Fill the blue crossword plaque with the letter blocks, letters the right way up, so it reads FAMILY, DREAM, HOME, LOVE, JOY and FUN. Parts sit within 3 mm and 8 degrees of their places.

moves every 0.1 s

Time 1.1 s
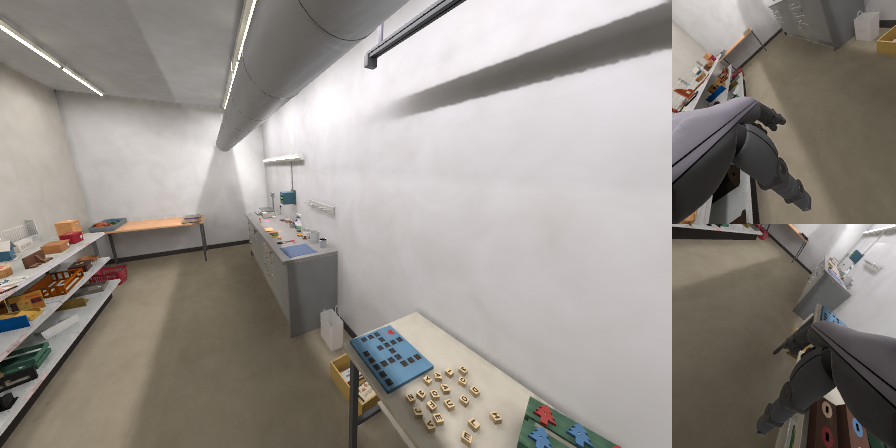C515 R575697304500600500452500588096t515488623i526605624m505606625r484606622l460602603e647617237 L359693271500600500548500412096t515512623i526395624m505394625r484394622l460398603e424656191 E472514

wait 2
Rr501490501l500498501
Rr504458494l505476507
Rr505437467l511447495
Rr504448447l512439467
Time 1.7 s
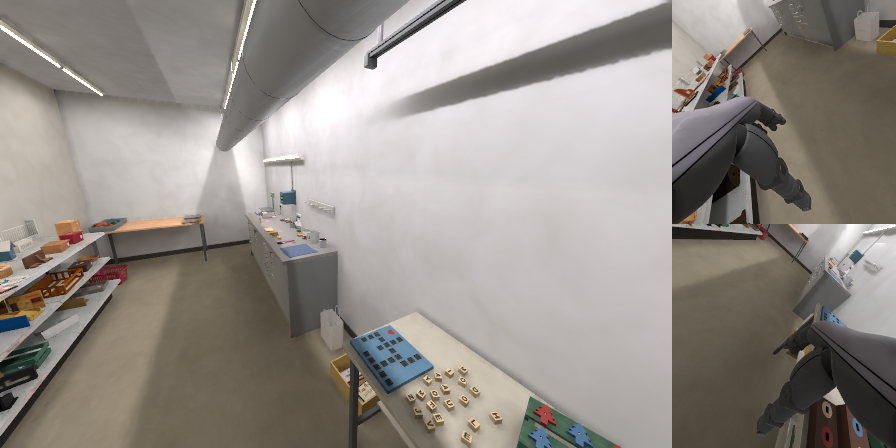C515 R575697304500600500452500588096t515488623i526605624m505606625r488564614l466576610e647617237 L359693271500600500548500412096t515512623i526395624m505394625r484394622l460398603e424656191 E472514

Rr501477457l507461453
Rr500496478l502489465
Rr500499493l499502485
Rr500500495l500501494
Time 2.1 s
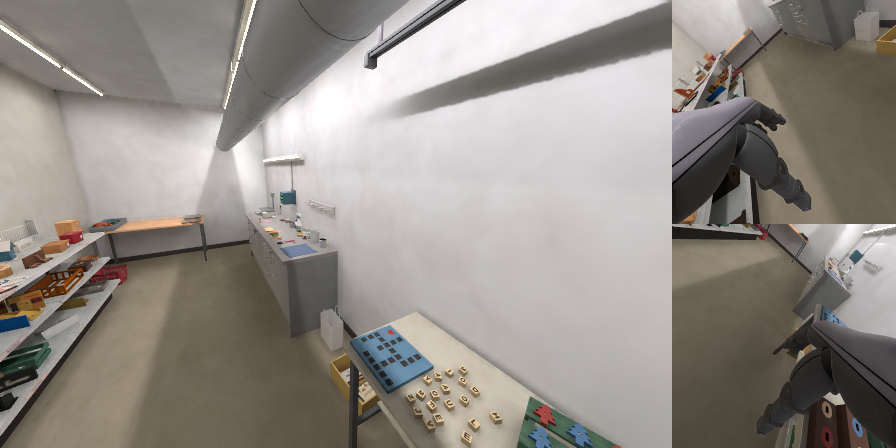C515 R575697304500600500452500588096t515488623i526605624m505606625r489539570l473538563e647617237 L359693271500600500548500412096t515512623i526395624m505394625r484394622l460398603e424656191 E472514

R502500504500500499500t500503501i500497501m500496500 L501501500
R505501510501501498500t500507501i499493501m500493500r500501498 L503502499
R514501527503502495500t500510501i499490501m500490500 L508507498500501501500
R525501547506503491500t500511501i499490500m500489500 L513512495
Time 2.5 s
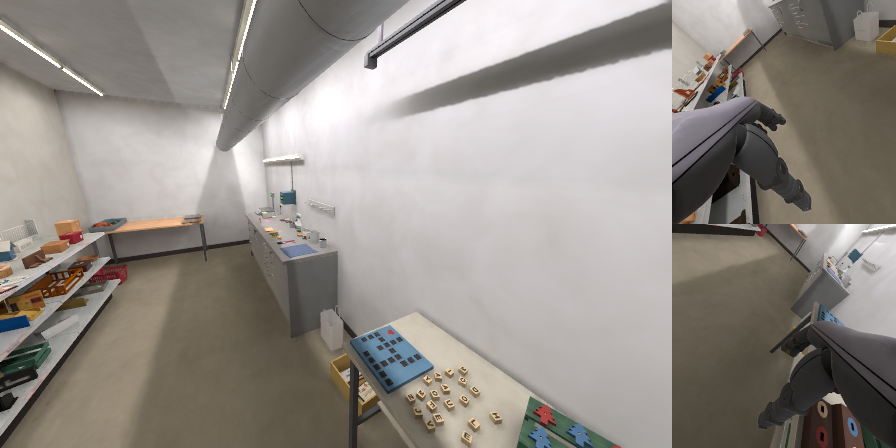C515 R578698310504600502454500589089t515495624i525598626m505600625r489540566l473538560e646618239 L360694271499600500547500412096t515512623i526395624m505394625r484394622l460398603e425657190 E472514

R538497566507505488500t500510500i499490500m500489500 L519516494500502502500
R545491576507508487500t500511500i499490500m500489500 L522519492500502502500
R549484577506509487500t500511500i499489500m500489500 L524519490500502502500
R550478574505510489500t500501500i500501500m500499500 L525519489501502502500
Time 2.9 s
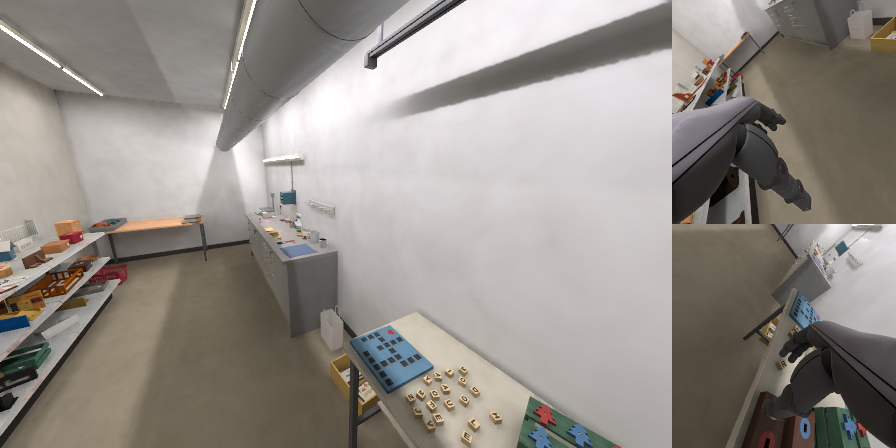C515 R596694340521597509462500593063t515508625i524585626m505586625r489540566l473538560e641623250 L369702268497600500545502411096t515512623i526395624m505394625r484394622l460398603e432662184 E472514

R549473567504510491500t500514499i500495500m500494499r500500498l500500498 L525517488501502502500
R548469560502510493500t500500499i500498500m500498500r500500499l500500499 L525516488501502501500
R547466555501510495500t500503500i500497500m500495500 L525515487501502501500
R544464548500509497500t500500501m500499500r500500501l500500501 L525513487501502501500
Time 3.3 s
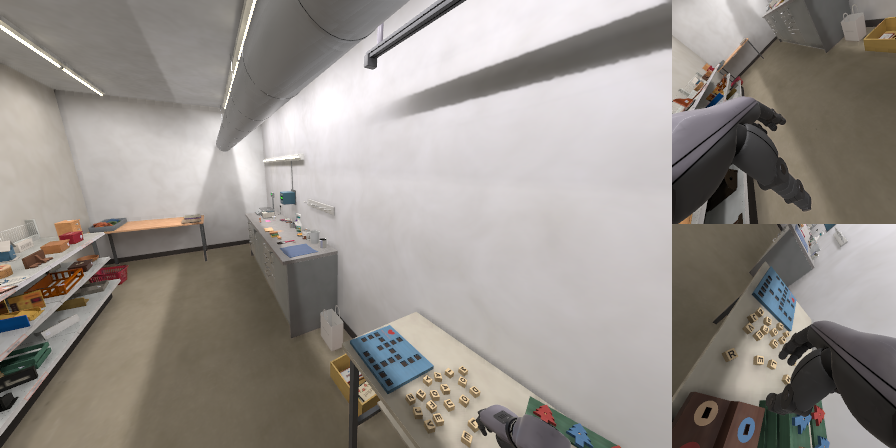C515 R617682366532595508476500597054t515512624i524582626m505581625r489540565l473538559e635625262 L380708263494600502542504409096t515512623i526395624m505394625r484394622l460398603e441667176 E472514

R542463540499508500500t501519498i499492499m500492499r500500499l500500499 L525513485501501501500
R539463534498508503500t500501500i500499500m500499500r500500501l500500501 L524511485501501502500
R534464528498506506500t500504499i500497499m500497500 L524510484
R529465524498505508500t499491501i500502500m500503501l500500501 L524508484501501501500
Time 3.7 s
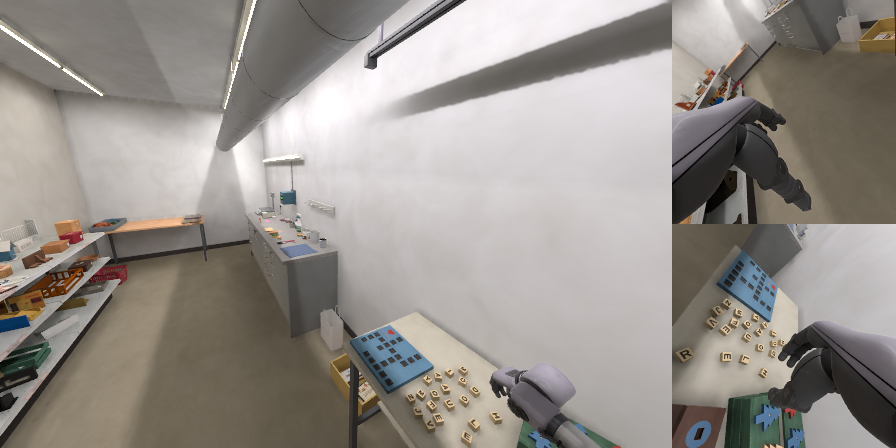C515 R633666381527596502486502599044t515519624i523579625m505578625r489540566l473538559e629623274 L390713256491600503541506409096t515512623i526395624m505394625r484394622l460398603e451669167 E472514

R524466518498503510500 L523507484501501501500
R519466515499501513500 L523506483501501501500
R514469512500499513500m500501500 L521505484501501501500
R508474508500498513500 L518503486501500501500
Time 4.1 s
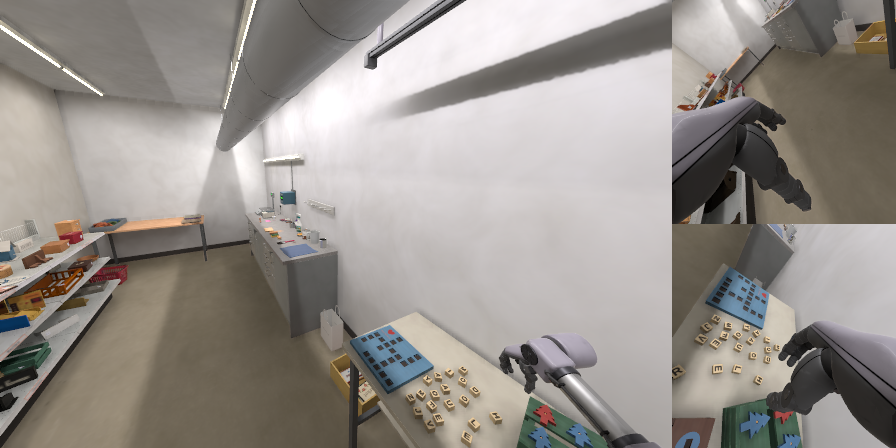C515 R640654387513599499488502599050t515515625i523579625m505579626r489540566l473538560e623616285 L399715250490599505539508408096t515512623i526395624m505394625r484394622l460398603e460670159 E472514

R503481505501498510500 L512502489501500501500
R501489503501499505500 L507501494
R500495501500499502500 L503500497
R500499500500500501500
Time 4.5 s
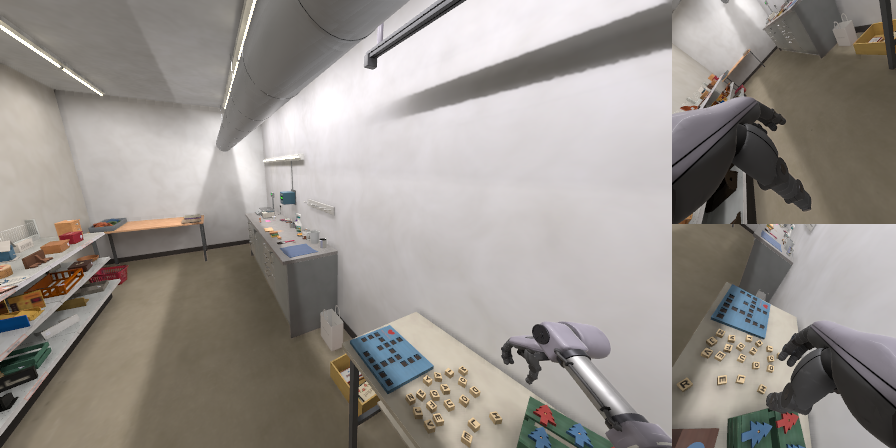C515 R641647388500600500485500599050t515514625i523579625m505580625r489540566l473538560e621612289 L403716247489599506539510409096t515512623i526395624m505394625r484394622l460398603e464669156 E472514

hold
hold
hold
B501501499
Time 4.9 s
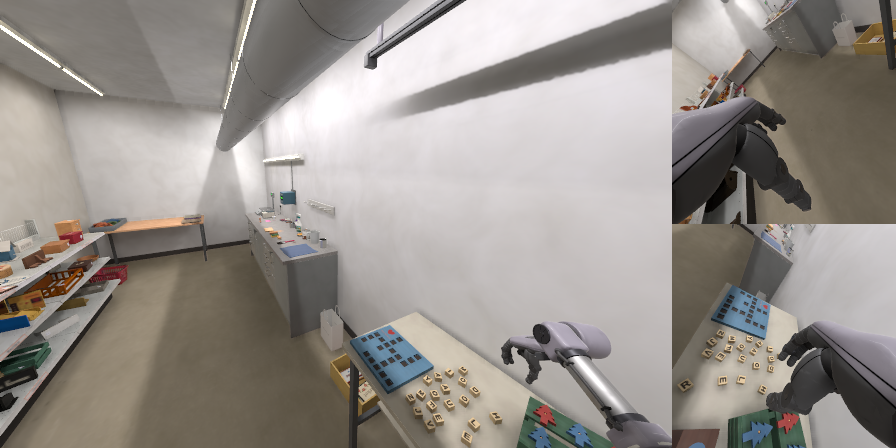C515 R641647388500600500486500599050t515514625i523579625m505580625r489540566l473538560e621612289 L403716247489599506539510409096t515512623i526395624m505394625r484394622l460398603e464669156 E472514

B503502498
B507504496
B511506493
B514508491
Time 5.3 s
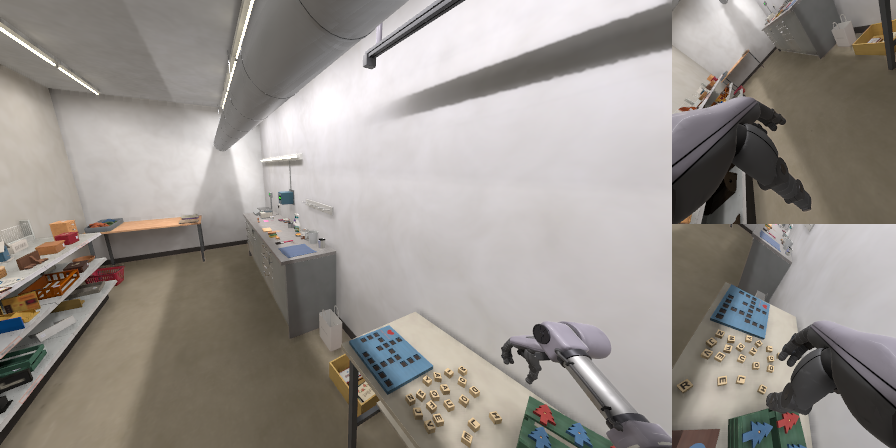C514 R641648389500600500487500599050t515514625i523579625m505580625r489540566l473538560e620613290 L402717250489599506538510408096t515512623i526395624m505394625r484394622l460398603e462670158 E472514

L500500500 B517511489
B521513486
B524514484
B527516482
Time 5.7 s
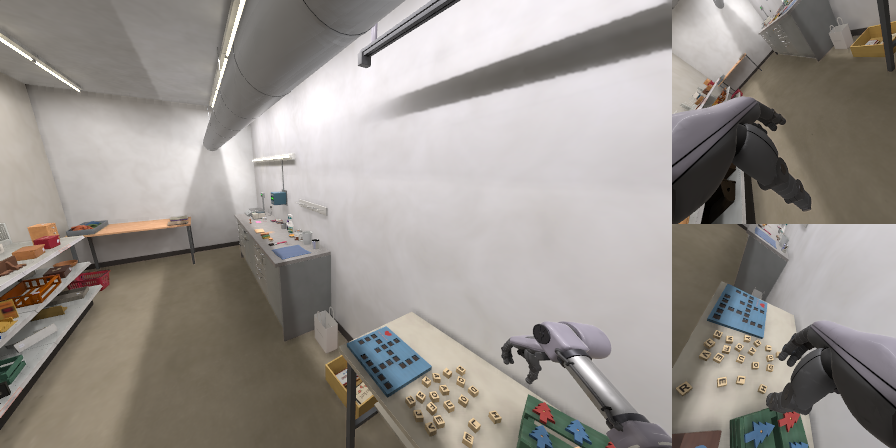C515 R638649385500600500487500599050t515514625i523579625m505580625r489540566l473538560e617613286 L399718246489599506538510408096t515512623i526395624m505394625r484394622l460398603e458671156 E472514

B531518480
B534520478
B537522476
B540524474
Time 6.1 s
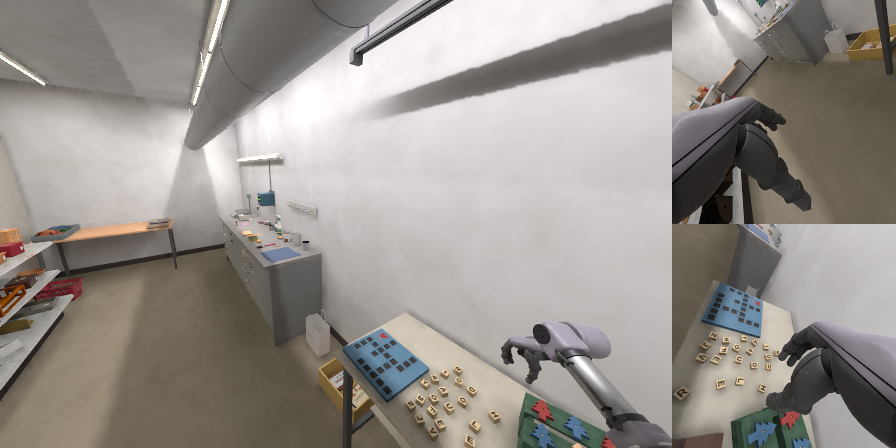C515 R636652388500600500486500599050t515514625i523579625m505580625r489540566l473538560e614616289 L397721248489599506539510408096t515512623i526395624m505394625r484394622l460398603e455674158 E472514

B543525472
B545526470
B548528468
B550529468
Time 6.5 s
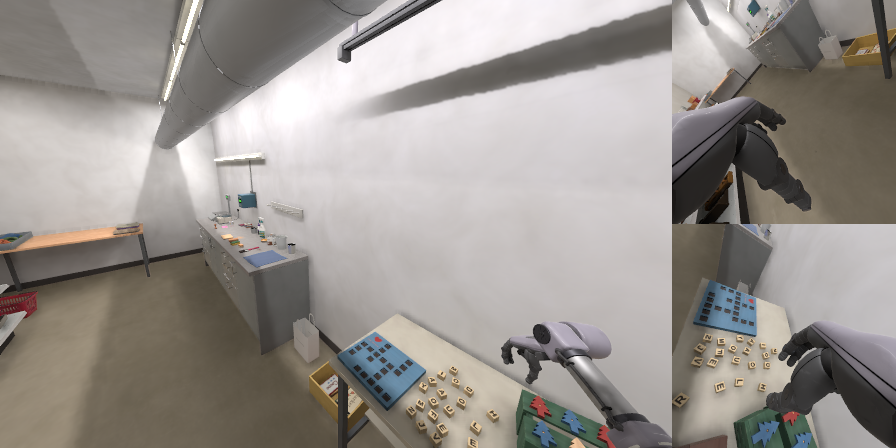C514 R639643385500600500488500599050t515514625i523579625m505580625r489540566l473538560e617608285 L399712249489599506537510408096t515512623i526395624m505394625r484394622l460398603e457665156 E472514

B553530466
B555531464
B557532463
B559534462
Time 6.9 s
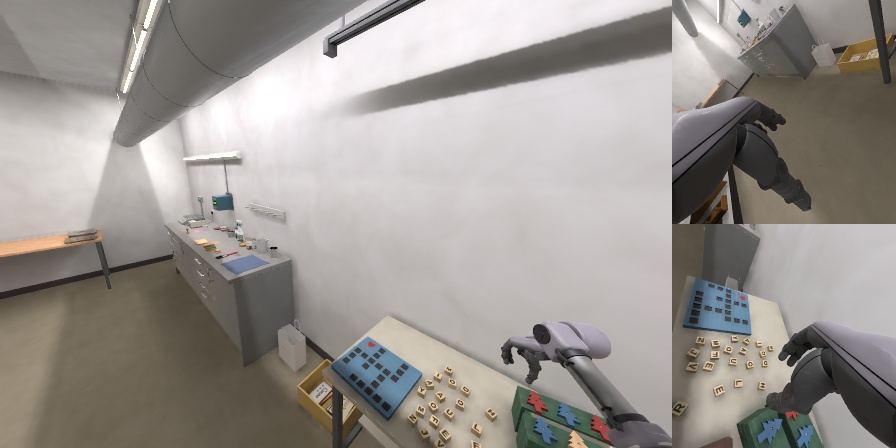C514 R637648387500600500488500599050t515514625i523579625m505580625r489540566l473538560e616612287 L397717249489599506538510408096t515512623i526395624m505394625r484394622l460398603e456670157 E472514

B560534461
B562535460
B565537458
B566537457
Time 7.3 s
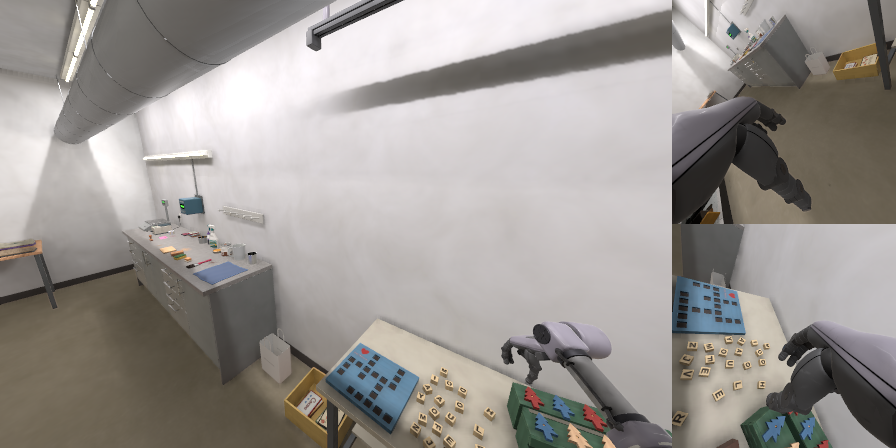C514 R634646388500600500489500599050t515514625i523579625m505580625r489540566l473538560e612610289 L393715254489599506536510407096t515512623i526395624m505394625r484394622l460398603e451668161 E472514

B567537457
B568538456
B568538456
B569539455
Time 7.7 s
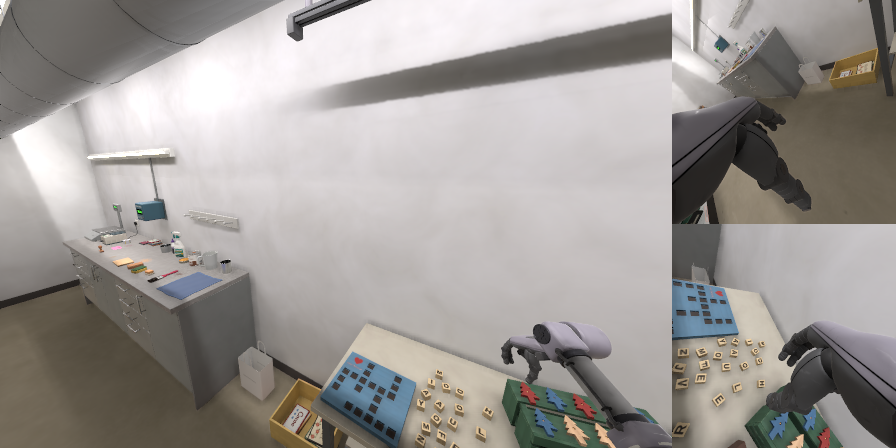C515 R639646390500600500488500599050t515514625i523579625m505580625r489540566l473538560e617611291 L398715254489599506537510408096t515512623i526395624m505394625r484394622l460398603e457668162 E472514

B569539456
B567538457
B567538456
B567537456
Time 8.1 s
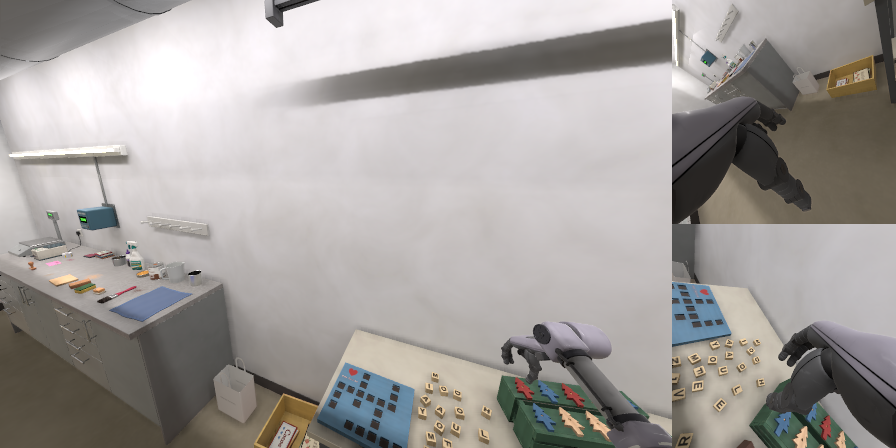C514 R639648385500600500488500599050t515514625i523579625m505580625r489540566l473538560e617613285 L398717249489599506537510408096t515512623i526395624m505394625r484394622l460398603e457670157 E472514

B567538456
B566537458
B566538458
B566537458
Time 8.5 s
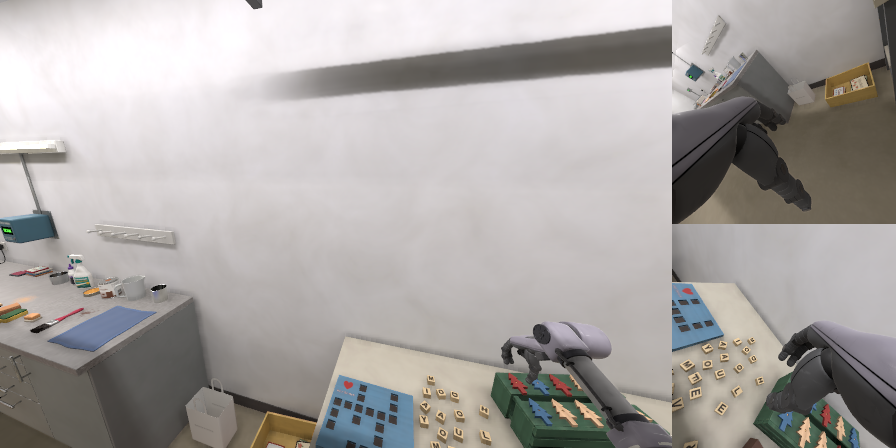C515 R639649389500600500489500599050t515514625i523579625m505580625r489540566l473538560e616614290 L397718254489599506536510407096t515512623i526395624m505394625r484394622l460398603e455671161 E472514

B563535459
B562535459
B560534461
B559534462
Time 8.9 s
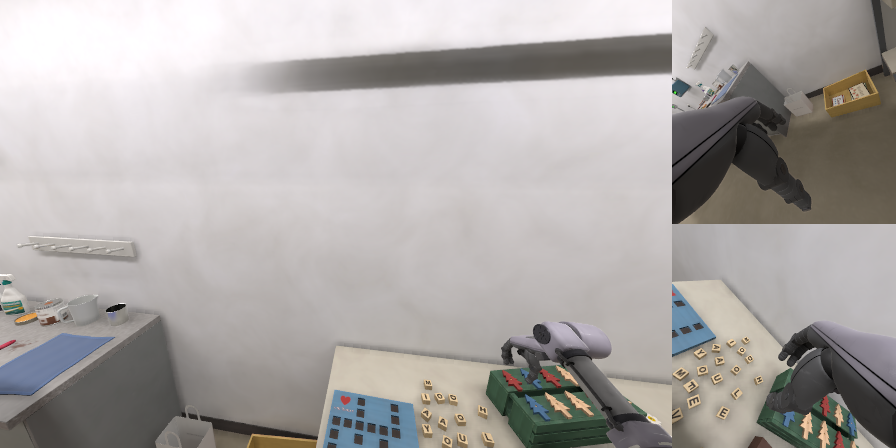C514 R638647387500600500488500599050t515514625i523579625m505580625r489540566l473538560e616611288 L397716251489599506537510408096t515512623i526395624m505394625r484394622l460398603e455669159 E472514

B557532463
B554531464
B553530465
B551530467
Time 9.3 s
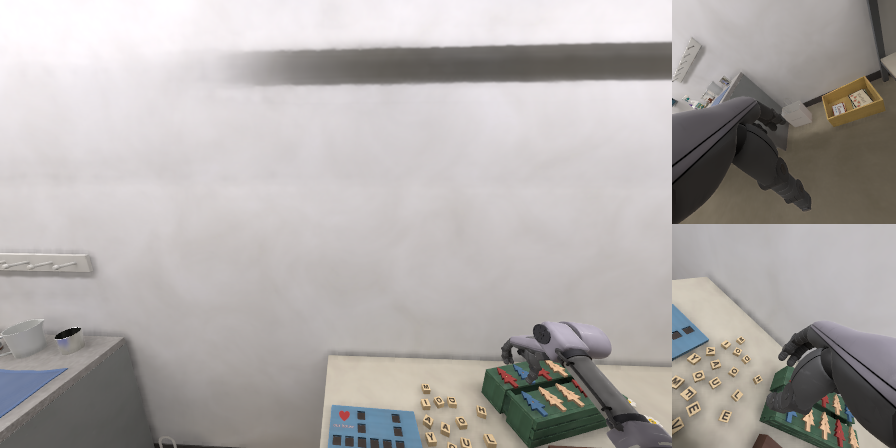C515 R637653391500600500486500599050t515514625i523579625m505580625r489540566l473538560e616618292 L399722251489599506538510408096t515512623i526395624m505394625r484394622l460398603e456675162 E472514

B549528469
B545526471
B541524473
B538523475
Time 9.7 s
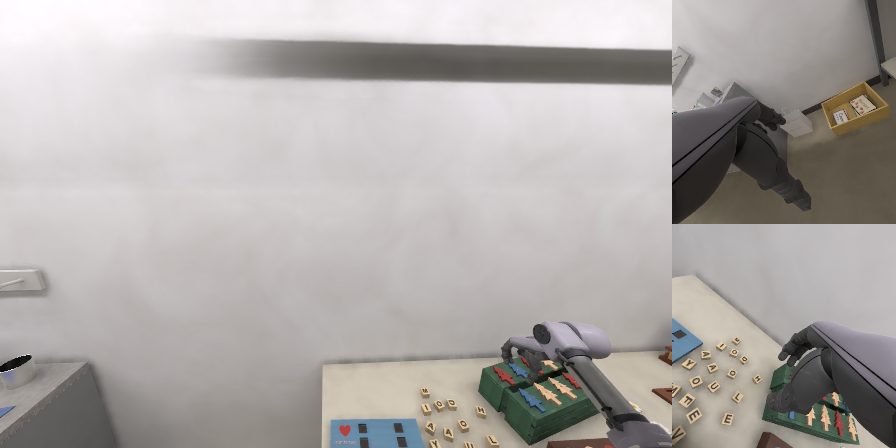C514 R640648384500600500490500599050t515514625i523579625m505580625r489540566l473538560e617613285 L397717252489599506535510407096t515512623i526395624m505394625r484394622l460398603e455670159 E472514

B536521477
B534520478
B531518480
B527516482
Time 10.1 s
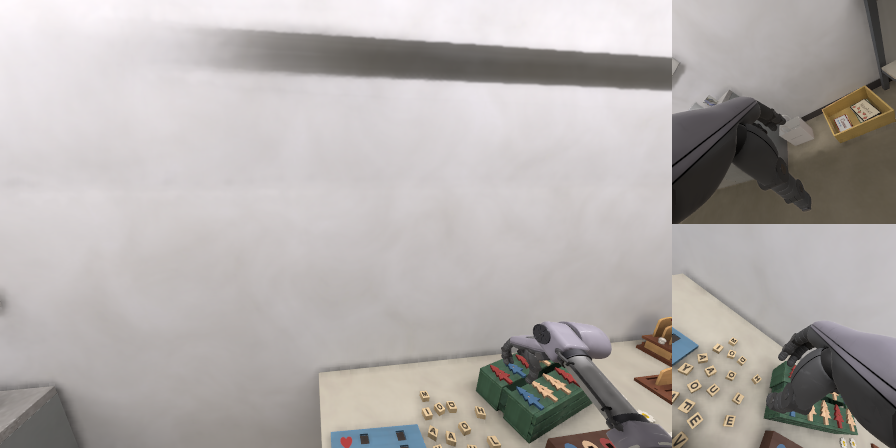C514 R635645392500600500486500599050t515514625i523579625m505580625r489540566l473538560e615610292 L397714250489599506539510408096t515512623i526395624m505394625r484394622l460398603e458668159 E472514

B524514484
B520512486
B517510489
B513508491
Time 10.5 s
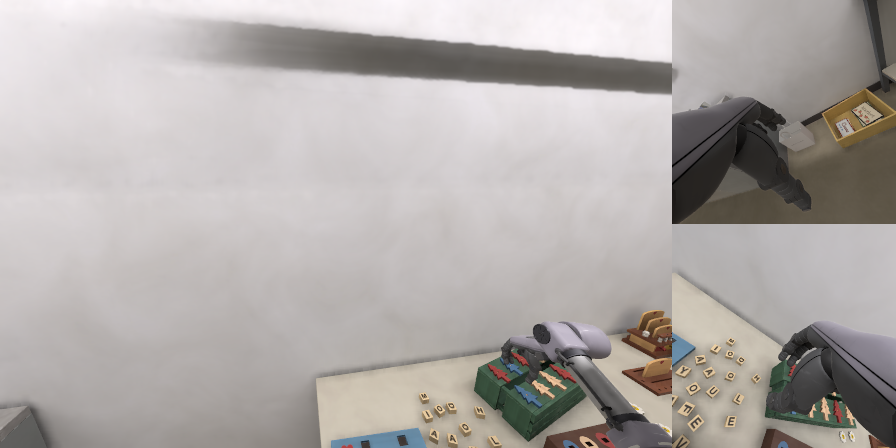C514 R638648384500600500488500599050t515514625i523579625m505580625r489540566l473538560e616612284 L397717248489599506537510408096t515512623i526395624m505394625r484394622l460398603e455670156 E472514

B510506494
B506504496
hold
hold
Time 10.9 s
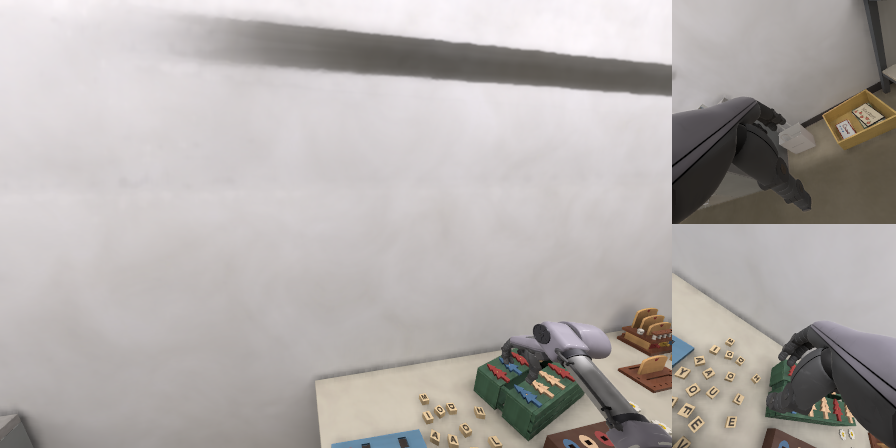C514 R637648388500600500486500599050t515514625i523579625m505580625r489540566l473538560e617612288 L399716246489599506539510409096t515512623i526395624m505394625r484394622l460398603e460670155 E472514

hold
hold
hold
hold
R500501500 L500501500
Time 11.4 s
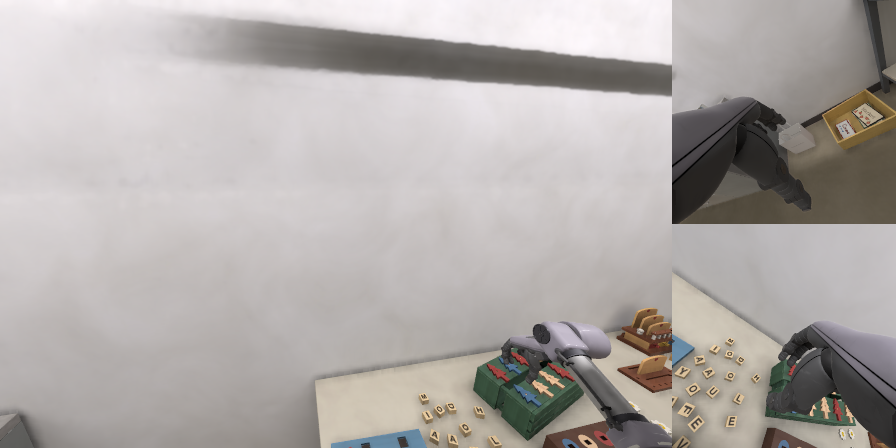C514 R637648388500600500486500599050t515514625i523579625m505580625r489540566l473538560e617612288 L399717246489599506539510409096t515512623i526395624m505394625r484394622l460398603e460670155 E472514

R500505500e500505500 L500505500e500505500
R500512500e500512500 L500511500e500512500
R500518500e500518500 L500518500e500519500
R500523500e500522500 L500523500e500521500
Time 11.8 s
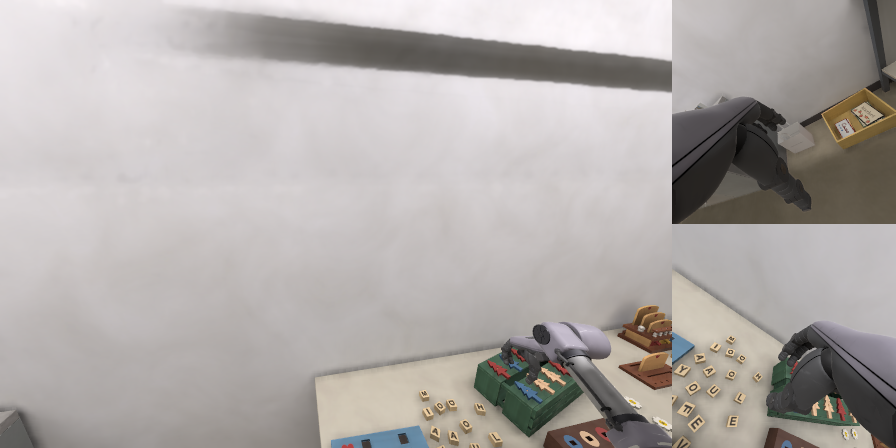C514 R638649385500600500486500599050t515514625i523579625m505580625r489540566l473538560e618612285 L400718245489599506539510408096t515512623i526395624m505394625r484394622l460398603e460669153 E472514

R500527500e500524499 L500527500e501522501
R500526500e500523499 L500526500e501521500
R500523500e500522500 L500523500e500521500
R500520500e500521500 L500520500e500521500
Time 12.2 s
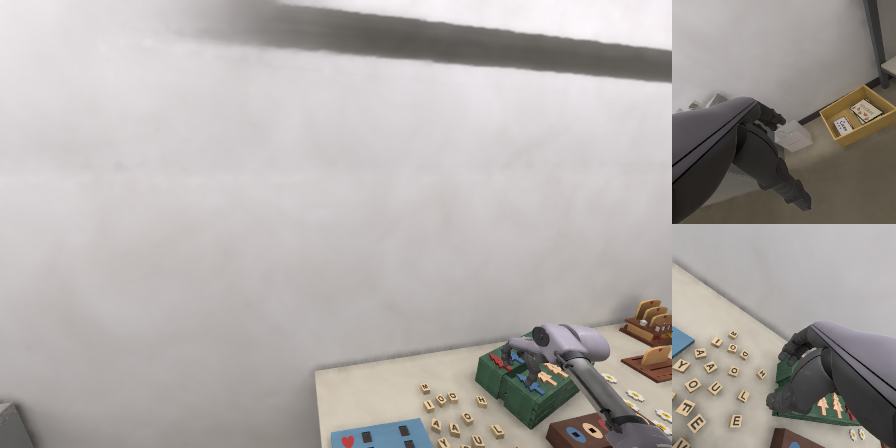C514 R640651386500600500487500599050t515514625i523579625m505580625r489540566l473538560e619613286 L401720247489599506538510408096t515512623i526395624m505394625r484394622l460398603e461670156 E472514

R500521500e500521500 L500521500e500522500
R500520500e500521500 L500520500e500521500
R500520500e500521500 L500520500e500521500
R500520500e500521500 L500520500e500521500
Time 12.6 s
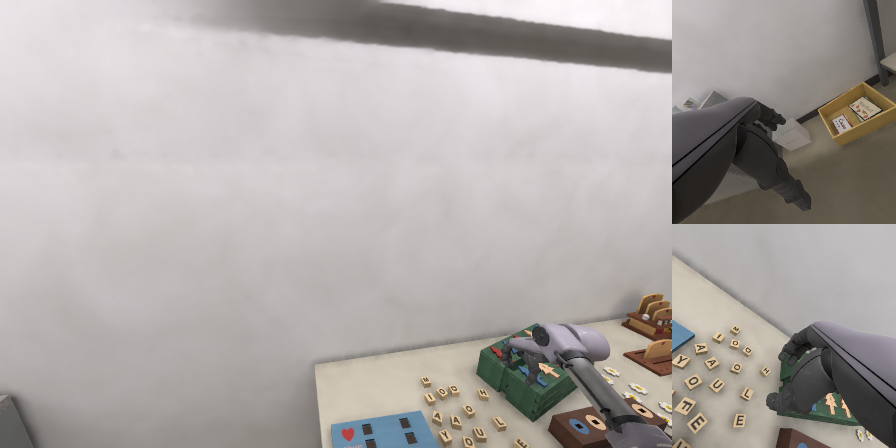C515 R638657387500600500487500599050t515514625i523579625m505580625r489540566l473538560e616620287 L398726248489599506538510408096t515512623i526395624m505394625r484394622l460398603e458677157 E472514

R500521500e500521500 L500522500e500521500
R500522500e500522500 L500522500e500521500
R500521500e500521500 L500520500e500521500
R500516500e501519500 L500516500e499520499
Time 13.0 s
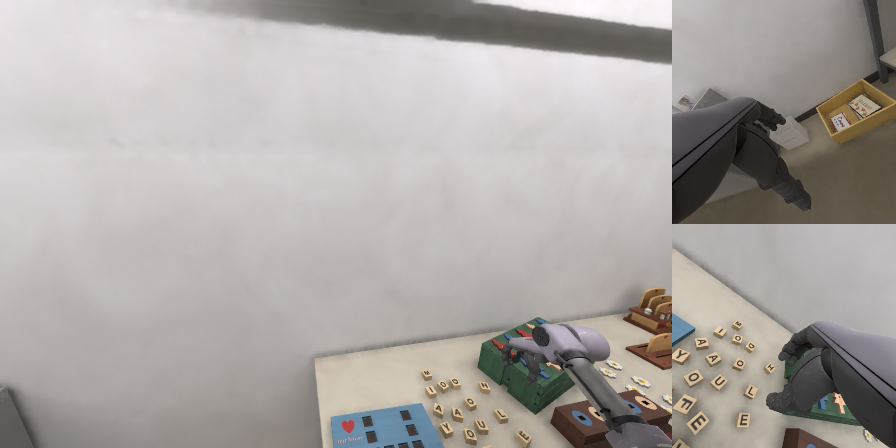C515 R636648387500600500487500599050t515514625i523579625m505580625r489540566l473538560e614611287 L396717249489599506538510408096t515512623i526395624m505394625r484394622l460398603e455668157 E472514

R500511500e501515500 L500511500e499517499
L500504500e499509499
hold
hold
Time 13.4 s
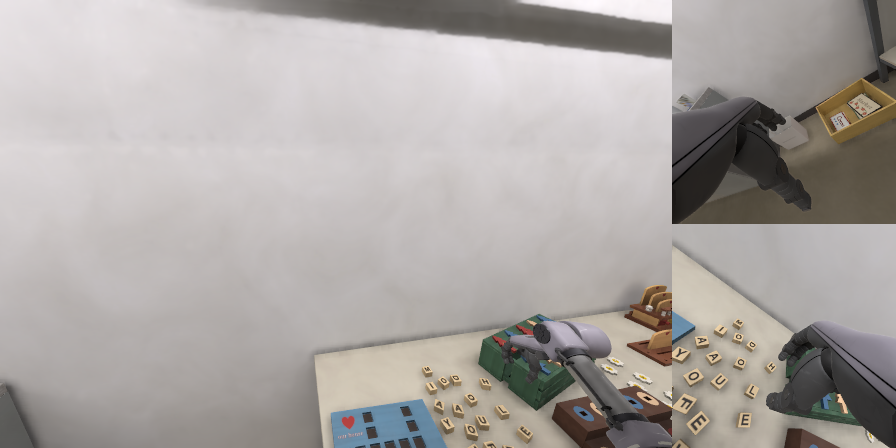C514 R638648386500600500487500599050t515514625i523579625m505580625r489540566l473538560e617613286 L399717247489599506538510408096t515512623i526395624m505394625r484394622l460398603e458670155 E472514

hold
hold
E498504
E490524
E478555
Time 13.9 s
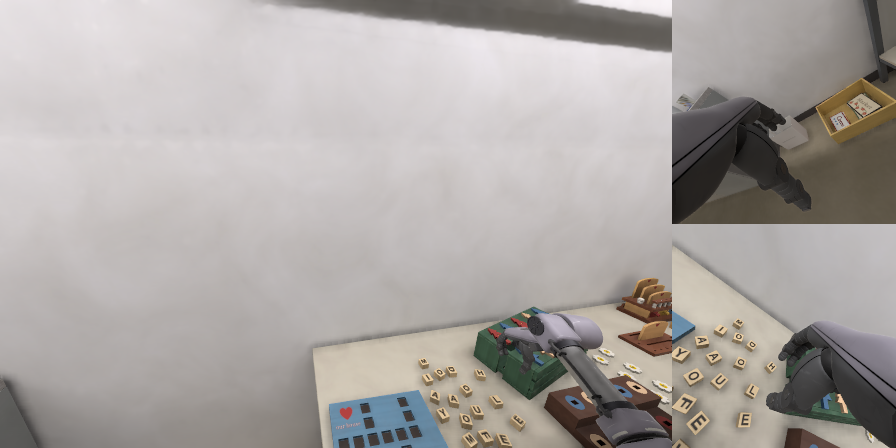C515 R636648387500600500486500599050t515514625i523579625m505580625r489540566l473538560e616613287 L398717246489599506539510408096t515512623i526395624m505394625r484394622l460398603e459670155 E471517

E464588
E456610
E454612
E462594
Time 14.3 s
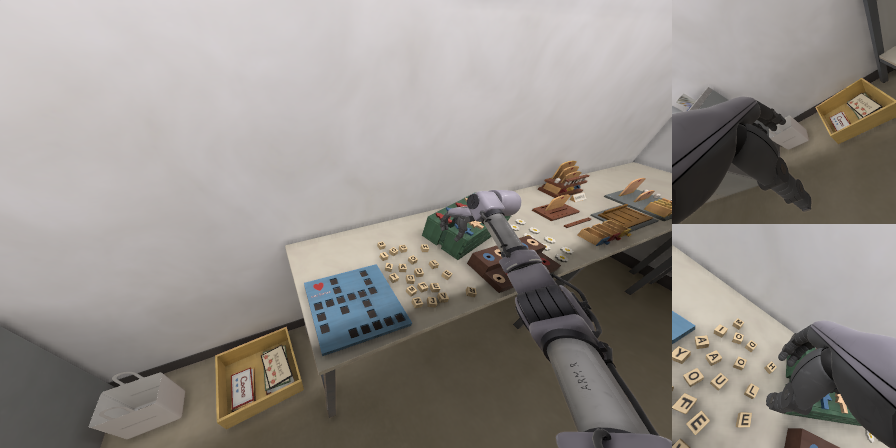C539 R608639409500600500469500595050t515514625i523579625m505580625r489540566l473538560e605604308 L398708230488599504554510416096t515512623i526395624m505394625r484394622l460398603e473661150 E461542

E476560
hold
hold
hold
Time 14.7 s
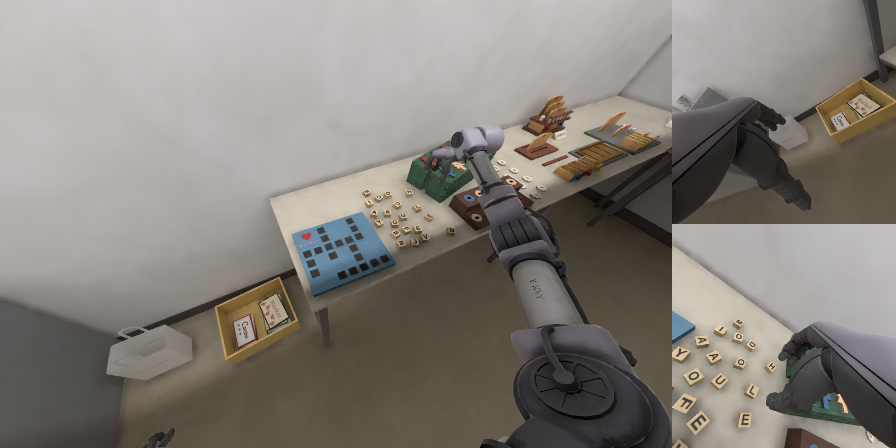C550 R594633421500600500461500592050t515514625i523579625m505580625r489540566l473538560e600598320 L399702224488599503561510421096t515512623i526395624m505394625r484394622l460398603e481655152 E457550

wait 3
B500499500
B497495503
B493486508
B488476514
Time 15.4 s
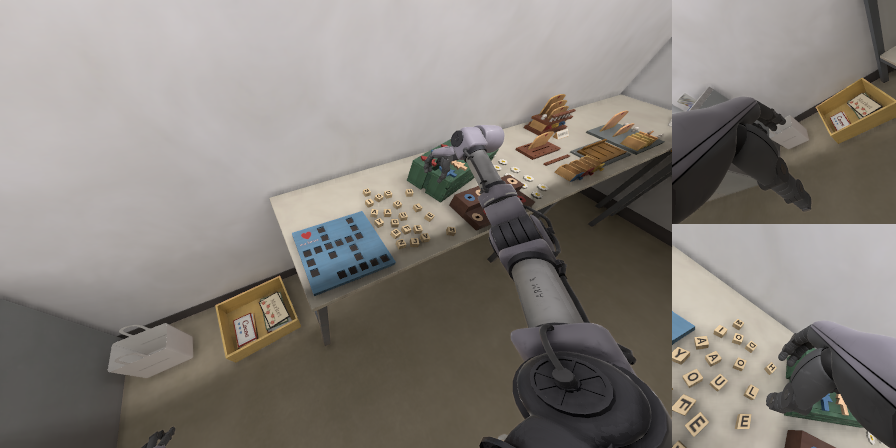C550 R593633421500600500461500592050t515514625i523579625m505580625r489540566l473538560e601598321 L399702224487599503561510421096t515512623i526395624m505394625r484394622l460398603e483655152 E457551

B483466520
B479457525
B476450529
B473444532
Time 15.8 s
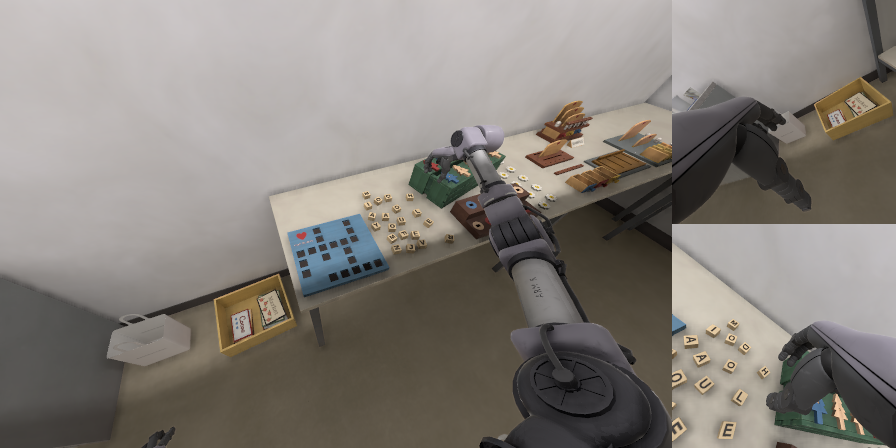C550 R591635428500600500462500592050t515514625i523579625m505580625r489540566l473538560e599599328 L396703231488599503561510421096t515512623i526395624m505394625r484394622l460398603e482657159 E457551

B472440535
B471439535
B471438536
B471439536
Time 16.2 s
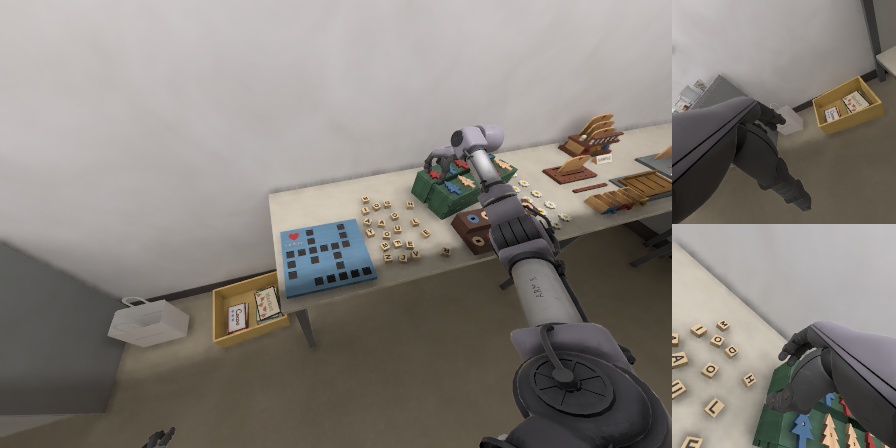C550 R591631425500600500461500592050t515514625i523579625m505580625r489540566l473538560e598595324 L397699227488599503561510422096t515512623i526395624m505394625r484394622l460398603e480652155 E457551

B473443533
B475446531
B478453527
B482463522
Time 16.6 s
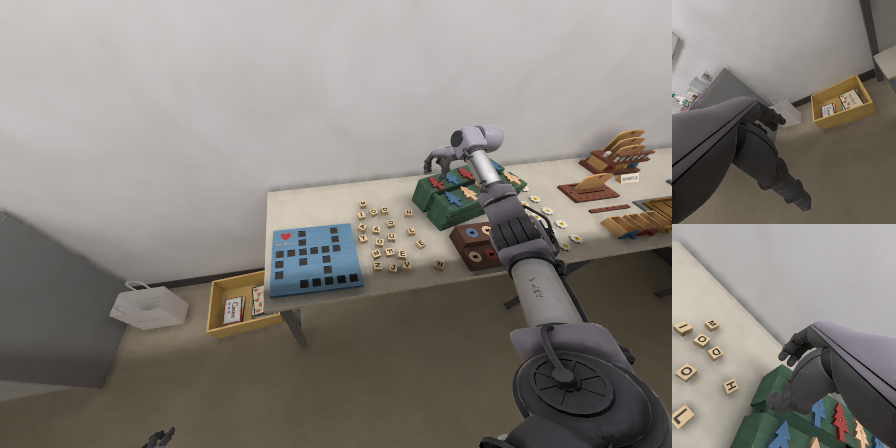C551 R594635417500600500462500593050t515514625i523579625m505580625r489540566l473538560e599600315 L399704221488599503560510421096t515512623i526395624m505394625r484394622l460398603e479657148 E457551

B486471517
B490480512
B495490506
hold
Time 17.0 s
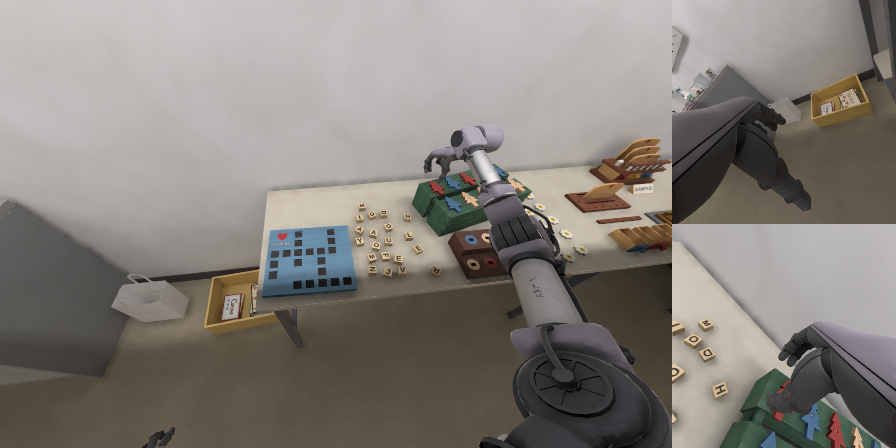C551 R594633421500600500462500593050t515514625i523579625m505580625r489540566l473538560e599598319 L398702226488599503560510421096t515512623i526395624m505394625r484394622l460398603e478655152 E457551

hold
hold
hold
hold
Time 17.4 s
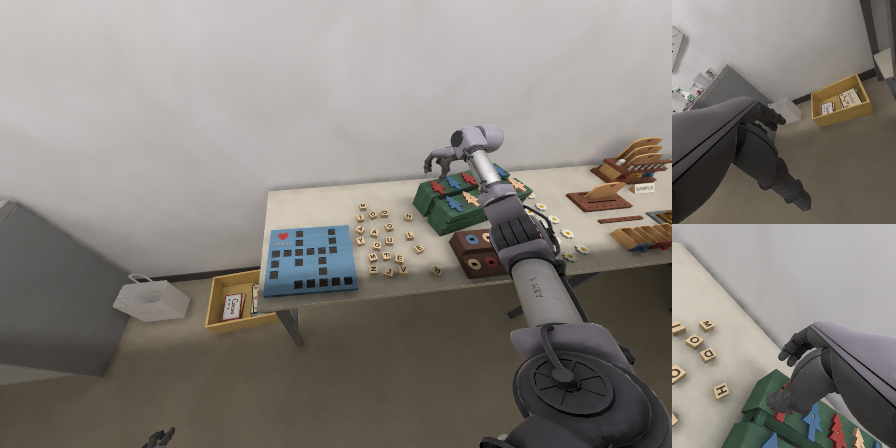C551 R594633421500600500462500593050t515514625i523579625m505580625r489540566l473538560e599598319 L398702226488599503560510421096t515512623i526395624m505394625r484394622l460398603e478655152 E457551

hold
R497503500500501500500
R493507500500502500500
R482517500500504500500
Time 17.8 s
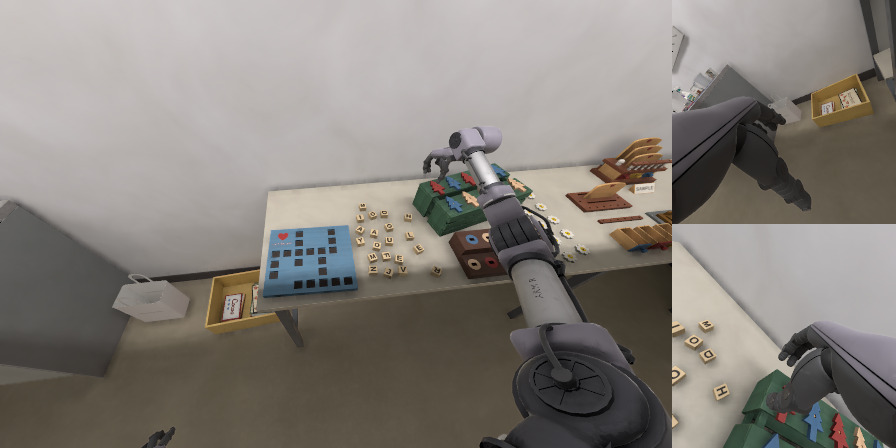C551 R593634421500600500463500593050t515514625i523579625m505580625r489540566l473538560e599599319 L398702226488599503560510421096t515512623i526395624m505394625r484394622l460398603e478655152 E457551

R471527499500508500500
R460536499500510500500
R456542499500512500500
R453549500500513500500
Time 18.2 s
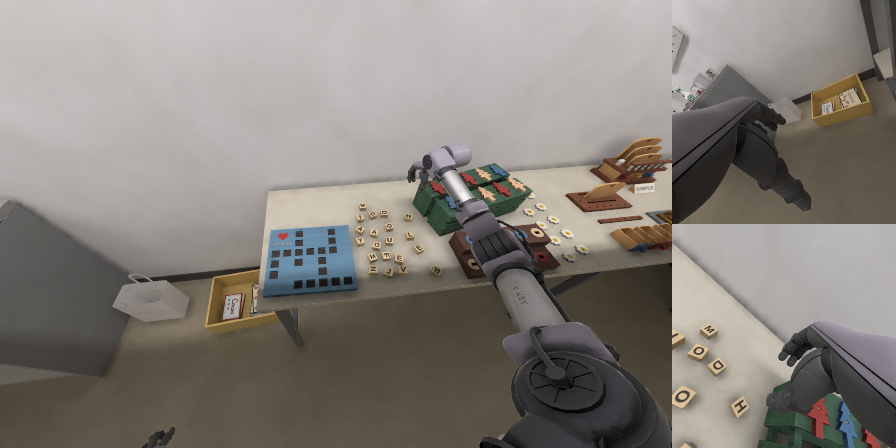C551 R580646421500600500474500597050t515514625i523579625m505580625r489540566l473538560e591610317 L398702226488599503560510421096t515512623i526395624m505394625r484394622l460398603e478655152 E457551

R452554499500513500500
R455553499501511500500
R461548499501510499500
R474537500500507499500
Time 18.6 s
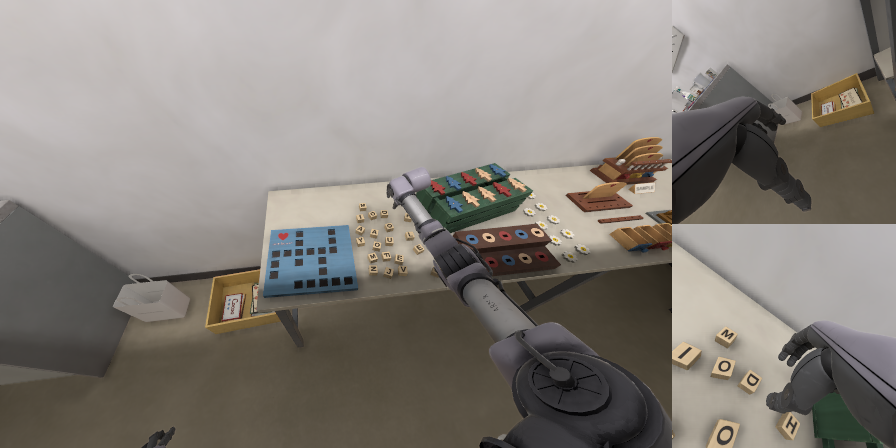C551 R559670420500600500494500600050t515514625i523579625m505580625r489540566l473538560e572622315 L397702226488599503560510421096t515512623i526395624m505394625r484394622l460398603e479655152 E457551

R483526500500504500500
R493516501
R499510500
R501504500
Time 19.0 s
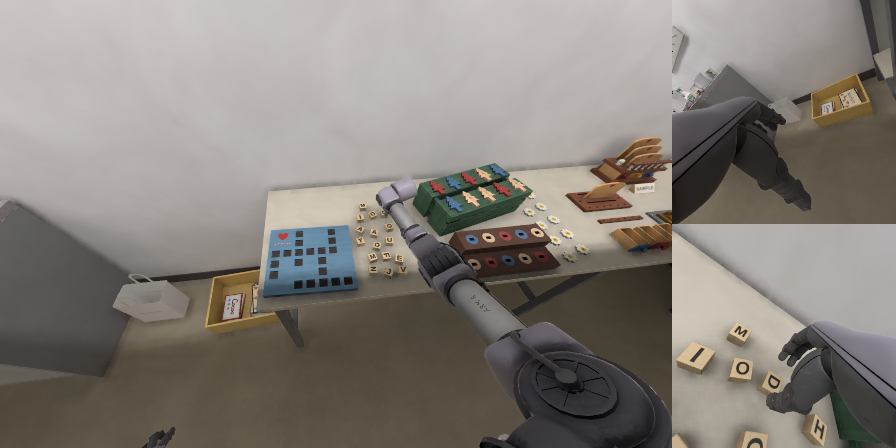C551 R555678420500600500497500600050t515514625i523579625m505580625r489540566l473538560e565622316 L397702226488599503560510421096t515512623i526395624m505394625r484394622l460398603e479655152 E457551

hold
hold
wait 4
R501505500500501500500t500504500i500497500m500496500
R502511500500502500500t500506500i500495500m500495500
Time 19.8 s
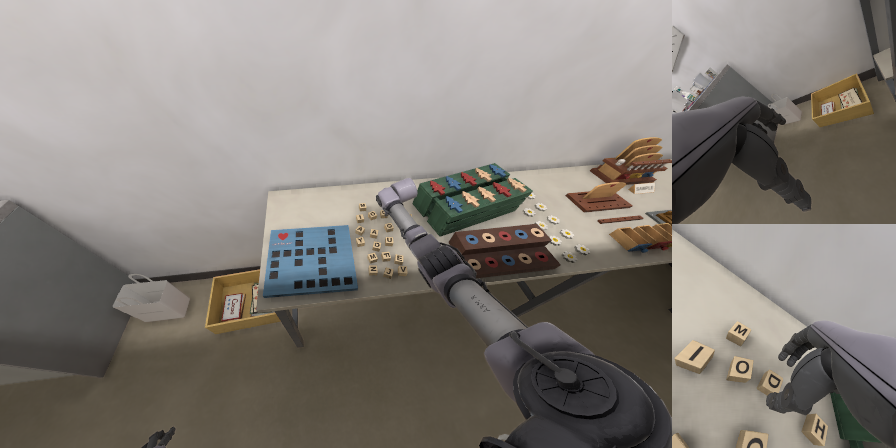C551 R555679420500600500498500600049t515515625i523579625m505579625r489540566l473538560e565623316 L398702226488599503560510421096t515512623i526395624m505394625r484394622l460398603e478655152 E457551

R501515499m500495500
R500515500t500505500i500495500m500495500
R499513500t500505500i500495500m500495500
R499507500t500505500i500495500m500495500
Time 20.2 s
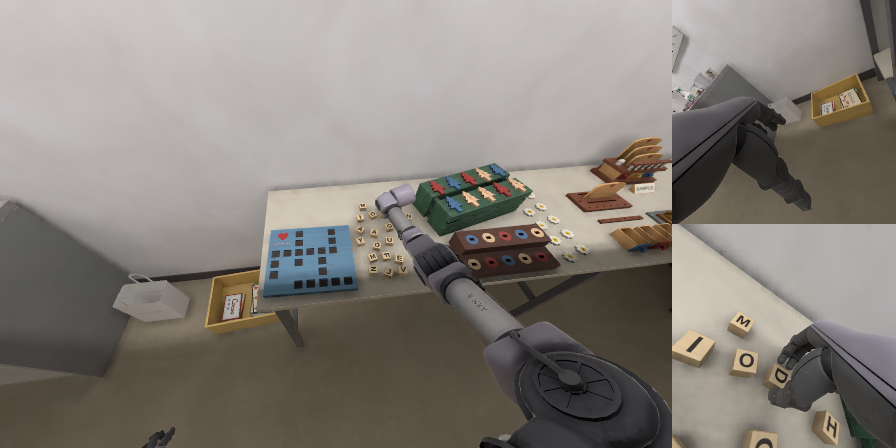C551 R555685420500600500499500600036t515521625i523573625m505572625r489540566l473538560e561621316 L397702226488599503560510421096t515512623i526395624m505394625r484394622l460398603e478655152 E457551

R500503500t500505500i500495500m500495500
R501501500t500506500i500495500m500495500
Rt500506500i500495500m500495500
Rt500502500i500499500m500499500
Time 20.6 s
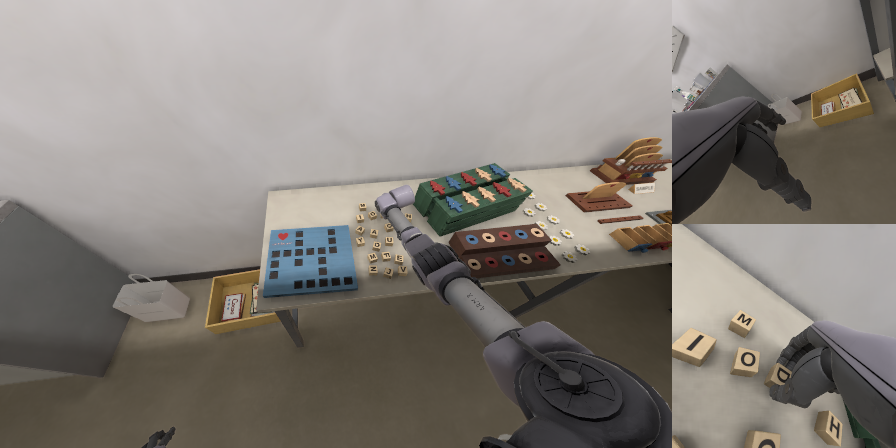C551 R555686420500600500499500600027t514526625i522568626m505567626r489540566l473538560e561621316 L398702226488599503560510421096t515512623i526395624m505394625r484394622l460398603e478655152 E457551

Rt501510497i500496499m500496498r500500499l500500499
Rt502518495i499493498m500492497r500500497l500500497
Rt502523492i499489497m500489496
R500496500r500500497
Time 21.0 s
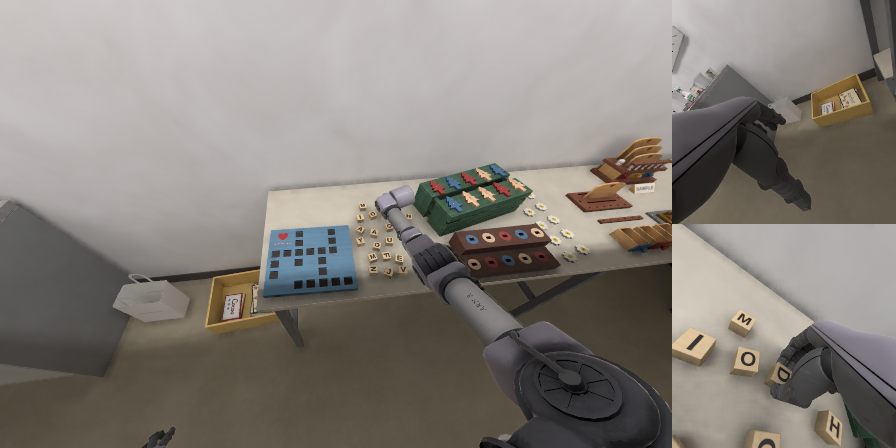C551 R555686420500600500499500600024t515528624i522568625m505567625r489540564l473538557e561621316 L398702226488599503560510421096t515512623i526395624m505394625r484394622l460398603e478655152 E457551

R500491500t502522493i499488497m500488496r500500497l500500498
R500485500l500500498
R498481499500499500500r500500497l500500498
R492479493500496500500r500500497l500500498
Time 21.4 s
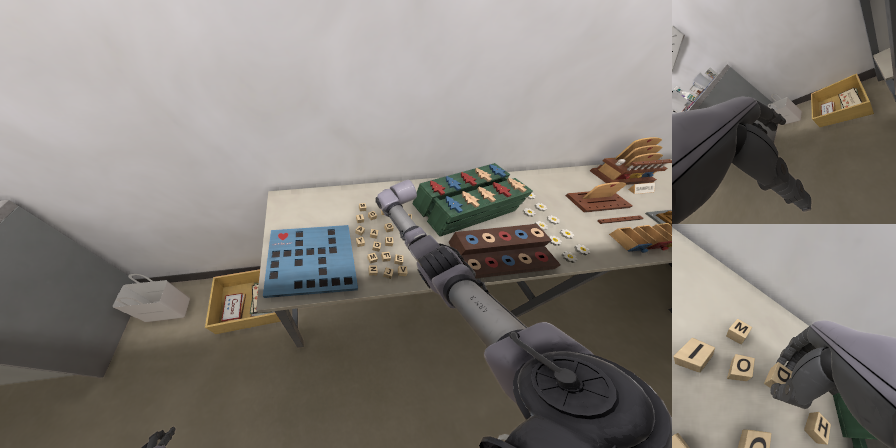C551 R555679420500600500498500600024t514528624i522567626m505567626r489540560l473538555e564623315 L398702226488599503560510421096t515512623i526395624m505394625r484394622l460398603e478655152 E457551

R483480484500491500500
R471485471500484500500r500501497l500501498
R460490460499479500500
R452493453499475500500
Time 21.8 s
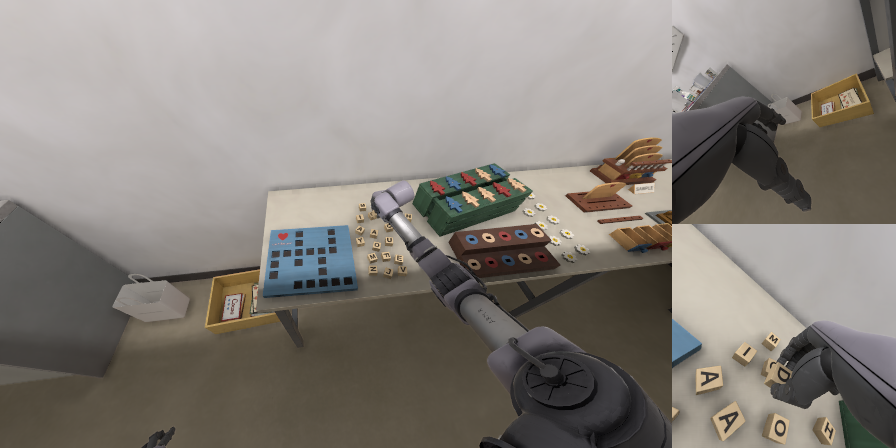C551 R541673407501600500474500597024t514528624i522567626m505567626r488541557l473538553e573631308 L398702226488599503560510421096t515512623i526395624m505394625r484394622l460398603e478655152 E457551

R450494452499473501500r500501499l500501498
R449494451499473501500
R449495451499473501500
R449497451499473501500
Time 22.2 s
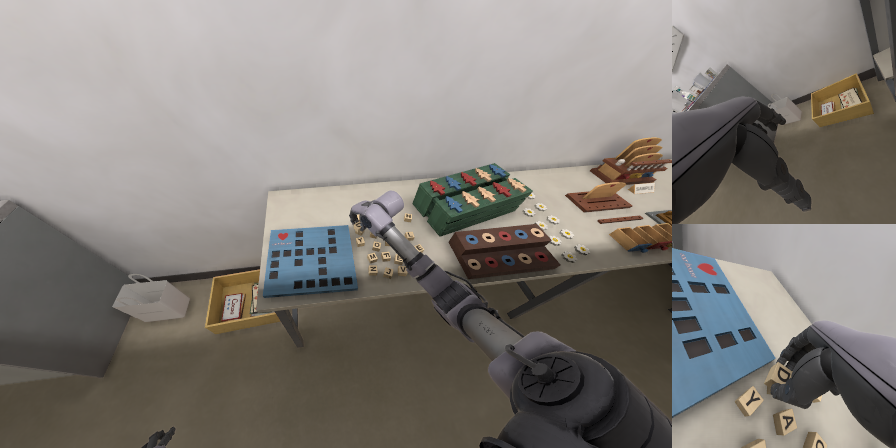C551 R520671387501600501440500580024t514528624i522567626m505567626r488542556l472539551e575638299 L398702226488599503560510421096t515512623i526395624m505394625r484394622l460398603e478655152 E457551

R448498451499472501500
R449500452499473500500
R449502452499473500500
R449504452499473501500
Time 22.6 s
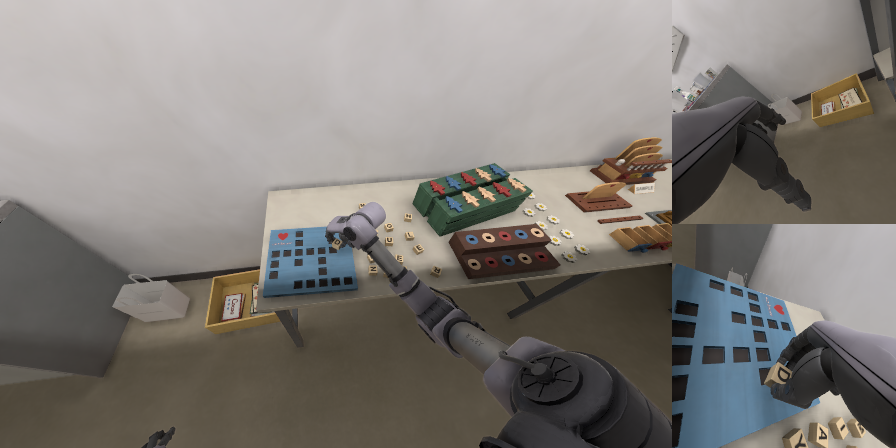C551 R499671366501600500414500550024t514528624i522567626m505567626r488542556l472539551e565645291 L397702226488599503560510421096t515512623i526395624m505394625r484394622l460398603e479655152 E457551

R449505452499473501500
R449506452499473500500
R449506452500473500500
R452504455500475501500
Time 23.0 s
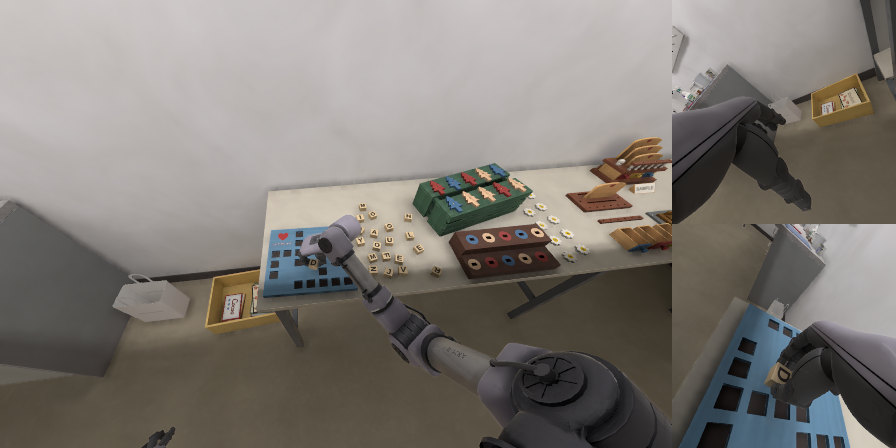C551 R481673349500600501402500519024t514528624i522567626m505567626r488542556l472539551e547648282 L398702226488599503560510421096t515512623i526395624m505394625r484394622l460398603e479655152 E457551

R458504459499478500500
R470504471499484500500
R481505483500490500500
R492506493
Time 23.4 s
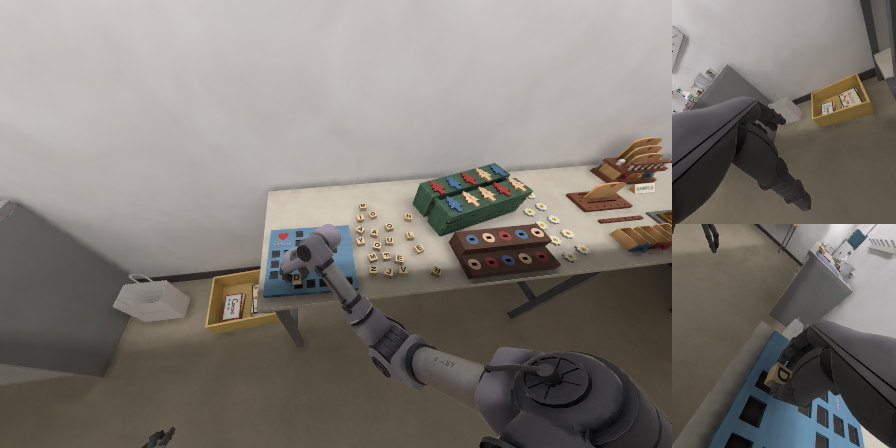C551 R467676335500600501400500493024t514528624i522567626m505567626r488542556l472539551e534647276 L398702226488599503560510421096t515512623i526395624m505394625r484394622l460398603e479655152 E457551

R498505498
R500503500499500500500
hold
R500500500
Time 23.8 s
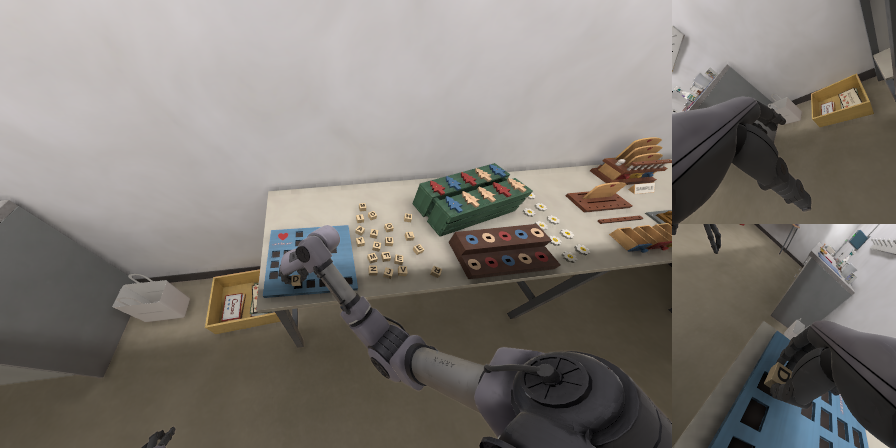C551 R466677335500600500400500493024t514528624i522567626m505567626r488542556l472539551e533647275 L397702226488599503560510421096t515512623i526395624m505394625r484394622l460398603e478655152 E457551

hold
hold
R501506500500499500500
R501512499
R501512499500499500500
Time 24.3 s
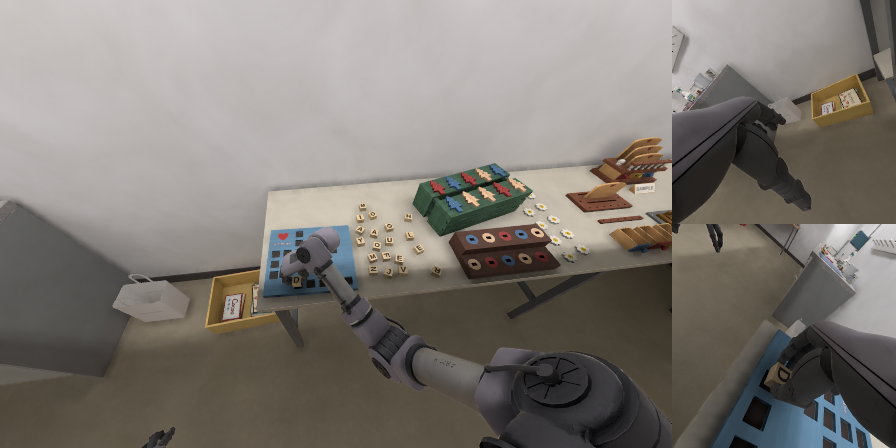C551 R467679335500600500400500492024t514528624i522567626m505567626r488542556l472539551e534648275 L398702226488599503560510421096t515512623i526395624m505394625r484394622l460398603e478655152 E457551

R500509499
R500506500
R500505500
hold
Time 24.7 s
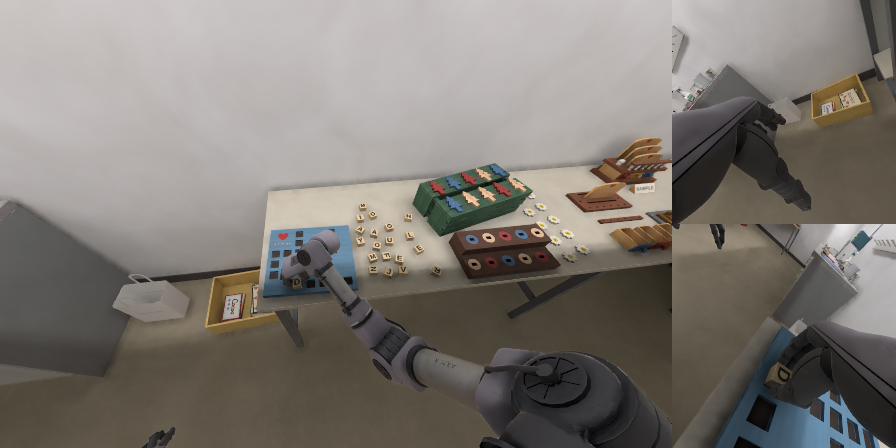C551 R467682335500600500400500491024t514528624i522567626m505567626r488542556l472539551e534648274 L398702226488599503560510421096t515512623i526395624m505394625r484394622l460398603e478655152 E457551

hold
hold
R500502500t502511498i500494499m500494498
R500504500t501500500i500499500m500499500
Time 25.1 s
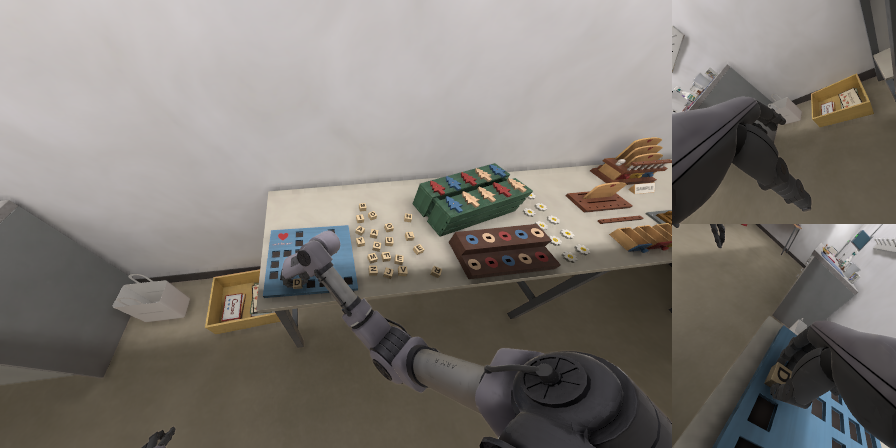C551 R467683335500600500400500491025t515527625i522567626m505567626r488542556l472539551e534648274 L398702226488599503560510421096t515512623i526395624m505394625r484394622l460398603e478655152 E457551

Rt500499500i500501500m500501500
hold
R500501500t500500499i500501500m500502500
Ri500501500
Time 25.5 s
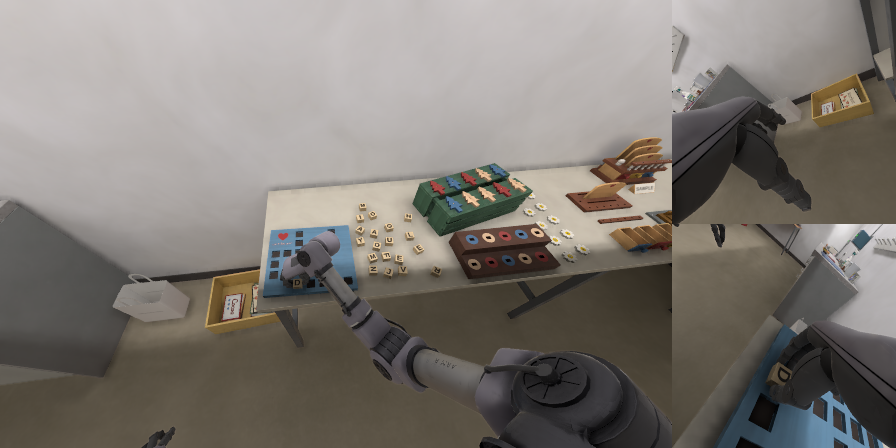C551 R467684335500600500400500491029t515525624i522569626m505569626r488542556l472539551e534648274 L398702226488599503560510421096t515512623i526395624m505394625r484394622l460398603e478655152 E457551

Rt500496500i501505500m500505500
Rt500491500i501509499m500508499r500499505l500499504
Rt500489500i501512499m500510499r500498506l500498506
Ri501508500m500507500r500498507l500499507
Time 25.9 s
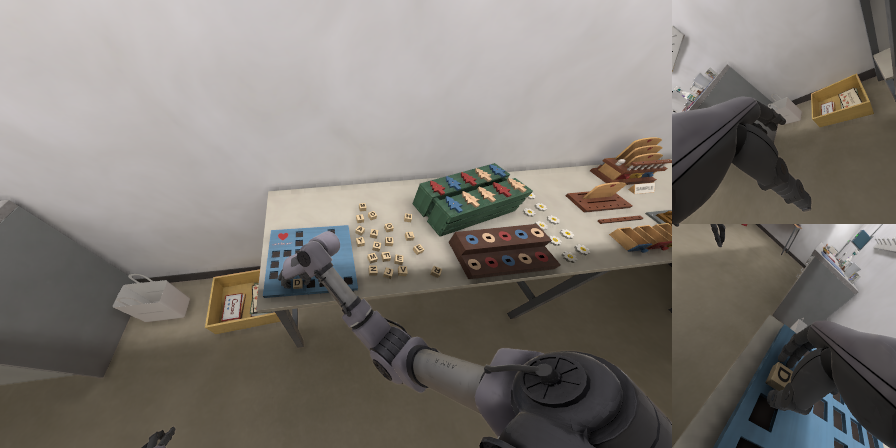C551 R467684335500600500400500491047t515516624i523579625m505578625r489540561l473538555e534648274 L398702226488599503560510421096t515512623i526395624m505394625r484394622l460398603e478655152 E457551

Ri500503500r500499505
R500497500l500500503
R500492500i500499500r500500502
R502486501500502500500
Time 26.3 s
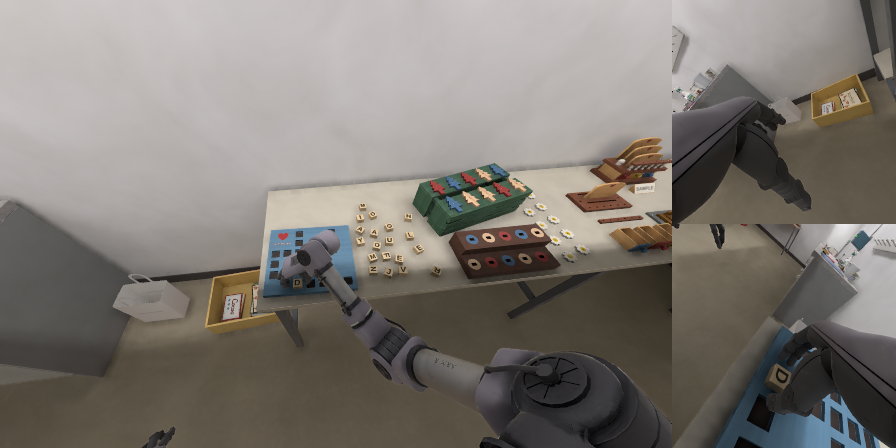C551 R467682335500600500400500491051t515514624i524580625m505580626r489540565l473538559e534648274 L398702226488599503560510421096t515512623i526395624m505394625r484394622l460398603e478655152 E457551

R506482503500504500500
R518483508500512500500
R532487514500523500500
R548490518500534500500
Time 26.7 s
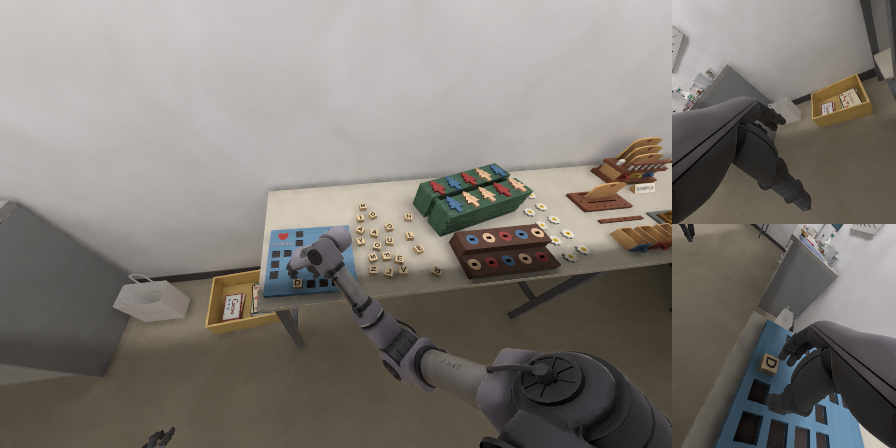C551 R476675339500600500401500516051t515513624i523580625m505580626r489540566l473538559e540650274 L397702226488599503560510421096t515512623i526395624m505394625r484394622l460398603e479655152 E457551

R559492520500542500500
R563493518500545500500
R564494516500547500500
R564497513500547500500
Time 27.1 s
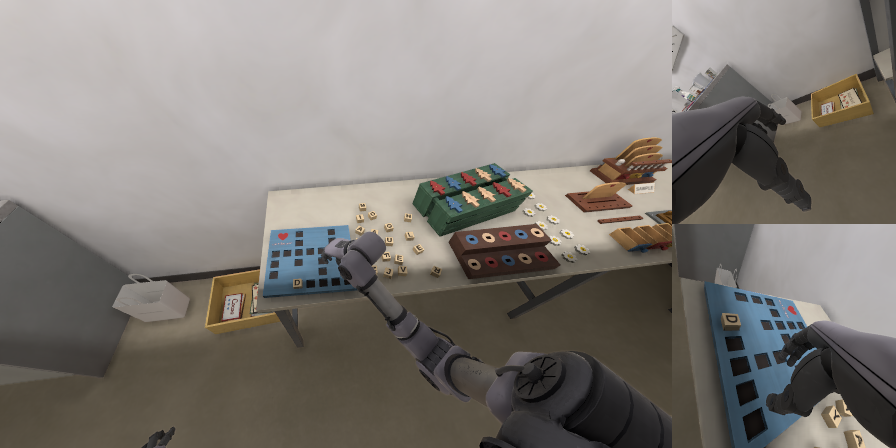C551 R500672346500600500426500568051t515513624i523580625m505580626r489540566l473538559e562654270 L398702226488599503560510421096t515512623i526395624m505394625r484394622l460398603e478655152 E457551

R565501510500547499500
R566505506500547499500
R568508503501548499500
R564508500501544499500
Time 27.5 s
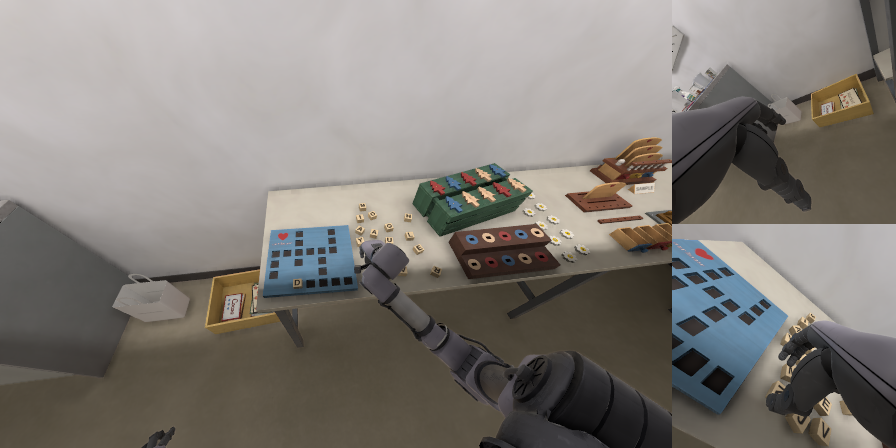C551 R531674348499600500494500600051t515513624i523580625m505580626r489540566l473538559e581653265 L398702226488599503560510421096t515512623i526395624m505394625r484394622l460398603e478655152 E457551

R560507497500541499500
R548507497500533499500
R532509497500522499500
R516510498499512499500
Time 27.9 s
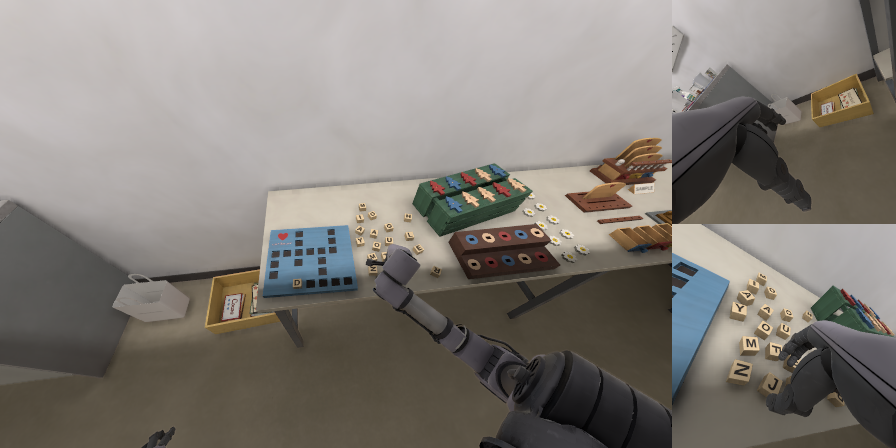C551 R548677347500600501534499594051t515513624i523580625m505580626r489540566l473538559e593649264 L398702226488599503560510421096t515512623i526395624m505394625r484394622l460398603e478655152 E457551

R506509499
R501506500
hold
hold
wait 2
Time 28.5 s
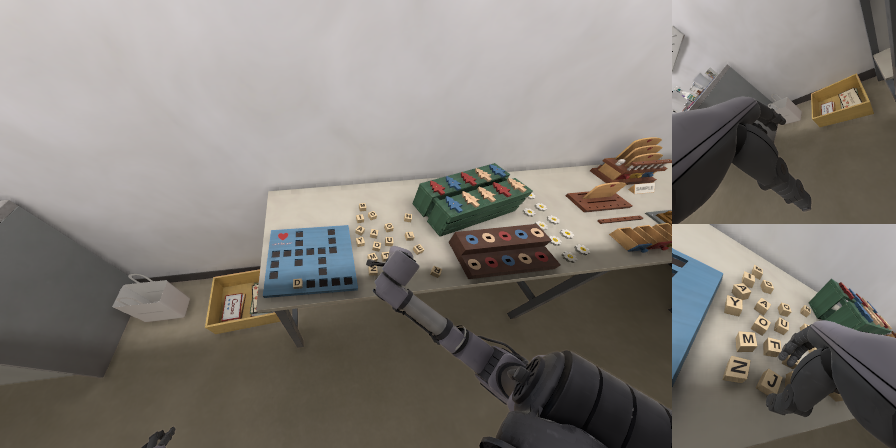C551 R549679347500600500536500593051t515513624i523580625m505580626r489540566l473538559e593649264 L398702226488599503560510421096t515512623i526395624m505394625r484394622l460398603e478655152 E457551

R500506500t500502500i500498500m500498500
R500512500t500505500i500495500m500495500
R500516500m500495500
R500516500t500505500i500495500m500495500
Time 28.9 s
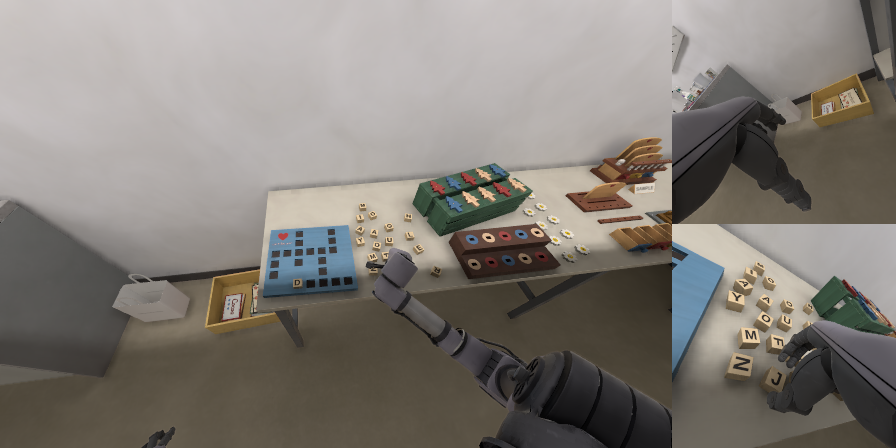C551 R549682347500600500536500593045t515516624i523577625m505577626r489540566l473538559e592650262 L398702226488599503560510421096t515512623i526395624m505394625r484394622l460398603e478655152 E457551

R500513500t500504500i500495500m500495500
R500508500t500504500i500495500m500495500
Rt500503500i500495500m500495500
Rt500504500i500495500m500495500
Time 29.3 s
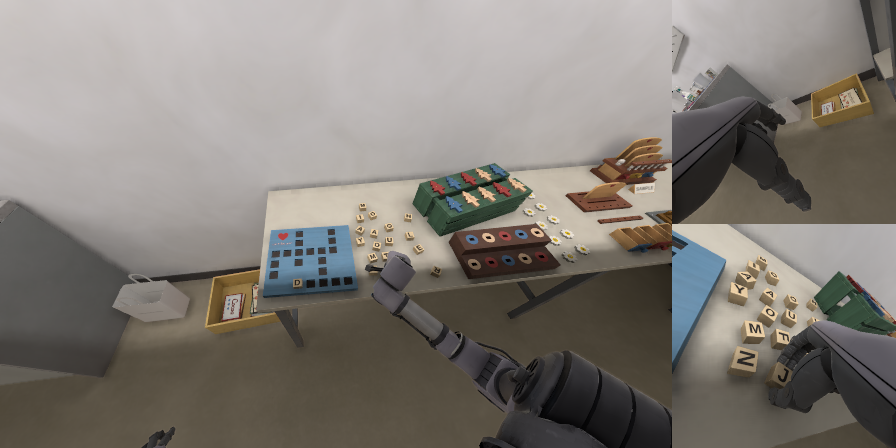C551 R549687347500600500536500593033t515521624i523570625m505570626r489540566l473538559e592651261 L398702226488599503560510421096t515512623i526395624m505394625r484394622l460398603e478655152 E457551

Ri500495500m500495500
Rt500504500i500495500m500494500
Rt500501500i500495500m500494500
Rt501503500i500499500m500498499
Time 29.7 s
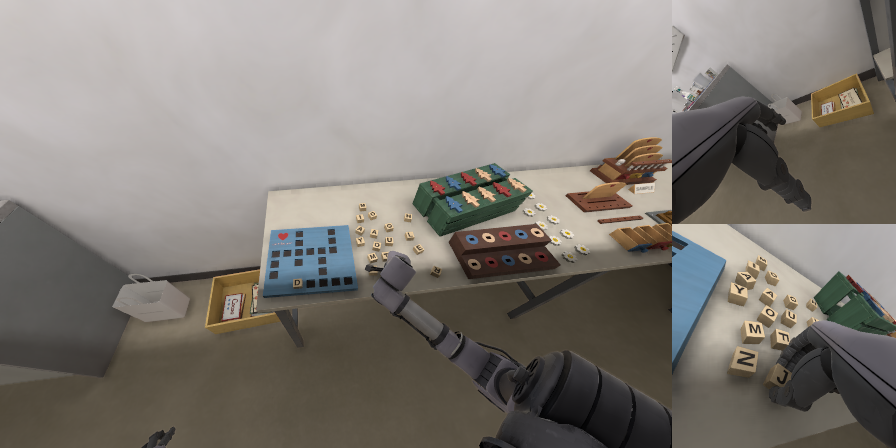C551 R549687347500600500536500593027t515523624i522566625m505565626r489540566l473538559e592651261 L398702226488599503560510421096t515512623i526395624m505394625r484394622l460398603e478655152 E457551

R501499500t501512497i500496498m500496497r500500498l500500498
R500496500t502521494i499493497m500493496r500500497
R500491500t502522494i499491497m500491496l500500497
R499484501i499489497m500490496r500500497
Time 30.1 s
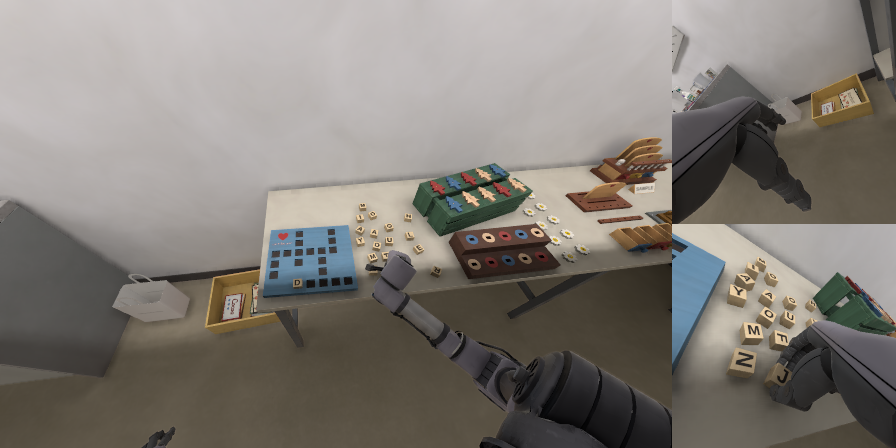C551 R549685347500600500536500593025t515525624i522566625m505565625r489540563l473538557e592650261 L397702226488599503560510421096t515512623i526395624m505394625r484394622l460398603e478655152 E457551

R498479503m500489496r500500497l500500498
R490478509500498500500l500500498
R479479518500495500500m500490496r500500497l500500498
R464482531500492500500
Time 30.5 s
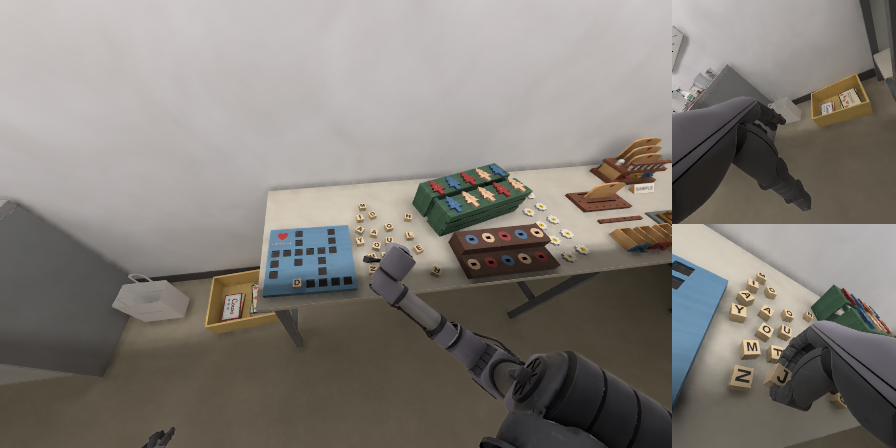C551 R545676351500600500533500594024t515525624i522565625m505564625r489540560l473538555e588650267 L398702226488599503560510421096t515512623i526395624m505394625r484394622l460398603e478655152 E457551

R452485541500489500500t501521494r500501497l500501498
R446489546500487500500
R444493548500486500500
R445500549501487500500r500501499l500501498
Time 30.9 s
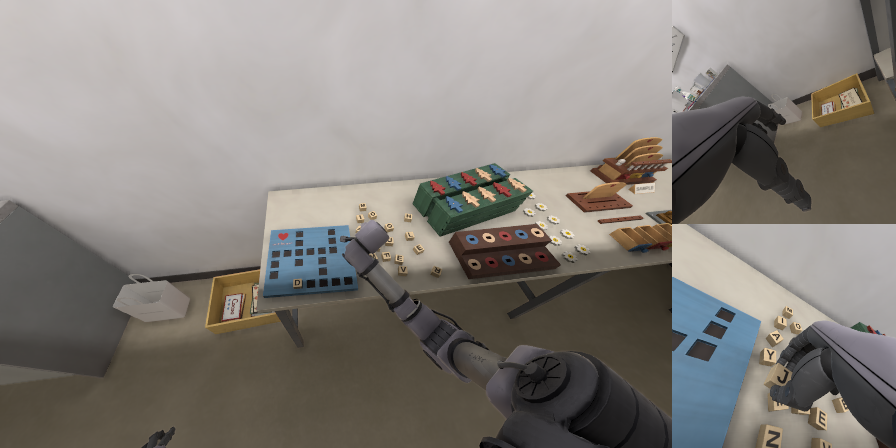C551 R524671369500600499516501599024t514525624i522565625m505565625r488541557l473539553e563650281 L397702226487599503560510421096t515512623i526395624m505394625r484394622l460398603e479655152 E457551

R444505549501487500500
R447508546501487500500
R453508541501488501500r500502499l500501499
R465508530501491501500
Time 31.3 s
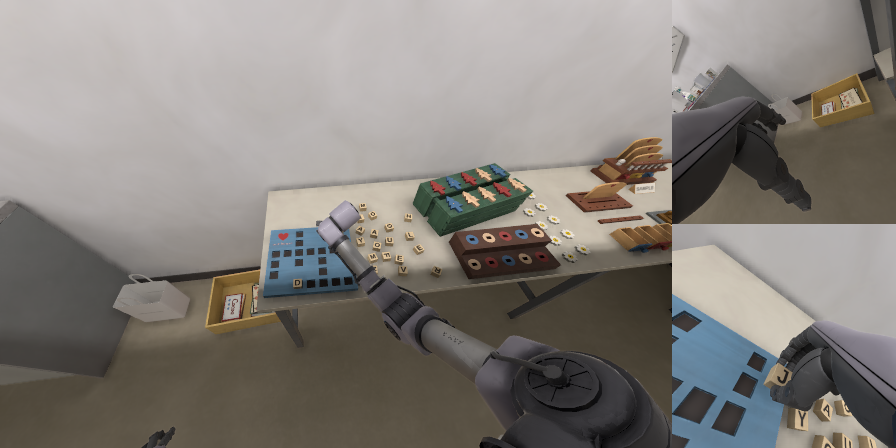C551 R502674389501600499498501600024t514525624i522565625m505565625r488542556l472540551e541640294 L397702226487599503560510421096t515512623i526395624m505394625r484394622l460398603e479655152 E457551

R477508519501495501500
R490508508501498500500
R498508502
hold
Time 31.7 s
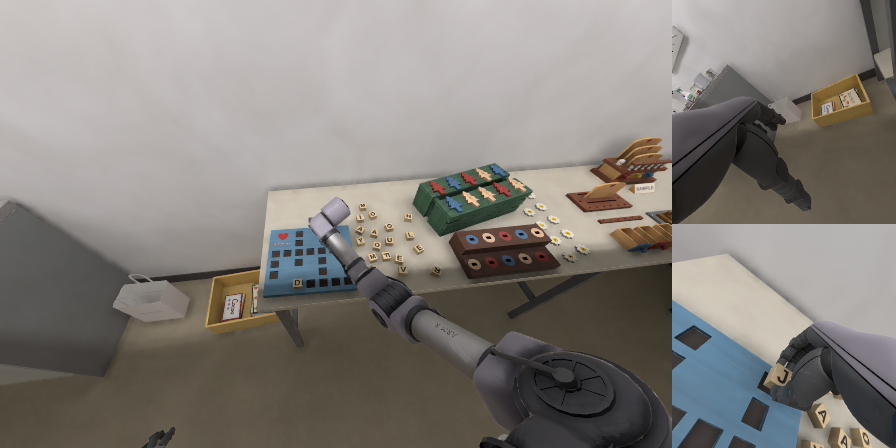C551 R496676394501600500493501600024t514525624i522565625m505565625r488543555l472540551e535635298 L397702226488599503560510421096t515512623i526395624m505394625r484394622l460398603e479655152 E457551

hold
hold
hold
hold
R500507501500499500500
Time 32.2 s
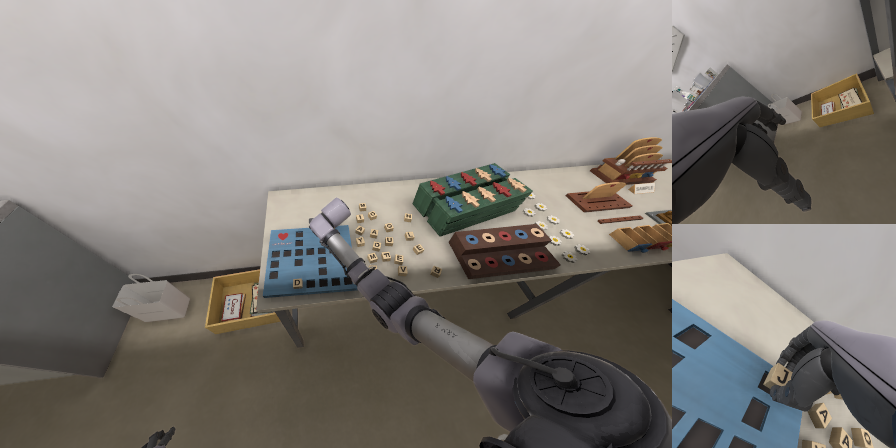C551 R496677394500600500493500600024t514525624i522565625m505565625r488543555l472540551e535636297 L398702226488599503560510421096t515512623i526395624m505394625r484394622l460398603e478655152 E457551

R499513501500498500500
R499512500500498500500
R499508500
R500506500
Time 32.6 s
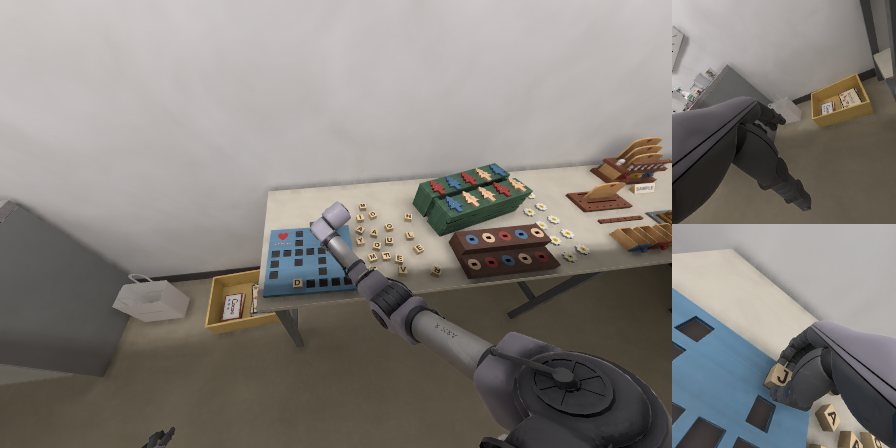C551 R495682394500600500490500600024t514525624i522565625m505565625r488543555l472540551e535636297 L398702226488599503560510421096t515512623i526395624m505394625r484394622l460398603e478655152 E457551

R500504500
R500503500t503521494
hold
hold
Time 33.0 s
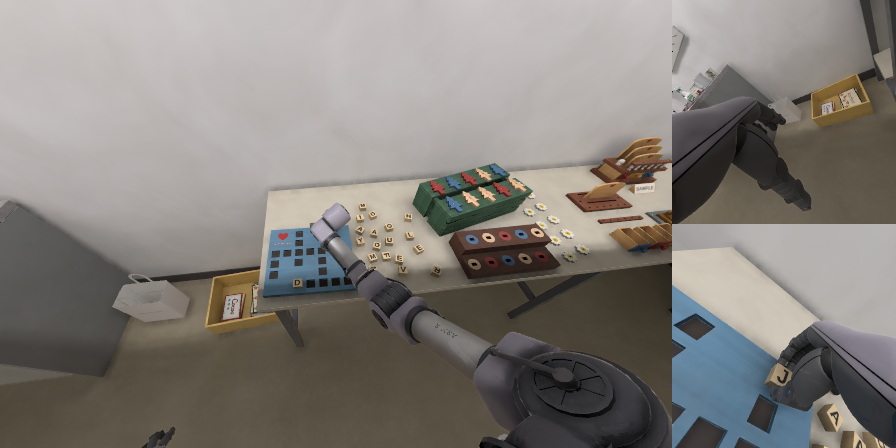C551 R495683394501600500491500600024t514525624i522565625m505564625r488543555l472540551e535636297 L398702226488599503560510421096t515512623i526395624m505394625r484394622l460398603e478655152 E457551

hold
R500502500t501511498i500495499m500495499
R500503500t499500500i500499500m500499500
R500503500t500499500i500501500m500501500
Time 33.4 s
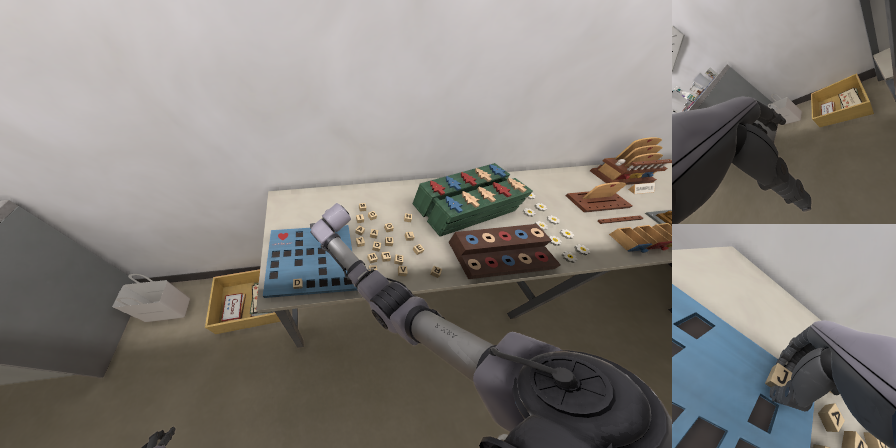C551 R495684394500600500490500600027t514524624i522566625m505565626r488543555l472540551e535636297 L398702226488599503560510421096t515512623i526395624m505394625r484394622l460398603e478655152 E457551

hold
Rt501500500i500501500m500501500
Rt500499500i500501500m500501500
Rt500495500i501506500m500505500
Rt501491500i501511500m500512499r500498504l500499504
Rt501487500i501512500m500514500r500497506l501497505
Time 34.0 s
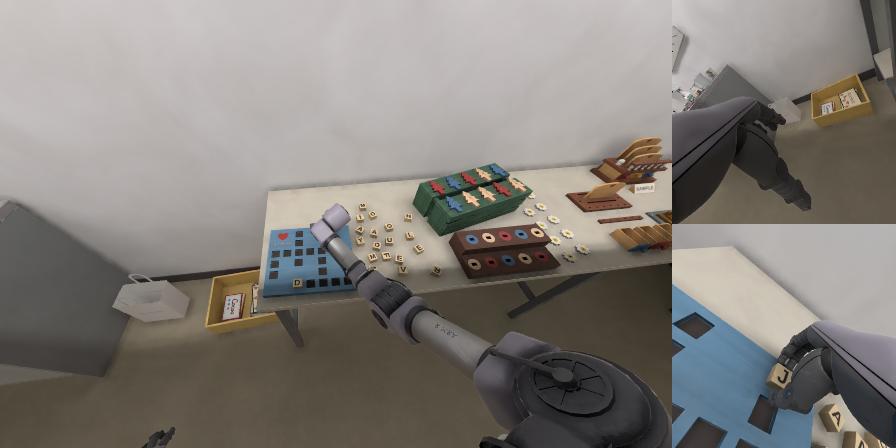C551 R495684394500600500490500600037t514519624i523572625m505571625r488543556l472540551e535636297 L398702226488599503560510421096t515512623i526395624m505394625r484394622l460398603e478655152 E457551

Rt501488500i501509500m500509500r500498507l501498506
Rt500497500i501507500r500499506l500499505
R500496500t500502500i500502500r500499505
R500492500t500504500l500500502
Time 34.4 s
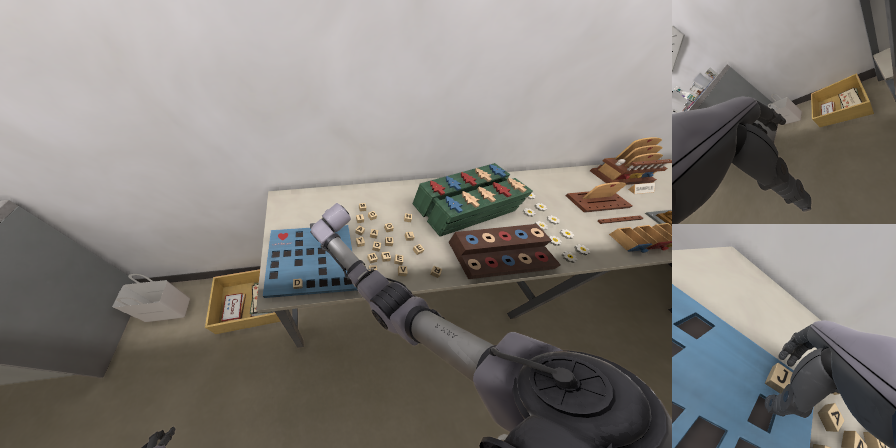C551 R495683394500600500491500600054t515512624i524581625m505580625r489540565l473538558e535636297 L398702226488599503560510421096t515512623i526395624m505394625r484394622l460398603e478655152 E457551

R502486501i500499500l500500501
R505483503500499500500i500499500l500500501
R515483508500497500500
R527486514500495500500
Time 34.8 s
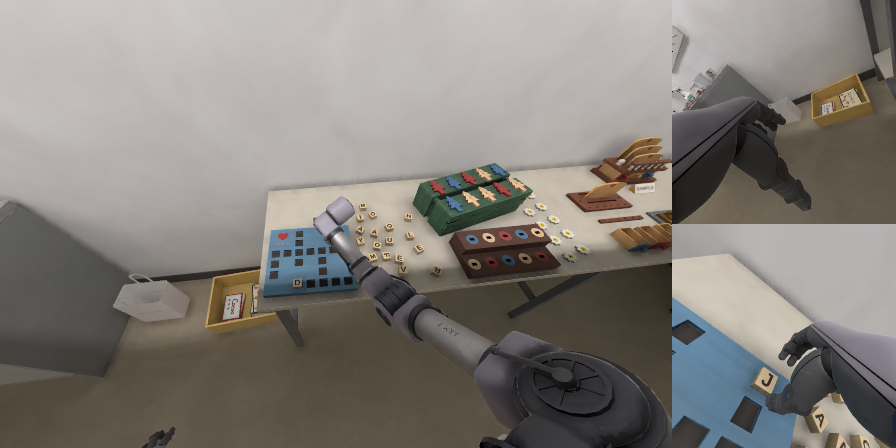C551 R500676396500600500488500599052t515513624i524580625m505580625r489540566l473538559e538636299 L397702226488599503560510421096t515512623i526395624m505394625r484394622l460398603e479655152 E457551

R542488522500492500500
R552491527500490500500
R559495531500488500500
R559501532500488501500
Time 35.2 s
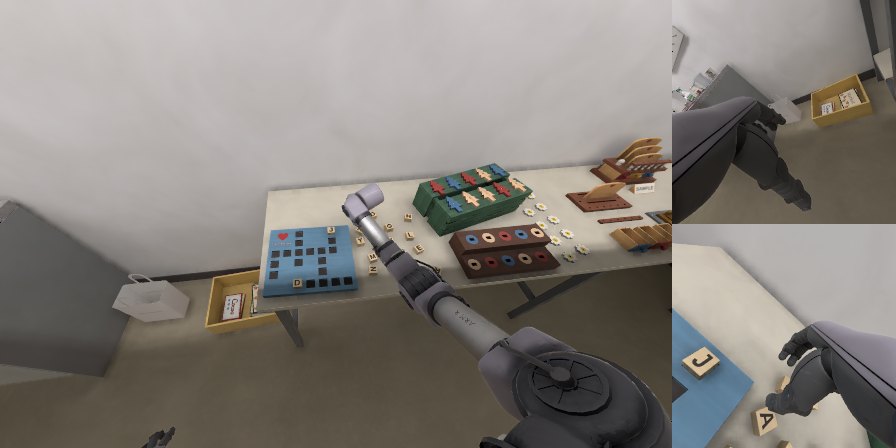C551 R522674408501600500472500596052t515513624i524580625m505580625r489540566l473538560e553632307 L398702226488599503560510421096t515512623i526395624m505394625r484394622l460398603e478655152 E457551

R556504530500489501500
R550506526500490500500
R537508519500493500500
R522509512500496500500
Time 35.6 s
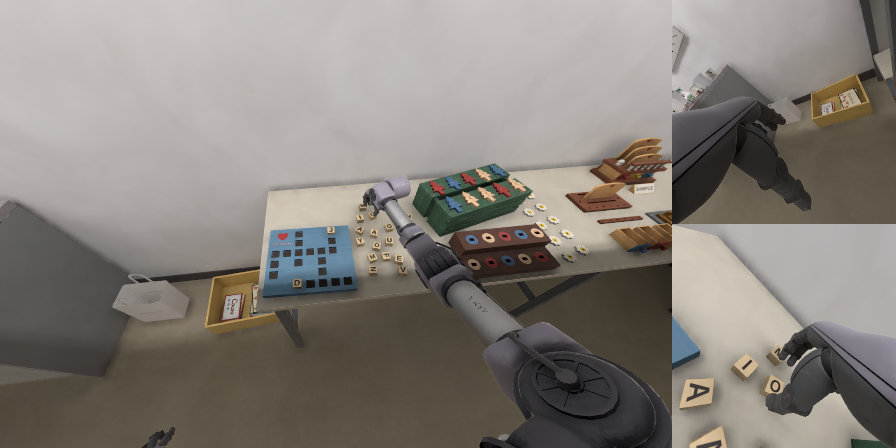C551 R540676417500600500461500592052t515513624i524580625m505580625r489540566l473538560e563623315 L398702226488599503560510421096t515512623i526395624m505394625r484394622l460398603e478655152 E457551

R510509505
R503508501
R500505500
hold
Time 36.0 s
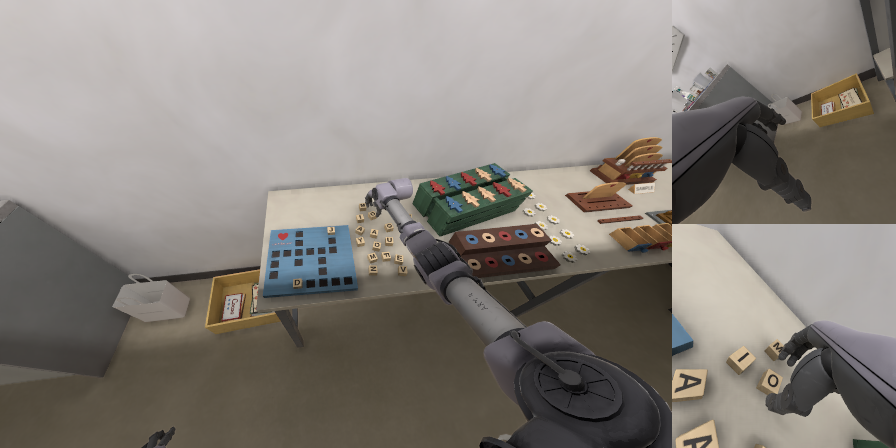C551 R542679418500600500460500592052t515513624i524580625m505580625r489540566l473538560e562621317 L398702226488599503560510421096t515512623i526395624m505394625r484394622l460398603e478655152 E457551

hold
hold
hold
R500506500t500503500i500498500m500498500
R500512500t500505500i500495500m500495500
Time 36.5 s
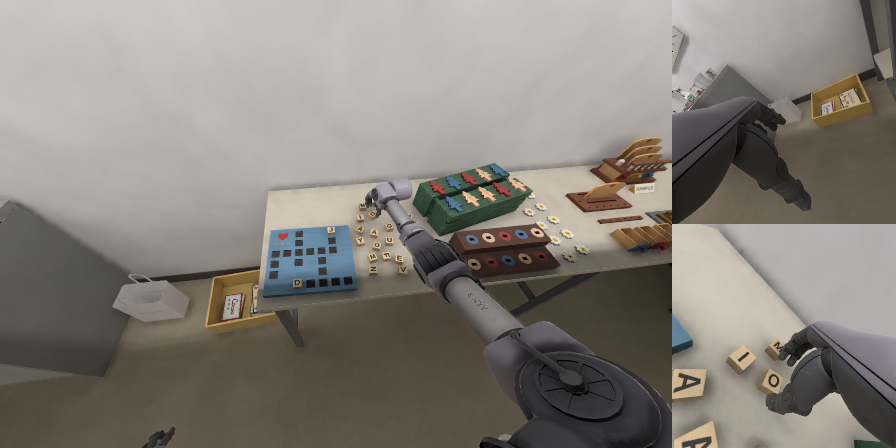C551 R542681418500600500460500592050t515514624i523579625m505579625r489540566l473538560e561621317 L398702226488599503560510421096t515512623i526395624m505394625r484394622l460398603e478655152 E457551

R499515500
R500514500t500504500i500495500m500495500
R500511500t500504500i500495500m500495500
R500507500m500495500
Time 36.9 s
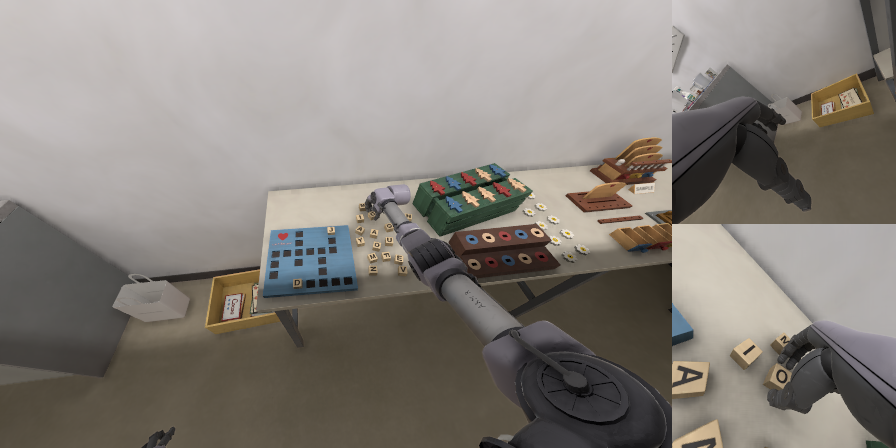C551 R542686418500600500460500592038t515520624i523573625m505572625r489540566l473538560e558619318 L398702226488599503560510421096t515512623i526395624m505394625r484394622l460398603e478655152 E457551

Rt500504500i500496500m500495500
R500501500t500504500i500496500m500495500
Rt500504500i500496500m500495500
Rt500504500i500496500m500495500
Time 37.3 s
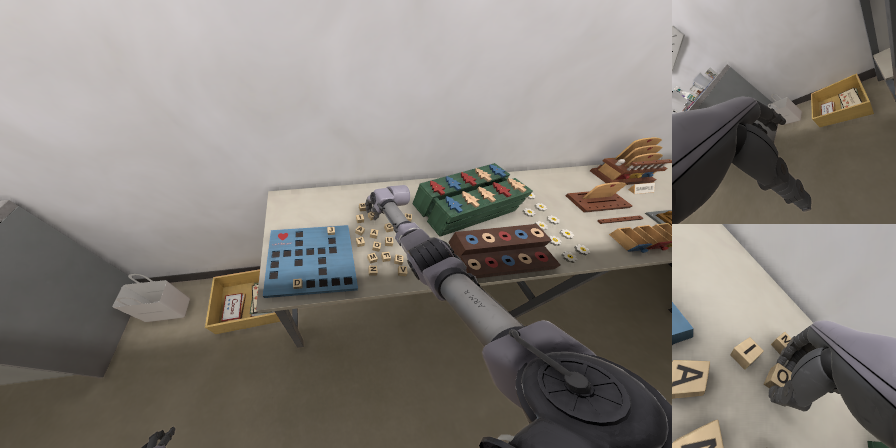C551 R542686418500600500460500592029t515524624i522568625m505567625r489540566l473538560e558618318 L398702226488599503560510421096t515512623i526395624m505394625r484394622l460398603e478655152 E457551

Rt500504500i500496500m500495500
Rt500499500i500496500m500500499
Rt500501500i500499500m500499500
Rt500510498i500497499m500495498r500500499l500500499
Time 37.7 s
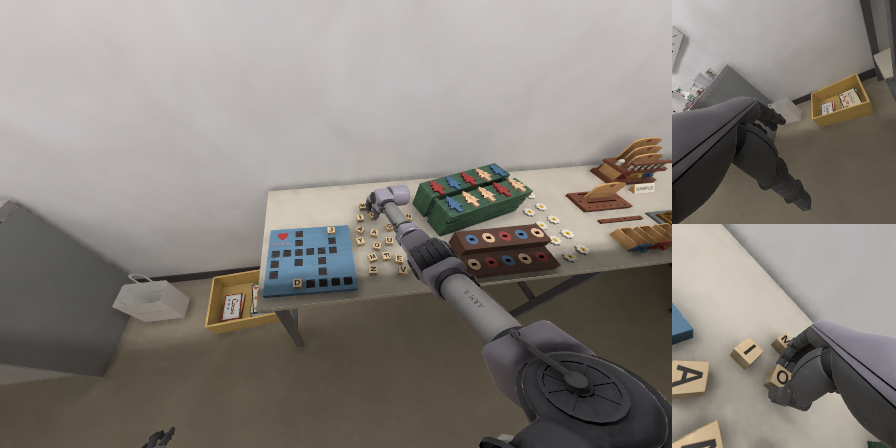C551 R542686418500600500460500592028t515523625i522566625m505566625r489540566l473538560e558618318 L398702226488599503560510421096t515512623i526395624m505394625r484394622l460398603e478655152 E457551

Rt501519495i500494498m500491497r500500497l500500497
R500496500t502524493i499491497m500489496
R500491500t502522494r500500497
R500486500i499490497m500488495r500500497l500500498
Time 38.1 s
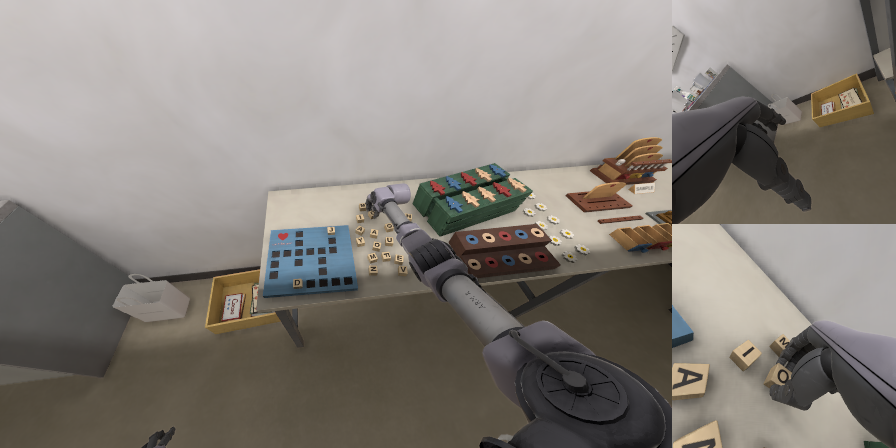C551 R542684418500600500460500592024t515526624i522566625m505565625r489540563l473538557e559619318 L398702226488599503560510421096t515512623i526395624m505394625r484394622l460398603e478655152 E457551

R499481498l500500498
R493479492500501500500r500500497l500500498
R485480483500503500500r500501497l500500498
R472484470500505500500
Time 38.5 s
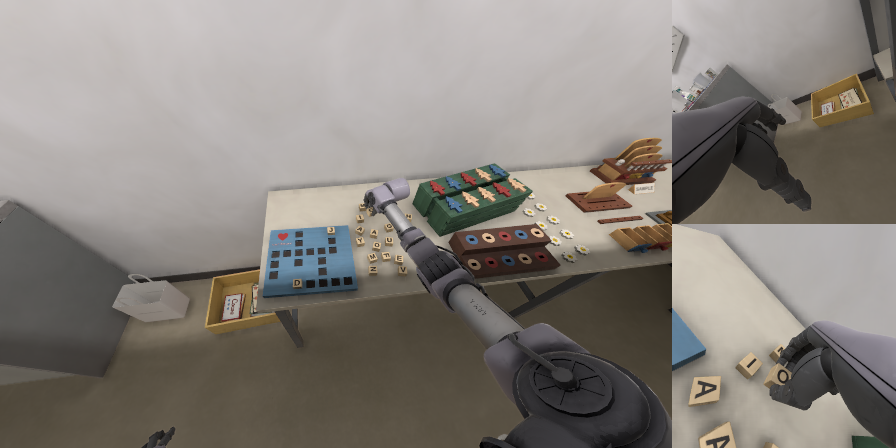C551 R537675413501600500463500593024t515526624i522566625m505565625r489540559l473538554e564625313 L398702226488599503560510421096t515512623i526395624m505394625r484394622l460398603e478655152 E457551

R461487458500506501500m500489496r500501498l500501498
R455490452500507501500
R452492448499508500500r500501498l500501498
R451496448499509500500t502519494i499492498m500487495
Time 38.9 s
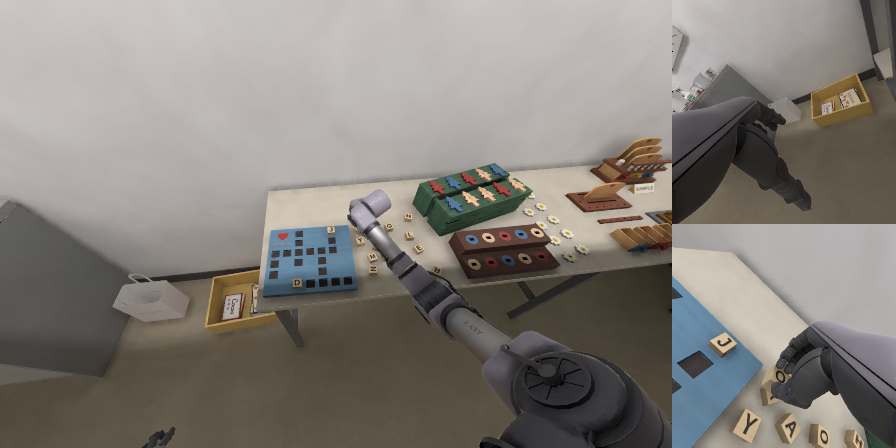C551 R518671393500600501473500596020t515529624i522564625m505565626r488541557l473539552e563638300 L398702226488599503560510421096t515512623i526395624m505394625r484394622l460398603e478655152 E457551

R451500449499509500500
R451505448499508500500m500486494r500501499l500501499
R451507447500508500500
R454508451500508500500
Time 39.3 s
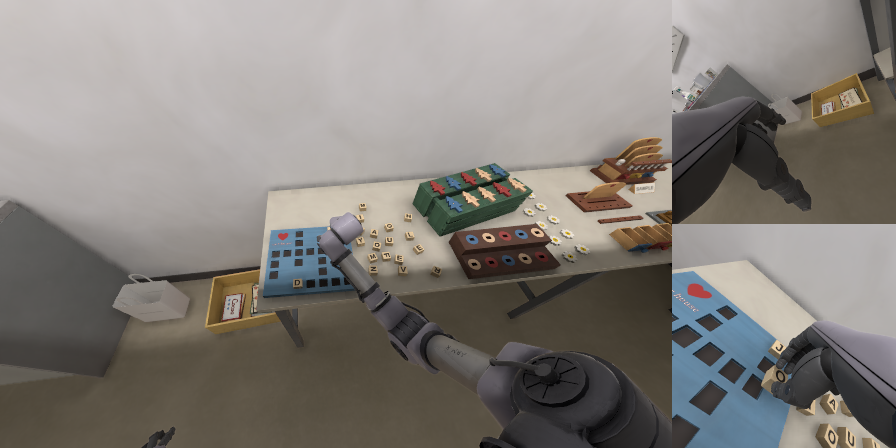C551 R499673372500600501486499599019t515530623i522564625m505565626r488543556l472540551e546648283 L397702226488599503560510421096t515512623i526395624m505394625r484394622l460398603e479655152 E457551

R459507456499507500500
R469506469499505500500
R482507482
R492507492500501500500t503517495i499491497
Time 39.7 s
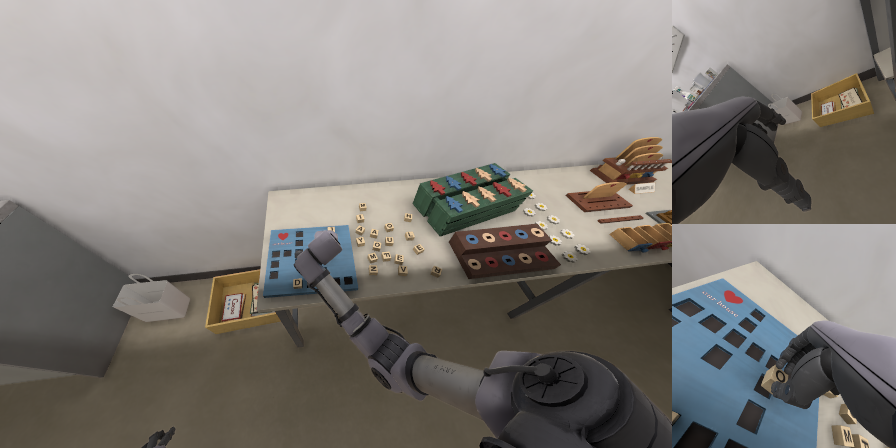C551 R487676360500600500492500600019t515530623i522564625m505565626r488543555l472540551e533649271 L398702226488599503560510421096t515512623i526395624m505394625r484394622l460398603e479655152 E457551

R498506497
hold
R500501500
hold
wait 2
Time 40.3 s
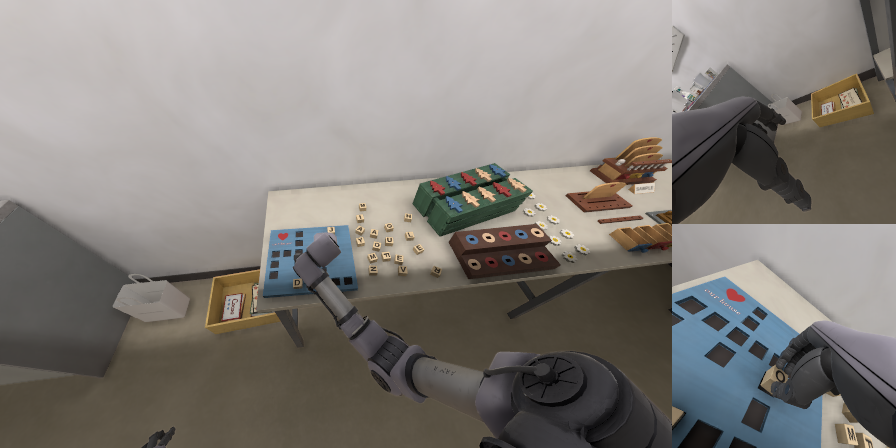C551 R487677360500600500492500600019t515530624i522564625m505565626r488543555l472540551e533649269 L398702226488599503560510421096t515512623i526395624m505394625r484394622l460398603e478655152 E457551

R500501499503499499500
R500501498507498498500
R499502495514497496500
R498502494520496494500
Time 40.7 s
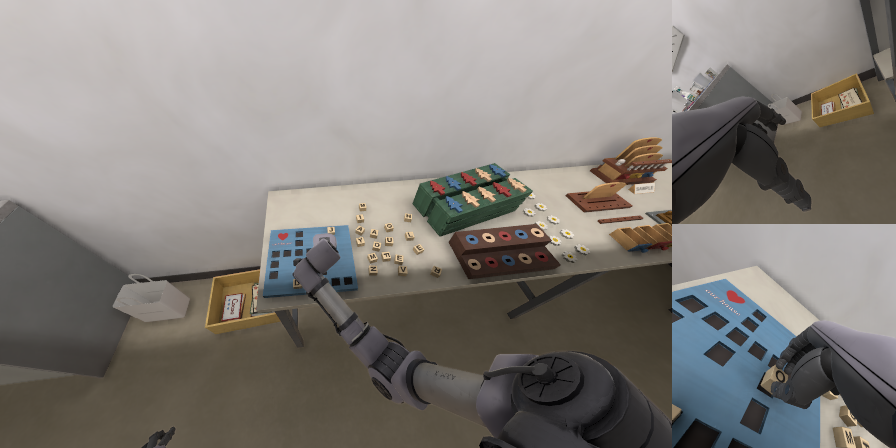C551 R487677359503599511490489599019t515530624i522564625m505565626r488543555l472540551e533651264 L398702226488599503560510421096t515512623i526395624m505394625r484394622l460398603e478655152 E457551

R498502494517497495500
R499501496511498497500
R500500500t503516495m500485493
R500500500502499499500
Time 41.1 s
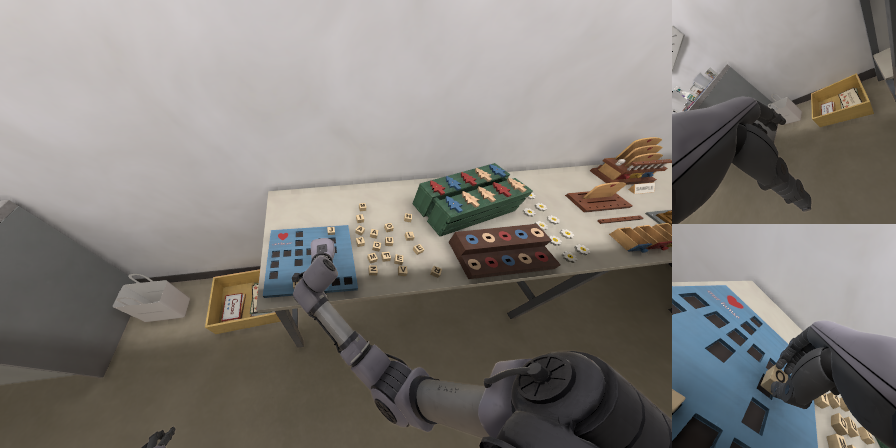C551 R487677358508596528485473595019t516530624i522564625m505565626r488543555l472540551e534652257 L398702226488599503560510421096t515512623i526395624m505394625r484394622l460398603e478655152 E457551

hold
hold
hold
R500502500500499500500
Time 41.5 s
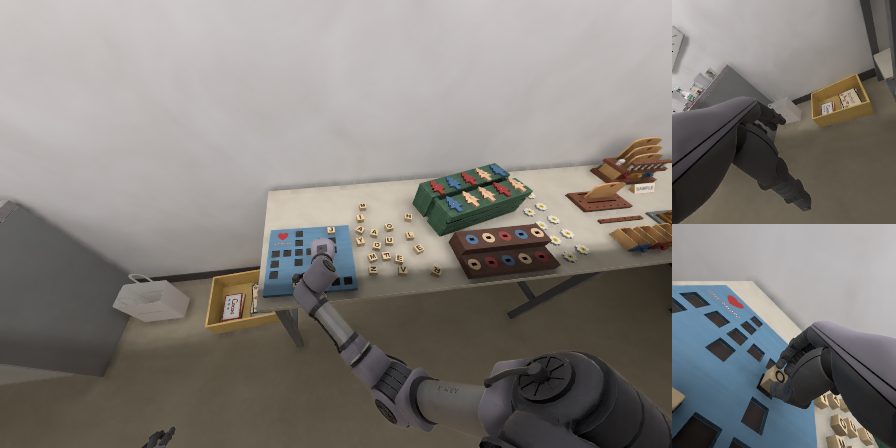C551 R487677358508595529485473595020t516529624i522564625m505564626r488543555l472540551e534652257 L398702226488599503560510421096t515512623i526395624m505394625r484394622l460398603e478655152 E457551

R501504500500498500500
R501506500
R501505500
R500505500
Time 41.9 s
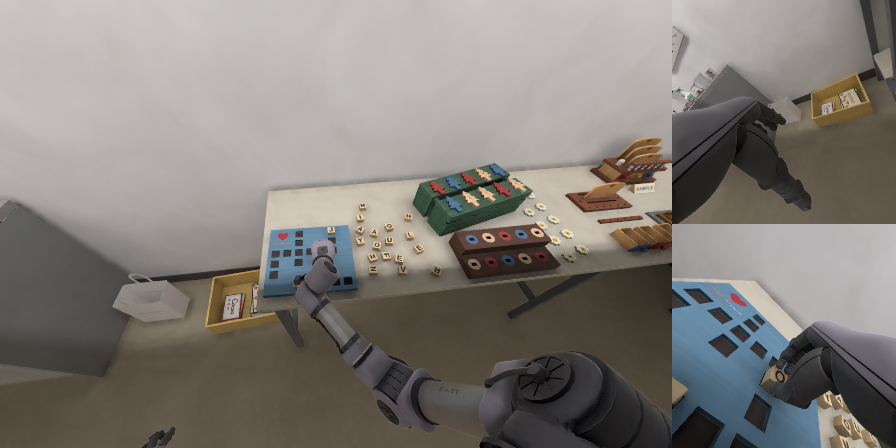C551 R487680358508595529483473595020t516529624i522564625m505564626r488543555l472540551e535653256 L397702226488599503560510421096t515512623i526395624m505394625r484394622l460398603e478655152 E457551

R500504500t501517495
R500503500
R500501500
hold
hold
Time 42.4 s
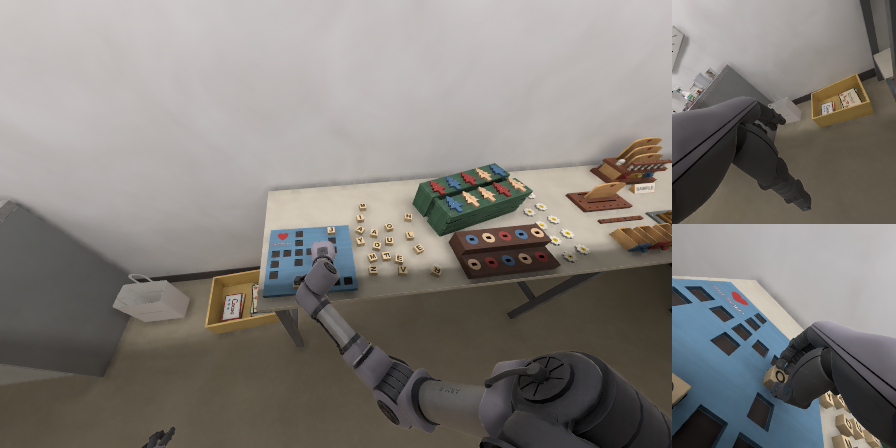C551 R487681358508595529483473595020t516529624i522563625m505564626r488543555l472540551e535653256 L398702226488599503560510421096t515512623i526395624m505394625r484394622l460398603e478655152 E457551

R500502500t501508498i500496499m500492497
R500504500t501500500i500501500m500499500
Rt500499500m500501500
Ri500501500
Rt500499500i500501500m500501500
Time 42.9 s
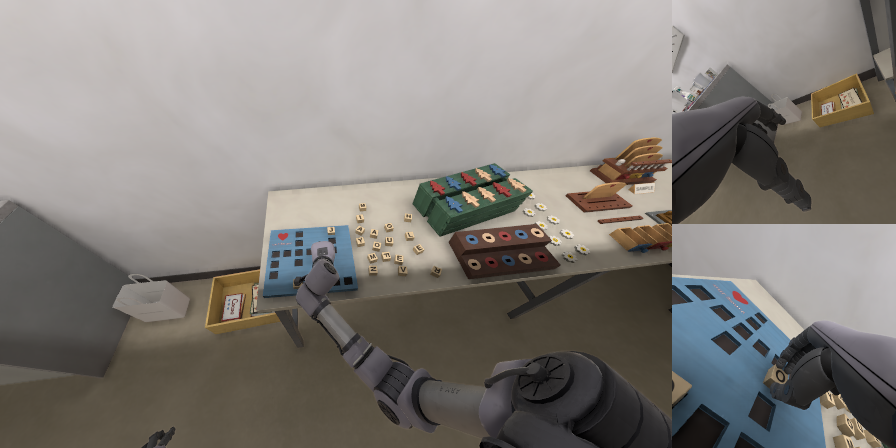C551 R487681358508595529483472595022t516528624i522564625m505565626r488543555l472540551e535653256 L398702226488599503560510421096t515512623i526395624m505394625r484394622l460398603e478655152 E457551

Rt500499500i500502500m500502500
Rt500495500i501506500m500505500r500500501
Rt500491500i501511500m500510499r500498505l500499504
Rt499489500i501516500m500511499r500499505l501498505
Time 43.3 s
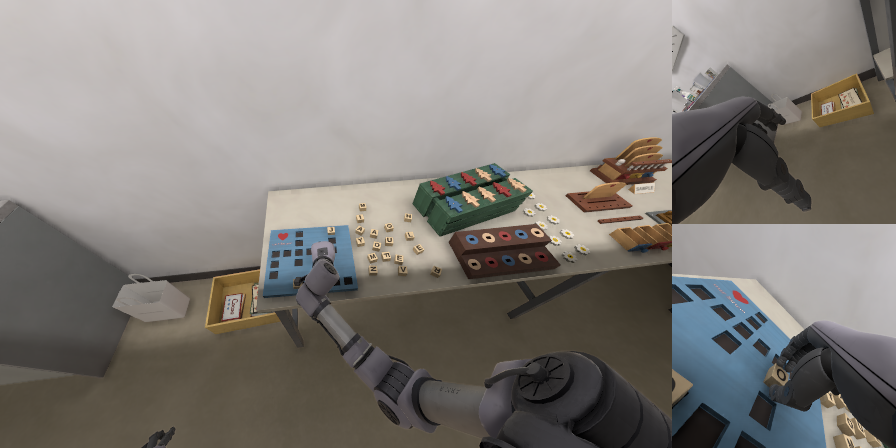C551 R487682358508595529483473595028t516525624i522568625m505569626r488543556l472540551e535653256 L398702226488599503560510421096t515512623i526395624m505394625r484394622l460398603e478655152 E457551

Rt499490500i501514500m500510499r500499505l501498506
Ri501505501m500506500r500499506l500499505
hold
Rr500499504l500500502
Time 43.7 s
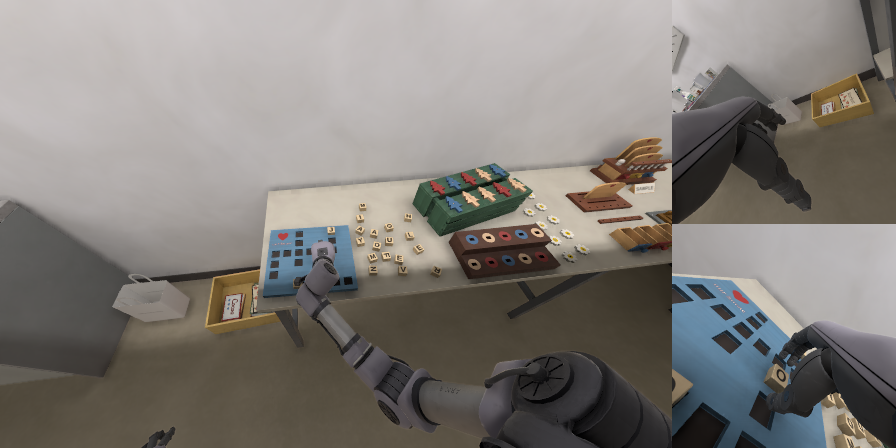C551 R487682358508595529483473595052t515514624i524582626m505580625r489540564l473538558e535653256 L398702226488599503560510421096t515512623i526395624m505394625r484394622l460398603e478655152 E457551

R500496500
R500491500
R500487501
R500485501
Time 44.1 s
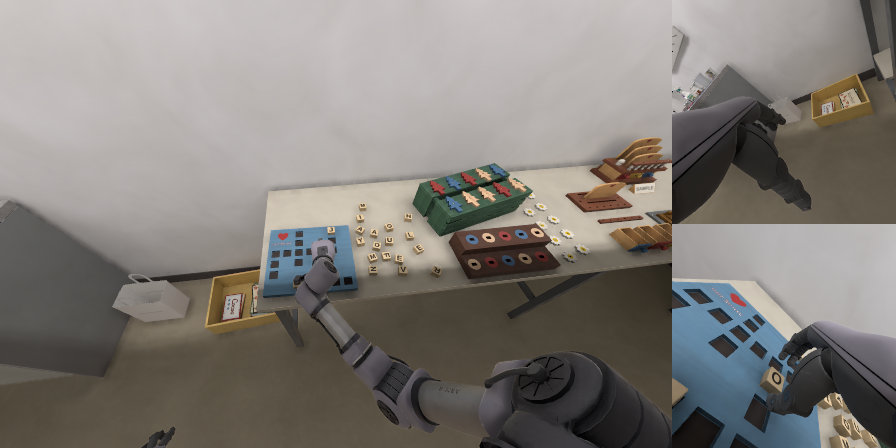C551 R487679358508595529483473595052t515513624i524581626m505580625r489540566l473537559e535653256 L398702226488599503560510421096t515512623i526395624m505394625r484394622l460398603e478655152 E457551

R500486501493500502500
R500490502485499504500
R501494504481499504500
R501497504480498504500
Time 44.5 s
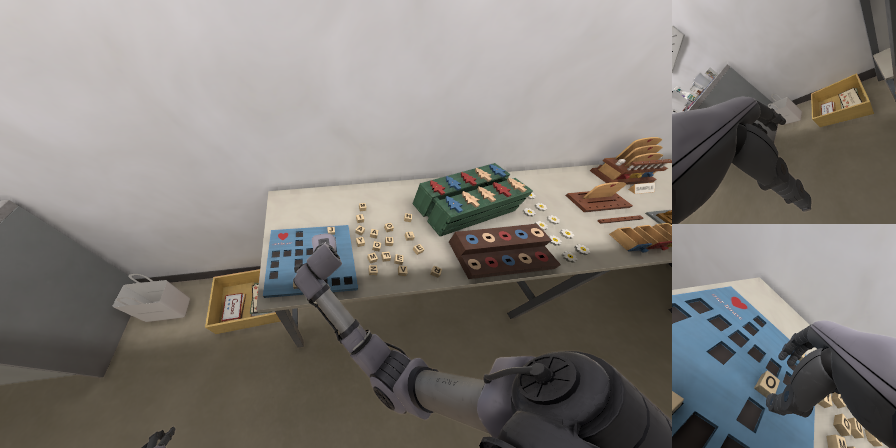C551 R487675359503599512483488598052t515513624i524581626m505580625r489540566l473537559e533651264 L398702226488599503560510421096t515512623i526395624m505394625r484394622l460398603e478655152 E457551

R503498503486497503500
R508499503494496501500
R521500506499491500500
R535500511500485500500
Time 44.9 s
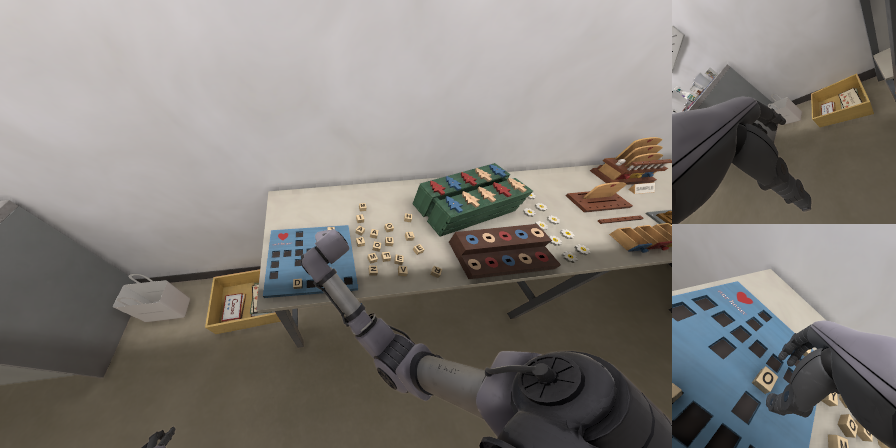C551 R490674360500600500476500597052t515513624i524581626m505580625r489540566l473537559e539651271 L397702226488599503560510421096t515512623i526395624m505394625r484394622l460398603e479655152 E457551

R550498518500478500500
R558495521500473500500
R563493522500471501500
R565494521500470501500
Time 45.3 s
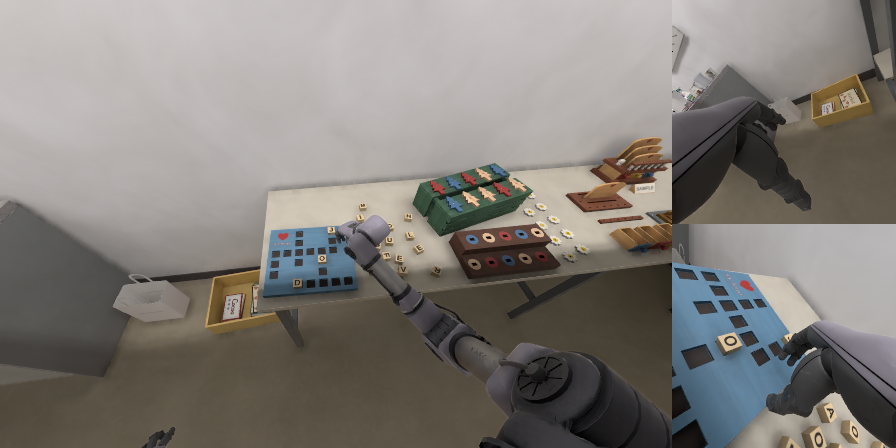C551 R514673368500600500442500582052t515513624i524581626m505580625r489540566l473537559e574647285 L397702226488599503560510421096t515512623i526395624m505394625r484394622l460398603e478655152 E457551

R563496521500470500500
R563499521500470500500
R564502522499470501500
R564505523499472501500
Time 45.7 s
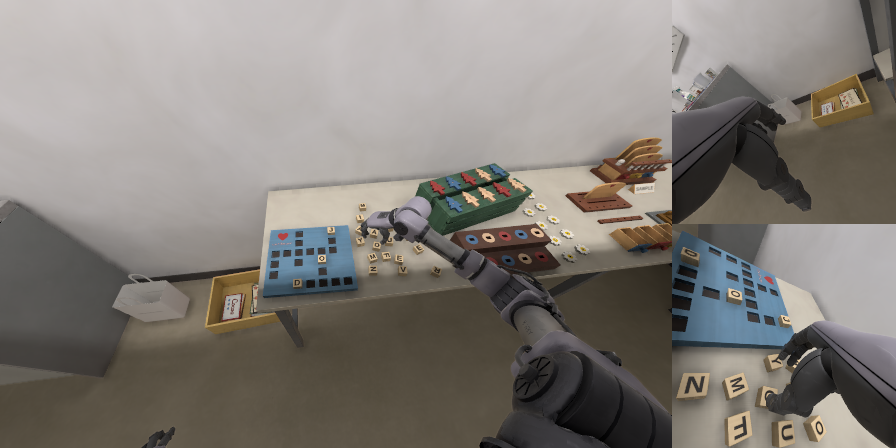C551 R540672376501600500413501549052t515513624i524581626m505580625r489540566l473537559e607622298 L398702226488599503560510421096t515512623i526395624m505394625r484394622l460398603e478655152 E457551

R565506524500472501500
R563507523500472500500
R558506520500473500500
R548505517500476500500
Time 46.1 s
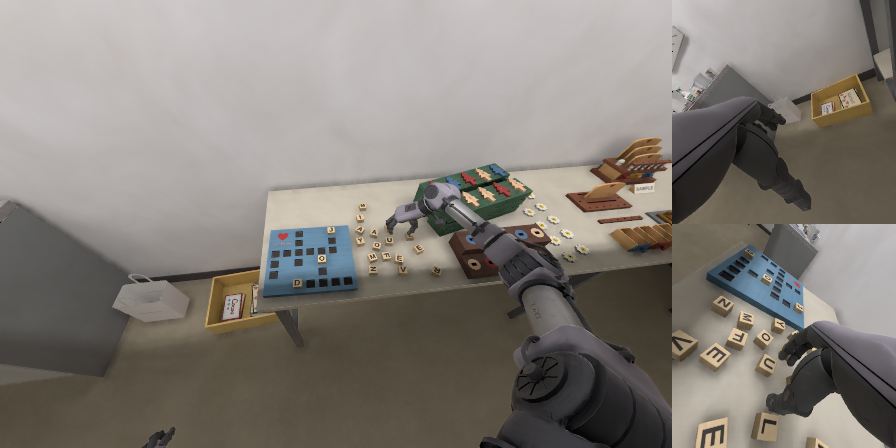C551 R564674384501600500401501516052t515513624i524581626m505580625r489540566l473537559e606612307 L398702226488599503560510421096t515512623i526395624m505394625r484394622l460398603e478655152 E457551

R535507512500482500500
R521509506499488500500
R510510502499494499500
R503509500
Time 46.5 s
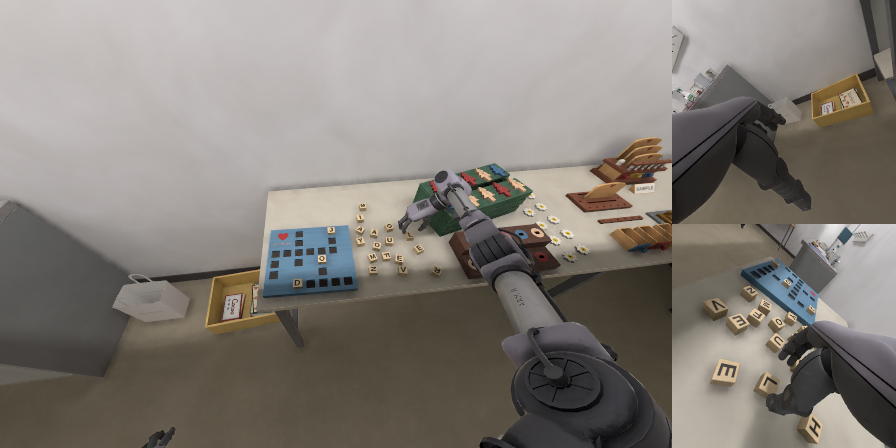C551 R578677389499600500400499493052t515513624i524581626m505580625r489540566l473537559e592610317 L398702226488599503560510421096t515512623i526395624m505394625r484394622l460398603e479655152 E457551

R500507499
R499504500500499499500
R499501500
hold
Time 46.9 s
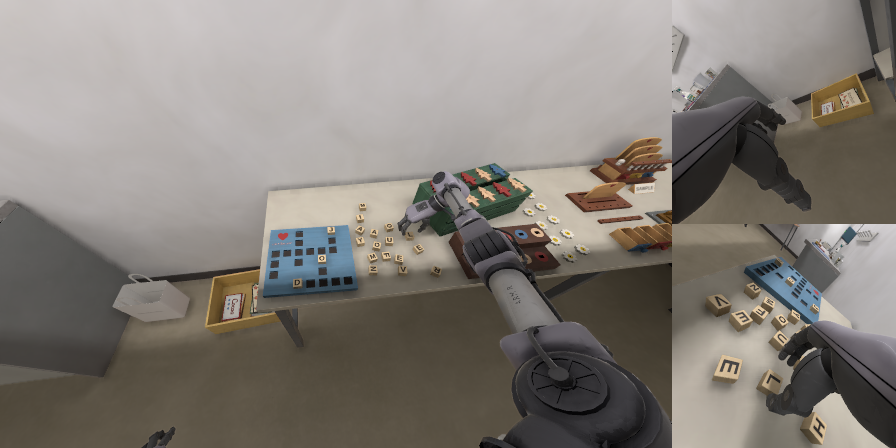C551 R577679389500600500400500491052t515513624i524581626m505580625r489540566l473537559e589610318 L397702226488599503560510421096t515512623i526395624m505394625r484394622l460398603e478655152 E457551

hold
hold
hold
R500494501
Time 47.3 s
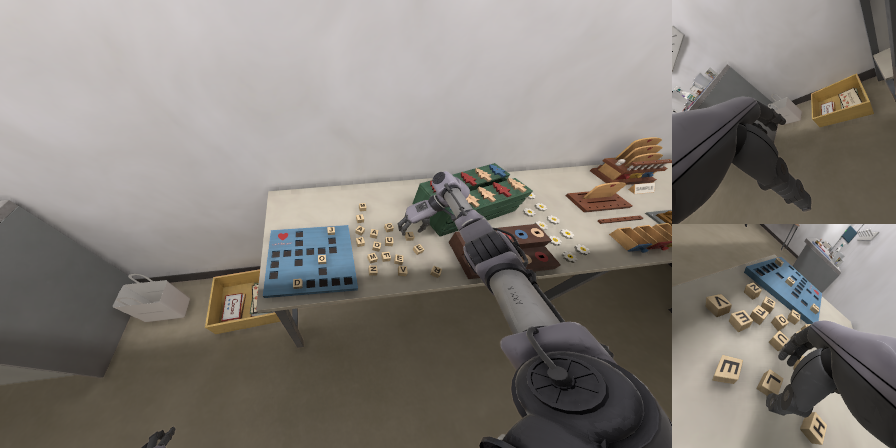C551 R578679389500600500400500492052t515513624i524581626m505580625r489540566l473537559e590611318 L397702226488599503560510421096t515512623i526395624m505394625r484394622l460398603e478655152 E457551

R501486501
R501474501
R500466500
R500470499
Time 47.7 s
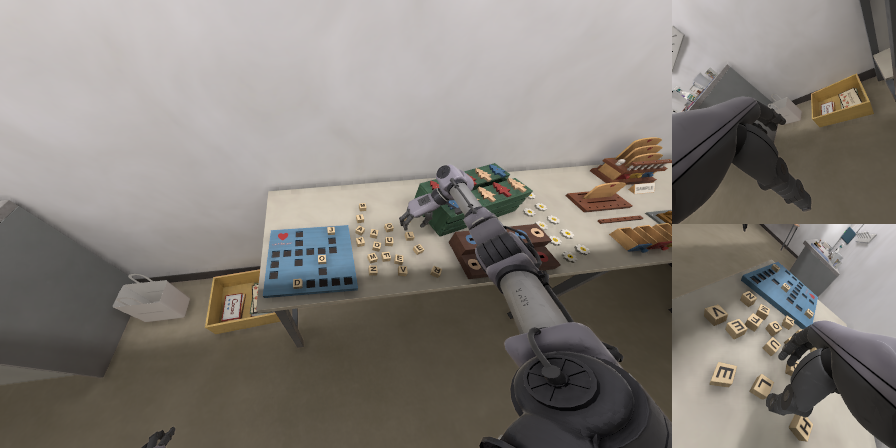C551 R578669389500600501400500491052t515513624i524581626m505580625r489540566l473537559e597609315 L398702226488599503560510421096t515512623i526395624m505394625r484394622l460398603e478655152 E457551

R500480499
hold
R500498500
R500500500
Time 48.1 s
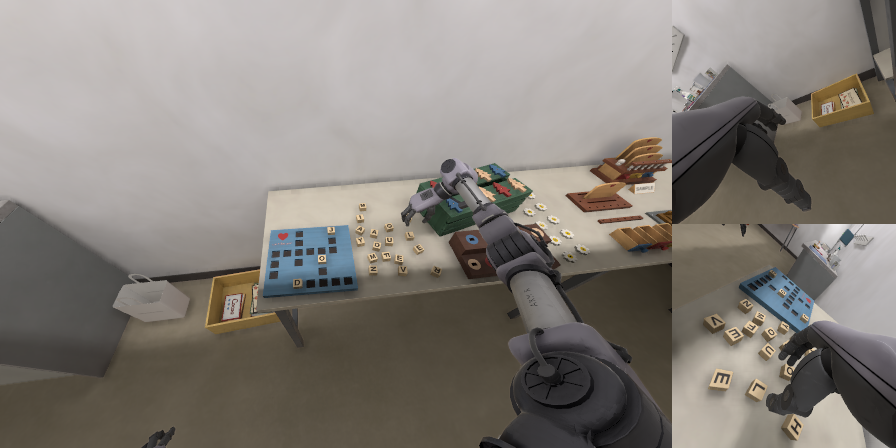C551 R578664389500600500400500492052t515513624i524581626m505580625r489540566l473537559e600607314 L397702226488599503560510421096t515512623i526395624m505394625r484394622l460398603e478655152 E457551

hold
hold
R500503500
R500508500499501500500
R500518500
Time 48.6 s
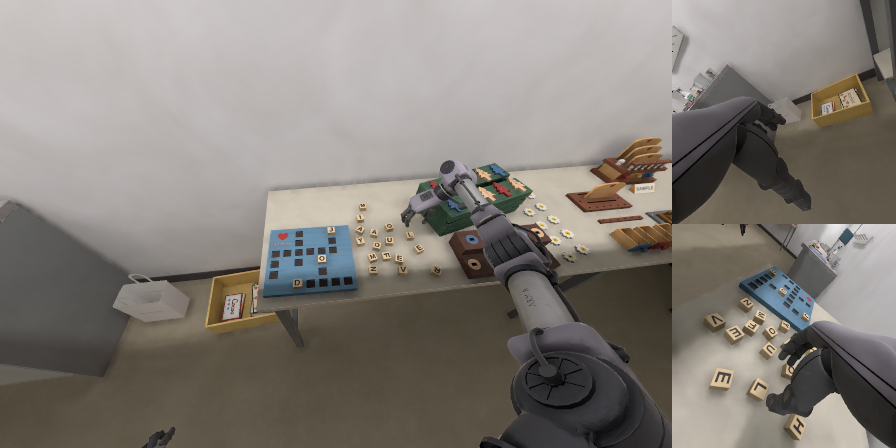C551 R578666389500600500400500492052t515513624i524581626m505580625r489540566l473537559e599607315 L398702226488599503560510421096t515512623i526395624m505394625r484394622l460398603e478655152 E457551

R500525500500501500500
R500529500
R500525500
R500518500
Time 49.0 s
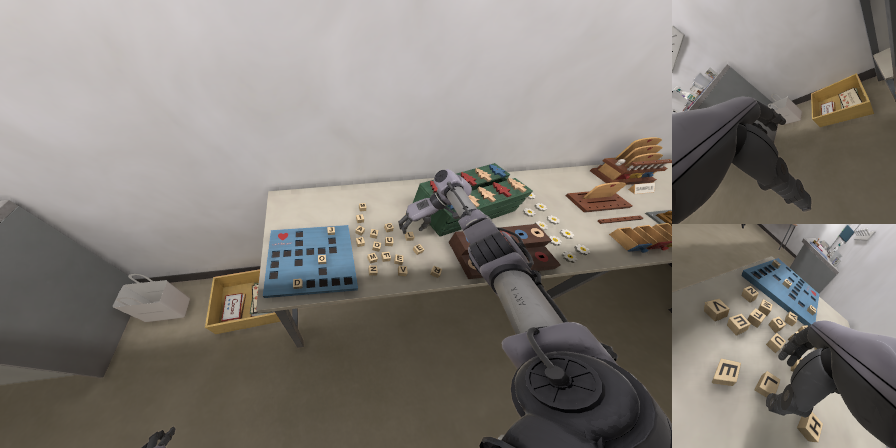C551 R578676389500600500400500493052t515513624i524581626m505580625r489540566l473537559e592610317 L398702226488599503560510421096t515512623i526395624m505394625r484394622l460398603e479655152 E457551

R500510500
hold
hold
hold
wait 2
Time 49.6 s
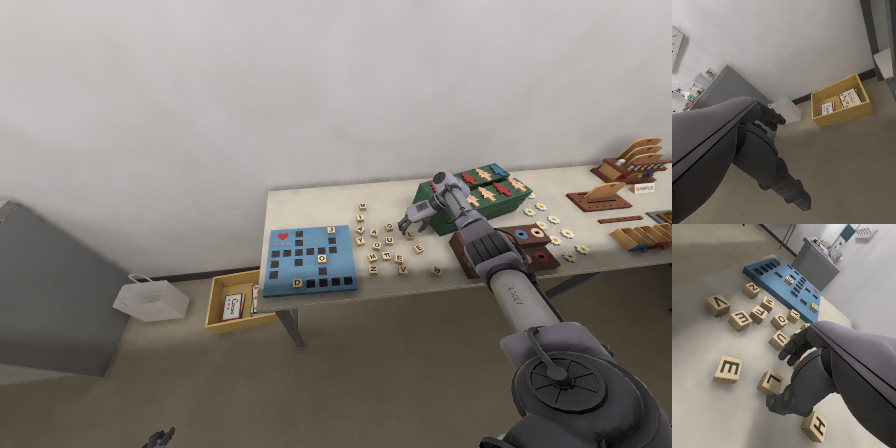C551 R578679389500600500400500493052t515513624i524581626m505580625r489540566l473537559e590610317 L398702226488599503560510421096t515512623i526395624m505394625r484394622l460398603e478655152 E457551

R500506501t500504501i500497500m500496500
R500511502500501500500t500505501i500495500m500495500
R499513501i499495500m500495500e471484517
R499509499t500505500i499494500m500495500e477484514
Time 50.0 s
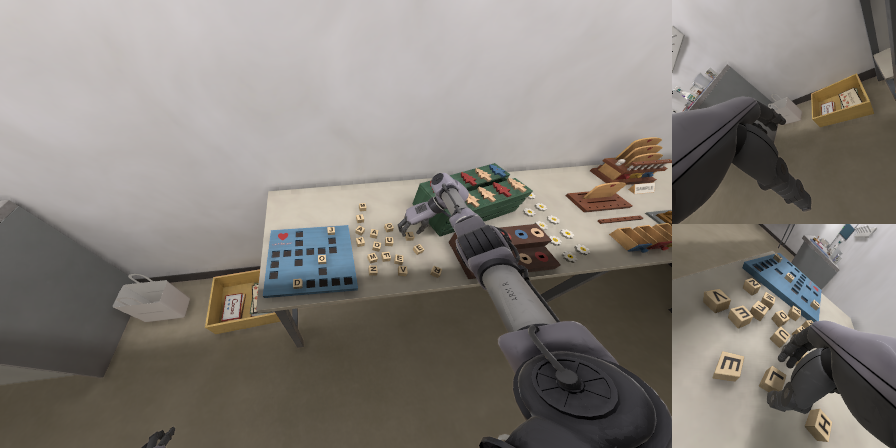C551 R578683389500600500400500494043t515517625i523576626m505576625r489540566l473537559e583607322 L397702226488599503560510421096t515512623i526395624m505394625r484394622l460398603e479655152 E457551

R498503499500499500500t500505500i499494500m500495500e489491507
Rt500505500i499493500m500495500
Rt500505500i499493500m500495500
R500500500t500505500i499493500m500495500
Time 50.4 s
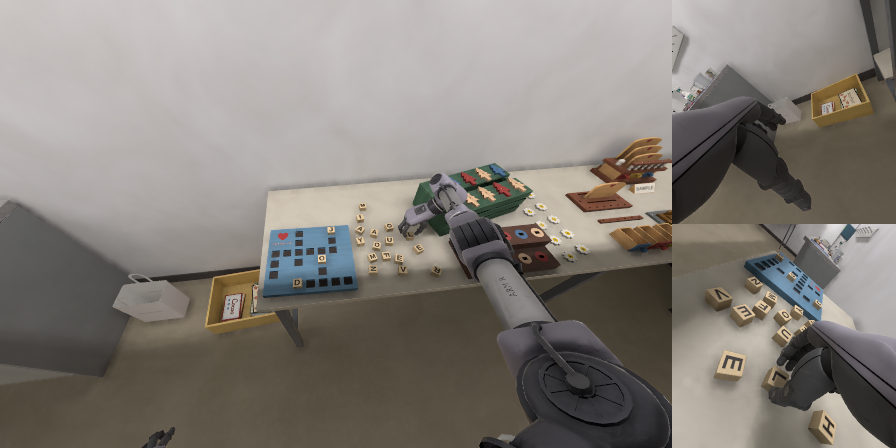C551 R578683389500600500400500493031t515523625i522568626m505570625r489540566l473537559e580605323 L398702226488599503560510421096t515512623i526395624m505394625r484394622l460398603e478655152 E457551

Rt500506500i499493500m500495500
Rt500506500i499493500m500495500
R500500501t500501499i500502499m500501500
R502497502501501500500t501497499i501508499m500506500e513510492
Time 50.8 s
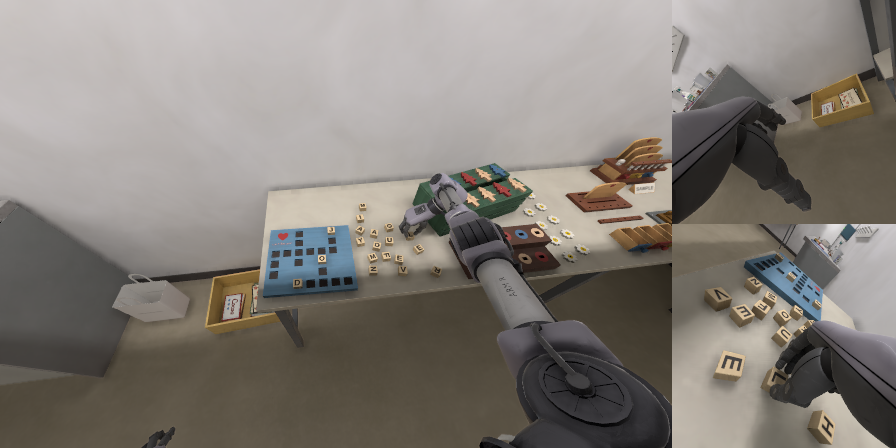C551 R578683389500600500400500493023t514526625i522564626m505565626r489540566l473537559e580605323 L398702226488599503560510421096t515512623i526395624m505394625r484394622l460398603e478655152 E457551

R501493500500501500500t501492499i501513498m500511500e525518484
R501490498t500489500i501513499m500511500
R500490499500499500500t500490500i501509500m500509500
R499493500
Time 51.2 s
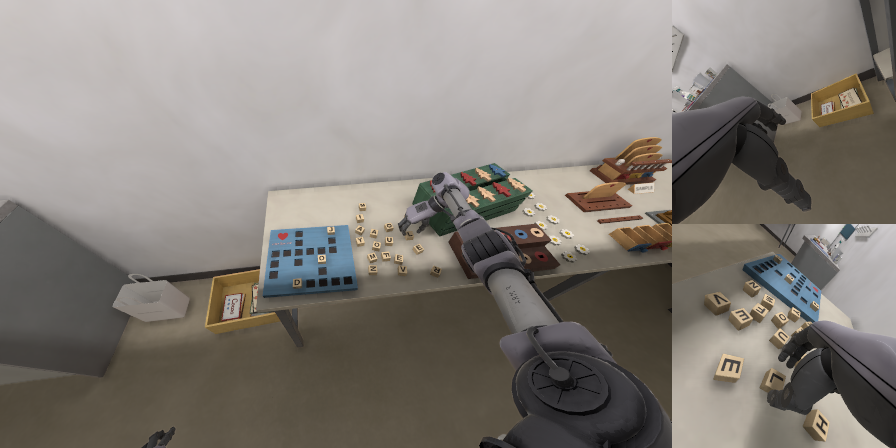C551 R578680389500600500400500493046t515516624i523578625m505577626r489540566l473537559e589610318 L398702226488599503560510421096t515512623i526395624m505394625r484394622l460398603e478655152 E457551

R499497500500500500500
hold
hold
hold
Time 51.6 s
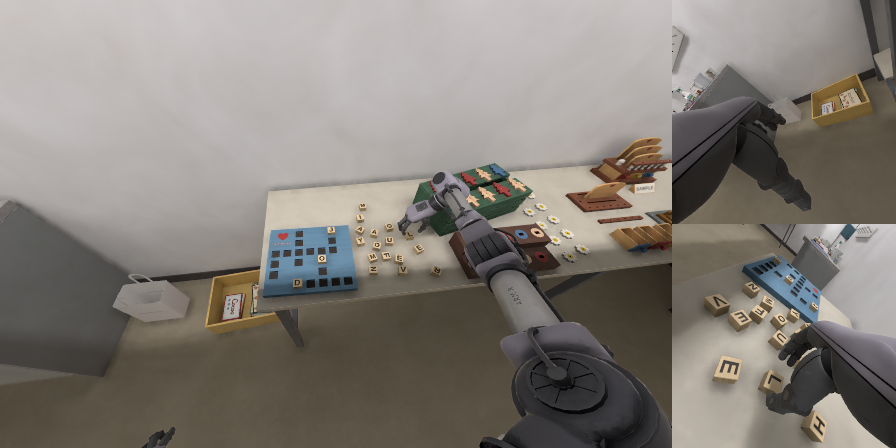C551 R578679389500600500400500493051t515513624i523580625m505580626r489540566l473537559e590611317 L397702226488599503560510421096t515512623i526395624m505394625r484394622l460398603e478655152 E457551

R499500500
R498500499 B499498500
R496500499 B498497500
R495500499 B497495500
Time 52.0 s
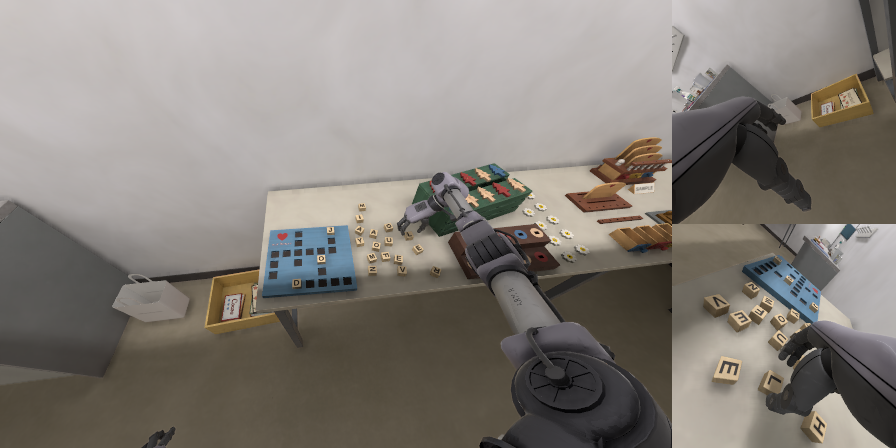C551 R577679389501600500400501493051t515513624i523580625m505580626r489540566l473537559e591611317 L398702226488599503560510421096t515512623i526395624m505394625r484394622l460398603e479655152 E457551

R493500499 B496494500
R491500499 B494492500
R491500498 B494491500
R489500497 B493490500
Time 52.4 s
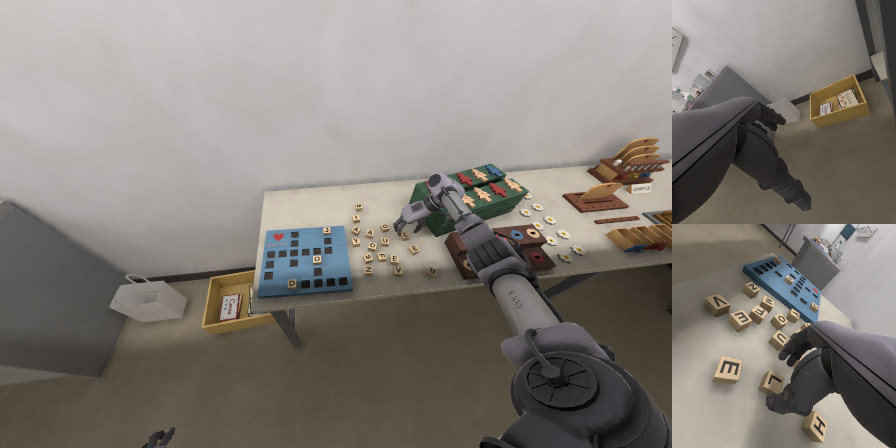C550 R574679387501600500400501494051t515513624i523580625m505580626r489540566l473537559e592613314 L398702225488599503560510420096t515512623i526395624m505394625r484394622l460398603e478655151 E457551

R487500498 B493489501
R486500498 B492488501
R486500498 B492487500
R486499497 B491487500
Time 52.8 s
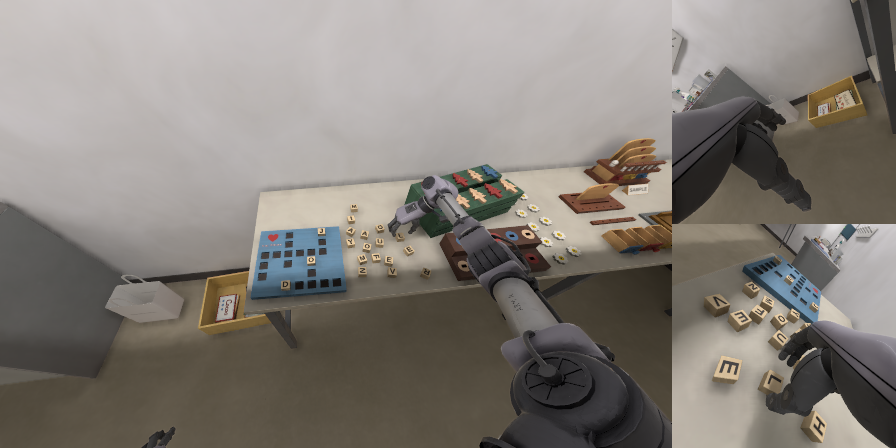C550 R568675388501600500400501493051t515513624i523580625m505580626r489540566l473537559e593611315 L398698227488599503560510421096t515512623i526395624m505394625r484394622l460398603e478651153 E457551

R485500497 B491486500
R484500497 B491486501
R484500497 B491486500
R483500497 B491486500
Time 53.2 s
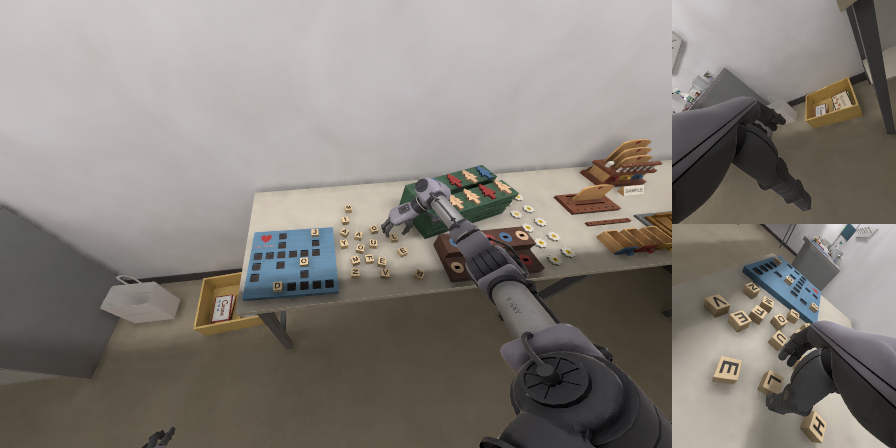C551 R558680386501600500400501493051t515513624i523580625m505580626r489540566l473537559e590619312 L396703226488599503560510421096t515512623i526395624m505394625r484394622l460398603e476657152 E457551

R485501497 B491486500
R486500498 B491487501
R485499498 B491487501
R486500497 B492488500
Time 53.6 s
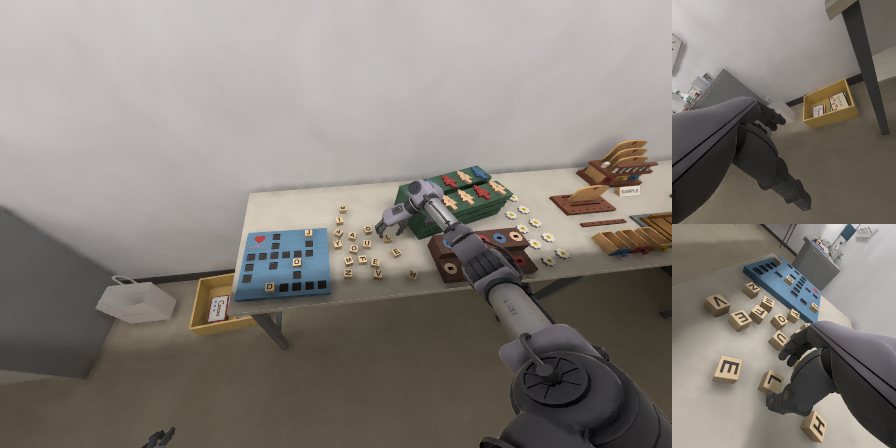C551 R555680386500600500400500493051t515513624i523580625m505580626r489540566l473537559e591621312 L398703226488599503560510421096t515512623i526395624m505394625r484394622l460398603e480656153 E457551

R488500497 B493489500
R489500498 B494490500
R489500498 B494491500
R491500499 B495492500
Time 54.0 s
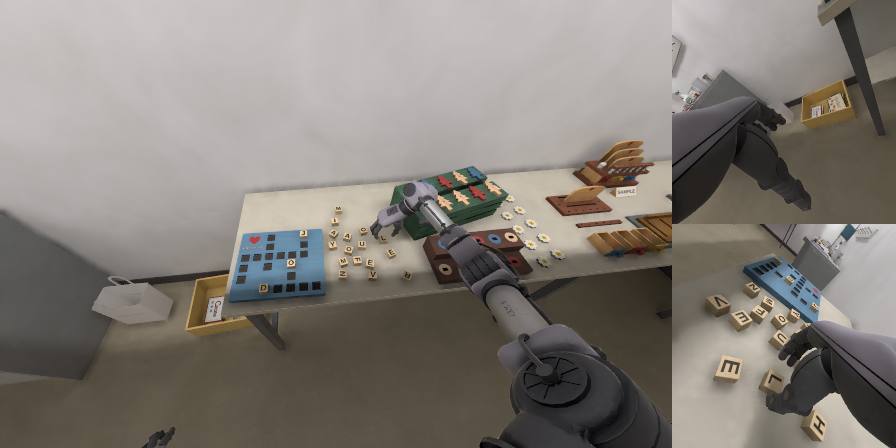C551 R549679385500600500400500492051t515513624i523580625m505580626r489540566l473537559e589622312 L398703225488599503561510421096t515512623i526395624m505394625r484394622l460398603e480656153 E457551

R493500499 B496494500
R495500499 B497495501
R496500499 B498497500
R498500500500501500500 B498498500
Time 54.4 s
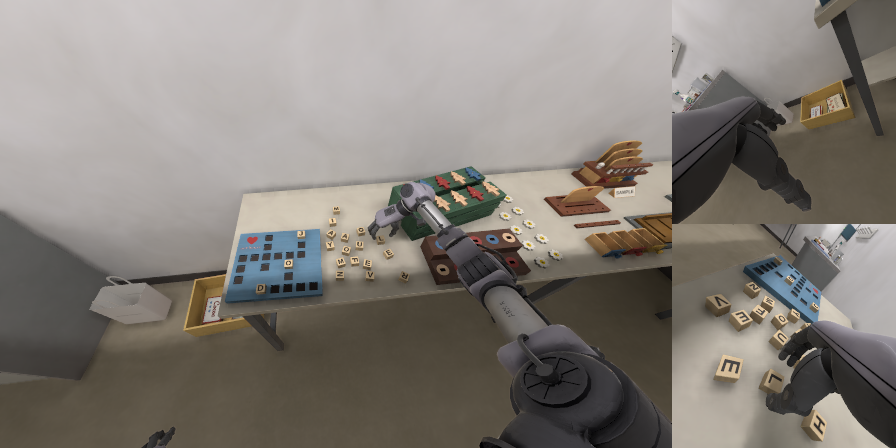C550 R547679382501600500400501493051t515513624i523580625m505580626r489540566l473537559e589622309 L398702224488599503560510421096t515512623i526395624m505394625r484394622l460398603e480655151 E457551

R499500500
hold
hold
hold
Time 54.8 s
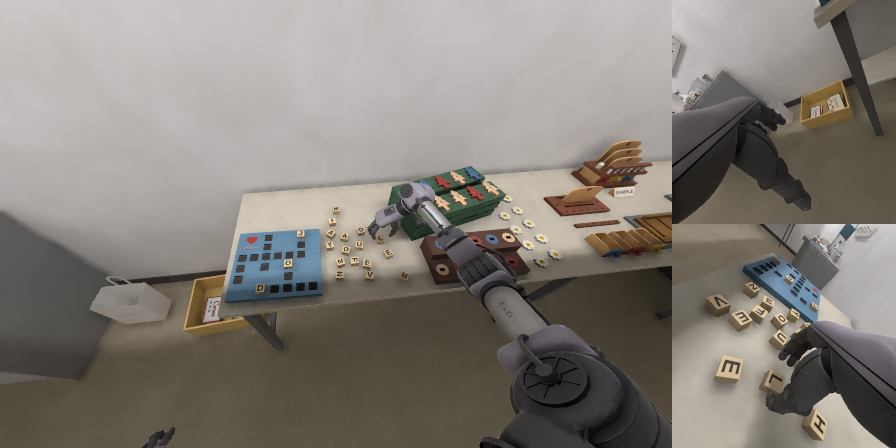C550 R547679382501600500400501494051t515513624i523580625m505580626r489540566l473537559e589622309 L398702224488599503561510421096t515512623i526395624m505394625r484394622l460398603e480655151 E457551

hold
R499503502t500502500i500499500m500498500
R497506503500499501500t500506500i500495500m500495500
R496511502m500495500
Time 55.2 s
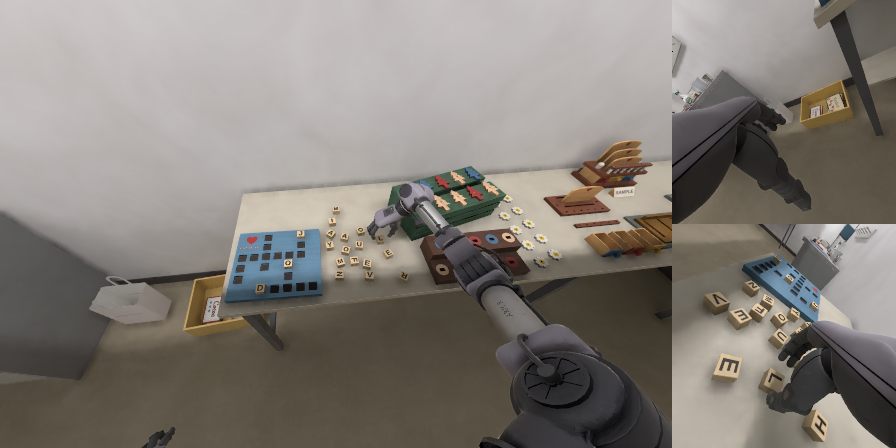C550 R546680383500600500400500493045t515517624i523577625m505577626r489540566l473537559e587622310 L398702224488599503561510421096t515512623i526395624m505394625r484394622l460398603e480655151 E457551

R499515501t500505500i500495500m500495500
R500515500t500504500i500495500m500495500
R500511500t500504500i500495500m500495500
R500506500i500495500m500495500
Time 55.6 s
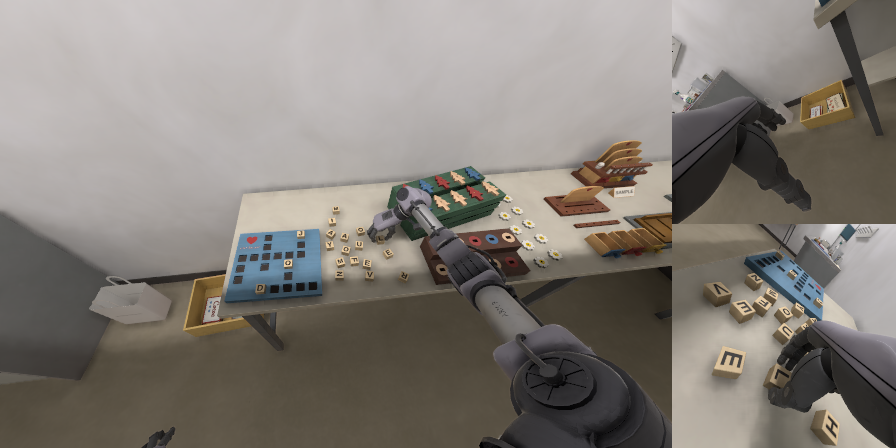C550 R546686383499600500400499493034t515522624i523571625m505571626r489540566l473537559e583623310 L398702224488599503561510421096t515512623i526395624m505394625r484394622l460398603e480655151 E457551

Rt500504500i500495500m500494500
Rt500504500i500495500m500494500
Rt500504500i500495500m500494500
Rt500499500i500495500m500499499
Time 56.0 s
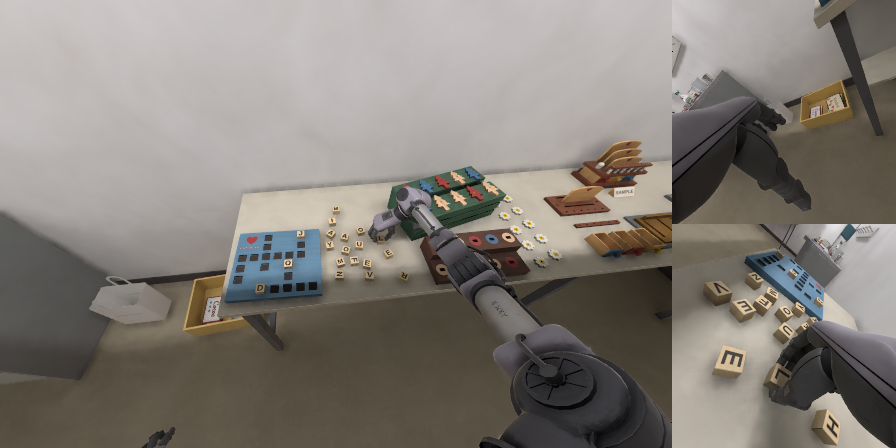C550 R546686383500600500400500493027t515524625i522566625m505566626r489540566l473537559e583623310 L398702224488599503561510421096t515512623i526395624m505394625r484394622l460398603e480655151 E457551

Rt500501500i500499500m500498499
Rt500510498i500497499m500495498r500500499
R500496500t501519495i500494498m500492497r500500497l500500498
R500491500t502524493i499491497m500489496
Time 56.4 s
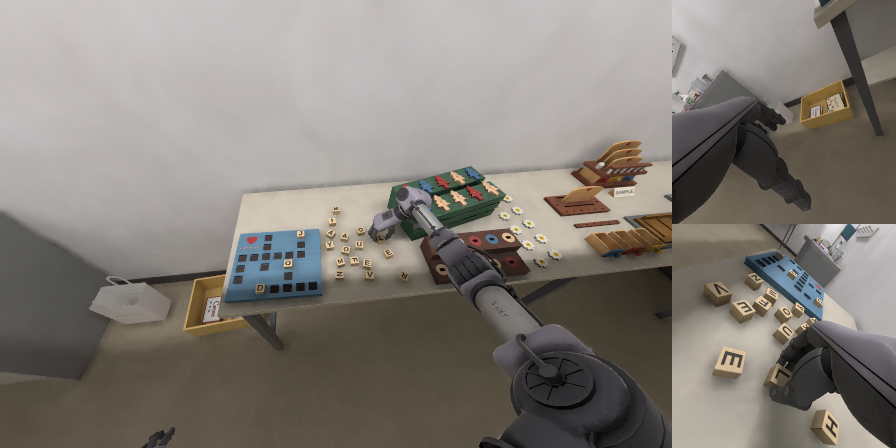C550 R546685383500600500400500493025t515525624i522565625m505565625r489540564l473537558e583623310 L398702224488599503561510421096t515512623i526395624m505394625r484394622l460398603e480655151 E457551

R500485500i499490497r500500497l500500497
R498481499m500488496r500500497
R489480498l500500498
R478481496r500500497l500500498
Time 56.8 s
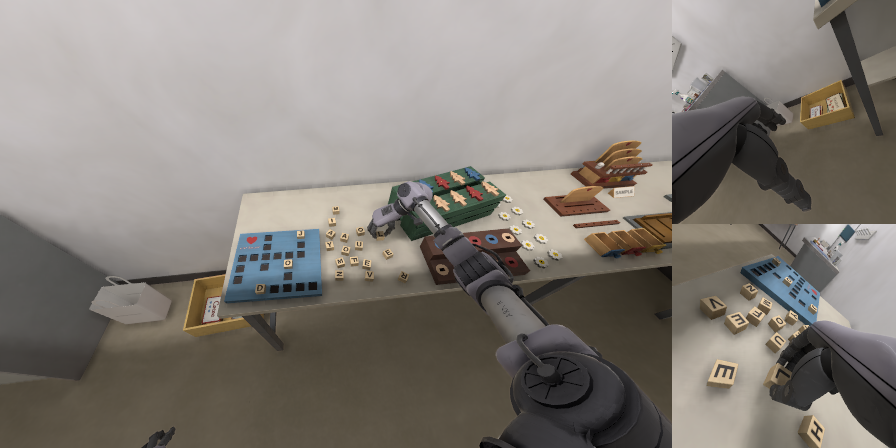C550 R543677383500600500400500493024t515525624i522565625m505565626r489540561l473537555e587622310 L398702224488599503561510421096t515512623i526395624m505394625r484394622l460398603e480655151 E457551

R460484492
R446488488r500501497l500501498
R437490486
R432491486
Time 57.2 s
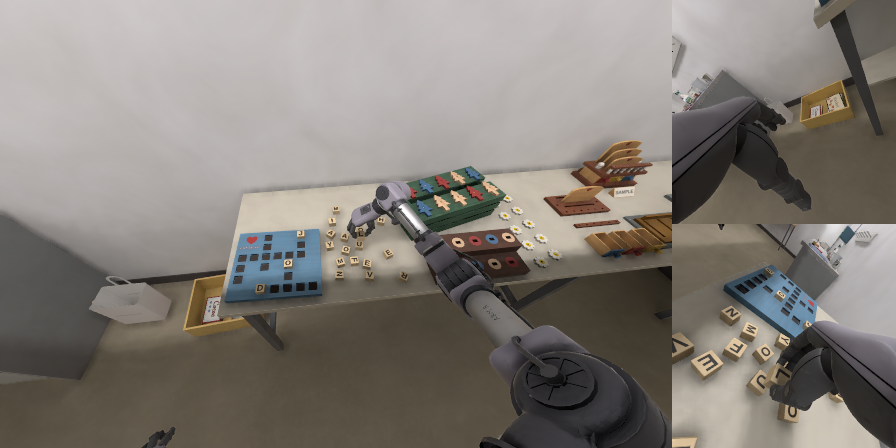C550 R524672378500600500400500493024t515525624i522565625m505565626r488541558l473538553e577628308 L398702224488599503561510421096t515512623i526395624m505394625r484394622l460398603e480655151 E457551

R431493486r500501498l500501498
R432496486
R433500486500499500500
R431504485r500502499l500501499
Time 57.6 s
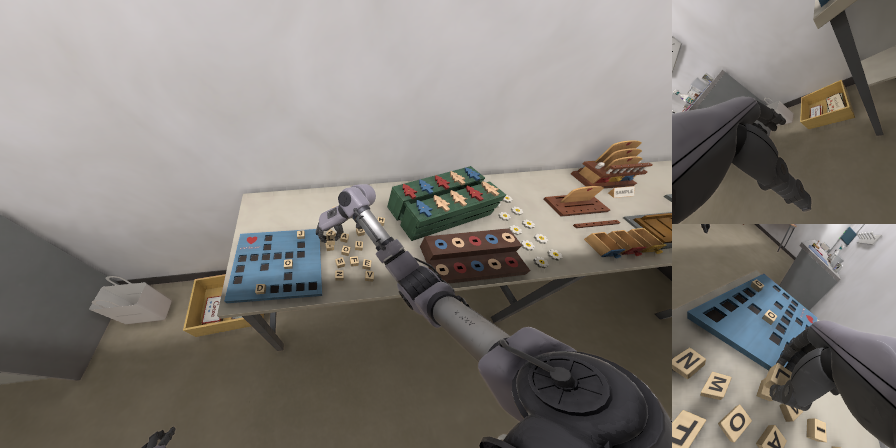C550 R491671372500600500400500492024t515525624i522565625m505565626r488542556l472539551e553632305 L398702224488599503561510421096t515512623i526395624m505394625r484394622l460398603e480655151 E457551

R432506485
R433507486
R439506487
R445505488
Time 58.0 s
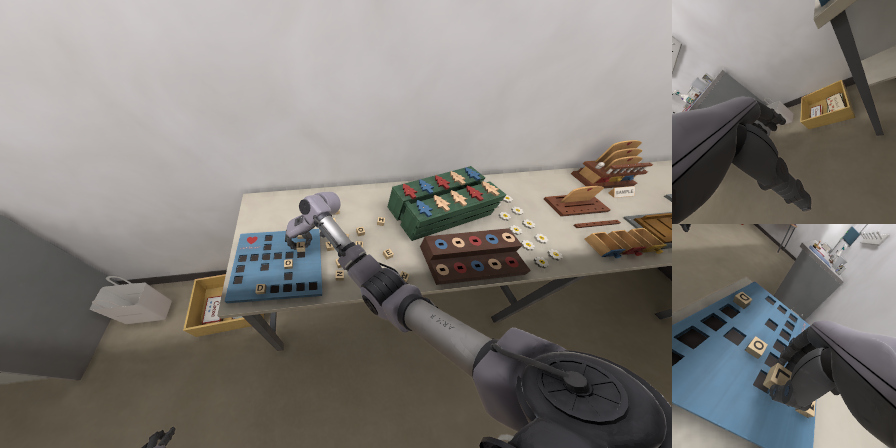C550 R464674366500600499400500492024t515525624i522565625m505565626r488543555l472540551e529628301 L398702224487599503561510421096t515512623i526395624m505394625r484394622l460398603e480655151 E457551

R460505491
R476505495
R489506498
R497506500
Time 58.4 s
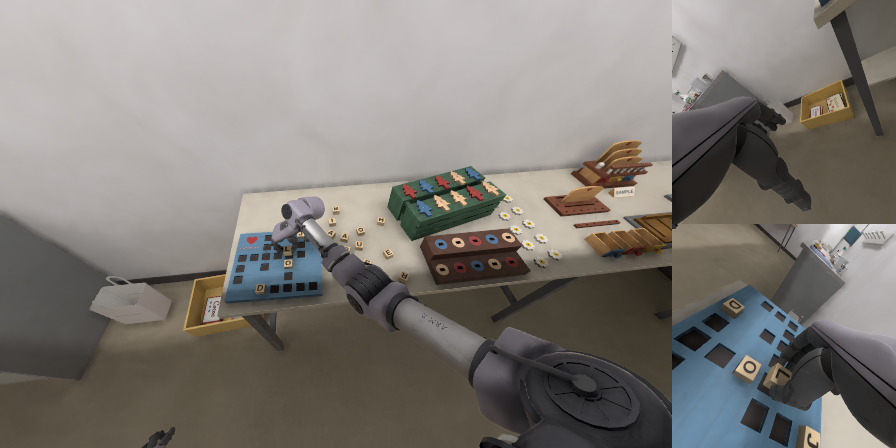C550 R454676364500600500400500492024t515525624i522565625m505565626r488543555l472540551e520622300 L398702224488599503561510421096t515512623i526395624m505394625r484394622l460398603e480655151 E457551

hold
hold
R500500500
hold
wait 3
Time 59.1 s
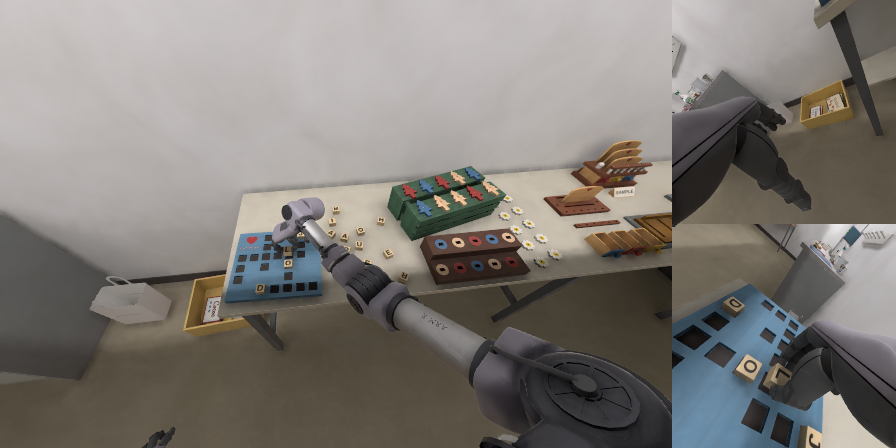C550 R454677364500600500400500492024t515525624i522565625m505565626r488543555l472540551e520622300 L398702224488599503561510421096t515512623i526395624m505394625r484394622l460398603e480655151 E457551

R500506501
R500512501
R500512500
R500508500
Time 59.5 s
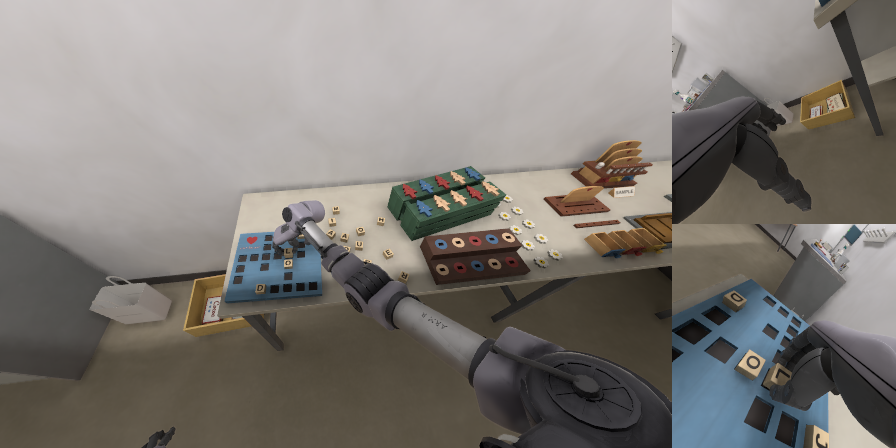C550 R454681364500600500400500492024t515525624i522565625m505565626r488543555l472540551e519621301 L398702224488599503561510421096t515512623i526395624m505394625r484394622l460398603e480655151 E457551

R500506500
R500505500
hold
hold
hold
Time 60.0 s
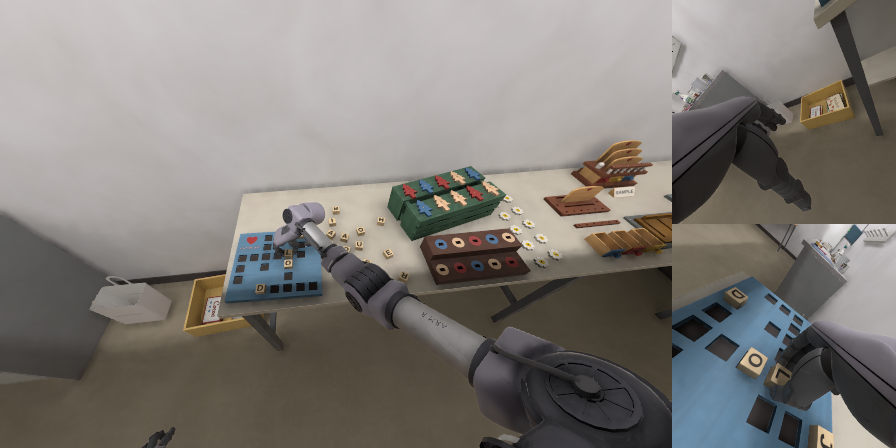C550 R454682364500600500400500492024t515525624i522565625m505565626r488543555l472540551e519621301 L398702224488599503561510421096t515512623i526395624m505394625r484394622l460398603e480655151 E457551

R500502500t501511498i500495499m500494498
R500504500t501500500i500499500m500499500
R500503500t500499500i500501500m500501500
hold
Rt499500500i500501500m500501500
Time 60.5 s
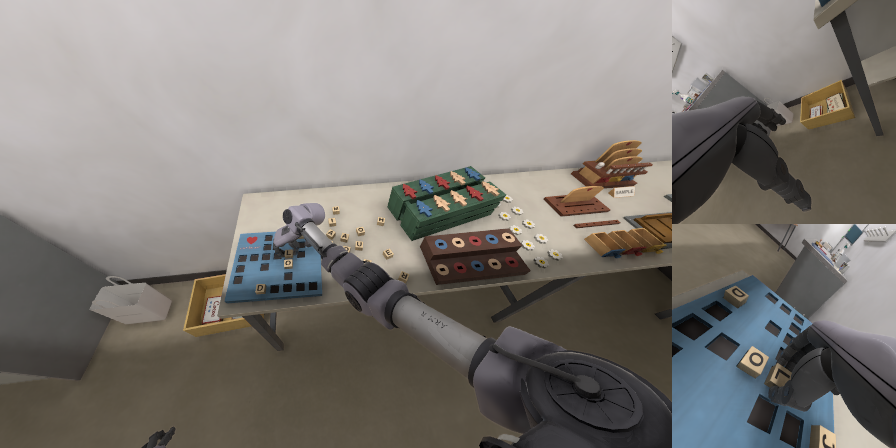C550 R454683364500600500400500492028t515523624i522567625m505566626r488543555l472540551e519620301 L398702224488599503561510421096t515512623i526395624m505394625r484394622l460398603e480655151 E457551

R500501500i500502500m500502500
Rt500496500i501505500m500506500
Rt500492500i501509500m500513500r500498504l500499504
Rt500487499i501511500m500517499r500497506
Rt500487499m500516499r500498507l500499504
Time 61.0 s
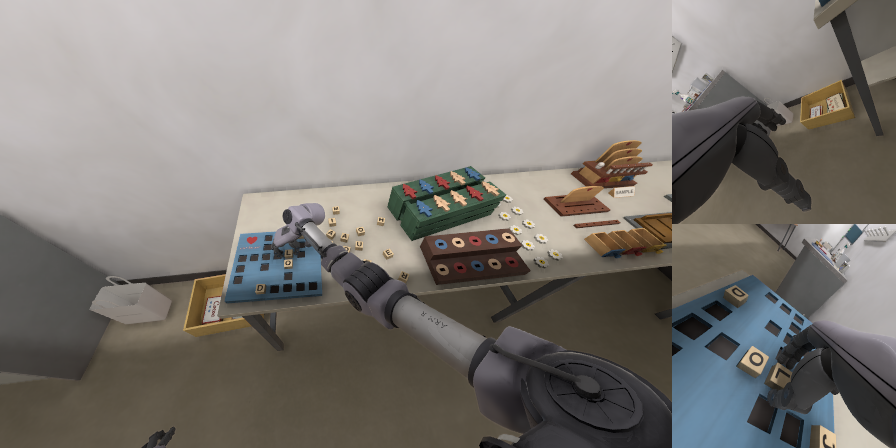C550 R454683364500600500400500492045t515516624i523575625m505577625r488541559l473539554e519620301 L398702224488599503561510421096t515512623i526395624m505394625r484394622l460398603e480655151 E457551

Rt500495500m500509499r500499506l500499504
Rt500501500i500502500m500499500r500499505l500499504
R500499500t500504501m500495501
R500495500m500495501l500499502
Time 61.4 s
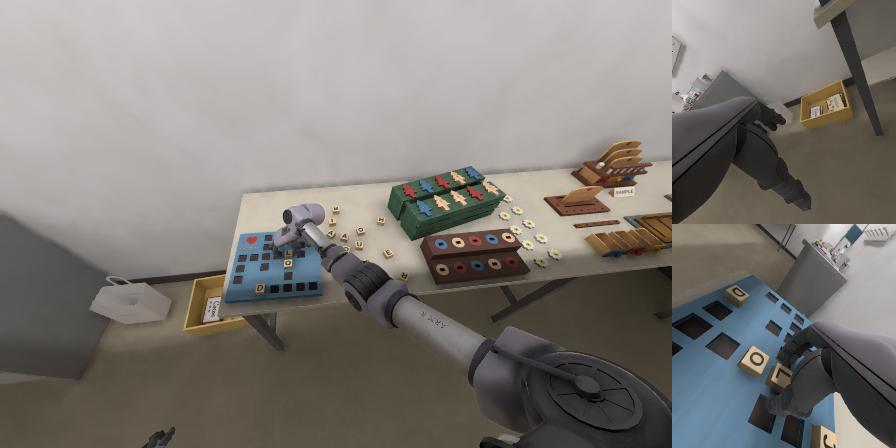C550 R454683364500600500400500492054t515512624i523580625m505583625r489540566l473538558e519620301 L398702224488599503561510421096t515512623i526395624m505394625r484394622l460398603e480655151 E457551

R501490500
R504484500t500501500
R509482500500499500500m500499500
R523485501500497500500
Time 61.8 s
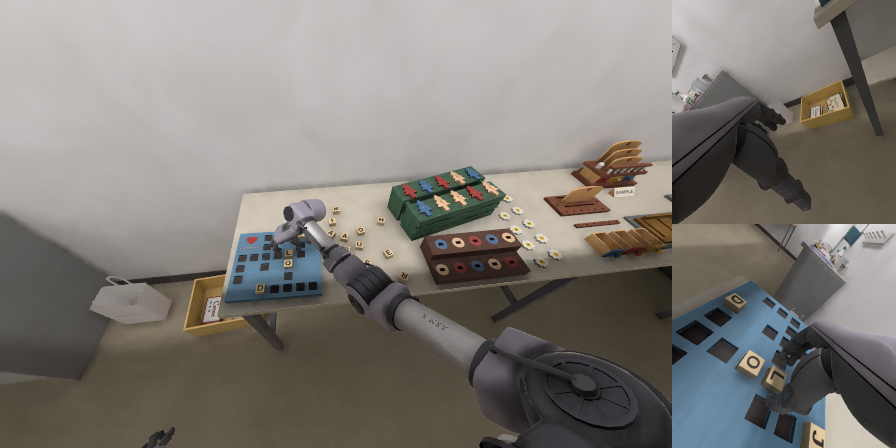C550 R456678364500600500400500491051t515514625i523580625m505580626r489540566l473537559e521623300 L398702224488599503561510421096t515512623i526395624m505394625r484394622l460398603e480655151 E457551

R539489501500496500500
R555493501500495499500
R563494501499493500500
R567493502499492500500
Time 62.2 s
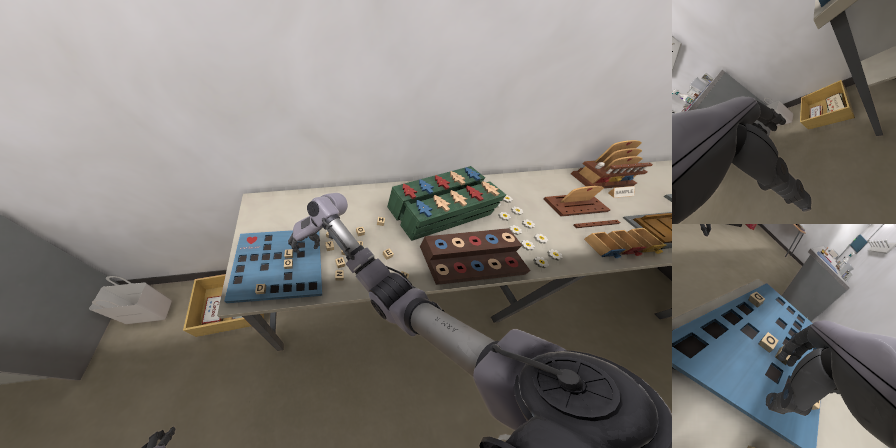C550 R476674364500600501401500484051t515514625i523580625m505580626r489540566l473537559e538632301 L398702224488599503561510421096t515512623i526395624m505394625r484394622l460398603e480655151 E457551

R570493502499493500500
R568496501499493500500
R569499501499493500500
R569502502499493500500
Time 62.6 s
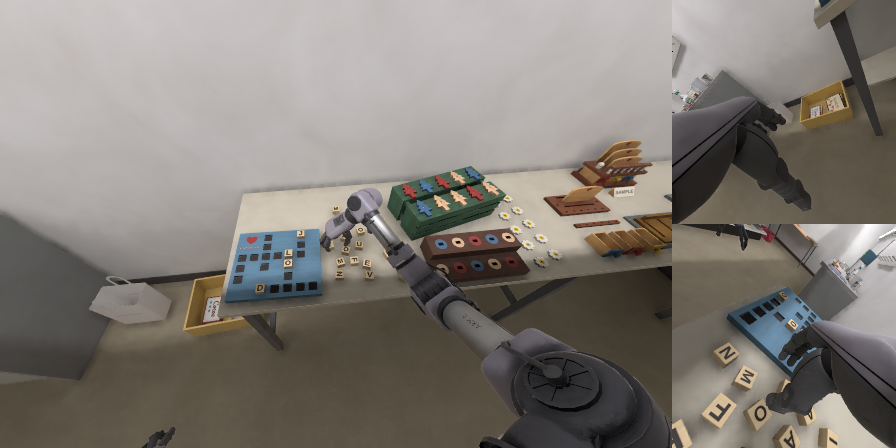C550 R505672365500600500404500474051t515514625i523580625m505580626r489540566l473537559e565634303 L398702224488599503561510421096t515512623i526395624m505394625r484394622l460398603e480655151 E457551

R570505503499493500500
R569507502500493500500
R568507502500493500500
R563506501499493500500
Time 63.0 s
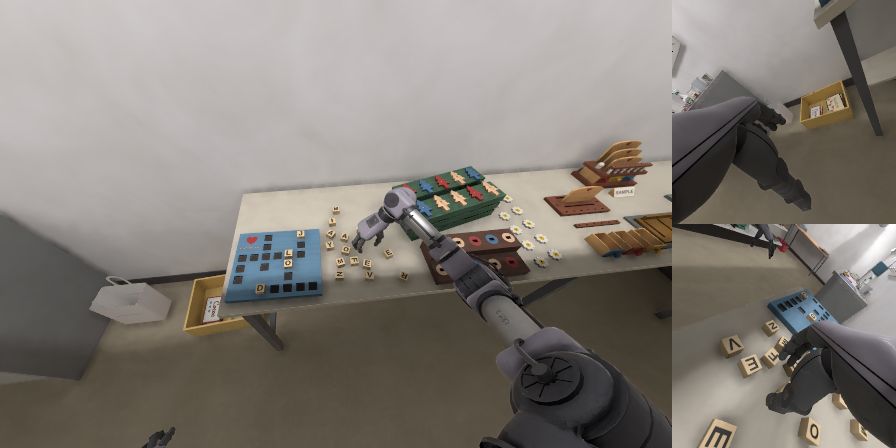C550 R534674366500600501407500464051t515514625i523580625m505580626r489540566l473537559e590626305 L398702224488599503561510421096t515512623i526395624m505394625r484394622l460398603e480655151 E457551

R555505501499494500500
R538507501500496500500
R523509501500498499500
R509508500
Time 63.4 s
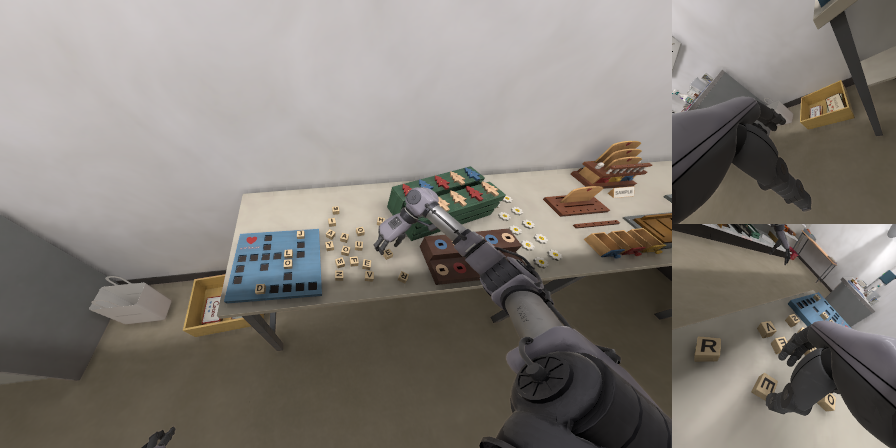C550 R551677366500600500409500458051t515514625i523580625m505580626r489540566l473537559e600620305 L398702224488599503561510421096t515512623i526395624m505394625r484394622l460398603e480655151 E457551

R503507500
R500504500500500500500
hold
hold
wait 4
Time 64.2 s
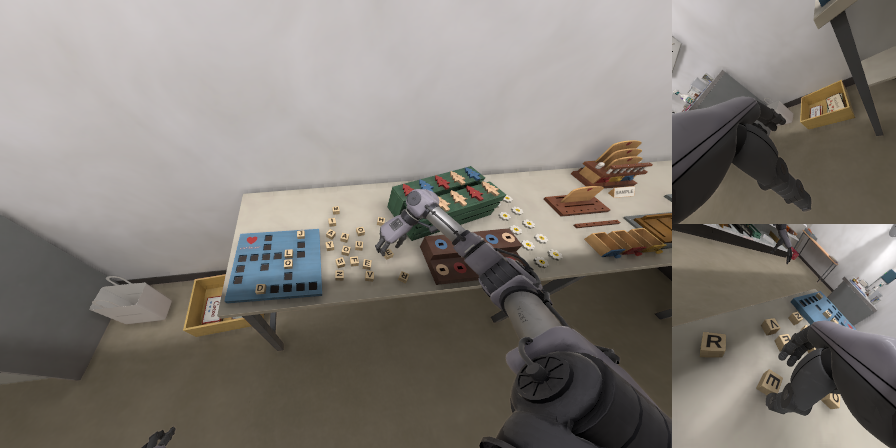C550 R552679366500600500409500458051t515514625i523580625m505580626r489540566l473537559e600620305 L398702224488599503561510421096t515512623i526395624m505394625r484394622l460398603e480655151 E457551

R500506500t500503500i500496500m500496500
R500512500t500505500i500495500m500495500
R500516500i500495500m500495500
R500515500t500504500i500495500m500494500
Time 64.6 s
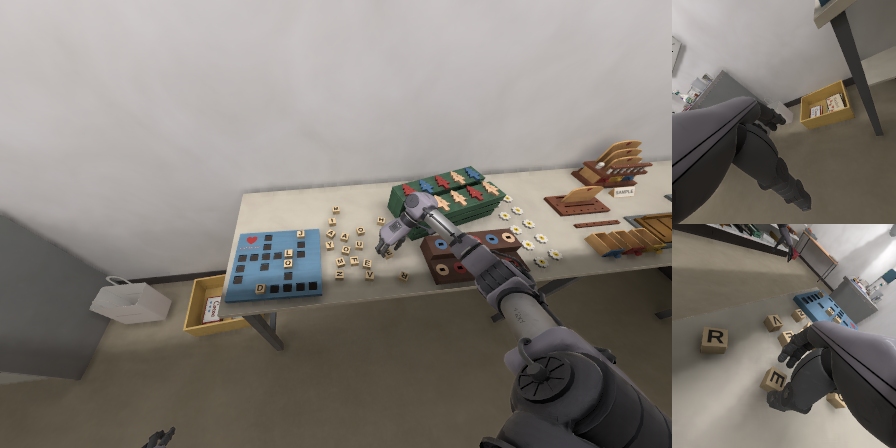C550 R552683366500600500409500458043t515518625i523576625m505575626r489540566l473537559e598623304 L398702224488599503561510421096t515512623i526395624m505394625r484394622l460398603e480655151 E457551

R500511500t500504500i500495500m500495500
R500507500t500504500i500495500m500494500
Rt500504500i499495500m500494500
R500501500t500505500i500495500m500494500
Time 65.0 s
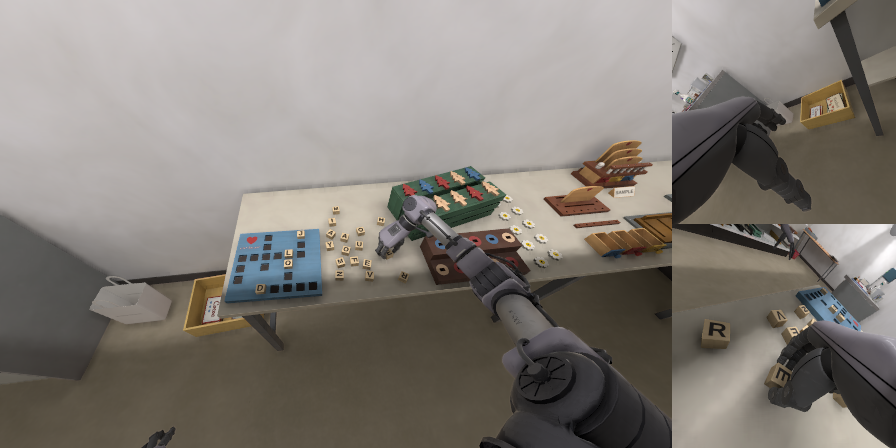C550 R552686366500600500409500458032t515522625i522570625m505568626r489540566l473537559e596624304 L398702224488599503561510421096t515512623i526395624m505394625r484394622l460398603e480655151 E457551

Rt500505500i499495500m500494500
Rt500505500i499495500m500494500
Rt500502499i500499499m500498499
Rt500510498i500496499m500496498r500501499l500500499
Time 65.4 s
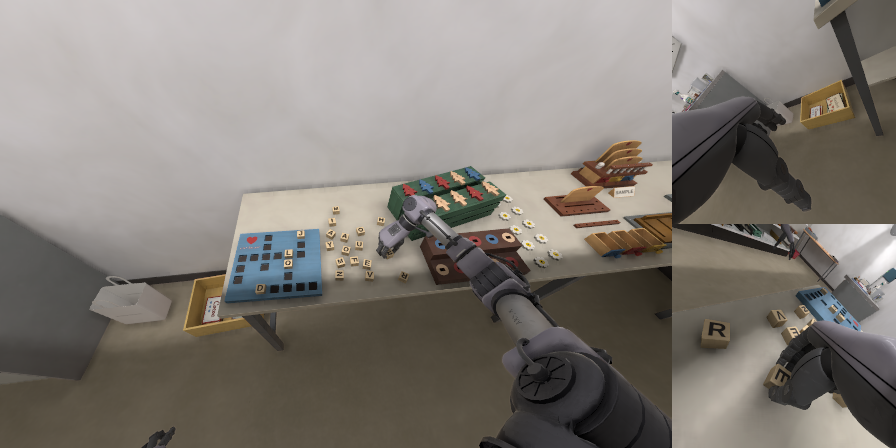C550 R552686366500600500409500458027t515523625i522566626m505565626r489540566l473537559e596624304 L398702224488599503561510421096t515512623i526395624m505394625r484394622l460398603e480655151 E457551

R500500500t501519495i499493498m500493496r500500497l500500498
R500496500t502524493i499490497m500489495l500500497
R500490500t502522493r500500497
R499484500t502522494i499489497m500488496r500500497l500500498
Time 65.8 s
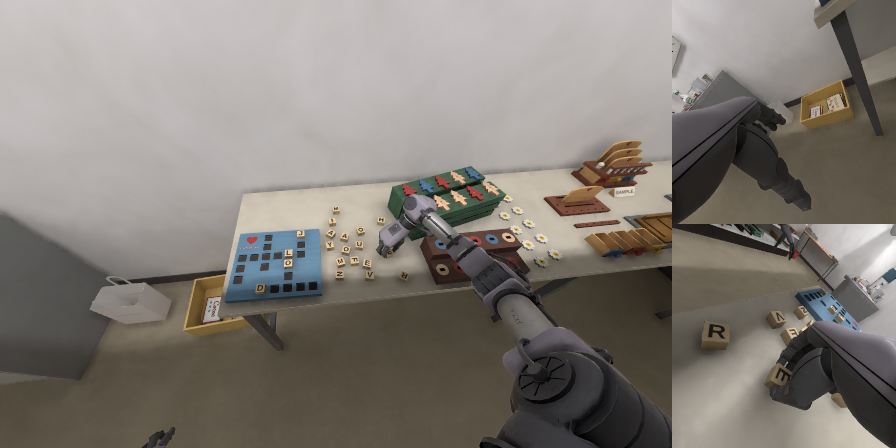C550 R552685366500600500409500458024t515526624i522565625m505565625r489540563l473537557e597623304 L398702224488599503561510421096t515512623i526395624m505394625r484394622l460398603e480655151 E457551

R497479499l500500498
R487478495500501500500r500500497l500500498
R474480490500503500500
R456485483500505500500t502522493r500501497l500501498
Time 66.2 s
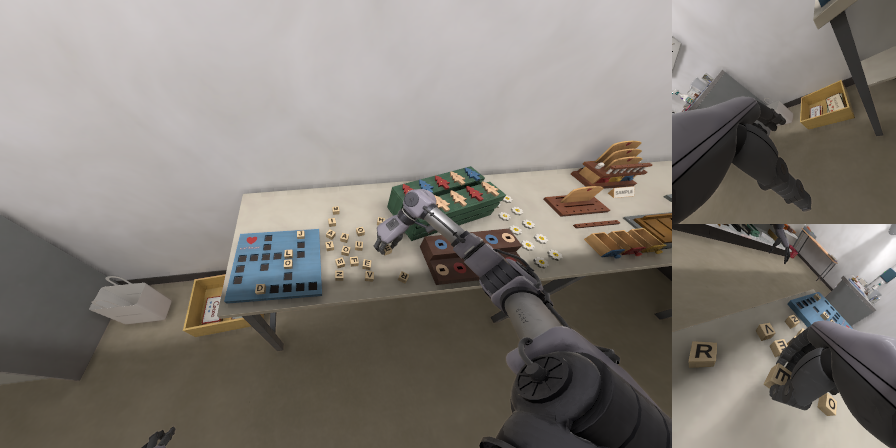C550 R547676364501600500408501460024t515525624i522565625m505565626r489540559l473537554e600621304 L398702224488599503561510421096t515512623i526395624m505394625r484394622l460398603e480655151 E457551

R442489478500506501500
R434491475499507501500
R433492475499507500500r500501498l500501498
R432494475500507500500
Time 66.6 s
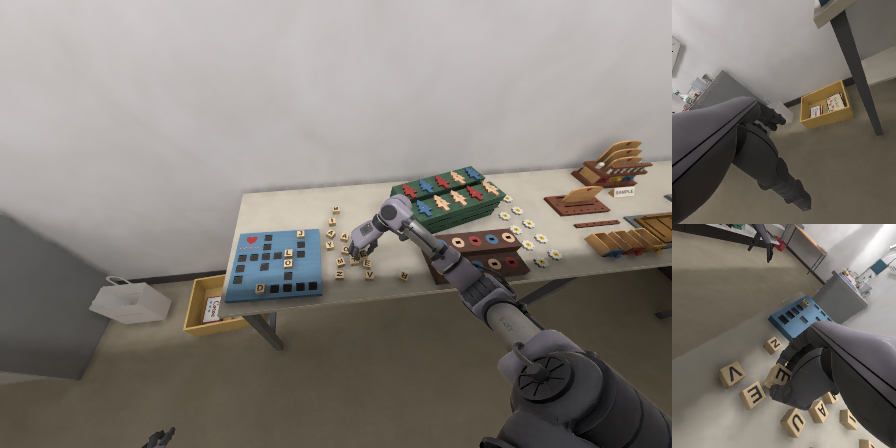C550 R521672354500600500405500469024t515526624i522565625m505565626r488541557l473538553e588633299 L398702224488599503561510421096t515512623i526395624m505394625r484394622l460398603e480655151 E457551

R432496475501507501500
R432500474500507501500m500488495r500501499l500501499
R433503474500507500500
R431506474500508500500
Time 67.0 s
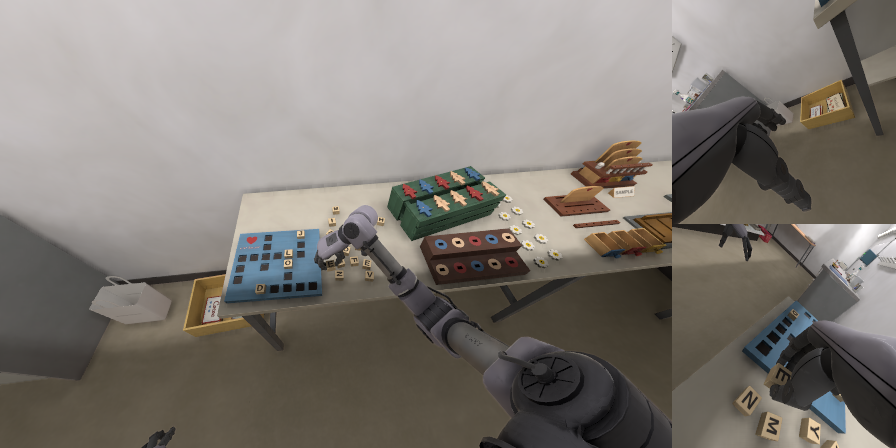C550 R492671343500600500402500479024t515526624i522565625m505565626r488542555l472540551e560645289 L398702224488599503561510421096t515512623i526395624m505394625r484394622l460398603e480655151 E457551

R432507474500508500500
R436507475500507500500
R441505478501506500500
R456505484501504500500
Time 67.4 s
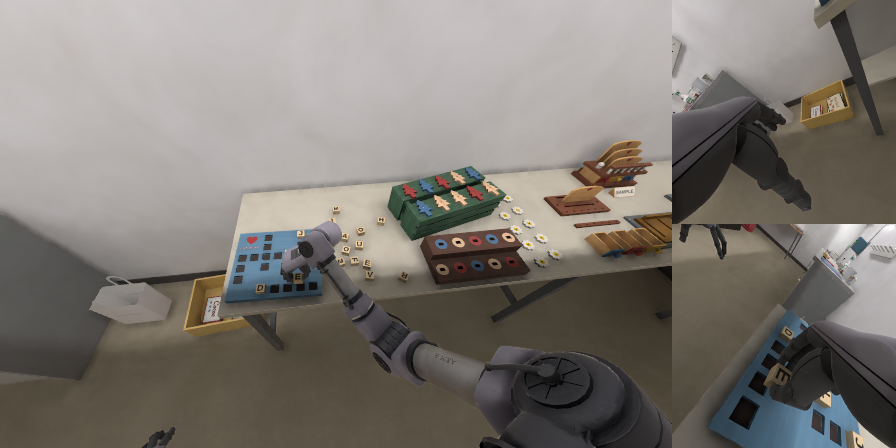C550 R465674333500600499401500489024t515526624i522565625m505565626r488543555l472540551e532646275 L398702224487599503561510421096t515512623i526395624m505394625r484394622l460398603e480655151 E457551

R472506489501503500500
R488506495
R497506498
hold
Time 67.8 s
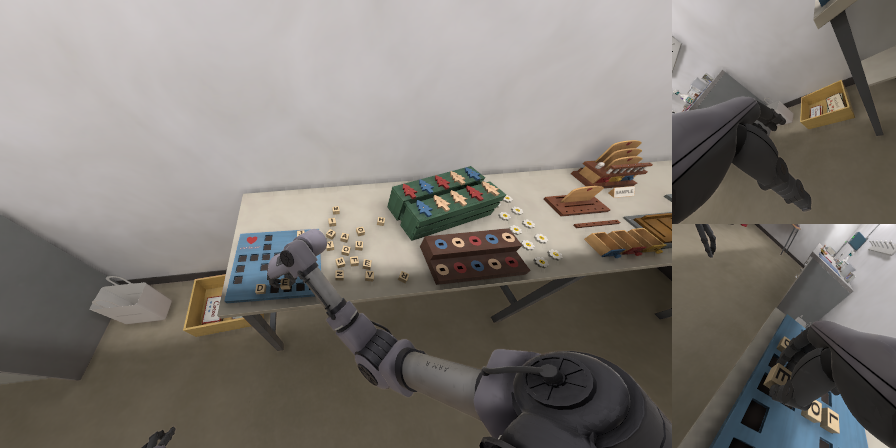C550 R457676330500600500400500492024t515526624i522565625m505565626r488543555l472540551e526645271 L398702224488599503561510421096t515512623i526395624m505394625r484394622l460398603e480655151 E457551

hold
hold
hold
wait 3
R500507501500498500500
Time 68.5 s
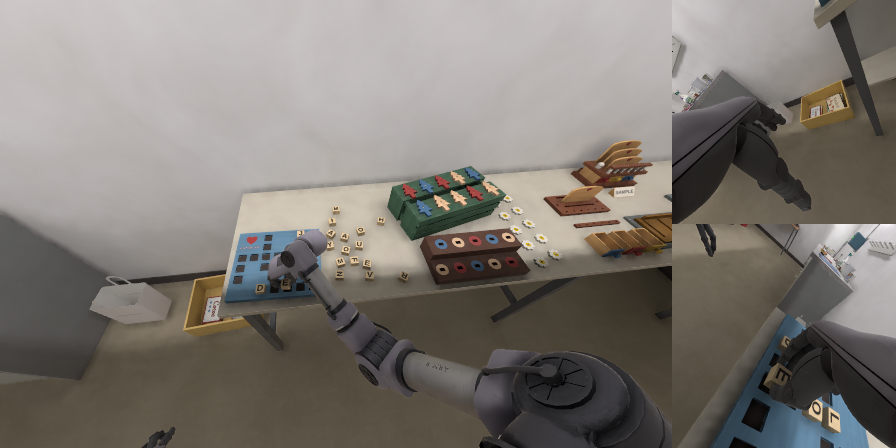C550 R457677330500600500400500492024t515526624i522565625m505565626r488543555l472540551e526645271 L398702224488599503561510421096t515512623i526395624m505394625r484394622l460398603e480655151 E457551

R500513501500496500500
R500513500
R500508499
R500506499
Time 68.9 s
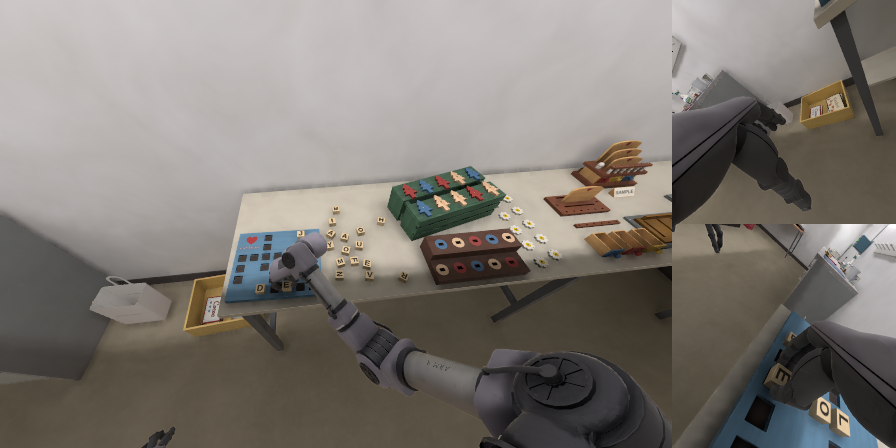C550 R457681330500600500401500488024t515526624i522565625m505565626r488543555l472540551e527645271 L398702224488599503561510421096t515512623i526395624m505394625r484394622l460398603e480655151 E457551

R500505500
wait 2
R500500500
hold
Rt502517496i499492498m500491496
R500502500t501506499i500497499m500497499
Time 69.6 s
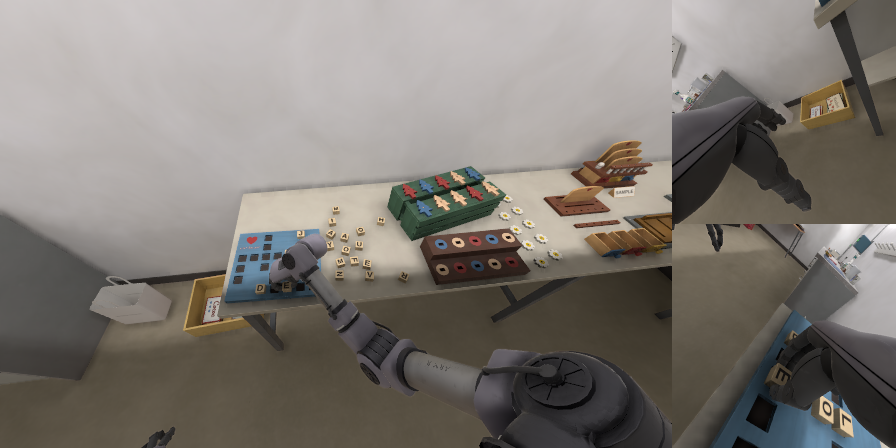C550 R457683330500600500401500488024t515526624i522565625m505565626r488543555l472540551e527645271 L398702224488599503561510421096t515512623i526395624m505394625r484394622l460398603e480655151 E457551

R500504500t500499500i500501500m500501500
hold
Ri500501500m500501500
Rt500499500i500501500m500501500
Rt500497500i500503500m500503500
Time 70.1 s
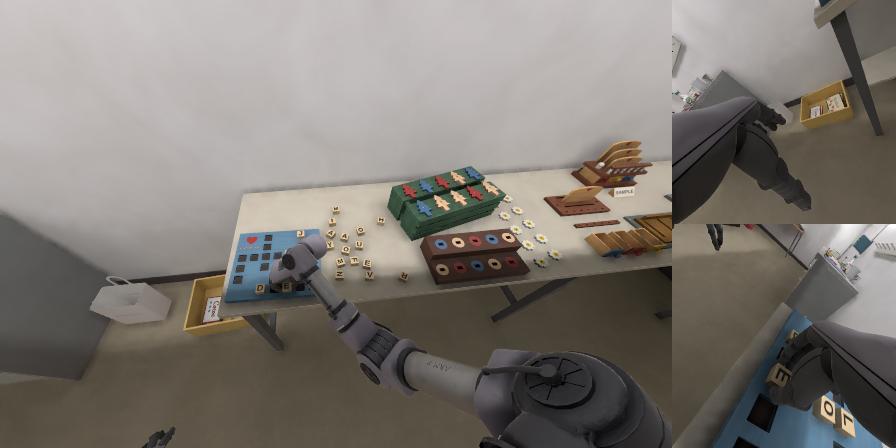C550 R457683330500600500401500488029t515523624i522567625m505566626r488543555l472540551e527645271 L398702224488599503561510421096t515512623i526395624m505394625r484394622l460398603e480655151 E457551

Rt500494500i501508500m500509500r500499503l500499502
Rt500490500i501511500m500514500r500499505l500499504
Rt500486500i501513500m500517499r500500506l500499505
Rt500492500i501511500m500514499r500499506l500499505
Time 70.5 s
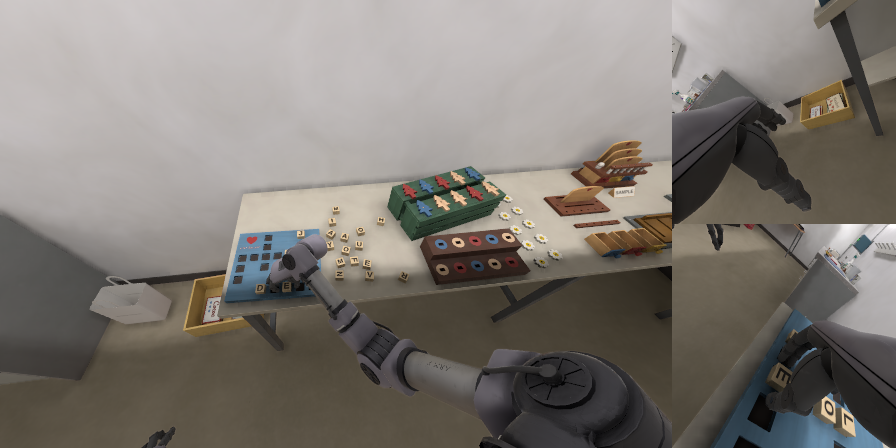C550 R457684330500600500401500488054t515512624i523580626m505582625r488542561l473539555e527645271 L398702224488599503561510421096t515512623i526395624m505394625r484394622l460398603e480655151 E457551

Rt500499500i500504500m500506499r500499505l500499504
R500496500t500503500i500499500m500497500r500498504l500499503
R500491500i500497500m500494501
R502485501l500500501
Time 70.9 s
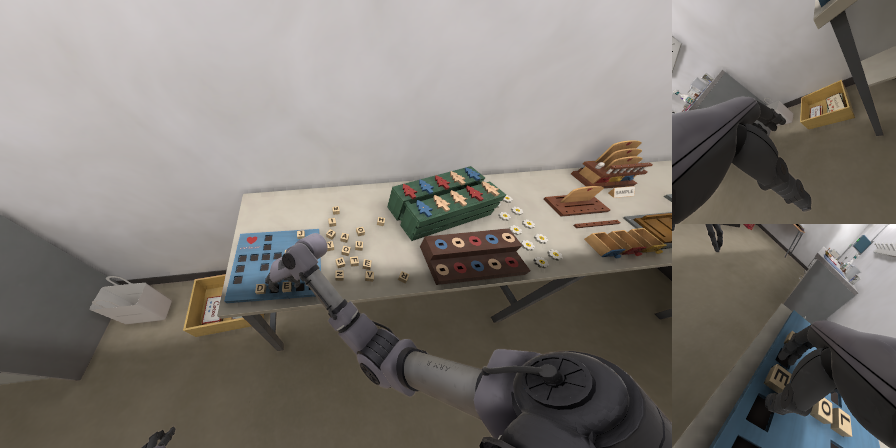C550 R457682330500600500401500488054t515513624i524581626m505582625r489540565l473537559e527645271 L398702224488599503561510421096t515512623i526395624m505394625r484394622l460398603e480655151 E457551

R507481501r500500501l500500501
R521482504500502500500
R538487507500504500500
R555490509499505499500
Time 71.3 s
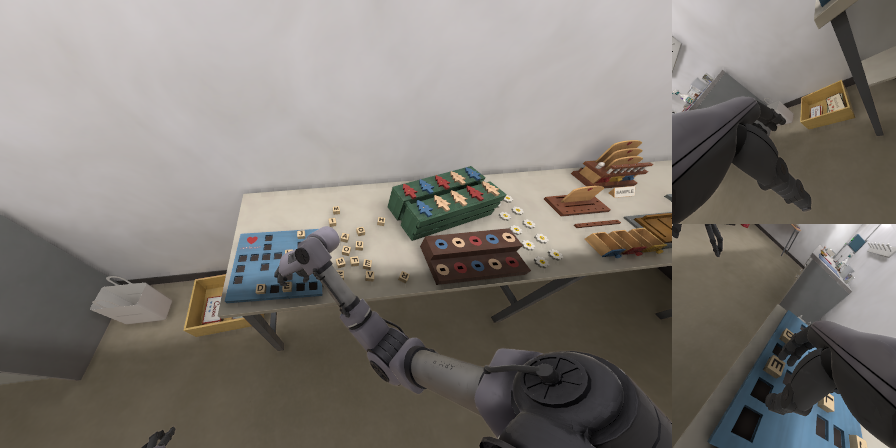C550 R469674332500600501400500492052t515513624i523580625m505580626r489540566l473538560e533647272 L398702224488599503561510421096t515512623i526395624m505394625r484394622l460398603e480655151 E457551

R566491511499506499500
R569493512500507500500
R572496512500507500500
R572501511499507500500
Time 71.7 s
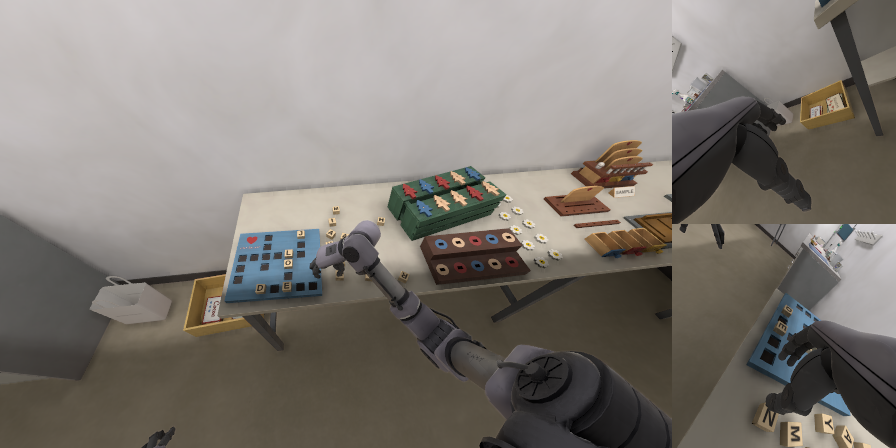C550 R498672337500600501400500502052t515513624i523580625m505580626r489540566l473538560e565650279 L398702224488599503561510421096t515512623i526395624m505394625r484394622l460398603e480655151 E457551

R572506512499507500500
R566508511500506500500
R561508510500506500500
R547508508500505500500
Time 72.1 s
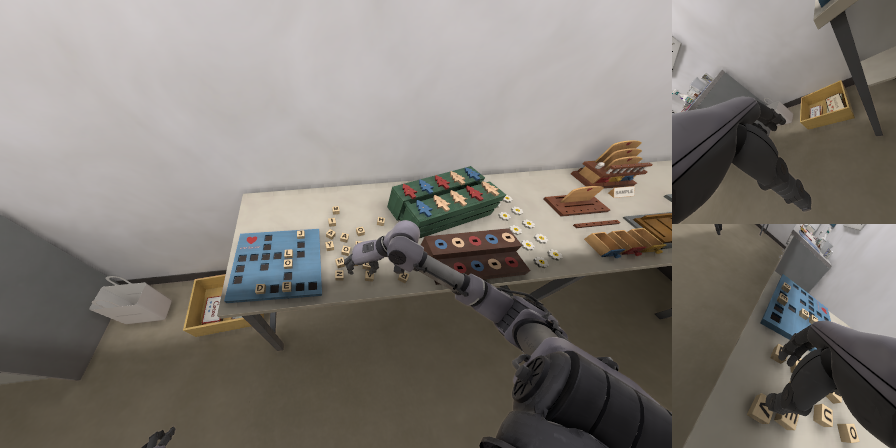C550 R523675341500600500401500510052t515513624i523580625m505580626r489540566l473538560e607632286 L398702224488599503561510421096t515512623i526395624m505394625r484394622l460398603e479655151 E457551

R531508506500503500500
R515509503
R505508501
R501506500
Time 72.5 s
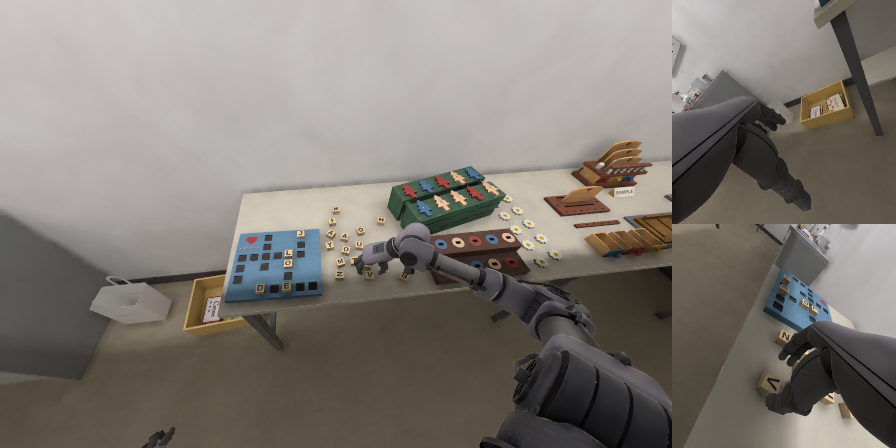C550 R531678342500600500401500513052t515513624i523580625m505580626r489540566l473538560e616623288 L398702224488599503561510421096t515512623i526395624m505394625r484394622l460398603e480655151 E457551

hold
R500501501500500500500
R500500500
hold
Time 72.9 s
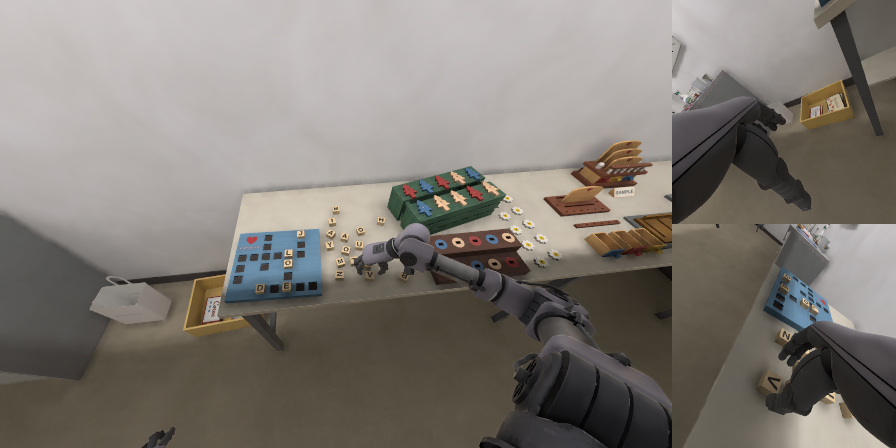C550 R531679342500600500401500513052t515513624i523580625m505580626r489540566l473538560e616623288 L398702224488599503561510421096t515512623i526395624m505394625r484394622l460398603e480655151 E457551

hold
hold
R500505500t500502500i500497500m500497500
R500511500t500505500i500495500m500495500
R500516500i500495500m500495500
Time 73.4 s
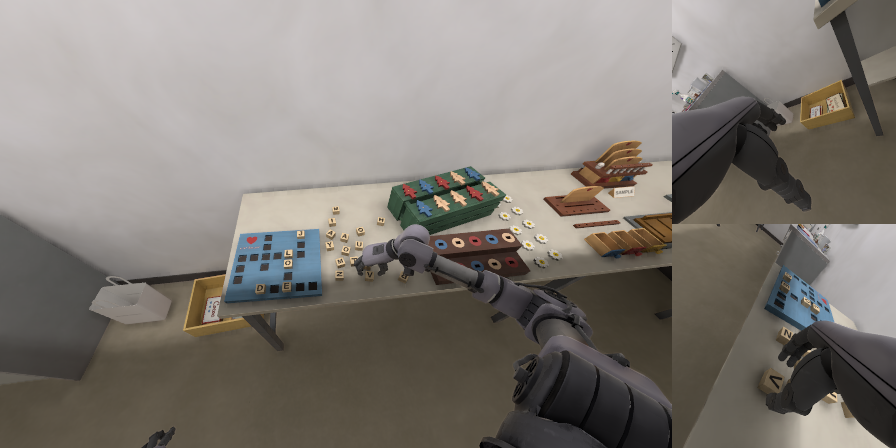C550 R531681342500600500401500513047t515515624i523578626m505578626r489540566l473538560e615625286 L398702224488599503561510421096t515512623i526395624m505394625r484394622l460398603e480655151 E457551

R500516500t500504500i500495500m500495500
R500511500t500504500i499495500m500495500
R500507500t500504500i499495500m500495500
Rt500504500i499495500m500495500
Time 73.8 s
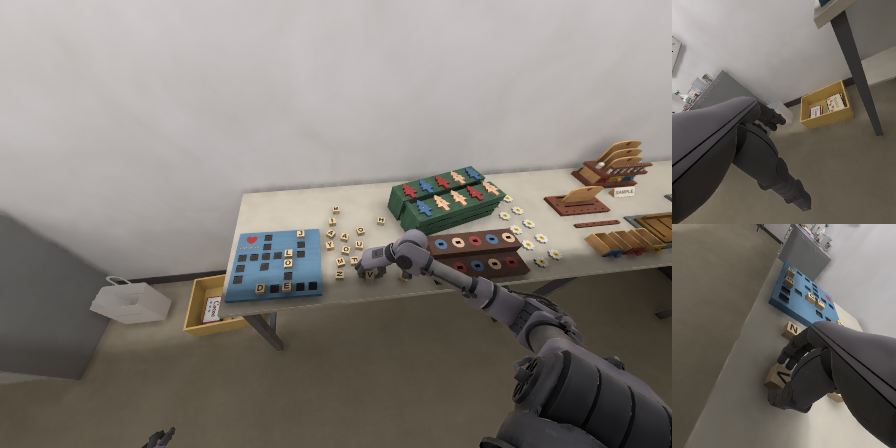C550 R531686342500600500401500513036t515520624i523571626m505571626r489540566l473538560e612629284 L398702224488599503561510421096t515512623i526395624m505394625r484394622l460398603e480655151 E457551

Rt500504500i499494500m500495500
Rt500504500i499494500m500494500
Rt500505500i499494500m500494500
Rt499500500i500496500m500494500
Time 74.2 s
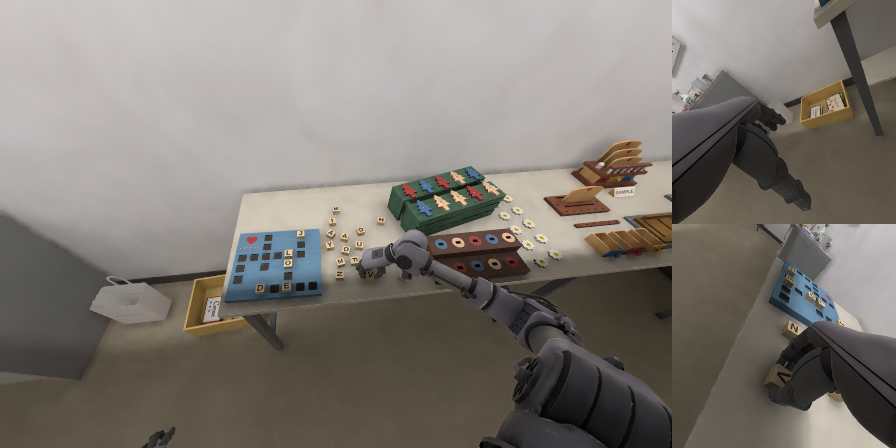C550 R531686342500600500401500513027t515523625i522565626m505565626r489540566l473538560e612630284 L398702224488599503561510421096t515512623i526395624m505394625r484394622l460398603e480655151 E457551

Rt500506499i500497499m500498499
R500500500t501515496i500494498m500495497r500500497l500500498
R500496500t502524494i499491497m500492496
R499492500t502523494i499490497m500491496r500500497l500500497
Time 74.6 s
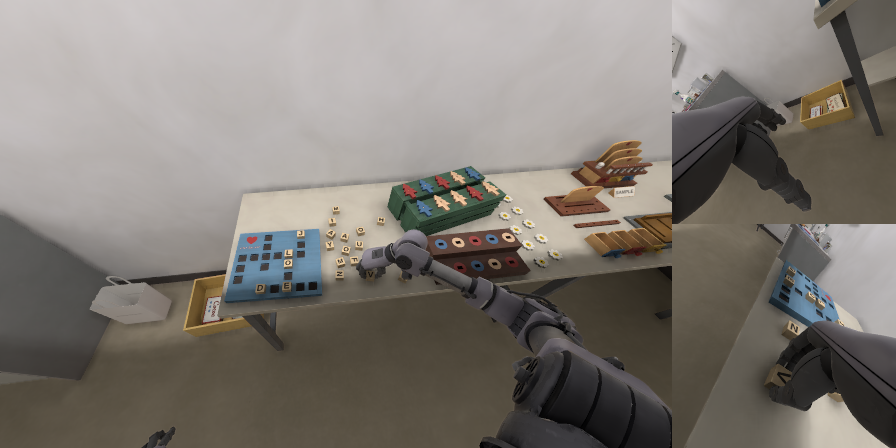C550 R531686342500600500401500513025t515524624i522564626m505565625r489540564l473538558e612629284 L398702224488599503561510421096t515512623i526395624m505394625r484394622l460398603e480655151 E457551

R500486500t502523494i499488497m500489496r500500497
R498481500i499488496r500500497l500500498
R491479500r500500497l500500498
R480480500500499500500r500500497l500500498
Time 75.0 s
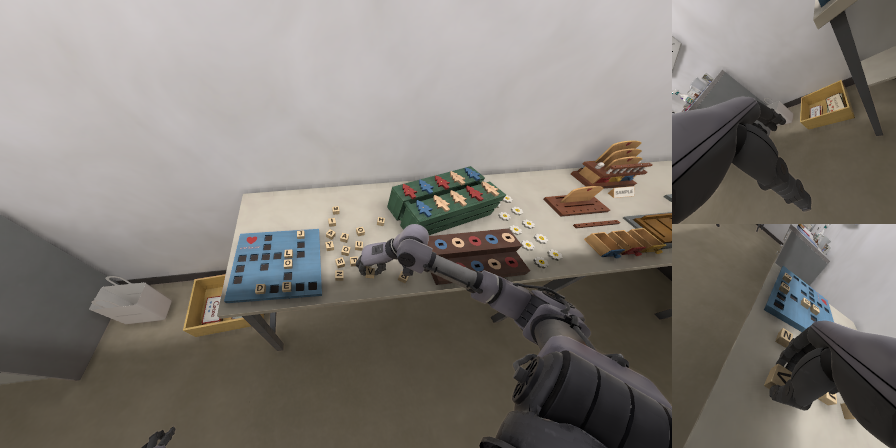C550 R530678342500600500401500513024t515525624i522564626m505564625r489540561l473538556e614625287 L398702224488599503561510421096t515512623i526395624m505394625r484394622l460398603e480655151 E457551

R464483500500497500500
R448485500500496501500t503523493r500501497l500501498
R437488499500495500500
R433491499500494500500
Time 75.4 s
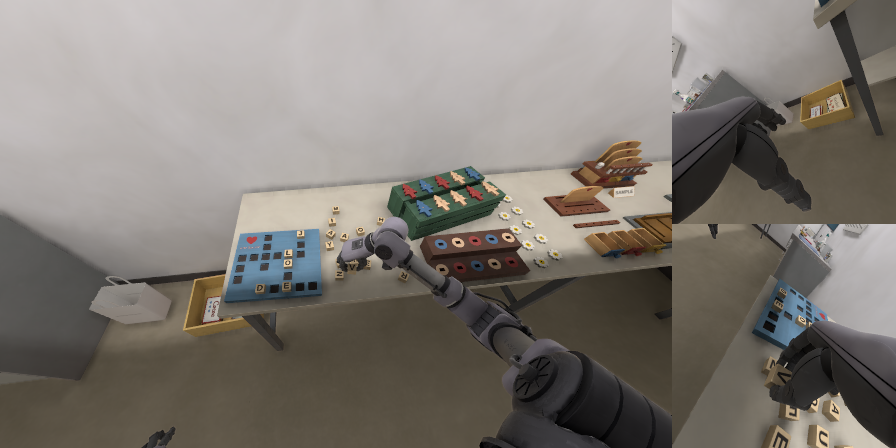C550 R510672342500600500400500508024t515525624i522564625m505564625r488541557l473538553e589642285 L398702224487599503561510421096t515512623i526395624m505394625r484394622l460398603e480655151 E457551

R431495499500494500500r500501499l500501498
R432499499500494500500
R432503498500494499500
R434507499500495499500r500502499l500501499
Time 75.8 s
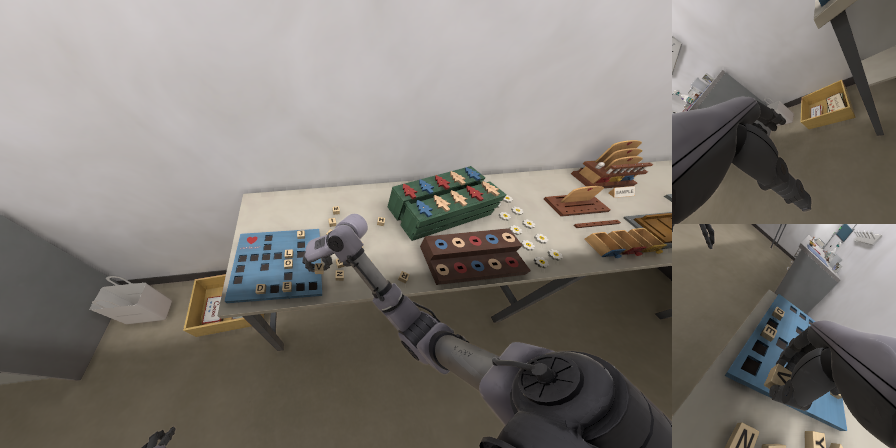C550 R482672342500600499400500499024t515525624i522564625m505564625r488542556l472539551e549648282 L398702224487599503561510421096t515512623i526395624m505394625r484394622l460398603e480655151 E457551

R437508499501495500500
R446507499501496500500
R462506500501497500500
R478507500
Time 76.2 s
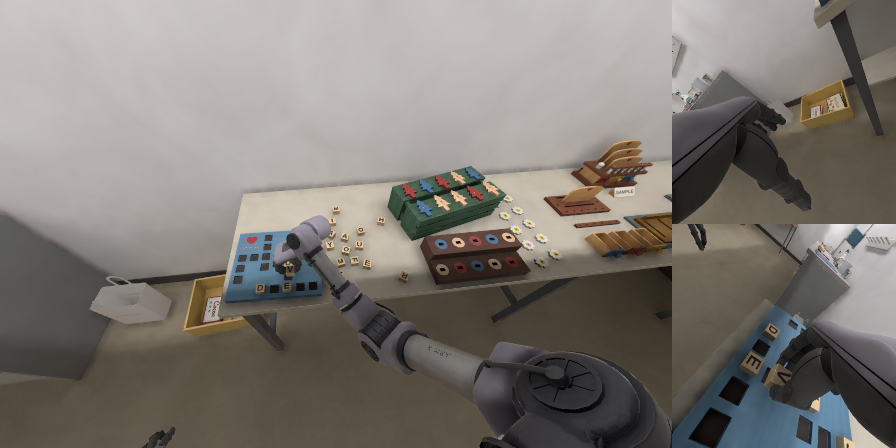C550 R459674341501600499400501492024t515525624i522564625m505564625r488543555l472540551e527641281 L398702224487599503561510421096t515512623i526395624m505394625r484394622l460398603e480655151 E457551

R491507501
R498506500
hold
R501502500
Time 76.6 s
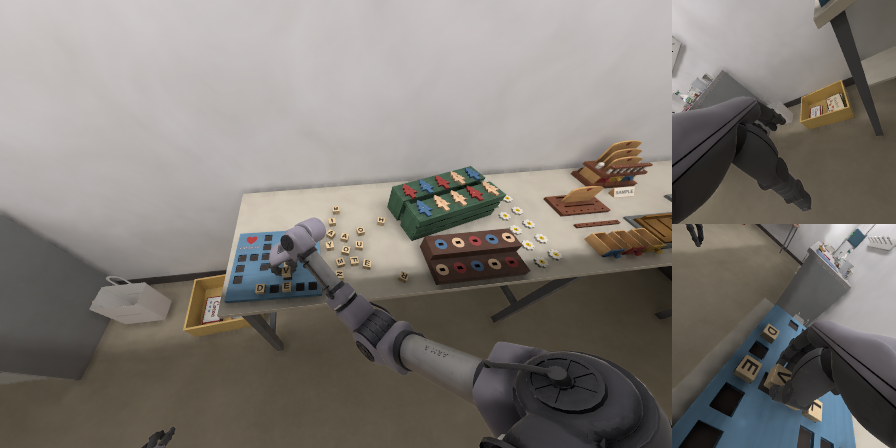C550 R456676341500600500400500492024t515525624i522564625m505564625r488543555l472540551e525640281 L398702224488599503561510421096t515512623i526395624m505394625r484394622l460398603e480655151 E457551

hold
hold
hold
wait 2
R500506500
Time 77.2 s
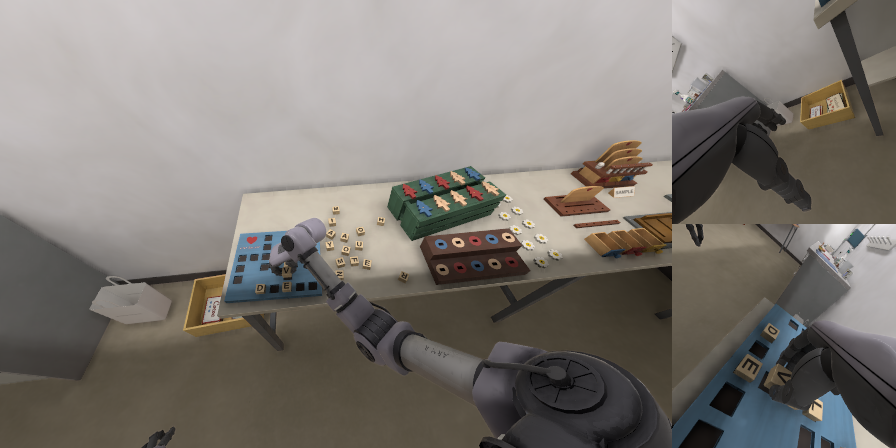C550 R456677341500600500400500492024t515525624i522564625m505564625r488543555l472540551e525640281 L398702224488599503561510421096t515512623i526395624m505394625r484394622l460398603e480655151 E457551

R499512500
R499512500
R500508500
R500506500
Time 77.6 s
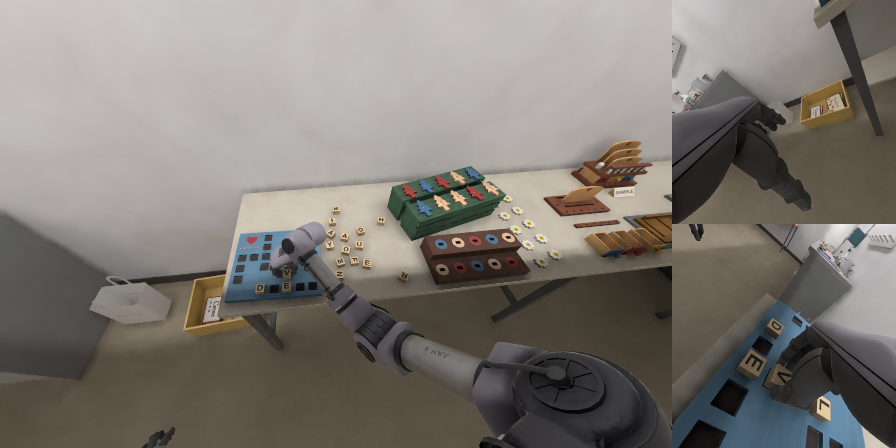C550 R456681341500600500400500492024t515525624i522564625m505564625r488543555l472540551e525640281 L398702224488599503561510421096t515512623i526395624m505394625r484394622l460398603e480655151 E457551

R500505500
hold
hold
hold
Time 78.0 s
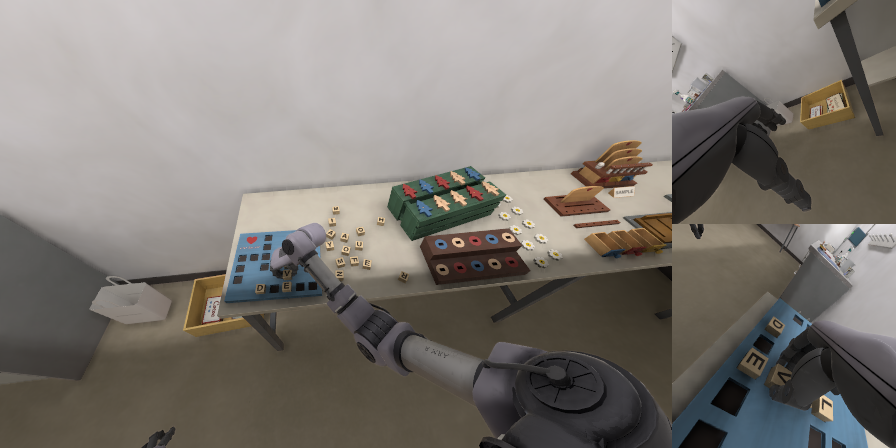C550 R456682341500600500400500492024t515525624i522564625m505564625r488543555l472540551e525641280 L398702224488599503561510421096t515512623i526395624m505394625r484394622l460398603e480655151 E457551

R500502500t501512497i500494498m500494498
R500504500t500499500i500499500m500499500
Ri500501500m500501500
hold
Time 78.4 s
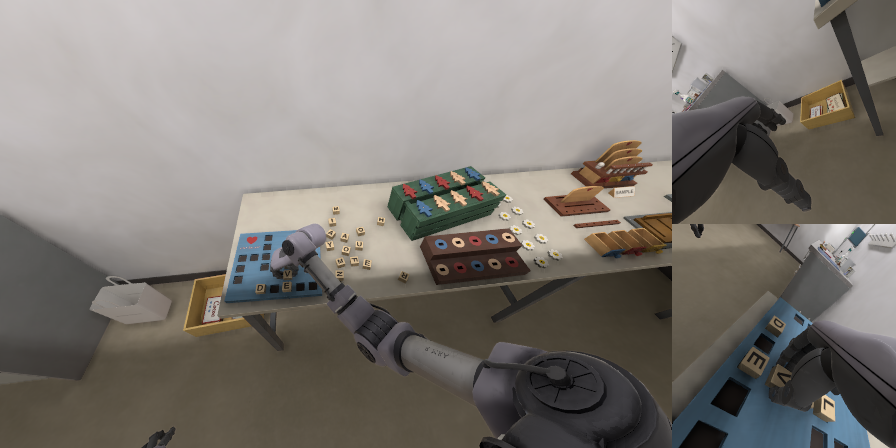C550 R456683341500600500400500492028t515523625i522566626m505566626r488543555l472540551e526641280 L398702224488599503561510421096t515512623i526395624m505394625r484394622l460398603e480655151 E457551

R501501500t500501500i500501500m500501500
Rt500499500i500501500m500501500
Rt500496500i501506500m500506500
Rt500492499i501511499m500511499r500498504l500499504
Rt500488499i502516499m500516499r500497506
Rt500489499i502516499r500499506l500499505
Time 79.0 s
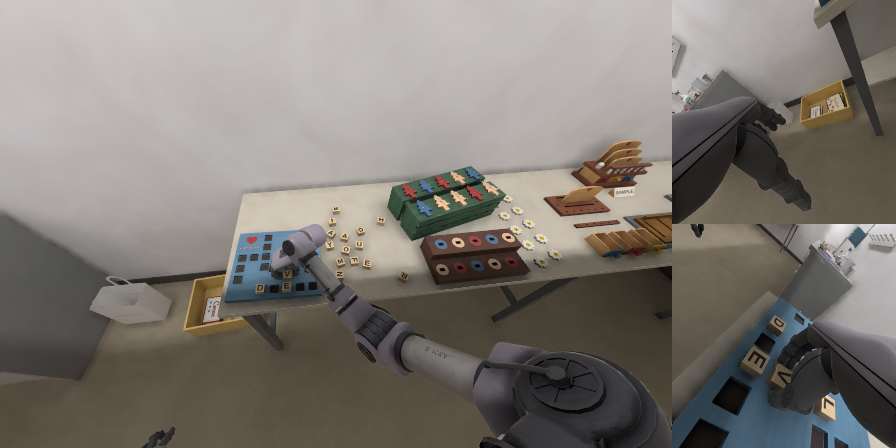C550 R456683341500600500400500492045t515516624i523576625m505576625r488541559l473539554e526641280 L398702224488599503561510421096t515512623i526395624m505394625r484394622l460398603e480655151 E457551

Rt500496500i501506500m500505500r500499506l500499504
Rt500501501i500499501m500501501r500499505l500499504
Rt500503501l500499503
R500496500m500499501
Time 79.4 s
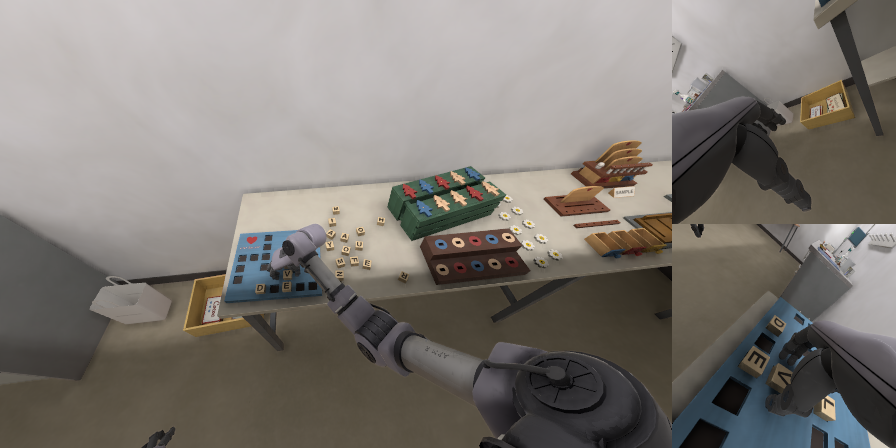C550 R456683341500600500400500492054t515512624i524582625m505581625r489540565l473538558e526641280 L398702224488599503561510421096t515512623i526395624m505394625r484394622l460398603e480655151 E457551

R500490500
R500482500t500501500i500499500m500499500
R500476500
R499476500
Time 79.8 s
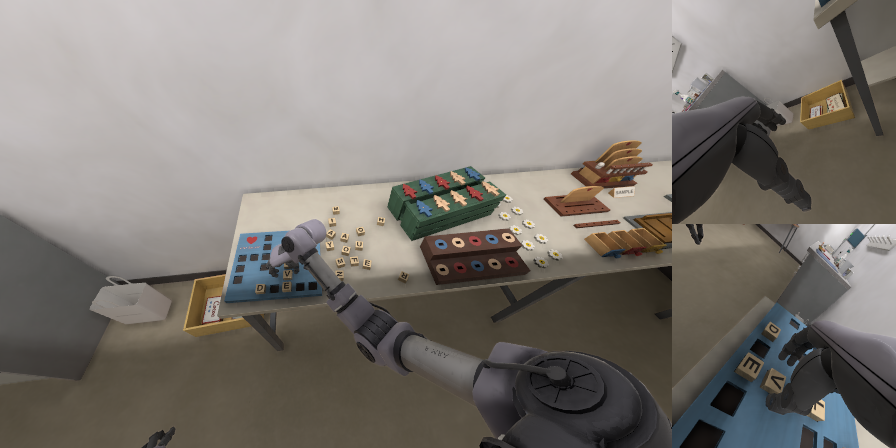C550 R456677341500600500400500492052t515513625i524580626m505581626r489540566l473538559e525640281 L398702224488599503561510421096t515512623i526395624m505394625r484394622l460398603e480655151 E457551

R499481500
R500487500
hold
hold
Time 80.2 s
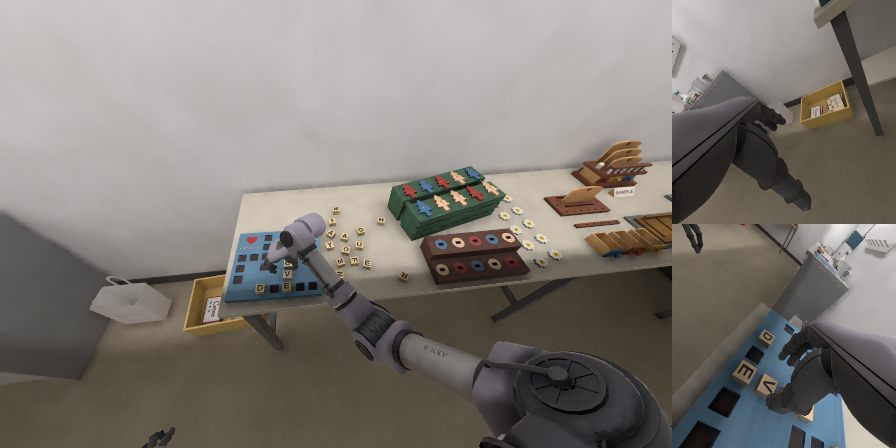C550 R456671341500600500400500492052t515513625i523580626m505581626r489540566l473538559e524640281 L398702224488599503561510421096t515512623i526395624m505394625r484394622l460398603e480655151 E457551

hold
hold
B499505501
B498517505
B496532509
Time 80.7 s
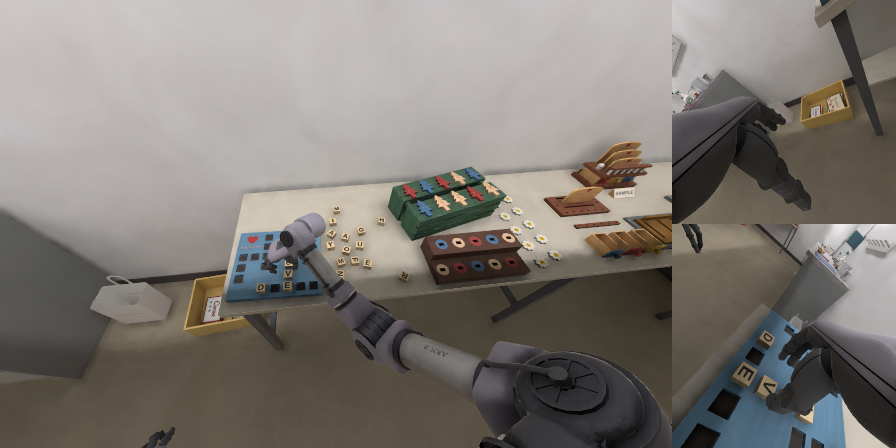C550 R455672343501600500400501491052t515513625i523580626m505581626r489540566l473538559e523640282 L398703225488599503561510422096t515512623i526395624m505394625r484394622l460398603e479656151 E457551

B495545513
B493554515
B493556516
R499500499 B494550514
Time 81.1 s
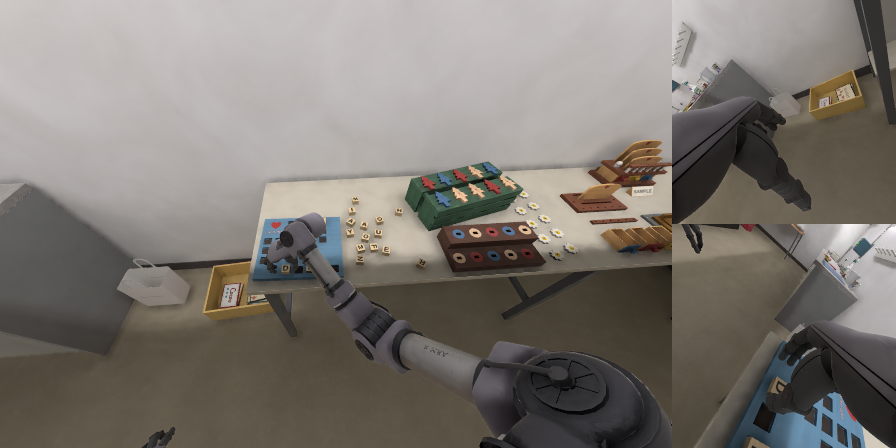C551 R455674341500600500400500491052t515513625i523580626m505581626r489540566l473538559e524643282 L398705223487599503561510422096t515512623i526395624m505394625r484394622l460398603e481658151 E457551

B495538511
B497523507
hold
hold
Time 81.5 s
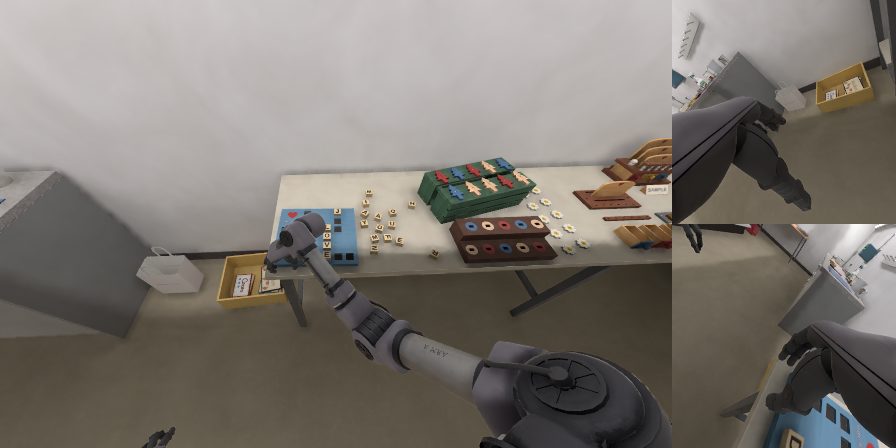C550 R454671343500600500400500492052t515513625i523580626m505581626r489540566l473538559e523639284 L397702225488599503561510421096t515512623i526395624m505394625r484394622l460398603e479655153 E457551

hold
hold
hold
hold
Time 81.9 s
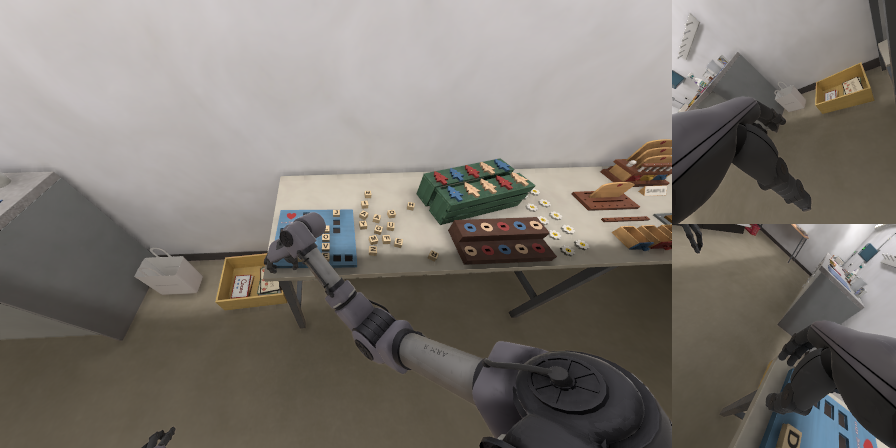C550 R454671343500600500400500492052t515513625i523580626m505581626r489540566l473538559e523639284 L397702225488599503561510421096t515512623i526395624m505394625r484394622l460398603e479655153 E457551

hold
hold
hold
R504500501500499500500
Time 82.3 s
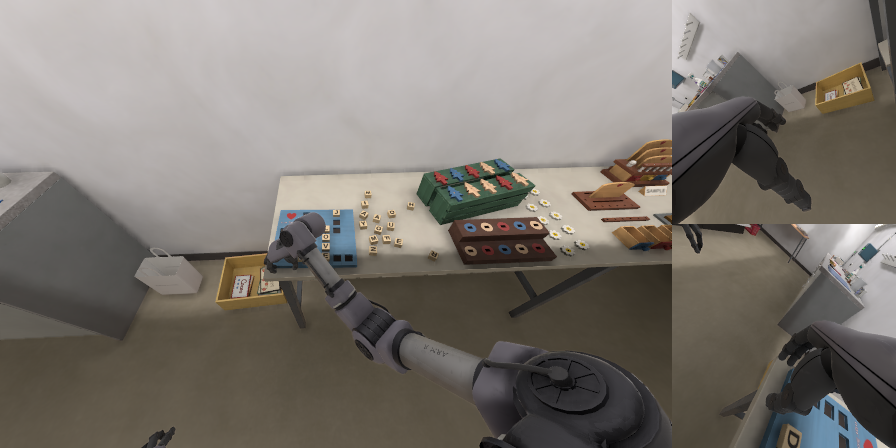C550 R455671343500600500400500492052t515513625i523580626m505581626r489540566l473538559e523639284 L397702225488599503561510421096t515512623i526395624m505394625r484394622l460398603e479655153 E457551

R511500502500498500500
R526500504500495500500
R542501506500492500500
R555500509499490500500
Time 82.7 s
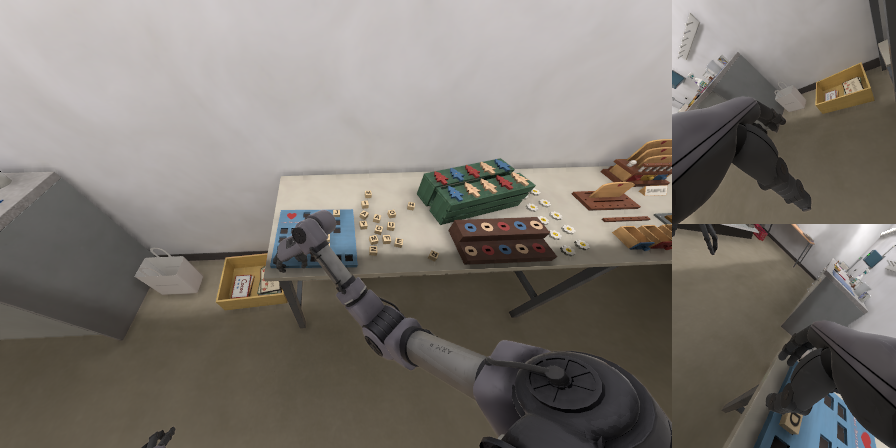C550 R465671345500600501401500485052t515513625i523580626m505581626r489540566l473538559e531642287 L397702225488599503561510421096t515512623i526395624m505394625r484394622l460398603e479655153 E457551

R562499511499489500500
R566497512500488500500
R567497511500488500500
R567497511499488500500
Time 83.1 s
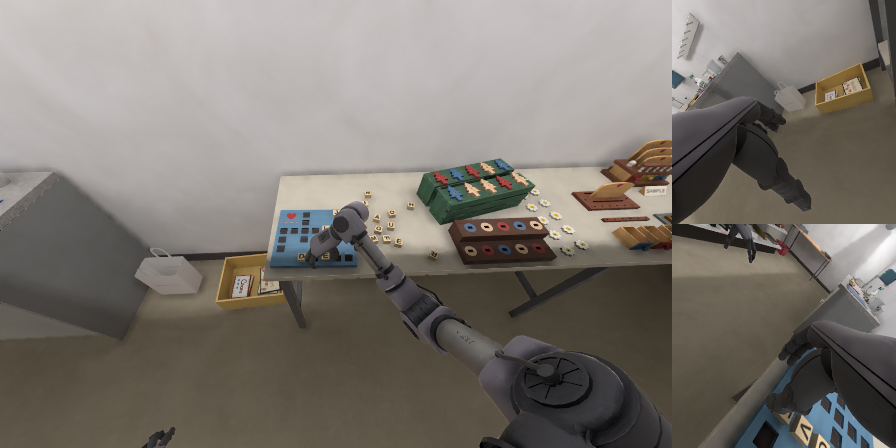C550 R492670349500600501405500469052t515513625i523580626m505581626r489540566l473538559e557642295 L397702225488599503561510421096t515512623i526395624m505394625r484394622l460398603e479655153 E457551

R567498511499487500500
R567498511499487500500
R567500511499488500500
R566502511499488500500
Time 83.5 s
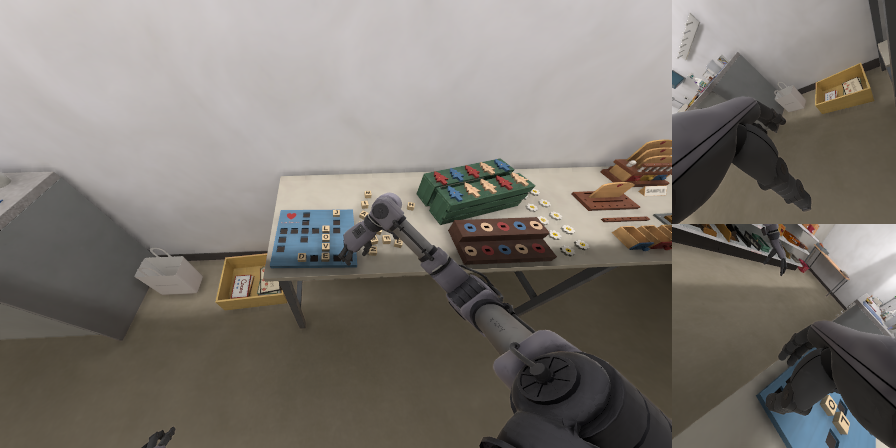C550 R520669354500600500412500452052t515513625i523580626m505581626r489540566l473538559e585632303 L397702225488599503561510421096t515512623i526395624m505394625r484394622l460398603e479655153 E457551

R567503511500487500500
R567504511500488500500
R567506511500488499500
R567507511499488499500
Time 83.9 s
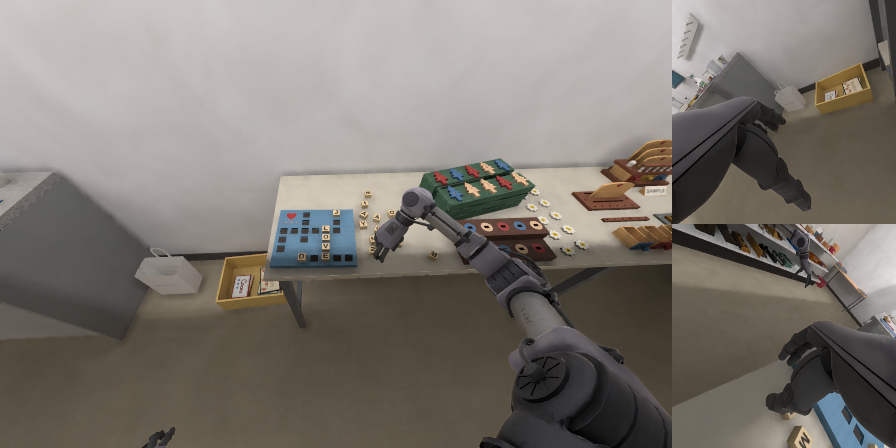C550 R548671359500600500423500437052t515513625i523580626m505581626r489540566l473538559e603618306 L397702225488599503561510421096t515512623i526395624m505394625r484394622l460398603e479655153 E457551

R567507511499487500500
R566507510500487500500
R566507510500487499500
R560506510500489499500
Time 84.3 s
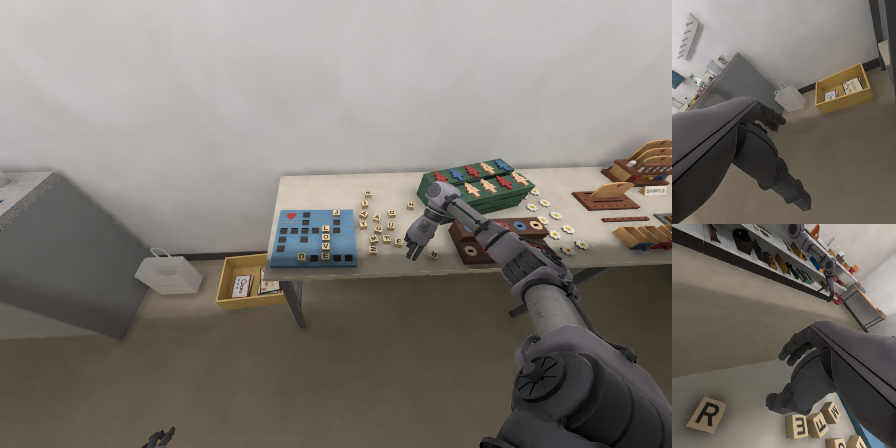C550 R577674363499600500436499424052t515513625i523580626m505581626r489540566l473538559e607610308 L397702225488599503561510421096t515512623i526395624m505394625r484394622l460398603e479655153 E457551

R552505509500490499500
R537507506500493499500
R522509503500495499500
R509510501
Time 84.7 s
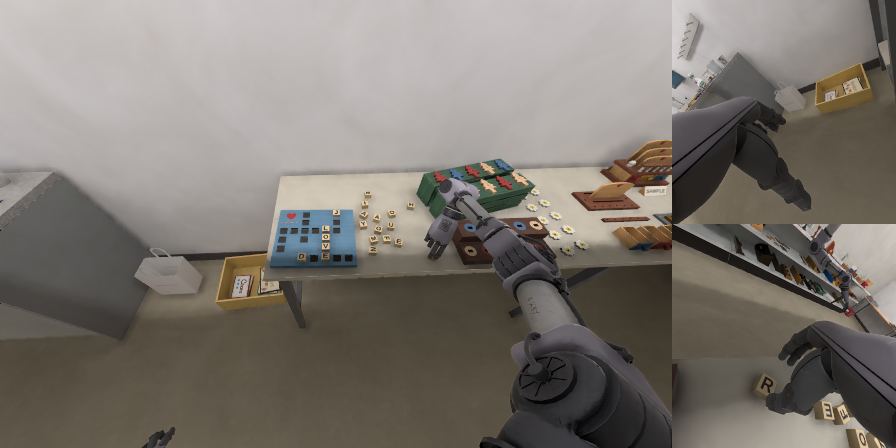C550 R594676366499600499444499417052t515513625i523580626m505581626r489540566l473538559e603611311 L397702225488599503561510421096t515512623i526395624m505394625r484394622l460398603e479655153 E457551

R501508501
R499505500
hold
hold
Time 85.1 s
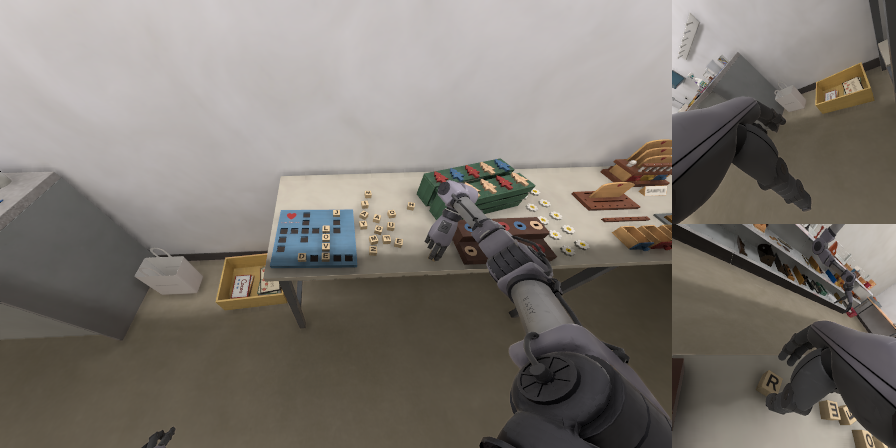C550 R594679366500600500445499417052t515513625i523580626m505581626r489540566l473538559e601612312 L397702225488599503561510421096t515512623i526395624m505394625r484394622l460398603e479655153 E457551

hold
hold
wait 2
R500506501t500503500i500496500m500496500
R500511501t500505500i500495500m500495500
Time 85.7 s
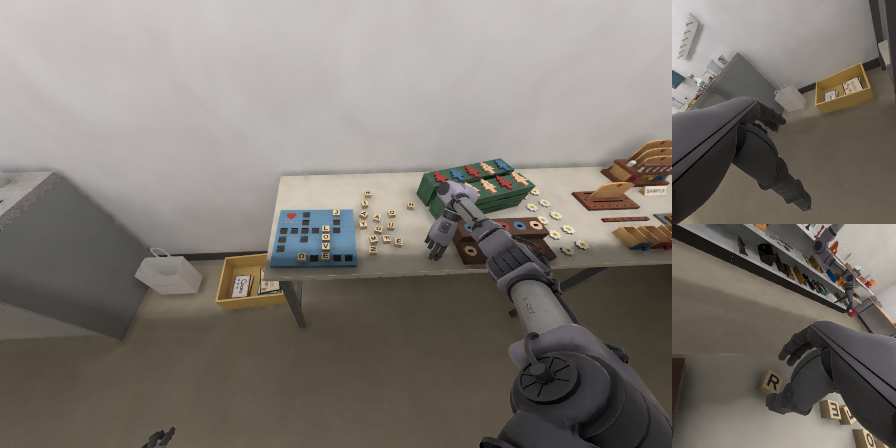C550 R594679366500600500445500417051t515514625i523579626m505580626r489540566l473538559e600612312 L397702225488599503561510421096t515512623i526395624m505394625r484394622l460398603e479655153 E457551

R499515500i500495500m500495500
R499516500t500504500i499495500m500494500
R500512500t500504500i499494500m500494500
R500507500t500504500i499494500m500494500
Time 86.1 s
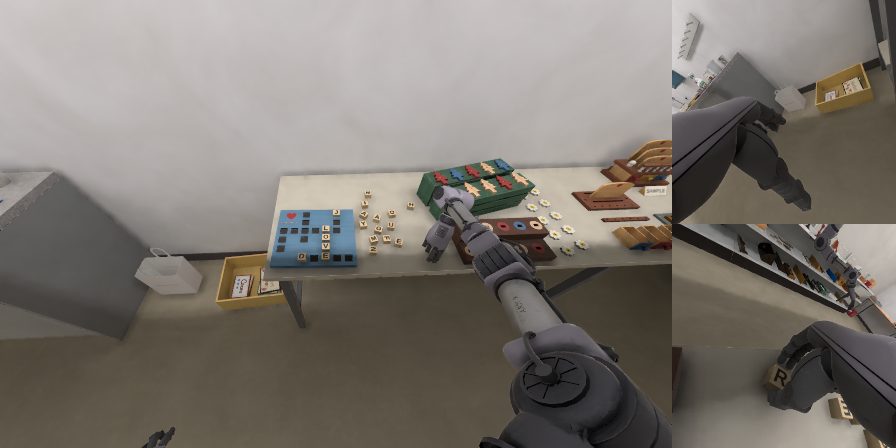C550 R594685366500600500445499417038t515519625i523572626m505572626r489540566l473538559e594615314 L397702225488599503561510421096t515512623i526395624m505394625r484394622l460398603e479655153 E457551

R500503501t500505500i499494500m500494500
Rt500505500i499494500m500494500
Rt500505500i499494500m500494500
Rt500501500i499494500m500494500
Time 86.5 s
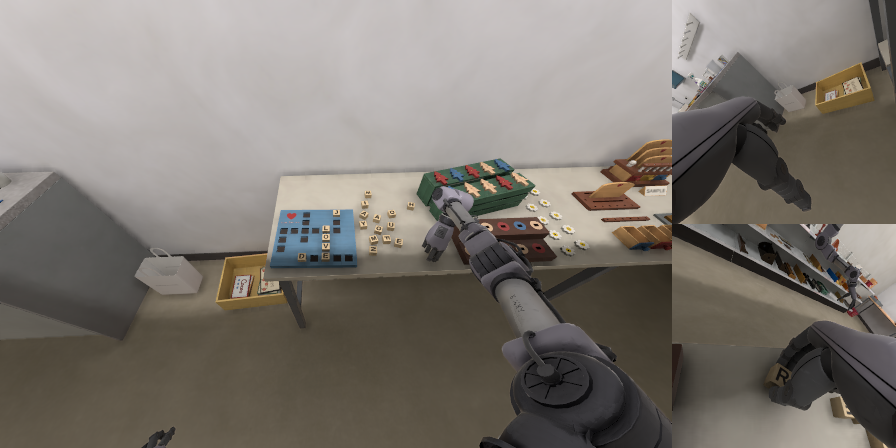C550 R594686367500600500445500417027t515523625i522566626m505566626r489540566l473538559e593615314 L397702225488599503561510421096t515512623i526395624m505394625r484394622l460398603e479655153 E457551

Rt500506499i500497499m500498499
Rt501515496i500494498m500495497r500500498l500500498
R500499500t502524493i499492497m500493496r500500497
R500496500t502524493i499490497m500491496l500500497
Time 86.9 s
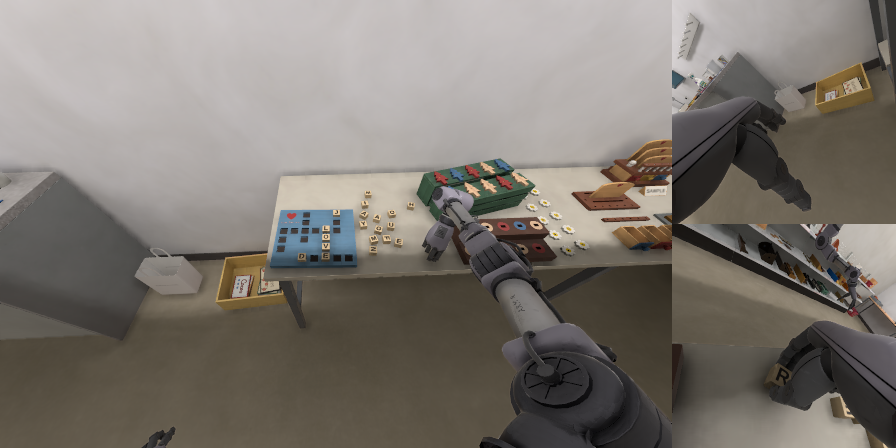C550 R594686367500600500445500417025t515524624i522565626m505565625r489540565l473538558e593615314 L397702225488599503561510421096t515512623i526395624m505394625r484394622l460398603e479655153 E457551

R501492500i499488496m500489495r500500497
R501486500m500488496r500500497l500500498
R498482500500502500500t503522494l500500498
R491479500500506500500m500489496r500500497l500500498
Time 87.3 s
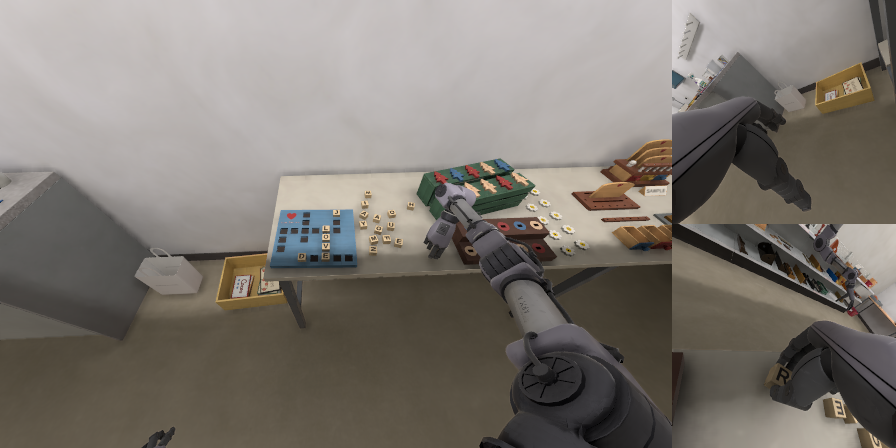C550 R594681367500600500444500417024t514525624i522565625m505565625r489540560l473538555e599613312 L397702225488599503561510421096t515512623i526395624m505394625r484394622l460398603e479655153 E457551

R481481501500512500500
R464484501500523500500r500501497l500501498
R448489501501532501500
R437492500500539501500
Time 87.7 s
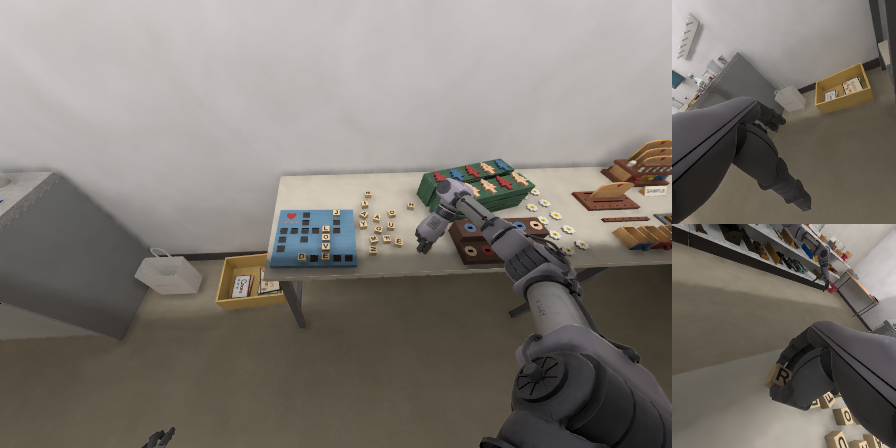C550 R580674367501600501422502437024t515525624i522564625m505565625r488541557l473538553e609608308 L397702225488599503561510421096t515512623i526395624m505394625r484394622l460398603e479655153 E457551

R432493500500542501500r500501499l500501498
R432494501500542502500
R433495500501542502500
R433496499501542502500r500501499l500501499
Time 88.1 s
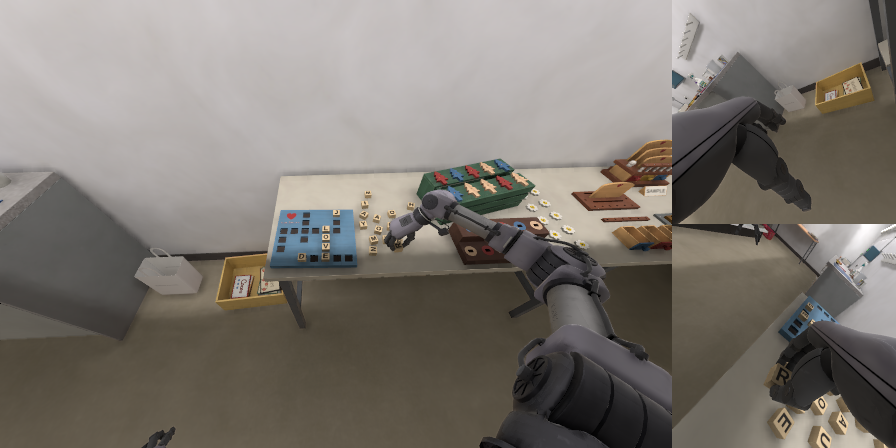C550 R552672367502600499400502493024t515525624i522564625m505565625r488542556l472539551e616605304 L397702226488599503561510421096t515512623i526395624m505394625r484394622l460398603e479655153 E457551

R433497498501541502500
R434499499501540502500
R433500500502541501500
R434502500502541501500
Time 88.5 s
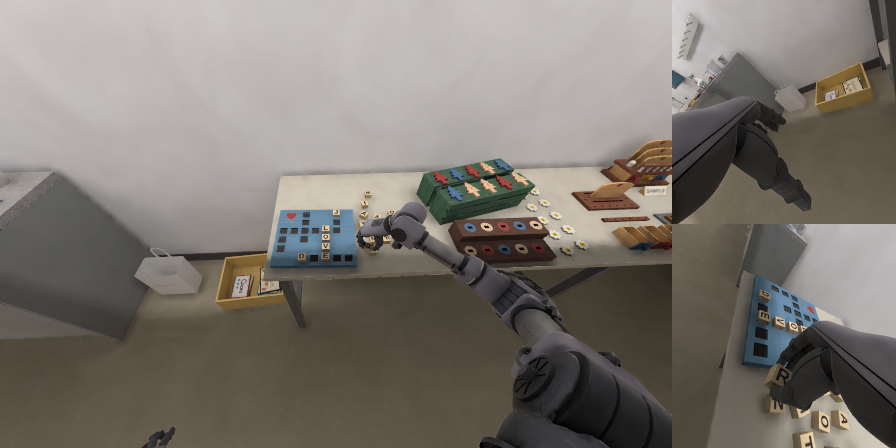C550 R526671366501600499412501548024t515525624i522564625m505565625r488543556l472540550e600631295 L397702225488599503561510421096t515512623i526395624m505394625r484394622l460398603e479655153 E457551

R433504499502543500500
R433506497501543500500
R432506495500542499500
R435504494500539499500
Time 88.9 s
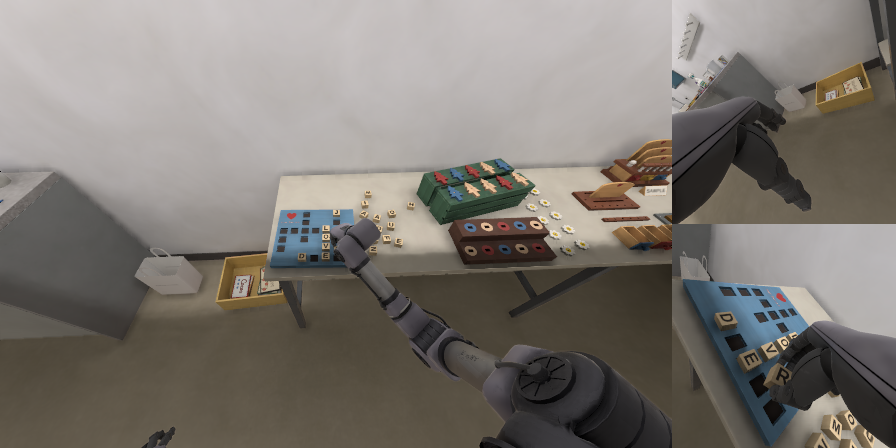C550 R498674365499600499457501590024t515525624i522564625m505565625r488543556l472540550e552650280 L397702225487599503561510421096t515512623i526395624m505394625r484394622l460398603e479655153 E457551

R440502494501535498500
R454502496502528498500
R470504497501517499500
R485506498501509500500
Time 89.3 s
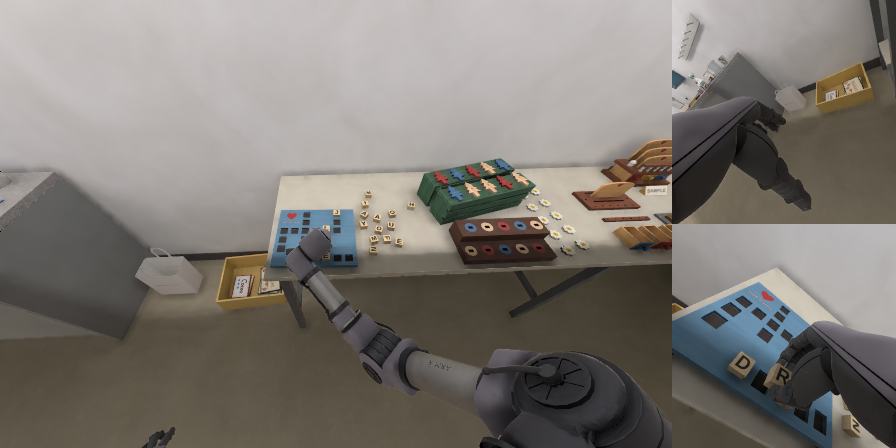C550 R479675363500600499495501600024t515525624i522564625m505565625r488543556l472540550e526645274 L397702225487599503561510421096t515512623i526395624m505394625r484394622l460398603e479655153 E457551

R495506499
hold
hold
hold
hold
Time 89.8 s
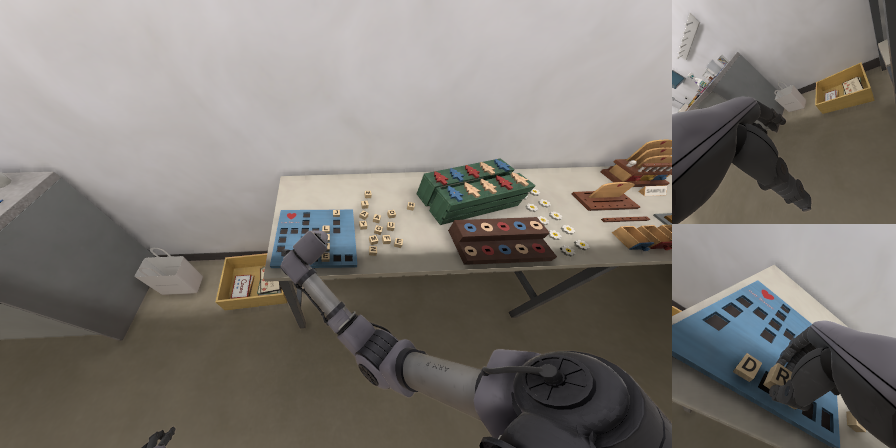C550 R477677363499600500498500600024t515525624i522564625m505565625r488543556l472540550e525645273 L397702225488599503561510421096t515512623i526395624m505394625r484394622l460398603e479655153 E457551

hold
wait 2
R500507501
R500514502
R500514501
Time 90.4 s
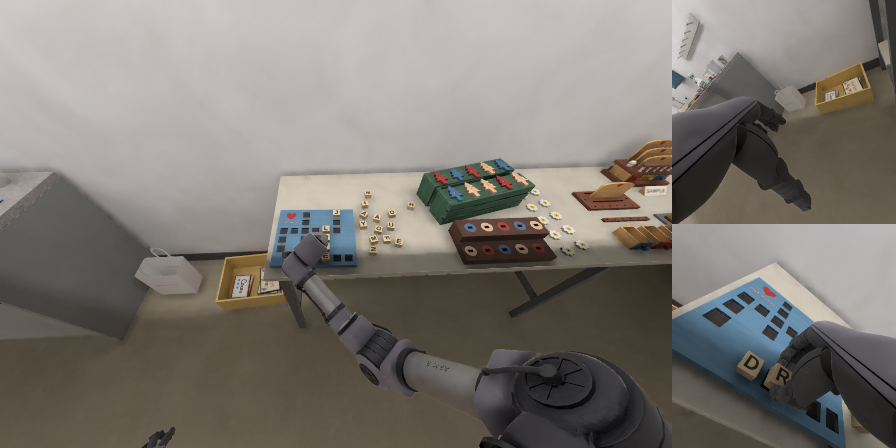C550 R477680363500600500498500600024t515525624i522564625m505565625r488543556l472540550e525645273 L397702225488599503561510421096t515512623i526395624m505394625r484394622l460398603e479655153 E457551

R500509500
R500505500
R500505500
hold
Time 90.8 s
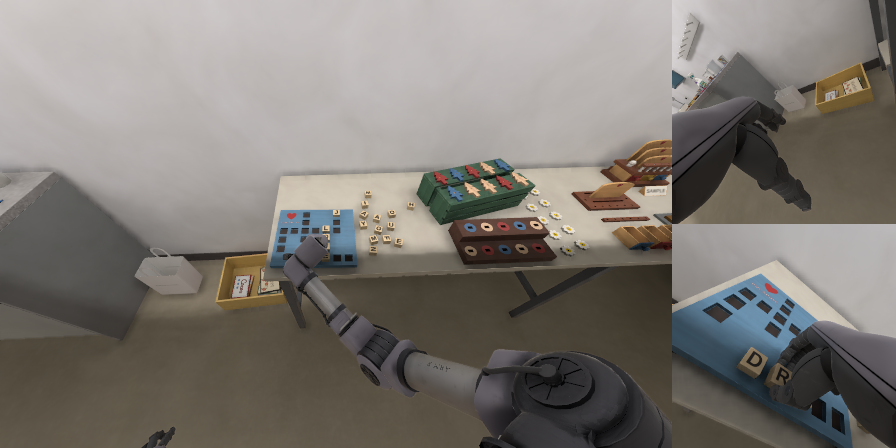C550 R477683363500600500498500600024t515525624i522564625m505565625r488543556l472540550e526645273 L397702225488599503561510421096t515512623i526395624m505394625r484394622l460398603e479655153 E457551

hold
hold
R500502500t501512497i500494498m500494498
R500504500t500501500i500499500m500499500
Rt500499500i500501500m500501500
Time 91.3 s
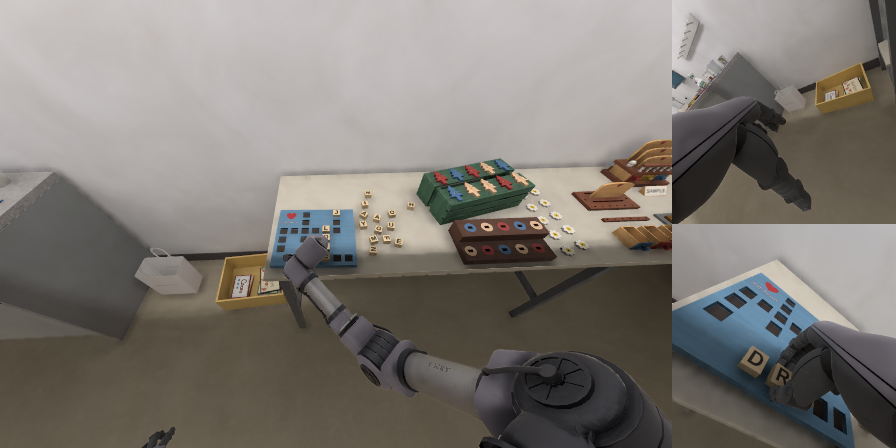C550 R477683363499600500498500600025t515524624i522565625m505565626r488543556l472540550e526646273 L397702225488599503561510421096t515512623i526395624m505394625r484394622l460398603e479655153 E457551

hold
Rt500499500i500501500m500501500
Ri500501500m500501500
Rt500495500i501505500m500506500r500500501
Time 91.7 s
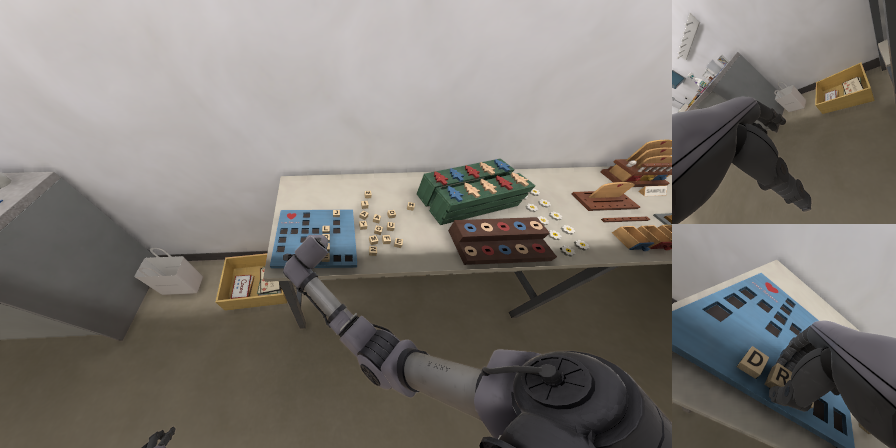C550 R477683363499600500498500600028t515523624i522567626m505566626r488543556l472540550e526646273 L397702225488599503561510421096t515512623i526395624m505394625r484394622l460398603e479655153 E457551

Rt500491500i501511500m500511500r500498505l500499504
Rt501487499i501513499m500514499r500499505
Rt501486499i501511499m500512499r500499505l500499504
Rt500491500m500508500r500499505l500499505
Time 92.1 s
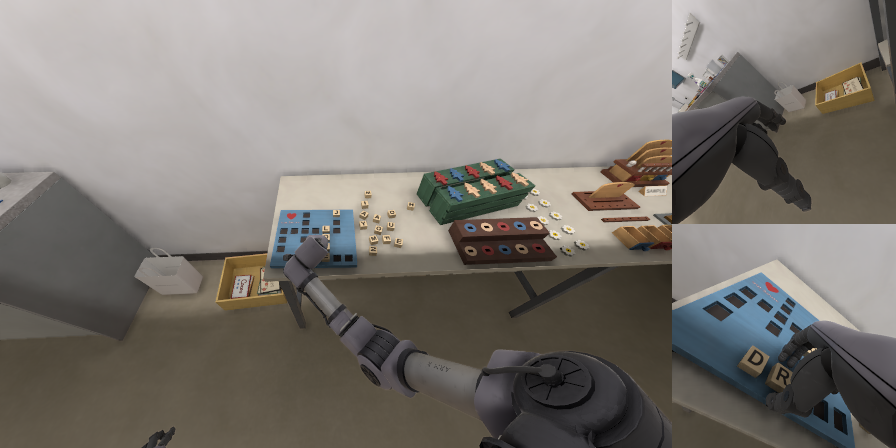C550 R477684363500600500498500600052t515511624i523579625m505579625r488541561l473539554e526646273 L397702225488599503561510421096t515512623i526395624m505394625r484394622l460398603e479655153 E457551

Rt500500501i500504500m500505500r500499505
R500500500t500505501i500501501l500499504
R500496500i500499501m500502501r500500502
R500490500i500498501m500500501
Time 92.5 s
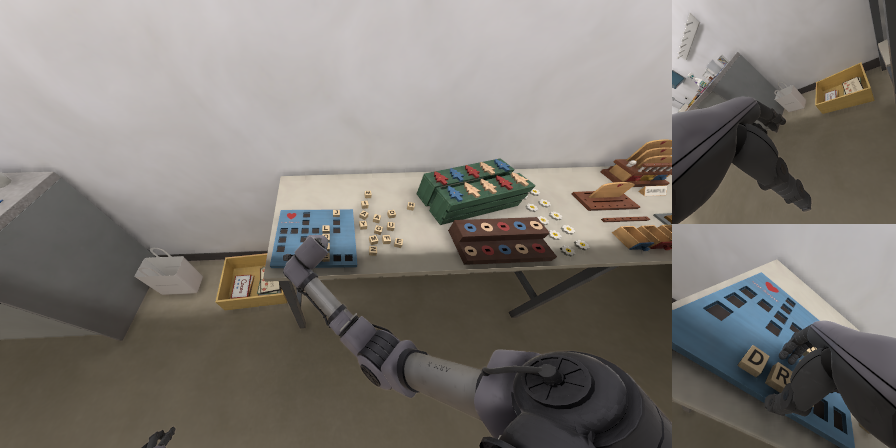C550 R477683363500600500498500600056t515512625i524582625m505584625r489540565l473538559e526646273 L397702225488599503561510421096t515512623i526395624m505394625r484394622l460398603e479655153 E457551

R503484501i500498500m500497501
R508481502500501499500m500496500
R523484506499503499500
R538487509499504500500
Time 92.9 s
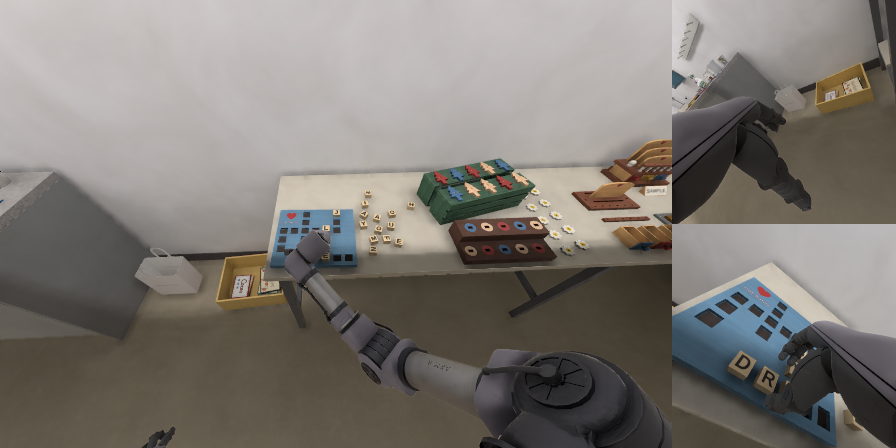C550 R481676364500600500500500600052t516513625i523580625m505580625r489540566l473538559e527646274 L397702225488599503561510421096t515512623i526395624m505394625r484394622l460398603e479655153 E457551

R554491512500505500500
R564492514500507500500
R568493515500507500500
R569493516500507499500
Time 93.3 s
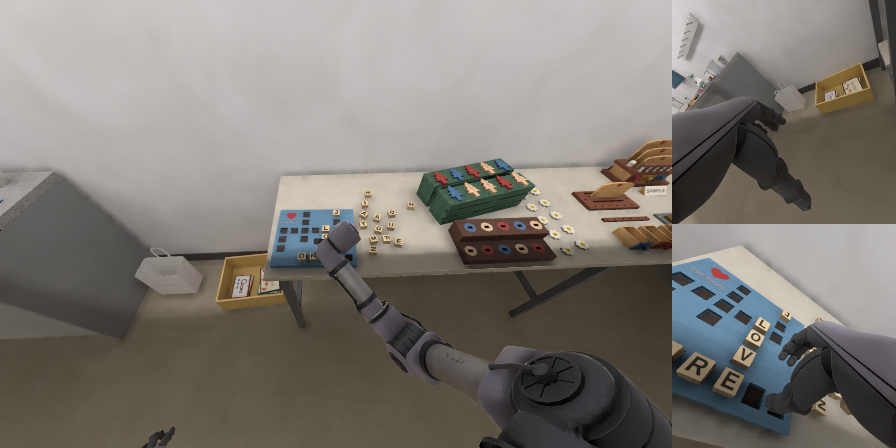C550 R506673370499600500509500600052t515513625i523580625m505580625r489540566l473538559e547650280 L397702225488599503561510421096t515512623i526395624m505394625r484394622l460398603e479655153 E457551

R569497515500507499500
R569501515500507500500
R570505515500507500500
R569507515500507500500
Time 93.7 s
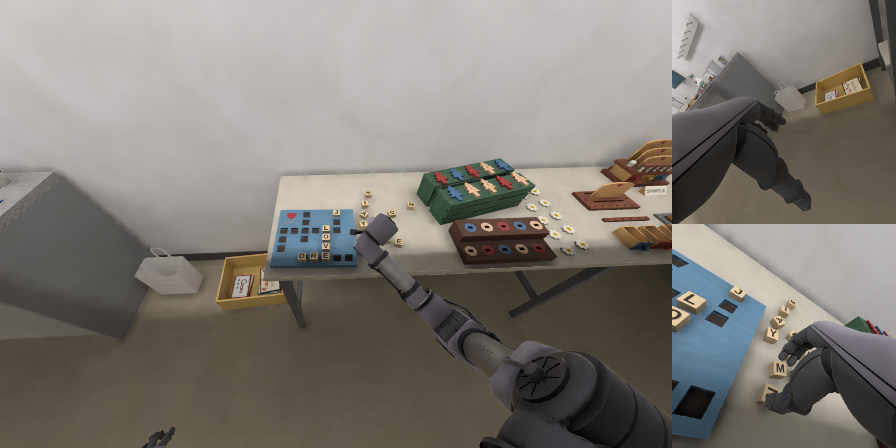C550 R536673376500600500519500598052t515513625i523580625m505580625r489540566l473538559e577646287 L397702225488599503561510421096t515512623i526395624m505394625r484394622l460398603e479655153 E457551

R563507514500507500500
R558506513500507500500
R542507510500505500500
R526508506
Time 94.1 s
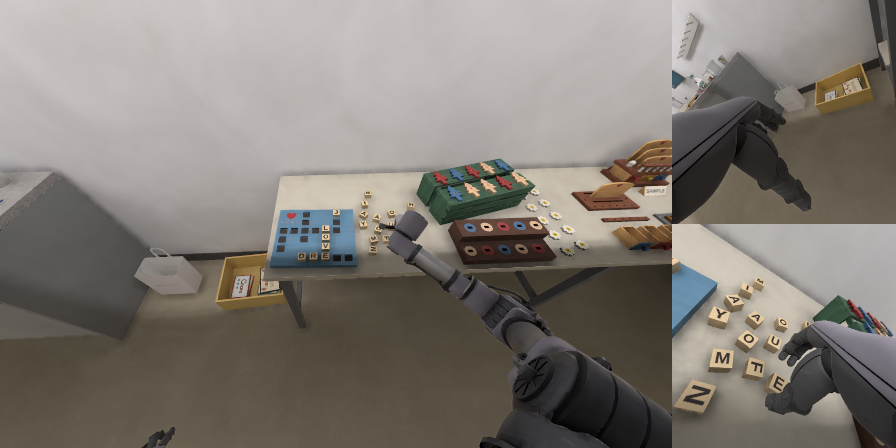C550 R559676382500600500528500596052t515513625i523580625m505580625r489540566l473538559e601634291 L397702226488599503561510421096t515512623i526395624m505394625r484394622l460398603e479655153 E457551

R511509502500501500500
R504508500
hold
R499502500
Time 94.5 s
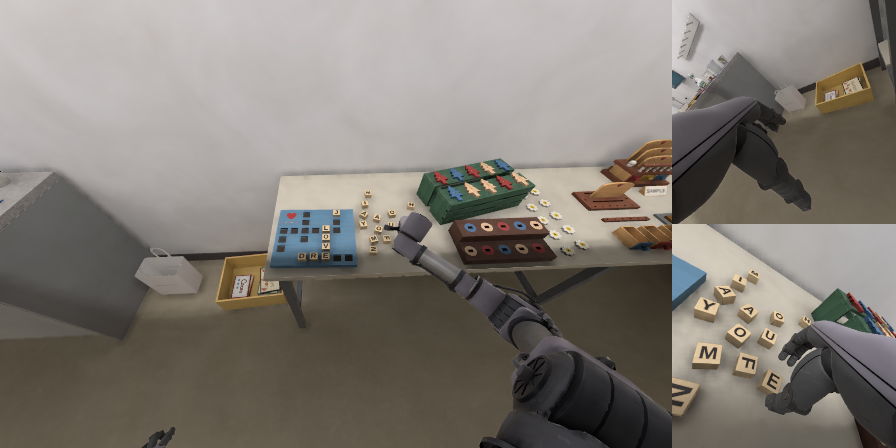C550 R562679382500600500529500596052t515513625i523580625m505580625r489540566l473538559e603633290 L397702225488599503561510421096t515512623i526395624m505394625r484394622l460398603e479655153 E457551

hold
hold
hold
R500505500i500498500m500499500
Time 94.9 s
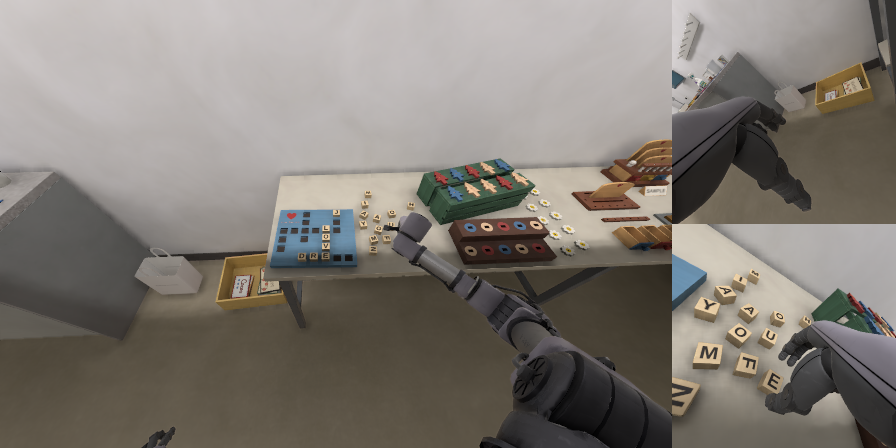C550 R562679382500600500529500596052t515513625i523580625m505580625r489540566l473538559e602633290 L397702225488599503561510421096t515512623i526395624m505394625r484394622l460398603e479655153 E457551

R500511501t500504500i500495500m500495500
R500515500
R500516500t500504500i500495500m500495500
R500512500t499504500i499495500m500495500
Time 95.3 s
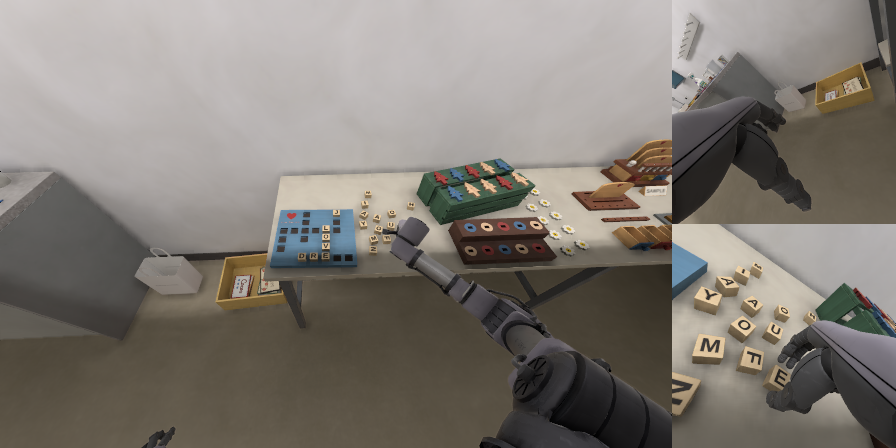C550 R562685382500600500529500596042t516517625i523574625m505575625r489540566l473538559e600636288 L397702225488599503561510421096t515512623i526395624m505394625r484394622l460398603e479655153 E457551

R500507500t499505500i499495500m500495500
R500503500i499495500m500495500
Rt500505500i499494500m500495500
Rt500505500i499494500m500495500
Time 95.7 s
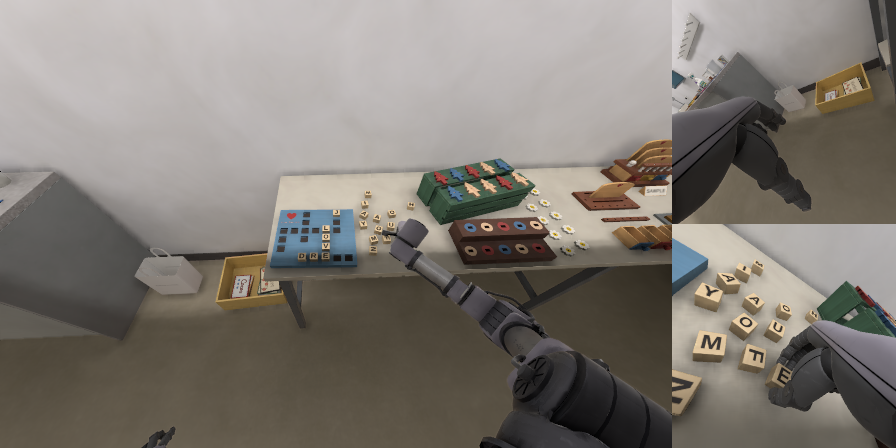C550 R562686382500600500529500596030t515522625i522567626m505568625r489540566l473538559e599637288 L397702225488599503561510421096t515512623i526395624m505394625r484394622l460398603e479655153 E457551

Rt500506500i499494500m500495500
Rt500503500i499494500m500495500
Rt501505499i500497499m500498499
Rt502514497i500494498m500495498r500500498l500500498
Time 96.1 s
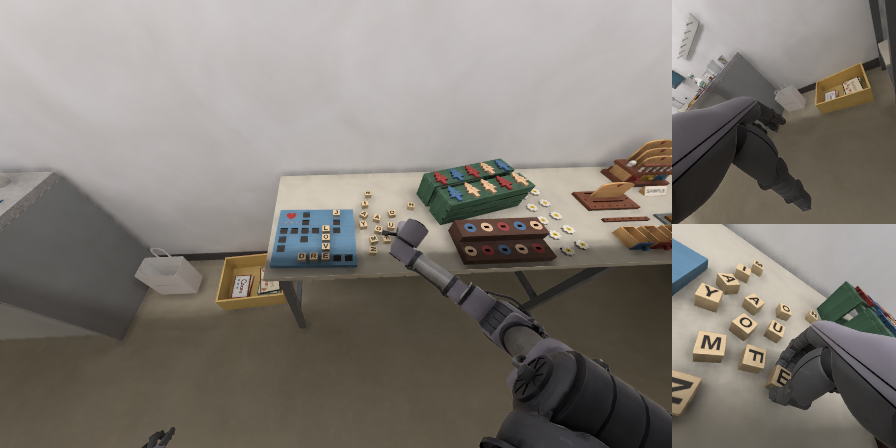C550 R562686382500600500529500596027t515523625i522564626m505565625r489540566l473538559e599637288 L397702225488599503561510421096t515512623i526395624m505394625r484394622l460398603e479655153 E457551

R500496500t502523493i499491496m500493496r500500497
R500491500t502524493i499489496m500491496l500500497
R500484500t502524493i499487496m500489496r500500497
R497480500t502522493r500500497l500500498
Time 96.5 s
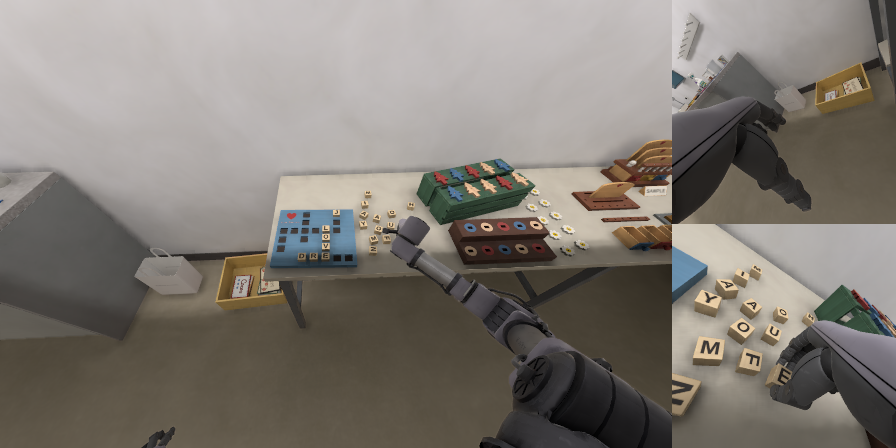C550 R562682382500600500529500596024t514526624i522565625m505565625r489540562l473538556e600635289 L397702225488599503561510421096t515512623i526395624m505394625r484394622l460398603e479655153 E457551

R488478501500499500500l500500498
R475479502500498500500r500500497l500500498
R457485501500496500500
R442488502500495500500t503523493r500501497l500501498
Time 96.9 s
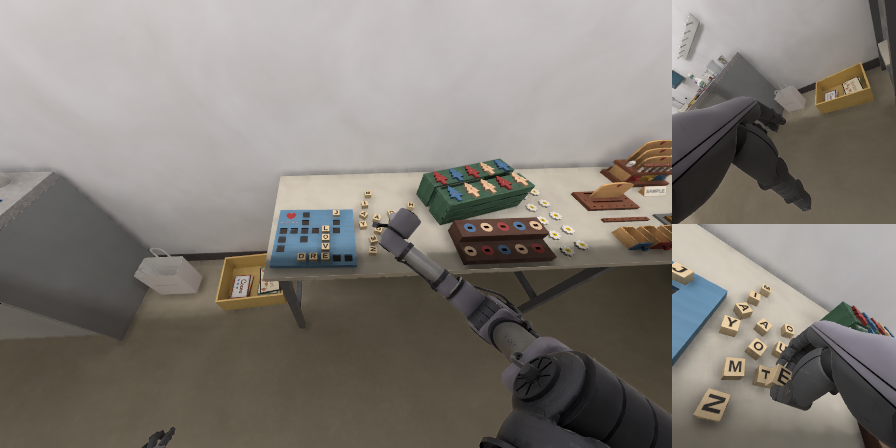C550 R552674383500600500526500597024t514525624i522564625m505565625r489540559l473538554e593638291 L397702225488599503561510421096t515512623i526395624m505394625r484394622l460398603e479655153 E457551

R432491502500494500500
R430492502500494499500
R428494502500493499500r500501499l500501498
R428496502500493500500
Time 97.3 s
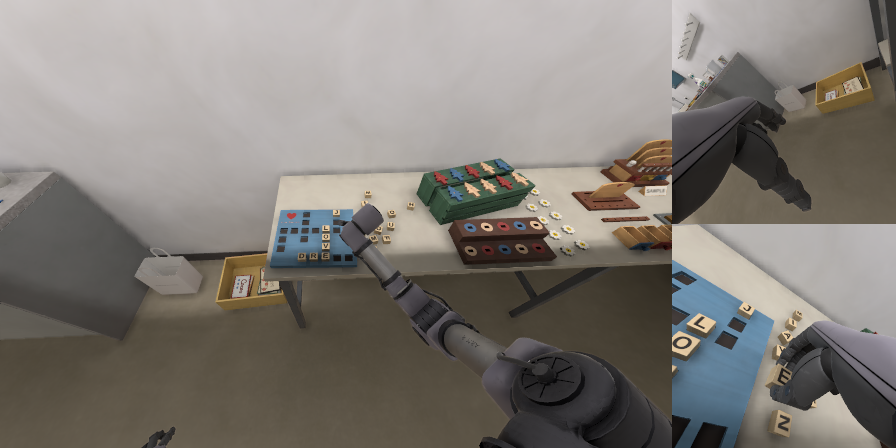C550 R519671384500600500515500599024t514525624i522564625m505565625r488542557l472539552e560645291 L397702225487599503561510421096t515512623i526395624m505394625r484394622l460398603e479655153 E457551

R431500502500494500500
R430503502500494500500
R430506503500494501500
R429507503501493501500
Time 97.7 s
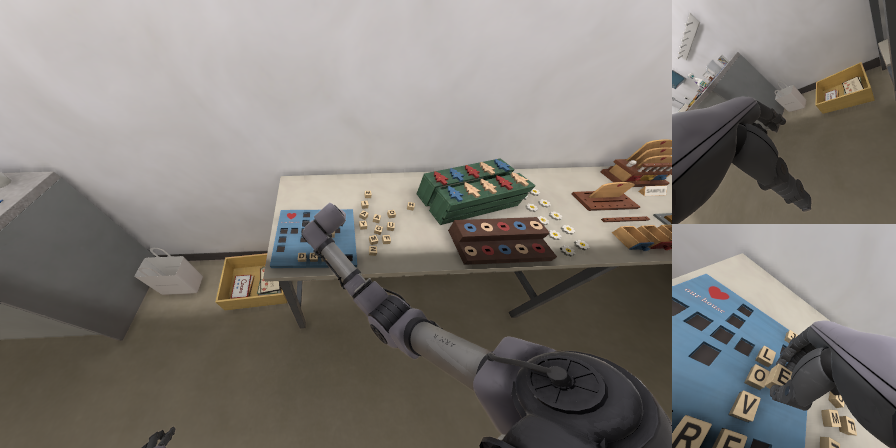C550 R490672385500600499506501600024t514525624i522564625m505565625r488542557l472540551e533640291 L397702225487599503561510421096t515512623i526395624m505394625r484394622l460398603e479655153 E457551

R435507502501494500500
R441506501500495500500
R457506501500496501500
R473506501501497501500
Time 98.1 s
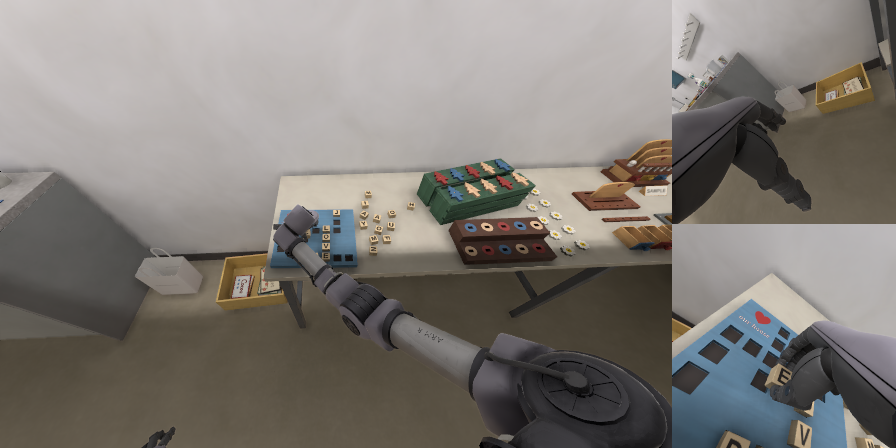C550 R468674385501600499499501600024t514525624i522564625m505565625r488542557l472540551e515628293 L397702225487599503561510421096t515512623i526395624m505394625r484394622l460398603e479655153 E457551

R490507501
R498506501
R500504501
hold
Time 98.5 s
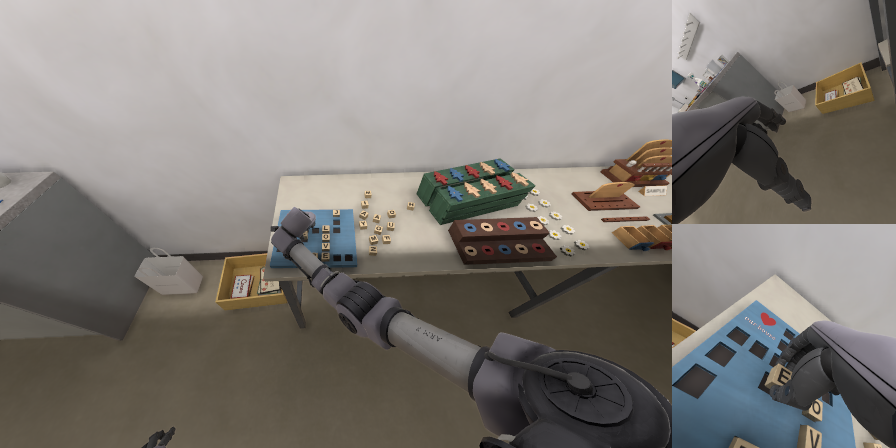C550 R466677385500600500498500600024t514525624i522564625m505565625r488542557l472540551e514626294 L397702225488599503561510421096t515512623i526395624m505394625r484394622l460398603e479655153 E457551

hold
hold
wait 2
R500506500500502500500
R499512500500503500500
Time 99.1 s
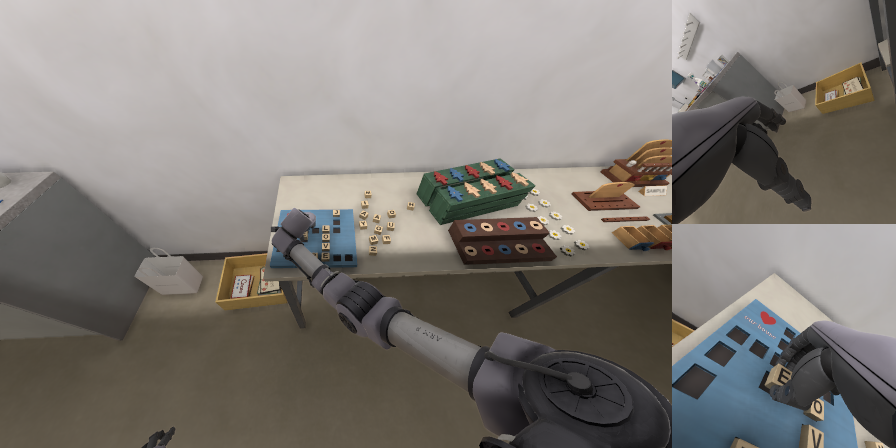C550 R466678385500600500500500600024t514525624i522564625m505565625r488542557l472540551e514626294 L397702225488599503561510421096t515512623i526395624m505394625r484394622l460398603e479655153 E457551

R499513500
R499508501
R500506501
R500504500
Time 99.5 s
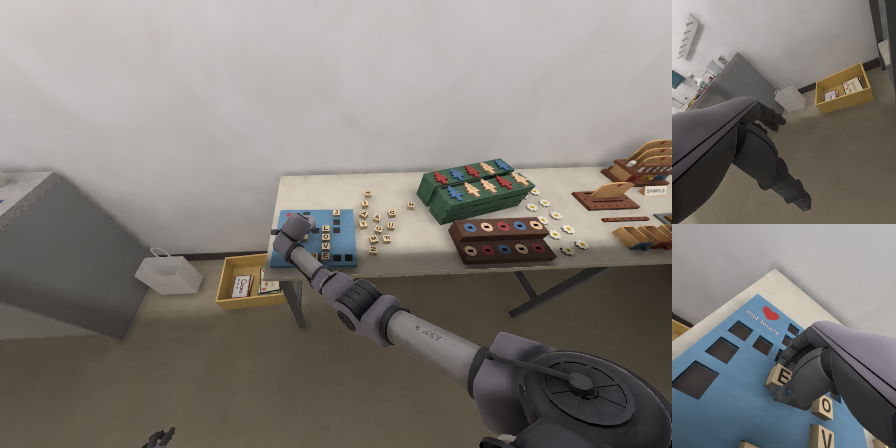C550 R465682385500600500501500600024t514525624i522564625m505565625r488542557l472540551e513625295 L397702225488599503561510421096t515512623i526395624m505394625r484394622l460398603e479655153 E457551

R500503500
hold
R500500500
hold
Rt502517496i499491498m500492497r500501499l500501500
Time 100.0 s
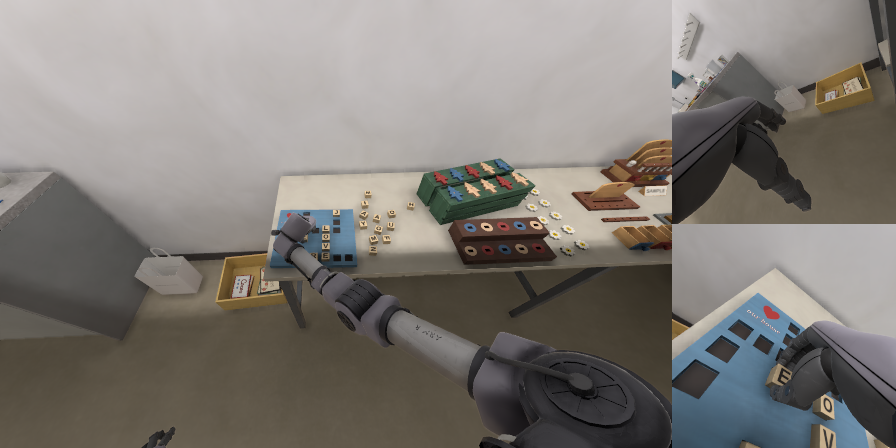C550 R465682385500600500501500600024t514525624i522564625m505565625r488542557l472540551e513625295 L397702225488599503561510421096t515512623i526395624m505394625r484394622l460398603e479655153 E457551

R500502500t501506499i500497499m500497499r500501500l500501500
R500504500t500499500i500501500m500501500r500499500l500499500
Rr500499501l500499500
Ri500501500m500501500
Rt500499500i500501500m500501500
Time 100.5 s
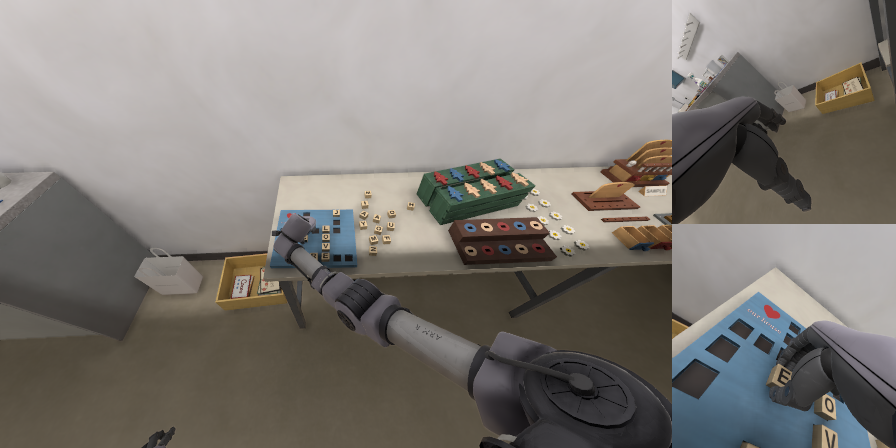C550 R465683385500600500501500600028t514523624i522566626m505567625r488542557l472539551e513625295 L397702225488599503561510421096t515512623i526395624m505394625r484394622l460398603e479655153 E457551

Rt500497500i500503500m500503500
Rt500493500i501509500m500508500r500499502l500499502
Rt501489500i501513500m500510500r500499505l500499504
Rt501486500i502516499m500510500r500499505l500499506
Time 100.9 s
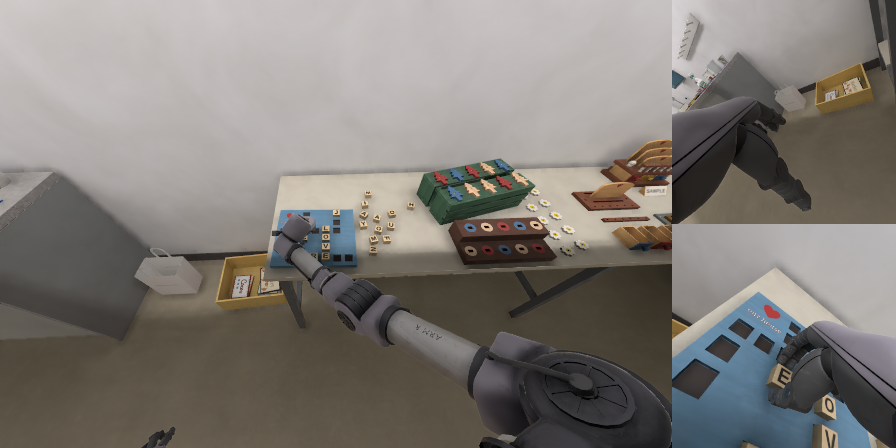C550 R465683385500600500501500600040t515518624i523574626m505574625r488541559l473538553e513625295 L397702225488599503561510421096t515512623i526395624m505394625r484394622l460398603e479655153 E457551

Rt501488499i501510499r500499506l500499505
Rt500492499i500502500m500504500l500499504
R500495500i500497501r500500503
R500488500t500500501l500500502
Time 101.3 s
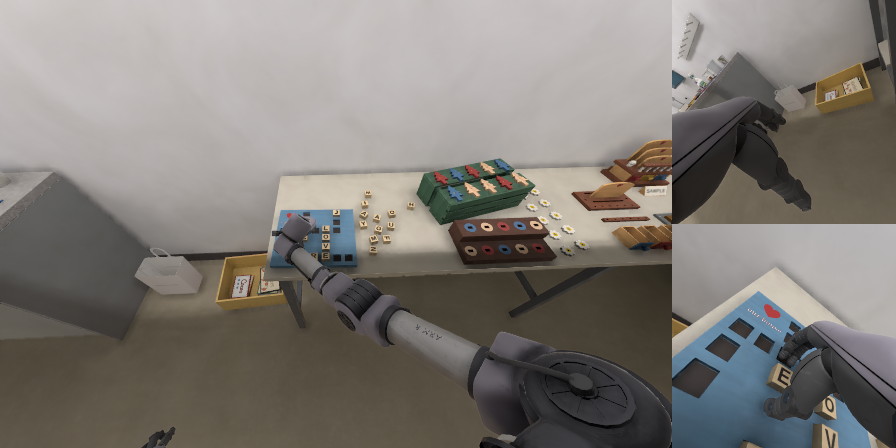C550 R465683385500600500501500600059t515507624i524582625m505580625r489540565l473537558e513625295 L397702225488599503561510421096t515512623i526395624m505394625r484394622l460398603e479655153 E457551

R500480500t500505501i500498500r500500501
R500476500t500507501
R500477500m500499500
R500482500
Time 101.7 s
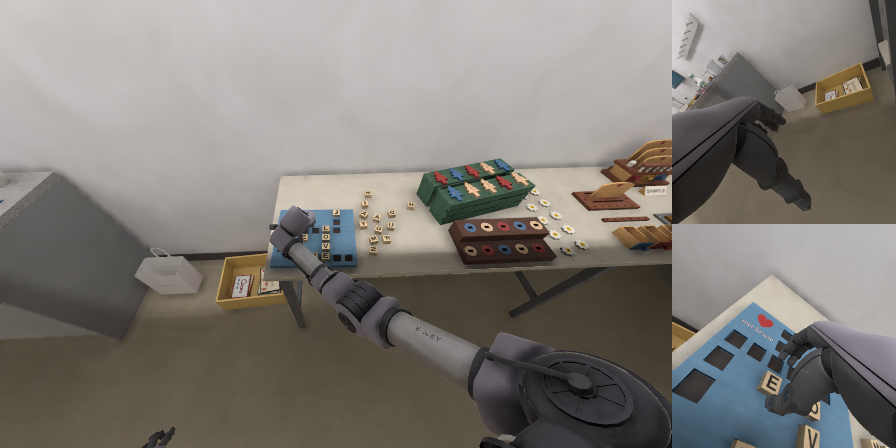C550 R465674385500600500501500600053t515512625i523580625m505581625r489540566l473538560e513626294 L397702225488599503561510421096t515512623i526395624m505394625r484394622l460398603e479655153 E457551

R500489500
hold
hold
hold
B502499503
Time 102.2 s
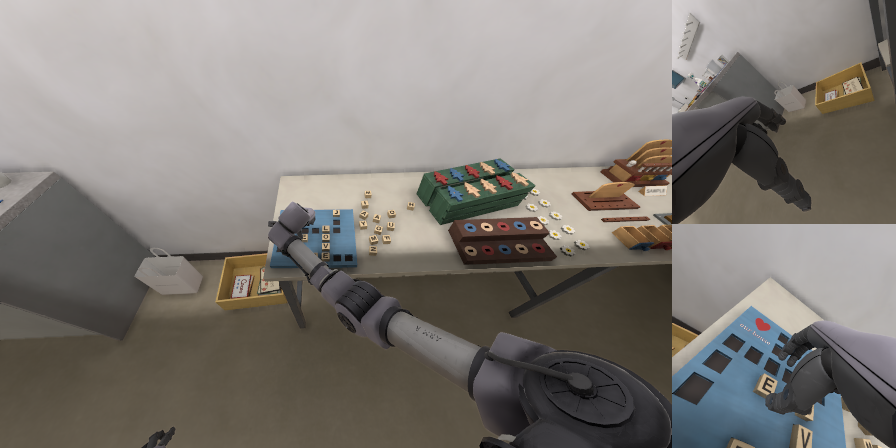C550 R465671385500600500501500600051t515513625i523580625m505580625r489540566l473538560e513626294 L397702225488599503561510421096t515512623i526395624m505394625r484394622l460398603e479655153 E457551

B508495514
B518489532
B527483549
B534480559
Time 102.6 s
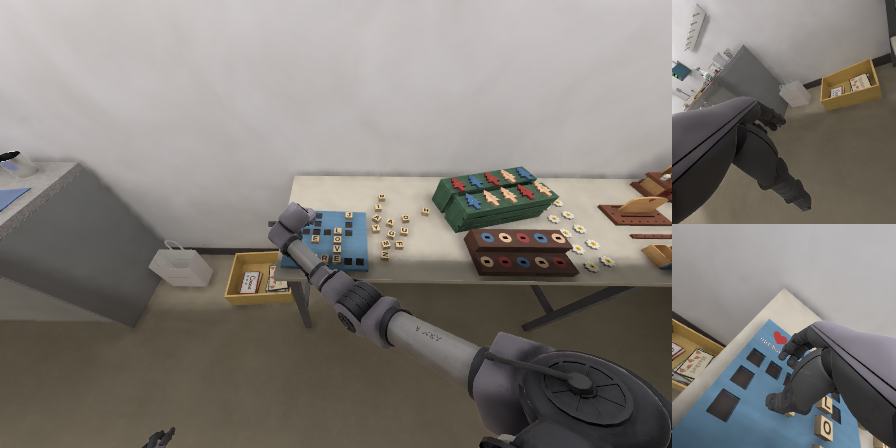C551 R462673386500600500499500600051t515513625i523580625m505580625r489540566l473538560e511628296 L396704225488599503562510422096t515512623i526395624m505394625r484394622l460398603e479657154 E457551

B536479562
B534480560
B527484548
B518490531
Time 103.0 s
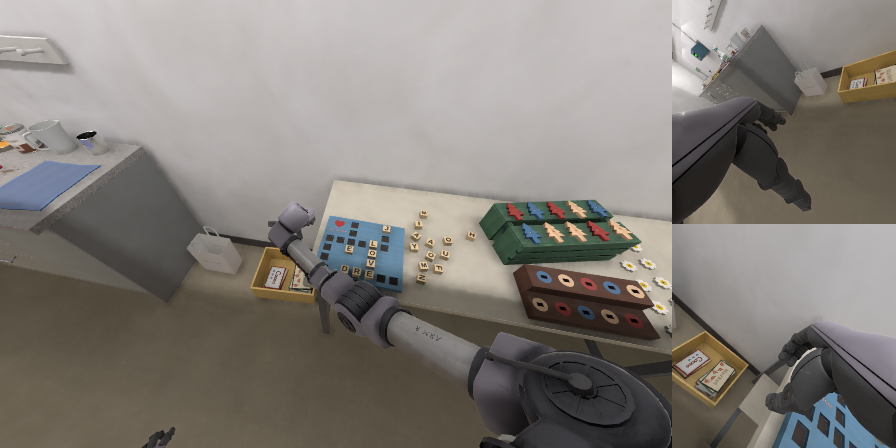C552 R465673383500600500500500600051t515513625i523580625m505580625r489540566l473538560e514628291 L398704222488599503561510422096t515512623i526395624m505394625r484394622l460398603e481658149 E457551

hold
hold
hold
hold
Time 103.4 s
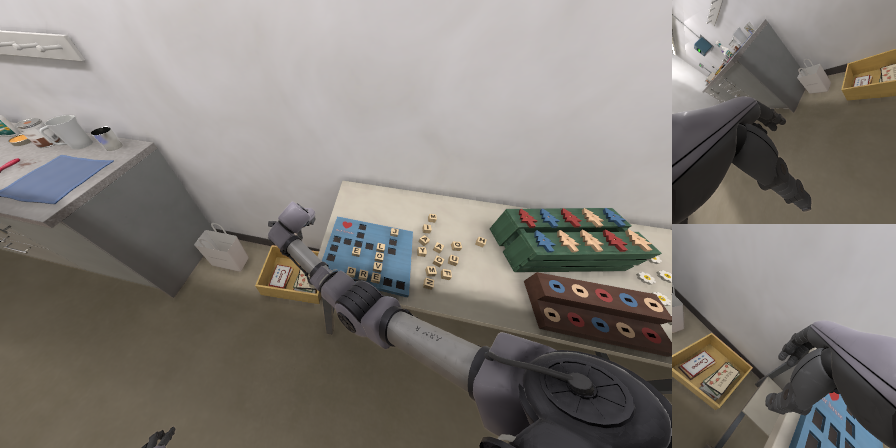C551 R469673385500600500502500600051t515513625i523580625m505580625r489540566l473538560e515627293 L398704226488599503560510421096t515512623i526395624m505394625r484394622l460398603e479657152 E457551

hold
hold
hold
R501500500
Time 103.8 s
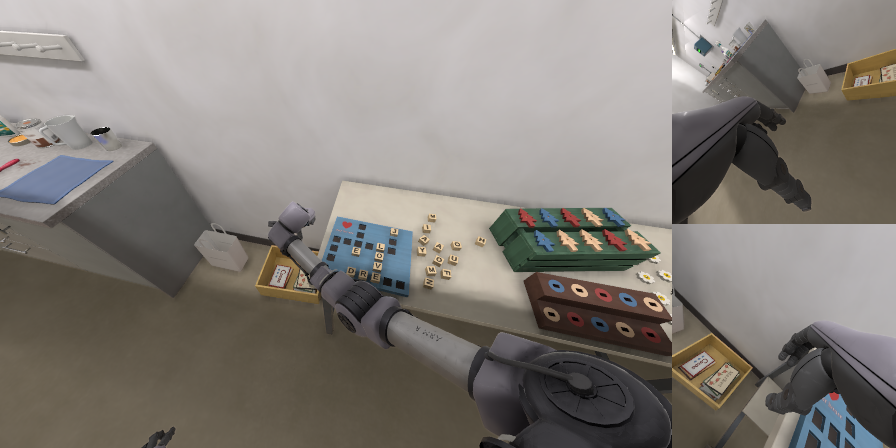C551 R468673385500600500502500600051t515513625i523580625m505580625r489540566l473538560e515627293 L398704226488599503560510421096t515512623i526395624m505394625r484394622l460398603e479657152 E457551

R504500501
R511500502
R526501506500501500500
R542500509500502500500
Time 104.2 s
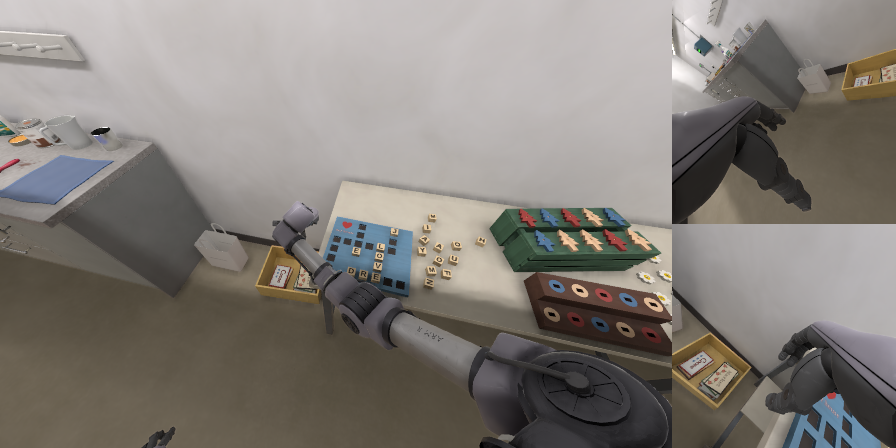C551 R473673386500600500503500600051t515513625i523580625m505580625r489540566l473538560e518630294 L398704226488599503560510421096t515512623i526395624m505394625r484394622l460398603e479657152 E457551

R557499513500503500500
R565498514
R568498515500502500500
R567497514499503500500
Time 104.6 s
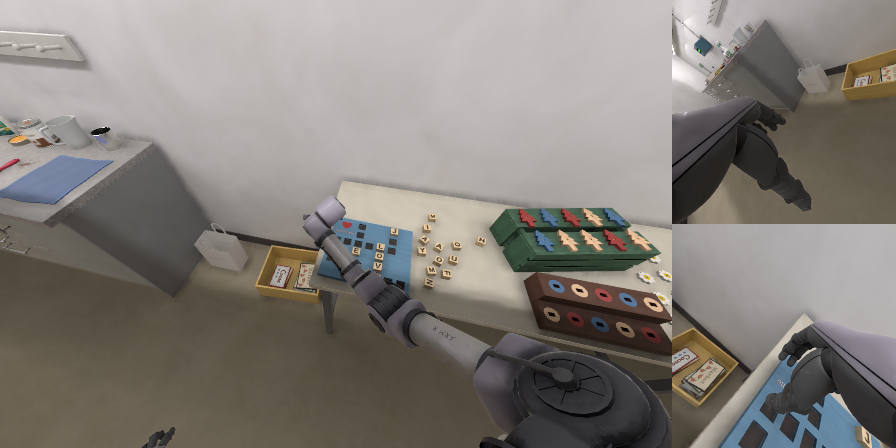C551 R499673392500600501506499600051t515513625i523580625m505580625r489540566l473538560e536638296 L398704226488599503560510421096t515512623i526395624m505394625r484394622l460398603e479657152 E457551

R567497515499503500500
R567497515500503499500
R568498515500503499500
R566499514500503500500
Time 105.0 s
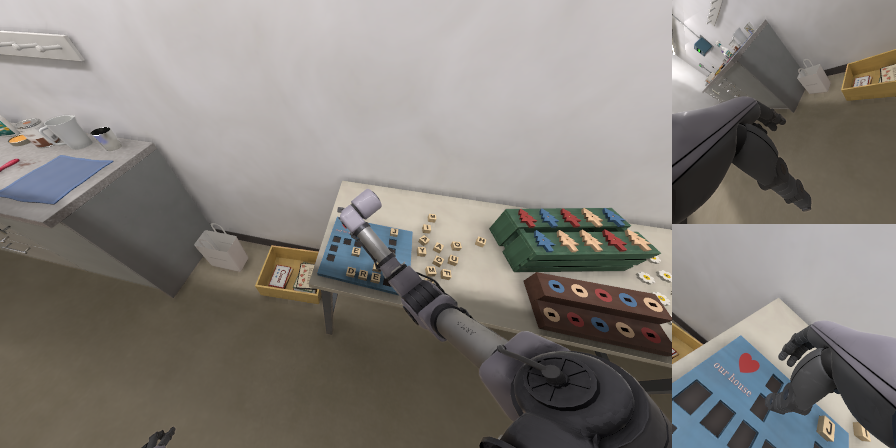C551 R527671398500600500510500599051t515513625i523580625m505580625r489540566l473538560e559640300 L398704226488599503560510421096t515512623i526395624m505394625r484394622l460398603e479657152 E457551

R566501514500503500500
R567503514500503500500
R567505515
R568506515500502500500
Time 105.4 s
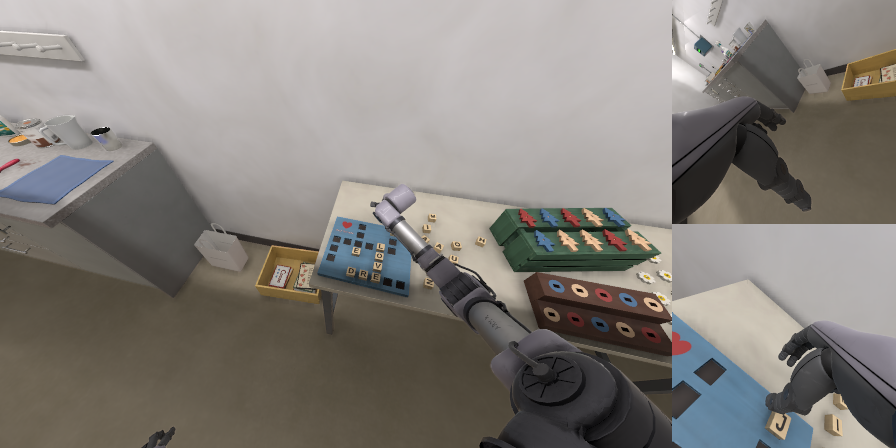C551 R556673404500600500514500599051t515513625i523580625m505580625r489540566l473538560e583634303 L398704226488599503560510421096t515512623i526395624m505394625r484394622l460398603e479657152 E457551

R567506515500503500500
R568507514500503500500
R568507514501503500500
R567507514501503500500
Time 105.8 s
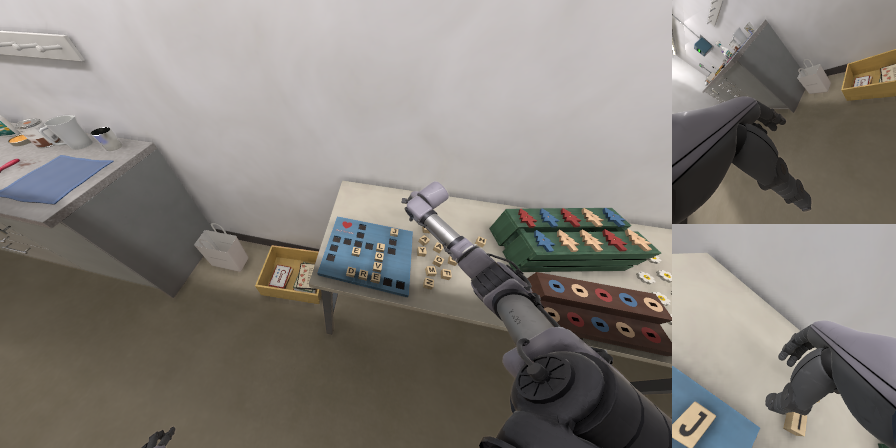C551 R584675409500600500518500598051t515513625i523580625m505580625r489540566l473538560e598625305 L398704226488599503560510421096t515512623i526395624m505394625r484394622l460398603e479657152 E457551

R560505513500503500500
R554504512
R539505509500502499500
R523508505
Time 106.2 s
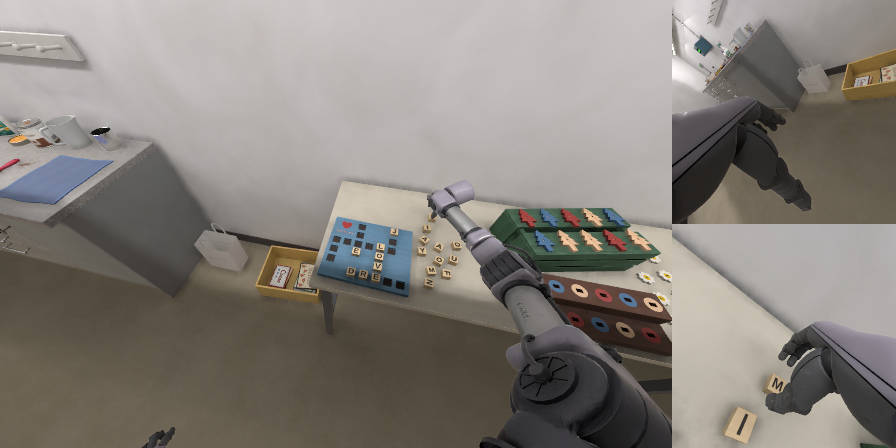C551 R607677414499600500521501598051t515513625i523580625m505580625r489540566l473538560e600619309 L398704226488599503560510421096t515512623i526395624m505394625r484394622l460398603e479657152 E457551

R509510502
R502509501
hold
R500501500
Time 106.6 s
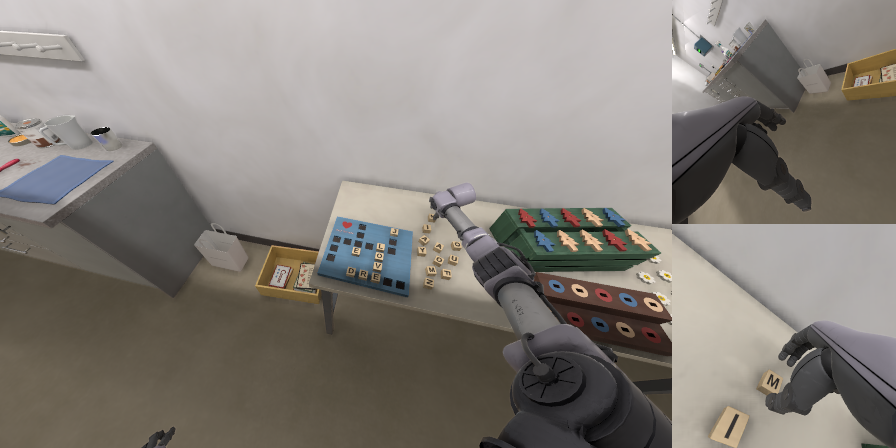C551 R609681415500600500521501598051t515513625i523580625m505580625r489540566l473538560e596619311 L398704226488599503560510421096t515512623i526395624m505394625r484394622l460398603e479657152 E457551

hold
R500500500
hold
hold
hold
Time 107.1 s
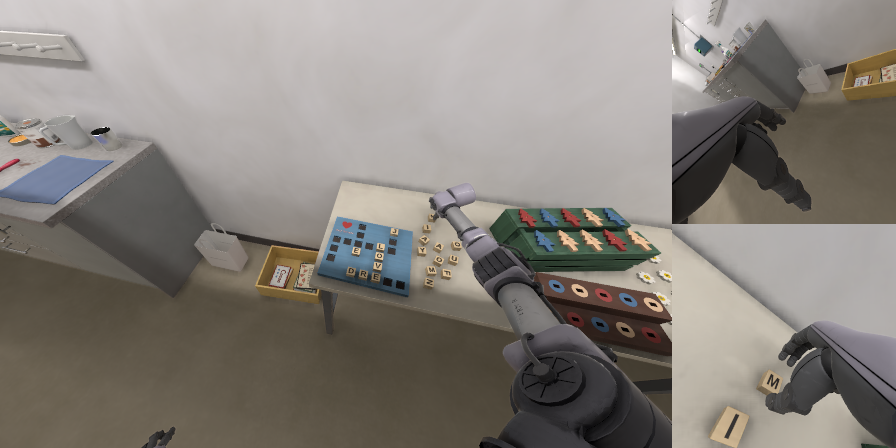C551 R609681415500600500521500598051t515513625i523580625m505580625r489540566l473538560e597619310 L398704226488599503560510421096t515512623i526395624m505394625r484394622l460398603e479657152 E457551

R500505500t500501500i500498500m500498500
R500511500501500500500t500504500i500495500m500495500
R499516499m500495500
R499516499t500505500i500495500m500495500
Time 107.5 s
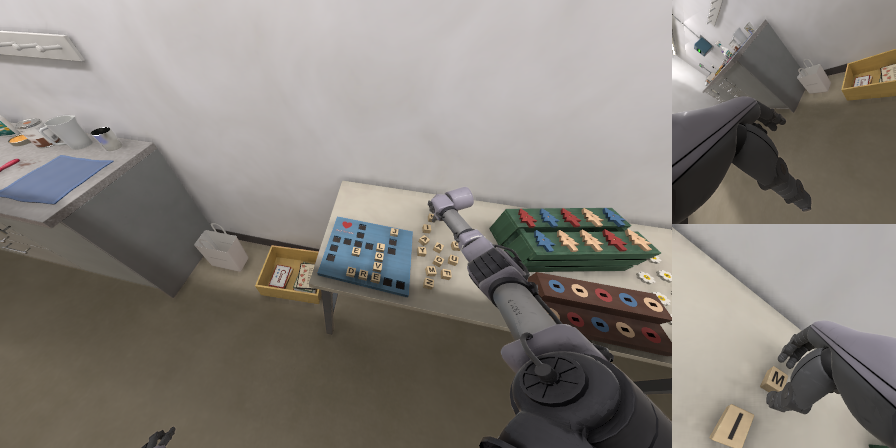C551 R609686415500600500521500598044t515517625i523576625m505575625r489540566l473538560e594620311 L398704226488599503560510421096t515512623i526395624m505394625r484394622l460398603e479657152 E457551

R500512500t500505500i500495500m500495500
R500507501i500495500m500495500
R500503500t500505500i500495500m500495500
Rt500505500i500495500m500495500
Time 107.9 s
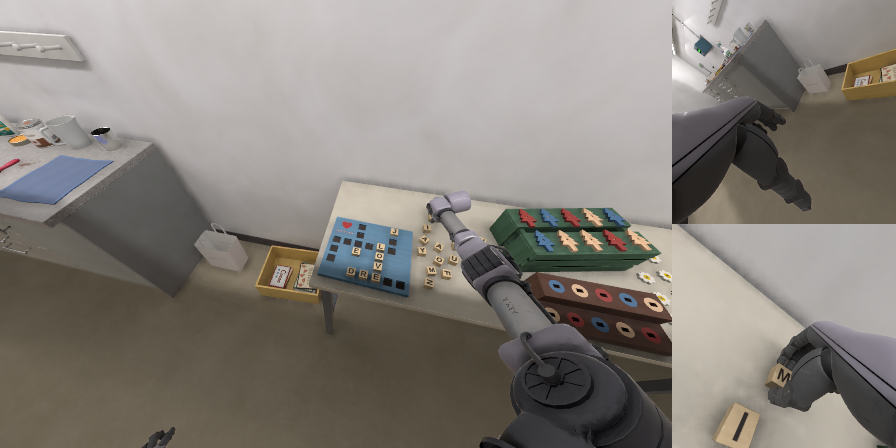C551 R609688415500600501521499598034t515521625i523570625m505570625r489540566l473538560e591620312 L398704226488599503560510421096t515512623i526395624m505394625r484394622l460398603e479657152 E457551

Rt500505500i500495500m500495500
Rt500505500i499495500m500495500
Rt500501500i499494500m500499500
Rt500509498i500497499m500497498l500500499
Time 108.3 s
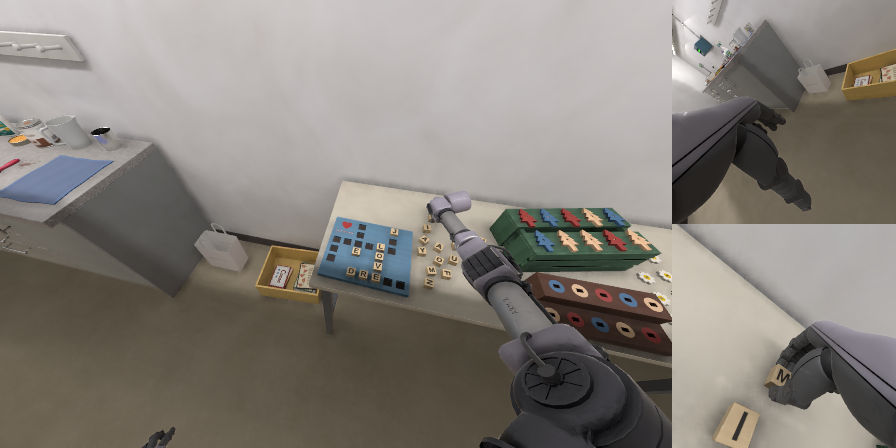C551 R609688415500600501521499598027t515523625i522565626m505566626r489540566l473538560e591620312 L398704226488599503560510421096t515512623i526395624m505394625r484394622l460398603e479657152 E457551

Rt501517495i500494498m500493497r500500497l500500497
Rt502524493i499491497m500490496
R500498500r500500497
R500494500i499488497m500489496r500500497l500500498
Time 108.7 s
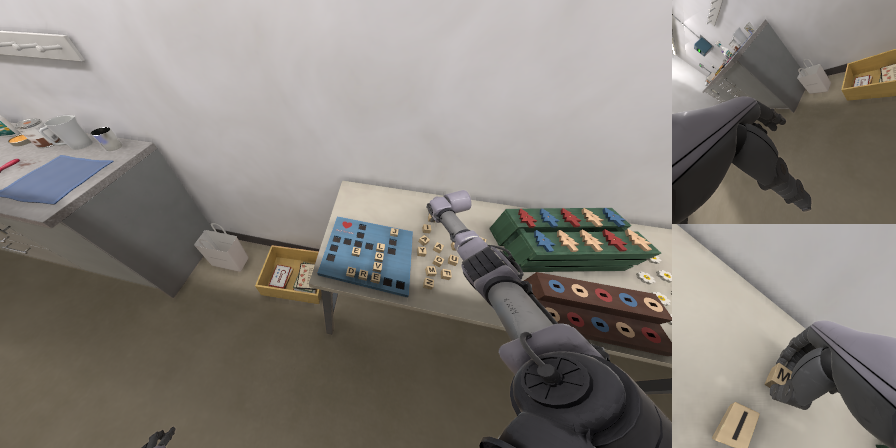C551 R609688415500600501521499598024t515526624i522566626m505566625r489540563l473538557e591620312 L398704226488599503560510421096t515512623i526395624m505394625r484394622l460398603e479657152 E457551

R500488500l500500498
R500482500i499488496r500500497l500500498
R496479497t502522493r500501497l500500498
R488479491
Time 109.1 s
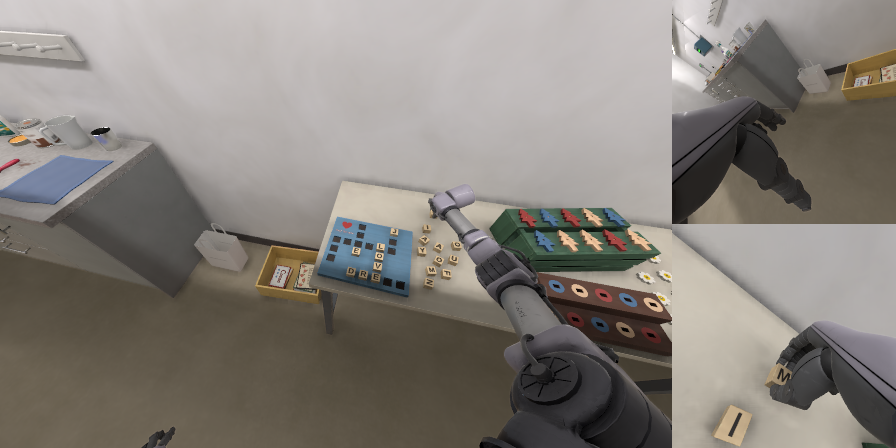C551 R608681414500600501521499598024t515526624i522565625m505565625r489540559l473538555e598620309 L398704226488599503560510421096t515512623i526395624m505394625r484394622l460398603e479657152 E457551

R477484481i499489497r500501497l500501498
R465490469499501501500
R459496460
R456499454500501501500r500501499l500501498
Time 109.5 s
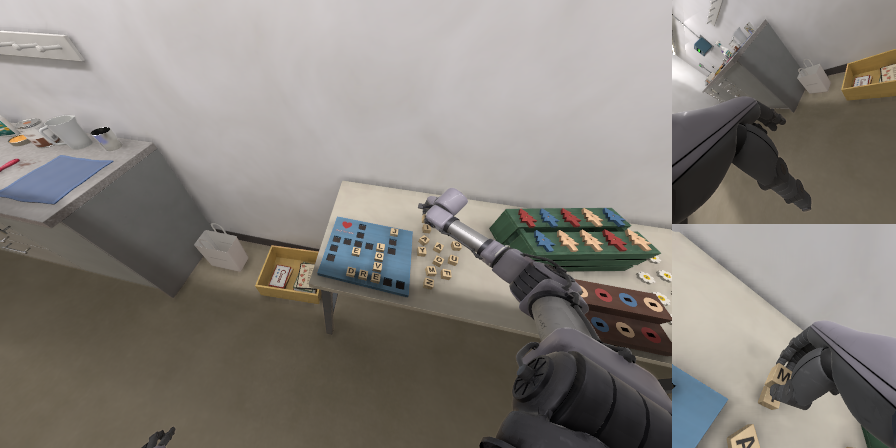C551 R593676400500600501523499597024t515526624i522566625m505566625r488541556l473538553e613617300 L398704226488599503560510421096t515512623i526395624m505394625r484394622l460398603e479657152 E457551

R458500450500501501500
R460501446499501501500
R462501443499501501500
R463500439499501501500
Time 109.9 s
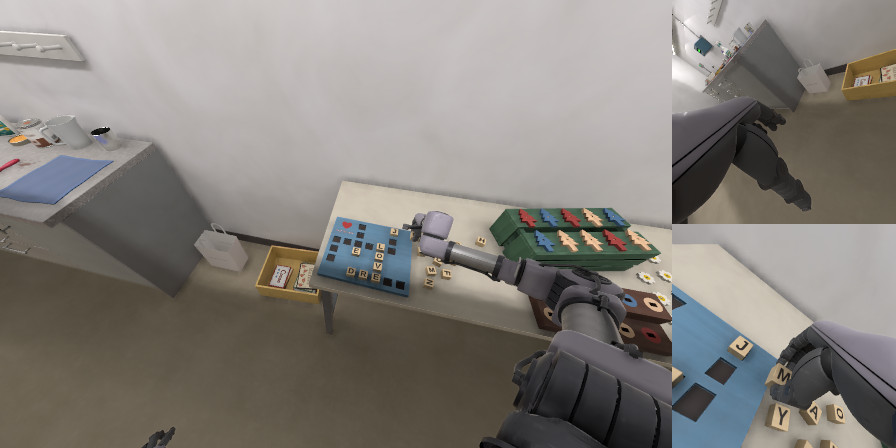C551 R576676377500600501524499597024t515526624i522566625m505566625r488542556l472539551e624611292 L398704226488599503560510421096t515512623i526395624m505394625r484394622l460398603e479657152 E457551

R466500436499501500500
R468500433499501500500
R471501433
R474501433499501501500
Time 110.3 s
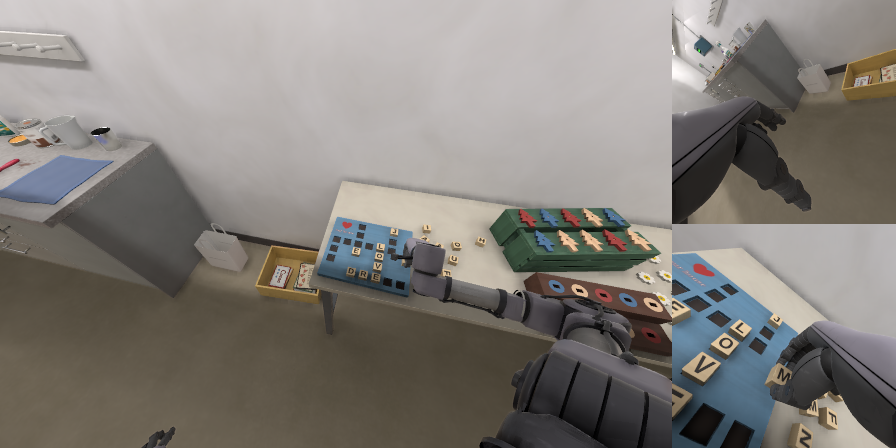C551 R563676349500600501525499597024t515526624i522566625m505566625r488542556l472539551e626620280 L398704226488599503560510421096t515512623i526395624m505394625r484394622l460398603e479657152 E457551

R481501445
R487503462499501500500
R493506480
R497507492
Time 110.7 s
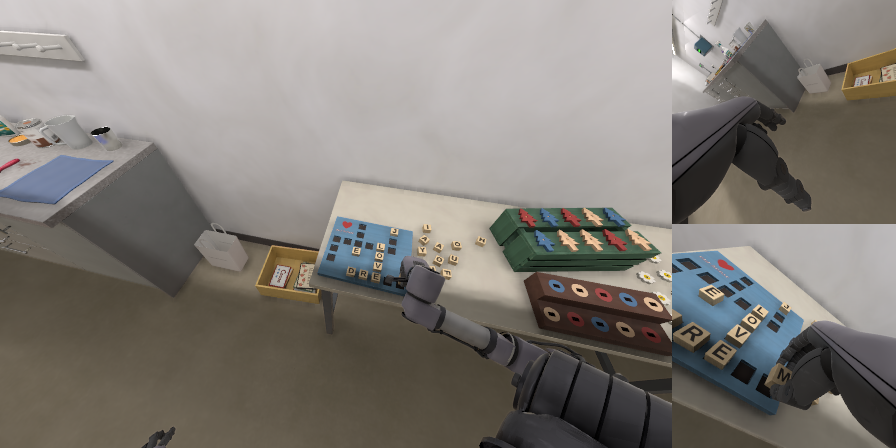C551 R558678335500600500527500596024t515526624i522566625m505566625r488542556l472539551e617638260 L398704226488599503560510421096t515512623i526395624m505394625r484394622l460398603e479657153 E457551

R499506498t503522493r500501500l500501500
hold
hold
hold
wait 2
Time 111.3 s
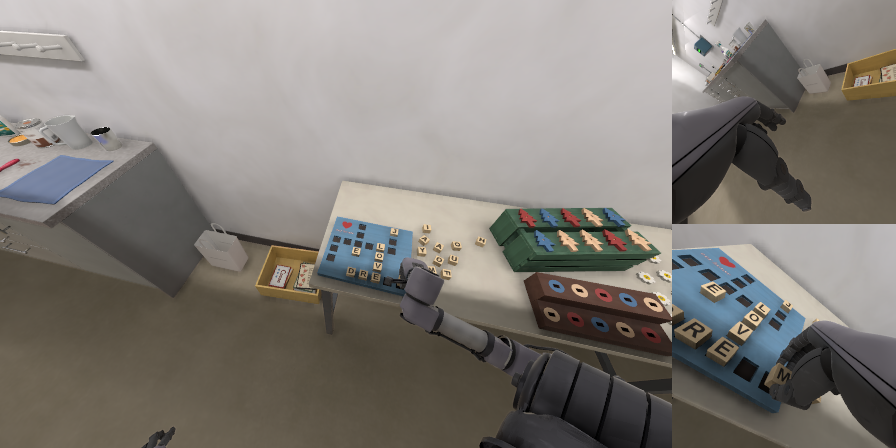C551 R558679335500600500527500596024t515526624i522566626m505566625r488543556l472540551e615639258 L398704226488599503560510421096t515512623i526395624m505394625r484394622l460398603e479657152 E457551

R500506501500499500500
R499513501500498500500
R499513500500498500500
R499509500
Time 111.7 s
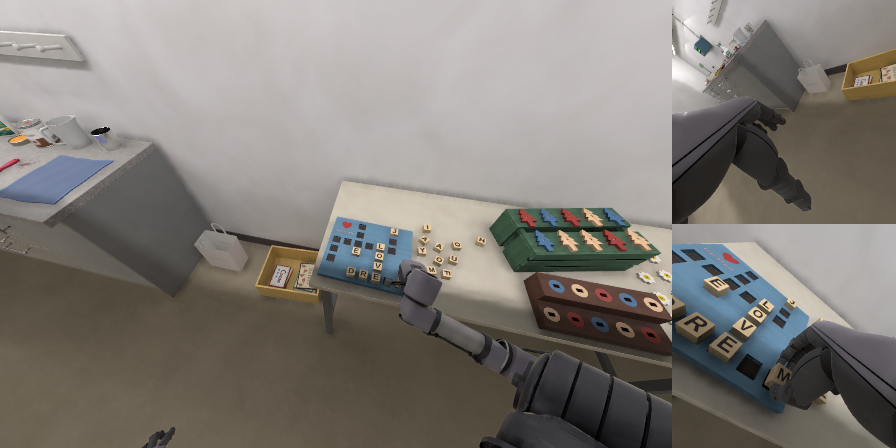C551 R558683335500600500525500597024t515526624i522566626m505566625r488543556l472540551e614641256 L398704226488599503560510421096t515512623i526395624m505394625r484394622l460398603e479657152 E457551

R501506500
R501505501
hold
hold
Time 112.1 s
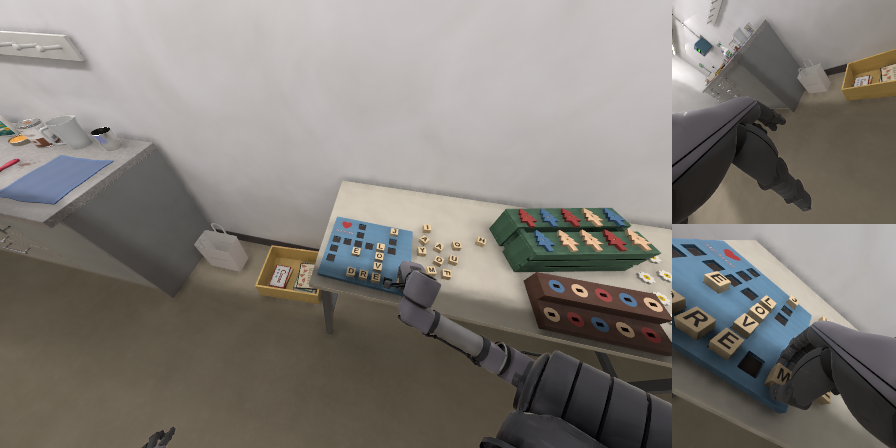C551 R558685335500600500524500597024t515526624i522566626m505565625r488543556l472540551e613641255 L398704226488599503560510421096t515512623i526395624m505394625r484394622l460398603e479657152 E457551

hold
R500502500t502516496i499491497m500492497
R500504500t501506499i500497499m500497499
Rt500499500i500501500m500501500
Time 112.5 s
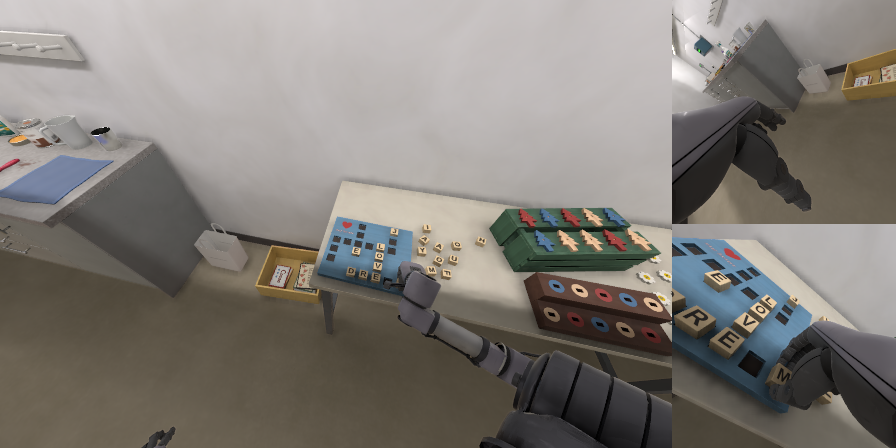C551 R558685335500600500524500597025t515526624i522566625m505566625r488543556l472540551e613642255 L398704226488599503560510421096t515512623i526395624m505394625r484394622l460398603e479657152 E457551

hold
Ri500501500m500501500
Rt500499500i500501500m500501500
Rt500497500i500503500m500503500
Rt500493500i501508500m500507500r500499503l500499502
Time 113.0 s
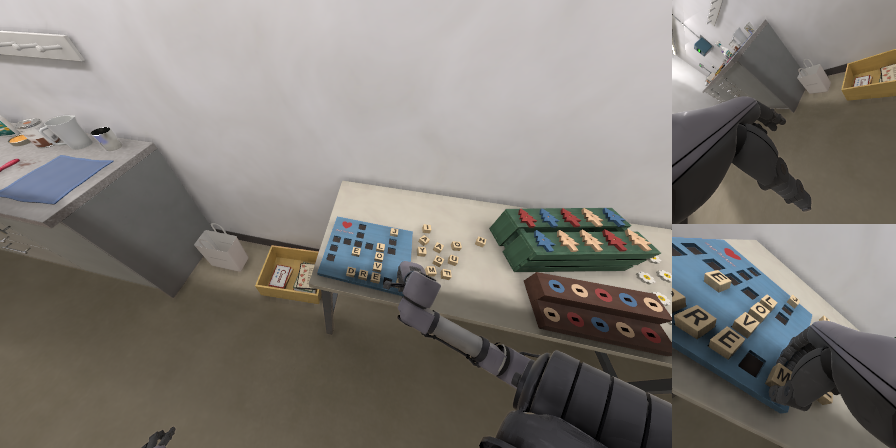C551 R558685335500600500524500597028t515524624i522568625m505568625r488543556l472540551e613642255 L398704226488599503560510421096t515512623i526395624m505394625r484394622l460398603e479657152 E457551

Rt500489500i501513500m500510500r500498506l500499504
Rt500486499i501515499m500510500r500497507l500499504
Rt500488499i501512499r500498506l500499505
Rt500497500i501506499m500505500r500499504l500499504
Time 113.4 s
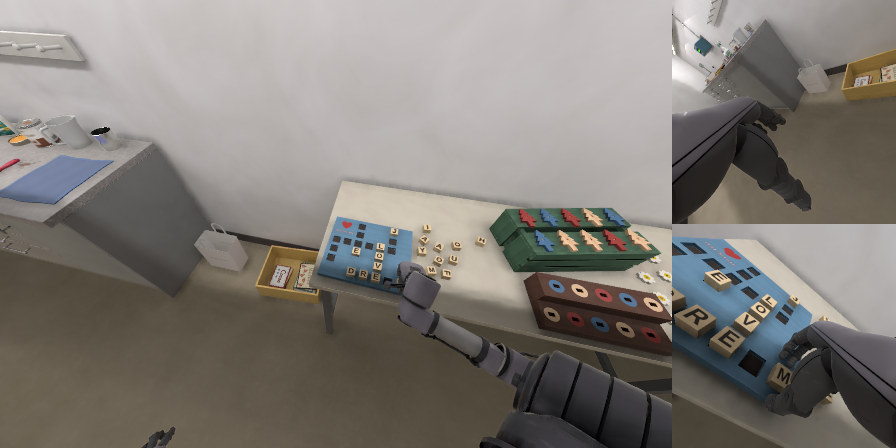C551 R558685335500600500524500597055t515510624i524584625m505578625r489540563l473539555e613642255 L398704226488599503560510421096t515512623i526395624m505394625r484394622l460398603e479657152 E457551

Rt500503500i500498500m500504500l500499504
R500500500t500505501i500495501r500500502
R499495500r500500501
R500489500
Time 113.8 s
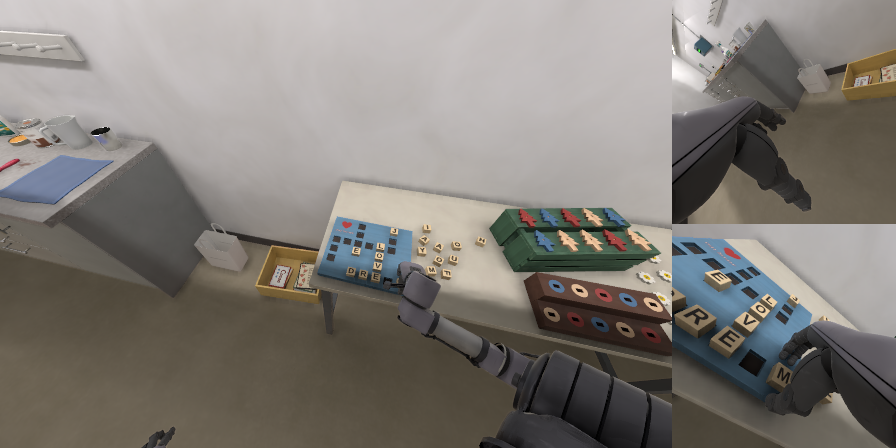C551 R558685335500600500524500597053t515513624i524581625m505581625r489540566l473538559e613642255 L398704226488599503560510421096t515512623i526395624m505394625r484394622l460398603e479657152 E457551

R502483503500501500500i500499500m500499500
R506481509500503500500
R515483522500509500500
R525487536500515500500
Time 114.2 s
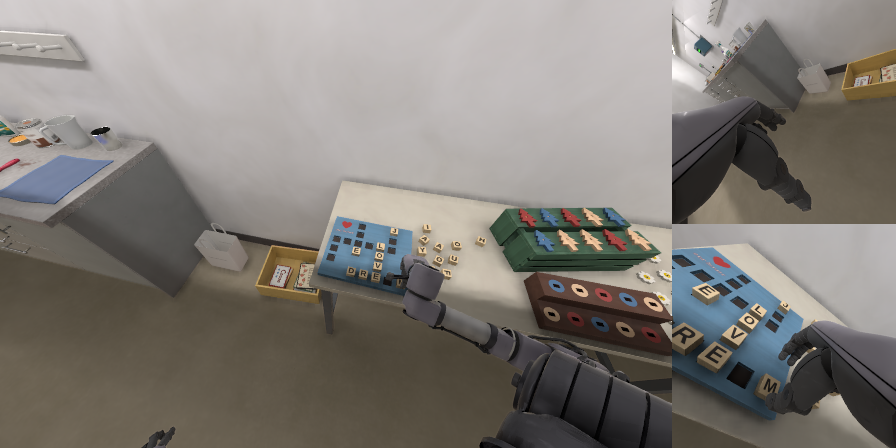C551 R561678339500600500530500595052t515513625i524580625m505581625r489540566l473538559e620634265 L398704226488599503560510421096t515512623i526395624m505394625r484394622l460398603e479657152 E457551

R534489548500519500500
R538491556500522500500
R540496559500524499500
R540502559500525500500
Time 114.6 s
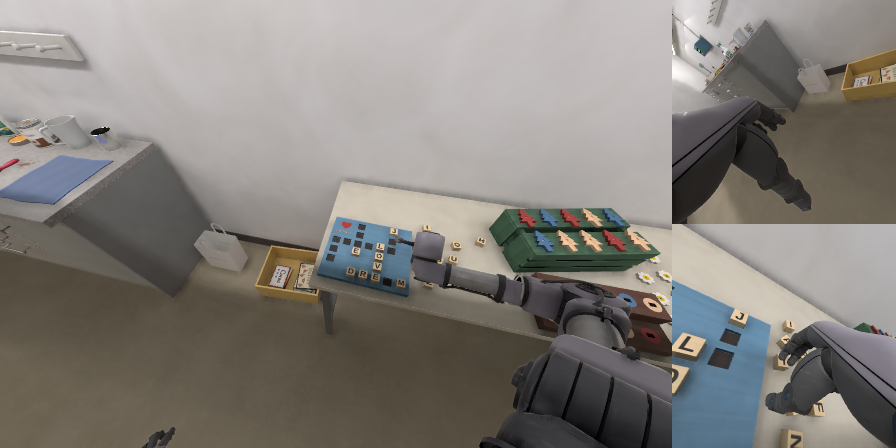C551 R577674362500600500558500581052t515514625i524580625m505581625r489540566l473538559e625615287 L398704226488599503560510421096t515512623i526395624m505394625r484394622l460398603e479657152 E457551

R538506554500523500500
R535508549501520499500
R525509535501514499500
R514511520500509499500
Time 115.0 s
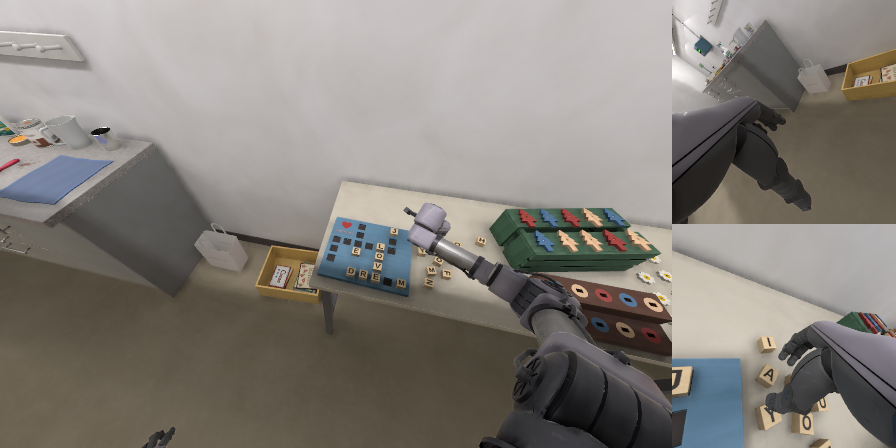C551 R591677382499600500579501561052t515514625i524580625m505581625r489540566l473538559e612624293 L398704226488599503560510421096t515512623i526395624m505394625r484394622l460398603e479657152 E457551

R506511509
R500510502
hold
hold
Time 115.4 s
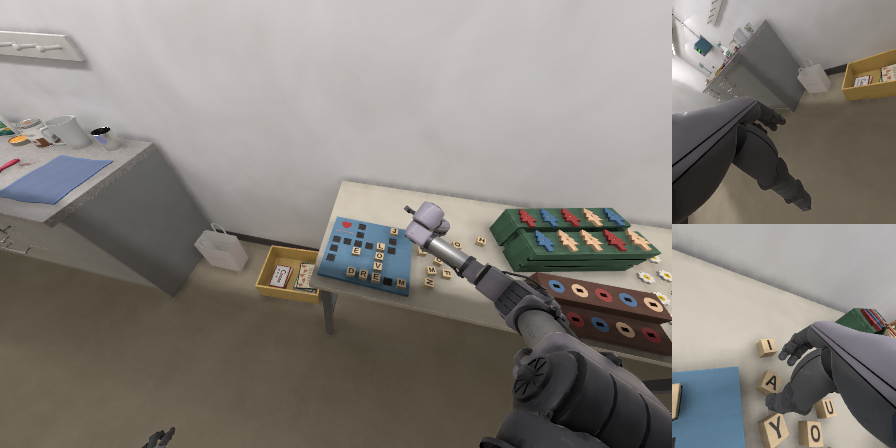C551 R593681384500600500581500558052t515514625i524580625m505581625r489540566l473538559e608628294 L398704226488599503560510421096t515512623i526395624m505394625r484394622l460398603e479657152 E457551

hold
hold
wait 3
R500506500t500503500i500497500m500497500
R500512500t500504500i500495500m500495500
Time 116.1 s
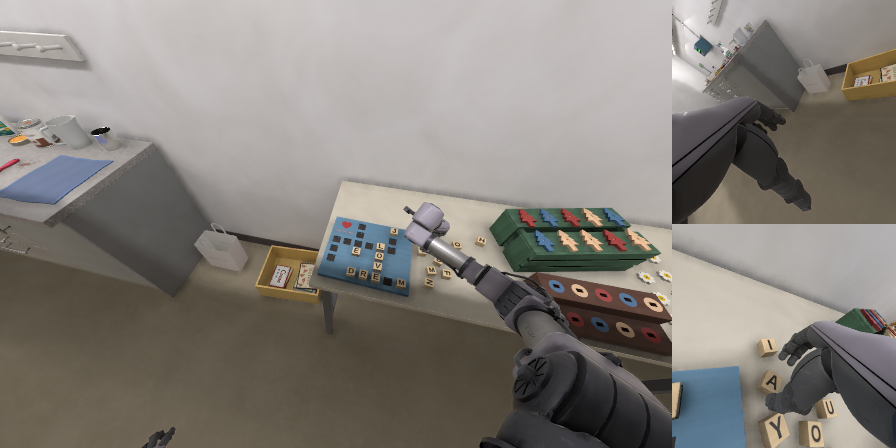C551 R593681384500600500581500559051t515514625i523580625m505580625r489540566l473538559e607629294 L398704226488599503560510421096t515512623i526395624m505394625r484394622l460398603e479657152 E457551

R499515499t500505500
R499515500t500504500i500495500m500495500
R500511500t500504500i500495500m500496500
R500507500t500504500i500495500m500496500
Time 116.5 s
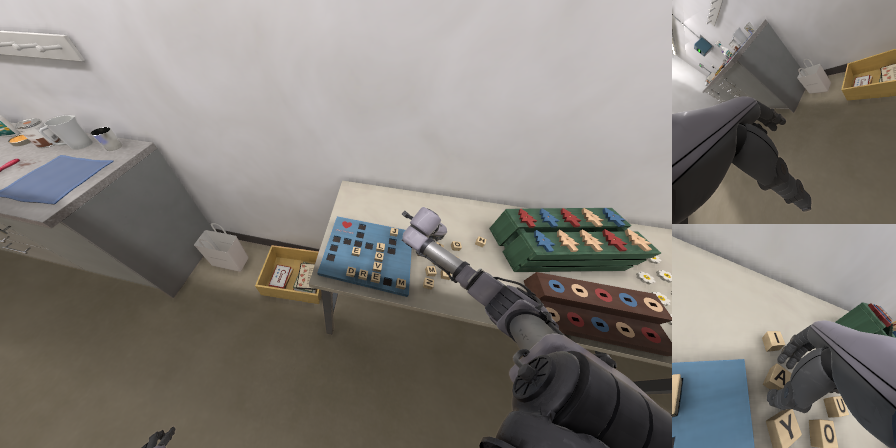C551 R592687384500600500581500559039t515519625i523573625m505574625r489540566l473538559e604632292 L398704226488599503560510421096t515512623i526395624m505394625r484394622l460398603e479657152 E457551

R501503500t500504500i500495500m500496500
Rt499505500i500495500m500496500
Rt499505500i500495500m500496500
R500500500t500505500i500495500m500496500
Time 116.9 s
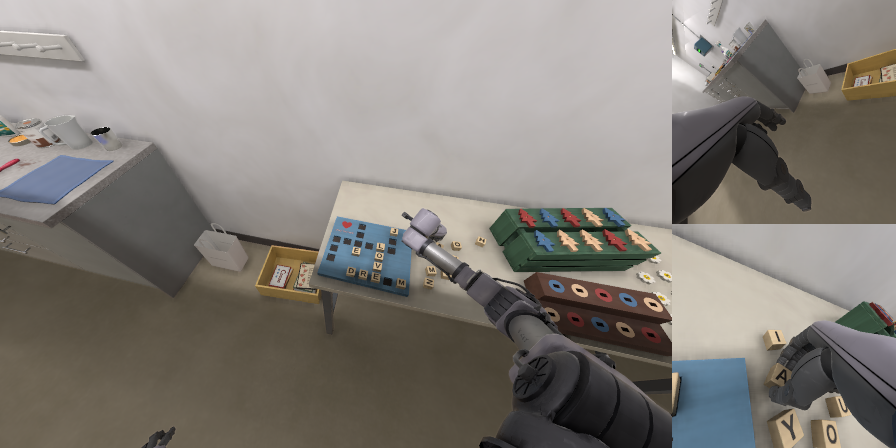C551 R592688384500600500581500559030t515524625i522568625m505570625r489540566l473538559e603633292 L398704226488599503560510421096t515512623i526395624m505394625r484394622l460398603e479657152 E457551

Rt500501500i500499500m500496501
Rm500498500
Rt501510498i500495499m500498499r500500499l500500499
R500496500t502519495i499491498m500494497r500500497l500500497
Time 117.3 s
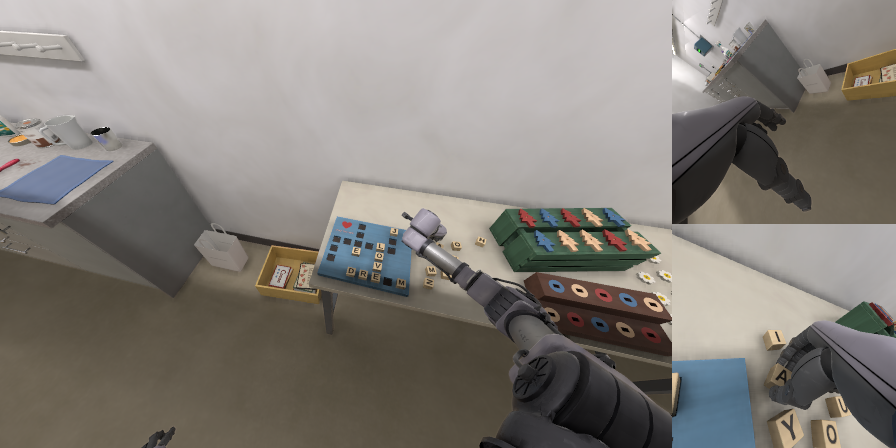C551 R592688384500600500581500559027t515525625i522567626m505567626r489540566l473538559e603633292 L398704226488599503560510421096t515512623i526395624m505394625r484394622l460398603e479657152 E457551

R500491500t502524492i499488496m500491496
R500485500t502522493r500500497
R498481498t502522493i499487496m500490496r500500497l500500498
R492479493500497500500l500500498
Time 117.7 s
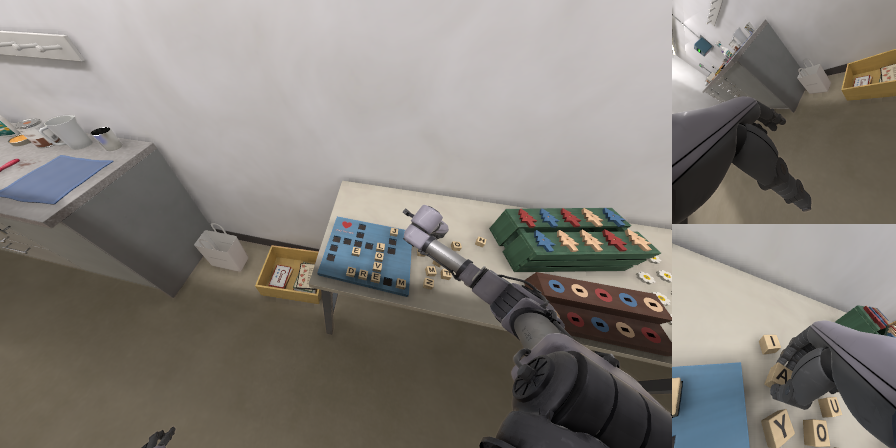C551 R592682384500600500581500559024t514527624i522566625m505567625r489540562l473538556e607630293 L398704226488599503560510421096t515512623i526395624m505394625r484394622l460398603e479657152 E457551

R485480485500493500500r500500497l500500498
R473482472500488500500r500501497l500501498
R463486461500484501500
R455490453499481501500r500501498l500501498
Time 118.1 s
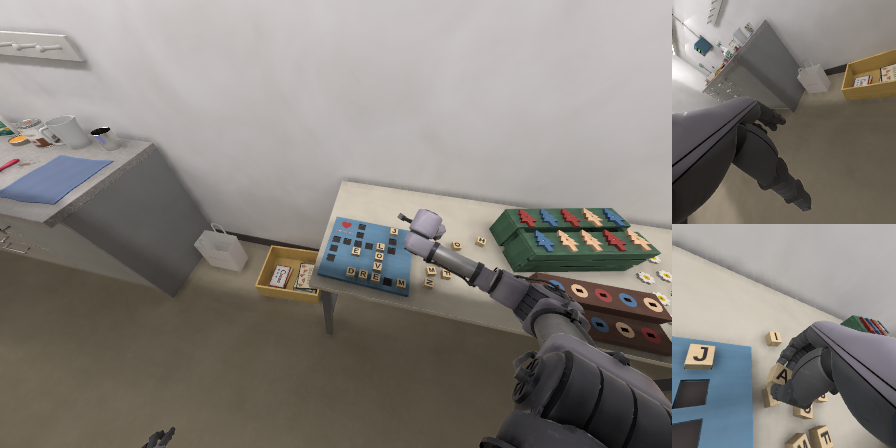C551 R581675373500600501571499571024t514527624i522566625m505567625r488541558l473539554e616624290 L398704226488599503560510421096t515512623i526395624m505394625r484394622l460398603e479657152 E457551

R452494450499479500500
R450500449499478500500r500501498l500501498
R450506449499478501500
R454508453500480501500
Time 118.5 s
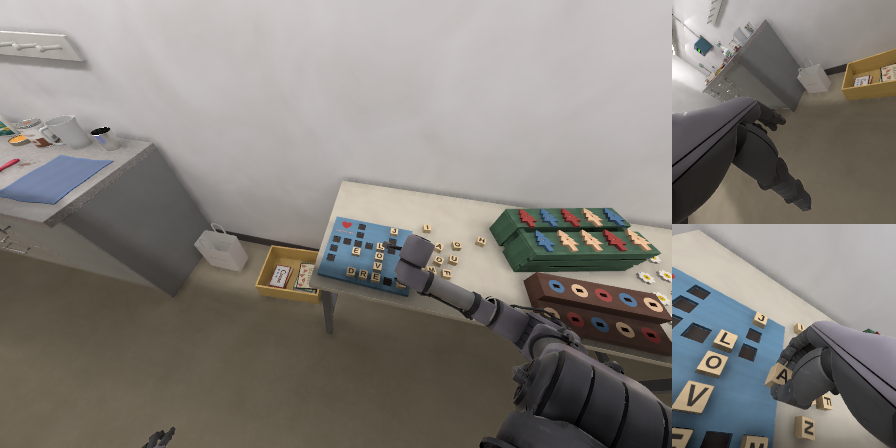C551 R561674352500600500546500589024t514527624i522566625m505567625r488542556l472540551e611637275 L398704226488599503560510421096t515512623i526395624m505394625r484394622l460398603e479657152 E457551

R459507458500482501500
R470507470500487500500
R482507482500492500500
R492506492
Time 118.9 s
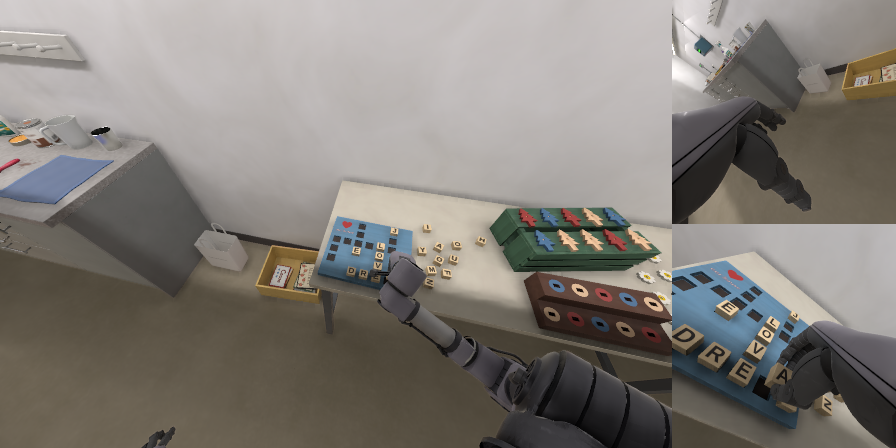C551 R549677339500600501528499596024t514527624i522566625m505567625r488542556l472540551e596651257 L398704226488599503560510421096t515512623i526395624m505394625r484394622l460398603e479657153 E457551

R498506497
hold
hold
hold
hold
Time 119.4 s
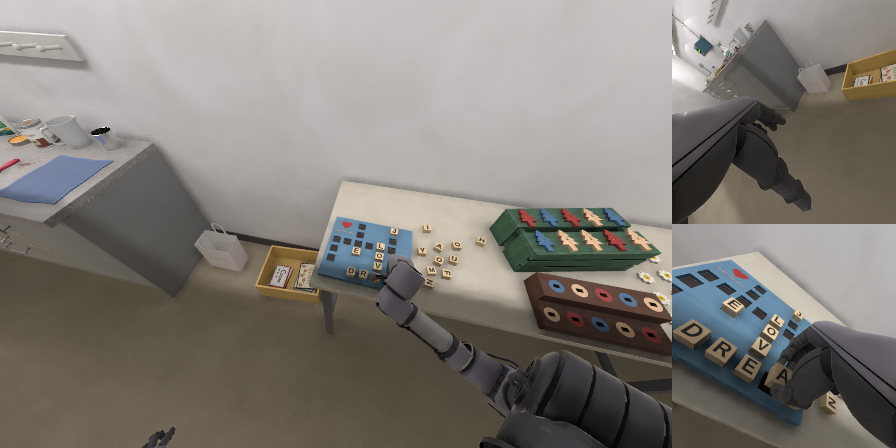C551 R547679338500600501527499596024t514527624i522566625m505567625r488542556l472540551e595652255 L398704226488599503560510421096t515512623i526395624m505394625r484394622l460398603e479657152 E457551

hold
R499507500500501500500
R499513500500503500500
R499513499
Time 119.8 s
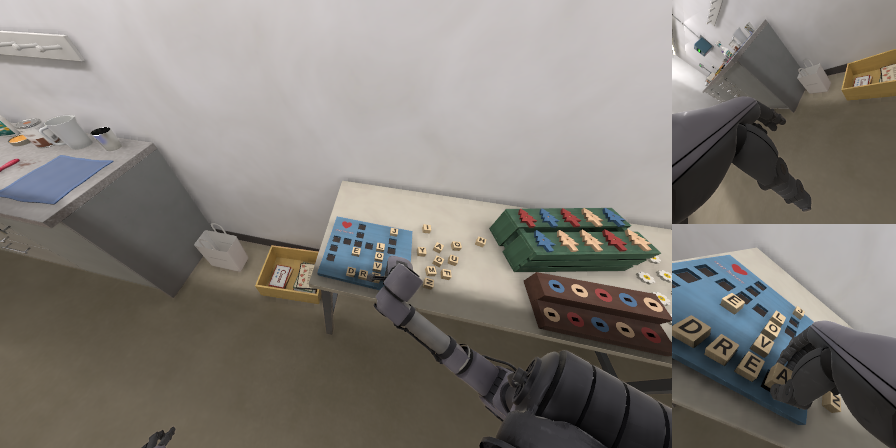C551 R547682338500600500529500596024t514527624i522566625m505567625r488542556l472540551e593653254 L398704226488599503560510421096t515512623i526395624m505394625r484394622l460398603e479657152 E457551

R500508500
R500506500
R500505500
hold
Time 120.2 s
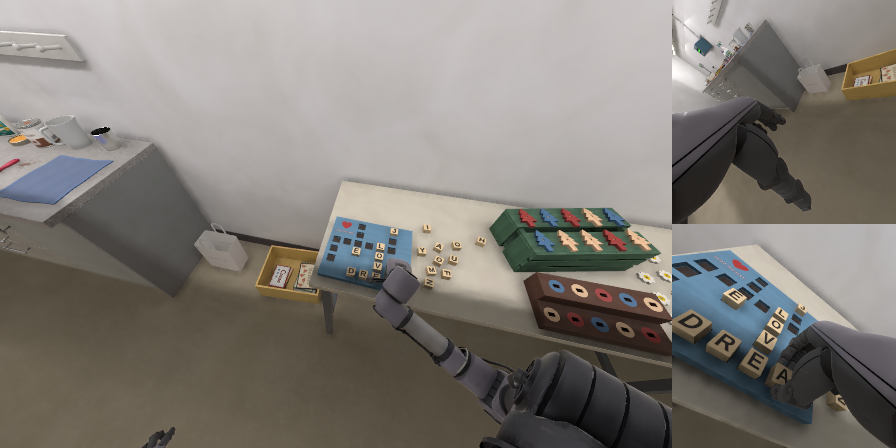C551 R547684338500600501529499596024t514527624i522566625m505567625r488542556l472540551e592653253 L398704226488599503560510421096t515512623i526395624m505394625r484394622l460398603e479657152 E457551

hold
hold
R500502500t502511497i499494498m500495498
R500504500t501500500i500499500m500499500
Rt500499500i500501500m500501500
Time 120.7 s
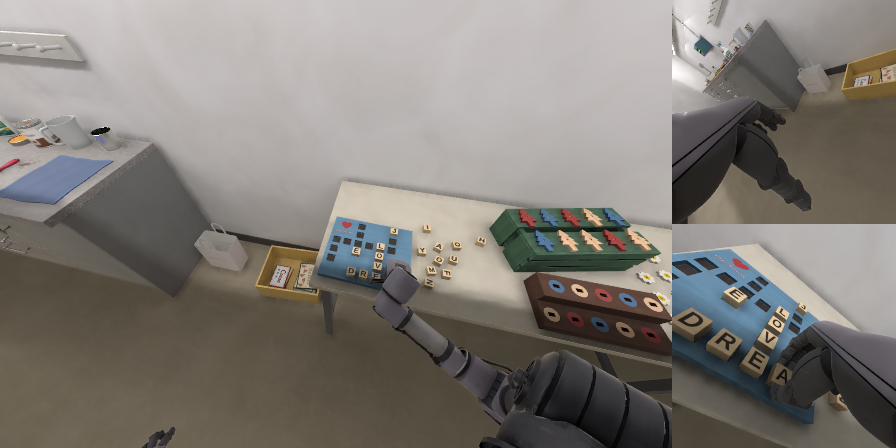C551 R547685338500600501529499596026t515526624i522566625m505567625r488542556l472540551e592653252 L398704226488599503560510421096t515512623i526395624m505394625r484394622l460398603e479657152 E457551

hold
Rt499500500i500501500m500501500
Rt500499500i500501500m500501500
Rt500495500i501505500m500505500
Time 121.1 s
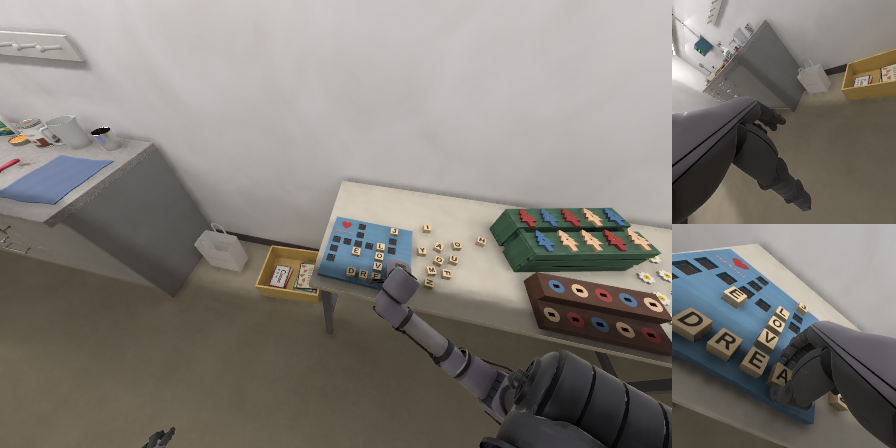C551 R547685338500600501529499596029t514525624i522568625m505569625r488542556l472540551e592653252 L398704226488599503560510421096t515512623i526395624m505394625r484394622l460398603e479657152 E457551

Rt500491500i501509500m500509500r500499505l500499504
Rt501486500i501511500m500511500r500498506
Rt501486500m500507500r500498508l500499505
R500500500l500499504
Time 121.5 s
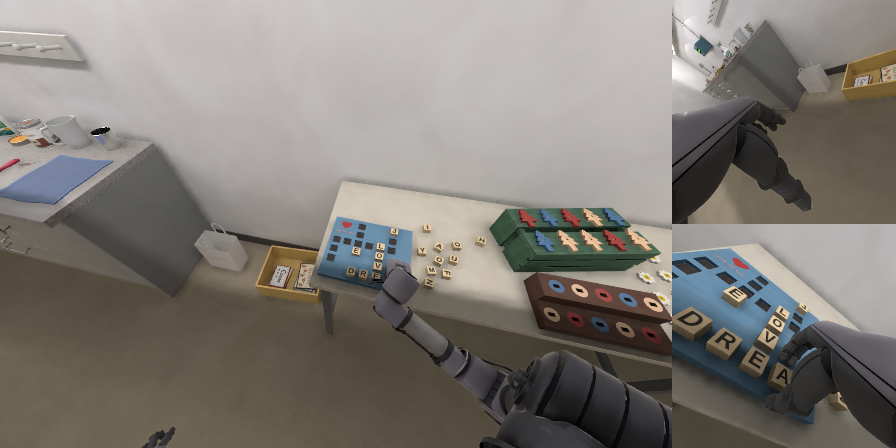C551 R547685338500600501529499596053t515511624i523579625m505580625r489540563l473539556e592653252 L398704226488599503560510421096t515512623i526395624m505394625r484394622l460398603e479657152 E457551

R500494500t500499500r500500504l500499504
R500487500t500504500
R500479501
R500475501499500500500
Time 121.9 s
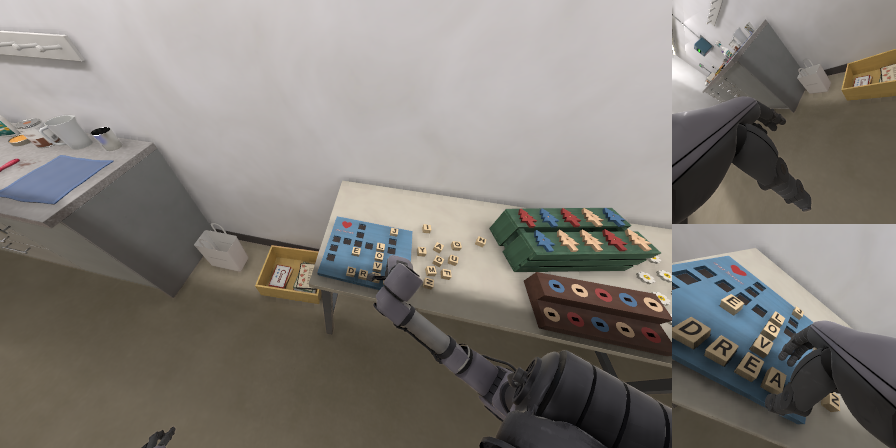C551 R547679338500600501529499596052t515513624i523580625m505580625r489540566l473538559e593653254 L398704226488599503560510421096t515512623i526395624m505394625r484394622l460398603e479657152 E457551

R500476500
R500483500
R500491500
hold
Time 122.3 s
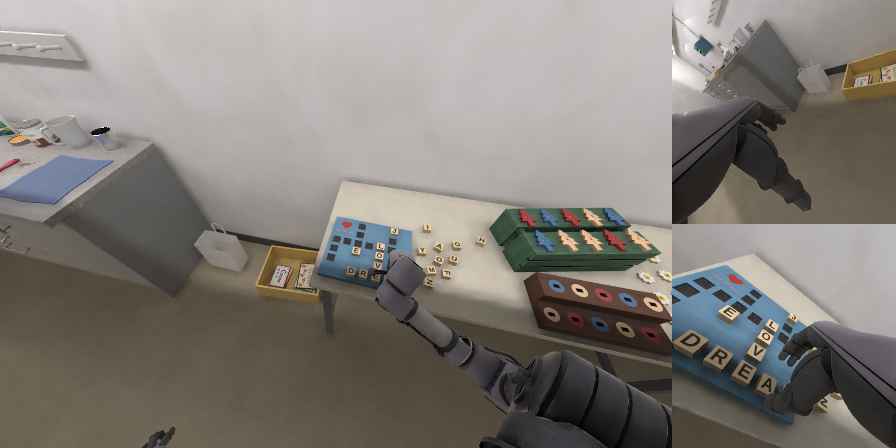C551 R547673338500600500529500596052t515513624i523580625m505580625r489540566l473538559e594652258 L398704226488599503560510421096t515512623i526395624m505394625r484394622l460398603e479657152 E457551

hold
hold
B501501496
B504505486
B509510471
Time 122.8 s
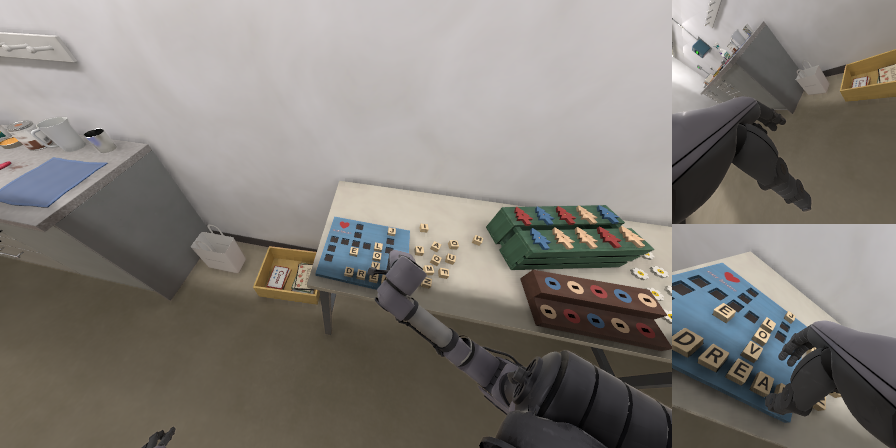C551 R547673338500600500529500596052t515513624i523580625m505580625r489540566l473538559e594652258 L398704226488599503560510421096t515512623i526395624m505394625r484394622l460398603e479657152 E457551

B514515456
B518519443
B522521433
B523523429
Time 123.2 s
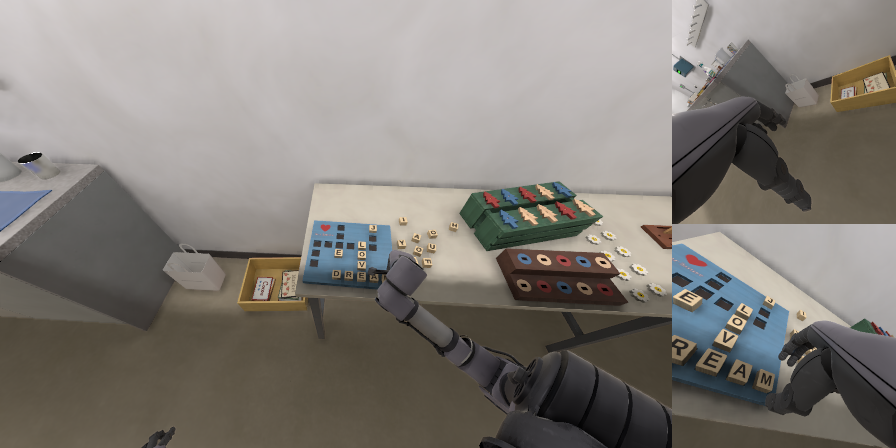C550 R545674336500600500530500595052t515513624i523580625m505580625r489540566l473538559e591652258 L394704226488599503559510420096t515512623i526395624m505394625r484394622l460398603e477658151 E457551

B524524425
B523523427
B522521431
B519519441
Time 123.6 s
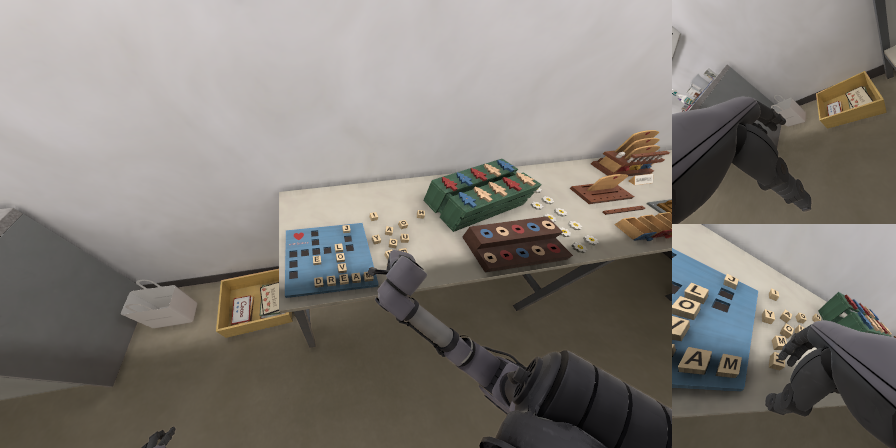C551 R548667335499600500531500595052t515513624i523580625m505580625r489540566l473538559e594646256 L397698226488599503558510419096t515512623i526395624m505394625r484394622l460398603e479651150 E457551

B515515453
B511511465
B506506481
hold
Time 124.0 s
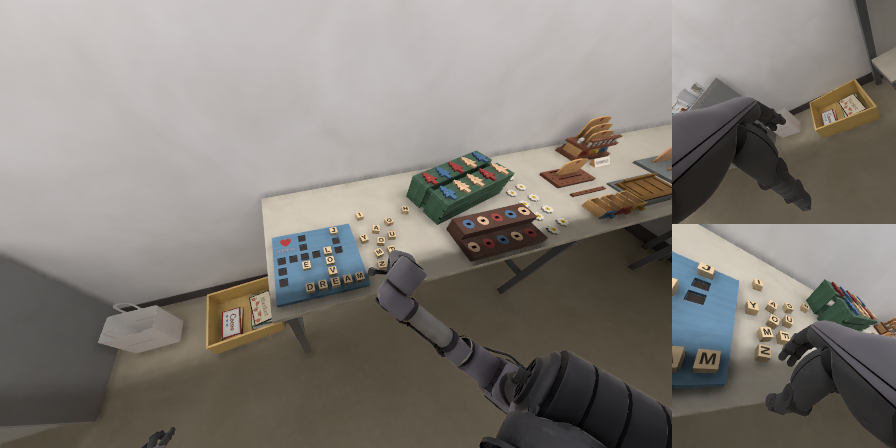C551 R542674341500600500529500596052t515513624i523580625m505580625r489540566l473538559e590653261 L394705228488599503561510421096t515512623i526395624m505394625r484394622l460398603e476658155 E457551

hold
hold
hold
hold
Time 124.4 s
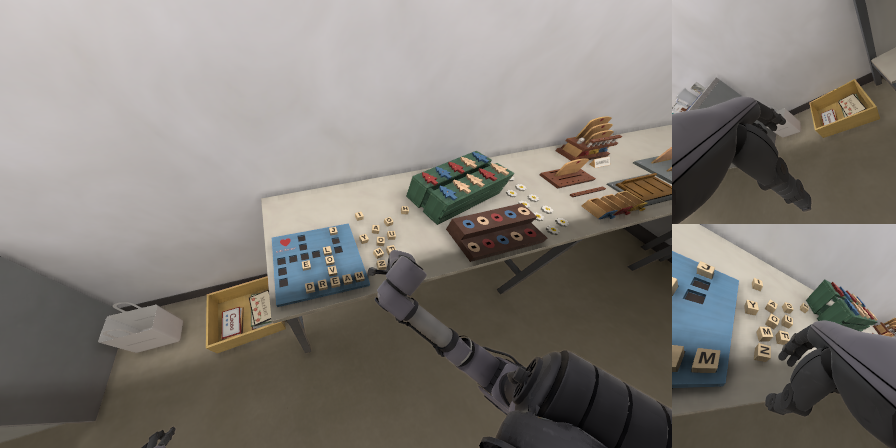C551 R542674341500600500528500596052t515513624i523580625m505580625r489540566l473538559e590653261 L394705227488599503561510421096t515512623i526395624m505394625r484394622l460398603e476658154 E457551

R499500503500499500500
R497500509500497500500
R492500522500492500500
R487499535500486500500
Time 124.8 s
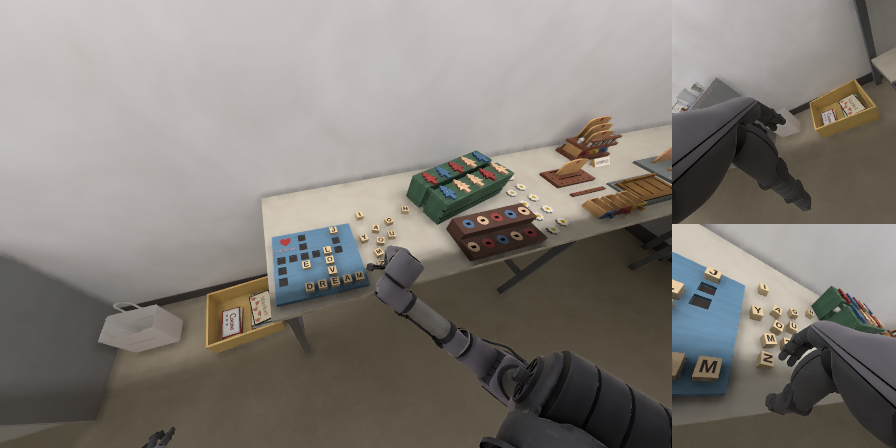C551 R540674347500600500520500598052t515513624i523580625m505580625r489540566l473538559e590652266 L394705227488599503561510421096t515512623i526395624m505394625r484394622l460398603e476658155 E457551

R483498548500481500500
R480498557501478500500
R478503561501477500500
R477508561501476500500
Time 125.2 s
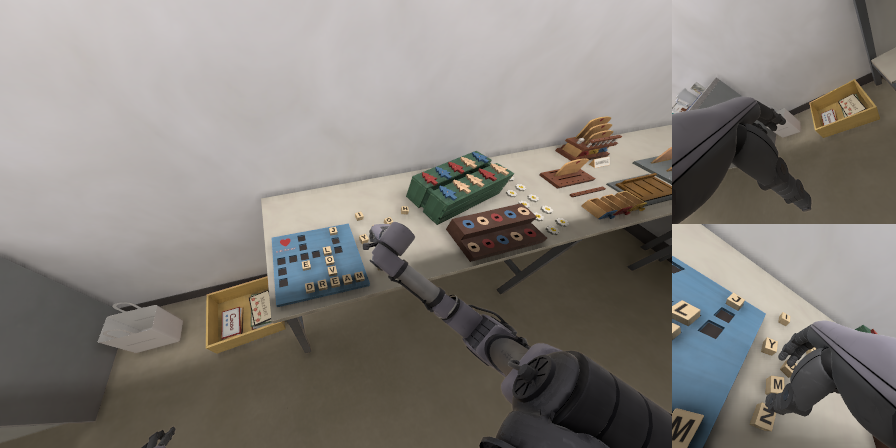C551 R531675370501600499489501599052t515513624i523580625m505580625r489540566l473538559e587648283 L394705227488599503561510421096t515512623i526395624m505394625r484394622l460398603e476658154 E457551

R479510555501479501500
R483510547501482501500
R489510531501488500500
R493511518501492500500
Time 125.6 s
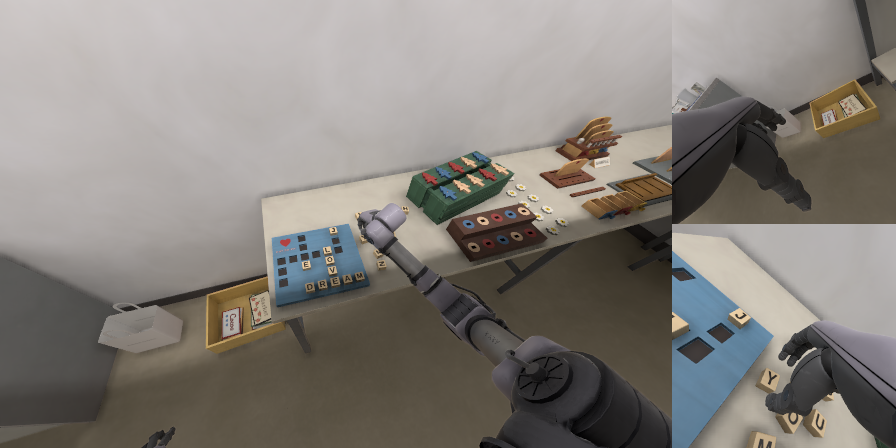C551 R525679388500600500466500594052t515513624i523580625m505580625r489540566l473538559e576644295 L394705228488599503561510421096t515512623i526395624m505394625r484394622l460398603e476658154 E457551

R496510507
R499508502
hold
hold
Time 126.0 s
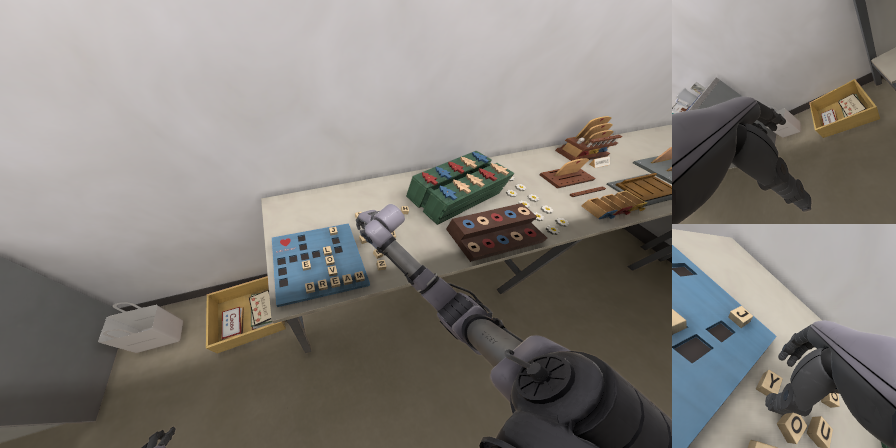C551 R525682389500600500465500594052t515513624i523580625m505580625r489540566l473538559e574645296 L394705227488599503561510421096t515512623i526395624m505394625r484394622l460398603e476658155 E457551

hold
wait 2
R500506500t500503500i500496500m500497500
R500512500t500505500i500495500m500495500
R500515499i500495500
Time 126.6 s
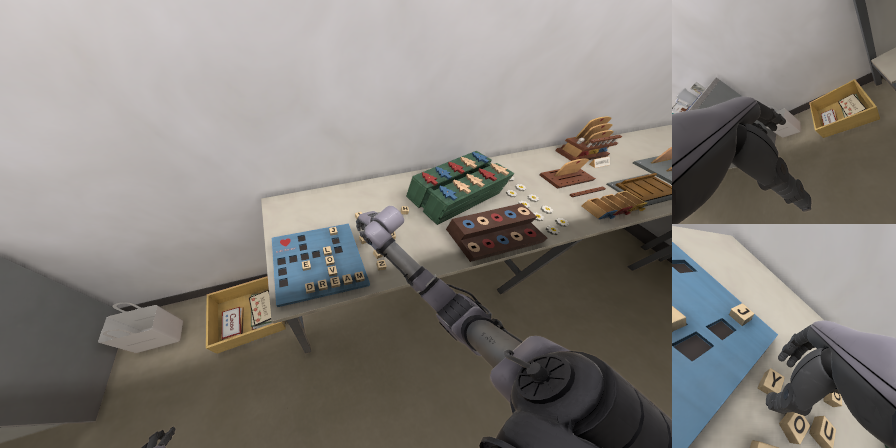C551 R525684389500600500465500594047t515515624i523577625m505577625r489540566l473538559e573645295 L394705227488599503561510421096t515512623i526395624m505394625r484394622l460398603e476658154 E457551

R500515500t500504500i500495500m500495500
R501512500t500504500i500495500m500495500
R500507500t500504500i499495500m500495500
R500503500t500504500i499495500m500495500
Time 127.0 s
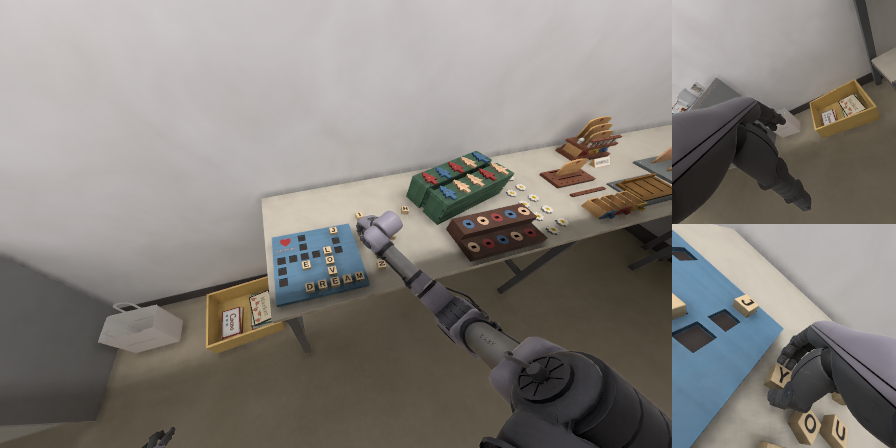C551 R525689389500600500465500594036t515520624i523571625m505571625r489540566l473538559e572646294 L394705227488599503561510421096t515512623i526395624m505394625r484394622l460398603e476658155 E457551

Rt500504500i499495500m500495500
Rt500504500i499494500m500495500
Rt500504500i499494500m500495500
Rt499500500i500497500m500495500
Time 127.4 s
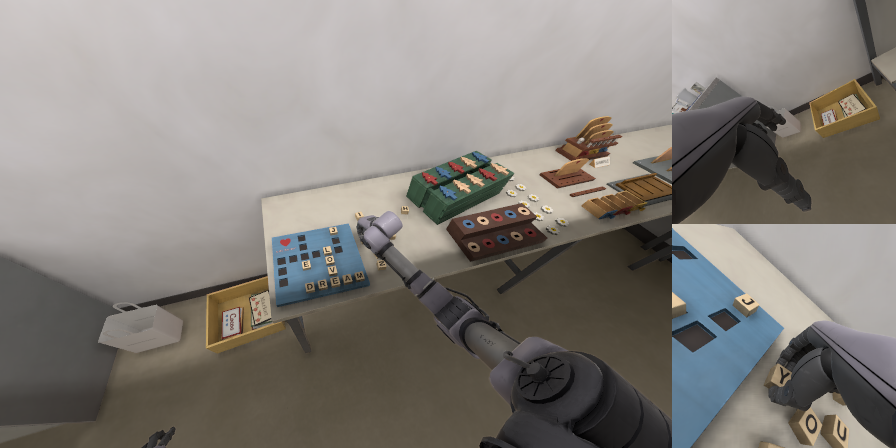C551 R525689389500600500465500594027t515523625i522565626m505566625r489540566l473538559e572646294 L394705227488599503561510421096t515512623i526395624m505394625r484394622l460398603e476658155 E457551

Rt500505499i500497499m500499499
Rt501514497i500494498m500496498r500500498l500500498
R500497500t502523494i499491497m500493497r500500497
R500492500t502523494i499490497m500491497l500500497
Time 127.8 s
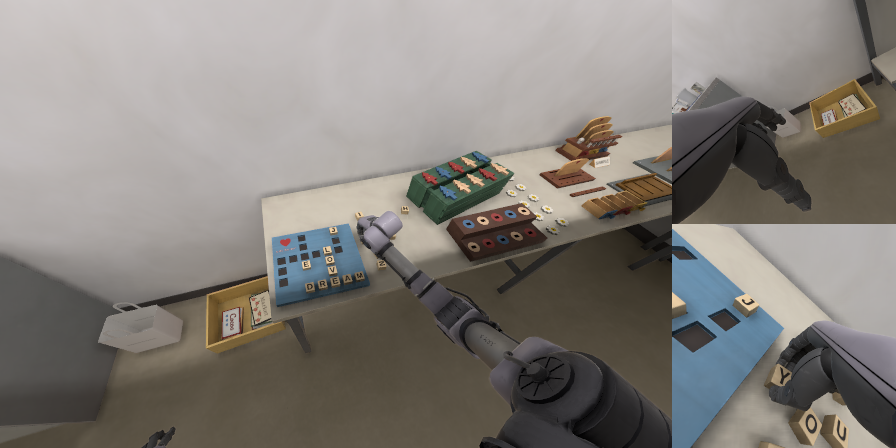C551 R525689389500600500465500594025t515525624i522565626m505565625r489540564l473538558e572646294 L394705227488599503561510421096t515512623i526395624m505394625r484394622l460398603e476658155 E457551

R500486500i499488496m500490496r500500497
R499483499m500489496r500500497l500500498
R493480497l500500498
R485479492499502500500t503522493r500500497l500500498
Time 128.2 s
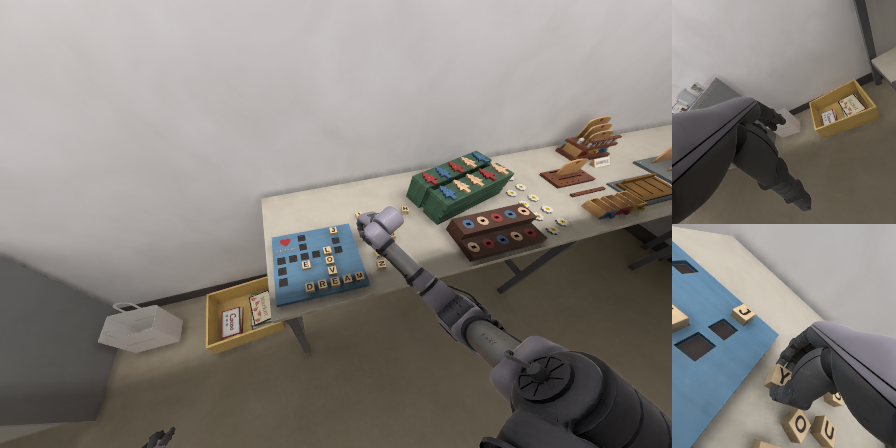C551 R524682388500600500465500594024t515525624i522564625m505565625r489540561l473538555e573645295 L394705227488599503561510421096t515512623i526395624m505394625r484394622l460398603e476658155 E457551

R470482485499504500500
R457486478500506500500m500490496r500501497l500501498
R451494474500507500500
R455503475500506500500
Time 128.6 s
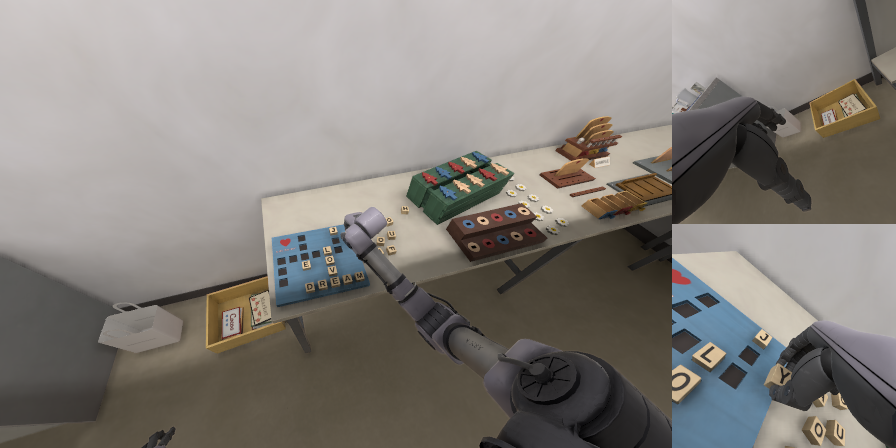C551 R508676380500600500472500596024t515525624i522564625m505565625r488541558l473539553e557650290 L394705227488599503561510421096t515512623i526395624m505394625r484394622l460398603e476658155 E457551

R467507482500504500500t502522494r500501499l500501498
R479507489500503500500
R491506496
R498505499r500501499l500501499
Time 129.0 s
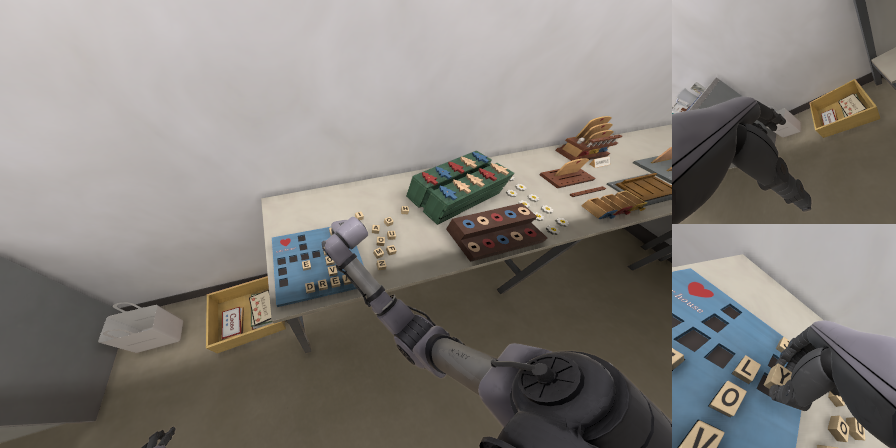C551 R498679374500600500477500597024t515525624i522564625m505565625r488542557l472539551e546652284 L394705227488599503561510421096t515512623i526395624m505394625r484394622l460398603e476658155 E457551

R501504500
R501502500
hold
hold
hold
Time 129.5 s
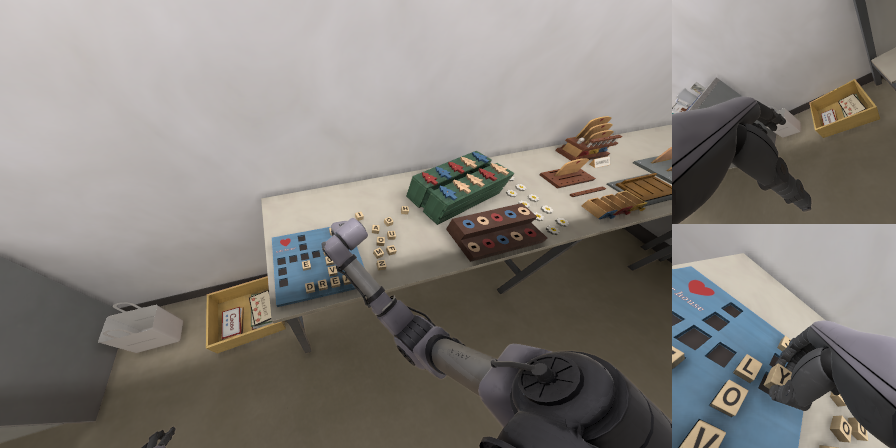C551 R498680374500600500477500597024t515525624i522564625m505565625r488543556l472540550e546652284 L394705227488599503561510421096t515512623i526395624m505394625r484394622l460398603e476658155 E457551

R500507501
R500513501500501500500
R500512500
R500508500
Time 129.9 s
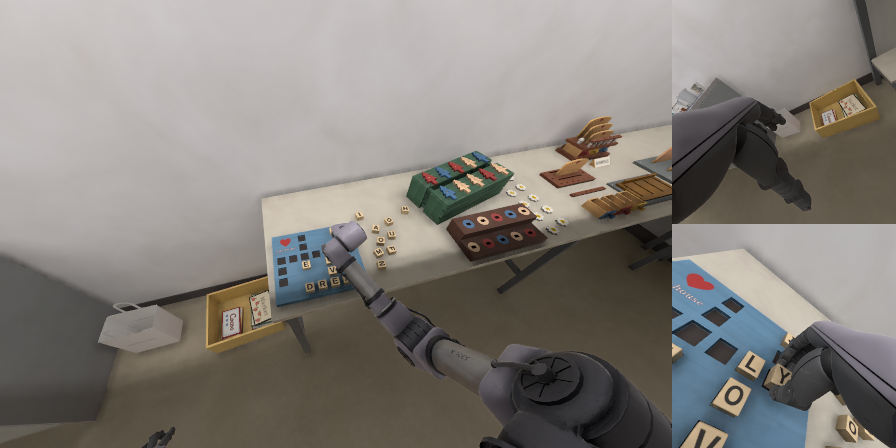C551 R498684375500600500478500597024t515525624i522564625m505565625r488543556l472540550e546652283 L394705227488599503561510421096t515512623i526395624m505394625r484394622l460398603e476658155 E457551

R500506500
R500504500
R500502500
hold
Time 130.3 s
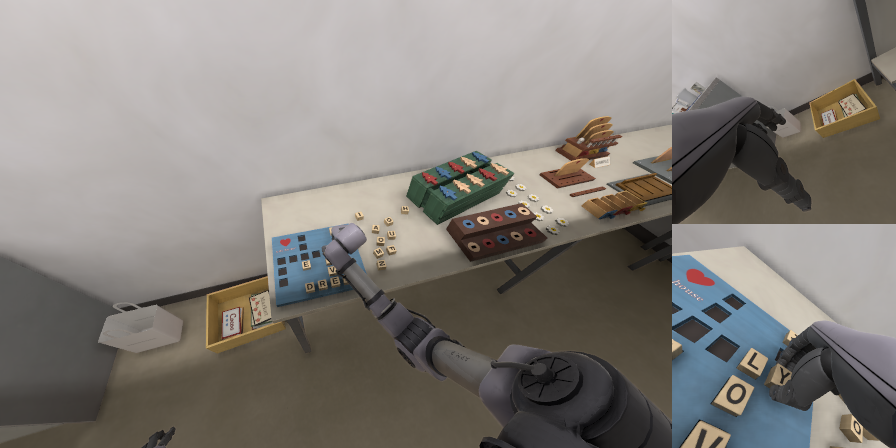C551 R498686375500600500478500597024t515525624i522564625m505565625r488543556l472540550e546652283 L394705227488599503561510421096t515512623i526395624m505394625r484394622l460398603e476658155 E457551

hold
R500502500t502517496i499491498m500492498
R500504500t501506499i500497499m500497499
Rt500499500i500501500m500501500
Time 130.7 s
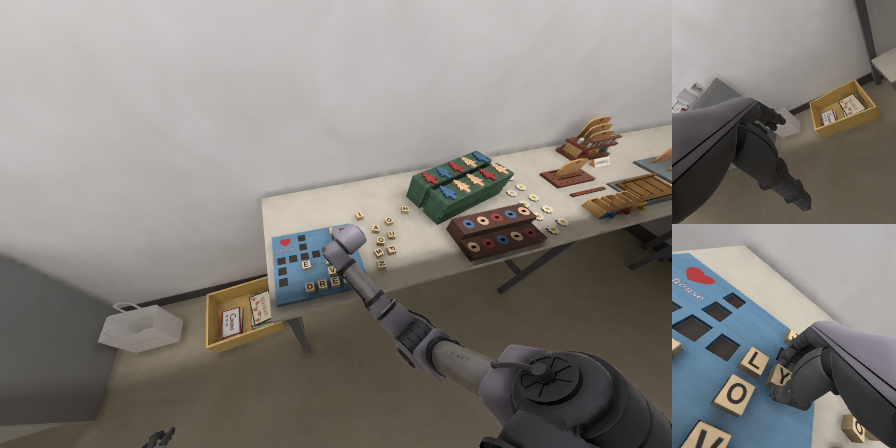C551 R498686375500600500478500597025t515524624i522565626m505565625r488543556l472540550e546653283 L394705227488599503561510421096t515512623i526395624m505394625r484394622l460398603e476658155 E457551

hold
Ri500501500m500501500
Rt500499500i500501500m500501500
Rt500497500i500503500m500503500
Rt500493500i501509500m500508500r500499503l500499503
Rt500489500i501512500m500510500r500498506l501498505
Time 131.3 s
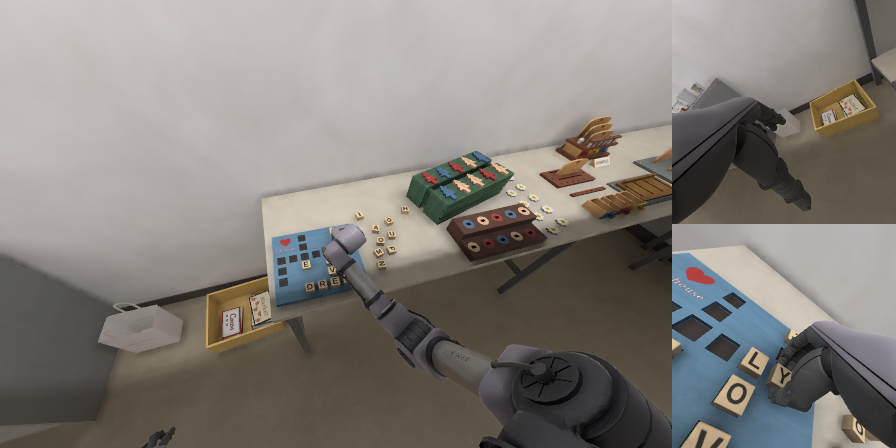C551 R498686375500600500478500597033t515521624i522569626m505570625r488542556l472540551e546653283 L394705227488599503561510421096t515512623i526395624m505394625r484394622l460398603e476658154 E457551

R500501500t500487500i501513500m500511500r500497507l501498506
Rt500489500m500507500r500499506l500499505
Rt500492499i500502500r500500504l500499504
R500500499r500500503
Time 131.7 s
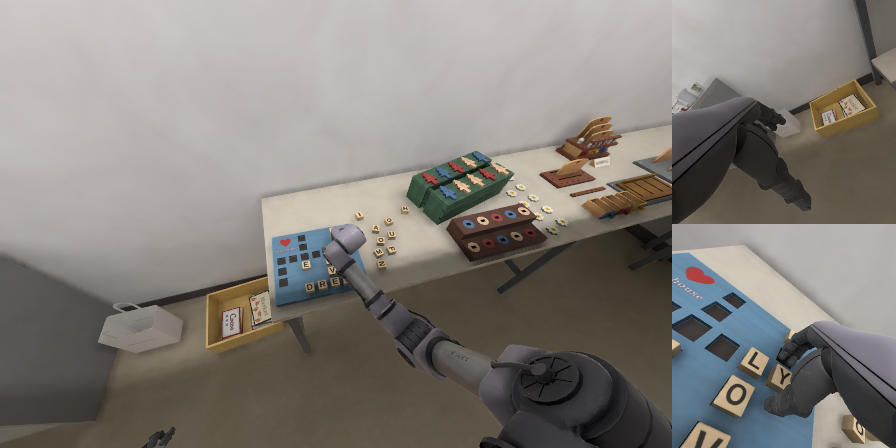C551 R498687375500600500478500597057t515508624i524581626m505580625r489540564l473538558e546653283 L394705227488599503561510421096t515512623i526395624m505394625r484394622l460398603e476658154 E457551

R500496499t500498499
R500490500t500504501l500500501
R502484501500498500500t500507501
R506481502500495500500
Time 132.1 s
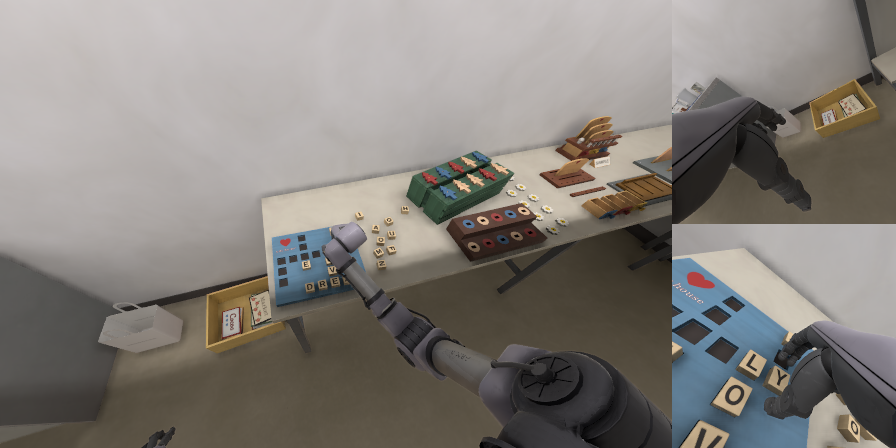C551 R498683375500600500477500597055t515510624i524580626m505580625r489540566l473537559e547652283 L394705227488599503561510421096t515512623i526395624m505394625r484394622l460398603e476658155 E457551

R518483505500487500500
R530488508500477500500
R543491511500467499500
R552493512499459500500
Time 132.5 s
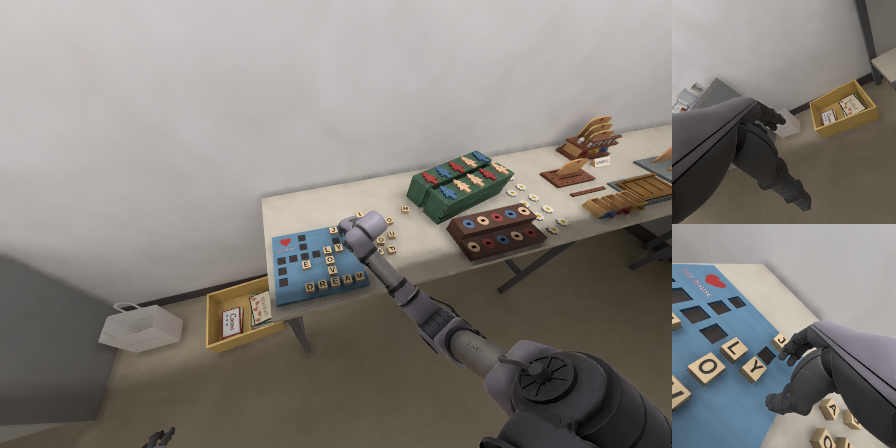C551 R509678378501600500448500586052t515513625i524580626m505580625r489540566l473537560e566649291 L394705227488599503561510421096t515512623i526395624m505394625r484394622l460398603e476658154 E457551

R557498513499455500500
R557502513499455500500
R552504513499459501500
R545504512500464502500
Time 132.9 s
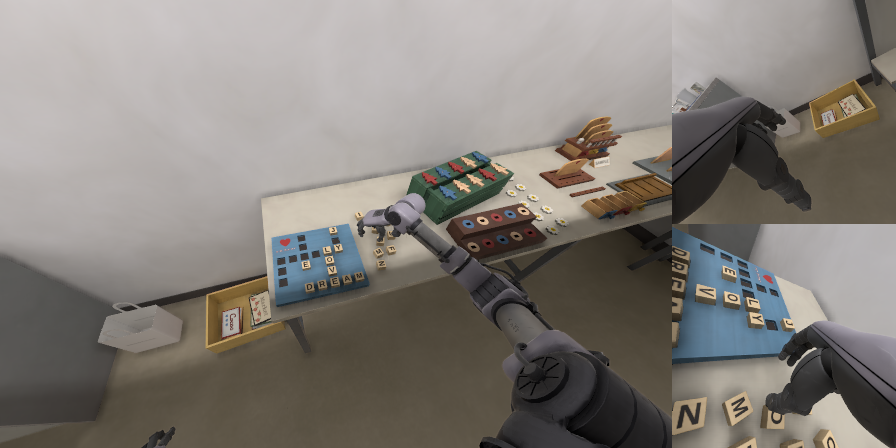C551 R532678383502600500408502538052t515513625i524580626m505580625r489540566l473537560e593630304 L394705227488599503561510421096t515512623i526395624m505394625r484394622l460398603e475658154 E457551

R531505508500475502500
R518508504500486501500
R508509501500494500500
R503508500500498499500
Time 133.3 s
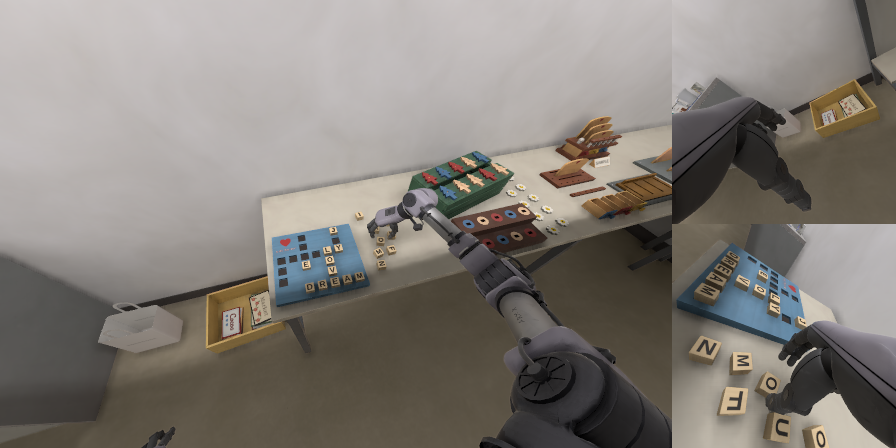C551 R541681385499600500401499514052t515513625i524580626m505580625r489540566l473537560e593625309 L394705227488599503561510421096t515512623i526395624m505394625r484394622l460398603e476658154 E457551

hold
hold
hold
hold
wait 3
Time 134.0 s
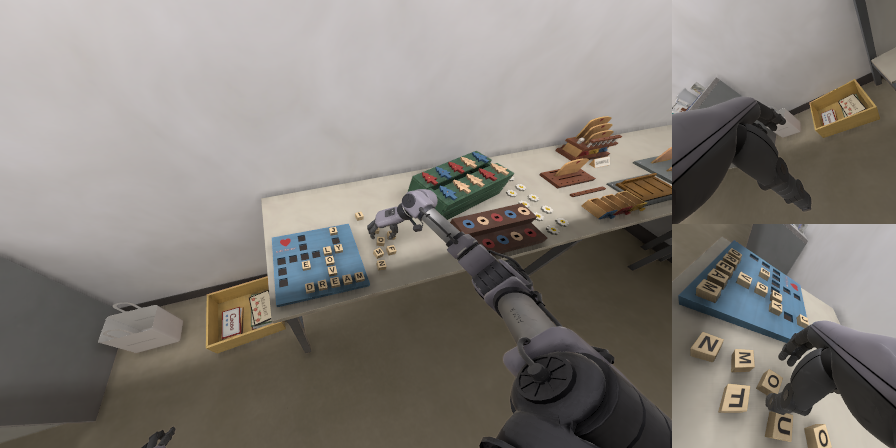C551 R542682385500600500401500514052t515513625i524580626m505580625r489540566l473537560e592626309 L394705227488599503561510421096t515512623i526395624m505394625r484394622l460398603e476658155 E457551

R500506500t500503500i500496500m500496500
R499512500t500504500i500495500m500495500
R499515500t500504500i500495500m500495500
R500515501t500504500i499494500m500495500
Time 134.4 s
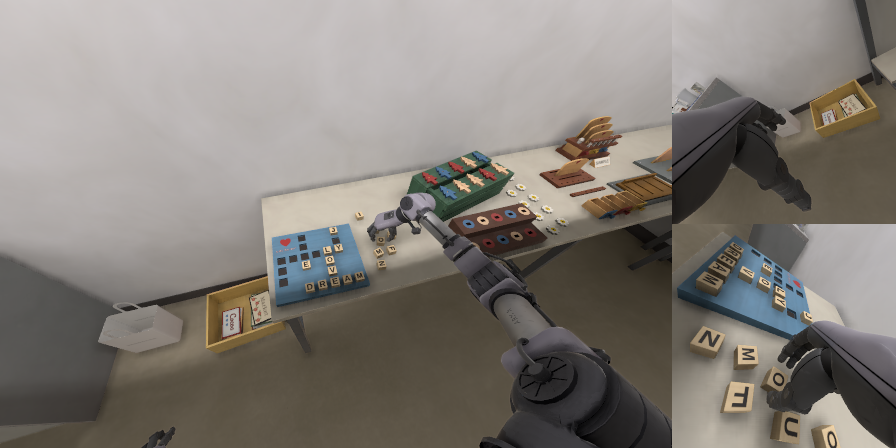C551 R541687385500600500401500514043t515517625i523575626m505575625r489540566l473537560e590628308 L394705227488599503561510421096t515512623i526395624m505394625r484394622l460398603e476658155 E457551

R501512501t500504500i499494500m500495500
R500507500t500504500i499494500m500495500
Rt500504500i499494500m500495500
Rt500505500i499494500m500495500
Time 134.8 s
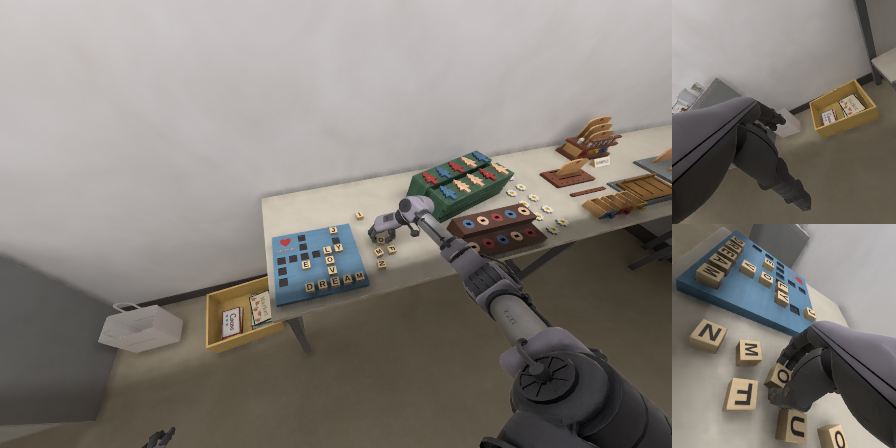C551 R541689385500600500401500514032t515521625i522568626m505569625r489540566l473537560e588629308 L394705227488599503561510421096t515512623i526395624m505394625r484394622l460398603e476658155 E457551

Rt500505500i499494500m500495500
Rt500505500i499494500m500495500
Rt500500499i500499500m500495500
Rt500506499i500496499m500498499
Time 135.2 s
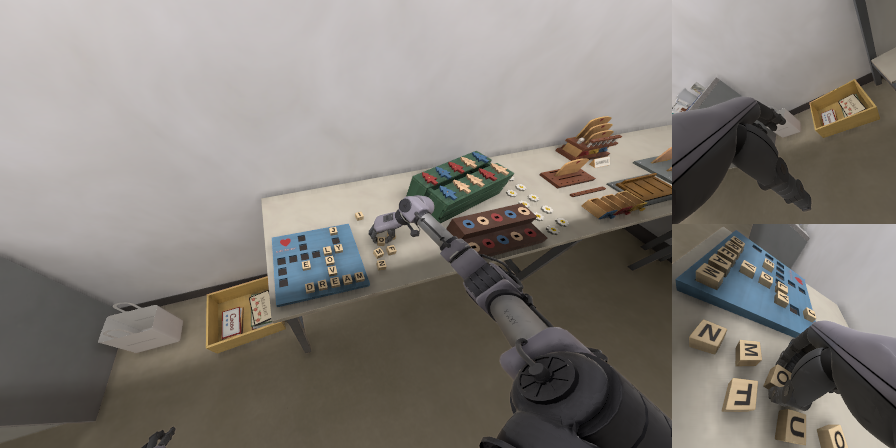C551 R541689385500600500401500514027t515522625i522564626m505564626r489540566l473537560e588629308 L394705227488599503561510421096t515512623i526395624m505394625r484394622l460398603e476658155 E457551

Rt501515496i499492497m500495497r500501498l500500498
R500497500t502524494i499489496m500493496r500500497
R500492500t502524493i499488496m500491496l500500497
R500486500r500500497
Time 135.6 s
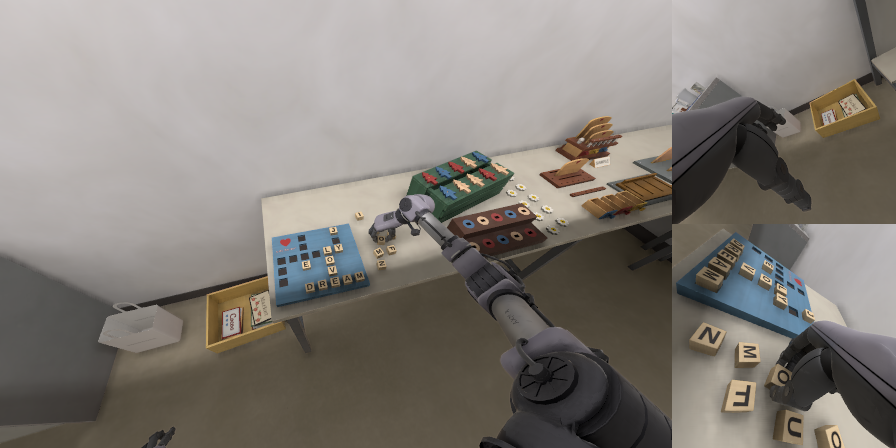C551 R541687385500600500401500514024t514525624i522564626m505565625r489540563l473537557e589628308 L394705227488599503561510421096t515512623i526395624m505394625r484394622l460398603e476658155 E457551

R499482500r500500497l500500498
R492479501500498500500t503522494l500500498
R481479501499496501500r500500497l500500498
R464481500499492501500
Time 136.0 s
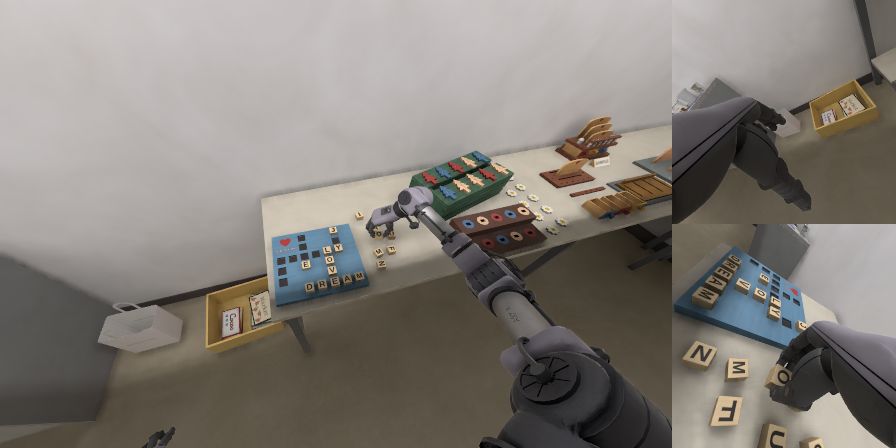C551 R536678385500600500400500510024t515525624i522564626m505565625r489540560l473537555e589627310 L394705227488599503561510421096t515512623i526395624m505394625r484394622l460398603e476658155 E457551

R449485499500488500500r500501497l500501498
R438492500500486500500
R434499500500485500500
R437503500500486500500r500501499l500501498
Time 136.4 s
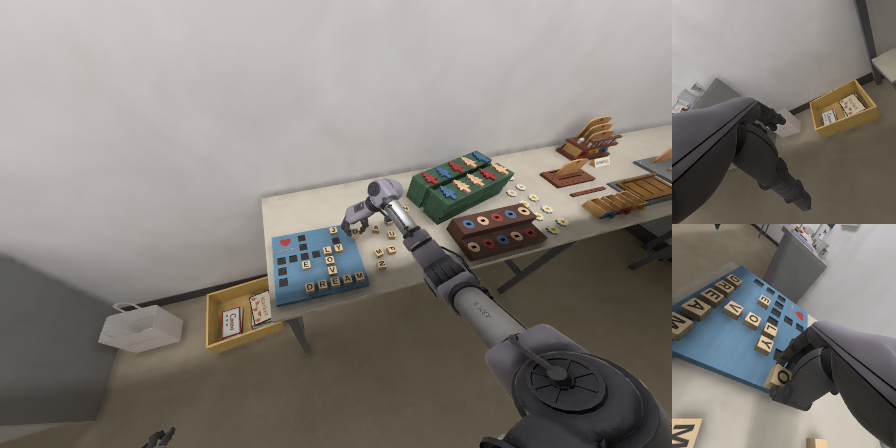C551 R510676385499600500401499489024t515525624i522564626m505565625r488541557l473538553e564630314 L394705227487599503561510421096t515512623i526395624m505394625r484394622l460398603e476658155 E457551

R444505499500487499500
R462506499500491499500
R477507499501494500500r500501499l500501499
R491507500
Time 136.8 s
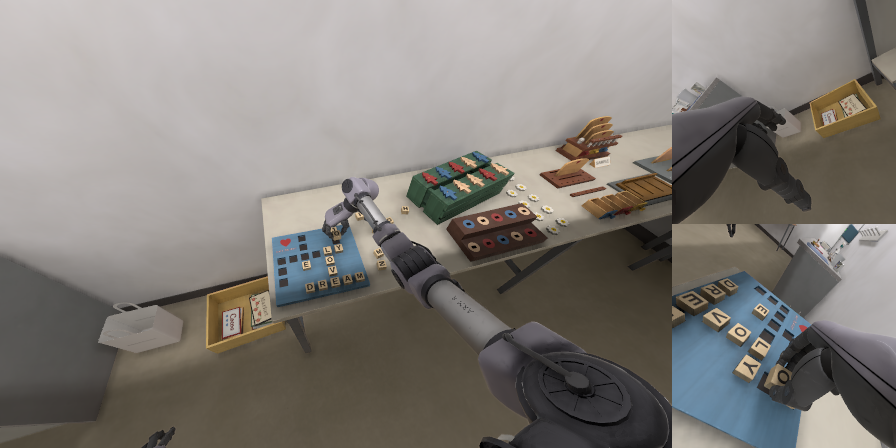C551 R496678385500600500403500477024t515525624i522564626m505565625r488542557l472539551e544625317 L394705227487599503561510421096t515512623i526395624m505394625r484394622l460398603e476658155 E457551

R498506500
hold
hold
R500500500
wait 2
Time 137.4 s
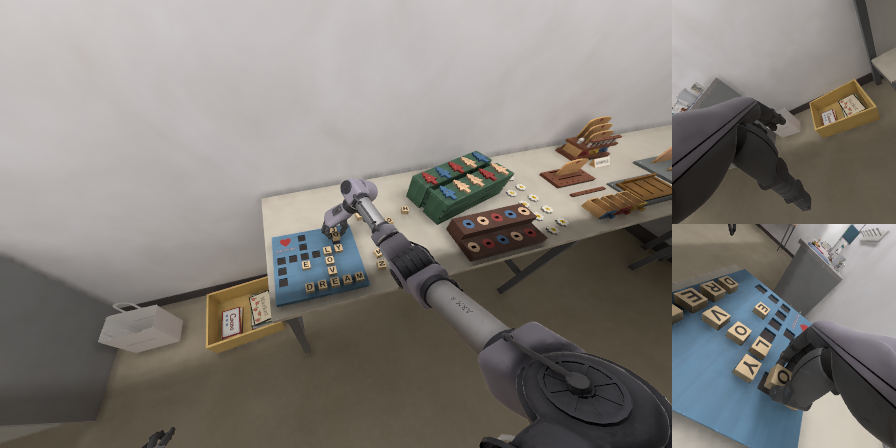C551 R495680385500600500403500477024t515525624i522564626m505565625r488543556l472540551e543624317 L394705227488599503561510421096t515512623i526395624m505394625r484394622l460398603e476658155 E457551

R500506499500502500500
R500512499500504500500
R500512499
R500508499
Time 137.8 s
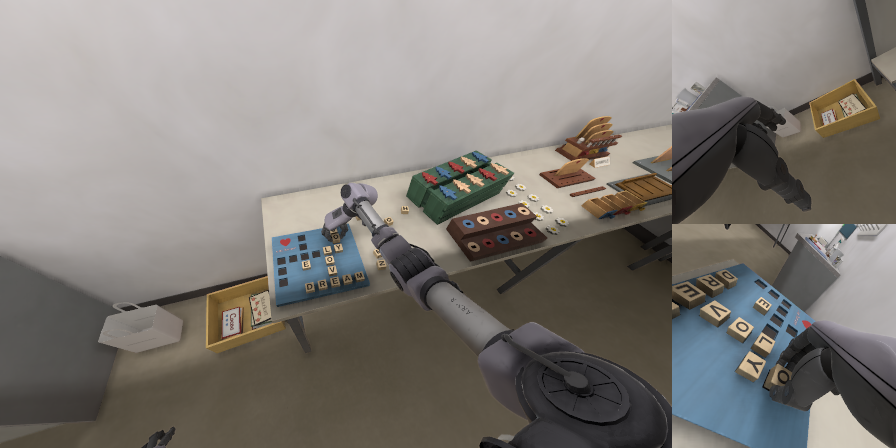C551 R495684384500600500402500480024t515525624i522564626m505565625r488543556l472540551e543626317 L394705227488599503561510421096t515512623i526395624m505394625r484394622l460398603e476658155 E457551

R500505500
R500505500
hold
hold
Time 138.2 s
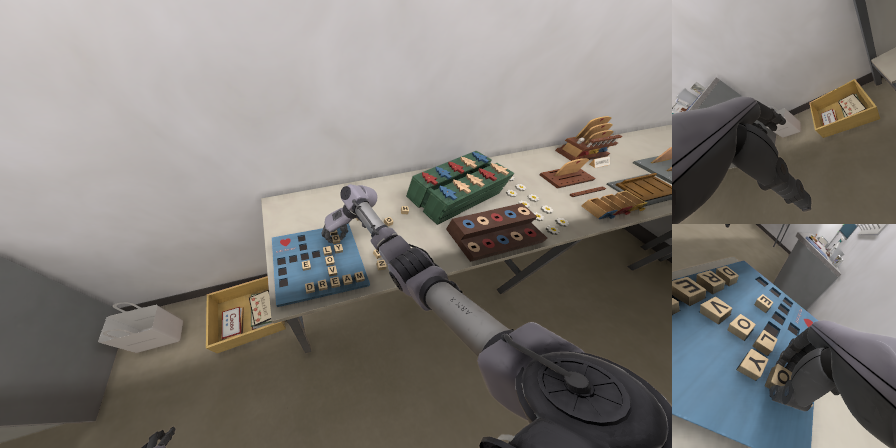C551 R495685384500600500402500480024t515525624i522564626m505565625r488543556l472540551e542625317 L394705227488599503561510421096t515512623i526395624m505394625r484394622l460398603e476658155 E457551

hold
R500502500t502512497i499494498m500495498
R500504500t499500500i500499500m500499500
R500503500t500499500i500501500m500501500
hold
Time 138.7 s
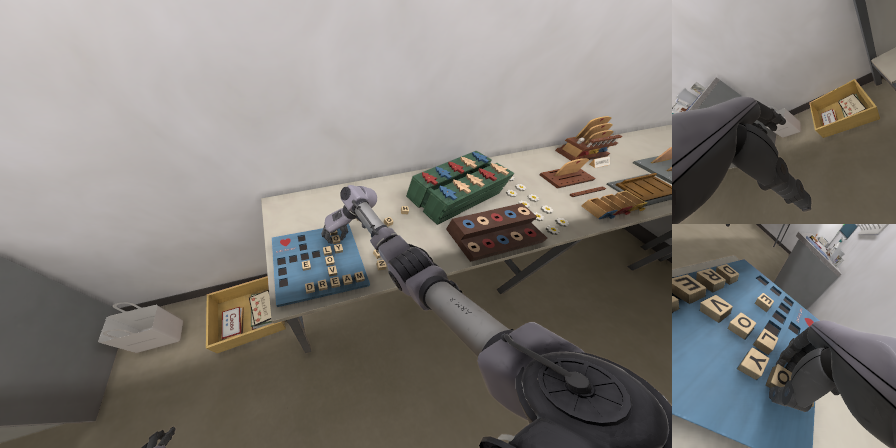C551 R495686384500600500402500480027t514522624i522564626m505565625r488543556l472540551e542625317 L394705227488599503561510421096t515512623i526395624m505394625r484394622l460398603e476658155 E457551

R500501500t501500500i500501500m500501500
Ri500502500m500501500
Rt500496500i501506500m500506500
Rt500492500i501513500m500509500r500498505l500499504
Rt500487499i502518499m500511500r500499505
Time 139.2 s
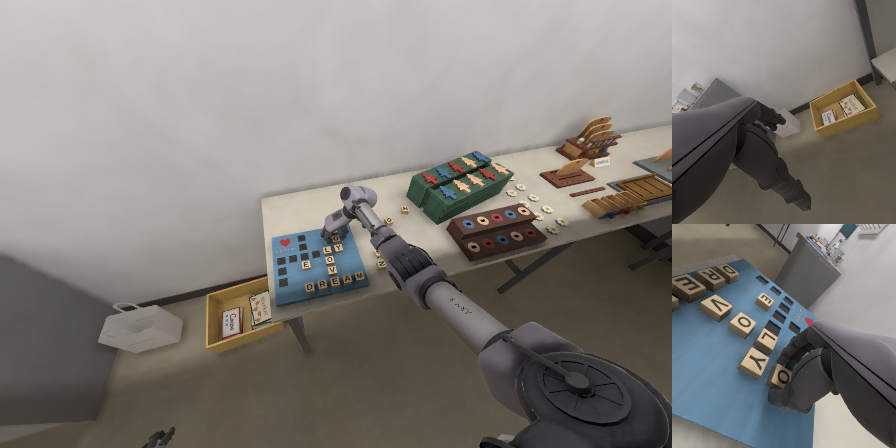C551 R495686384500600500402500480040t515517624i523573625m505573625r488541558l472539553e542625317 L394705227488599503561510421096t515512623i526395624m505394625r484394622l460398603e476658154 E457551

Rt500487499i502517499m500509500r500500506l500499505
Rt500495500i501512499r500499505l500499504
Rt500502500i500501500r500499504l500499504
R500499500t500505501i499495501m500502501r500499503l500499503
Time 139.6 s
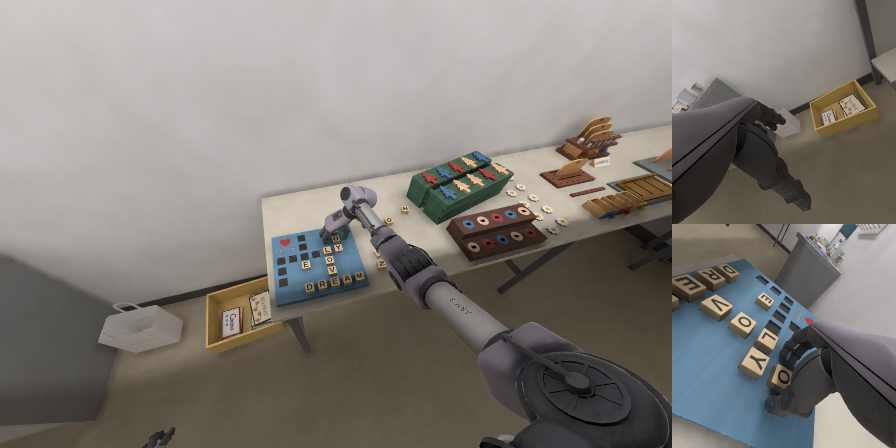C551 R495686384500600500402500480057t515511624i524586625m505579625r489541564l473538558e542625317 L394705227488599503561510421096t515512623i526395624m505394625r484394622l460398603e476658155 E457551

R500495500i499494501
R500490500i500496500m500501500
R504485501t500501500i500498500
R510482501m500499500
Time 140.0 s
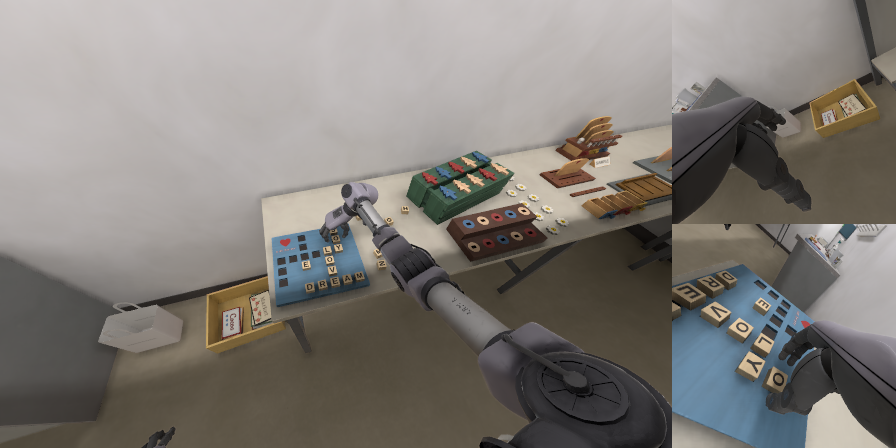C551 R496682385500600500402500480052t515514625i524580625m505581625r489541565l473538559e544626316 L394705227488599503561510421096t515512623i526395624m505394625r484394622l460398603e476658154 E457551

R525484504500502500500
R541487506499504500500
R559490509499505500500
R568492510500505500500
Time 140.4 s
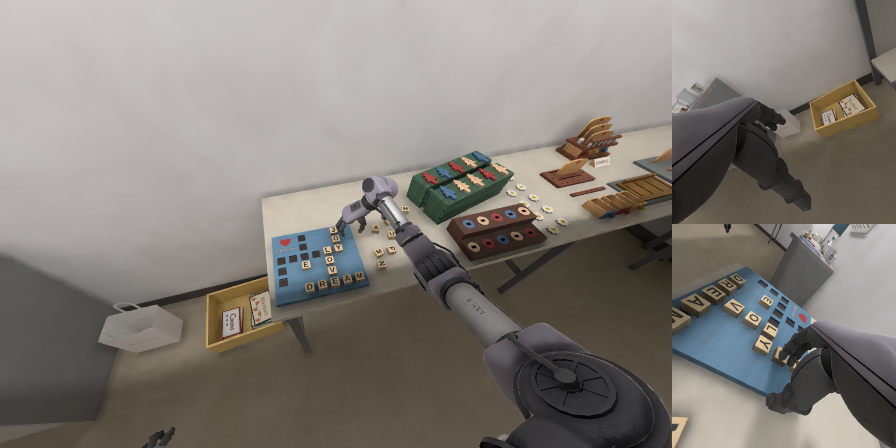C551 R515676387500600500401500485051t515514625i523580625m505580626r489541565l473538559e558627317 L394705227488599503561510421096t515512623i526395624m505394625r484394622l460398603e476658154 E457551

R571497510500505500500
R570502510500505500500
R566506510500505500500
R560508509500504500500
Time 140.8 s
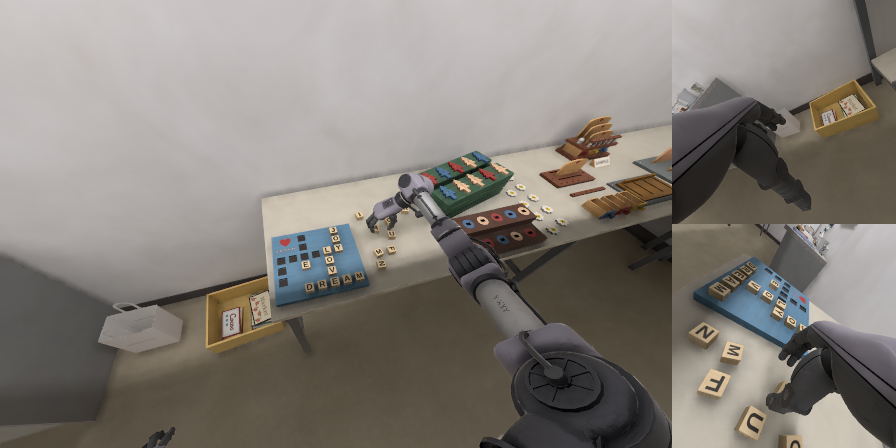C551 R544677392500600500400500493051t515514625i523580625m505580626r489541565l473538559e579622317 L394705227488599503561510421096t515512623i526395624m505394625r484394622l460398603e475658154 E457551

R543509506499503500500
R527509504
R511509502
R503508501
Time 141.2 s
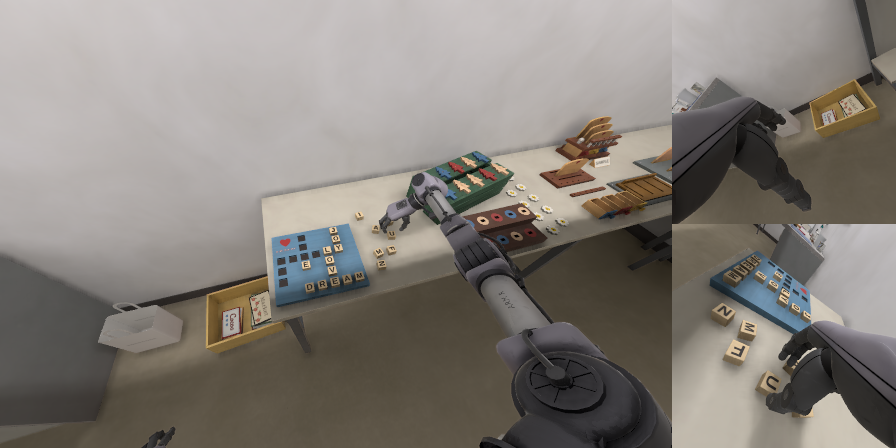C551 R554681393500600499400500495051t515514625i523580625m505580626r489541565l473538559e581619319 L394705227488599503561510421096t515512623i526395624m505394625r484394622l460398603e476658154 E457551

hold
hold
R500500500
hold
hold
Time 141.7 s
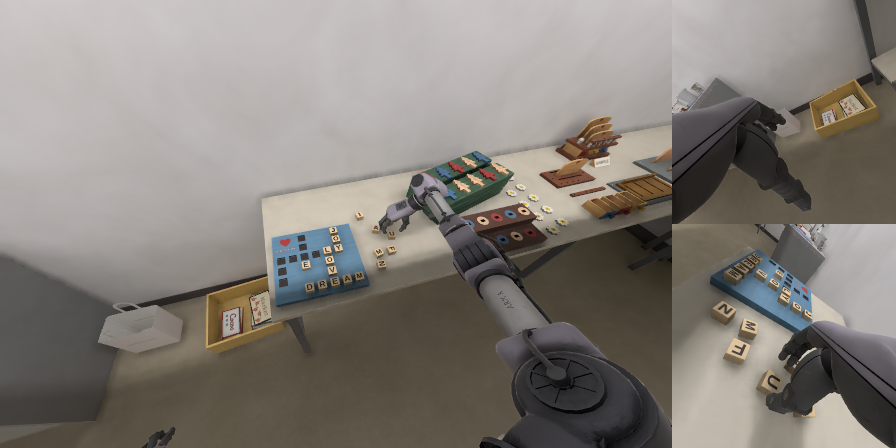C551 R554682393500600500400500494051t515514625i523580625m505580626r489541565l473538559e580619319 L394705227488599503561510421096t515512623i526395624m505394625r484394622l460398603e476658155 E457551

R500506500t500503500i500497500m500496500
R500511500t500505500i500495500m500494500
R500515500
R500515500t500505500i500495500m500494500
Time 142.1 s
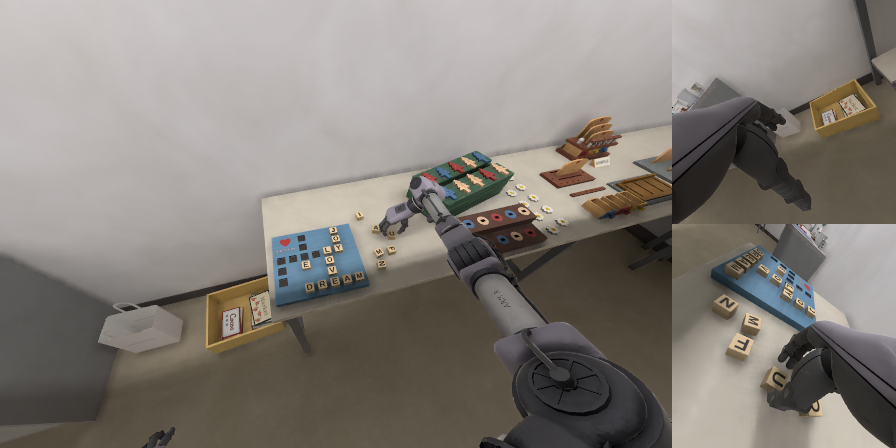C551 R554687393500600499400500495042t515518625i523576625m505574626r489541565l473538559e577619320 L394705227488599503561510421096t515512623i526395624m505394625r484394622l460398603e476658155 E457551

R500512500t500504500i500495500m500494500
R500507500t500504500i500495500m500494500
Rt500504500i500495500m500494500
Rt500505500i500495500m500494500
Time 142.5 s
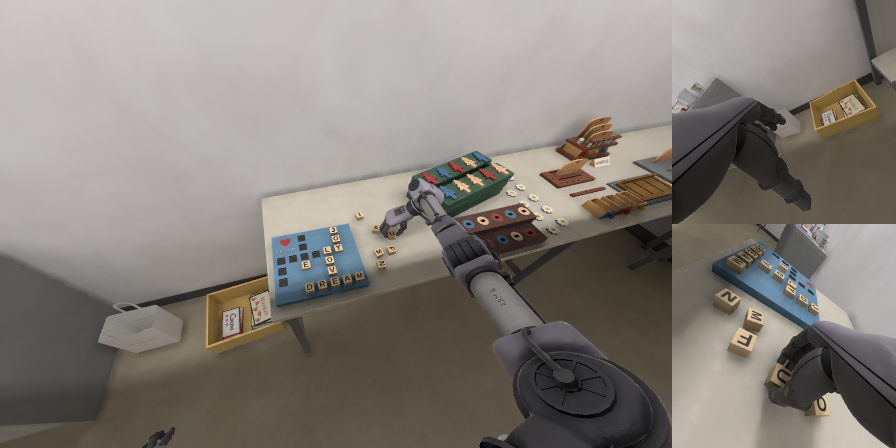C551 R554689393500600500400500494030t515523625i522569625m505567626r489541565l473538559e574618321 L394705227488599503561510421096t515512623i526395624m505394625r484394622l460398603e476658155 E457551

Rt500505500i500495500m500494500
Rt500500499i500495500m500499499
Ri500495500
Rt500507499i500498500m500496499
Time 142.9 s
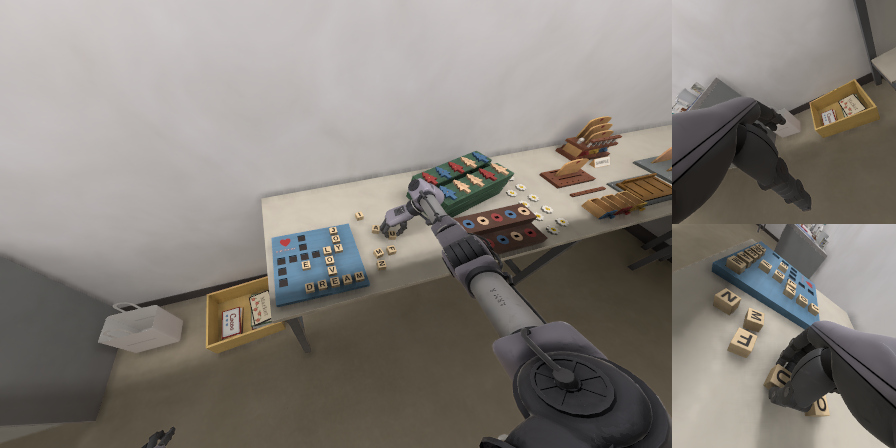C551 R554689393500600500400500495028t515522624i522565626m505565625r489541565l473538559e574618321 L394705227488599503561510421096t515512623i526395624m505394625r484394622l460398603e476658155 E457551

Rt501517497i500496499m500492498r500500498l500500498
R500496500t502524494i499493497m500489496r500500497
R500492500t502524493i499490496m500488495l500500497
R500486501i499489496m500487494r500500497
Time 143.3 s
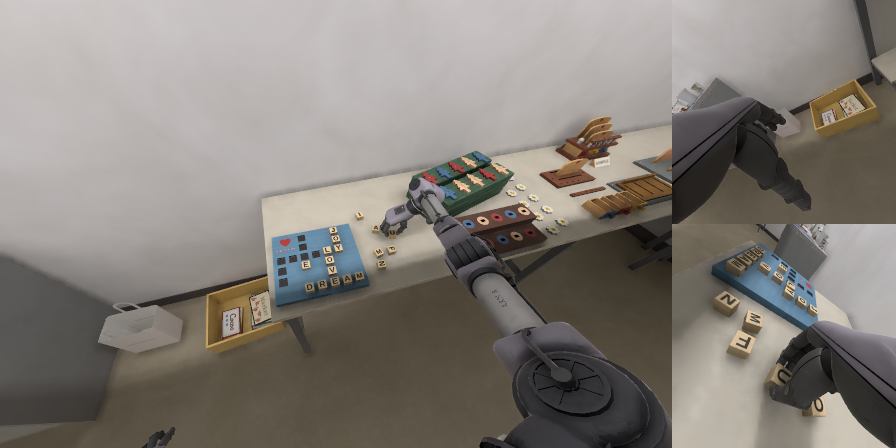C551 R554688393500600500400500494024t515525624i522566625m505564626r489541563l473538557e576619321 L394705227488599503561510421096t515512623i526395624m505394625r484394622l460398603e476658155 E457551

R498481500i499489497m500487495r500500497l500500498
R491479497l500500498
R482481492r500501497l500500498
R466485486500499500500
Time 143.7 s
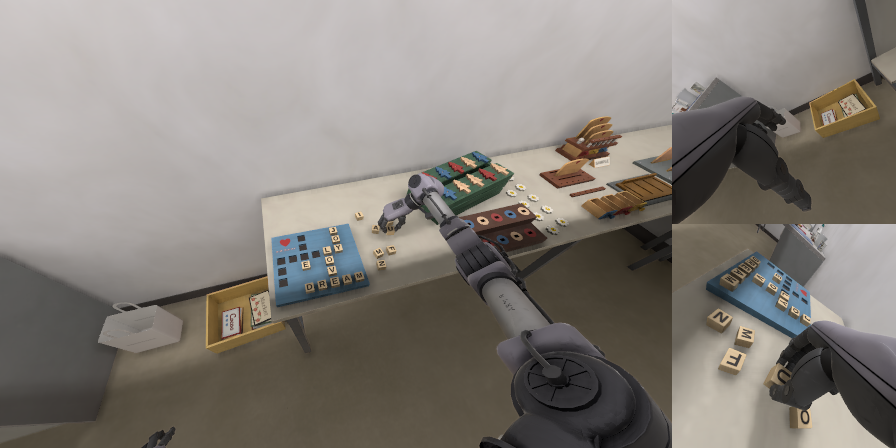C551 R549679391501600500400501494024t515525624i522565625m505564626r488541559l473538554e582620317 L394705227488599503561510421096t515512623i526395624m505394625r484394622l460398603e476658154 E457551

R452489480500498500500r500501497l500501498
R443492477500497501500
R439493476500497501500
R438494476500497501500r500501499l500501498
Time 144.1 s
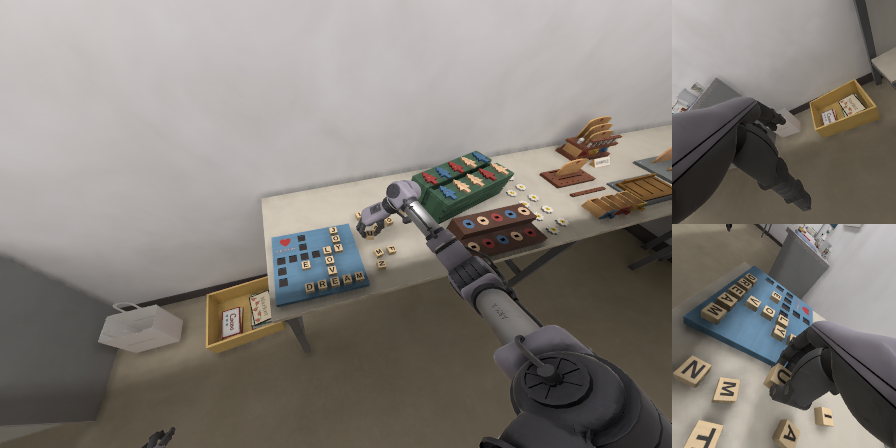C551 R525675382500600500400500490024t515525624i522565625m505564626r488542557l473539553e579628313 L394705227488599503561510421096t515512623i526395624m505394625r484394622l460398603e476658155 E457551

R436494475500497500500
R437496475500497500500
R438497475500497501500
R437500475500496501500
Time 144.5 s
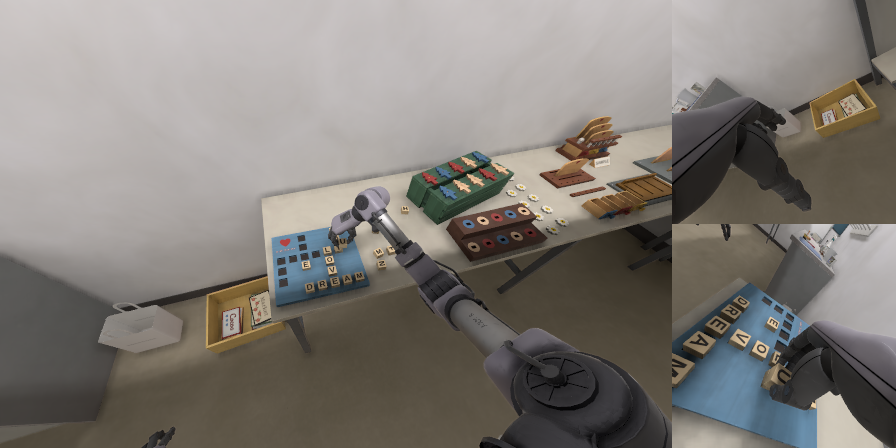C551 R499674371500600500401500486024t515525624i522565625m505564626r488543556l472539551e562637308 L394705227488599503561510421096t515512623i526395624m505394625r484394622l460398603e476658155 E457551

R438502476500497500500
R437504475500497500500
R437505475500497500500
R439506476500497500500
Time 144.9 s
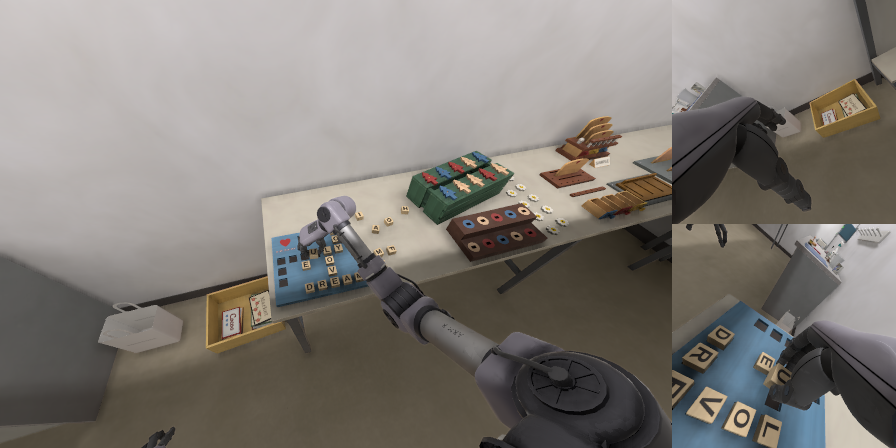C551 R475675362500600500402500482024t515525624i522565625m505564626r488543556l472539551e538640301 L394705227487599503561510421096t515512623i526395624m505394625r484394622l460398603e476658155 E457551

R440505476500497500500
R443504477500497500500m500486494l500501500
R451503480500497500500
R465504486
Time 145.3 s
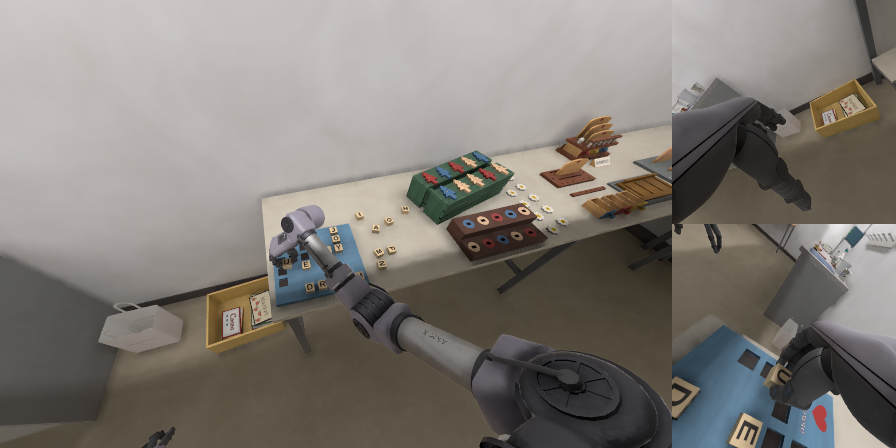C551 R450677351500600499403500477024t515525624i522565625m505564626r488543556l472540551e519636295 L394705227487599503561510421096t515512623i526395624m505394625r484394622l460398603e476658155 E457551

R479506492
R491506497
R498505499
R500503500
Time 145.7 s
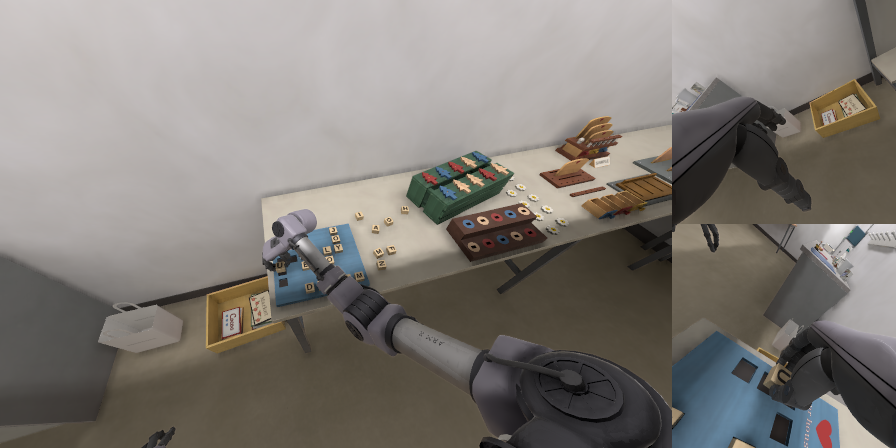C551 R446680350500600500403500477024t515525624i522565625m505564626r488543556l472540551e515634293 L394705227488599503561510421096t515512623i526395624m505394625r484394622l460398603e476658155 E457551

hold
hold
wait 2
R500506500500497500500
R500512500500495500500
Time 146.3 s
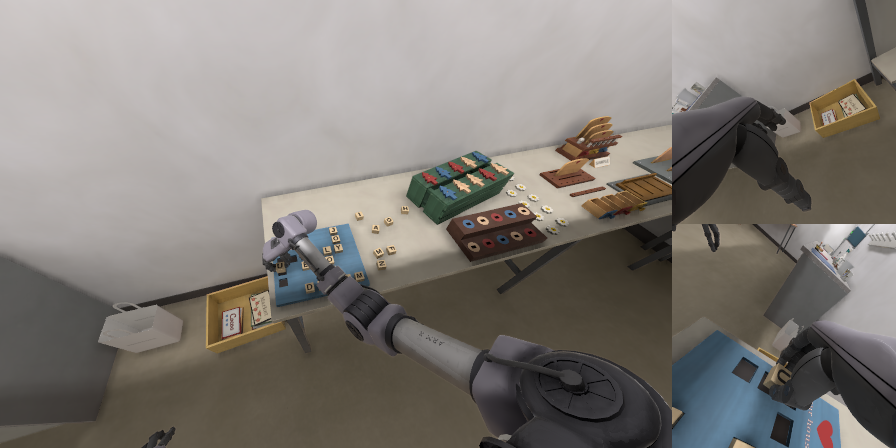C551 R446681350500600500403500476024t515525624i522565625m505564626r488543556l472540551e515634293 L394705227488599503561510421096t515512623i526395624m505394625r484394622l460398603e476658154 E457551

R500511500
R500508500
R500506500
R500505499
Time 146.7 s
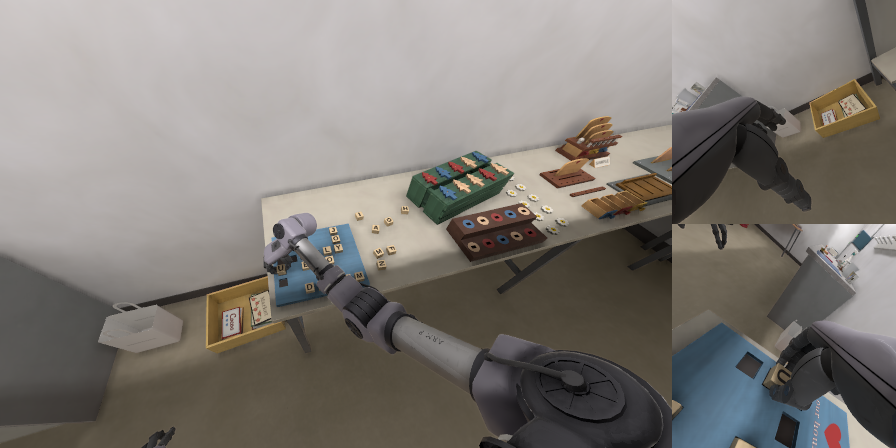C551 R446685350500600500404500473024t515525624i522565625m505564625r488543556l472540551e514633294 L394705227488599503561510421096t515512623i526395624m505394625r484394622l460398603e476658154 E457551

R500503500
hold
hold
hold
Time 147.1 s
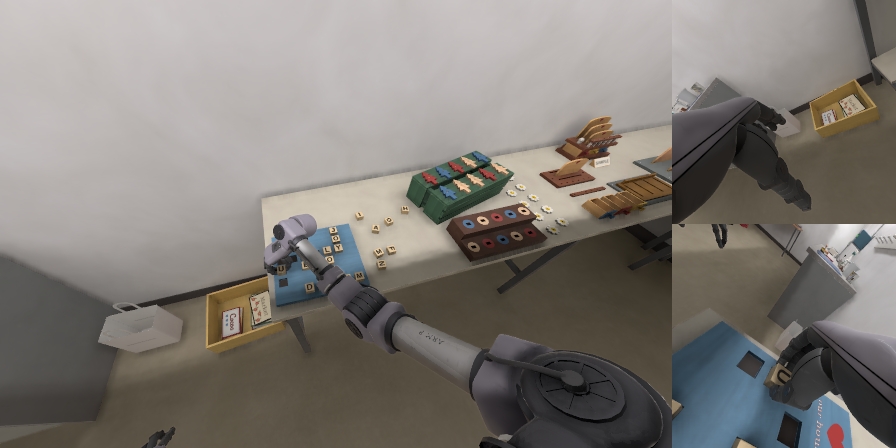C551 R446685350500600500404500473024t515525624i522565625m505564625r488543556l472540551e514633294 L394705227488599503561510421096t515512623i526395624m505394625r484394622l460398603e476658155 E457551

R500502500t502517496i499493498m500490496
R500504500t500506499i500498500m500496499
Rt500499500i500501500m500501500
hold
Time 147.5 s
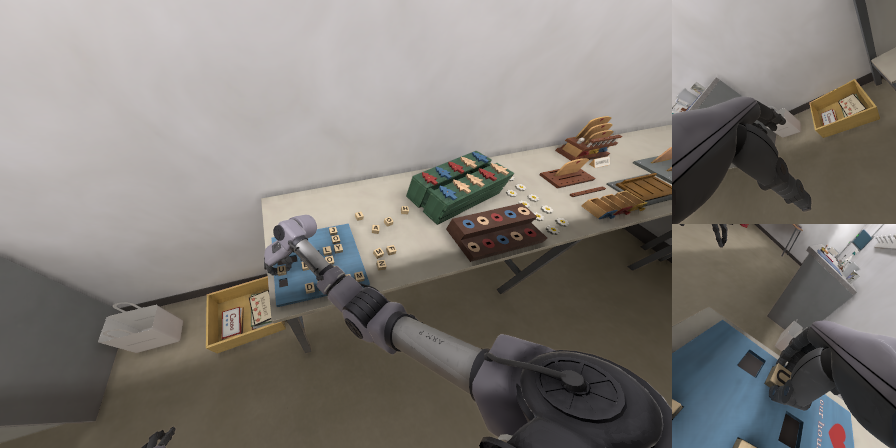C551 R446686350500600500404500473026t515523625i522566626m505564626r488543556l472540551e514633294 L394705227488599503561510421096t515512623i526395624m505394625r484394622l460398603e476658155 E457551

R500501500i500501500m500501500
Rt500500499i500501500m500501500
Rt500498500i500503500m500503500
Rt500494500i501507500m500509500r500499503l500499502
Rt500491500i501510500m500514499r500498506l500499504
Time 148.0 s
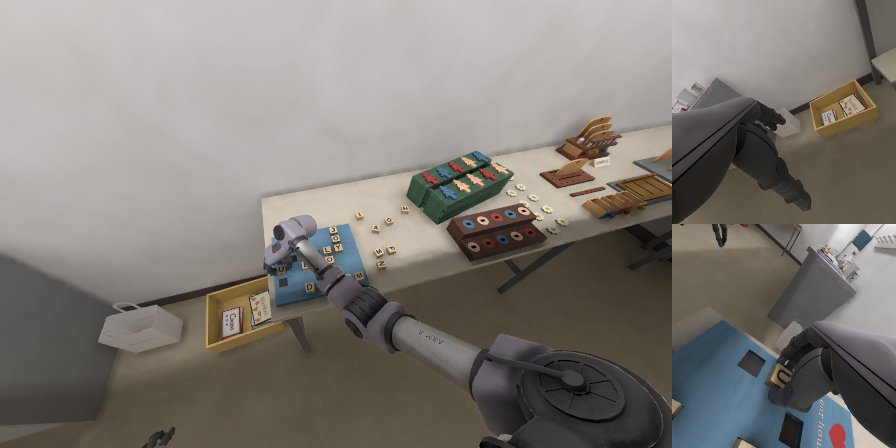C551 R446686350500600500404500473036t515520624i523571625m505571625r488542558l472540552e514633294 L394705227488599503561510421096t515512623i526395624m505394625r484394622l460398603e476658155 E457551

Rt500489500i501511500m500517499r500497507l500499504
Rt500493500m500510500r500499505l500499505
Rt500498500m500502500r500500504l500499504
R500499500m500497501l500499504
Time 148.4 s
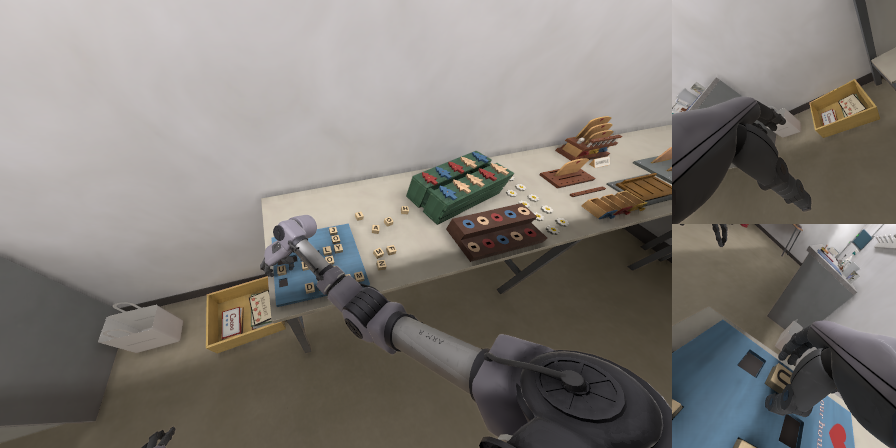C551 R446687350500600500404500473055t515512624i523580625m505583625r489540564l473538557e514633294 L394705227488599503561510421096t515512623i526395624m505394625r484394622l460398603e476658155 E457551

R500494500m500497500r500500502l500499502
R501488500t500501500
R505483501501502500500t500501500
R514482504500506500500
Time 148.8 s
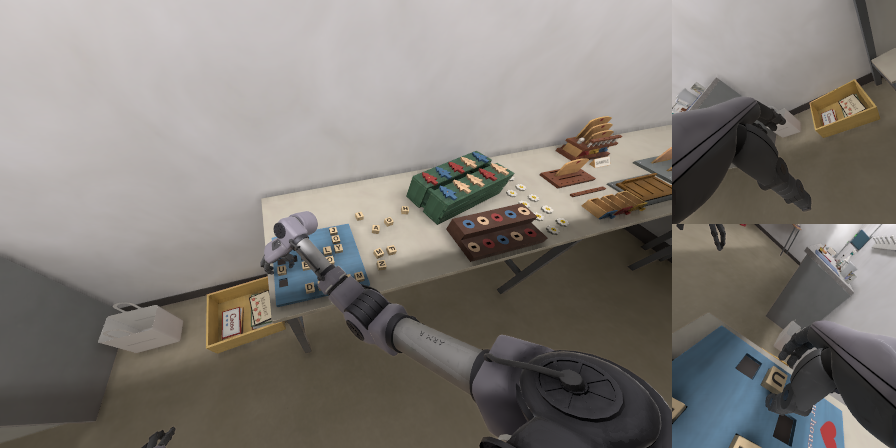C551 R447681350500600500403500475052t515513624i523580625m505580625r489540566l473538559e515635293 L394705227488599503561510421096t515512623i526395624m505394625r484394622l460398603e476658154 E457551

R531486508500513500500
R548491511500520500500
R561494514500526500500
R569494516499529500500
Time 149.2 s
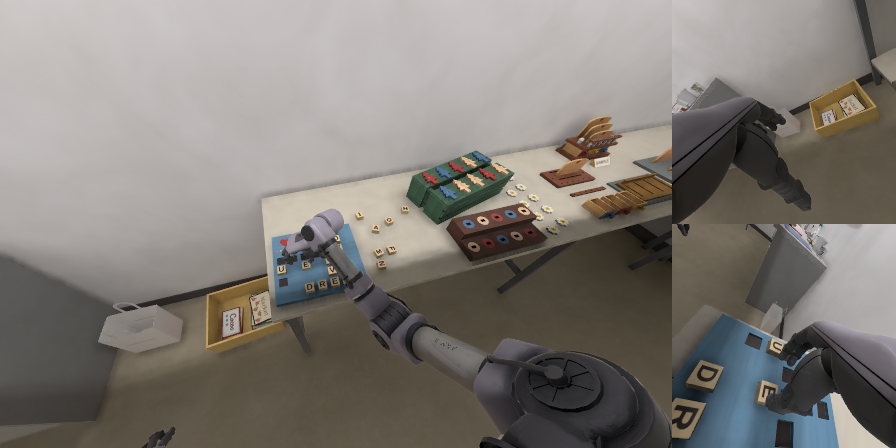C551 R464677354500600501400500501052t515513624i523580625m505580625r489540566l473538559e531645290 L394705227488599503561510421096t515512623i526395624m505394625r484394622l460398603e475658154 E457551

R571493517499530500500
R571494517500531500500
R570497516500531500500
R570500516500530500500
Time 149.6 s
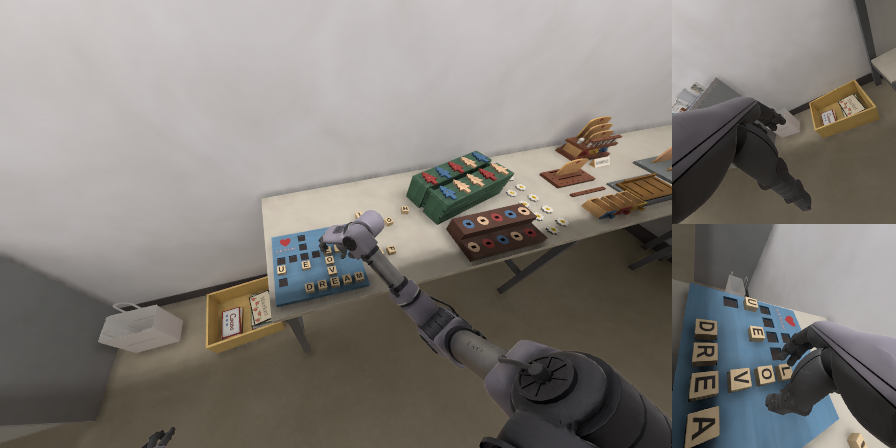C551 R498675362500600500413500549052t515513624i523580625m505580625r489540566l473538559e561650289 L394705227488599503561510421096t515512623i526395624m505394625r484394622l460398603e475658154 E457551

R572502518500530499500
R571505518500531499500
R570507517500531500500
R569507516500530501500
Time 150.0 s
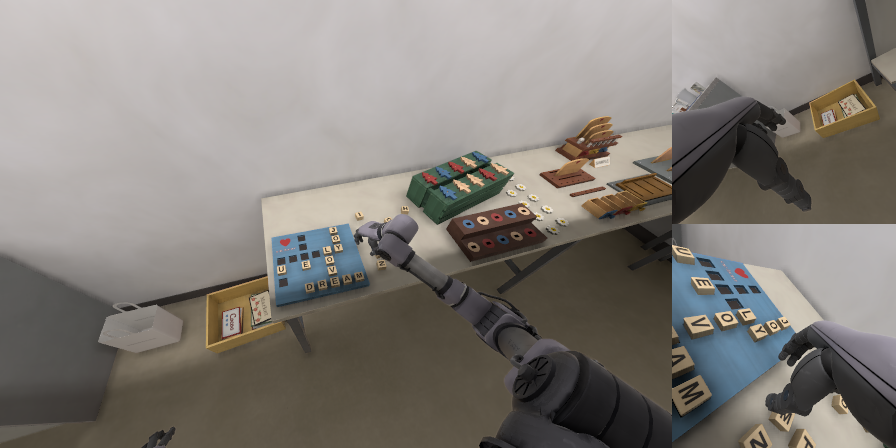C551 R528677369500600500442500582052t515513624i523580625m505580625r489540566l473538559e592642289 L394705227488599503561510421096t515512623i526395624m505394625r484394622l460398603e475658154 E457551

R567506515500529500500
R558505514500525500500
R540506510500518500500
R526508506500512500500
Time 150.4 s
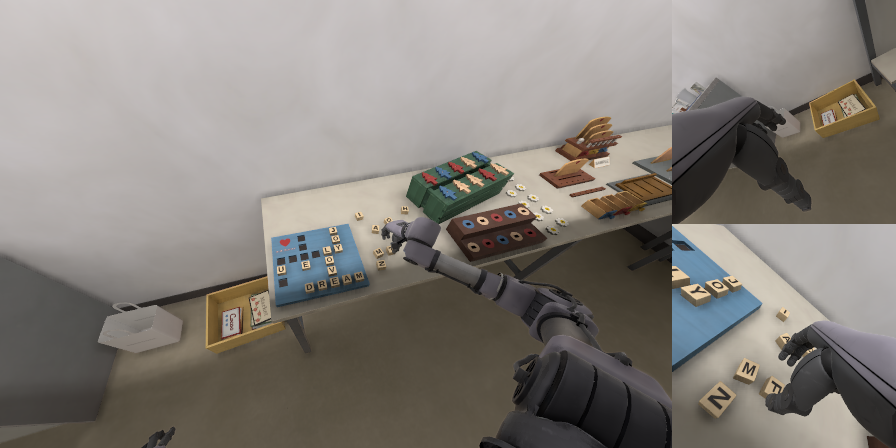C551 R549679375500600500471500596052t515513624i523580625m505580625r489540566l473538559e612626291 L394705227488599503561510421096t515512623i526395624m505394625r484394622l460398603e475658154 E457551

R511509502500506500500
R503508500
hold
R500501501
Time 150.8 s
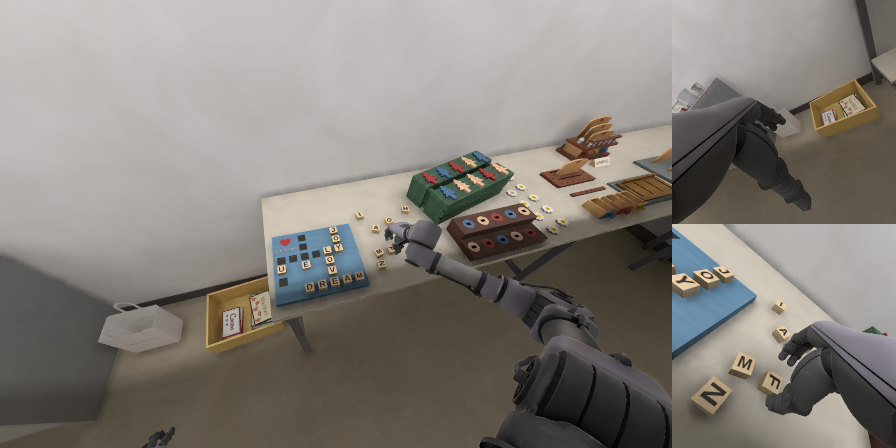C551 R551682375500600500474500596052t515513624i523580625m505580625r489540566l473538559e613626290 L394705227488599503561510421096t515512623i526395624m505394625r484394622l460398603e476658155 E457551

hold
hold
hold
R500506500t500502500i500498500m500498500
R501511501t500505500i500495500m500495500
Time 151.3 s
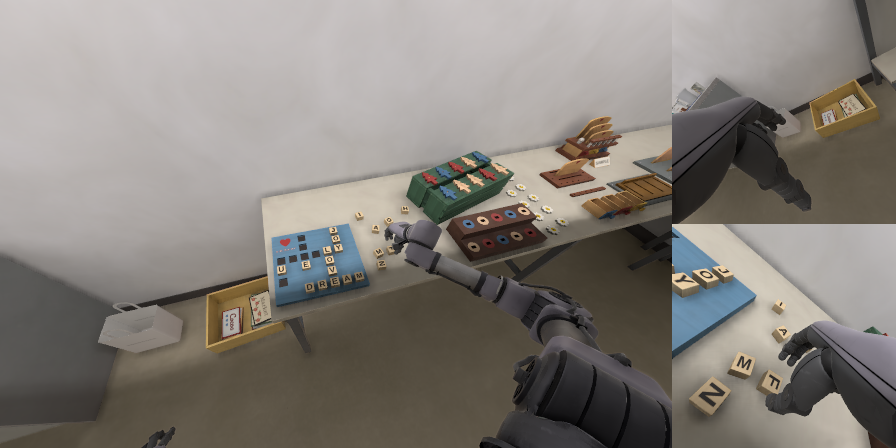C551 R551683375500600500474500596051t515513624i523580625m505580625r489540566l473538559e612627290 L394705228488599503561510421096t515512623i526395624m505394625r484394622l460398603e476658155 E457551

R500515500
R500516500t500505500i500495500m500495500
R500512500t500504500i500495500m500495500
R501508500t500504500i500495500m500495500
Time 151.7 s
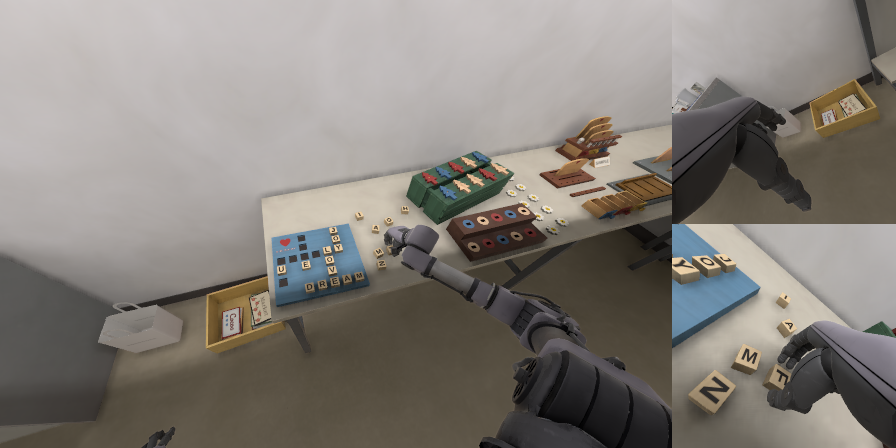C551 R551688375500600500474500596041t515518624i523574625m505574625r489540566l473538559e609632287 L394705227488599503561510421096t515512623i526395624m505394625r484394622l460398603e476658155 E457551

Rt500504500i500495500m500495500
R500501500t500504500i500495500m500495500
Rt500504500i500495500m500495500
Rt500504500i500495500m500495500
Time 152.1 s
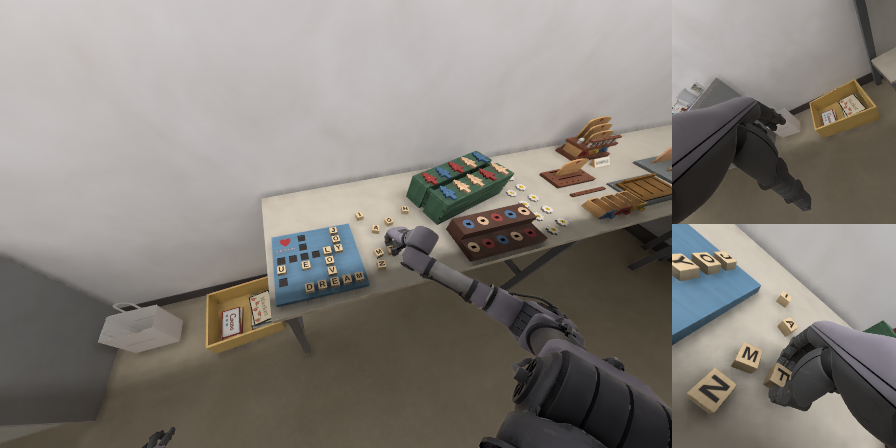C551 R551689375500600500474500596029t515523624i522567625m505567625r489540566l473538559e608633287 L394705227488599503561510421096t515512623i526395624m505394625r484394622l460398603e476658155 E457551

Rt500505500i500495500m500495500
Rt500504499i500498499m500499499
R500499500t501513497i500495498m500496498r500500498l500500499
R500496500t502521494i499492497m500492496r500500497l500500497
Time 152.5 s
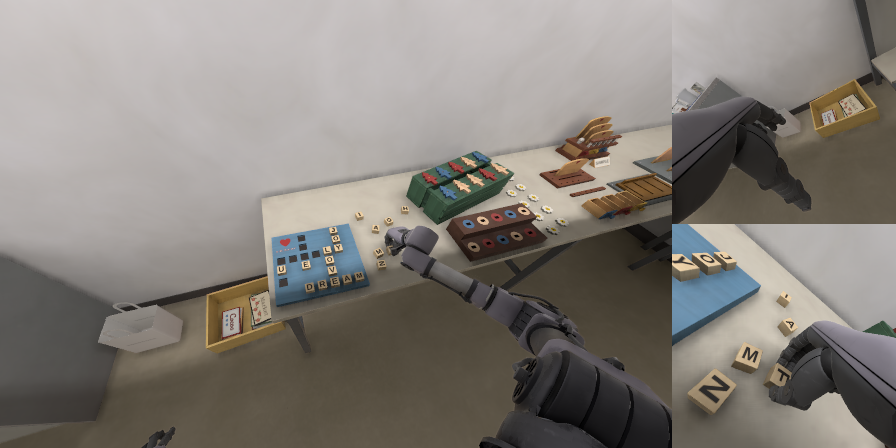C551 R551689375500600500474500596026t515524624i522566625m505566625r489540566l473538559e608633287 L394705227488599503561510421096t515512623i526395624m505394625r484394622l460398603e476658155 E457551

R500491500t502522493i499490497m500490496
R500485500i499489497r500500497
R498481500500499500500i499488497m500490496r500500497l500500498
R489479499500495500500t501520494l500500498
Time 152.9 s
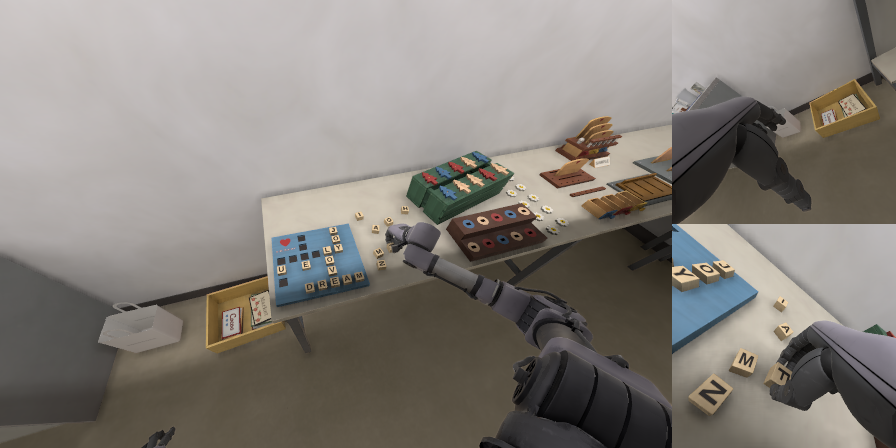C551 R551684375500600500473500596024t515526624i522566625m505566625r489540562l473538556e611628289 L394705227488599503561510421096t515512623i526395624m505394625r484394622l460398603e476658154 E457551

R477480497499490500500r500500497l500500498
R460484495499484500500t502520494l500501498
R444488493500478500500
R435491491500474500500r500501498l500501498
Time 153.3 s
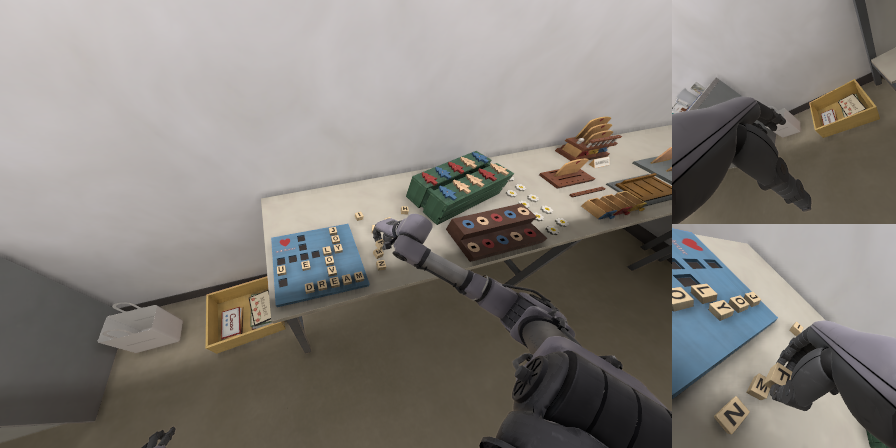C551 R535677373500600500453500588024t515526624i522565625m505566625r489540559l473538553e602635291 L394705227488599503561510421096t515512623i526395624m505394625r484394622l460398603e476658155 E457551

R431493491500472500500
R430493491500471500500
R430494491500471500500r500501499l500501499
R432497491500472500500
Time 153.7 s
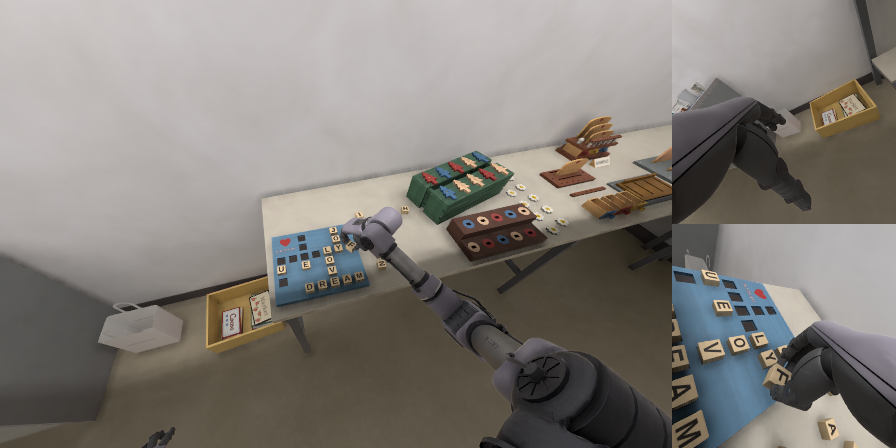C551 R506674369500600500422501562014t515533622i522561624m505562623r488542557l473539552e572647292 L394705227487599503561510421096t515512623i526395624m505394625r484394622l460398603e476658155 E457551

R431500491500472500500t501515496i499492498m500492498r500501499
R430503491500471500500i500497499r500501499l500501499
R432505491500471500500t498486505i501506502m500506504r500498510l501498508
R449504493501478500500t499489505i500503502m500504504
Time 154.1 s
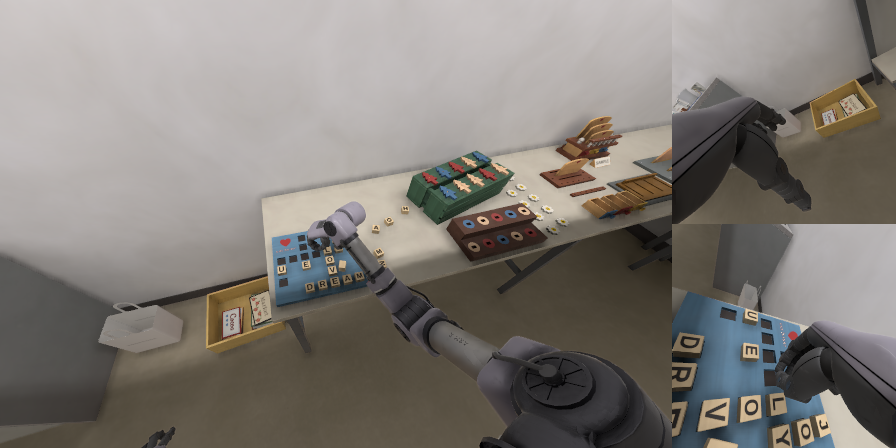C551 R477675365501600499403501525000t516543620i521556623m505555622r488542558l472539552e542645295 L394705227487599503561510421096t515512623i526395624m505394625r484394622l460398603e476658155 E457551

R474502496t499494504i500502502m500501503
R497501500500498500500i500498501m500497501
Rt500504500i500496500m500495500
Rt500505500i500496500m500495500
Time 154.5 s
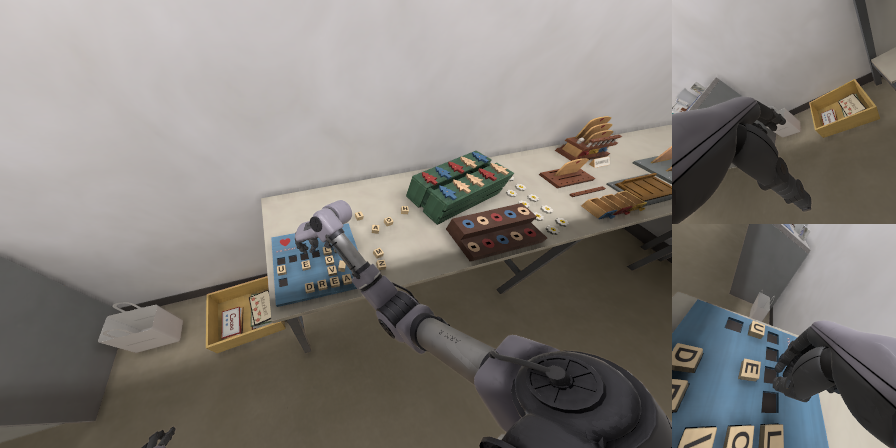C551 R471675364501600500401501515005t515537624i521557625m505556625r489540566l473538559e535643296 L394705227488599503561510421096t515512623i526395624m505394625r484394622l460398603e476658155 E457551

Ri500495500m500495500
Rt500504500i500496500m500496500
Rt500502500i500498500m500499500
R502498501t500500499i500501499
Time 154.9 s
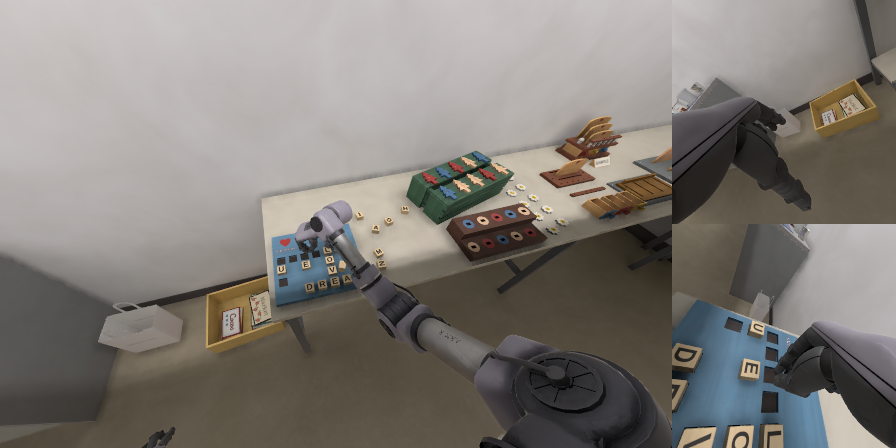C551 R471675364501600500401501515000t515541624i521553625m505551626r489540566l473538559e536643296 L394705227488599503561510421096t515512623i526395624m505394625r484394622l460398603e476658155 E457551

R505495502t500491501i501510501m500510501
R514491506t500479501i502517501m500522501
R530484513500500501500t500475500i502521500m500522499
R544482519t500481499i502518499m500519499
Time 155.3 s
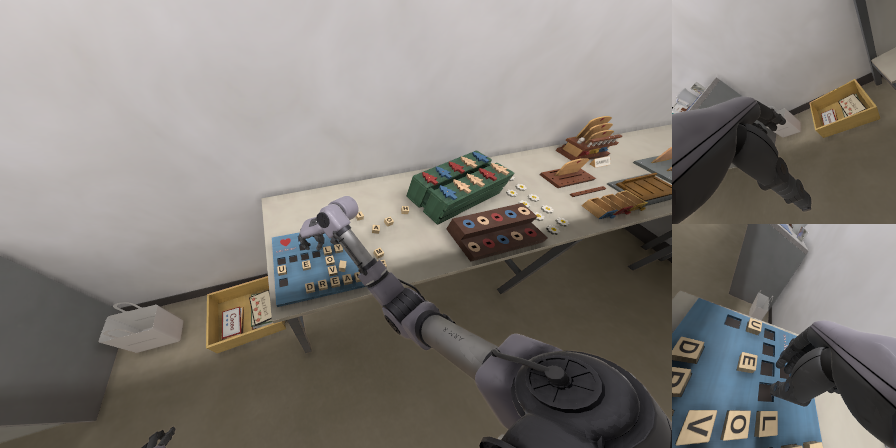C551 R477671367500600500401500515030t515524625i522568626m505570626r489540566l473538559e542642299 L394705227488599503561510421096t515512623i526395624m505394625r484394622l460398603e476658155 E457551

R552487523500500500500t500490499
R551493521
R537496516m500502500
R523498510
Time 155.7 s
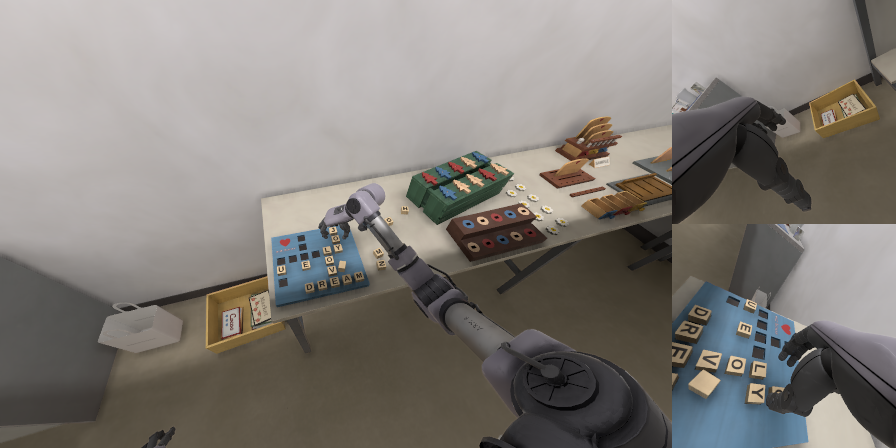C551 R497667376500600500401500515051t515514624i523580625m505580625r489540566l473538559e559638306 L394705227488599503561510421096t515512623i526395624m505394625r484394622l460398603e475658154 E457551

R510499504
hold
R500500500
hold
hold
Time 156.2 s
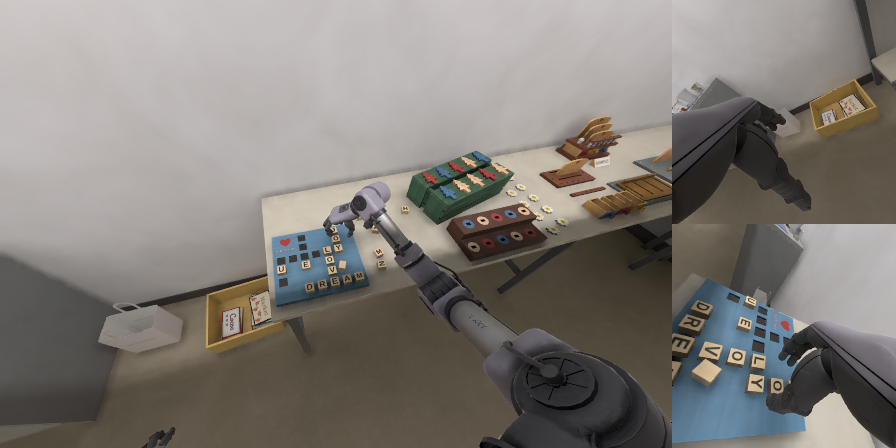C551 R499667377500600500401500515051t515514624i523580625m505580625r489540566l473538559e562638307 L394705227488599503561510421096t515512623i526395624m505394625r484394622l460398603e476658155 E457551

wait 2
R500500499500502500500
R500500497500506500500
R500500492500516500500
R499500487500526500500
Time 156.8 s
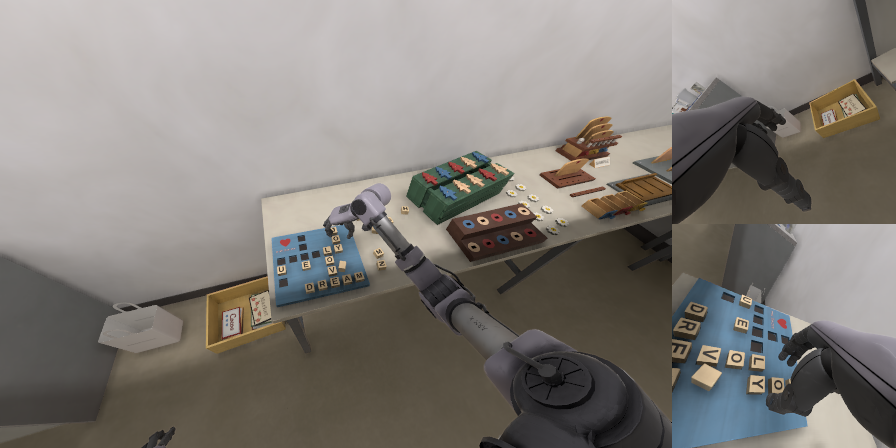C551 R499667375500600500404500526051t515514624i523580625m505580625r489540566l473538559e564640304 L394705228488599503561510421096t515512623i526395624m505394625r484394622l460398603e476658154 E457551

R498500482500535500500
R497500480500540500500
R497500478500544500500
R498501478500544500500
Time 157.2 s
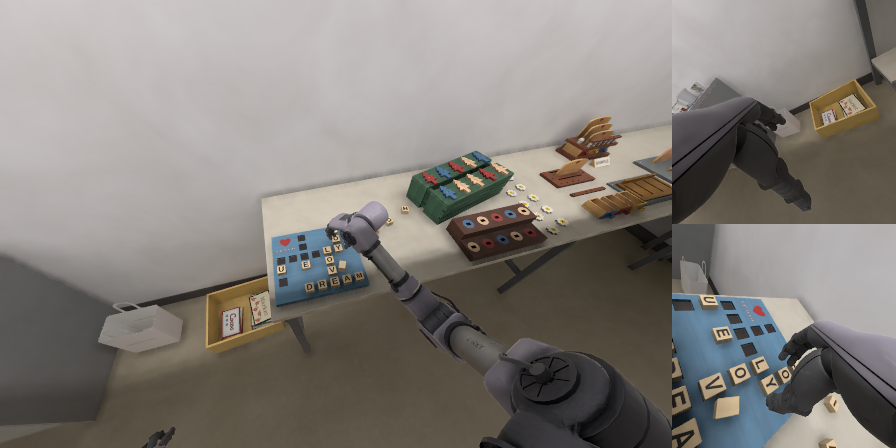C551 R499667367500600500432500574051t515514624i523580625m505580625r489540566l473538559e560650290 L394705227488599503561510421096t515512623i526395624m505394625r484394622l460398603e476658155 E457551

R498502478500545499500
R498504478500544499500
R497504480500541499500
R498504482500537499500
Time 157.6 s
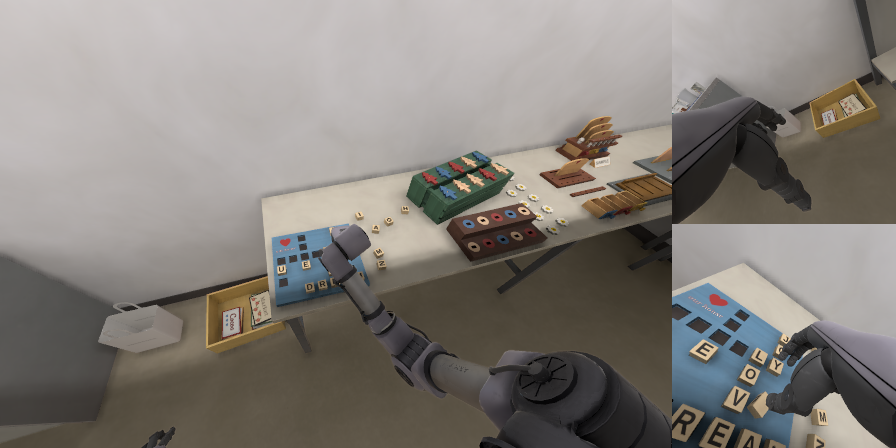C551 R498668358499600500489500599051t515514624i523580625m505580625r489540566l473538559e541655273 L394705227488599503561510421096t515512623i526395624m505394625r484394622l460398603e476658155 E457551

R498502487500527499500
R499502491500517499500
R499501496499508499500
hold
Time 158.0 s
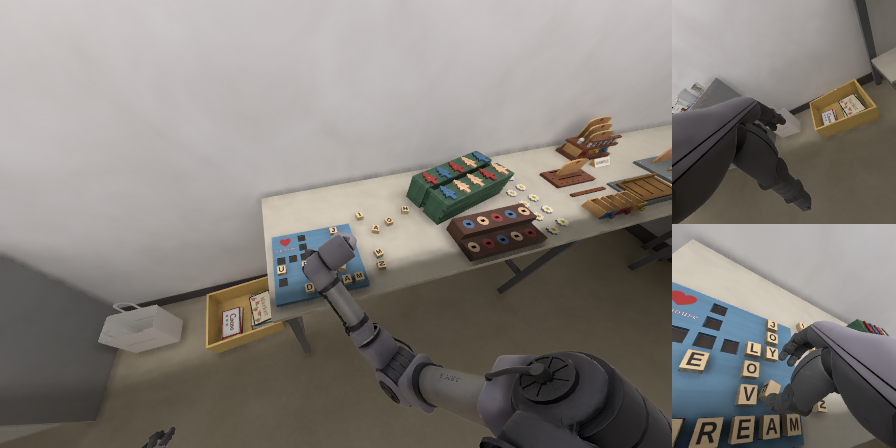C551 R498669354500600500518500598051t515514624i523580625m505580625r489540566l473538559e533655267 L394705227488599503561510421096t515512623i526395624m505394625r484394622l460398603e476658155 E457551

R499500500499500498500
R499501500499499495500
R497502501498499488500
R496504501497500481500
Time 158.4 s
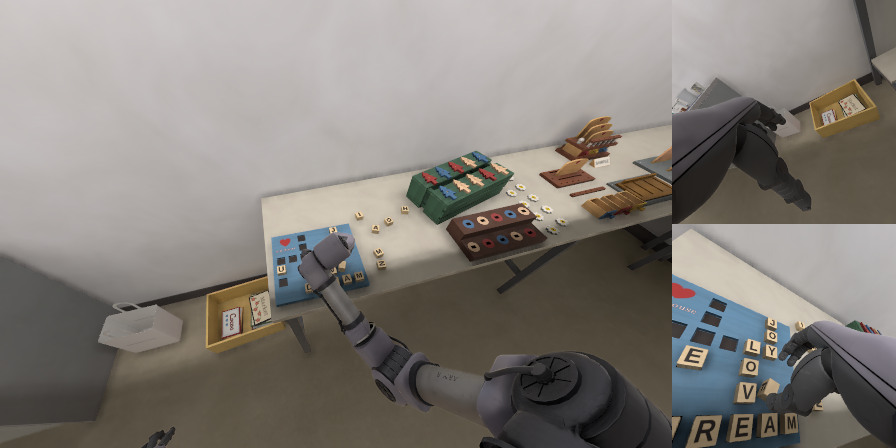C551 R497669354508600498518500598051t515514624i523580625m505580625r489540566l473538559e530653268 L394705227488599503561510421096t515512623i526395624m505394625r484394622l460398603e476658155 E457551

R495507501496500477500
R496510500495500476500
R500515500496500482500
R503518500498500490500
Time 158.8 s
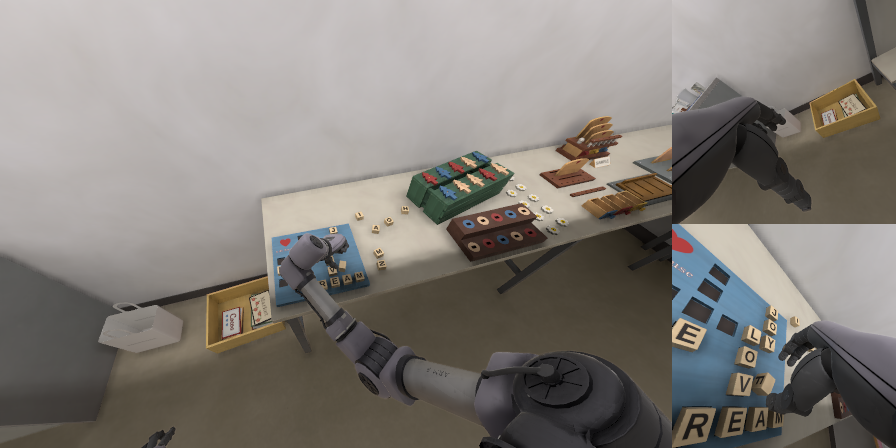C551 R497672354536593493518500598051t515514624i523580625m505580625r489540566l473538559e521649271 L394705227488599503561510421096t515512623i526395624m505394625r484394622l460398603e476658155 E457551

R504515499
R503509499500500499500
R501504500
hold
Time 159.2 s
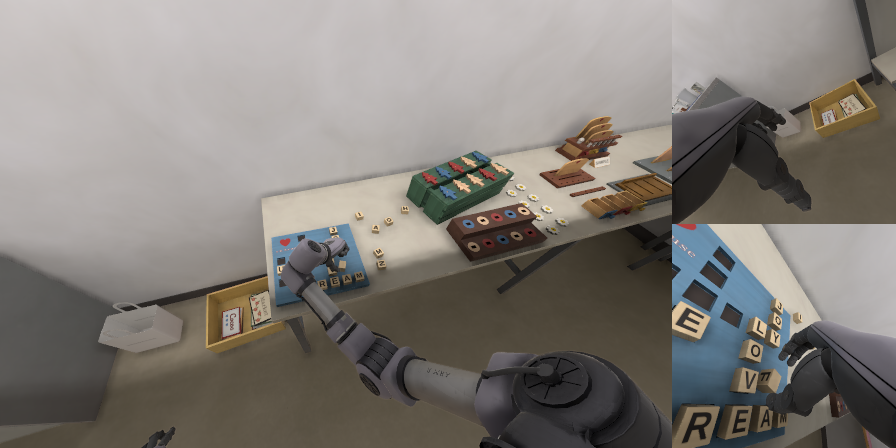C551 R499677354542591492518500598051t515514624i523580625m505580625r489540566l473538559e522650270 L394705227488599503561510421096t515512623i526395624m505394625r484394622l460398603e476658155 E457551

hold
hold
hold
R501504499501499499500t500504500i500497500m500496500
R504509499t500506500i500495500m500495500
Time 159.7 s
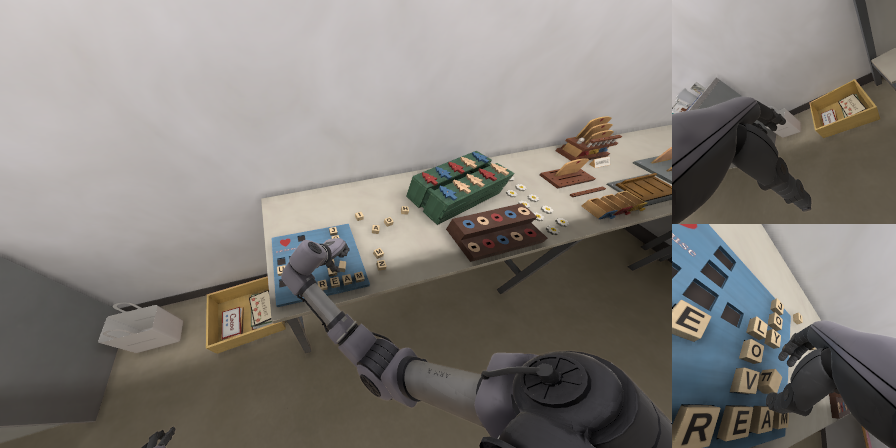C551 R499678354542590493517499599048t515515624i523578625m505578625r489540566l473538559e522650270 L394705227488599503561510421096t515512623i526395624m505394625r484394622l460398603e476658154 E457551

R506513498m500495500
R506513499t500504500i500496500m500495500
R504510499t500504500i500496500m500495500
R502505500i500496500m500495500
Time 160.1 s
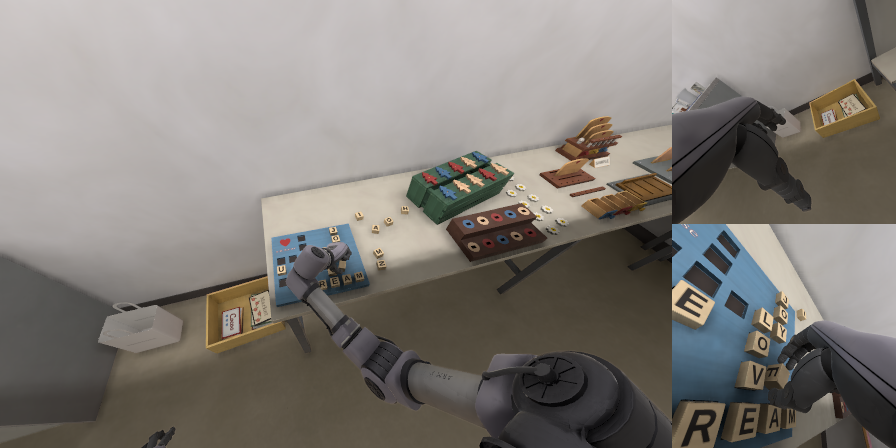C551 R501683354542590493517499599038t515520624i523573625m505572625r489540566l473538559e525651269 L394705227488599503561510421096t515512623i526395624m505394625r484394622l460398603e476658155 E457551

R501502500t500504500i500496500m500495500
Rt500504500i500496500m500495500
Rt500504500i500496500m500495500
Rt500504500i500496500m500495500
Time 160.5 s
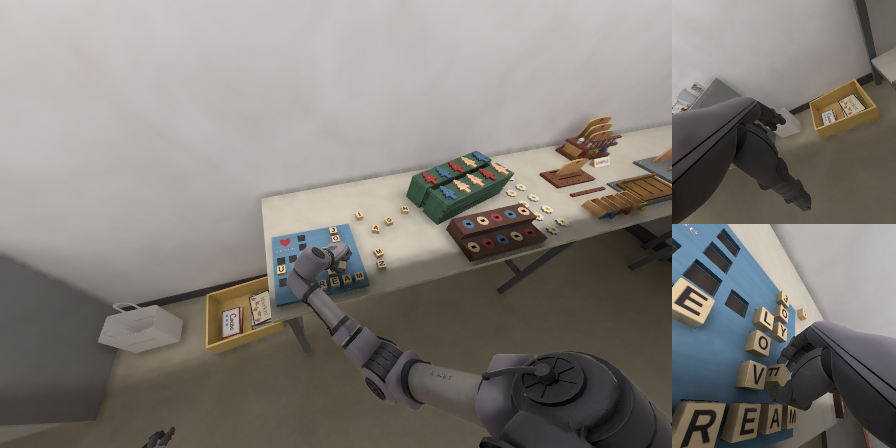C551 R501683354542590493517499599028t515524624i522568625m505567626r489540566l473538559e525651269 L394705227488599503561510421096t515512623i526395624m505394625r484394622l460398603e476658155 E457551

Rt500499500i500496500m500500499
Ri500498500m500500499
Rt501509498i500498499m500495498r500500499
R500499500t502519495i500495498m500491497r500500497l500500498
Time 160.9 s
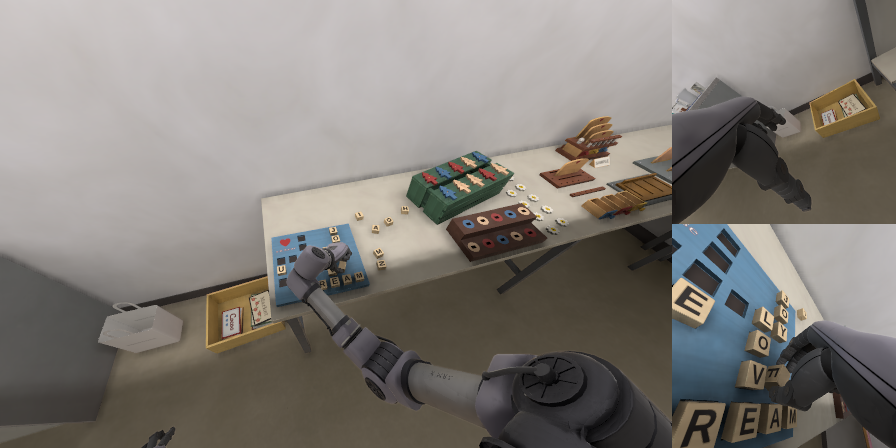C551 R501683354542590493517499599027t515523624i522566625m505566625r489540566l473538559e525651269 L394705227488599503561510421096t515512623i526395624m505394625r484394622l460398603e476658155 E457551

R500497500t502524493i499492497m500489496
R501492500501501502500i499491498r500500497l500500497
R502488500503503504500t501521494m500489496r500500497
R506485501505506508500l500500498
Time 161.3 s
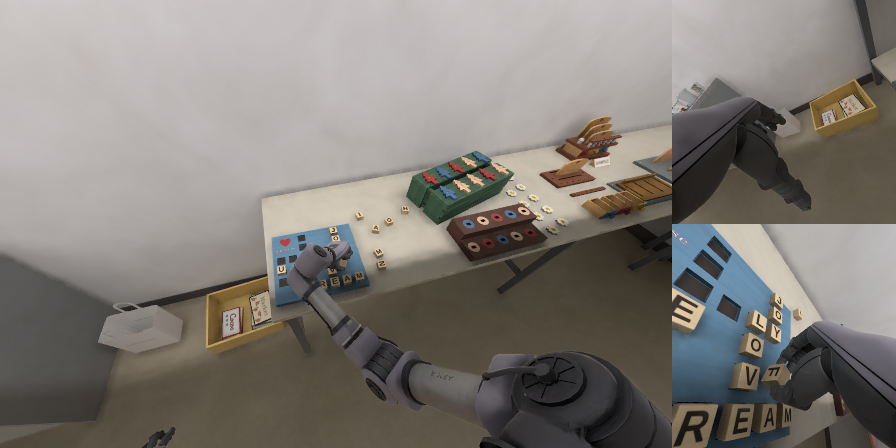C551 R501680354540592494519498598024t515526624i522566625m505565625r489540562l473538556e525652268 L394705227488599503561510421096t515512623i526395624m505394625r484394622l460398603e476658155 E457551

R511485504507509513500r500500497l500500498
R520489509508509514500
R528494513507509513500t502520494r500501497l500501498
R533498515507508511500
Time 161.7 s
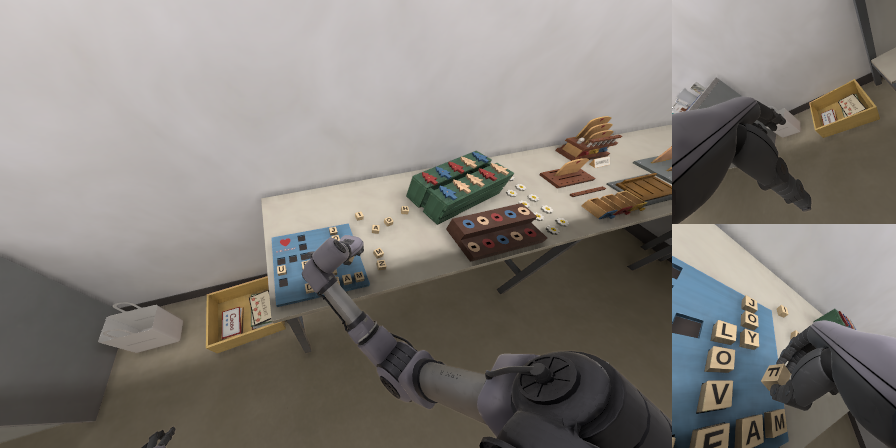C551 R510676358519598501534493594024t515526624i522566625m505565625r488541559l473538554e534654269 L394705227488599503561510421096t515512623i526395624m505394625r484394622l460398603e476658154 E457551

R535499516507508511500r500501497l500501498
R535500516507508511500
R534500516506508511500
R535500517506508511500r500501499l500501498
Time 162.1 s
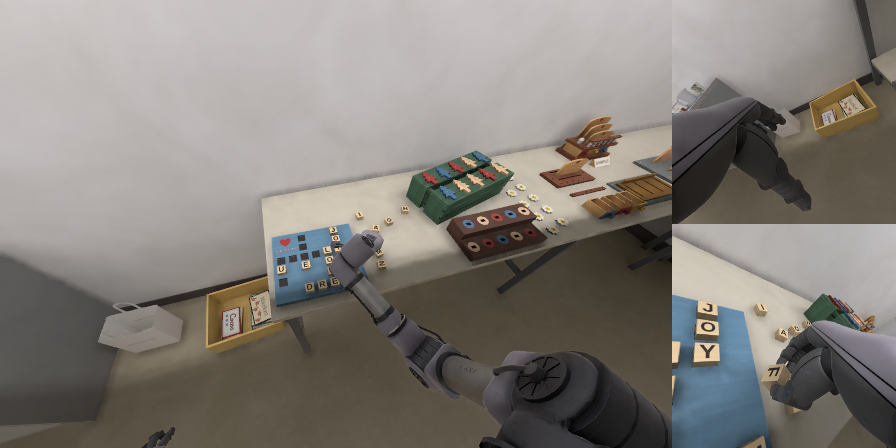C551 R524676365504600509546490588024t515526624i522566625m505565625r488542556l473539552e553656274 L394705227488599503561510421096t515512623i526395624m505394625r484394622l460398603e476658154 E457551

R534499516507507511500
R534499516507507511500
R535500515506508511500
R535500516507508511500
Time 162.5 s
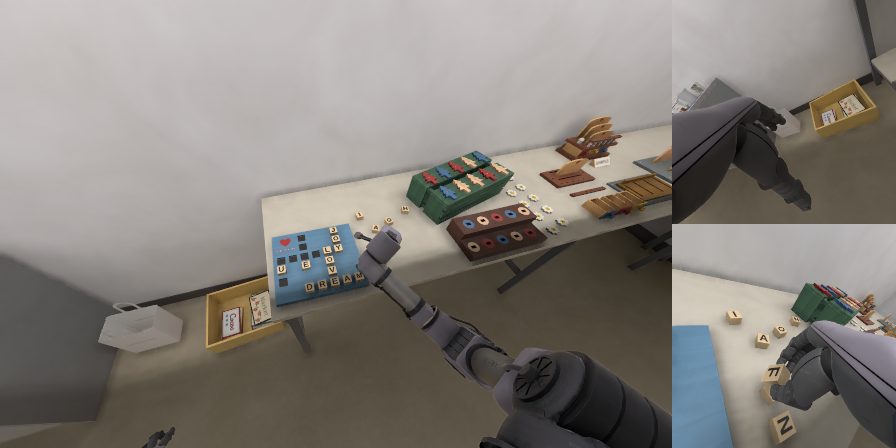C551 R538676372489598519557491582024t515526624i522566625m505565625r488542556l472540551e574653278 L394705227488599503561510421096t515512623i526395624m505394625r484394622l460398603e475658154 E457551

R534500516507508511500
R535501516507508512500
R534501515507508512500
R531505513507508512500
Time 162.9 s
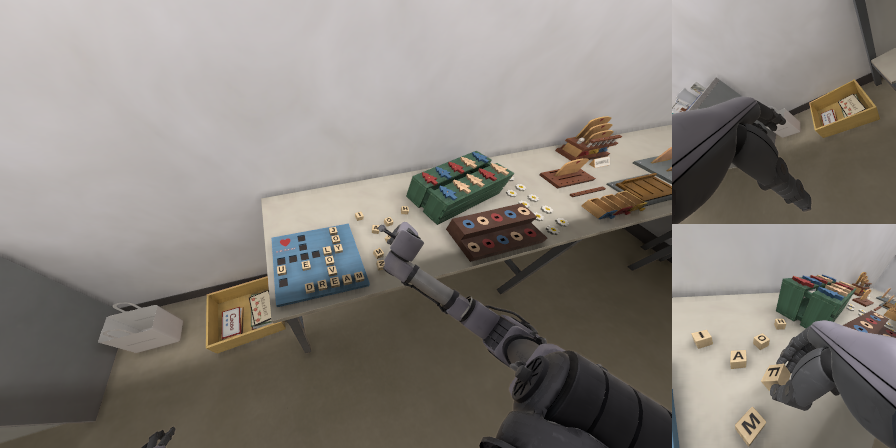C551 R552676379476592531567493574024t515526624i522566625m505565625r488542556l472540551e597644282 L394705227488599503561510421096t515512623i526395624m505394625r484394622l460398603e475658154 E457551

R525510510506508512500
R516519506507508512500
R508526502507508511500
R502526499505506508500
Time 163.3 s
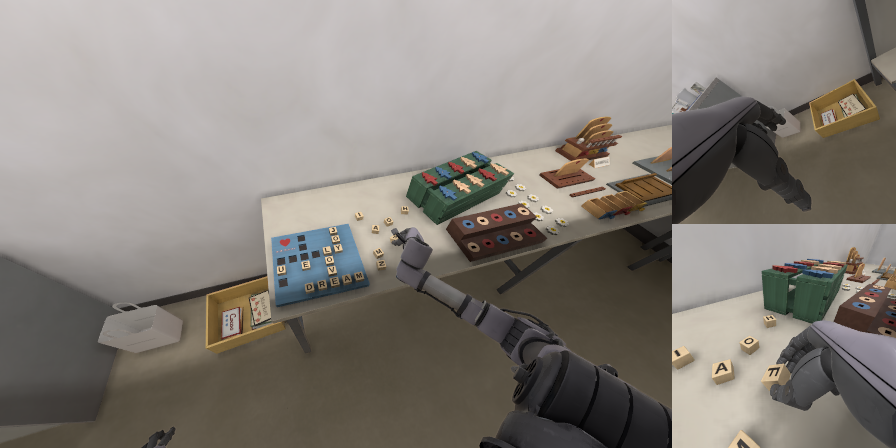C551 R557685382465584542576499565024t515526624i522566625m505565625r488542556l472540551e604640279 L394705227488599503561510421096t515512623i526395624m505394625r484394622l460398603e475658154 E457551

R500519499503503505500
R500510501
R500504500
R500501500
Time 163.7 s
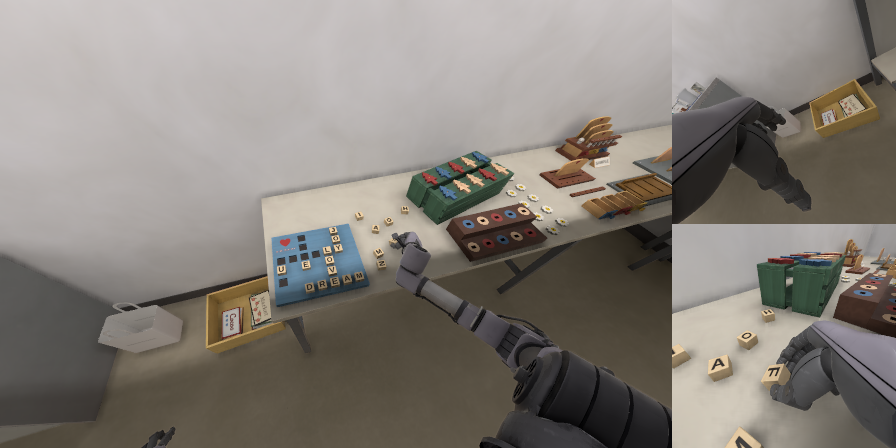C551 R557688382463582544577500564024t515526624i522566625m505565625r488542556l472540551e602643277 L394705227488599503561510421096t515512623i526395624m505394625r484394622l460398603e476658154 E457551

R500501500
hold
hold
R500501500t502510498i500495499m500494498
Rt500501500i500499500m500499500
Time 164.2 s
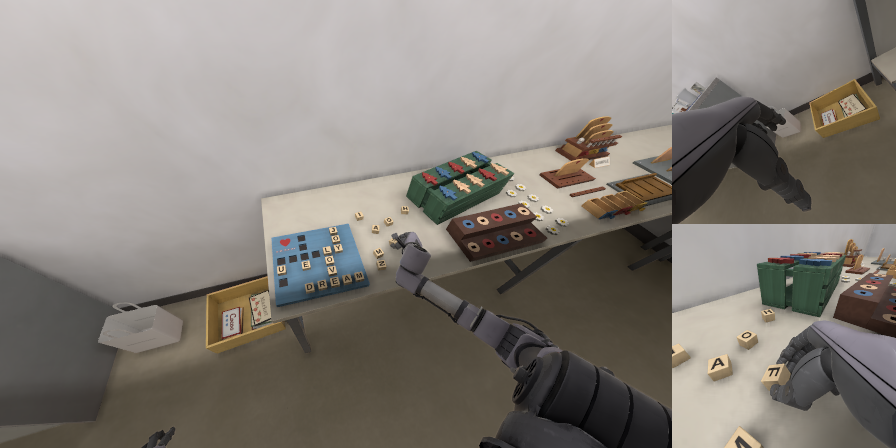C551 R557689382464582544577500564025t515526624i522566625m505565625r488542556l472540551e601643277 L394705227488599503561510421096t515512623i526395624m505394625r484394622l460398603e476658155 E457551

Rt500499500i500501500m500501500
Ri500501500
Rt500500499i500502500m500501500
Rm500501500
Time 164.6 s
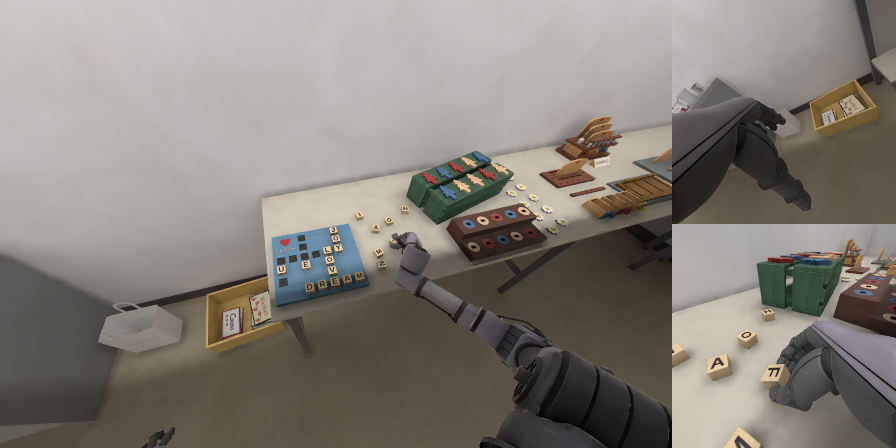C551 R557689382464582544577500564028t515524624i522568625m505567625r488542556l472540551e601643277 L394705227488599503561510421096t515512623i526395624m505394625r484394622l460398603e476658155 E457551

Rt500496500i500505500m500506500
Rt500491500i501508500m500510500r500498505l500499504
Rt500490501i501510500m500512500r500499505l500498506
Rm500508500r500500506l500498507
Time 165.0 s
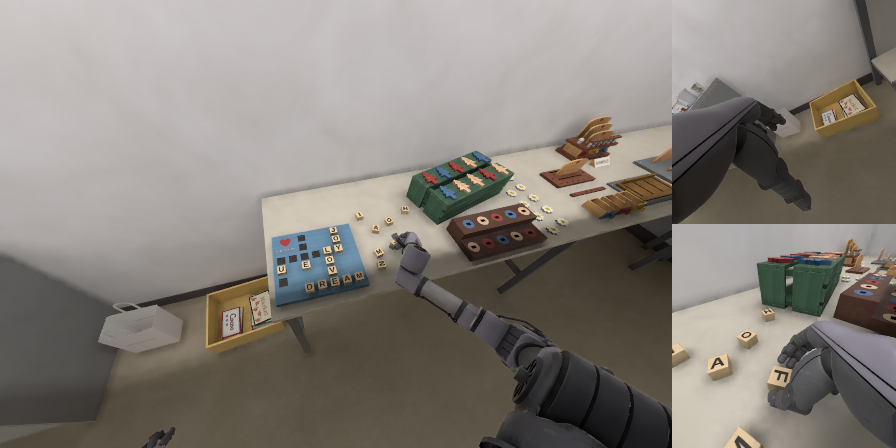C551 R557689382464582544577500564041t515518624i523574625m505574625r488541558l473539553e601643277 L394705227488599503561510421096t515512623i526395624m505394625r484394622l460398603e476658155 E457551

Rr500499506
Ri500502500l500500503
R500499500r500499503
hold
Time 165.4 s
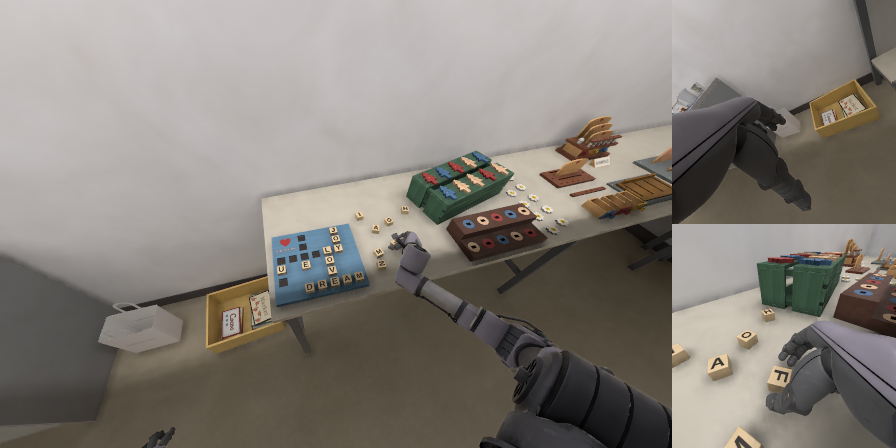C551 R557689382464582544577500564052t515513625i523580625m505580625r489540565l473538559e601643277 L394705227488599503561510421096t515512623i526395624m505394625r484394622l460398603e476658155 E457551

Rr500500501
R501499499
R502497498
R504491496499500499500
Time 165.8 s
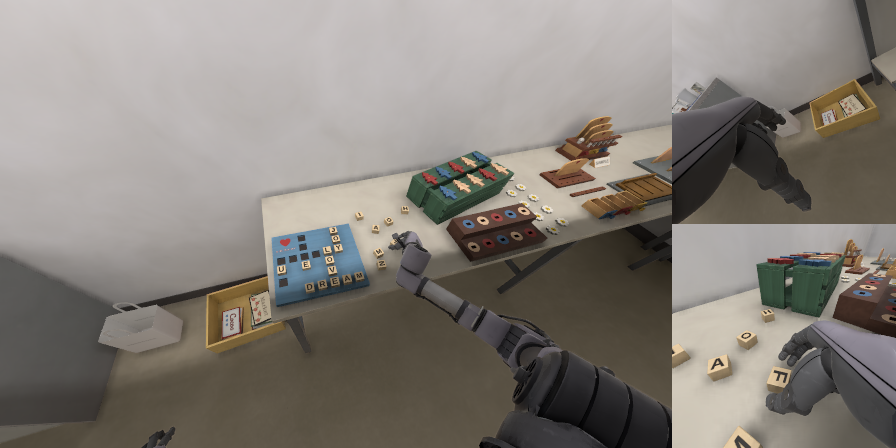C551 R558688382464582544577500564052t515513625i523580625m505580625r489540566l473538559e602642277 L394705227488599503561510421096t515512623i526395624m505394625r484394622l460398603e476658155 E457551

R506482493497500498500
R506476493492500494500
R504475496486500489500
R500474500482500484500
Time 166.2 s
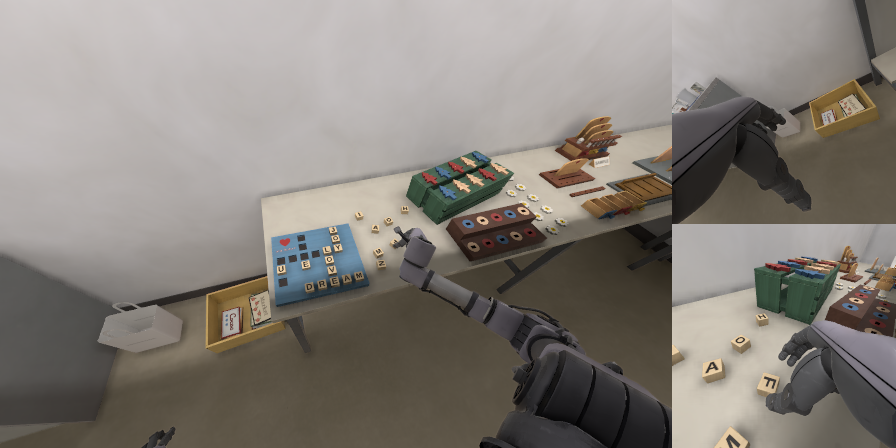C551 R560680379471589535577500564052t515513625i523580625m505580625r489540566l473538559e607636282 L394705227488599503561510421096t515512623i526395624m505394625r484394622l460398603e475658155 E457551

R498475502479500482500
R498478499478500483500
R499483494480500485500
R501491488485500488500
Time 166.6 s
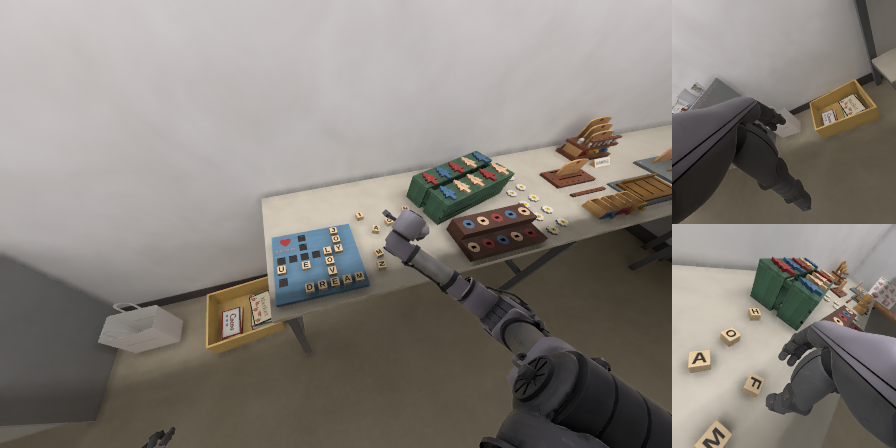C551 R561671377493599508577500564052t515513625i523580625m505580625r489540566l473538559e595639292 L394705228488599503561510421096t515512623i526395624m505394625r484394622l460398603e476658154 E457551

R502500480491500493500
R503505480
R503505486499500499500
R501503494
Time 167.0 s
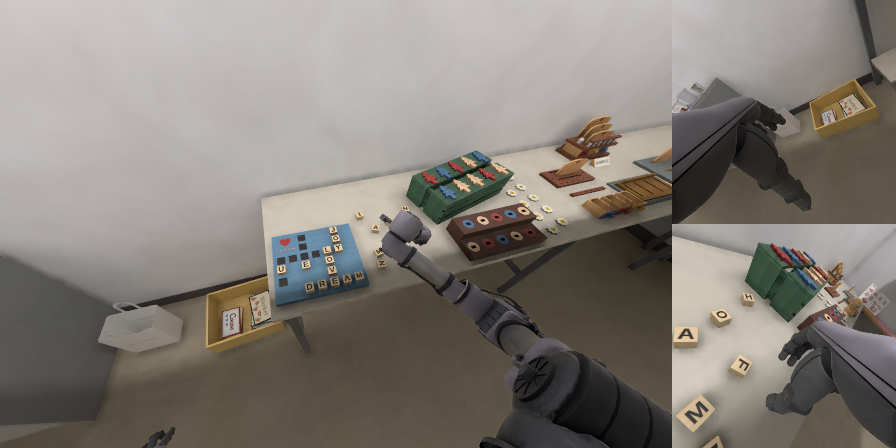C551 R562672370500600500577500564052t515513625i523580625m505580625r489540566l473538559e594640290 L394705227488599503561510421096t515512623i526395624m505394625r484394622l460398603e476658155 E457551

hold
R500500500
hold
hold
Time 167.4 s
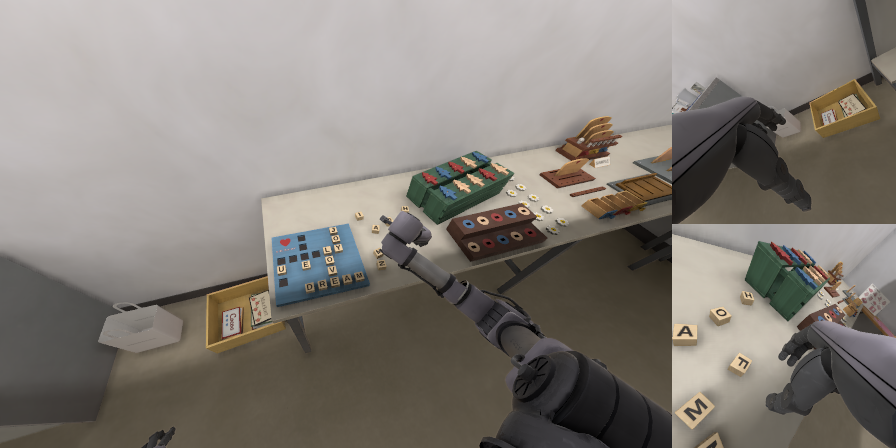C551 R562672369500600500577500564052t515513625i523580625m505580625r489540566l473538559e594641290 L394705227488599503561510421096t515512623i526395624m505394625r484394622l460398603e476658155 E457551

hold
R498502504
R496504510500499500500
R491509522500498500500
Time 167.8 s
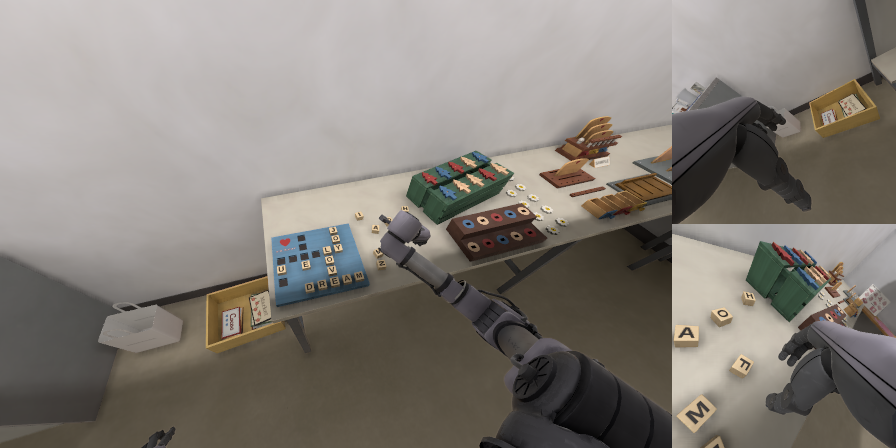C551 R561673371500600500577500564052t515513625i523580625m505580625r489540566l473538559e592641291 L394705227488599503561510421096t515512623i526395624m505394625r484394622l460398603e476658155 E457551

R487513530500498500500
R487517528501498500500
R490518521501498499500
R496516511
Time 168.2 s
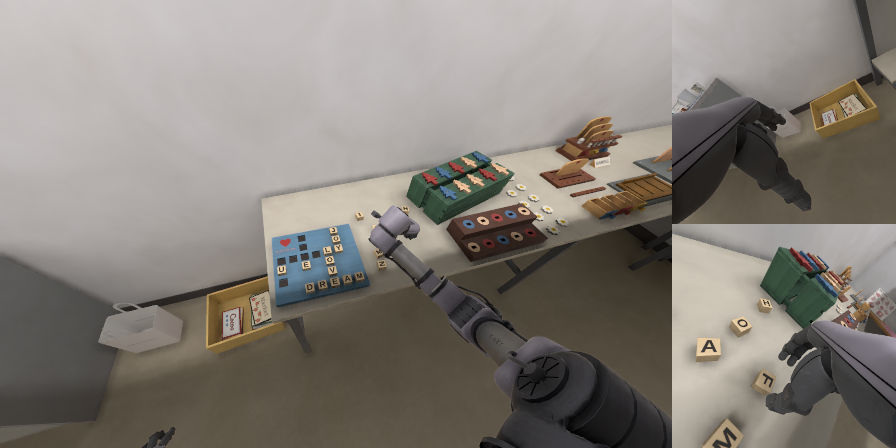C551 R557679382500600499575500566052t515513625i523580625m505580625r489540566l473538559e578645294 L394705227488599503561510421096t515512623i526395624m505394625r484394622l460398603e476658154 E457551

R499510504
hold
R500501500
hold
hold
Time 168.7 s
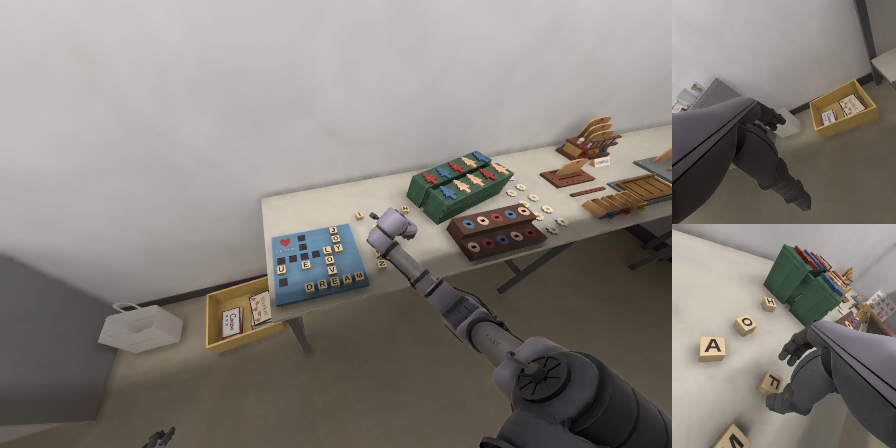C551 R556682383501600500575499567052t515513625i523580625m505580625r489540566l473538559e577645294 L394705227488599503561510421096t515512623i526395624m505394625r484394622l460398603e476658155 E457551

hold
R500505499500501501500t500504500i500497500m500496500
R500511499500502501500t500505500i500495500m500495500
R500516499t500505500m500495500
R499515500t500505500i500495500m500495500
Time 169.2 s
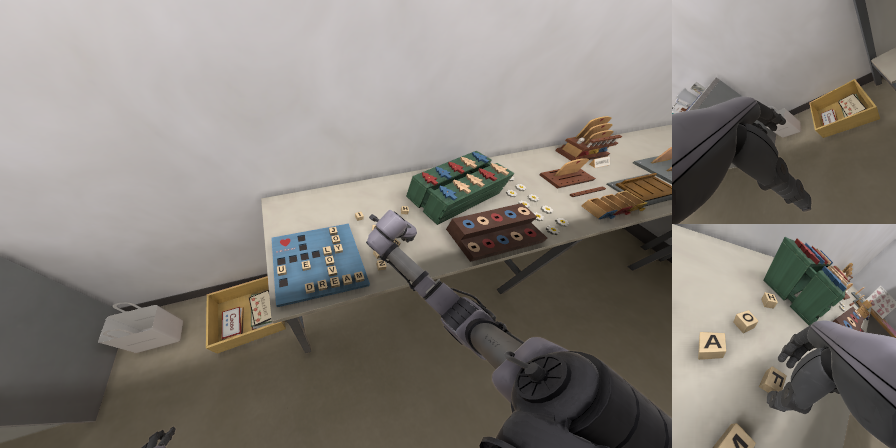C551 R557685383500600500576500565045t515517625i523577625m505576625r489540566l473538559e576646293 L394705227488599503561510421096t515512623i526395624m505394625r484394622l460398603e476658155 E457551

R499512500t500504500i500495500m500495500
R500506501t500505500i500495500m500495500
Rt500505500i500495500m500495500
R500501500t500505500i500495500m500495500
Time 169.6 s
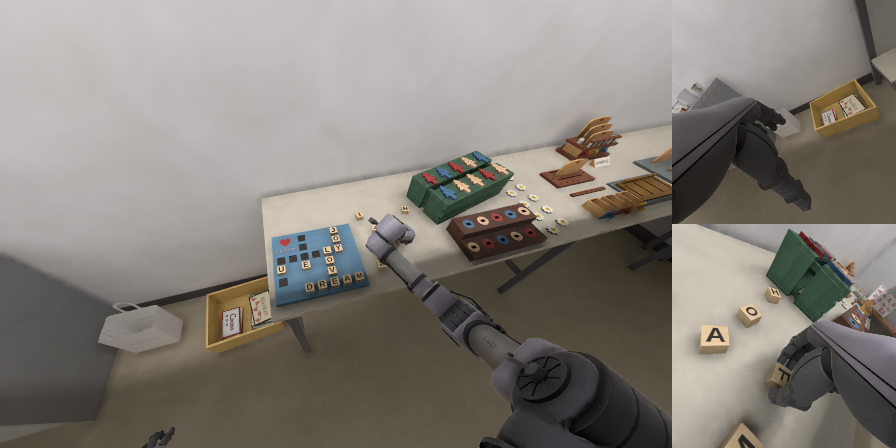C551 R556689383500600500576500565032t515523625i523570625m505570625r489540566l473538559e575647292 L394705227488599503561510421096t515512623i526395624m505394625r484394622l460398603e476658155 E457551

Rt500505500i500495500m500495500
Rt500505500i500495500m500495500
Rt500504499i500499500m500498500
R500500500t501513497i500496499m500495498r500500498l500500499
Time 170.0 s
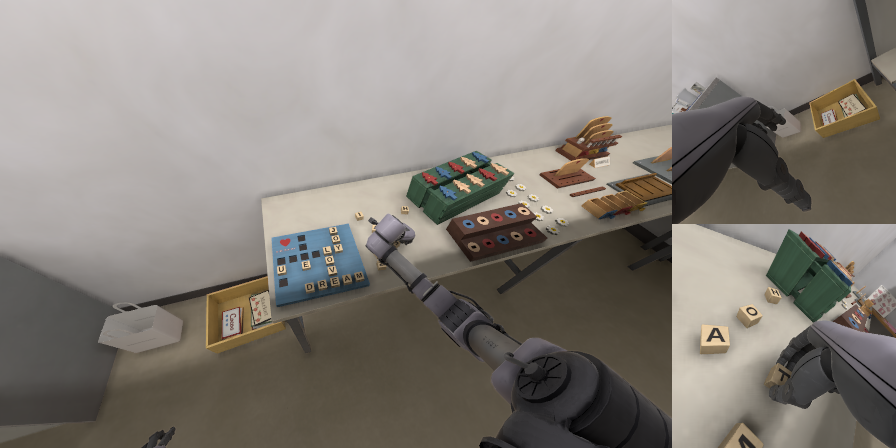C551 R556689383500600500576500565027t515525625i522567626m505566626r489540566l473538559e574647292 L394705227488599503561510421096t515512623i526395624m505394625r484394622l460398603e476658154 E457551

R500499500t502521493i499492497m500492496r500500497l500500497
R500496500t502523493i499490497m500490496
R500491500t502523493i499488497m500488496r500500497
R500485500t502521494r500500497l500500498
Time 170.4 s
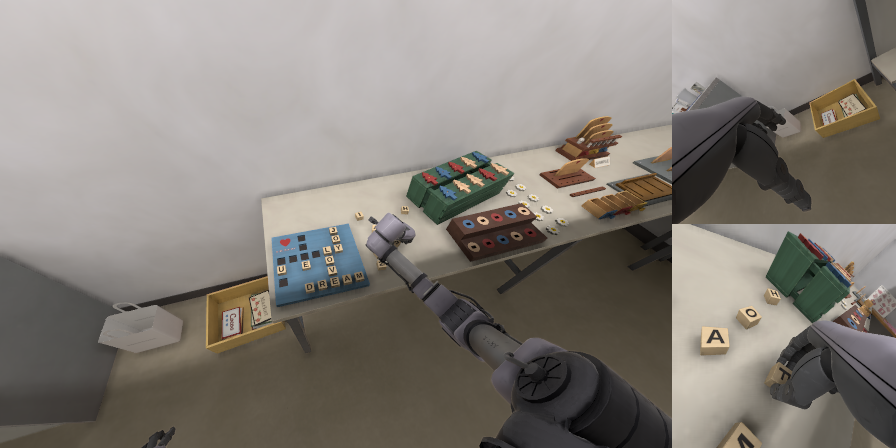C551 R556688383500600500576500565024t515527624i522567625m505567625r489540563l473538556e575646293 L394705227488599503561510421096t515512623i526395624m505394625r484394622l460398603e476658155 E457551

R500480500l500500498
R499478500500499500500t502522493r500500497l500500498
R494480499500496500500m500489495l500501498
R482486496500488500500r500501497l500501498
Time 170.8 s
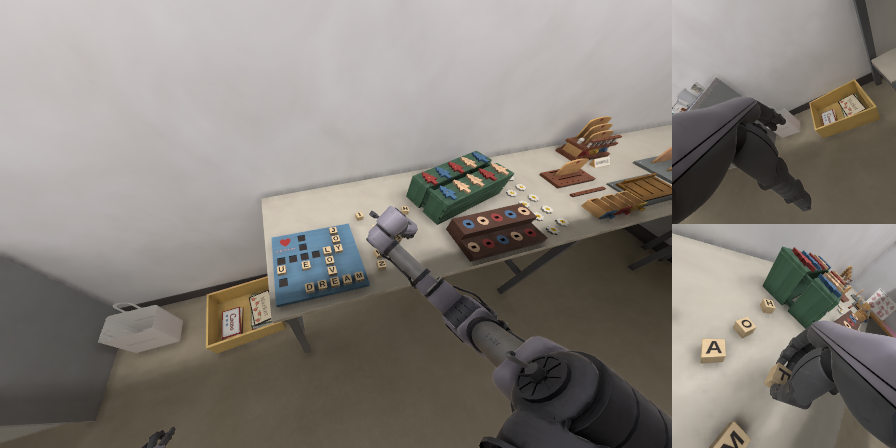C551 R555679382500600500574500567024t515527624i522566626m505566626r489540559l473538554e577645294 L394705227488599503561510421096t515512623i526395624m505394625r484394622l460398603e476658154 E457551

R467492494500478500500
R450495490499467500500r500501498l500501498
R438495488499458500500
R431494487500454500500
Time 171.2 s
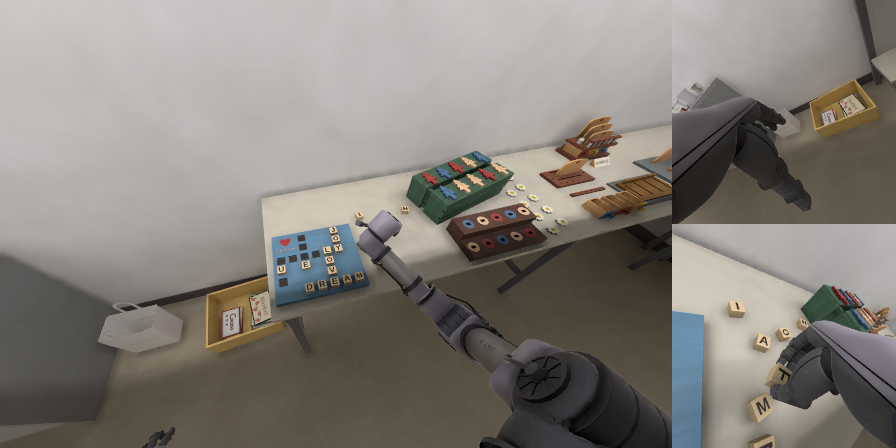C551 R536676379500600499538501592024t515527624i522566626m505566625r488541557l472539552e571649290 L394705227488599503561510421096t515512623i526395624m505394625r484394622l460398603e476658155 E457551

R430494487500453500500r500501499l500501499
R430494486500452501500
R431495487500453501500
R430498487500452501500
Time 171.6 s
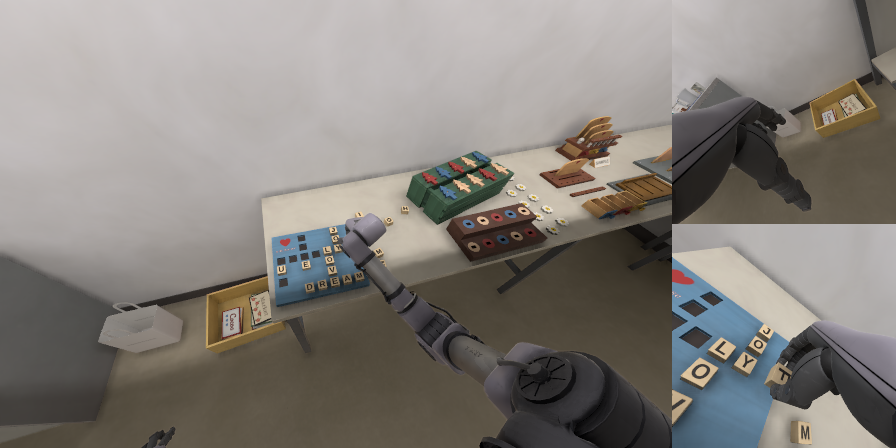C551 R507674373501600500471500596024t515527624i522566626m505566625r488542556l472540551e557652286 L394705227488599503561510421096t515512623i526395624m505394625r484394622l460398603e476658155 E457551

R430501487500452501500
R430503487499452501500
R429505487499452501500
R430506487499453501500
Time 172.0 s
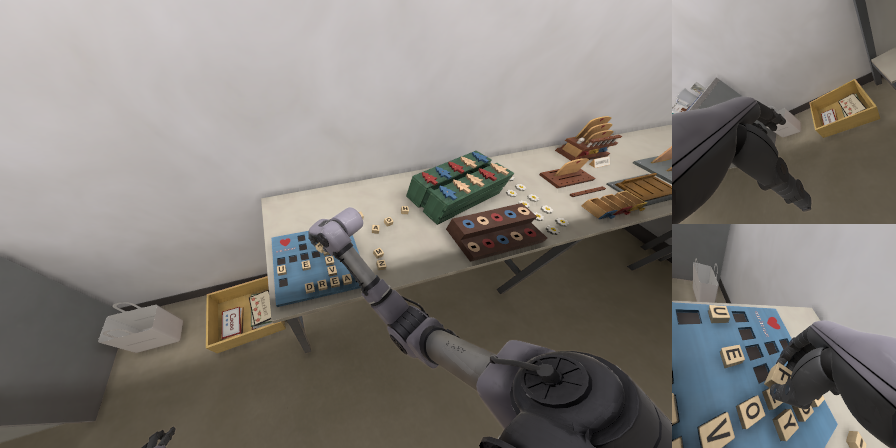C551 R478675368501600500417501555024t515527624i522566626m505566625r488542556l472540551e540648290 L394705227488599503561510421096t515512623i526395624m505394625r484394622l460398603e476658155 E457551

R430507486500453501500
R436505487500457501500
R441504489499460501500
R456504492499470501500
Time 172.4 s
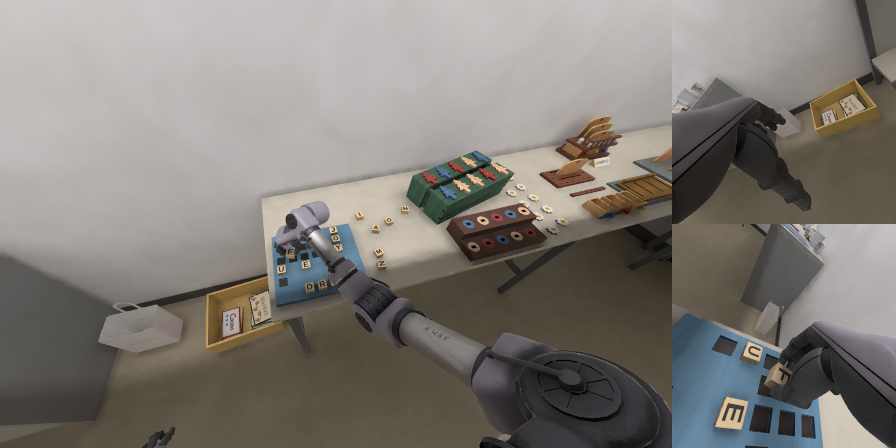C551 R451677362501600500400501495024t515527624i522566626m505566625r488542556l472540551e518632299 L394705227487599503561510421096t515512623i526395624m505394625r484394622l460398603e476658155 E457551

R472504494500481501500
R489506496500491500500
R497506498
R500504500
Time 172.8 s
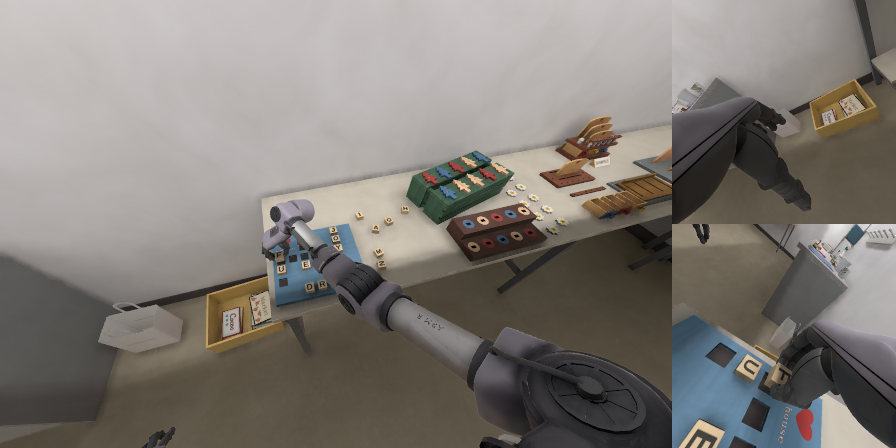C551 R444679361500600500403500477024t515527624i522566626m505566625r488542556l472540551e510622303 L394705227488599503561510421096t515512623i526395624m505394625r484394622l460398603e476658155 E457551

hold
hold
hold
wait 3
R500507500500498500500
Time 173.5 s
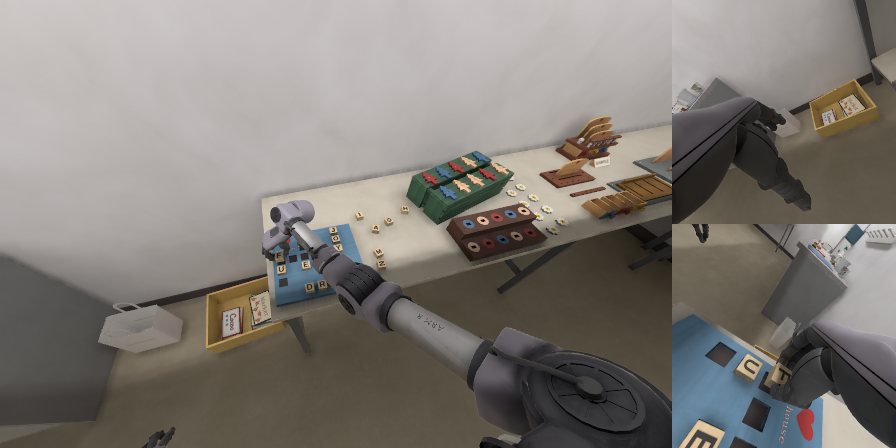C551 R444680361500600500403500477024t515527624i522566626m505566625r488542556l472540551e510622303 L394705227488599503561510421096t515512623i526395624m505394625r484394622l460398603e476658155 E457551

R501513500500497500500
R501512500
R500508500
R499506500
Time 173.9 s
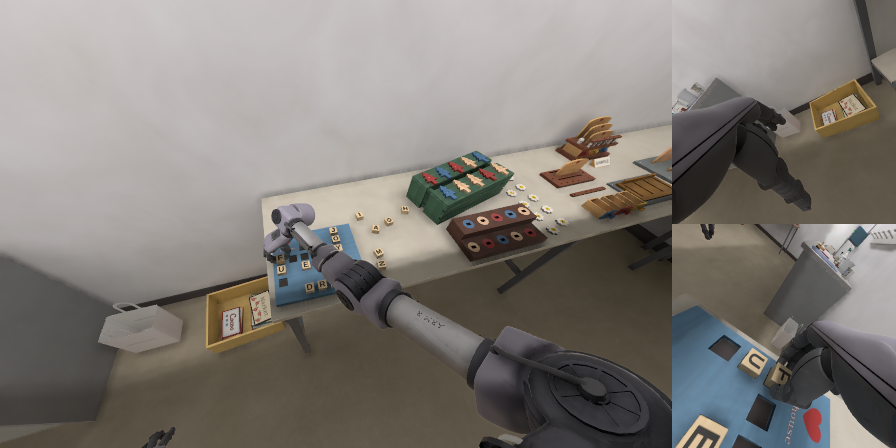C551 R444684361500600500403500475024t515527624i522566626m505566625r488542556l472540551e509619304 L394705227488599503561510421096t515512623i526395624m505394625r484394622l460398603e476658154 E457551

R499505500
hold
hold
hold
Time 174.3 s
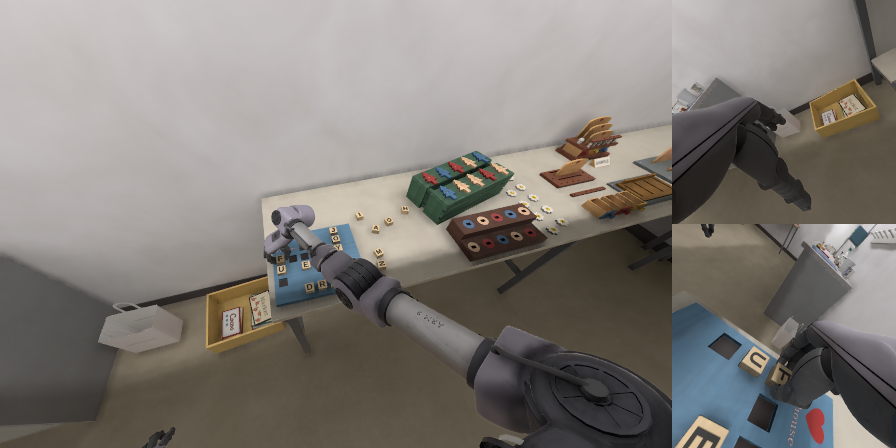C551 R444686361500600500403500475024t515527624i522566626m505566625r488542556l472540551e509618305 L394705227488599503561510421096t515512623i526395624m505394625r484394622l460398603e476658155 E457551

R500502500t501511497i500494498m500494498
R500504500t501500500i500499500m500499500
Rt500499500i500501500m500501500
hold
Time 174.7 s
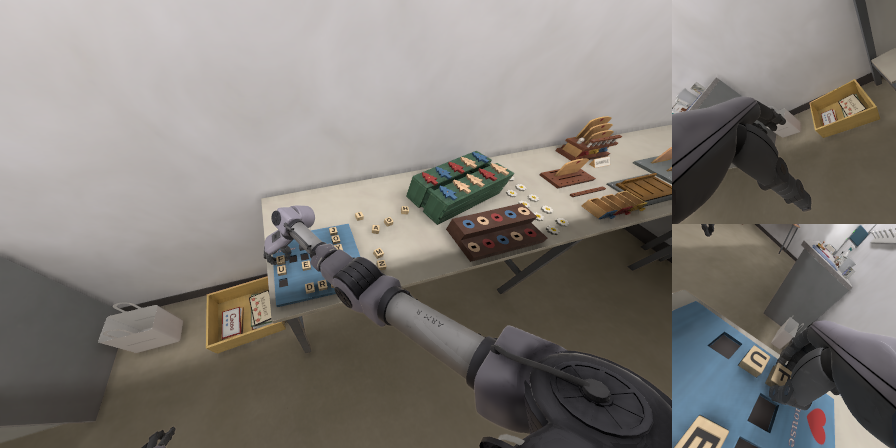C551 R444686361500600500403500475028t515524625i522567626m505567626r488542556l472540551e509618305 L394705227488599503561510421096t515512623i526395624m505394625r484394622l460398603e476658154 E457551

Rt499500500i500501500m500501500
Ri500502500m500501500
Rt500496500i501506500m500505500
Rt500492500i501510500m500509500r500499505l500499504
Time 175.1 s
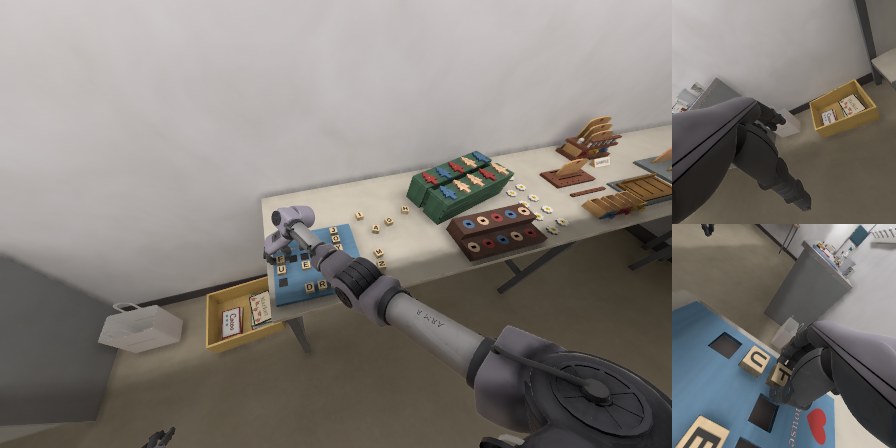C551 R444686361500600500403500475030t515524625i522569626m505569626r488542556l472540551e509618305 L394705227488599503561510421096t515512623i526395624m505394625r484394622l460398603e476658154 E457551

Rt500487499i501514499m500511499l501497505
Rt501487499i501513499m500508500r500499505l501498506
Rt500494500i501508499m500506500r500499505l500499505
Rt500500501i500499500m500504500r500499505
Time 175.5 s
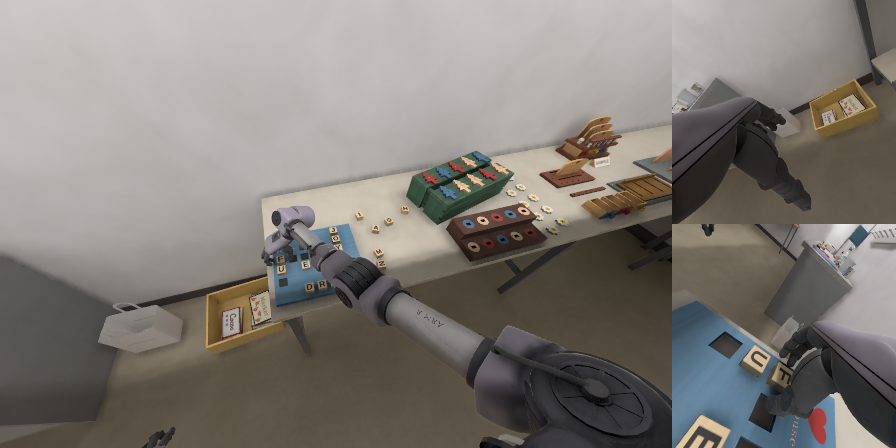C551 R444687361500600500403500475056t515511624i524585625m505580625r489540563l473538558e509618305 L394705227488599503561510421096t515512623i526395624m505394625r484394622l460398603e476658155 E457551

R500499500l500500502
R500495500i500496501m500500501
R501490500t500501500m500499501
R503485500
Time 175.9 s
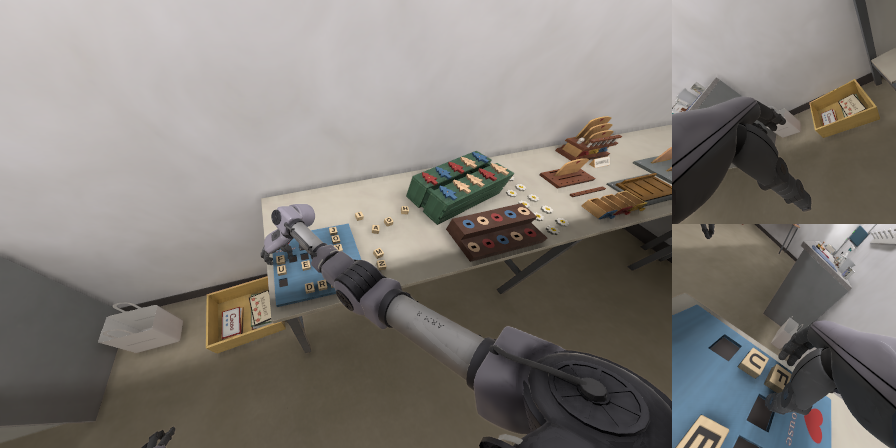C551 R444684361500600500403500475053t515513625i524581625m505581626r489540566l473538559e509620304 L394705227488599503561510421096t515512623i526395624m505394625r484394622l460398603e476658154 E457551

R509482501500499500500
R523485503500498500500
R539489505500498500500
R554493506500497500500
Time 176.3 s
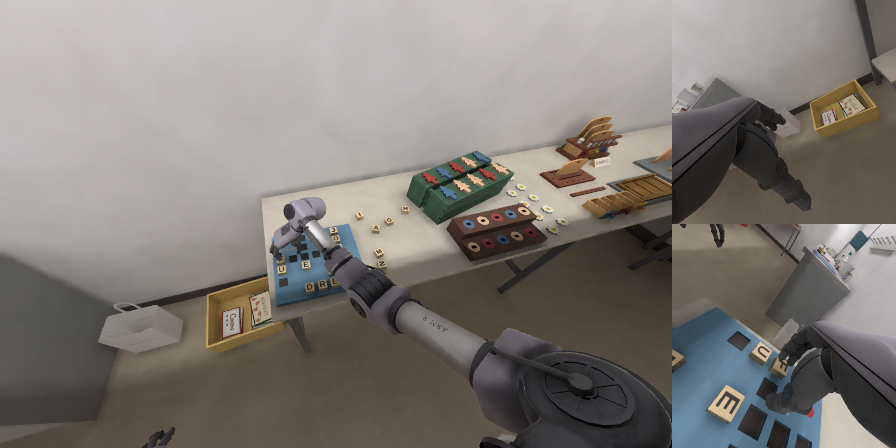C551 R456678362500600501404500472052t515513625i524580626m505581626r489540566l473538559e517628303 L394705227488599503561510421096t515512623i526395624m505394625r484394622l460398603e476658154 E457551

R562493506499496500500
R566493507499495500500
R568494508499495500500
R567496508499496500500
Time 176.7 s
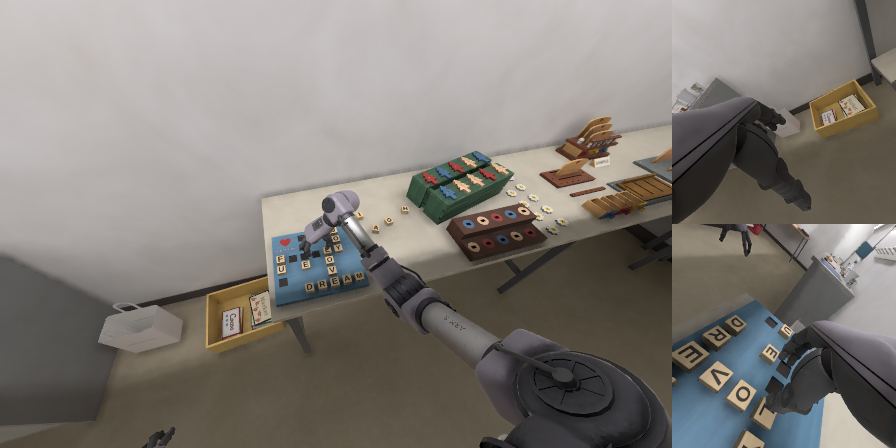C551 R483675365500600500406500466052t515513625i524580626m505581626r489540566l473538559e539637305 L394705227488599503561510421096t515512623i526395624m505394625r484394622l460398603e475658154 E457551

R566499507499496500500
R566502507500496500500
R566505508500496500500
R568507508499495500500
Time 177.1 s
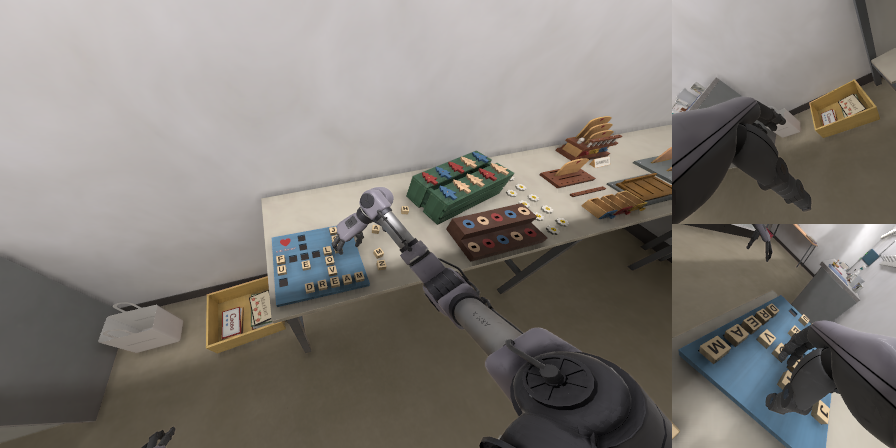C551 R511676368500600501408500460052t515513625i524580626m505581626r489540566l473538559e565636309 L394705227488599503561510421096t515512623i526395624m505394625r484394622l460398603e475658154 E457551

R565508507499496500500
R559506507500496500500
R549505505500497500500
R535506504500498499500
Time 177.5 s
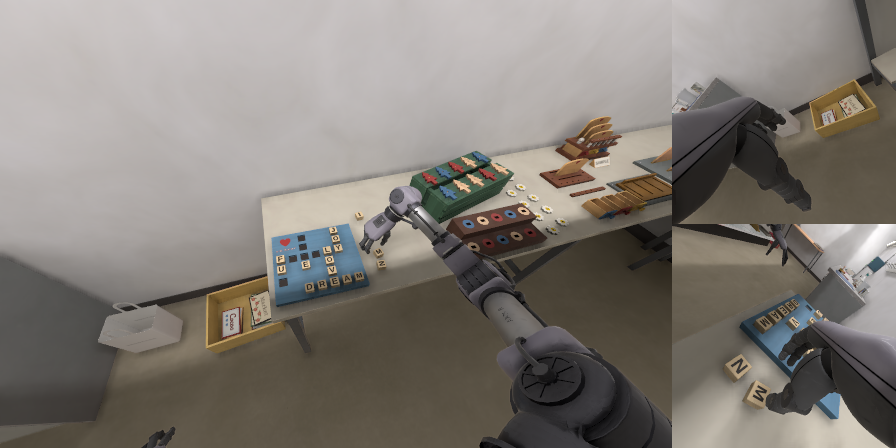C551 R535679371500600500410500455052t515513625i524580626m505580626r489540566l473538559e584629310 L394705227488599503561510421096t515512623i526395624m505394625r484394622l460398603e475658154 E457551

R520508502
R507509501500499500500
R502507500
R500504500
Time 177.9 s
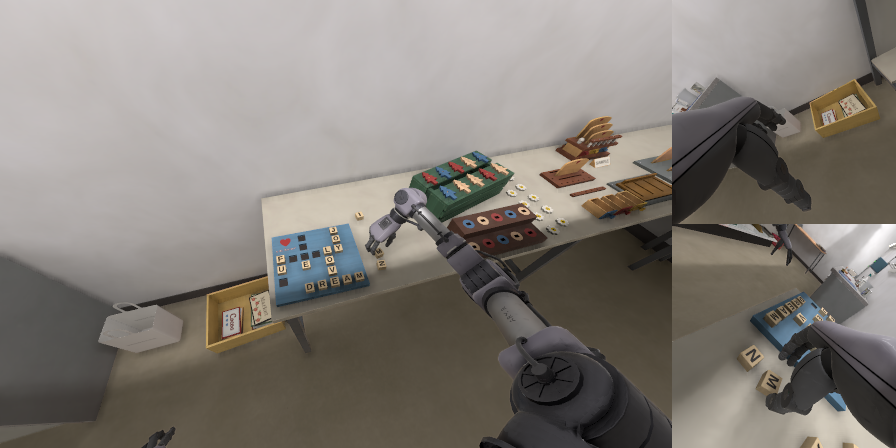C551 R538682371500600500411500454052t515513625i524580626m505580626r489540566l473538559e586628310 L394705227488599503561510421096t515512623i526395624m505394625r484394622l460398603e476658155 E457551

hold
hold
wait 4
R500505500t500501500i500498500m500497500
R500511500t500504500i500495500m500494500
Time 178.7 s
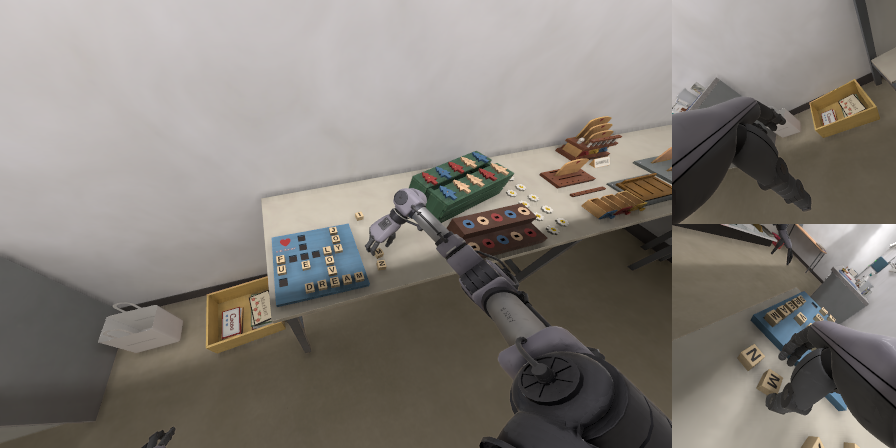C551 R538683371500600500411500455052t515513625i523580626m505580626r489540566l473538559e586628310 L394705227488599503561510421096t515512623i526395624m505394625r484394622l460398603e476658155 E457551

R499515500
R499515500t500505500i500495500m500494500
R500512500t500505500i499494500m500494500
R501507500t500505500m500494500
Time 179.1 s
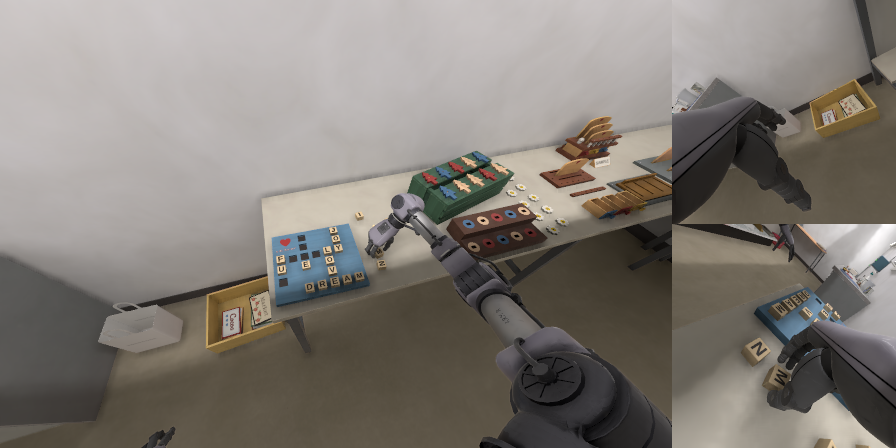C551 R538688371500600500411500455039t515518625i523574626m505572626r489540566l473538559e583630309 L394705227488599503561510421096t515512623i526395624m505394625r484394622l460398603e476658155 E457551

Rt500505500i499494500m500494500
R500501500t500505500i499494500m500494500
Rt500506500i499494500m500494500
Rt500506500i499494500m500494500
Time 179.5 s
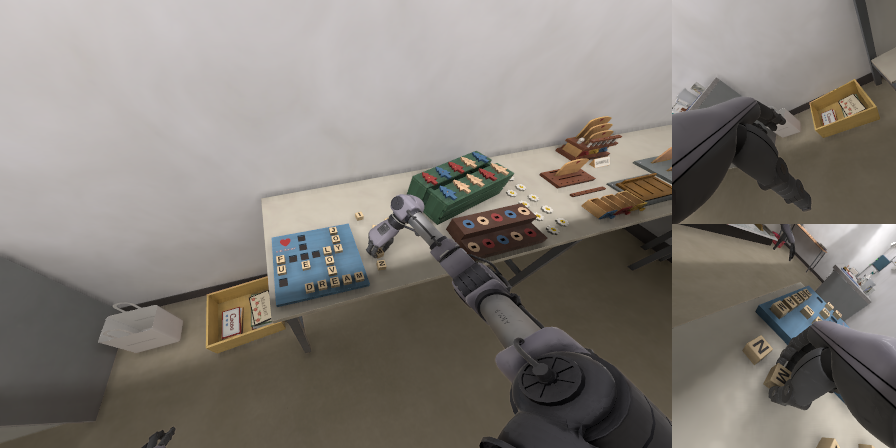C551 R538689371500600500411500455027t515523625i522567626m505566626r489540566l473538559e582631309 L394705227488599503561510421096t515512623i526395624m505394625r484394622l460398603e476658155 E457551

Rt500503499i500498499m500498499
R500500500t501511497i500495498m500495497r500500499l500500499
R500500500t502520494i499492497m500492495r500500497l500500497
R500496500t502524493i499489497m500489495
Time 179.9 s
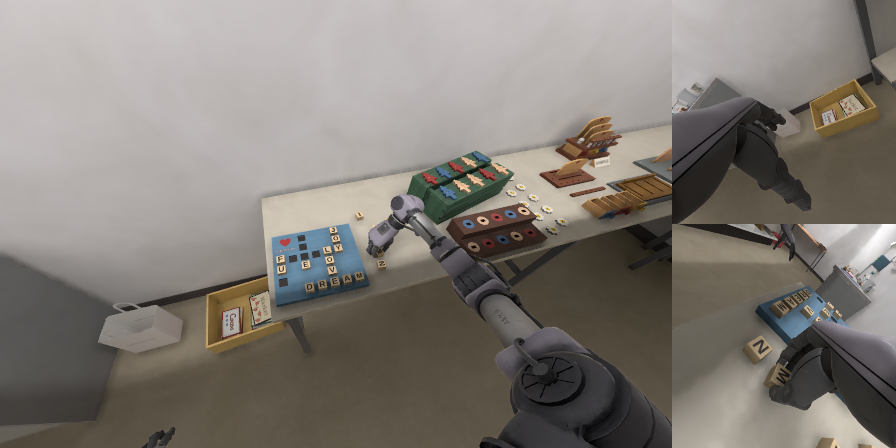C551 R538689371500600500411500455026t515524625i522565625m505565625r489540565l473538559e582631309 L394705227488599503561510421096t515512623i526395624m505394625r484394622l460398603e476658155 E457551

R500491500r500500497
R500486500r500500497l500500498
R499482500l500500498
R492480500499501500500r500500497l500500498
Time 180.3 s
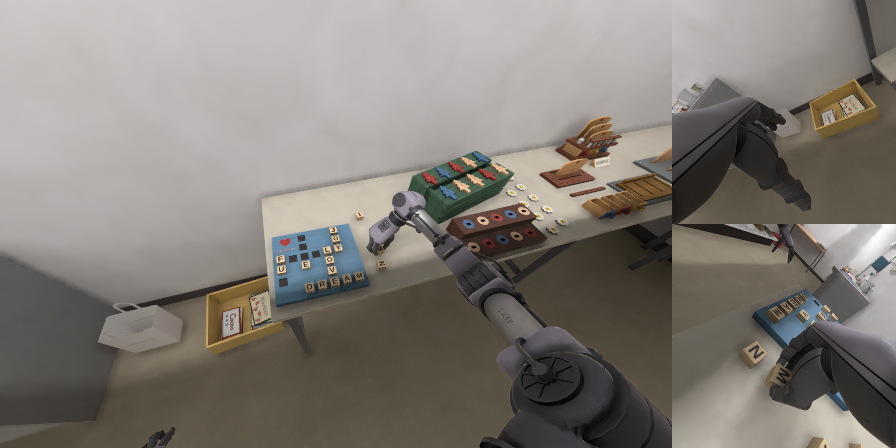C551 R538684371500600501411500455024t515525624i522565625m505564625r489540561l473538555e585629310 L394705227488599503561510421096t515512623i526395624m505394625r484394622l460398603e476658154 E457551

R482481499499502500500r500501497l500501498
R465483498500503500500
R450486497500504500500r500501498l500501498
R439488496500506500500
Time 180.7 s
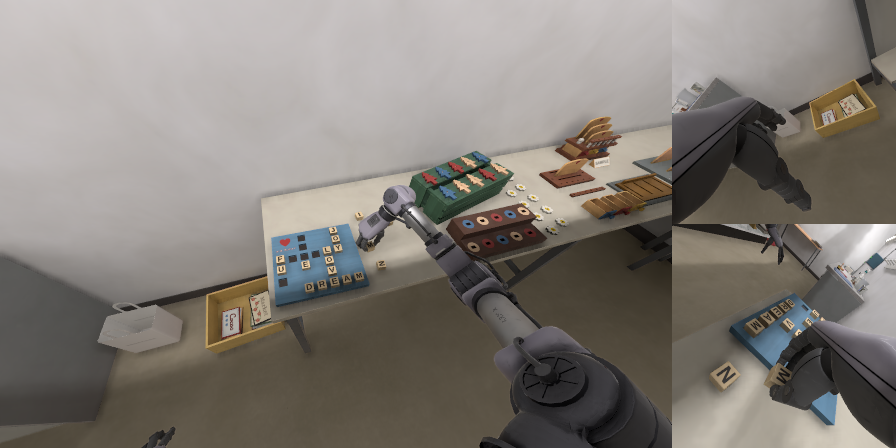C551 R525677370500600500409500458024t515525624i522565625m505564625r488541558l473539553e578631310 L394705227488599503561510421096t515512623i526395624m505394625r484394622l460398603e476658155 E457551

R434490495500506500500m500489496r500501498l500501498
R434495495500506500500
R434500496500506500500
R432504495500506500500
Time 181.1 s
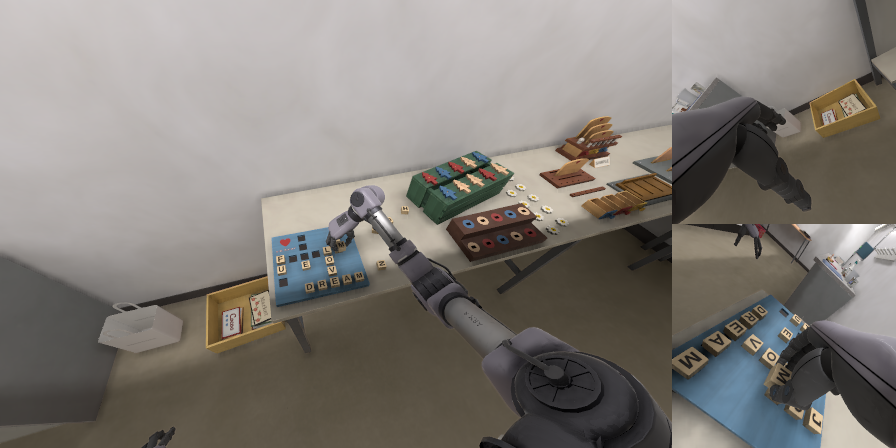C551 R497674368500600499406500467024t515525624i522565625m505564625r488542556l472540551e554636309 L394705227488599503561510421096t515512623i526395624m505394625r484394622l460398603e476658155 E457551

R433507495501506501500
R440507496501506500500
R447507496501505500500
R462506498501504500500
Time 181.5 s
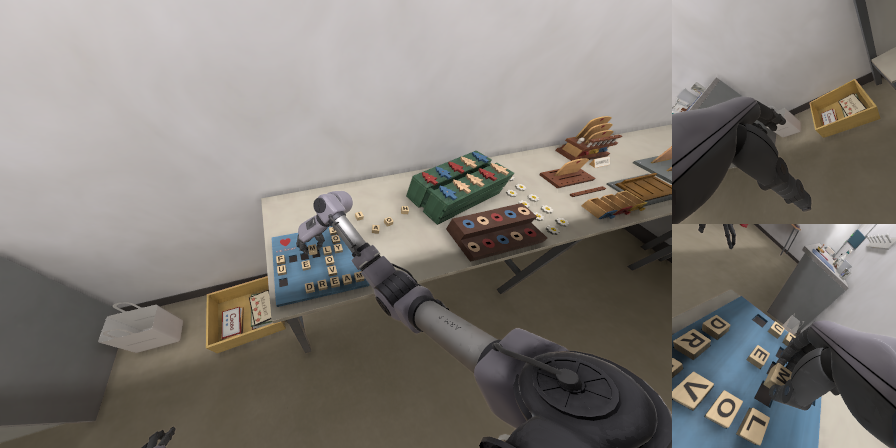C551 R471677366500600499403500475024t515525624i522565625m505564625r488542556l472540551e532634305 L394705227487599503561510421096t515512623i526395624m505394625r484394622l460398603e476658155 E457551

R478507499
R491507500
R497505499
R500503500
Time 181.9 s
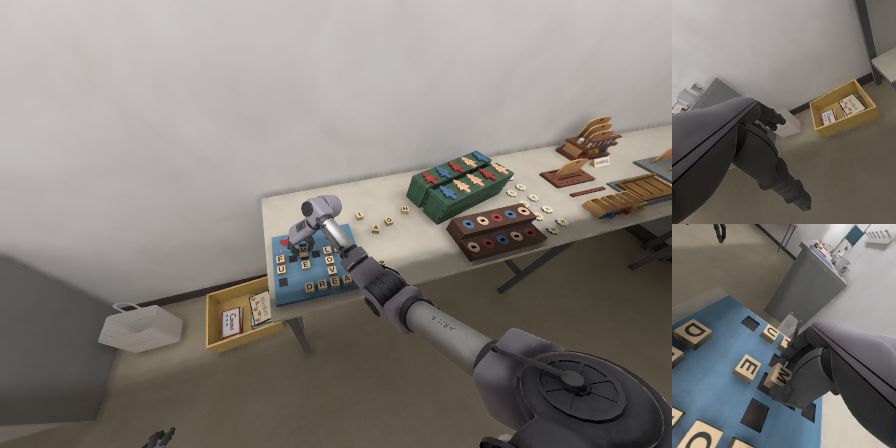C551 R465679366500600500403500476024t515525624i522565625m505564625r488542556l472540551e526632305 L394705227488599503561510421096t515512623i526395624m505394625r484394622l460398603e476658155 E457551

hold
hold
hold
hold
R501507500500499500500
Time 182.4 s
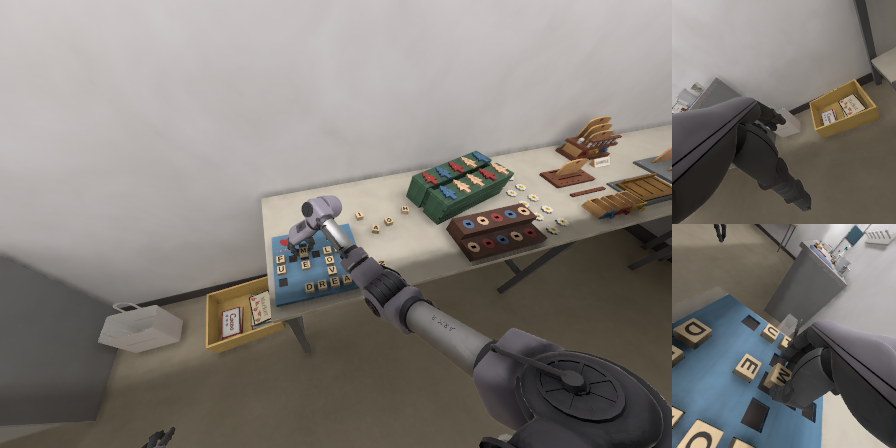C551 R465680366500600500403500476024t515525624i522565625m505564625r488542556l472540551e527632305 L394705227488599503561510421096t515512623i526395624m505394625r484394622l460398603e476658155 E457551

R501513500500497500500
R500512500
R499507500
R500505500
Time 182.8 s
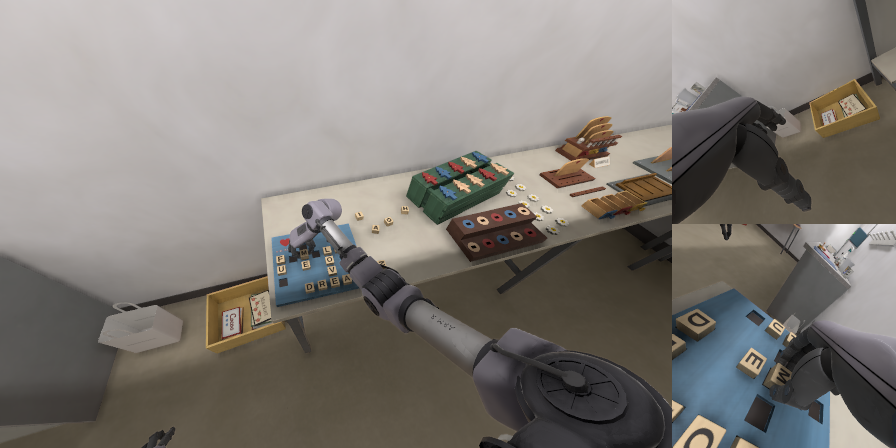C551 R465684366500600500403500474024t515525624i522565625m505564625r488542556l472540551e526631305 L394705227488599503561510421096t515512623i526395624m505394625r484394622l460398603e476658154 E457551

R500505500
hold
hold
hold
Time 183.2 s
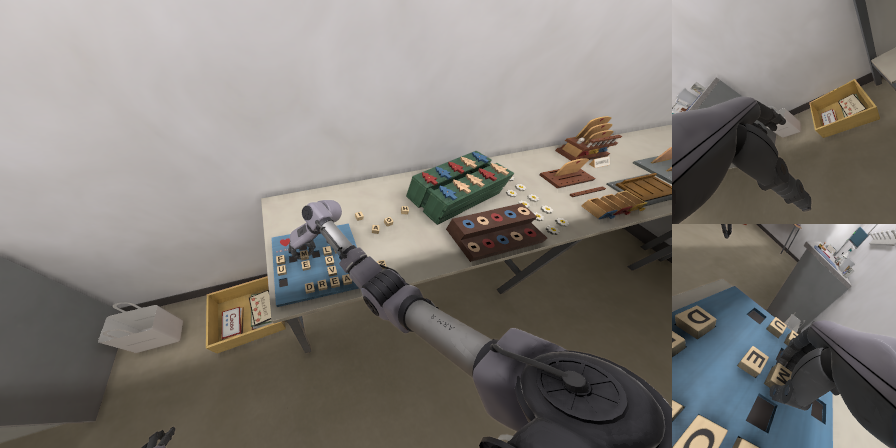C551 R465686366500600500403500474024t515525624i522565625m505564625r488542556l472540551e526631305 L394705227488599503561510421096t515512623i526395624m505394625r484394622l460398603e476658155 E457551

R500502500t501511497i500494498m500495498
R500504500t501500500i500499500m500499500
Rt500499500i500501500m500501500
hold
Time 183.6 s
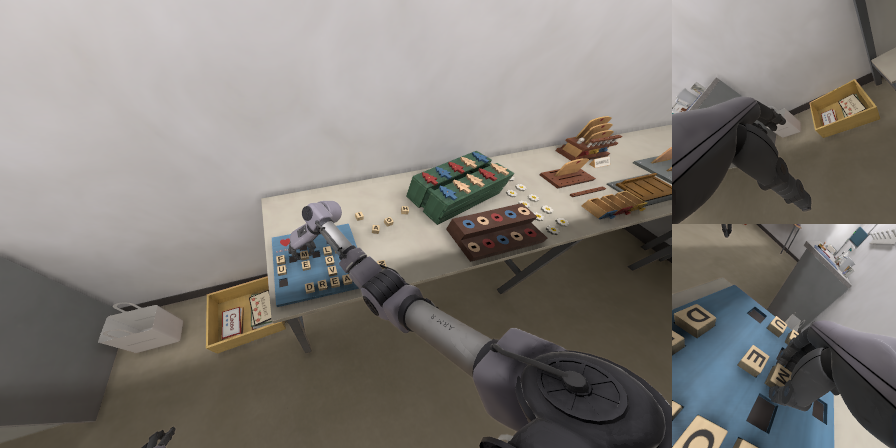C551 R465686366500600500403500474027t515523625i522566625m505565626r488542556l472540551e526631305 L394705227488599503561510421096t515512623i526395624m505394625r484394622l460398603e476658155 E457551

Rt499500500i500501500m500501500
Rt500499500i500502500m500501500
Rt500495500i501506500m500506500
Rt500491500i501511500m500512500r500499505l500499504
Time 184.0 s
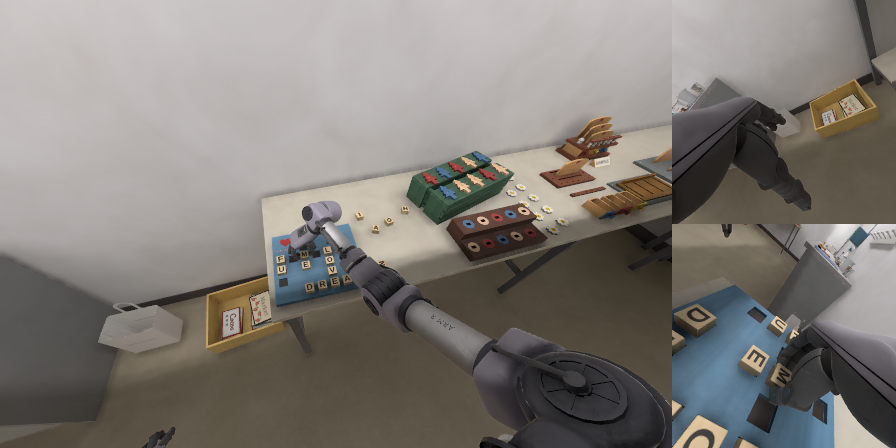C551 R465686366500600500403500474033t515521624i523570625m505569625r488542556l472540551e526631305 L394705227488599503561510421096t515512623i526395624m505394625r484394622l460398603e476658154 E457551

Rt500487499i501515499m500514499
Rt500488499i501514499m500512499r500500506l500499505
R500501500t500497500i501507500m500508500r500499505l500499505
Rt500502500i500499500m500501500r500499505
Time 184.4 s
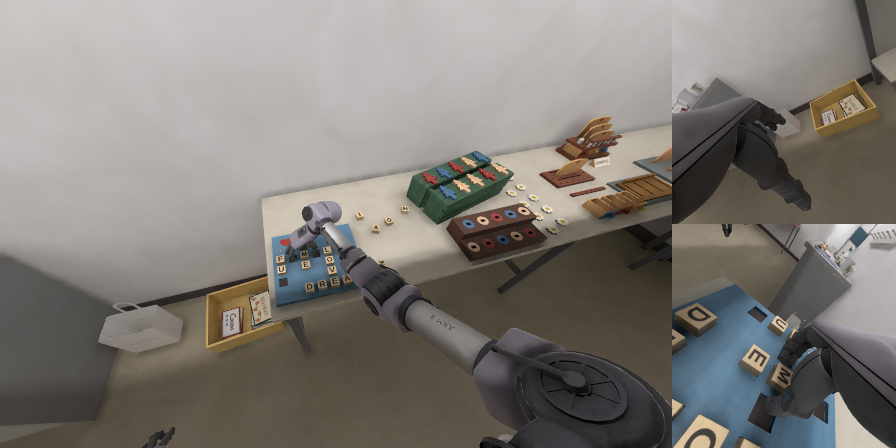C551 R465687366500600500403500474058t515510624i524584625m505583625r489541563l473538558e526631305 L394705227488599503561510421096t515512623i526395624m505394625r484394622l460398603e476658155 E457551

Ri500496501m500498501
R500495500l500500501
R500488500
R500481500m500499500
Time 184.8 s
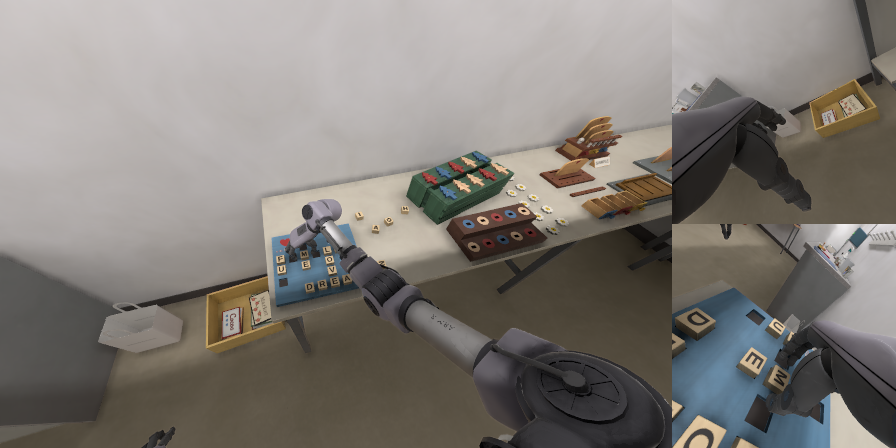C551 R465683366500600500403500474052t515513624i523580626m505581626r489540566l473538559e526632305 L394705227488599503561510421096t515512623i526395624m505394625r484394622l460398603e476658155 E457551

R500476500
R500477500
R500482500
R500489500
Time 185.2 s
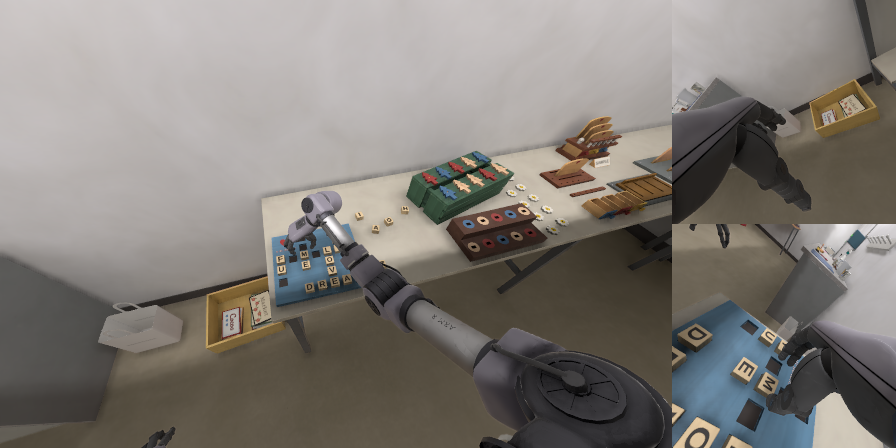C551 R465675366500600500403500474052t515513624i523580626m505580625r489540566l473538559e527632305 L394705227488599503561510421096t515512623i526395624m505394625r484394622l460398603e476658154 E457551

hold
hold
hold
B499499503
B496494516
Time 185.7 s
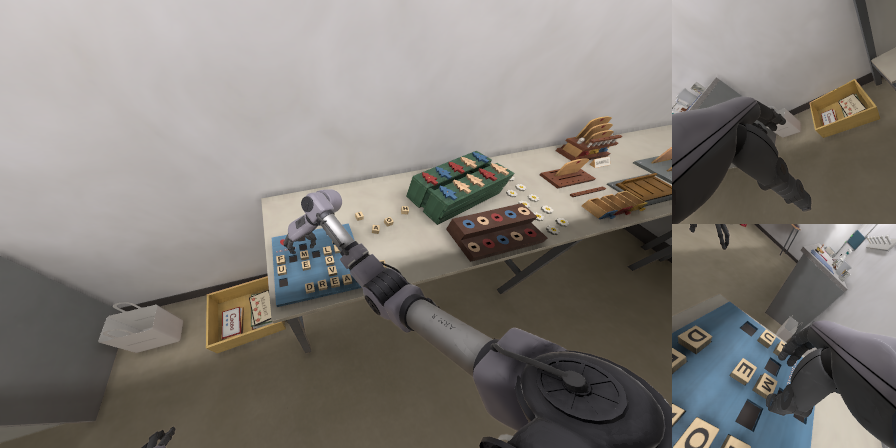C551 R465674366500600500404500474052t515513624i523580626m505580625r489540566l473538559e527631305 L394705227488599503561510421096t515512623i526395624m505394625r484394622l460398603e476658154 E457551

B491486533
B488480546
B487479548
B490484538
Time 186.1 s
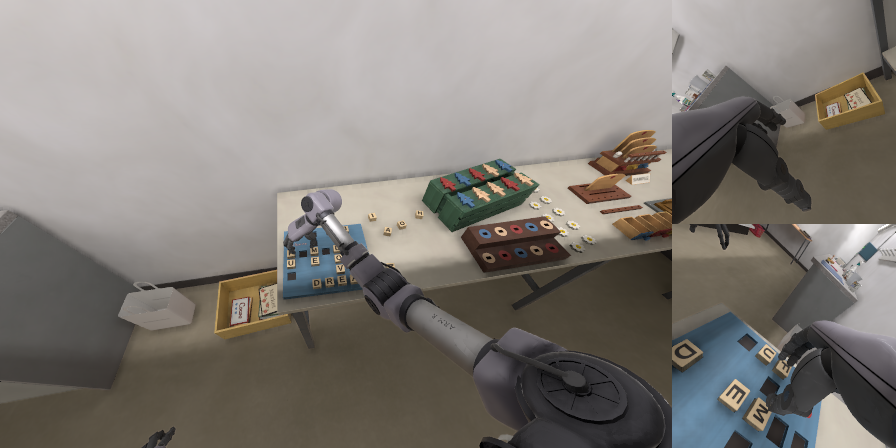C551 R470668361500600500403500475052t515513624i523580626m505580625r489540566l473538559e530625301 L398698223488599503560510421096t515512623i526395624m505394625r484394622l460398603e480651149 E457551

B495493519
hold
hold
hold
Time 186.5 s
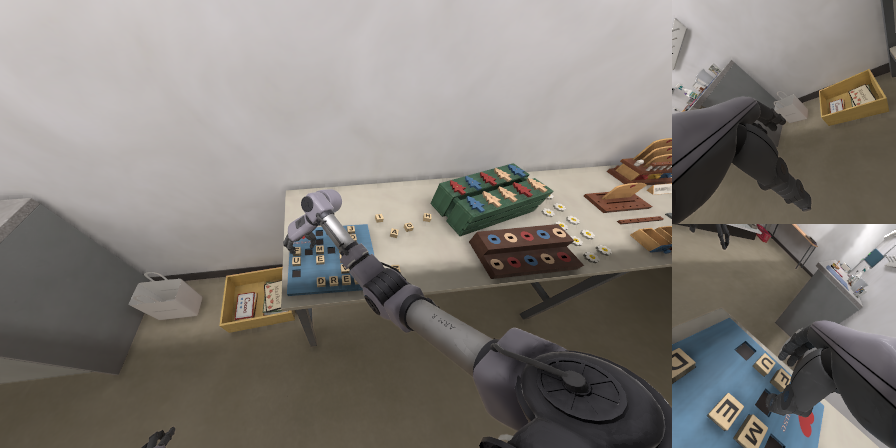C550 R469671365500600500403500475052t515513624i523580626m505580625r489540566l473538559e530628304 L396702228488599503560510420096t515512623i526395624m505394625r484394622l460398603e477655154 E457551

hold
hold
hold
R504500502500502500500
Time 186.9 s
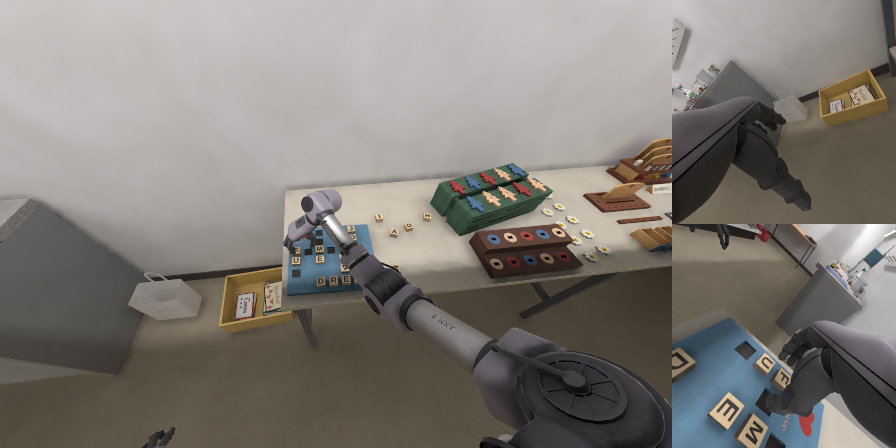C550 R469671365500600500403500475052t515513624i523580626m505580625r489540566l473538559e530628304 L396702228488599503560510420096t515512623i526395624m505394625r484394622l460398603e477655154 E457551

R511500504500505500500
R525501509500511500500
R540501515500517500500
R553500521500523500500
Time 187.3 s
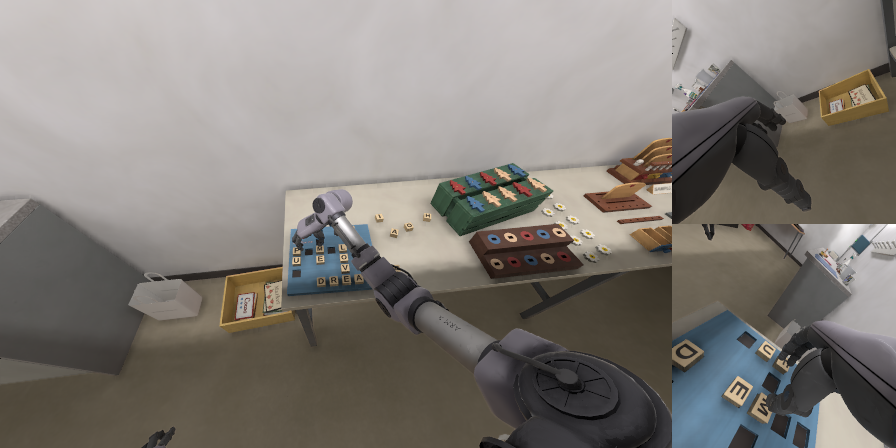C550 R479671369500600500401500490052t515513624i523580626m505580625r489540566l473538559e539633304 L396702228488599503560510420096t515512623i526395624m505394625r484394622l460398603e477655154 E457551

R560498524500527500500
R564497525500529500500
R563497525500528501500
R563497525500528501500
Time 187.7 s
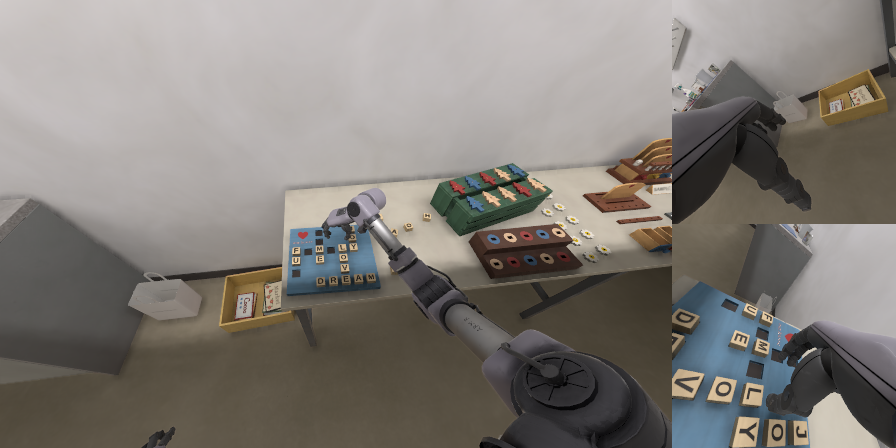C550 R504670379500600500404500529052t515513624i523580626m505580625r489540566l473538559e565636304 L396702228488599503560510420096t515512623i526395624m505394625r484394622l460398603e477655154 E457551

R564497525500529500500
R563499525500528500500
R562500525500527500500
R563502525500528500500
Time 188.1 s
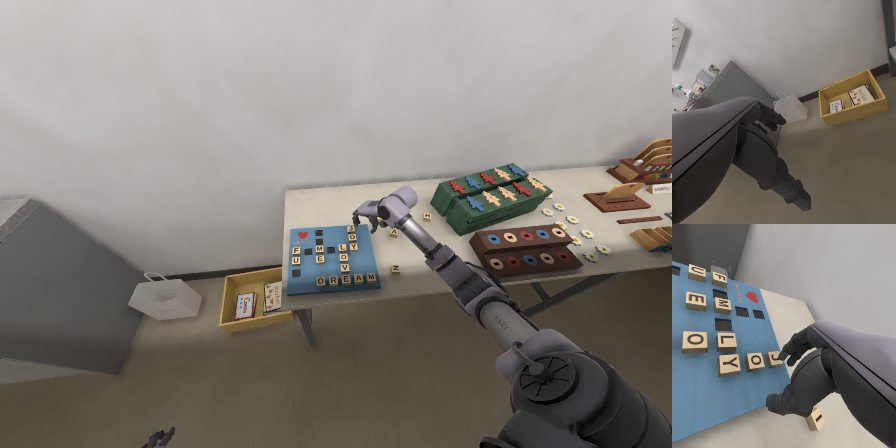C550 R531669389500600500424500565052t515513624i523580626m505580625r489540566l473538559e588630303 L396702228488599503560510420096t515512623i526395624m505394625r484394622l460398603e477655154 E457551

R564503525500529500500
R564505525500529500500
R562506524500528499500
R563507525500529499500
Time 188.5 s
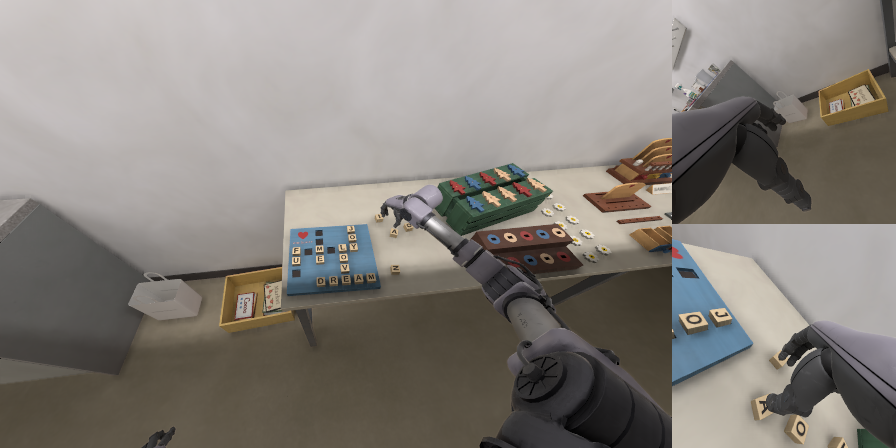C550 R558671400500600499457500590052t515513624i523580626m505580625r489540566l473538559e601622303 L396702228488599503560510420096t515512623i526395624m505394625r484394622l460398603e477655154 E457551

R564507525501529500500
R563507525501528500500
R562508525500528499500
R558506524500527499500
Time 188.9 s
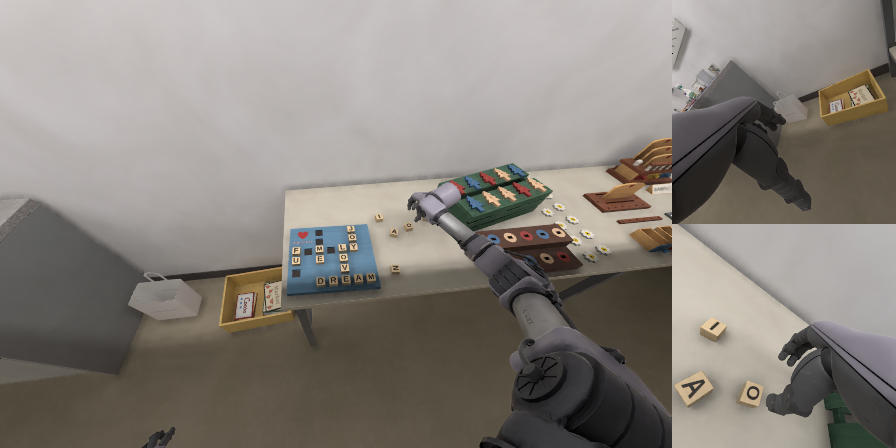C550 R586674410499600500498500600052t515513624i523580626m505580625r489540566l473538559e602619305 L396702228488599503560510420096t515512623i526395624m505394625r484394622l460398603e477655154 E457551

R550505520500523499500
R537507514500517499500
R520510508500510499500
R507510503
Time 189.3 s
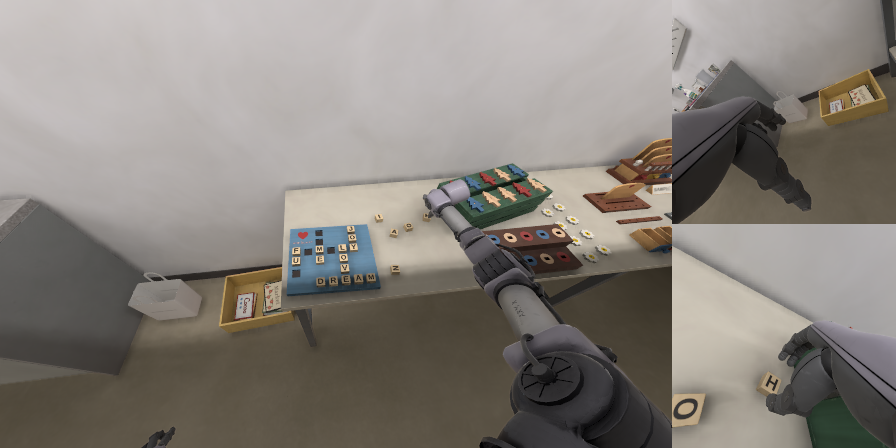C550 R602676416499600500523500597052t515513624i523580626m505580625r489540566l473538559e594618311 L396702228488599503560510420096t515512623i526395624m505394625r484394622l460398603e477655154 E457551

R500509500500501499500
hold
hold
hold
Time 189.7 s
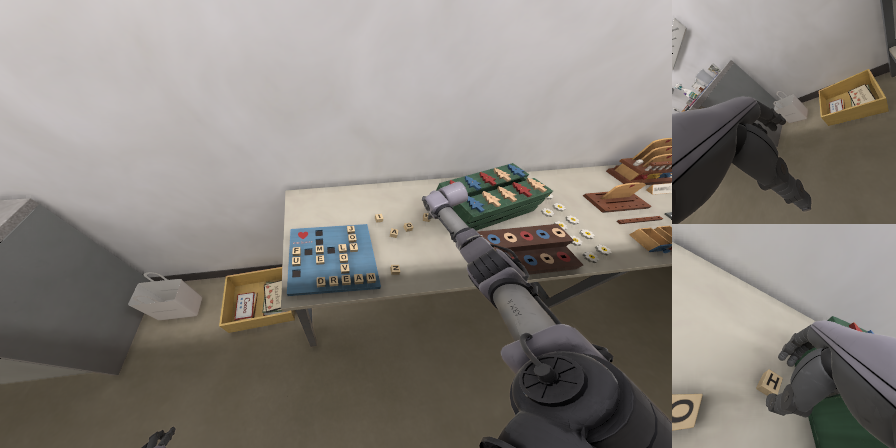C550 R602678416500600500524500597052t515513624i523580626m505580625r489540566l473538559e592619311 L396702228488599503560510420096t515512623i526395624m505394625r484394622l460398603e477655154 E457551

R500501500
hold
hold
hold
R500505500t500504501i500496500m500496500
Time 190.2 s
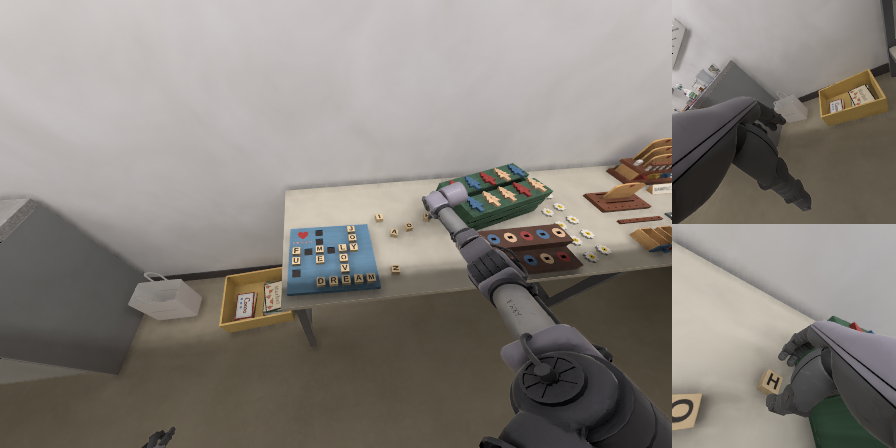C550 R602679416500600500524500597052t515513624i523580626m505580625r489540566l473538559e592619311 L396702228488599503560510420096t515512623i526395624m505394625r484394622l460398603e477655154 E457551

R500511500t500505501i500495500m500495500
R500516499i500495500m500495500
R499516500t500505500i499494500m500495500
R500512500t500505500i499494500m500495500
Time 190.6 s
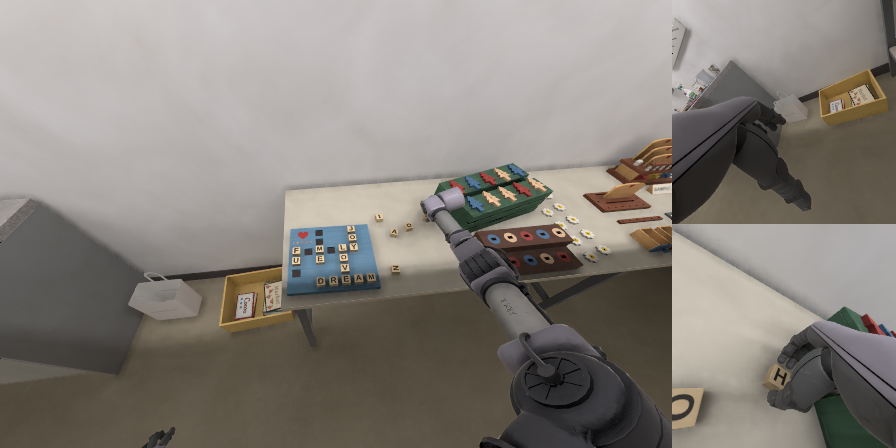C550 R602685416500600500524500597039t515519625i523573626m505573625r489540566l473538559e588619313 L396702228488599503560510420096t515512623i526395624m505394625r484394622l460398603e477655154 E457551

R500507500t500505500i499494500m500495500
Rt500505500i499494500m500495500
Rt500505500i499494500m500495500
Rt500506500i499494500m500495500
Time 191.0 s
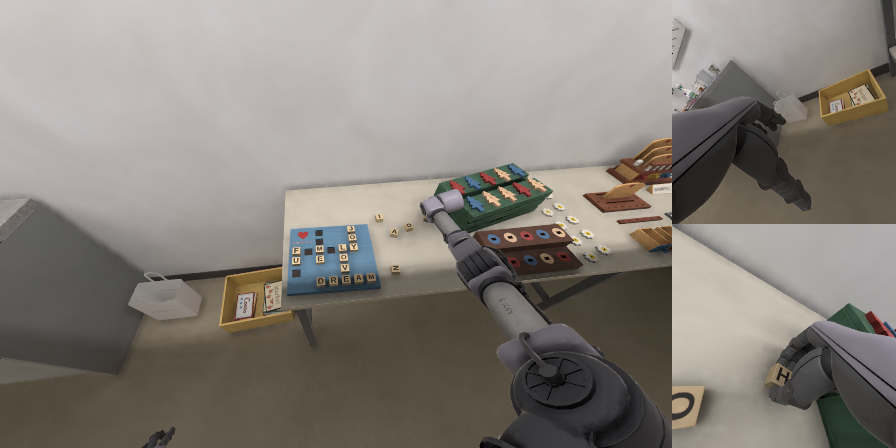C550 R602686416500600500524500597027t515524625i522566626m505567626r489540566l473538559e586620313 L396702228488599503560510420096t515512623i526395624m505394625r484394622l460398603e477655154 E457551

Rt500501500i500498500m500495500
Rt501506499i500496499m500498499
Rt501515496i499493497m500495497r500500498l500500499
Rt502523493i499489496m500492496r500500497l500500497
R500496501t502524492i499488496m500491496
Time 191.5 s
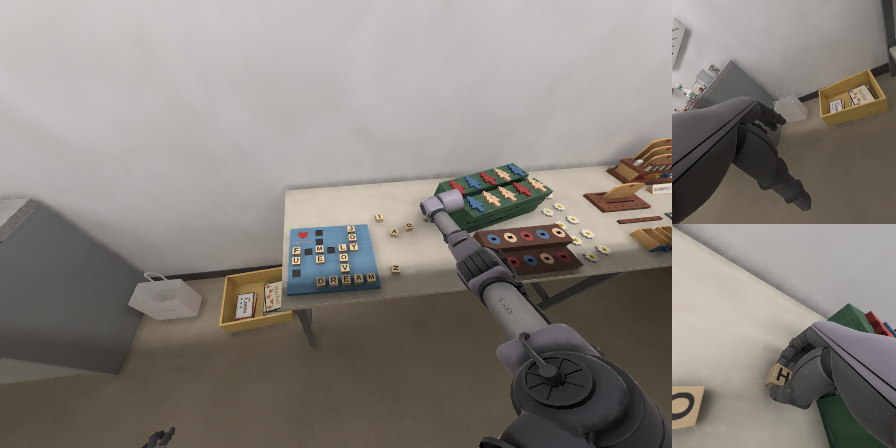C550 R602686416500600500524500597025t515526625i522565625m505566625r489540564l473538558e586620313 L396702228488599503560510420096t515512623i526395624m505394625r484394622l460398603e477655154 E457551

R500491501m500490497r500500497
R500485500t503522493i499487496m500490496r500500497l500500498
R498481499l500500498
R489480497r500500497l500500498
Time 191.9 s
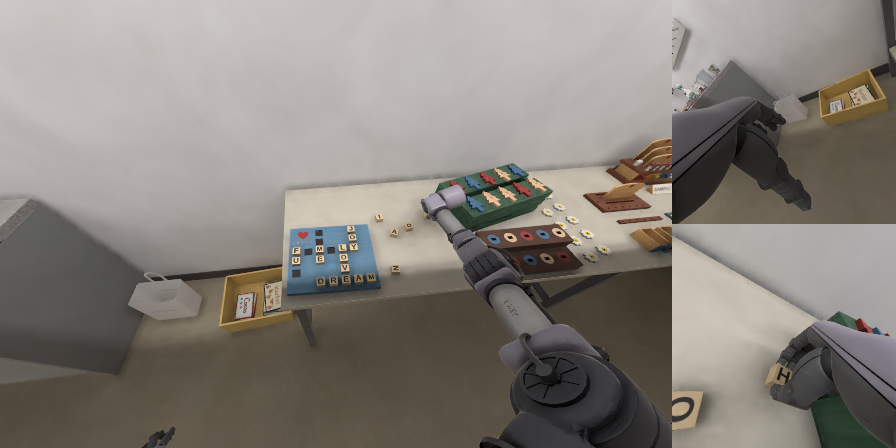C550 R602680416500600500524500597024t515526624i522565625m505566625r489540561l473538555e591619311 L396702228488599503560510420096t515512623i526395624m505394625r484394622l460398603e477655154 E457551

R477480496500499501500l500501498
R460485492500497501500
R446489490500495500500r500501498l500501498
R437493487499495500500
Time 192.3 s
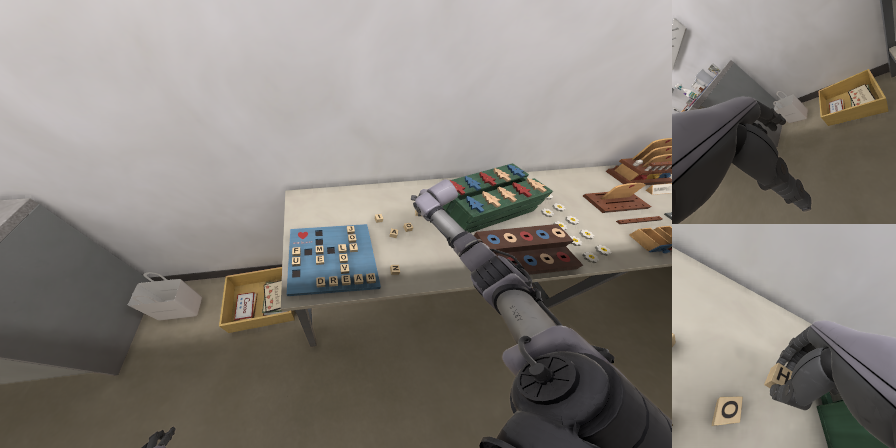C550 R587673413500600500521499598024t515526624i522565625m505566625r488541558l473539553e594622308 L396702228488599503560510420096t515512623i526395624m505394625r484394622l460398603e477655154 E457551

R433494487499495501500
R432494487500495500500r500501499l500501499
R431494487500495500500
R432496487500495500500
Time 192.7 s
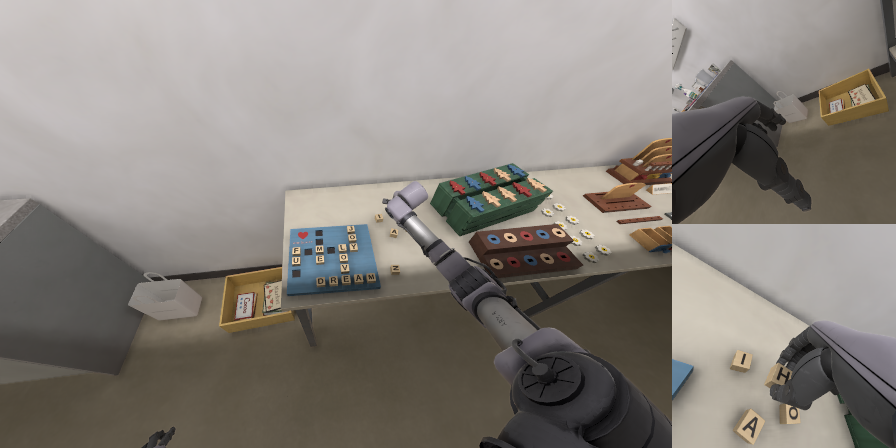C550 R558671408500600500514500599024t515526624i522565625m505566625r488542557l472540551e581630306 L396702228488599503560510420096t515512623i526395624m505394625r484394622l460398603e477655154 E457551

R431498487500494501500
R431500487499494501500
R434502488499495500500
R433504488500495500500
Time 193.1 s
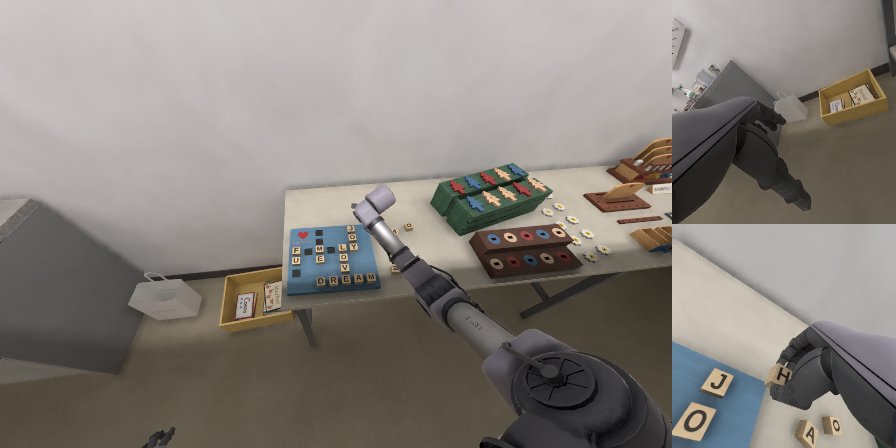C550 R530671403500600500506500600024t515526624i522565625m505566625r488542556l472540551e560636304 L396702228488599503560510420096t515512623i526395624m505394625r484394622l460398603e477655154 E457551

R432506487500495500500
R432507486500495500500
R433506487500494500500
R438504488500495500500
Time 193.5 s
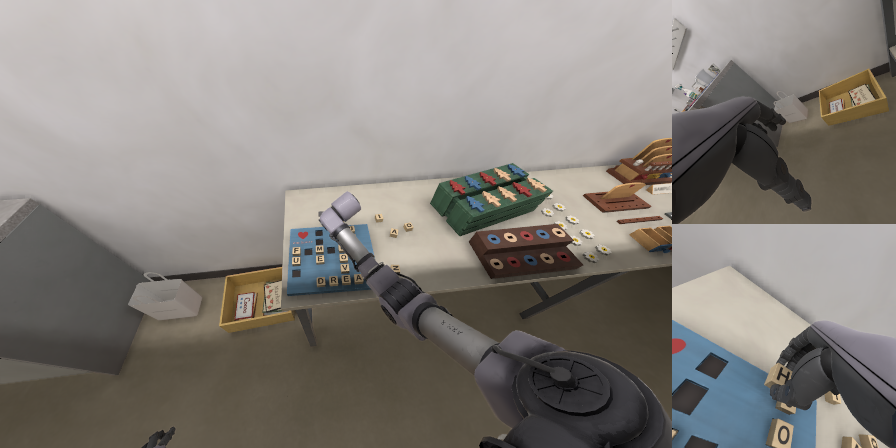C550 R501673398500600500498500600024t515526624i522565625m505566625r488542556l472540551e538635301 L396702228488599503560510420096t515512623i526395624m505394625r484394622l460398603e477655154 E457551

R444503489500496500500
R458504492500497500500
R476506495500498501500
R490507498
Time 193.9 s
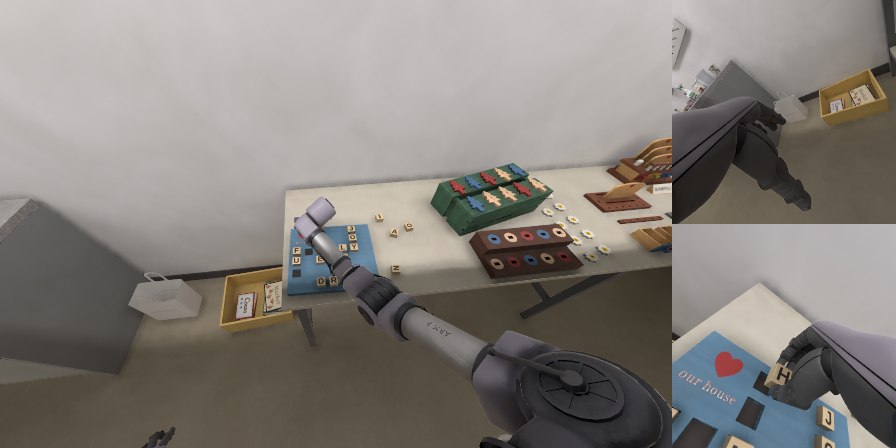C550 R483675394500600500493500600024t515526624i522565625m505566625r488542556l472540551e525630299 L396702228488599503560510420096t515512623i526395624m505394625r484394622l460398603e477655154 E457551

R498506499
hold
R500501500
hold
hold
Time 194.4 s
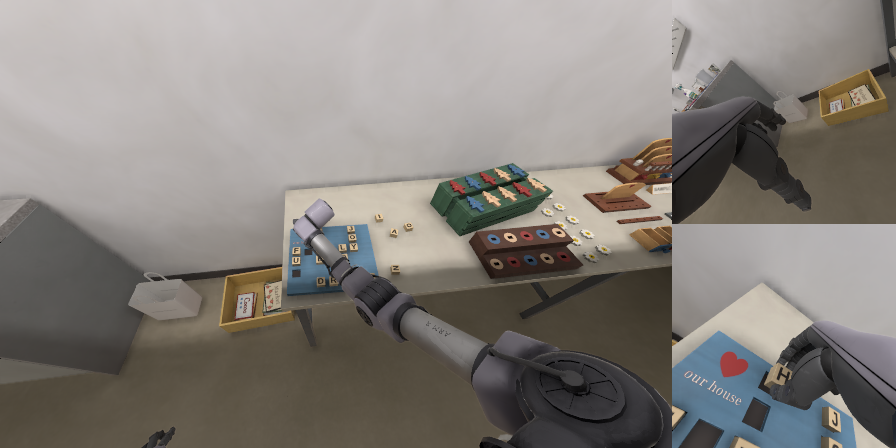C550 R482676394499600500493500600024t515526624i522565625m505566625r488542556l472540551e524630299 L396702228488599503560510420096t515512623i526395624m505394625r484394622l460398603e477655154 E457551

hold
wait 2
R500507500500501500500
R500513500500502500500
R500513500
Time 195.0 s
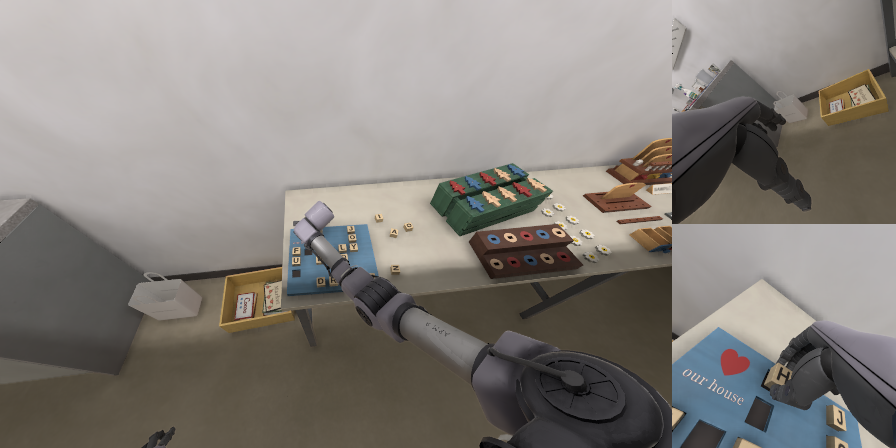C550 R482680394499600499495500600024t515526624i522565625m505566625r488542556l472540551e524630299 L396702228488599503560510420096t515512623i526395624m505394625r484394622l460398603e477655154 E457551

R500509500
R500506500
R500505500
hold
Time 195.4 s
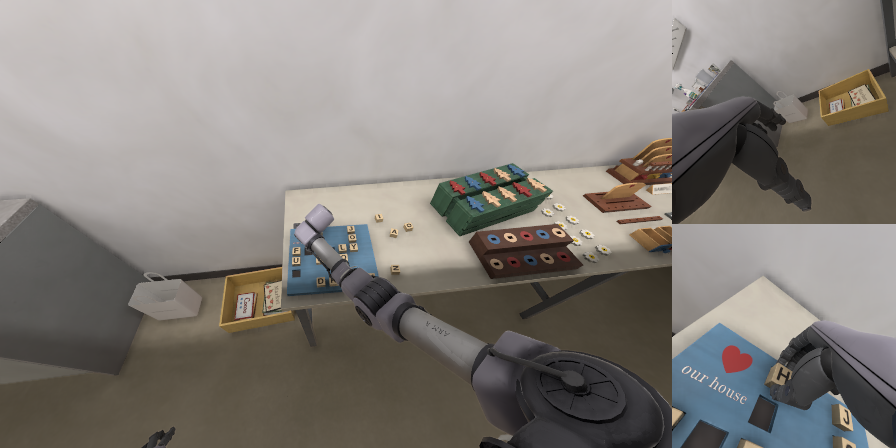C550 R482682394499600500495500600024t515526624i522565625m505566625r488542556l472540551e524629299 L396702228488599503560510420096t515512623i526395624m505394625r484394622l460398603e477655154 E457551

hold
hold
R500502500t501511497i499493498m500495498
R500504500t500499500i500499500m500499500
R500503500i500501500m500501500
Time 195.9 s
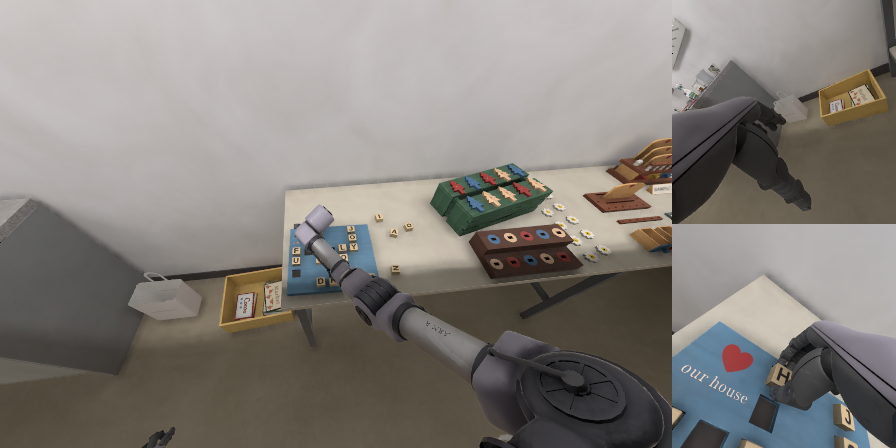C550 R482683394499600500495500600026t515525624i522565625m505566625r488542556l472540551e524629299 L396702228488599503560510420096t515512623i526395624m505394625r484394622l460398603e477655154 E457551

hold
Rt500501500i500502500m500501500
Rt501500500m500501500
Rt500496500i501506500m500505500
Rt501492500i501511500m500509500r500499504l500499504
Rt500487499i501516499m500511500r500498506l501498505
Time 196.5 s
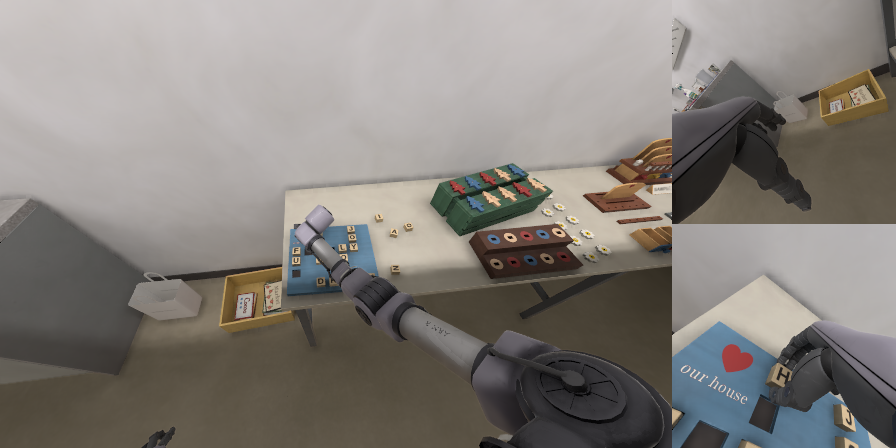C550 R482683394499600500495500600036t515521624i523572625m505572625r488542557l472540552e524629299 L396702228488599503560510420096t515512623i526395624m505394625r484394622l460398603e477655154 E457551

Rt501487499i501514499r500498507l501498506
Rt500495500i501508500r500499505l500499504
Rt500501500i500499500m500504500r500500504l500500503
Rt500503501i500496501m500503501
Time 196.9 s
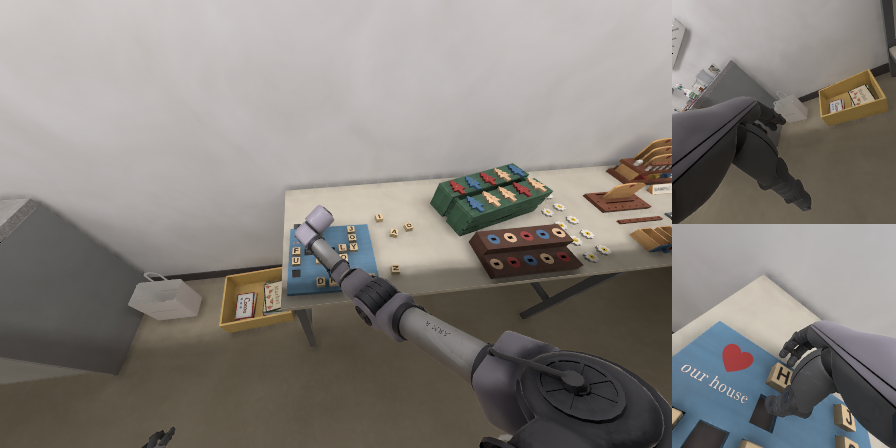C550 R482683394499600500495500600055t515511624i524584625m505579625r489540565l473538558e524629299 L396702228488599503560510420096t515512623i526395624m505394625r484394622l460398603e477655154 E457551

R500497500l500500501
R500492500t500501500i500498500
R502486500501500499500m500499500
R505483501
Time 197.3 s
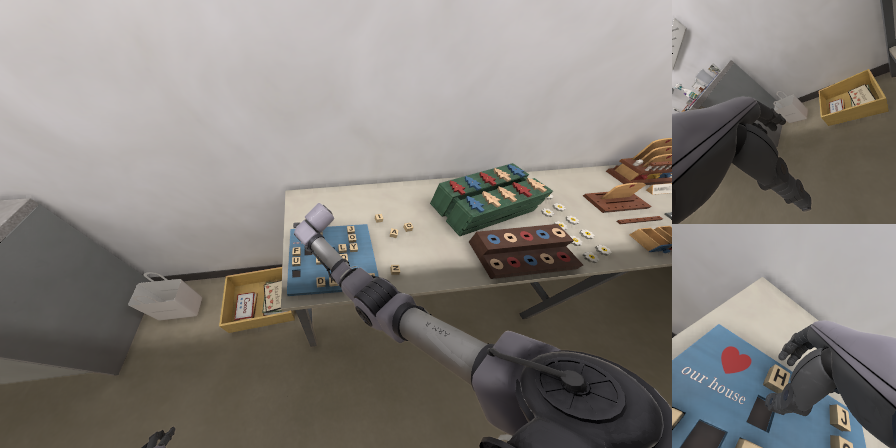C550 R482680394500600500495500600052t515513624i524580625m505581626r489540566l473538559e524630299 L396702228488599503560510420096t515512623i526395624m505394625r484394622l460398603e477655154 E457551

R516484502500499500500
R531486504500498500500
R548491505500497500500
R560492506499497500500
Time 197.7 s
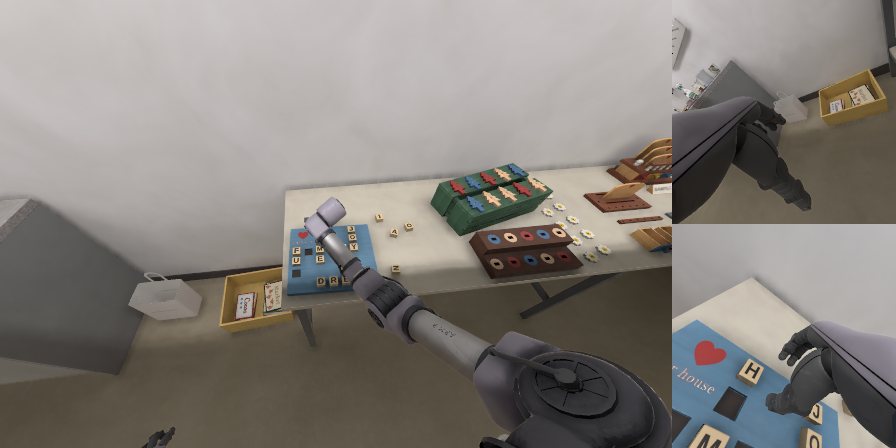C550 R491675395500600501493499600052t515513624i524580625m505580626r489540566l473538559e534635299 L396702228488599503560510420096t515512623i526395624m505394625r484394622l460398603e477655154 E457551

R565493506499496500500
R566493506500496500500
R569495506500496500500
R567497506500496500500
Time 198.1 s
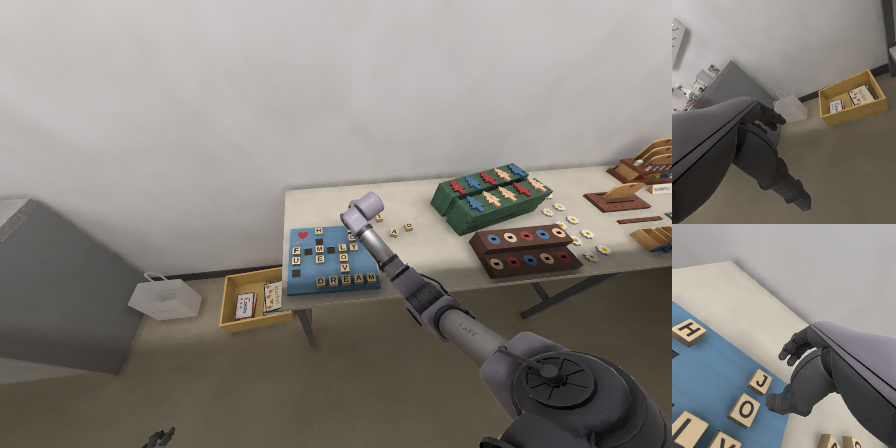C550 R522672398500600500487500599052t515513624i524580625m505580626r489540566l473538559e560638301 L396702228488599503560510420096t515512623i526395624m505394625r484394622l460398603e477655154 E457551

R567500507500496500500
R567503507499496500500
R568506507499496500500
R568507507500496500500
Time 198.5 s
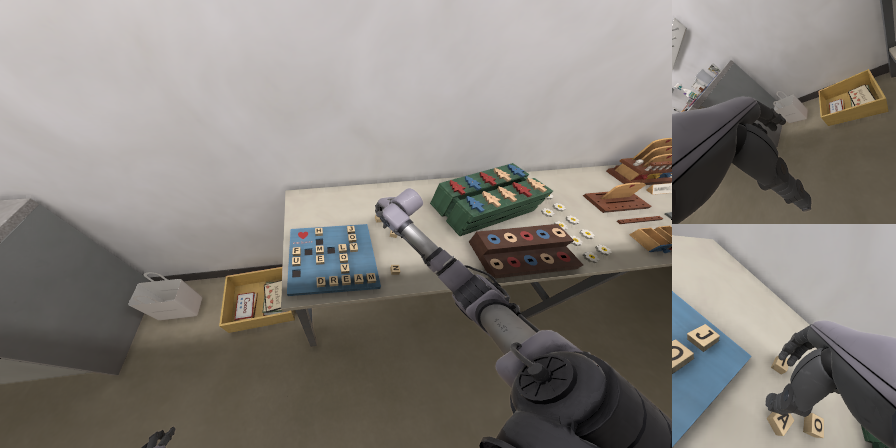C550 R551673400500600500481500598052t515513624i524580625m505580626r489540566l473538559e589631302 L396702228488599503560510420096t515512623i526395624m505394625r484394622l460398603e477655154 E457551

R563507506500497500500
R557505505500497500500
R544505504
R528507503500498500500
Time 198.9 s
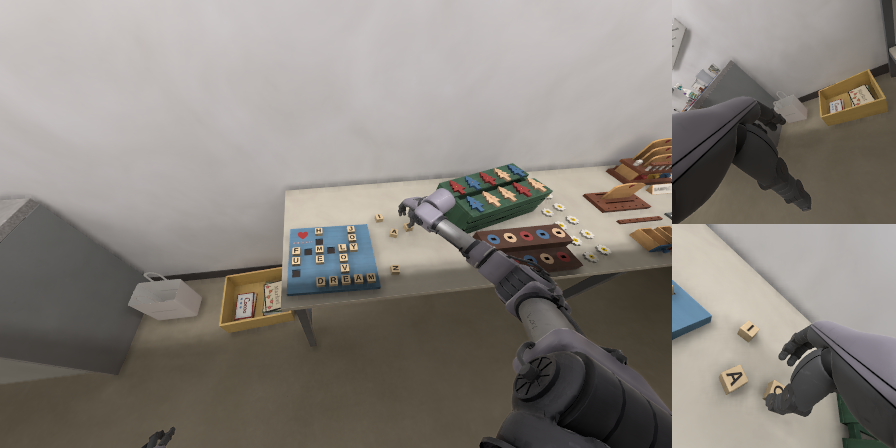C550 R575675402500600500476500597052t515513624i524580625m505580626r489540566l473538559e607619301 L396702228488599503560510420096t515512623i526395624m505394625r484394622l460398603e477655154 E457551

R514509501
R505508500
R501506500
hold
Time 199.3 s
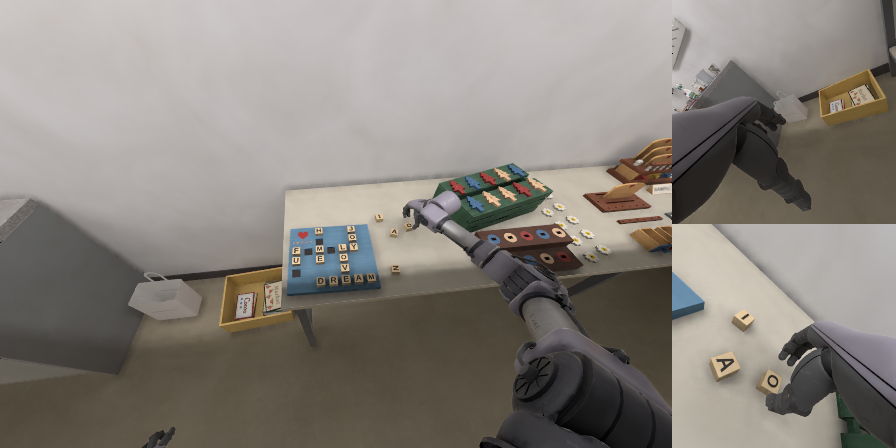C550 R579678403500600500475500597052t515513624i524580625m505580626r489540566l473538559e607619301 L396702228488599503560510420096t515512623i526395624m505394625r484394622l460398603e477655154 E457551

hold
hold
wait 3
R500505500t500502500i500498500m500497499
R500511500t500505500i500495500m500494499
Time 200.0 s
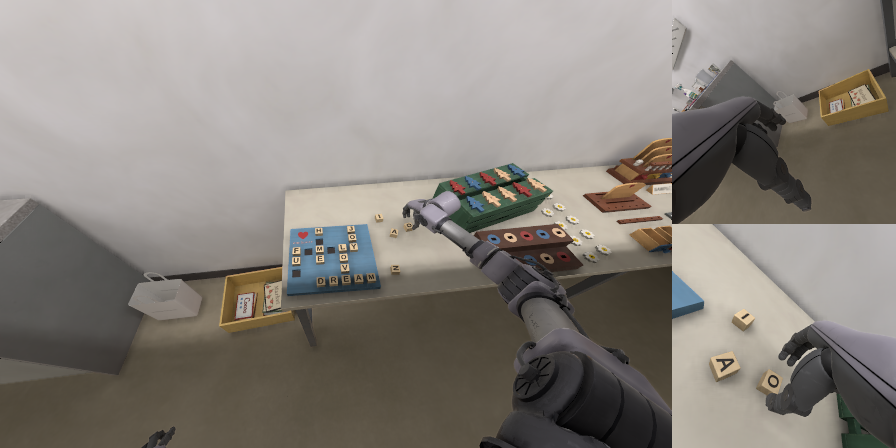C550 R579679403500600500475500597051t515514624i523580625m505580625r489540566l473538559e607619301 L396702228488599503560510420096t515512623i526395624m505394625r484394622l460398603e477655154 E457551

R500515499m500495500
R500516500t500504500i500495500m500496500
R500512500t500504500i500496500m500496500
R500507500i500496500m500495500
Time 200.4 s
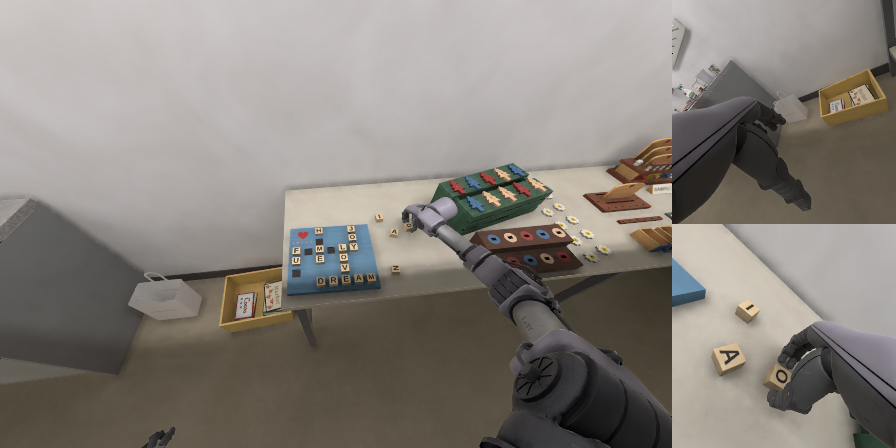C550 R578685403500600500475500597040t515519624i523574625m505574625r489540566l473538559e603623301 L396702228488599503560510420096t515512623i526395624m505394625r484394622l460398603e477655154 E457551

R500503500t500503500i500496500
Rt500504500i500496500m500496500
Ri500496500m500495500
Rt500504500i500496500
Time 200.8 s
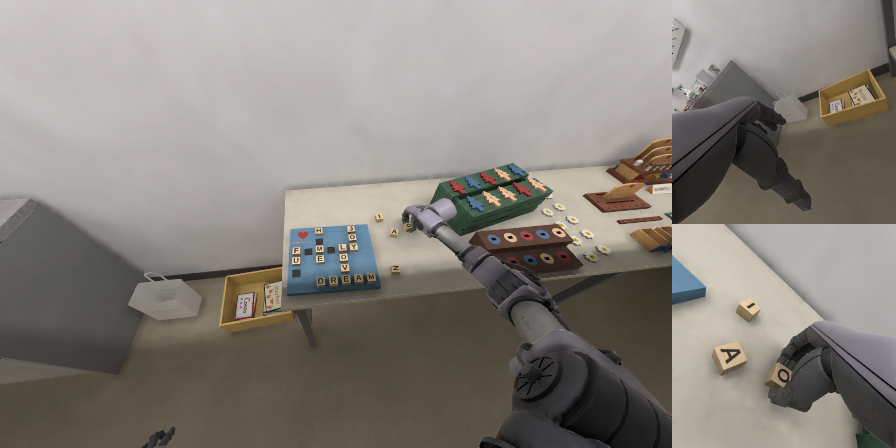C550 R578686403500600500475500597030t515523624i522569625m505568625r489540566l473538559e603623300 L396702228488599503560510420096t515512623i526395624m505394625r484394622l460398603e477655154 E457551

Rt500504500i500496500m500495500
Rt500499500i500496500m500499500
Rt500501500i500501500
Rt500509498i500497499m500496498r500500499l500500499
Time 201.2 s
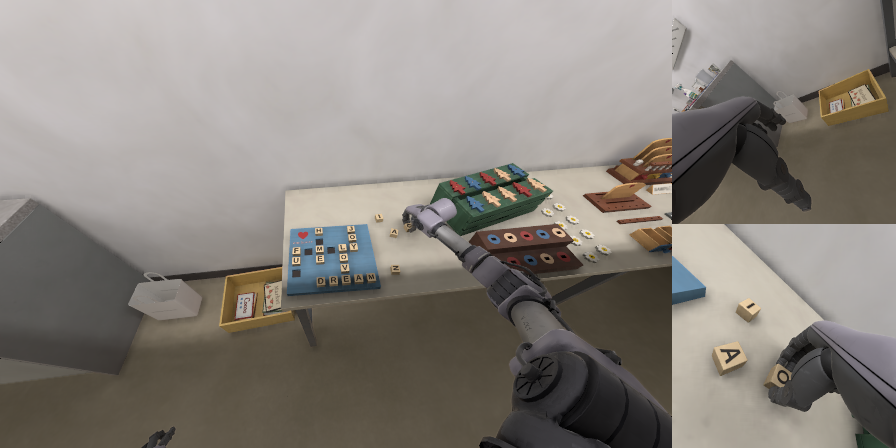C550 R578686403500600500475500597028t515523624i522567625m505566625r489540566l473538559e603623300 L396702228488599503560510420096t515512623i526395624m505394625r484394622l460398603e477655154 E457551

R500499500t501519495i500494498m500492497r500500497l500500497
R500496500t502522494i499490497m500490496
R500491500r500500497
R499484500i499489497m500489496r500500497l500500498
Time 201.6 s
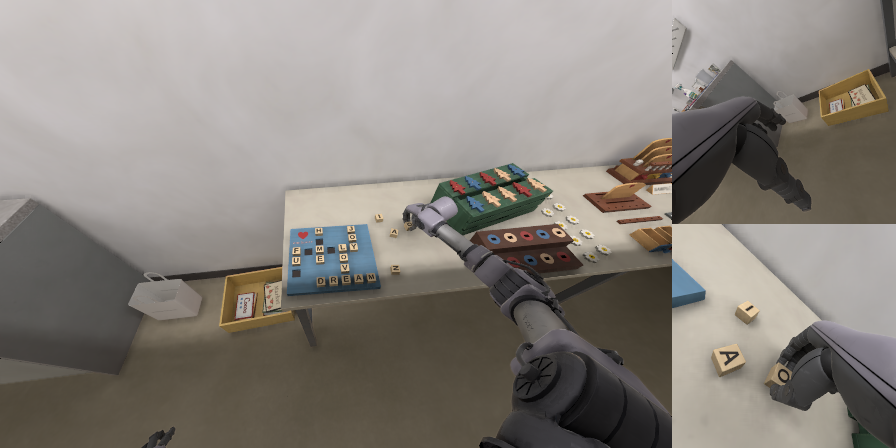C550 R578683403500600500475500597024t515526624i522566625m505566625r489540562l473538556e604622301 L396702228488599503560510420096t515512623i526395624m505394625r484394622l460398603e477655154 E457551

R497480500500499501500l500500498
R488479498500495501500r500500497l500500498
R475480494500489500500r500501497l500501498
R457484490500482500500
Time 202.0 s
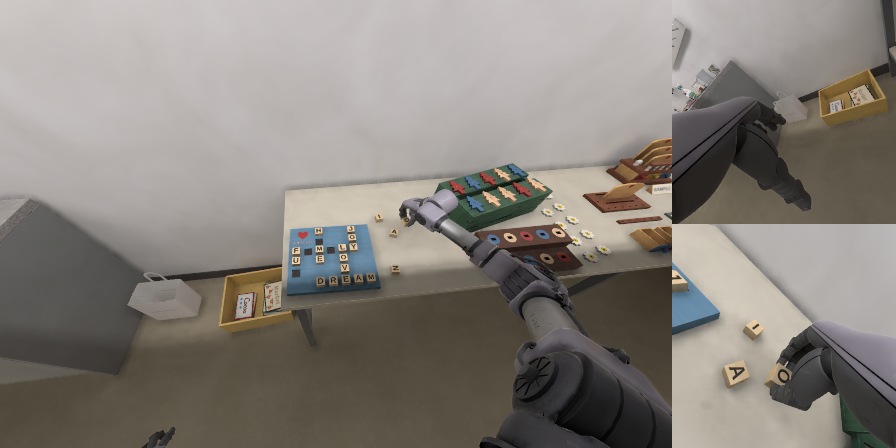C550 R571675401500600500465500594024t515526624i522566625m505565625r488541559l473538554e607618301 L396702228488599503560510420096t515512623i526395624m505394625r484394622l460398603e477655154 E457551

R442488487500476500500r500501497l500501498
R435491486500473500500
R430491485500471500500
R431494485499471500500r500501499l500501499
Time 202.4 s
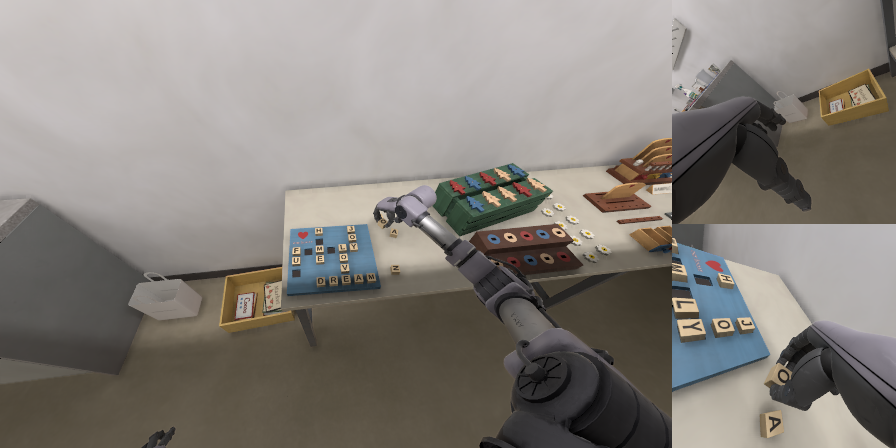C550 R547671396500600501435500576024t515526624i522566625m505565625r488541556l473539552e596625303 L396702228488599503560510420096t515512623i526395624m505394625r484394622l460398603e477655154 E457551

R430496485499470501500
R431500485500471501500
R431503485500471500500
R430506485500471500500
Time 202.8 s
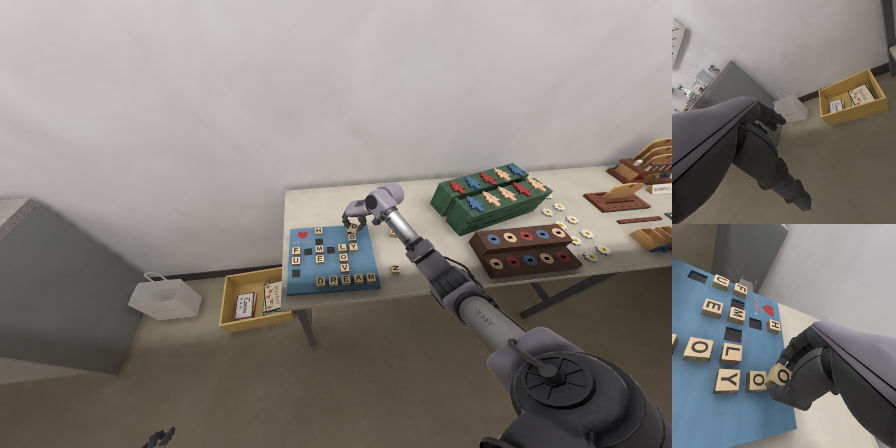C550 R514671389500600500407500538024t515526624i522566625m505565625r488542556l472540551e571631307 L396702228488599503560510420096t515512623i526395624m505394625r484394622l460398603e477655154 E457551

R432507486500472500500
R433506486500472500500
R442505487500475500500
R457505490500482500500
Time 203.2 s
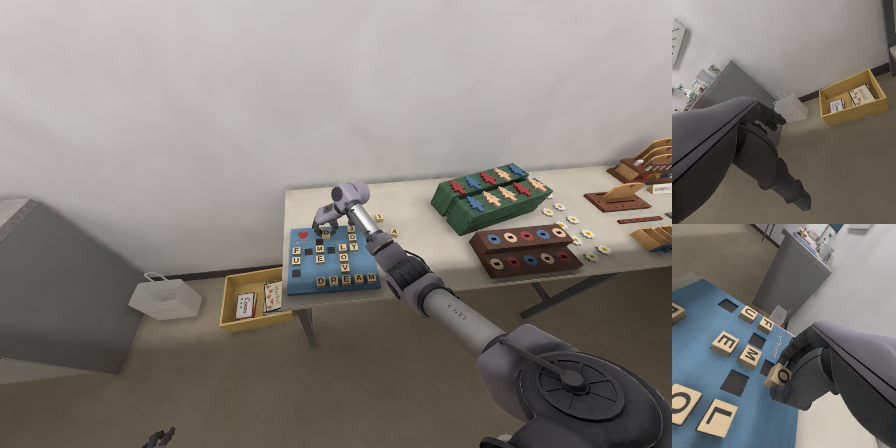C550 R488674383499600500400499500024t515526624i522566625m505565625r488542556l472540551e544626312 L396702228487599503560510420096t515512623i526395624m505394625r484394622l460398603e477655154 E457551

R474506494500489499500
R489506497500494500500
R497505500
R500504500500500500500
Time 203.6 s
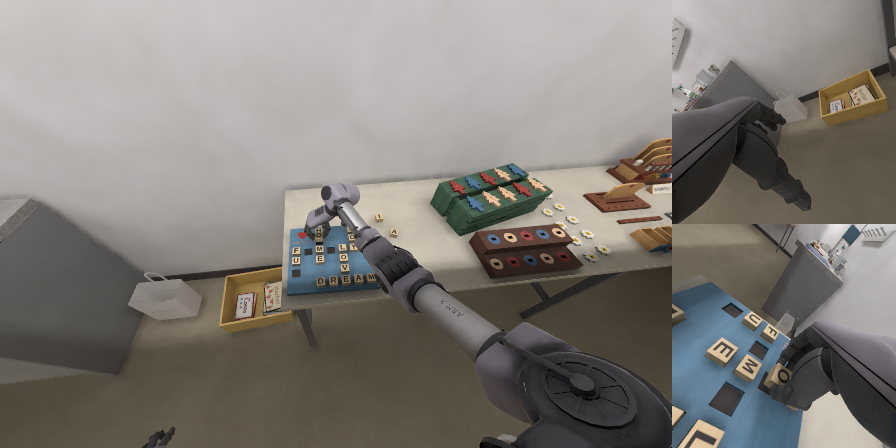C550 R483676383500600500400499492024t515526624i522566625m505565625r488542556l472540551e536621313 L396702228488599503560510420096t515512623i526395624m505394625r484394622l460398603e477655154 E457551

hold
hold
hold
hold
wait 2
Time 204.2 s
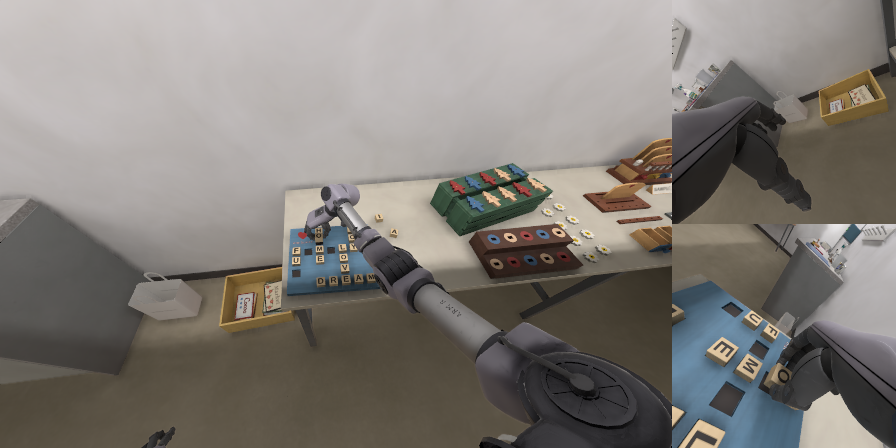C550 R483677382500600500400500493024t515526624i522566625m505565625r488542556l472540551e536621313 L396702228488599503560510420096t515512623i526395624m505394625r484394622l460398603e477655154 E457551

R500506500500498500500
R501512500500497500500
R500511500
R500507501
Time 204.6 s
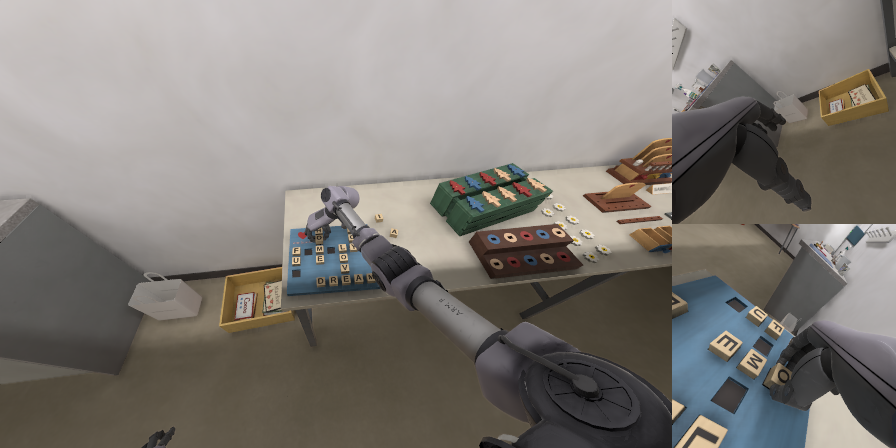C550 R483680382500600500400500490024t515526624i522566625m505565625r488542556l472540551e534619314 L396702228488599503560510420096t515512623i526395624m505394625r484394622l460398603e477655154 E457551

R500506500
R500505500
R500503500
hold
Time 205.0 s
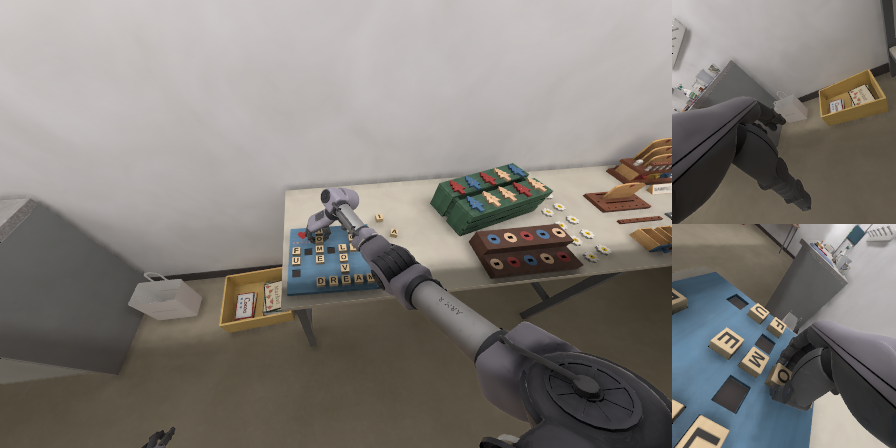C550 R483682382500600500400500490024t515526624i522566625m505565625r488542556l472540551e534618314 L396702228488599503560510420096t515512623i526395624m505394625r484394622l460398603e477655154 E457551

hold
R500502500t502515496i499492498m500492497
R500504500t501505499i500497499m500497499
Rt500499500i500501500m500501500
hold
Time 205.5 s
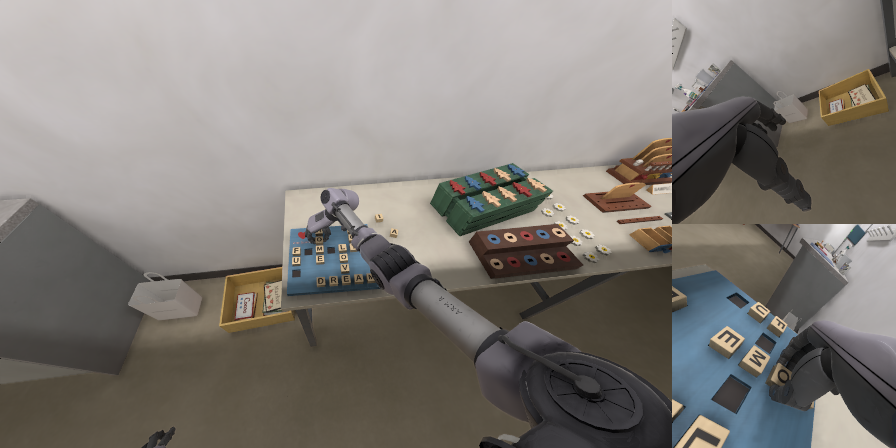C550 R483683383500600500400500490027t515524624i522567625m505566625r488542556l472540551e533618314 L396702228488599503560510420096t515512623i526395624m505394625r484394622l460398603e477655154 E457551

Ri500501500m500501500
Rt500499500i500501500m500501500
Rt500497500i500503500m500503500
Rt500493500i501507500m500509500r500499503l500499502
Rt500488500i501510500m500511500r500499505l500499504
Rt500487500i501509500m500510500r500499506l501498505
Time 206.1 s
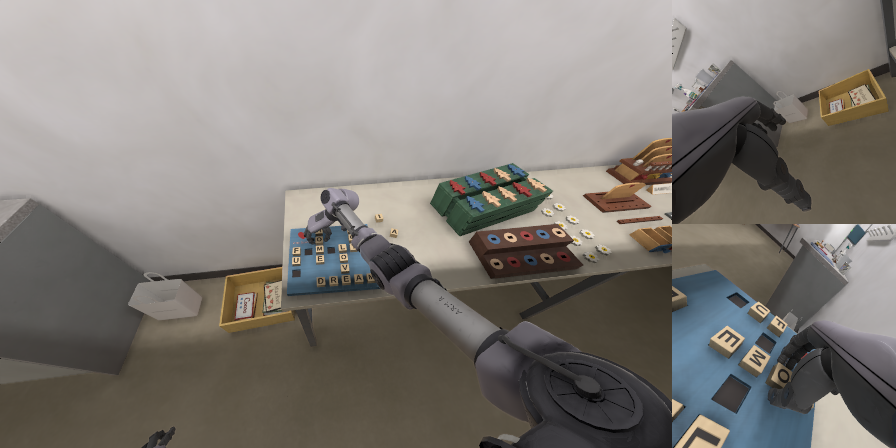C550 R483683382500600500400500490041t515518624i523574625m505574625r488541558l473539553e533618314 L396702228488599503560510420096t515512623i526395624m505394625r484394622l460398603e477655154 E457551

R500499500t500492500r500499506l500499505
R500495500t500499500m500504500r500499505l500499504
R501489501t500503500m500501500
R505484502500502500500
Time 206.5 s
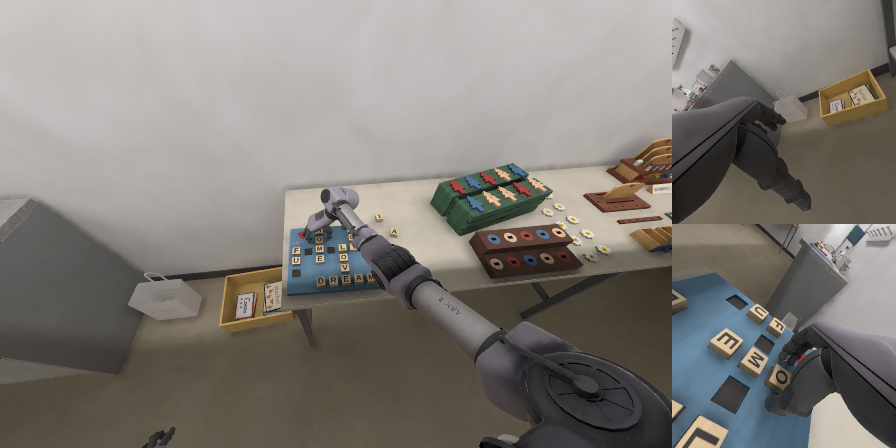C550 R483681383500600500400500490053t515512624i523579625m505581625r489540565l473538559e534619314 L396702228488599503560510420096t515512623i526395624m505394625r484394622l460398603e477655154 E457551

R511482506500507500500r500500501
R525485512500516500500
R539488520500526500500
R553490527500534500500
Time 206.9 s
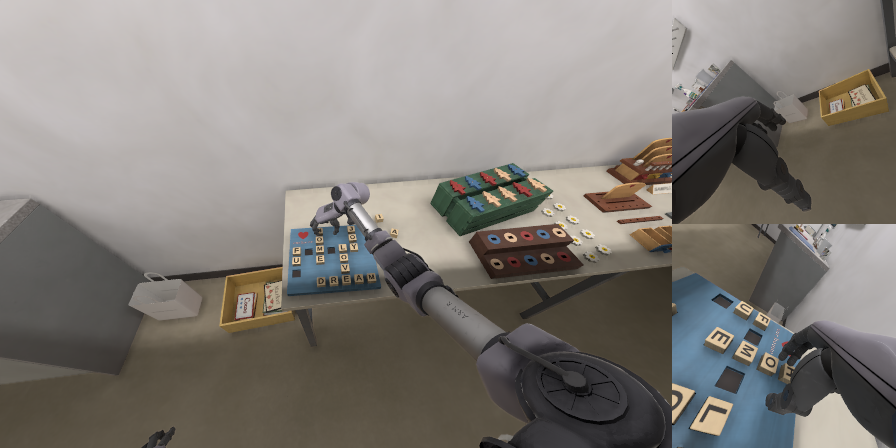C550 R490675386500600500400500507051t515513624i523579625m505580625r489540566l473538559e545626312 L396702228488599503560510420096t515512623i526395624m505394625r484394622l460398603e477655154 E457551

R559491531500539500500
R562494532500541500500
R562498532500541500500
R562504533501542500500
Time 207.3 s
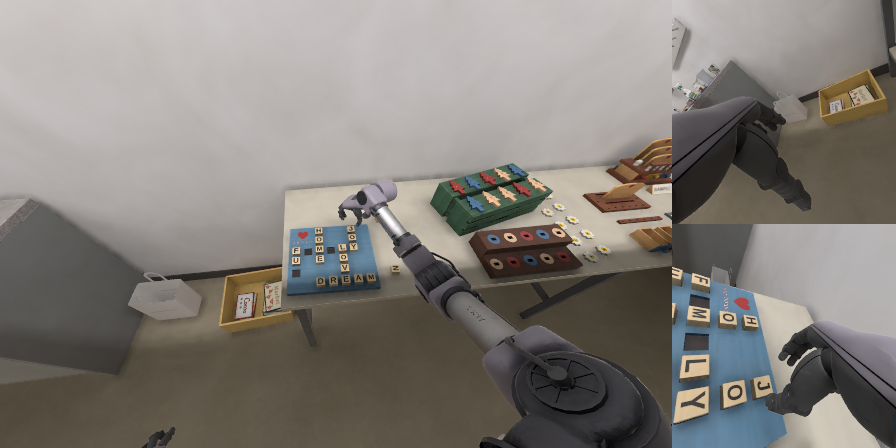C550 R518672400500600499424501564051t515513624i523579625m505580625r489540566l473538559e564629310 L396702228488599503560510420096t515512623i526395624m505394625r484394622l460398603e477655154 E457551

R562507533501542500500
R557508529501538500500
R550509526500534500500
R535509518500523499500
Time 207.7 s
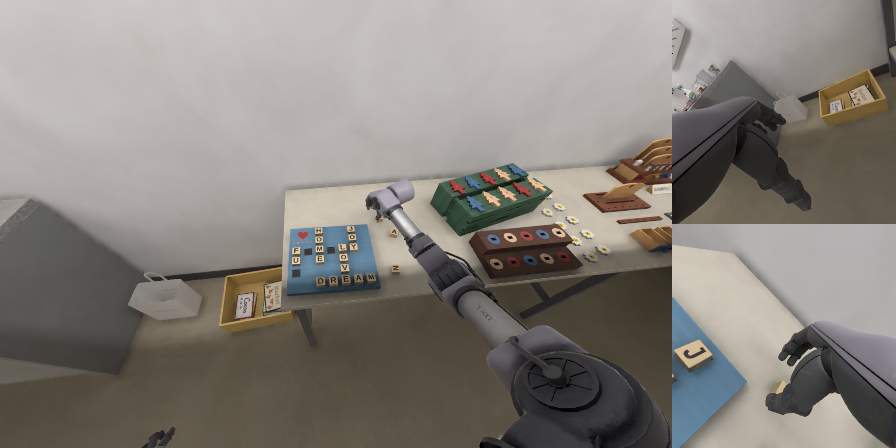C550 R543675413499600500470500595051t515513624i523579625m505580625r489540566l473538559e570628311 L396702228488599503560510420096t515512623i526395624m505394625r484394622l460398603e477655154 E457551

R521509511500514499500
R509510505500507499500
R502509501
hold
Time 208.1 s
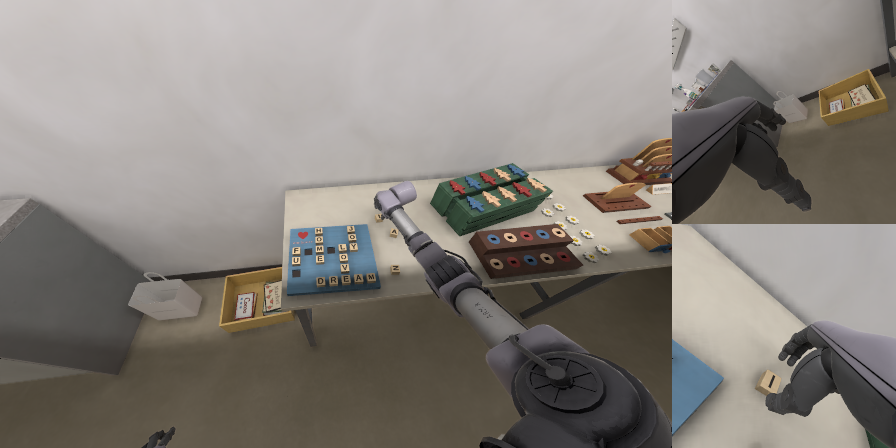C550 R548678416500600500483500598051t515513624i523579625m505580625r489540566l473538559e569627312 L396702228488599503560510420096t515512623i526395624m505394625r484394622l460398603e477655154 E457551

hold
hold
hold
hold
R500506500t500502500i500498500m500498500
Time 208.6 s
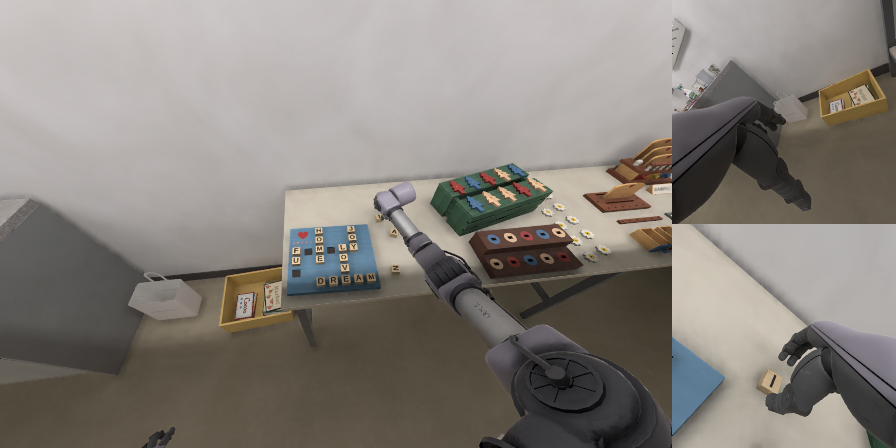C550 R548678416500600500483500598051t515513624i523579625m505580625r489540566l473538559e569627312 L396702228488599503560510420096t515512623i526395624m505394625r484394622l460398603e477655154 E457551

R500511500t500505500i500495500m500495500
R500515500
R500516500t500505500i500496500m500495500
R500512500t500504500i500496500m500495500
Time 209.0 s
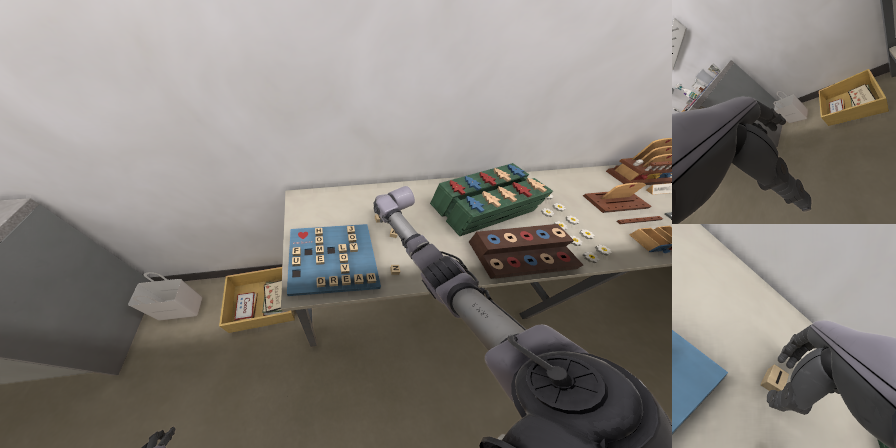C550 R549684416500600500483501598042t515518624i523575625m505575625r489540566l473538559e566627312 L396702228488599503560510420096t515512623i526395624m505394625r484394622l460398603e477655154 E457551

R500507500t500504500i500496500m500495500
Rt499503500i500496500m500495500
Rt499504500i500496500m500495500
Rt500504500i500496500m500495500
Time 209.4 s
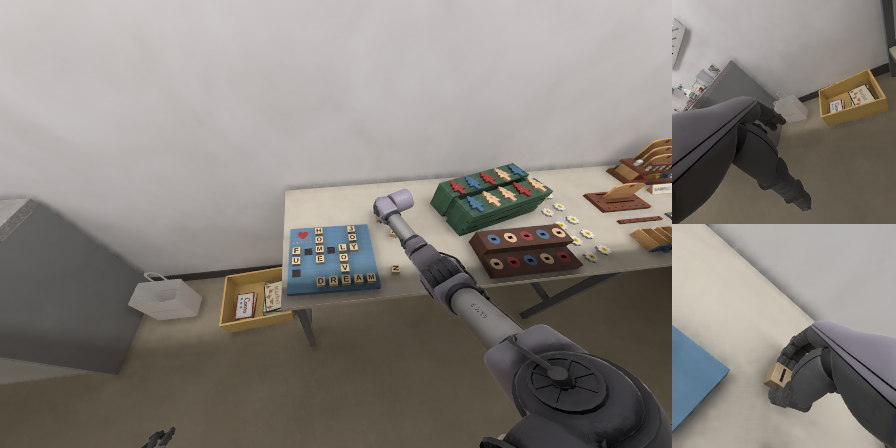C550 R549686416500600500483500598033t515522624i523570625m505570625r489540566l473538559e565627312 L396702228488599503560510420096t515512623i526395624m505394625r484394622l460398603e477655154 E457551

R500500500t500504500i500496500m500495500
Rt500504500i500496500m500495500
Rt500499500i500496500m500501500
Rt500505499i500499500m500498499
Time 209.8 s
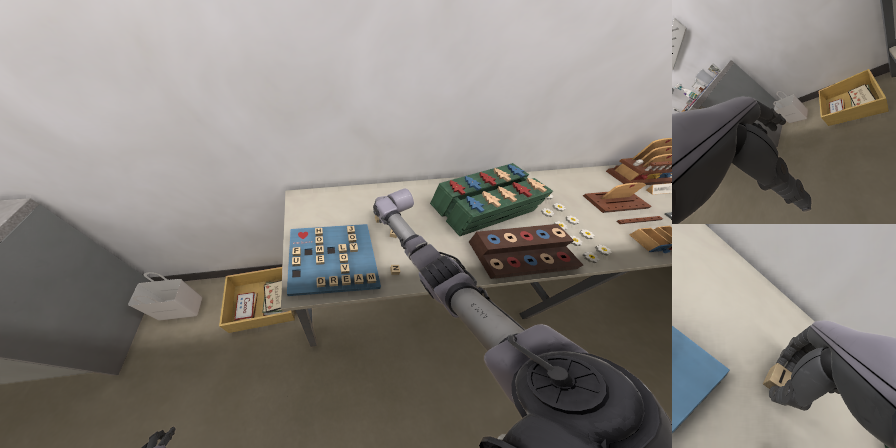C550 R548686416500600500483500598027t515523625i522566625m505566626r489540566l473537559e565627312 L396702228488599503560510420096t515512623i526395624m505394625r484394622l460398603e477655154 E457551

Rt501514497i500496499m500494498r500500498l500500498
R500500500t502522494i499493498m500490497r500500497
R500496500t502522494i499491497m500490496l500500497
R500491500t502522494i499489497m500488496r500500497
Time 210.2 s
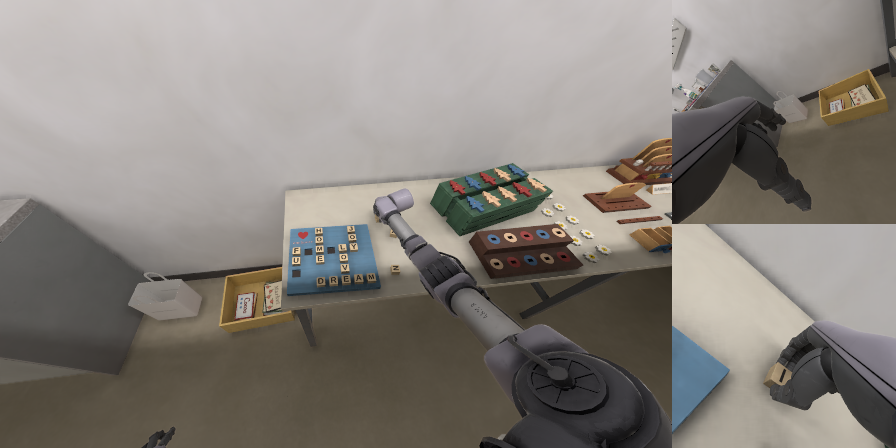C550 R548685416500600500483500598025t515526624i522566625m505566625r489540563l473538557e566627312 L396702228488599503560510420096t515512623i526395624m505394625r484394622l460398603e477655154 E457551

R500484500t502521494m500488495r500500497l500500498
R498480498l500500498
R490479492r500500497l500500498
R480480484500501500500
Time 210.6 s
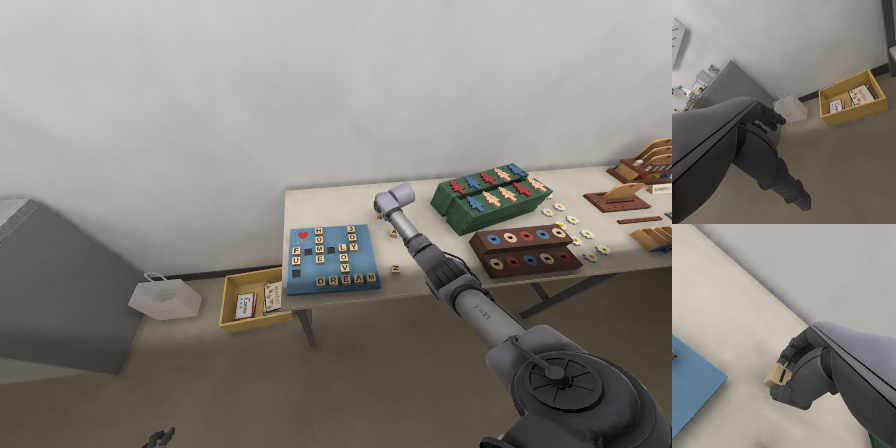C550 R547678414500600500483500598024t515526624i522566625m505565625r489540560l473538554e569628311 L396702228488599503560510420096t515512623i526395624m505394625r484394622l460398603e477655154 E457551

R465482472500502501500r500501497l500501498
R454486462500503501500
R447491457500503500500
R445494455500503500500m500489496r500501499l500501499
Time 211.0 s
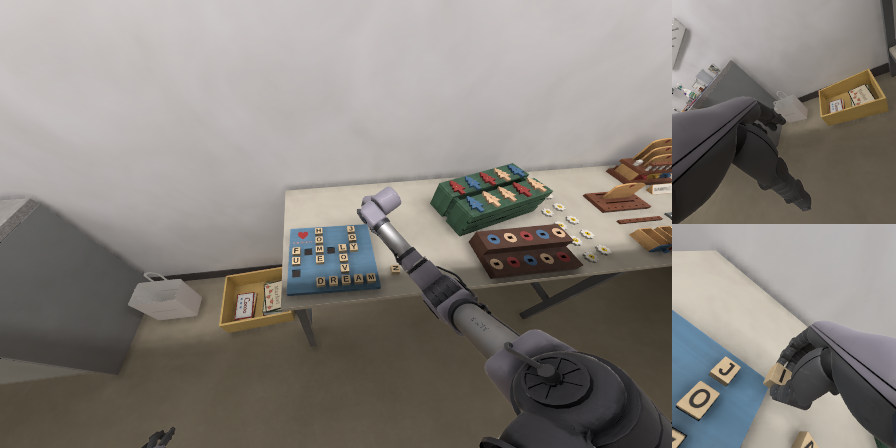C550 R529671400500600501486499599024t515526624i522566625m505565625r488541557l473538552e566637302 L396702228488599503560510420096t515512623i526395624m505394625r484394622l460398603e477655154 E457551

R443500454499503500500
R444505455499503500500
R447508457499503500500r500501499l500501499
R453508461
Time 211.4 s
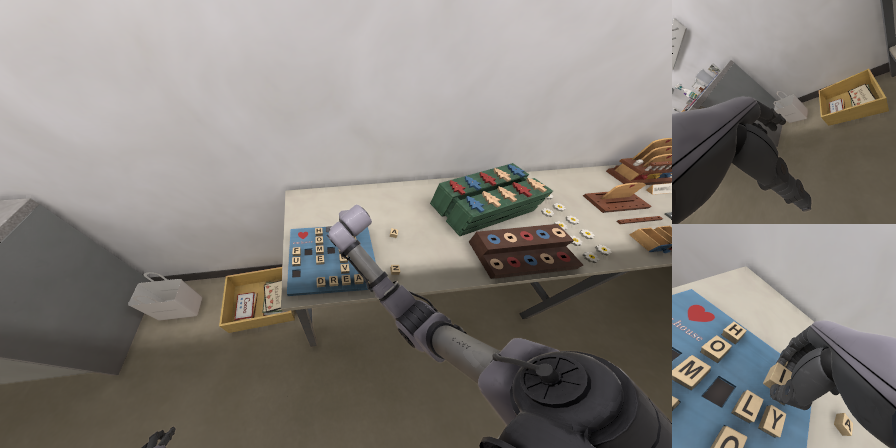C550 R506673381500600500491500600024t515526624i522566625m505565625r488542556l472539552e548645289 L396702228488599503560510420096t515512623i526395624m505394625r484394622l460398603e477655154 E457551

R465508472500502500500
R478507483
R489507492
R497506497
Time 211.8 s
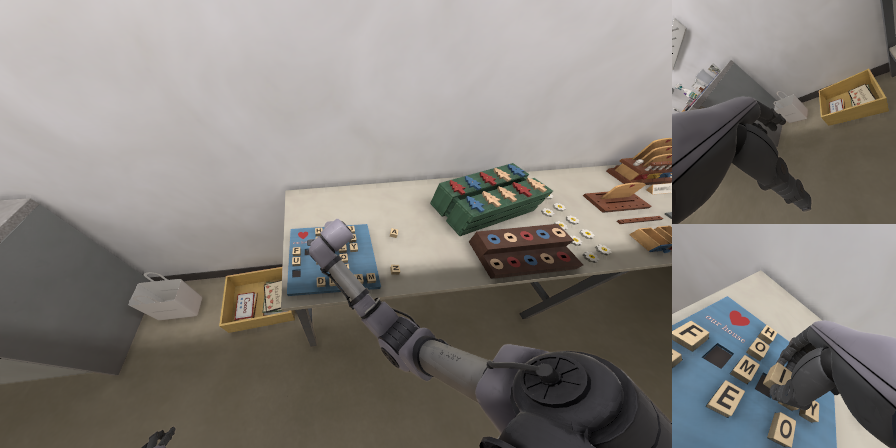C550 R495676373500600501493499600024t515526624i522566625m505565625r488543556l472540551e539647281 L396702228488599503560510420096t515512623i526395624m505394625r484394622l460398603e477655154 E457551

hold
hold
R500500501
hold
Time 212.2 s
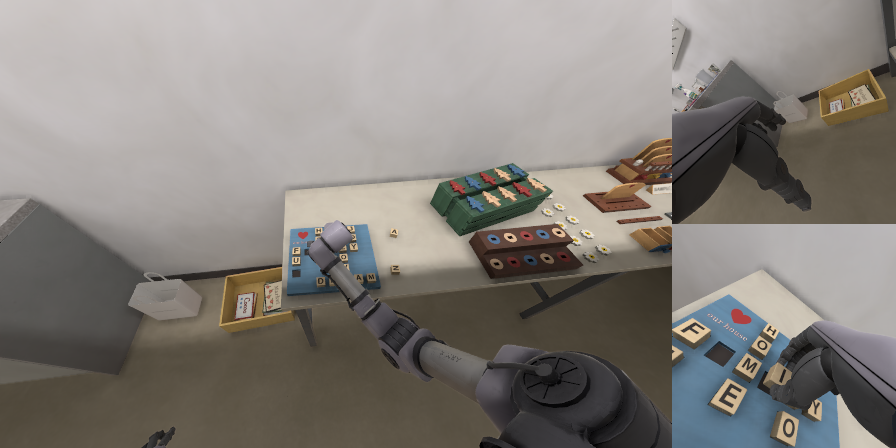C550 R495676373500600500493500600024t515526624i522566625m505565625r488543556l472540551e539647281 L396702228488599503560510420096t515512623i526395624m505394625r484394622l460398603e477655154 E457551

hold
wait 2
R500506500500498500500
R500512500500497500500
R501513500
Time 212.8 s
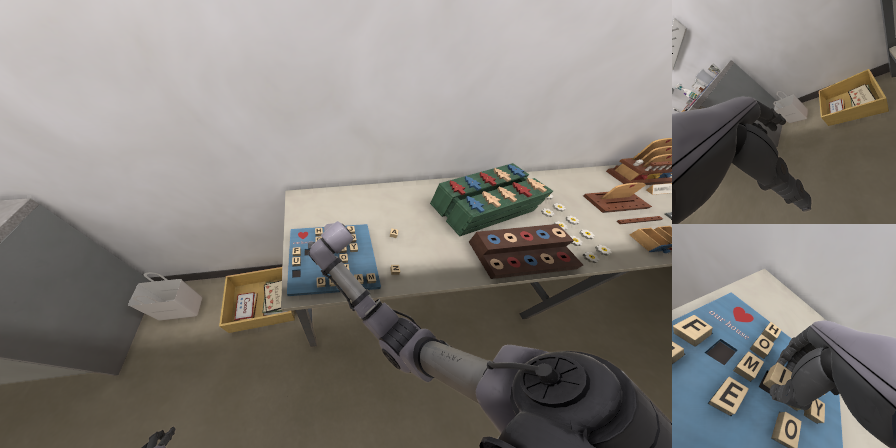C550 R495679373500600500491500600024t515526624i522566625m505565625r488543556l472540551e540648280 L396702228488599503560510420096t515512623i526395624m505394625r484394622l460398603e477655154 E457551

R500509500
R500506500
R499504500
R500502500
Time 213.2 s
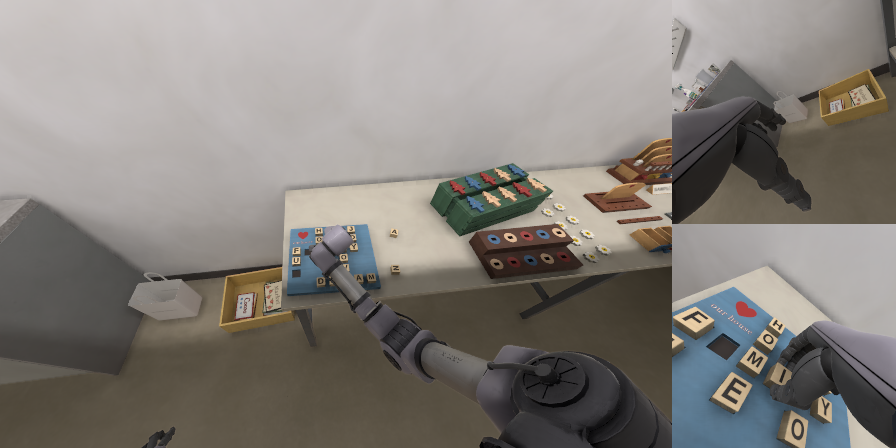C550 R495682373500600500490500600024t515526624i522566625m505565625r488543556l472540551e540648280 L396702228488599503560510420096t515512623i526395624m505394625r484394622l460398603e477655154 E457551

hold
R500500500
hold
Rt502516496i499492498m500491497
R500502500t501506499i500497499m500497499
R500504500t500499500i500501500m500501500
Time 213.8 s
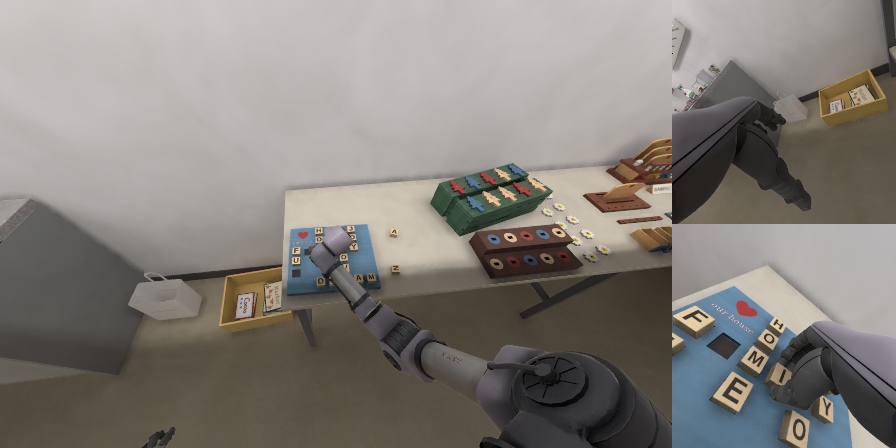C550 R495683373500600500490500600026t515525624i522566625m505566626r488543556l472540551e540648280 L396702228488599503560510420096t515512623i526395624m505394625r484394622l460398603e477655154 E457551

hold
Ri500501500m500501500
Rt500499500i500501500m500501500
Rt500497500i500503500m500503500
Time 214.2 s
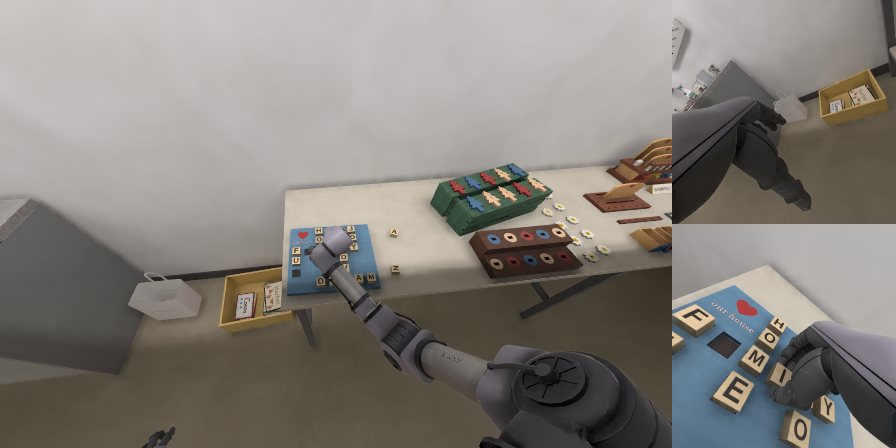C550 R495683373500600500490500600029t515524624i522568625m505567626r488543556l472540551e540648280 L396702228488599503560510420096t515512623i526395624m505394625r484394622l460398603e477655154 E457551

Rt500493500i501506500m500508500r500499503l500499502
Rt500489500i501509500m500510500r500499505l501498505
Rt500486500i501510500m500510500r500499505l501498506
Rt500488500m500507500r500499505l500499505
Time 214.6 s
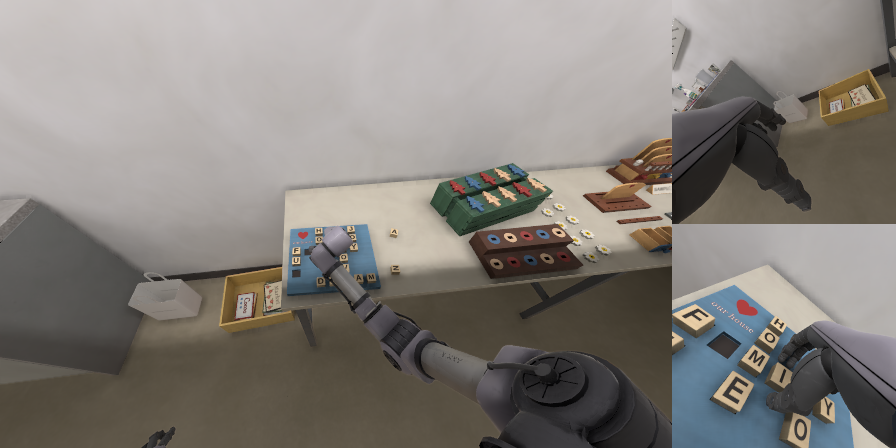C550 R495683373500600500490500600051t515512624i523578625m505578625r488542561l473538556e540648280 L396702228488599503560510420096t515512623i526395624m505394625r484394622l460398603e477655154 E457551

Rt500494500m500505500r500499505l500500504
R500497500t500502500i500501500m500504500r500499504
R500492500t500505500r500499503
R502486501t500505500m500500499
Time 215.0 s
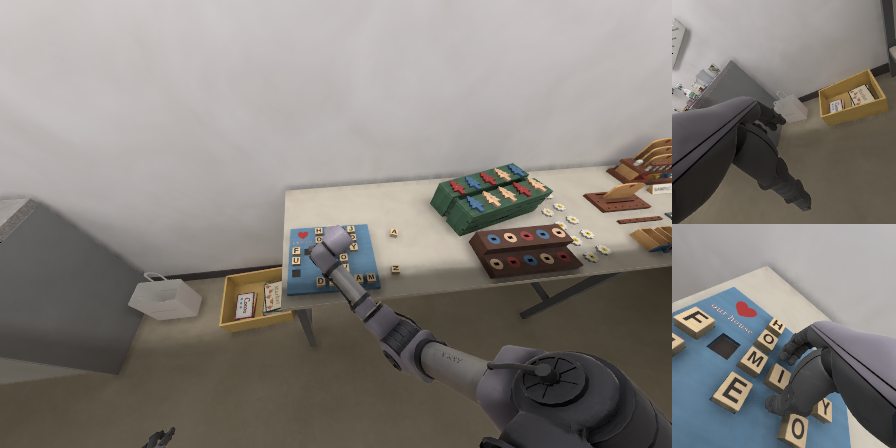C550 R495681373500600500490500600054t515512624i523580625m505582625r489540566l473538559e540648280 L396702228488599503560510420096t515512623i526395624m505394625r484394622l460398603e477655154 E457551

R506481503m500499500
R518482507500503500500m500498500
R532486511500506500500
R547490516499508500500
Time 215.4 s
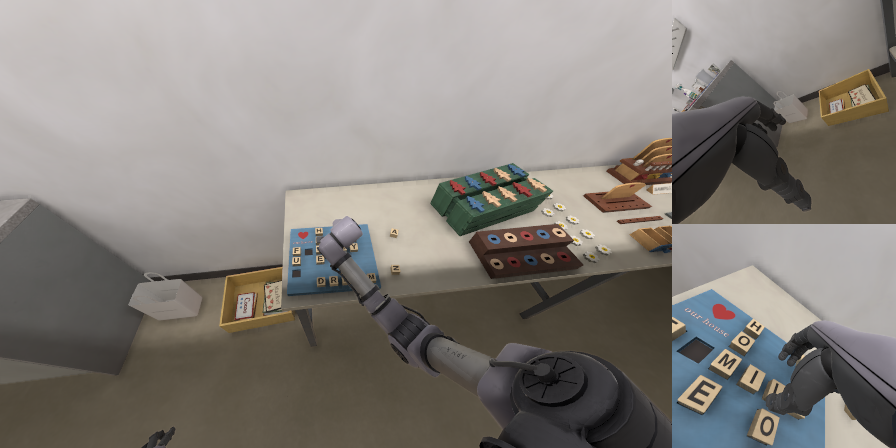C550 R505674376500600500496500600052t515513624i523580625m505580625r489540566l473538559e545648283 L396702228488599503560510420096t515512623i526395624m505394625r484394622l460398603e477655154 E457551

R559491520499510500500
R564493522500512500500
R565496522500512500500
R564501521500511500500
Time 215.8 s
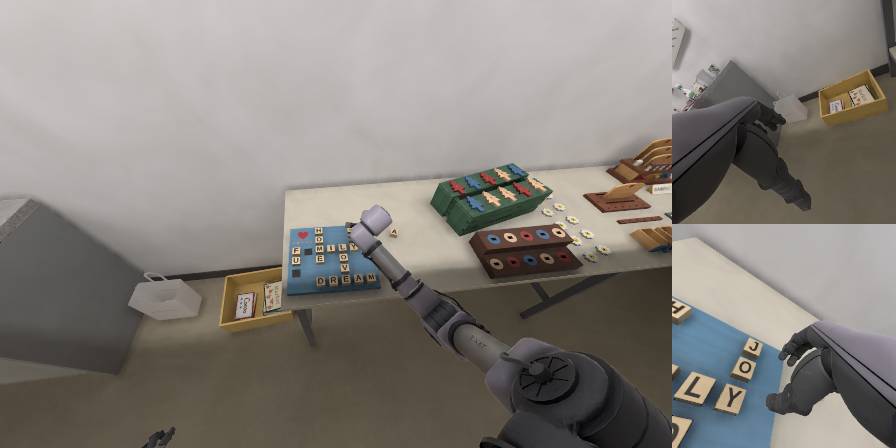C550 R532672385499600500513500599051t515513624i523580625m505580625r489540566l473538559e567645291 L396702228488599503560510420096t515512623i526395624m505394625r484394622l460398603e477655154 E457551

R565505522500512499500
R561507521500511499500
R556507519500510500500
R543508514500508500500
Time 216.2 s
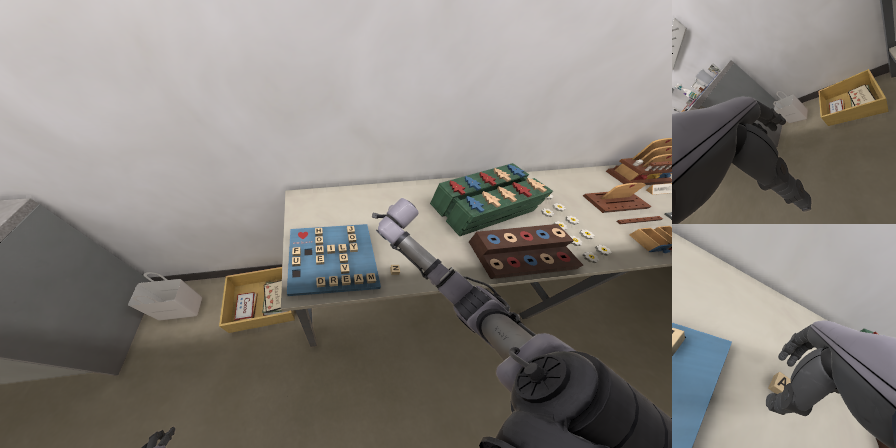C550 R557675393500600500528500596051t515513624i523580625m505580625r489540566l473538559e586637296 L396702228488599503560510420096t515512623i526395624m505394625r484394622l460398603e477655154 E457551

R526508508501505500500
R512509504
R503508501
R500506500
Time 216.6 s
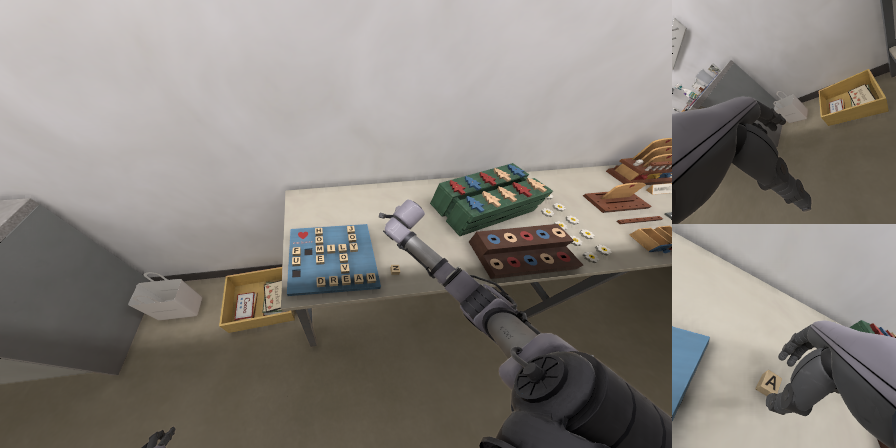C550 R562678395500600500531500595051t515513624i523580625m505580625r489540566l473538559e590635296 L396702228488599503560510420096t515512623i526395624m505394625r484394622l460398603e477655154 E457551

hold
R500500500
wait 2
R500506500i500499500
R500511500t500504500i500496500m500496500
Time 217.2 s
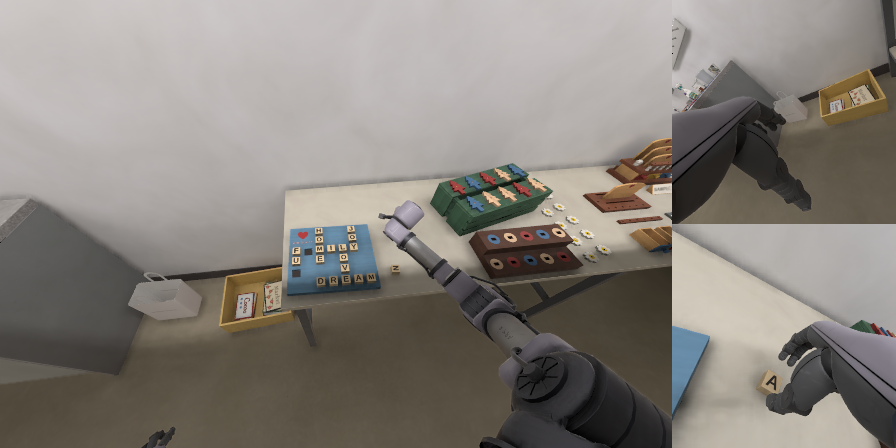C550 R562679395500600500531500595051t515513624i523580625m505580625r489540566l473538559e589635296 L396702228488599503560510420096t515512623i526395624m505394625r484394622l460398603e477655154 E457551

R500515499t500505500i500495500m500495500
R500515500i500495500m500495500
R500512500t500504500i500495500m500495500
R499507500t500504500i500495500m500495500
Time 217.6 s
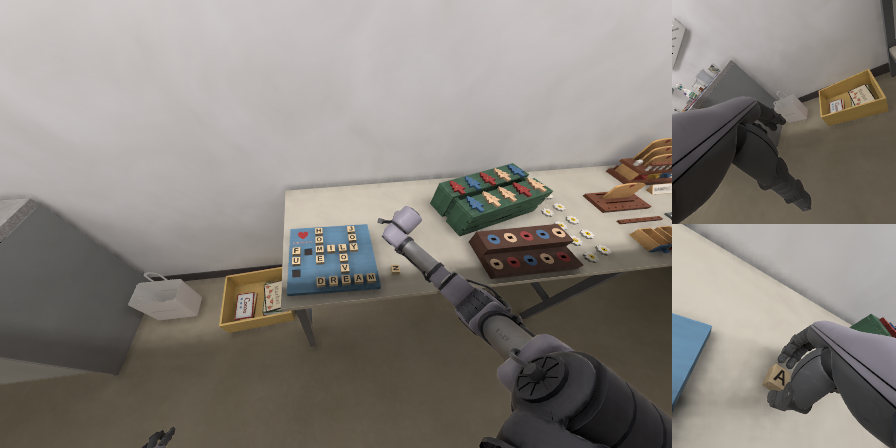C550 R562685395500600500530500595042t515518624i523575625m505575625r489540566l473538559e587637295 L396702228488599503560510420096t515512623i526395624m505394625r484394622l460398603e477655154 E457551

R500503500t500504500i500495500m500495500
Rt500504500i500495500m500495500
Rt500504500i500495500m500495500
Rt500504500i500495500m500495500
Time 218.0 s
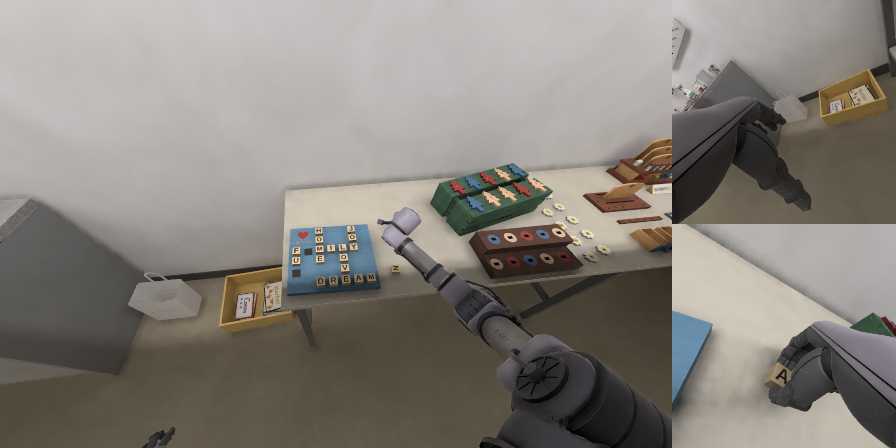C550 R562686395500600500531500595030t515523624i522568625m505568625r489540566l473538559e587638295 L396702228488599503560510420096t515512623i526395624m505394625r484394622l460398603e477655154 E457551

Rt500505500i500495500m500495500
Rt500501500i500499500m500499500
R500499500t501509498i500496499m500497499r500500499l500500499
R500496500t502518495i499493497m500493497r500500497l500500497
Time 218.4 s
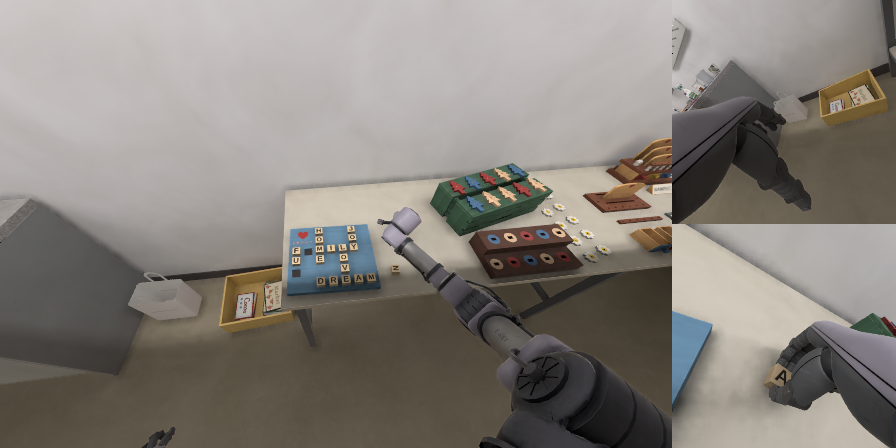C550 R562686395500600500530500595026t515524625i522566626m505566626r489540566l473538559e587637295 L396702228488599503560510420096t515512623i526395624m505394625r484394622l460398603e477655154 E457551

R500492500t502523493i499490497m500490496
R500486500t502521494i499489497r500500497
R498481500t502521494i499488497m500489496r500500497l500500498
R490479498499499500500l500500498
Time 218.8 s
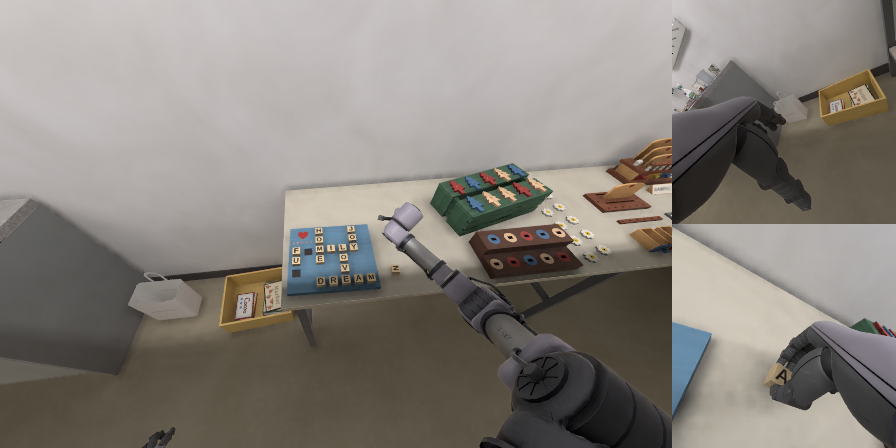C550 R561679395500600500530500595024t515526624i522566625m505565625r489540561l473538556e589636296 L396702228488599503560510420096t515512623i526395624m505394625r484394622l460398603e477655154 E457551

R479480494499498500500r500500497l500500498
R462484489500495500500r500501497l500501498
R448488486500493500500
R438491483500493500500r500501497l500501498
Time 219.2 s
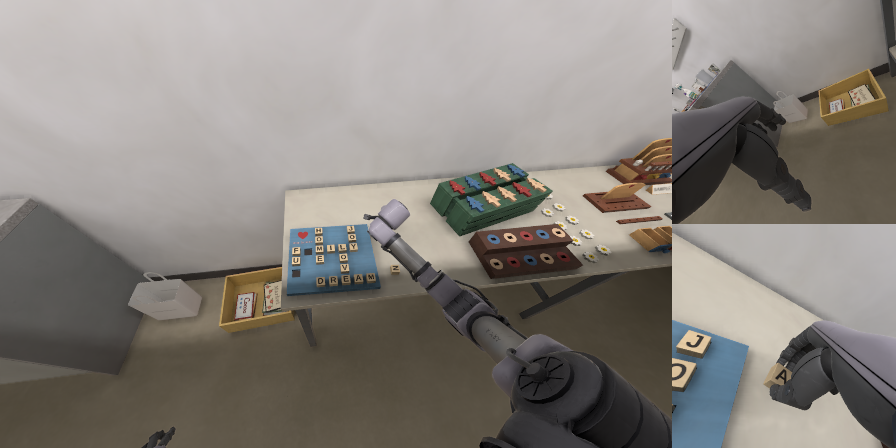C550 R544673390500600500523500597024t515526624i522565625m505565625r488541558l473539553e580639295 L396702228488599503560510420096t515512623i526395624m505394625r484394622l460398603e477655154 E457551

R435491483500492500500
R433493482500492500500
R434496482500492500500r500501499l500501498
R434500482500492500500
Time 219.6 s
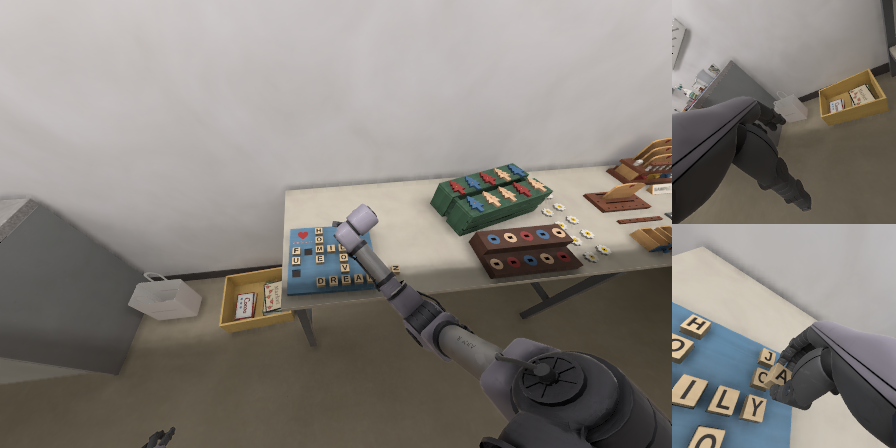C550 R519670384500600500513500599024t515526624i522565625m505565625r488542556l472539552e556645291 L396702228488599503560510420096t515512623i526395624m505394625r484394622l460398603e477655154 E457551

R433504482499491500500
R433507482499491500500
R434507482500492500500
R438507483501493501500
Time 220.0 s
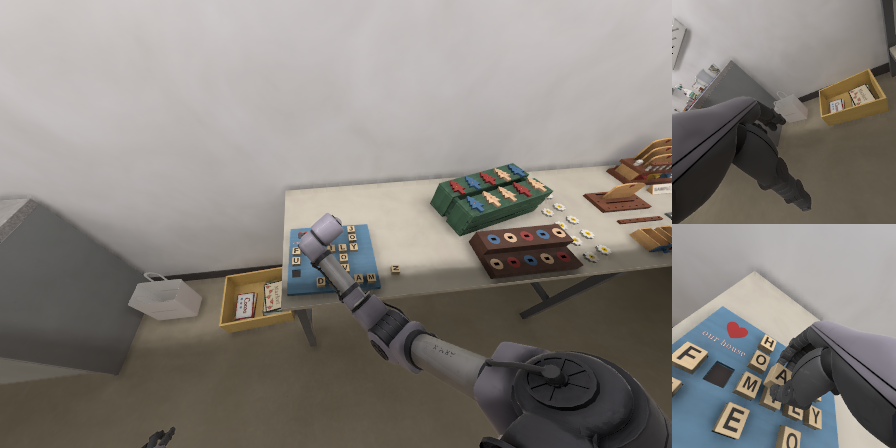C550 R487673375500600500500500600024t515526624i522565625m505565625r488542556l472540551e532643284 L396702228488599503560510420096t515512623i526395624m505394625r484394622l460398603e477655154 E457551

R446505485500493501500
R461505489500495500500
R476506493500497500500
R490507497
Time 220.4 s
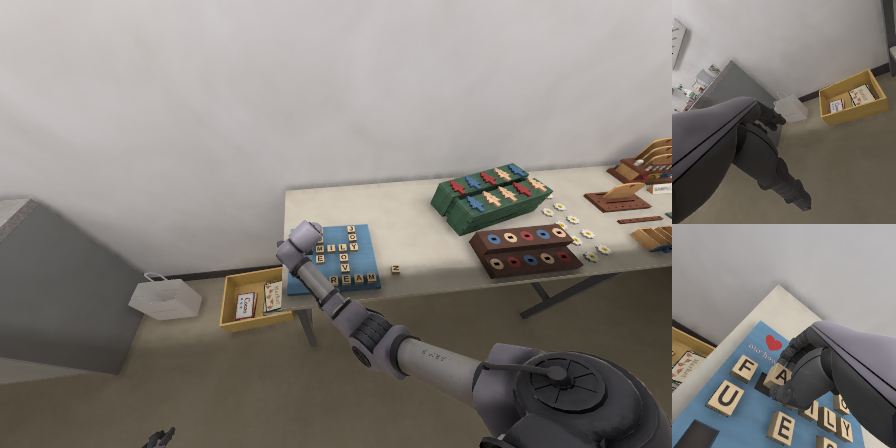C550 R473675371500600500493500600024t515526624i522565625m505565625r488542556l472540551e521640281 L396702228488599503560510420096t515512623i526395624m505394625r484394622l460398603e477655154 E457551

R498506499
hold
hold
R500500500
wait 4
R500507500500499500500
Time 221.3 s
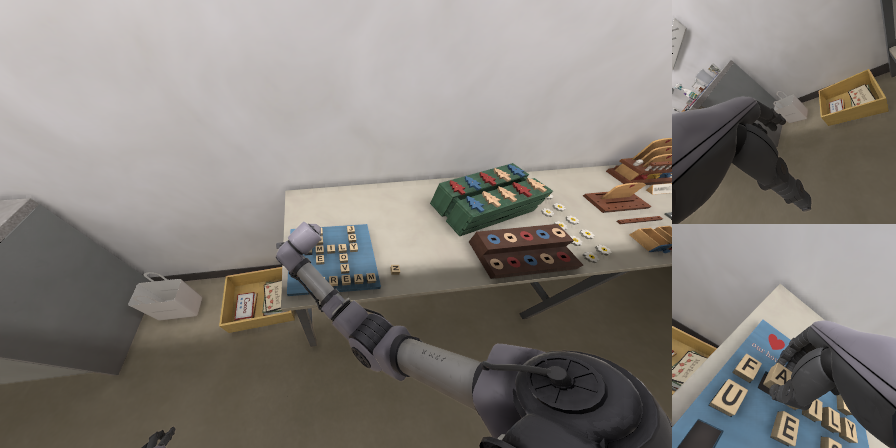C550 R472676371500600500493500600024t515526624i522565625m505565625r488542556l472540551e521640281 L396702228488599503560510420096t515512623i526395624m505394625r484394622l460398603e477655154 E457551

R500513500500498500500
R501513500
R500508500
R500505500
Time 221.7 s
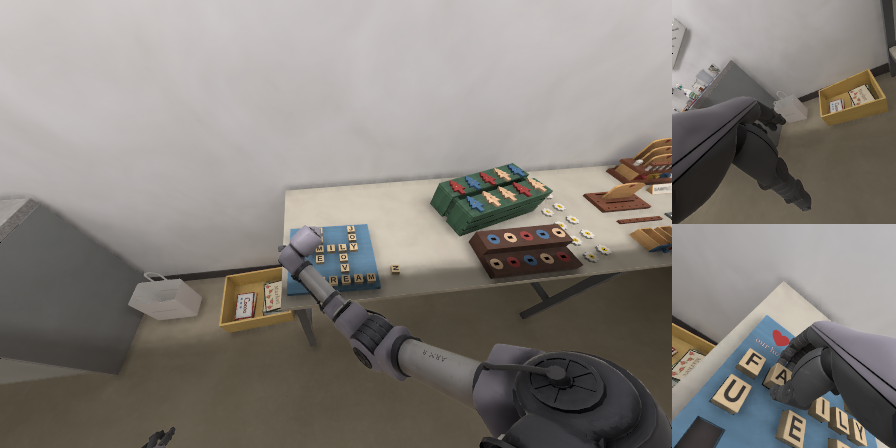C550 R473681371500600500492500600024t515526624i522565625m505565625r488542556l472540551e521640281 L396702228488599503560510420096t515512623i526395624m505394625r484394622l460398603e477655154 E457551

R500505500
hold
R500501500
hold
hold
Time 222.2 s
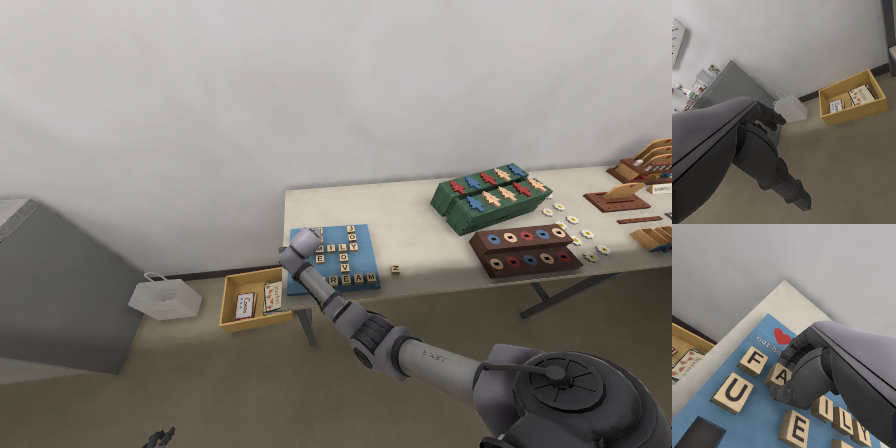C550 R473682371500600500492500600024t515526624i522565625m505565625r488542556l472540551e522640280 L396702228488599503560510420096t515512623i526395624m505394625r484394622l460398603e477655154 E457551

R500502500t500511498i500494499m500494498
R500504500t499500500i500499500m500499500
Rt500499500i500501500m500501500
hold
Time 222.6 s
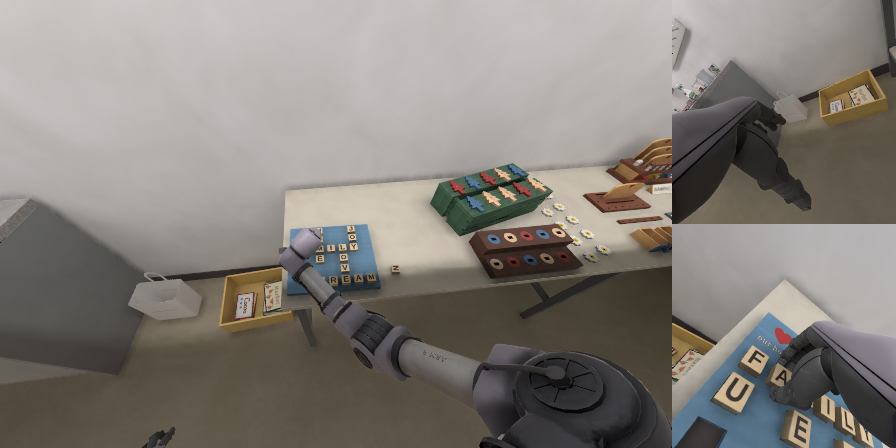C550 R472683371500600500492500600028t514523625i522566626m505566626r488542556l472540551e522640280 L396702228488599503560510420096t515512623i526395624m505394625r484394622l460398603e477655154 E457551

Rt501500500i500502500m500501500
Rm500501500
R500501500t501496500i501506500m500506500
Rt500492500i501511500m500510500r500499505l500499504
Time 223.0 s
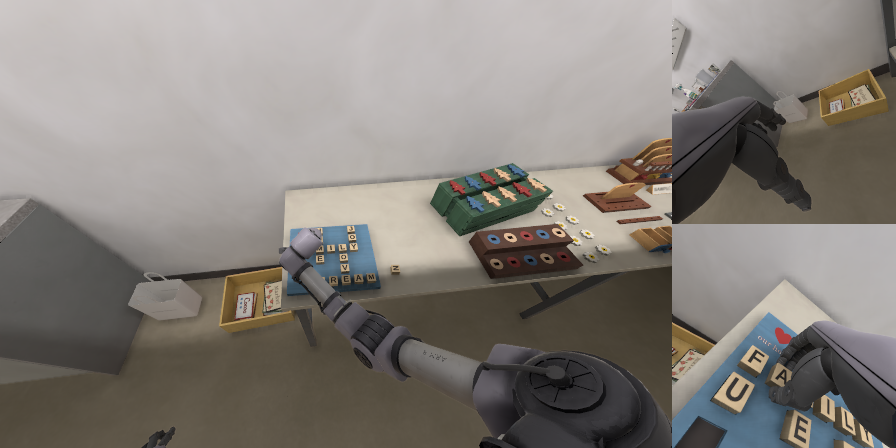C550 R472683371500600500492500600032t515522625i522570626m505570626r488542556l472540551e522641280 L396702228488599503560510420096t515512623i526395624m505394625r484394622l460398603e477655154 E457551

Rt500487499i502516499m500512499r500498506l501498506
Rt500487499i501515499m500509500r500498508l501498507
Rt500493500i501510499
Rt500500501i500501500r500500504l500500503
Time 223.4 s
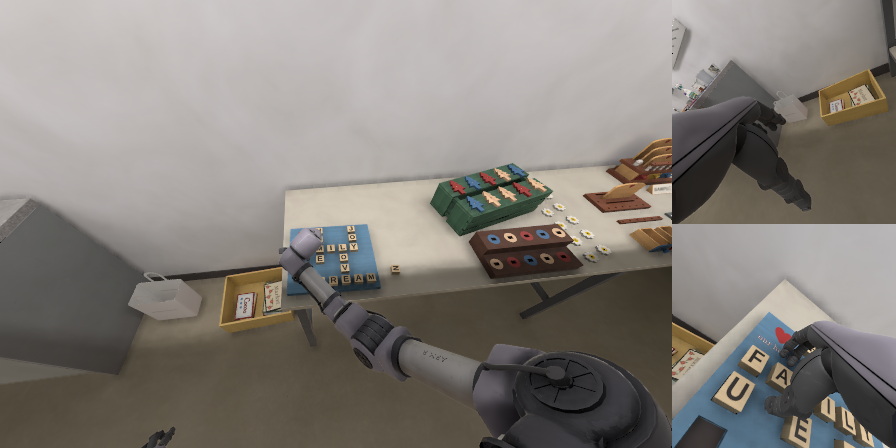C550 R472683371500600500492500600057t515509624i524585625m505579625r489540564l473538558e522640280 L396702228488599503560510420096t515512623i526395624m505394625r484394622l460398603e477655154 E457551

R500499500t500504501i500496501
R500495500t500504500i499494501m500502500l500500501
R500490500t500508499i500497500m500497499
R503484499t501515498i500494500m500493499r500500497l500500498
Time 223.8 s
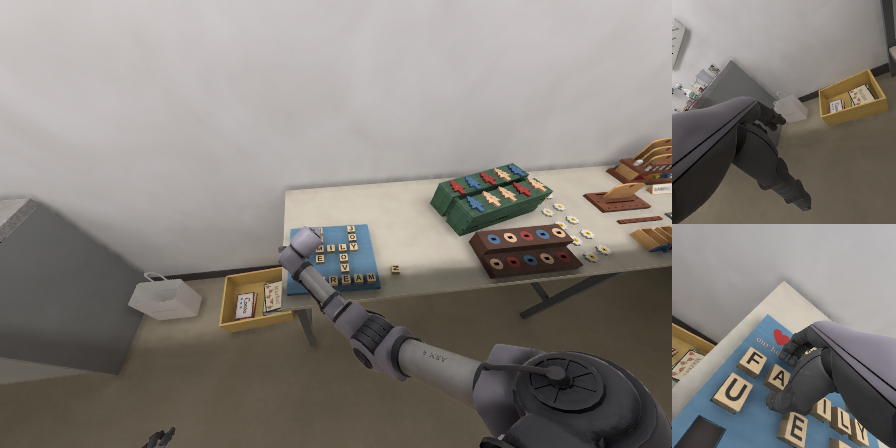C550 R473680371500600500492500600048t515516624i524580625m505579625r489540566l473538559e522640280 L396702228488599503560510420096t515512623i526395624m505394625r484394622l460398603e477655154 E457551

R509481498t500499500i500499500m500500501r500500501l500500501
R524484495r500500501l500500501
R538489492500501500500i500502500m500504501
R553492488500502500500
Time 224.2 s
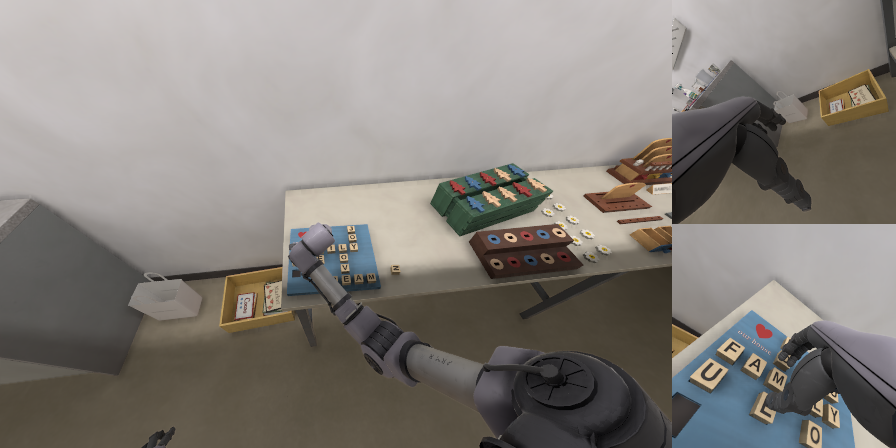C550 R482675369500600500492500600050t515514624i523579625m505580626r489540566l473538560e528645278 L396702228488599503560510420096t515512623i526395624m505394625r484394622l460398603e477655154 E457551

R562492486500503500500
R567493485
R568494485499502499500
R568498486499503499500
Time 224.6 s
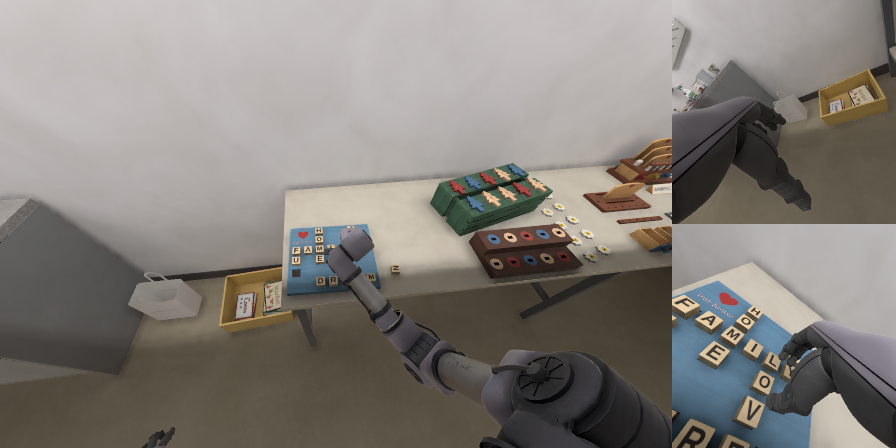C550 R512671362500600500496500600051t515513624i523580625m505580626r489540566l473538560e552652274 L396702228488599503560510420096t515512623i526395624m505394625r484394622l460398603e477655154 E457551

R568502486500503500500
R568506485500503500500
R566508485
R562508487499502500500
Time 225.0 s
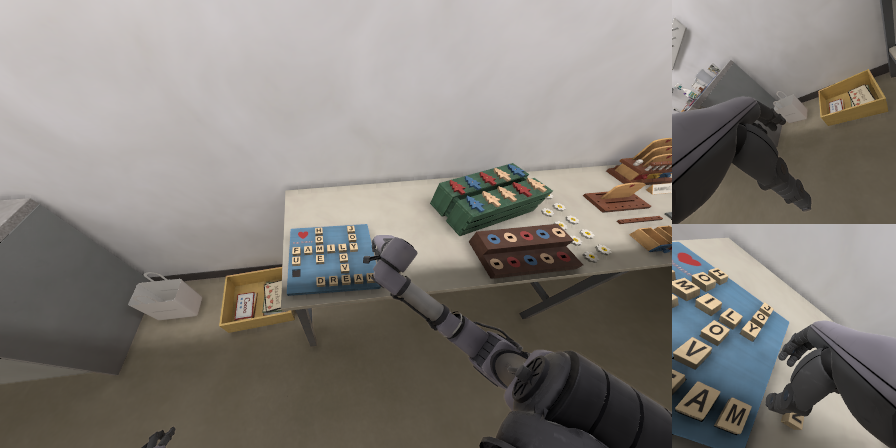C550 R540674355500600501499499600051t515513624i523580625m505580626r489540566l473538560e591647272 L396702228488599503560510420096t515512623i526395624m505394625r484394622l460398603e477655154 E457551

R555506488499502500500
R538506491
R522508495
R508508498
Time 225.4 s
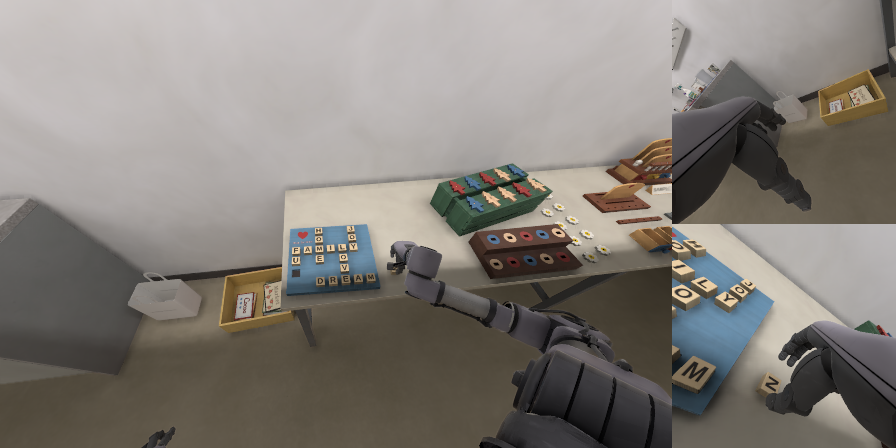C550 R555677352500600500501500600051t515513624i523580625m505580626r489540566l473538560e619627276 L396702228488599503560510420096t515512623i526395624m505394625r484394622l460398603e477655154 E457551

R503507499
R501505500
hold
hold
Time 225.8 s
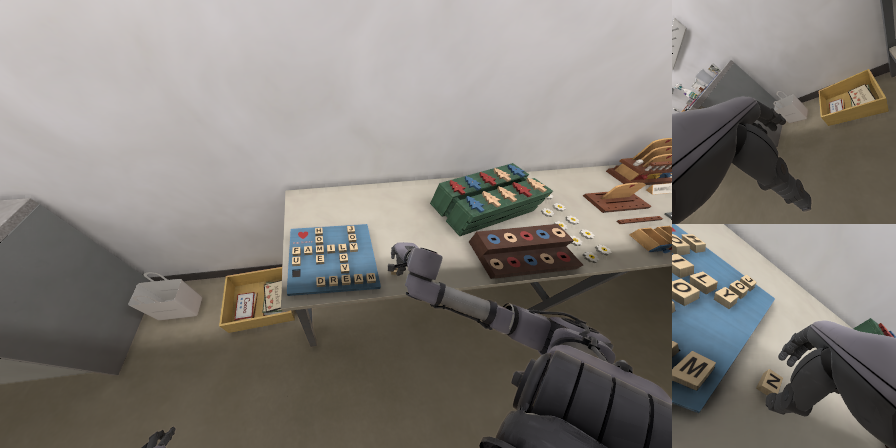C550 R555679352500600500501500600051t515513624i523580625m505580626r489540566l473538560e619627275 L396702228488599503560510420096t515512623i526395624m505394625r484394622l460398603e477655154 E457551

hold
hold
R500505500500501500500t500505500i500497500m500496499
R500511500t500506500i500495500m500494499
R499515500t500506500
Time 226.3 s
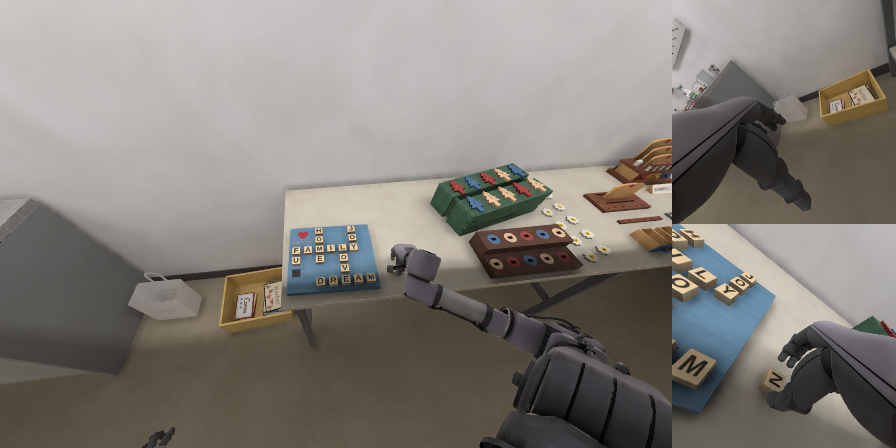C550 R555682352500600500502500600043t515518624i523577625m505576625r489540566l473538560e617630273 L396702228488599503560510420096t515512623i526395624m505394625r484394622l460398603e477655154 E457551

R500516500t500505500i500495500m500495500
R500512500t500504500i500495500m500496500
R500507500t500504500i500495500m500496500
R500503501t500504500i500495500m500495500
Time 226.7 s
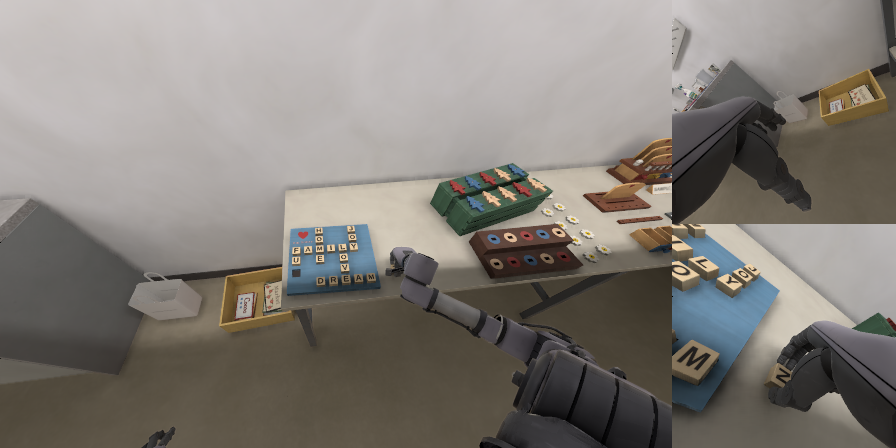C550 R555686352500600500502500600033t515523624i523571625m505571625r489540566l473538560e614634269 L396702228488599503560510420096t515512623i526395624m505394625r484394622l460398603e477655154 E457551

Rt500504500i500495500m500496500
Rt500504500i500495500m500496500
Rt500505500i500495500m500495500
Rt500501500i500499500m500499500
Rt501509498i500496499m500497499r500500499l500500499
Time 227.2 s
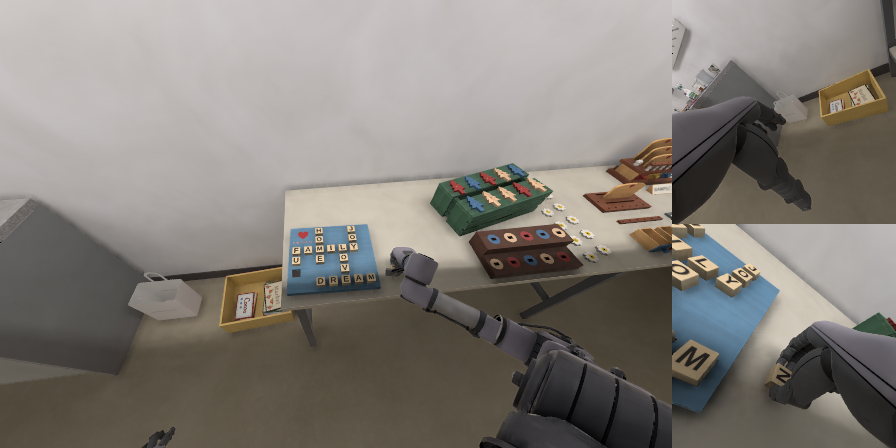C550 R555686352500600500502500600027t515524625i522567626m505567626r489540566l473538560e614634269 L396702228488599503560510420096t515512623i526395624m505394625r484394622l460398603e477655154 E457551

R500499499t501518495i499493497m500494497r500500497l500500497
R500496499t502523493i499489497m500491496
R500491500t502521493r500500497
R500485501t502521493i499488497m500489496r500500497l500500498
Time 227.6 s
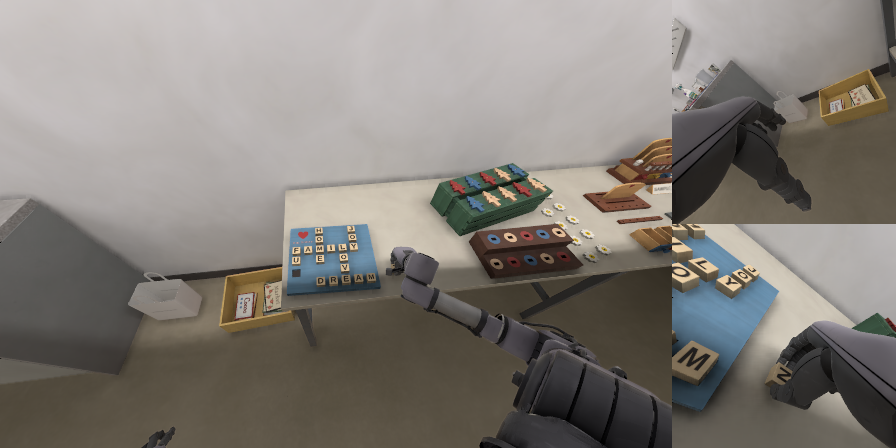C550 R555684352500600500502500600024t515527624i522567625m505567625r489540563l473538557e615633270 L396702228488599503560510420096t515512623i526395624m505394625r484394622l460398603e477655154 E457551

R498480501500498500500t502521494l500500498
R490480499500494500500r500500497l500500498
R478480498500489500500r500500497l500500498
R460483498500480500500
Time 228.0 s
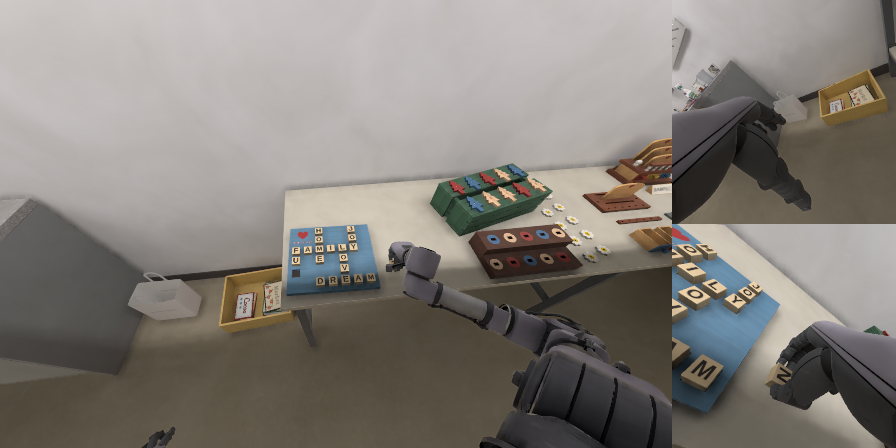C550 R551676352500600500494500600024t515527624i522566625m505566625r489540559l473538555e617629275 L396702228488599503560510420096t515512623i526395624m505394625r484394622l460398603e477655154 E457551

R445487497500472500500r500501497l500501498
R435490497500467500500
R432491496500465500500
R431493496500464500500m500490497r500501499l500501498
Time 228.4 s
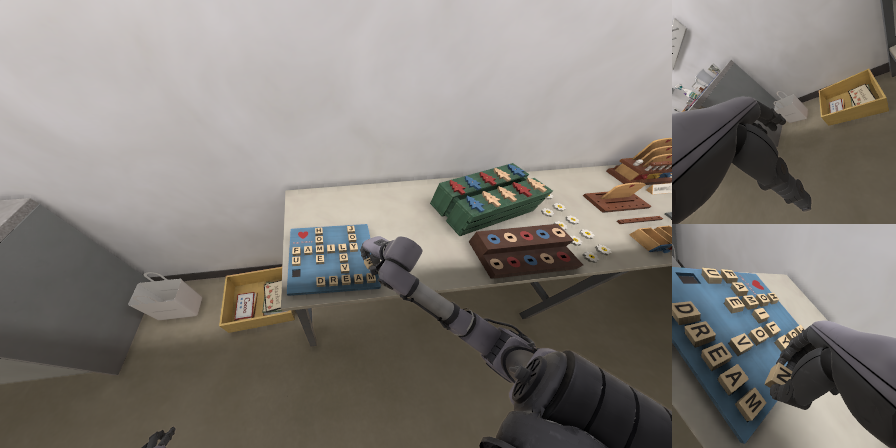C550 R526672350500600500451500587024t515527624i522566625m505566625r488541557l473539553e594645274 L396702228487599503560510420096t515512623i526395624m505394625r484394622l460398603e477655154 E457551

R431496496500464500500
R432500496500464500500
R431503496500464500500
R430506497500464500500
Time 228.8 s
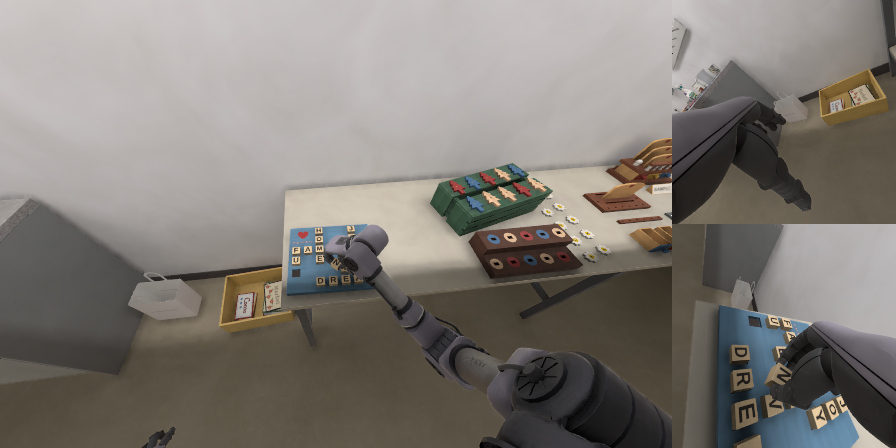C550 R496671349501600500414501551024t515527624i522566625m505566625r488542556l472539551e561651277 L396702228488599503560510420096t515512623i526395624m505394625r484394622l460398603e477655154 E457551

R433507497500465501500
R437506496500467501500
R445505497501471500500
R461505498501479500500
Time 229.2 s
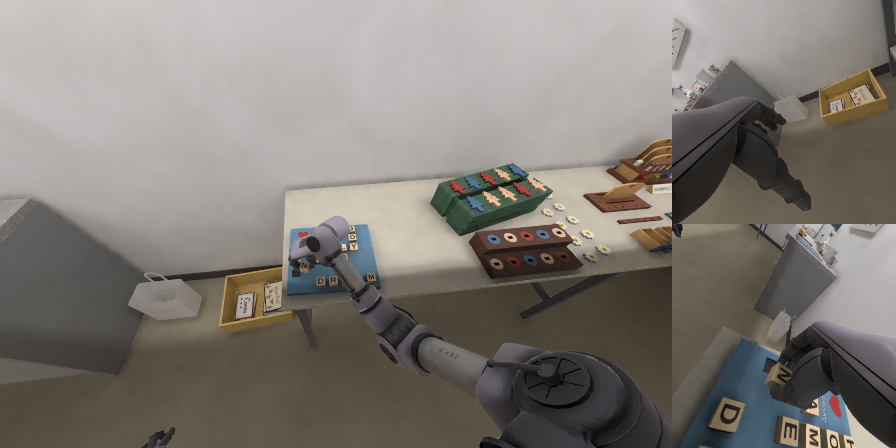C550 R469674348500600500400500505024t515527624i522566625m505566625r488542556l472539551e535645284 L396702228487599503560510420096t515512623i526395624m505394625r484394622l460398603e477655154 E457551

R476506499500487500500
R491507499500494500500
R498506500
hold
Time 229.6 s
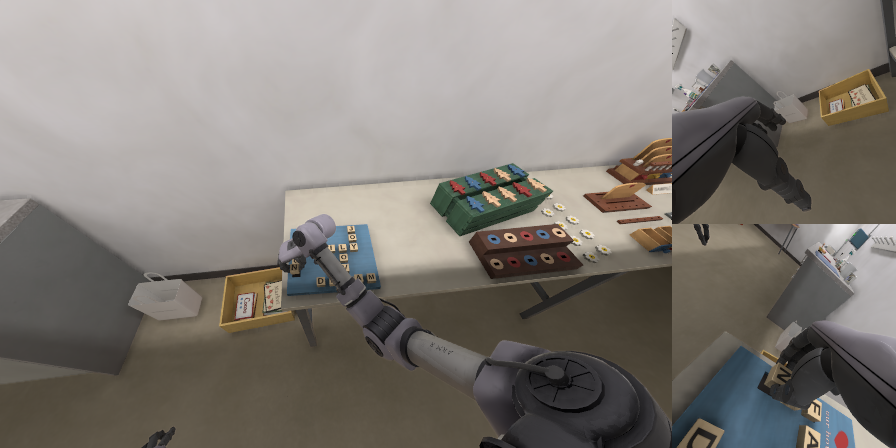C550 R463676347500600500400500492024t515527624i522566625m505566625r488542556l472539551e529641286 L396702228488599503560510420096t515512623i526395624m505394625r484394622l460398603e477655154 E457551

hold
hold
hold
hold
R501506500
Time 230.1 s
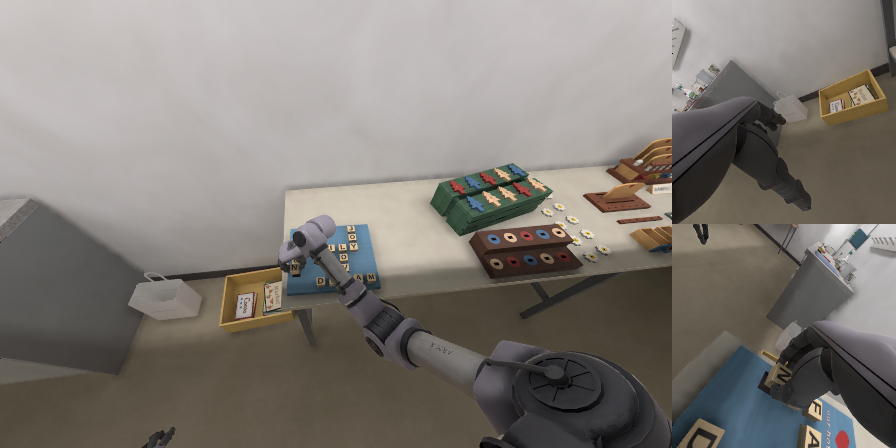C550 R463677348500600500400500493024t515527624i522566625m505566625r488542556l472539551e529641286 L396702228488599503560510420096t515512623i526395624m505394625r484394622l460398603e477655154 E457551

R501512500
R501512499
R500509500t503521494m500490496r500501500l500501500
R500506500
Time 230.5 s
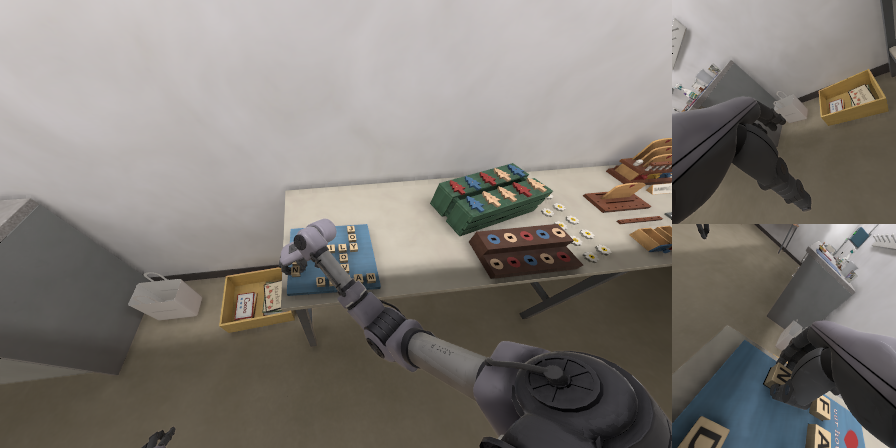C550 R463681348500600500400500493024t515527624i522566625m505566625r488543556l472540551e530642285 L396702228488599503560510420096t515512623i526395624m505394625r484394622l460398603e477655154 E457551

R500504500
R500503500
hold
hold
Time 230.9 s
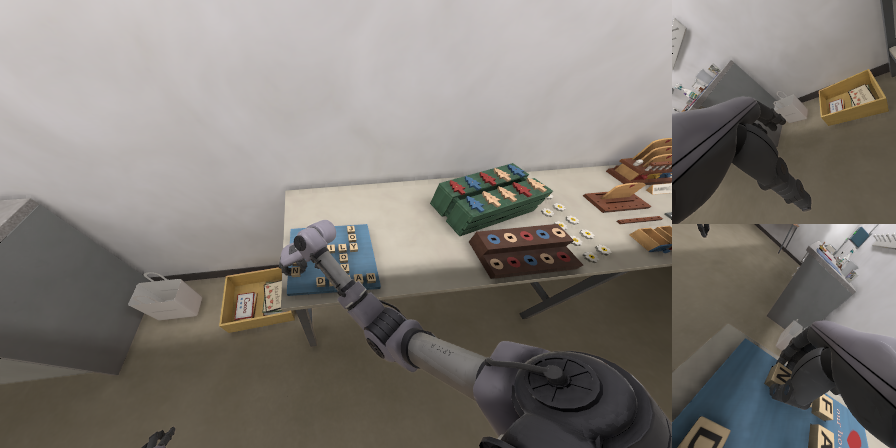C550 R463682348500600500400500493024t515526624i522566625m505566625r488543556l472540551e530642285 L396702228488599503560510420096t515512623i526395624m505394625r484394622l460398603e477655154 E457551

hold
R500502500t501511497i500494498m500495498
R500503500t501500500i500499500m500499500
R500503500t500499500i500501500m500501500
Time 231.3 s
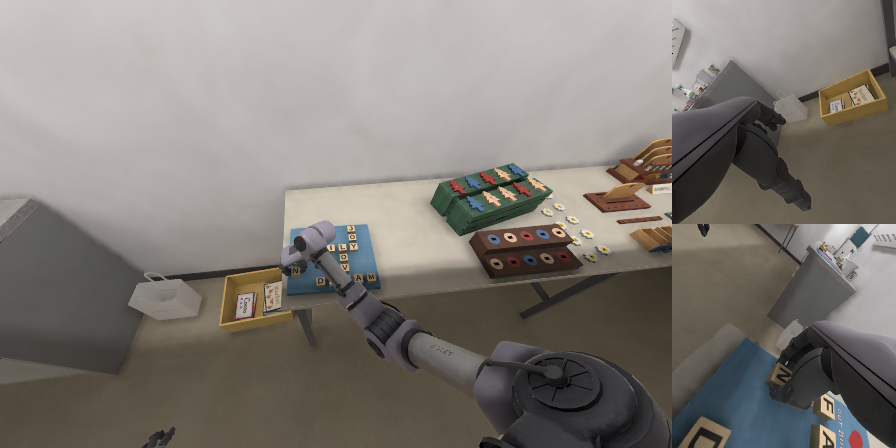C550 R463683348500600500400500493027t516525624i522567626m505567625r488543556l472540551e530642285 L396702228488599503560510420096t515512623i526395624m505394625r484394622l460398603e477655154 E457551

hold
Rt500500499i500501500m500501500
Rt500499500i500502500m500501500
Rt500496500i501506500m500505500
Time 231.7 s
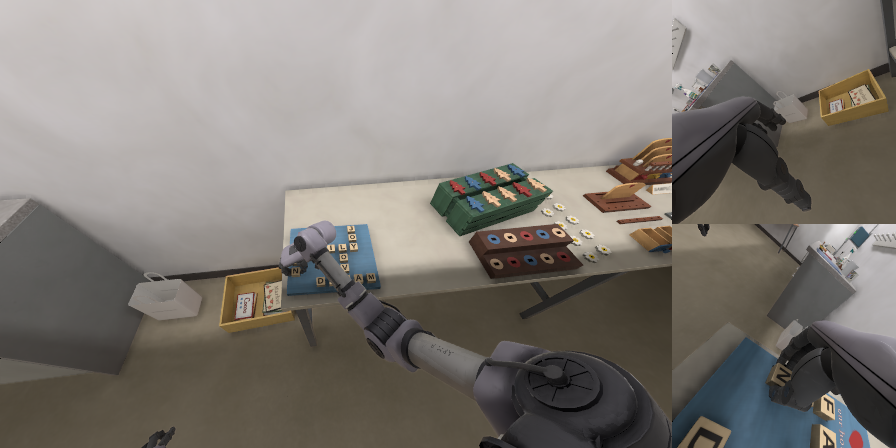C550 R463683348500600500400500493029t515523624i522568625m505568625r488543556l472540551e530642285 L396702228488599503560510420096t515512623i526395624m505394625r484394622l460398603e477655154 E457551

Rt500492500i501510500m500508500r500498504l500499504
Rt500489500i501515500m500511500r500497506l501497505
Ri501514499r500497507l501498506
Rt500496500r500499506l500499504
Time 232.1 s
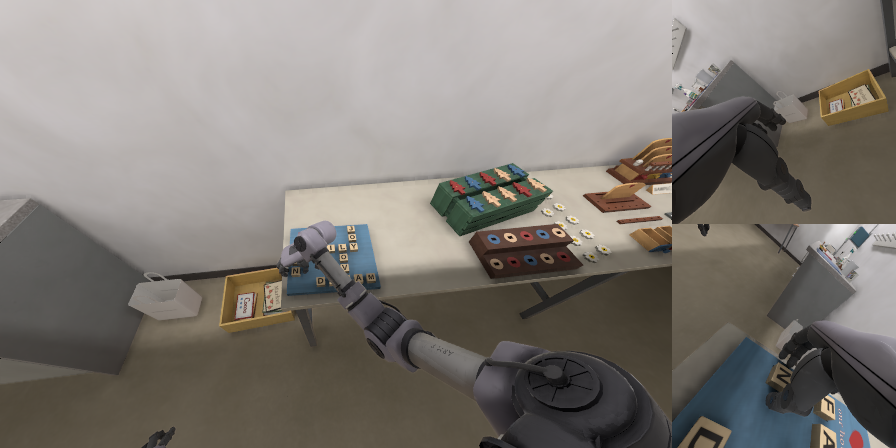C550 R463683348500600500400500493053t515513624i524584625m505578625r489540563l473538557e530642285 L396702228488599503560510420096t515512623i526395624m505394625r484394622l460398603e477655154 E457551

R500495500i500499500m500503500l500500503
R500489500l500500502
R503478503i500495501m500501500r500500501
R508469507
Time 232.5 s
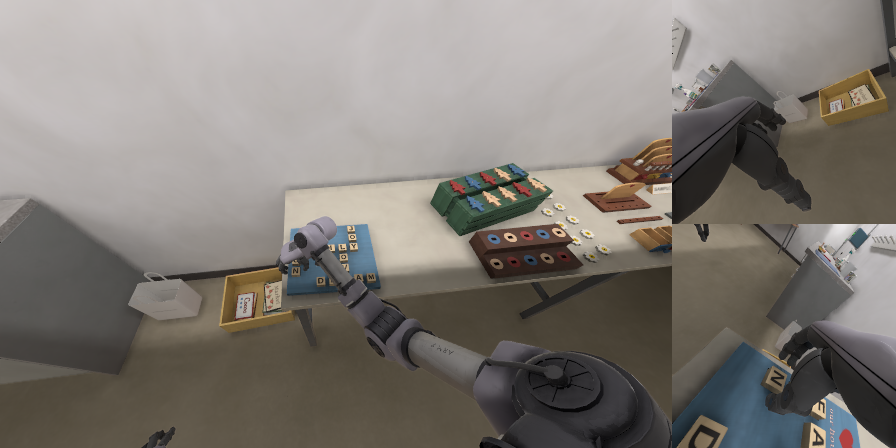C550 R464677348500600500400500493053t515513624i524581625m505581625r489540565l473538559e530642286 L396702228488599503560510420096t515512623i526395624m505394625r484394622l460398603e477655154 E457551

R519457517
R530450526
R539449534
R545454538
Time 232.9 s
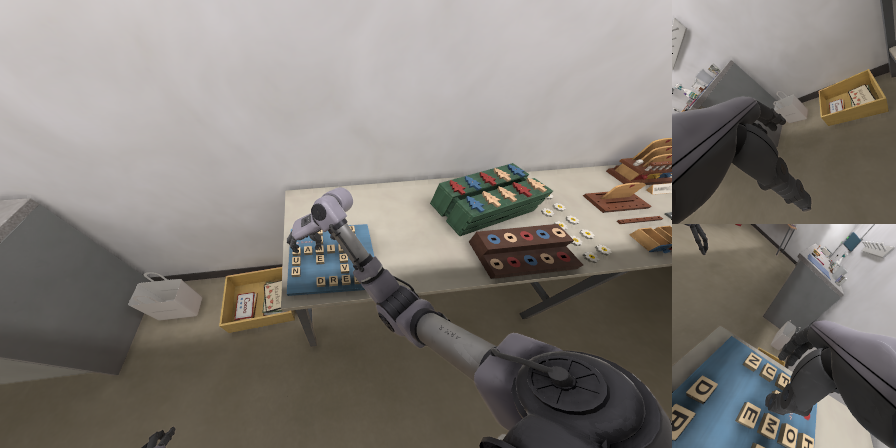C550 R477657359500600501400500493052t515513624i523580626m505581625r489540566l473538559e538637297 L396702228488599503560510420096t515512623i526395624m505394625r484394622l460398603e477655154 E457551

R546462539
R546468539
R544474538
R542477536
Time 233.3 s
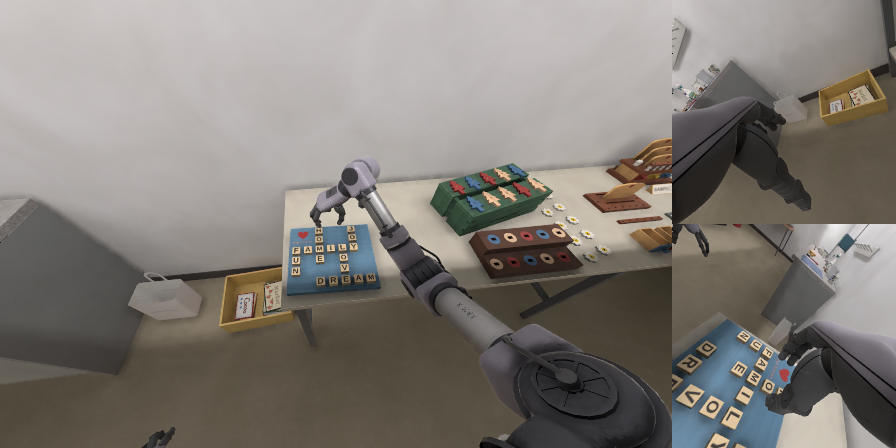C550 R496643375500600500400500493052t515513624i523580626m505581625r489540566l473538559e553627312 L396702228488599503560510420096t515512623i526395624m505394625r484394622l460398603e477655154 E457551

R532482527
R521488518
R510494509
hold
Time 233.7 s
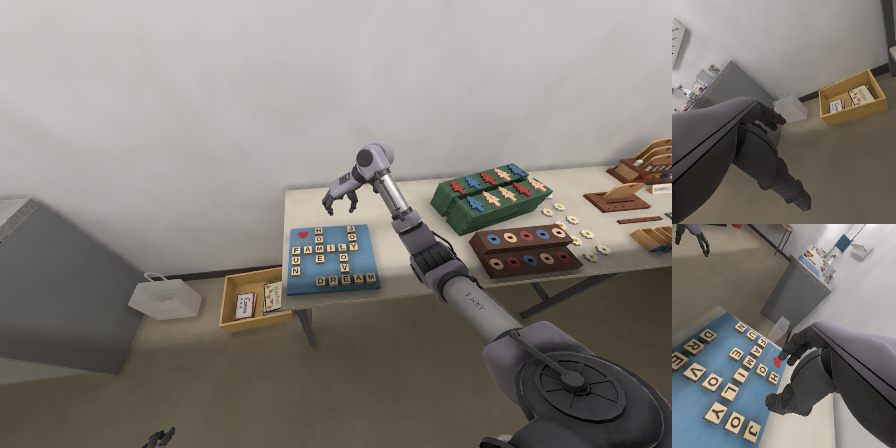C550 R504639382500600500400500493052t515513624i523580626m505581625r489540566l473538559e559620318 L396702228488599503560510420096t515512623i526395624m505394625r484394622l460398603e477655154 E457551

R500500500
hold
hold
hold
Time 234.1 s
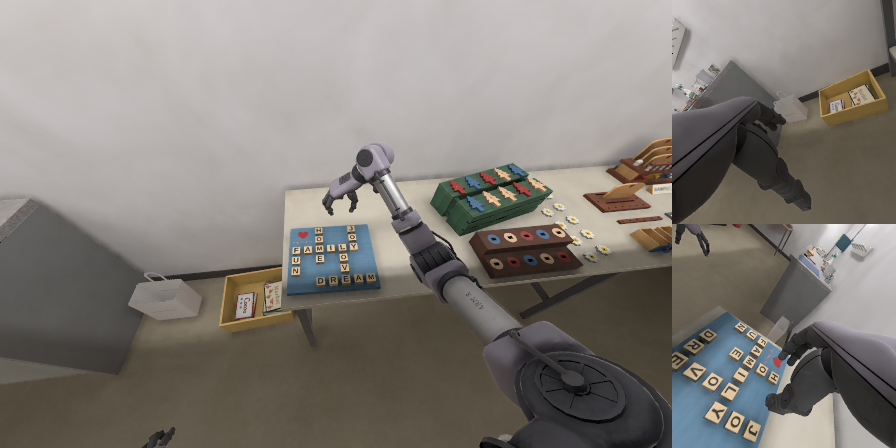C550 R504639382500600500400500493052t515513624i523580626m505581625r489540566l473538559e559620318 L396702228488599503560510420096t515512623i526395624m505394625r484394622l460398603e477655154 E457551

R500500500
hold
hold
hold
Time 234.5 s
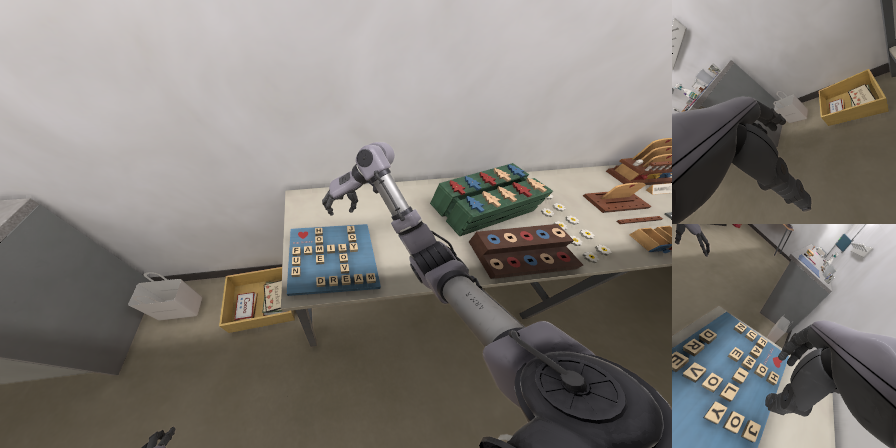C550 R504639382500600500400500493052t515513624i523580626m505581625r489540566l473538559e559620318 L396702228488599503560510420096t515512623i526395624m505394625r484394622l460398603e477655154 E457551

done
